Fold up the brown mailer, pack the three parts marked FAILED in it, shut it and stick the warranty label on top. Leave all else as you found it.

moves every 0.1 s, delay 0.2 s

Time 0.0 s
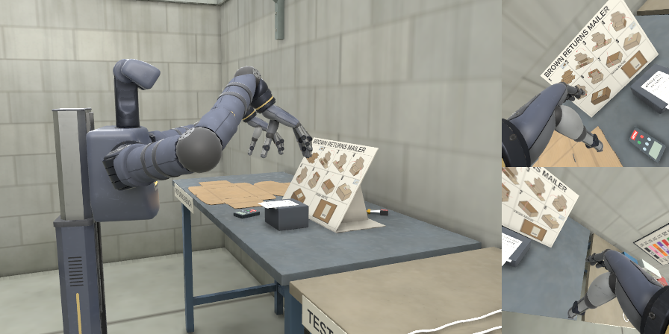C509 R524540549500600500599500516096t515488623i521606624m504606625r487607622l472604602e474528478 L514552660500600500401500484096t515512623i521394624m504394625r487393622l472396602e449538717

hold
R500498500 L500498500
R500492500e500493500 L500492500e500493500
R500485500e500485500 L500485500e500485500
R499479500e500479500 L499479500e500479500
R499474500e501477501 L499474500e501477499
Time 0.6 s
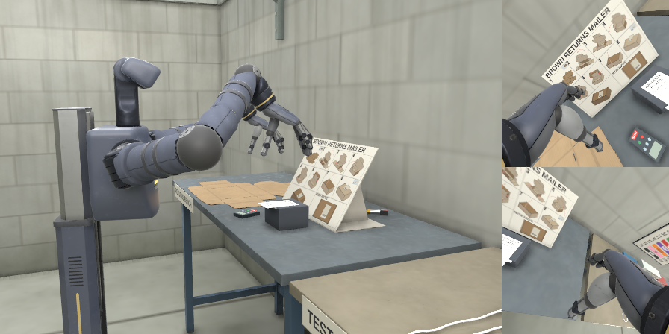C509 R524535549500600500599500516096t515488623i521606624m504606625r487607622l472604602e474525479 L515547660500600500401500484096t515512623i521394624m504394625r487393622l472396602e449534717

R500474500e501477501 L500474500e501477499
R500477500e500477501 L500476500e500477500
R500479500e500479500 L500479500e500479500
R500480500e500480500 L500480500e500480500
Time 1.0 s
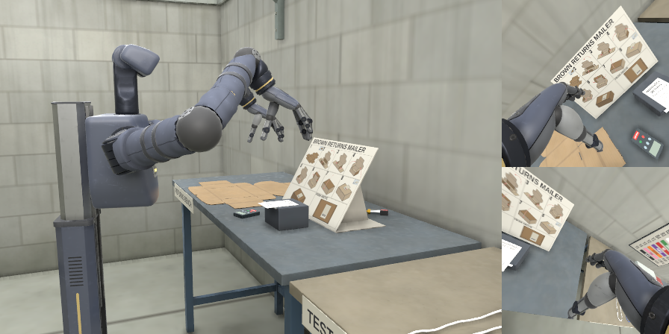C509 R524524549500600500599500516096t515488623i521606624m504606625r487607622l472604602e475515479 L514536660500600500401500484096t515512623i521394624m504394625r487393622l472396602e449524716

R500481500e500480500 L500481500e500480500
R500480500e500480500 L500480500e500480500
R500480500e500480500 L500481500e500480500
R499480500e500480500 L500481500e500480500
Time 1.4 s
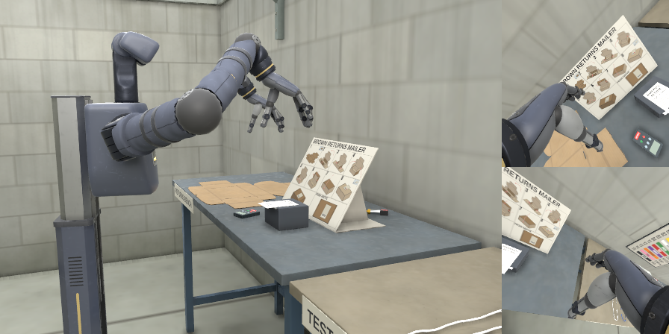C509 R524517549500600500599500516096t515488623i521606624m504606625r487607622l472604602e475506479 L514529660500600500401500484096t515512623i521394624m504394625r487393622l472396602e449516716

R499482500e499480499 L500482500e499480501
R500486500e499482498 L499486500e499483501
R500493500 L499493500e499491501
hold
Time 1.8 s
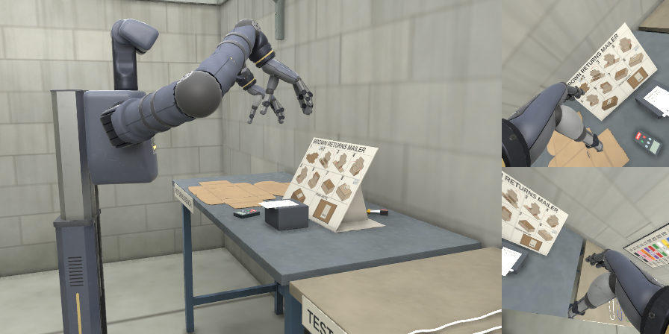C509 R524508549500600500599500516096t515488623i521606624m504606625r487607622l472604602e474498479 L514521660500600500401500484096t515512623i521394624m504394625r487393622l472396602e449507717

hold
hold
hold
hold
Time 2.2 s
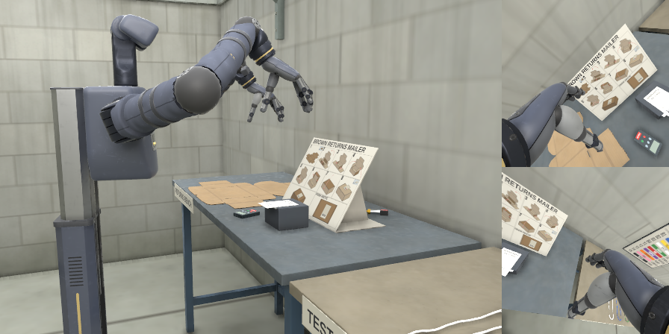C509 R524509549500600500599500516096t515488623i521606624m504606625r487607622l472604602e474498478 L514521660500600500401500484096t515512623i521394624m504394625r487393622l472396602e448507717

B498500504
B493500513
B487500525
B482499536
R497498502 L496498502 B476499545
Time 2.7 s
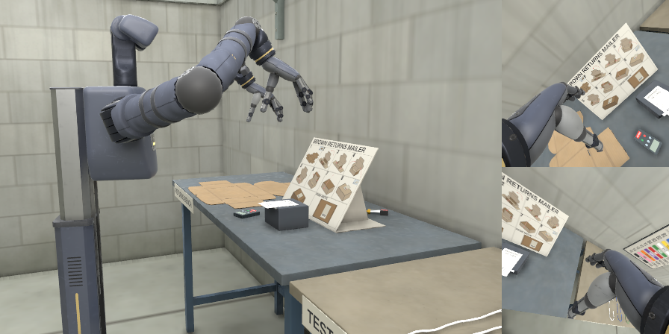C509 R524509553499600500598501519096t515488623i521606624m504606625r487607622l472604602e475498481 L510521663499600500402499480096t515512623i521394624m504394625r487393622l472396602e441507718

B471499553
B468498561
B465498569
R499499501 B461497573
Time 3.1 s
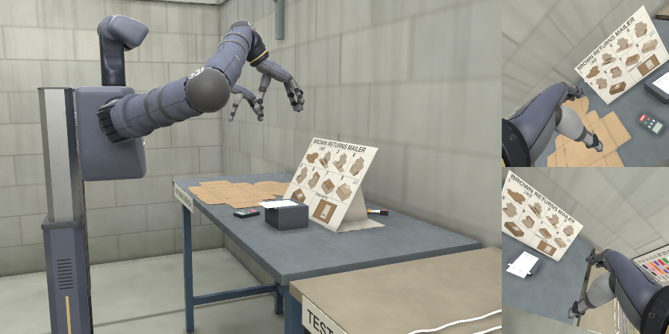C509 R516509572500600500594500534096t515488623i521606624m504606625r487607622l472604602e480498493 L485521678500600500406500465096t515512623i521394624m504394625r487393622l472396602e409507721

L498500500 B459497576
B458497579
B458497578
B459497578
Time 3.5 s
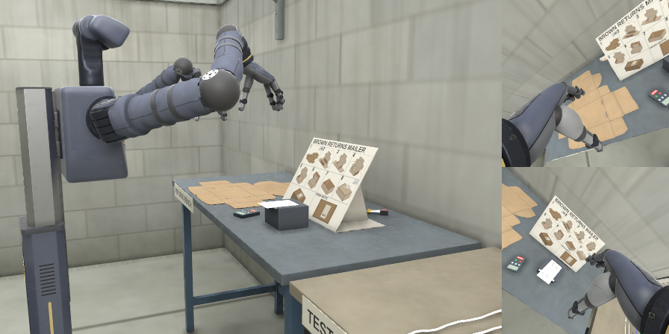C509 R503509593500600500585500552096t515488623i521606624m504606625r487607622l472604602e484498511 L451521691500600500415500447096t515512623i521394624m504394625r487393622l472396602e362507717

B460497576
B462497571
B465497565
B468498558
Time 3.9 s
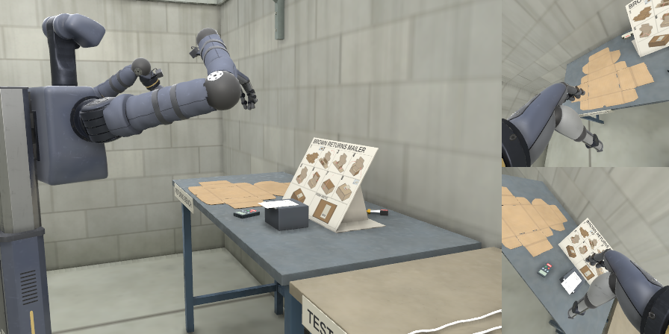C509 R482508614500600500571500571096t515488623i521606624m504606625r487607622l472604602e483497529 L409521697500600500430500429096t515512623i521394624m504394625r487393622l472396602e317507702

R501501499 B472498550
R502501499 L503500500 B478499542
B483499532
R503501501 B488499522
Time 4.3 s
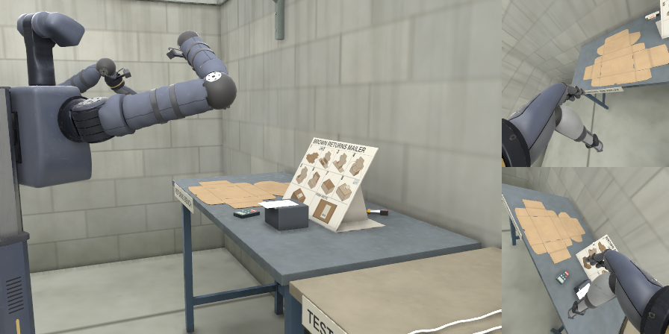C509 R462508625500600500556500583096t515488623i521606624m504606625r487607622l472604602e480498541 L375521694500600500444500417096t515512623i521394624m504394625r487393622l472396602e289507685

B494499512
R502500499 L502500500 B501499507
B509499511
B517500523
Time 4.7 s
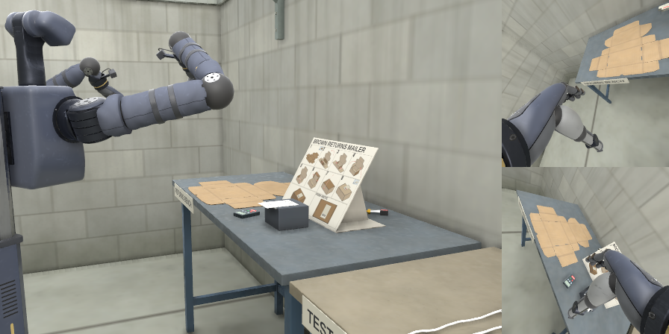C509 R458508627500600500553500585096t515488623i521606624m504606625r487607622l472604602e479498543 L368521692500600500447500415096t515512623i521394624m504394625r487393622l472396602e282507680

R500501504 B525500536
B532501546
L498501503 B539502555
B546502563
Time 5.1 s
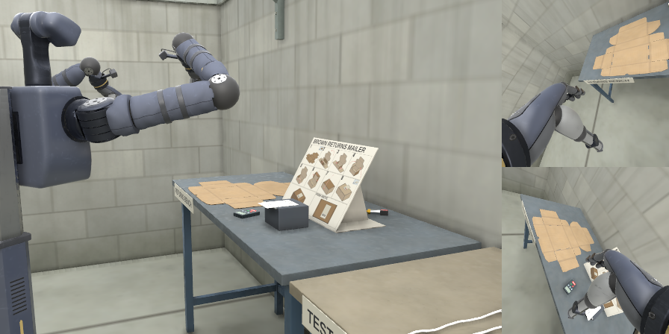C509 R457508641500600500547500588096t515488623i521606624m504606625r487607622l472604602e484498564 L364521700500600500453500412096t515512623i521394624m504394625r487393622l472396602e277507684

R500501502 L499500501 B551503569
B555504575
L498501502 B559505580
R497499502 B562505581
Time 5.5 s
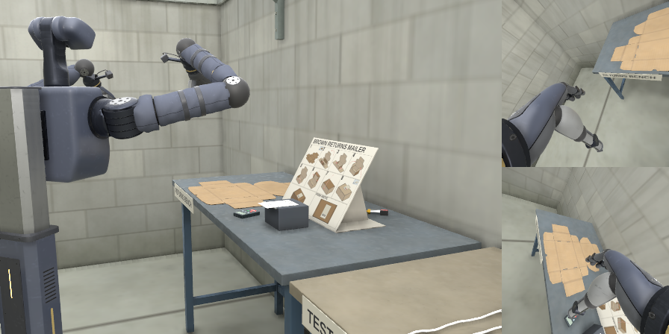C509 R449509680500600500530500595096t515488623i521606624m504606625r487607622l472604602e490498610 L346521720500600500470500405096t515512623i521394624m504394625r487393622l472396602e263507688

R497499501 B563505582
B562505581
B561505580
B560505577
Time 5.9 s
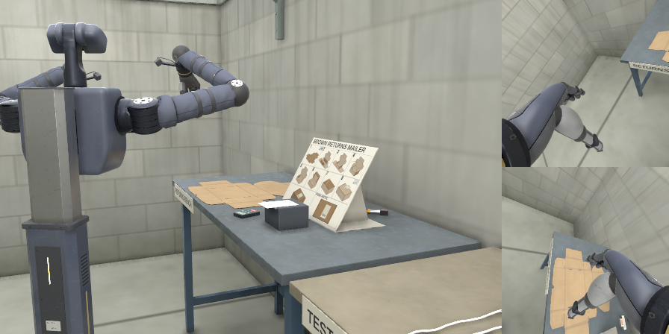C509 R428509726500600500507500600096t515488623i521606624m504606625r487607622l472604602e484498669 L317521741500600500494500400096t515512623i521394624m504394625r487393622l472396602e245507689

B557505572
B552504566
B547504558
B541503550
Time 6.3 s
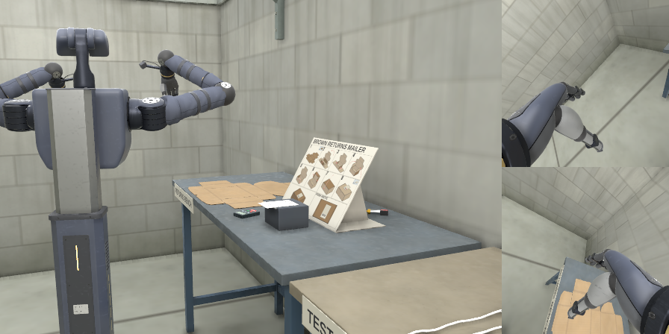C509 R393509768500600499481501598096t515488623i521606624m504606625r487607622l472604602e466498720 L283521755500600500519500402096t515512623i521394624m504394625r487393622l472396602e229507686

R502499497 B534503541
L502499498 B526502531
R502499497 B518502521
L503499499 B510501510
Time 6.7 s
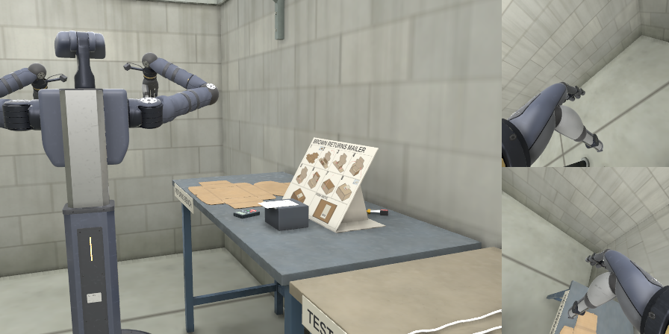C509 R371509787500600499468501595096t515488623i521606624m504606625r487607622l472604602e450498749 L264521758500600500532500405096t515512623i521394624m504394625r487393622l472396602e219507683

B504501502
R503499498 B502501495
B503501489
B505501481
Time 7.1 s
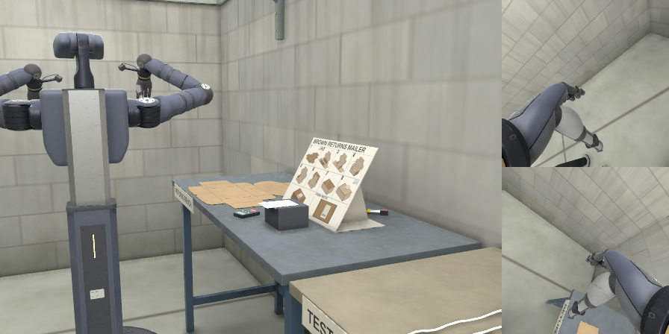C509 R369509789500600500467500594096t515488623i521606624m504606625r487607622l472604602e448498752 L262521760500600500533500406096t515512623i521394624m504394625r487393622l472396602e218507686

B508501472
R501501501 L501500502 B510501464
B512501456
B514501448
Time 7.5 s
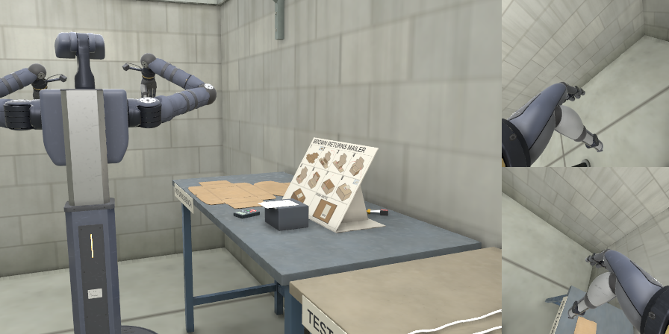C509 R377509790500600500473500596096t515488623i521606624m504606625r487607622l472604602e454498748 L268521767500600500527500404096t515512623i521394624m504394625r487393622l472396602e220507698

R502499500 B516500441
L501500501 B517500434
B518500429
B520500424
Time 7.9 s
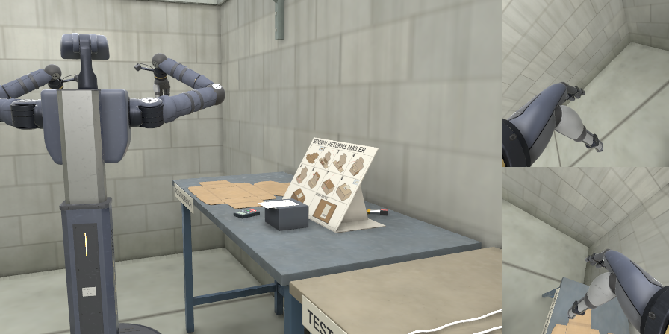C509 R398508791500600500490500599096t515488623i521606624m504606625r487607622l472604602e466498737 L287521787500600500511500401096t515512623i521394624m504394625r487393622l472396602e227507724

R501500499 B522499418
B523499412
B523499409
B524498408
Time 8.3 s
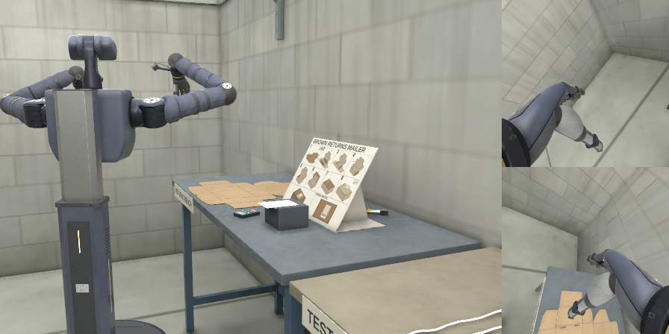C509 R424508786500600500511500599096t515488623i521606624m504606625r487607622l472604602e479498719 L315521806500600500489500401096t515512623i521394624m504394625r487393622l472396602e243507758

R501500499 L501500499 B524498406
B525498405
B525498406
B525498406
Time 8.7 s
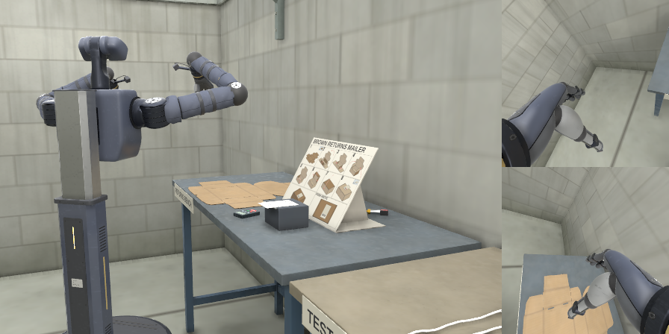C509 R453509774500600500535500594096t515488623i521606624m504606625r487607622l472604602e490498695 L352521820500600500465500406096t515512623i521394624m504394625r487393622l472396602e271507792

B524497407
B524497410
B523497415
B522498420
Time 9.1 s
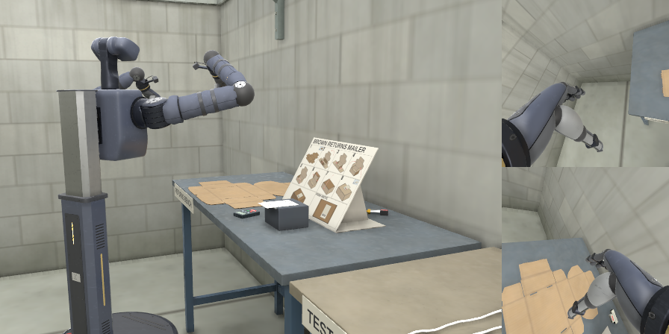C509 R475509757500600500556500583096t515488623i521606624m504606625r487607622l472604602e493498668 L388521825500600500445500417096t515512623i521394624m504394625r487393622l472396602e306507818

B521498424
B520498429
L499499500 B518498434
B516498441
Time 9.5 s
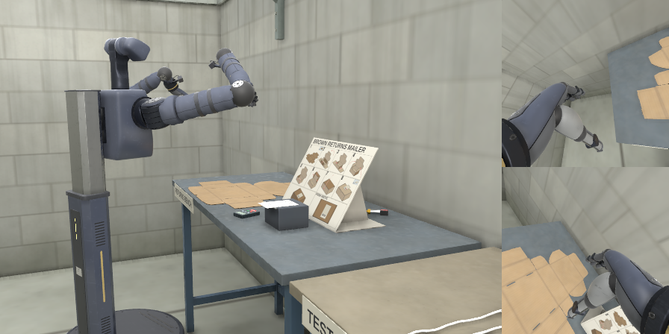C509 R495509732500600500575500567096t515488623i521606624m504606625r487607622l472604602e491498645 L427521820500600500426500433096t515512623i521394624m504394625r487393622l472396602e342507832

B515498448
R498499500 B513498456
L498500501 B511499463
B509499471
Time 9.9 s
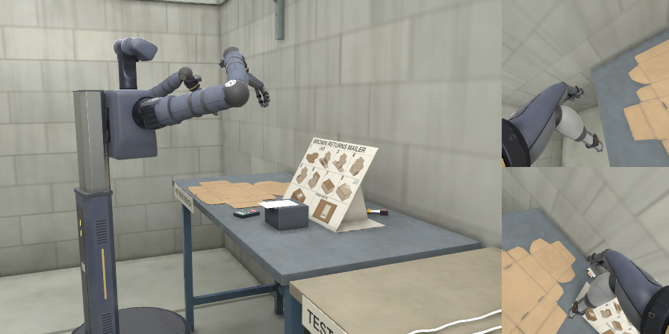C509 R504509716500600500584500555096t515488623i521606624m504606625r487607622l472604602e486498629 L449521813500600500417500445096t515512623i521394624m504394625r487393622l472396602e369507838

R499499501 B507499477
B505499484
R499500501 L498500500 B502499492
R499500501
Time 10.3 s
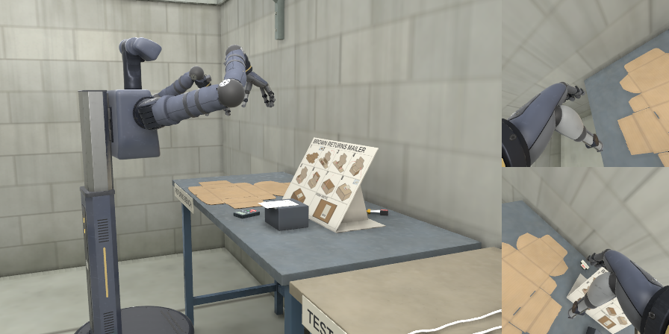C509 R508509706500600500588500547096t515488623i521606624m504606625r487607622l472604602e483498623 L462521807500600500412500452096t515512623i521394624m504394625r487393622l472396602e381507839

hold
hold
hold
hold
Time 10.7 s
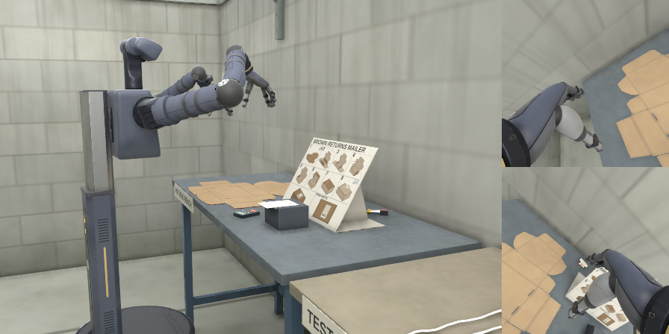C509 R507508706500600500588500547096t515488623i521606624m504606625r487607622l472604602e483498622 L462521807500600500412500453096t515512623i521394624m504394625r487393622l472396602e382507839

L501500500
hold
hold
hold
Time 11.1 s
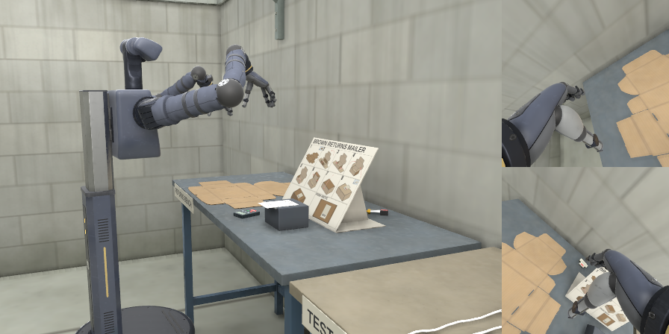C509 R508509706500600500588500547096t515488623i521606624m504606625r487607622l472604602e483498622 L462521807500600500412500453096t515512623i521394624m504394625r487393622l472396602e382507839

hold
Lm500501500 B500500500
Li498500500m500515500r500508501l500501501
Li496500500m500547485r500538496l502520507
Li495500500m501555465r502563471l505552499
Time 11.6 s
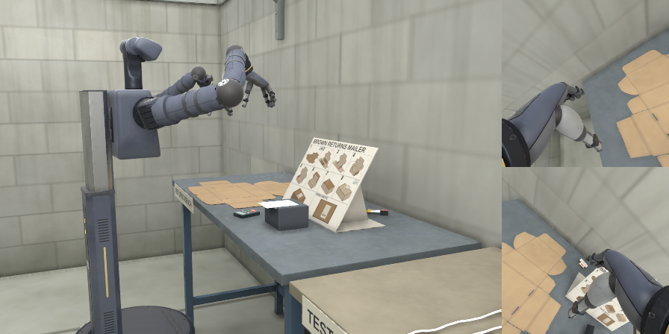C509 R507509706500600500588500547096t515488623i521606624m504606625r487607622l472604602e483498623 L462521807500600500412500453096t515512623i520394624m504403625r488398622l472397603e382507839

Lm502543453r502555450l507563471
Li498500500m502519463r502528451l505543452
Lr501505472
Ll500500484
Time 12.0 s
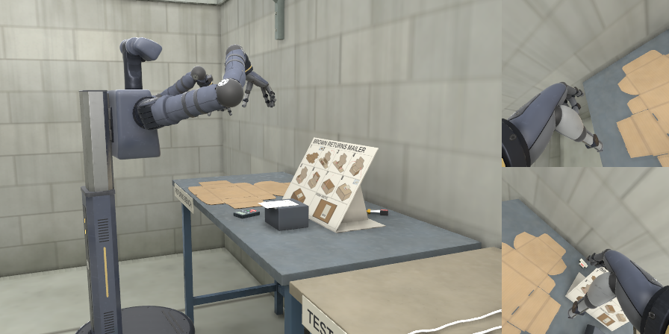C509 R507509706500600500588500547096t515488623i521606624m504606625r487607622l472604602e483498623 L462521807500600500412500453071t515512623i516396624m506456577r489460572l479463570e382507839

Lr500499497l501500498
Rm500499500 Lr500500498l501500498
Ri498500500m500485500r500492501l500499501
Ri496500500m500453485r500462496l502480507
Ri495500500m501444465r502437471l505448498 Ll500500499
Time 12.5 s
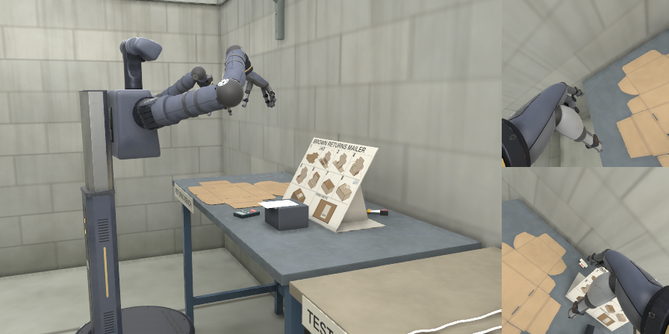C509 R507509706500600500588500547096t515488623i521606624m504603625r487605622l472604602e483498623 L462521807500600500412500453072t515512623i516395624m506457574r490460566l479462561e382507839

Rm502457453r502445450l507437471
Ri498500500m502481463r502472451l505457452
Rr501495472l502486460
Rl501500484 Ll500499499
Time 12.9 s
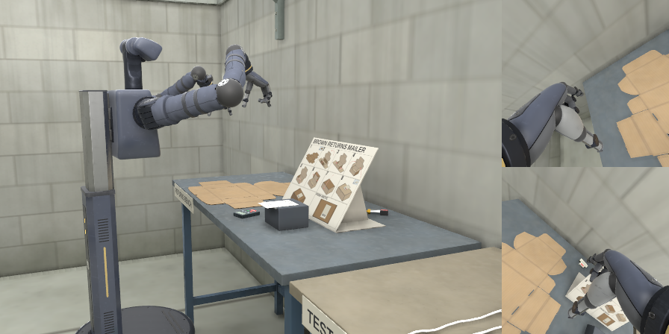C509 R507509706500600500588500547072t515488623i516604624m505546586r489541585l478543590e483498622 L462521807500600500412500453072t515512623i516395624m506457574r490460566l479462560e382507839

Rr500501497l501500498
R501500501r500500498l501500498
R506499504501500499500l500501497
R514499511502501499500e506504510
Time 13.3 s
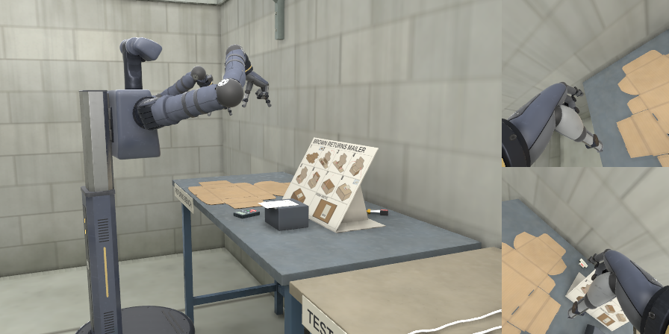C509 R508509706500600500588500547072t515488623i516605624m506543575r490540567l479538562e483498623 L462521807500600500412500453072t515512623i516395624m506457574r490460566l478461559e382507839

R524499519503502498500l500500499e511508519
R534501526505504497500e514512526
R542505531506505497500e516519532
R548513534506506498500e516525537
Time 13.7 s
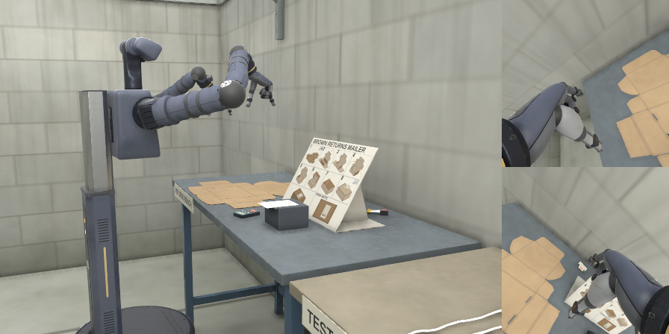C509 R515508712502600503589497545072t515488623i516605624m506543575r490540566l479539560e488501630 L462521807500600500412500453072t515512623i516395624m506457574r490460566l478461559e382507839

R552524535506507499500e515533542
R554537534505509501500e512539543
R553552530503511502500e507545546
R548567525501512504500e501551544
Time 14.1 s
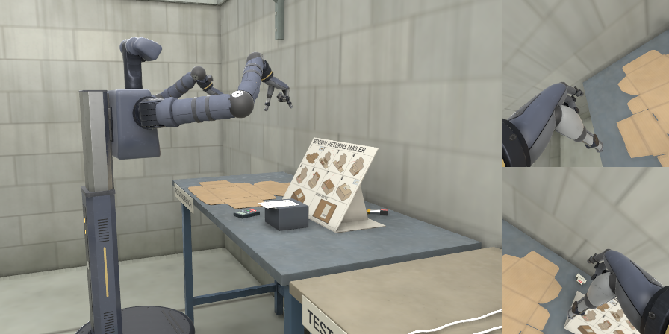C509 R539518728503599512594493534072t515488623i516606624m506543575r490540566l479539560e494514648 L462521807500600500412500453072t515512623i516395624m506457574r490460566l478461559e381507839

R540581520499511506500e495552541
R529590513496511507500e489552537
R517593507494510508500e485549533
R506590502493508508500e483544527
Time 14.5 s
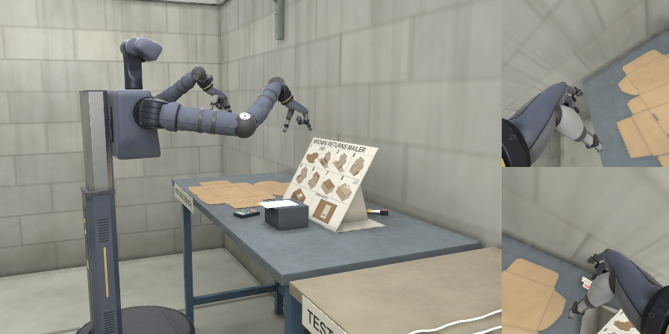C509 R555546736497599511598501520072t515488623i516606624m506543575r490540566l479539560e493535666 L462521807500600500412500453072t515512623i516395624m506457574r490460566l478461559e382507839

R498580500493506507500e483536521
R493564498493504506500e485527515
R493543498495503504500e489518510
R495522498e494511505
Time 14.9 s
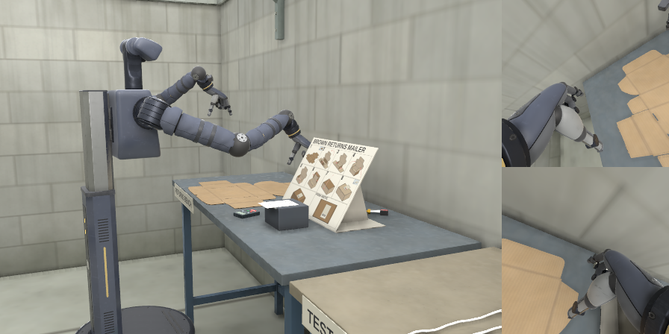C509 R556585737484599501598516509072t515488623i516606624m506543575r490540566l479539560e486550676 L462521807500600500412500453072t515512623i516395624m506457574r490460566l478461559e382507839

R498507499
R499501500500500500500
hold
hold
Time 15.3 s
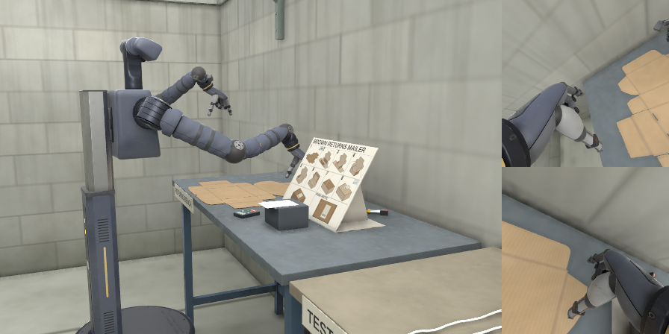C509 R555591736483598499598517507072t515488623i516606624m506543575r490540566l479539560e484553677 L462521807500600500412500453072t515512623i516395624m506457574r490460566l478461559e382507839

L500501500
L504505497501502499500
L510514490502506498500
L518526481503510496500
L523536471504515494500e514525497
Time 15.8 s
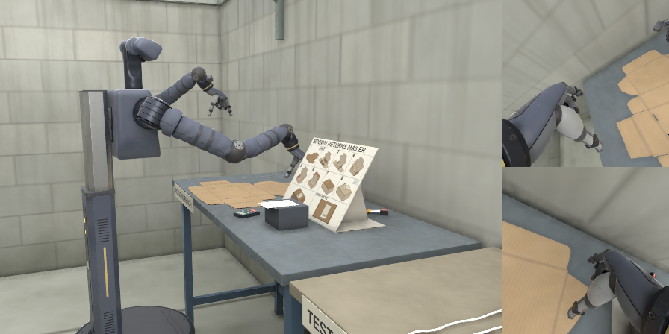C509 R555591736483599499598517507072t515488623i516606624m506543575r490540566l479539560e484553677 L464524805501600501410502456072t515512623i516394624m506457574r490460566l478461559e383508839

Re499501500 L525543460505520492500e516535495
L522546449504523489500e517540492
L516545438502526487500e513543491
L508542430500528486500e510546489
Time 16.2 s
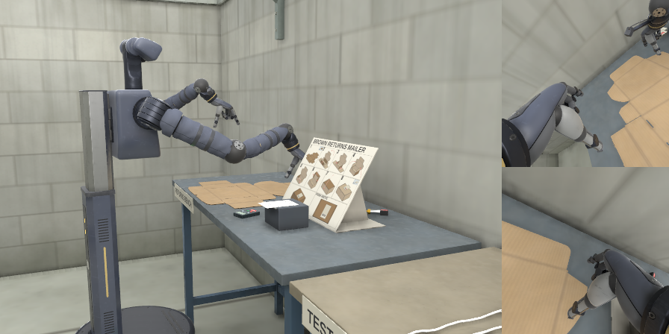C509 R555591736483599499598517507072t515488623i516606624m506543575r490540566l479539560e484553677 L474539792511599506403512478072t515512623i516394624m506457574r490460566l478461559e389522837

L499534427498528485500e507547486
L491525429496526485500e503544486
L486515436495522486500e501538486
L485508448495518488500e499531488
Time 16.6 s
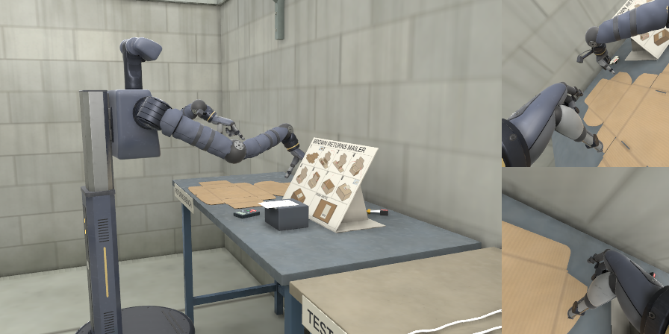C509 R555591736483598499598517507072t515488623i516606624m506543575r490540566l479539560e484553677 L476555762532595496407532517072t515512623i516394624m506457574r490460566l478461559e393541831

L487503463495513491500
L491501478497507494500
hold
L499500499499501500500
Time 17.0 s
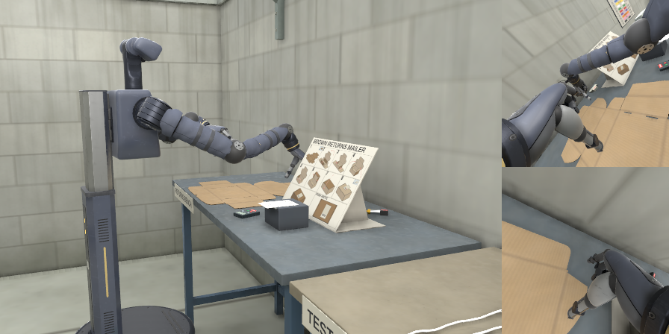C509 R555591736483599499598517507072t515488623i516606624m506543575r490540566l479539560e484553677 L471558741544588481419548535072t515512623i516394624m506457574r490460566l478461559e393551827

hold
hold
R500502500t500504501i500496501 L495511499502495504500t500496501i500504501
R500504499t500512501i500489501 L490523497504490509500t500488501i500511501
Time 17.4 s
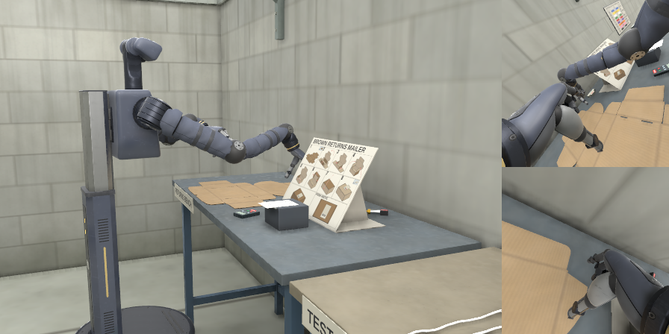C509 R555591736483599499598517507072t515488623i516606624m506543575r490540566l479539560e484553677 L471558740544587480420549536072t515512623i516394624m506457574r490460566l478461559e392551827

R500506499t500511501i500488501 L488529495504488511500t500489501i500512501
R500505500t500512499i499486495 L489529496504488512500t500494500i500507500
R500505501t500510494i500487488 L487529497503488512500t500495500i500505500
R500505501t500512487i501487483 L485528498503488511500t500495501i500506501
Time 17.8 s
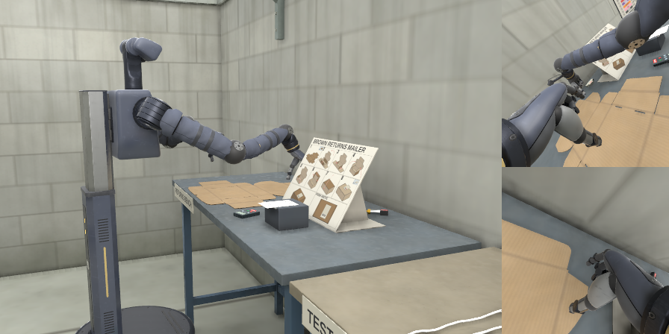C509 R555593736483598499598517507055t515499624i516594625m506543575r490540566l479539560e484554677 L466568740535593490411537526055t515501624i516406625m506457574r490460566l478461559e397557821

R500505500t500512484i501490487 L483528498502488511500t500487501i500514501m500500497r500500498l501500498
R499505499t501510487i500497493 L483527498502489511500t500499500i499500500m500499500r501500500l501500500e504512487
R499505499i500497498 L483528498501489512500r500500501e503511487
R500505500t499500500 L484528498501489512500m500500502r500500501
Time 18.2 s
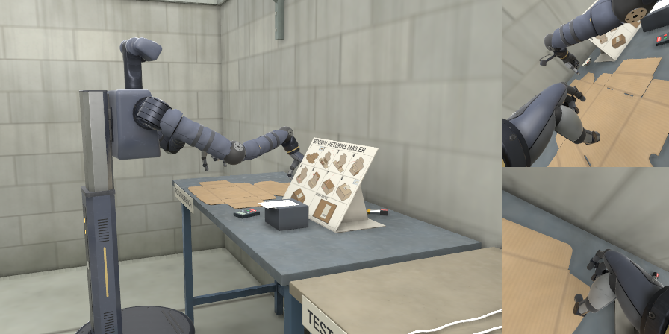C509 R555595736483599499598517507031t516514611i516577608m506543575r490540566l479539560e483555677 L459580739520598498403520510042t515493625i516416626m506457573r490460565l479461559e399563815

R500505500t500506499i501491498m500500498r500500498l500500498 L485529498500488512500
R500505500t500503499i500498500m500500499r500501500l500500499 L487528498500489511500
R500505500t501501499i500501501r500500501l501500500 L492525499500493507500
R500505500t500498500m500500501r500500501l500500501 L497521500
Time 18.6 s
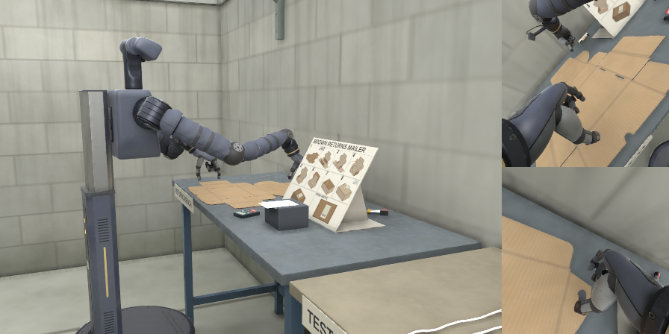C509 R555597736483599499598517507022t516521607i517571606m506543573r490540565l478539559e483555677 L451594738501600500400501492049t515497625i515410625m506456575r490460566l479461559e398570809

R500505500 L500519500
R500505501 L500519500
R500505500 L500519500e493503502
R500505500l501500500 L500517500e494502502
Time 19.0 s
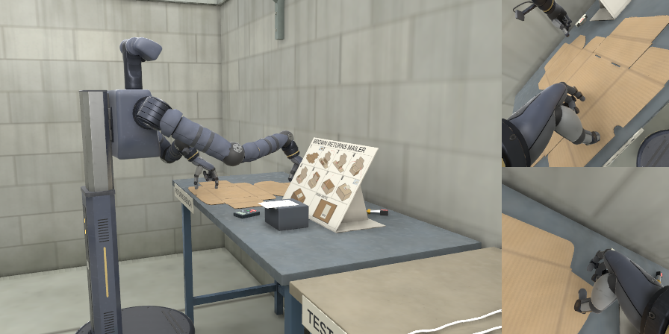C509 R555600736483598499598517507025t516519606i516575608m506543574r490540566l478539560e482556678 L450603738498600500401499489049t515497625i515410625m506456575r490460566l479461559e395573808

R500505500 L499513501i501499500e496502501
R500506500 L499513501t500499500
R501507501 Li502498500
R502506501
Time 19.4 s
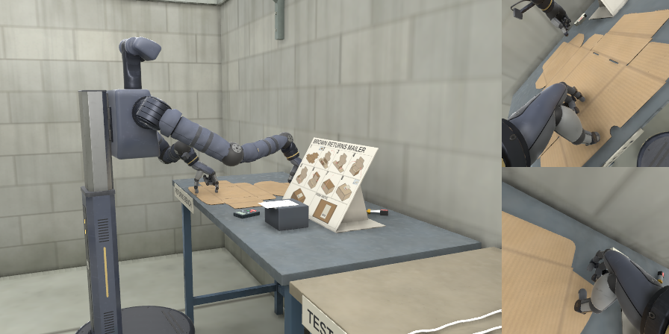C509 R555601736483599499598517507025t516519606i517575608m506543574r490540566l479539560e482557678 L451605738500600500401500489049t515498624i514411625m506456575r490460566l479461559e394573809

Li502497501
R501502500
hold
Li503496500
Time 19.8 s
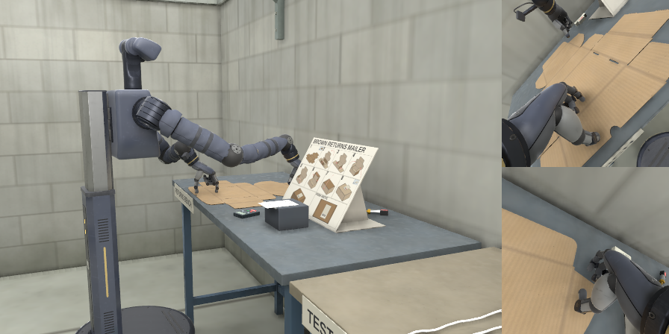C509 R555603736483599499598517507025t516519606i517575608m506543574r490540566l479539560e482557678 L451605738500600500401500489049t515498624i514411625m506456575r490460566l479461559e394573809

Lt500498501
hold
R503502501 Li503496500
R504502501 Lt499498500
Li503496500
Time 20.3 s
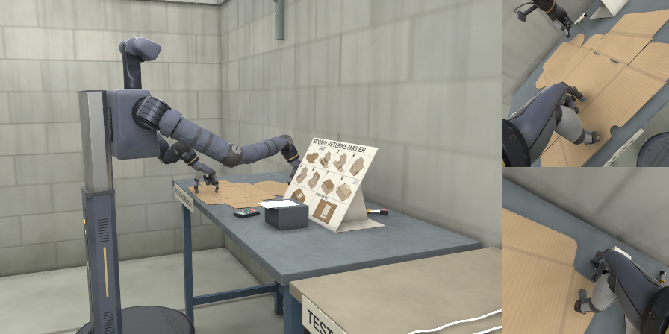C509 R555603736483599499598517507025t516519606i517575608m506543574r490540566l479539560e482557678 L450605738500600500401500489049t515497625i515410625m506456575r490460566l479461559e394573809

Li503495500
hold
hold
R501509500 L500518500
R501516499 L500522500
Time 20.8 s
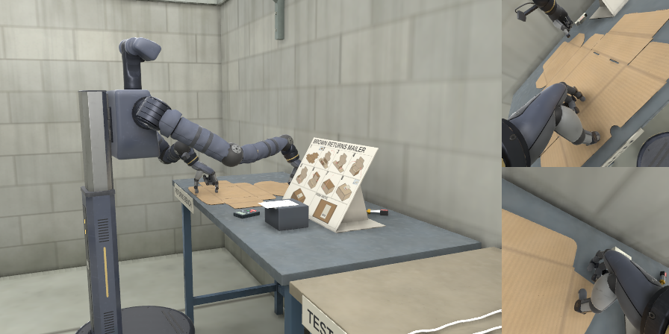C509 R555603736483599499598517507025t516519606i517575608m506543574r490540566l479539560e482557678 L450605738500600500401500489049t515497624i515410625m506456575r490460566l479461559e394573808

R500518499 L499523501i503495500
R500514500
R498508501
R497503500 Lt500496501
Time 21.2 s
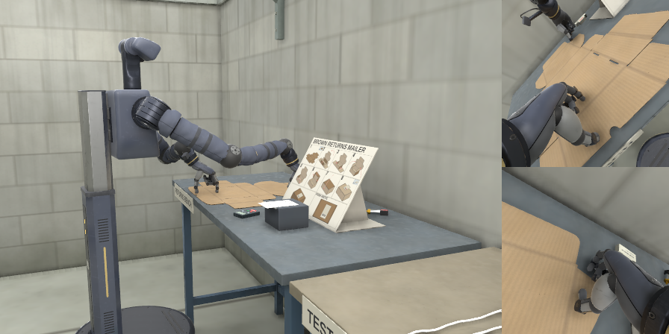C509 R554609736483599499598517507025t516519606i517575608m506543574r490540566l479539560e481559678 L451605738501600499401501489050t514498624i515409625m506456575r490460566l479461559e394573808

R496503499499500501500
R495503500i500501500
R495503501
R494503500i500498500 Lt501495501
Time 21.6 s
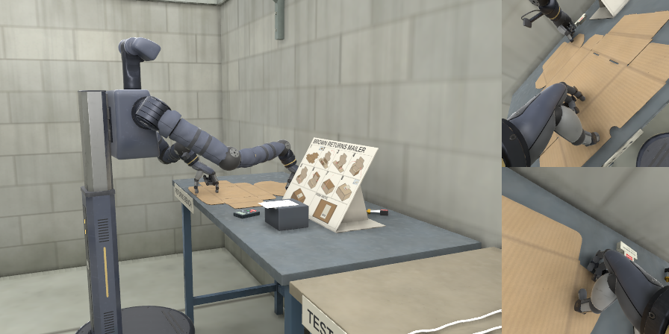C509 R551608735483599499598517507027t516519606i516578608m506543574r490540566l479539560e480561676 L451605738501600499401501489050t514498624i515409625m506456575r490460566l479461559e394573808

R496504500
Ri500493499
Ri500490499
Ri501489499 Lt501494501
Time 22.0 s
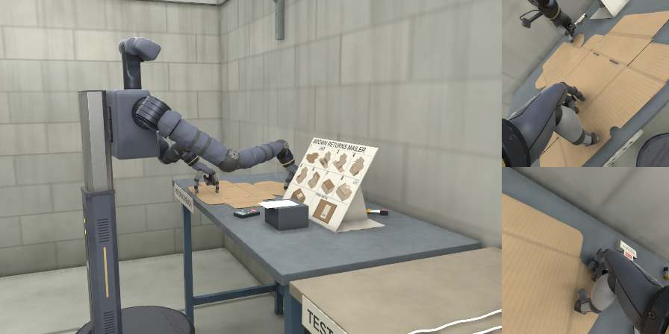C509 R550608736484599499598516507029t516519607i515582608m506543574r490540566l479539560e479562675 L451605738501600499401501489050t514498624i515410625m506456575r490460566l479461559e394573808

R499504500i501488498
R499500499i501487498
R499495499i502486497
R498489499i502485497 Lt501493501
R496485499i502484496e504496493
R494482498i502483496 Lt502492501
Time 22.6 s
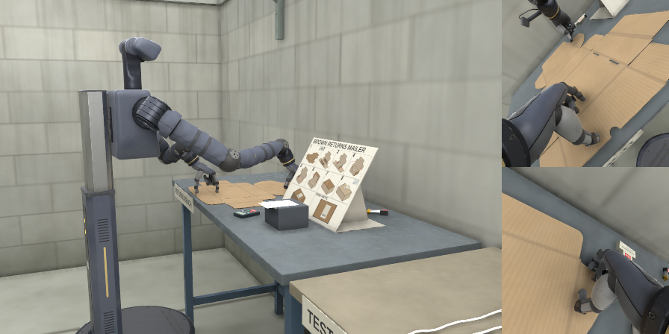C509 R550606735483599499598517507029t516519607i516581609m506543574r490540566l479539560e480561675 L451605738501600499401501489050t514499624i515410625m506456575r490460566l479461559e394573808

R491480497i502482495 Li503494500
R488478496 Lt503492501
R485478496i503480494 Lt503491501
R482480495
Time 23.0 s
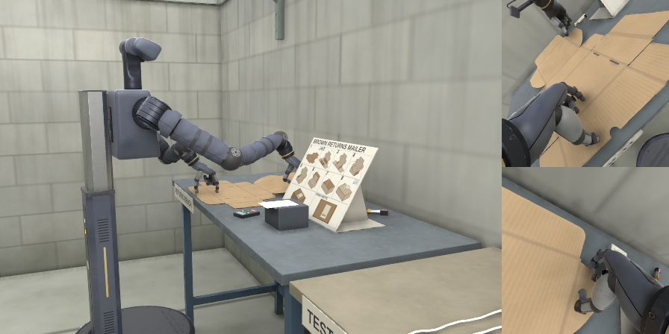C509 R548594734484599499599516507029t516519607i515581609m506543574r490540566l479539560e482559672 L451605738501600499401501489050t514499624i515410625m506456575r490460566l479461559e394573808

R481483495i503480494 Lt504491501
R486493498i503482495 Lt504491501
R493505502 Lt504491501
R502517507i501489499
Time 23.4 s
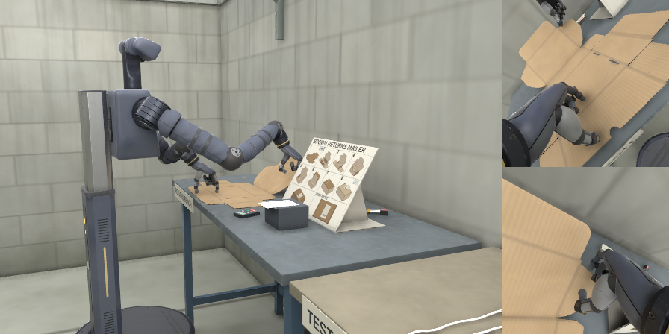C509 R543584731485599499599515505024t516519607i517571604m506543574r490540566l479539560e482559668 L451605738501600500401501489050t514498624i515409626m506456575r490460566l479461559e394573809

R509525510 Lt505491502
R512530513i500493502
R512531513i500494503 Lt505490501
R512530511i500494502 Lt503494501i502498500
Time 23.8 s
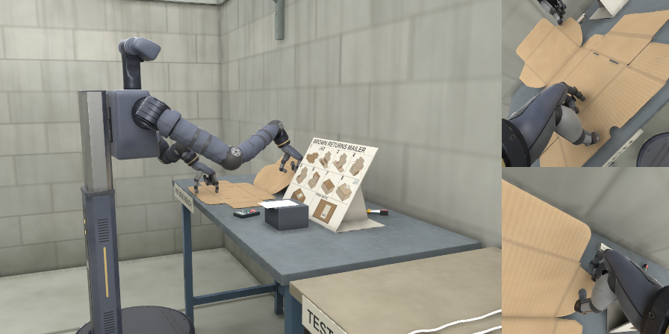C509 R548590733484599499599516505023t516519607i517570605m506543574r490540566l479539560e482558671 L451605738500600499401500489050t514498625i515409626m506456575r490460566l479461559e394573809

R512529509i500494500 Lt502489500i501509500m500500498r500500498l500500499
R513528506 Lt501481500i501519500m500500497r500500497l500500497
R513526503i500496499 Lt501476499i501524499m500500497
R509517501i500499499 Lt502478500i502520500m500500497r500500497
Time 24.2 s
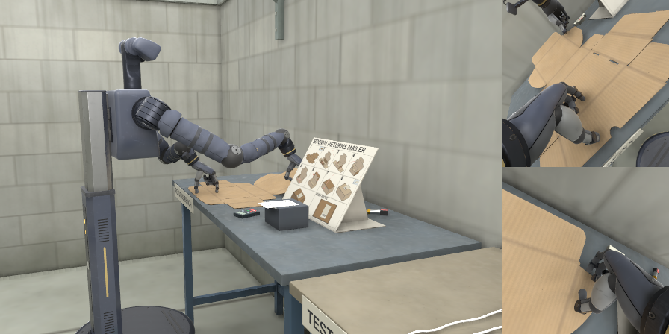C509 R553601736482598498598518506022t516519607i517569608m506543574r490540566l479539560e482558677 L451605738500600499401500490050t514499624i515410625m506456573r490460565l479461558e394573808

R505507501i499505500 Lt502481500i502517500m500500497r500500497l501499498
Ri499507500 Lt502484500i502514500m500500497l501499498
Ri499507500 Lt502485500i501511500m500500497r500500497l501499498
Lt502487501i501508501m500500497l500500498
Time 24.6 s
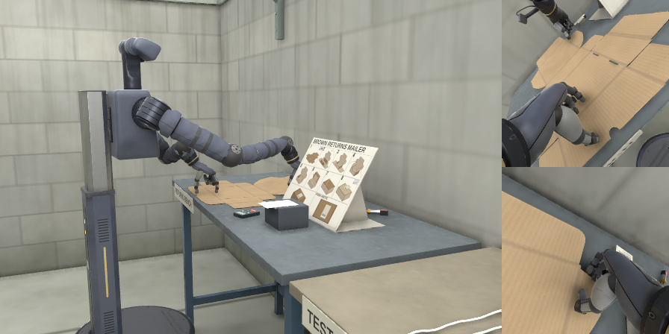C509 R554604736483598498598518507023t516519607i517569607m506543574r490540566l479539560e482557678 L451605738501600499401501490049t513499624i515413625m506456570r490460561l479460556e394573808

Lt502489501i501505501m500500497r500499497l500500498
R503503501 Lt502491501i501503501m500500497l500500498
R503504502 Lt502493501i501501501m500499498l500499499
Lt502494501i501500501m500500501r499499501l500500501
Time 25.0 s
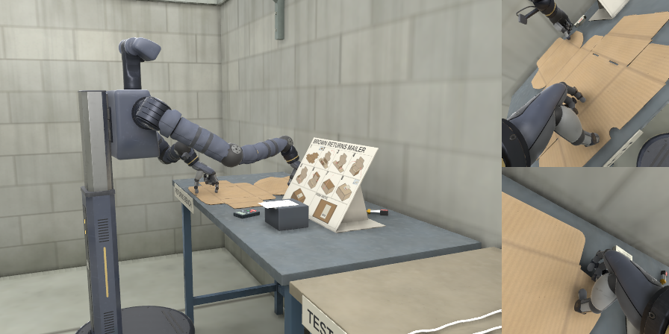C509 R555604735483598498598517507025t516519607i516575607m506543574r490540566l479539560e482557678 L451605737501600499401501490049t513499624i515413625m506456566r490459558l479460553e394573808

Lt502495500i501499500m500500503r500500502l500500502
Lt502496501m500501504r500500503l500501503
Lm500500504r500500503l501501503
R499505500 Lt502497501i501498501m500500503r500500503
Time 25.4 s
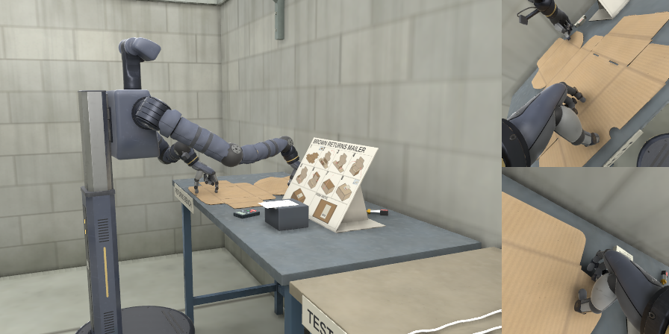C509 R555605736483598498598517507025t516519607i516575607m506543574r490540566l479539560e482557679 L451605738501600499401501490049t513499624i515413625m506456567r490459559l478459554e394573808

R493510499500501500500 Li500498501m500500503r500500503l500501502
R488510498
R485505498 Ll500500501
R488495497500500502500 Lm500500501r500500501
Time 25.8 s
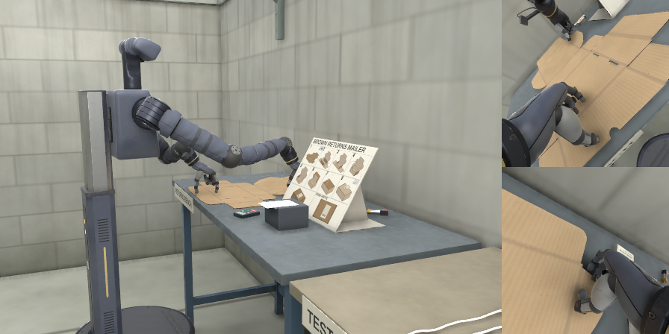C509 R552607735483599499598517506025t516519606i516575607m506543574r490540566l479539560e480561676 L451605738501600499401501490049t513499624i515413625m506457571r490459563l479461557e394573808

R493482497500500504500 Ll501500501
R494470497499500505500
R493463496499499505500i500497499e509487494 Lm500500501
R490461495500497506500
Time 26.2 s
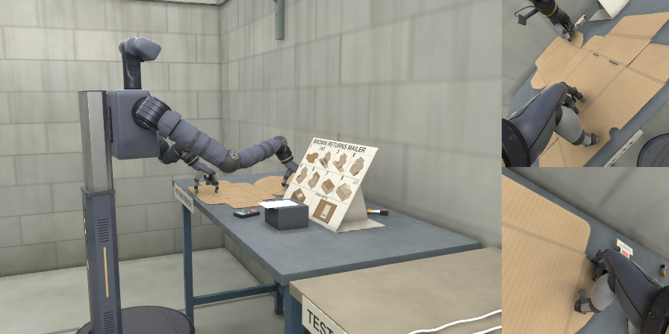C509 R546599734479598498598521506027t516519606i516578608m506543574r490540566l479539560e481561673 L451605737501600499401501490049t513499624i514413626m506457572r490459564l479461558e394573809

R487461493499495508500i500496499m500501500
R485463492499494509500
R483464491499493510500i500495498 Li501497500r500500501
R479467490498492510500
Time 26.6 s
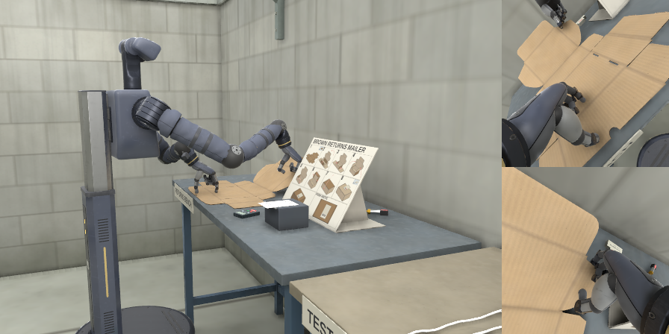C509 R540584731472596496595529510026t516519607i516577608m506543574r490540566l479539560e484556670 L451605737501600499401501490049t513499624i514413626m506457573r490459564l479461558e394573809

R476469489498491509500e508487490
R474473488498490508500e510483481
R471476487498490507500i500498499e510480475
R469479486498490506500e509479471
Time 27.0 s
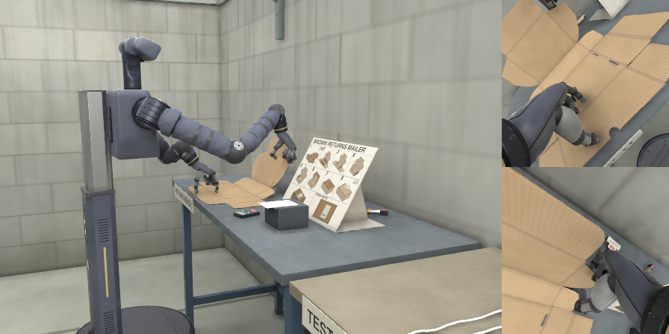C509 R529569726460591490589541521026t516519607i516575607m506544574r490540566l479539560e487550665 L451605738501600499401501490049t513499624i515413625m506457573r490459565l479461558e394573809

R467482485498490506500e508478469
R465486485499491505500e505480468
R464491485499492503500e502481466
R462495484499493502500e501478467
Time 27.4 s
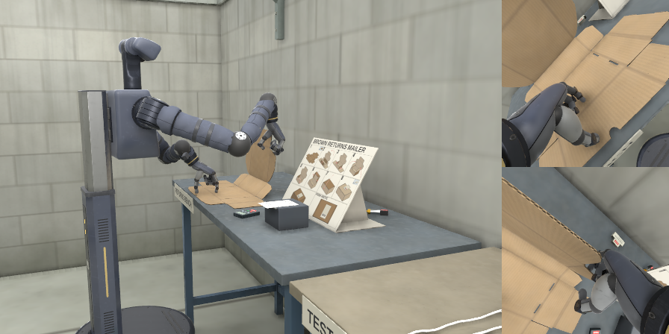C509 R514559719456588481581548533025t516519607i516574607m506544574r490540566l479539560e491541652 L451605738501600499401501490049t513499624i515413625m506457573r490459565l479461558e394573808

R461498484500494502500i500499500e499478466
R462503485500495502500e497478468
R463508485499495502500e496478471
R463512485499495503500e495480475
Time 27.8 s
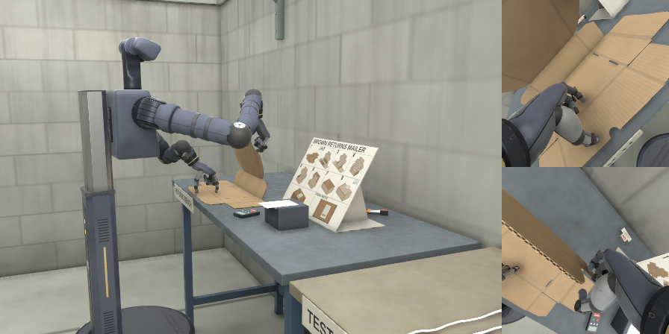C509 R494557711457587476577549541025t516519607i516574607m506544574r490540566l479539560e490532638 L451605738501600499401501490049t513499624i515413625m506457573r490459565l479461558e394573809

R463514485498495504500i500500501e494492478
R465517486498495504500e494501485
R467522487498495504500
R475521490498497504500 L496514506501500503500
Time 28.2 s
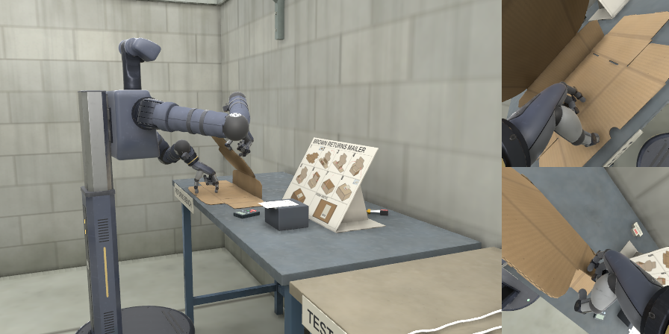C509 R477562704456585471572553545026t516519607i516575608m506544574r490540566l479539560e488527628 L451605738501600499401501490049t513499624i515413625m506457573r490459565l479461558e394573809

R489512495 L494497511
R498506499500499501500 L488488526501502502500e485485523
R498503501i499501500 L480487543500504500500t500501500i499500500m500500501r500501501l500500501e465474541
R496503500499499500500 L472491554500505499500e446467549
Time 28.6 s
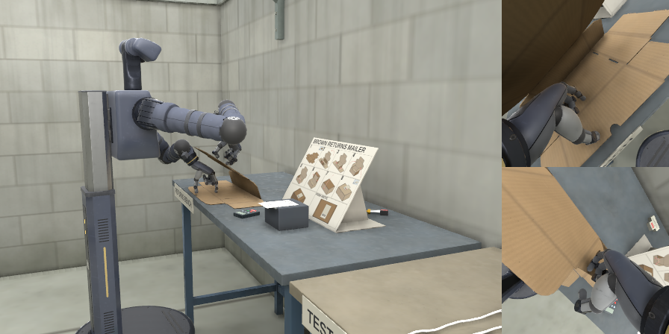C509 R470568701454583468568556547025t516519607i517574608m506544574r490540566l479539560e486530626 L449603741499600500400499491048t515496625i516410625m506457573r490459565l479461558e391571813

R495503500 L469494556500506499500e435462546
R493507498500499501500i499501500 L471495556500506500500e431455539
R488516495500498501500 L472497556500506500500e428448530
R485522492499497501500 L472497556500506500500e428443520
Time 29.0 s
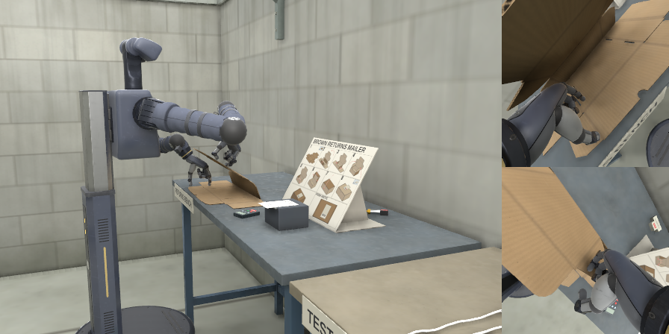C509 R468570701454582467567557547026t516519607i516575608m506544574r490540566l479539560e486530625 L436599766499600500400499500049t515497625i515410625m506457574r490460566l479461559e365555833

R484524492499496501500i499502500 L471496557500505500500e430441510
R484525494499497501500 L477497544500504499500e449453502
R485526494499497501500 L489498522
R490521495499498501500i500501500
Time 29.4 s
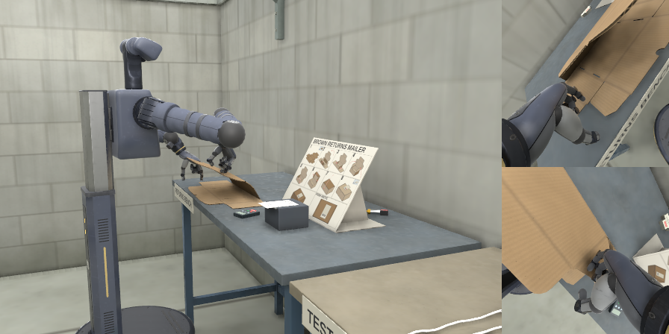C509 R462578698454581464564558550026t516519607i516575607m506544574r490540566l479539560e484534623 L426598787500600500400500507049t515497625i515410625m506457574r490460566l479461559e337531838

L502501500
R507491503500501500500
R521468509501504499500i500500501
R533455514502506497500
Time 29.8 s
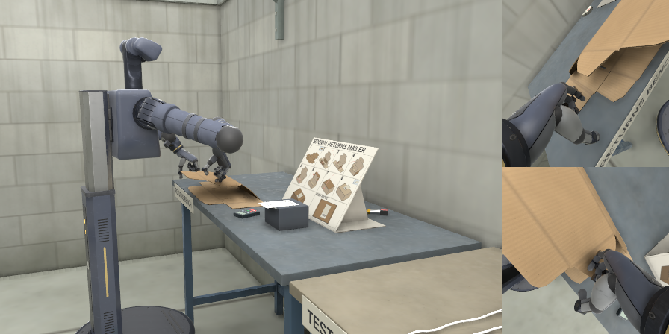C509 R460583697454581463563559550026t516519607i516576607m506544574r490540566l479539560e483536623 L425597790500600500400500508049t515497625i515410625m506457574r490460566l479461559e336530838

R540455517503507496500
R545461518503507497500i500499500
R549468519502507497500
R552476521502507497500
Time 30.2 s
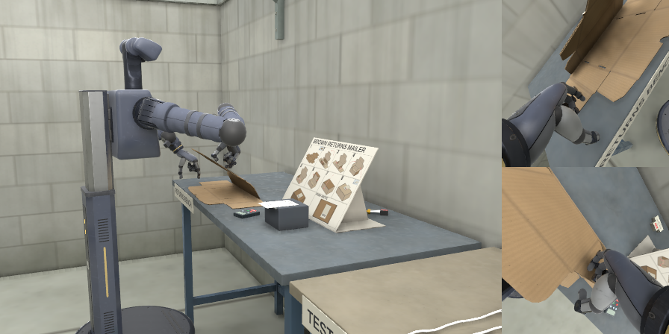C509 R477564704455584471570554546026t516519607i516576608m506544574r490540566l479539560e487528628 L424597790500600500400500508049t515497625i515410625m506457574r490460566l479461559e336530838

R555484523502507497500
R552491522501507497500
R545499519500507498500e507494522
R539504516501506498500
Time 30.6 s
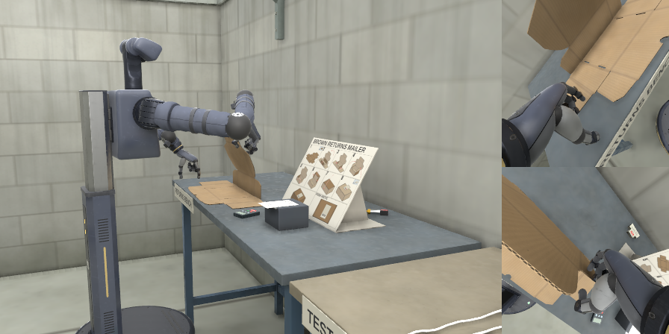C509 R497557712455586477576551540026t516519607i516575608m506544574r490540566l479539560e491525638 L424597790500600500400500508049t515497625i515410625m506457574r490460566l479461559e336530838

R535506514501506498500
R531500513501505498500
R529489512500504498500
R521485508500503498500
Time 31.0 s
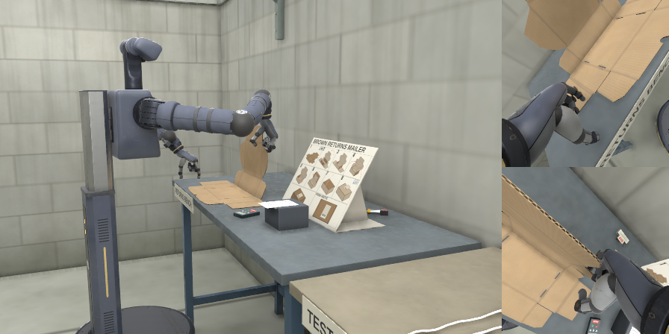C509 R515557719454587482581549533026t516519607i516575608m506544574r490540566l479539560e493524646 L424597790500600500400500508049t515497625i515410625m506457574r490460566l479461559e336530838

R509492504
hold
hold
hold
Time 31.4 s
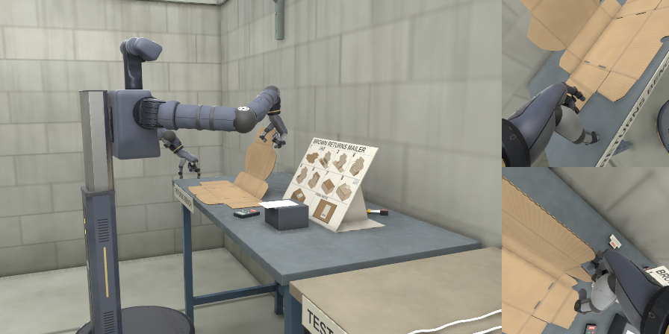C509 R520553722455588483582548531026t516519607i516575608m506544574r490540566l479539560e494522650 L424598790500600500400500508049t515497625i515410625m506457574r490460566l479461559e336530838

hold
R500500500
R498499499
R497498499
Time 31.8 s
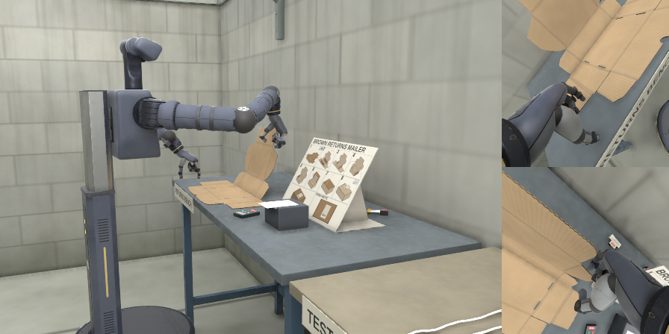C509 R520553722455588483582548531026t516519607i516575608m506544574r490540566l479539560e494522650 L424598790500600500400500508049t515497625i515410625m506457574r490460566l479461559e336530838

hold
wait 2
R500499500 L500499500
R500494500e500493499 L500494500e500495500
R500486500e500486500 L500487500e500488500
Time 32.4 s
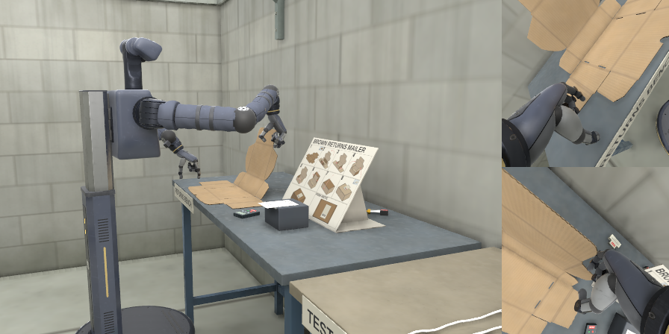C509 R520553722455588483582548531026t516519607i516575608m506544574r490540566l479539560e494521650 L424597790500600500400500508049t515497625i515410625m506457574r490460566l479461559e336530838

R500479500e500481500 L499480500e500482499
R500477500e500479500 L499477500e499480499
R500478500e500479500 L500478500e500479500
R500480500e500480500 L500480500e501480500
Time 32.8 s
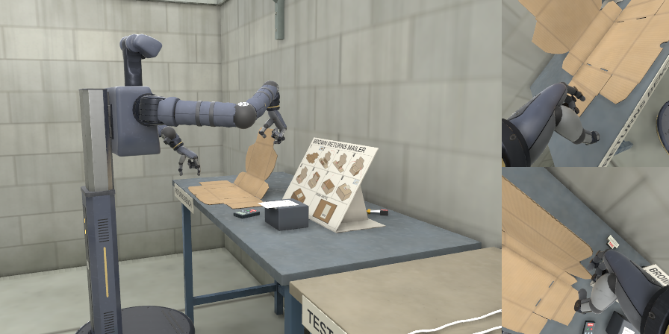C509 R520545722455588483582548531026t516519607i516575608m506544574r490540566l479539560e494514650 L424590790500600500400500508049t515497625i515410625m506457574r490460566l479461559e336523838

R500483500e500482499 L500482500e501482500
R500484499e500485499 L500484500e500484500
R500483499e500485500 L500483500e500484500
R500484500e500484500 L500484500e500484500
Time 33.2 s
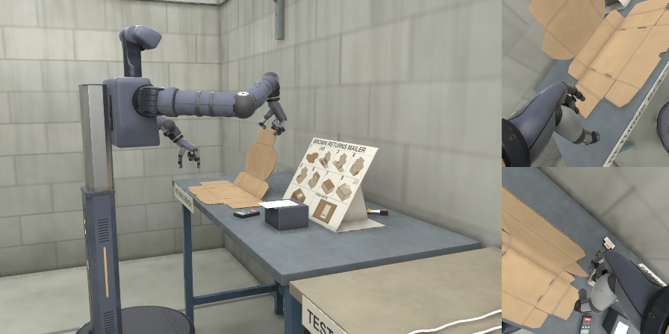C509 R520537722455588483582548531026t516519607i516575608m506544574r490540566l479539560e494506650 L424581790500600500400500508049t515497625i515410625m506457574r490460566l479461559e336515838

R500485500e500484500 L499485500e500484499
R499483500e500482500 L500483499e501482500
R499482500e500481499 L500482500e502481499
R500486500e500483499 L500486500e501483500
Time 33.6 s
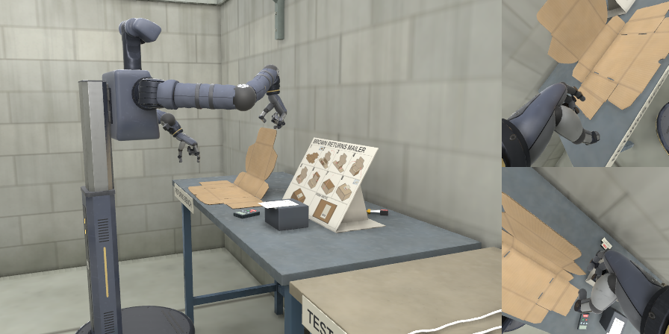C509 R520531722455588483582548531026t516519607i516575608m506544574r490540566l479539560e494499650 L424575790500600500400500508049t515497625i515410625m506457574r490460566l479461559e336508838

Le501490500
hold
hold
hold
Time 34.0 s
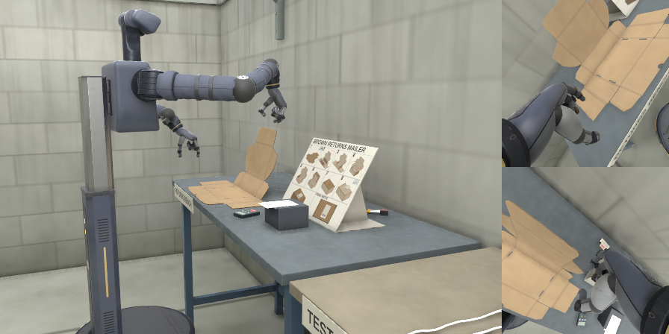C509 R520526721455588483582548531026t516519607i516575608m506544574r490540566l479539560e494494649 L424571790500600500400500508049t515497625i515410625m506457574r490460566l479461559e336503838

hold
B499500499
B495500489
B487500472
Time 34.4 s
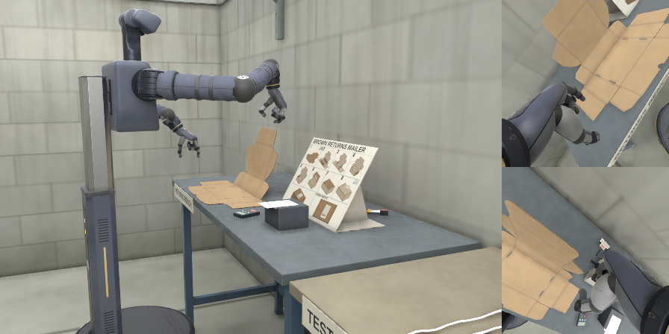C509 R520526721455588483582548531026t516519607i516575608m506544574r490540566l479539560e494494649 L424571790500600500400500508049t515497625i515410625m506457574r490460566l479461559e336503838

R499499497 L500499498 B479501456
B477501451
B481501460
B490500479
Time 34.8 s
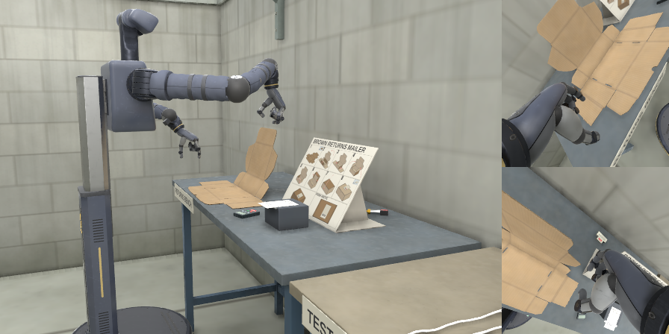C509 R514526701454588488585548521026t516519607i516575608m506544574r490540566l479539560e481494633 L427571780500600500402500519049t515497625i515410625m506457574r490460566l479461559e345503838

hold
R504502508 L503503506
hold
hold
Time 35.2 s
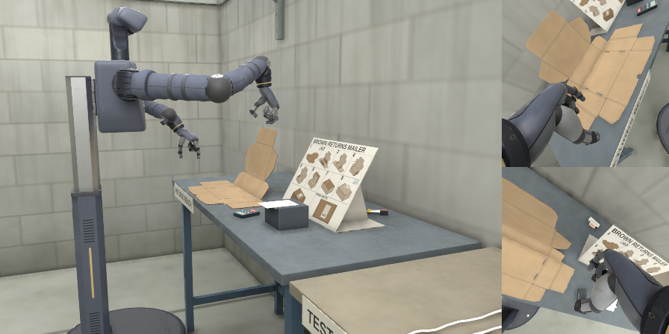C509 R511526694453588490586548518026t516519607i516575608m506544574r490540566l479539560e476494627 L427571777500600500403500523049t515497625i515410625m506457574r490460566l479461559e348503838

hold
hold
hold
hold
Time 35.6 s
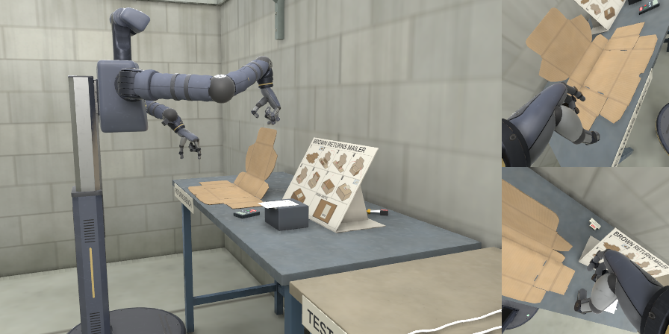C509 R511526695453588490586548518026t516519607i516575608m506544574r490540566l479539560e476494628 L427571777500600500403500522049t515497625i515410625m506457574r490460566l479461559e347503838

R493519512501487496500t499494503i499506503 L504514486500496499500t500498498i500504494
R483538521503474493500t499490511i499513515 L507527469500491498500t501492492i501512483
R479547525504469492500t499486516i499511516 L509532461499489497500t501488483i501511483
R480546525505470492500t501490513 L510532462499489497500t500490484i501508488
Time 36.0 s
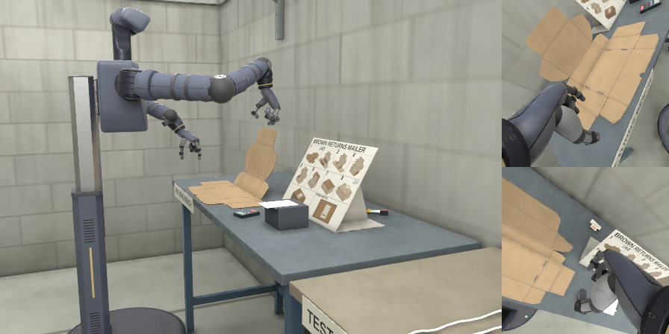C509 R510531699458590485585544530030t516516608i516578610m506544574r490540566l479539560e475499627 L429575773501600500402501518046t515496624i515413623m506457574r490460566l479461559e353512836

R480546525506470493500t501495507i500503504 L509533463500489497500t499495490
R479545525507469493500t500498503 L509532463500490497500t499497496
R479545524508469494500t501499501e494522499 L508532462500490497500t500499500i500502500e522548465
R480545523508470495500 L508532462500490497500t501494499i501507499m500500498r500499498l500500499
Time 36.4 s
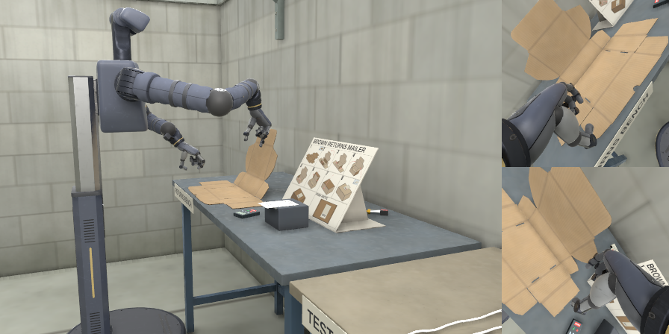C509 R501554711480595477562530572048t516504624i515590625m506544574r490540566l479539560e473510627 L433591755506600500400506500028t516483607i516424607m506457574r490460566l479461559e365535825

R481545523509470496500t499499500 L509532463500489497500t501499499i500501500m500500501r499500500l500500501
R481546524509469497500 L509530466501490498500i500499500m500500501
R481546523510469498500 L505518478501494498500t500502500m500500501r500500501l500500501
R482546523510470499500 L501506492500498499500
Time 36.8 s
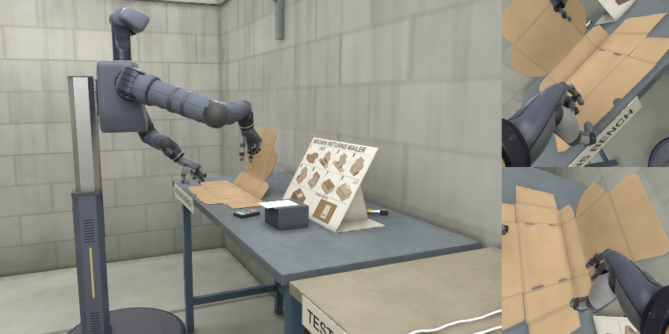C509 R493574721496598483524517595050t515503625i515590625m506544574r490540566l479539560e470520629 L437604739509600501402510485024t517481606i517427607m506457574r490460566l479461560e371553808

R482546523510470500500
R484544522509471501500
R490536514506482500500
R497527505
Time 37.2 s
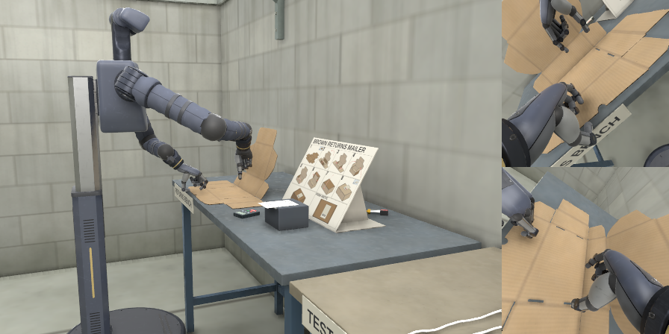C509 R486591730500600495485505599050t515503625i515590625m506544574r490540566l479539560e467531637 L437606737510599501402510483026t516482606i516425607m506457574r490460566l479461560e371555805

R500523499500499500500
R500523498 L500499500
R500523500e496506506
R500522500
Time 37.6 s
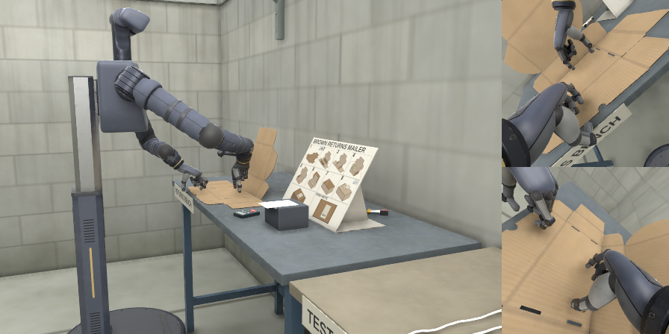C509 R485605733500600499475501597049t515503625i515590625m506544574r490540566l479539560e464536641 L437606737510599501402510483026t516482606i516425607m506457574r490460566l479461560e371555805

R500524497t500501500i499504500
Rt500503500i499506500
Ri500507500
Rt500505500i499508500
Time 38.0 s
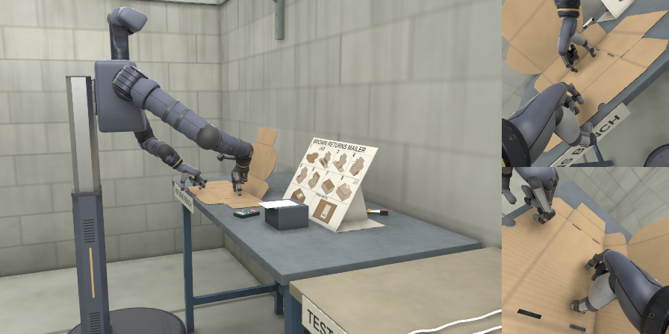C509 R484605734501600501475499597050t515500624i515586625m506544574r490540566l479539560e464536642 L436605737511599502402511483026t516482606i516425607m506457574r490460566l479461560e371555805

Rt500505501i499509500
Rt500506501i499510500
L504501502
Rt500506501i499511499 L506502504
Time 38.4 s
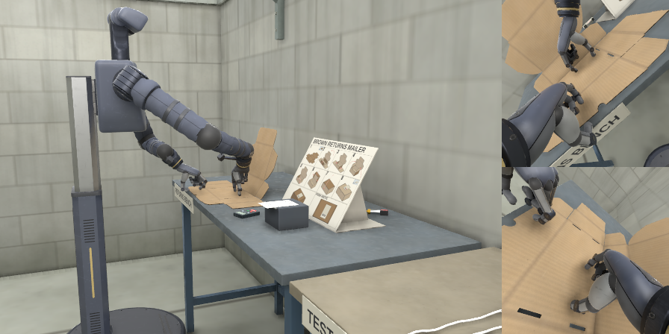C509 R485605734501600501475499597050t515501624i516587626m506544574r490540566l479539560e464536642 L437606737511599502402511483026t516482606i516425607m506457574r490460566l479461560e371555805

Ri498511499 L507502504
Ri498512499
Ri498512498
Rt500506501i498513498
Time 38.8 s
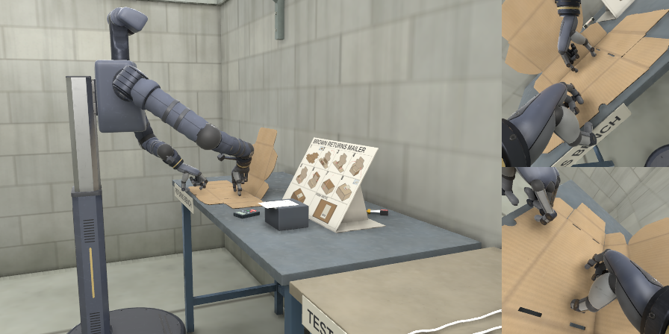C509 R485605733500600501475499597049t515502624i516587626m506544574r490540566l479539560e464536642 L437606737511599502402511483026t516482606i516425607m506457574r490460566l479461560e372555805

hold
Ri498513498 L503504500
Ri498514497 L503509495
L503512494e504504493
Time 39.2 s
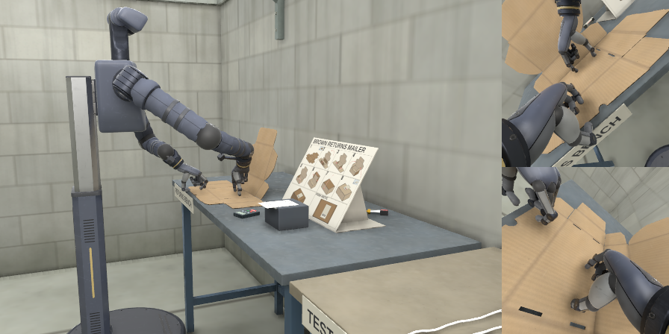C509 R485605733501600501474500597049t515503625i515588626m506544574r490540566l479539560e464536642 L437606737511599502402511483026t516482606i516425607m506457574r490460566l479461560e372555805

Rt500506500i499506499 L504511498
Rt500507501i501495502 L507508501
Rt500513500i501485503m500500499r500500499l500500499 L509505502500499501500
R501523496500500501500t500521500i502476502m500500497r500500497l500500497 L511505504t501500500
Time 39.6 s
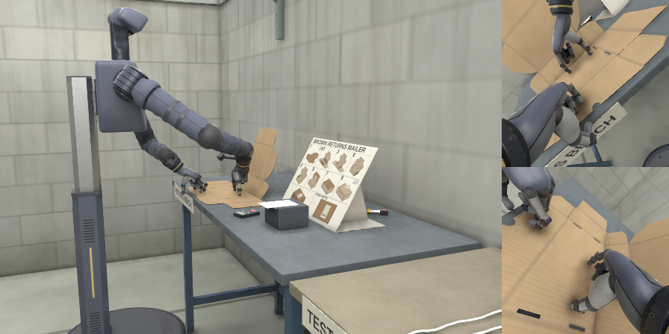C509 R485605734501600498475502597057t515500624i514600623m506544574r490540566l479539560e464535643 L437609735511599501402511483026t516482606i516425607m506457574r490460566l479461560e373556803

Rt501530499i503467501l501500497 L512505506
Rt501535498i503463500m500500497r500500497 L512505506
R501523494m500500497r500500497l501501497 L511505505
Rt501528498i503472499m500500497 L509505504
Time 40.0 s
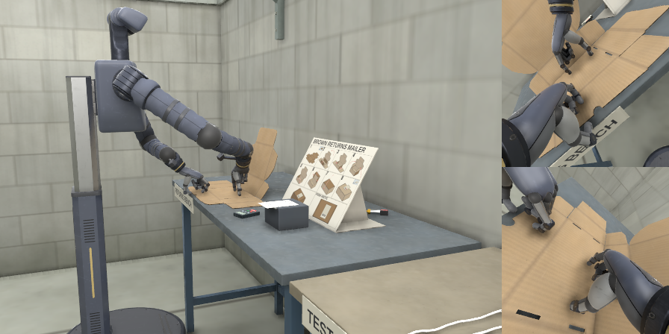C509 R485605734501600500475501597054t515501624i514596625m506544571r490540563l479539557e464536643 L440609736510599501402510482025t516482606i516425607m506457574r490460566l479461560e374556803

Rt501516499i502482499m500500497r500500497
R500525493t501506500i502492500m500500497r500500497l500500498 Lt500499500
Rt501499500i501497500m500500497l500500498 Lt500498500
Rt501493501i501502501m500500497r500501497l500500498
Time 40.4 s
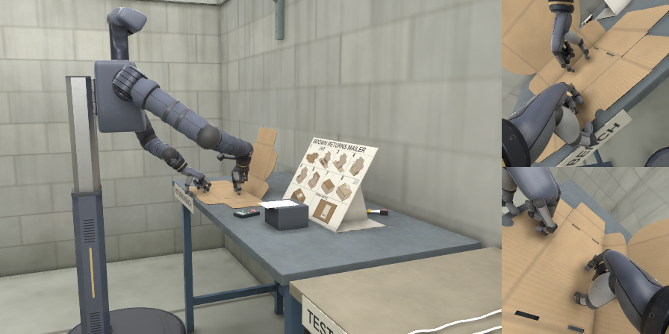C509 R485604735501600501475500597031t515517624i514582626m506544568r490540560l479540554e464536642 L441609736510600501402510483026t516483607i516425607m506457574r490460566l479461560e375555803

Rt501491501i501504500m500501498r500501499l500501499 L507505503
Rt501490501i501505500m500500501r500502500l500501500 L508505504
Rt500489501i500506500m500500503r500501502l500500502 L509502504501500498500t500497500
Rt500488501i500507500m500499504r500500503l500499503 L510497505501500496500
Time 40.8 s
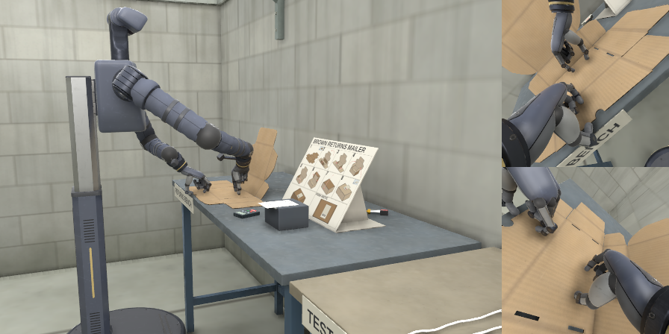C509 R485605735502600501475500597031t515518624i515582625m506544565r490541558l479541552e464536642 L441609736510600501402510483027t517483607i516425607m506457574r490460566l479461560e375555803

Rm500500504r500499503l500499503 L510492504501500492500t499496499
Rt500487501m500500503r500499503l501500503 L510487504502500489500
Rm500500503r500500503l501500502 L511485504502499487500t498493497
Ri501508500l500500502 L512484505503499486500t498492496e497499503
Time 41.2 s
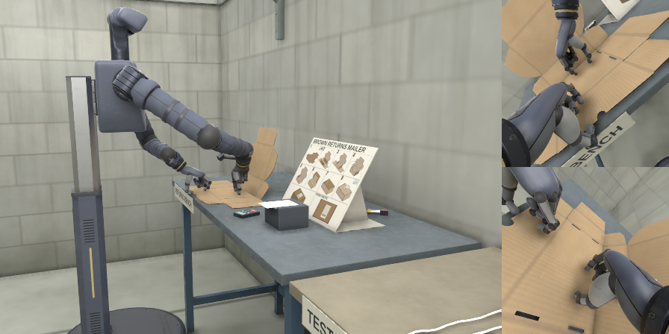C509 R485605735502600501475500597031t515517624i514582625m506544570r490540562l479540556e464536642 L442605737521598503404521483030t518486609i516425607m506457574r490460566l479461560e373556804

Rm500500502 L513483505503500487500
Rr500500501 L515483505502499488500t499491495
L517485506501498491500t499492495
Rm500500501l501500501 L519488507501497495500t499495497
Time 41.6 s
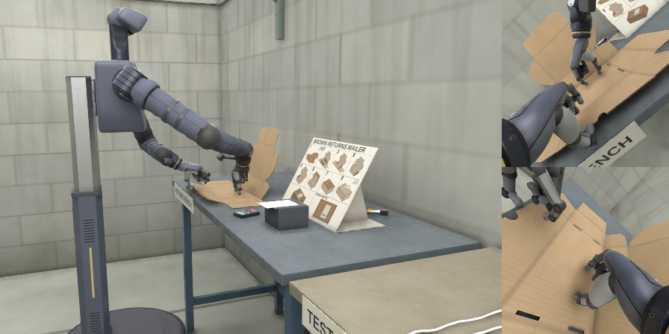C509 R485605735502600500475500597032t514517624i514584625m506544572r490541564l478540558e464536642 L444598738536593506409537483026t516482607i516425607m506457574r490460566l479461560e371555804

Rr500500501 L516491506500497500500t500503501
Rt501487500 L517492507499496503500t500505503
L521495509499494505500
L525499511499493507500e519499495
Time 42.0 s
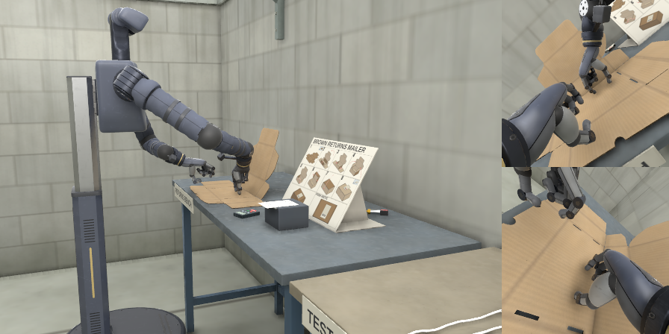C509 R485605735502600500475500597032t514517624i514584625m506544573r490541565l479540558e464536642 L451593741539592508411540479023t516479605i516425607m506457574r490460566l479461560e374555804

L527500511498492507500e520498494
L528501511499492504500e517499493
L527503511500493500500e513500492
L525505511501494497500e510502493
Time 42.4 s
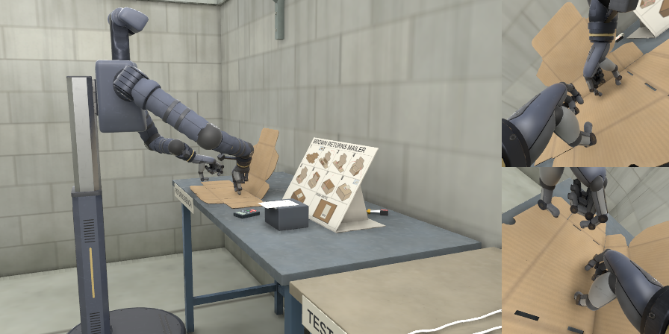C509 R485605735501600501475499597033t514516623i514584625m506544573r490541565l479540558e464536642 L461593745530595510411532468025t516481607i516425607m506457574r490460566l479461560e381555801

L524508510502494495500e508503492
L522511509503495494500
L516509506502497495500
hold
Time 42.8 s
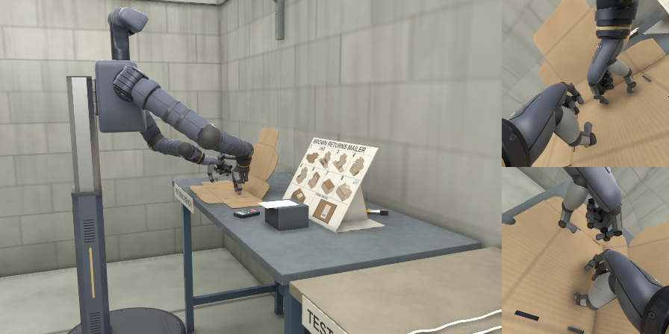C509 R485605735501600501475499597033t514516623i514584625m506544573r490541565l479540558e464536642 L471596750536592516417540461025t516481607i516425607m506457574r490460566l479461560e385556798

L497499498499501502500
L486493493498504507500
L478491490497507508500
L475493489498508505500
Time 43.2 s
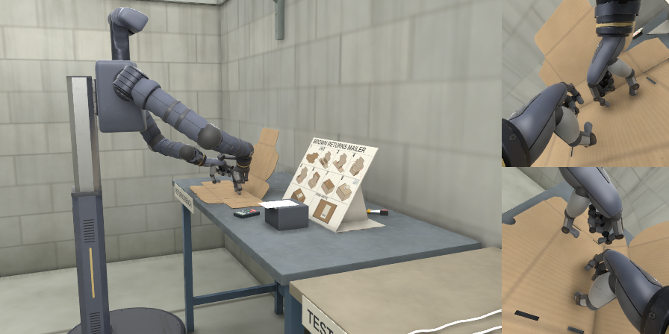C509 R485605735501600501475499597033t514516623i514584625m506544573r490541565l479540558e464536642 L468594748534593514415537463025t516481607i516425607m506457574r490460566l479461560e384556798

L475494489499508501500e488497511
L476492489500507499500e488497510
L483485492501505499500e493498506
L492477496e500498503
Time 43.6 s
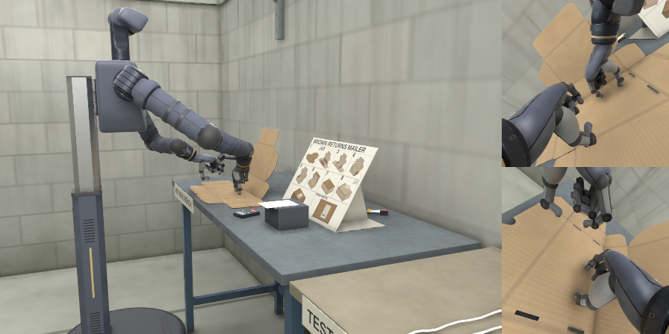C509 R485605735501600501475499597033t514516623i514584625m506544573r490541565l479540558e464536642 L456590743533594509410534472025t516481607i516425607m506457574r490460566l479461560e379555803

L499480500500500501500e504498501
L503491501e503499500
Le501500499
hold
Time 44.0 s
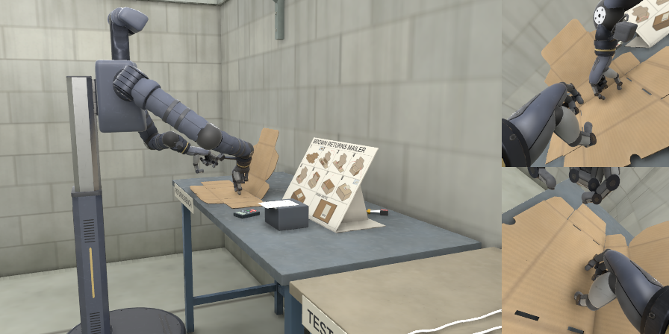C509 R485605735501600501475499597033t514516623i514584625m506544573r490541565l479540558e464536642 L453582742533594509410534474025t516481607i516425607m506457574r490460566l479461560e379554803

hold
hold
L503502500
L503503499
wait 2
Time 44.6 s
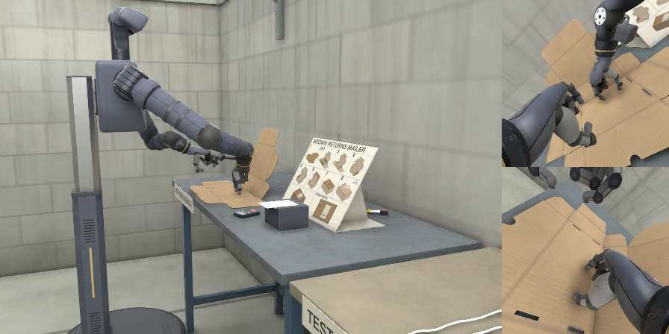C509 R485605735501600501475499597033t514516623i514584625m506544573r490541565l479540558e464536642 L453583741533594509410534474025t516481607i516425607m506457574r490460566l479461560e379554803

L501505500499500501500
L490524498498503507500
L477544496497507513500e484499508
L470553494496509515500e483498509
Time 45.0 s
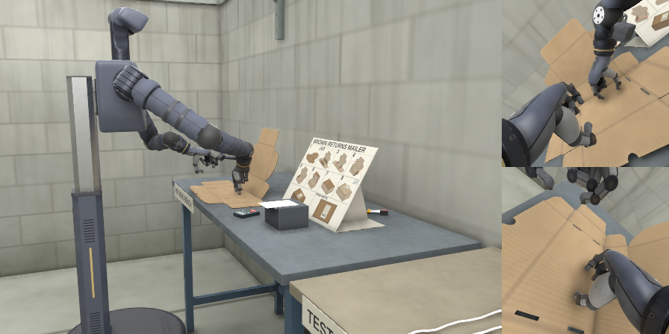C509 R485605735501600501475499597033t514516623i514584625m506544573r490541565l479540558e464536642 L451587741529595508408530475025t516481607i516425607m506457574r490460566l479461560e377555803

L472550494497509515500e486499507
L484532497498506510500e492499503
L496512499e497499502
hold
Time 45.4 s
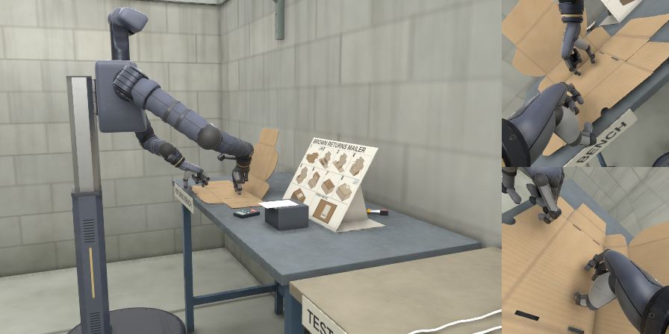C509 R485605735501600501475499597033t514516623i514584625m506544573r490541565l479540558e464536642 L438606738511599502402511485025t516481607i516425607m506457574r490460566l479461560e371554806

hold
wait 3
L503500501
hold
hold
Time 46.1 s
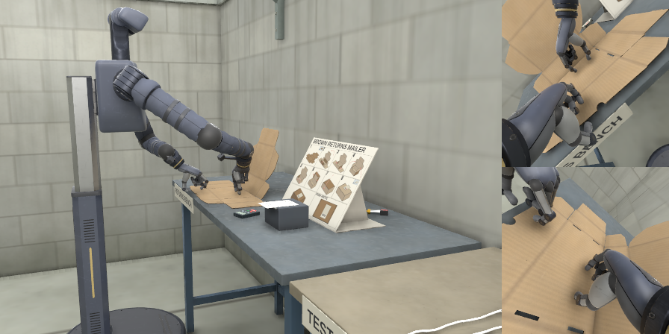C509 R485605735501600501475499597033t514516623i514584625m506544573r490541565l479540558e464536642 L438606738511599501402511486025t516481607i516425607m506457574r490460566l479461560e371554806

hold
L504507497
L504512494500499500500
L504512495
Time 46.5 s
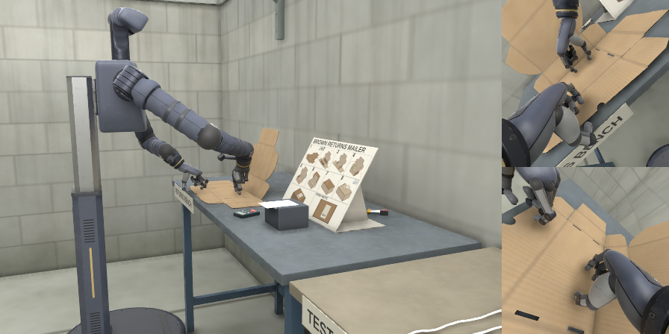C509 R485605735501600501475499597033t514516623i514584625m506544573r490541565l479540558e464536642 L438607737511599501402511485025t516481607i516425607m506457574r490460566l479461560e372554806

L504510499
L506506502
L509505503
L511505504500500501500i500499501
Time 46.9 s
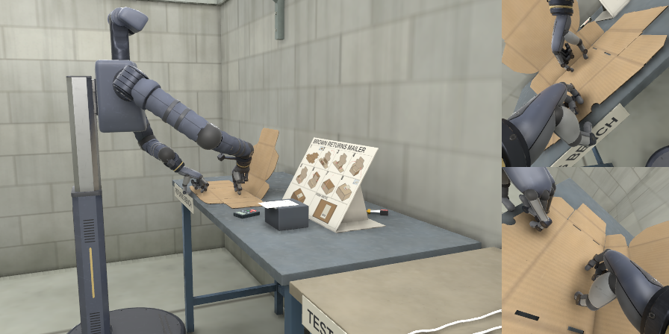C509 R485605735502600501475499597033t514516623i514584625m506544573r490541565l479540558e464536642 L439609736511599501402511485025t516481606i516426607m506457574r490460566l479461560e372556804

L511505504
L510505505t501501500
L510505505
Li499499501
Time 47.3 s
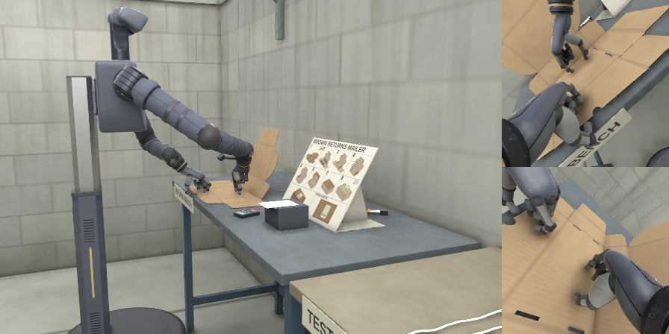C509 R485605735502600501475499597033t514516623i514584625m506544573r490541565l479540558e464536642 L442609737510599501402510485025t516481606i517425607m506457574r490460566l479461560e373555804

L506505503t501500500
Lt501499500i499499500
hold
Lt501498500
L506505503t500498500
L508504503i500501500
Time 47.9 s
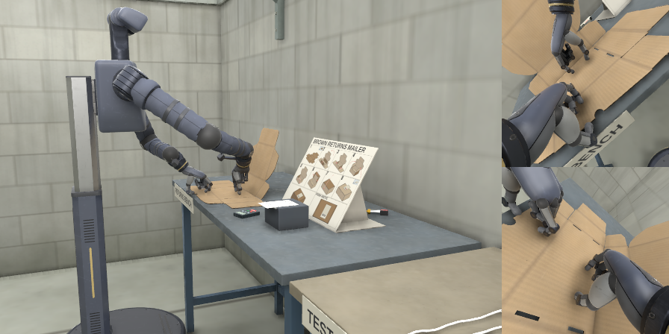C509 R485605735502600501475499597033t514516623i514584625m506544573r490541565l479540558e464536642 L442609737510599501402510485027t517483607i516424608m506457574r490460566l479461560e374555804

L509500504501500497500t499498500
L509495504501499495500t499497500
L509490504501499491500e498498503
L509486504502500488500t498495499
L510485504502500487500t498494498
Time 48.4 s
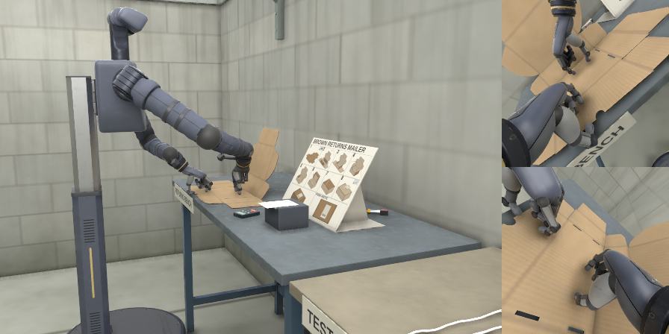C509 R485605735502600501475499597033t514516623i514584625m506544573r490541565l479540558e464536642 L443607738517599502403517485029t517485608i516425608m506457574r490460566l479461560e373555804

L511485505502499487500t498493497
L512484506502499487500t498492497
L514485506502499489500t498492497
L517487507502498493500t498492497
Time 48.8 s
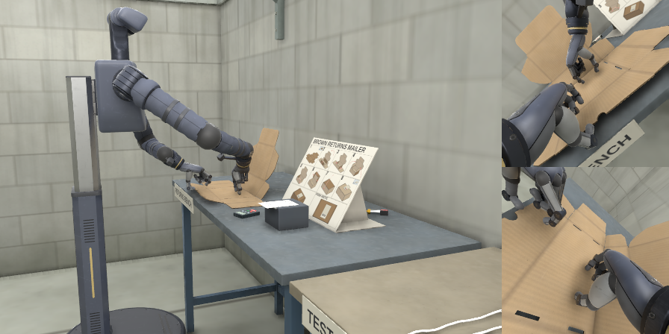C509 R485605735502600501475499597033t514516623i514584625m506544573r490541565l479540558e464536642 L445600738532594504407533485028t517484608i516425608m506457574r490460566l479461560e370555805

L520488509501496496500
L524492510500495500500
L527496511500495504500e517498499
L529499512499494506500e521498497
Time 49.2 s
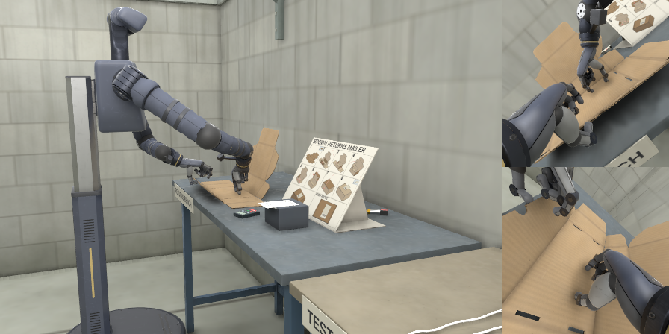C509 R485605735502600501476499597033t514516623i514584625m506544573r490541565l479540558e464536642 L448594739540591507410541483023t517479605i516425608m506457574r490460566l479461560e371555804

L529498512498492507500t499498500e521499495
L529500512499492505500t499499500
L530501513500493502500t499500501
L530504513501493499500
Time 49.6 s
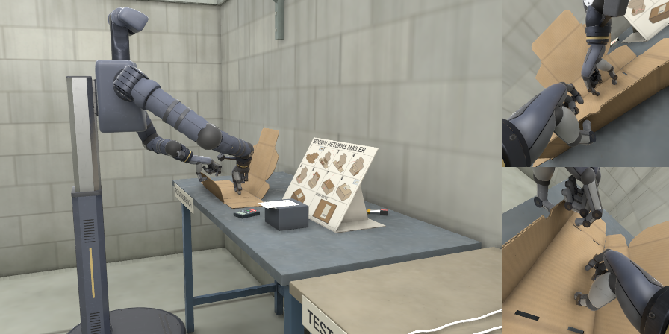C509 R485605735502600501475499597033t514516623i514584625m506544573r490541565l479540558e464536642 L458593744532594509409533473022t516478605i516425608m506457574r490460566l479461560e379555802

L528507512501493497500t499500501
L525509511502494495500t499500500
L522510510503496494500
L515508506502498495500t500501500e505500497
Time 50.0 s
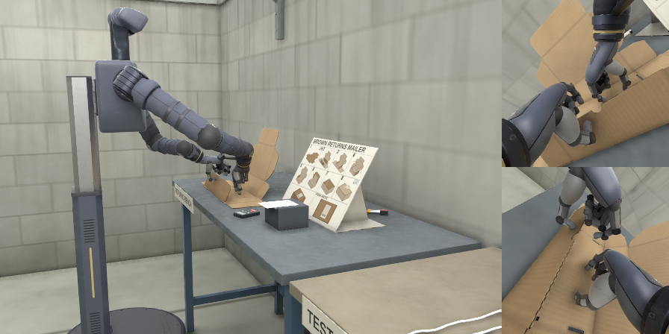C509 R485605735502600501475499597033t514516623i514584625m506544573r490541565l479540558e464536642 L469594748534593514414537464024t515480606i516425608m506457574r490460566l479461560e383556798

L506504502500499499500
L494498498498502504500
L484493494497505508500t501501501
L477493491498507507500
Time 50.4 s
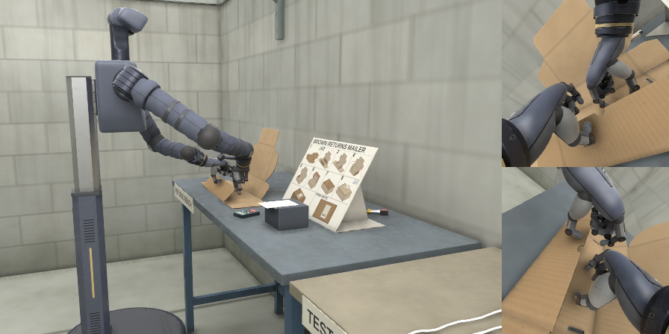C509 R485605735502600501475499597033t514516623i514584625m506544573r490541565l479540558e464536642 L472595749537592515416540463024t515480606i516425608m506457574r490460566l479461560e384556798

L474494489499508504500t501501501
L474494489500508500500e486497511
L477490490500507498500t501501500e488496510
L486482494t501500500e495497506
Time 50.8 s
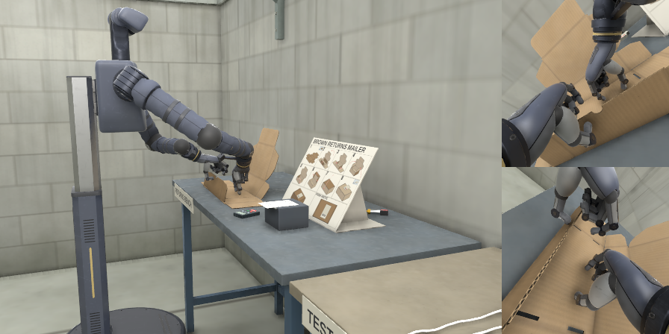C509 R485605735501600501475499597033t514516623i514584625m506544573r490541565l479540558e464536642 L459591744532594509410533473026t516482607i516425608m506457574r490460566l479461560e379555802

L495476498e503498502
L502483500
L504495500
Lt499500500
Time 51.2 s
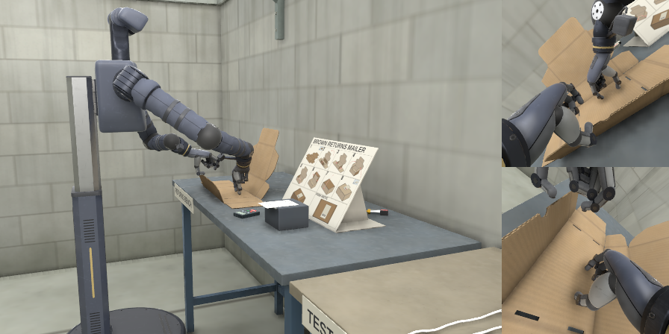C509 R485605735501600501475499597033t514516623i514584625m506544573r490541565l479540558e464536642 L454583742534594508409535476026t517482607i516425608m506457574r490460566l479461560e378554804

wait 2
L503502501
hold
L503503501
hold
L503502501
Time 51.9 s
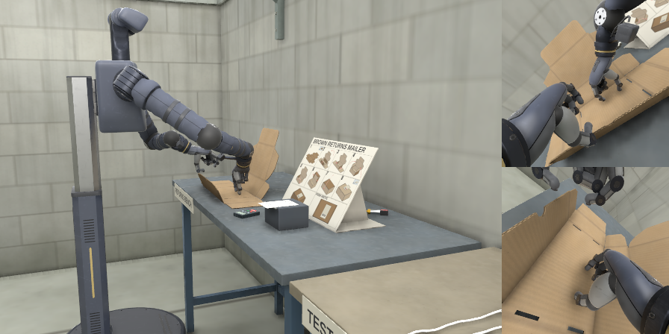C509 R485605735501600501475499597033t514516623i514584625m506544573r490541565l479540558e464536642 L454583742533594508409534476026t516482607i516425608m506457574r490460566l479461560e378554804

hold
hold
L501497516500501502500t499507505i499492507
L499494531499503504500t500511513i499484517
L500494538499504504500t499520517i499477516
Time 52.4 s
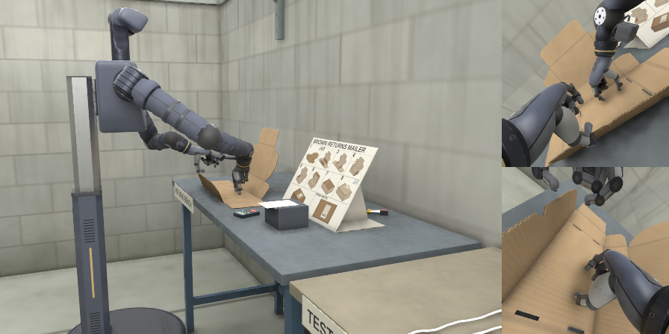C509 R485605735501600501475499597033t514516623i514584625m506544573r490541565l479540558e464536642 L454582744532594508409534476028t516483608i516423610m506457574r490460566l479461560e377553806

L502495538499504504500t500523511i500480508e485470533
L504497538499504504500e486468531
L506499538499504504500t500509499i500494498
L506501538499504505500t500505499
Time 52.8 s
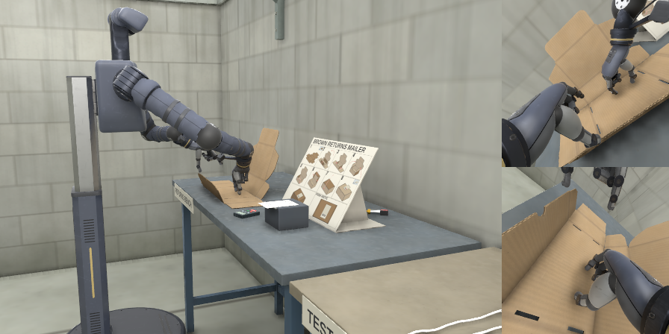C509 R485605735501600501475499597033t514516623i514584625m506544573r490541565l479540558e464536642 L453579762527596505406527482067t515509624i515397625m506457574r490460566l479461560e371540820

L506503538499504505500
L506504537499504504500i500497499
L507506537499503504500
L508506538500503504500
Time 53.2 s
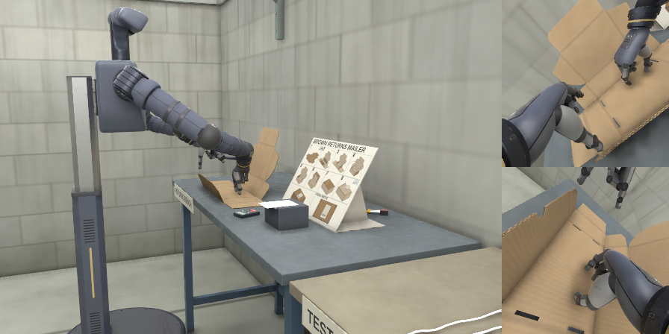C509 R485605735501600501475499597033t514516623i514584625m506544573r490541565l479540558e464536642 L454580776522598503403522487070t515513623i515397625m506457574r490460566l479461560e364528829

L508507538500504504500
L509506537499504504500
L512506535499504504500e500482507
L523510526500502503500e513494502
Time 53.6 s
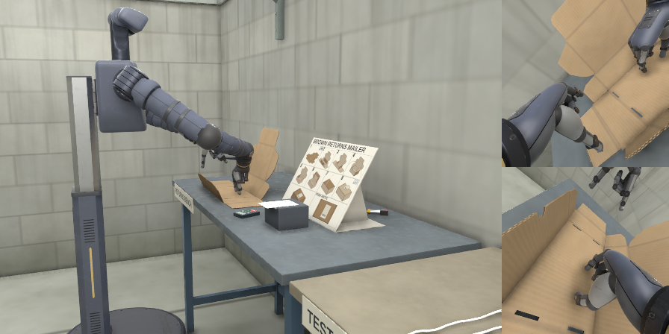C509 R485605735501600501475499597033t514516623i514584625m506544573r490541565l479540558e464536642 L456582794516599501402516493071t515513623i515395624m506457574r490460566l479461560e359520834

L535517516
L540521510
L540521509
L533521501500501500500
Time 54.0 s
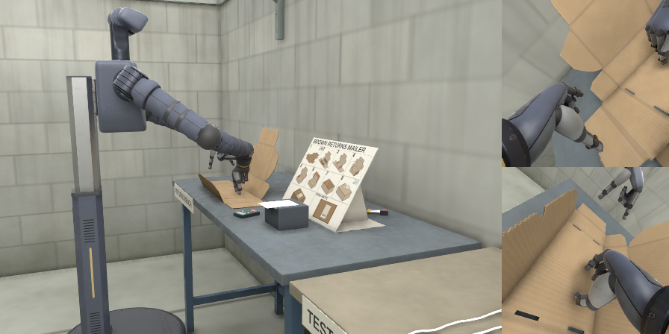C509 R485605735501600501475499597033t514516623i514584625m506544573r490541565l479540558e464536642 L468588800514599501401514494071t515513623i515395624m506457574r490460566l479461560e368521833

L524522492500502500500
L510519485500504501500
L496514481500506503500
L484507481500507505500
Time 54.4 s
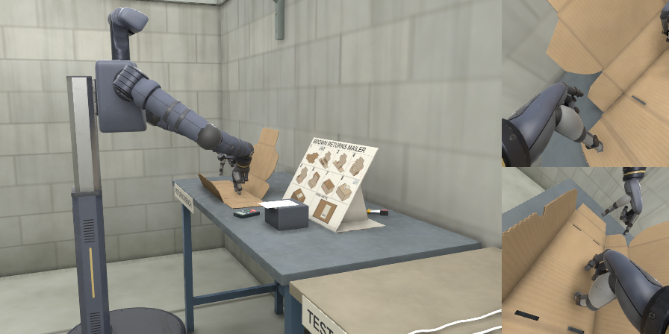C509 R485605735501600501475499597033t514516623i514584625m506544573r490541565l479540558e464536642 L477596798513599500401513497071t515513623i515395624m506457574r490460566l479461560e377527828

L476503479500508507500i502501501
L477503473500509509500i505504502
L484506465500510510500i507507504e510495500
L497505465501508507500i505505503
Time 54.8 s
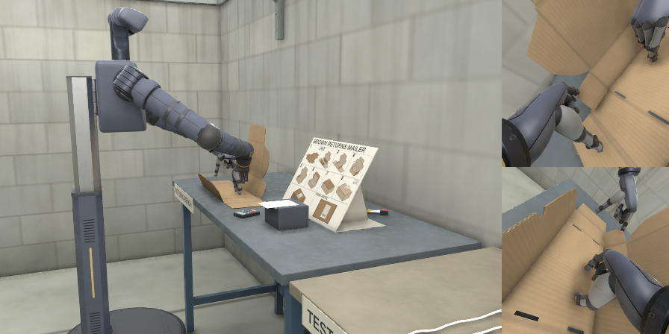C509 R485605735502600501475499597033t514515623i514583625m506544573r490541565l479540558e464536642 L467596788505600499400505509073t515513623i514393623m506457574r490460566l479461560e375525830

L504506466
L509510469500502502500i502502501
L515512473i502500500
L522512479
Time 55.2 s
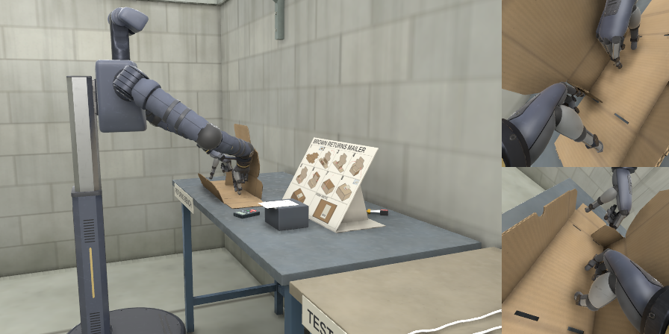C509 R485605735501600501475499597033t514516623i514583625m506544573r490541565l479540558e464536642 L467598775500600500401500514070t515513623i516398625m506457574r490460566l479461560e381528826

L522511488i501497499
L507504505
L490498522i499493498
L485492537500497500500i499493497
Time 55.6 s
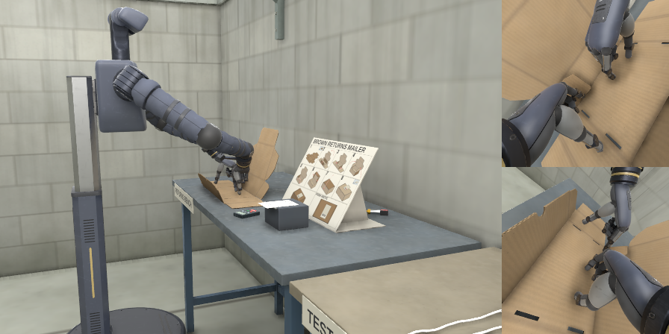C509 R485605735501600501475499597033t514516623i515584625m506544573r490541565l479540558e464536642 L472601771500600500401500515070t515513623i518398625m506457574r490460566l479461560e387532822

L485490541500495500500i498494498
L476493530500492501500i499498499e470485516
L464497516500489501500i499501500e466489513
L457499507500487501500i499502501
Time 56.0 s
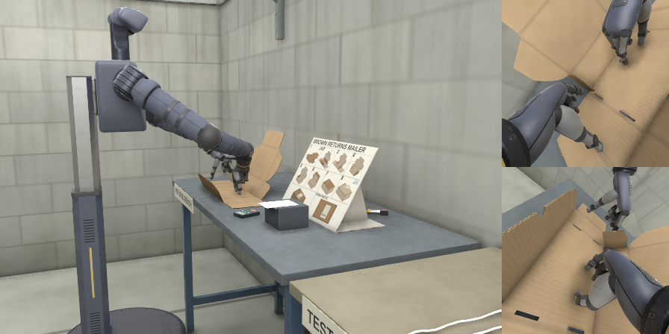C509 R485605735501600501475499597033t514516623i514584625m506544573r490541565l479540558e464536642 L463597785500600500400500508073t515513623i516392623m506457574r490460566l479461560e375525829

L457500502500486500500
L473501496500484501500
L492502491499483501500
L507502489500482501500
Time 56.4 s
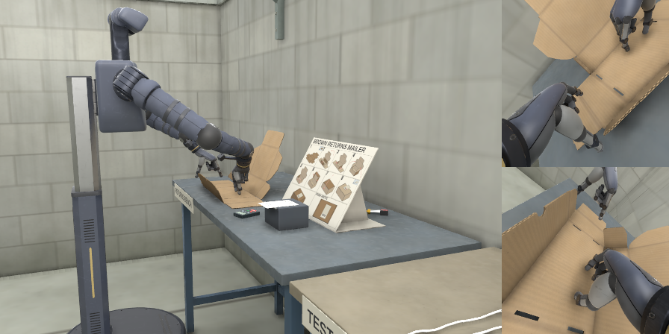C509 R485605735502600501475499597033t514516623i514584625m506544573r490541565l479540558e464536642 L446596786501600500401501486072t515513623i515394623m506457574r490460566l479461560e362524832

L516502492500481501500
L526502500500481501500
L533502508500482500500
L537502504500482500500t501498501e533515483
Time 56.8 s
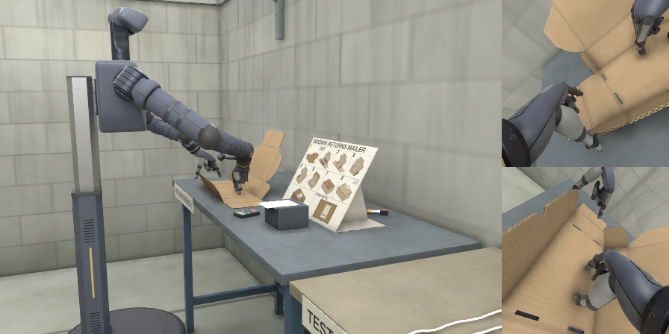C509 R485605735502600501475499597033t514516623i514584625m506544573r490541565l479540558e464536642 L452596783500600500410500456073t514514622i515394624m506457574r490460566l479461560e368533826

L538503495500483501500
L533504483500486501500t502498501
L525507474501490500500
L516511470501495500500
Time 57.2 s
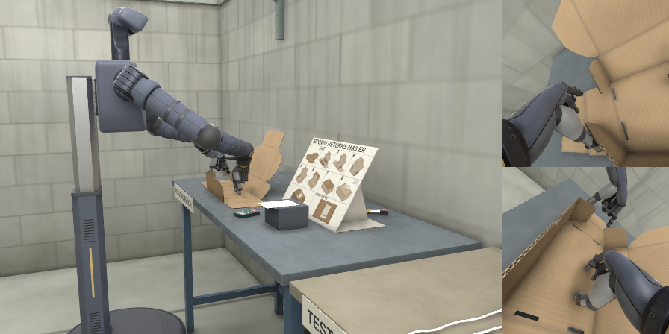C509 R485605735501600501475499597033t514516623i514584625m506544573r490541565l479540558e464536642 L464596781500600499421500439071t514512623i515394624m506457574r490460566l479461560e382540818

L507514469t502500500
L499513471500501501500t504501500
L494511478500502501500e502507491
L498503501500505500500t503502499e496495507
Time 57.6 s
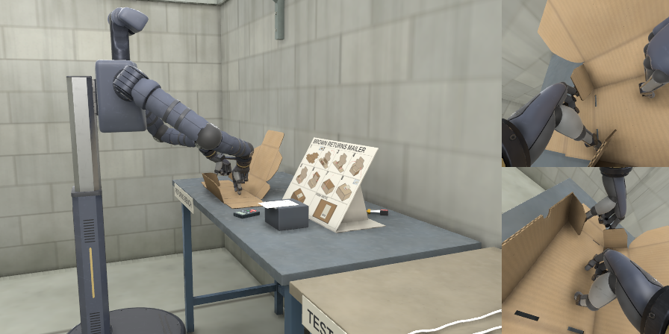C509 R485605735501600501475499597033t514516623i514584625m506544573r490541565l479540558e464536642 L466600768500600500424500436070t514510624i515394624m506457574r490460566l479461560e389547808

L503496524500509500500t502503499e489485522
L501491537500514500500t500503499e480477533
L495489538500518500500e473472536
L491490536499519500500t498500500
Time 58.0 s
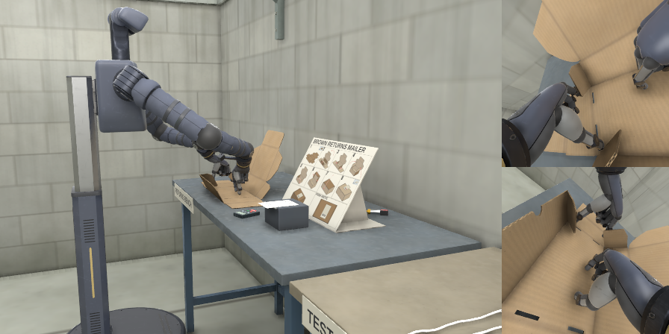C509 R485605735501600501475499597033t514516623i514584625m506544573r490541565l479540558e464536642 L464598776501600500414501449073t517513623i515394624m506457574r490460566l479461560e384541815

L491493531499518500500
L496498519500511501500
L501501507500504501500t499499500
hold
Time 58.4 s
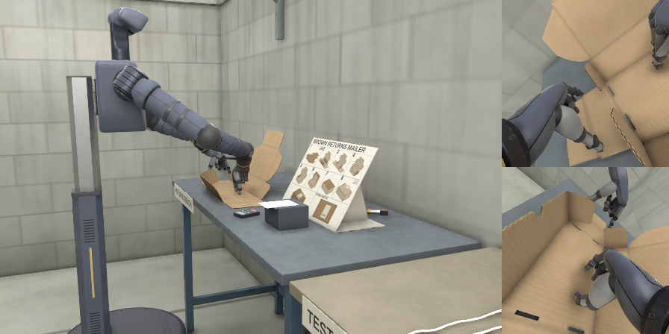C509 R485605735502600501475499597033t514516623i514584625m506544573r490541565l479540558e464536642 L460595787501600500405501468072t516513623i515394624m506457574r490460566l479461560e374531826

hold
hold
L502504505499507504500t500487502i500508502
L501505509498515508500t500484500i500512502
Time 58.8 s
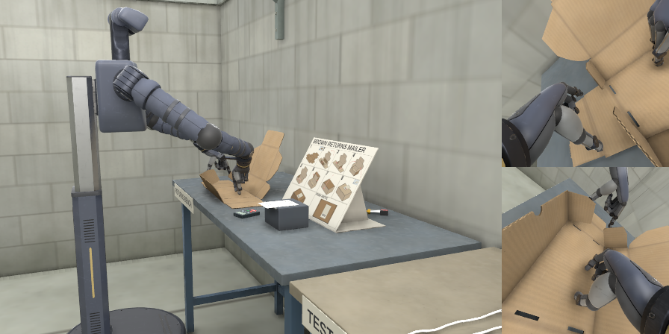C509 R485605735501600501475499597033t514516623i514584625m506544573r490541565l479540558e464536642 L460595787500600500405500469071t515512623i515394624m506457574r490460566l479461560e374531827

L502505512498518509500t500484497i500511501
L501506512499518508500t500489491i500512495
L501506511499518508500t501488484i500511490
L500506512499518507500t501490486i501513483
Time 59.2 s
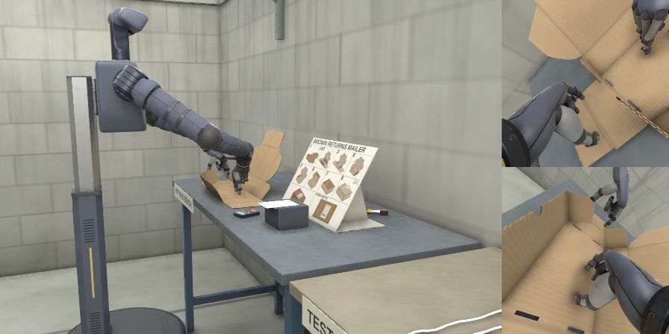C509 R485605735501600501475499597033t514516623i514584625m506544573r490541565l479540558e464536642 L459597791487599500401487495043t515492618i515412623m506457574r490460566l479461560e375525830

L500506512500519506500t500495491i501511486
L499506512501520504500t500496496i501503492
L500505511501520502500t500498499i500500499
L499505512500519501500t500494499i500503499m500500499r500500499l500500499
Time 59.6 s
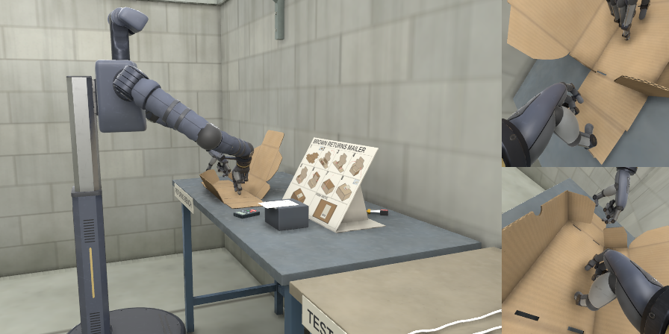C509 R485605735501600501475499597033t514516623i514584625m506544573r490541565l479540558e464536642 L458599796481598505405480523028t516483607i516423608m506457574r490460566l479461560e376521831

L499505512499519499500t500499500i500503500m500499500r499500500
L498506512499520498500t501495499i501505498m500500499r500500499
L498506512498520496500t500501500i500499500m500500501r500500501l501500500
L498505512496519495500i500499500
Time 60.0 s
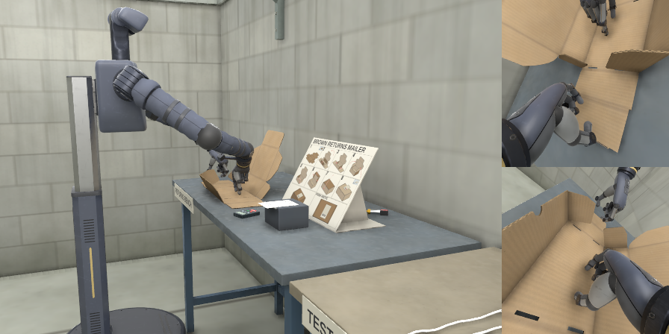C509 R485605735501600501475499597033t514516623i514584625m506544573r490541565l479540558e464536642 L456600801485598509415483550023t517479606i517426607m506456574r490460566l478461559e375519832

L498506512495518494500
L498506512494518493500
L498506512493517493500
L499506512493517493500
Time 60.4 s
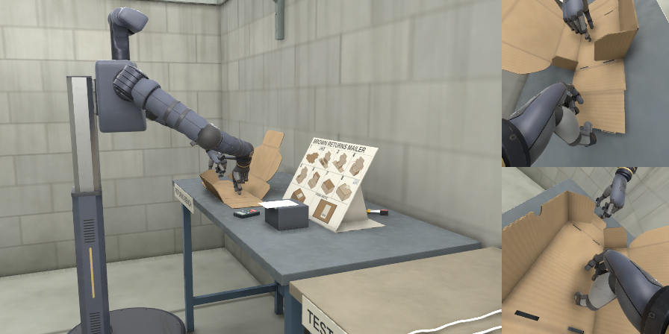C509 R485605735501600501475499597033t514516623i514584625m506544573r490541565l479540558e464536642 L455602805495600505428493569025t516481606i516425607m506456575r490460566l479461559e372520833

L499507511492517494500
L499507510492516495500
L501505506494510496500
Le503499500
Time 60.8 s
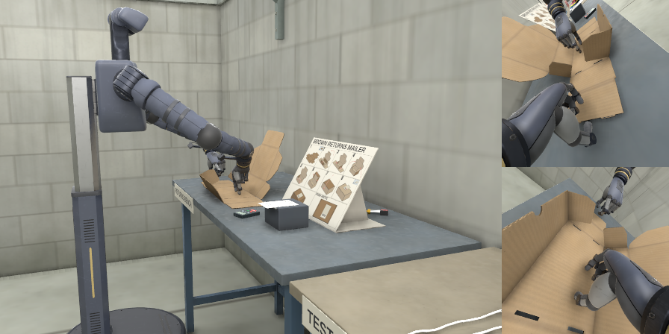C509 R485605735501600501475499597033t514516623i514584625m506544573r490541565l479540558e464536642 L453604810504600493446508584025t516481606i516425607m506456575r490460567l479461559e371524830

hold
hold
L504510501
L505516502500501501500
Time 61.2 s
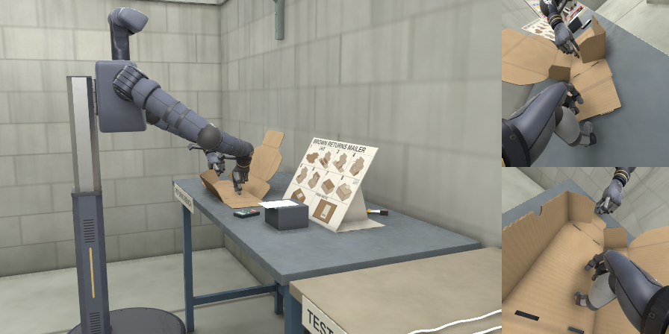C509 R485605735501600501475499597033t514516623i514584625m506544573r490541565l479540558e464536642 L453604810506599491449511585025t516481606i516425607m506456575r490460567l479461559e372524830

L505517500
L505513499
L505508496
L504506494
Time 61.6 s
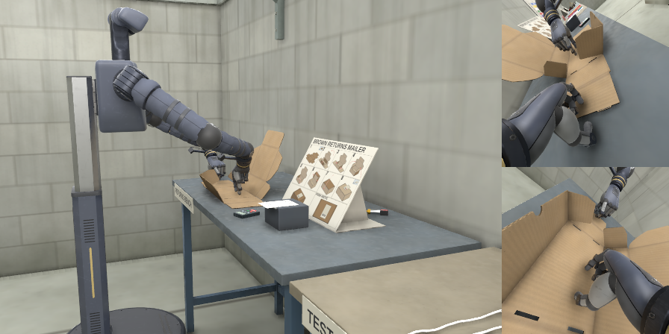C509 R485605735501600501475499597033t514516623i514584625m506544573r490541565l479540558e464536642 L454609810506599491450511586025t516481606i516425607m506456575r490460567l479461559e375527828

L505505492
L505505492t501501501
L505505492
L504505493
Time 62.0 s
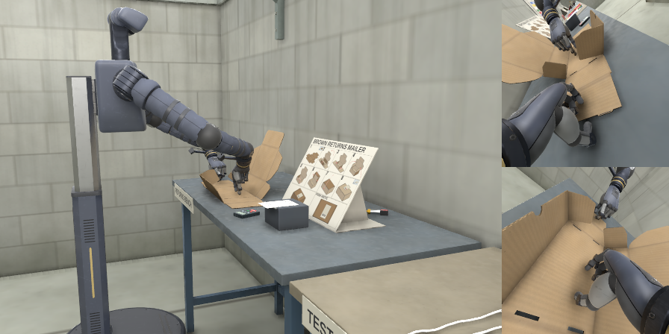C509 R485605735501600501475499597033t514516623i514584625m506544573r490541565l479540558e464536642 L455609807506599491450510586025t516481606i516425607m506456575r490460567l479461559e375528828

L503505495
hold
hold
L503505497
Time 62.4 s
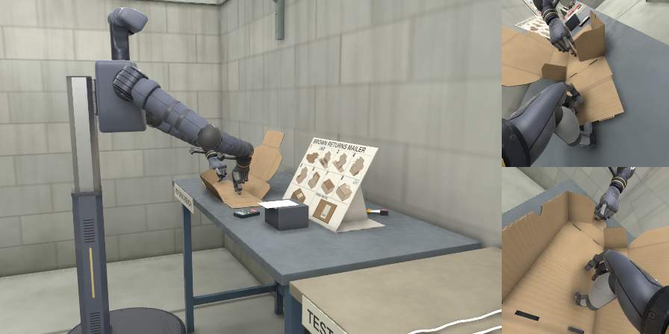C509 R485605735502600501475499597033t514516623i514584625m506544573r490541565l479540558e464536642 L456609806506599491450510586026t516482606i516425607m506456575r490460567l479461559e376528828

L503505495
hold
hold
Lt502499500
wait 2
L503505496t502498500
L503504495
L503501495
L504497495498500500500t503497500
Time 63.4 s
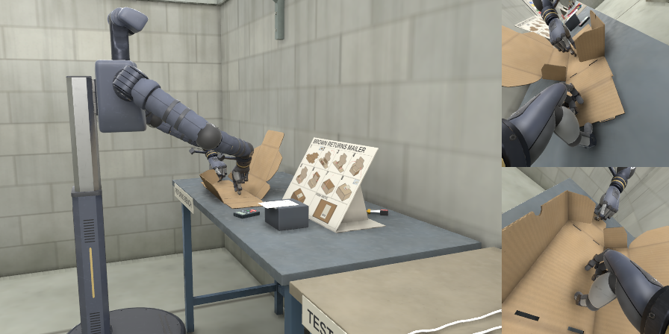C509 R485605735501600501475499597033t514516623i514584625m506544573r490541565l479540558e464536642 L456609805506599492450510586027t516483607i516425607m506456575r490460567l479461559e376528828

L504492494497500499500t503497499
L504489494496500499500t503496498
L504487493495500498500t503495498
L504486491495500498500
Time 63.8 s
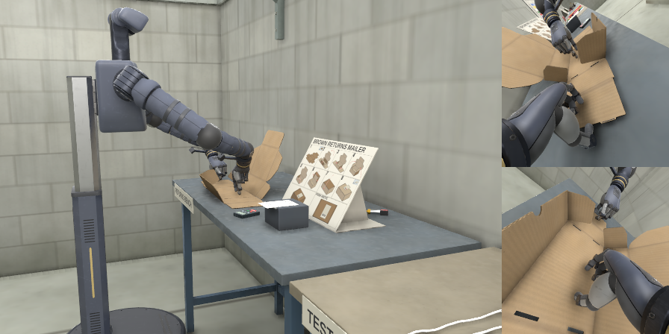C509 R485605735501600501475499597033t514515623i514583625m506544573r490541565l479540558e464536642 L456606805507599489450513586028t516484608i516425607m506456575r490460567l479461559e374527829

L505485489495500498500t503494497
L506485487495500498500
L506486485495500499500t503493497
L506490485496500499500
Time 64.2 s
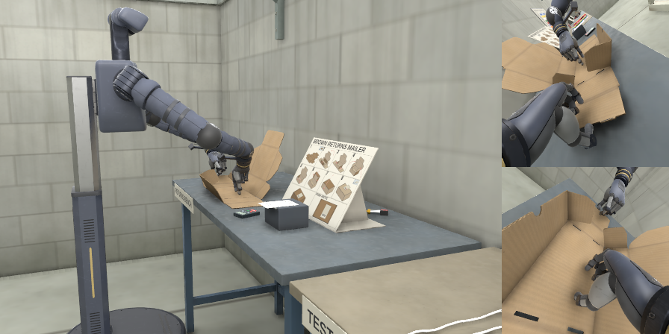C509 R485605735501600501475499597033t514515623i514583625m506544573r490541565l479540558e464536642 L457599803510598483451520585027t516483607i516425607m506456575r490460567l479461559e372525830

L503502494
L499514505
L498523511t502499500e502507496
L498525511e504508495
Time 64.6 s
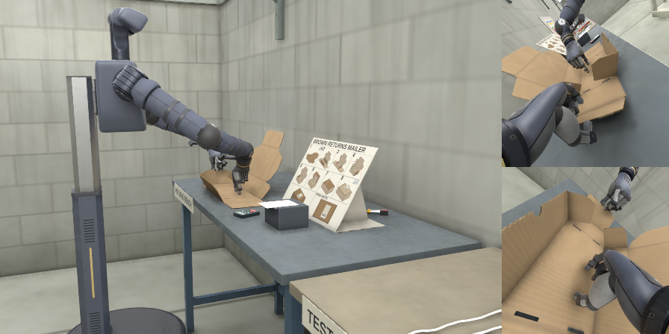C509 R485605735501600501475499597033t514515623i514583625m506544573r490541565l479540558e464536642 L457596802512597480451523584023t517478605i516425607m506456575r490460567l479461559e371526830

L499525508t501501501e505510494
L500522505t500501501
L504514498
L506504492499499500500t499502501
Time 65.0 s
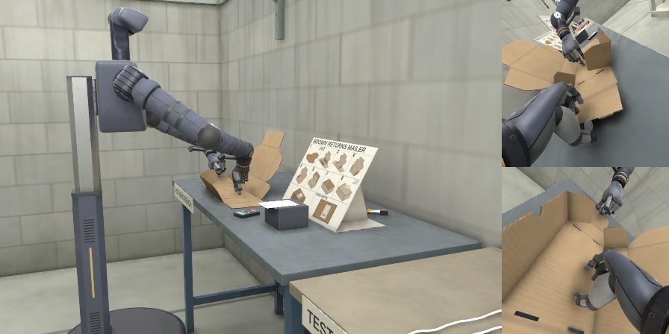C509 R485605735501600501475499597033t514516623i514583625m506544573r490541565l479540558e464536642 L455605806512597479451524584023t518479605i516425607m506456575r490460567l479461559e373530827

L506494491t498502501
L506486491498500499500
L506480490497501499500
L506478489496501499500
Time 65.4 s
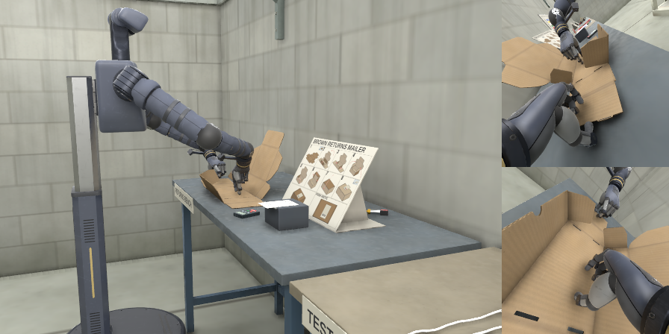C509 R485605735501600501475499597033t514515623i514583625m506544573r490541565l479540558e464536642 L456604804513597478451525583027t517483607i516425607m506456575r490460567l479461559e372529828

L507478487496500498500
L508479486495500498500t500498499
L508479484495500498500e498493504
L509479483496500498500
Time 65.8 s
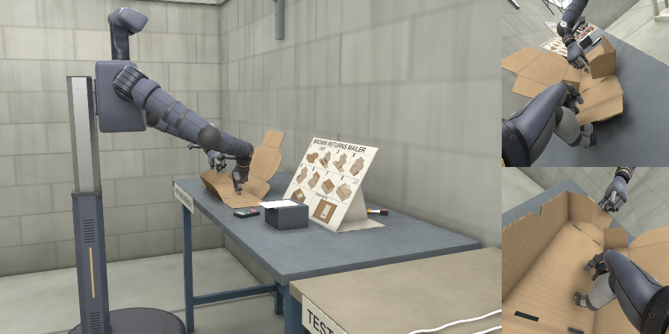C509 R485605735501600501475499597033t514515623i514583625m506544573r490541565l479540558e464536642 L457594800516595473452531582027t516482607i516425607m506456575r490460567l479461559e370527830

L510479480497500499500t500498499
L511480477497500499500
L512480475t500499500
L513479473
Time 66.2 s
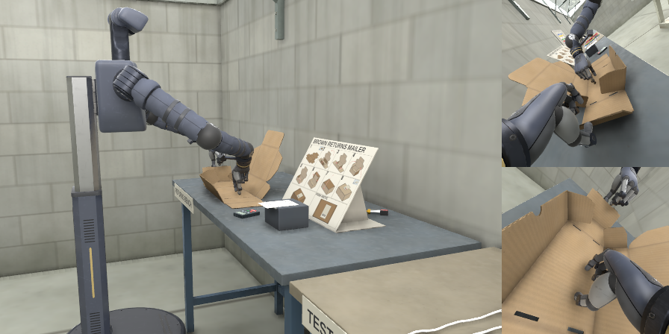C509 R485605735501600501475499597033t514515623i514583625m506544573r490541565l479540558e464536642 L460585793518593469453536581025t516481606i516425607m506456575r490460567l479461559e370524831

L514480469499500500500
L515483466
L515487464499500500500e515498498
L515491463498500499500e516500497
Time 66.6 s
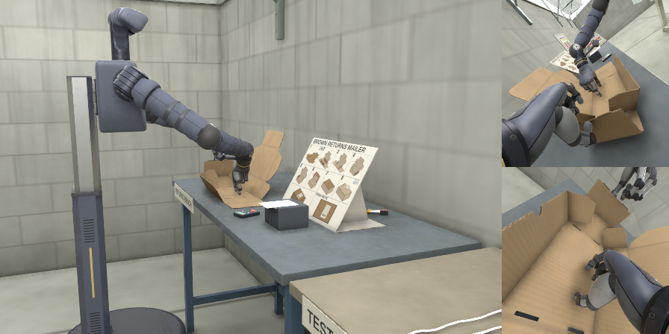C509 R485605735501600501475499597033t514516623i514583625m506544573r490541565l479540558e464536642 L464576780519593468453538580025t516481606i516425607m506456575r490460567l479461559e373523831

L514496463497500499500
L512500465497500499500
L512503466494500497500t501501500
L511505472491500495500
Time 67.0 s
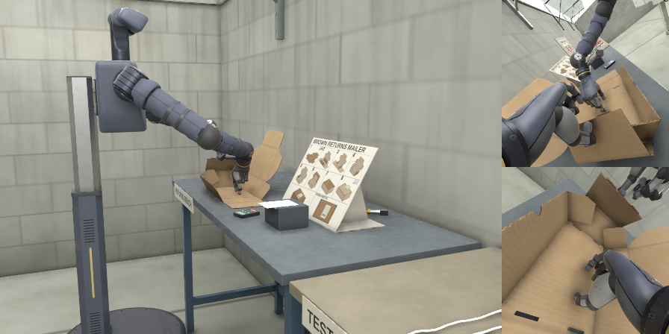C509 R485605735501600501475499597033t514516623i514583625m506544573r490541565l479540558e464536642 L469572762520591465454541579025t516481606i516425607m506456575r490460567l479461559e380524829

L503498500
L494491530500500500500e483488511
L488495546503500502500t501500501
L487503549502500502500
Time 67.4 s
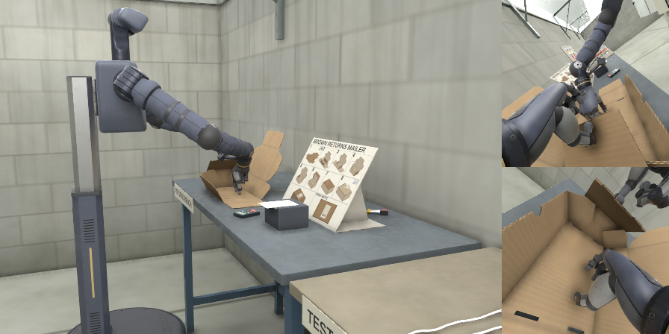C509 R485605735501600501475499597033t514516623i514584625m506544573r490541565l479540558e464536642 L469570761524588459456548576026t517481606i516425607m506456575r490460567l479461559e378526828

L487503548502500502500
L489499543503499503500t499500500
L493498519506495512500
L497502494510491521500
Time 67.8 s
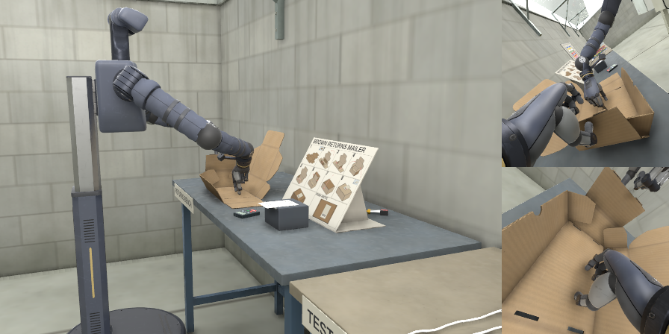C509 R485605735501600501475499597033t514516623i514584625m506544573r490541565l479540558e464536642 L462569781522590462454544577026t517482607i516425607m506456575r490460567l479461559e369522832

L501503482511487525500
L502503480510485526500e525480502
L500504481508484526500e527484499
L499505481506482525500e526489497
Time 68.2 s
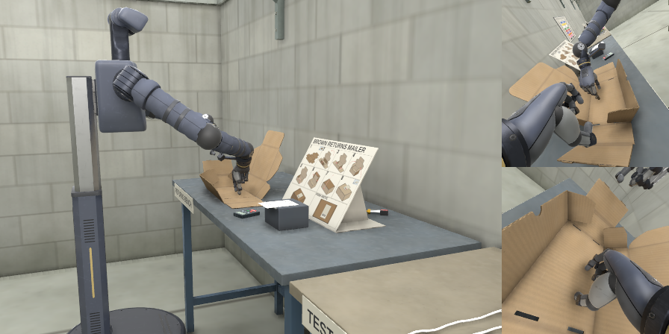C509 R485605735501600501475499597033t514516623i514584625m506544573r490541565l479540558e464536642 L459570776495597478432513572026t516482607i516425607m506456575r490460567l479461559e375513834

L498506481505480523500
L498505479505478521500
L496505476505475519500
L494506474506474515500
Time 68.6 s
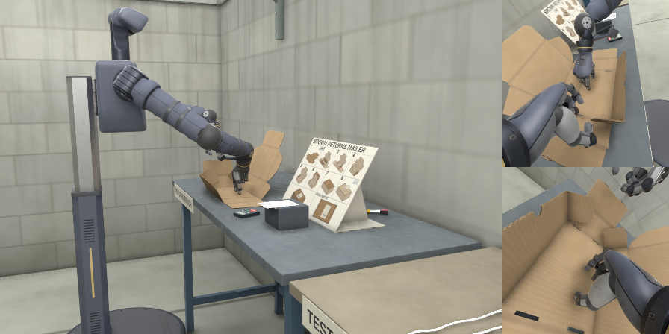C509 R485605735501600501475499597033t514516623i514584625m506544573r490541565l479540558e464536642 L456572769471594481416485553026t516482607i516425607m506456575r490460567l479461559e386510832

L492507471509473510500
L491507468512473506500
L491506467516474502500
L493505469517477499500
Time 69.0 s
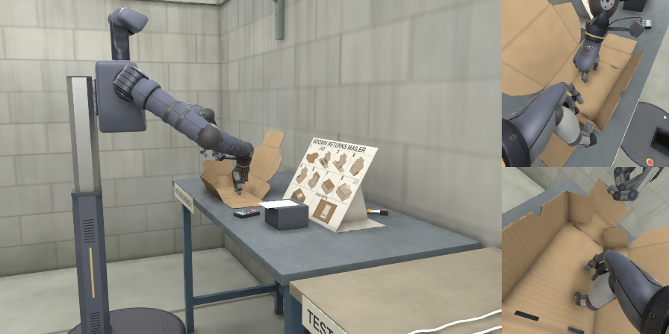C509 R485605735501600501475499597033t514516623i514584625m506544573r490541565l479540558e464536642 L451574755462590479407464510026t516482607i516425607m506456575r490460567l479461559e394511828

L497503481512485498500
hold
L503502501
hold
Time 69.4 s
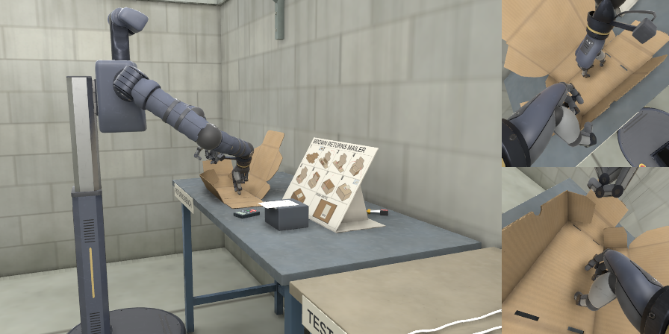C509 R485605735501600501475499597033t514516623i514584625m506544573r490541565l479540558e464536642 L448575746468594487407467483026t516482607i516425607m506456575r490460567l479461559e404514821

Li500500501
Lt501502504i500497506m500500504
Lt502509512i500487514m499497520r500502512l500501504
Lt501519516i502476516m498475542r498492537l500500526
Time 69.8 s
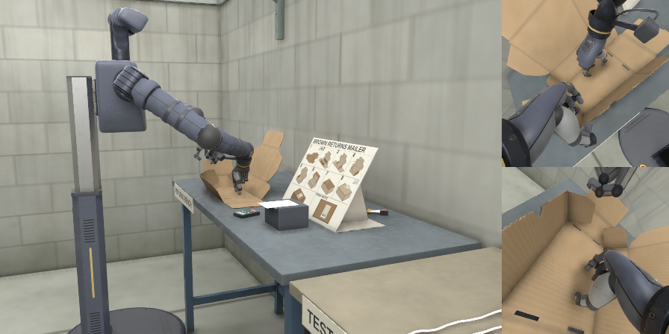C509 R485605735501600501475499597033t514516623i514584625m506544573r490541565l479540558e464536642 L448575747468594487407466483027t516482607i516424609m506457575r490460567l479461559e404514821

Lt497526512i503475510m498452544r497454554l497477546
Lt499521505i505484503m499442529r495436542l492442540
Lt499512500r499447518l492436517
Lt500505499i502499500m500480501r501474501l495457498
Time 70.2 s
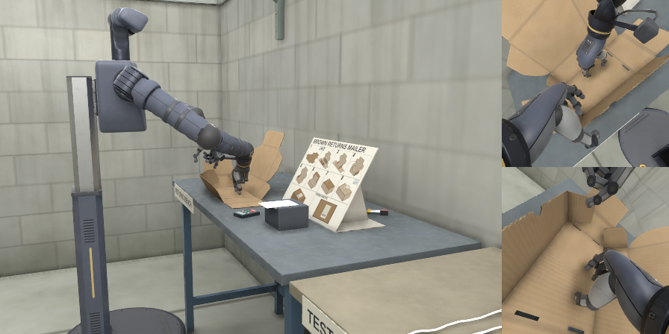C509 R485605735501600501475499597033t514516623i514584625m506544573r490541565l479540558e464536642 L448575747468594487407466483078t516504624i518397625m504425622r487439616l478453597e404514821

Lr501488498l500483494
Lt499501500
R498512491t501486502i501509501 Lm500499500r500496499
R499495490497500501500t501481502i501514501m500500501r500500501l500499501 Ll500499499
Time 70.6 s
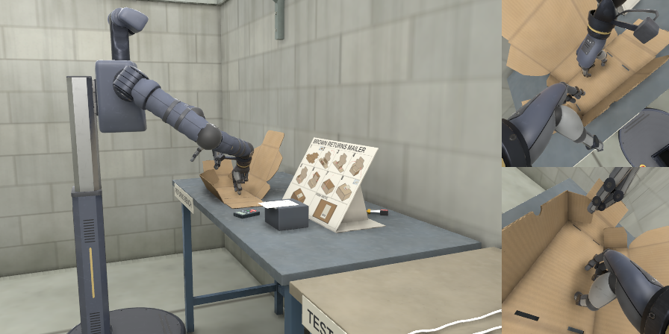C509 R485605735501600501475499597033t514516623i514584625m506544573r490541565l479540558e464536642 L448575747468594487407466483096t516512623i521395624m504395626r487396622l472397603e404514821

R500477486498504501500t501479500i501517499
R503462481500508500500t500484498i501513498m500500501
R503458472501511500500m500500501 L497509499l500500501
R503461469501512500500 L497525499l500501501
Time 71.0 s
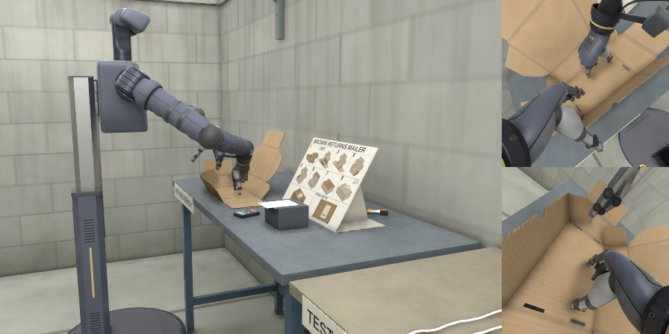C509 R486599730500600499479501598062t515496625i515601625m506544574r491541566l479539559e465532634 L449575747468594487408466483096t515512623i521395624m504394626r487393622l472396602e404514821

R505472470502517500500e495482461 L498536500l500500501
R508487471502523501500 L499539501
R508497470503526501500 L499535501e497514495
R507499470504527500500 L498529500e498511495
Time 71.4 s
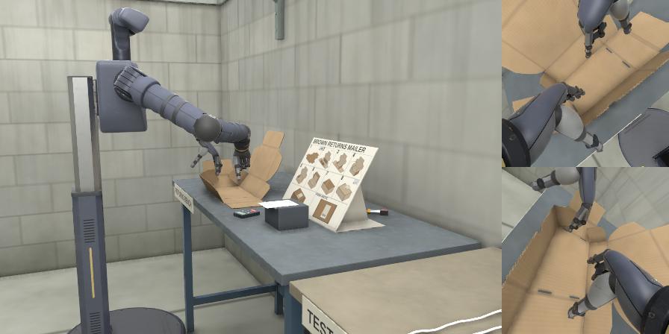C509 R488584716501600501507499600071t515488623i515604624m506544574r491541566l479539559e463525617 L448588747468594487408466483096t515512623i521395624m504394626r487393622l472397603e403520820

R506498470504528499500 L499523500l500499500e498509496
R506498470503528499500 L499520500500499500500
R506499470503528498500 L500519500
R507499471503528498500 L501520500
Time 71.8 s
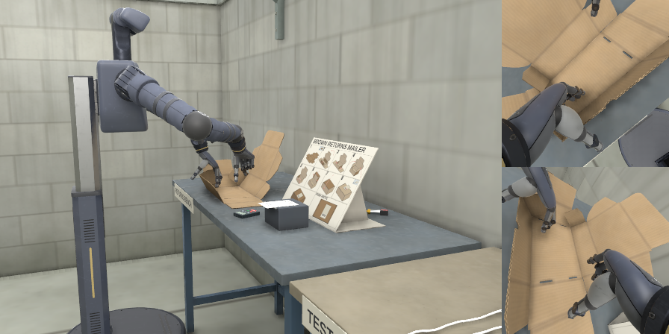C509 R490583704503600506541493591071t515488623i515604624m506544574r491541566l479539559e454524603 L448598747468594487408466483096t515512623i521395624m504394626r487393622l472395602e402524818

R508499471503528498500 L497520500
R509500471502528498500 Lm501492501
R508501480501521498500 Lm501490501r501497500
R506501493501510499500 Lm501489501
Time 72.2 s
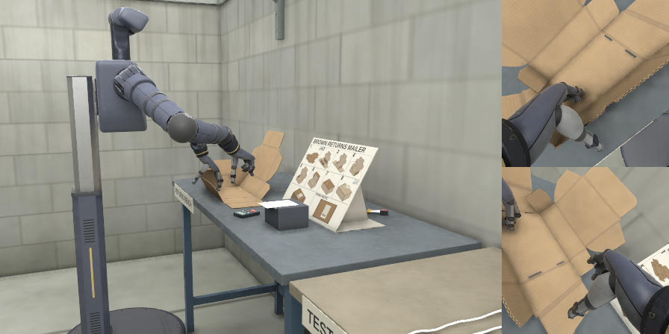C509 R493582690510599508577487562071t515488623i515604624m506544574r491541566l479539559e445526595 L449601747473596489406471481096t515512623i521395624m503401624r487395622l472395602e402526817

Lm502487501
R503501501 Lm502486500r501496499
Lm502484500
Lm502483500r500495498
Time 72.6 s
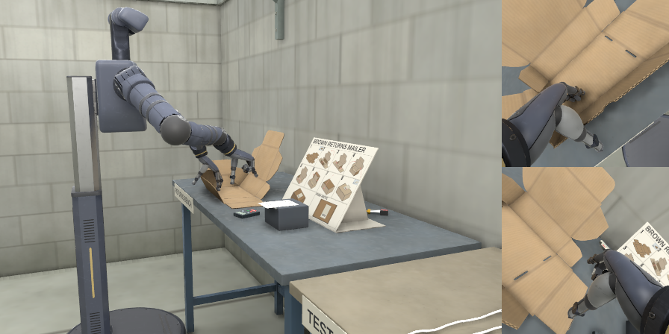C509 R494582688512599508582486555071t515488623i515604624m506544574r491541566l479539559e443526594 L449601747474596489406472481096t515512623i521395624m504401625r488395622l472395602e402527817

Lm502481500
R504503502 Lm502480499
R505503502 Lm502478499r500501500
L495516501497501507500r500502501
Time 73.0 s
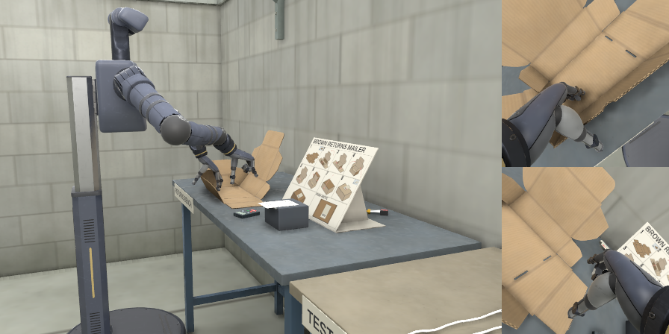C509 R494582688512599508582486555071t515488623i515604624m506544574r491541566l479539559e443526594 L449601747474596489406472481096t515512623i521395624m503401625r488391621l472395602e401527817

Lm503477498
Lm503476498r500501501
Lm503476497
Lr500501500
Lm504475497
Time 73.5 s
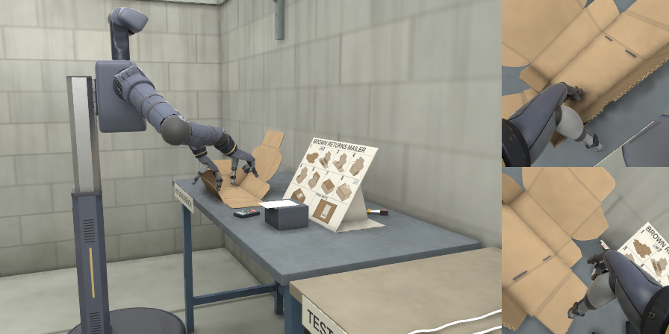C509 R494582688512599508582486555071t515488623i515604624m506544574r491541566l479539559e444527595 L449601747474596489406472481096t515512623i521395624m503400625r488393622l472395602e401527817

R509505503 Lt500494501i500506501m501501501r500507500l500505503
R523512509 L498517501t500488501i500512501m501511501r500512500l500509505
R535517514 L499517501t500488501i500513501m500512501r500512500
R539519516 L497516501t500487500i500512500m500514501r500511500l501509504
R535519516 L494516501t500498500i500513500m501513501r500512500l501510503
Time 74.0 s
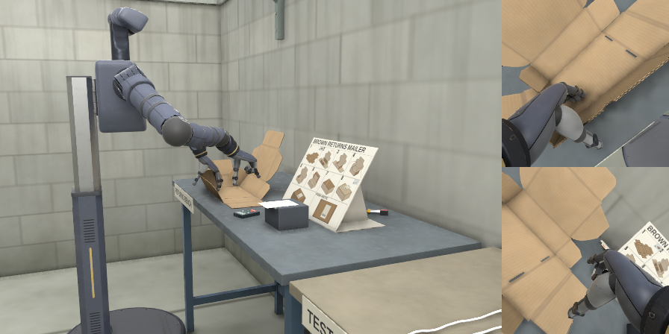C509 R502586691511599508582486555071t515488623i515604624m506544574r491541566l479539559e447530600 L451601747474596488406472482081t515502624i521404625m503407625r488404622l472403606e402527817

R525519518 L493516501t500502500i501514500m501512500r500512500l500511502
R512519519499498500500 L494516501i501515501m500505500r500512500l500511501
R496517517499495501500 L494516501i501516501m500505500r500505500l500505500
R482513512498494502500 L493516501t500493501i500505501m500501500r500504500l500504500
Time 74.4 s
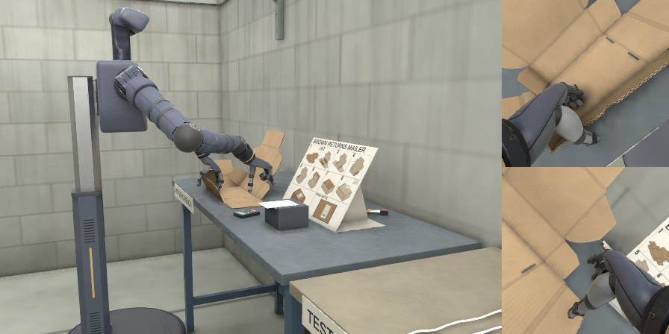C509 R513594698511599507582487556071t515488623i515604624m506544574r491541566l479539559e451535610 L453602748474596487406472482071t515502624i520409624m504421625r488418622l472416609e402527817

R473505503497493503500 L492516500t500478501i500511501m500504499
R467500501496492505500 L492516500t501465498i500516500m500506498
R463501507494490507500e504493498 L493517501t502465496i500519500m500507498
R464505517494490508500i506493504e507498507 L495517502t501480497i501513500m500503499
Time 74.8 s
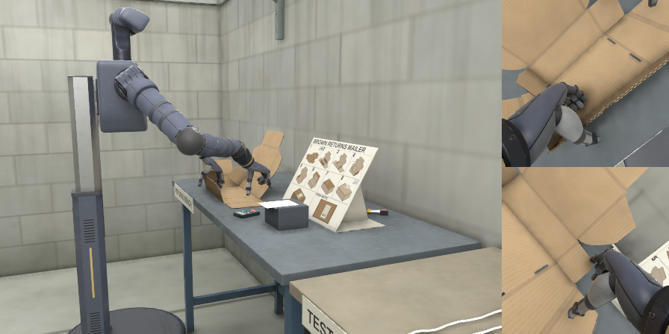C509 R504595700508600505577491563074t515488623i510611621m506544574r491541566l479539559e451535609 L453602748473596487406471482050t515486625i520417624m504425624r488422622l472420609e402526816

R468510526495492507500i507491505e506507516 L497514502t501482494i500516498m500514499r500506500l500508500
R480510531i506494503e505512522 L499513503t500491498i500510499m500512500r500513501l500515500
R487510532 L500514503t500498500i500504500m500509501
R493513531 L503512504t499505501i501495501m500500501
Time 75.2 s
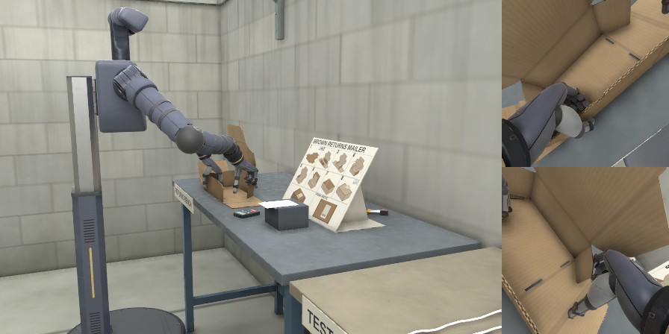C509 R492597709501600500571499571070t515488623i515602625m506544574r491541566l479539559e453537614 L452604748471595488406469483014t517468621i520438623m504438623r488431620l472427609e403527816

R501512530i503502500 L502511504t499508502i501492502
R507508519500499500500i502504499 L502511504t499508501i501491502m500496501
R507502494i500505499 L503512505t499506501m500495502
R507496473500501500500i500505498 L504512505t499503501i500490503
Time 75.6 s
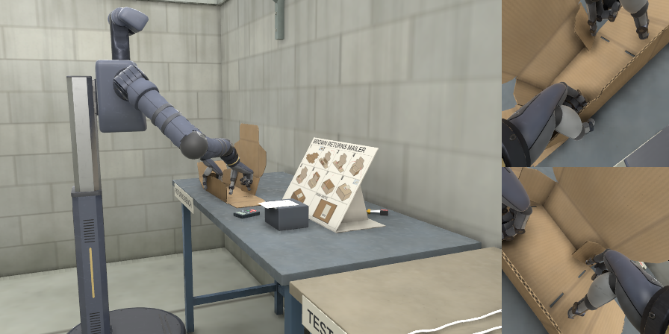C509 R490601719500600500570500571069t515488623i518601626m506544574r491541566l479539559e454542624 L453604748470595487407468483020t516476623i521440622m504442623r488438620l472435609e403527815

R514491461500503500500 L504512505t499501501i500489503m500494503
R513491460500506501500i498503499 L504512505t499500500
R499494463500510501500
R482498467500513501500i498503499 Li501488503m500493503
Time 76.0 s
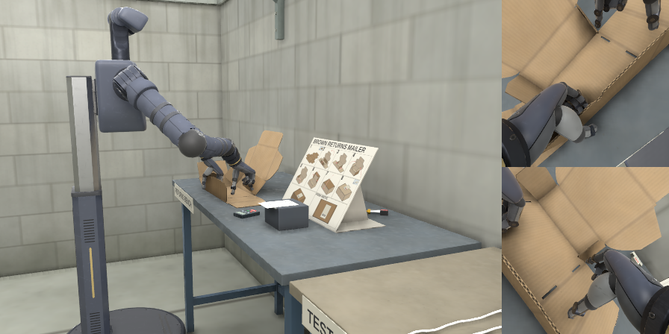C509 R494597705501600500573499568070t515488623i518603625m506544574r491541566l479539559e452537612 L454604748470594487407468483028t516485624i520440622m504443622r488440620l472435609e403527815

R473500469499514501500e480495472 Lt500498500
R474500477499515501500e483499481
R485501495499517500500e490510500
R497502510500518500500
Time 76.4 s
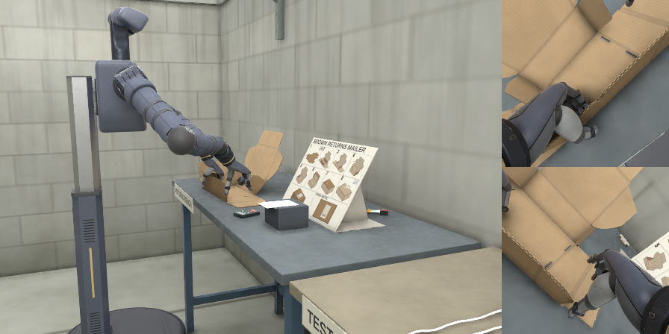C509 R484596692500600500584500554072t515488623i516606624m506544574r491541566l479539559e443535601 L454604748469594487407468483029t516486624i521441622m504443622r488440620l472435609e404527815

R507502517500519501500
R515502517499519501500
R526502514499518501500
R532502515500517500500
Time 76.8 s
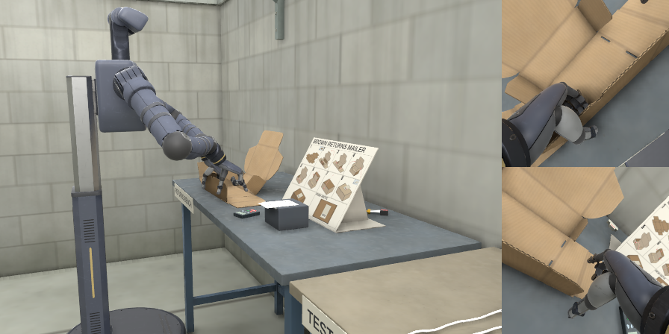C509 R483596695500600501596500529072t515488623i516606624m506544574r491541566l479539559e443543610 L454604748469594487407467483029t516486624i521441622m504443622r488440620l472435609e404527815

R529502522500517500500
R520503529499516500500t501500500
R507505534499512500500e507512542
R495508534500507500500t502500500e503510536
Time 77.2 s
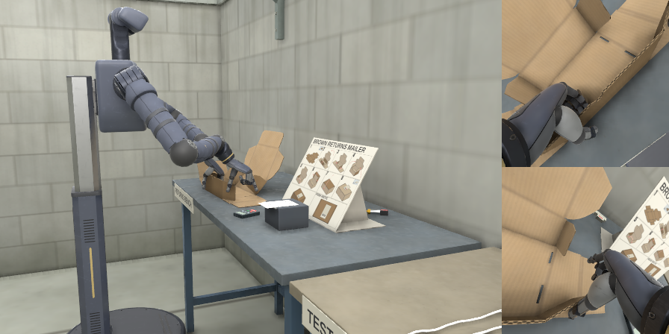C509 R494596702500600500600500503072t513488623i516606624m506544574r491541566l479539559e447550626 L455604748469594487407467483030t516486624i521440622m504443622r488440620l472435609e404527815

R486512530
R481513524t504499500
R477513518499499500500t505498500 L500512504
R485509508499497500500
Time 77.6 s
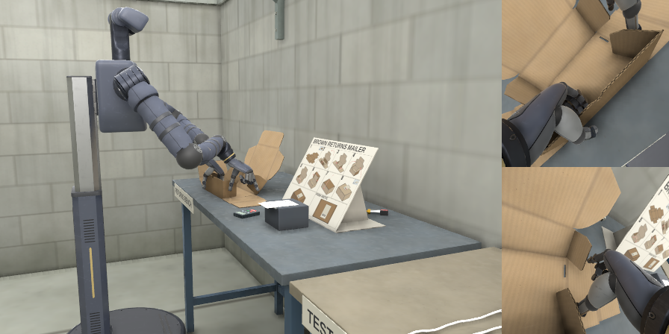C509 R489599716500600500600500495070t514489623i516606624m506544574r491541566l479539559e446554638 L455604748469594487407468483030t516486624i521440622m504443622r488440620l472435609e404527815

R505501493500493500500
R521494479500490501500t501498499
R525489470500485501500t499498499
R521488468500481500500e510474453
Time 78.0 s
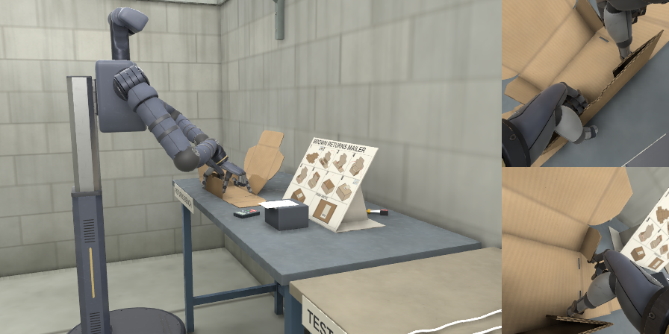C509 R487600715500600500600500501071t518488623i516606624m506544574r491541566l479539559e446553634 L455604748470594487407468483030t516486624i521440622m504443622r488440620l472435609e404527815

R518491468500481500500t498500500
R512494473501479502500
R502493484502475505500
R495492492502471507500
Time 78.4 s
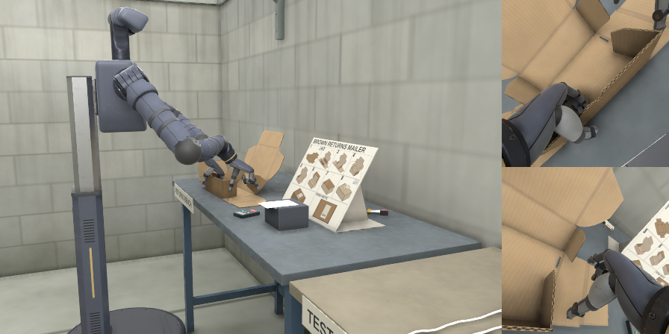C509 R494596701500600500596500528073t516487623i516606624m506544574r491541566l479539559e449542615 L455604748470594487407468483030t516486624i521440622m504443622r488440620l472435609e404527815

R492492496503470508500
R492493498504470507500
R492494501505469505500
R493495504508469503500
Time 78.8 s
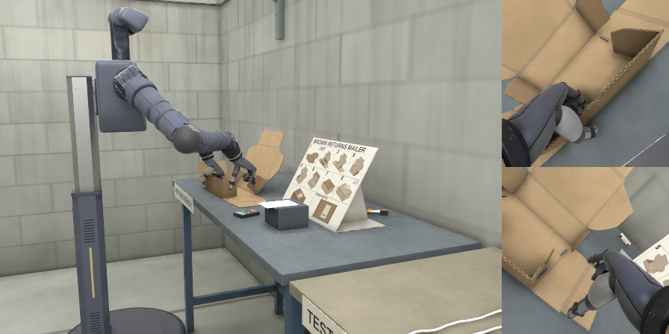C509 R490591697489599502572506570072t516488623i516606624m506544574r491541566l479539559e451531605 L455604748469594487407468483030t516486624i521440622m504443622r488440620l472435609e404527815

R494497507511471502500
R496499510513472501500
R497500513515473501500
R499501514517474501500
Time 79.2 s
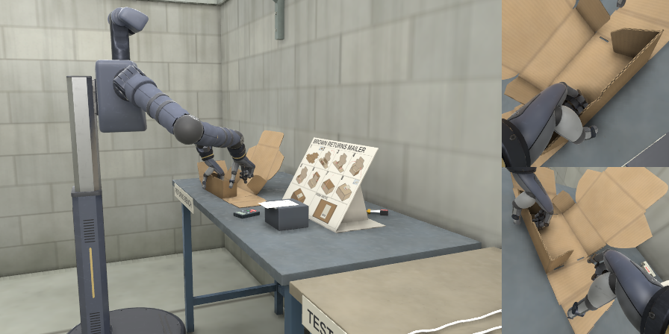C509 R487589699485598509540498592072t516488623i516606624m506544574r491541566l479539559e452526603 L455604748470594487407468483030t516486624i521440622m504443622r488440620l472435609e404527815

R499502514519474503500
R500502514520474504500
R499502513520475505500
R499501511517480505500
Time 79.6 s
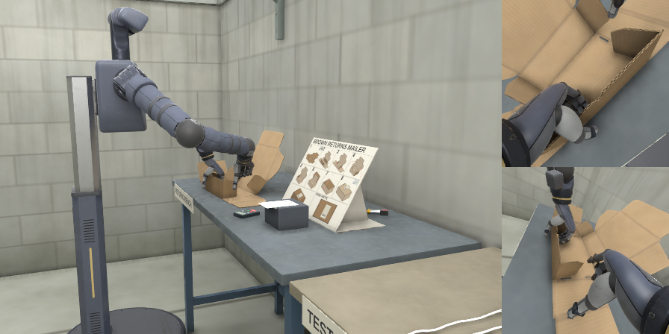C509 R485589705476593527503473596072t516488623i516606624m506544574r491541566l479539559e453534611 L455604748470594487407468483030t516486624i521440622m504443622r488440620l472435609e404527815

R501501507509489503500
hold
hold
R502502501
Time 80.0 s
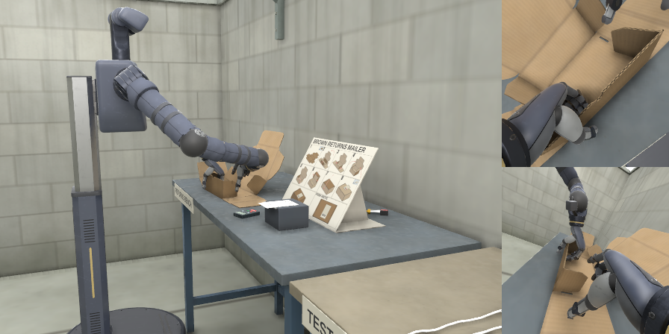C509 R484588709464585537483455587072t516488623i516606624m506544574r491541566l479539559e454539619 L455604748470594487407468483030t516486624i521440622m504443622r488440620l472435609e404527815

Rt502501501i500501500
Rt526518503i502510496m499500511r499500502l500500501
Rt553548493i505520490m498521541r499502525l500498509
Rt557577473i509533478m497570548r495536552l494515536
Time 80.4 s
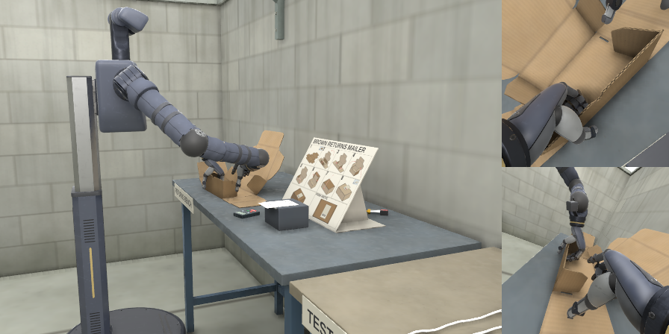C509 R484588709464586537483455588070t522490624i516607623m506543577r490541566l479539560e454539619 L455604748470594487407468483030t516486624i521440622m504443622r488440620l472435609e404527815

Rt527590455i509529477m499603519r492589539l484554542
Rt492573458i507520481m500585491r493597510l481578520
Rt478543475i503507492m501543480l484569492
Ri501502497l495537481
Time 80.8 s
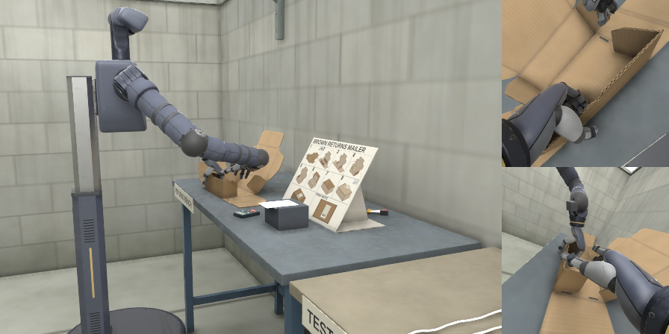C509 R484588709464586537483455588039t575585585i526641600m504638616r483617617l465585605e454539619 L455604748470594487407468483030t516486624i521440622m504443622r488440620l472435609e404527815

Rt490506498m500507494r500509491l500512489
R506505506500499501500t495503499i500500499m500505495r500506494l501504495
R515514517500496501500i500500499
R522522527500493500500i500500499
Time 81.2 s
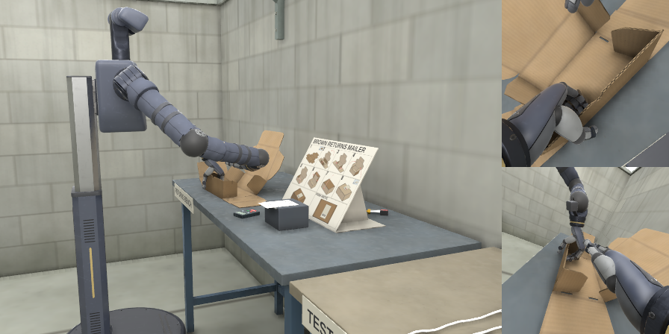C509 R485589710463585537482455587028t556603575i526640602m504653603r482644598l460622586e454539621 L455604748470594487407468483030t516486624i521440622m504443622r488440620l472435609e404527815

R524525530500493500500i501504495
R519523524499494500500
R511520512499497500500t501500499
R503517502i500504495
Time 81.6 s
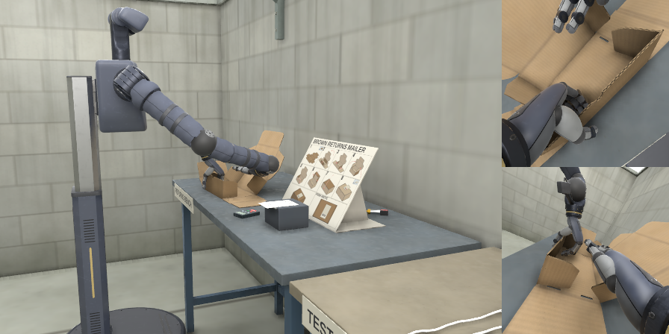C509 R492598721460585533474454585028t556604575i527640601m504653602r482645598l460623585e461540645 L455604748470594487407468483030t516486624i521440622m504443622r488440620l472435609e404527815

R497513497t500500499
R493511496t499500500
R491512496
R489512495l500500501
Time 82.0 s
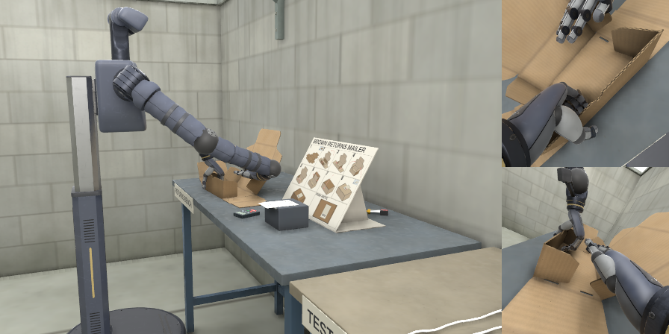C509 R491601720461586534473454585028t556604574i526641601m504653602r482645598l460623585e460541647 L455604748470594487407468483030t516486624i521440622m504442622r488440620l472435609e404527815

R488513495499500502500e494506486
R488514494499500502500
R488515495499500502500l499499500
R489512497499500501500
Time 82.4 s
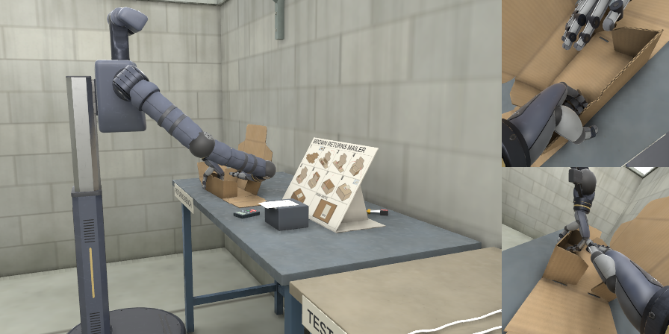C509 R486603718464586535472454584028t555604574i526641601m504653602r482645598l460623585e458543639 L455604748470594487407468483030t516486624i521440622m504442622r488440620l472435609e404527815

R491513498500500500500l500499501
R494513501501500499500l500501499
R497514504501500498500
R500514505500501498500t499500500
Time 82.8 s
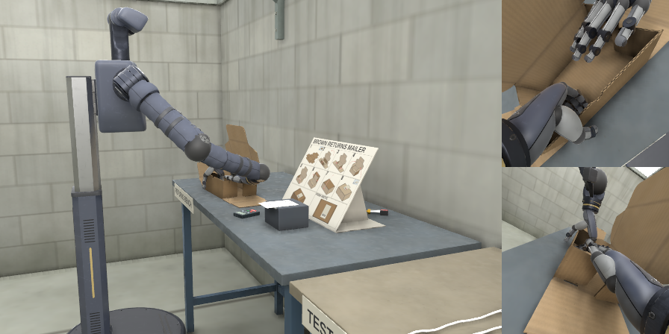C509 R482605717468587537469453583028t555604574i526641601m504653602r482645598l460621588e454546635 L455604748470594487407468483030t516486624i521440622m504442622r488440620l472435609e404527815

Rl500501498
Rt499499503l500501498
Rt501499503
Rt501498504l499501497
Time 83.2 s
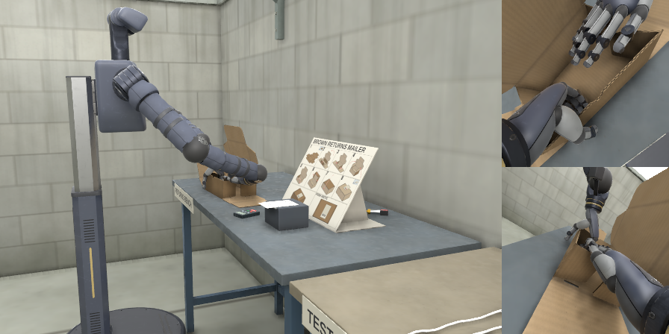C509 R482606719471588538468453583027t555605572i526641601m504653602r482645598l460622587e454546635 L455604748470594487407468483029t516486624i521440622m504442622r488440620l472435609e404527815

Rl499501496 L500507504i500488503m500493503r500496502l500499500
Rt499498505l499502496 L499494504i500486503m500488503r500493502l500495500e500493504
Rt498498505l500502495 L500481504i500485503r500491501l500488500e501487507
Rl500501497 L501469501i500489501m500486501r500487500l500487500e501485508
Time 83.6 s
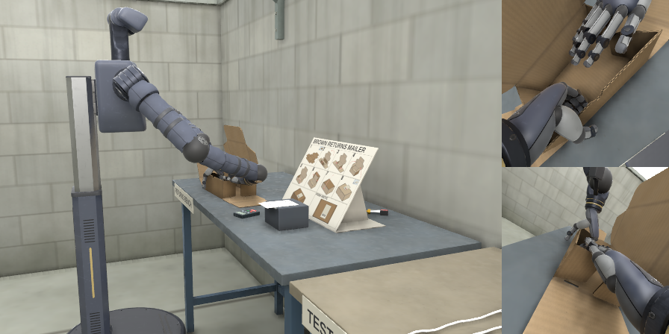C509 R482606719470587538469453582029t560603572i526641600m504653602r482645598l460623584e454546635 L454602749469594487407467482037t516484624i521429625m504434625r488435622l472432609e404526816

Rt494500505 L500462499l500490500e502482508
Rl500500499 L500458500i500498500r500492500e503480508
Rt495499505 L499456506500499499500e497478513
Rt495499505 L493457521501498493500e480477523
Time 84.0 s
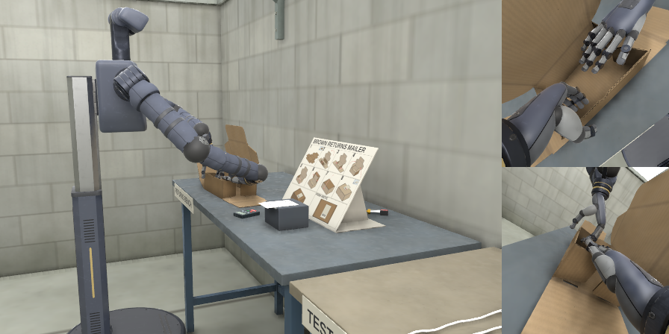C509 R482606719470587538469453583028t557604573i526641600m504653602r482645598l460624582e454546635 L453587749469594487407467482046t516484624i521423625m504423625r488424622l472420609e405518819

Rt497498505l500500501 L490457535501496488500
L490457541502495485500
Rl500500502 L495457541503495483500
Rt496499504l500499502 L504457539504494481500
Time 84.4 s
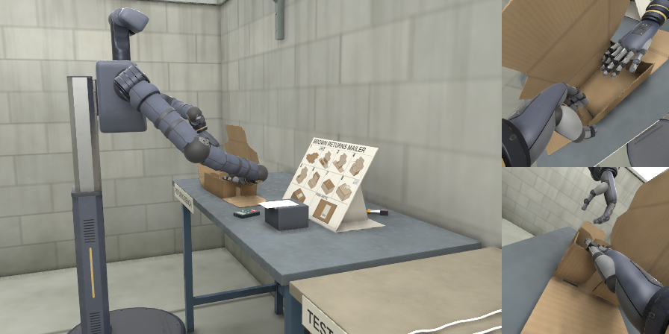C509 R482606719470587538469453583029t556604575i526641600m504653602r482645598l460624582e454546635 L450568761485598487404482477046t516484624i521422625m504423625r488422622l472420609e391509830

Rl500499502 L515459534505493478500
L527464526506493475500e482491506
Rl500499502 L534471516507493474500
Rl500499502 L533479502508493473500
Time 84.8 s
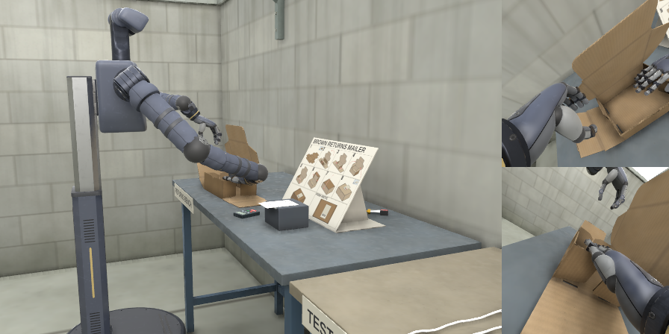C509 R482606719470587538469453583028t555604575i526641600m504653602r482645598l460623584e454546635 L458548776524597496408522467046t516484624i521422625m504423625r488422622l472420609e377502836

Rl500499502 L525487493508493477500
Rl500499502 L514495493504496487500
Rt496499503 L506500497501499496500
hold
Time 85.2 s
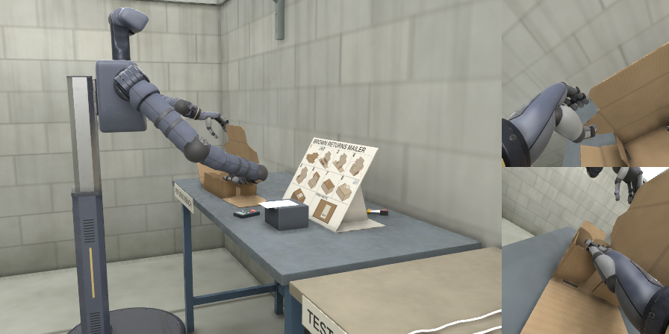C509 R482606719470587538469453582029t556604575i526641600m504653602r482645598l460623585e454546635 L467542775548587507420547463046t516484624i521422625m504423625r488422622l472420609e383508834

Rt497499503
Rt497499503
Rt498499503
Rt498499503l500501498 Lm500501500r500501500
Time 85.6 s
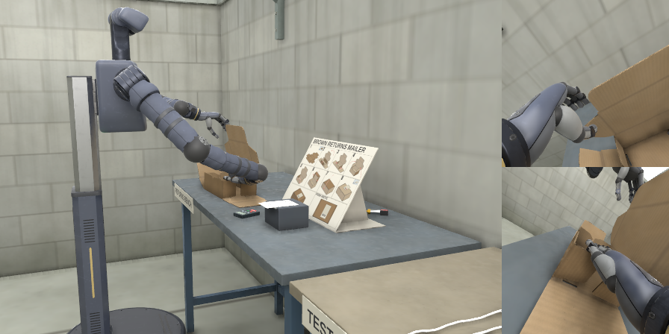C509 R482606719470587538468453582028t554604575i526641600m504653602r482645598l460622586e454546635 L466542775549587507420548463046t516484624i521422625m504423625r488422622l472420609e383508833

L507504496500500501500t499491500i500509500m500509500r500509500l500508500
Rt497500503l500500499 L513508490499500502500t499488500i500511500m500512500r500512500l500511500
Rt498500502 L517511485499500503500i500512500m500512500r500512500l500511500
Rt498499503l500499502 L518511483499499503500t500491500i500511500m500512500r500512500l501512500e525507489
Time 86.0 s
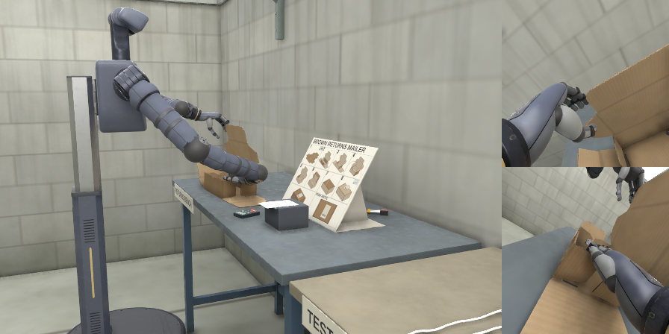C509 R482606719470587538469453583028t555604575i526641600m504653602r482645598l460623585e454546635 L468544773548588506420546463033t515477624i521429625m504430625r488429622l472427610e387510832

Rt497499504l500500501 L517509482t500491500i500505500m500505500r500506500l501506500e525507487
Rl500499501 L516506481i500505500m500505500r500505500l500506500e524507486
Rt499498503l501500500 L514504479t500498501i500503500e524506485
Rl500500499 L513503479t500502500i500501500m500501500
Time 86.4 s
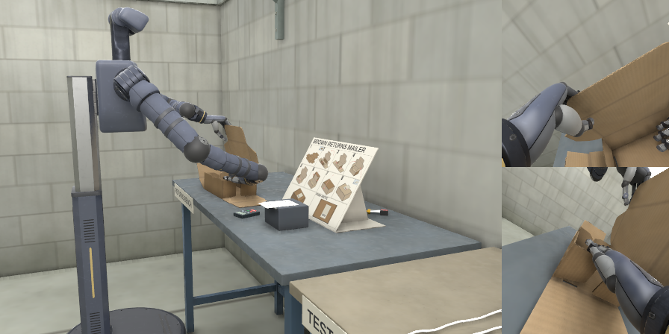C509 R482605719470587538469453583028t555604575i526641600m504653602r482645598l460622586e454546635 L475547764546589506419544462011t515466624i521439625m504440626r488440622l472437610e397513826

Rl500501500 L513502479t501492498i500505499m500504499
L513502478t502483494i500509497m500505498
Rt499498503 L513502478t502480493i500511496m500506497
Rl499500500 L513502478t499505502i500498501m500498501e520503482
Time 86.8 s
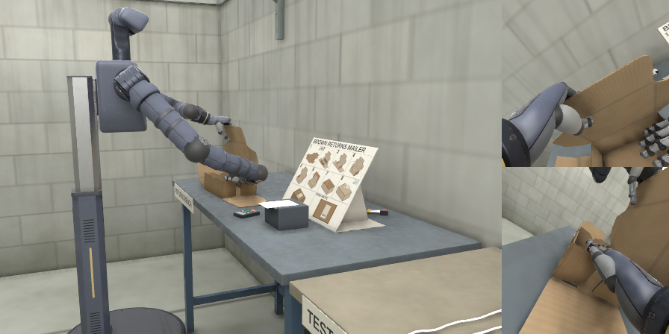C509 R482606719470588538469453583028t553605574i526641600m504653602r482645598l460623585e454546635 L480548754546589506419544462000t515458622i521444624m504444625r488441622l472439610e407516818

L513503484501501496500t501509503i500497501
Rt501498503 L515504494505501489500t502510503i500496501m500497501
R499513497499500501500l500499500 L516502504508500485500t501505501m500499500
Rt503498503 L517502509508500483500t500500501i500499500
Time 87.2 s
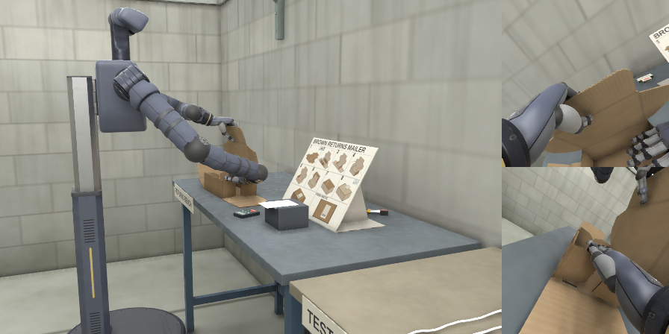C509 R483606719471587538468453583028t552604575i526641600m504653602r482645598l460624585e454546635 L485547749555583510424554465011t515467625i521441625m504441626r488441622l472439610e413518813

Rl500500499 L521504511506500485500t500497500i500501500e500503498
Rl500499501 L526507513505500488500t500495499l501500499e501501498
Rt502498502l500500501 L530510514505500489500t500494498e501503497
Ri500500499l500500501 L530513515504500489500t500494498e501506495
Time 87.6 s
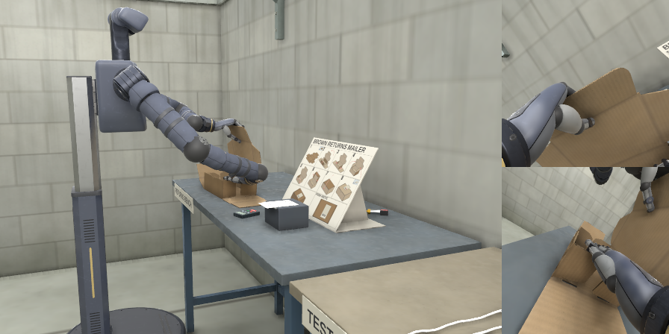C509 R483605719471587538468453582029t555604575i526641600m504653602r482645598l460623585e454546635 L494547753570569517437572472011t515468625i521441625m504441625r488441622l472439609e413519812

Rt502498501l500499501 L529516514504500488500l500501500e502509493
Rl501499501 L527519513505499486500e503513490
Rt501499501i501504495 L526522513506499485500e504515486
Rt501499502 L525522512507500484500t499501501e504516484
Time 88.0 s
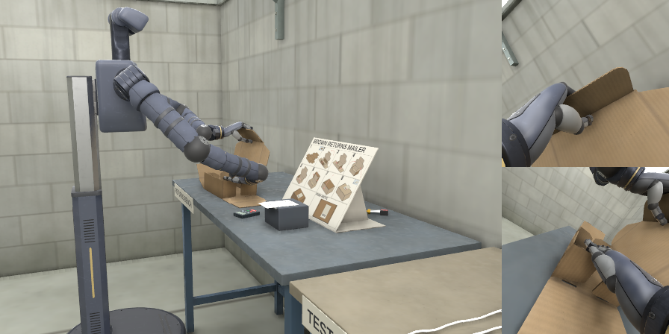C509 R483605720471588539468453582027t555604574i526639603m504653602r482645598l460622586e454546635 L505551759582553523451584478005t515461623i521441625m504441625r488441622l472439609e414522809

L519518510505500488500t499503502e504513486
Rt501499502 Lt499504502
Rt501498502i500503496 Lt499505502
Rt502498502l499500500 Lt499506501l501500501
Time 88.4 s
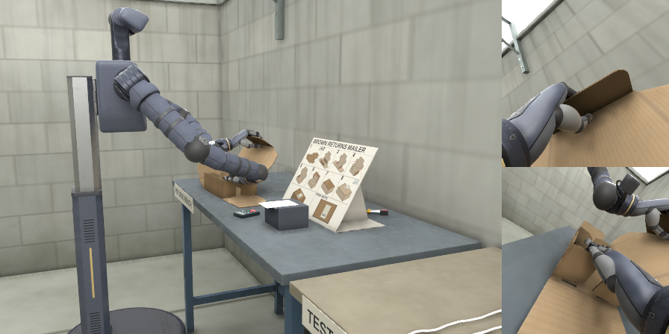C509 R483606719471588539468453582028t557604574i527640601m504653602r482645598l461623585e454546635 L511555761588541525463591483004t515461624i521441625m504441625r488441622l472439609e416526804

Rt500498502 Lt499506501
Rt499499503 L501503501499500501500t499511501i500497500m500497500r500497500l500497501
Rt499499503 L494497498497500505500t499521501i500489500m500488500r500488500l500490500
Rt500498503 L485490494495499510500t499532500i500482500m500481500r500484500l500483500
Rt498499503 L480485492494499513500t500540497i500478500m500477500r500479500l500474499
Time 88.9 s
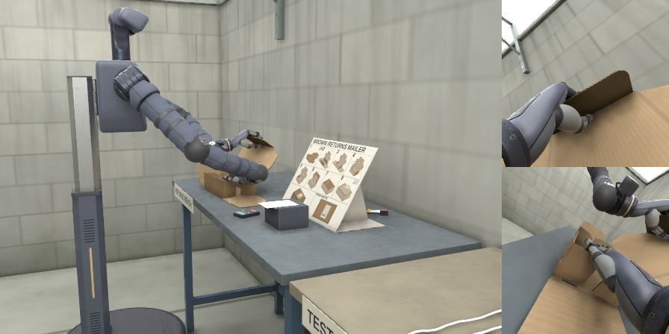C509 R483606720471587539468453582028t557604574i526640601m504653602r482645598l460623585e454546635 L510555761588542524461591483010t515464624i521440625m504440625r488439622l473437610e415525805

L478485492494499513500t501534497i500473500m500476500r500476500l500466492e495487514
L478485496494500512500t501521498i500475500m500474500r500479501l501470488
L478485499494500511500t502509500i500478498m500478499r500477499l503477486
Rt501498503 L477486501495500510500t500502501i500488498m500486499l500491494
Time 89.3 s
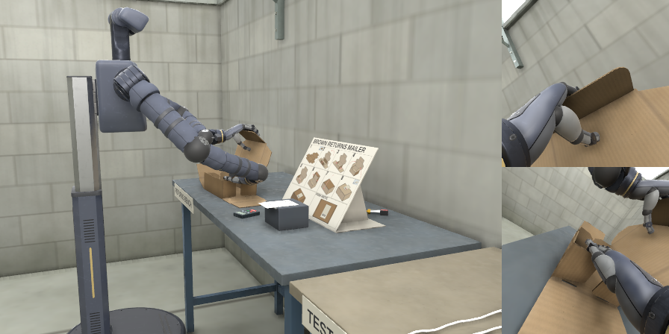C509 R483606719471587538468453582028t555604574i526640601m504653602r482645598l460623585e454546635 L500549757578559521446581475081t515507623i521411626m504412626r488413622l473403606e412520811

L477485503495501510500t500500501r500490499l499502501
Rl501500500 L478485513495506512500t499500500m500498500l499503503e479476527
Rt501497503 L478484524496510513500l499504503
Rt502497503 L478482531497512512500
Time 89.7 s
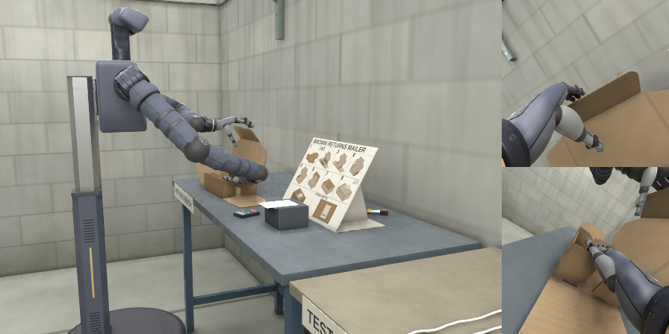C509 R483606719470587539468453582028t556604574i526640601m504653602r482645598l460623585e454546635 L488542759567573513432567471096t515512623i521394624m504394625r488393622l473394601e406514820

Rt501498503 L479482532497513511500
Rt501498503 L479484532498514510500e443465529
Rl499499501 L479487531498514510500e441466523
Rt500498503 L479493532499515510500
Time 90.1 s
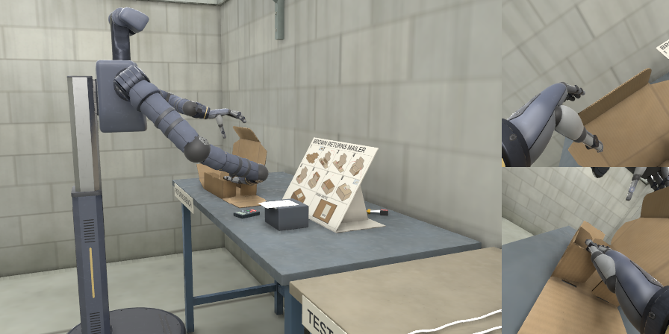C509 R482606720470587538468453582028t556604574i526641601m504653602r482645598l461623585e454546635 L477534772555584499417554484096t515513623i521394624m504393625r488393622l472395602e384500835

L479500533500516509500
L479509533500516507500
L479516530500516505500
L480521527501515504500
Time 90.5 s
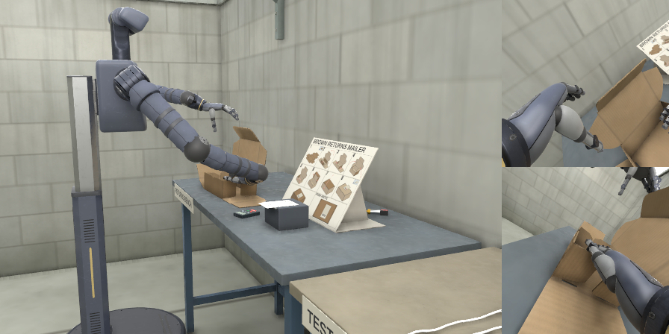C509 R483606719471587538468453582028t555604574i526641601m504653602r482645598l460622585e454546635 L466534785542590487410543504096t515513623i521394624m504393625r488393622l472395602e360491840

L482523524501513502500
Rl500501500 L486522518500510501500
L490519514500507500500
L492517512501506500500
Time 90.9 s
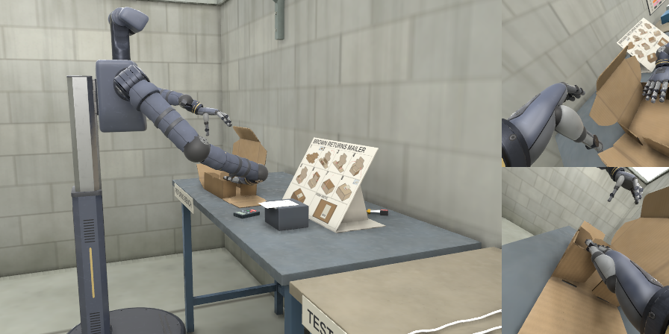C509 R483606719471587538468453582028t555604574i526641601m504653602r482645598l460623585e454546635 L458543795536591481411540521096t515513623i521394624m504393625r488393622l472395602e348489839

Rl500501499 L492517511501506500500
Rl499500500 L491517511500506500500
Rl500499500 L491518511500506500500
Rt502497503l500499501 L491519511500507499500
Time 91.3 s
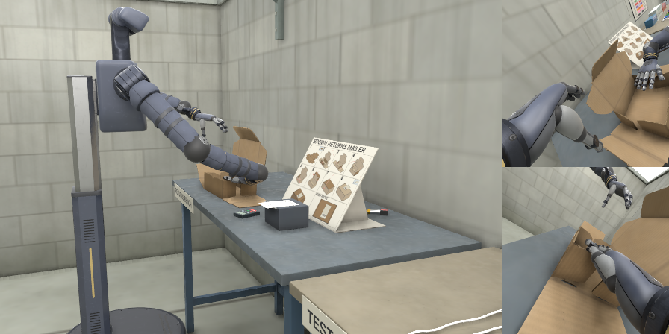C509 R483606719471587539468453582028t555604574i526641601m504653602r482645598l460624584e454546635 L453549800535591478413541528096t515513623i521394624m504393625r488393622l472395602e344490838

L489522512500507499500
Rt502498503l500499500 L486526514500508498500
Rt501498503l500499501 L487526514499508497500e496509498
Re498506501 L491519510499506498500e497511499
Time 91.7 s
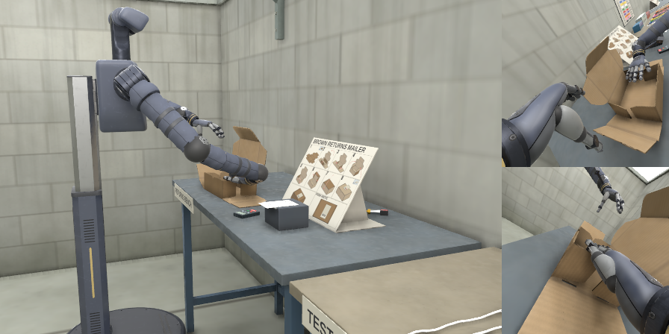C509 R483606720470587538468453582028t555604575i526641601m504653602r482645598l460623584e454546635 L448557805534591475416542536096t515513623i521394624m504393625r488393622l472395602e341493838

Rt502497503l500499502e498504503 L494514506500504499500e496510498
Rl500499501e497502505 L495512504500503499500e496510498
L496512505500503499500e498510498
Rt501498502 L495513505499503499500e497510498
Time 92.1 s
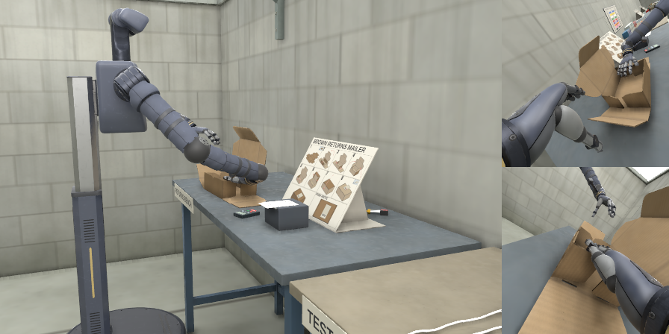C509 R483606719470587538468453582028t555604575i526641600m504653602r482645598l460622586e454546635 L443565809535589471421545543096t515513623i521394624m504393625r488393622l472395602e340497837

L494515506499504499500e496515497
L489524508499506498500e497520496
L485532509498508497500e497526494
L485537507498509496500e499533492
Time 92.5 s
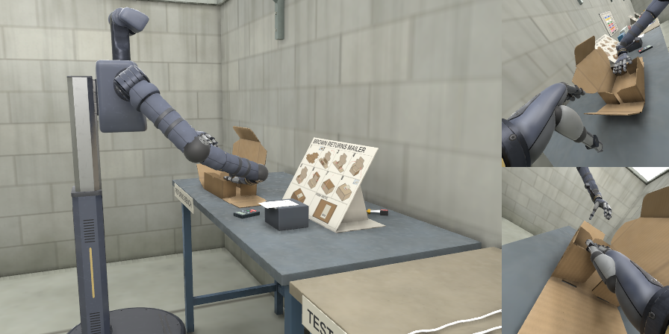C509 R483606720470587538468453583028t553604574i526641600m504653602r482645598l460622586e454546635 L440570811535588469425547546096t515513623i521394624m504393625r488393622l472395602e338503836

L486540503498509496500e500539489
Rt503498502 L488540497498509496500e502544485
L491536493498508497500e502541483
Rt502498502 L496522494498505499500
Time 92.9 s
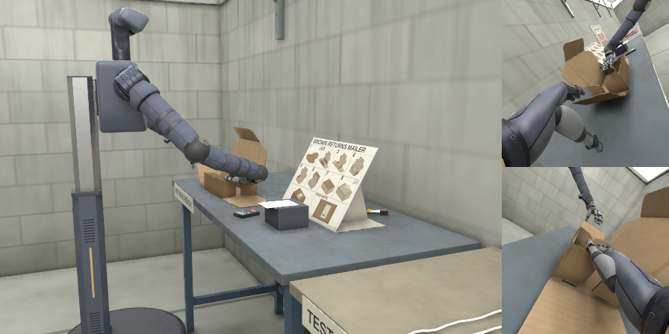C509 R483606720470588538468453583028t553604574i526641600m504653602r482645598l460622586e454546635 L433586813536585461435553554096t515513623i521394624m504393625r488393622l472395602e338519831

Rt500499502 L500508498
Rt499499503
Rt499499503
Rt498499503
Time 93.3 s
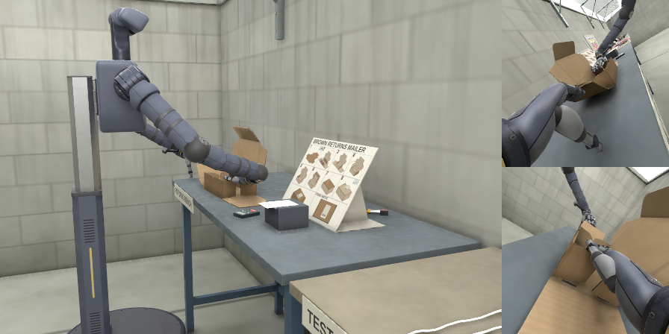C509 R483606720471588538468453582028t553604574i526641600m504653602r482645598l460622586e454546635 L431594811536583457439556557096t515513623i521394624m504393625r488393622l472395602e339526828

Rt499498502
Rt500498502 L502500501
Rt499499503 L501499501
hold
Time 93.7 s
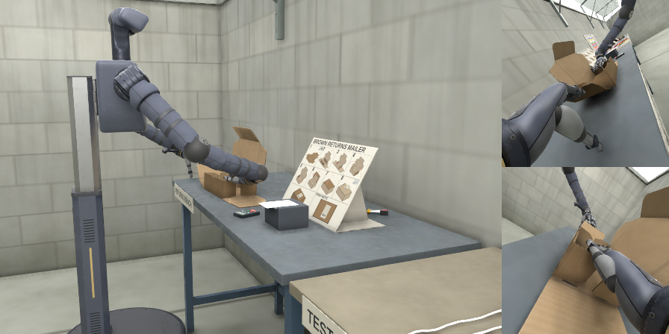C509 R483606719471587538468453582027t551605574i526641600m504653602r482645598l460622586e454546635 L431594811535583457439555557096t515513623i521394624m504393625r488393622l472395602e339526828

Rt498499503
Rt499498502 L502501500
hold
Rt500498503
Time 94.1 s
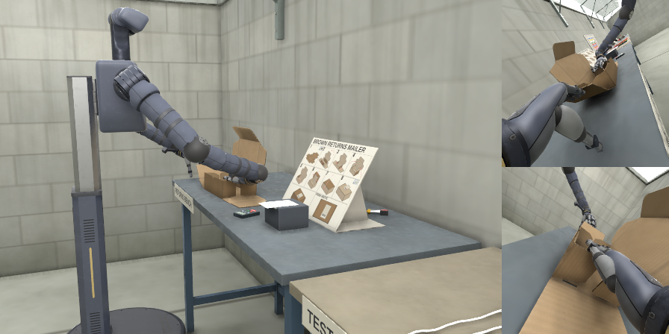C509 R482606719470587539468453582027t551605574i526641600m504653602r482645598l460622586e454546635 L430593811535583457439555557096t515513623i521394624m504393625r488393622l472395602e339525828

Rt501498503
Rt502498503
Rt499499503
hold
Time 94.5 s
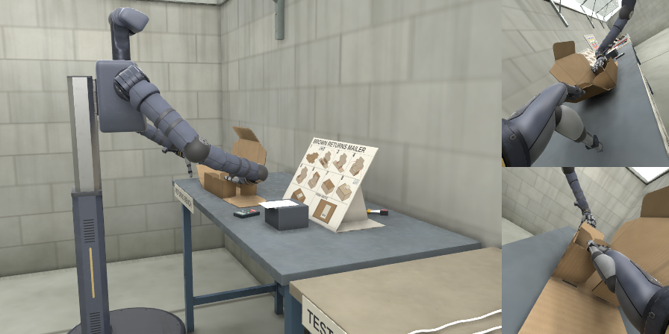C509 R482606719470587538468453582027t551605574i526641600m504653602r482645598l460622586e454546635 L430593811535583457439555557096t515513623i521394624m504393625r488393622l472395602e339525828

Rt499499503l500501500
hold
hold
Rt499498502l501499502
Rt499498502l501498503
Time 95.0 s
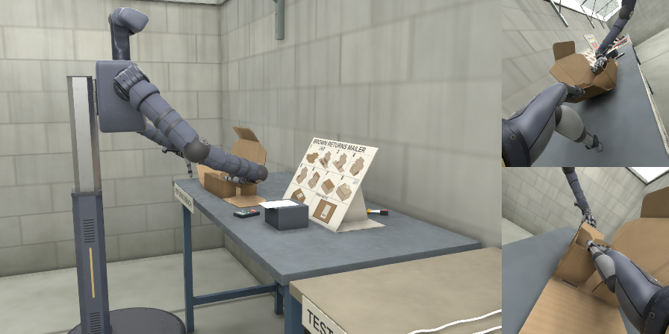C509 R482606719471587539468453582027t552605575i526641600m504653602r482645598l460623585e454546635 L430593811535583457439555557096t515513623i521394624m504393625r488393622l472395602e339525828

hold
Rl500498502
Rl499502497
Rt503498503
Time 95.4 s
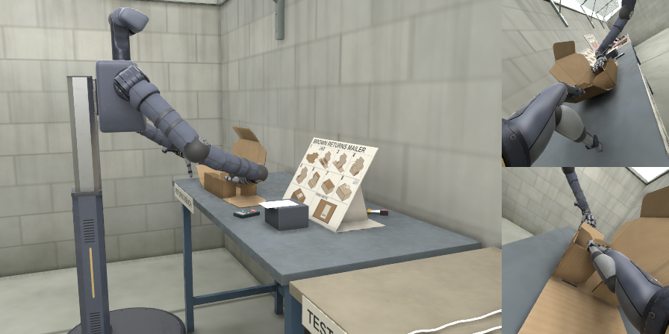C509 R483606719471587539468453582027t550605574i526641600m504653602r482645598l461621588e454546635 L430593811535583457439555557096t515513623i521394624m504393625r488393622l472395602e339525828

Rt502498503l498504494
Rt502498503i500500499
Rt499499503l499503495
hold
Ri500504495l499502495
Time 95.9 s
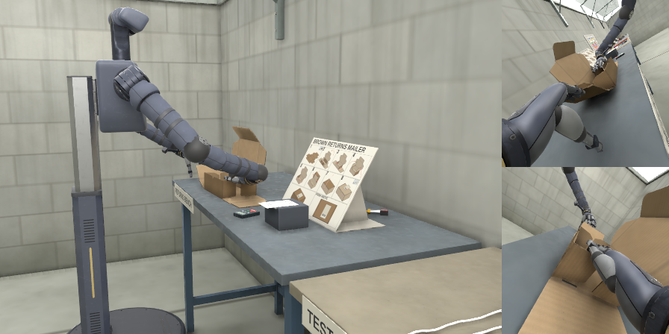C509 R482606719471588539468453582026t552605574i526639602m504653602r482645598l460622586e454546635 L430593811535583457439555557096t515513623i521394624m504393625r488393622l472395602e339525828

Rt498499502l499502496
Rl499502496
Rl500502496
Rt500499502i501503496l500502495
Rl500502495
Rl499502494
Rl500500497
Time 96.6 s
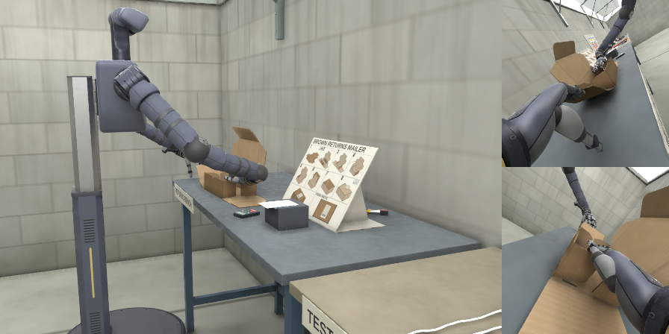C509 R482606719471587539468453582027t551605574i526640601m504653602r482645598l460624585e454546635 L430593811535583457439555557096t515513623i521394624m504393625r488393622l472395602e339525828

Rl499501495
Rt500498503l499502495
Rl499502497
hold
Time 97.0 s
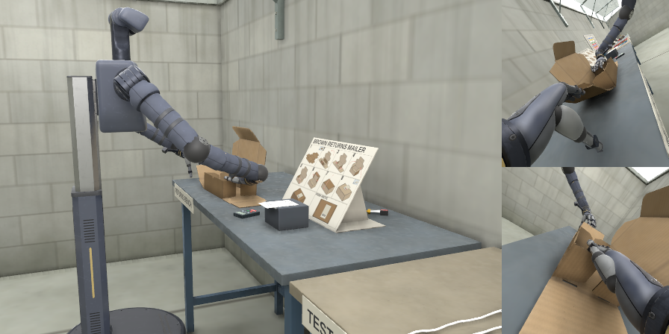C509 R482606719470587538468453582026t551606574i527640601m504653602r482645598l459626578e454546635 L430593811535583457439555557096t515513623i521394624m504393625r488393622l472395602e339525828

Rt500498503l500500501
Rl501499502
Rl501499503
Rt500498503
Rl500499503
hold
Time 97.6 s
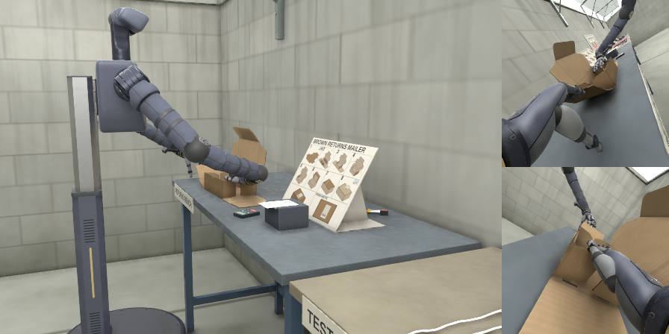C509 R482606719470587538468453582027t550605574i527640601m504653602r482645598l460626580e454546635 L430593811535583457439555557096t515513623i521394624m504393625r488393622l472395602e339525828

Rt500498503l500499502
Rl500499502
Rl500499502
Rl500498503
Rt501498503l500497504
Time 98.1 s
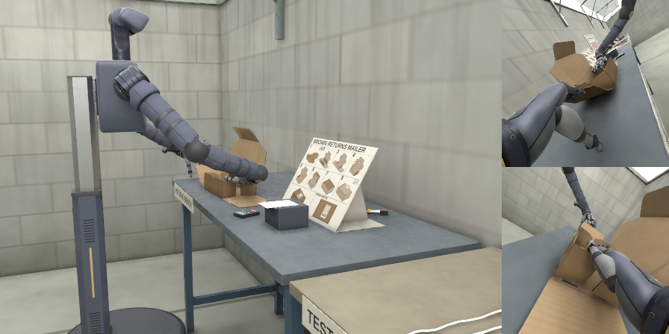C509 R482606719470587538468453582027t550605574i527641601m504653602r482645598l460625583e454546635 L430593811535583457439555557096t515513623i521394624m504393625r488393622l472395602e339525828

hold
hold
hold
hold
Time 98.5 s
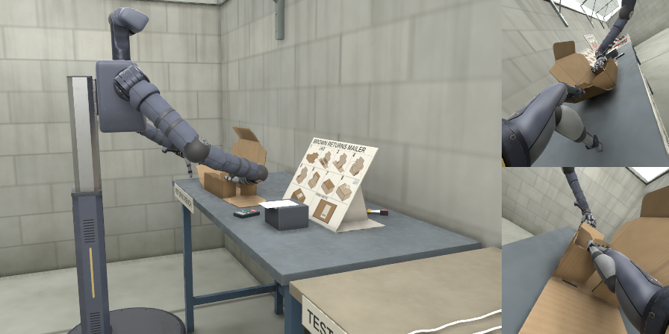C509 R482606719470587538468453582027t552605575i527641601m504653602r482645598l460622586e454546635 L430593811535583457439555557096t515513623i521394624m504393625r488393622l472395602e339525828

Rt500499503
hold
hold
Rt498499502
Rt499498502
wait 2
Rt501499503
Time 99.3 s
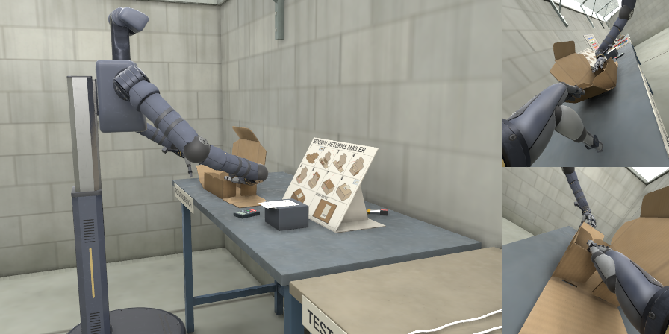C509 R482606719470587539468453582027t550605574i527641601m504653602r482645598l460622586e454546635 L430593811535583457439555557096t515513623i521394624m504393625r488393622l472395602e339525828

Rt503498503
Rt500499502l500500499
hold
Rt498499502
Rt498500502l500499500
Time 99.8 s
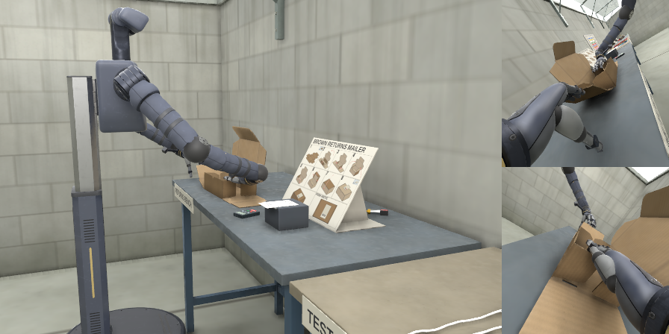C509 R482606719470587539468453582027t551605574i527641601m504653602r482645598l460622586e454546635 L430593811535583457439555557096t515513623i521394624m504393625r488393622l472395602e339525828

Rt498500503l500500499
hold
Rt499498503l500502498
Rt497498503l500502498
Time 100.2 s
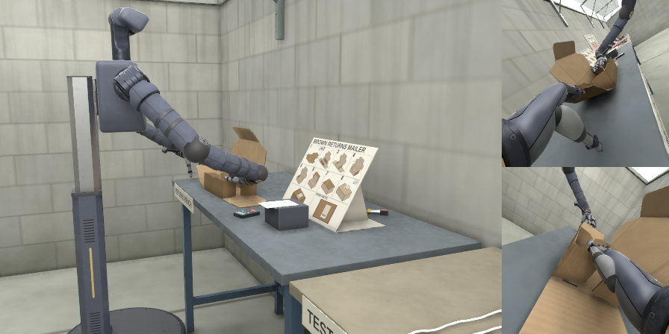C509 R482606719470587539468453582027t552606574i527641600m504653602r482645598l460622585e454546635 L430593811535583457439555557096t515513623i521394624m504393625r488393622l472395602e339525828

Rt498498503l500502498
Rt501498503l500501499
hold
Rt501498503l500500501
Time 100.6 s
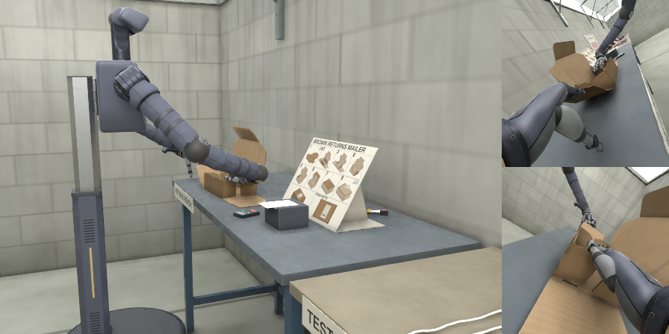C509 R482606719470587539468453582026t549606574i527641600m504653602r482645598l460624583e454546635 L430593811535583457439555557096t515513623i521394624m504393625r488393622l472395602e339525828

hold
Rt500498503l500499502
Rt500498503l500497504
Rl500496505
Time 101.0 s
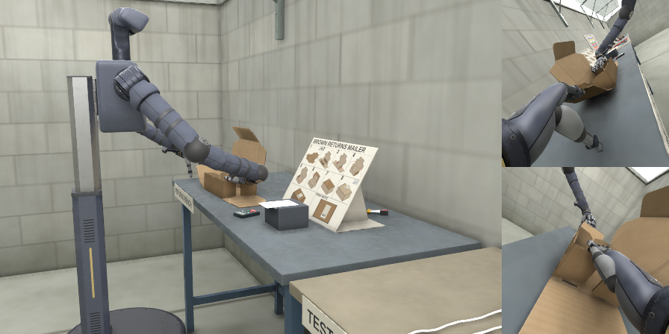C509 R482606719470587539468453582027t550605574i527641600m504653602r482645598l460624583e454546635 L430593811535583457439555557096t515513623i521394624m504393625r488393622l472395602e339525828

hold
Rt500499503
Rl500498502
hold
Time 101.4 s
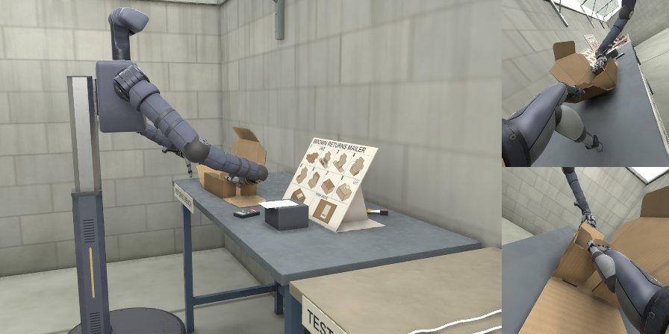C509 R482606719470587539468453582027t550605575i527641600m504653602r482645598l460621588e454546635 L430593811535583457439555557096t515513623i521394624m504393625r488393622l472395602e339525828

Rt499498502
Rl500500499
Rt500498503l500501499
Rt501498503l500502498
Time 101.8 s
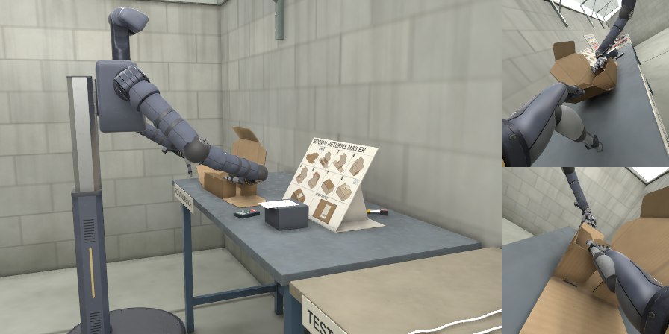C509 R483606719470587539468453582027t550605574i527641600m504653602r482645598l461620589e454546635 L430593811535583457439555557096t515513623i521394624m504393625r488393622l472395602e339525828

Rl500502498
Rl500502497
Rt501498503
Rl499502498
Rl499500500
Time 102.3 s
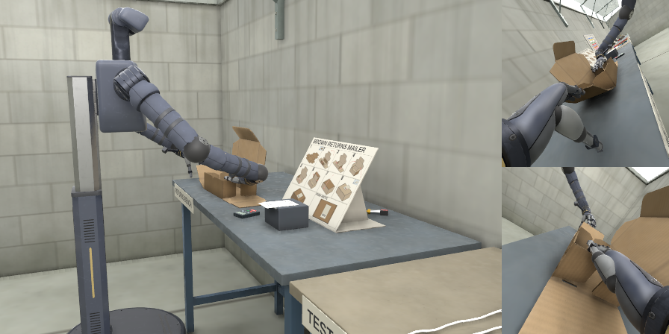C509 R482606719470587539468453582027t551605574i527641600m504653602r482645598l461622585e454546635 L430593811535583457439555557096t515513623i521394624m504393625r488393622l472395602e339525828

Rl499500500 L508497493499502499500t500490501i500509501m500506500r500505500l500504502
Rt501498503 L521490478496505496500e507521490
L529486468495507494500i500508501m500506500e511532484
Rt502498502 L526488468496507496500t500494500i500506500m500506500r500504500e512528485
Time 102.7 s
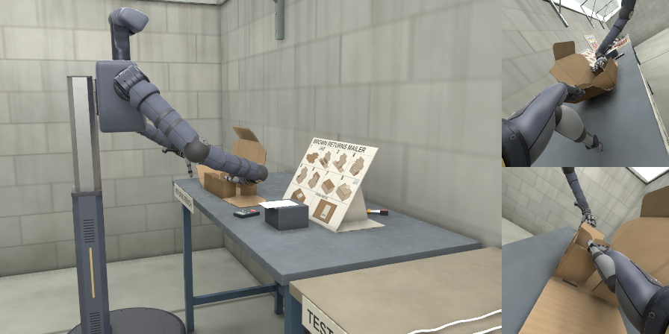C509 R482606719470587538468453582027t552605575i527641600m504653602r482645598l460623584e454546635 L432592809536582455441557557094t515508624i521400625m504396625r488396622l472398603e340529827

Rt502497502l501500501 L522490470498507498500t500493500i500506500m500506500r500504500
L522491469498508499500t500493500m500505500r500504500l500497499
Rt501498502 L524492465498509499500t500493500i500505500m500505500r500504500l500496498
Rt501499502l500499500 L524493463499510500500t500493500i500506500m500505500r500504500
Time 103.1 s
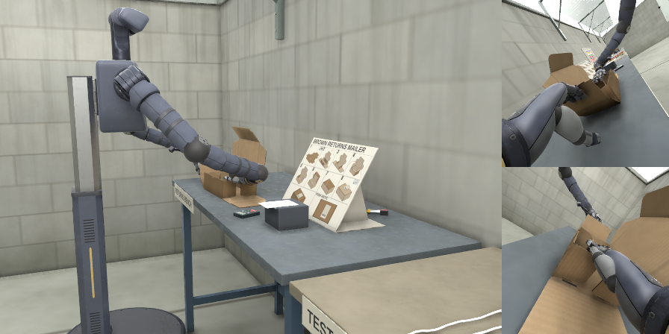C509 R483606720470587538468453582027t551605574i527641600m504653602r482645598l460624584e454546635 L443586793534577446452564560075t515497624i521409625m504405625r488402622l472399604e347538822

L523494464500510500500t500493500i500506500m500505500r500504500
Rt500499502l500499501 L522497467500509500500t500494500i500505500m500505500r500504500
Rt499499502i500500499l499501499 L519501472500508500500t500495500i500505500m500505500r500504500e527507494
Rl499501498 L516506478500508500500t500496500i500505500m500505500r500504500
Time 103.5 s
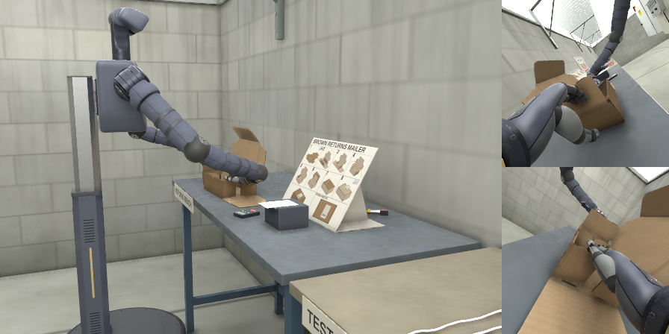C509 R482606719471588538468453582027t551605574i527641600m504653602r482645598l461622587e454546635 L451583779527576441460564566062t515490624i521415625m504411625r488406622l472395602e359543819

L513509483501506501500t500497500i500505500m500505500r500504500
Rt500499502i500504495l499501498 L511510485502504502500t500497500i500505500m500504501r500504500
L508510487506502503500t500497500i500505500m500504501r500505500
Rt499499502 L505510489510502506500i500505500m500504501r500504500
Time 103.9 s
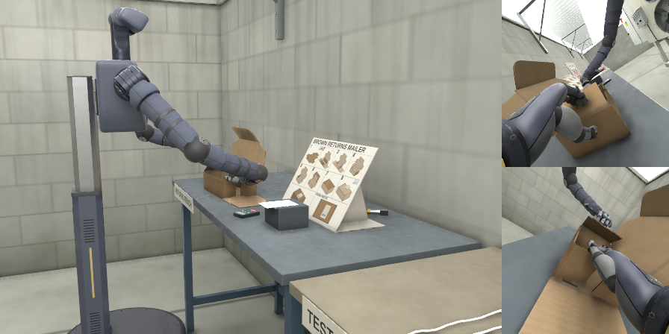C509 R482606719471588538468453582025t550606574i526639603m504653602r482645598l460622585e454546635 L457585770521577439467564570050t515486624i521421625m504419624r488411622l472395602e368546816

L503509491513502508500t500497500i500505500m500500501r500505500
L503508494514501509500t500502500i500499500m500498500r500505500
Rt500499503l500499500 L502508496514501510500t500494500i500502500m500501500r500512500
Rl501499500 L501509497514501511500r500511500
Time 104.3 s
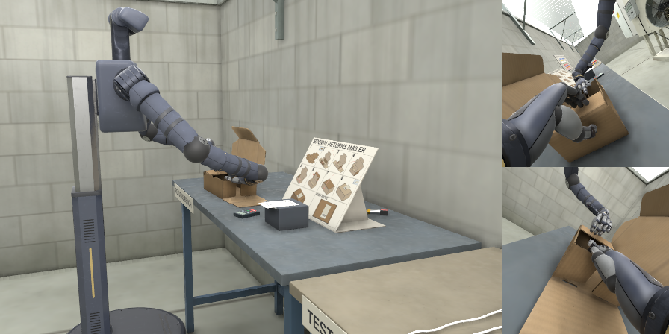C509 R482606719470587538468453582026t548606574i526640601m504653602r482645598l459623584e454546635 L458589766511588454464547581045t515484624i521426625m504421625r488417622l472395602e372543818

Rl501499501 L501510498513501511500t500494500
Rt500497503l500502498 L499512498512501511500t501495500i500504500m500503500r500501500
Rt499498503 L498513499511501511500t501495500i500504500r500501500e515492502
Rt501497503l500501499 L498513500509501510500t501495499i500504499m500503500
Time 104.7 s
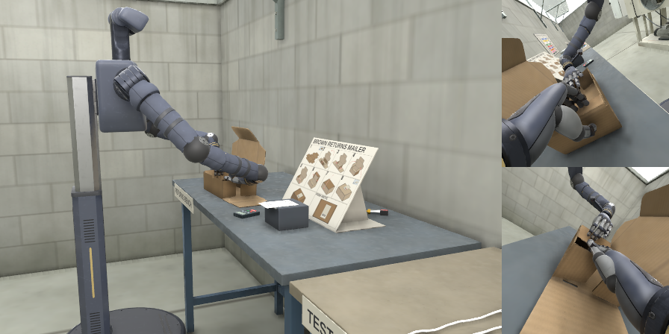C509 R482606719470587539468453582026t551606574i526640601m504653602r482645598l460623584e454546635 L457592765498595469460527587040t515481624i521427625m504423625r488426622l472395602e378539820

Rt502497504l500498502 L499513501507501509500i500505499m500503500r500502499
Rl500498503 L498513500505501508500t500497499i500505499m500503500
Rl500498503 L498512501503501507500t500497500i500503500
Rt500498503l500500501 L498511502502500506500t500497500i500503500l500501500
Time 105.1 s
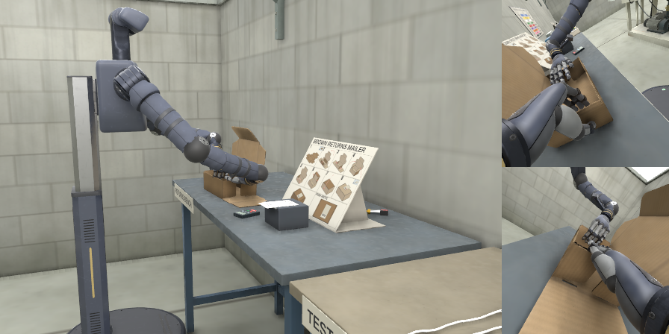C509 R482606719470587538469453582027t551605574i526640601m504653602r482645598l460623584e454546635 L455597765483597482459509591032t516476623i521431625m504427625r488428621l472395602e383537819

Rl500499501 L498508502501500505500t500496500i500504500m500502500
L498505502500500503500t500495499i500506499m500503499
L498503503498500502500t500494499i500506499
Rt500499503 Lt500493499i500507499m500503500l500512506
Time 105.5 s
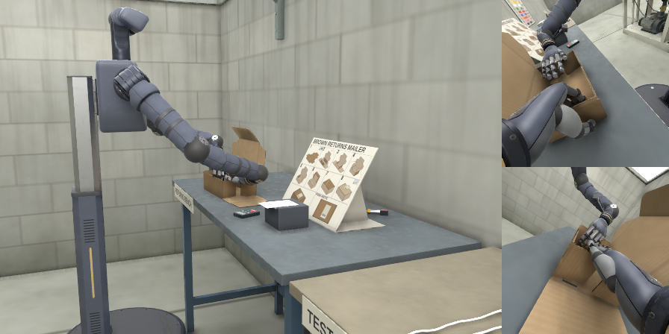C509 R482606719470587538469453582027t550605574i526641601m504653602r482645598l460622586e454546635 L453600766477596484458505591027t516473623i521432625m504429625r488428621l472396602e385538818

Rl500500501 L499502502t500494499i500508499m500503500l500518507
Rt500499502 L500502501500501501500t501494498i500509498m500504499r500501500
Rl500500501 L500502501t501492498i500511498m500505499
Rt500498502l500498502 Lt501491497i500511497m500505499l500503501
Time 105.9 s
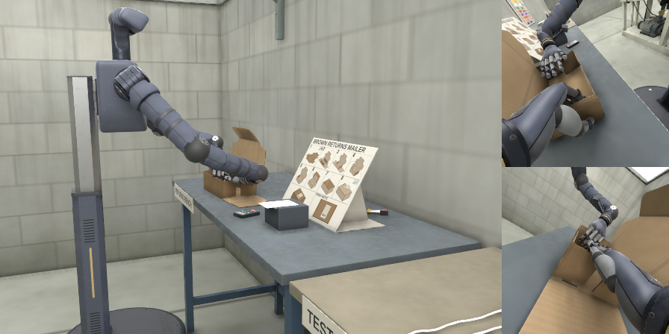C509 R482606719470587539468453582027t552605574i526641601m504653602r482645598l460623586e454546635 L453600766475595482458506591020t515468623i521433625m504431625r488428621l472412609e385538818

R501501501500500500500t499499503l500500499 L502501501t501490497i500511497l500502500
Rt500498503 Lt501488497i500511497m500504499r500501500
Rl499503496 Lt501488496i500512497m500504499
Rt499499501 Lt500486496m500504499l500502500
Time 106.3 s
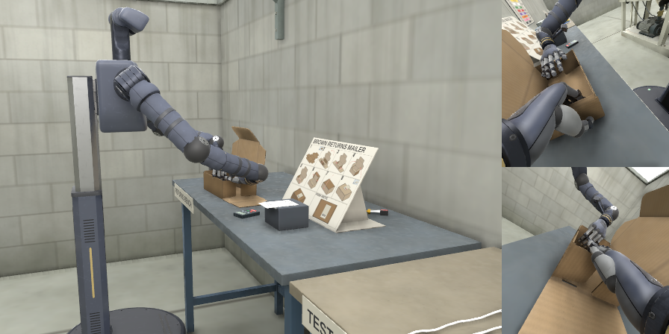C509 R483605720471587539468453582028t552604576i526641601m504653602r482645598l461620589e454546635 L453601766474595483459506591018t516467623i521435625m504434624r488429621l472416609e385538818

R500503499 Lt500485495i499513496m500505499r500501500
Rt500501500 Lt501483494i499514495m500506498r500502500l500502500
R498507498499500501500 L499500500
R496513496498501502500t500500499 L497500501499499500500t501481493i500515495m500506498r500502500l500502500
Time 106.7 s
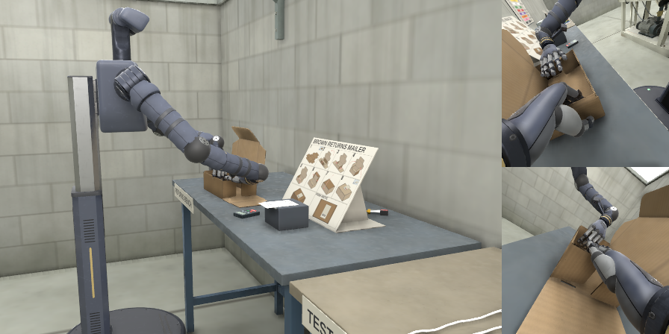C509 R483605720470587539468453582028t551604576i526641601m504653602r482645598l460621588e454546635 L453601766475595483459506591016t516466623i521436625m504434625r488430621l472418609e385538818

R495515495 L496500502497500499500
Rt499499501l500503496 L496500503496500499500t502481493i500516495m501507498r500502500l500502500
L498500503496500499500t501481492i499518494m501508497r500502500l500503500
Rt502499502l500503496 L500500503496500498500t501481492i499520493m501509497r500502500
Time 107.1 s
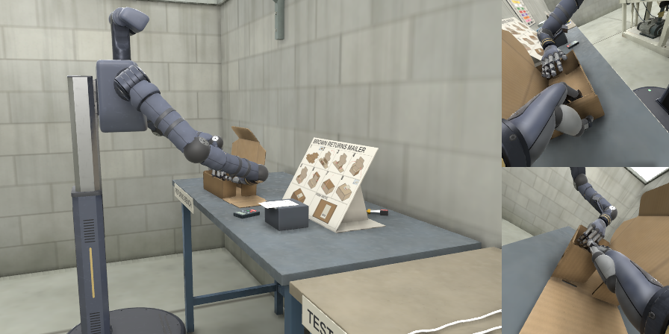C509 R482606719470587539469453583026t549606573i526641601m504653602r482645598l460621588e453547635 L452600767476595479458509590013t516463622i521435626m504434625r488433621l472420609e383538818

Rt501499502l499502496 L500499502495500498500t501481492i499521492m500510496r500502500l500503500
Rl499502495 L500499502495500498500t501480491i499522492m500510496r500503500l500503500
R496514497t500498502l499502495 L500500502496500499500t501478491i499522492m500510496
Rt501498503l500499499 L500500502497500499500t501477490i499523491m500510496r500503499l500503500
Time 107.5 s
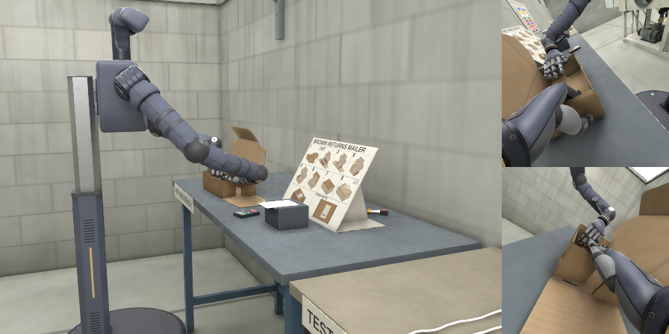C509 R482606719470587538469453583026t550606573i526641601m504653602r482645598l460623586e453546635 L452600767479594474459516590011t516462622i521436626m504436625r488435621l472423609e381539818

Rt501498503l499502496 L500499502497500499500
Rt501498503l500501499 L500499502497500499500
Li500523491m501510496l501503500
Rl500499501
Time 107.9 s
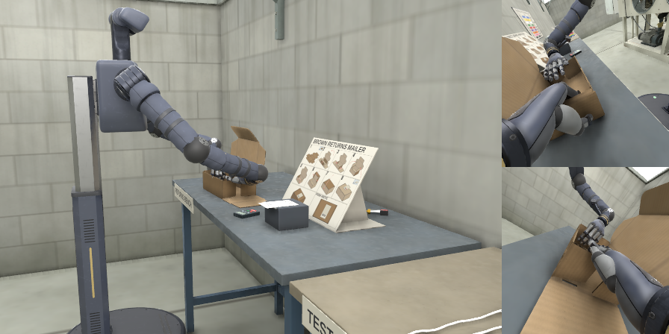C509 R482606719470587538469453583026t550606573i526641600m504653602r482645598l460624582e453547635 L452600767480594471460519589010t516462622i520436626m503436625r488436621l472426609e380540818

Rt501498503l500499502
hold
Rt501498504
Rl500499502
Li500524490m501511495l499501500
hold
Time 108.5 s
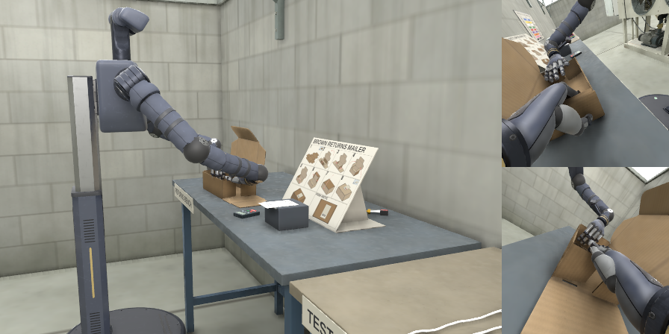C509 R482606719470587538469453583026t551606574i526641600m504653602r482645598l460624583e453547635 L452600767481594470460520589010t516462622i520436626m504436625r488436621l473429609e380540818

Rt500497503
Rt500497503l500499501
L500500501498500501500
Rt500499503l501499502
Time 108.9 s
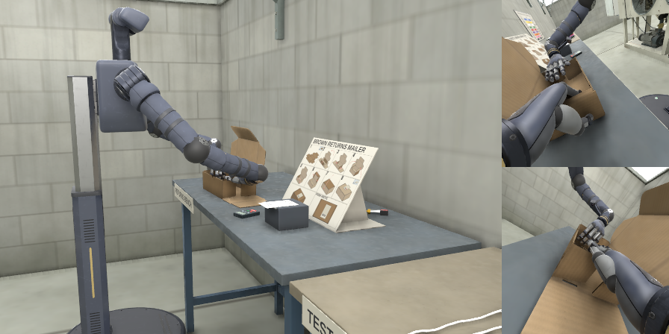C509 R482606719470587538469453583027t549605574i526641600m504653602r482645598l460623585e453547635 L452600767481594470459520589009t517462622i524437626m505437625r488436620l472429609e380540818

Rl501499502
Rt500499503l500499501
Lm500509496r500501500l501501500
Rt500498503l499500499
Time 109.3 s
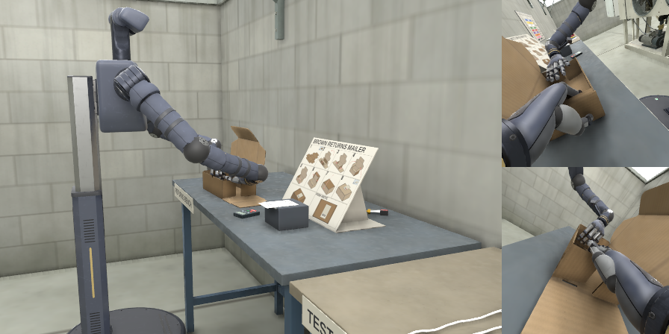C509 R482606719470587538469453583027t550606574i526641600m504653602r482645598l461622586e453547635 L452600767481593470459521589009t517462622i524438626m505437625r488437620l472429609e380540818

Rt501498503
Rl500501499
Rl500501500
Rt501497503
Rt502497502
Rl500500499
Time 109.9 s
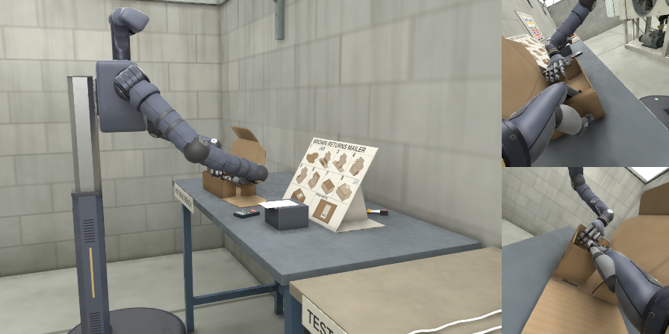C509 R482606719470587538469453583027t552605575i526641600m504653602r482645598l460623585e453547635 L452600767481593470459521589010t517462622i524438626m505437625r488437621l473430609e380540818

Rl500500499
Rt503498503
Rt504497503l500499501
Rt502498502l500500501 Lt500478490i496524489m500509495r500502500l501500500
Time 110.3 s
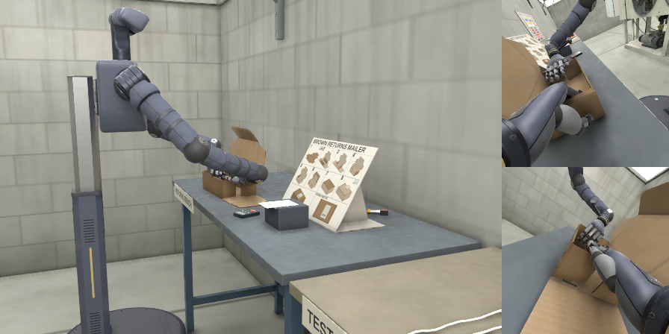C509 R482606719470587538469453583027t551605574i526641600m504653602r482645598l460623584e453547635 L452600767481593470459521589009t517462622i524438626m505438625r488437621l473430609e380540818

Rt500499502
Rt500499502l500499502
hold
Rl501498503
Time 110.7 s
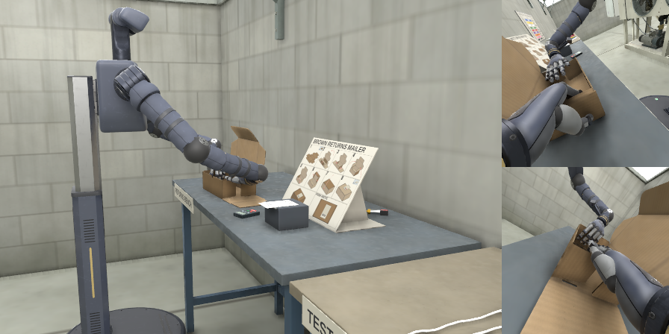C509 R482606719470587538469453583027t550606574i526641600m504653602r482645598l460624585e453547635 L452600767481593470459521589009t517462622i525438626m505438624r488438621l474430609e380540818

Ri500500499l501497504
Rl501497503
Rl500500499 Li494524489r500502500
Ri501504495l499502497
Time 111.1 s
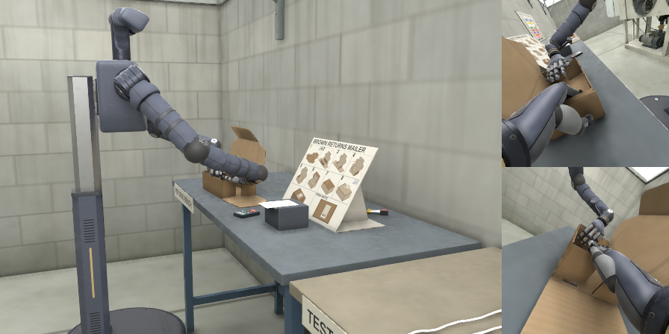C509 R482606719470587538469453583026t550606574i526639602m504653602r482645598l461620590e453547635 L452600767481593469459521589009t517462622i526439626m505438624r488438621l474430609e380540818

Rl499504495 Li493525488
Rl499503495 Lt500477490i491525488m500507497r500503499l501500500
Rl499503495
Rl499503495 Li496523490r500503499
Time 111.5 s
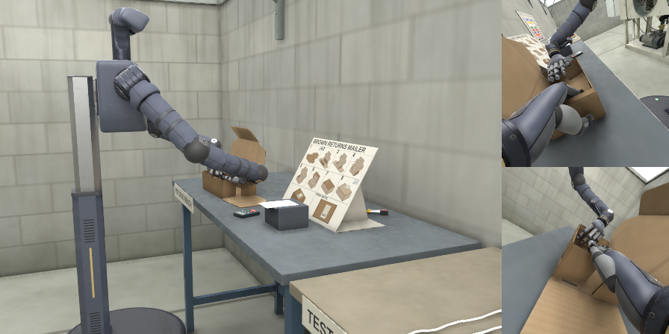C509 R482606719470587538469453583026t550606574i527640601m504653602r482645598l461621588e453547635 L451600767481593469459521589008t515463622i521440625m504440623r488439621l474430609e380540818

Ri500503496l499502495 L503500502500500500500i501519492m500506498l498500500
Rl499502495
Rl500498499 L501499501499500500500t503477490i496522490l499501500
Rl499500497 L501499502497500499500t503475489i498524490m501508497
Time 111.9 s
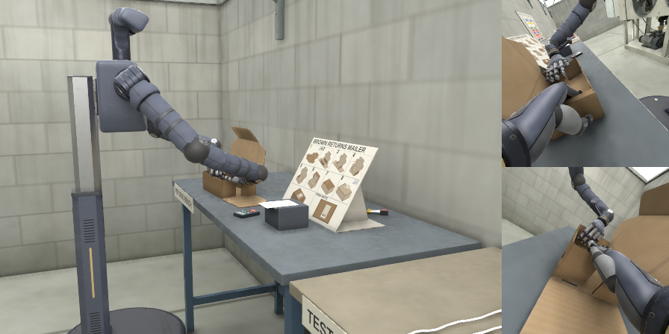C509 R482606719470587538469453583026t549606574i526640601m504653602r482645598l460623584e453547635 L451600767481593469459521589007t515463622i522440625m504440624r488440621l473430609e380540818

Rl499501498 L501500502496500498500
L501499502495500498500
L501498502495500498500
L501499503495499498500
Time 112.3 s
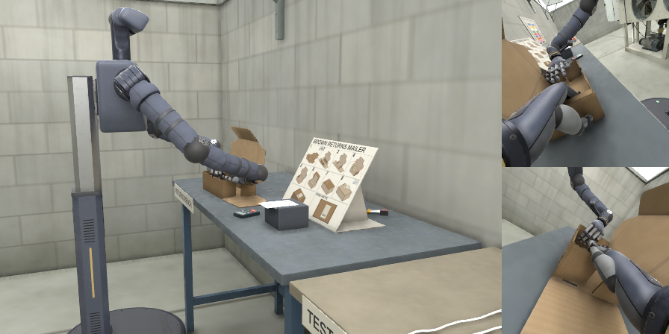C509 R482606719470587538469453583026t549606574i526641601m504653602r482645598l459624581e453547635 L451600767483592465460526588007t515463623i521441626m505441624r488441621l473431609e379541818

Rl501500501 L501499503495499498500
L501499503496499498500
Rl501500502 Lt504474488i499522489m500506497r500501500l500502500
Rt501498503
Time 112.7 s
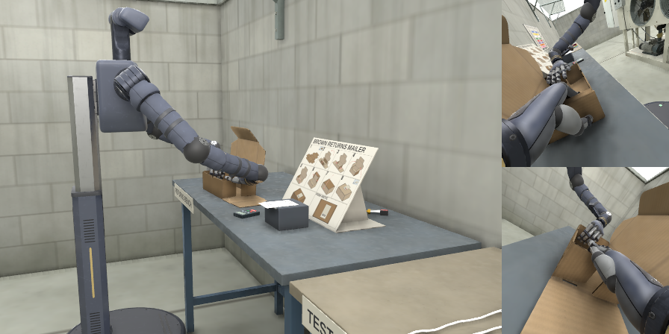C509 R482606719470587538469453583026t549606574i526641601m504653602r482645598l460624582e453547635 L451600767484591461462531587007t515463623i520441626m505441624r488441620l473430609e379542817

Rl500499502
Li495525488m500505498r500502500l501502500
Rl500499502
Rl500499502
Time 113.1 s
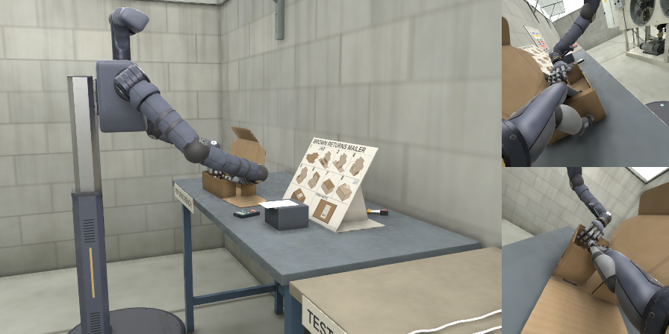C509 R482606719470587538469453583026t549606574i526641601m504653602r482645598l460624583e453547635 L452600767485591462462531587007t517464623i525441626m505442623r488442621l473431609e379542817

Rl500499502 Li498523489r500503499
Rl500498502 L501498502501498502500t502480492i499518492m499503499r500502499l500501500
L501499500507497506500t502484494i499516493m499502499l499500500
L500500498511497508500t501488496i499514495m500501500r500501500
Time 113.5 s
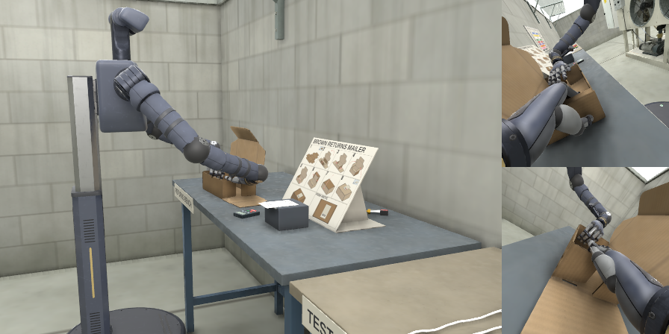C509 R482606719470587538469453583026t549606574i526641601m504653602r482645598l460623585e453547635 L451600767484591463461529588007t516463623i521441626m505441624r487442621l473432609e379542817

Rl500499501 L500501497513498509500t502490497i500512496r500501500
Rl500500501 L500504497511498508500t503491498i500510496m500501500l500501500
L500507497508499506500i499509497
L499512498505500504500t503492498i499508497m500499500
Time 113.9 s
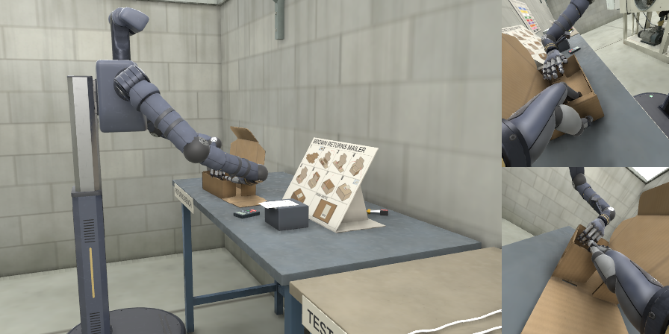C509 R482606719470587538469453583026t549606574i526641601m504653602r482645598l460622586e453547635 L451600766474594478456509590008t514465623i521442625m505441624r487441621l472432609e382539818

Rl500499502 L498516499i500506498
Rl500498502 L499518500i500506498
Rl500497503 L498520500t500491497m500501500
Rl499502498 L498520500e501504497
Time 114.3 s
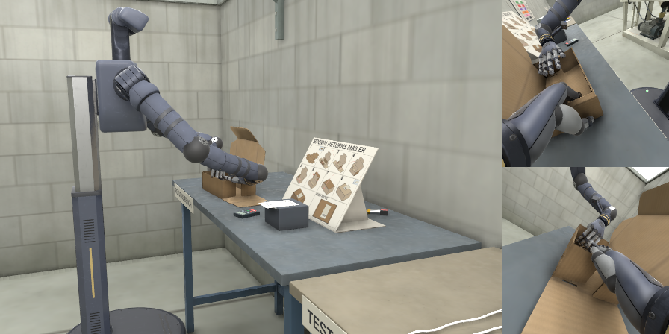C509 R482606719470587538469453583026t549606574i526641601m504653602r482645598l461620589e454546635 L451603766474595483457504590009t517466624i521444625m505440624r487442621l472433609e384539817

Rl499504495 L497519501
Rl499505494
Rl499503496
Rl499503496
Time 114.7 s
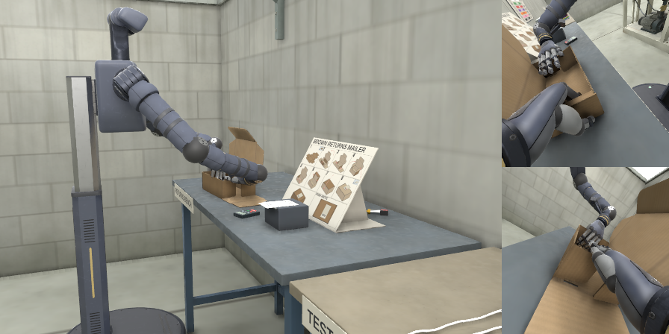C509 R482606719470587538469453583026t548606574i526641600m504653602r482645598l460622587e453547635 L451604766476596485457504590008t518467624i520446624m505441624r487443621l471433609e384538818

Rl500502496
Rl500502496
Rt503497503l500502496 L496518500
Rl500502496 L497520500
Rl499502496 L497522500
Rl499502496 L496524500t498490497i500501500r500499501
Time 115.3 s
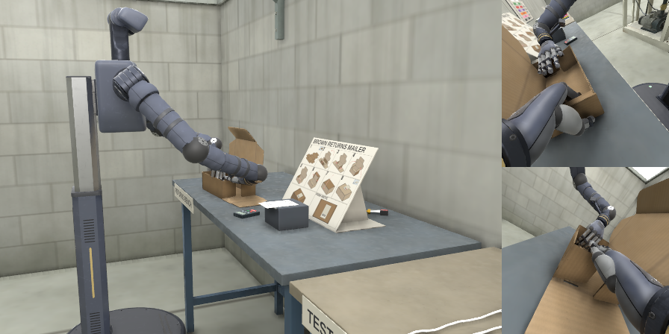C509 R482606719470587538470453583026t547606574i526641600m504653602r482645598l460623586e453547635 L452604766477596485457504590008t518467624i520447624m505441624r488443620l471433609e384539818

Rt504498502l499502495 L496526501
Rl499502494 L496527501
Rl499503493
hold
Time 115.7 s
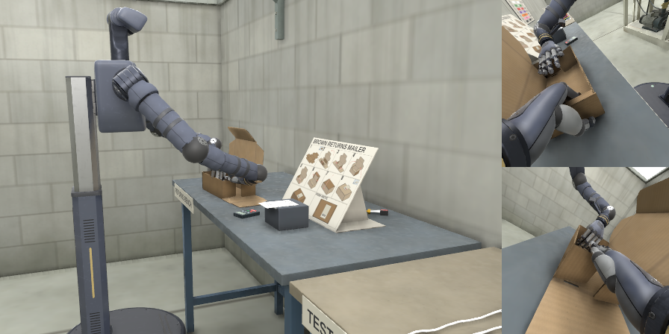C509 R481606719469587538470453583026t547607574i526641600m504653602r482645598l460624583e454547635 L452604766479596485457505590009t518468624i520447624m505442624r488445620l471433609e384539818

Rt505497503 Li500501499
hold
Rl500500501
Rt505497503l501499502
Rt505496503l501499503
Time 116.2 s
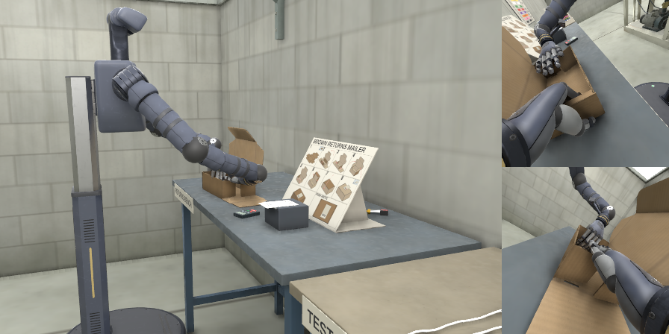C509 R481606719469587538470453583026t548606574i526641600m504653602r482645598l459626579e454547635 L452604766479596485457505590009t518468624i520447624m505442624r488445620l471433609e384539818

Rt505496503l501499503 L495526501498499510500t499484495i500503499m500501500
Rt505496503l500499502 L495524501499499511500i500504499
Rl500499502 L495523501500499511500t499483495
Rt505497503l500498503 L496523500501499511500
Rl500499502 L496523500501499511500r500498501
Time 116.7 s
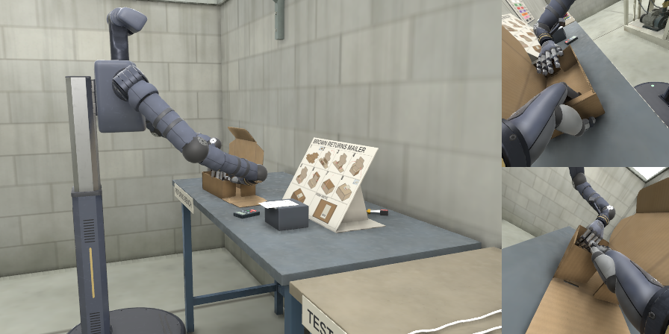C509 R482606719469587538470453583026t548606574i526641600m504653602r482645598l460625582e454547635 L452604766477596486457503590008t518468624i521447624m505442624r488444620l471433609e384539818

Rl500500501
Rl500499501 L496523500500500510500r499498502l501501500
Lr499497502
Rt503497503l499500500
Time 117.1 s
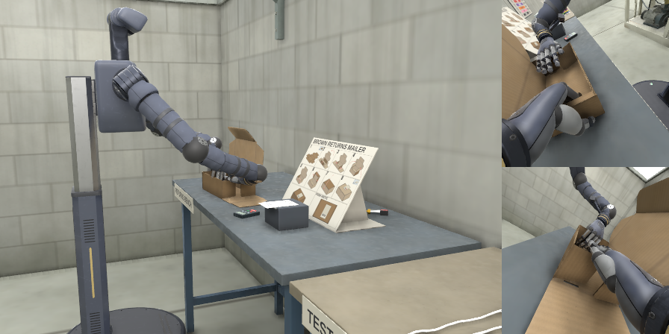C509 R481606719469587538470453583026t549606574i526641600m504653602r482645598l460624583e454547635 L452604766476596488456500590007t518467624i521447624m505443623r488443619l471433609e385538818

Rl500499500
Rl500499501
hold
Rt504498503
Rl500499501 Lt499488496i500501499m500499500r499497502
Rt503498502 L496524500t498490497m499498501r499496502
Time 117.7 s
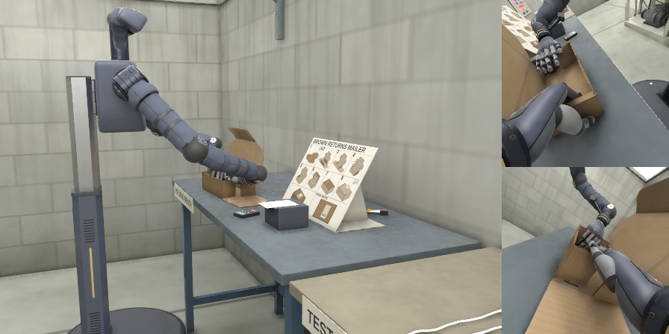C509 R481606719469587538470453583026t548606574i526641600m504653602r482645598l460623585e454547635 L452604766476596489456500590007t518467624i521447624m505443623r488443619l472434609e385538818

Rt500498502 L496525500t498492498i500499500
Rt503497503i500500499 L496526500t498494498
Rt504497503l500500501 Li500499501r499495502
Rt506496503 L496527500t498495499m500497502
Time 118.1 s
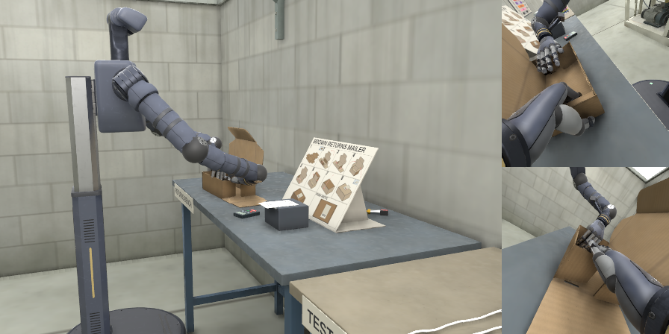C509 R481606719469587538470453583026t548607574i526641600m504653602r482645598l460622586e453547635 L452604766476596489456499590008t518468624i521446624m504443623r488443619l471434609e385538818

Rt506496503i501504495l500501500 Lt498495499
Li500499500
Rl500501498 Lt498495499
Rl500500499
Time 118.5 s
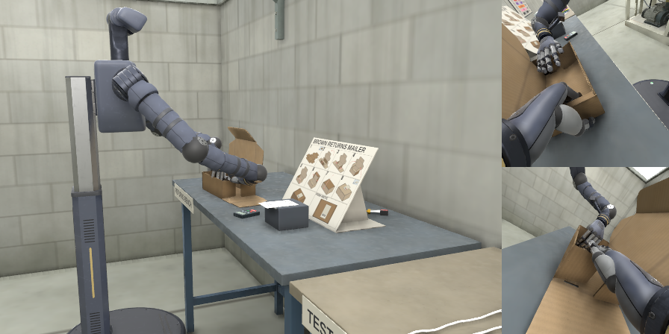C509 R481606719469587538470453583026t549606574i526639602m504653602r482645598l460623586e454547635 L452604766477597489455500590009t517469624i521445625m504443623r488443618l471434609e385538818

Rt505496503i500503496 Lt498496499
hold
Rl500502497
Rt504497503l500502496 L495522501498501510500t499491497i500502499m500497502
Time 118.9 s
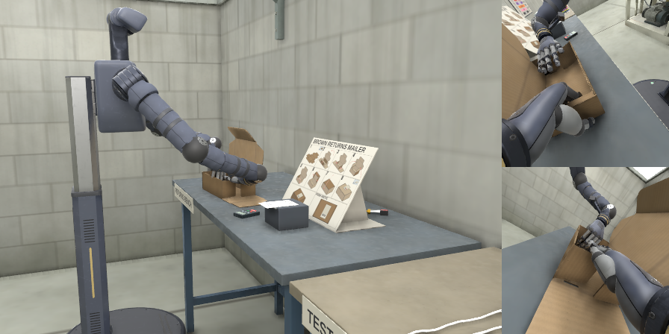C509 R481606719469587538470453583027t549605574i526640601m504653602r482645598l461621588e454547635 L452604766477597489455500590010t517469625i521444625m504443623r488443618l471434609e385538818

Rl500502496 L495515502497500509500t500485495i500505498m500499501r500495503
Rt503498503l499502495 L495507502495500509500t500483495i500506498
Rl499502495 L495500501494500508500m500501500r500497502
Rt501498502l499502495 L496494502493500505500r500499501
Rl499501497 L498489502492499502500t503484495i499507498m500502500
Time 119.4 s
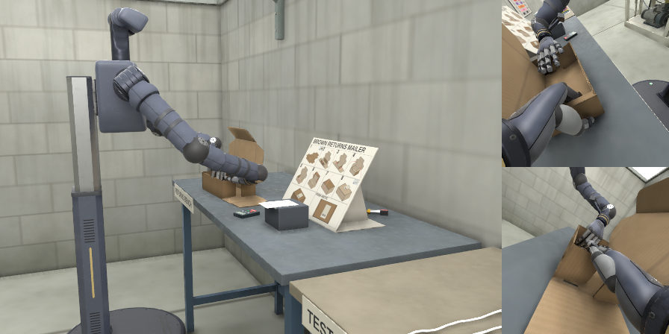C509 R482606719469587538470453583027t551605574i526640601m504653602r482645598l461622586e453547634 L451603766474596488456500590007t515466624i521446624m504442624r488440620l471434609e384538818

Rl499501498 L499489502491498500500t503486495i499509497
Rt500499503 L500496502490498498500i499511496m500503500
Rt501498504 L501504502492499498500i500512496m500503499
L501510502495499500500m500503499
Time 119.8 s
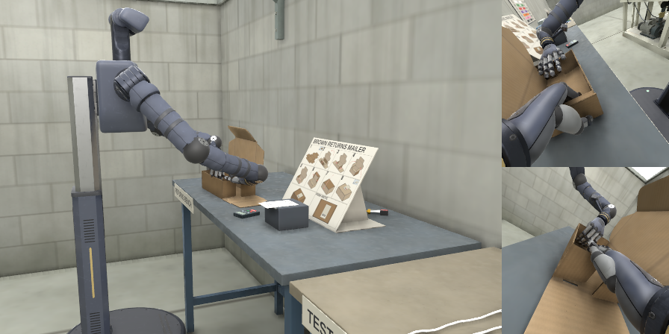C509 R482606719469587538470453583026t551605573i526640601m504653602r482645598l459624581e453547635 L450600766475594477456510589005t515464623i520444625m504443624r488440621l472434609e381538819

Rt499498503l501500501 L501513502
Rt499498503 L501515501
Rl501499502 L500517501
Rl500499502 Lt500484495i499509497
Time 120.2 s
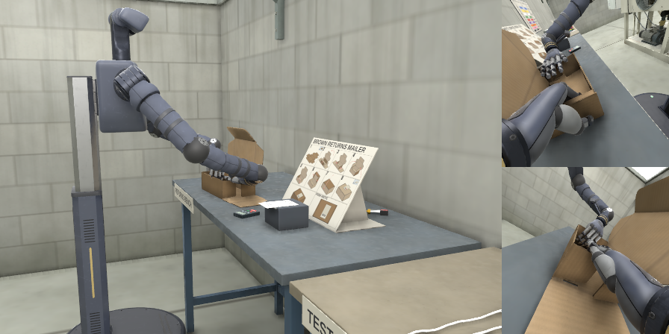C509 R482606719469587538470453583026t550606574i526640601m504653602r482645598l460624581e453547635 L450602766478594474457514589005t516464624i522445625m504444624r488440621l472434609e381540818

Rt501498503l500499502
Rl500499502
Rl500499502
Rl500499502
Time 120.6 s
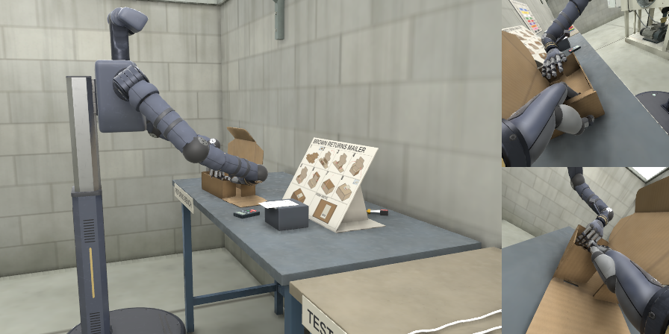C509 R482606719469587538470453583026t548606574i526641601m504653602r482645598l460623584e454547635 L451602766479595475457514589004t517464624i522445626m504445624r488440621l472434609e381540818

Rl500499502
L499517501t499486496i499508497m500501500
L499520501t499488496i499507497
L499523501t499489496
Rt502498504 L499525501t499489497m500500499
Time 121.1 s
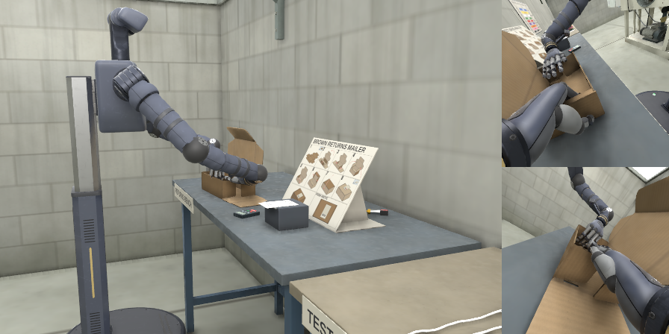C509 R482606719469587538470453583026t548606574i526641601m504653602r482645598l460622586e454547635 L451602766480595475457514589005t518465624i521445626m504445624r488440621l472434609e381540818

L498526501t498489497i499506498
Rl500501499 L498527501i499505498m500499500
L497527502t498489497
Rt501497503 Lr500499500
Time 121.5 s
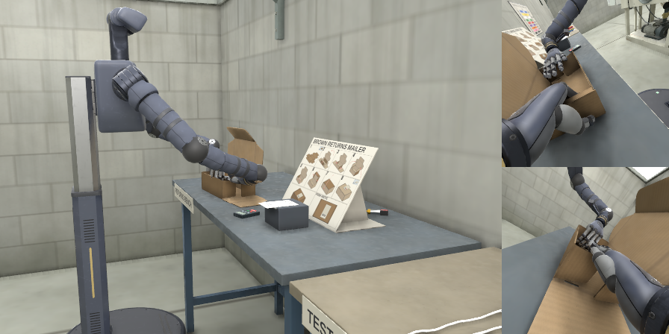C509 R481606719469587538469453583026t550606574i526641601m504653602r482645598l460622586e454547635 L451603766483596476458515589006t519466624i521446625m504445623r488440621l471434609e380541818

Rt502497503l500501499
Rt501497503l499500500 Lt497489497
Rt503497503 Li500504499
Rl500498502
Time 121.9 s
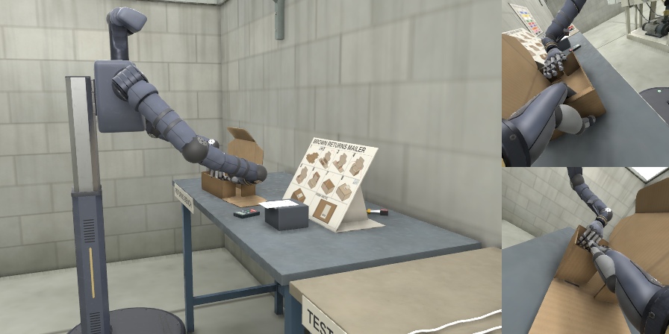C509 R481606719469587538470453583026t548606574i526641601m504653602r482645598l460622586e454547635 L452603766485596477458515589006t519467625i521446625m504444624r488439621l471434609e380541818

hold
L496521501t498483494i500507497m500501499l502500500
Rl500501499 L495515501t498480492i499509496m500502499r500501500e506502496
Rl500501498 L495509501t499479492
L494503500495498510500t499480493m500502500
Rt502498503 L495499500497498510500
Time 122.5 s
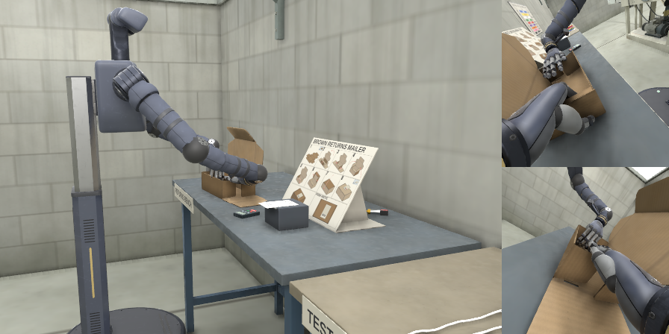C509 R482606719469587538470453583027t550605574i526641601m504653602r482645598l460623585e453547635 L451603766482596477457514589005t517465624i520446625m504445623r488440621l471435609e380540819

Rt501498503 L497496499501498510500t502481493
L498499499503498508500i500512495m500504498
L499504499503498506500
L500510499502499505500
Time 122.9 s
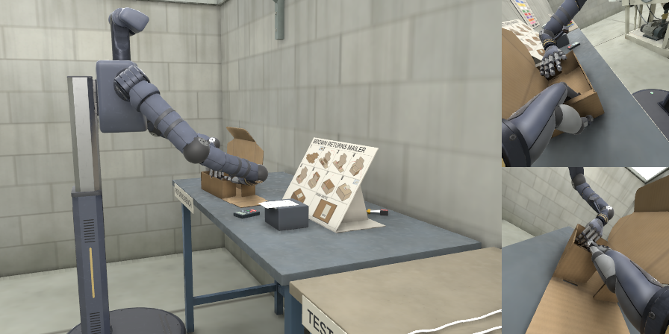C509 R482606719469587538470453583027t551605574i526641600m504653602r482645598l460623584e453547635 L450602766475595481455506589004t515463624i521444626m504443625r488440621l472434609e381538820

Rt499499503 L500513500
Rl500500501 L499517500
L499521500
Rt502497503 L498523501
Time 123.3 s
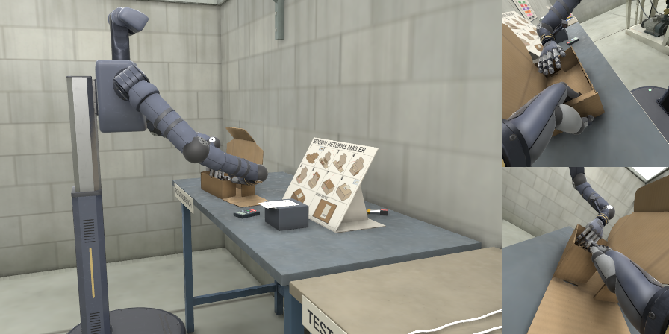C509 R481606719469587538470453583026t551606574i526641600m504653602r482645598l460623584e453547635 L450603766475595482454505589004t516464624i521445625m504444624r488440621l472434609e382538819

hold
Rt503496503 L497521501
R500514498l500500499
Rt503497503
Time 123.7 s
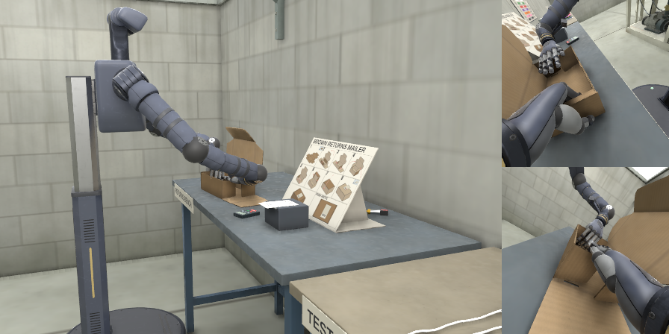C509 R482606719469587538470453583027t550605574i526641600m504653602r482645598l460623585e454547635 L450603766477596484455504589004t518465624i521446625m504445623r488440621l472435609e382539819

Rt505497503l501500500
Rt504498503 L497520501497499507500
Rt502498503 L496520501496499508500t499485495i499508497m500501500
Rt500498503l500500501 L496519500495499510500t498488496i499506498m500500501
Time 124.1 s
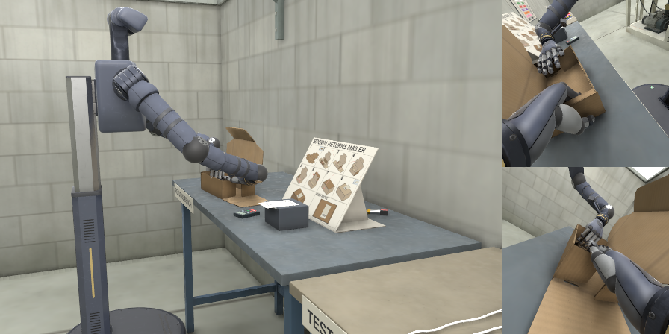C509 R482606719469587538470453583027t551605574i527641600m504653602r482645598l461623585e454547635 L450603766477596484455504589004t518465624i521446625m504445623r488440621l472435609e382539819

Rt499499503 L495519500495499512500t498490498i500505499m500499501r500499500
Rt499499502l499499501 L494520500494499513500t498491498i500504499
Rl499499500 L494522500494499512500t499492498
Rt501497503l499500499 L494524501495499511500i500503499m500499500r500499501
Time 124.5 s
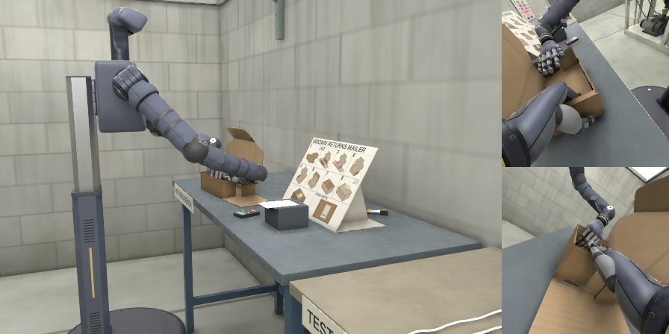C509 R481606719469587538469453583026t550606574i527641600m504653602r482645598l461623585e453547635 L450603765473595482455504589006t516467625i521446625m504445624r488439621l472435609e384539818

Rt504496503l499500500 L494526501t500492498i500502499
Rl500500501 L494527501t500492498
Rt504497503l500499501 L493528501t499492498
Rl501500500 L493527502t499492498r499500500
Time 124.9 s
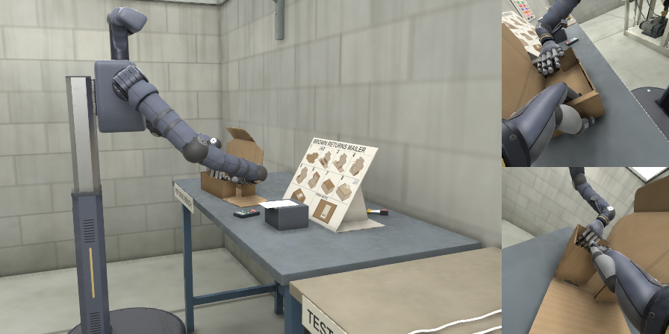C509 R481606719469587538470453583027t548606574i527641600m504653602r482645598l459623585e454547635 L450603765474595482455505589007t516468625i521447625m504444624r488438622l471435609e384539818

Rt503498503 L493527502t499492498i500501500
Rt501498503l500501499
Rt501498503
Rt502498503l499501498
Rt502498503l499501498
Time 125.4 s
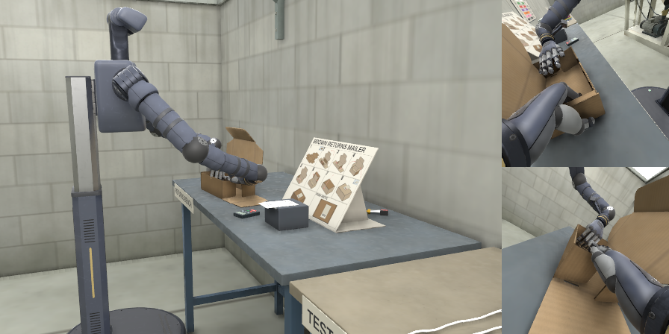C509 R481606719469587538470453583026t548606574i527641600m504653602r482645598l461622587e454547635 L450603765474595482455505589008t516468625i521446625m504444624r487439621l471435609e383539818

R500513499l500501498 L493527502495499514500t499493498
R500511499t502498503 L492527502494499515500
R501509499i500500499l500502496 L491527502494499515500l501499500
R501507499l499502496 L491527502493499516500
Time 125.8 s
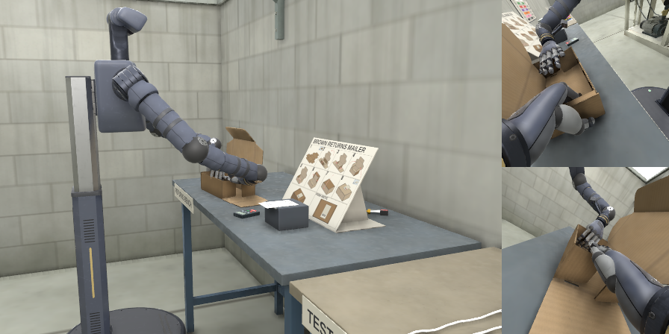C509 R481606719469587538469453583026t548606574i527641600m504653602r482645598l460621588e454547635 L450603765474595481455505589008t516469625i521447625m504444624r487439621l471435609e384539818

Rl499503495 L490527502493499517500t500493499i500501500m500499501
Rt502498502i500504495l499504494
Rt503498501l499504493 L491529503
Rt504498501l499504492
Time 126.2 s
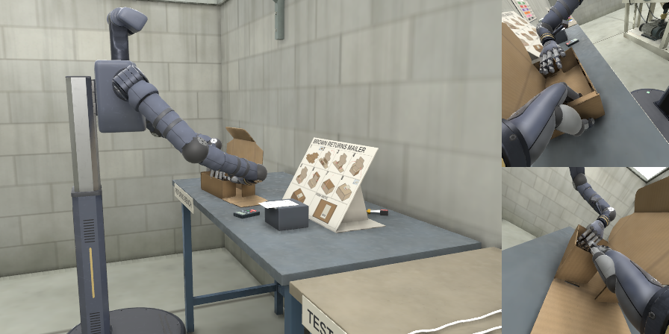C509 R481605718469587538470453583025t549606575i526639603m504653602r482645598l460622587e453547635 L450603765472594480455505589009t515469625i521447625m504443625r487439622l471434609e384539817

Rl499504492
Rt504498501l499504492
Rt504498501l499504492
Rl499503492
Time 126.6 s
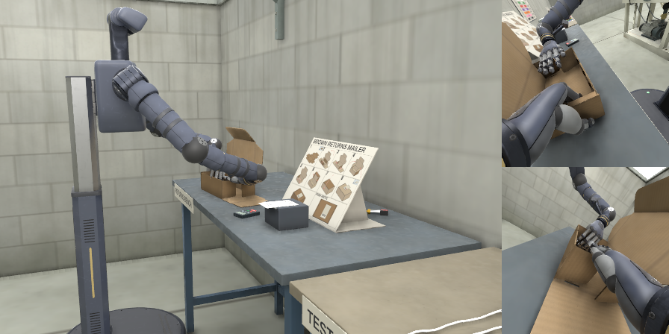C509 R481605718469587538470453583027t549605575i526640601m504653602r482645598l459625582e453547635 L450603765472594480455505589009t515469625i521447625m504443625r487439622l471434609e384539817

Rt504498500l499503492
Rl500502494
Rl501496507
Rt503499501l502494511 Lt500493498
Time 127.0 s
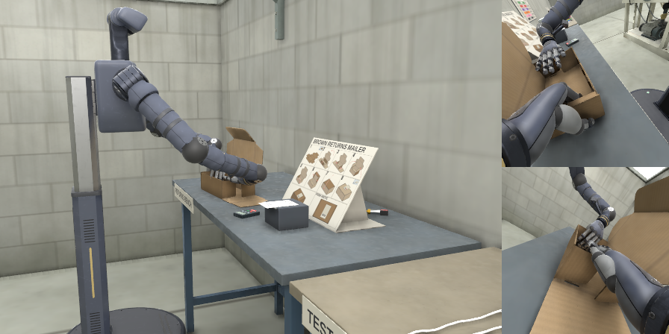C509 R481605718469587538470453583027t549605575i526640601m504653602r482645598l458629574e453547635 L450603765472594481455505589009t515469625i521447625m504443625r487439622l471434609e384539817

Rt504499501 L491525503495499514500t500497499l501500500
R502509500t502499501l501496506 L492519503496499512500t500501500i500499500l500499500
R502511500t500500501 L493513503496498510500t500502500i500498500m500498500r500498500l500498500
R501512500l500498503 L493507503497498508500t500503500i500497500m500496500r500496500l501496500
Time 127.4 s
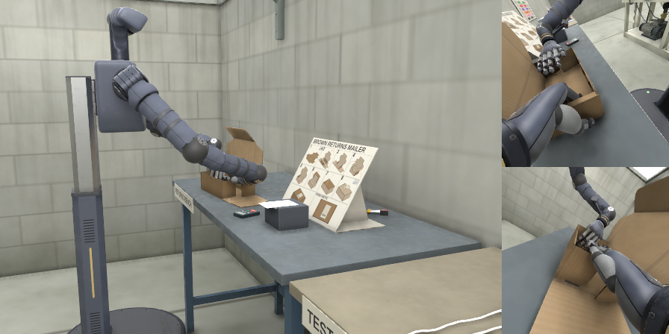C509 R481606718469587538470453583027t551605574i526640601m504653602r482645598l460624584e453547635 L450603765472594481455505589010t515469625i521447625m504443625r487439622l470434609e383539818

Rt498500502 L495501503498498505500t500504500i500496500m500495500r500495500l501495500
Rt499498503 L497496503498498502500t500507500i500489500m500491500r500491500l502491500e497495505
L500493502498498501500t501503499i500489500m500493500r500495500l502494500
Rt499498504 L502491500499499500500i500492500r500499500l502499500
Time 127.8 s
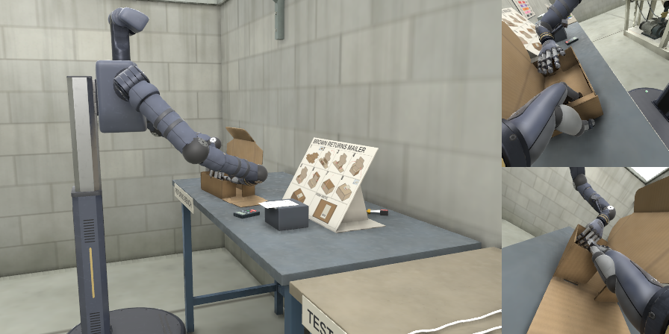C509 R482606718470587539469453583026t553606572i526640601m504653602r482645598l460622587e453547634 L448601765471594482454503589020t514474625i521441625m504437625r487433622l470428609e382538820

L503493497t500498499l501504500
Rt499498504 Ll501505500
Rt496499503 Lt500499500
Rl500500499 Lm500501500
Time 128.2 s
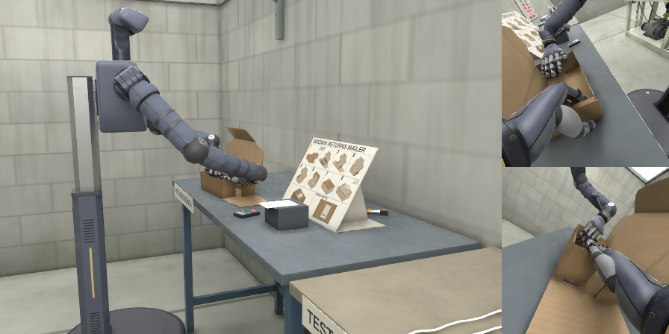C509 R482606719470587538469453583027t554605573i526640601m504653602r482645598l460622587e453547634 L449598765472594481453504588027t515475624i521433626m504432626r487431622l472428609e381536821

Rt495500503
Rt497499503
Rl500501499
Rt497499503 Lm500501499
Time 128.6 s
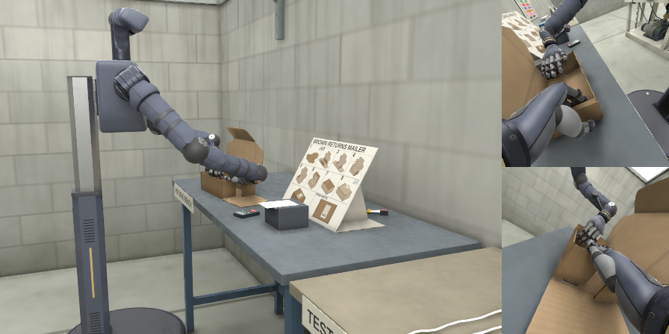C509 R482606719470587538469453583026t551606573i526641601m504653602r482645598l460622586e453547634 L449598765472594481453504588026t515474624i521433626m504432626r487431622l472430609e382536821

hold
Rt497499504l500501499 Lm500501499
Rl499501499
L502502501
hold
Rt497499503
Lt500495500i500505500m500500501r500505500l500505500
R500509499 L501502502497500497500m500499500
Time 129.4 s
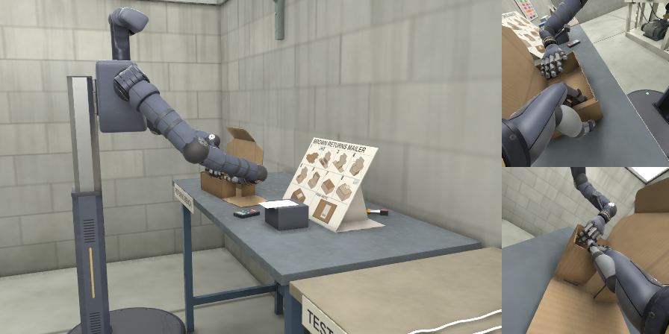C509 R482606719470587538469453583027t551605574i526641601m504653602r482645598l460624584e453547634 L449598765472594481453504588026t515474624i521433626m504432625r487432622l472430609e382537821

R500506499l501499501 L501503503494499495500t500495500i500506500m500499500r501500500l500505500
R500504499 L500504504493499494500t500496500i499500500l500505500
R500502499 L500504504493500494500t500496500r500498500l500505500
R500502499 L500504504493500495500t500496500i500499499l500503500
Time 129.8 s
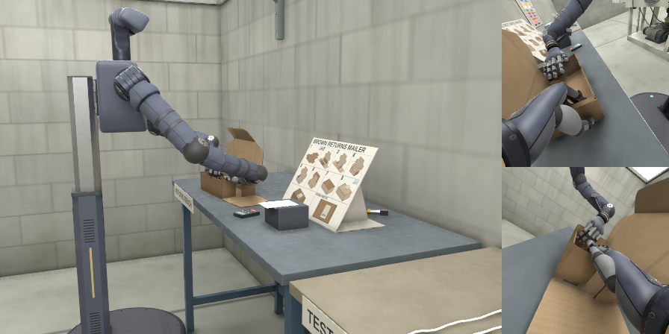C509 R482605719469587538469453583027t551605575i526641601m504653602r482645598l460623585e453547634 L449599765478594474453513587019t515469624i521437626m504432625r488433622l472436609e378538821

L499503503494500496500t500496500l500499500
L499502502495500497500t500496500
Rt498500500 L499501502496500498500t500494498i500503499m500501500r500501500
Rt499501500 L500501501496499499500t502482493i499511497m500505499r500503499l500502500
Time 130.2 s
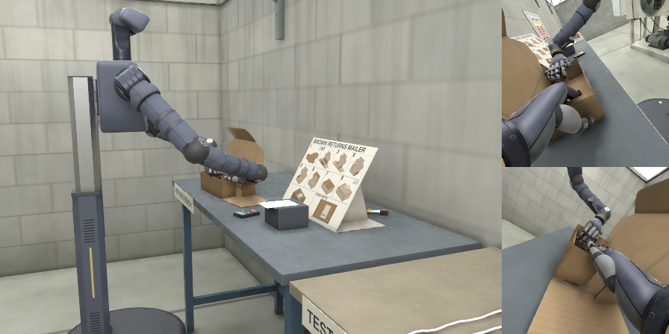C509 R482605718469587538469453583028t550605576i526641601m504653602r482645598l460622585e453547633 L449600766484593466455524586017t515465625i521435625m504431625r487433622l472436609e375540820

L500501501497499499500t503470485i499518494m500508497r501505499
Rt499501500 Lt504468484i499517494m500508497l500503499
Rt499500500l499501500 Lt503469484i500511496m500506498r500503499l501504499
R499502499 Lt503470485r500503499
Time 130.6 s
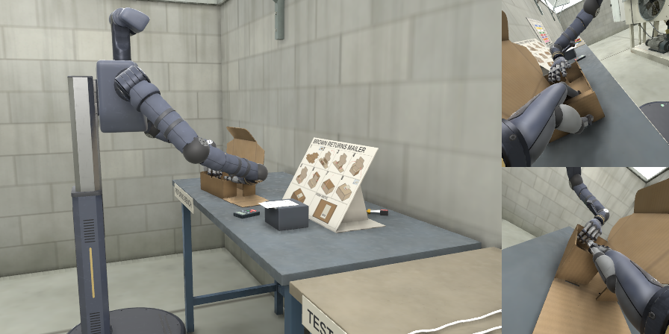C509 R482605719469587538469453583026t549606575i526641600m504653602r482645598l460623585e453547634 L448600767485592464456526586006t516461623i521442624m504440622r488437621l472437609e374540820

Rt501499500 Li499512496
Rt504498500 Ll500502500
Rt508497500l500499501
L502500500499498501500t502474488i500510496m501500500l499500500
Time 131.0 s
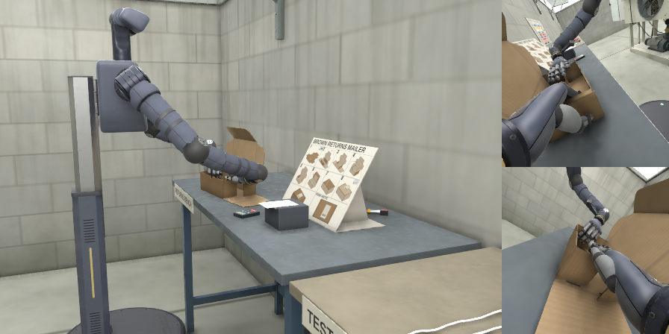C509 R482605719469587537470454583026t548606575i526641600m504653602r482645598l460623585e453547634 L448600767485592464456526586005t516461623i521441624m504441622r488440620l473438609e374540820

R499501499t505498500l501499500 L503499499502499506500t500482493i500506498m500498501r500499501
Rl500501498 L503499498505499512500t500487495i500503499m500496501
R500500499500500500500t502499500l500501499 L504501497507499515500t499492497i500502499r500498501
R500499499t502499500 L503502498508500513500t500495498i500502499m500496501l501500500
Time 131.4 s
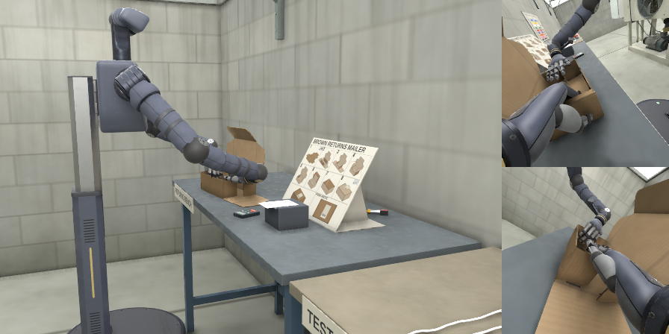C509 R482605719469587537470454583028t554604574i526641600m504653602r482645598l460623585e453547633 L449600767474592470454515587006t515460623i521440625m504438623r488439621l472438609e378539820

L501502498505500508500t500498499i500502499l501501500
Lt500499500i500501500m500497501l500499500
Lt500499500m500498501
Rt495502500 Lt501500500
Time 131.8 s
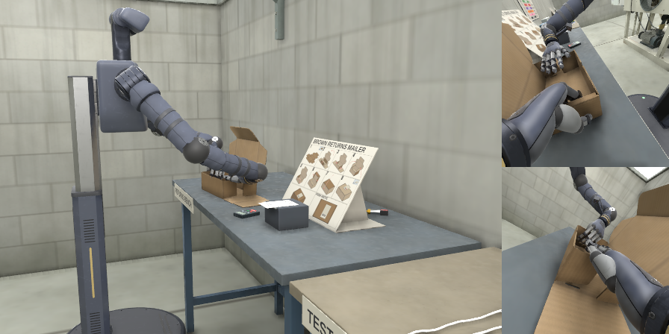C509 R481605718469587537469454583029t556603574i526641600m504653602r482645598l460623585e453547633 L449600766467591476453506588009t514461623i521439624m504435624r488438621l473438609e383538819

Rt502499500
Rt496502500 Lr500499500
Rt501500500 L499503500
L499506500499500502500t500498500
Rt499500500 L498509500499500503500
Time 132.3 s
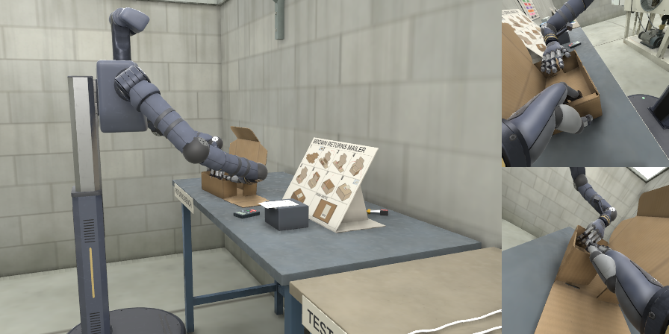C509 R481605718469587537470454583028t554604574i526641600m504653602r482645598l460623585e453547633 L450600766467591476453506588011t515462623i521439625m504434625r488437621l472437609e383538819

L497512500t500497499
L497516501498501504500
L497518501498500505500t501496499i500502500m500501500
Rt501500500 L496521501
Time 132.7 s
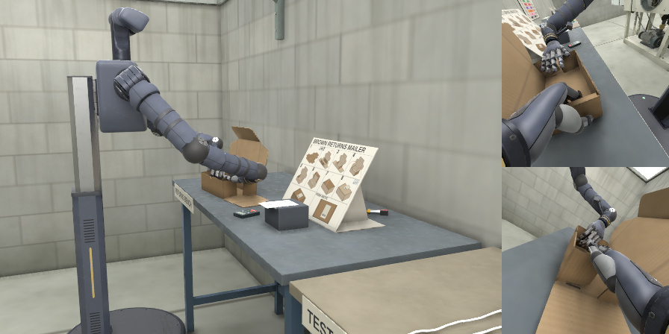C509 R481605718469587537470454583028t553604574i526641600m504653602r482645598l460623585e453546633 L450600766467591476453506588012t515464624i521439625m504434625r488437621l472437609e384538818

L495522502
L494522503497499508500
Rt499500500 L493522503t499493498
hold
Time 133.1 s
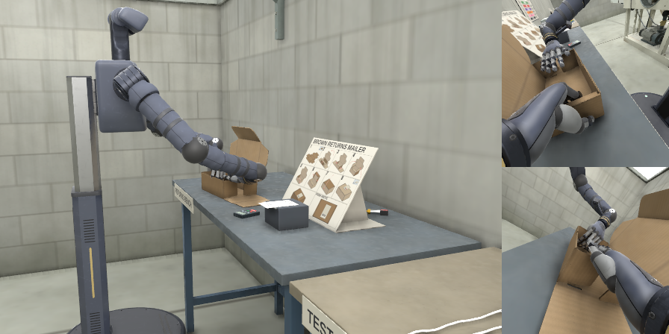C509 R481604718469587537469454583028t553604574i526641600m504653602r482645598l460623585e453547633 L451602765470593478454506588013t517466625i521441625m504435625r488437621l471437609e384539817

Ri500500499
Rt501500501
L503502502500500500500
Rt500500501i501504495
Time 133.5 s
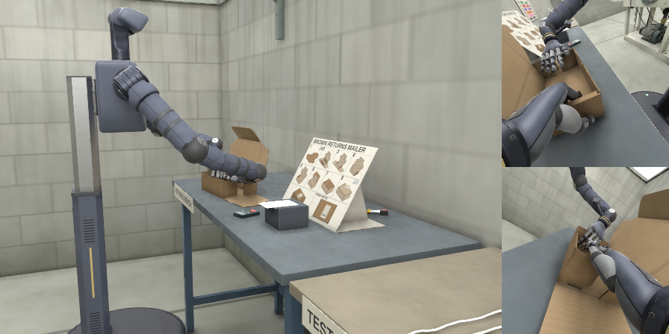C509 R481604718469587537469454583027t552605574i526639602m504653602r482645598l460623585e453547633 L451602766470593478454506589012t517465625i521441625m504435625r488437621l471437609e384539818

Rt497500500 Li500501499
Rt498500500 Li500502499
Rt498501500
hold
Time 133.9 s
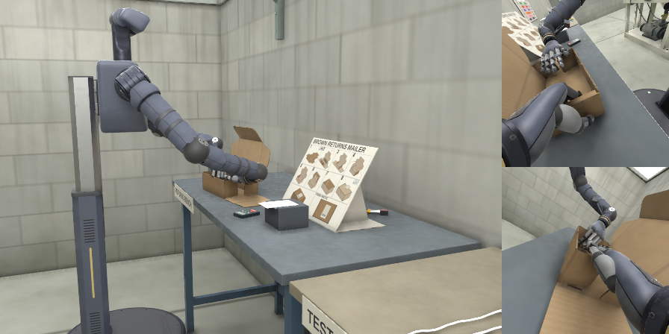C509 R481605718469587537470454583027t551605574i526640601m504653602r482645598l460623585e453547633 L452602766472594480455506589012t516464624i521440625m504435625r488437621l472437609e384539818

L497506500497499505500t501494499
R500500501t500499500 L491515500494499511500
R500499501 L487521501493499514500
Rt502499500 L487522502t501492498
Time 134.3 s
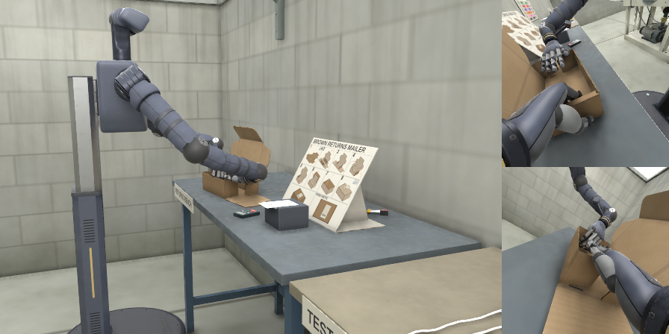C509 R481604718469587537470454583026t551606574i527640601m504653602r482645598l460623585e453546633 L452601765469592477454507589013t514466625i521441625m504435625r488437621l471437609e385539817

R502502503500500500500t502499500 L488523503496499510500
Rt501500500
hold
hold
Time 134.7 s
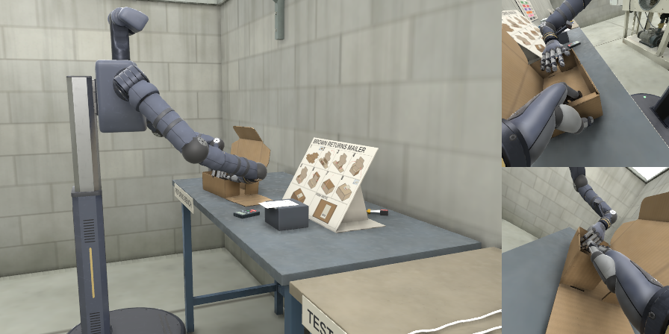C509 R481604718469587538469453583027t552604574i527640601m504653602r482645598l460623585e453546633 L451601765468592477454507589012t514466625i521441624m504435625r488437621l470438609e385539817

Rt499500500
L489522502495498511500
R502502502t499500500 L489518502t502486495i500504499m500502499
R502503502 L489512502496498510500t503478492i499508498m500504499r500501500
Rt501500500 L490506502496498508500t504476491i499509497m500504499
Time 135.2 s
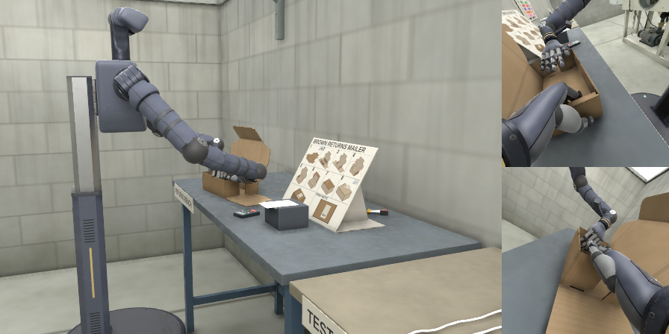C509 R481604718469587538469453583027t551605574i527640601m504653602r482645598l460623585e453547633 L451601765468592477454506589012t514465625i521441625m504435625r488437621l470438609e385539817

R501502502 L492501502496498505500i499510496m500503499r500502500
L494500501497498504500t504477491i500511496m500503499
Rt499500500 L497501501497498503500i500512496
L499501500497498502500t503480491r500502500
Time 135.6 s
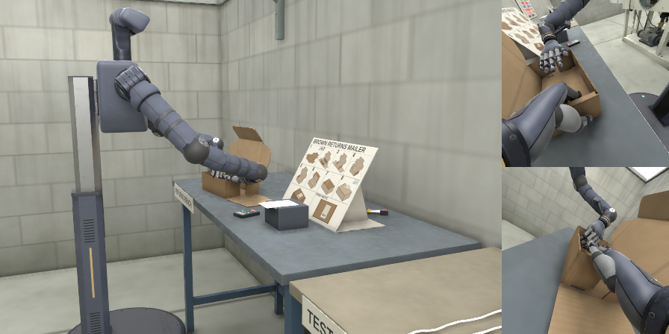C509 R482605719469587537470453583027t552605574i527641601m504653602r482645598l460623585e453547633 L449601766467592478454505589005t514461624i520441625m504439623r488439621l471437609e383539818

hold
Rt500500501 L499505500t503479491
Rt501500501 L499509500498499502500r500502500
L498513500498499503500
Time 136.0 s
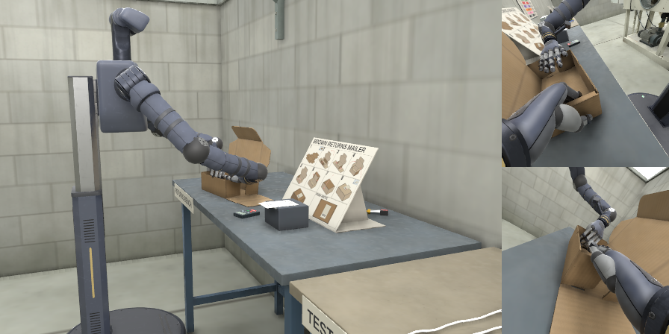C509 R481605718469587537470454583027t550605574i527641601m504653602r482645598l460623585e453547633 L449601766467592477453505588005t514461624i521441625m504441623r488440621l471437609e383539818

L498517500497499504500t502479491
Rt500499500 L498520499496499505500t502478491i499510496r500502500
Rt501499500 L497523500496499507500
Rt501499500 L495523500
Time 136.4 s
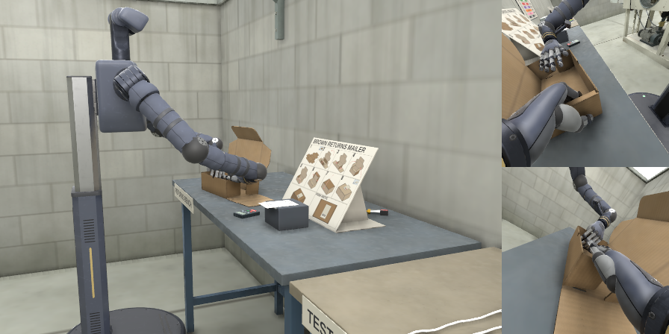C509 R481604718469587538469453583027t551605575i527641601m504653602r482645598l460623585e453547633 L450602766468592477454506589005t516461624i521442625m504441623r488442621l471437609e384539817

L495523500496499509500r500502499
hold
hold
hold
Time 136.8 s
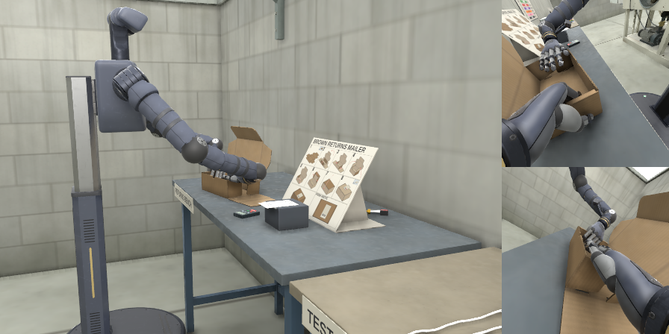C509 R481604718469587538469453583028t552605574i527641601m504653602r482645598l460623585e453547633 L450602765468592477454506589004t517461624i520442625m504441623r488444621l471437609e385540817

L493511497497493504500t500480492i500509497
L491502495498488499500t500483494i500508498m500499501r500500501e475498510
L493503496494491497500t499485494i500507498m500498501e478501506
R499502500 L496506499490495496500t499486495i500506498r500501500
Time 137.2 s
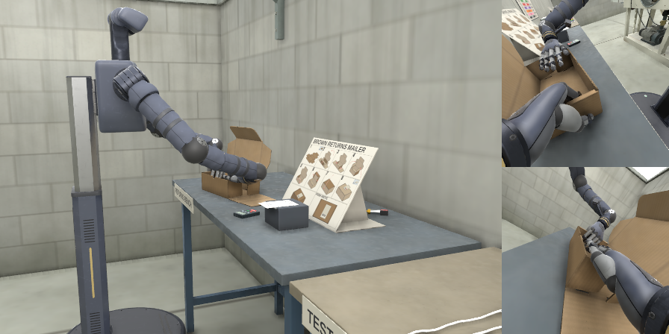C509 R481605718469587538470453583028t552605574i527641601m504653602r482645598l460623585e453547633 L449602765471593477450506586005t518461624i521442625m504441623r488444621l471437609e380539819

R499507500 L497507500491498497500t500487495
R499512500 L497508500494499500500i500504498
R498511499500502499500 L499509502496500501500t500487495
R495509498499504499500 L500508504496502502500t500487496
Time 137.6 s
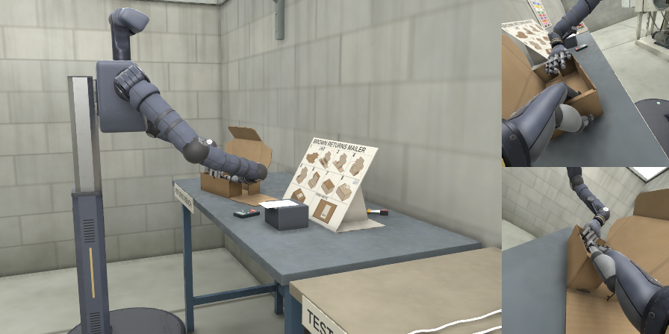C509 R481605719469587538470453583027t552605574i527641601m504653602r482645598l460623585e453547634 L449602764478593469448516584007t517463624i521442625m504439624r488444621l471437609e377540819

R493509498500506500500 L502508506497504502500
R490509498500507500500t501500500 L505508508497505502500t499489496m500499500
R490509499500508499500 L507508509497505503500
R490509500500508499500t500500501 L507508509497505503500
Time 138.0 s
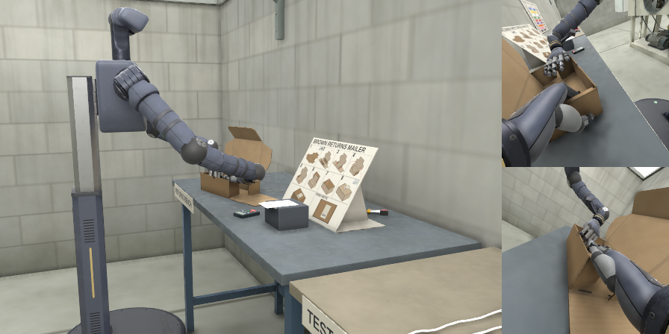C509 R479605718471587540477454585027t551605574i527641600m504653602r482645598l460623585e450548629 L449602765477593470455517588006t519460624i521440625m504439624r488444621l472437609e380541818

R492509500501507499500t500500501 L506508508497505503500
R494507500501505499500t501499501 L505508507498504503500
R502500499499498501500t500499501 L504510504498502504500i500505499
R509492498498492503500t502498501 L502513503
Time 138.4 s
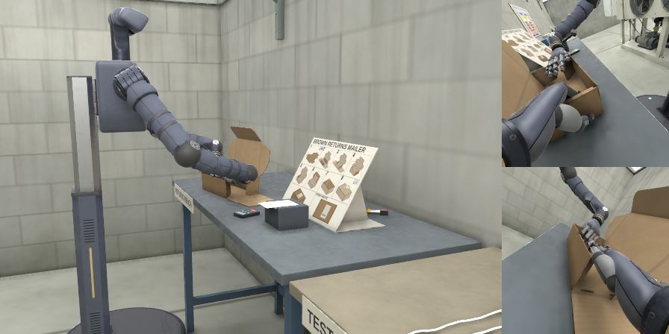C509 R477605718475587543485453587026t550606573i527641600m504653602r482645598l460623585e446549623 L452602768475593472463518591007t519461624i521440625m504438624r488444621l472437609e384541816

R516480495499491503500 L501515503
R518472490500492502500t504499500 L500517503
R517467486500495500500e513482489 Lt496491497
R515468485501498498500e508482482
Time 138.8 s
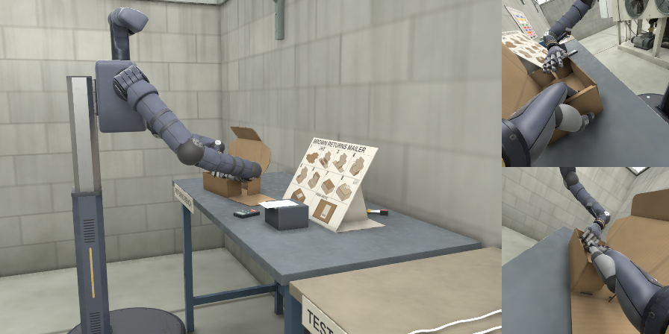C509 R480599715468587538477454586028t552605574i527641600m504653602r482645598l460623585e452545626 L453603768476593472464518591006t521460623i521439626m504438624r488444621l472437609e385541815

R510480491t501500500
R505494498t501500500 L498516502
hold
hold
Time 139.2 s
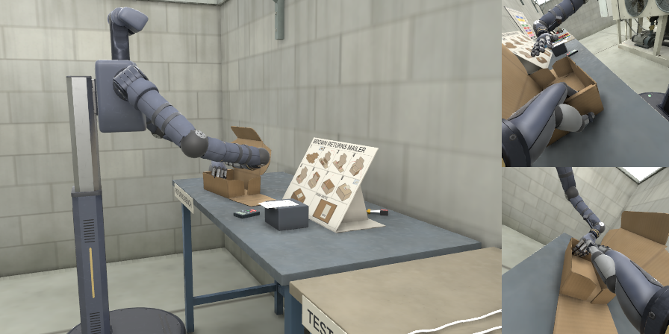C509 R484587710468587538474453585028t555604574i527641600m504653602r482645598l460623585e454540621 L453603768477593472464518591006t521460623i521439626m504438624r488444621l472437609e385541815

Rt501500500
hold
R504503502t499500500
Rt497501500
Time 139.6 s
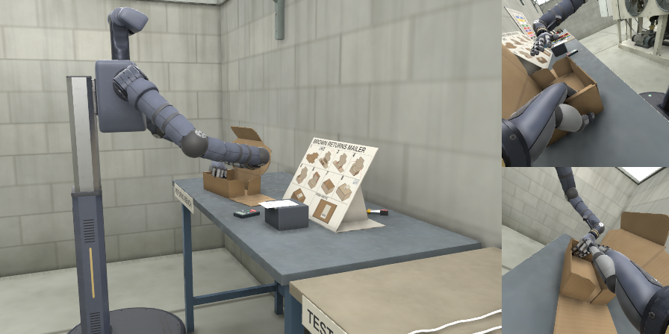C509 R484587710468587538474453585029t557604574i527641600m504653602r482645598l460623585e454540621 L453603768477593473464518591006t521460623i521439626m504438624r488444621l472437609e385541815

Rt496501500
Rt496501500
Rt501499500
hold
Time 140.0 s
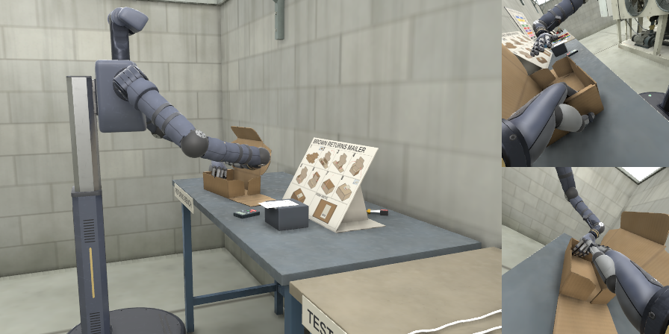C509 R484588710468587538474453585027t553605574i527641600m504653602r482645598l460623585e454540621 L453603768477593472464518591006t521460623i521439626m504438624r488444621l472437609e385541815

L498513502
L498511503
L499509504497501507500
R502501502 L501508505498503506500
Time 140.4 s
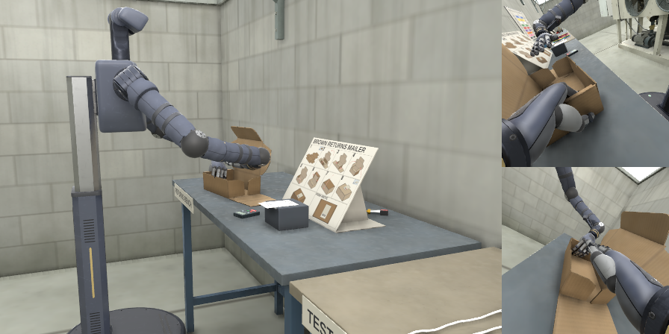C509 R485588710468587538474453585029t555604574i527641600m504653602r482645598l460623585e454540621 L453603768476593472464518592006t520459623i521439626m504438624r488444621l472437609e385541816

L504508507498505506500
L506508508498506506500
Ri500500499 L506508508498507505500
L506508507498507505500
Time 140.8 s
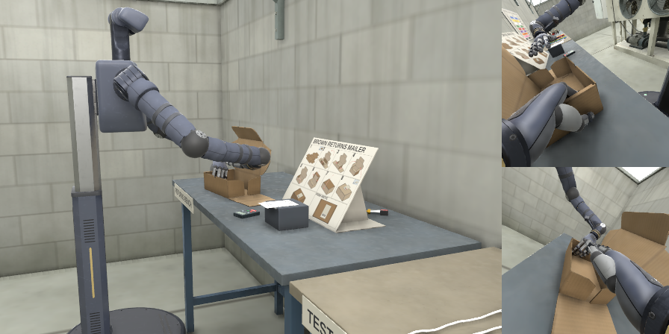C509 R485588710468587538474453585029t555604574i527641600m504653602r482645598l460623585e454540621 L454603770474593474470518594006t520459623i521438626m504438624r488444621l472437609e389540814

L505508506499507505500
Ri500504495 L504508505499506505500
hold
hold
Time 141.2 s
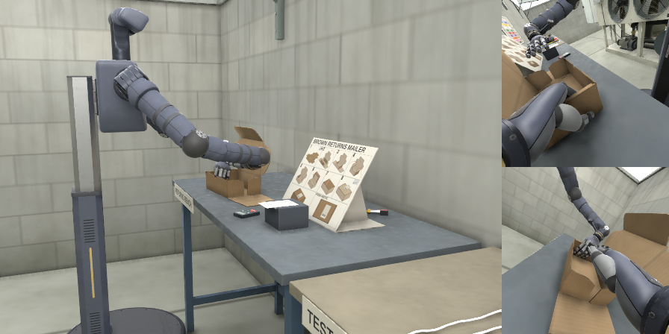C509 R485588710468587538474453585028t555604574i526639602m504653602r482645598l460623585e454540621 L457603772471593476479518596005t520458623i521437626m504438624r488444621l472437609e395539811

hold
Rt504498501i500502498m500499501
Rt519481511i497494506m499479516r500491508l500498502
Rt521453530i492480516m499431522r502453523l503478516
Rt500425544i490473519m501400491r506410505l511437514
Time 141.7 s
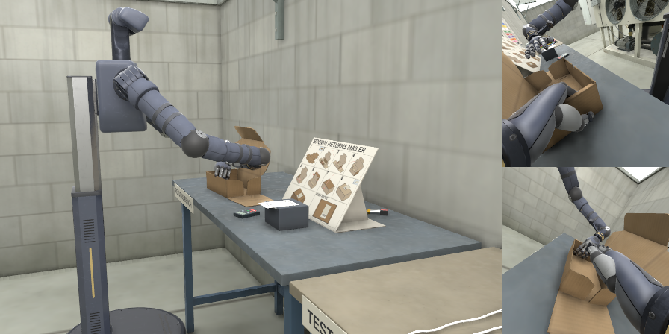C509 R485588710468587538474453585030t566595580i525638604m504641612r482640603l460622586e454540621 L457603772471593476479518596005t520458623i521437626m504438624r488444621l472437609e396539811

Rt457409540i492473516m503417460r507409466l518421484
Rt445427523i496482509m503458451r505443449l514441461
Rt457457505l511477461
Rt481480497r501498488l505498482
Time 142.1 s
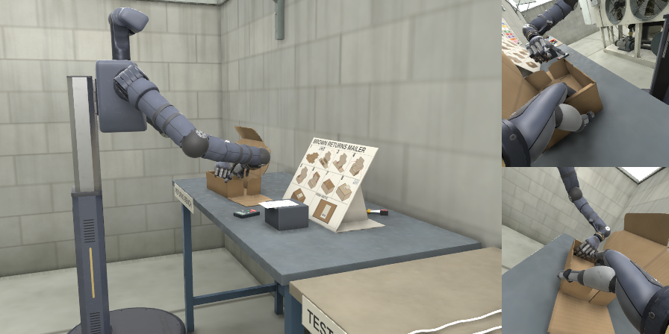C509 R485588710468587538474453585056t540507626i515610622m506546584r489542582l475541579e454540621 L457603772471593476479518596005t520458623i521437626m504438624r488444621l472437609e396539811

Rt489492498r501500494l501500494
R504501496499501499500t493508500i500492502 L500512501501500505500
R509501488497501498500t495515501i500489502r500500497 L500519501503500507500
R514501483495502497500t498514501i500489501 L499522501504501507500
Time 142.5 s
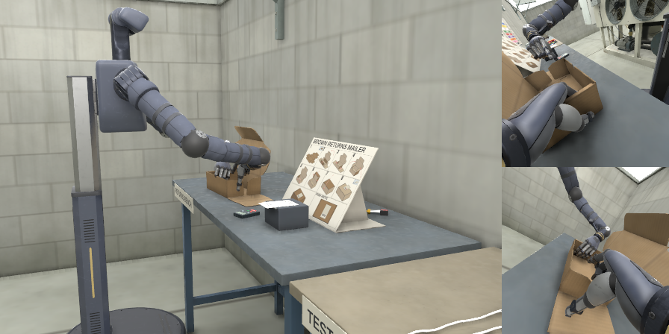C509 R485588709469587538474454585070t517489623i515604624m507544575r490540567l479539560e454540621 L457603772471593477479518596005t520458623i521437626m504438624r488444621l472437609e396539811

R518503483495502496500i500488495 L498522501
R520506486494502495500i500489491
R521509488494502495500t500499497i501487482
R520511490494502495500t500504494i501489486
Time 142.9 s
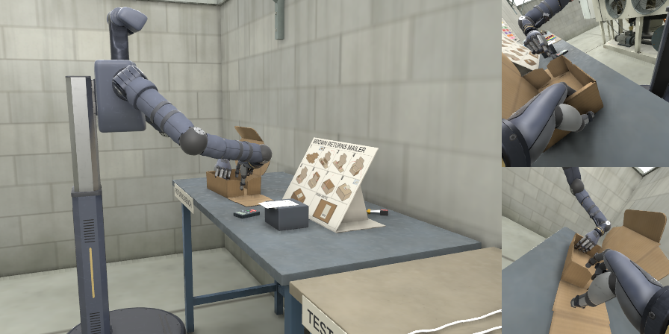C509 R490588702476592532474462589046t515504625i515586621m507544575r490540566l479539560e455537617 L457604772472594480479514597005t521458623i522438626m504438624r488444621l472437609e396539811

R519513491494502495500t500510487i500497493
R519514490494502495500t500511483i500497498
R519515490494501495500t501510487
R519516490494501496500t500502502i501496499m500500499l500500499
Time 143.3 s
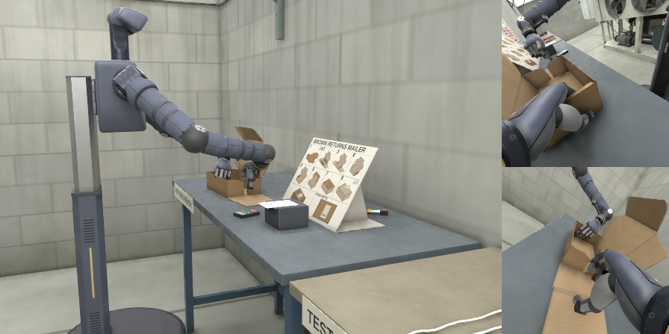C509 R498593695485596524474473593030t516515610i516577608m507544575r490540566l479539560e456535617 L457604772472594480479514597005t521458623i522438626m504438624r488444621l472437609e396539811

R518516490495501496500t500497503i500499500
R517516489495501496500t500501498
R517516489495501497500
R517516490495501496500l501500500
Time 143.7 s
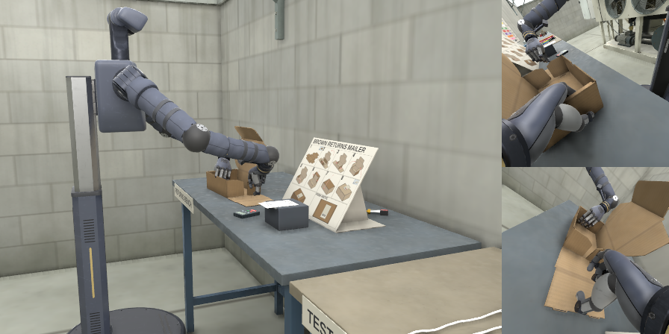C509 R504599690492598516474482595028t516516610i516575608m507544574r490540566l478539559e457535619 L457604772472594480479514597005t521458623i522438626m504438624r488444621l472437609e396539811

R518515490495501495500
R516512493496501496500
hold
hold
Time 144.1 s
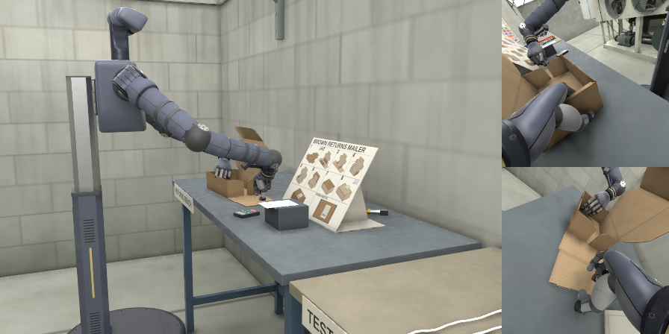C509 R510604685498599511474489596026t516518607i516575608m507544574r490540566l479539559e458535620 L457604772472594480479514597005t521458623i522438626m504438624r488444621l472437609e396539811

hold
R503510501e501499501
R503517501499501501500
R503517502
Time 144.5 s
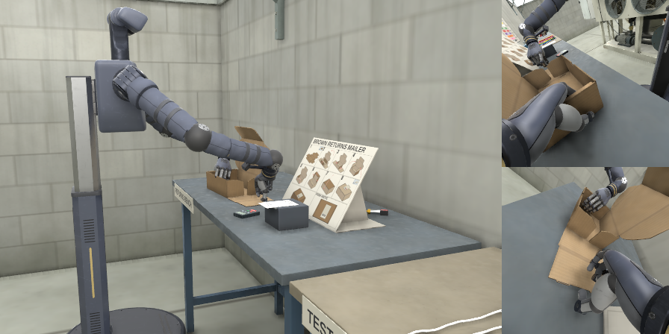C509 R510605685498599511474489596026t516518607i516575608m507544574r490540566l479539559e458535621 L457604772472594480479514597005t521458623i522438626m504438624r488444621l472437609e396539811

R502514504
R501509505
R500506507
R499506509
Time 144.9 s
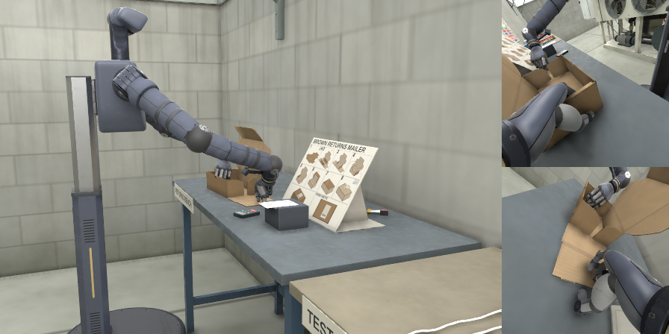C509 R509609686498599510475490596027t516518606i516575608m507544574r490540566l479539559e458536623 L457604772472594480479514597005t521458623i522438626m504438624r488444621l472437609e396539811

R499506510t501501500
R499505509
R499505508
hold
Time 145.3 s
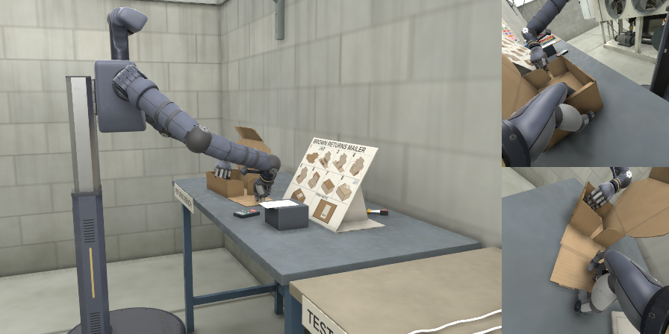C509 R508609688498600509475490596027t516518606i516575608m507544574r490540566l479539559e458536623 L457604772472594480479514597005t521458623i522438626m504438624r488444621l472437609e396539811

hold
R500505508t502502500
L498521501500501509500
R499501508501500501500
R499497508502500501500t502503499
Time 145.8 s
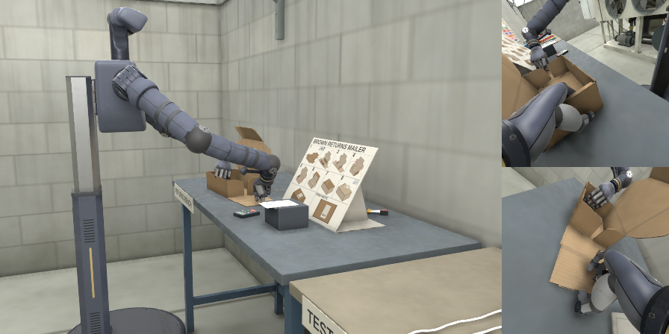C509 R508609688498600509475491596028t515517607i516575608m507544574r490540566l479539559e458536623 L457604772472594480479514597005t521458623i522438626m504438624r488444621l472437609e396539811

R500493508503500502500t502504498
R500489509504500502500t502505498
R499487510505500502500t503506497
R498487512506500503500
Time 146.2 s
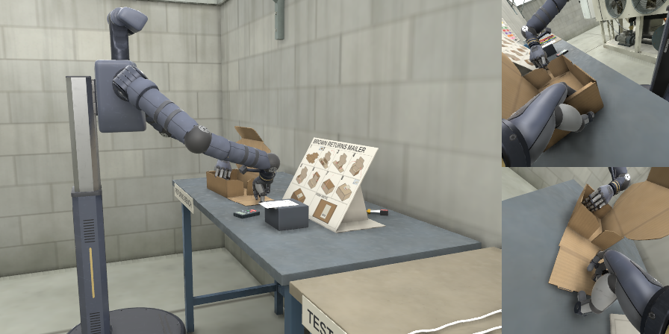C509 R508606689498599513475487596029t516516608i516575608m507544574r490540566l479539559e457536621 L457604772472594480479514597005t521458623i522438626m504438624r488444620l472437609e396539811

R498486513505500503500t503507497
R496486515505500502500t502507497
R495487518505500502500t502507497
R495492517504500503500t502506497
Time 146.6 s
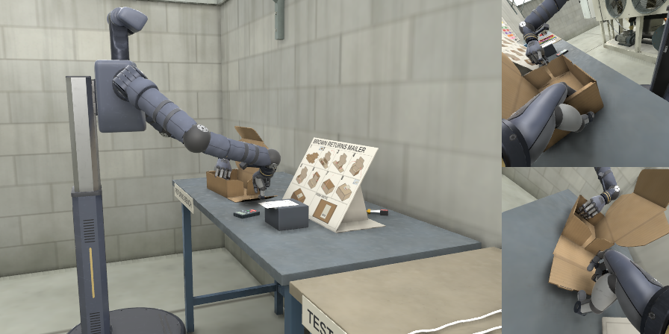C509 R507599690496598519475481595027t517517607i516575608m507544574r490540566l479539559e457535618 L457604772472594480479514597005t521458623i522438626m504438624r488444620l472437609e396539811

R500504508
R506517496
R508525491t501501500
R508527492
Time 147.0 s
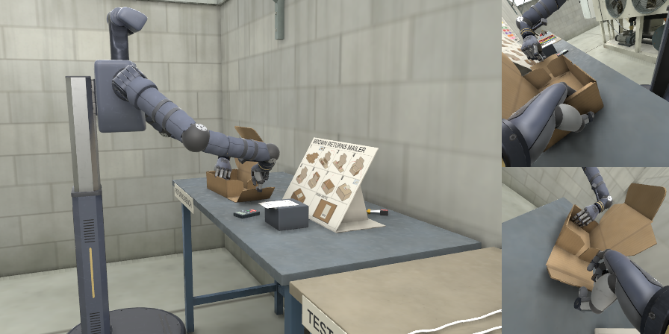C509 R506596692495597523476477594022t518523604i516575608m507544574r490540566l479539559e457535618 L457604772472594480479514597005t521458623i522438626m504438624r488444620l472437609e396539811

R506527495t501500501
R505524499t500499501e501505510
R501516506t500498501e501503506
R498505513501500500500t500498501
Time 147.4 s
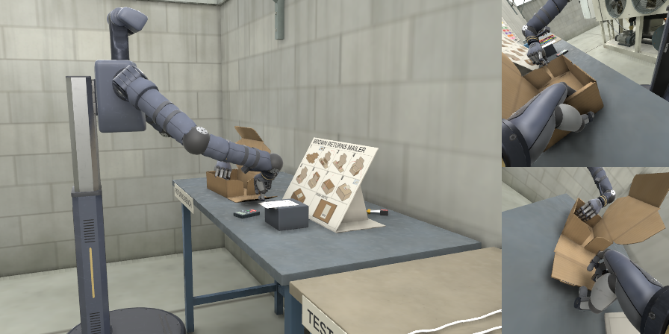C509 R508606687494597523476476594022t517522605i516575608m507544574r490540566l479539559e457538623 L457604772472594480479514597005t521458623i522438626m504438624r488444620l472437609e396539811

R497495514t500498501
R498486513502499501500
R497481514503499502500t501502499
R497479516504500502500
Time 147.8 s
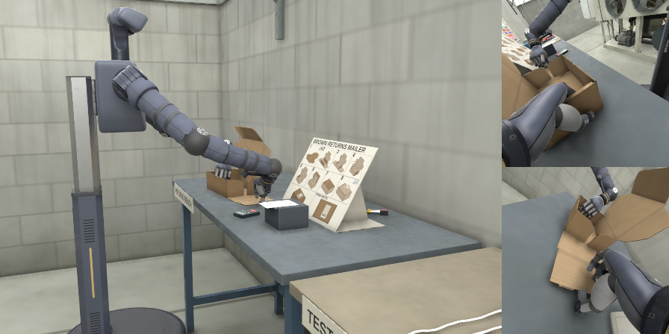C509 R508604689495597524476475594029t516516608i516575608m507544574r490540566l479539559e456537621 L457604772472594480479514597005t521459623i522438626m504438624r488444620l472437609e396539811

R496480517505500502500t501504498
R495480518505500503500
R494482520505500503500t501504499
R494482521505500502500t501503499
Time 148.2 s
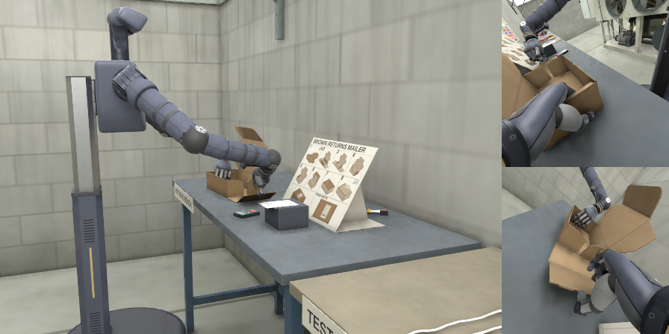C509 R506595692493595529476470592027t516517607i516575608m507544574r490540566l479539559e456536618 L457604772472594480479514597005t521458623i522438626m504438624r488444620l472437609e396539811

R495481520504500502500t500500501e501496496
R494480521503500502500
R493480524t499498501
R491481527
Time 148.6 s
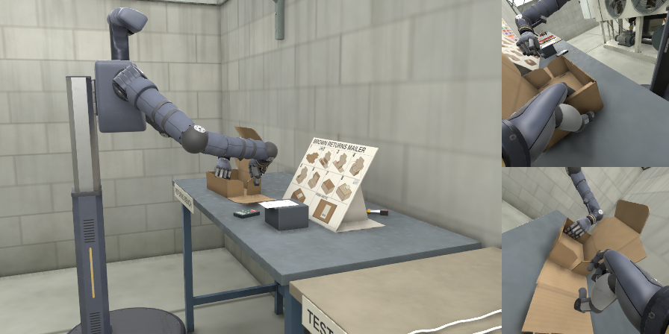C509 R502585701491593535476464590024t517520606i516575608m507544574r490540566l479539559e456535616 L457604772472594480479514597005t521458623i522438626m504438624r488444620l472437609e396539811

R489482531
R488484534
R487488536502500501500
R486492537e505501512
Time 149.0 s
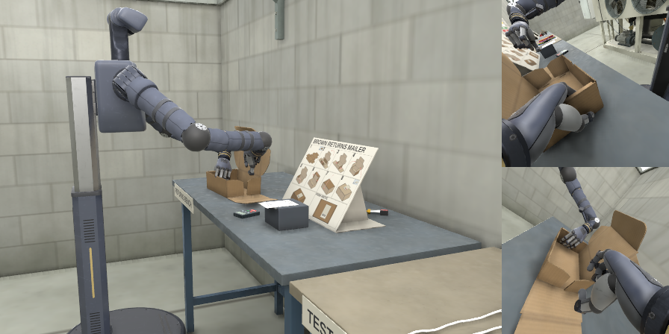C509 R496576712491593536476463590026t516519607i516575608m507544574r490540566l479539559e458534618 L457604772472594480479514597005t521458623i522438626m504438624r488444620l472437609e396539811

R485497535502500501500
R485499533504500501500
R486504532507500503500
R490506527510500503500
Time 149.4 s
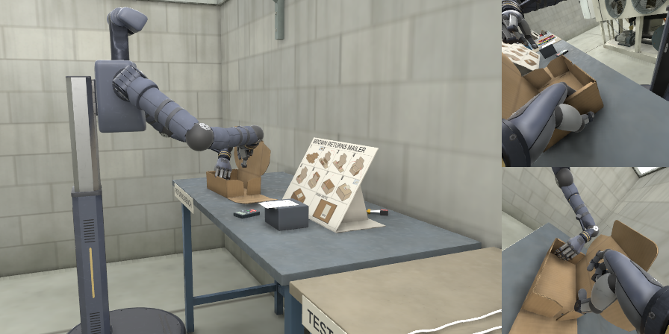C509 R487572729490591540477459588026t516519607i516575608m507544574r490540566l479539559e459536624 L457604772472594480479514597005t521458623i522438626m504438624r488444620l472437609e396539811

R505499500505500502500
R521491470499500500500
R530495454497500500500e500485473
R530505451498500500500e497488475
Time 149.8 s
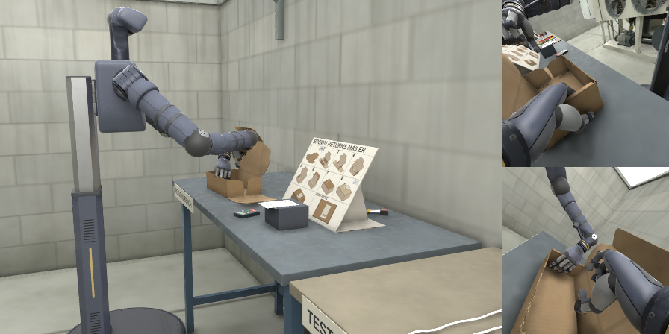C509 R485571732488588546478452585026t516519607i516575608m507544574r490540566l479539559e457538623 L457604772472594480479514597005t521458623i522438626m504438624r488444620l472437609e396539811

R531504452e496490478
R530502453e496490481
R528505453502501502500
R524514452505502503500
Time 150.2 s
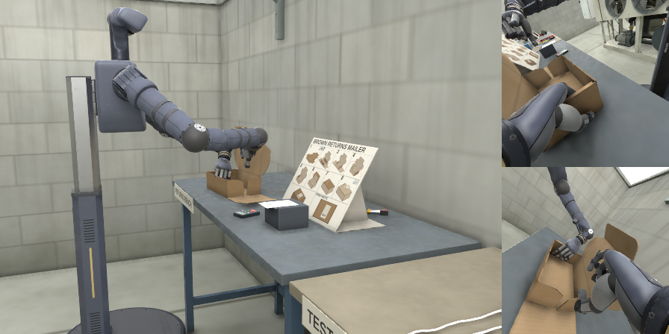C509 R496570710489589545477454586026t516519607i516575608m507544574r490540566l479539559e455533613 L457604772472594480479514597005t521458623i522438626m504438624r488444620l472437609e396539811

R515528455506504504500
R507538458506507505500
R502542460505508506500
R501539463505507505500
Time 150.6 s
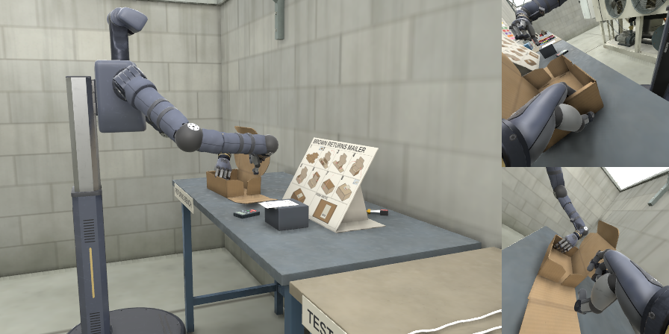C509 R502579687488584553485445582026t516519607i516575608m507544574r490540566l479539559e449536607 L457604772472594480479514597005t521458623i522438626m504438624r488444620l472437609e396539811

R502526478503505503500e491505496
R504511494
R505503502
hold
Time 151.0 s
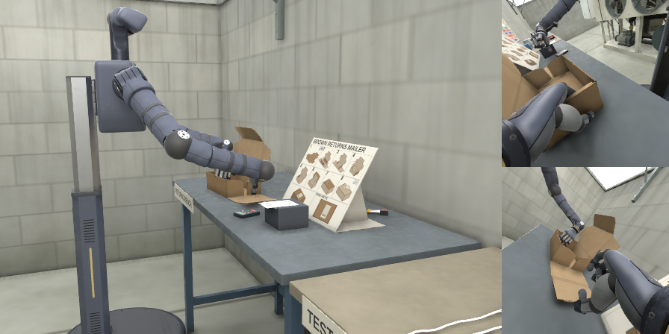C509 R501589676489580559494441580026t516519607i516575608m507544574r490540566l479539559e444539605 L457604772472594480479514597005t521458623i522438626m504438624r488444620l472437609e396539811

hold
hold
R505503502
R506503502
hold
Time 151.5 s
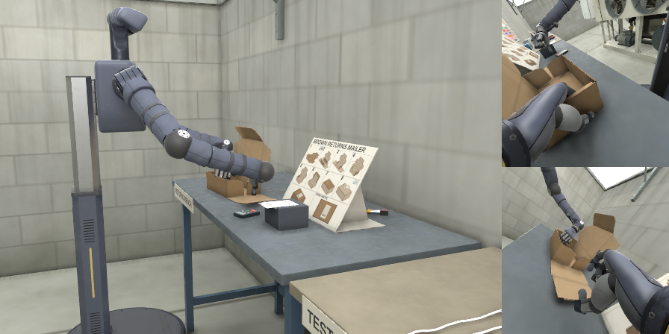C509 R501589677489581558493441580026t516519607i516575608m507544574r490540566l479539559e444539606 L457604772472594480479514597005t521458623i522438626m504438624r488444620l472437609e396539811

hold
hold
R509512508490497498500
R514521515481495496500
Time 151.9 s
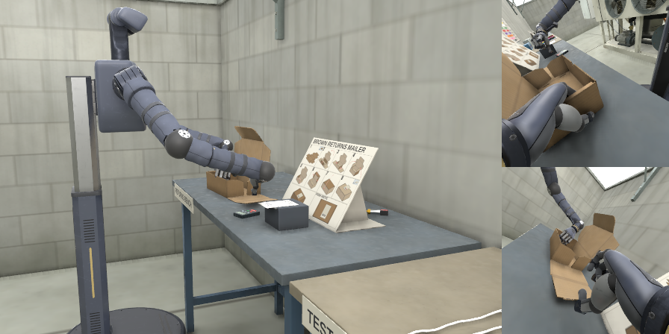C509 R502589677489582557493442581026t516519607i516575608m507544574r490540566l479539559e445539606 L457604772472594480479514597005t521458623i522438626m504438624r488444620l472437609e396539811

R516524519477494495500
R516525519477494494500
R516525517477493493500
R514523516479493493500
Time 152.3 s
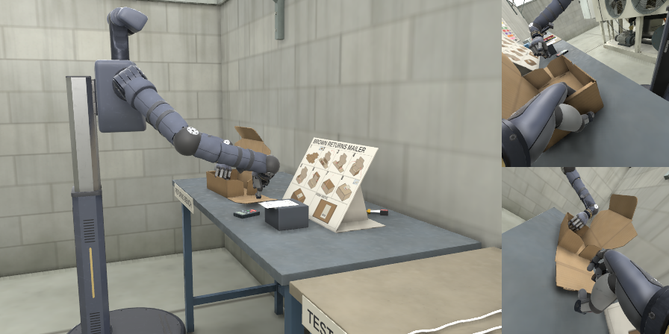C509 R507600682493596526481473594026t516519607i516575608m507544574r490540566l479539559e453536613 L457604772472594480479514597005t521458623i522438626m504438624r488444620l472437609e396539811

R510515511487496495500
R506507505495499498500
hold
hold
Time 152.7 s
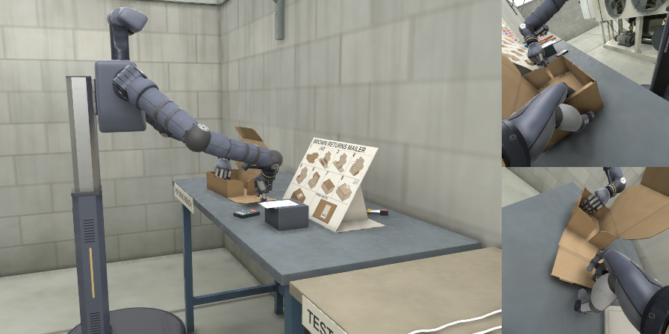C509 R510604685498599510475490596026t516519607i516575608m507544574r490540566l479539559e458535620 L457604772472594480479514597005t521458623i522438626m504438624r488444620l472437609e396539811

hold
hold
hold
R503503502
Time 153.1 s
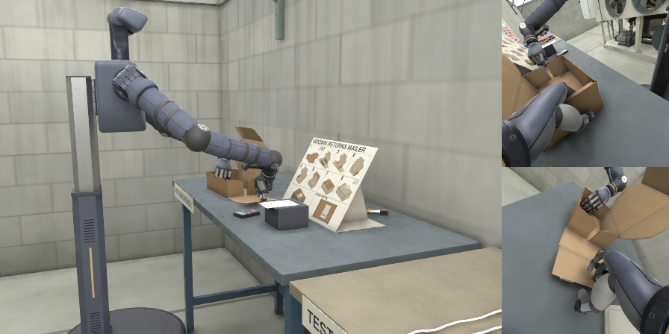C509 R509604685498599510475489596026t516519607i516575608m507544574r490540566l479539559e458535620 L457604772472594480479514597005t521458623i522438626m504438624r488444620l472437609e396539811

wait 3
R505510503
R505517504
R504518505500499501500
R503514504
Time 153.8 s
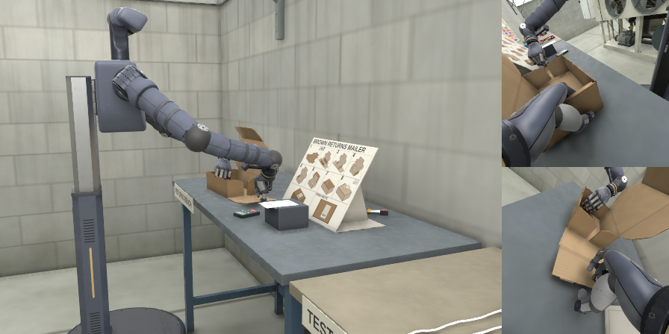C509 R510607685498599510475489596026t516519607i516575608m507544574r490540566l479539559e458536622 L457604772472594480479514597005t521458623i522438626m504438624r488444620l472437609e396539811

R502508506
R500506507499500500500i500501500
R499506509e501499499
R500506508
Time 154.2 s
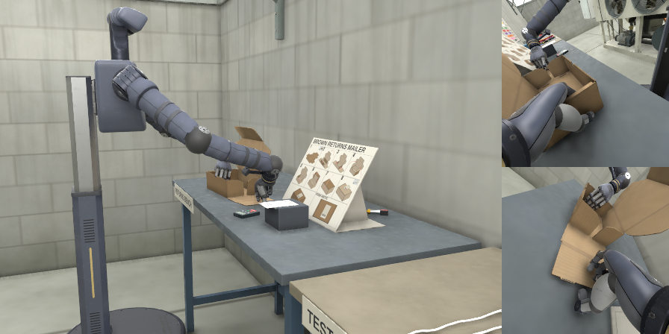C509 R509609687498599511474489596026t516519606i516575607m507544574r490540566l479539559e458537624 L457604772472594480479514597005t521458623i522438626m504438624r488444620l472437609e396539810

R500505508
R499505509t501500500
hold
hold
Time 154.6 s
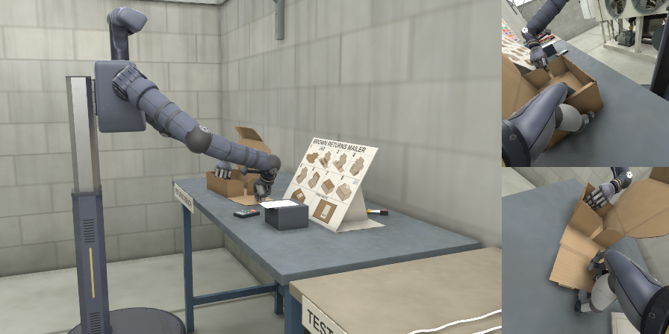C509 R508609689498600510474490596027t515518607i516575607m507544574r490540566l479539559e458537623 L457604772472594480479514597005t521458623i522438626m504438624r488444620l472437609e396539811

R500506507t502502500
hold
R500505507
R500502507501500502500t503503499
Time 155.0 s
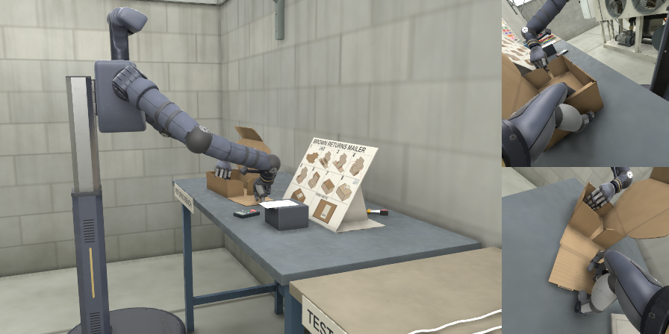C509 R508609689498600510474490596028t515517607i516575607m507544574r490540566l479539559e458537623 L457604772472594480479514597005t521459623i522438626m504438624r488444620l472437609e396539811

R500498507502500502500t503504499
R500493507503500502500
R499490508504500502500
R499488509504500502500t503505498
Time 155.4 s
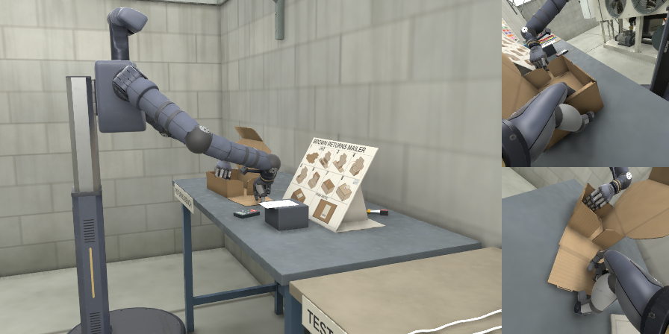C509 R508607689497599512474488596029t516516607i516575607m507544574r490540566l479539559e458536622 L457604772472594480479514597005t521459623i522438626m504438624r488445620l472437609e396539811

R498487510505500502500t503506498
R498487512505500502500t503506498
R497487513504500503500t502505498
R496488515504500503500t502505498
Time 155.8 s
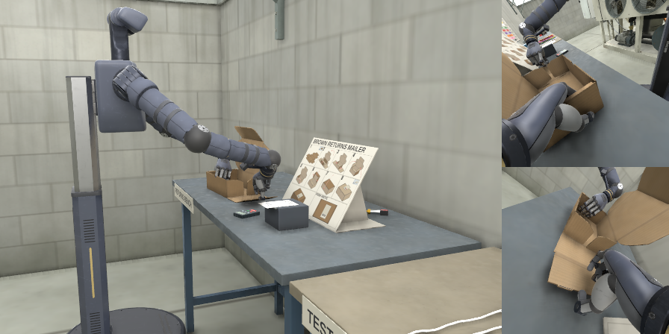C509 R507600691496598518475481595027t516518606i516575607m507544574r490540566l479539559e457536620 L457604772472594480479514597005t521459623i522438626m504438624r488445620l472437609e396539811

R496491515504500502500
R501503505t502503499
R507515494
R509523489t501500500
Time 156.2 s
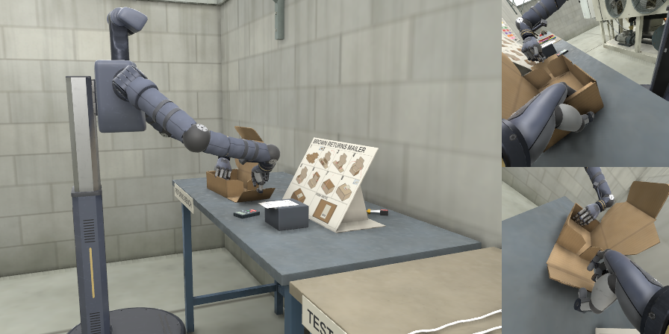C509 R506595693495597523475477594023t517522605i516575607m507544574r490540566l479539559e457535619 L457604772472594480479514597005t521459623i522438626m504438624r488444620l472437609e396539811

R509526490t501500501
R508526493500500501500t500499501
R506523497
R502515504t499499501
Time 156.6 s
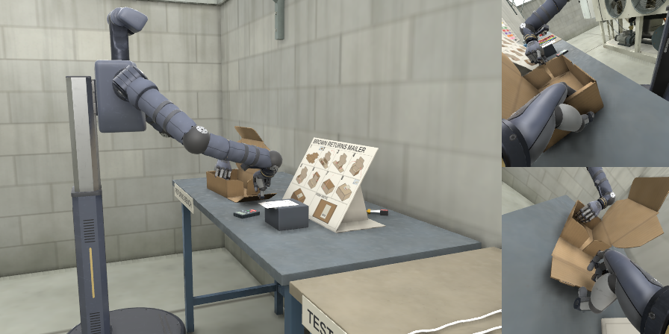C509 R508603689494597523475476594024t518521605i516575607m507544574r490540566l479539559e457538622 L457604772472594480479514597005t521458623i522438626m504438624r488444620l472437609e396539811

R499506510500500500500t499498501
R499495512501500501500e500497496
R499487512502500501500
R498481513503500502500
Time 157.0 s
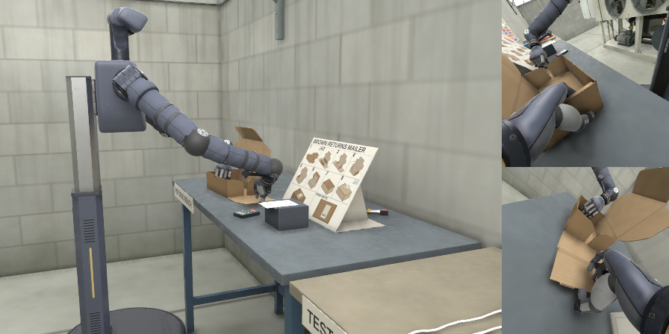C509 R508606689494597524475476594028t516517607i516575607m507544574r490540566l479539559e456538623 L457604772472594480479514597005t521459623i522438626m504438624r488445620l472437609e396539811

R497480514504499502500
R497480515505499502500t500503499
R496480516505500502500
R495480518504500502500
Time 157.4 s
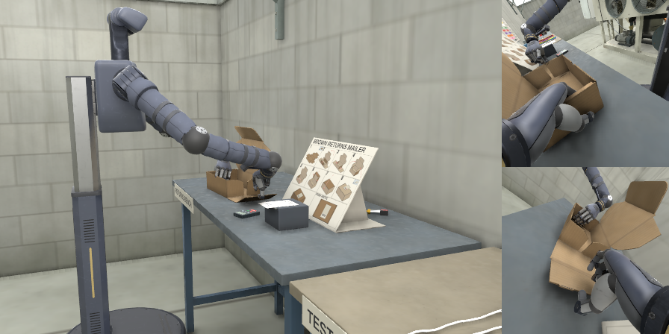C509 R506596692493595529475470592028t516517607i516575607m507544574r490540566l479539559e456537619 L457604772472594480479514597005t521459623i522438626m504438624r488445620l472437609e396539811

R495481519504500502500t501502500
R494481521504500502500t501502500
R493481523503500502500e501496497
R491481526
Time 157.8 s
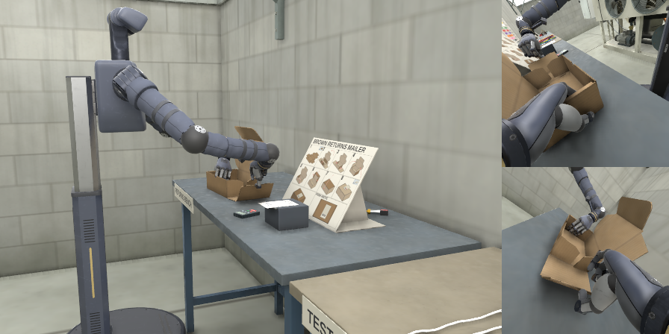C509 R503587700492593535475464590026t516518606i516575607m507544574r490540566l479539559e455536617 L457604772472594480479514597005t521459623i522438626m504438624r488444620l472437609e396539811

R490480528501500501500
R489481531
R487484534
R486488537501500501500
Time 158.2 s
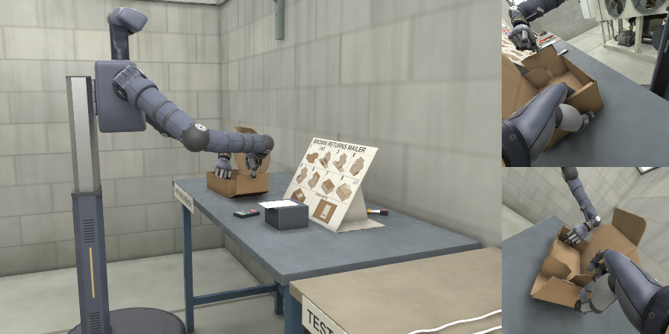C509 R497577711491593536475463589026t516519607i516575607m507544574r490540566l479539559e457534618 L457604772472594480479514597005t521459623i522438626m504438624r488444620l472437609e396539811

R486492537502500501500t501501500e505502512
R485497535502500502500t501501500
R484500533503500502500
R485504532507501502500
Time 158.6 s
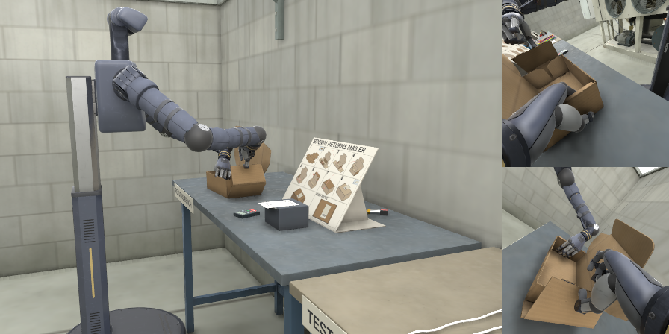C509 R490572724490592538476461589026t516519606i516575607m507544574r490540566l479539559e459535623 L457604772472594480479514597005t521459623i522438626m504438624r488444620l472437609e396539811

R490506527510501503500
R505499500506500502500t501500500
R521491471499500500500
R530496455497500500500t500499500e501484474
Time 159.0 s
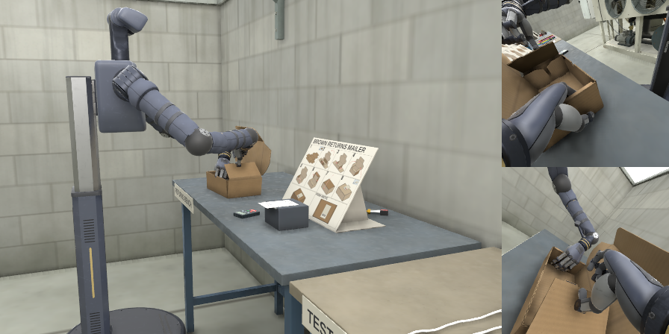C509 R484572734488587547477451584025t517520606i516575607m507544574r490540566l479539559e457540626 L457604772472594480479514597005t521458623i522438626m504438624r488444620l472437609e396539811

R531505452498500500500
R531505452
R529502453t499499500
R528505452502500502500
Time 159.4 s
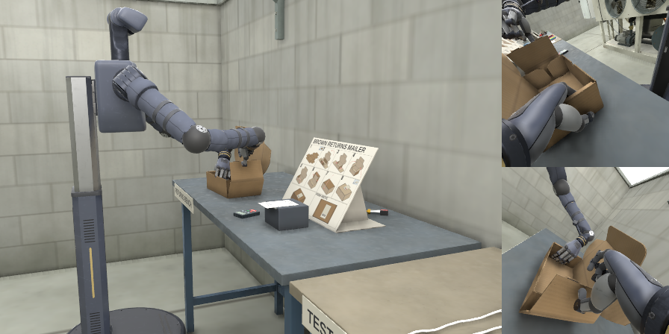C509 R493570715489589545477454586026t517519606i516575607m507544574r490540566l479539559e456535616 L457604772472594480479514597005t521459623i522438626m504438624r488444620l472437609e396539811

R525514452505501504500
R516527455506504504500e487504486
R507538459506507505500e482508485
R502542460505508505500e480511488
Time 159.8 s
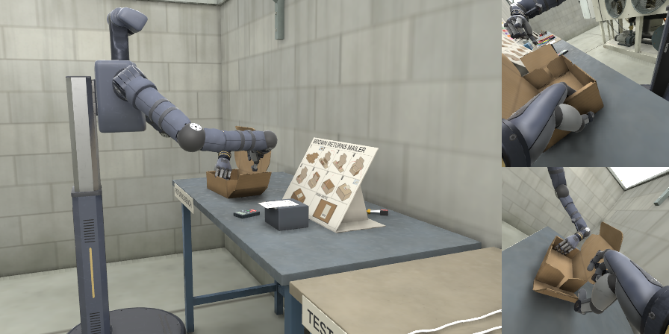C509 R502573694487586550479449583027t516518606i516575607m507544574r490540566l479539559e452535610 L457604772472594480479514597005t521459623i522438626m504438624r488444620l472437609e396539811

R501540463504508505500e483511493
R502526477503505503500
hold
R505503502499500501500
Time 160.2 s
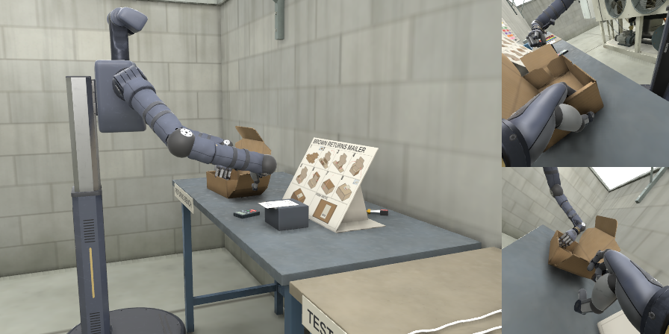C509 R501589677488580558493441580027t516518606i516575607m507544574r490540566l479539559e445539606 L457604772472594480479514597005t521459623i522438626m504438624r488445620l472437609e396539810

hold
R504503503
hold
Rt501499504i500503506m499500505r500500501
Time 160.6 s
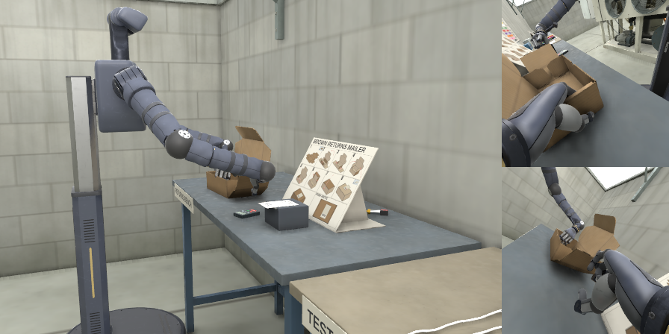C509 R502589677488581558493441580027t516518606i516575607m507544574r490540566l479539559e445539606 L457604772472594480479514597005t521459623i522438626m504438624r488445620l472437609e396539810

Rt502492512i500513514m499503521r500499513l501498505
Rt499482517i501529515m498525543r498510539l500501526
Rt498474513i503525510m498548544r495541553l497524546
Rt497479505i505515502m499557529r497561542l491557540
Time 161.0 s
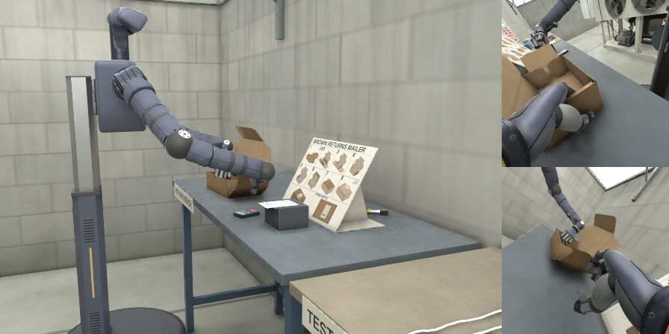C509 R502589677488581558493441581044t518510618i516591622m505547597r490539581l480536567e445539606 L457604772472594480479514597005t521459623i522438626m504438624r488444620l472437609e396539810

Rt501488500i504502501r499552518l492563517
Rt500495499i502501500m500519501
Rm500507499r501513498l500517494
Rr500508499
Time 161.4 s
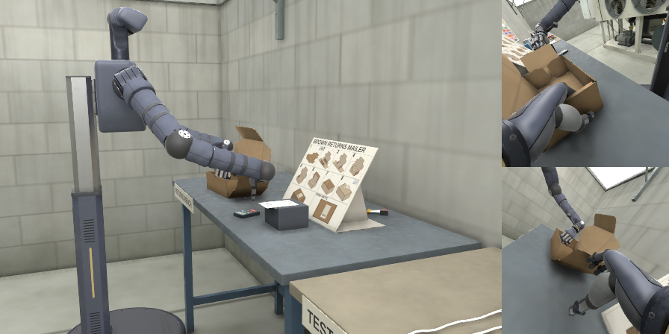C509 R502589677488581558493441581096t516490624i521606624m504602626r487597623l472594607e445539606 L457604772472594480479514597005t521459623i522438626m504438624r488444620l472437609e396539810

R503503507501499501500t499504501i500495501m500496500r500498499l501499501
R500502518503496501500i500495501r500497499l500498501
R497501528503493501500t500505501i500494501m500494500r500496499l500497501
R496498532502493501500t500506500i500494500m500495500r500495500l500496502
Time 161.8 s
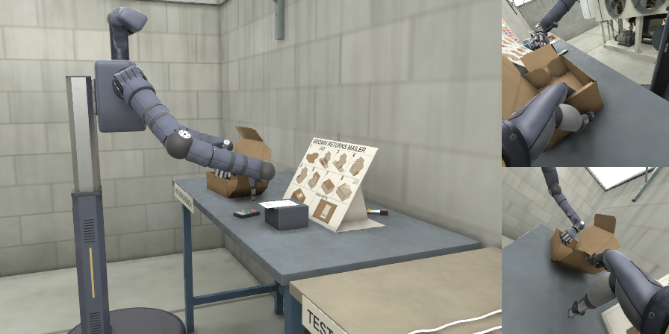C509 R501589678487580559492440580096t515490624i521603625m504603625r487602622l472602603e445540608 L457604772472594480479514597005t521459623i522438626m504438624r488444620l472437609e396539810

R493495534502493501500t500505500m500495500r500494500l500495502
R490494538502491501500t500505500i500495500m500495500r500494500l500495502e508503515
R489493541502491501500t500505500i500495500m500495500r500495500l500495502e510503518
R489494542501491501500t500505500i500495500m500495500r500494500l499494501e509503520
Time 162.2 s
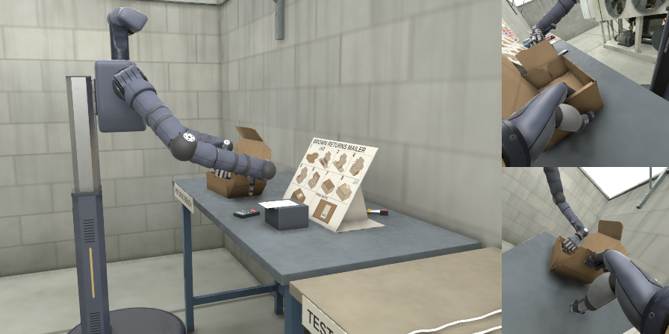C509 R497587692480577560484437576084t515497624i521595625m504597625r487596621l473594607e449542615 L457604772472594480479514597005t521459623i522438626m504438624r488445620l472437609e396539811

R489497541500491500500t500505500i500495500m500495500r500494500l499496500e509504523
R490500538500491500500t500505500i501495500m500495500r500495500l500497500e510504525
R492503533500491501500t500505500i501495500m500495500r500495500l500501499
R495507527499492501500t500505500i501495500m500495500r500495500l499503498
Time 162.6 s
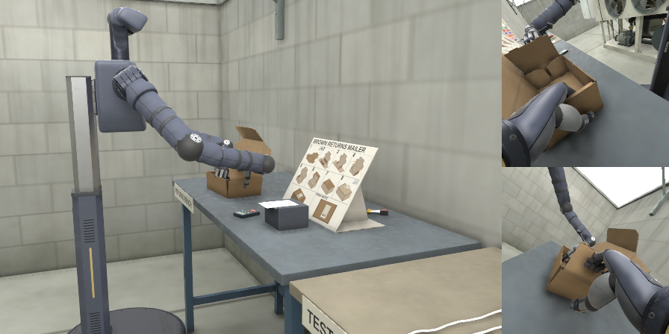C509 R489583711471576558472436571070t515504624i520588625m504590625r487589621l473583611e453544625 L457604772472594480479514597005t521459623i522438626m504438624r488445620l472437609e396539810

R497510522499494500500t500505500i500495500m500495500r500495500
R498512518497496499500t500505500i500495500m500495500r500495500l499508498
R497512514493497498500t500505500i500495500m500496501r500495500
R497511512489498496500t500505500i500495500m500496501r500495500
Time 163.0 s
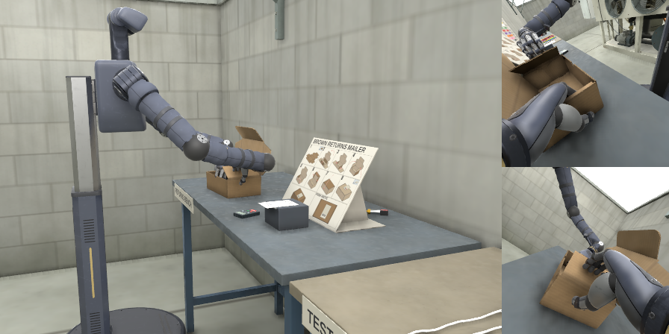C509 R486586719466577553465437569057t515509624i521582625m504582625r488583621l473584611e455544634 L457604772472594480479514597005t521459623i522438626m504438624r488445620l472437609e396539811

R498510508486499495500t500505500i500495500m500496501r500495500
R500510506484499495500t500499500i500495500m500501500r500495500
R501510505484499495500t500499500i500495500r500495500
R501510504484499496500i500498500r500495500e511488502
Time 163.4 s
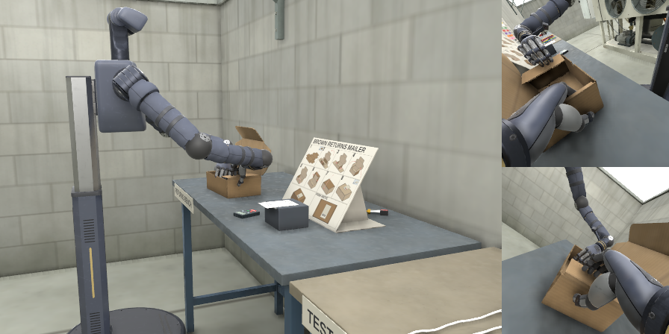C509 R484589722470587540460451577050t515513624i521576625m504578625r488577621l472590609e458542634 L457604772472594480479514597005t521459623i522438626m504438624r488445620l472437609e396539811

R502511502484499497500t501509500i500497500m500496500
R502512501484499497500r500499500
R502512501485499498500
R501513500487499500500t500506499i500496499m500496499r500499500
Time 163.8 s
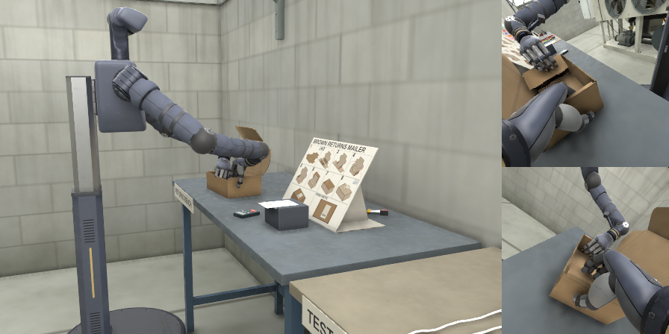C509 R483592721475595517456473586046t515515624i521573625m504578625r487573621l472590609e462537636 L457604772472594480479514597005t521459623i522438626m504438624r488445620l472437609e396539811

R501514500489499501500i500495499r500498500
R502515499491499501500t500504499m500497499
R503514499492499502500t500504500i500496500m500497501r500498500
R503512499494500503500t500506499i500496499m500497500r500499500
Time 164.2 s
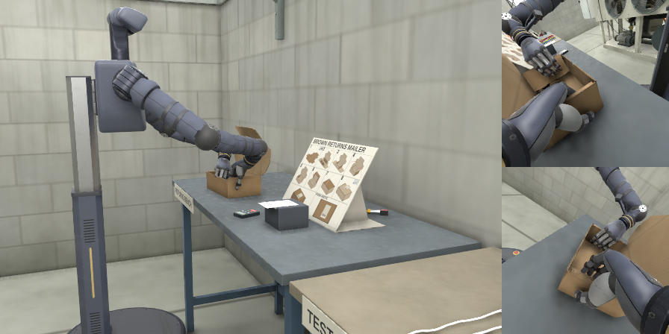C509 R482597720476597499455489589036t515520624i521569625m504574624r488572621l472590609e464536640 L457604772472594480479514597005t521459623i522438626m504438624r488444620l472437609e396539811

R503509498496500503500t500506499i500495499m500497500
R503507497498500503500t500507499i500494499m500497499r500499500
R503506496t500506499i500493499m500497500
R503505496499499503500t501507499i499491499m500496500
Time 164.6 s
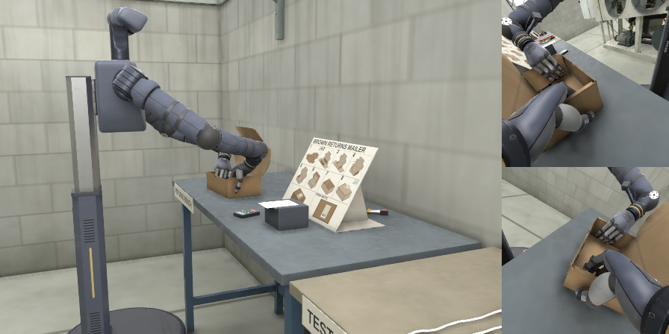C509 R481600719473596492455494589029t515525623i521567624m504570625r488571621l472590609e464536643 L457604772472594480479514597005t521458623i522438626m504438624r488444620l472437609e396539810

R503505496500499504500t501507499i499490498m500496499r500499500
R504504496502500503500t501508499i500488498m500495499r500498500
R504504495504500503500t501509498i500487496m500494498
R504503496504500503500t502510498i500486497m500494499r500498500
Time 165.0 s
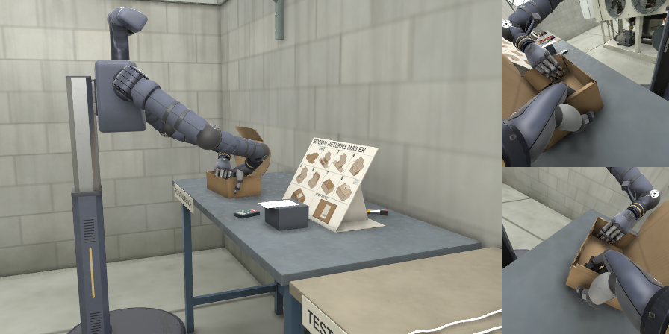C509 R481600718470595493454492589023t515529623i520566625m504568625r488570621l472590609e464536643 L457604772472594480479514597005t521458623i522438626m504438624r488444620l472437609e396539811

R504502497504500503500t502510497i500484495m500493498r500498500l500499500
R504502498504500503500t502510497i500484495m500493498r500498500
R504502498503499503500t502512497i500483495m500492498r500498499
R504502499503499502500t502513496i499483494r500497499l500498500
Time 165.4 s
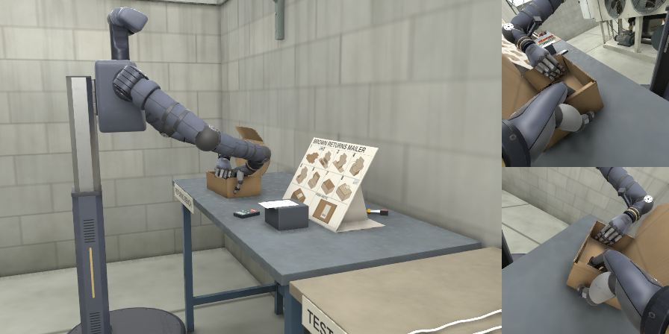C509 R481600717466594500455484588019t515532622i521565625m504566625r488567621l473589609e463538642 L457604772472594480479514597005t521459623i522438626m504438624r488444620l472437609e396539811

R504502499502500502500t503514496i499482494m501493498
R504502499502500502500t503516495i499482493m501492497
Rt503516495i499481493r500498500l500498500
R504501500501500501500t503517495i499481493m500492497
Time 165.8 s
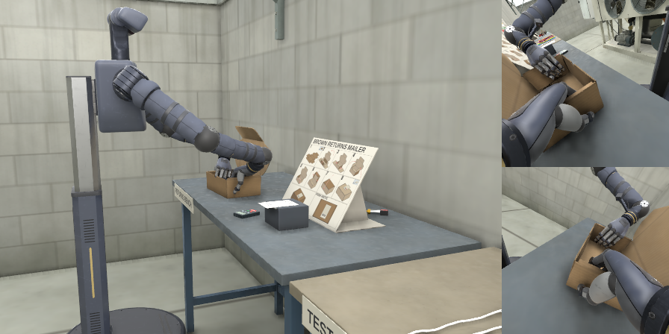C509 R481600717464593502455481587016t515533622i521563625m504564625r488565621l473587609e462538642 L457604772472594480479514597005t521459623i522438626m504438624r488444620l472437609e396539811

Rt503518494i500480493m500492497
R504501500t503519493i500479492m500491496r500498500l500498500
Rt503520493
Rt503521492i499479491m501491496r500498500
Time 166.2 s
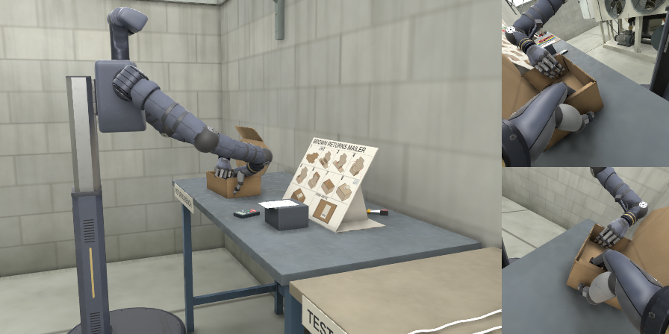C509 R481600716464593503455480587013t515534622i521562625m504563625r488564621l473585609e462538642 L457604772472594480479514597005t521459623i522438626m504438624r488444620l472437609e396539811

Rt504522491i499478491r500498500l500498500
Rt504523490i499477490m501490496r500497499
hold
Rt504523490i499477490r500497499l500498500 Lr499499501
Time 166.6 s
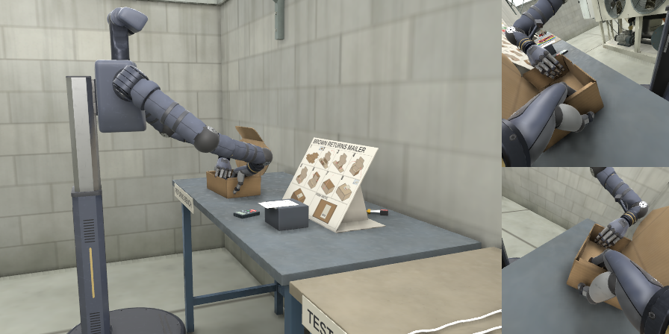C509 R481600716464593503456480587011t515535622i521561625m504561624r488562621l473582609e462538642 L457604772472594480479514597005t521459623i522438626m504438624r488444620l472437609e396539811

hold
hold
Rt503523491l500498500
hold
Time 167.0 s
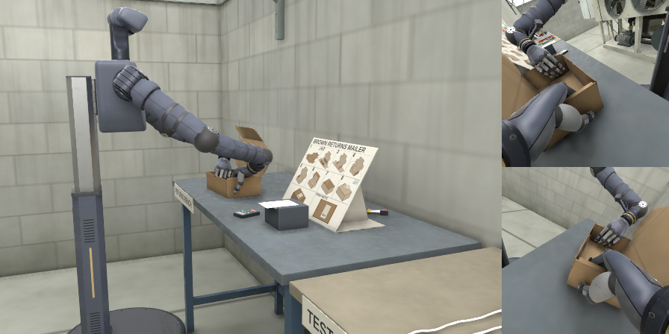C509 R482600716464593503456480587008t516536622i522559625m505560624r487560620l473580609e462538642 L457604772472594480479514597005t521459623i522438626m504438624r488444620l472437609e396539811

R503501501502500502500
R503500501504500503500l500498500
R503500501505500503500
R504500501506499503500
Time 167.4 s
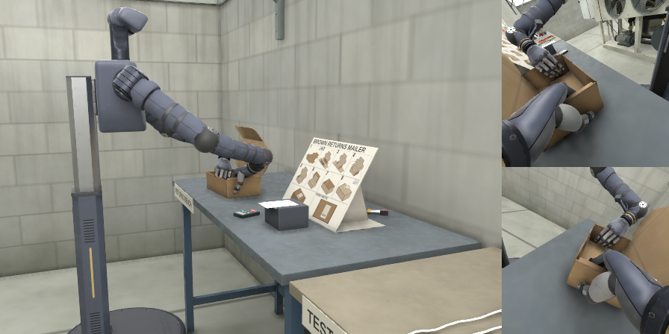C509 R482600716463593504456479587008t516536622i522560625m505560624r487560620l472579609e462539642 L457604772472594480479514597005t521459623i522438626m504438624r488444620l472437609e396539811

R504500501505499503500t503522491m500492496r501498500l500498500
R503500501
hold
Ri498477489r500497499l501498500
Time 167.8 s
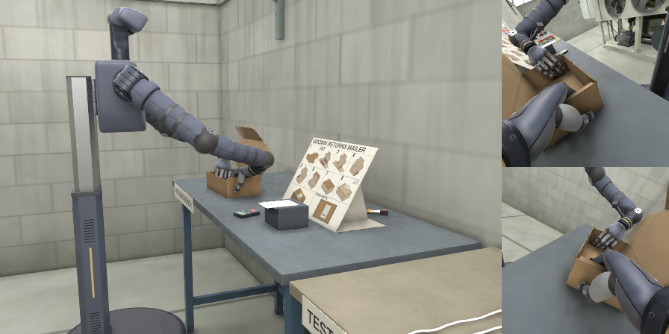C509 R482600716461592510456472585008t516536622i522560625m504560624r488559621l472576609e461540643 L457604772472594480479514597005t521459623i522438626m504438624r488444620l472437609e396539811

hold
hold
R504501502501501501500
hold
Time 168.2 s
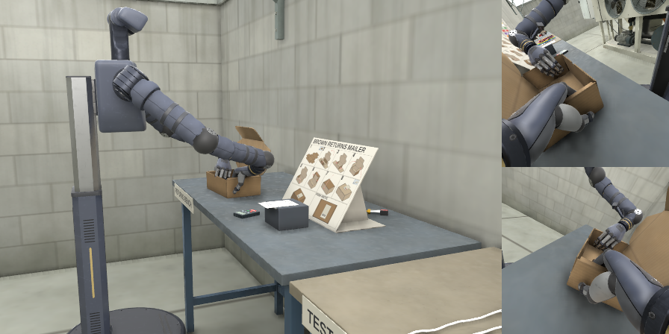C509 R481600716461591510456472585008t514536622i516558624m504559624r488558620l473575609e461540642 L457604772472594480479514597005t521459623i522438626m504438624r488444620l472437609e396539811

hold
Rl499499500
hold
R505500502
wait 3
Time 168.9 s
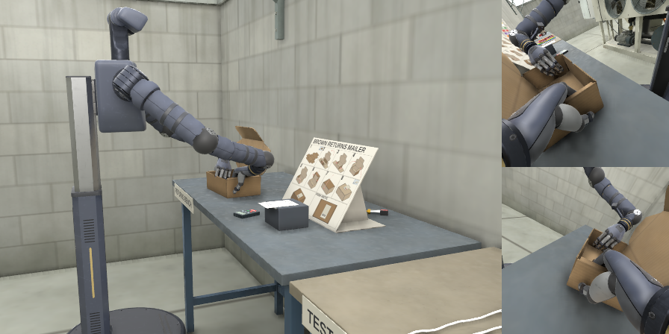C509 R481600716461591510456472585008t514536622i516558624m504559624r488558620l472574609e461540642 L457604772472594480479514597005t521459623i522438626m504438624r488444620l472437609e396539810

R504500502493501500500t504520492m500494497l499499500
R503499503486501499500t504518493i504480491m500495498r500499500
R503502504483501499500t504517494i504481492l501498500e510488507
R503505503484500499500t504516494i502482492m500496498l501497500
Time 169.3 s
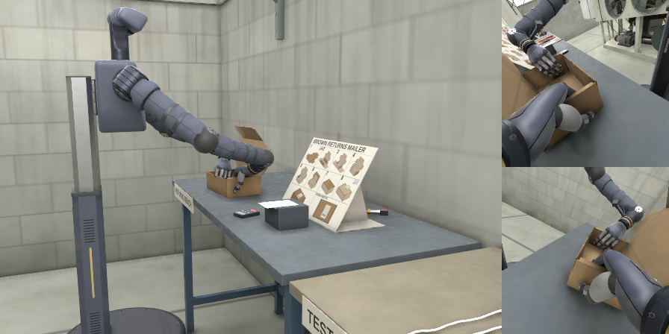C509 R481599716462592501456481588008t514536623i518558625m504558623r488558620l471573609e463538643 L457604772472594480479515597005t521459623i522438626m504438624r488444620l472437609e396539811

R503505501490500499500t503516494i497486494
R503504500496500500500i497487495m500498499
Rl500498500
R503503500t504518494i499484494m500495499
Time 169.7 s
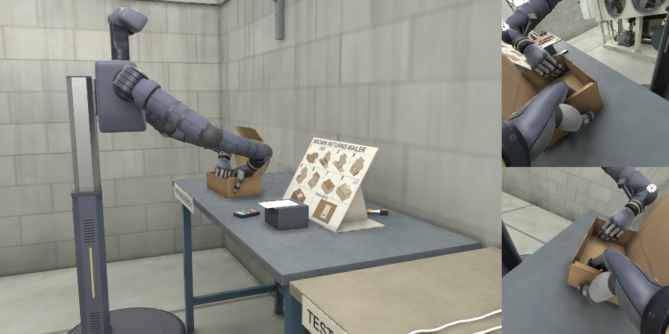C509 R481600716464592488456495590008t514535623i521557625m504558623r488558621l472570609e465535646 L457604772472594480479514597005t521459623i522438626m504438624r488444620l472437609e396539811

hold
hold
Rl501498500
R503505499t505526490i499481492m501494498r500498499
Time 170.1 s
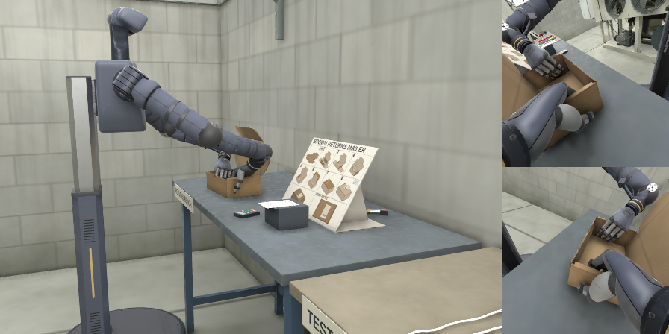C509 R481600716464592488456495590007t514534623i520556625m503557624r488558621l472569609e465535646 L457604772472594480479514597005t521459623i522438626m504438624r488444620l472437609e396539811

R502508498t505527489i499480491
R501511499t506528488i500479490m501493497l500498500
R501512500t506527489i501479490r500499500
R501513500i498481491m500494498
Rl500498500
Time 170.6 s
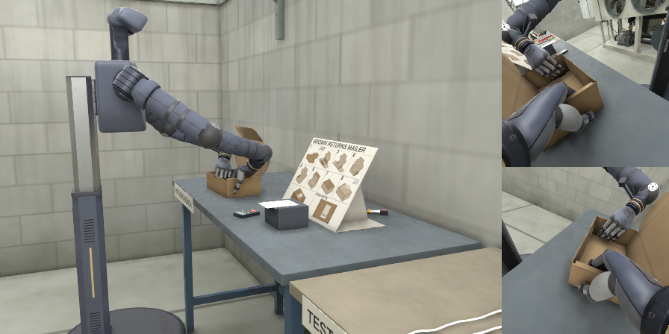C509 R482600716464593488456495590004t515536623i522554625m504555623r488556620l473566609e465535646 L457604772472594481480514597005t521459623i522438626m504438624r488444620l472437609e397539810

Rt504530485i498483493m500494498r500499500
hold
hold
Rl500498500
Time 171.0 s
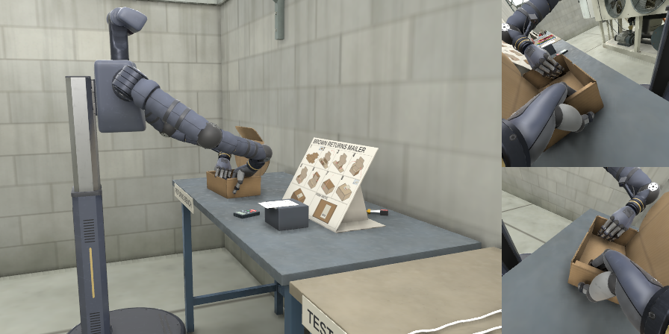C509 R481601716464593488456495590003t515537623i516555625m504555623r488556620l473564609e465535646 L457604772472594481479514597005t521459623i522438626m504438624r488444620l472437609e397539810

hold
Rt504526488i504484493m501495498
Rt504524490i504485494l500499500
R500515501498500502500t503522490i502486494l500499500
R499518500498500504500t501521491m500496498
R499521500t501521492i498488495m500496499l500499500
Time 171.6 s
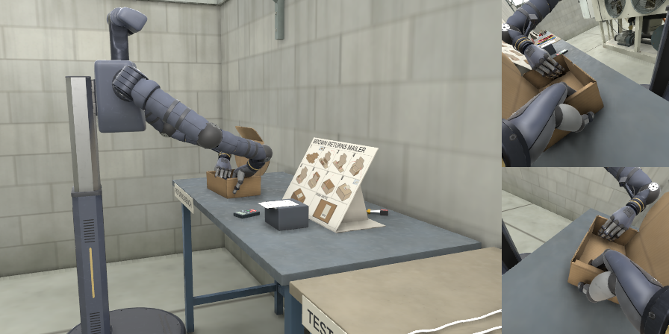C509 R482601716465593488456495590004t517537623i522555625m505555624r488556620l473562609e465535647 L457604772472594481479514597005t521459623i522438626m504438624r488444620l472437609e397539810

R499523500497500505500t501520492
R499525500l500499500
R499525499496501506500
R499525498496501507500t500521492
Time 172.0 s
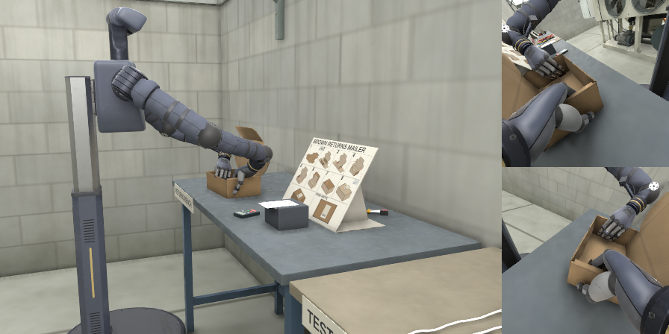C509 R482601717464593488455495589004t517535623i521554625m505554624r488556620l472561609e465536649 L457604772472594481479514597005t520459623i522438626m504438624r487444620l471437609e397539810

Ri499490496l501499500
Rm500498499
hold
hold
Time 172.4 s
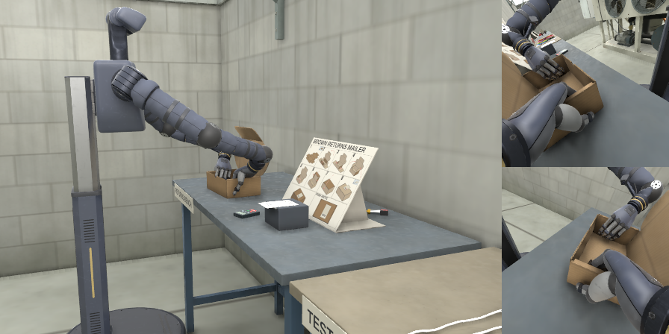C509 R482602717465593488455495589004t518535623i521554625m505554624r488556620l472560609e465536649 L457604772472594481479514597005t520459623i521438626m504438624r487444620l471437609e397539810

hold
R499522498
R499520498t499511497i500495498m500499500 L497518501500498509500t498496499i500504499r500499500
R499516498497502506500t500501500i500499500m500499500l500501500 L495513499501494509500t500499500i500501500r500501500l499500500
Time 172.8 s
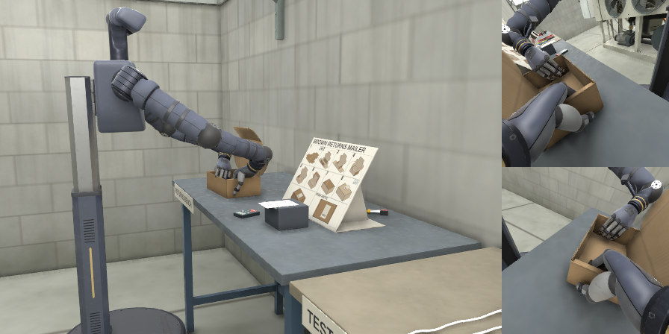C509 R482602717465593488455495589004t518535623i521554625m505554624r488556620l472559609e465536649 L457604772472594481479514597005t520459623i521438626m504438624r487444620l471437609e397539810

R499512498498502504500t500499500i500502500m500502500r500502500l500502500 L494509497501490509500t500501500i500498500m500498500r500499500l500498500e490500506
R499507498499502503500t500498500i500503500m500503500r500503500l500503500 L494504496501489508500t500502500i500496500m500497500r500497500l500497500e488499508
R499502497499501502500t500497499i500504500m500505500r500505500l500504500 L493500496502489506500t501502499i500495500m500495500r500495500l501495500
R499498498500501501500t499493500i500511501m500510501r500509501l500509500 L493496496501488505500t500509499i500492500m500491501r500491500l501492500
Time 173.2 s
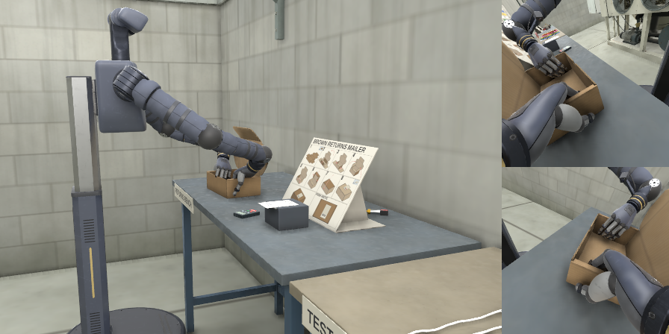C509 R482602717467594489456495589009t519532624i521555625m505556624r488557620l471561609e464536645 L457603771470593481467509594012t519464625i522437626m504437624r487443620l470436609e393538814

R499492498501501501500t498483500i500518501m500517501r500513501l501516500 L494490497500490503500t498518499i500489499m500487501r500485501l501488500
R499484498503501502500t497478501i500520501m500521502r500524501l499520501 L497483499497495500500t496519500m500491501r500486501l501490500
R499476499505501503500t498474500i500526500m500523501r500528501l500523499 L499476500495499498500t496511501m500497501r500490501l502494500
R501470499506501502500t499481500i500523500m499519501r500522500l501516498 L500469501495500496500t497503500i499499500
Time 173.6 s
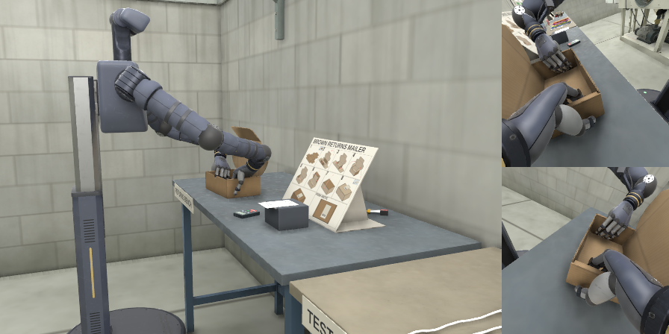C509 R482600717468594490456494590033t517521624i521569626m505569625r488568621l472573609e464536642 L455600770470593479456506590034t519475624i522428625m504426625r487432621l471426609e387537818

R501464500506500499500t499489500i500516499m499516499r500513500e504488482 L501463501497499494500t499499500m500501500
R501458501506501494500l501505498e505484478 L501458500501499492500r500499500
R502466490505500491500 L494464509505494492500
R505486469503499490500r500501500 L481478523507484494500
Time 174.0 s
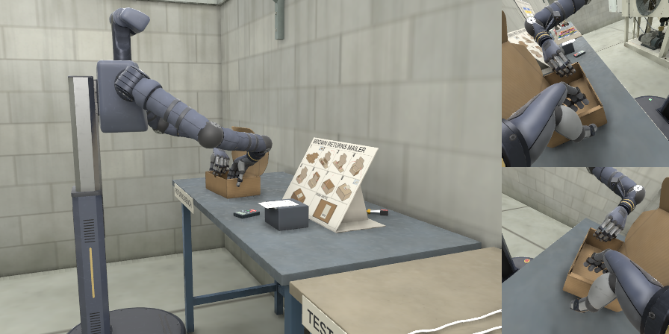C509 R483583717470595500457486589081t515498624i521595625m504594625r488595622l472593608e466531634 L456583770478594474456514589042t515482624i521425625m504425625r487425622l473422609e382533823

R507501455503498490500 L470490533507478496500
R507507450503497489500 L467492536508476496500
R508508450503497489500 L468492536509476497500e445458518
R508510451503497489500 L469493536509476498500
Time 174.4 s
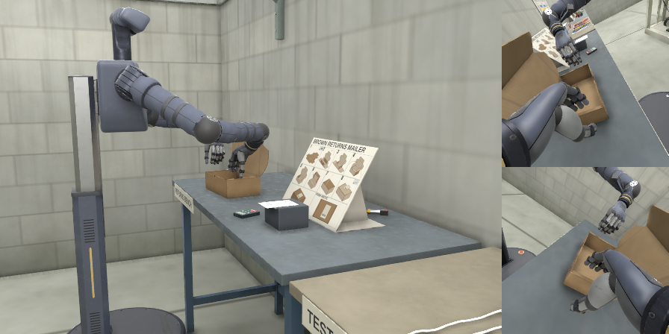C509 R486580701485599504452489587082t515498624i521595625m504595625r488595622l472596607e461527617 L446576783492598481433509574042t515482624i521425625m504425625r487424622l473422609e360521833

R508511451504496489500e482488464 L469493536509477499500
R508512451504496489500 L469492536509477500500
R508512452503497490500 L476494528507482500500
R508512452503497490500 L489498513503491500500
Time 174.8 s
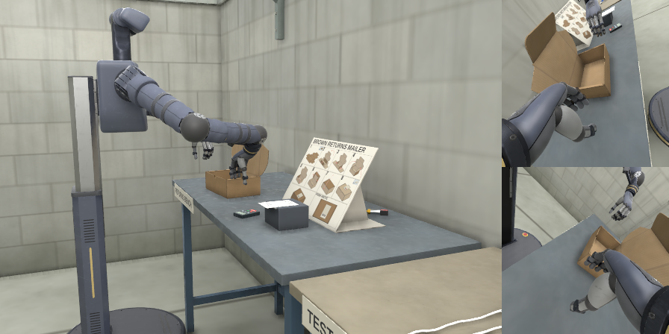C509 R489584682500600509447493585082t515498625i521595625m504595625r488595622l472596607e453523601 L434572797499600492414503551042t515482624i521425625m504425625r487424622l473422609e341500837

R509512451504496489500
R509511451504496489500 L501501500500500501500
R508511452505496490500
R508511451505496490500
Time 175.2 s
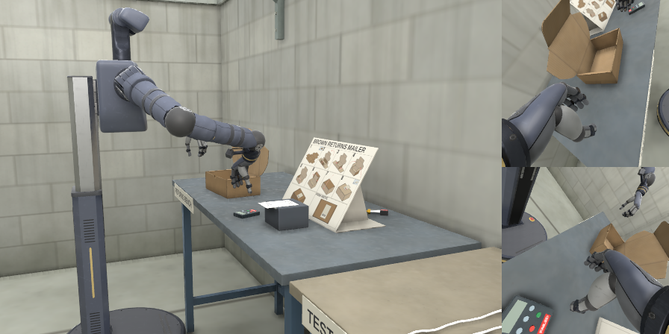C509 R494589659517597515441497581082t515498625i521595625m504595625r488595622l472596607e443518589 L430571802499600496408501540042t515482624i521425625m504425625r487424622l473422609e338495837

R506508462503497492500
R503504482
R501501497500499499500
hold
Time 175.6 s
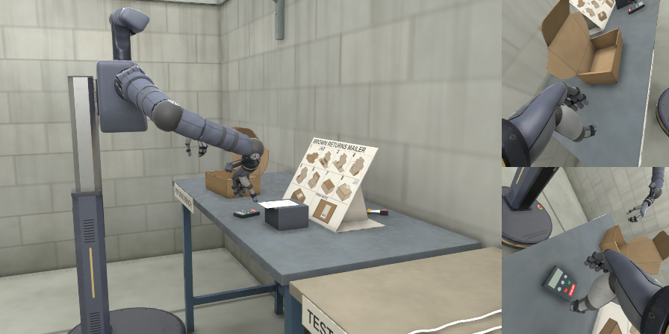C509 R496592643526594521438500578082t515498625i521595625m504595625r488595622l472596607e438514584 L430571802499600497408501540042t515482624i521425625m504425625r487424622l473422609e338496837

R500500501
hold
hold
R498500499
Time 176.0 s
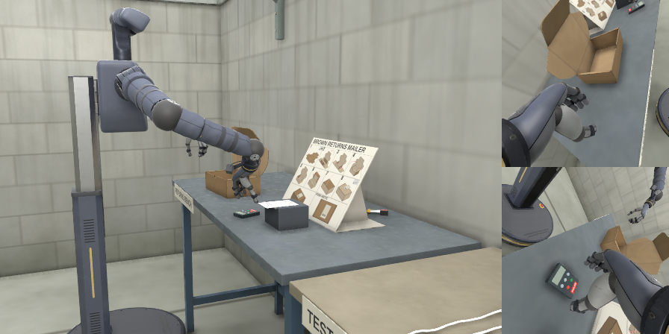C509 R497592644526594521437500578082t515498625i521595625m504595625r488595622l472596607e438514584 L430571802499600496408501540042t515482624i521425625m504425625r487424622l473422609e338496837

R497500499 L499499499
R497500499 L498499499
R498500499
hold
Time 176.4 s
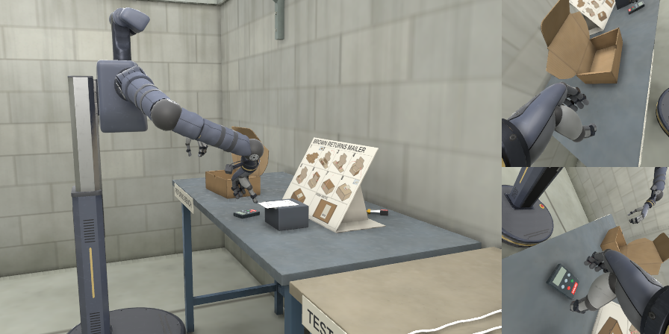C509 R496592643526594521437500578082t515498625i521595625m504595625r488595622l472596607e438514584 L430571802499600496408501540042t515482624i521425625m504425625r487424622l473422609e337495837

R500500500
hold
R500506499t500504500i500494500m500494500r500496500l501496502
R499518496500501500500e500504502
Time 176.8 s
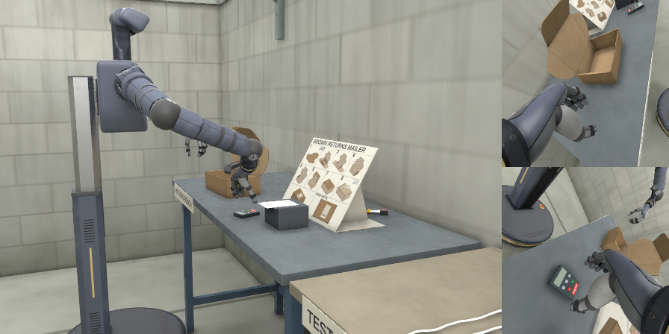C509 R495592643526594521437500578082t515498625i521595625m504595625r488595622l472596607e438513584 L429571802499600496408501540042t515482624i521425625m504425625r487424622l473422609e337495837

R499525495t500504500i500494500r500496500
R500523497t500504500m500497500r500496500l500498501
R499519499t500505500i500497500
R499516500t500501500i500499500r500498500
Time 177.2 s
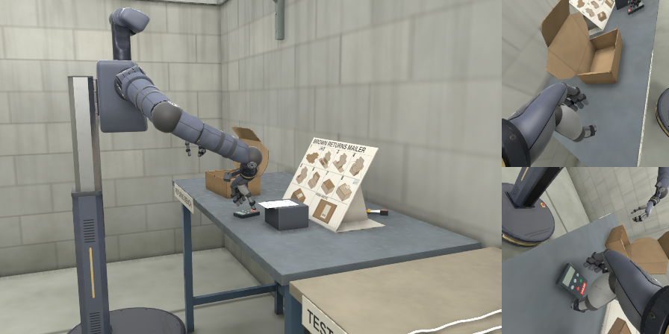C509 R495600642526594521438500579071t515503625i521589625m504589625r488591622l473592608e438517586 L429571802499600496408501540042t515482624i521425625m504425625r487424622l473422609e337495837

R499512500t500501500
R500506500i500501500
R500503499
hold
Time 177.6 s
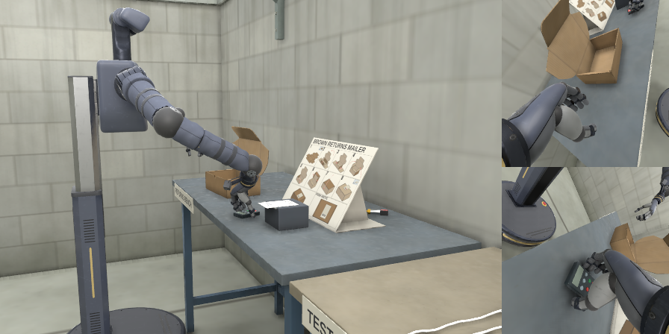C509 R495605642526594521438500579068t515505625i520588625m504588625r488589622l473591609e439520587 L429571802499600496408501540042t515482624i521425625m504425625r487424622l473422609e337495837

hold
Rt500507500i501491501m500493501r500493500l500493501
Rt500511500i501487501m500488501r500488500l500488501
Rt500511500i501487500m500488500r500488500l500489500
Rt500508500m500494500r500495500l500497499
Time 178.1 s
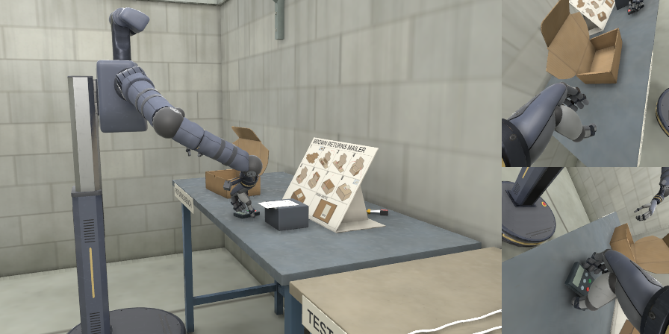C509 R495605642526594522438499579054t515513625i520584626m504580626r488581622l473581610e439520587 L429571802499600496408501540042t515482624i521425625m504425625r487424622l473422609e337495837

Rt500501499i501502499m500499499r500498500l500499499
Rt500508499i501501500m500497499
Rt501514498i500497500m500495498l500499500
Rt500516498i500495500m500494499
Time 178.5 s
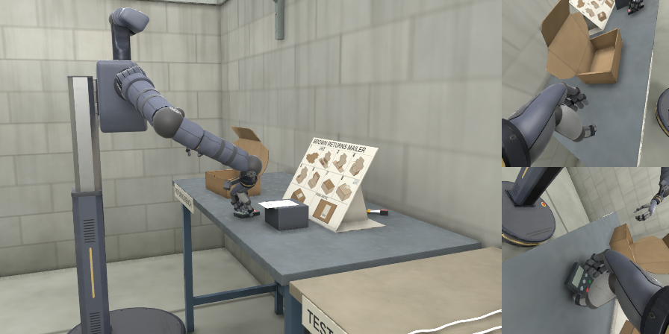C509 R495605642526594522438499579051t516515624i520582625m504580626r488577622l473579609e439520587 L429571802499600496408501540042t515482624i521425625m504425625r487424622l473422609e337495837

Rt500516497i500491499m501490498r500497500l500498500
Rm501489498l500497500
Rt500515498i501490500
Rr500497499
Rt499516498i501491500
R501496499
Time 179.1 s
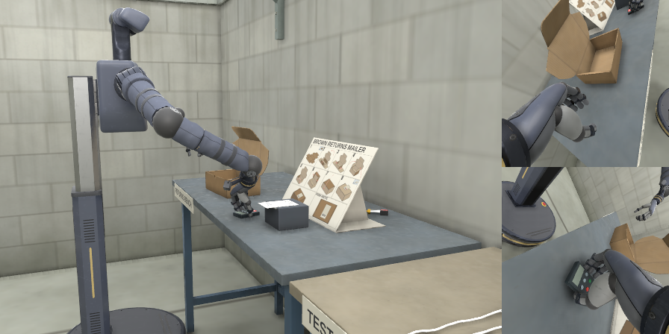C509 R495605642526594522438499579049t516516624i520581625m504580626r488574622l473576609e439520587 L429571802499600496408501540042t515482624i521425625m504425625r487424622l473422609e337495837

R501483499
R500472511500501499500
R497473536500503499500
R495478555500504500500
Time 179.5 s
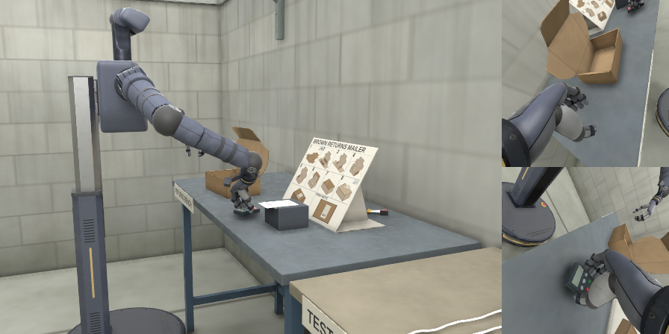C509 R495599643527594521439500579049t515516624i521580625m504579626r488572621l473576609e438517585 L430571802499600497408501540042t515482624i521425625m504425625r487424622l473422609e337495837

R494480563500504500500e513505511
R493480562500504500500
R492479561500503500500
R492479560501504500500
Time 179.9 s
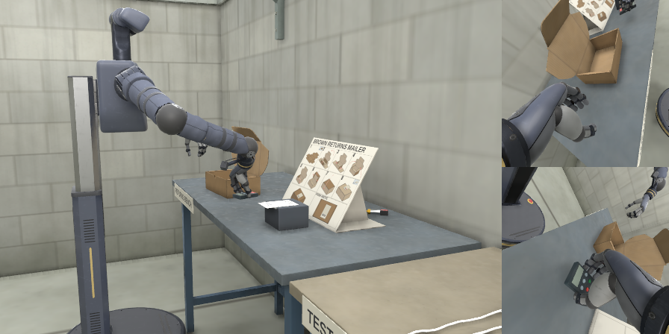C509 R492589672528594519444500583049t515516624i521580625m504579626r488572621l473576609e443518589 L429571802499600496408501540042t515482624i521425625m504425625r487424622l473422609e337495837

R492480560501504500500
R492481561500504500500
R493484562500504500500e524513536
R493488563501504500500t501517497i499493499r500499500e523513541
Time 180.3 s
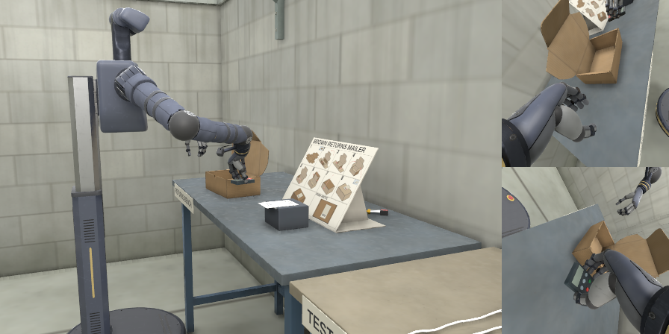C509 R489580698530594517449501586049t515516624i521580625m504579626r488572621l473576609e451524600 L429571802499600497408501540042t515482624i521425625m504425625r487424622l473422609e337495837

R493493563501504501500e521515546
R492499563500505501500
R491504563500505500500
R491505551
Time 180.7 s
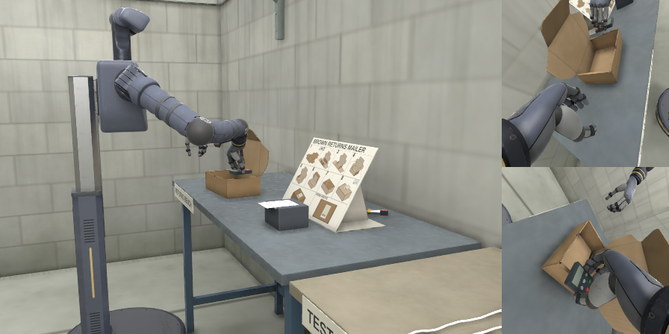C509 R487578722530594515453500589049t516516624i520580625m504579626r488571621l473576609e461531620 L429571802499600497408501540042t515482624i521425625m504425625r487424622l473422609e337495837

R495503526501502499500
R499501505
R500500497501500500500
hold
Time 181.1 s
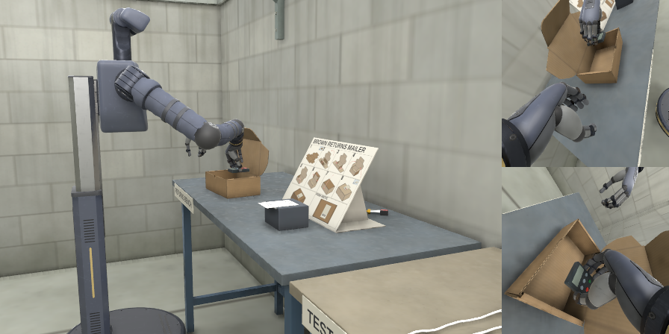C509 R485580736531594515457500590049t516516624i520580625m504579626r488571621l473576609e463534632 L429571802499600496408501540042t515482624i521425625m504425625r487424622l473422609e337495837

hold
R500518501
R500536500
R499542499
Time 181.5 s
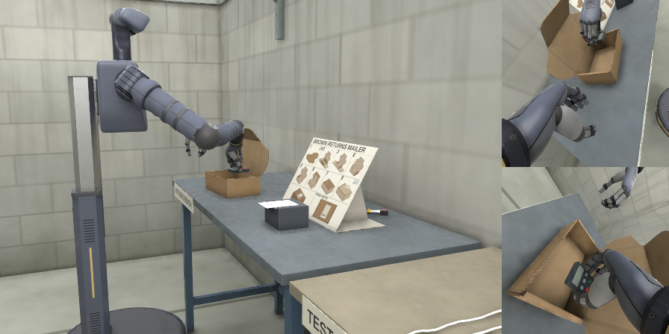C509 R485582735531594515456500590049t516516624i520580625m504579626r488571621l472576609e462535632 L429571802499600496408501540042t515482624i521425625m504425625r487424622l473422609e337495837

R500537499
R500530500
R500523500
R500518500
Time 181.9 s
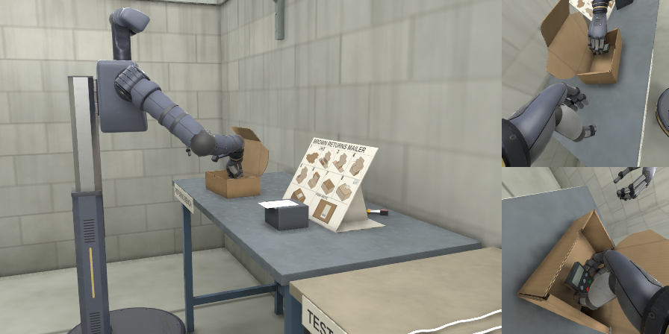C509 R485598735530594515456500590049t516516624i520580625m504579626r488571621l473576609e458541634 L429571802499600497408501540042t515482624i521425625m504425625r487424622l473422609e337495837

R500514500
R499508500
hold
hold
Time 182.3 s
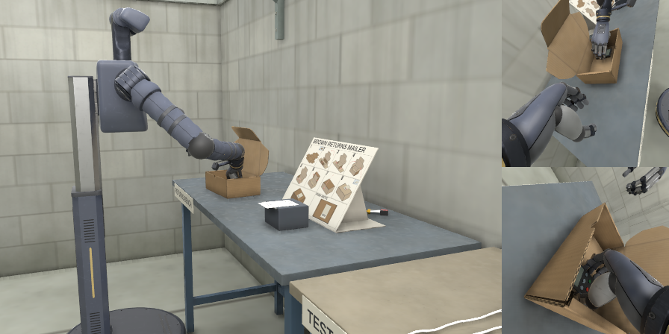C509 R485604736531594516456499590049t516516624i520580625m504579626r488571621l473576609e457543635 L429571802499600496408501540042t515482624i521425625m504425625r487424622l473422609e337495837

hold
R500500500500500500500
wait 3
Rt500510499i500496500m500494499
R500502499499500500500t500502500i500499500m500499500
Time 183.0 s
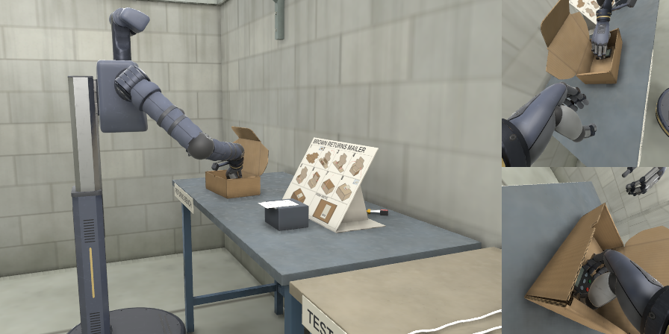C509 R485604735531594516456499590051t516515625i520580625m504580626r488571621l473576609e457543635 L429571802499600496408501540042t515482624i521425625m504425625r487424622l473422609e337495837

Rt500499500i500501500m500501500r500501500l500501500
Rt500498500i500503500m500503500r500503500l500503500
Rt500497500i500504500m500504500r500505500l500505500
Rt500493500i500507500m500506500r500509500l500509500
Ri501508500m500504500r500512500l500511500
R500502500i502509500l500508500
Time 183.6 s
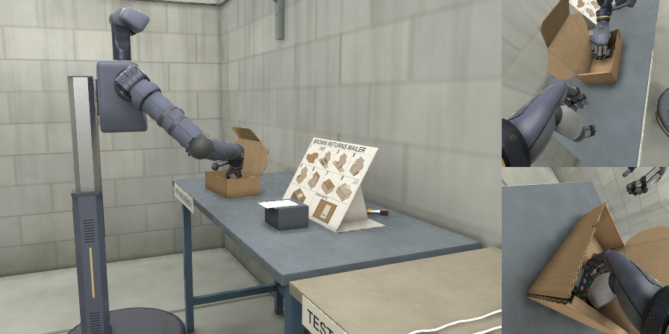C509 R485604735531594515456499590057t515511625i520583625m504584626r488576621l472581609e457543635 L429571802499600496408501540042t515482624i521425625m504425625r487424622l473422609e337495837

Ri502507500r500506500l500503500
Ri502506500
hold
Rt499499499
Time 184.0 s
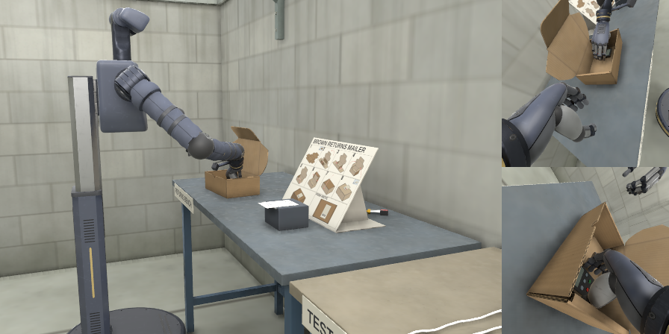C509 R485604735531594516456499590065t516508625i521589625m504586626r488586621l472589609e457543635 L429571802499600496408501540042t515482624i521425625m504425625r487424622l473422609e337495837

R500495499
R500480499
R501465500i500497500
R500459500i499495500
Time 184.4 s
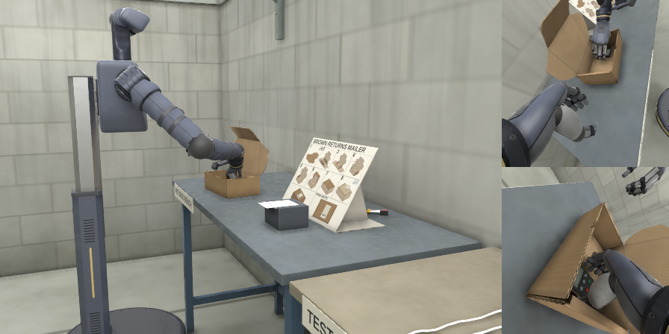C509 R485599735531594515456500590068t515507624i522592625m504586626r488586621l472589609e458542634 L429571802499600496408501540042t515482624i521425625m504425625r487424622l473422609e337495837

R500465500i499495500
R500481500
Rt500501501
hold
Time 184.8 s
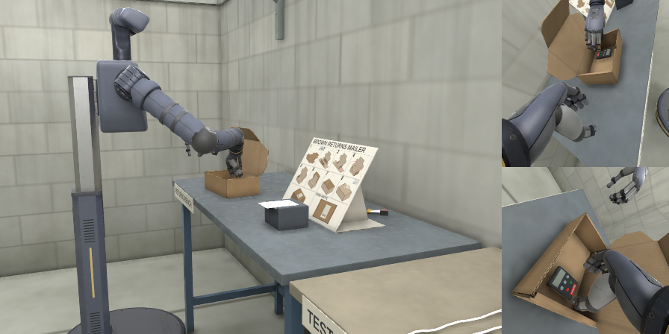C509 R485587735531594515456500590065t515507624i521587625m504586626r488586621l472589609e461538632 L429571802499600496408501540042t515482624i521425625m504425625r487424622l473422609e337495837

Ri500499500
hold
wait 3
R507482483500512504500t500493500i500507501m500507500r500507501l500506498
R513465466501524507500t500491500i500509501m500509500r500510501l500508497
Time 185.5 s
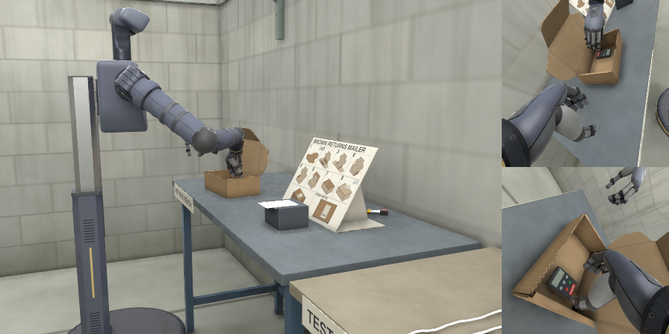C509 R485587735531594515456500590064t515508625i521586625m504586626r488586621l472589609e461538632 L429571802499600496408501540042t515482624i521425625m504425625r487424622l473422609e337495837

R517462453502527507500i500507500r500508500l500506498
R519467449502526508500l500503499
R524469449503527508500
R528470453504528508500i500501500
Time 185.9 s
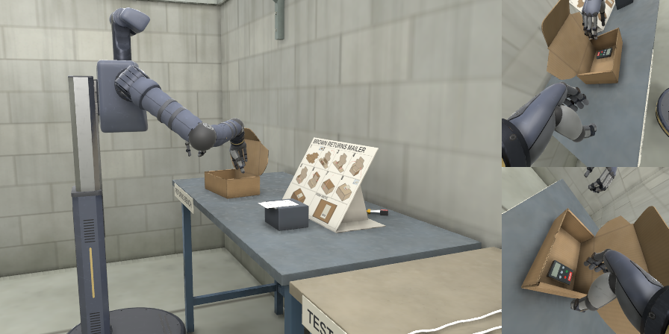C509 R492573717524597507492495600081t515499625i521595626m504595626r488596622l472596607e458531615 L429571802499600496408501540042t515482624i521425625m504425625r487424622l473422609e337495837

R533470459505530507500 L500500501
R536471465505531507500
R542474469506531506500
R547477470507530505500
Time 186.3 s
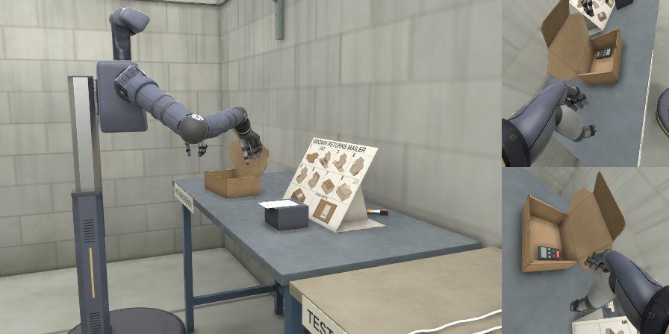C509 R503561700517598505531489595082t515499625i521596626m504595626r488596621l472596606e454524603 L429571802499600496408501540042t515482624i521425625m504425625r487424622l473422609e337495837

R549480468508529504500
R547483468508527503500
R529490479505517502500e501494497
R509496492
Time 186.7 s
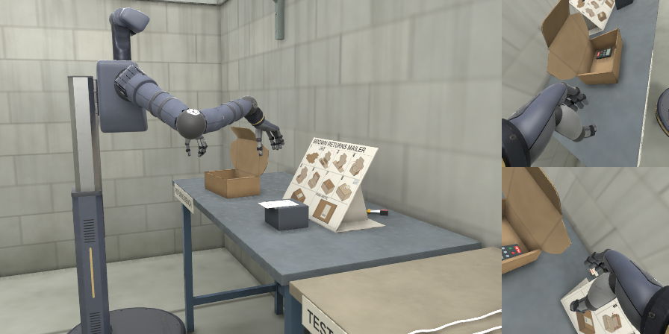C509 R525551685513599511573483567082t515499625i521596626m504595626r488596621l472596606e454522601 L429571802499600496408501540042t515482624i521425625m504425625r487424622l473422609e337495837

hold
R499500501
B500500501
B502500508
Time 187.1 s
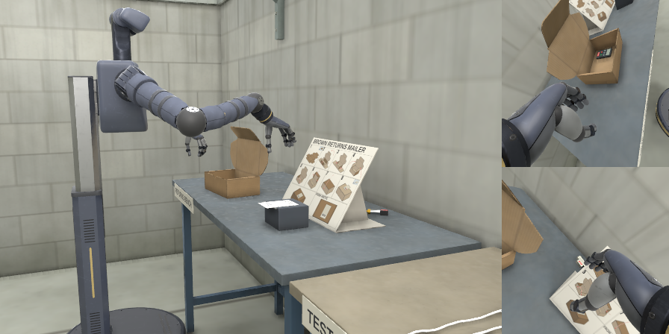C509 R527550683513598511576483563082t515499625i521596626m504595626r488596621l472596606e454520600 L429571802499600496408501540042t515482624i521425625m504425625r487424622l473422609e337495837

B506500521
R500501502 L500500501 B510500537
L500501502 B513501551
B516501563
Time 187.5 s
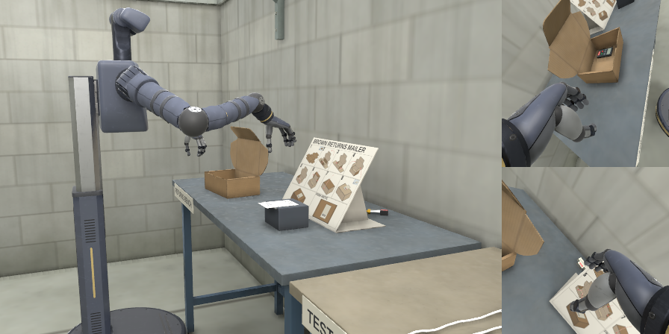C509 R529550689513598512574482565082t515499625i521596626m504595626r488596621l472596606e461520606 L427570804499600497407501537042t515482624i521425625m504425625r487424622l473422609e332495836

R500499503 L499501502 B519501570
B520501574
B520502577
B520502575
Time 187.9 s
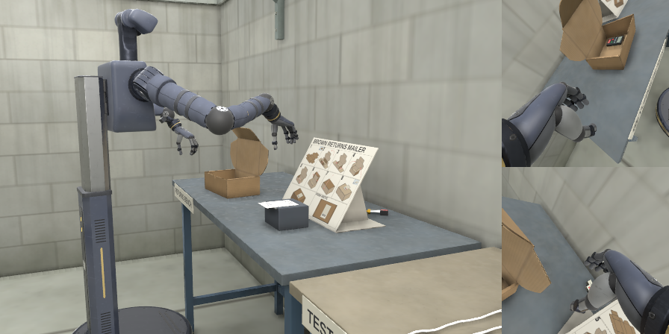C509 R535550724510598514560483578082t515499625i521596626m504595626r488596621l472596606e484521631 L413571818500600496402501519042t515482624i521425625m504425625r487424622l473422609e313495831

B518501568
R499500500 B516501558
B513501548
L500499498 B509501534
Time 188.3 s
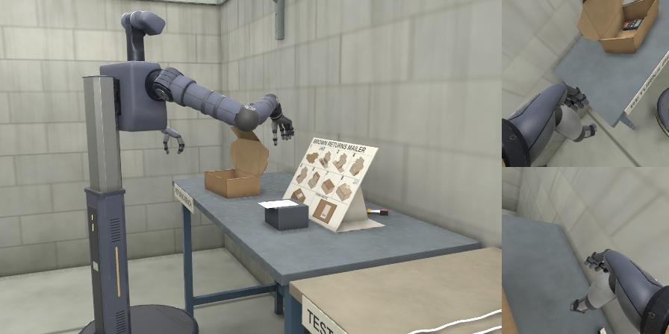C509 R532550767507599516541483590082t515499625i521596626m504595626r488596621l472596606e502521660 L392571831501600496400501496042t515482624i521425625m504425625r487424622l473422609e294495822

R501500497 B505501518
L501499498
R501499497
hold
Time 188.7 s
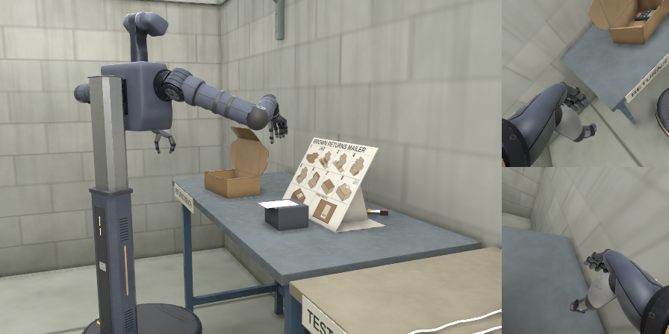C509 R530550779506599516535483592082t515499625i521596626m504595626r488596621l472596606e507520671 L385571834501600496401501489042t515482624i521425625m504425625r487424622l473422609e288495818

hold
hold
hold
hold
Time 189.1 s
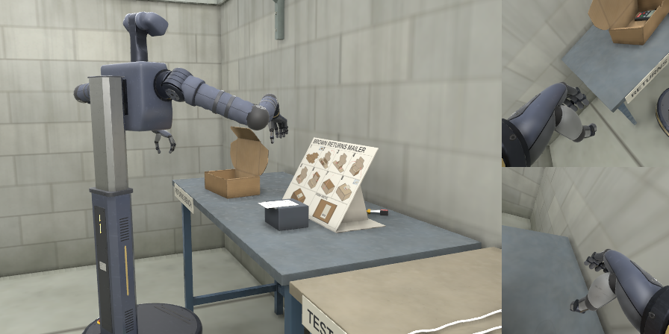C509 R530550778506599516535483592082t515499625i521596626m504595626r488596621l472596606e507520670 L386571833501600497401501490042t515482624i521425625m504425625r487424622l473422609e289495818

hold
R516511482498508498500 B500500500
R533523465495517496500
R540527458494520496500
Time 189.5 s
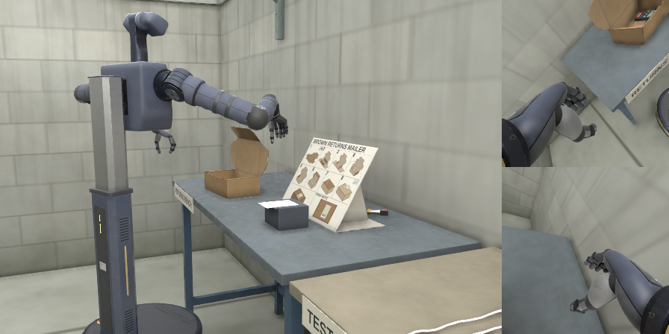C509 R530550778506599516536483592082t515499625i521596626m504595626r488596621l472596606e506520668 L386571833501600497401501490042t515482624i521425625m504425625r487424622l473422609e289495818

R539527458494520496500
R539527458493519496500
R539527459493519497500
R540527459493520497500
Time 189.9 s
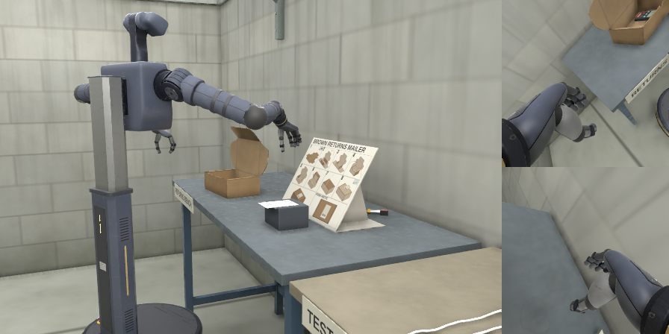C509 R547562759515599504561488579082t515499625i521596626m504595626r488596621l472596606e504519660 L386571833501600497401501490042t515482624i521425625m504425625r487424622l473422609e289495818

R540527459492520497500
R540527459492519498500
R540527460493519499500
R540528459492519499500e501507512
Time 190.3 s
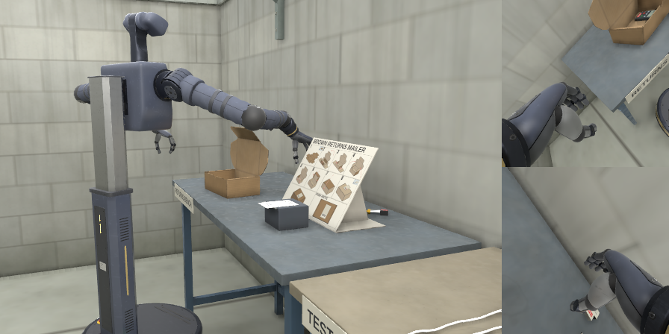C509 R567575738517598486582493556082t515499625i521596626m504595626r488596621l472596606e503521659 L386571833501600497401501490042t515482624i521425625m504425625r487424622l473422609e289495818

R540527459492519500500e502507517
R541527460492519500500e503508524
R538526463493517500500
R523516477496510500500
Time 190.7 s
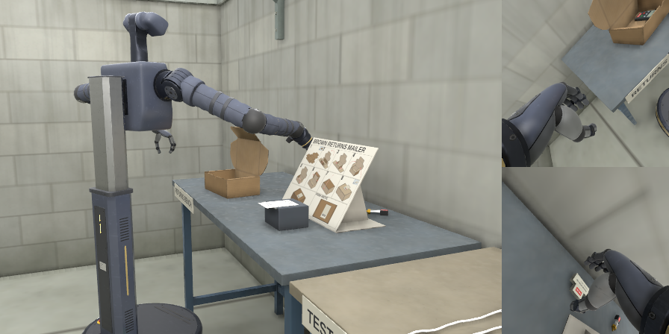C509 R582586721512596473594498534082t515499625i521596626m504595626r488596621l472596606e504524666 L386571833501600497401501490042t515482624i521425625m504425625r487424622l473422609e289495818

R507505492
R500499500
hold
hold
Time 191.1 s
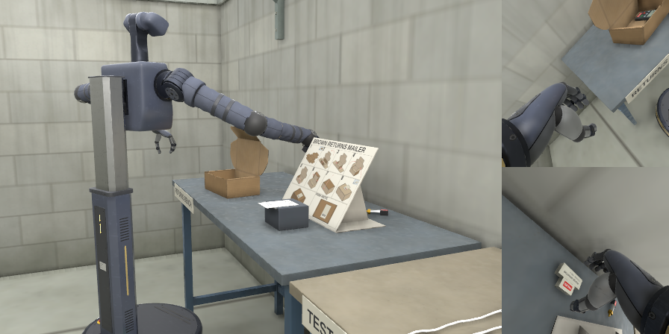C509 R590591713507594467598500522082t515499625i521596626m504595626r488596621l472596606e504526670 L386571833501600497401501490042t515482624i521425625m504425625r487424622l473422609e289495818

hold
R501501501
R501500501
hold
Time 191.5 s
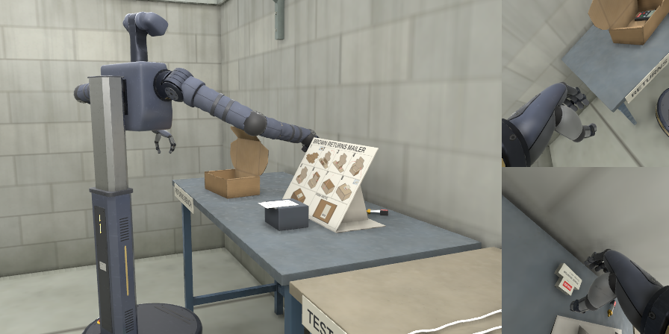C509 R590591713508594467597500522082t515499625i521596626m504595626r488596621l472596606e504526671 L386571833501600497401501490042t515482624i521425625m504425625r487424622l473422609e289495818

hold
hold
R501513500500501500500t500503500i500497500m500496500r500495500l500497501
R502525499t500504500i500496500l500496502
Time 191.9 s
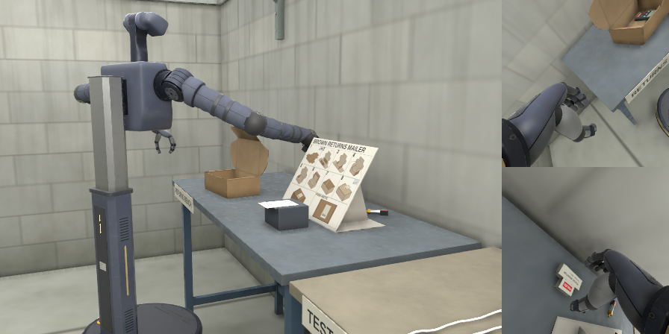C509 R590591713508594467597500522082t515499625i521596626m504595626r488596621l472596606e504526671 L386571833501600497401501490042t515482624i521425625m504425625r487424622l473422609e289495818

R501526500i500496500m500496500r500494500
R500520500t500503500i500496500m500496500l500497501
R500517500t500499500i500501500m500500499
R500515499t500505500i500498500m500499499
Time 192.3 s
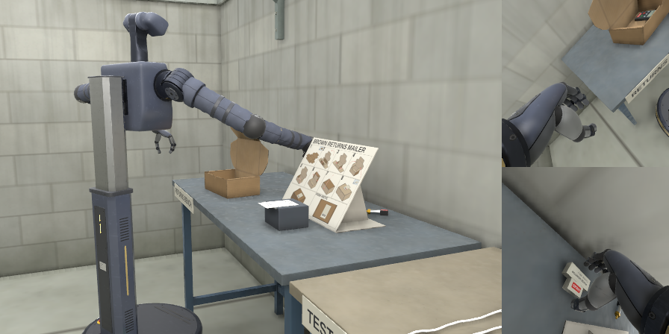C509 R591601713507594467598500522073t515503625i521591626m504590626r488590621l472592608e503530676 L386571833501600497401501490042t515482624i521425625m504425625r487424622l473422609e289495818

R500509500t500502500i500498500m500499500
Rt500503500i500498500
Rt500509500i500494500m500495500
Rt501517499i500490500m500494499
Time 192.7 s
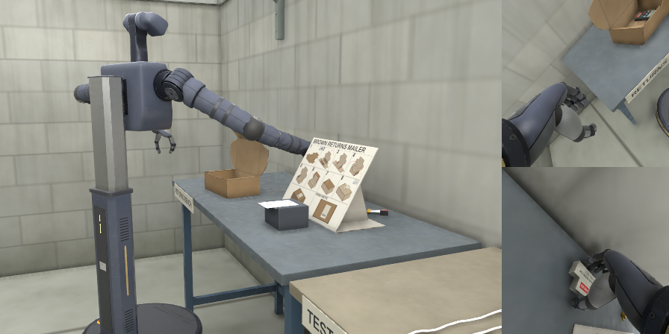C509 R591605713508594467598499522069t515505625i521590625m504589625r488589621l472591608e502531678 L386571833501600497401501490042t515482624i521425625m504425625r487424622l473422609e289495818

Rt501512499i500491500r500494500l500495501
Rt501512499i500490500m500493500r500490500l500490501
Rt500511498i500489499m500492500r500489500l500489500
hold
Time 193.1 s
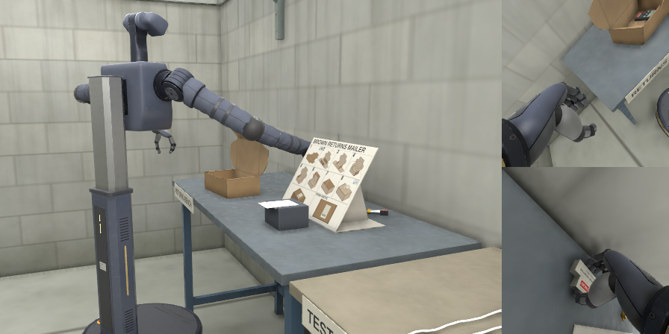C509 R591605713508594467598499522051t516518624i520584625m504584625r488584621l472586609e502531678 L386571833501600497401501490042t515482624i521425625m504425625r487424622l473422609e289495818

Rt500513498i501489499m500491499r500494500l500495500
Rt500514497
Rt500515497l500497500
Rr500498500
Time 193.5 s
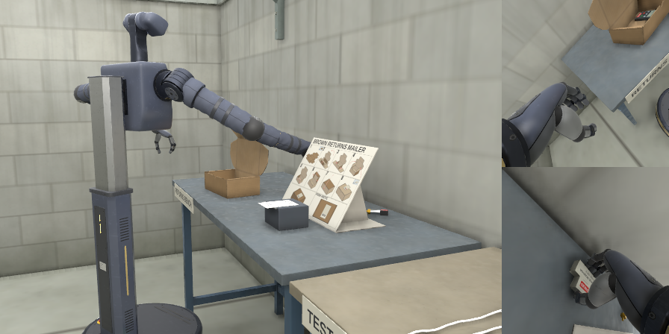C509 R591605713508594467598499522049t516517624i521581625m504581625r488577621l472577609e502531678 L386571833501600497401501490042t515482624i521425625m504425625r487424622l473422609e289495818

hold
R499499500
R499487500
R497473500
R482466505500497500500
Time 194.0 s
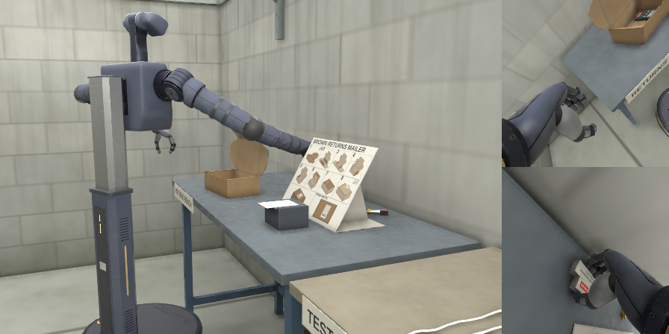C509 R590601713508594467598500522049t516517624i521581625m504581625r487576622l472575609e503531677 L386571833501600496401501490042t515482624i521425625m504425625r487424622l473422609e289495818

R464466511500494500500
R456465516500490500500
R456463521500485501500e501479470
R458463527499481501500e502479478
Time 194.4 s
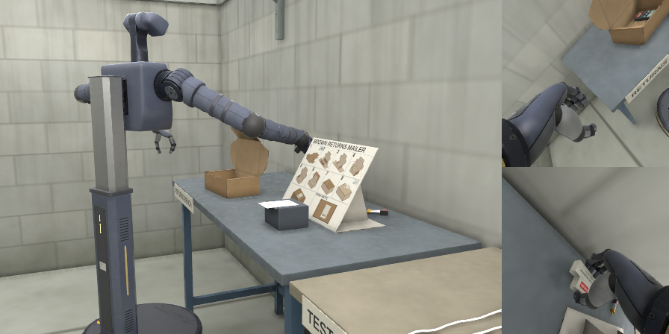C509 R576586719512594468595499533049t516517624i521581625m504581625r487576622l472575609e502525662 L386571833501600497401501490042t515482624i521425625m504425625r487424622l473422609e289495818

R461463531499479501500e502482485
R464463535500478501500e503486493
R466463537500478501500
R467464539500478500500
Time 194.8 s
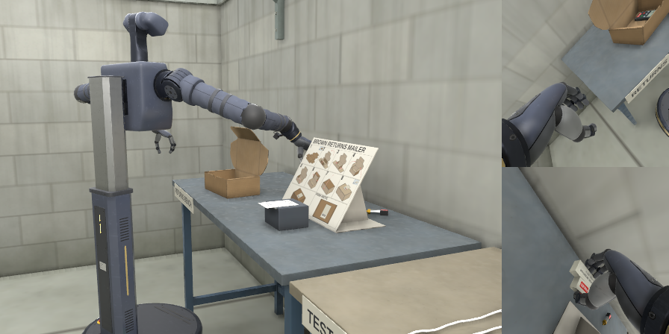C509 R560571733521594472580500560049t516517624i521581625m504581625r487576622l472575609e503517655 L386571833501600497401501490042t515482624i521425625m504425625r487424622l473422609e289495818

R467466541500478500500
R467468542500479501500
R467470542500481501500
R465473542501483500500
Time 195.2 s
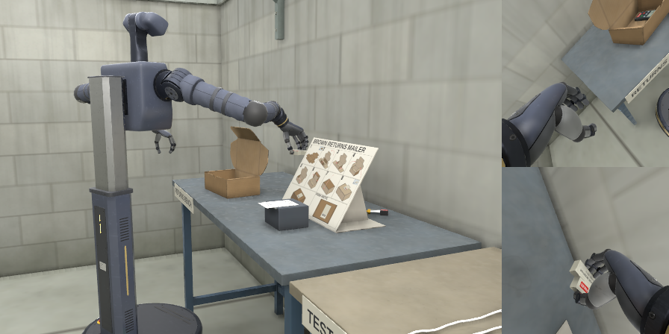C509 R546556751528594480557500582049t516517624i521581625m504581625r487576622l472575609e505516660 L386571833501600497401501490042t515482624i521425625m504425625r487424622l473422609e289495818

R463475542501484500500
R462478542500485500500
R460480541500487500500e505503537
R457483539500488501500
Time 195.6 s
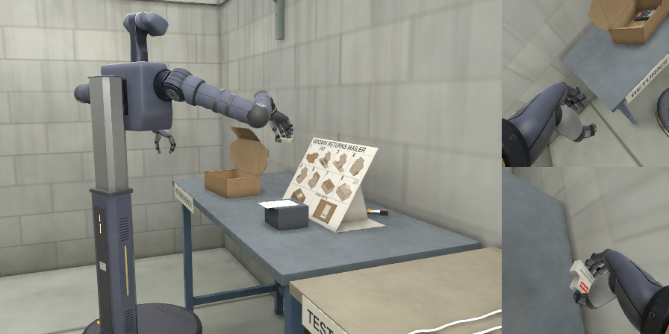C509 R533547767532594487539500592049t516517624i521581625m504581625r487576622l472575609e508519673 L386571833501600497401501490042t515482624i521425625m504425625r487424622l473422609e289495818

R454485538500489501500
R451488535500489500500
R449490532501489500500
R446494527501489500500
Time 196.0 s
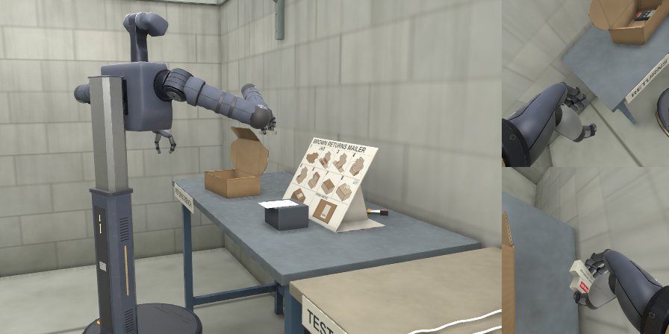C509 R510540785534594493520500598049t516517624i521581625m504581625r487576622l472575609e508521690 L386571833501600497401501490042t515482624i521425625m504425625r487424622l473422609e289495818

R444496523500488500500
R442500516500485500500
R441504509500481501500
R443510497500477501500
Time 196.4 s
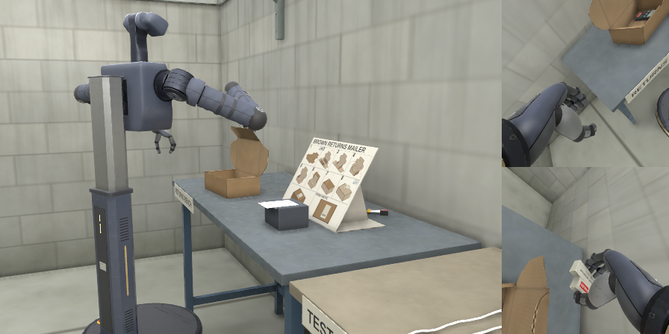C509 R486539795535594500500500600049t516517624i521581625m504581625r487576622l472575609e505524704 L386571833501600497401501490042t515482624i521425625m504425625r487424622l473422609e289495818

R448514487500473500500
R459521475500472500500e502508475
R471528465500474501500t499516497i499491499m501492498e504507459
R486535458500484501500e503508447
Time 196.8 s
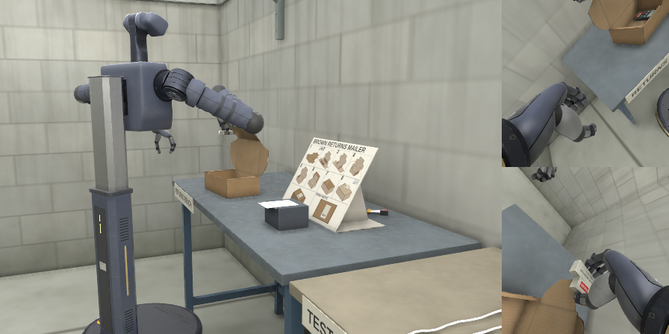C509 R465546789532594513461500592049t516517624i521581625m504581625r487576622l472575609e503528702 L386571833501600496401501490042t515482624i521425625m504425625r487424622l473422609e289495818

R499540455500494501500
R509543457
R516544461500500500500
R521545464
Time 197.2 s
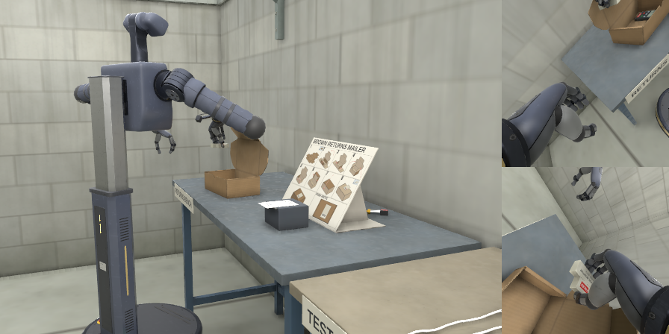C509 R464561773530594517453499588049t515517624i520581625m504580625r487576622l472575609e503530677 L386571833501600496401501490042t515482624i521425625m504425625r487424622l473422609e289495818

R523545468
R516531479
R506512492
R501501499
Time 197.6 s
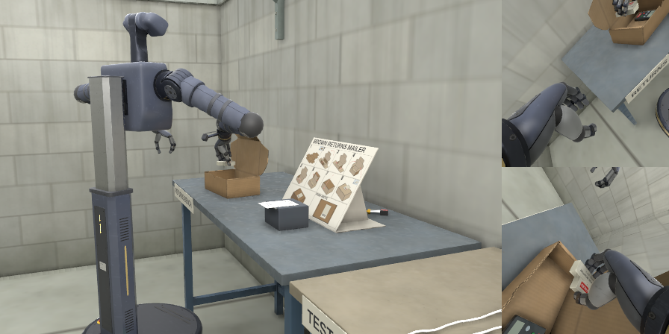C509 R472579759530594517453500588049t515517624i520581625m504580625r487576622l472575609e500526657 L386571833501600497401501490042t515482624i521425625m504425625r487424622l473422609e289495818

hold
R500501500
R500514500
R500531500
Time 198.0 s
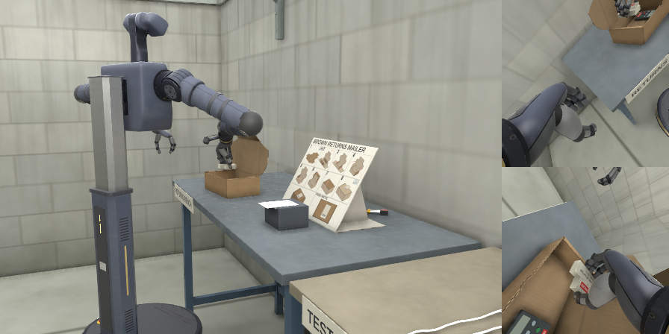C509 R473579759530594517453500588049t515517624i520581625m504580625r487576622l472575609e500525657 L386571833501600496401501490042t515482624i521425625m504425625r487424622l473422609e289495818

R500539500
R500539500
R499532500
R499524500
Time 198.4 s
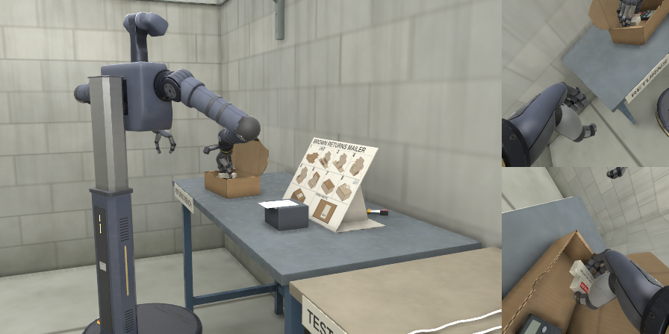C509 R473594759530594516453500588049t515517624i520581625m504580625r487576622l472575609e497531657 L386571833501600497401501490042t515482624i521425625m504425625r487424622l473422609e289495818

R500518500
R500515500
R500509500
Rt501516498r501499500
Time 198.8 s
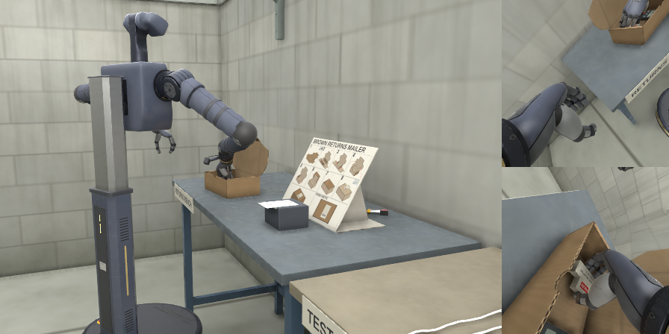C509 R473603759530594516453500588049t515517624i520581625m504580625r487576622l472575609e495535658 L386571833501600497401501490042t515482624i521425625m504425625r487424622l473422609e289495818

hold
hold
Rt500510499i500495500m500495499
Rt500502500i500499500m500499500r499500500
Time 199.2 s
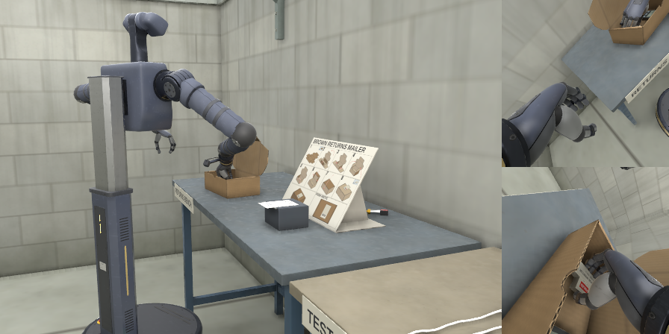C509 R473604759530594517453499588049t516516624i521581625m505580625r488575621l472575609e494536658 L386571833501600497401501490042t515482624i521425625m504425625r487424622l473422609e289495818

Rt500499500i500501500m500501500r500501500l500501500
Rt500498500i500503500m500503500r500503500l500503500
Rt500497500i500504500m500504500r500505500l500505500
Rt499492500i500506500m500506500r500509500l500509500
Rt499493500i500506500m500504500r500510500l501509501
Ri500506500m500501500r500507500
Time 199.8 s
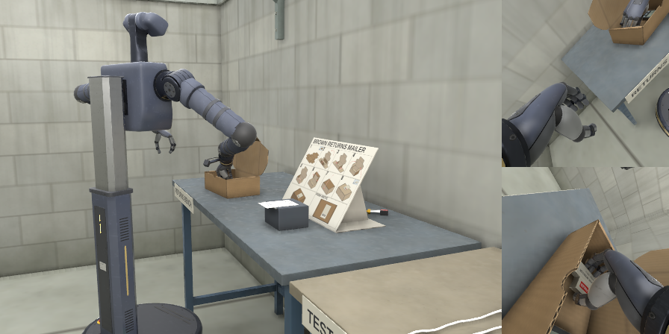C509 R473604759530594517453500588058t516512625i520584625m505585625r487580621l472581609e494535658 L386571833501600497401501490042t515482624i521425625m504425625r487424622l473422609e289495818

Rt500499500i501505500
Rl500501499
Ri501502500
Rl499503499
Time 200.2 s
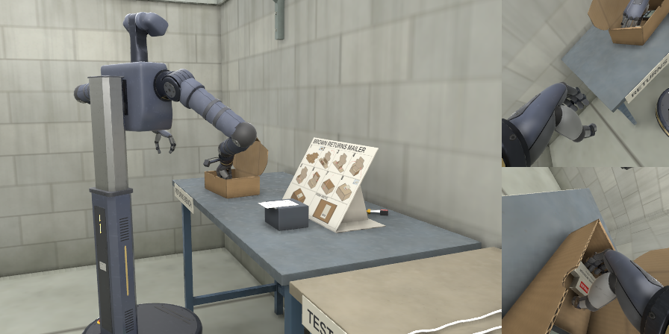C509 R473604759530594517453500588066t515507624i521590625m505586625r487587621l473587610e494535658 L386571833501600497401501490042t515482624i521425625m504425625r487424622l473422609e289495818

R500494500i501500500
R500479500i500499500
R500465500i500496500
R500460500
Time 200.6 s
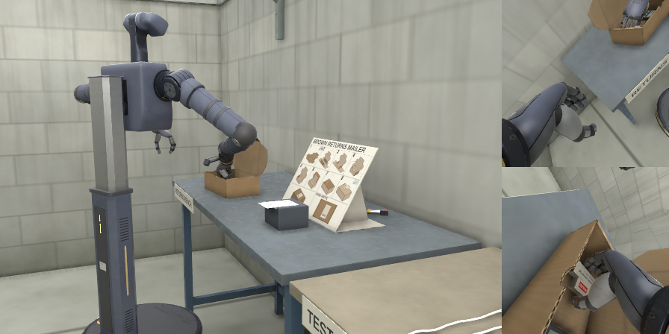C509 R473598759530594517453500588066t515507625i522590625m505586625r487587621l473588610e495534658 L386571833501600497401501490042t515482624i521425625m504425625r487424622l473422609e289495818

R500466500
R500481500
hold
hold
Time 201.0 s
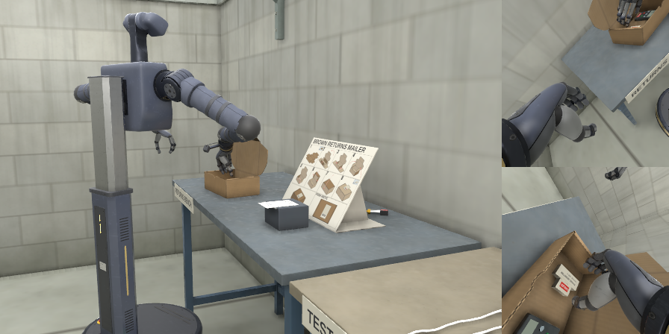C509 R473587759530594517453500588064t515507625i521587625m505586625r487587621l473588610e498529657 L386571833501600497401501490042t515482624i521425625m504425625r487424622l473422609e289495818

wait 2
R499500499
hold
R500500499
hold
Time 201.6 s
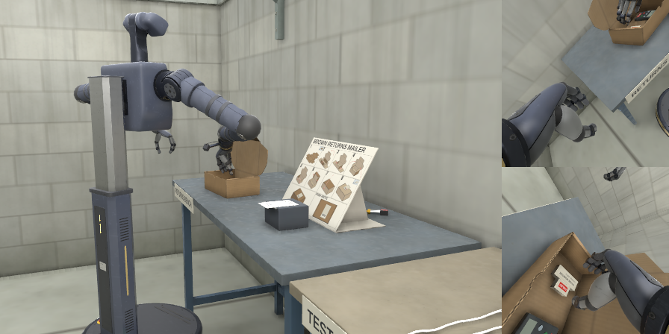C509 R473587759530594516453500588064t515507625i521587625m505586625r487587621l473588610e498529657 L386571833501600497401501490042t515482624i521425625m504425625r487424622l473422609e289495818

hold
R500482500
R500464500
R500456500
R500459500
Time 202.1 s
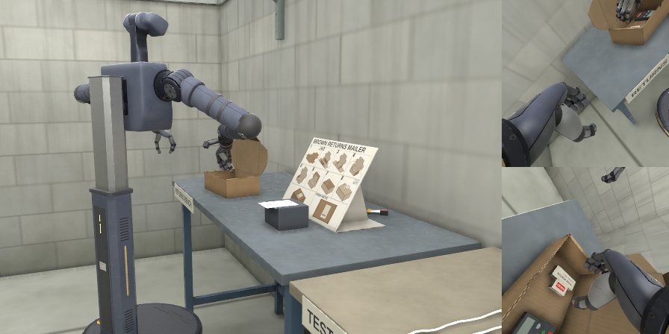C509 R473577759530594517453499588064t515507625i521587625m505586625r487587621l473588610e500526657 L386571833501600497401501490042t515482624i521425625m504425625r487424622l473422609e289495818

R500475499
R500491500
hold
hold
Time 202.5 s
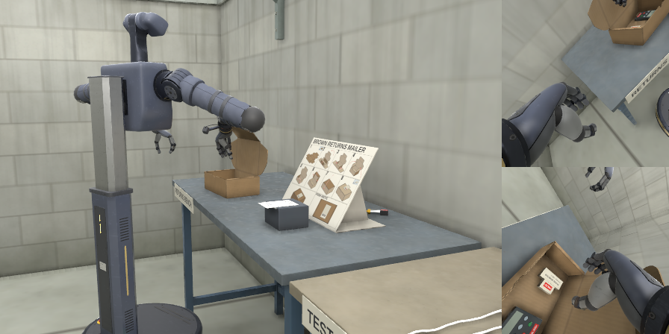C509 R473568759530594516453500588064t515507625i521587625m505586625r487587621l472588610e502521657 L386571833501600497401501490042t515482624i521425625m504425625r487424622l473422609e289495818

hold
B498500504
B496500510
B493500518
B490500526
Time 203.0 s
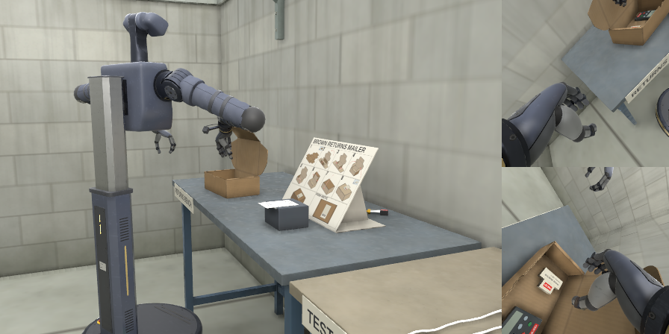C509 R472568760530594517452500588064t515507625i521587625m505586625r487587621l472588610e502522658 L384571833501600496401501489042t515482624i521425625m504425625r487424622l473422609e287495816

B487500533
L498500499 B484499540
R499500500 B481499546
B479499552
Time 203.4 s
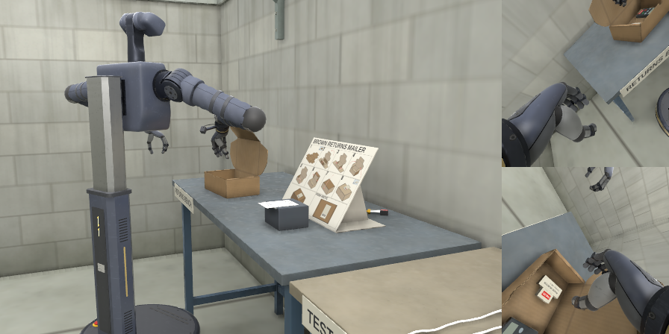C509 R465568763528594519445500584064t515507625i521587625m505586625r487587621l472588610e503522666 L372571830501600497402501481042t515482624i521425625m504425625r487424622l473422609e274495803

L499499499 B476499557
B474498563
R499499499 B472498568
B471498571
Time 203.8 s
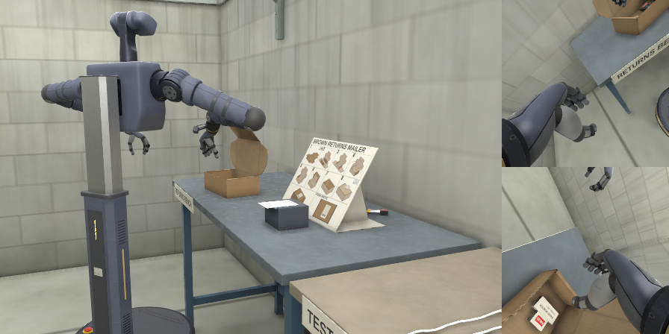C509 R447568770524594524430500572064t515507625i521587625m505586625r487587621l472588610e503522680 L343571817502600497407501463042t515482624i521425625m504425625r487424622l473422609e253495776

B470498574
R500500500 B468498578
R500500500500499500500 B467497581
B466497583
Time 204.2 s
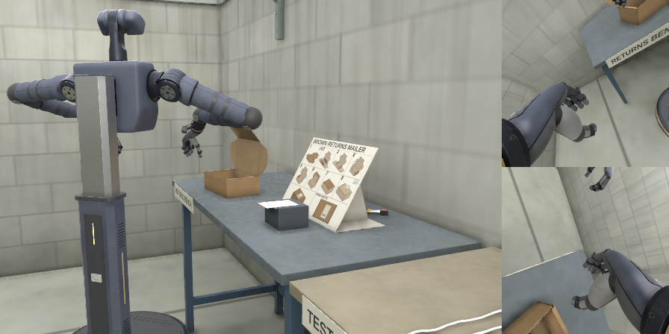C509 R424568773518594529416500554064t515507625i521587625m505586625r487587621l472588610e499522698 L312571796503600497418501443042t515482624i521425625m504425625r487424622l473422609e234495736

L499499499 B466497583
B466497582
B466497583
L501500500 B466497582
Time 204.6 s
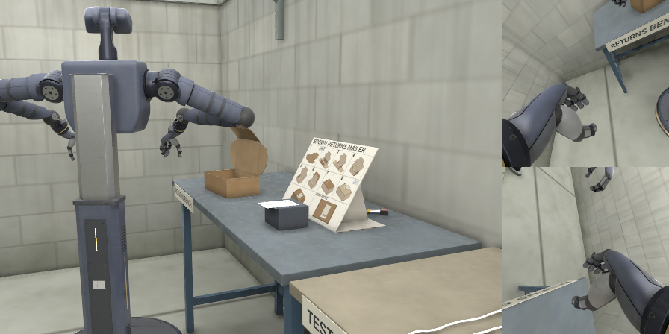C509 R401568771511594532406500534064t515507625i521587625m505586625r487587621l472588610e489522717 L287571768503600498432501426042t515482624i521425625m504425625r487424622l473422609e224494686

B467497580
B468497579
B469497576
B470497572
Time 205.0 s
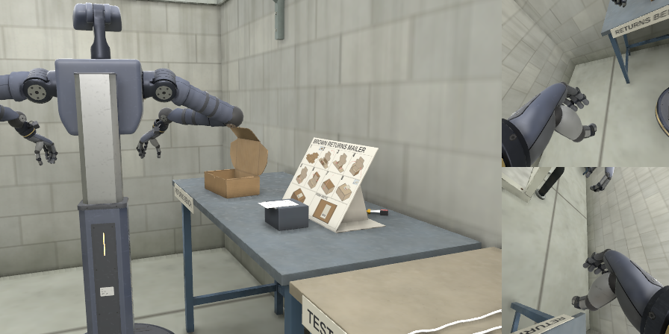C509 R374568761502594534400500506064t515507625i521587625m505586625r487587621l472588610e476522732 L265571727504600499455501411042t515482624i521425625m504425625r487424622l473422609e226494637

B472498567
B474498562
R501500501 L501500501 B476498558
B478498554
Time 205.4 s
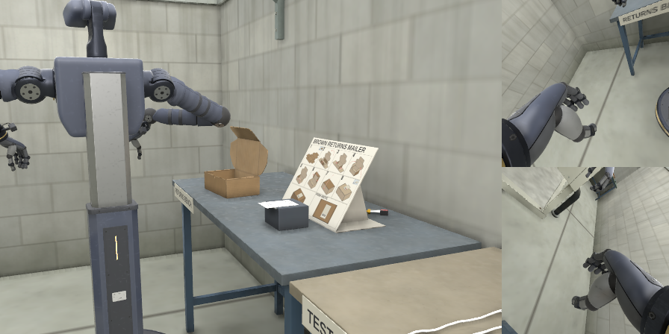C509 R357568749495594534401500485064t515507625i521587625m505586625r487587621l472588610e462522742 L257571693504600500475501403042t515482624i521425625m504425625r487424622l473422609e238494597

B480498547
L500500501 B483499541
R501500501 B486499534
R501501501500501500500 B489499529
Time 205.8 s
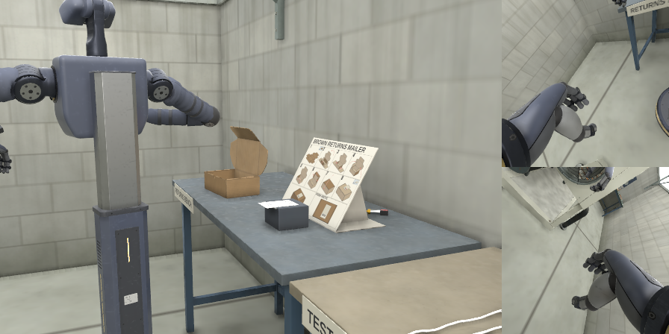C509 R347568739490594533404500472064t515507625i521587625m505586625r487587621l472588610e452522747 L256571671504600500488501401042t515482624i521425625m504425625r487424622l473422609e251495571

L500500502 B492499523
R500500501 B495499515
L500500502 B497499508
B496499503
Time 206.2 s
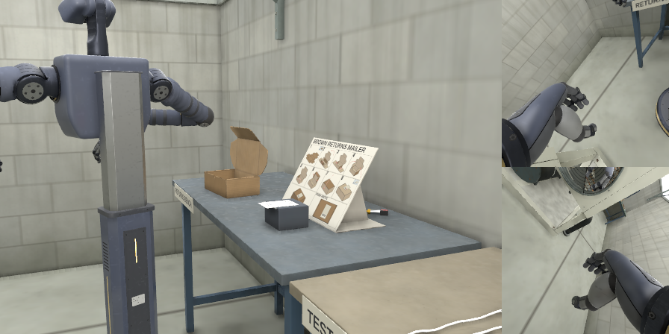C509 R342568733488594532406500466064t515507625i521587625m505586625r487587621l472588610e447522748 L256571658504600501496501400042t515482624i521425625m504425625r487424622l473422609e258495560

B489499501
B478499500
B468499497
B459500493
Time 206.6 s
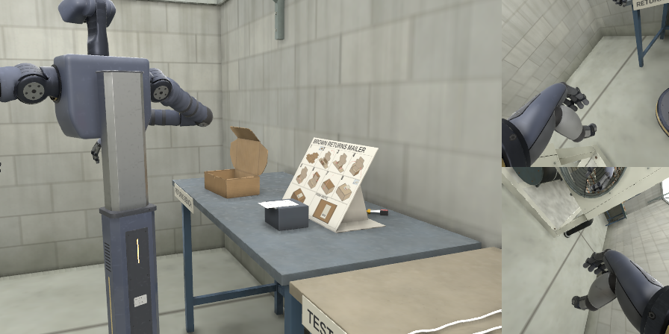C509 R342568731488594532407500464064t515507625i521587625m505586625r487587621l472588610e448522746 L258571655504600500497500400042t515482624i521425625m504425625r487424622l473422609e262495554

B451500491
B444500492
B439501492
B435501492
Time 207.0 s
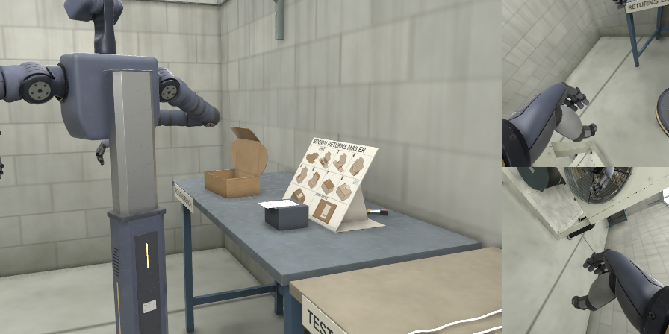C509 R355568716488594532407500464064t515507625i521587625m505586625r487587621l472588610e462522731 L271571640504600501497501400042t515482624i521425625m504425625r487424622l473422609e276495539

B433501494
B431501496
B431502495
B433502496
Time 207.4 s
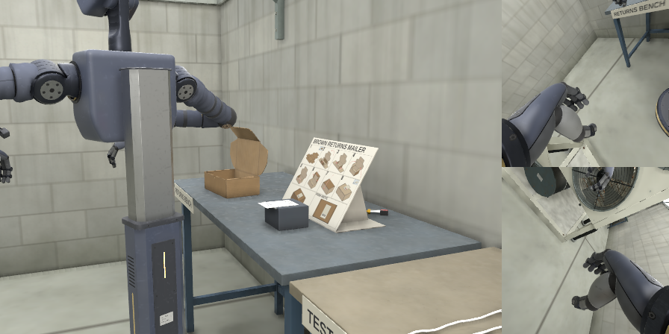C509 R375568696488594532406500465064t515507625i521587625m505586625r487587621l472588610e482522708 L290571620504600501497501400042t515482624i521425625m504425625r487424622l473422609e294495519

B437502498
B442501500
B448501501
B455501501
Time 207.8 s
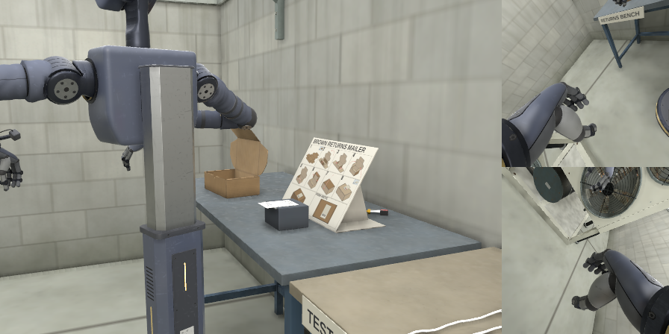C509 R397568672488594532406500466064t515507625i521587625m505586625r487587621l472588610e501522687 L311571597503600501495501400042t515482624i521425625m504425625r487424622l473422609e311495499

B463501500
B473501501
B483501502
B493501502
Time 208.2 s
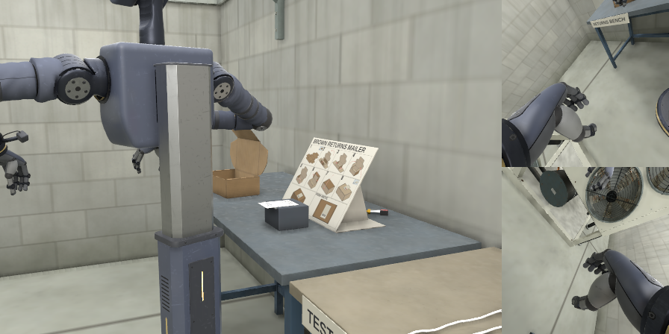C509 R407568660488594532406500466064t515507625i521587625m505586625r487587621l472588610e512522674 L321571586503600501495501400042t515482624i521425625m504425625r487424622l473422609e322495487

B499501498
B500501491
B500501482
B500501473
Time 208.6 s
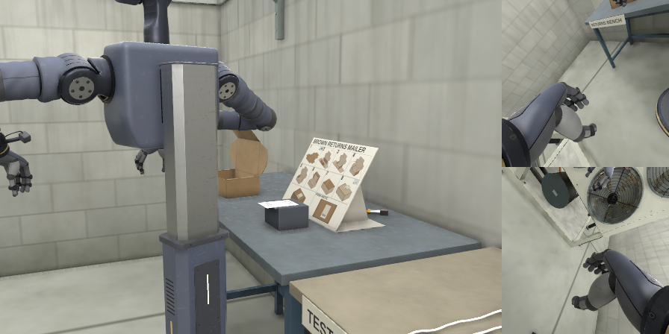C509 R409568659489594532406500467064t515507625i521587625m505586625r487587621l472588610e514522672 L322571585504600501495501400042t515482624i521425625m504425625r487424622l473422609e323495486

R503499499 B500501466
L501500501 B500501459
B500501453
L500500501 B500501447
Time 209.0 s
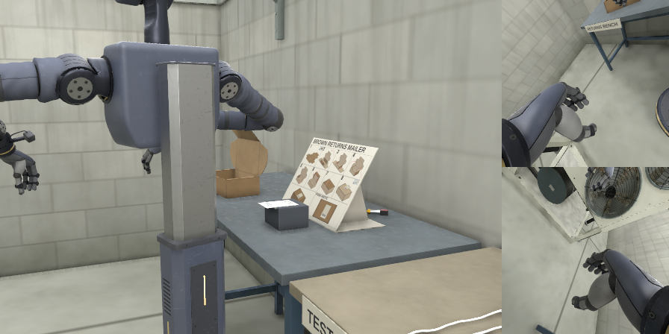C509 R420568661492594533403500476064t515507625i521587625m505586625r487587621l472588610e525521665 L326571596504600500485501401042t515482624i521425625m504425625r487424622l473422609e316495498

B500501441
R501500500 B500501436
B500501431
R501500500 B500501427
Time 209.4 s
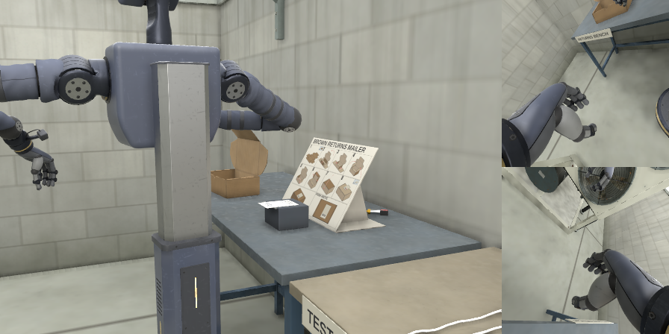C509 R438568664498594534400500493064t515507625i521587625m505586625r487587621l472588610e543521649 L335571616504600500468501405042t515482624i521425625m504425625r487424622l473422609e308495521

L500500501 B501501423
B501501421
B500501418
R501500500 B500501416
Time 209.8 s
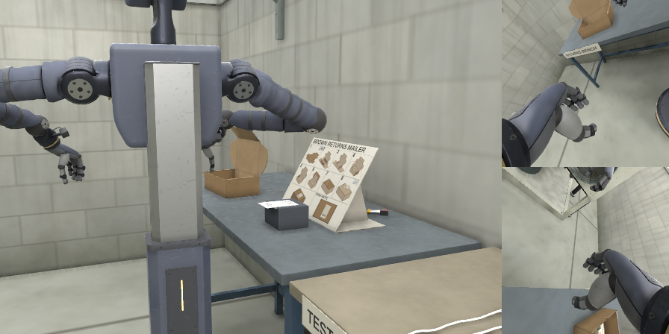C509 R463568662505594534401500516064t515507625i521587625m505586625r487587621l472588610e561521624 L351571640503600499447501415042t515482624i521425625m504425625r487424622l473422609e304496553

B501501416
B501501416
B501501416
B501501417
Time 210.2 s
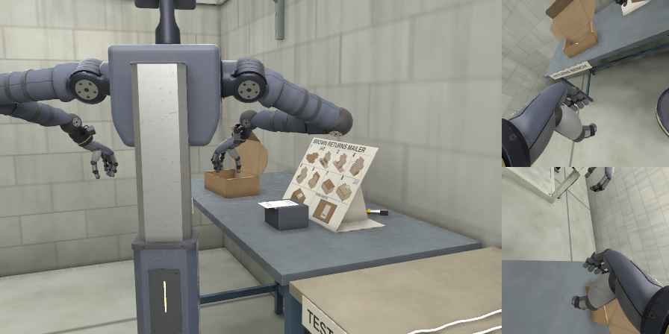C509 R489568654514594531408500540064t515507625i521587625m505586625r487587621l472588610e574521592 L375571660503600498428501431042t515482624i521425625m504425625r487424622l473422609e307496588

B501501419
B500501422
B500501426
B501502430
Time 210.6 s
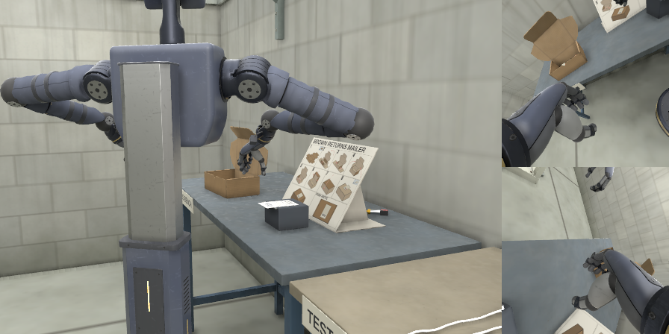C509 R509568642520594528419500559064t515507625i521587625m505586625r487587621l472588610e579521559 L398571673502600497415501448042t515482624i521425625m504425625r487424622l473422609e319496621

R499500500 B501502435
B501502439
B501502445
B501502451
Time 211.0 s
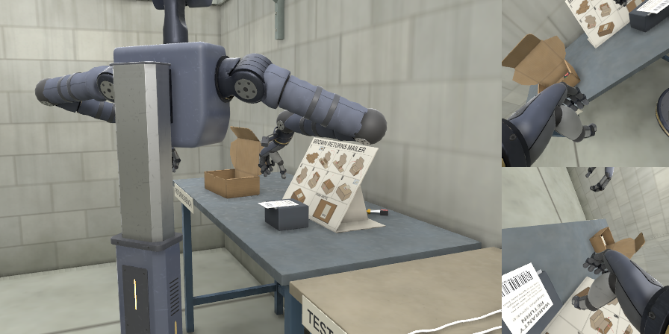C509 R525568627525594523433500574064t515507625i521587625m505586625r487587621l472588610e577521532 L423571679502600497406501467042t515482624i521425625m504425625r487424622l473422609e334496644

L499500499 B501502458
B501502466
R499500501 B501502473
B501502480
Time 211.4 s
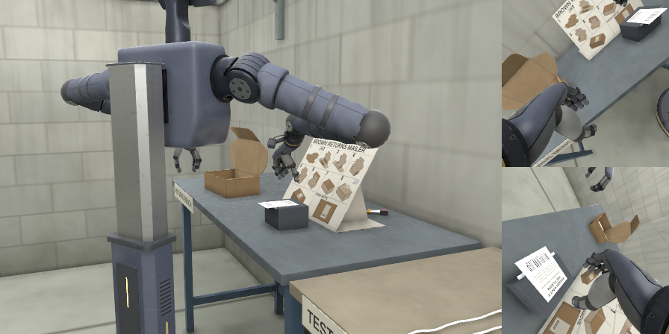C509 R534568615528594519444500583064t515507625i521587625m505586625r487587621l472588610e572521515 L440571681501600497402501480042t515482624i521425625m504425625r487424622l473422609e346495657

L499500500 B501502487
hold
L499500500
hold
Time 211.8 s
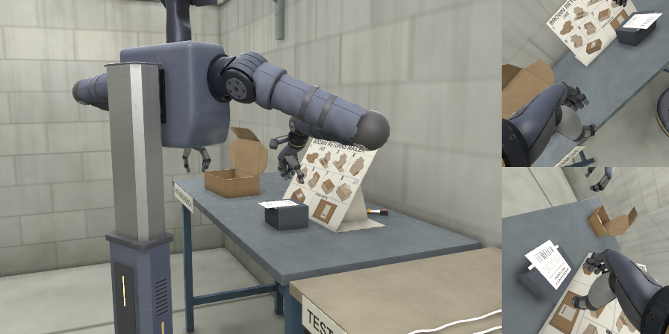C509 R537568610529594518449500586064t515507625i521587625m505586625r487587621l472588610e570522510 L447571681501600497401501486042t515482624i521425625m504425625r487424622l473422609e350495661

hold
hold
hold
Rl499503499 B500500500
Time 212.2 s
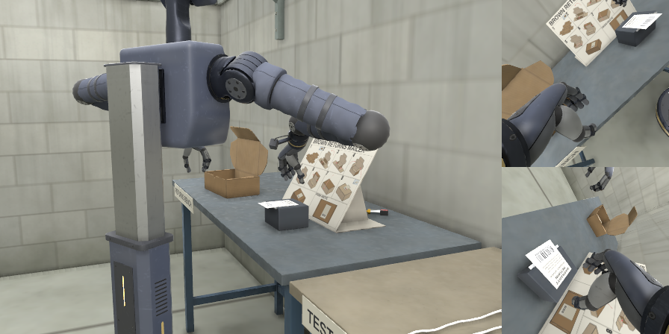C509 R536568610529594518449500586064t515507625i521587625m505586625r487587621l472588610e571522510 L447571681501600497401501485042t515482624i521425625m504425625r487424622l473422609e350495661

Rt500498500i500502500m500502500r500499500
Rt500492501i501508501m500507501r500484496l501493501
Rt500485500i502515500m501513501r501464481l505467496
Rt500483498i502515499m502517500r502457458l507452474
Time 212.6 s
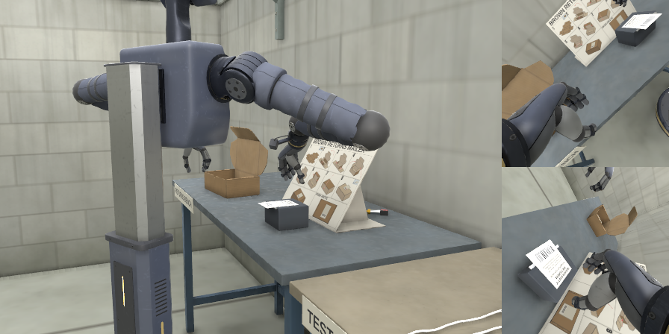C509 R536568610529594518449500586074t515502625i522593626m505590626r487578619l473583611e570522510 L446571681501600497401501485042t515482624i521425625m504425625r487424622l473422609e350495661

Ri501510498m502514499r502470454l505460453
Rm501508499l502484457
Rr501498488l499500476
Rl500501493
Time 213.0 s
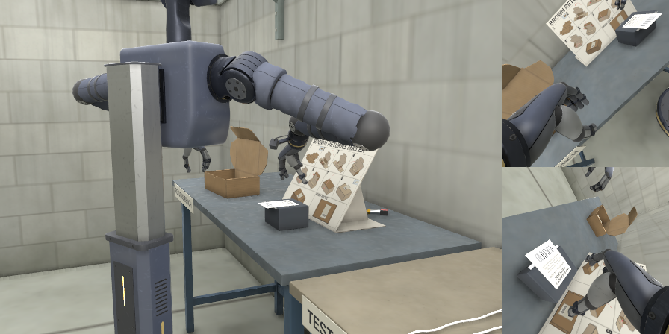C509 R536568610529594518449500586096t515489623i523604625m506606625r490540573l479537569e571522510 L447571681501600497401501485042t515482624i521425625m504425625r487424622l473422609e350495661

Rt500502501i501501500m500499500r500501495l500501496
R511491500500502501500t500514501i501492500m500491500 L500493508
R528478499499505504500t500517501i500490500m500488500 L500481521
R539468497499507505500i500489500m500488500r500500499 L500472529
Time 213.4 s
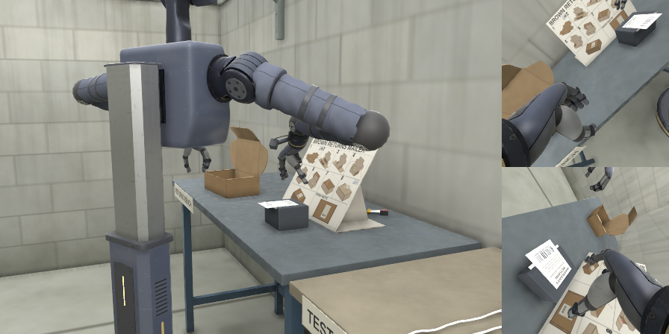C509 R540565610528594517451499587089t515496625i524598626m506601625r490541566l478539560e571520510 L446569683501600496401501485042t515482624i521425625m504425625r487424622l473422609e350495661

R541464496500508506500t500511500i500490500m500488500 L501470531
R540463496500508506500t500514500i500489500m500488500 L501478523
R539463496500507505500i500489500m500488500 L500490510
R539464496500507505500t500505500i500489500m500488500
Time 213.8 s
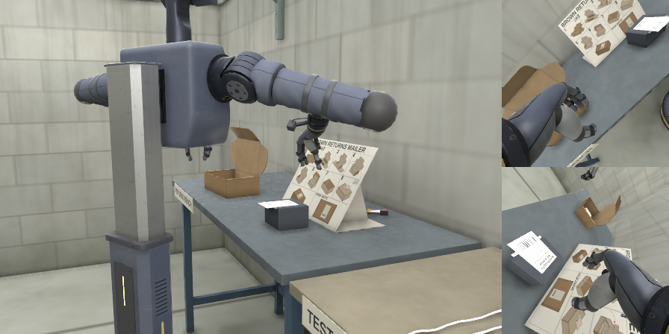C509 R555552609523596514460496592062t515510624i524586626m506588625r490540566l478539560e573507503 L447559694501600496401501486042t515482624i521425625m504425625r487424622l473422609e351495662

R541465496500508506500t500502500i500495500m500495500
R544468496500508506500t500502500i500496500m500495500
R546473496500508506500t500503500m500499500
R548479496501509507500t501509499i500495499m500495499r500500498l501500498
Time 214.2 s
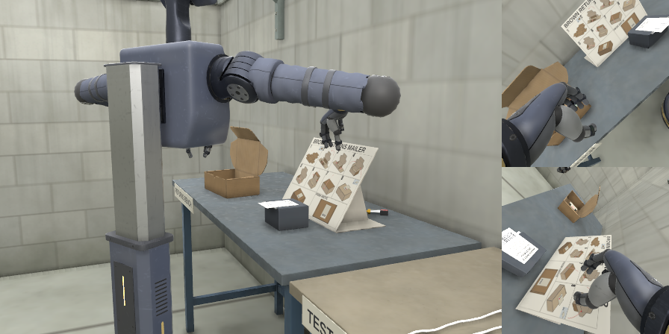C509 R575536606515598512472493596045t515517624i524576626m506577625r490540566l478539560e573500500 L447558694501600497401501485042t515482624i521425625m504425625r487424622l473422609e351495662

R551485496501509507500t500502500i500498500m500498500r500499500l501500500
R553495496501509507500t500499500i500501500m500499500
R553505496502509507500i500502500r500500501l500500501
R551515496502509506500
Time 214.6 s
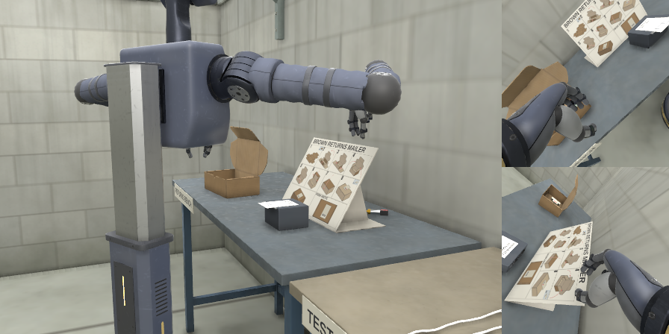C509 R596531605505599512486489598040t515520624i524575626m506575625r490540566l479539559e573501502 L447558694501600497401501485042t515482624i521425625m504425625r487424622l473422609e351495662

R548523495502509506500
R544530495502509505500
R540535495502508505500
R536539495502507505500
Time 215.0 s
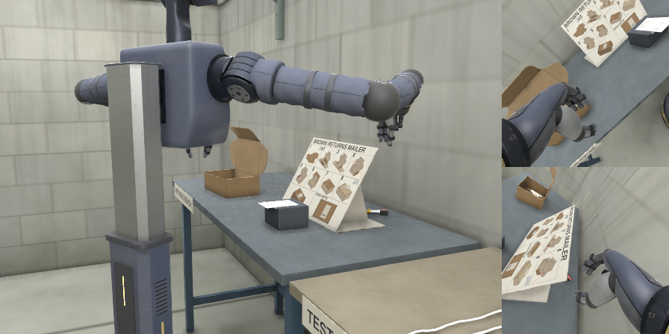C509 R616542602498599515500485599042t515519624i524575625m506575625r490540566l479539560e575506507 L447558694501600497401501485042t515482624i521425625m504425625r487424622l473422609e351495662

R534541496502506504500e502515518
R524532497501505502500
R511514499
hold
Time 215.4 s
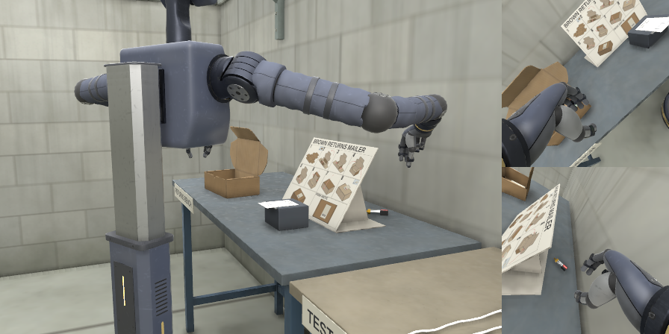C509 R628556601493598518509482598042t515519624i524575625m506575625r490540566l479539560e575512514 L447558694501600497401501485042t515482624i521425625m504425625r487424622l473422609e351495662

hold
R499499499500500500500
hold
hold
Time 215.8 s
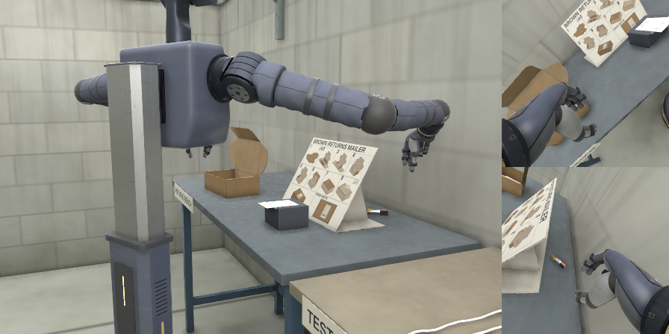C509 R628556601494598518509483598042t515519624i524575625m506575625r490540566l479539560e575512514 L447558694501600497401501485042t515482624i521425625m504425625r487424622l473422609e351495662

L501501501
hold
hold
hold
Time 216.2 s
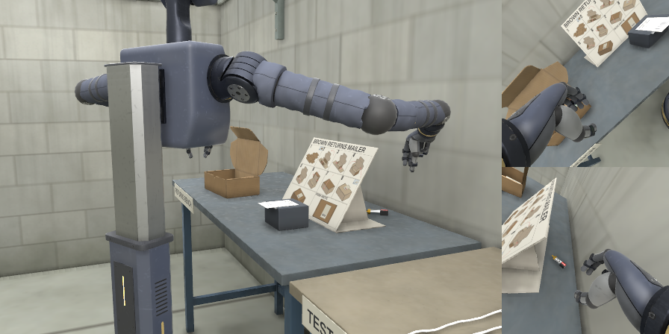C509 R628556601494598518509483598042t515519624i524575625m506575625r490540566l479539560e575512514 L447559694501600497401501485042t515482624i521425625m504425625r487424622l473422609e351496663

R500502500 L500502500
R500507500e500507500 L500507500e500506500
R500514500e500515500 L500513500e500514500
R500520501e500521500 L500519500e500520500
R500524501e500523500 L500524500e500523500
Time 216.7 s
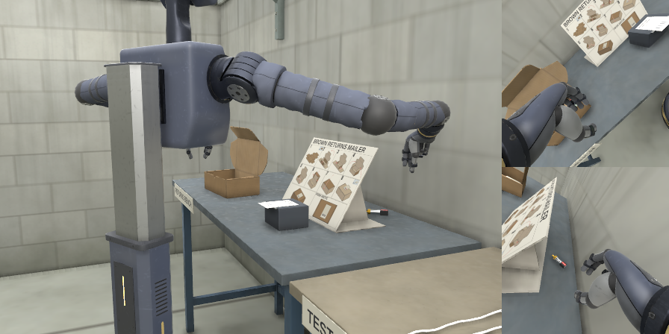C509 R628559601494598518509483598042t515519624i524575625m506575625r490540566l479539560e575515514 L447561694501600497401501485042t515482624i521425625m504425625r487424622l473422609e351498663

R500528500e499525501 L500529500e501525500
R500524499e499522500 L500525500e501522500
R500519500e500519500 L500519500e500519500
R500519500e500520500 L500519500e500520500
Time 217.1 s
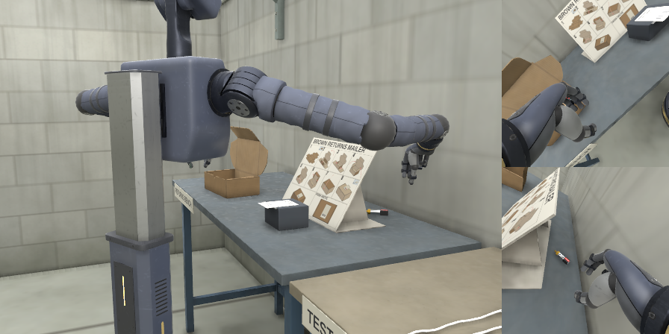C509 R628571601494598518509483598042t515519624i524575625m506575625r490540566l479539560e575526514 L447573694501600496401501485042t515482624i521425625m504425625r487424622l473422609e352508663

R500519500e500520500 L500519500e500520500
R500519500e500519500 L500519500e500520500
R500518500e500519500 L500518500e500519500
R500518500e500519500 L500519499e500519500
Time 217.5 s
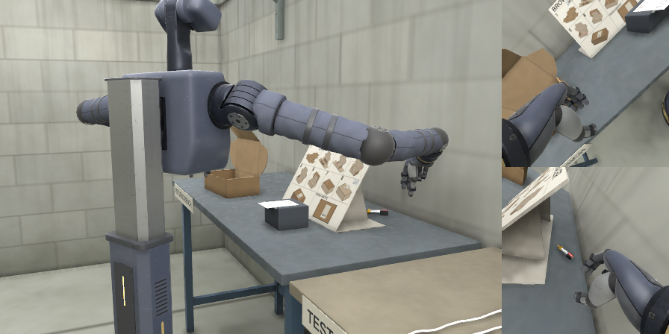C509 R628579601494598518509483598042t515519624i524575625m506575625r490540566l479539560e575534514 L447581695501600497401501485042t515482624i521425625m504425625r487424622l473422609e352517663

R500519500e500519500 L500519500e500519500
R500519500e500519500 L500519500e500519500
R500518500e500519499 L500518500e500519500
R500514500e501518499 L500514500e499519499
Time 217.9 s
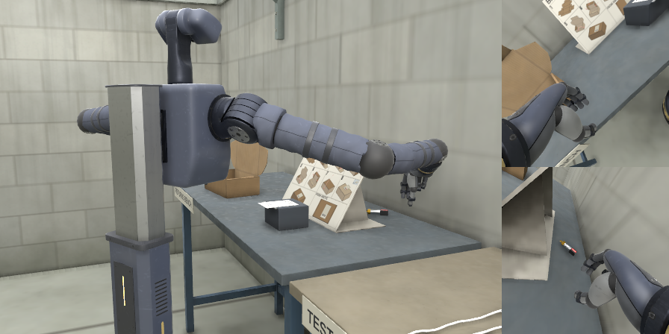C509 R628587601494598518509483598042t515519624i524575625m506575625r490540566l479539560e575542514 L447589694501600497401501485042t515482624i521425625m504425625r487424622l473422609e352525663

R500508500e501512499 L499508500e500512498
hold
hold
hold
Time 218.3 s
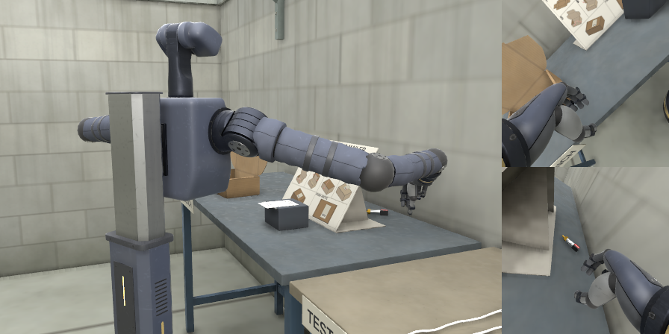C509 R628591601494598518509483598042t515519624i524575625m506575625r490540566l479539560e575547514 L447593695501600497401501485042t515482624i521425625m504425625r487424622l473422609e351530663

hold
hold
R498505515500500499500
R496509531500501497500 L500500500
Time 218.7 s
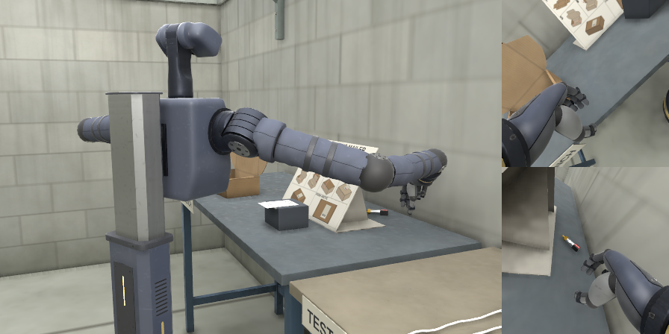C509 R628591601494598518509483598042t515519624i524575625m506575625r490540566l479539560e575547514 L447593694501600497401501485042t515482624i521425625m504425625r487424622l473422609e351530663

R495511538499501496500
R496510536
R494508533500500498500
R493506531500500498500
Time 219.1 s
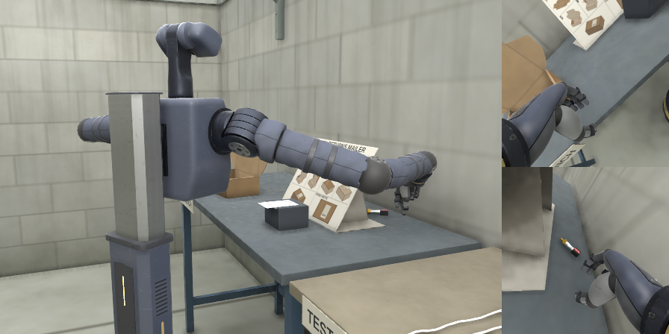C509 R627595615498598517509483598042t515519624i524575625m506575625r490540566l479539560e576551524 L447594695501600497401501485042t515482624i521425625m504425625r487424622l473422609e351530663

R493505529
R492504527
R491503527
R491503526
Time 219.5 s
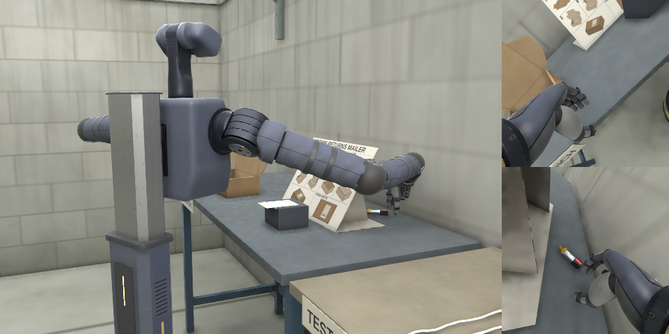C509 R623598629499599517509483598042t515519624i524575625m506575625r490540566l479539560e576553534 L447593695501600497401501485042t515482624i521425625m504425625r487424622l473422609e351530663

R491503526
R492502525
R495502516
hold
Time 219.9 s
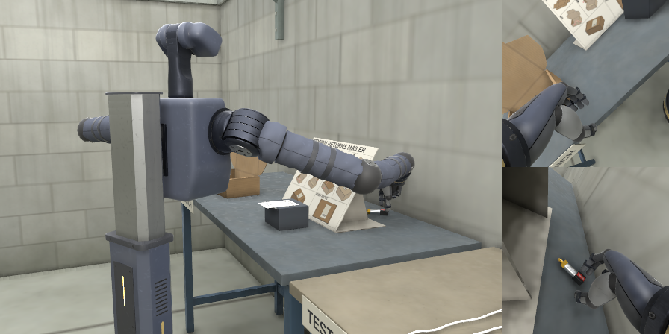C509 R620599639499599517509483598042t515519624i524575625m506575625r490540566l479539560e575555543 L447593694501600497401501485042t515482624i521425625m504425625r487424622l473422609e351530663

hold
hold
hold
R501506501t500503500i500497500m500497500
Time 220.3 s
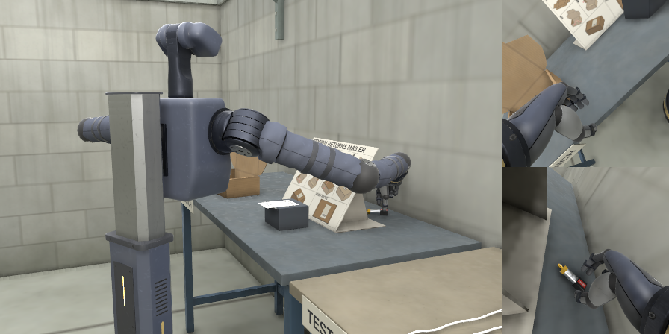C509 R620599641499599517509483598042t515519624i524575625m506575625r490540566l479539560e575555544 L447593694501600497401501485042t515482624i521425625m504425625r487424622l473422609e351530663

R501512501t500505500i500498500m500498500r500500499
R501514501t500502500i500497500m500498500r500501500
R502512501t500505499m500498499r500500499l500500499
R501508501t500499500i500499500m500499500r500500501l501500500
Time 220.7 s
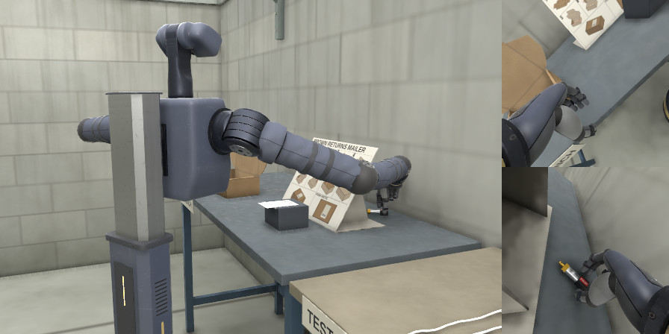C509 R620604641499599517509483598036t515522624i524573625m506573625r490540566l479539560e574556545 L447593694501600497401501485042t515482624i521425625m504425625r487424622l473422609e351530663

hold
hold
Rt500497501
Rt500502501i500496500m500496500
Rt500510500i500489500m500488500r500500499
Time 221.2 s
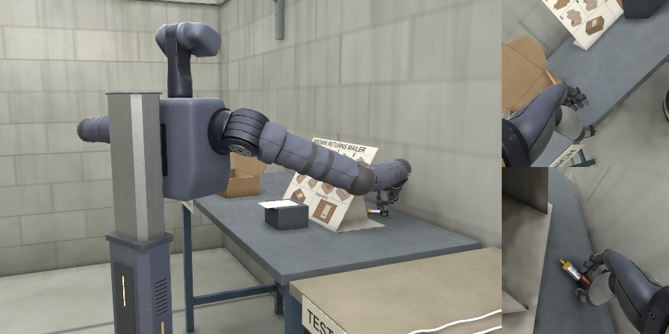C509 R621604641499599517509483598034t515523624i524572625m506572625r490540567l479539560e574557546 L447593694501600497401501485042t515482624i521425625m504425625r487424622l473422609e351530663

Rt500511500i500489500
Rt500504500i500499500m500498500
Rt500506498i499499499m500501499r500500499l500500499
Rt501516494i498494497m500496496r500500497l500500497
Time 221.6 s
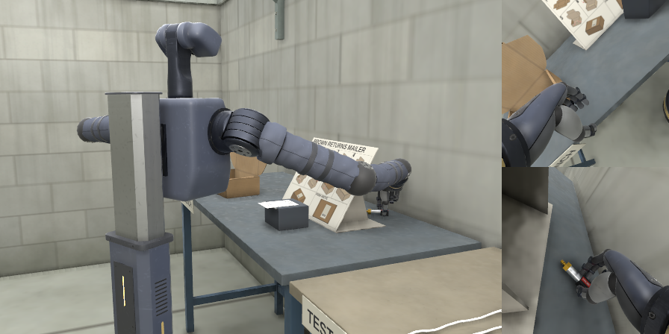C509 R620604641499599517509483598020t515529625i524564626m506563626r490540566l479539560e574557546 L447593694501600497401501485042t515482624i521425625m504425625r487424622l473422609e351530663

Rt502525490i498487495m499489494
Rt502522492r500500497
Rt503522492i498486496m499488496r500500497l501500498
Rl501501498
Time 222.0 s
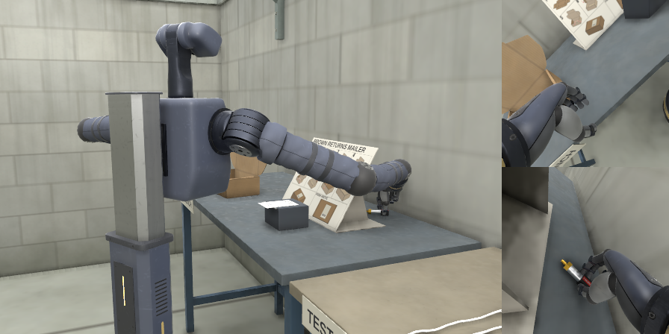C509 R621605641499599517509483598016t515533623i523565624m506563624r490540563l479539557e574557546 L447593694501600497401501485042t515482624i521425625m504425625r487424622l473422609e351530663

Rr500500497l501501498
Rr500500497l500500498
hold
R500500499t503523491i499487496r500501497l500500498
R500492496
R501484491e505491487
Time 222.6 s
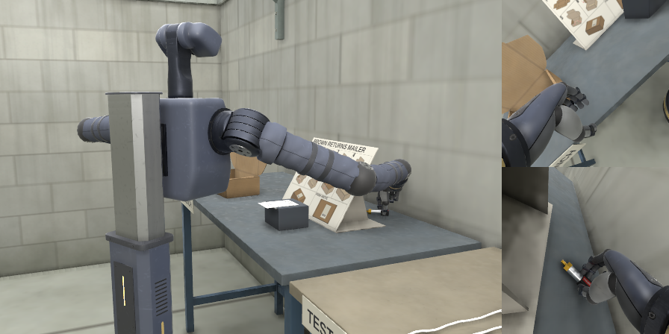C509 R620605641499598517509483598016t515532623i523564625m505563624r490540559l479540554e574557546 L447593694501600497401501485042t515482624i521425625m504425625r487424622l473422609e351530663

R505482481r499501499l500501499
R508487472
R511492466
R511494465500499500500r500501499l500501499
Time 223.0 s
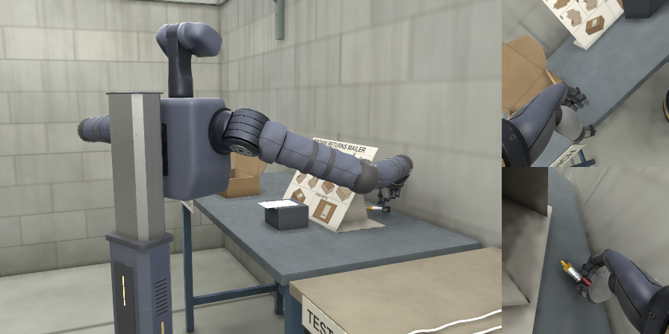C509 R622599634500599517509483598016t515532623i524564625m506563624r490541557l479541552e576554538 L447593695501600497401501485042t515482624i521425625m504425625r487424622l473422609e351530663

R512494464
R511493462
R511491459
R511490457
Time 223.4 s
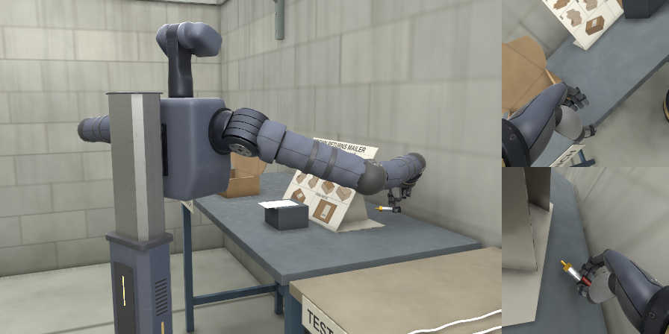C509 R627597620500599517508483598016t515532623i524564625m506563624r490542556l478542551e576552527 L447593695501600497401501485042t515482624i521425625m504425625r487424622l473422609e351530663

R511490456
R510490460
R506493475500500500500
hold
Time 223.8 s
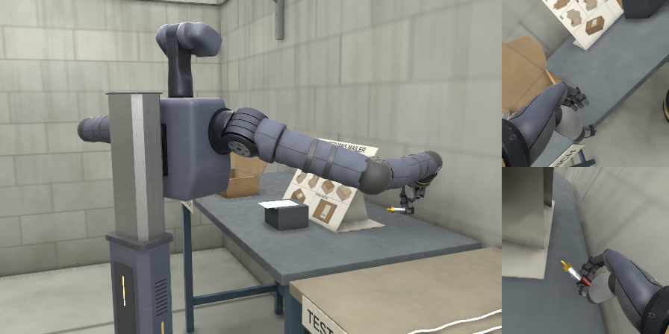C509 R632592600500598517508483598016t515532623i524564625m506563624r490542556l478542551e575548514 L447593694501600497401501485042t515482624i521425625m504425625r487424622l473422609e351530663

hold
R500500501
Re501496499
R500496499e501493499 L500496499e500497500
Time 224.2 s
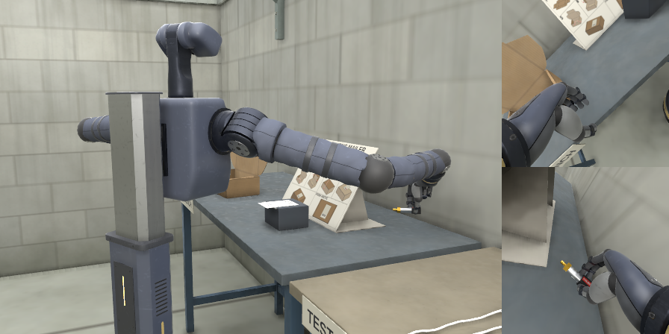C509 R632591598500599517508483598016t515532623i524564625m506563624r490542556l478542551e575548513 L447594695501600496401501485042t515482624i521425625m504425625r487424622l473422609e351530663

R500489499e500489500 L500490500e500490500
R500483500e500483500 L500483500e500483500
R500478500e500480500 L500479500e500480500
R500473500e500478499 L500474500e499478500
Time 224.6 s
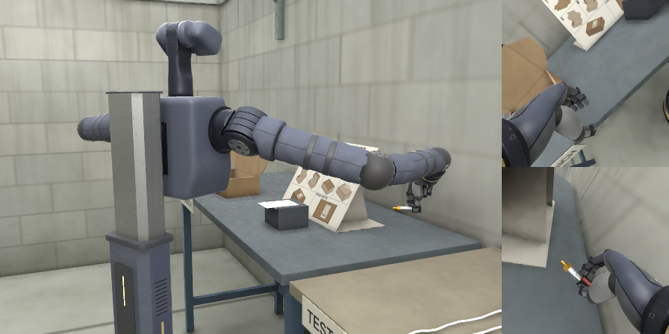C509 R632587598500598517508483598016t515532623i524564625m506563624r490542556l478542551e575543513 L447589694501600497401501485042t515482624i521425625m504425625r487424622l473422609e351526663

R499475500e500478500 L499475500e499478500
R500477500e500478500 L499477500e500478500
R500481500e500479500 L500481500e500480500
R500481500e500480500 L500481500e500481500
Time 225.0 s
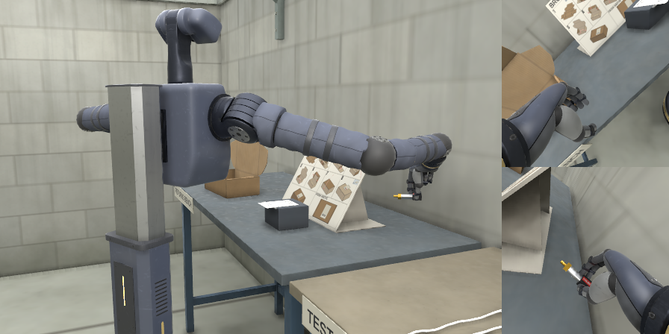C509 R632577597500599517508483598016t515532623i524564625m506563624r490542556l478542551e575533512 L447579694501600496401501485042t515482624i521425625m504425625r487424622l473422609e351517662

R500480500e500481500 L500481500e500480500
R499479500e500481500 L500480500e500480500
R499480500e500481500 L500480500e500481500
R500481500e500480500 L500481500e500481500
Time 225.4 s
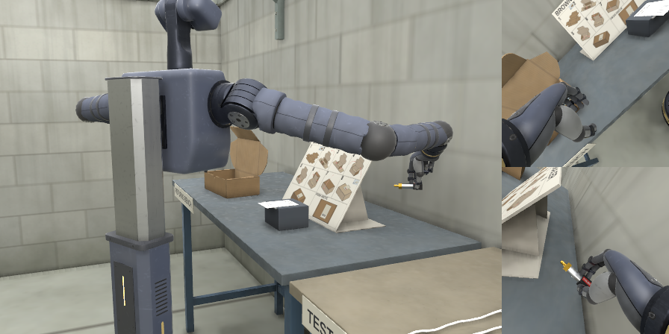C509 R632568597500599517508483598016t515532623i524564625m506563624r490542556l478542551e575525512 L447570695501600497401501485042t515482624i521425625m504425625r487424622l473422609e351508663

R500481500e500480500 L500481500e500481500
R500480500e500480500 L500481500e500480500
R500482500e500481500 L500482499e500480500
R500486500e499483501 L500485500e501483500
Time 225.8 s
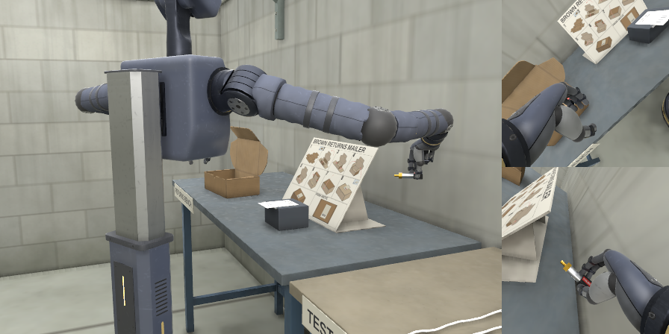C509 R632561598500599517508483598016t515532623i524564625m506563624r490542556l478542551e575516512 L447563695501600496401501485042t515482624i521425625m504425625r487424622l473422609e351500663

R500493500e499490501 Le501490500
hold
L500500500
R500498500
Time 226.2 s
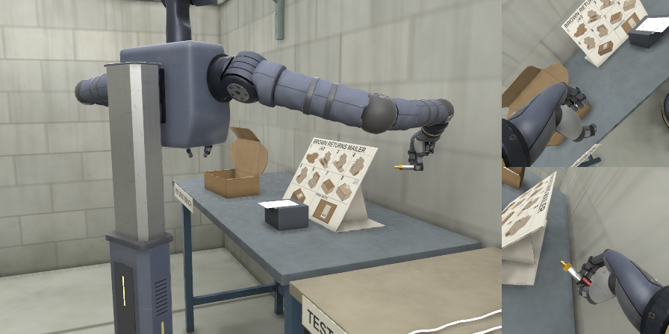C509 R632556598500599517508483598016t515532623i524564625m506563624r490542556l478542551e575512513 L447558694501600496401501485042t515482624i521425625m504425625r487424622l473422609e351495663

hold
hold
R496484508500498500500
R491463520500494500500
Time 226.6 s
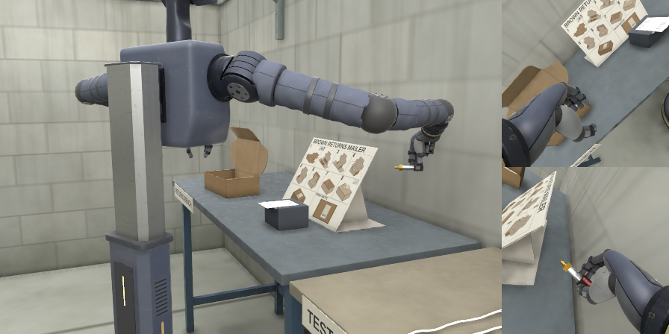C509 R632556598500599517508483598016t515532623i524564625m506563624r490542556l478542551e575512513 L447558694501600497401501485042t515482624i521425625m504425625r487424622l473422609e351495663

R484451527500491500500
R478451529500490499500
R470456527500488499500
R461463525500486500500
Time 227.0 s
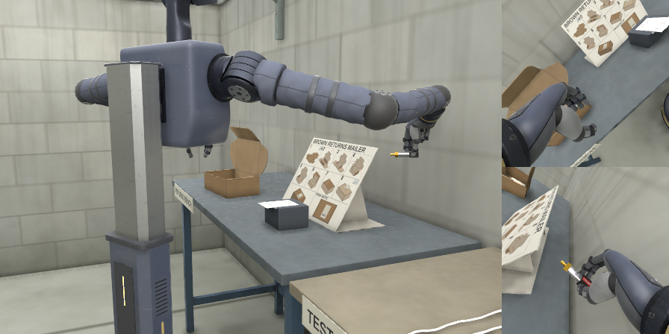C509 R627541606498599517499483599016t515532623i524563625m506563624r490542556l478542551e578508519 L447558694501600497401501485042t515482624i521425625m504425625r487424622l473422609e351495663

R454475521500486500500e503493507
R448486519500486499500
R444496517500487499500
R442503515500487500500
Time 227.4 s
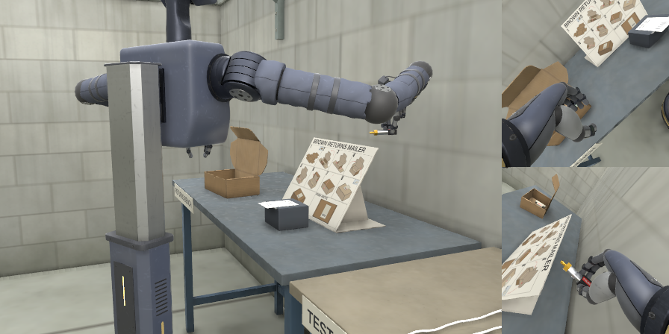C509 R610528617496599516479483596016t515532623i524563625m506563624r490542556l478542551e579506523 L447558694501600497401501485042t515482624i521425625m504425625r487424622l473422609e351495663

R443509514500488501500
R444513514500489500500t502523491i498487495r500501500
R445518513500489500500
R446521512501490500500
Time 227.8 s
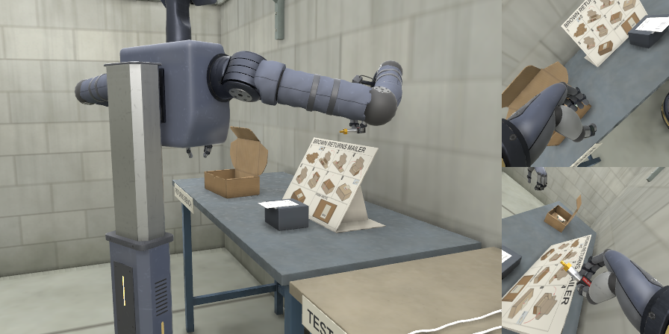C509 R582530624494599515460484590016t515532623i524563625m506563624r490542556l478542551e578509524 L447558694501600497401501485042t515482624i521425625m504425625r487424622l473422609e351495663

R447525512501490500500e497513508
R449528511500490500500e497513511
R450530511500490500500
R452532511500490500500
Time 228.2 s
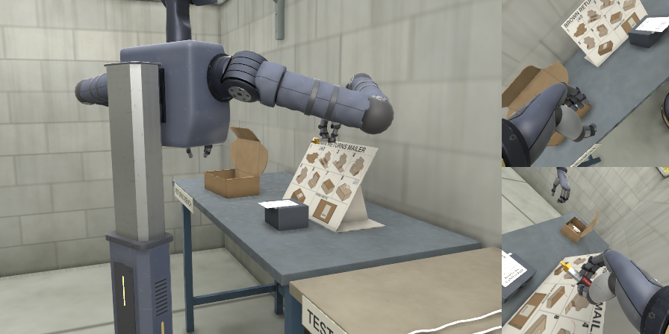C509 R559541630493599514446484583016t514532623i524563625m506563624r490543556l478542551e577515527 L447558694501600497401501485042t515482624i521425625m504425625r487424622l473422609e351495663

R453534511500490500500
R454536510500490500500
R454536509501490500500
R454535509501490500500
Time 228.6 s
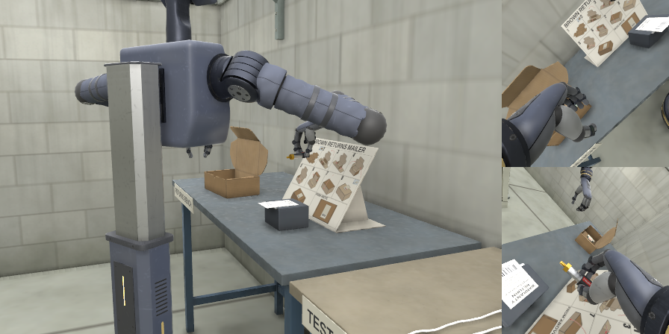C509 R539556634491599513434484574016t514532623i524563625m506563624r490543556l478542551e574524535 L447558694501600497401501485042t515482624i521425625m504425625r487424622l473422609e351495663

R452532510501490500500
R451529511501489499500
R464519508500492499500
R485507503500497500500
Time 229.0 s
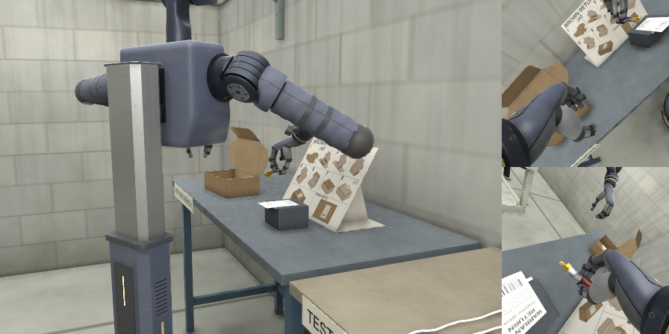C509 R518570639490599512423484562016t514532623i524563625m506563624r490543556l478542551e567534545 L447558694501600497401501485042t515482624i521425625m504425625r487424622l473422609e351495663

hold
Rt504523491m500489495
R501499499
hold
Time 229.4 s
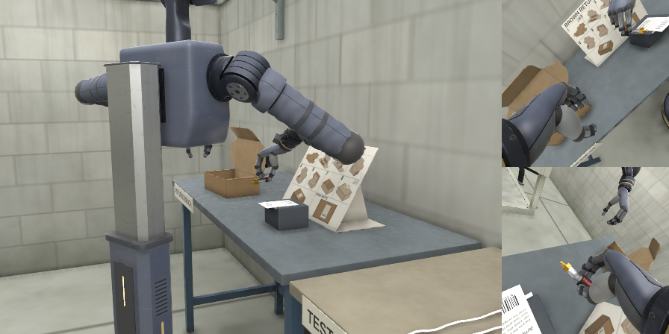C509 R514572640489599512422484560016t514532623i524563625m506563624r490543556l478542551e566535547 L447558694501600497401501485042t515482624i521425625m504425625r487424622l473422609e351495663

B500500501
B500500505
B500500512
B500500521
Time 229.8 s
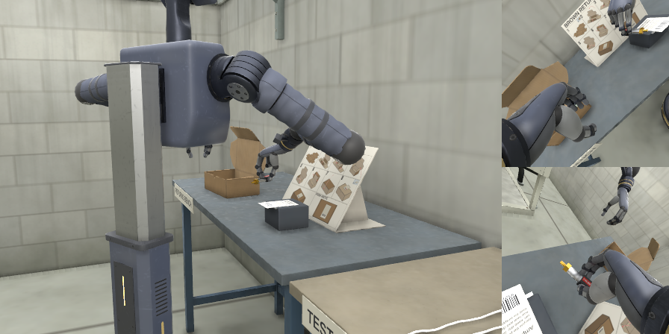C509 R514572640489599512422484560016t514532623i524563625m506563624r490543556l478542551e566535548 L446558695501600497401501485042t515482624i521425625m504425625r487424622l473422609e351495662

R499500500 L499500500 B501500530
B501500537
L498500501 B501500544
R499499501 B501500550
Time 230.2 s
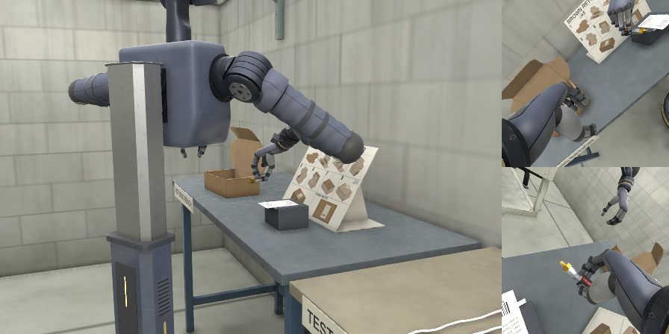C509 R507572646488599511417484553016t514532623i524563625m506563624r490543556l478542551e566536558 L435558694501600497403501477042t515482624i521425625m504425625r487424622l473422609e343495654

B501500556
L499500499 B501500562
L499500499 B501500568
B501500572
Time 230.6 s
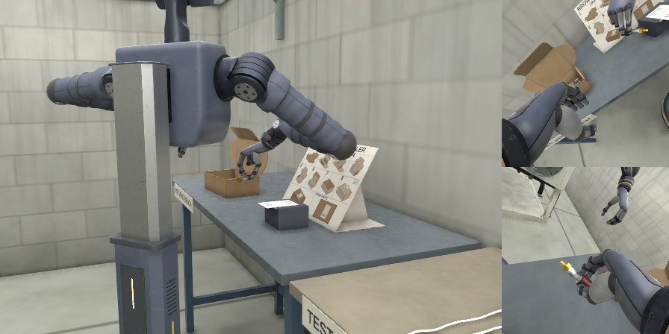C509 R491572655487599509409484539016t514532623i524563625m506563624r490543556l478542551e565536579 L412558692502600497408501461042t515482624i521425625m504425625r487424622l473422609e328495637

B502500575
B502500578
B502500581
B501500583
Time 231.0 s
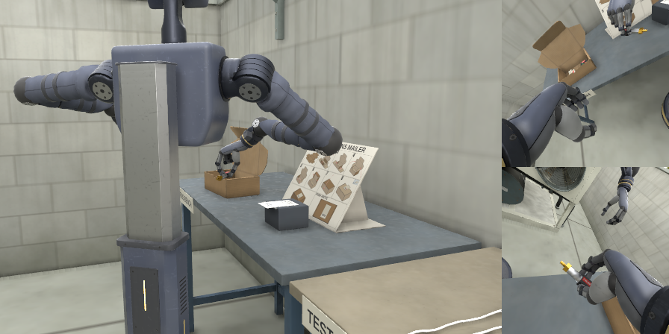C509 R468572664485599506403484518016t514532623i524563625m506563624r490543556l478542551e557536606 L383558682503600497419501442042t515482624i521425625m504425625r487424622l473422609e313495609

B501500584
B501500584
Rt505523491i498487495 B502500584
B502500582
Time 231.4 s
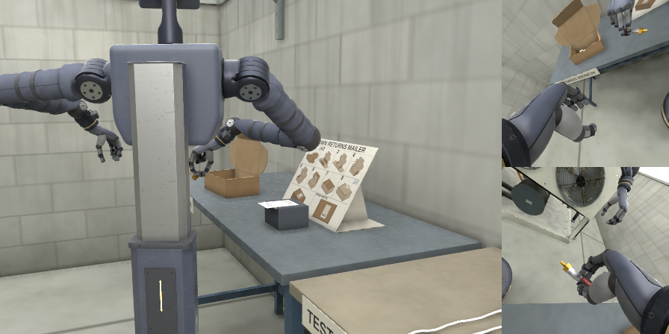C509 R441572667484599502402484493016t514532623i524563625m506563624r490543556l478542551e541536633 L354558663503600498436501423042t515482624i521425625m504425625r487424622l473422609e305495576

R500500500 L500500500 B502500580
B501500576
B501500573
B501500568
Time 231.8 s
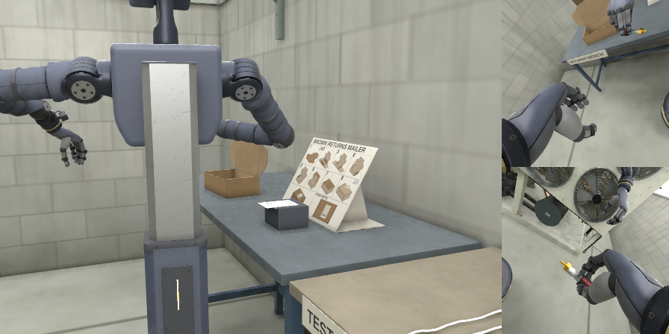C509 R418572665484599498405484472016t515532623i524563625m506562624r490543556l478542551e521536655 L334558642504600499454501411042t515482624i521425625m504425625r487424622l473422609e305495542

B502500564
B501500558
L501500501 B501500551
B501500544
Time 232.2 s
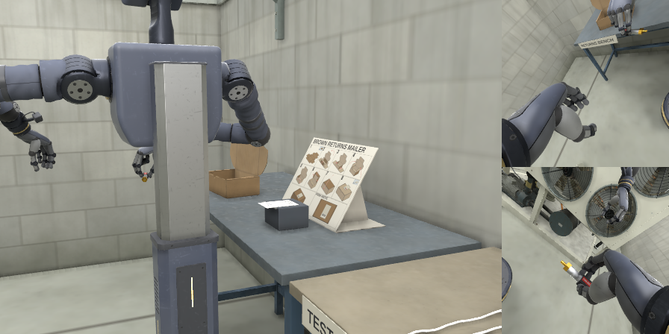C509 R397572658485599495413484454016t515532623i524563625m506562624r490543556l478542551e500536668 L320558619504600500472501404042t515482624i521425625m504425625r487424622l473422609e310495516

R502499500 B501500537
L501499501 B501500530
B500500523
B500500515
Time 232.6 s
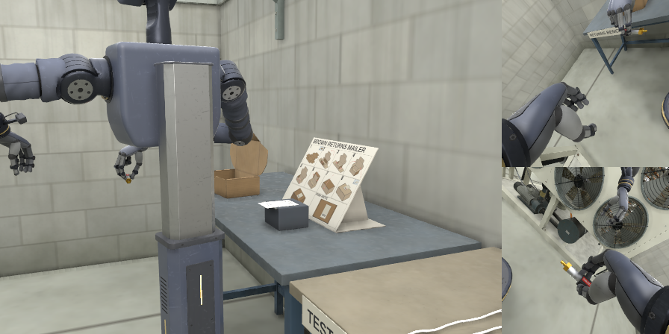C509 R385572651485599493419484443016t515532623i524563625m506562624r490543556l478542551e488536674 L313558603504600500485501401042t515482624i521425625m504425625r487424622l473422609e316495501

R501500501 L501500501 B500500507
B504500501
B510500499
B518500499
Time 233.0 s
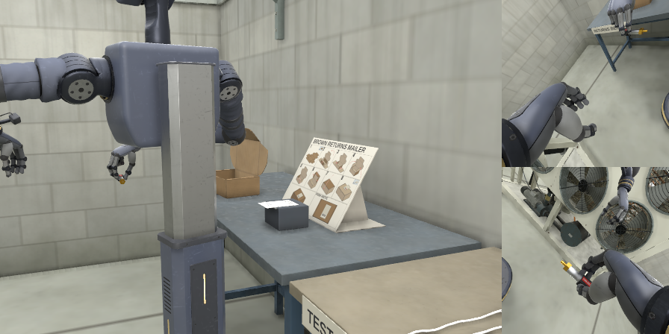C509 R382572649486599493422484440016t515532623i524563625m506562624r490543556l478542551e484536676 L312558598504600500489501401042t515482624i521425625m504425625r487424622l473422609e317495498

B526500500
B534500500
B542500500
Rt503523491m500490496 B548500500
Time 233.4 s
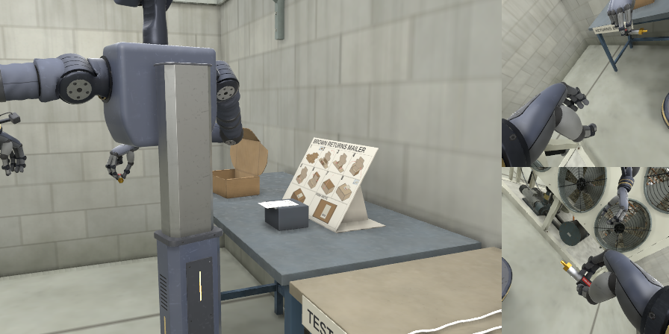C509 R377572656485599493421484440016t515532623i524563625m506562624r490543556l478542551e478536684 L307558605503600501488501401042t515482624i521425625m504425625r487424622l473422609e311495507

B554500500
B559500500
B563500500
B567500500
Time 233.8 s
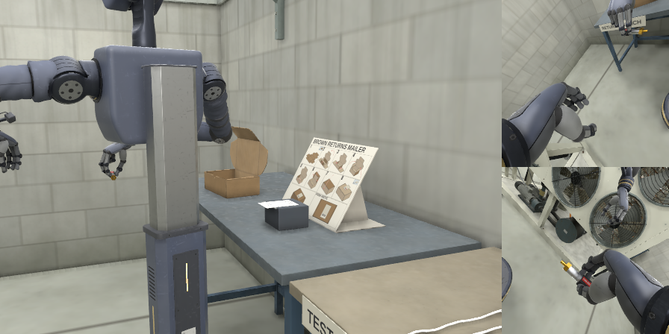C509 R364572674485599493421484440016t515532623i524563625m506562624r490543556l478542551e464536703 L294558623504600500488501401042t515482624i521425625m504425625r487424622l473422609e297495525

B570500500
B571500500
B571500500
B571500500
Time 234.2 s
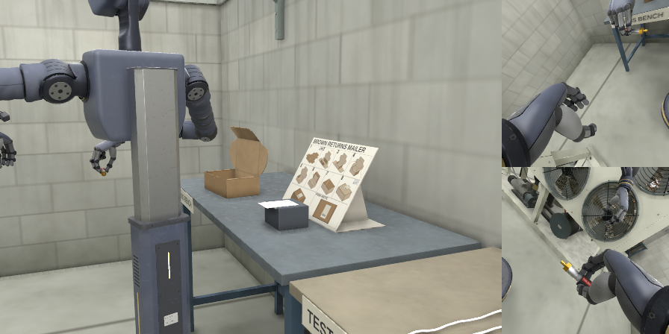C509 R344572701485599493421484440016t515532623i524563625m507562624r490543556l478542551e447536726 L274558650504600500488501401042t515482624i521425625m504425625r487424622l473422609e280495549

B570500500
B567500500
B563500500
B559500500
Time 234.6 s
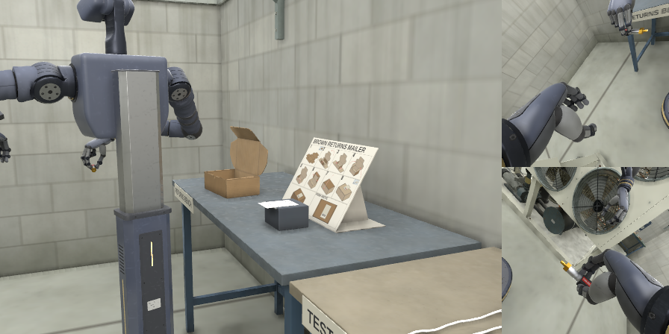C509 R328572722486599493421484440016t515532623i524563625m507562624r490543556l478542551e429536751 L258558671504600500488501401042t515482624i521425625m504425625r487424622l473422609e262495573

B555500500
B549500500
B542500500
B535500500
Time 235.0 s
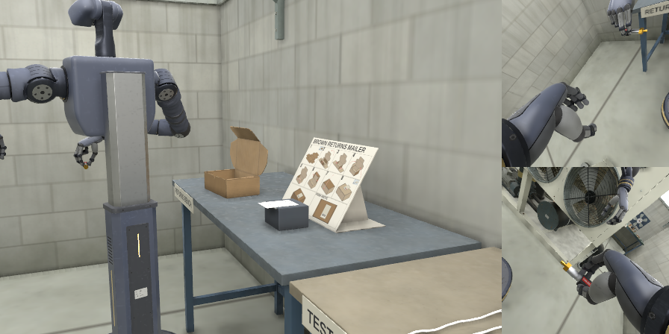C509 R312572744486599493421484440016t515532623i524563625m507562624r490543556l478542551e414536770 L241558693504600500488501401042t515482624i521425625m504425625r487424622l473422609e247495593

B527500500
B519500500
B511500500
B504500499
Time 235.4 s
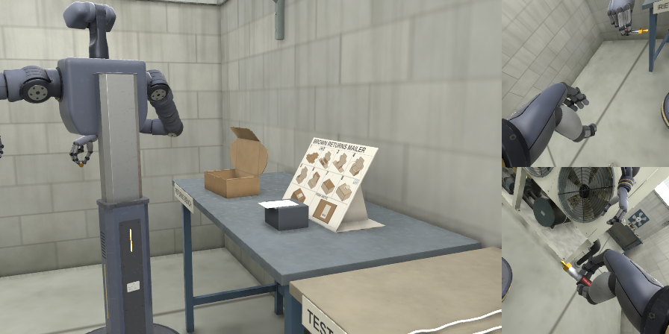C509 R304572754486599493421484440016t515532623i524563625m507562624r490543556l478542551e407536780 L234559703504600500488500401042t515482624i521425625m504425625r487424622l473422609e240495602

B500500495
B500500488
B502500481
B503500475
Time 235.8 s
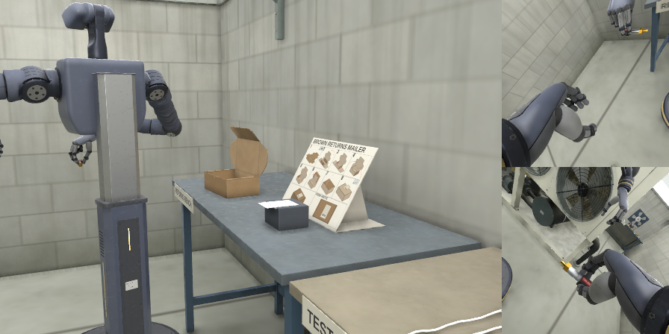C509 R305572755485599493421484441016t515532623i524563625m507562624r490543556l478542551e408536780 L234558705504600500487501401042t515482624i521425625m504425625r487424622l473422609e238495605

L499500503 B504500469
R501500501 L500500502 B504500462
B504500456
B505500451
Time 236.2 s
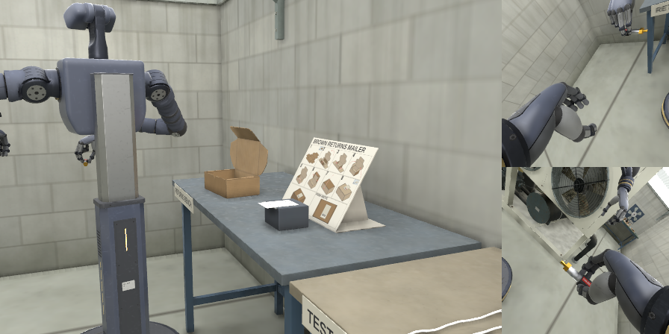C509 R311572761485599494416484447016t515532623i524563625m507562624r490543556l478542551e417535777 L236558717504600500480501402042t515482624i521425625m504425625r487424622l473422609e233495618

B506500446
B506500441
B506500436
B507500431
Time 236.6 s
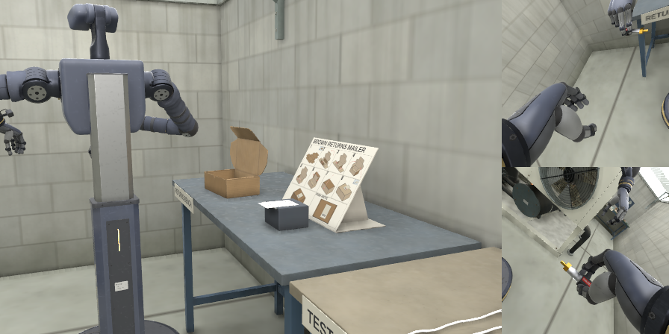C509 R328572771484599497409484463016t515532623i524563625m507562624r490543556l478542551e433535769 L246558741504600499463501407042t515482624i521425625m504425625r487424622l473422609e226496642

L501499500 B508500427
B508500424
R501500500 L501500501 B508499422
R501500500 B509499419
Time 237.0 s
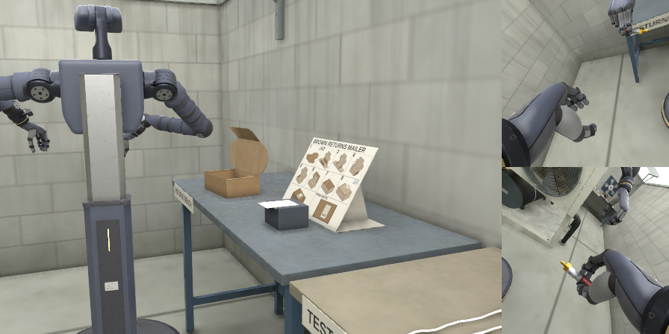C509 R347572779484599500403484480016t515532623i524563625m507562624r490543556l478542551e453535755 L261558764503600499446501416042t515482624i521425625m504425625r487424622l473422609e222496676

B509499417
B509499415
B509499414
B509499414
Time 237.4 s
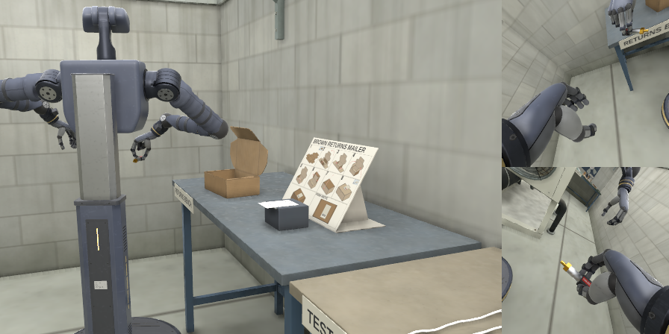C509 R373572783484599504401484505016t515532623i524563625m507562624r490543556l478542551e470535734 L286558790503600498427501431042t515482624i521425625m504425625r487424622l473422609e227496714

B509499415
B509499415
B508499416
B508499418
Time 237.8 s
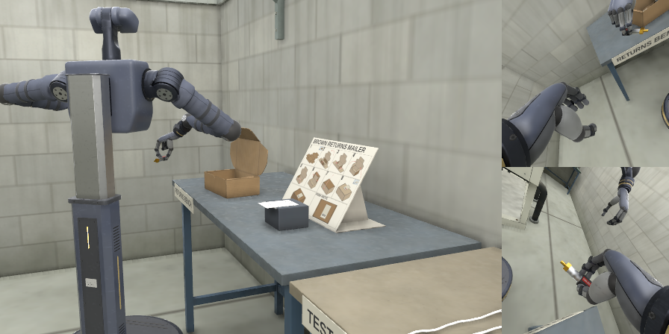C509 R401572781486599508406484530016t515532623i524563625m507562624r490543556l478542551e483535709 L319558809502600497412501452042t515482624i521425625m504425625r487424622l473422609e243496751

B508499421
B508499424
B508499427
B508499430
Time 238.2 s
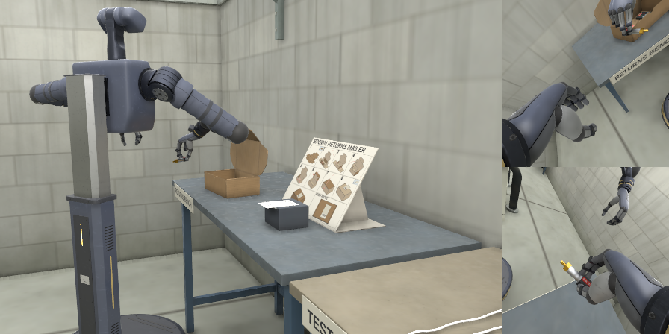C509 R426572772488599511416484552016t515532623i524563625m507562624r490543556l478542551e488535682 L354558819502600497403501475042t515482624i521425625m504425625r487424622l473422609e265496781

B507499434
B506499439
L499499499 B505499444
R499499500 B505499449
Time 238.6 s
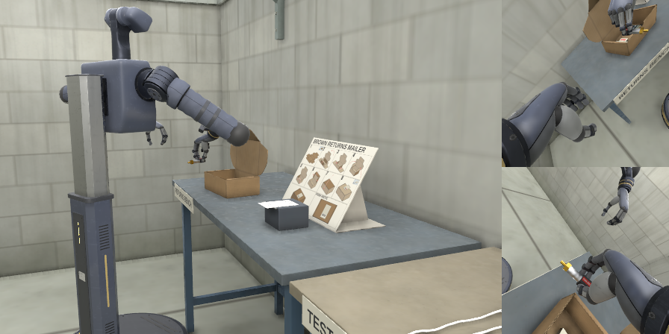C509 R448572758491599513430484569016t515532623i524563625m507562624r490543556l478542551e487535660 L388558821501600496400501498042t515482624i521425625m504425625r487424622l473422609e289496801

B505499455
L499500500 B504499461
B503500467
B503500473
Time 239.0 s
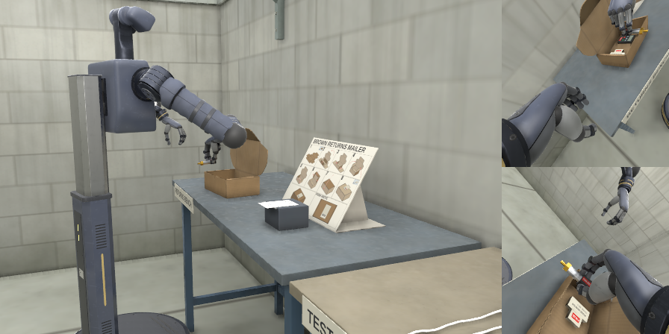C509 R457572749493599515439484578016t515532623i524563625m507562624r490543556l478542551e484535645 L406558819500600496401501510042t515482624i521425625m504425625r487424622l473422609e307496813

B502500479
R499499500 L499500500 B501500485
R499499501 L498500501 B501500492
hold
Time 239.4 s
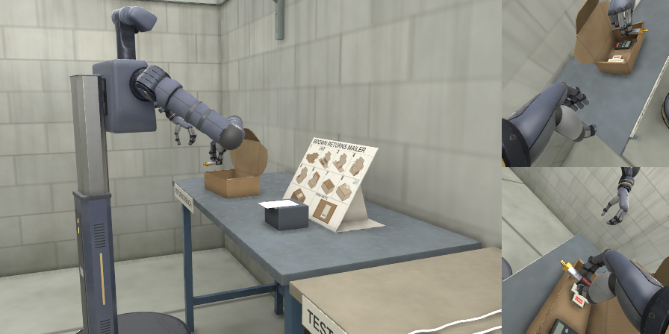C509 R463572742494599515446484582016t515532623i524563625m507562624r490543556l478542551e482535638 L417558816500600496402501518042t515482624i521425625m504425625r487424622l473422609e316495817

hold
L500500500
hold
hold
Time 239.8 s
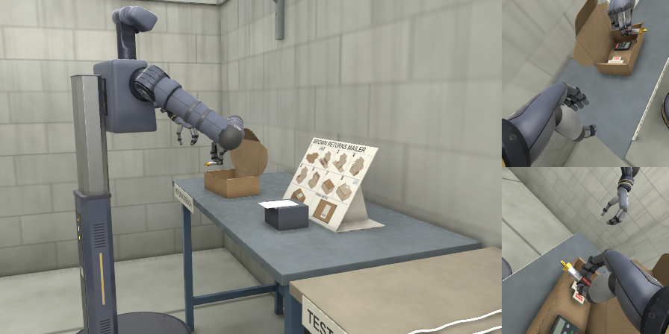C509 R463572742494599515446484583016t515532623i524563625m507562624r490543556l478542551e482536638 L418558816500600496402501519042t515482624i521425625m504425625r487424622l473422609e317495817

R515507504501500496500
R530516508503499493500
R533523510503499494500
R527528508502499496500
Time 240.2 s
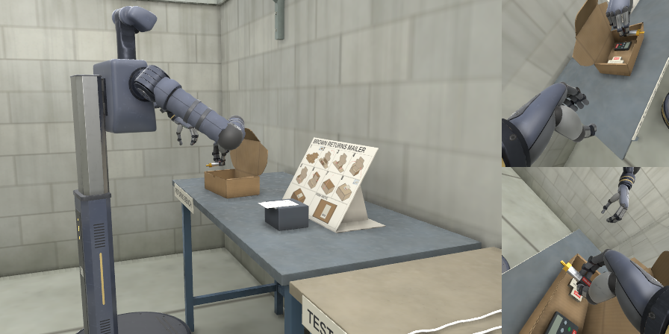C509 R472577744500598517444485582016t515532623i524563625m507562624r490543556l478542551e482536639 L417558816500600496402501519042t515482624i521425625m504425625r487424622l473422609e317495817

R518533505500499498500
R508535502499500501500
R503532501499500503500
R502528501499500504500
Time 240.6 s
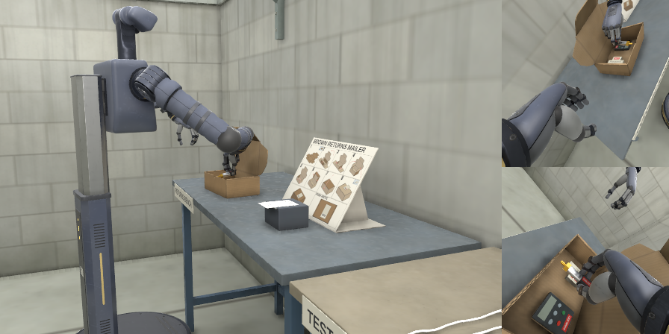C509 R478591746500599517444486581016t515532623i524563625m507562624r490543556l478542551e480540643 L418558816500600496402501519042t515482624i521425625m504425625r487424622l473422609e317495817

R502523501499500504500
R501518500498500504500
R501516500498500503500
R500513500499500503500
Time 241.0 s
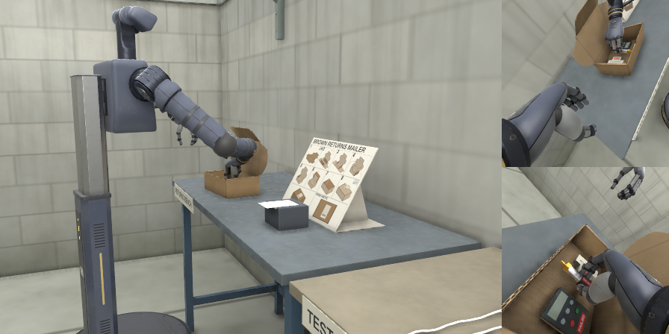C509 R479600747495599515444484581016t515532623i524563625m507562624r490543556l478542551e477543646 L418558816500600496402501519042t515482624i521425625m504425625r487424622l473422609e317495817

R500508500
hold
hold
hold
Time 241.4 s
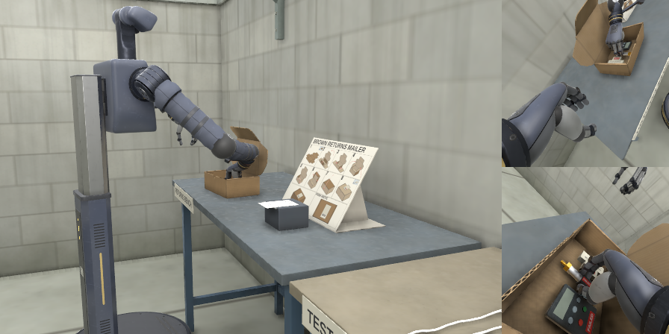C509 R479604747492599514445484582016t515532623i524563624m507562624r490543556l478542551e476545648 L418558816500600496402501519042t515482624i521425625m504425625r487424622l473422609e317495817

Rt501512496i499494498m500495498
Rt500499500i500499500m500499500
Rt500499500i500501500m500501500
Rt500498500i500503500m500503500
Rt500497500i500504500m500504500
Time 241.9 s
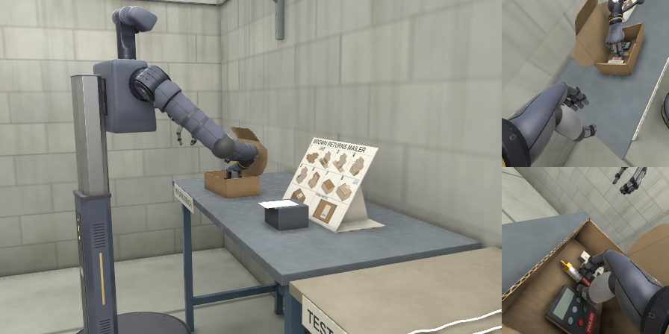C509 R479603747492599514445484582019t515529624i524564625m507563625r490543556l478542551e476545648 L418558816500600496402501519042t515482624i521425625m504425625r487424622l473422609e317495817

Ri500504500m500504500
Rt500497500i500502500m500503500
Rt500497500i500499500
hold
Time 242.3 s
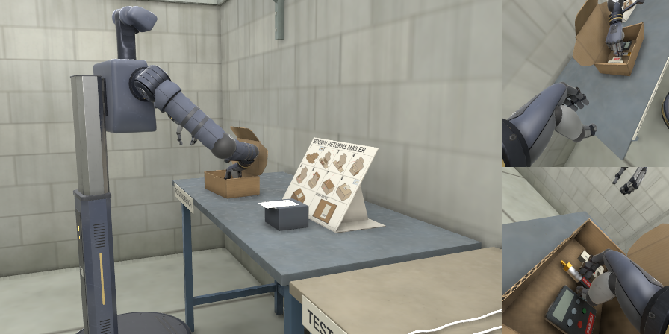C509 R479603747492599514445484582026t515526624i524567625m507568624r490543556l478542551e476545648 L418558816500600496402501519042t515482624i521425625m504425625r487424622l473422609e317495817

Ri500499500
R498490498500500499500
R495474497501500497500
R491462495502500495500t500499500i500501500r500498502l500499501e511486482
R487459493503500494500i500502500m500501500r500497504l501498505
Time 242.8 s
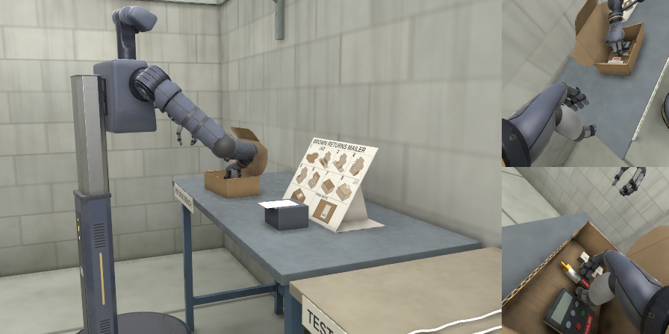C509 R477596746495599515444485581027t515525624i524567625m507568624r490543556l478542551e477543646 L418558816500600496402501519042t515482624i521425625m504425625r487424622l473422609e317495817

R489469493502500494500t500499501i500502501r500498506l500499504
R494485497501500497500i500502501m500501501l501498504
Rl501498503
Rm500501501r500500502l501499503
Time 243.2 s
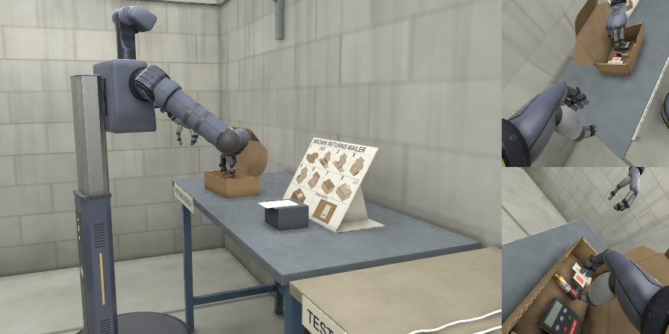C509 R474586744502598518443487581030t515524624i524569625m507569625r490540562l478540555e480538639 L417558816500600496402501519042t515482624i521425625m504425625r487424622l473422609e317495817

Rr500500502
Rt500499500i500502500
Rt500491501i500511502m499506501r500500503l500499501
Rt500479502i499520502m499518502r499501526l501497514
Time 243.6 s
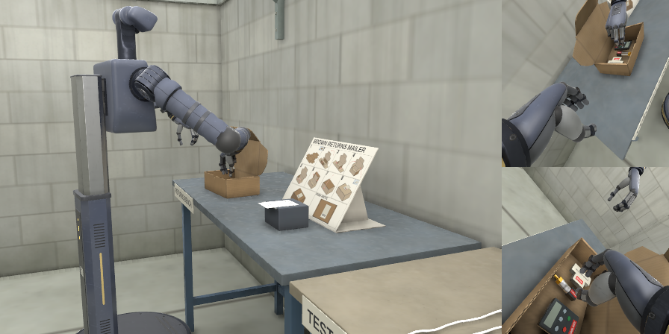C509 R474586744502598518443486581032t515524625i524571626m507570626r490540564l479539558e480539640 L418558816500600496402501519042t515482624i521425625m504425625r487424622l473422609e317495817

Rt501472500i497530499m498524502r497525552l499508538
Rt501472497i497526497m498525500r496558553l494540548
Rm498520498r498561532l491567529
Rm499513497r500544507l492555508
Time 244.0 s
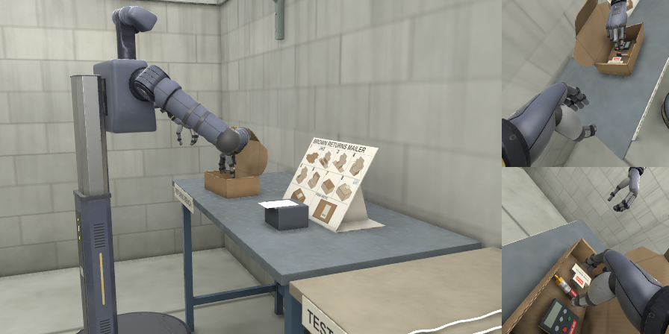C509 R474586744502598518443486581092t515493625i521603625m505597628r487576621l476558605e480539640 L418558816500600496402501519042t515482624i521425625m504425625r487424622l473422609e317495817

Rr501518498l499526496
Rr500508498l501507497
R501494494498504502500t500508501i500492501m500492500r500492499l502479504 L511498499495496501500t500499500r500504500l500504500
R503483484495512505500t500512501i500488500m500487500r500488500l500495503 L532496498486489503500t500495500i500502500m500501500
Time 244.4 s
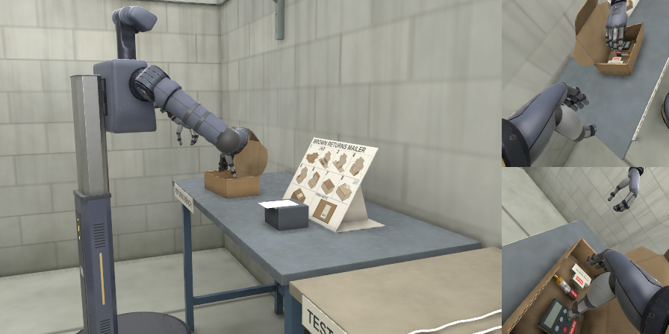C509 R474586744502598518443486581096t515488623i521604625m504606625r487605622l472599605e480539640 L418558816500600496402501519042t515482624i521425625m504425625r487424622l473422609e317495817

R505475477493517508500t499515501i500490500m500487500r500488500l500496502 L548494497480483504500t500497500m500503500r500503500
R507474475493518509500t499513500i500495498m500488500r500488500l500497500 L553493496478481504500i500501500m500501500r500501500
R508476475493518510500t500513500i500492499m500488500r500488500l501489501 L551493496477481503500t500494499i500503500m500502500
R509476476494518511500t500513500i500489500m500488500r500488500l500488500 L549493496478481501500t499500500i501500500m500500501
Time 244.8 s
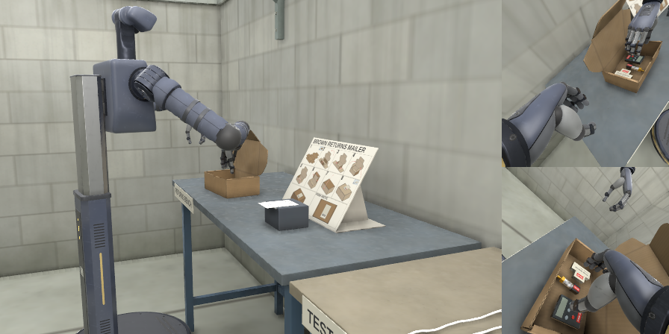C509 R475577736495599510463489592074t515503624i521592626m504592625r487591622l472590609e481534631 L435556814498595470400497497037t515479624i521427625m504427625r487428622l473426609e332510820

R509477477494518511500t500512500i500487500m500488500r500488500l500489500 L548494496478481498500t500496500i500502500m500502500
R510478477495519511500t500511500i500488500m500488500r500489500l500495500 L547495495478481497500t500501501i501500500m500501500
R513479478496519511500t500499500i500499500m500499500r500496500l500499500 L546495495479480496500t500496500i500503500m500502499
R515480478497518511500t501506499i500496500m500499500r500496500l500499500 L546495495480480494500t500502500i500501500m500501500
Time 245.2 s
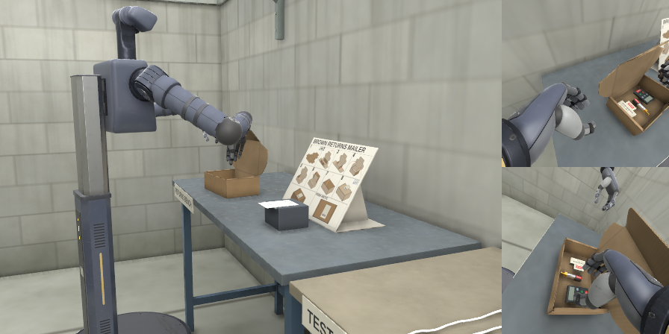C509 R479567725481598505492493599044t515518624i521578625m504576625r487576622l472576609e482528621 L456553811511580441405492471032t515476624i521428625m504428625r487428622l473426609e349520820

R516480478498518512500t500501500i500497500m500497500l500498500 L536496496484484494500e517511495
R516480479499518512500t500504500i500495500m500495500l500497500 L517498498492492497500
R517481480499518511500t500501500i500499500m500499500
R519483481500518511500t501513498i500493499m500498499
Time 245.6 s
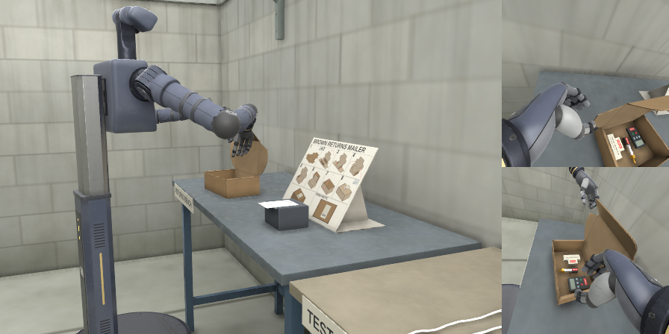C509 R485558716466593510520497598038t515520624i521573625m504573625r488572622l472574609e480522610 L472550809530564429412489453033t515477624i521429625m504429625r487428622l473426609e357525818

R521484483501519511500t500502500i500498500m500499500
R523486484502519511500t500507499i500495499m500497500
R525488486503519511500t499495501i500502500m500499500
R526491488503518511500
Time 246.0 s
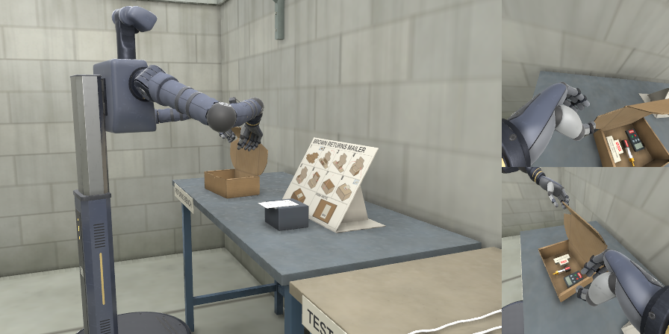C509 R494551709455587522547502588029t516526624i521569625m504571625r488572622l472573609e477516602 L471550809530564429412490453033t515477624i521429625m504429625r487428622l473426609e357525818

R527493491504518510500e496490490
R529495494505519510500
R532498498506519510500
R534503502506519509500
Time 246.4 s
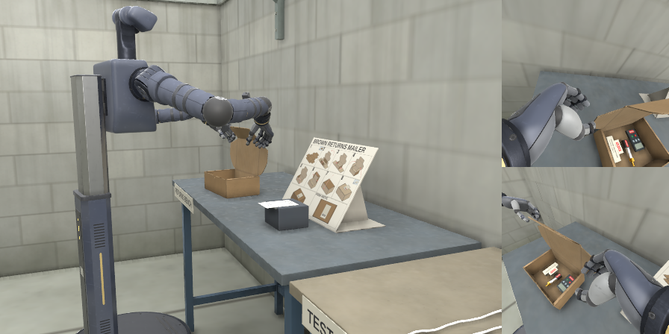C509 R507547705451576543571506570033t515523624i521571625m504571625r488572622l472573609e475512597 L471550809530564429412490453033t515477624i521429625m504429625r487428622l473426609e357525818

R536507507506518508500
R537511511507518507500
R528510511505514505500
R513506506
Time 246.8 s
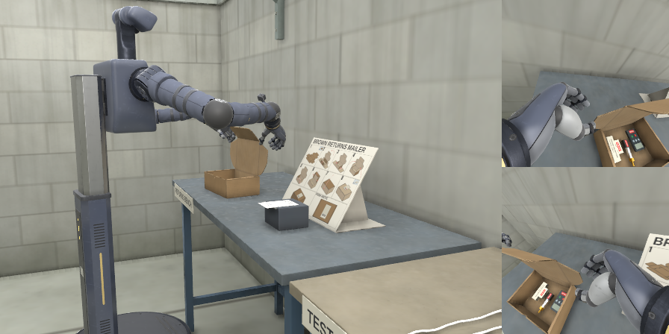C509 R521549708456566561585510552033t515523624i521571625m504571625r488572622l472573609e476516600 L471550809530564429412490453033t515477624i521429625m504429625r487428622l473426609e356525818

R503501501501502500500
hold
hold
hold
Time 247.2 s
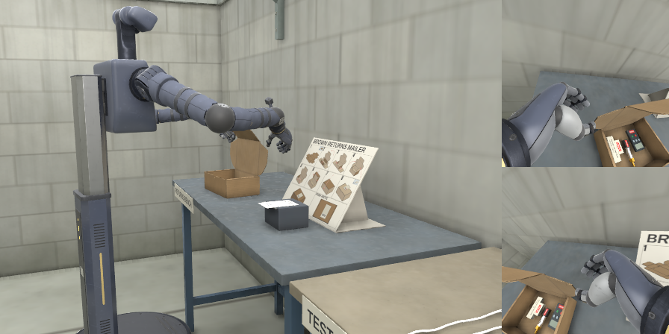C509 R524551710458564565588510547033t515523624i521571625m504571625r488572622l472573609e476518602 L471550809530564429412490453033t515477624i521429625m504429625r487428622l473426609e356525818

R494504509t500504500i500497500m500497500r500496500l500496500 L504504491500500499500t500497500i500503500m500504500r500504500l500505500
R488508517500500499500t500505500m500496500r500495500l500495500 L507508482501500499500t500496500i500504500m500505500r500505500
R486509520501500498500i500497500r500495500l500495500 L508511478501500499500i500504500m500505500r500505500l500505500
R486509519501500498500t500504500i500497500m500496500r500495500l500495500 L508510479501500498500t500496500i500504500m500505500r500505500l500505500
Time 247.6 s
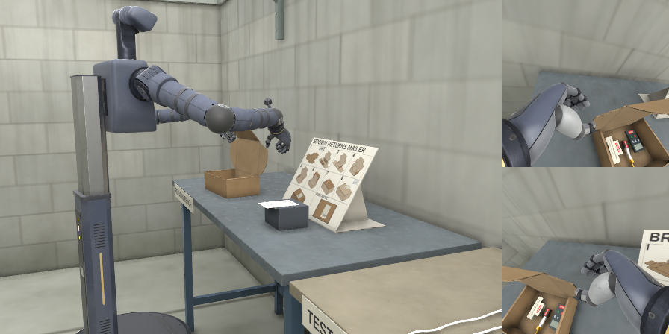C509 R521553714459564565588509547027t515527624i521569625m504568625r488568622l472570609e477519603 L473553804531564430412491453027t515475624i521432625m504433625r487432622l472431609e357526817

R486510519t500504500i500497500m500496500r500495500l500495500 L509510479t500497500i500504500m500505500r500505500l500505500
R487510520501500499500t500504500i500497500r500495500l500495500 L509509479t500497500i500504500m500505500r500505500l500505500
R488509520t500504500i500497500m500496500r500495500l500495500 L510509480t500497500i500504500m500505500r500505500l500505500
R488509519t500504500i500497500m500496500r500495500l500495500 L509509481t500496500i500504500m500505500r500505500l500505500
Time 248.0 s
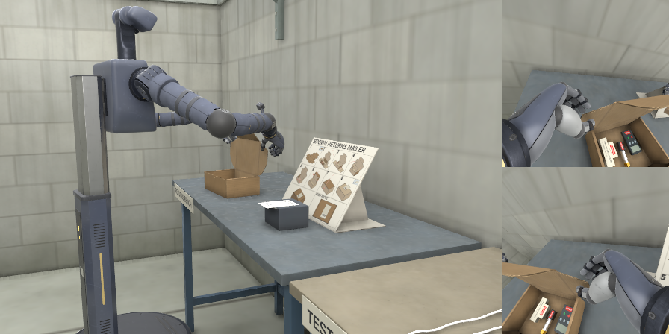C509 R516556722460564566588507547019t515531624i521566625m504564625r488563622l472564609e477523607 L477556796532564430412493453019t515472624i521436625m504438625r487437622l472436609e360529815

R493506512t500504500i500496500r500495500l501495500e503503507 L506505488500500499500i500504500m500505500r500505500l500505500
R497502504499501500500t500504500m500496500r500495500l501495500e502499502 L501501495500498499500t500496500i500504500m500505500r500505500l500505500
R497500498499509500500t500504500i500496500m500496500r500495500l500495500e496502496 L497500498501490501500t500496500i500504500m500506500r500505500l500505500
R493500497499517499500t500504500i500496500m500496500r500495500l500495500 L494500496502483501500t500496500i500505500m500506499r500505500l500505500
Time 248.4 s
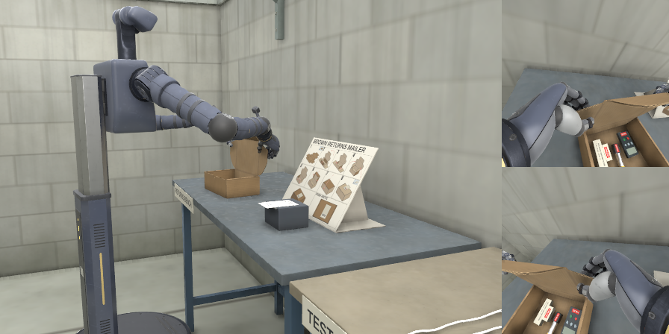C509 R513559727460564566588507546011t515535624i521562625m504560625r487557622l473558609e478525610 L479559790533564430412493452010t515468624i521441625m504444626r487443622l472442609e362532814

R491499497499521499500t500504500m500496500r500496500l500496500 L493499494502479500500t499496500i500505500r500505500
R492498498499523499500t500500499i500496501m500496501r500500499l501500500 L493499494501478501500t499496500i500505500m500501499
R493499499499523499500t500500499i500496500m500496500r500500499 L495499494501477501500t500499500i500501500r500501499l501500500
R493499500499523500500i500495500m500496500l501500499 L497499494501477500500t502486495i499505497m500504498r501503498l501501500
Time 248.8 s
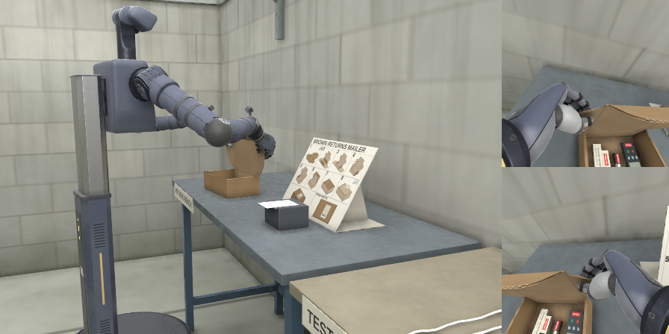C509 R511559726481566573598506520005t514536625i521558625m504555625r487554622l472555610e473532609 L477559789550566444429493430002t515465625i521447625m504448625r487447622l471446609e357535812

R492499501499523500500t501503500i500497500m500499500 L497499493501477500500t504474488i499511494m501507496r501505498l501502499
R491499501499523499500t502516495i500494497m500497498r501498499 L496499492501477501500t505466483i499515492m501510495r501505498
R490500501499523499500t504528488i499488494m500494496r501497499e489526528 L496499492500477500500t505469484r501505498l501503499e515522477
R489501502500522500500t506535483i499485492m501492495r501495498l501497499 L496500491500477499500m500510495r501505498
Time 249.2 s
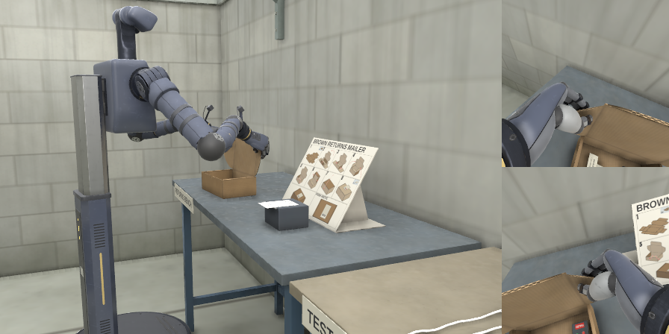C509 R509558726510567574598505482000t514537624i521551624m504552625r488554622l472558610e466545617 L476559787566568468460495408000t515461623i521449624m505449625r487448622l472446609e359546803

R486501501503522500500t505533484m501491495 L493502488499478497500i499514493
R483503500506522499500t505531484i500486493 L490503485497479494500t504470485
R478505499509520498500 L488504482496480491500l500501500
R476507500512518498500 L487506480495481489500e498521466
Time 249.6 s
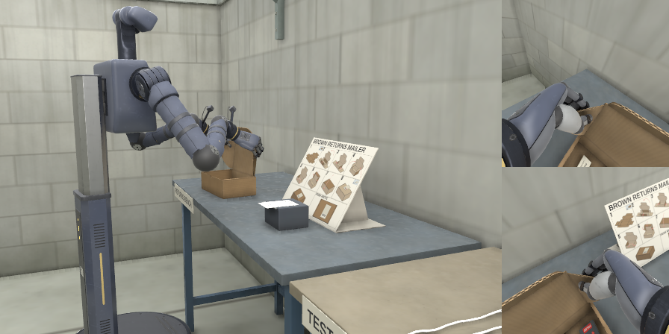C509 R504558726534562570588505453000t514539623i519551624m505552625r488554621l472556609e459555628 L473559783578562489490495401000t515461623i521449624m503449624r488449621l473447609e363556791

R474510502514516498500e469519512 L487509477494484487500e492519467
R474513502515513497500 L488512476495487486500e486517468
R475517500511508494500 L487516478499492487500e481513475
R476521498506504492500 L486520480503497490500
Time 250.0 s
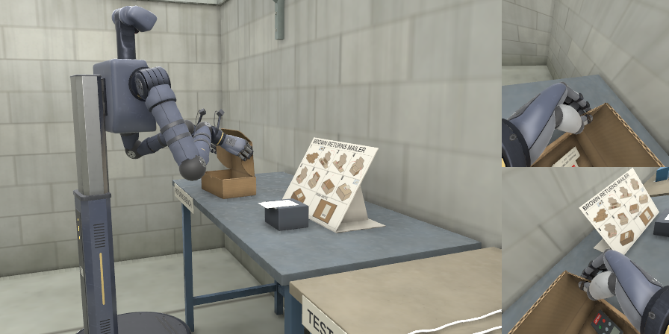C509 R494561725554545571576511436000t514540623i519552624m505553624r488552621l473555609e447563632 L467561776589545506512489401000t515461623i522449624m503448625r488449621l473448609e359564778

R478524497503501492500 L485523482505500493500t504471486i498516493m502513494l500501500
R480527497501499492500 L487525484506500495500
R483529497499499493500 L488527486506500496500
R486528497498500494500 L490525489505501497500t502472486i499518491m499514492
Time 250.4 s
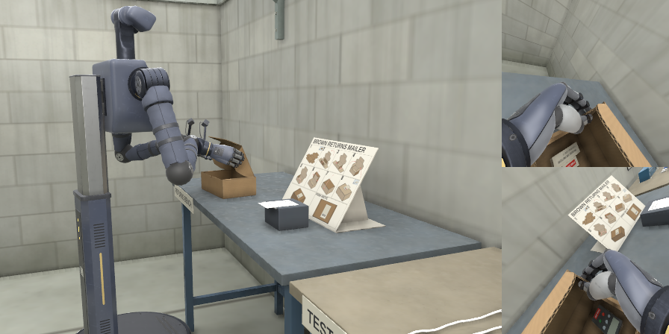C509 R487566721562533571574504433000t515540623i519553624m505553625r488552621l473555609e437565627 L460567772593534513515497401000t516460623i521447625m506447626r488449621l473448609e348566772

R492520500 L496518493503501500500
Re501499500 L501509496
hold
Lm496515491l500501500
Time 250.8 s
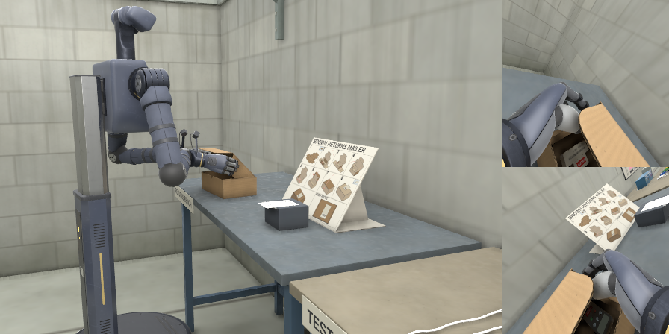C509 R483572719566529570573498432000t515541623i519553624m505554625r488552621l473555609e434565625 L456572770594529516517502401000t516461623i520448624m509447626r488450621l473449609e344566770

R500507504 Lt501479490i499513494m496512493r500502499
Lt501492497i500505498m499504498r500501500l501500500
Lt501501500i500499500m501499500r500499500l500499500
Lt501502500i501498500m503497501r500497500l500497500
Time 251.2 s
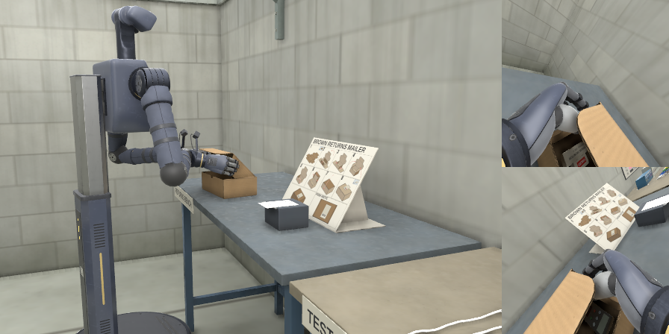C509 R483572719566529570573498432000t515541623i519553624m505554625r488552621l473555609e434565625 L456572770594530516516502401000t516461623i520447625m506447625r488450621l473449609e344566770

L502503498t500503500i500498500m502496500r500496500l499496500
L502503499t500504500i500497500m501496500r500495500l499495500
Lt499512501i500488500m501488500r500484500l500487500
Rt503530485i501482493r500499500 Lt499520501i500477499m501481500r500481500l499479501
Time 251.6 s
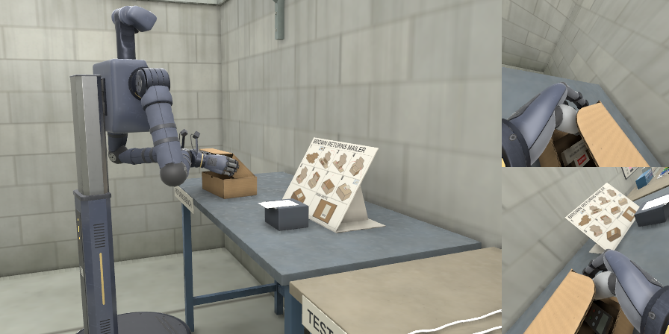C509 R483572719566529570573498432000t515541623i519553624m505554625r488552621l473555609e434565625 L456573769594530515515501401007t516464623i521442625m509442626r488446621l472445609e344566770

R500505503 Lt499526501i500469498m499479500r500477501l500475501
Lt500521500i500478500m498484499r500477500l499475500
Lt500513500m498490499l501484499
Li500498501m499492499
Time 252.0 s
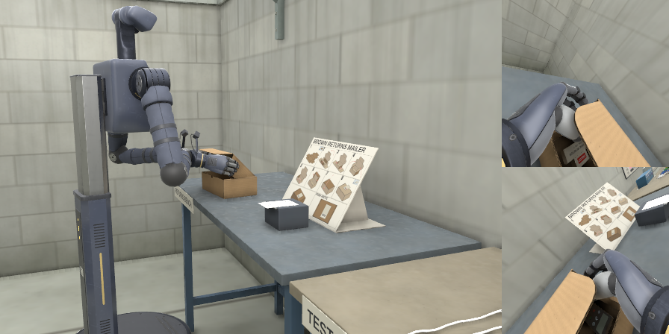C509 R483572720565529570573499432000t515540623i516553625m505553625r488552621l473555609e434565625 L457573769594531515515501401057t515489625i521414624m508420626r488421622l472418610e344566770

Rt502530485i503482491r500498499 Lm497495500r500497500l501498499
hold
Lm498499500
hold
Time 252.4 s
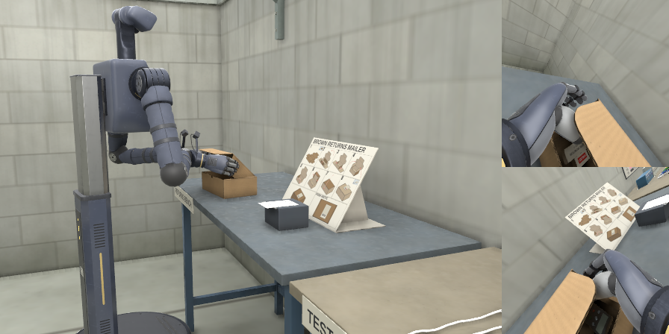C509 R483572720565529570573499432000t516540623i520553625m505553625r488551621l473555609e434565625 L457573769594531515515502401067t515495624i521412625m505412626r488411622l473412609e344566770

L499500500
hold
hold
hold
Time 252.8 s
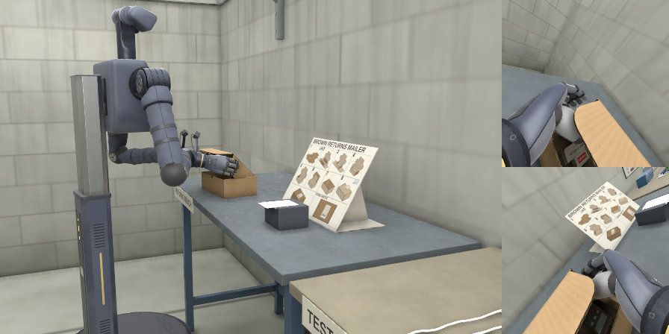C509 R483573720565530570573499432000t517540623i521553625m505553625r488551621l473555609e434565625 L456573769594531515515502401068t515495624i521412625m504412625r488411622l473413610e344566770

Rt499530484r500499500 L499500500
hold
L497499500e498499505
L488496499
L478492498
L474491501
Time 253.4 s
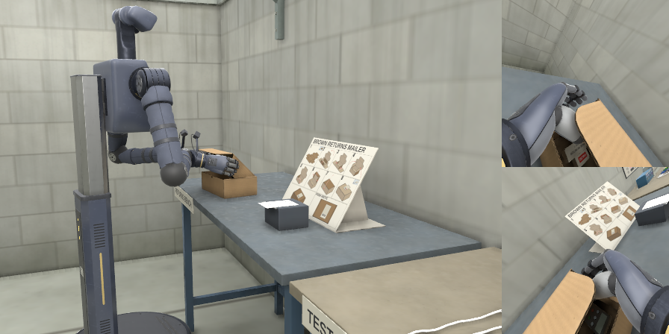C509 R483573720565530570573499432000t517540623i521553625m505553625r488551621l473555609e434566625 L455573769594531515515502401068t515495624i521412625m504412625r488411622l473413610e342566771

L476490508
L479491515
L482491520e481485521
Rt498530484 L483491522e482483523
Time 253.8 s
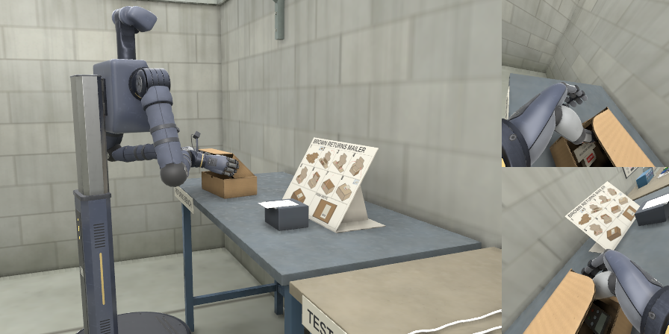C509 R483573720565530570573499432000t517540623i521553625m505553625r488551621l473555609e434566625 L445569771594531515515501401068t515495624i521412625m504412625r488411622l473413610e332562775

L486491522499501501500e484482523
L501488521497509508500e493478532
L517484519496517515500e507473544
L524484515496521519500e517470547
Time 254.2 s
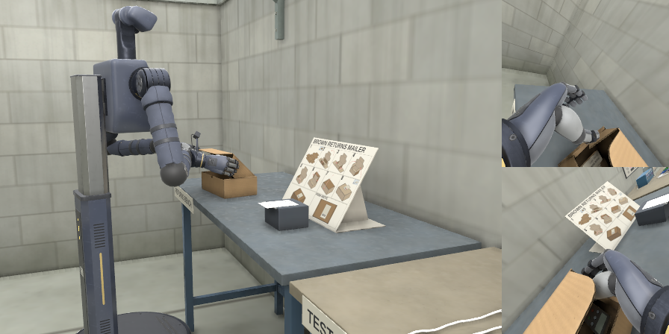C509 R483573720565530570573499432000t517540623i521553625m505553625r488551621l473555609e434565625 L438565780593534512513500401068t515495624i521412625m504412625r488411622l473413610e327554786

L524486509497522521500e522469544
L521486501498522521500e526471537
Rt497530484i498482491 L519485494499522521500e530474531
L517485488501523521500
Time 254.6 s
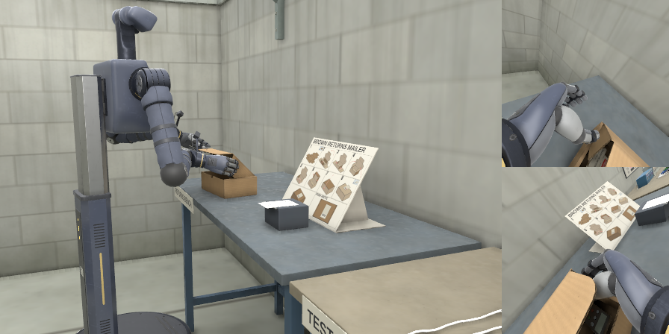C509 R483573720565530570574499432000t517540623i521553625m505553625r488551621l473555609e434566625 L449558784577561480479494402068t515495624i521412625m504412625r488411622l473413610e336541805

L516486484503523520500
L514485479504523519500
L512485474505523519500
L511485468507523519500
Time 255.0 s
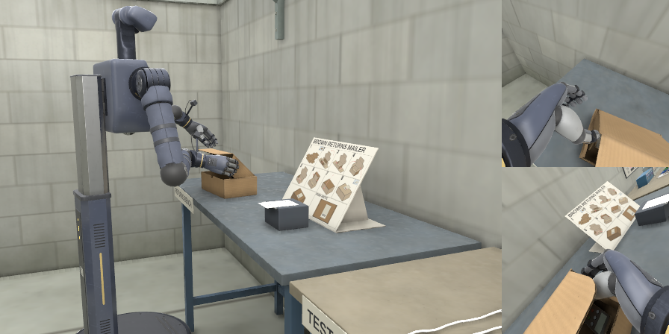C509 R483573720565530570574499432000t517540623i522553625m505553625r488551621l473555609e434565625 L454554778550578463454488412068t515495624i521412625m504412625r488411622l473413610e353534813

L511488463509523518500
L512493456510524516500
Rt496530484i497481490r501498500 L515498450510524516500e568488482
L523505449511523515500e569487474
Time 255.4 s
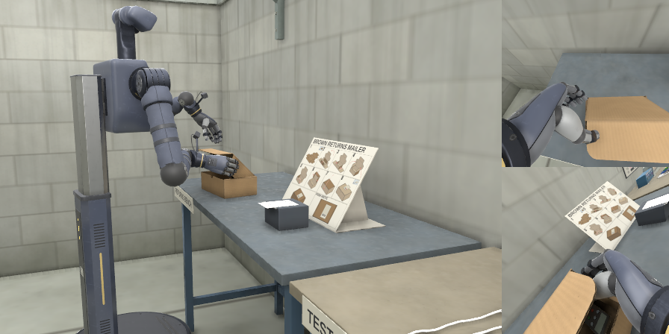C509 R483573720565530570573499432000t517540623i522553625m505553625r488551621l473555609e434565625 L457548763514592462431482430068t515495624i521412625m504412625r488411622l473413610e378530811

L528510454512521513500
L519508472508514507500
L506503491
L499500501
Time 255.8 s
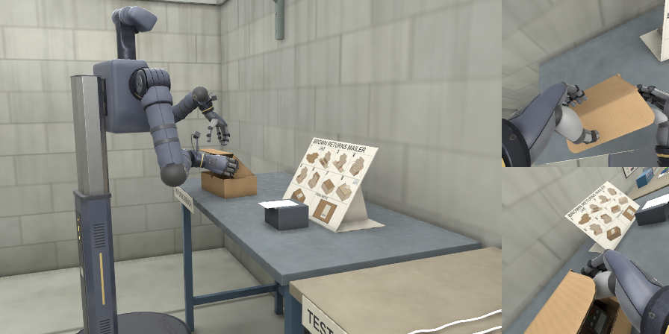C509 R483573720565530570574499432000t516540624i522552624m505552625r488550621l473555609e434566626 L465551743484596479416475452068t515495624i521412625m504412625r488411622l473413610e403525800

hold
hold
hold
L501500499
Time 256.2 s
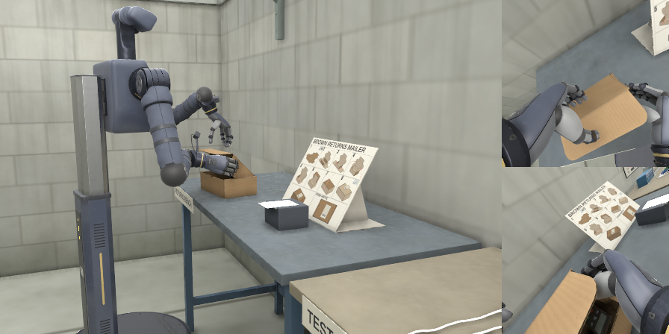C509 R483573720565530570574499432000t516540624i522552624m505552625r488551621l473555609e434566625 L465551743484597480415476454068t515495624i521412625m504412625r488411622l473413610e403525800

hold
hold
Rt498523489i498485493m500494497 L497509498501499498500
R500502500t498508497i499495498m500498499r500499500 L493517496502498497500
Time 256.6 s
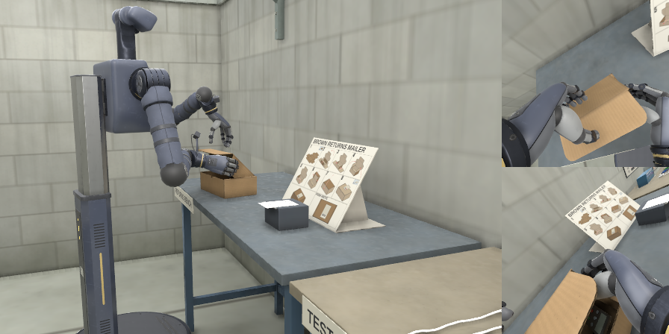C509 R483573720565530570574499432000t516540624i522552624m505552625r488551621l473555609e434566625 L466551743484597479415476454068t515495624i521412625m504412625r488411622l473413610e403525800

Rt500499500i499501500m500501500r500501500l500501500 L491521495502497496500
R499501500t499499500i497503500m500503500r500503500l500502500 L492519496502497495500
Rt499498500i500504500m500504500r500504500l500504500 L495513498502498497500
Rt499497500i500504500m500505500r500505500l500505500
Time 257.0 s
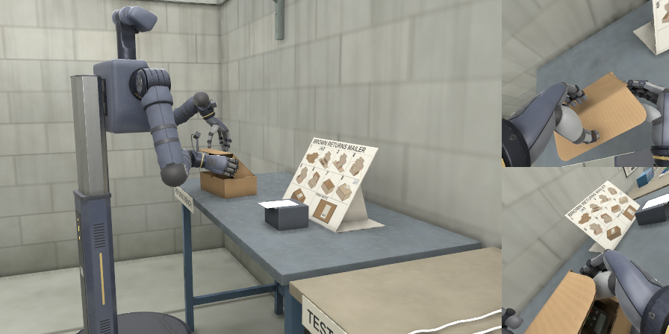C509 R483573720564530570574499433001t517537624i523553625m505553625r488551621l473555609e434566625 L463558741489598481415481450068t515495624i521412625m504412625r488411622l473413610e399530799

R500500499t499488500i500514501m500513501r500516500l500510500
Rt499481500i499519501m500521501r500519500l499519501
R499499499t499475501i499525501m500523501r500522501l500524501
R497499498t499473500i499527500m500523500r500523501l499526499
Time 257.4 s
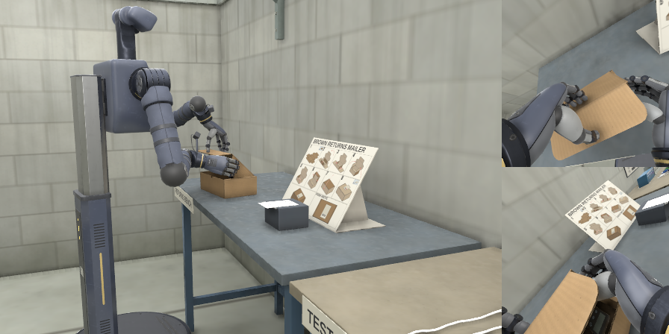C509 R483573720564531570574499433017t516530624i523563625m505562625r488562621l473563609e434565625 L462560741491598483416484449068t515495624i521412625m504411625r488411622l473413610e399530799

R492496491t500474500i499525500m500524500r499528500l500521496
R486492483t501479499i499516500m500520500r499522499l501513496
R488491478t501483497i499508500r499514499l500509496 Lm500501500
R494491476t500496499i500503499e502489477 Lt500499500
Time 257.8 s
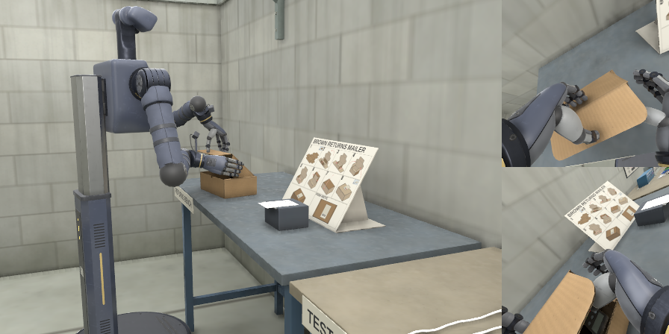C509 R480572717564531570574499433081t515498625i522595626m504592626r488593623l472594608e433565621 L462560741491598483416483449068t515495624i521412625m504411625r488411622l473413610e399530799

R502490475t499502500e507486475
R508491475t499504501e509485475 Lm499502500
R511491475i500501500
R511493477500499501500
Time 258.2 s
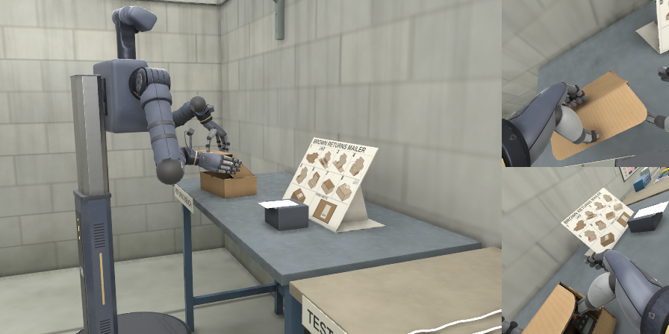C509 R479567705564531570574499433094t515492624i521600625m504601626r487602622l472601604e435559610 L462560741491598483416483449068t515495624i521412625m504411625r488411622l473413610e399530799

R515500489497491508500 L499500500m500502500
R518507502494483515500
R518509509491479517500e541464481
R517509511490477517500
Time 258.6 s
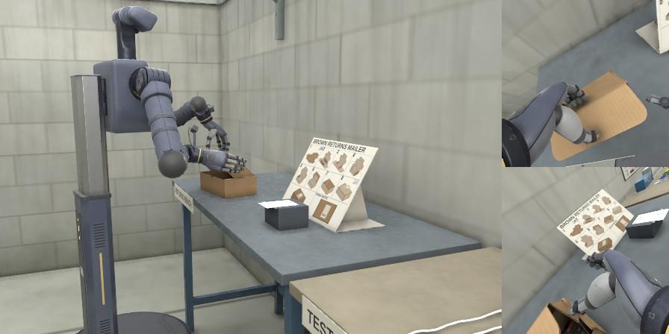C509 R485568700550541576582505443094t515492624i521601625m504601626r487602622l472601604e443549600 L462560741491598483415484449068t515494624i521412625m504411625r488411622l473413610e399530799

R516507511489476516500
R515506511488476514500 Lm500502500
R514506512488475512500
R515506514488474510500
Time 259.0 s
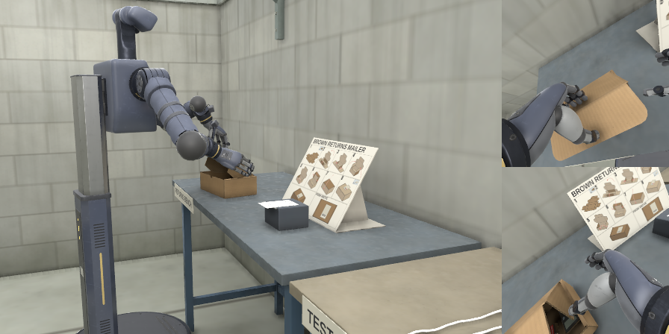C509 R491572705511560579594519472094t515492624i521601625m504601626r487602622l472601604e459533595 L462560741491598483416483449068t515494624i521412625m504412625r488411622l473413610e399530799

R515505515487474507500
R515504516488473505500
R515505517489472503500
R514505518490471500500
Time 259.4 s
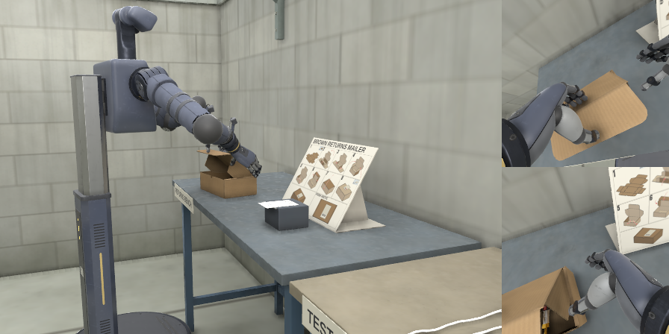C509 R496575711475573564596528505094t515492624i521601625m504601626r487602622l472601604e471524600 L462560741491598483416483449068t515494624i521412625m504412625r488411622l473413610e399530799

R512506519492471498500
R511507520495471496500
R510509520498470495500
R509510519500470493500
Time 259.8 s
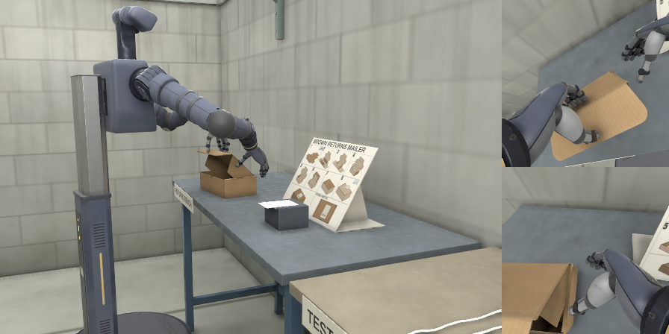C509 R501577717456579543588529537094t515492624i521601625m504601626r487602622l472601604e480523611 L462560741491598483416483449068t515494624i521412625m504412625r488411622l473413610e399530799

R507512518503471493500
R505515518506472493500
R503517517509472494500 Lm501502501
R502517516511472495500
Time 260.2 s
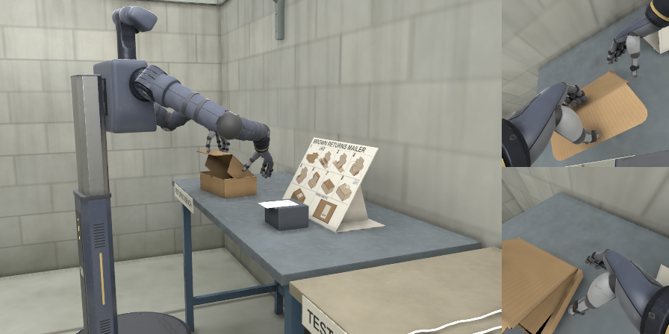C509 R504582725448583523567521572094t515492624i521601625m504601626r487602622l472601604e484527624 L462560741491598483416483449067t515494624i521412625m504412625r488411622l473413610e399530799

R500519515512473497500
R498519514512475498500 Lm500502500
R498512509508484499500
hold
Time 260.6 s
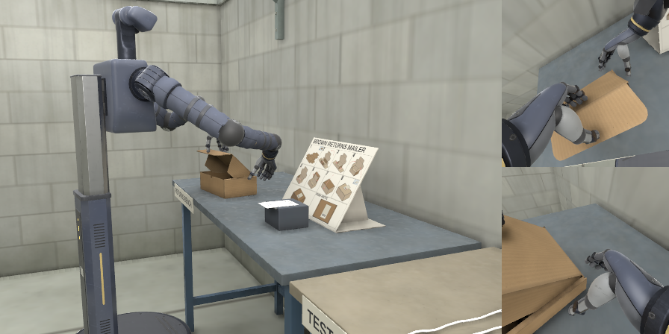C509 R505590732445582515533505594094t515492624i521601625m504601626r487602622l472601604e482535638 L462560741491598483416484449067t515494624i521412625m504412626r488411622l473413610e399530799

hold
hold
hold
Lm500501499
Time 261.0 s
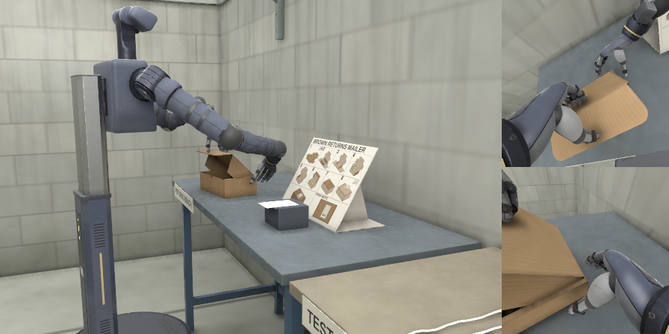C509 R504592733444582514524500597094t515492624i521601625m504601626r487602622l472601604e482536640 L462560741491598483416484449067t515494624i521412625m504412626r488411622l473413610e399530799

R497501499
R492503495
R488505492 L499502499502500497500
R487506492 L498505499506500490500
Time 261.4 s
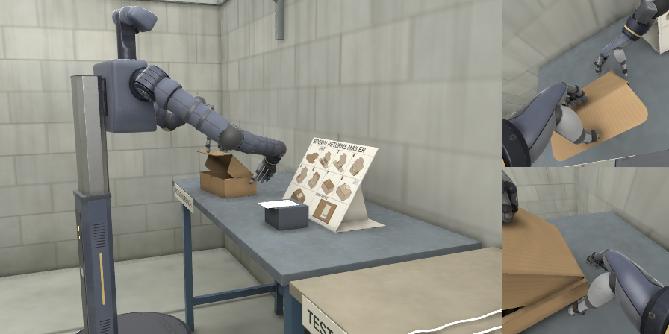C509 R503592732444582514524500597094t515492624i521601625m504601626r487602622l472601604e482536639 L462560741491598483416483449067t515494624i521412625m504412625r488411622l473413610e399530799

R489504494 L497507498508500486500
L496508498509500485500m500499501
L497509499509500485500e494505501
Re502498500 L498510499509500485500e494505500
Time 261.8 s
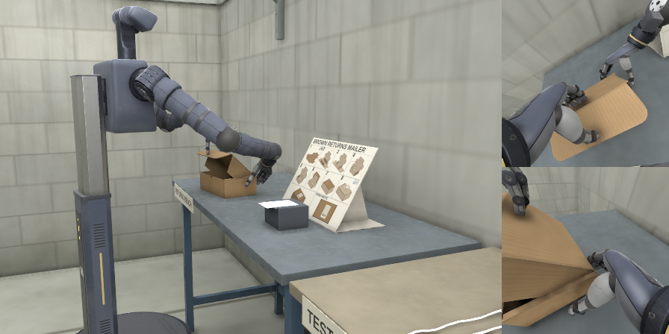C509 R499594730445582514525500597095t515492624i521602625m504601626r487602622l472601604e480537635 L462563741508599493414504449067t515494624i521412625m504413625r488411622l473413610e396533799

Ri500498501 L501512501508500486500e494506499
L504515503507500489500
L509517506504500494500
R500501500 L513516508500500500500
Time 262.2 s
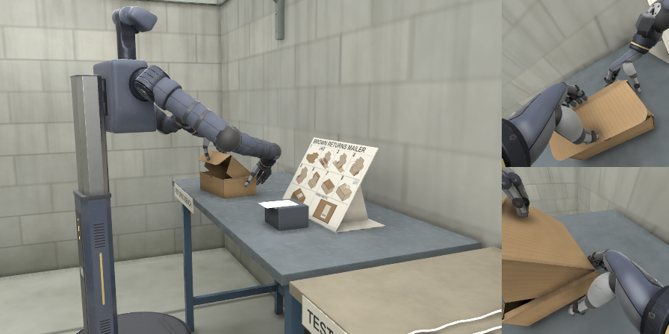C509 R499594730444582514524500597095t515492624i521602625m504601626r487602622l472601604e481537635 L463566741526596503417524450068t515495624i521412625m504412626r488411622l473413610e394535800

Ri501497501 L514516509497500504500
L512517508497500505500
L506519505499499502500t500497500
Ri501496501 L500520500502499497500t500496500e495507497
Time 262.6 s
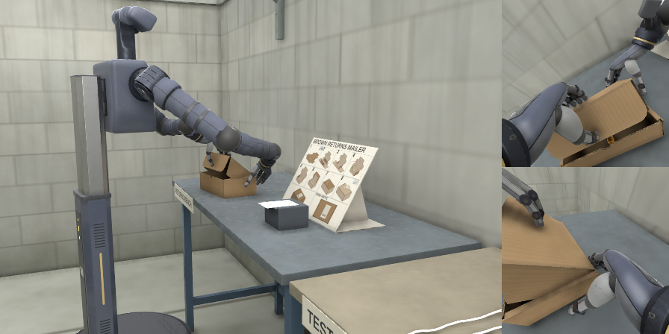C509 R499594730444582514525500597095t515492624i521602625m504601626r487602622l472601604e481537635 L467573744525597503416523450070t515497624i521412625m504412626r488411622l473413610e392536800

L496517497503500495500e495507497
L497510498t500493501
Lt500492501i500504501m500502500l499502500
L500504500t500489501i500506501m500504500r500501500l499502500
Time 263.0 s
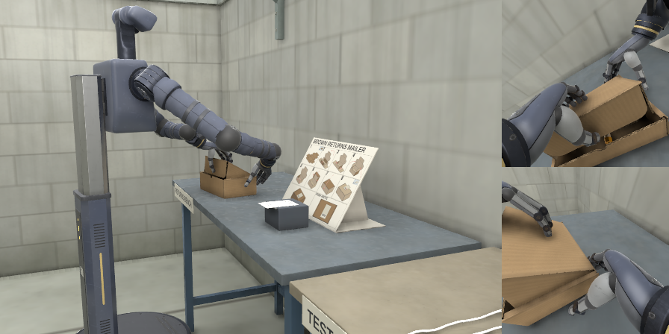C509 R499594730445582514525500597094t515492624i521602625m504601626r487602622l472601604e481537635 L467579744529596505418527451074t515499624i521411625m504408625r487411622l473413610e391538799

Ll499501499
Lt500491500r500502500l499498498
Ll499497498
Ri500496500
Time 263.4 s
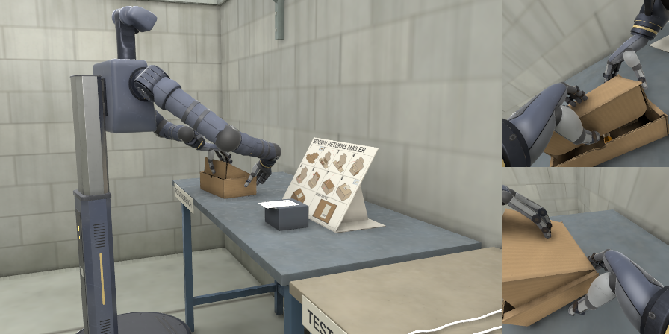C509 R499594730444582514525500597094t515492624i521602625m504601626r487602622l472601604e481537635 L467579744529595506418528451070t515496625i521412626m504409625r488411621l473417611e391538799

Lr500502500
L494505499498500503500
Ri501496501 L488507497497500505500
L488508497495500509500i499505500
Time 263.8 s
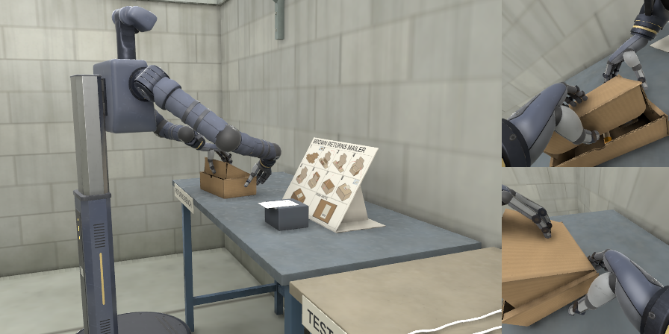C509 R499594730444582514525500597094t515492624i521601625m504601626r487602622l472601604e481537635 L467579744529595506418528451069t515495624i521412626m504409625r488412621l472415609e390538799

Ri500500501 L491509497492500514500t501494500
Ri500503500 L494511498491500515500m499507500r500502500
L496513498492500513500t500492500m499507500r500501500e502498501
L497511499494500509500t500489500i500505500r500502500e502498501
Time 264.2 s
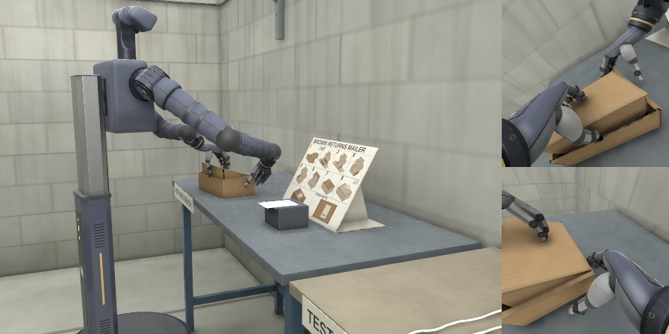C509 R499594730444582514524500597093t515492624i521599626m504601626r487602622l472601604e481537635 L463582743516599498415513449072t515496624i521413626m505405625r488411621l472415609e390538799

L498506499497499504500t500489500r500502500
Lt500505500i500495499r500499500l500495500
L498502499i500494500
Li500495500m500504501
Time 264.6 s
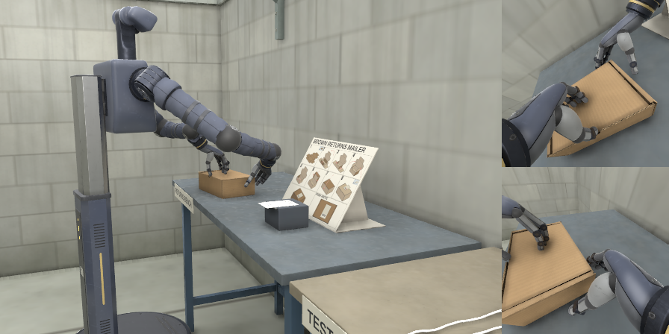C509 R499594730444582514524500597094t515492624i521601626m504601626r487602622l472601604e481537635 L463585742508599493414503449058t515486624i521418626m504409625r488413621l472414609e390538799

Lm500505501
hold
L500500500500500500500m500506500
hold
hold
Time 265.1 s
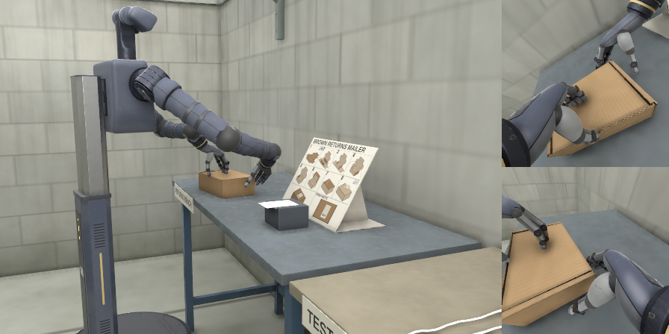C509 R499594730444582514524500597094t515492624i521601626m504601626r487602622l472601604e481537635 L463585742508599493414503448068t515494624i521412626m504410626r488412621l472410609e390538800

hold
hold
L498501499499500501500m499500500
L497502499m500499500
L497503499499500501500
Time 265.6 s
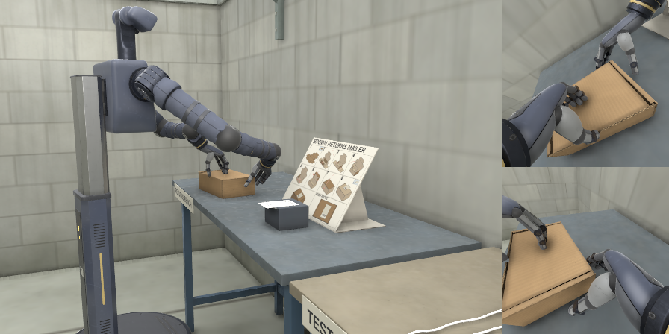C509 R499594730444582514524500597094t515492624i521601626m504601626r487602622l472601604e481537635 L463585742508599493414503448066t515494624i521412626m504415625r488412621l472410609e390538799

hold
Lm500500501
hold
Lm499500501
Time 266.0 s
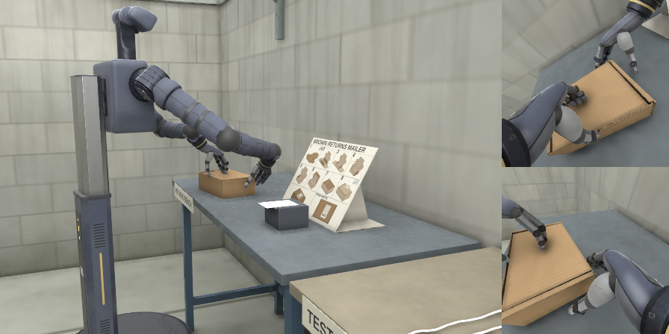C509 R499594730444582514524500597094t515492624i521601626m504601626r487602622l472601604e481537635 L462585742508599492414503448067t515494624i521412626m504412625r488412621l472410609e390538800

Ri500501499r500498500
Rt500499500i501503500m500502500r500481499l501492503
Rt500497499i502504499m501504499r501451484l504465504
Rt500496499i502504499m502505499r502443459l507441484
Rr502461448l506449459
Rm501502500r502484464l503474453
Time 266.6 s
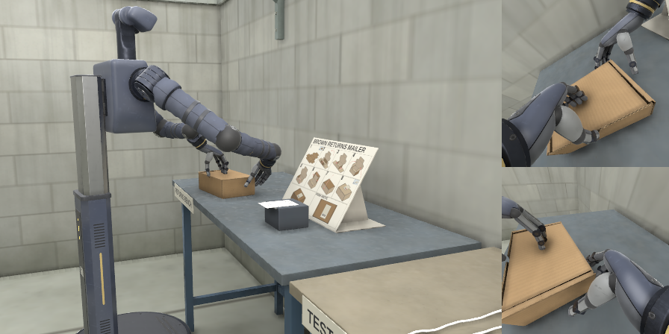C509 R499594730444582514524500597096t515489623i523605624m506605625r489546595l477552601e481537635 L462585742508599492414503449067t515494624i521412626m504412625r488412621l472410609e390538800

Ri500501500l501496471
Rr501500498l500501490
R501498500t500504501i500492501m500495500r500501495l500500497 L499500500t500496500i500504500m500504500r500505500l500504500
R506490501t500512501i500485501m500487500l500500498 L499488500t500488500i500511500m500512500r500512500l500511500
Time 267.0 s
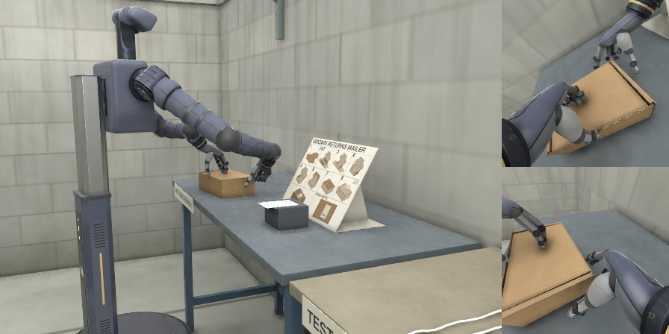C509 R499594730444582514524500597096t515488623i524606624m506606625r490540571l479539562e481537635 L462585742508599492414503449067t515494624i521412626m504412625r488412621l472410609e390538800

R513482498501501499500 L500476502500502501500t500488500i500511500r500512500l500511500
R517484479505505495500t500513500i500489500m500488500 L502479511501512501500t500489500i500511500m500512500r500512500l500511500
R516490458509510491500t500512500i500488500m500488500 L502489519501523501500t500490500i500512500m500512500r500512500l500512500e484473528
R510494446510513489500t500513500i500487500m500488500 L502494523501529501500t500491500i500512500m500511500r500511500l500511500
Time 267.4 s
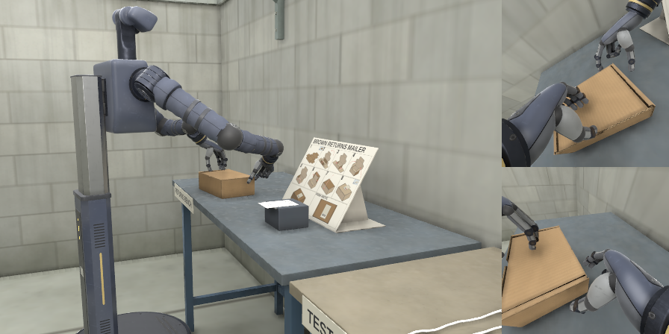C509 R505589724450584520529494595073t515502624i523589625m506591625r490541566l479539560e481535630 L462578745505600492409501459041t515482624i521425626m504426625r488426621l473424609e390534803

R503495443510513488500t500513500i500488500m500488500 L501495523502530501500t500491500i500506500m500505500r500505500l500505500
R498497443510513488500t500512500i500488500m500488500 L501496524502530501500t500497500i500504500m500503500r500503500l500503500
R496499445509513488500t500510500i500495500m500488500e467478443 L502497524502529501500t500496500l500501500
R495501453507512490500t500508500i500495500m500495500e471479455 L503497521501525500500t500495498i500505499m500503499
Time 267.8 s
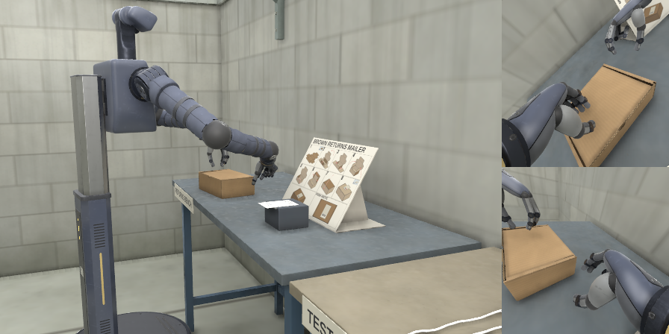C509 R507587701471587541544474586042t515517624i524573625m506576625r490541566l479539560e469529602 L463576755500600494400500502024t515473625i521434626m504434625r488434621l473432609e381522814

R495502460506510491500t500502500m500496500e471486466 L502497517501521500500t500498500i500501500m500501500
R495502464505509492500t500503500 L501497516501519500500
R495502464505509492500t501505499i500497499m500495499l500500499 L501498516501519500500
R495502464505510492500t500501500i500499500m500499500l501500500 L501498516502520500500
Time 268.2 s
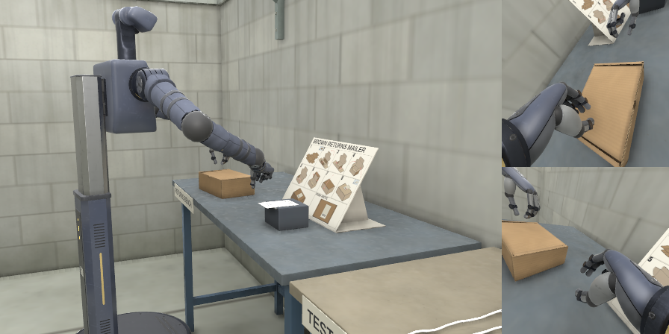C509 R505587684490585551552461576033t515523624i523570625m506570625r490541566l479539560e456523586 L464574763498600496406500533020t515471624i521436626m504436625r488435621l473433609e378512819

R495501462505510491500t501505499i500497499m500497499l500500499 L501497516502520500500
R494501456505512490500t500499501i500501501m500502501l500500501e431526491 L501497518502523500500
R494501449505514488500e418533501 L501497522502527499500
R492501445505515487500e416533512 L501496523501530499500
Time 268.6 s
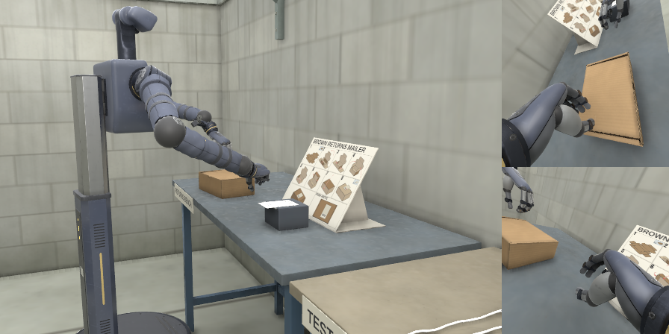C509 R504587667512581557557447563028t515526624i524569625m506569625r490540566l478539560e433530579 L464573770497600499421498562020t515471625i521436626m504436625r488435621l473433609e378507821

R491501444505516487500t500499500l501500500e424528521 L501496522501529499500
R490501445504516487500e432528530 L501497513501519499500
R490501447504516487500e441529539 L501499504500508499500
R490501448504516487500e453525541
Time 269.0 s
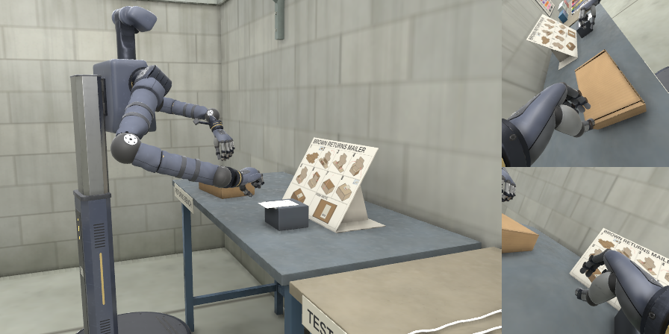C509 R502586645537574556558434548031t515524625i524570626m506570626r490541566l479539560e400542587 L465572778499600501445499583020t515471625i521436626m504436625r488435621l473433609e380507820

R490500448504517487500e465523543
R491502448504517487500e477524545
R492505449503517487500
R498508450503517487500
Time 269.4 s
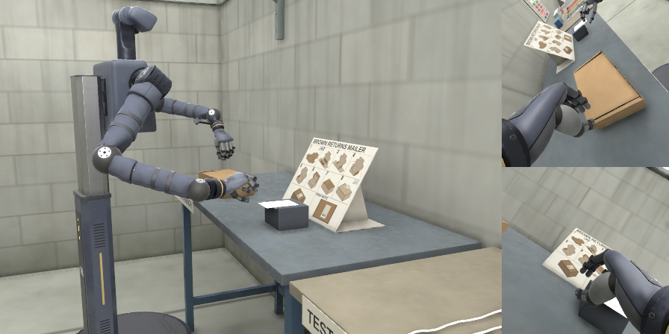C509 R498585619567559545552419529031t515524624i524570626m506570626r490541566l479539560e384552605 L465572778499600501446499584020t515471625i521436626m504436625r488435621l473433609e381508820

R502511453502517487500
R503509470502511492500 L500500500
R502504490501504497500
hold
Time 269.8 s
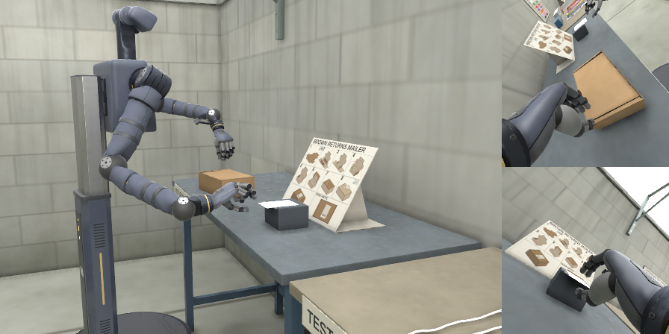C509 R498588603582547533544412517031t515524624i524570626m506570626r490541566l479539560e387560616 L465572778499600501446499584020t515471625i521436626m504436625r488435621l473433609e381508820

hold
hold
hold
L500500501
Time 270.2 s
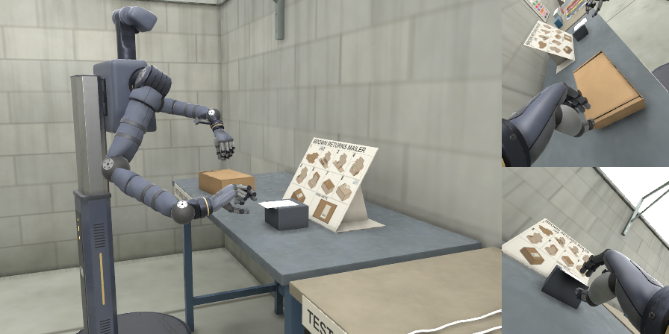C509 R499588602582547532544412517031t515524624i524570626m506570626r490541566l479539560e387560617 L465572778499600501446499584020t515471625i521436626m504436625r488435621l473433609e380508820

L499500501
R500500500 L499500501
hold
hold
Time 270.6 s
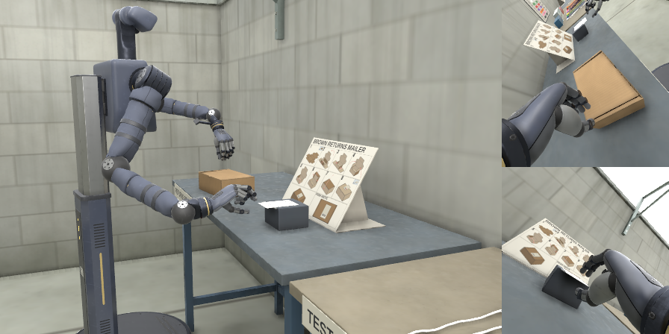C509 R499588602582547532544412517031t515524624i524570626m506570626r490541566l479539560e387560617 L465572778499600501446499584020t515471625i521436626m504436625r488435621l473433609e380508820

hold
R509501502t500505500i500493500m500494500
R517502505e512503497 L500500500501500500500
R521502507t500505500i500493500m500494500e514504497
R520502506t500505500i500493500m500494500e514504499
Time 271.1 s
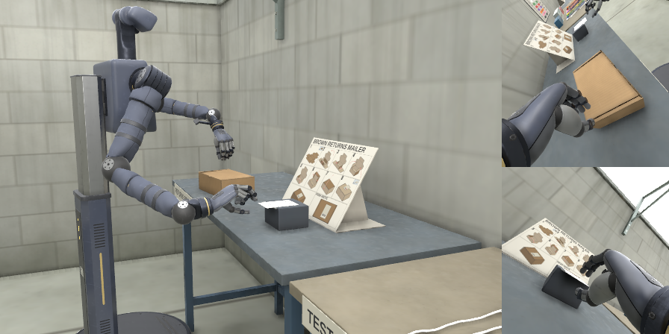C509 R501588603582547532544412517026t515526624i524567626m506568626r490541566l479539560e390561616 L464572778499600501446499584020t515471625i521436626m504436625r488435621l473433609e380507820

R520502506t500504500i500493500m500494500e515504500
R518502506t500504500i500493500m500494500
R511501504t500505500i500493499m500494499
R504500501t500505500i500493499m500494499
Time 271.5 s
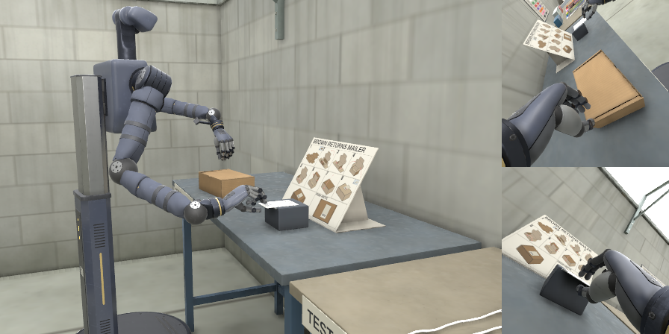C509 R510589606582547532544412517013t515532625i524558626m506560626r490541566l479539560e396562616 L465572778499600502446498584020t515471625i521436626m504436625r488435621l473433609e380507820

Rt500505500i500498499m500494500
Rt500505500m500495500
Rt500505500m500501500
Rt500502499i499497499m500498498
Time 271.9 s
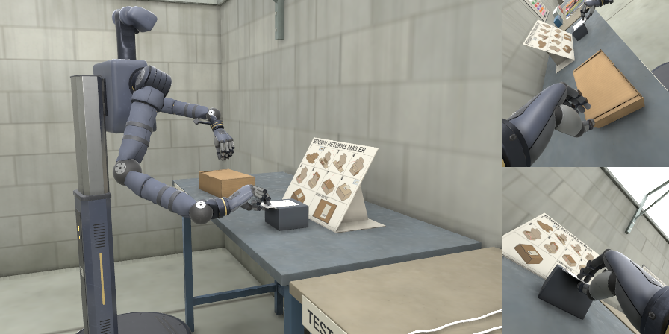C509 R512589606582547532544412517002t515537625i524554626m506554626r490541566l479539560e397563616 L464572778499600502446498584020t515471625i521436626m504436625r488435621l473433609e380507820

Rt500506498i499495499m500495498r500500499l500500499
Rt501510496i498493498m499492497r500500497l500500497
Rt501511496i498493498l501500497
Rr500500497
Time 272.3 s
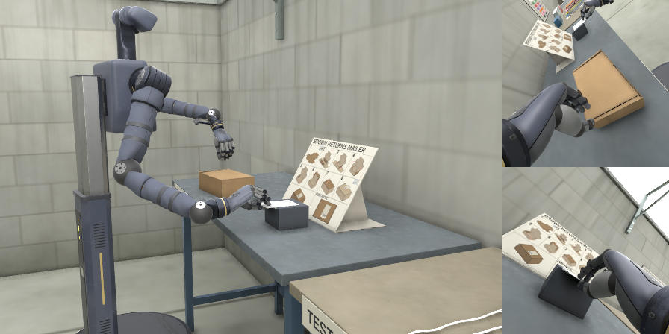C509 R512589606582547532544412517001t515538624i524554626m507554626r490540565l479539559e397563616 L465572778499600502446498584020t515471625i521436626m504436625r488435621l473433609e380507820

R499501499t501509497r500500497l501501497
R492495496m500493496
R484487493i499493497r500500497
R477482491r500501497l500500498
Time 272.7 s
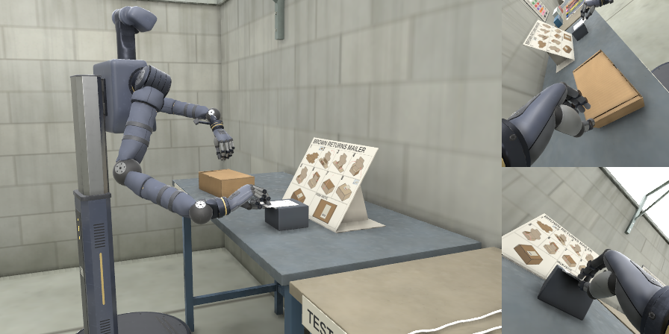C509 R511588606582547532543411517000t515540624i523553626m506553625r490540561l479540555e396562616 L465572778499600502446498584020t515471625i521436626m504436625r488435621l473433609e380507820

R478478492
R483477494i499495498m499495498r500501497l500500498e480489493
R487476495
R488477495
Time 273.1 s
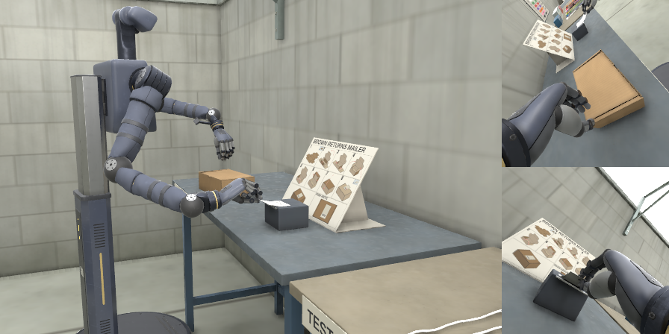C509 R503581603582547532544412517000t515541624i523552625m506552625r490541558l479540553e386558614 L464572778499600502446498584020t515471625i521436626m504436625r488435621l473433609e380507820

R487476497r499501499l500501499
R489475512
R493474528500499499500e482492504
R496476538500498500500
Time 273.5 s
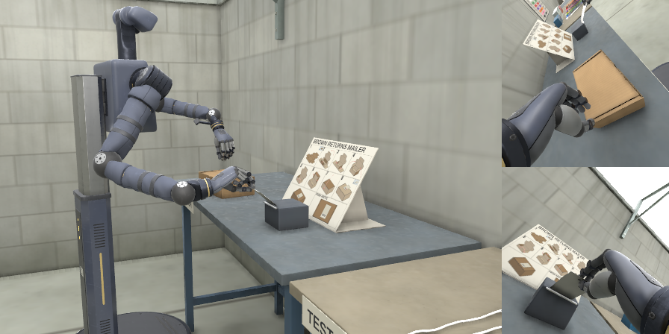C509 R498570602582547532544412517000t515540624i524552625m506552625r490542557l479541552e379554613 L465572778499600502446498584020t515471625i521436626m504436625r488435621l473433609e380507820

R498479541500498500500
R500483544
R502488547e493501511
R503491550e496502510
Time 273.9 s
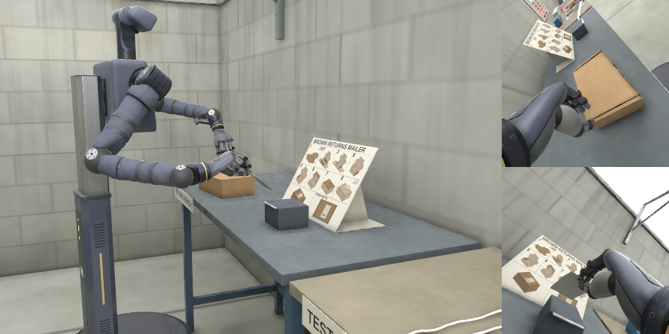C509 R497560621582547534544412518000t515540624i524552625m506552625r490542557l478541552e372552616 L465572778499600502446498584020t515471625i521436626m504436625r488435621l473433609e380507820

R504493550e498503508
R505494550e501504507
R505495550e504504504
R504495550e507506504
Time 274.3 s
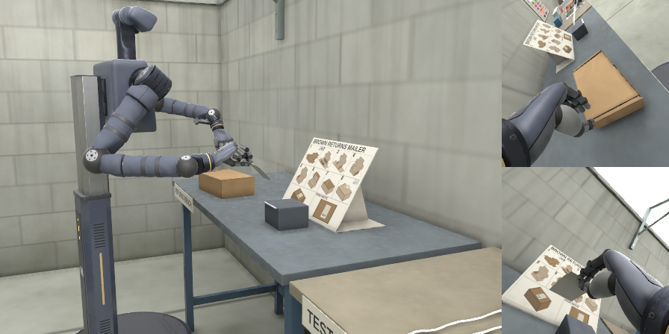C509 R498557640582547534543412518000t515540624i524552625m506552625r490542557l478541552e371553620 L465572778499600502446498584020t515471625i521436626m504436625r488435621l473433609e380507820

R503495547
R502496529
R500498510
hold
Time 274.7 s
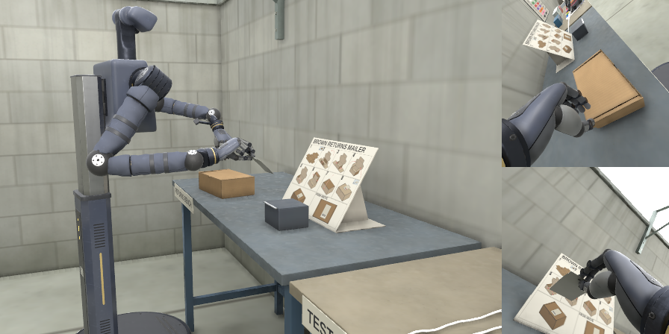C509 R500555660582547534543412518000t515540624i524552625m506552625r490542557l478541552e374556622 L465572778499600502446498584020t515471625i521436626m504436625r488435621l473433609e380507820

hold
hold
hold
R501500501
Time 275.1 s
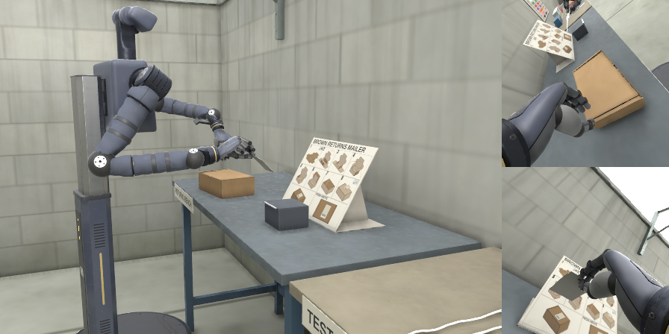C509 R500555661582547534543412518000t515540624i524552625m506552625r490542557l478541552e374556622 L465572778499600502446498584020t515471625i521436626m504436625r488435621l473433609e380507820

R501500504500499500500
R502501510500498500500
R503501517500497500500
R505500525500496500500
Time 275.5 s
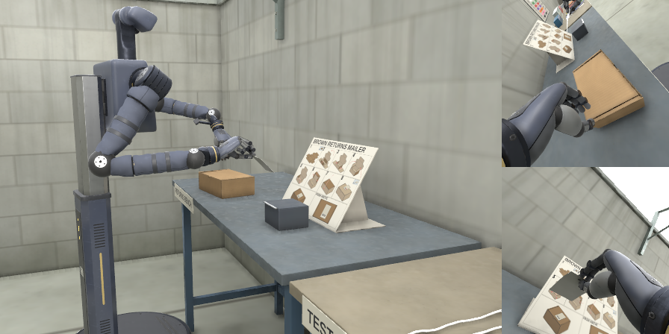C509 R501555663581547535543412519000t515540624i524552625m506552625r490542557l478541552e375556622 L465572778499600502446498584020t515471625i521436626m504436625r488435621l473433609e380507820

R505500532500495500500
R504499538500494500500
R502498543500493500500
R501497547500492500500
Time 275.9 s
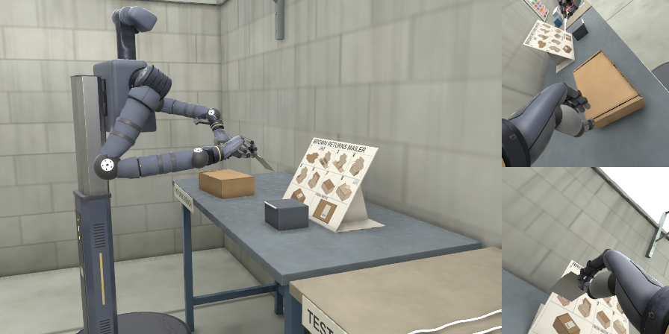C509 R502555674579547540542412521000t515540624i524552625m506552625r490542557l478541552e383560620 L465572778499600502446498584020t515471625i521436626m504436625r488435621l473433609e380507820

R499496550500491500500
R496495551500491500500
R493494551500491501500e547504488
R490493551500490501500e552502489
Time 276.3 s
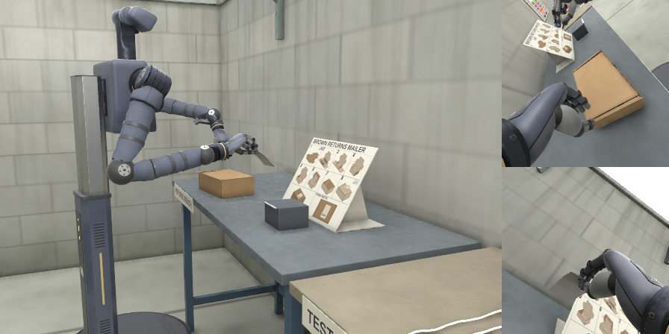C509 R502554695574547549539412526000t515540624i524552625m506552625r490542557l478541552e398563616 L465572778499600502446498584020t515471625i521436626m504436625r488435621l473433609e380507820

R486493550500490500500e553500494
R483493550501490500500e552500501
R478494552500489500500e549500509
R468495559500487500500
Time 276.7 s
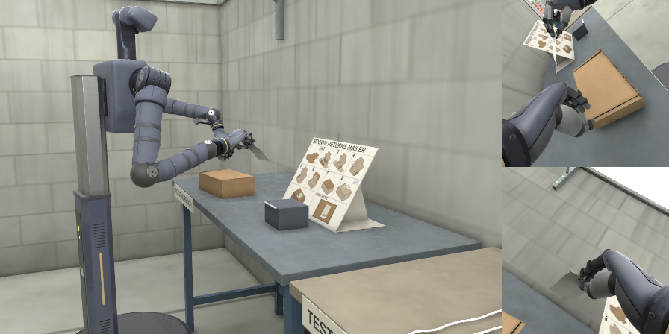C509 R497551718566547558535412531000t515540624i524552625m506552625r490542557l478541552e420564614 L465572778499600502446498584020t515471625i521436626m504436625r488435621l473433609e380507820

R461495562500491500500
R465495548500501500500e514510538
R474497527500508501500e516504527
R481501511500510501500e519499516
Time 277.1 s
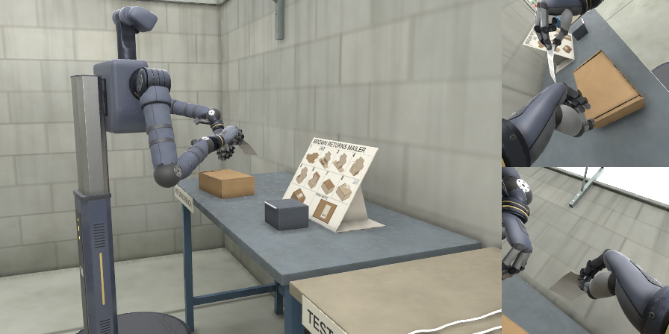C509 R482548745560547565531412535000t515540624i524552625m506552625r490542557l478541552e431567628 L465572778499600502446498584020t515471625i521436626m504436625r488435621l473433609e380507820

R485504503500510500500e521497512
R487506499500509500500e521496510
R488507497500508500500e520495508
R489508495500508500500e518495507
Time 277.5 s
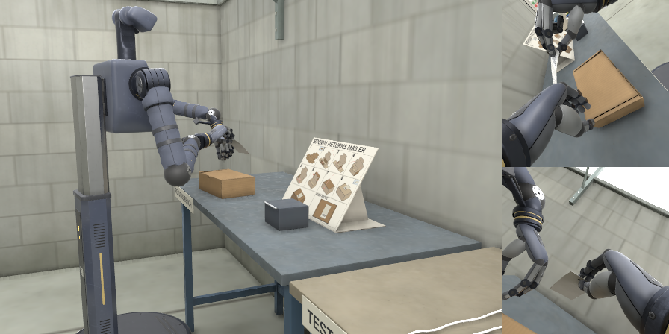C509 R476549747568547557536412530000t515540624i524552625m506552625r490542557l478541552e440566634 L465572778499600502446498584020t515471625i521436626m504436625r488435621l473433609e380507820

R490508493500507500500e515495507
R492507491500507500500e513496506
R494506491500506500500e511496505
R496505493499504500500e508497504
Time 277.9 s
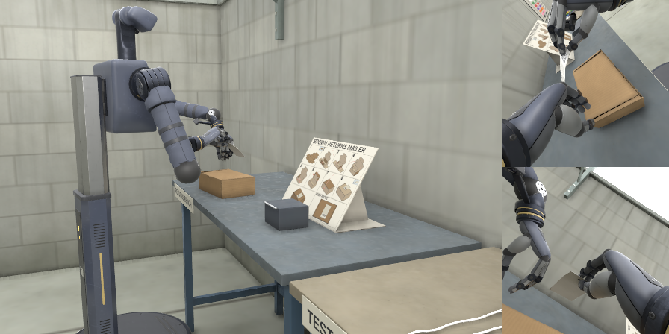C509 R471553745573547549539412526000t515540624i524552625m506552625r490542557l478541552e447564636 L465572778499600502446498584020t515471625i521436626m504436625r488435621l473433609e380507820

R497504495499503501500e506498503
R497503497500502501500e504499502
hold
R500500499
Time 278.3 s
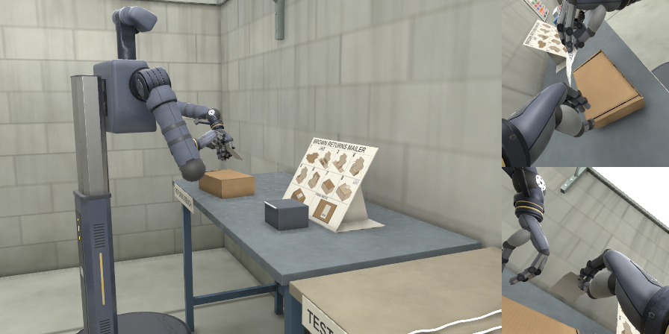C509 R470555742576547544541412524000t515540624i524552625m506552625r490542557l478541552e449563638 L465572778499600502446498584020t515471625i521436626m504436625r488435621l473433609e380507820

Rt500509497m500496499r500501499l500501499
hold
hold
R494512506
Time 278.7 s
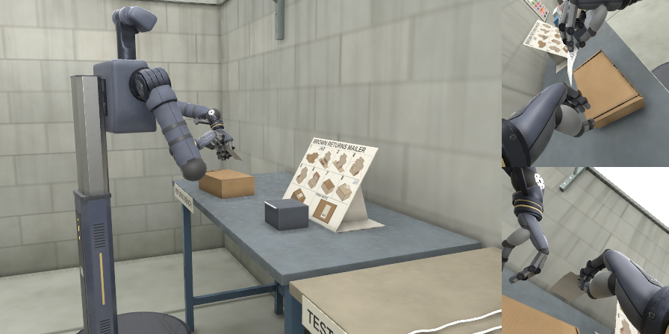C509 R470555741576547544541412523000t515540624i524551625m506552625r490543556l478542551e450563637 L465572778499600502446498584020t515471625i521436626m504436625r488435621l473433609e380507820

R489523512500501499500
R490528511
R494526506
R497522501499500502500
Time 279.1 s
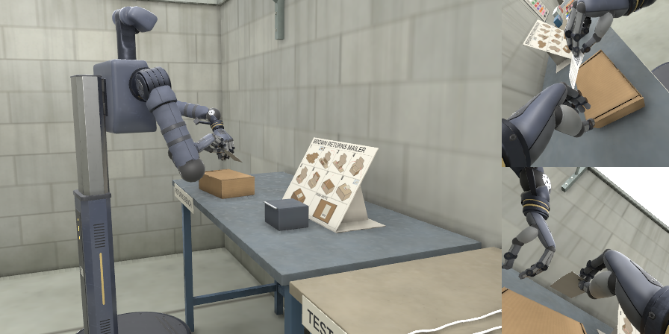C509 R467563745577546544540411523000t515540624i524551625m506552625r490543556l478542551e446565641 L465572778499600502446498584020t515471625i521436626m504436625r488435621l473433609e380507820

R497518498498500503500e498500499
R497515497498500504500
R497514498498500504500 L500500497
R496514498497500504500 L504502483502500496500
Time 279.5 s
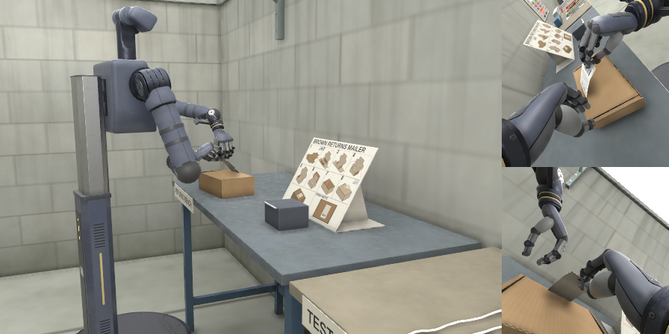C509 R465570745576549543543413525000t515540624i524551625m506552625r490543556l478542551e444566641 L465572778499600502446498584020t515471625i521436626m504436625r488435621l473433609e380507820

R495514497497500504500 L509504467505500492500
R494514496497500505500 L512505458506501491500
R495514496497500506500 L512504458506501491500
R495513497497500507500 L509507463505501492500e518501492
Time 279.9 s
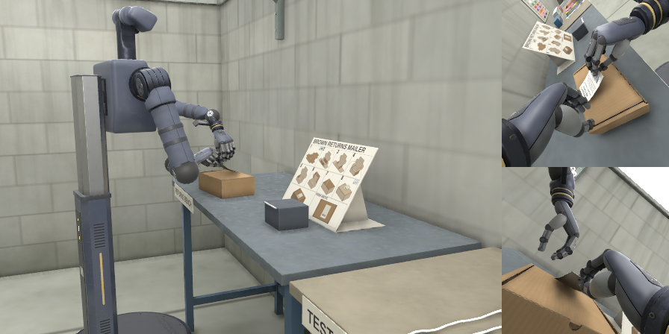C509 R463578743572556540549417528000t515540624i524551625m506552625r490543556l478542551e442566640 L468574767508599507447498585020t515471625i521436626m504436625r488435621l473433609e384508818

R495512498496500506500 L505511469503501494500
R497508499497500504500 L502513475
L500515479
L500515484
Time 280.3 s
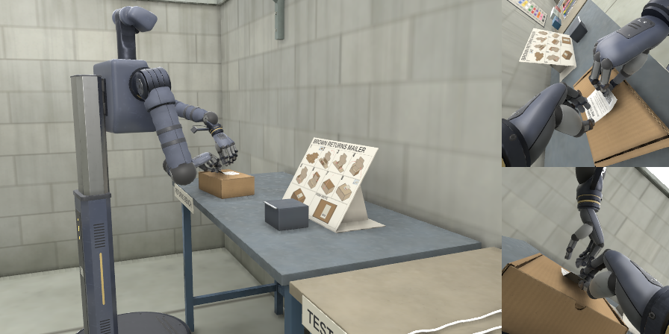C509 R461583742567564538555423532000t515540624i524551625m506552626r490543556l478542551e440567639 L471577754516598512448498585020t515471625i521436626m504436625r488435621l473433609e391510814

Ri499496499m500496497 L500515490
L499514495
L499512499
L499509501
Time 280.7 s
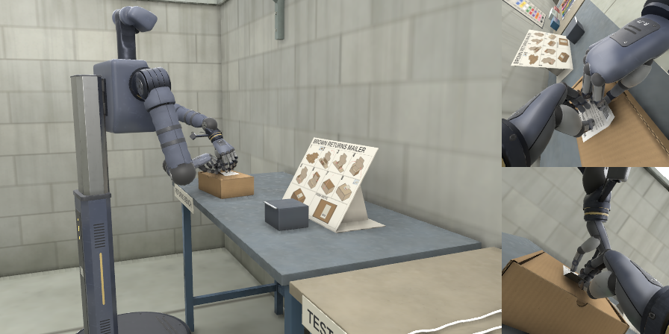C509 R461583742567564537556423532000t515540624i524552625m506552625r490543556l478542551e440567639 L471584748517598512448499585020t515471625i521436625m504436625r488435621l473433609e393514812

hold
Li501497501
Li501496501
Rt500507498
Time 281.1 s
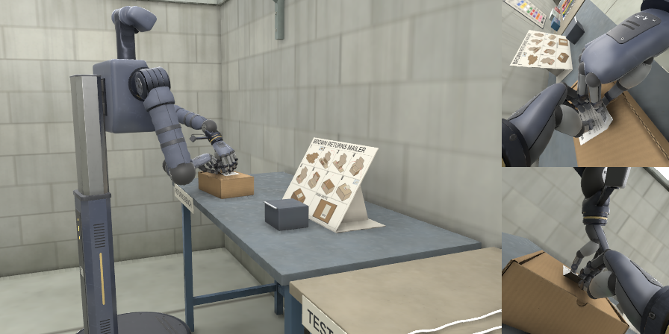C509 R461583742567564538556423532000t515540624i524552625m506552625r490543556l478542551e440567639 L471584748517598511447499585020t515472625i521438625m504436625r488435621l473433609e393515812

Rt500502499i500499499m500499499 Li501495501
R500500500t500499500i500501500m500501500
Rt500498500i500503500m500503500 Li501495501
Rt500497500i500504500m500504500
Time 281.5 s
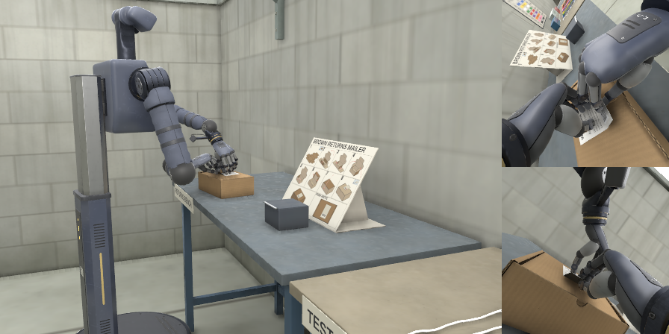C509 R461583742567564538556423532000t514539624i524552625m506552625r490543556l478542551e440567639 L471584748517598512447499585020t515471624i521437625m504436625r488435621l473433609e393515812

R500500500t500496500i500505500m500505500 Li501494502
Rt500492500i500509500m500508500r500498504l501498504
Rt500491500r500499504l500499503
Rt501492499r500498507l501498506
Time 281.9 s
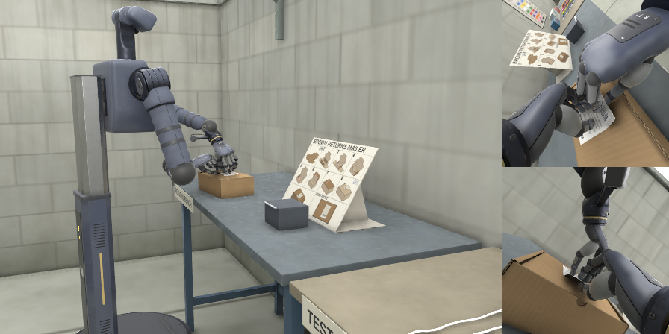C509 R461583742567564537556423532009t515534624i524558625m506558625r490542556l478541551e440567639 L471584748517598511447499585020t515471624i521437625m504436625r488435621l473433609e393515812

Rt501492500m500502501 Li501493502
Rr500500504l500500503
Rt500493501r500500502l500500502 Lt499500500i501492502
Rt500493502r500500502l500500502
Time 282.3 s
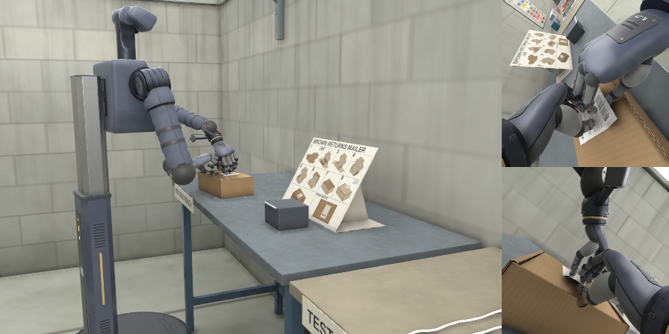C509 R461583742567564538556423532017t515531623i524563625m506563626r490541563l478540557e440567639 L471584748517598511447500585020t515471624i521437625m504436625r488435621l473433609e393515812

R499502500
Rr500500502 Li501491503
Rt501493502
R500503500
Rt501492502 Li502490502
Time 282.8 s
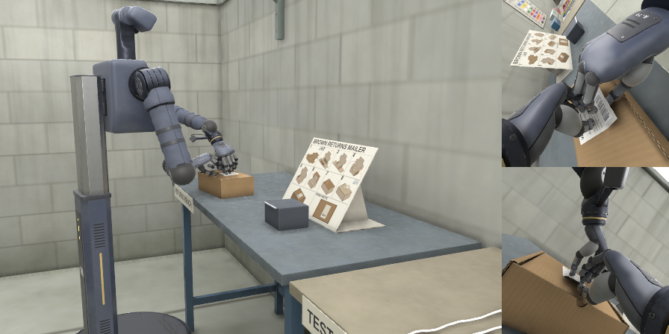C509 R461583742567564538556423531017t515531624i524563625m506563626r490541566l478540559e440567639 L471584748518598511447500585019t515471624i521437626m504436625r488435621l473433609e393515812

R499503499 Li502489502
R493503496t501491502
R485502491 L499507501
R476498485t500489502e493501490 L499501502i501488502
R475494480t500489502 L503495504
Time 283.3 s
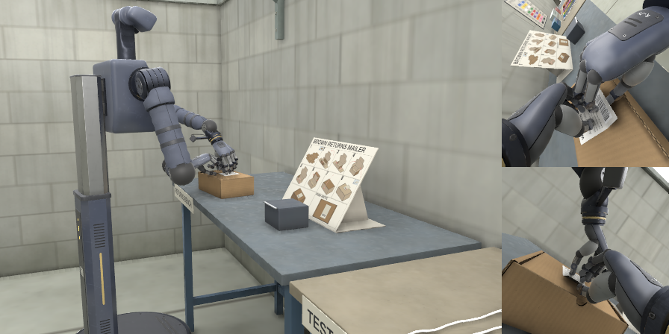C509 R460583741567564537555423531015t516533624i524563625m506563626r490541566l478540559e438567637 L471584747517598511448500585019t515471624i522437625m504436625r488435621l473433609e393515812

R486488471500498499500t499491501 L512493507i500491501
R498482461501496499500t499502500 L519494510i499503499
R509479454501494498500t499508499 L518500510i499508498
R515480454502494498500e528469450 L513505507i499509498e508499496
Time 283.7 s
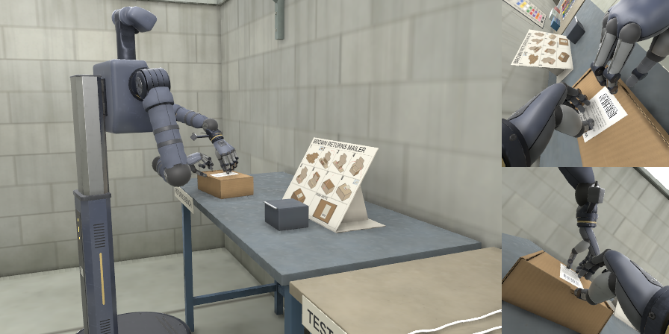C509 R452578729566563540554423533026t515522626i524563625m506563626r490541566l478540559e438565626 L475582751517598512447499585025t515471624i522426627m504436625r488435621l473433609e395513811

R512487471501496498500 L507510504t501500500
Rt500503499 L503510502
R500500501500500500500 L498500501
L493492501i500498501
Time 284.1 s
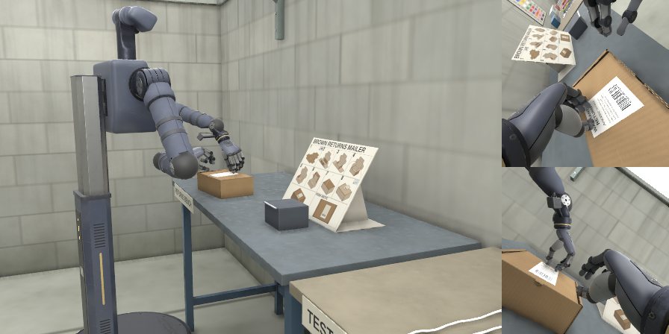C509 R456572716565561545550421535018t515530625i524563625m506563626r490541566l478540559e446556612 L479584752517598512448499585020t515471625i521437624m504436625r488435621l473433609e397514810

L484490493
L474493484
L468497481
L469499482
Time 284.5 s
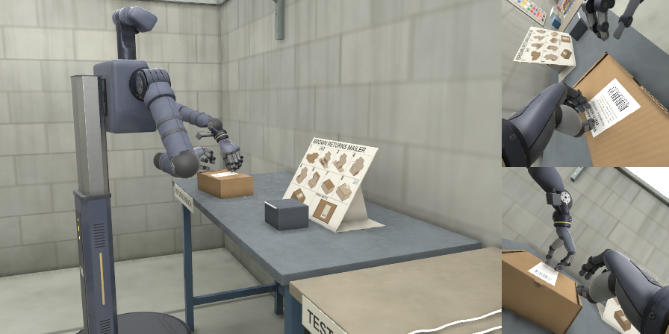C509 R456572716565562545551421535017t515531624i524563625m506563626r490541566l478540559e446556612 L473581749517598512448498585021t515471624i521435625m504436625r488435621l473433609e394512812

L477505487
L487511492
L494514496
L498513498e501504498
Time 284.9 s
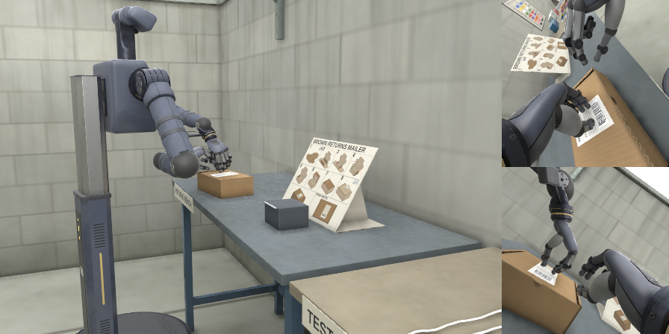C509 R456572716565562545550421535017t515531624i524563625m506563626r490541566l478540559e446556612 L463583743517598512447498585021t515471624i521435625m504436625r488435621l473433609e389515813

L499509500
hold
hold
Li501497502
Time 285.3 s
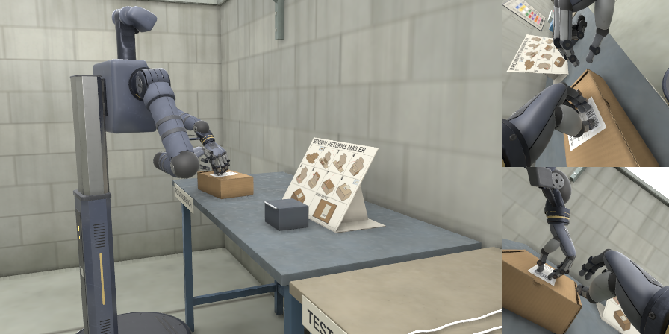C509 R456572716565561545550421535017t515531624i524563625m506563626r490541566l478540559e446556612 L462585743518598512448499585019t515471624i521438624m504436625r488435621l473433609e390516813

Li501496502
hold
Rt500491500i500509500m500508500 L498501502t500508500i501486501m500491500r500492500l500492500
Rt500484500i500515500m500515500 L498489503t500517500i501474500m500483500r500485500l500485500
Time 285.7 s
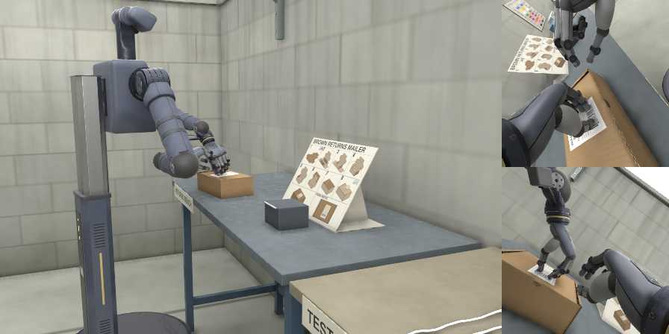C509 R456572716565561545550421535017t515531624i524563625m506563626r490541566l478540559e446556612 L462585743518598511448500585019t515471624i521438625m504436625r488435621l473433609e389516813

Rt500486500 L497478509500499502500t500517500i501473499m500483500
L493473521498496502500i500488499r500489500
L487477534497494504500i499501500r500494500l500495500
L483481545496493505500
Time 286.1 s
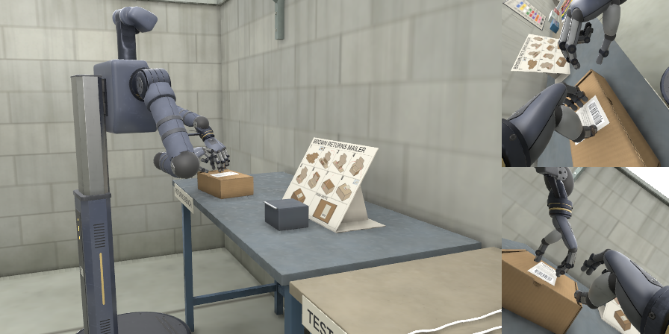C509 R456572716565562545551421535045t515517624i524577625m506577626r490541566l478540559e446556612 L461577747515598511445499584058t515488625i522411625m504418626r487420622l473418609e386511817

L482484550495492506500
L482487551494492506500i500502500
R500500500 L483487551495492506500e461486510
L482486551495492506500e464486507
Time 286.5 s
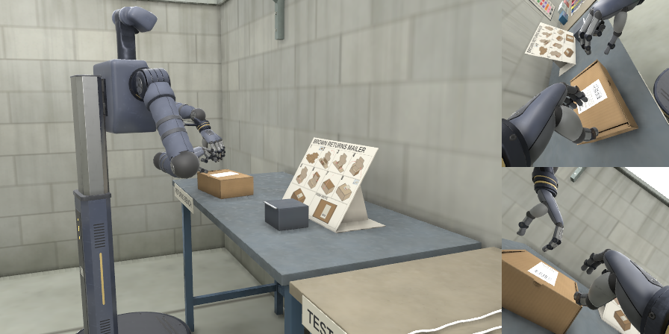C509 R456572716565562545550421535047t515516624i524578625m506578626r490541566l478540559e446556612 L452569770505600504435500576057t515489624i521417625m504417625r487417622l473415609e369504823

L486489539496494504500
L493495518498497502500
hold
hold
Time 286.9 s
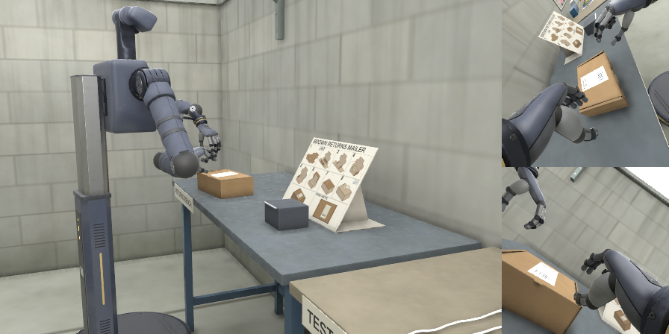C509 R456572716565561545550421535047t515516624i524578625m506578626r490541566l478540559e446556612 L447566783501600499430501571057t515490624i521417625m504417625r487417622l473415609e358501825

hold
L500500500
hold
hold
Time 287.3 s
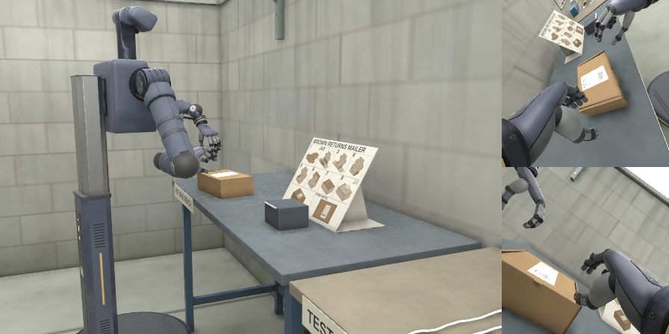C509 R456572716565562545550421535047t515516624i524578625m506578626r490541566l478540559e446556612 L447566783500600500430500571057t515490624i521417625m504417625r487417622l473415609e359500825

hold
hold
hold
hold
hold
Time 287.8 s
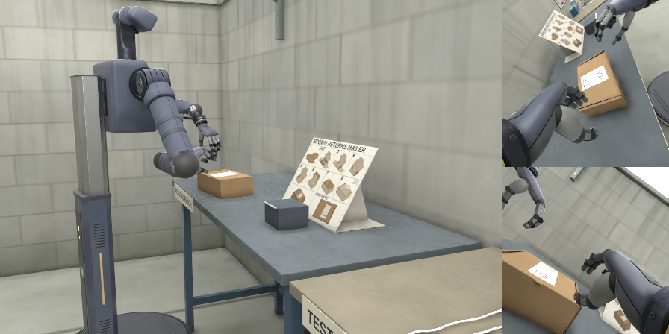C509 R456572716565562545550421535047t515516624i524578625m506578626r490541566l478540559e446556612 L447566783500600500430500571057t515490624i521417625m504417625r487417622l473415609e359500825

hold
hold
hold
hold
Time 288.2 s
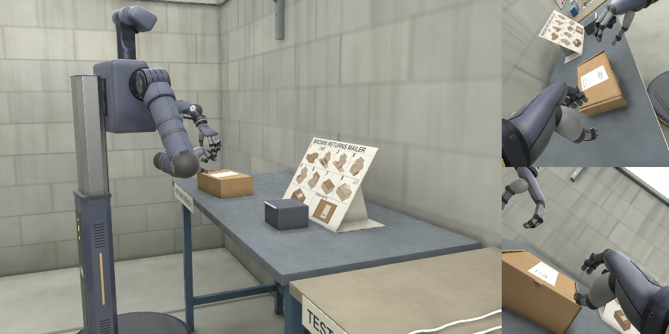C509 R456572716565562545550421535047t515516624i524578625m506578626r490541566l478540559e446556612 L447566783500600500430500571057t515490624i521417625m504417625r487417622l473415609e359500825

hold
hold
hold
hold
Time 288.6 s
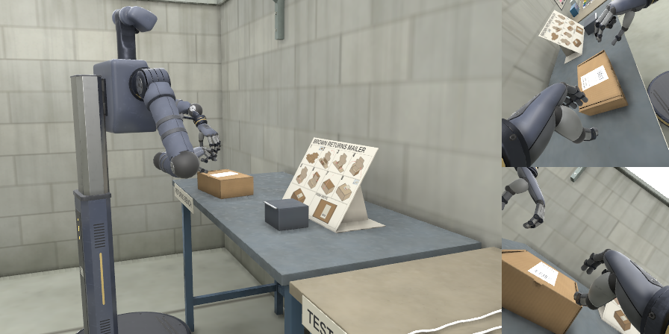C509 R456572716565562545550421535047t515516624i524578625m506578626r490541566l478540559e446556612 L447566783500600500430500571057t515490624i521417625m504417625r487417622l473415609e359500825

done
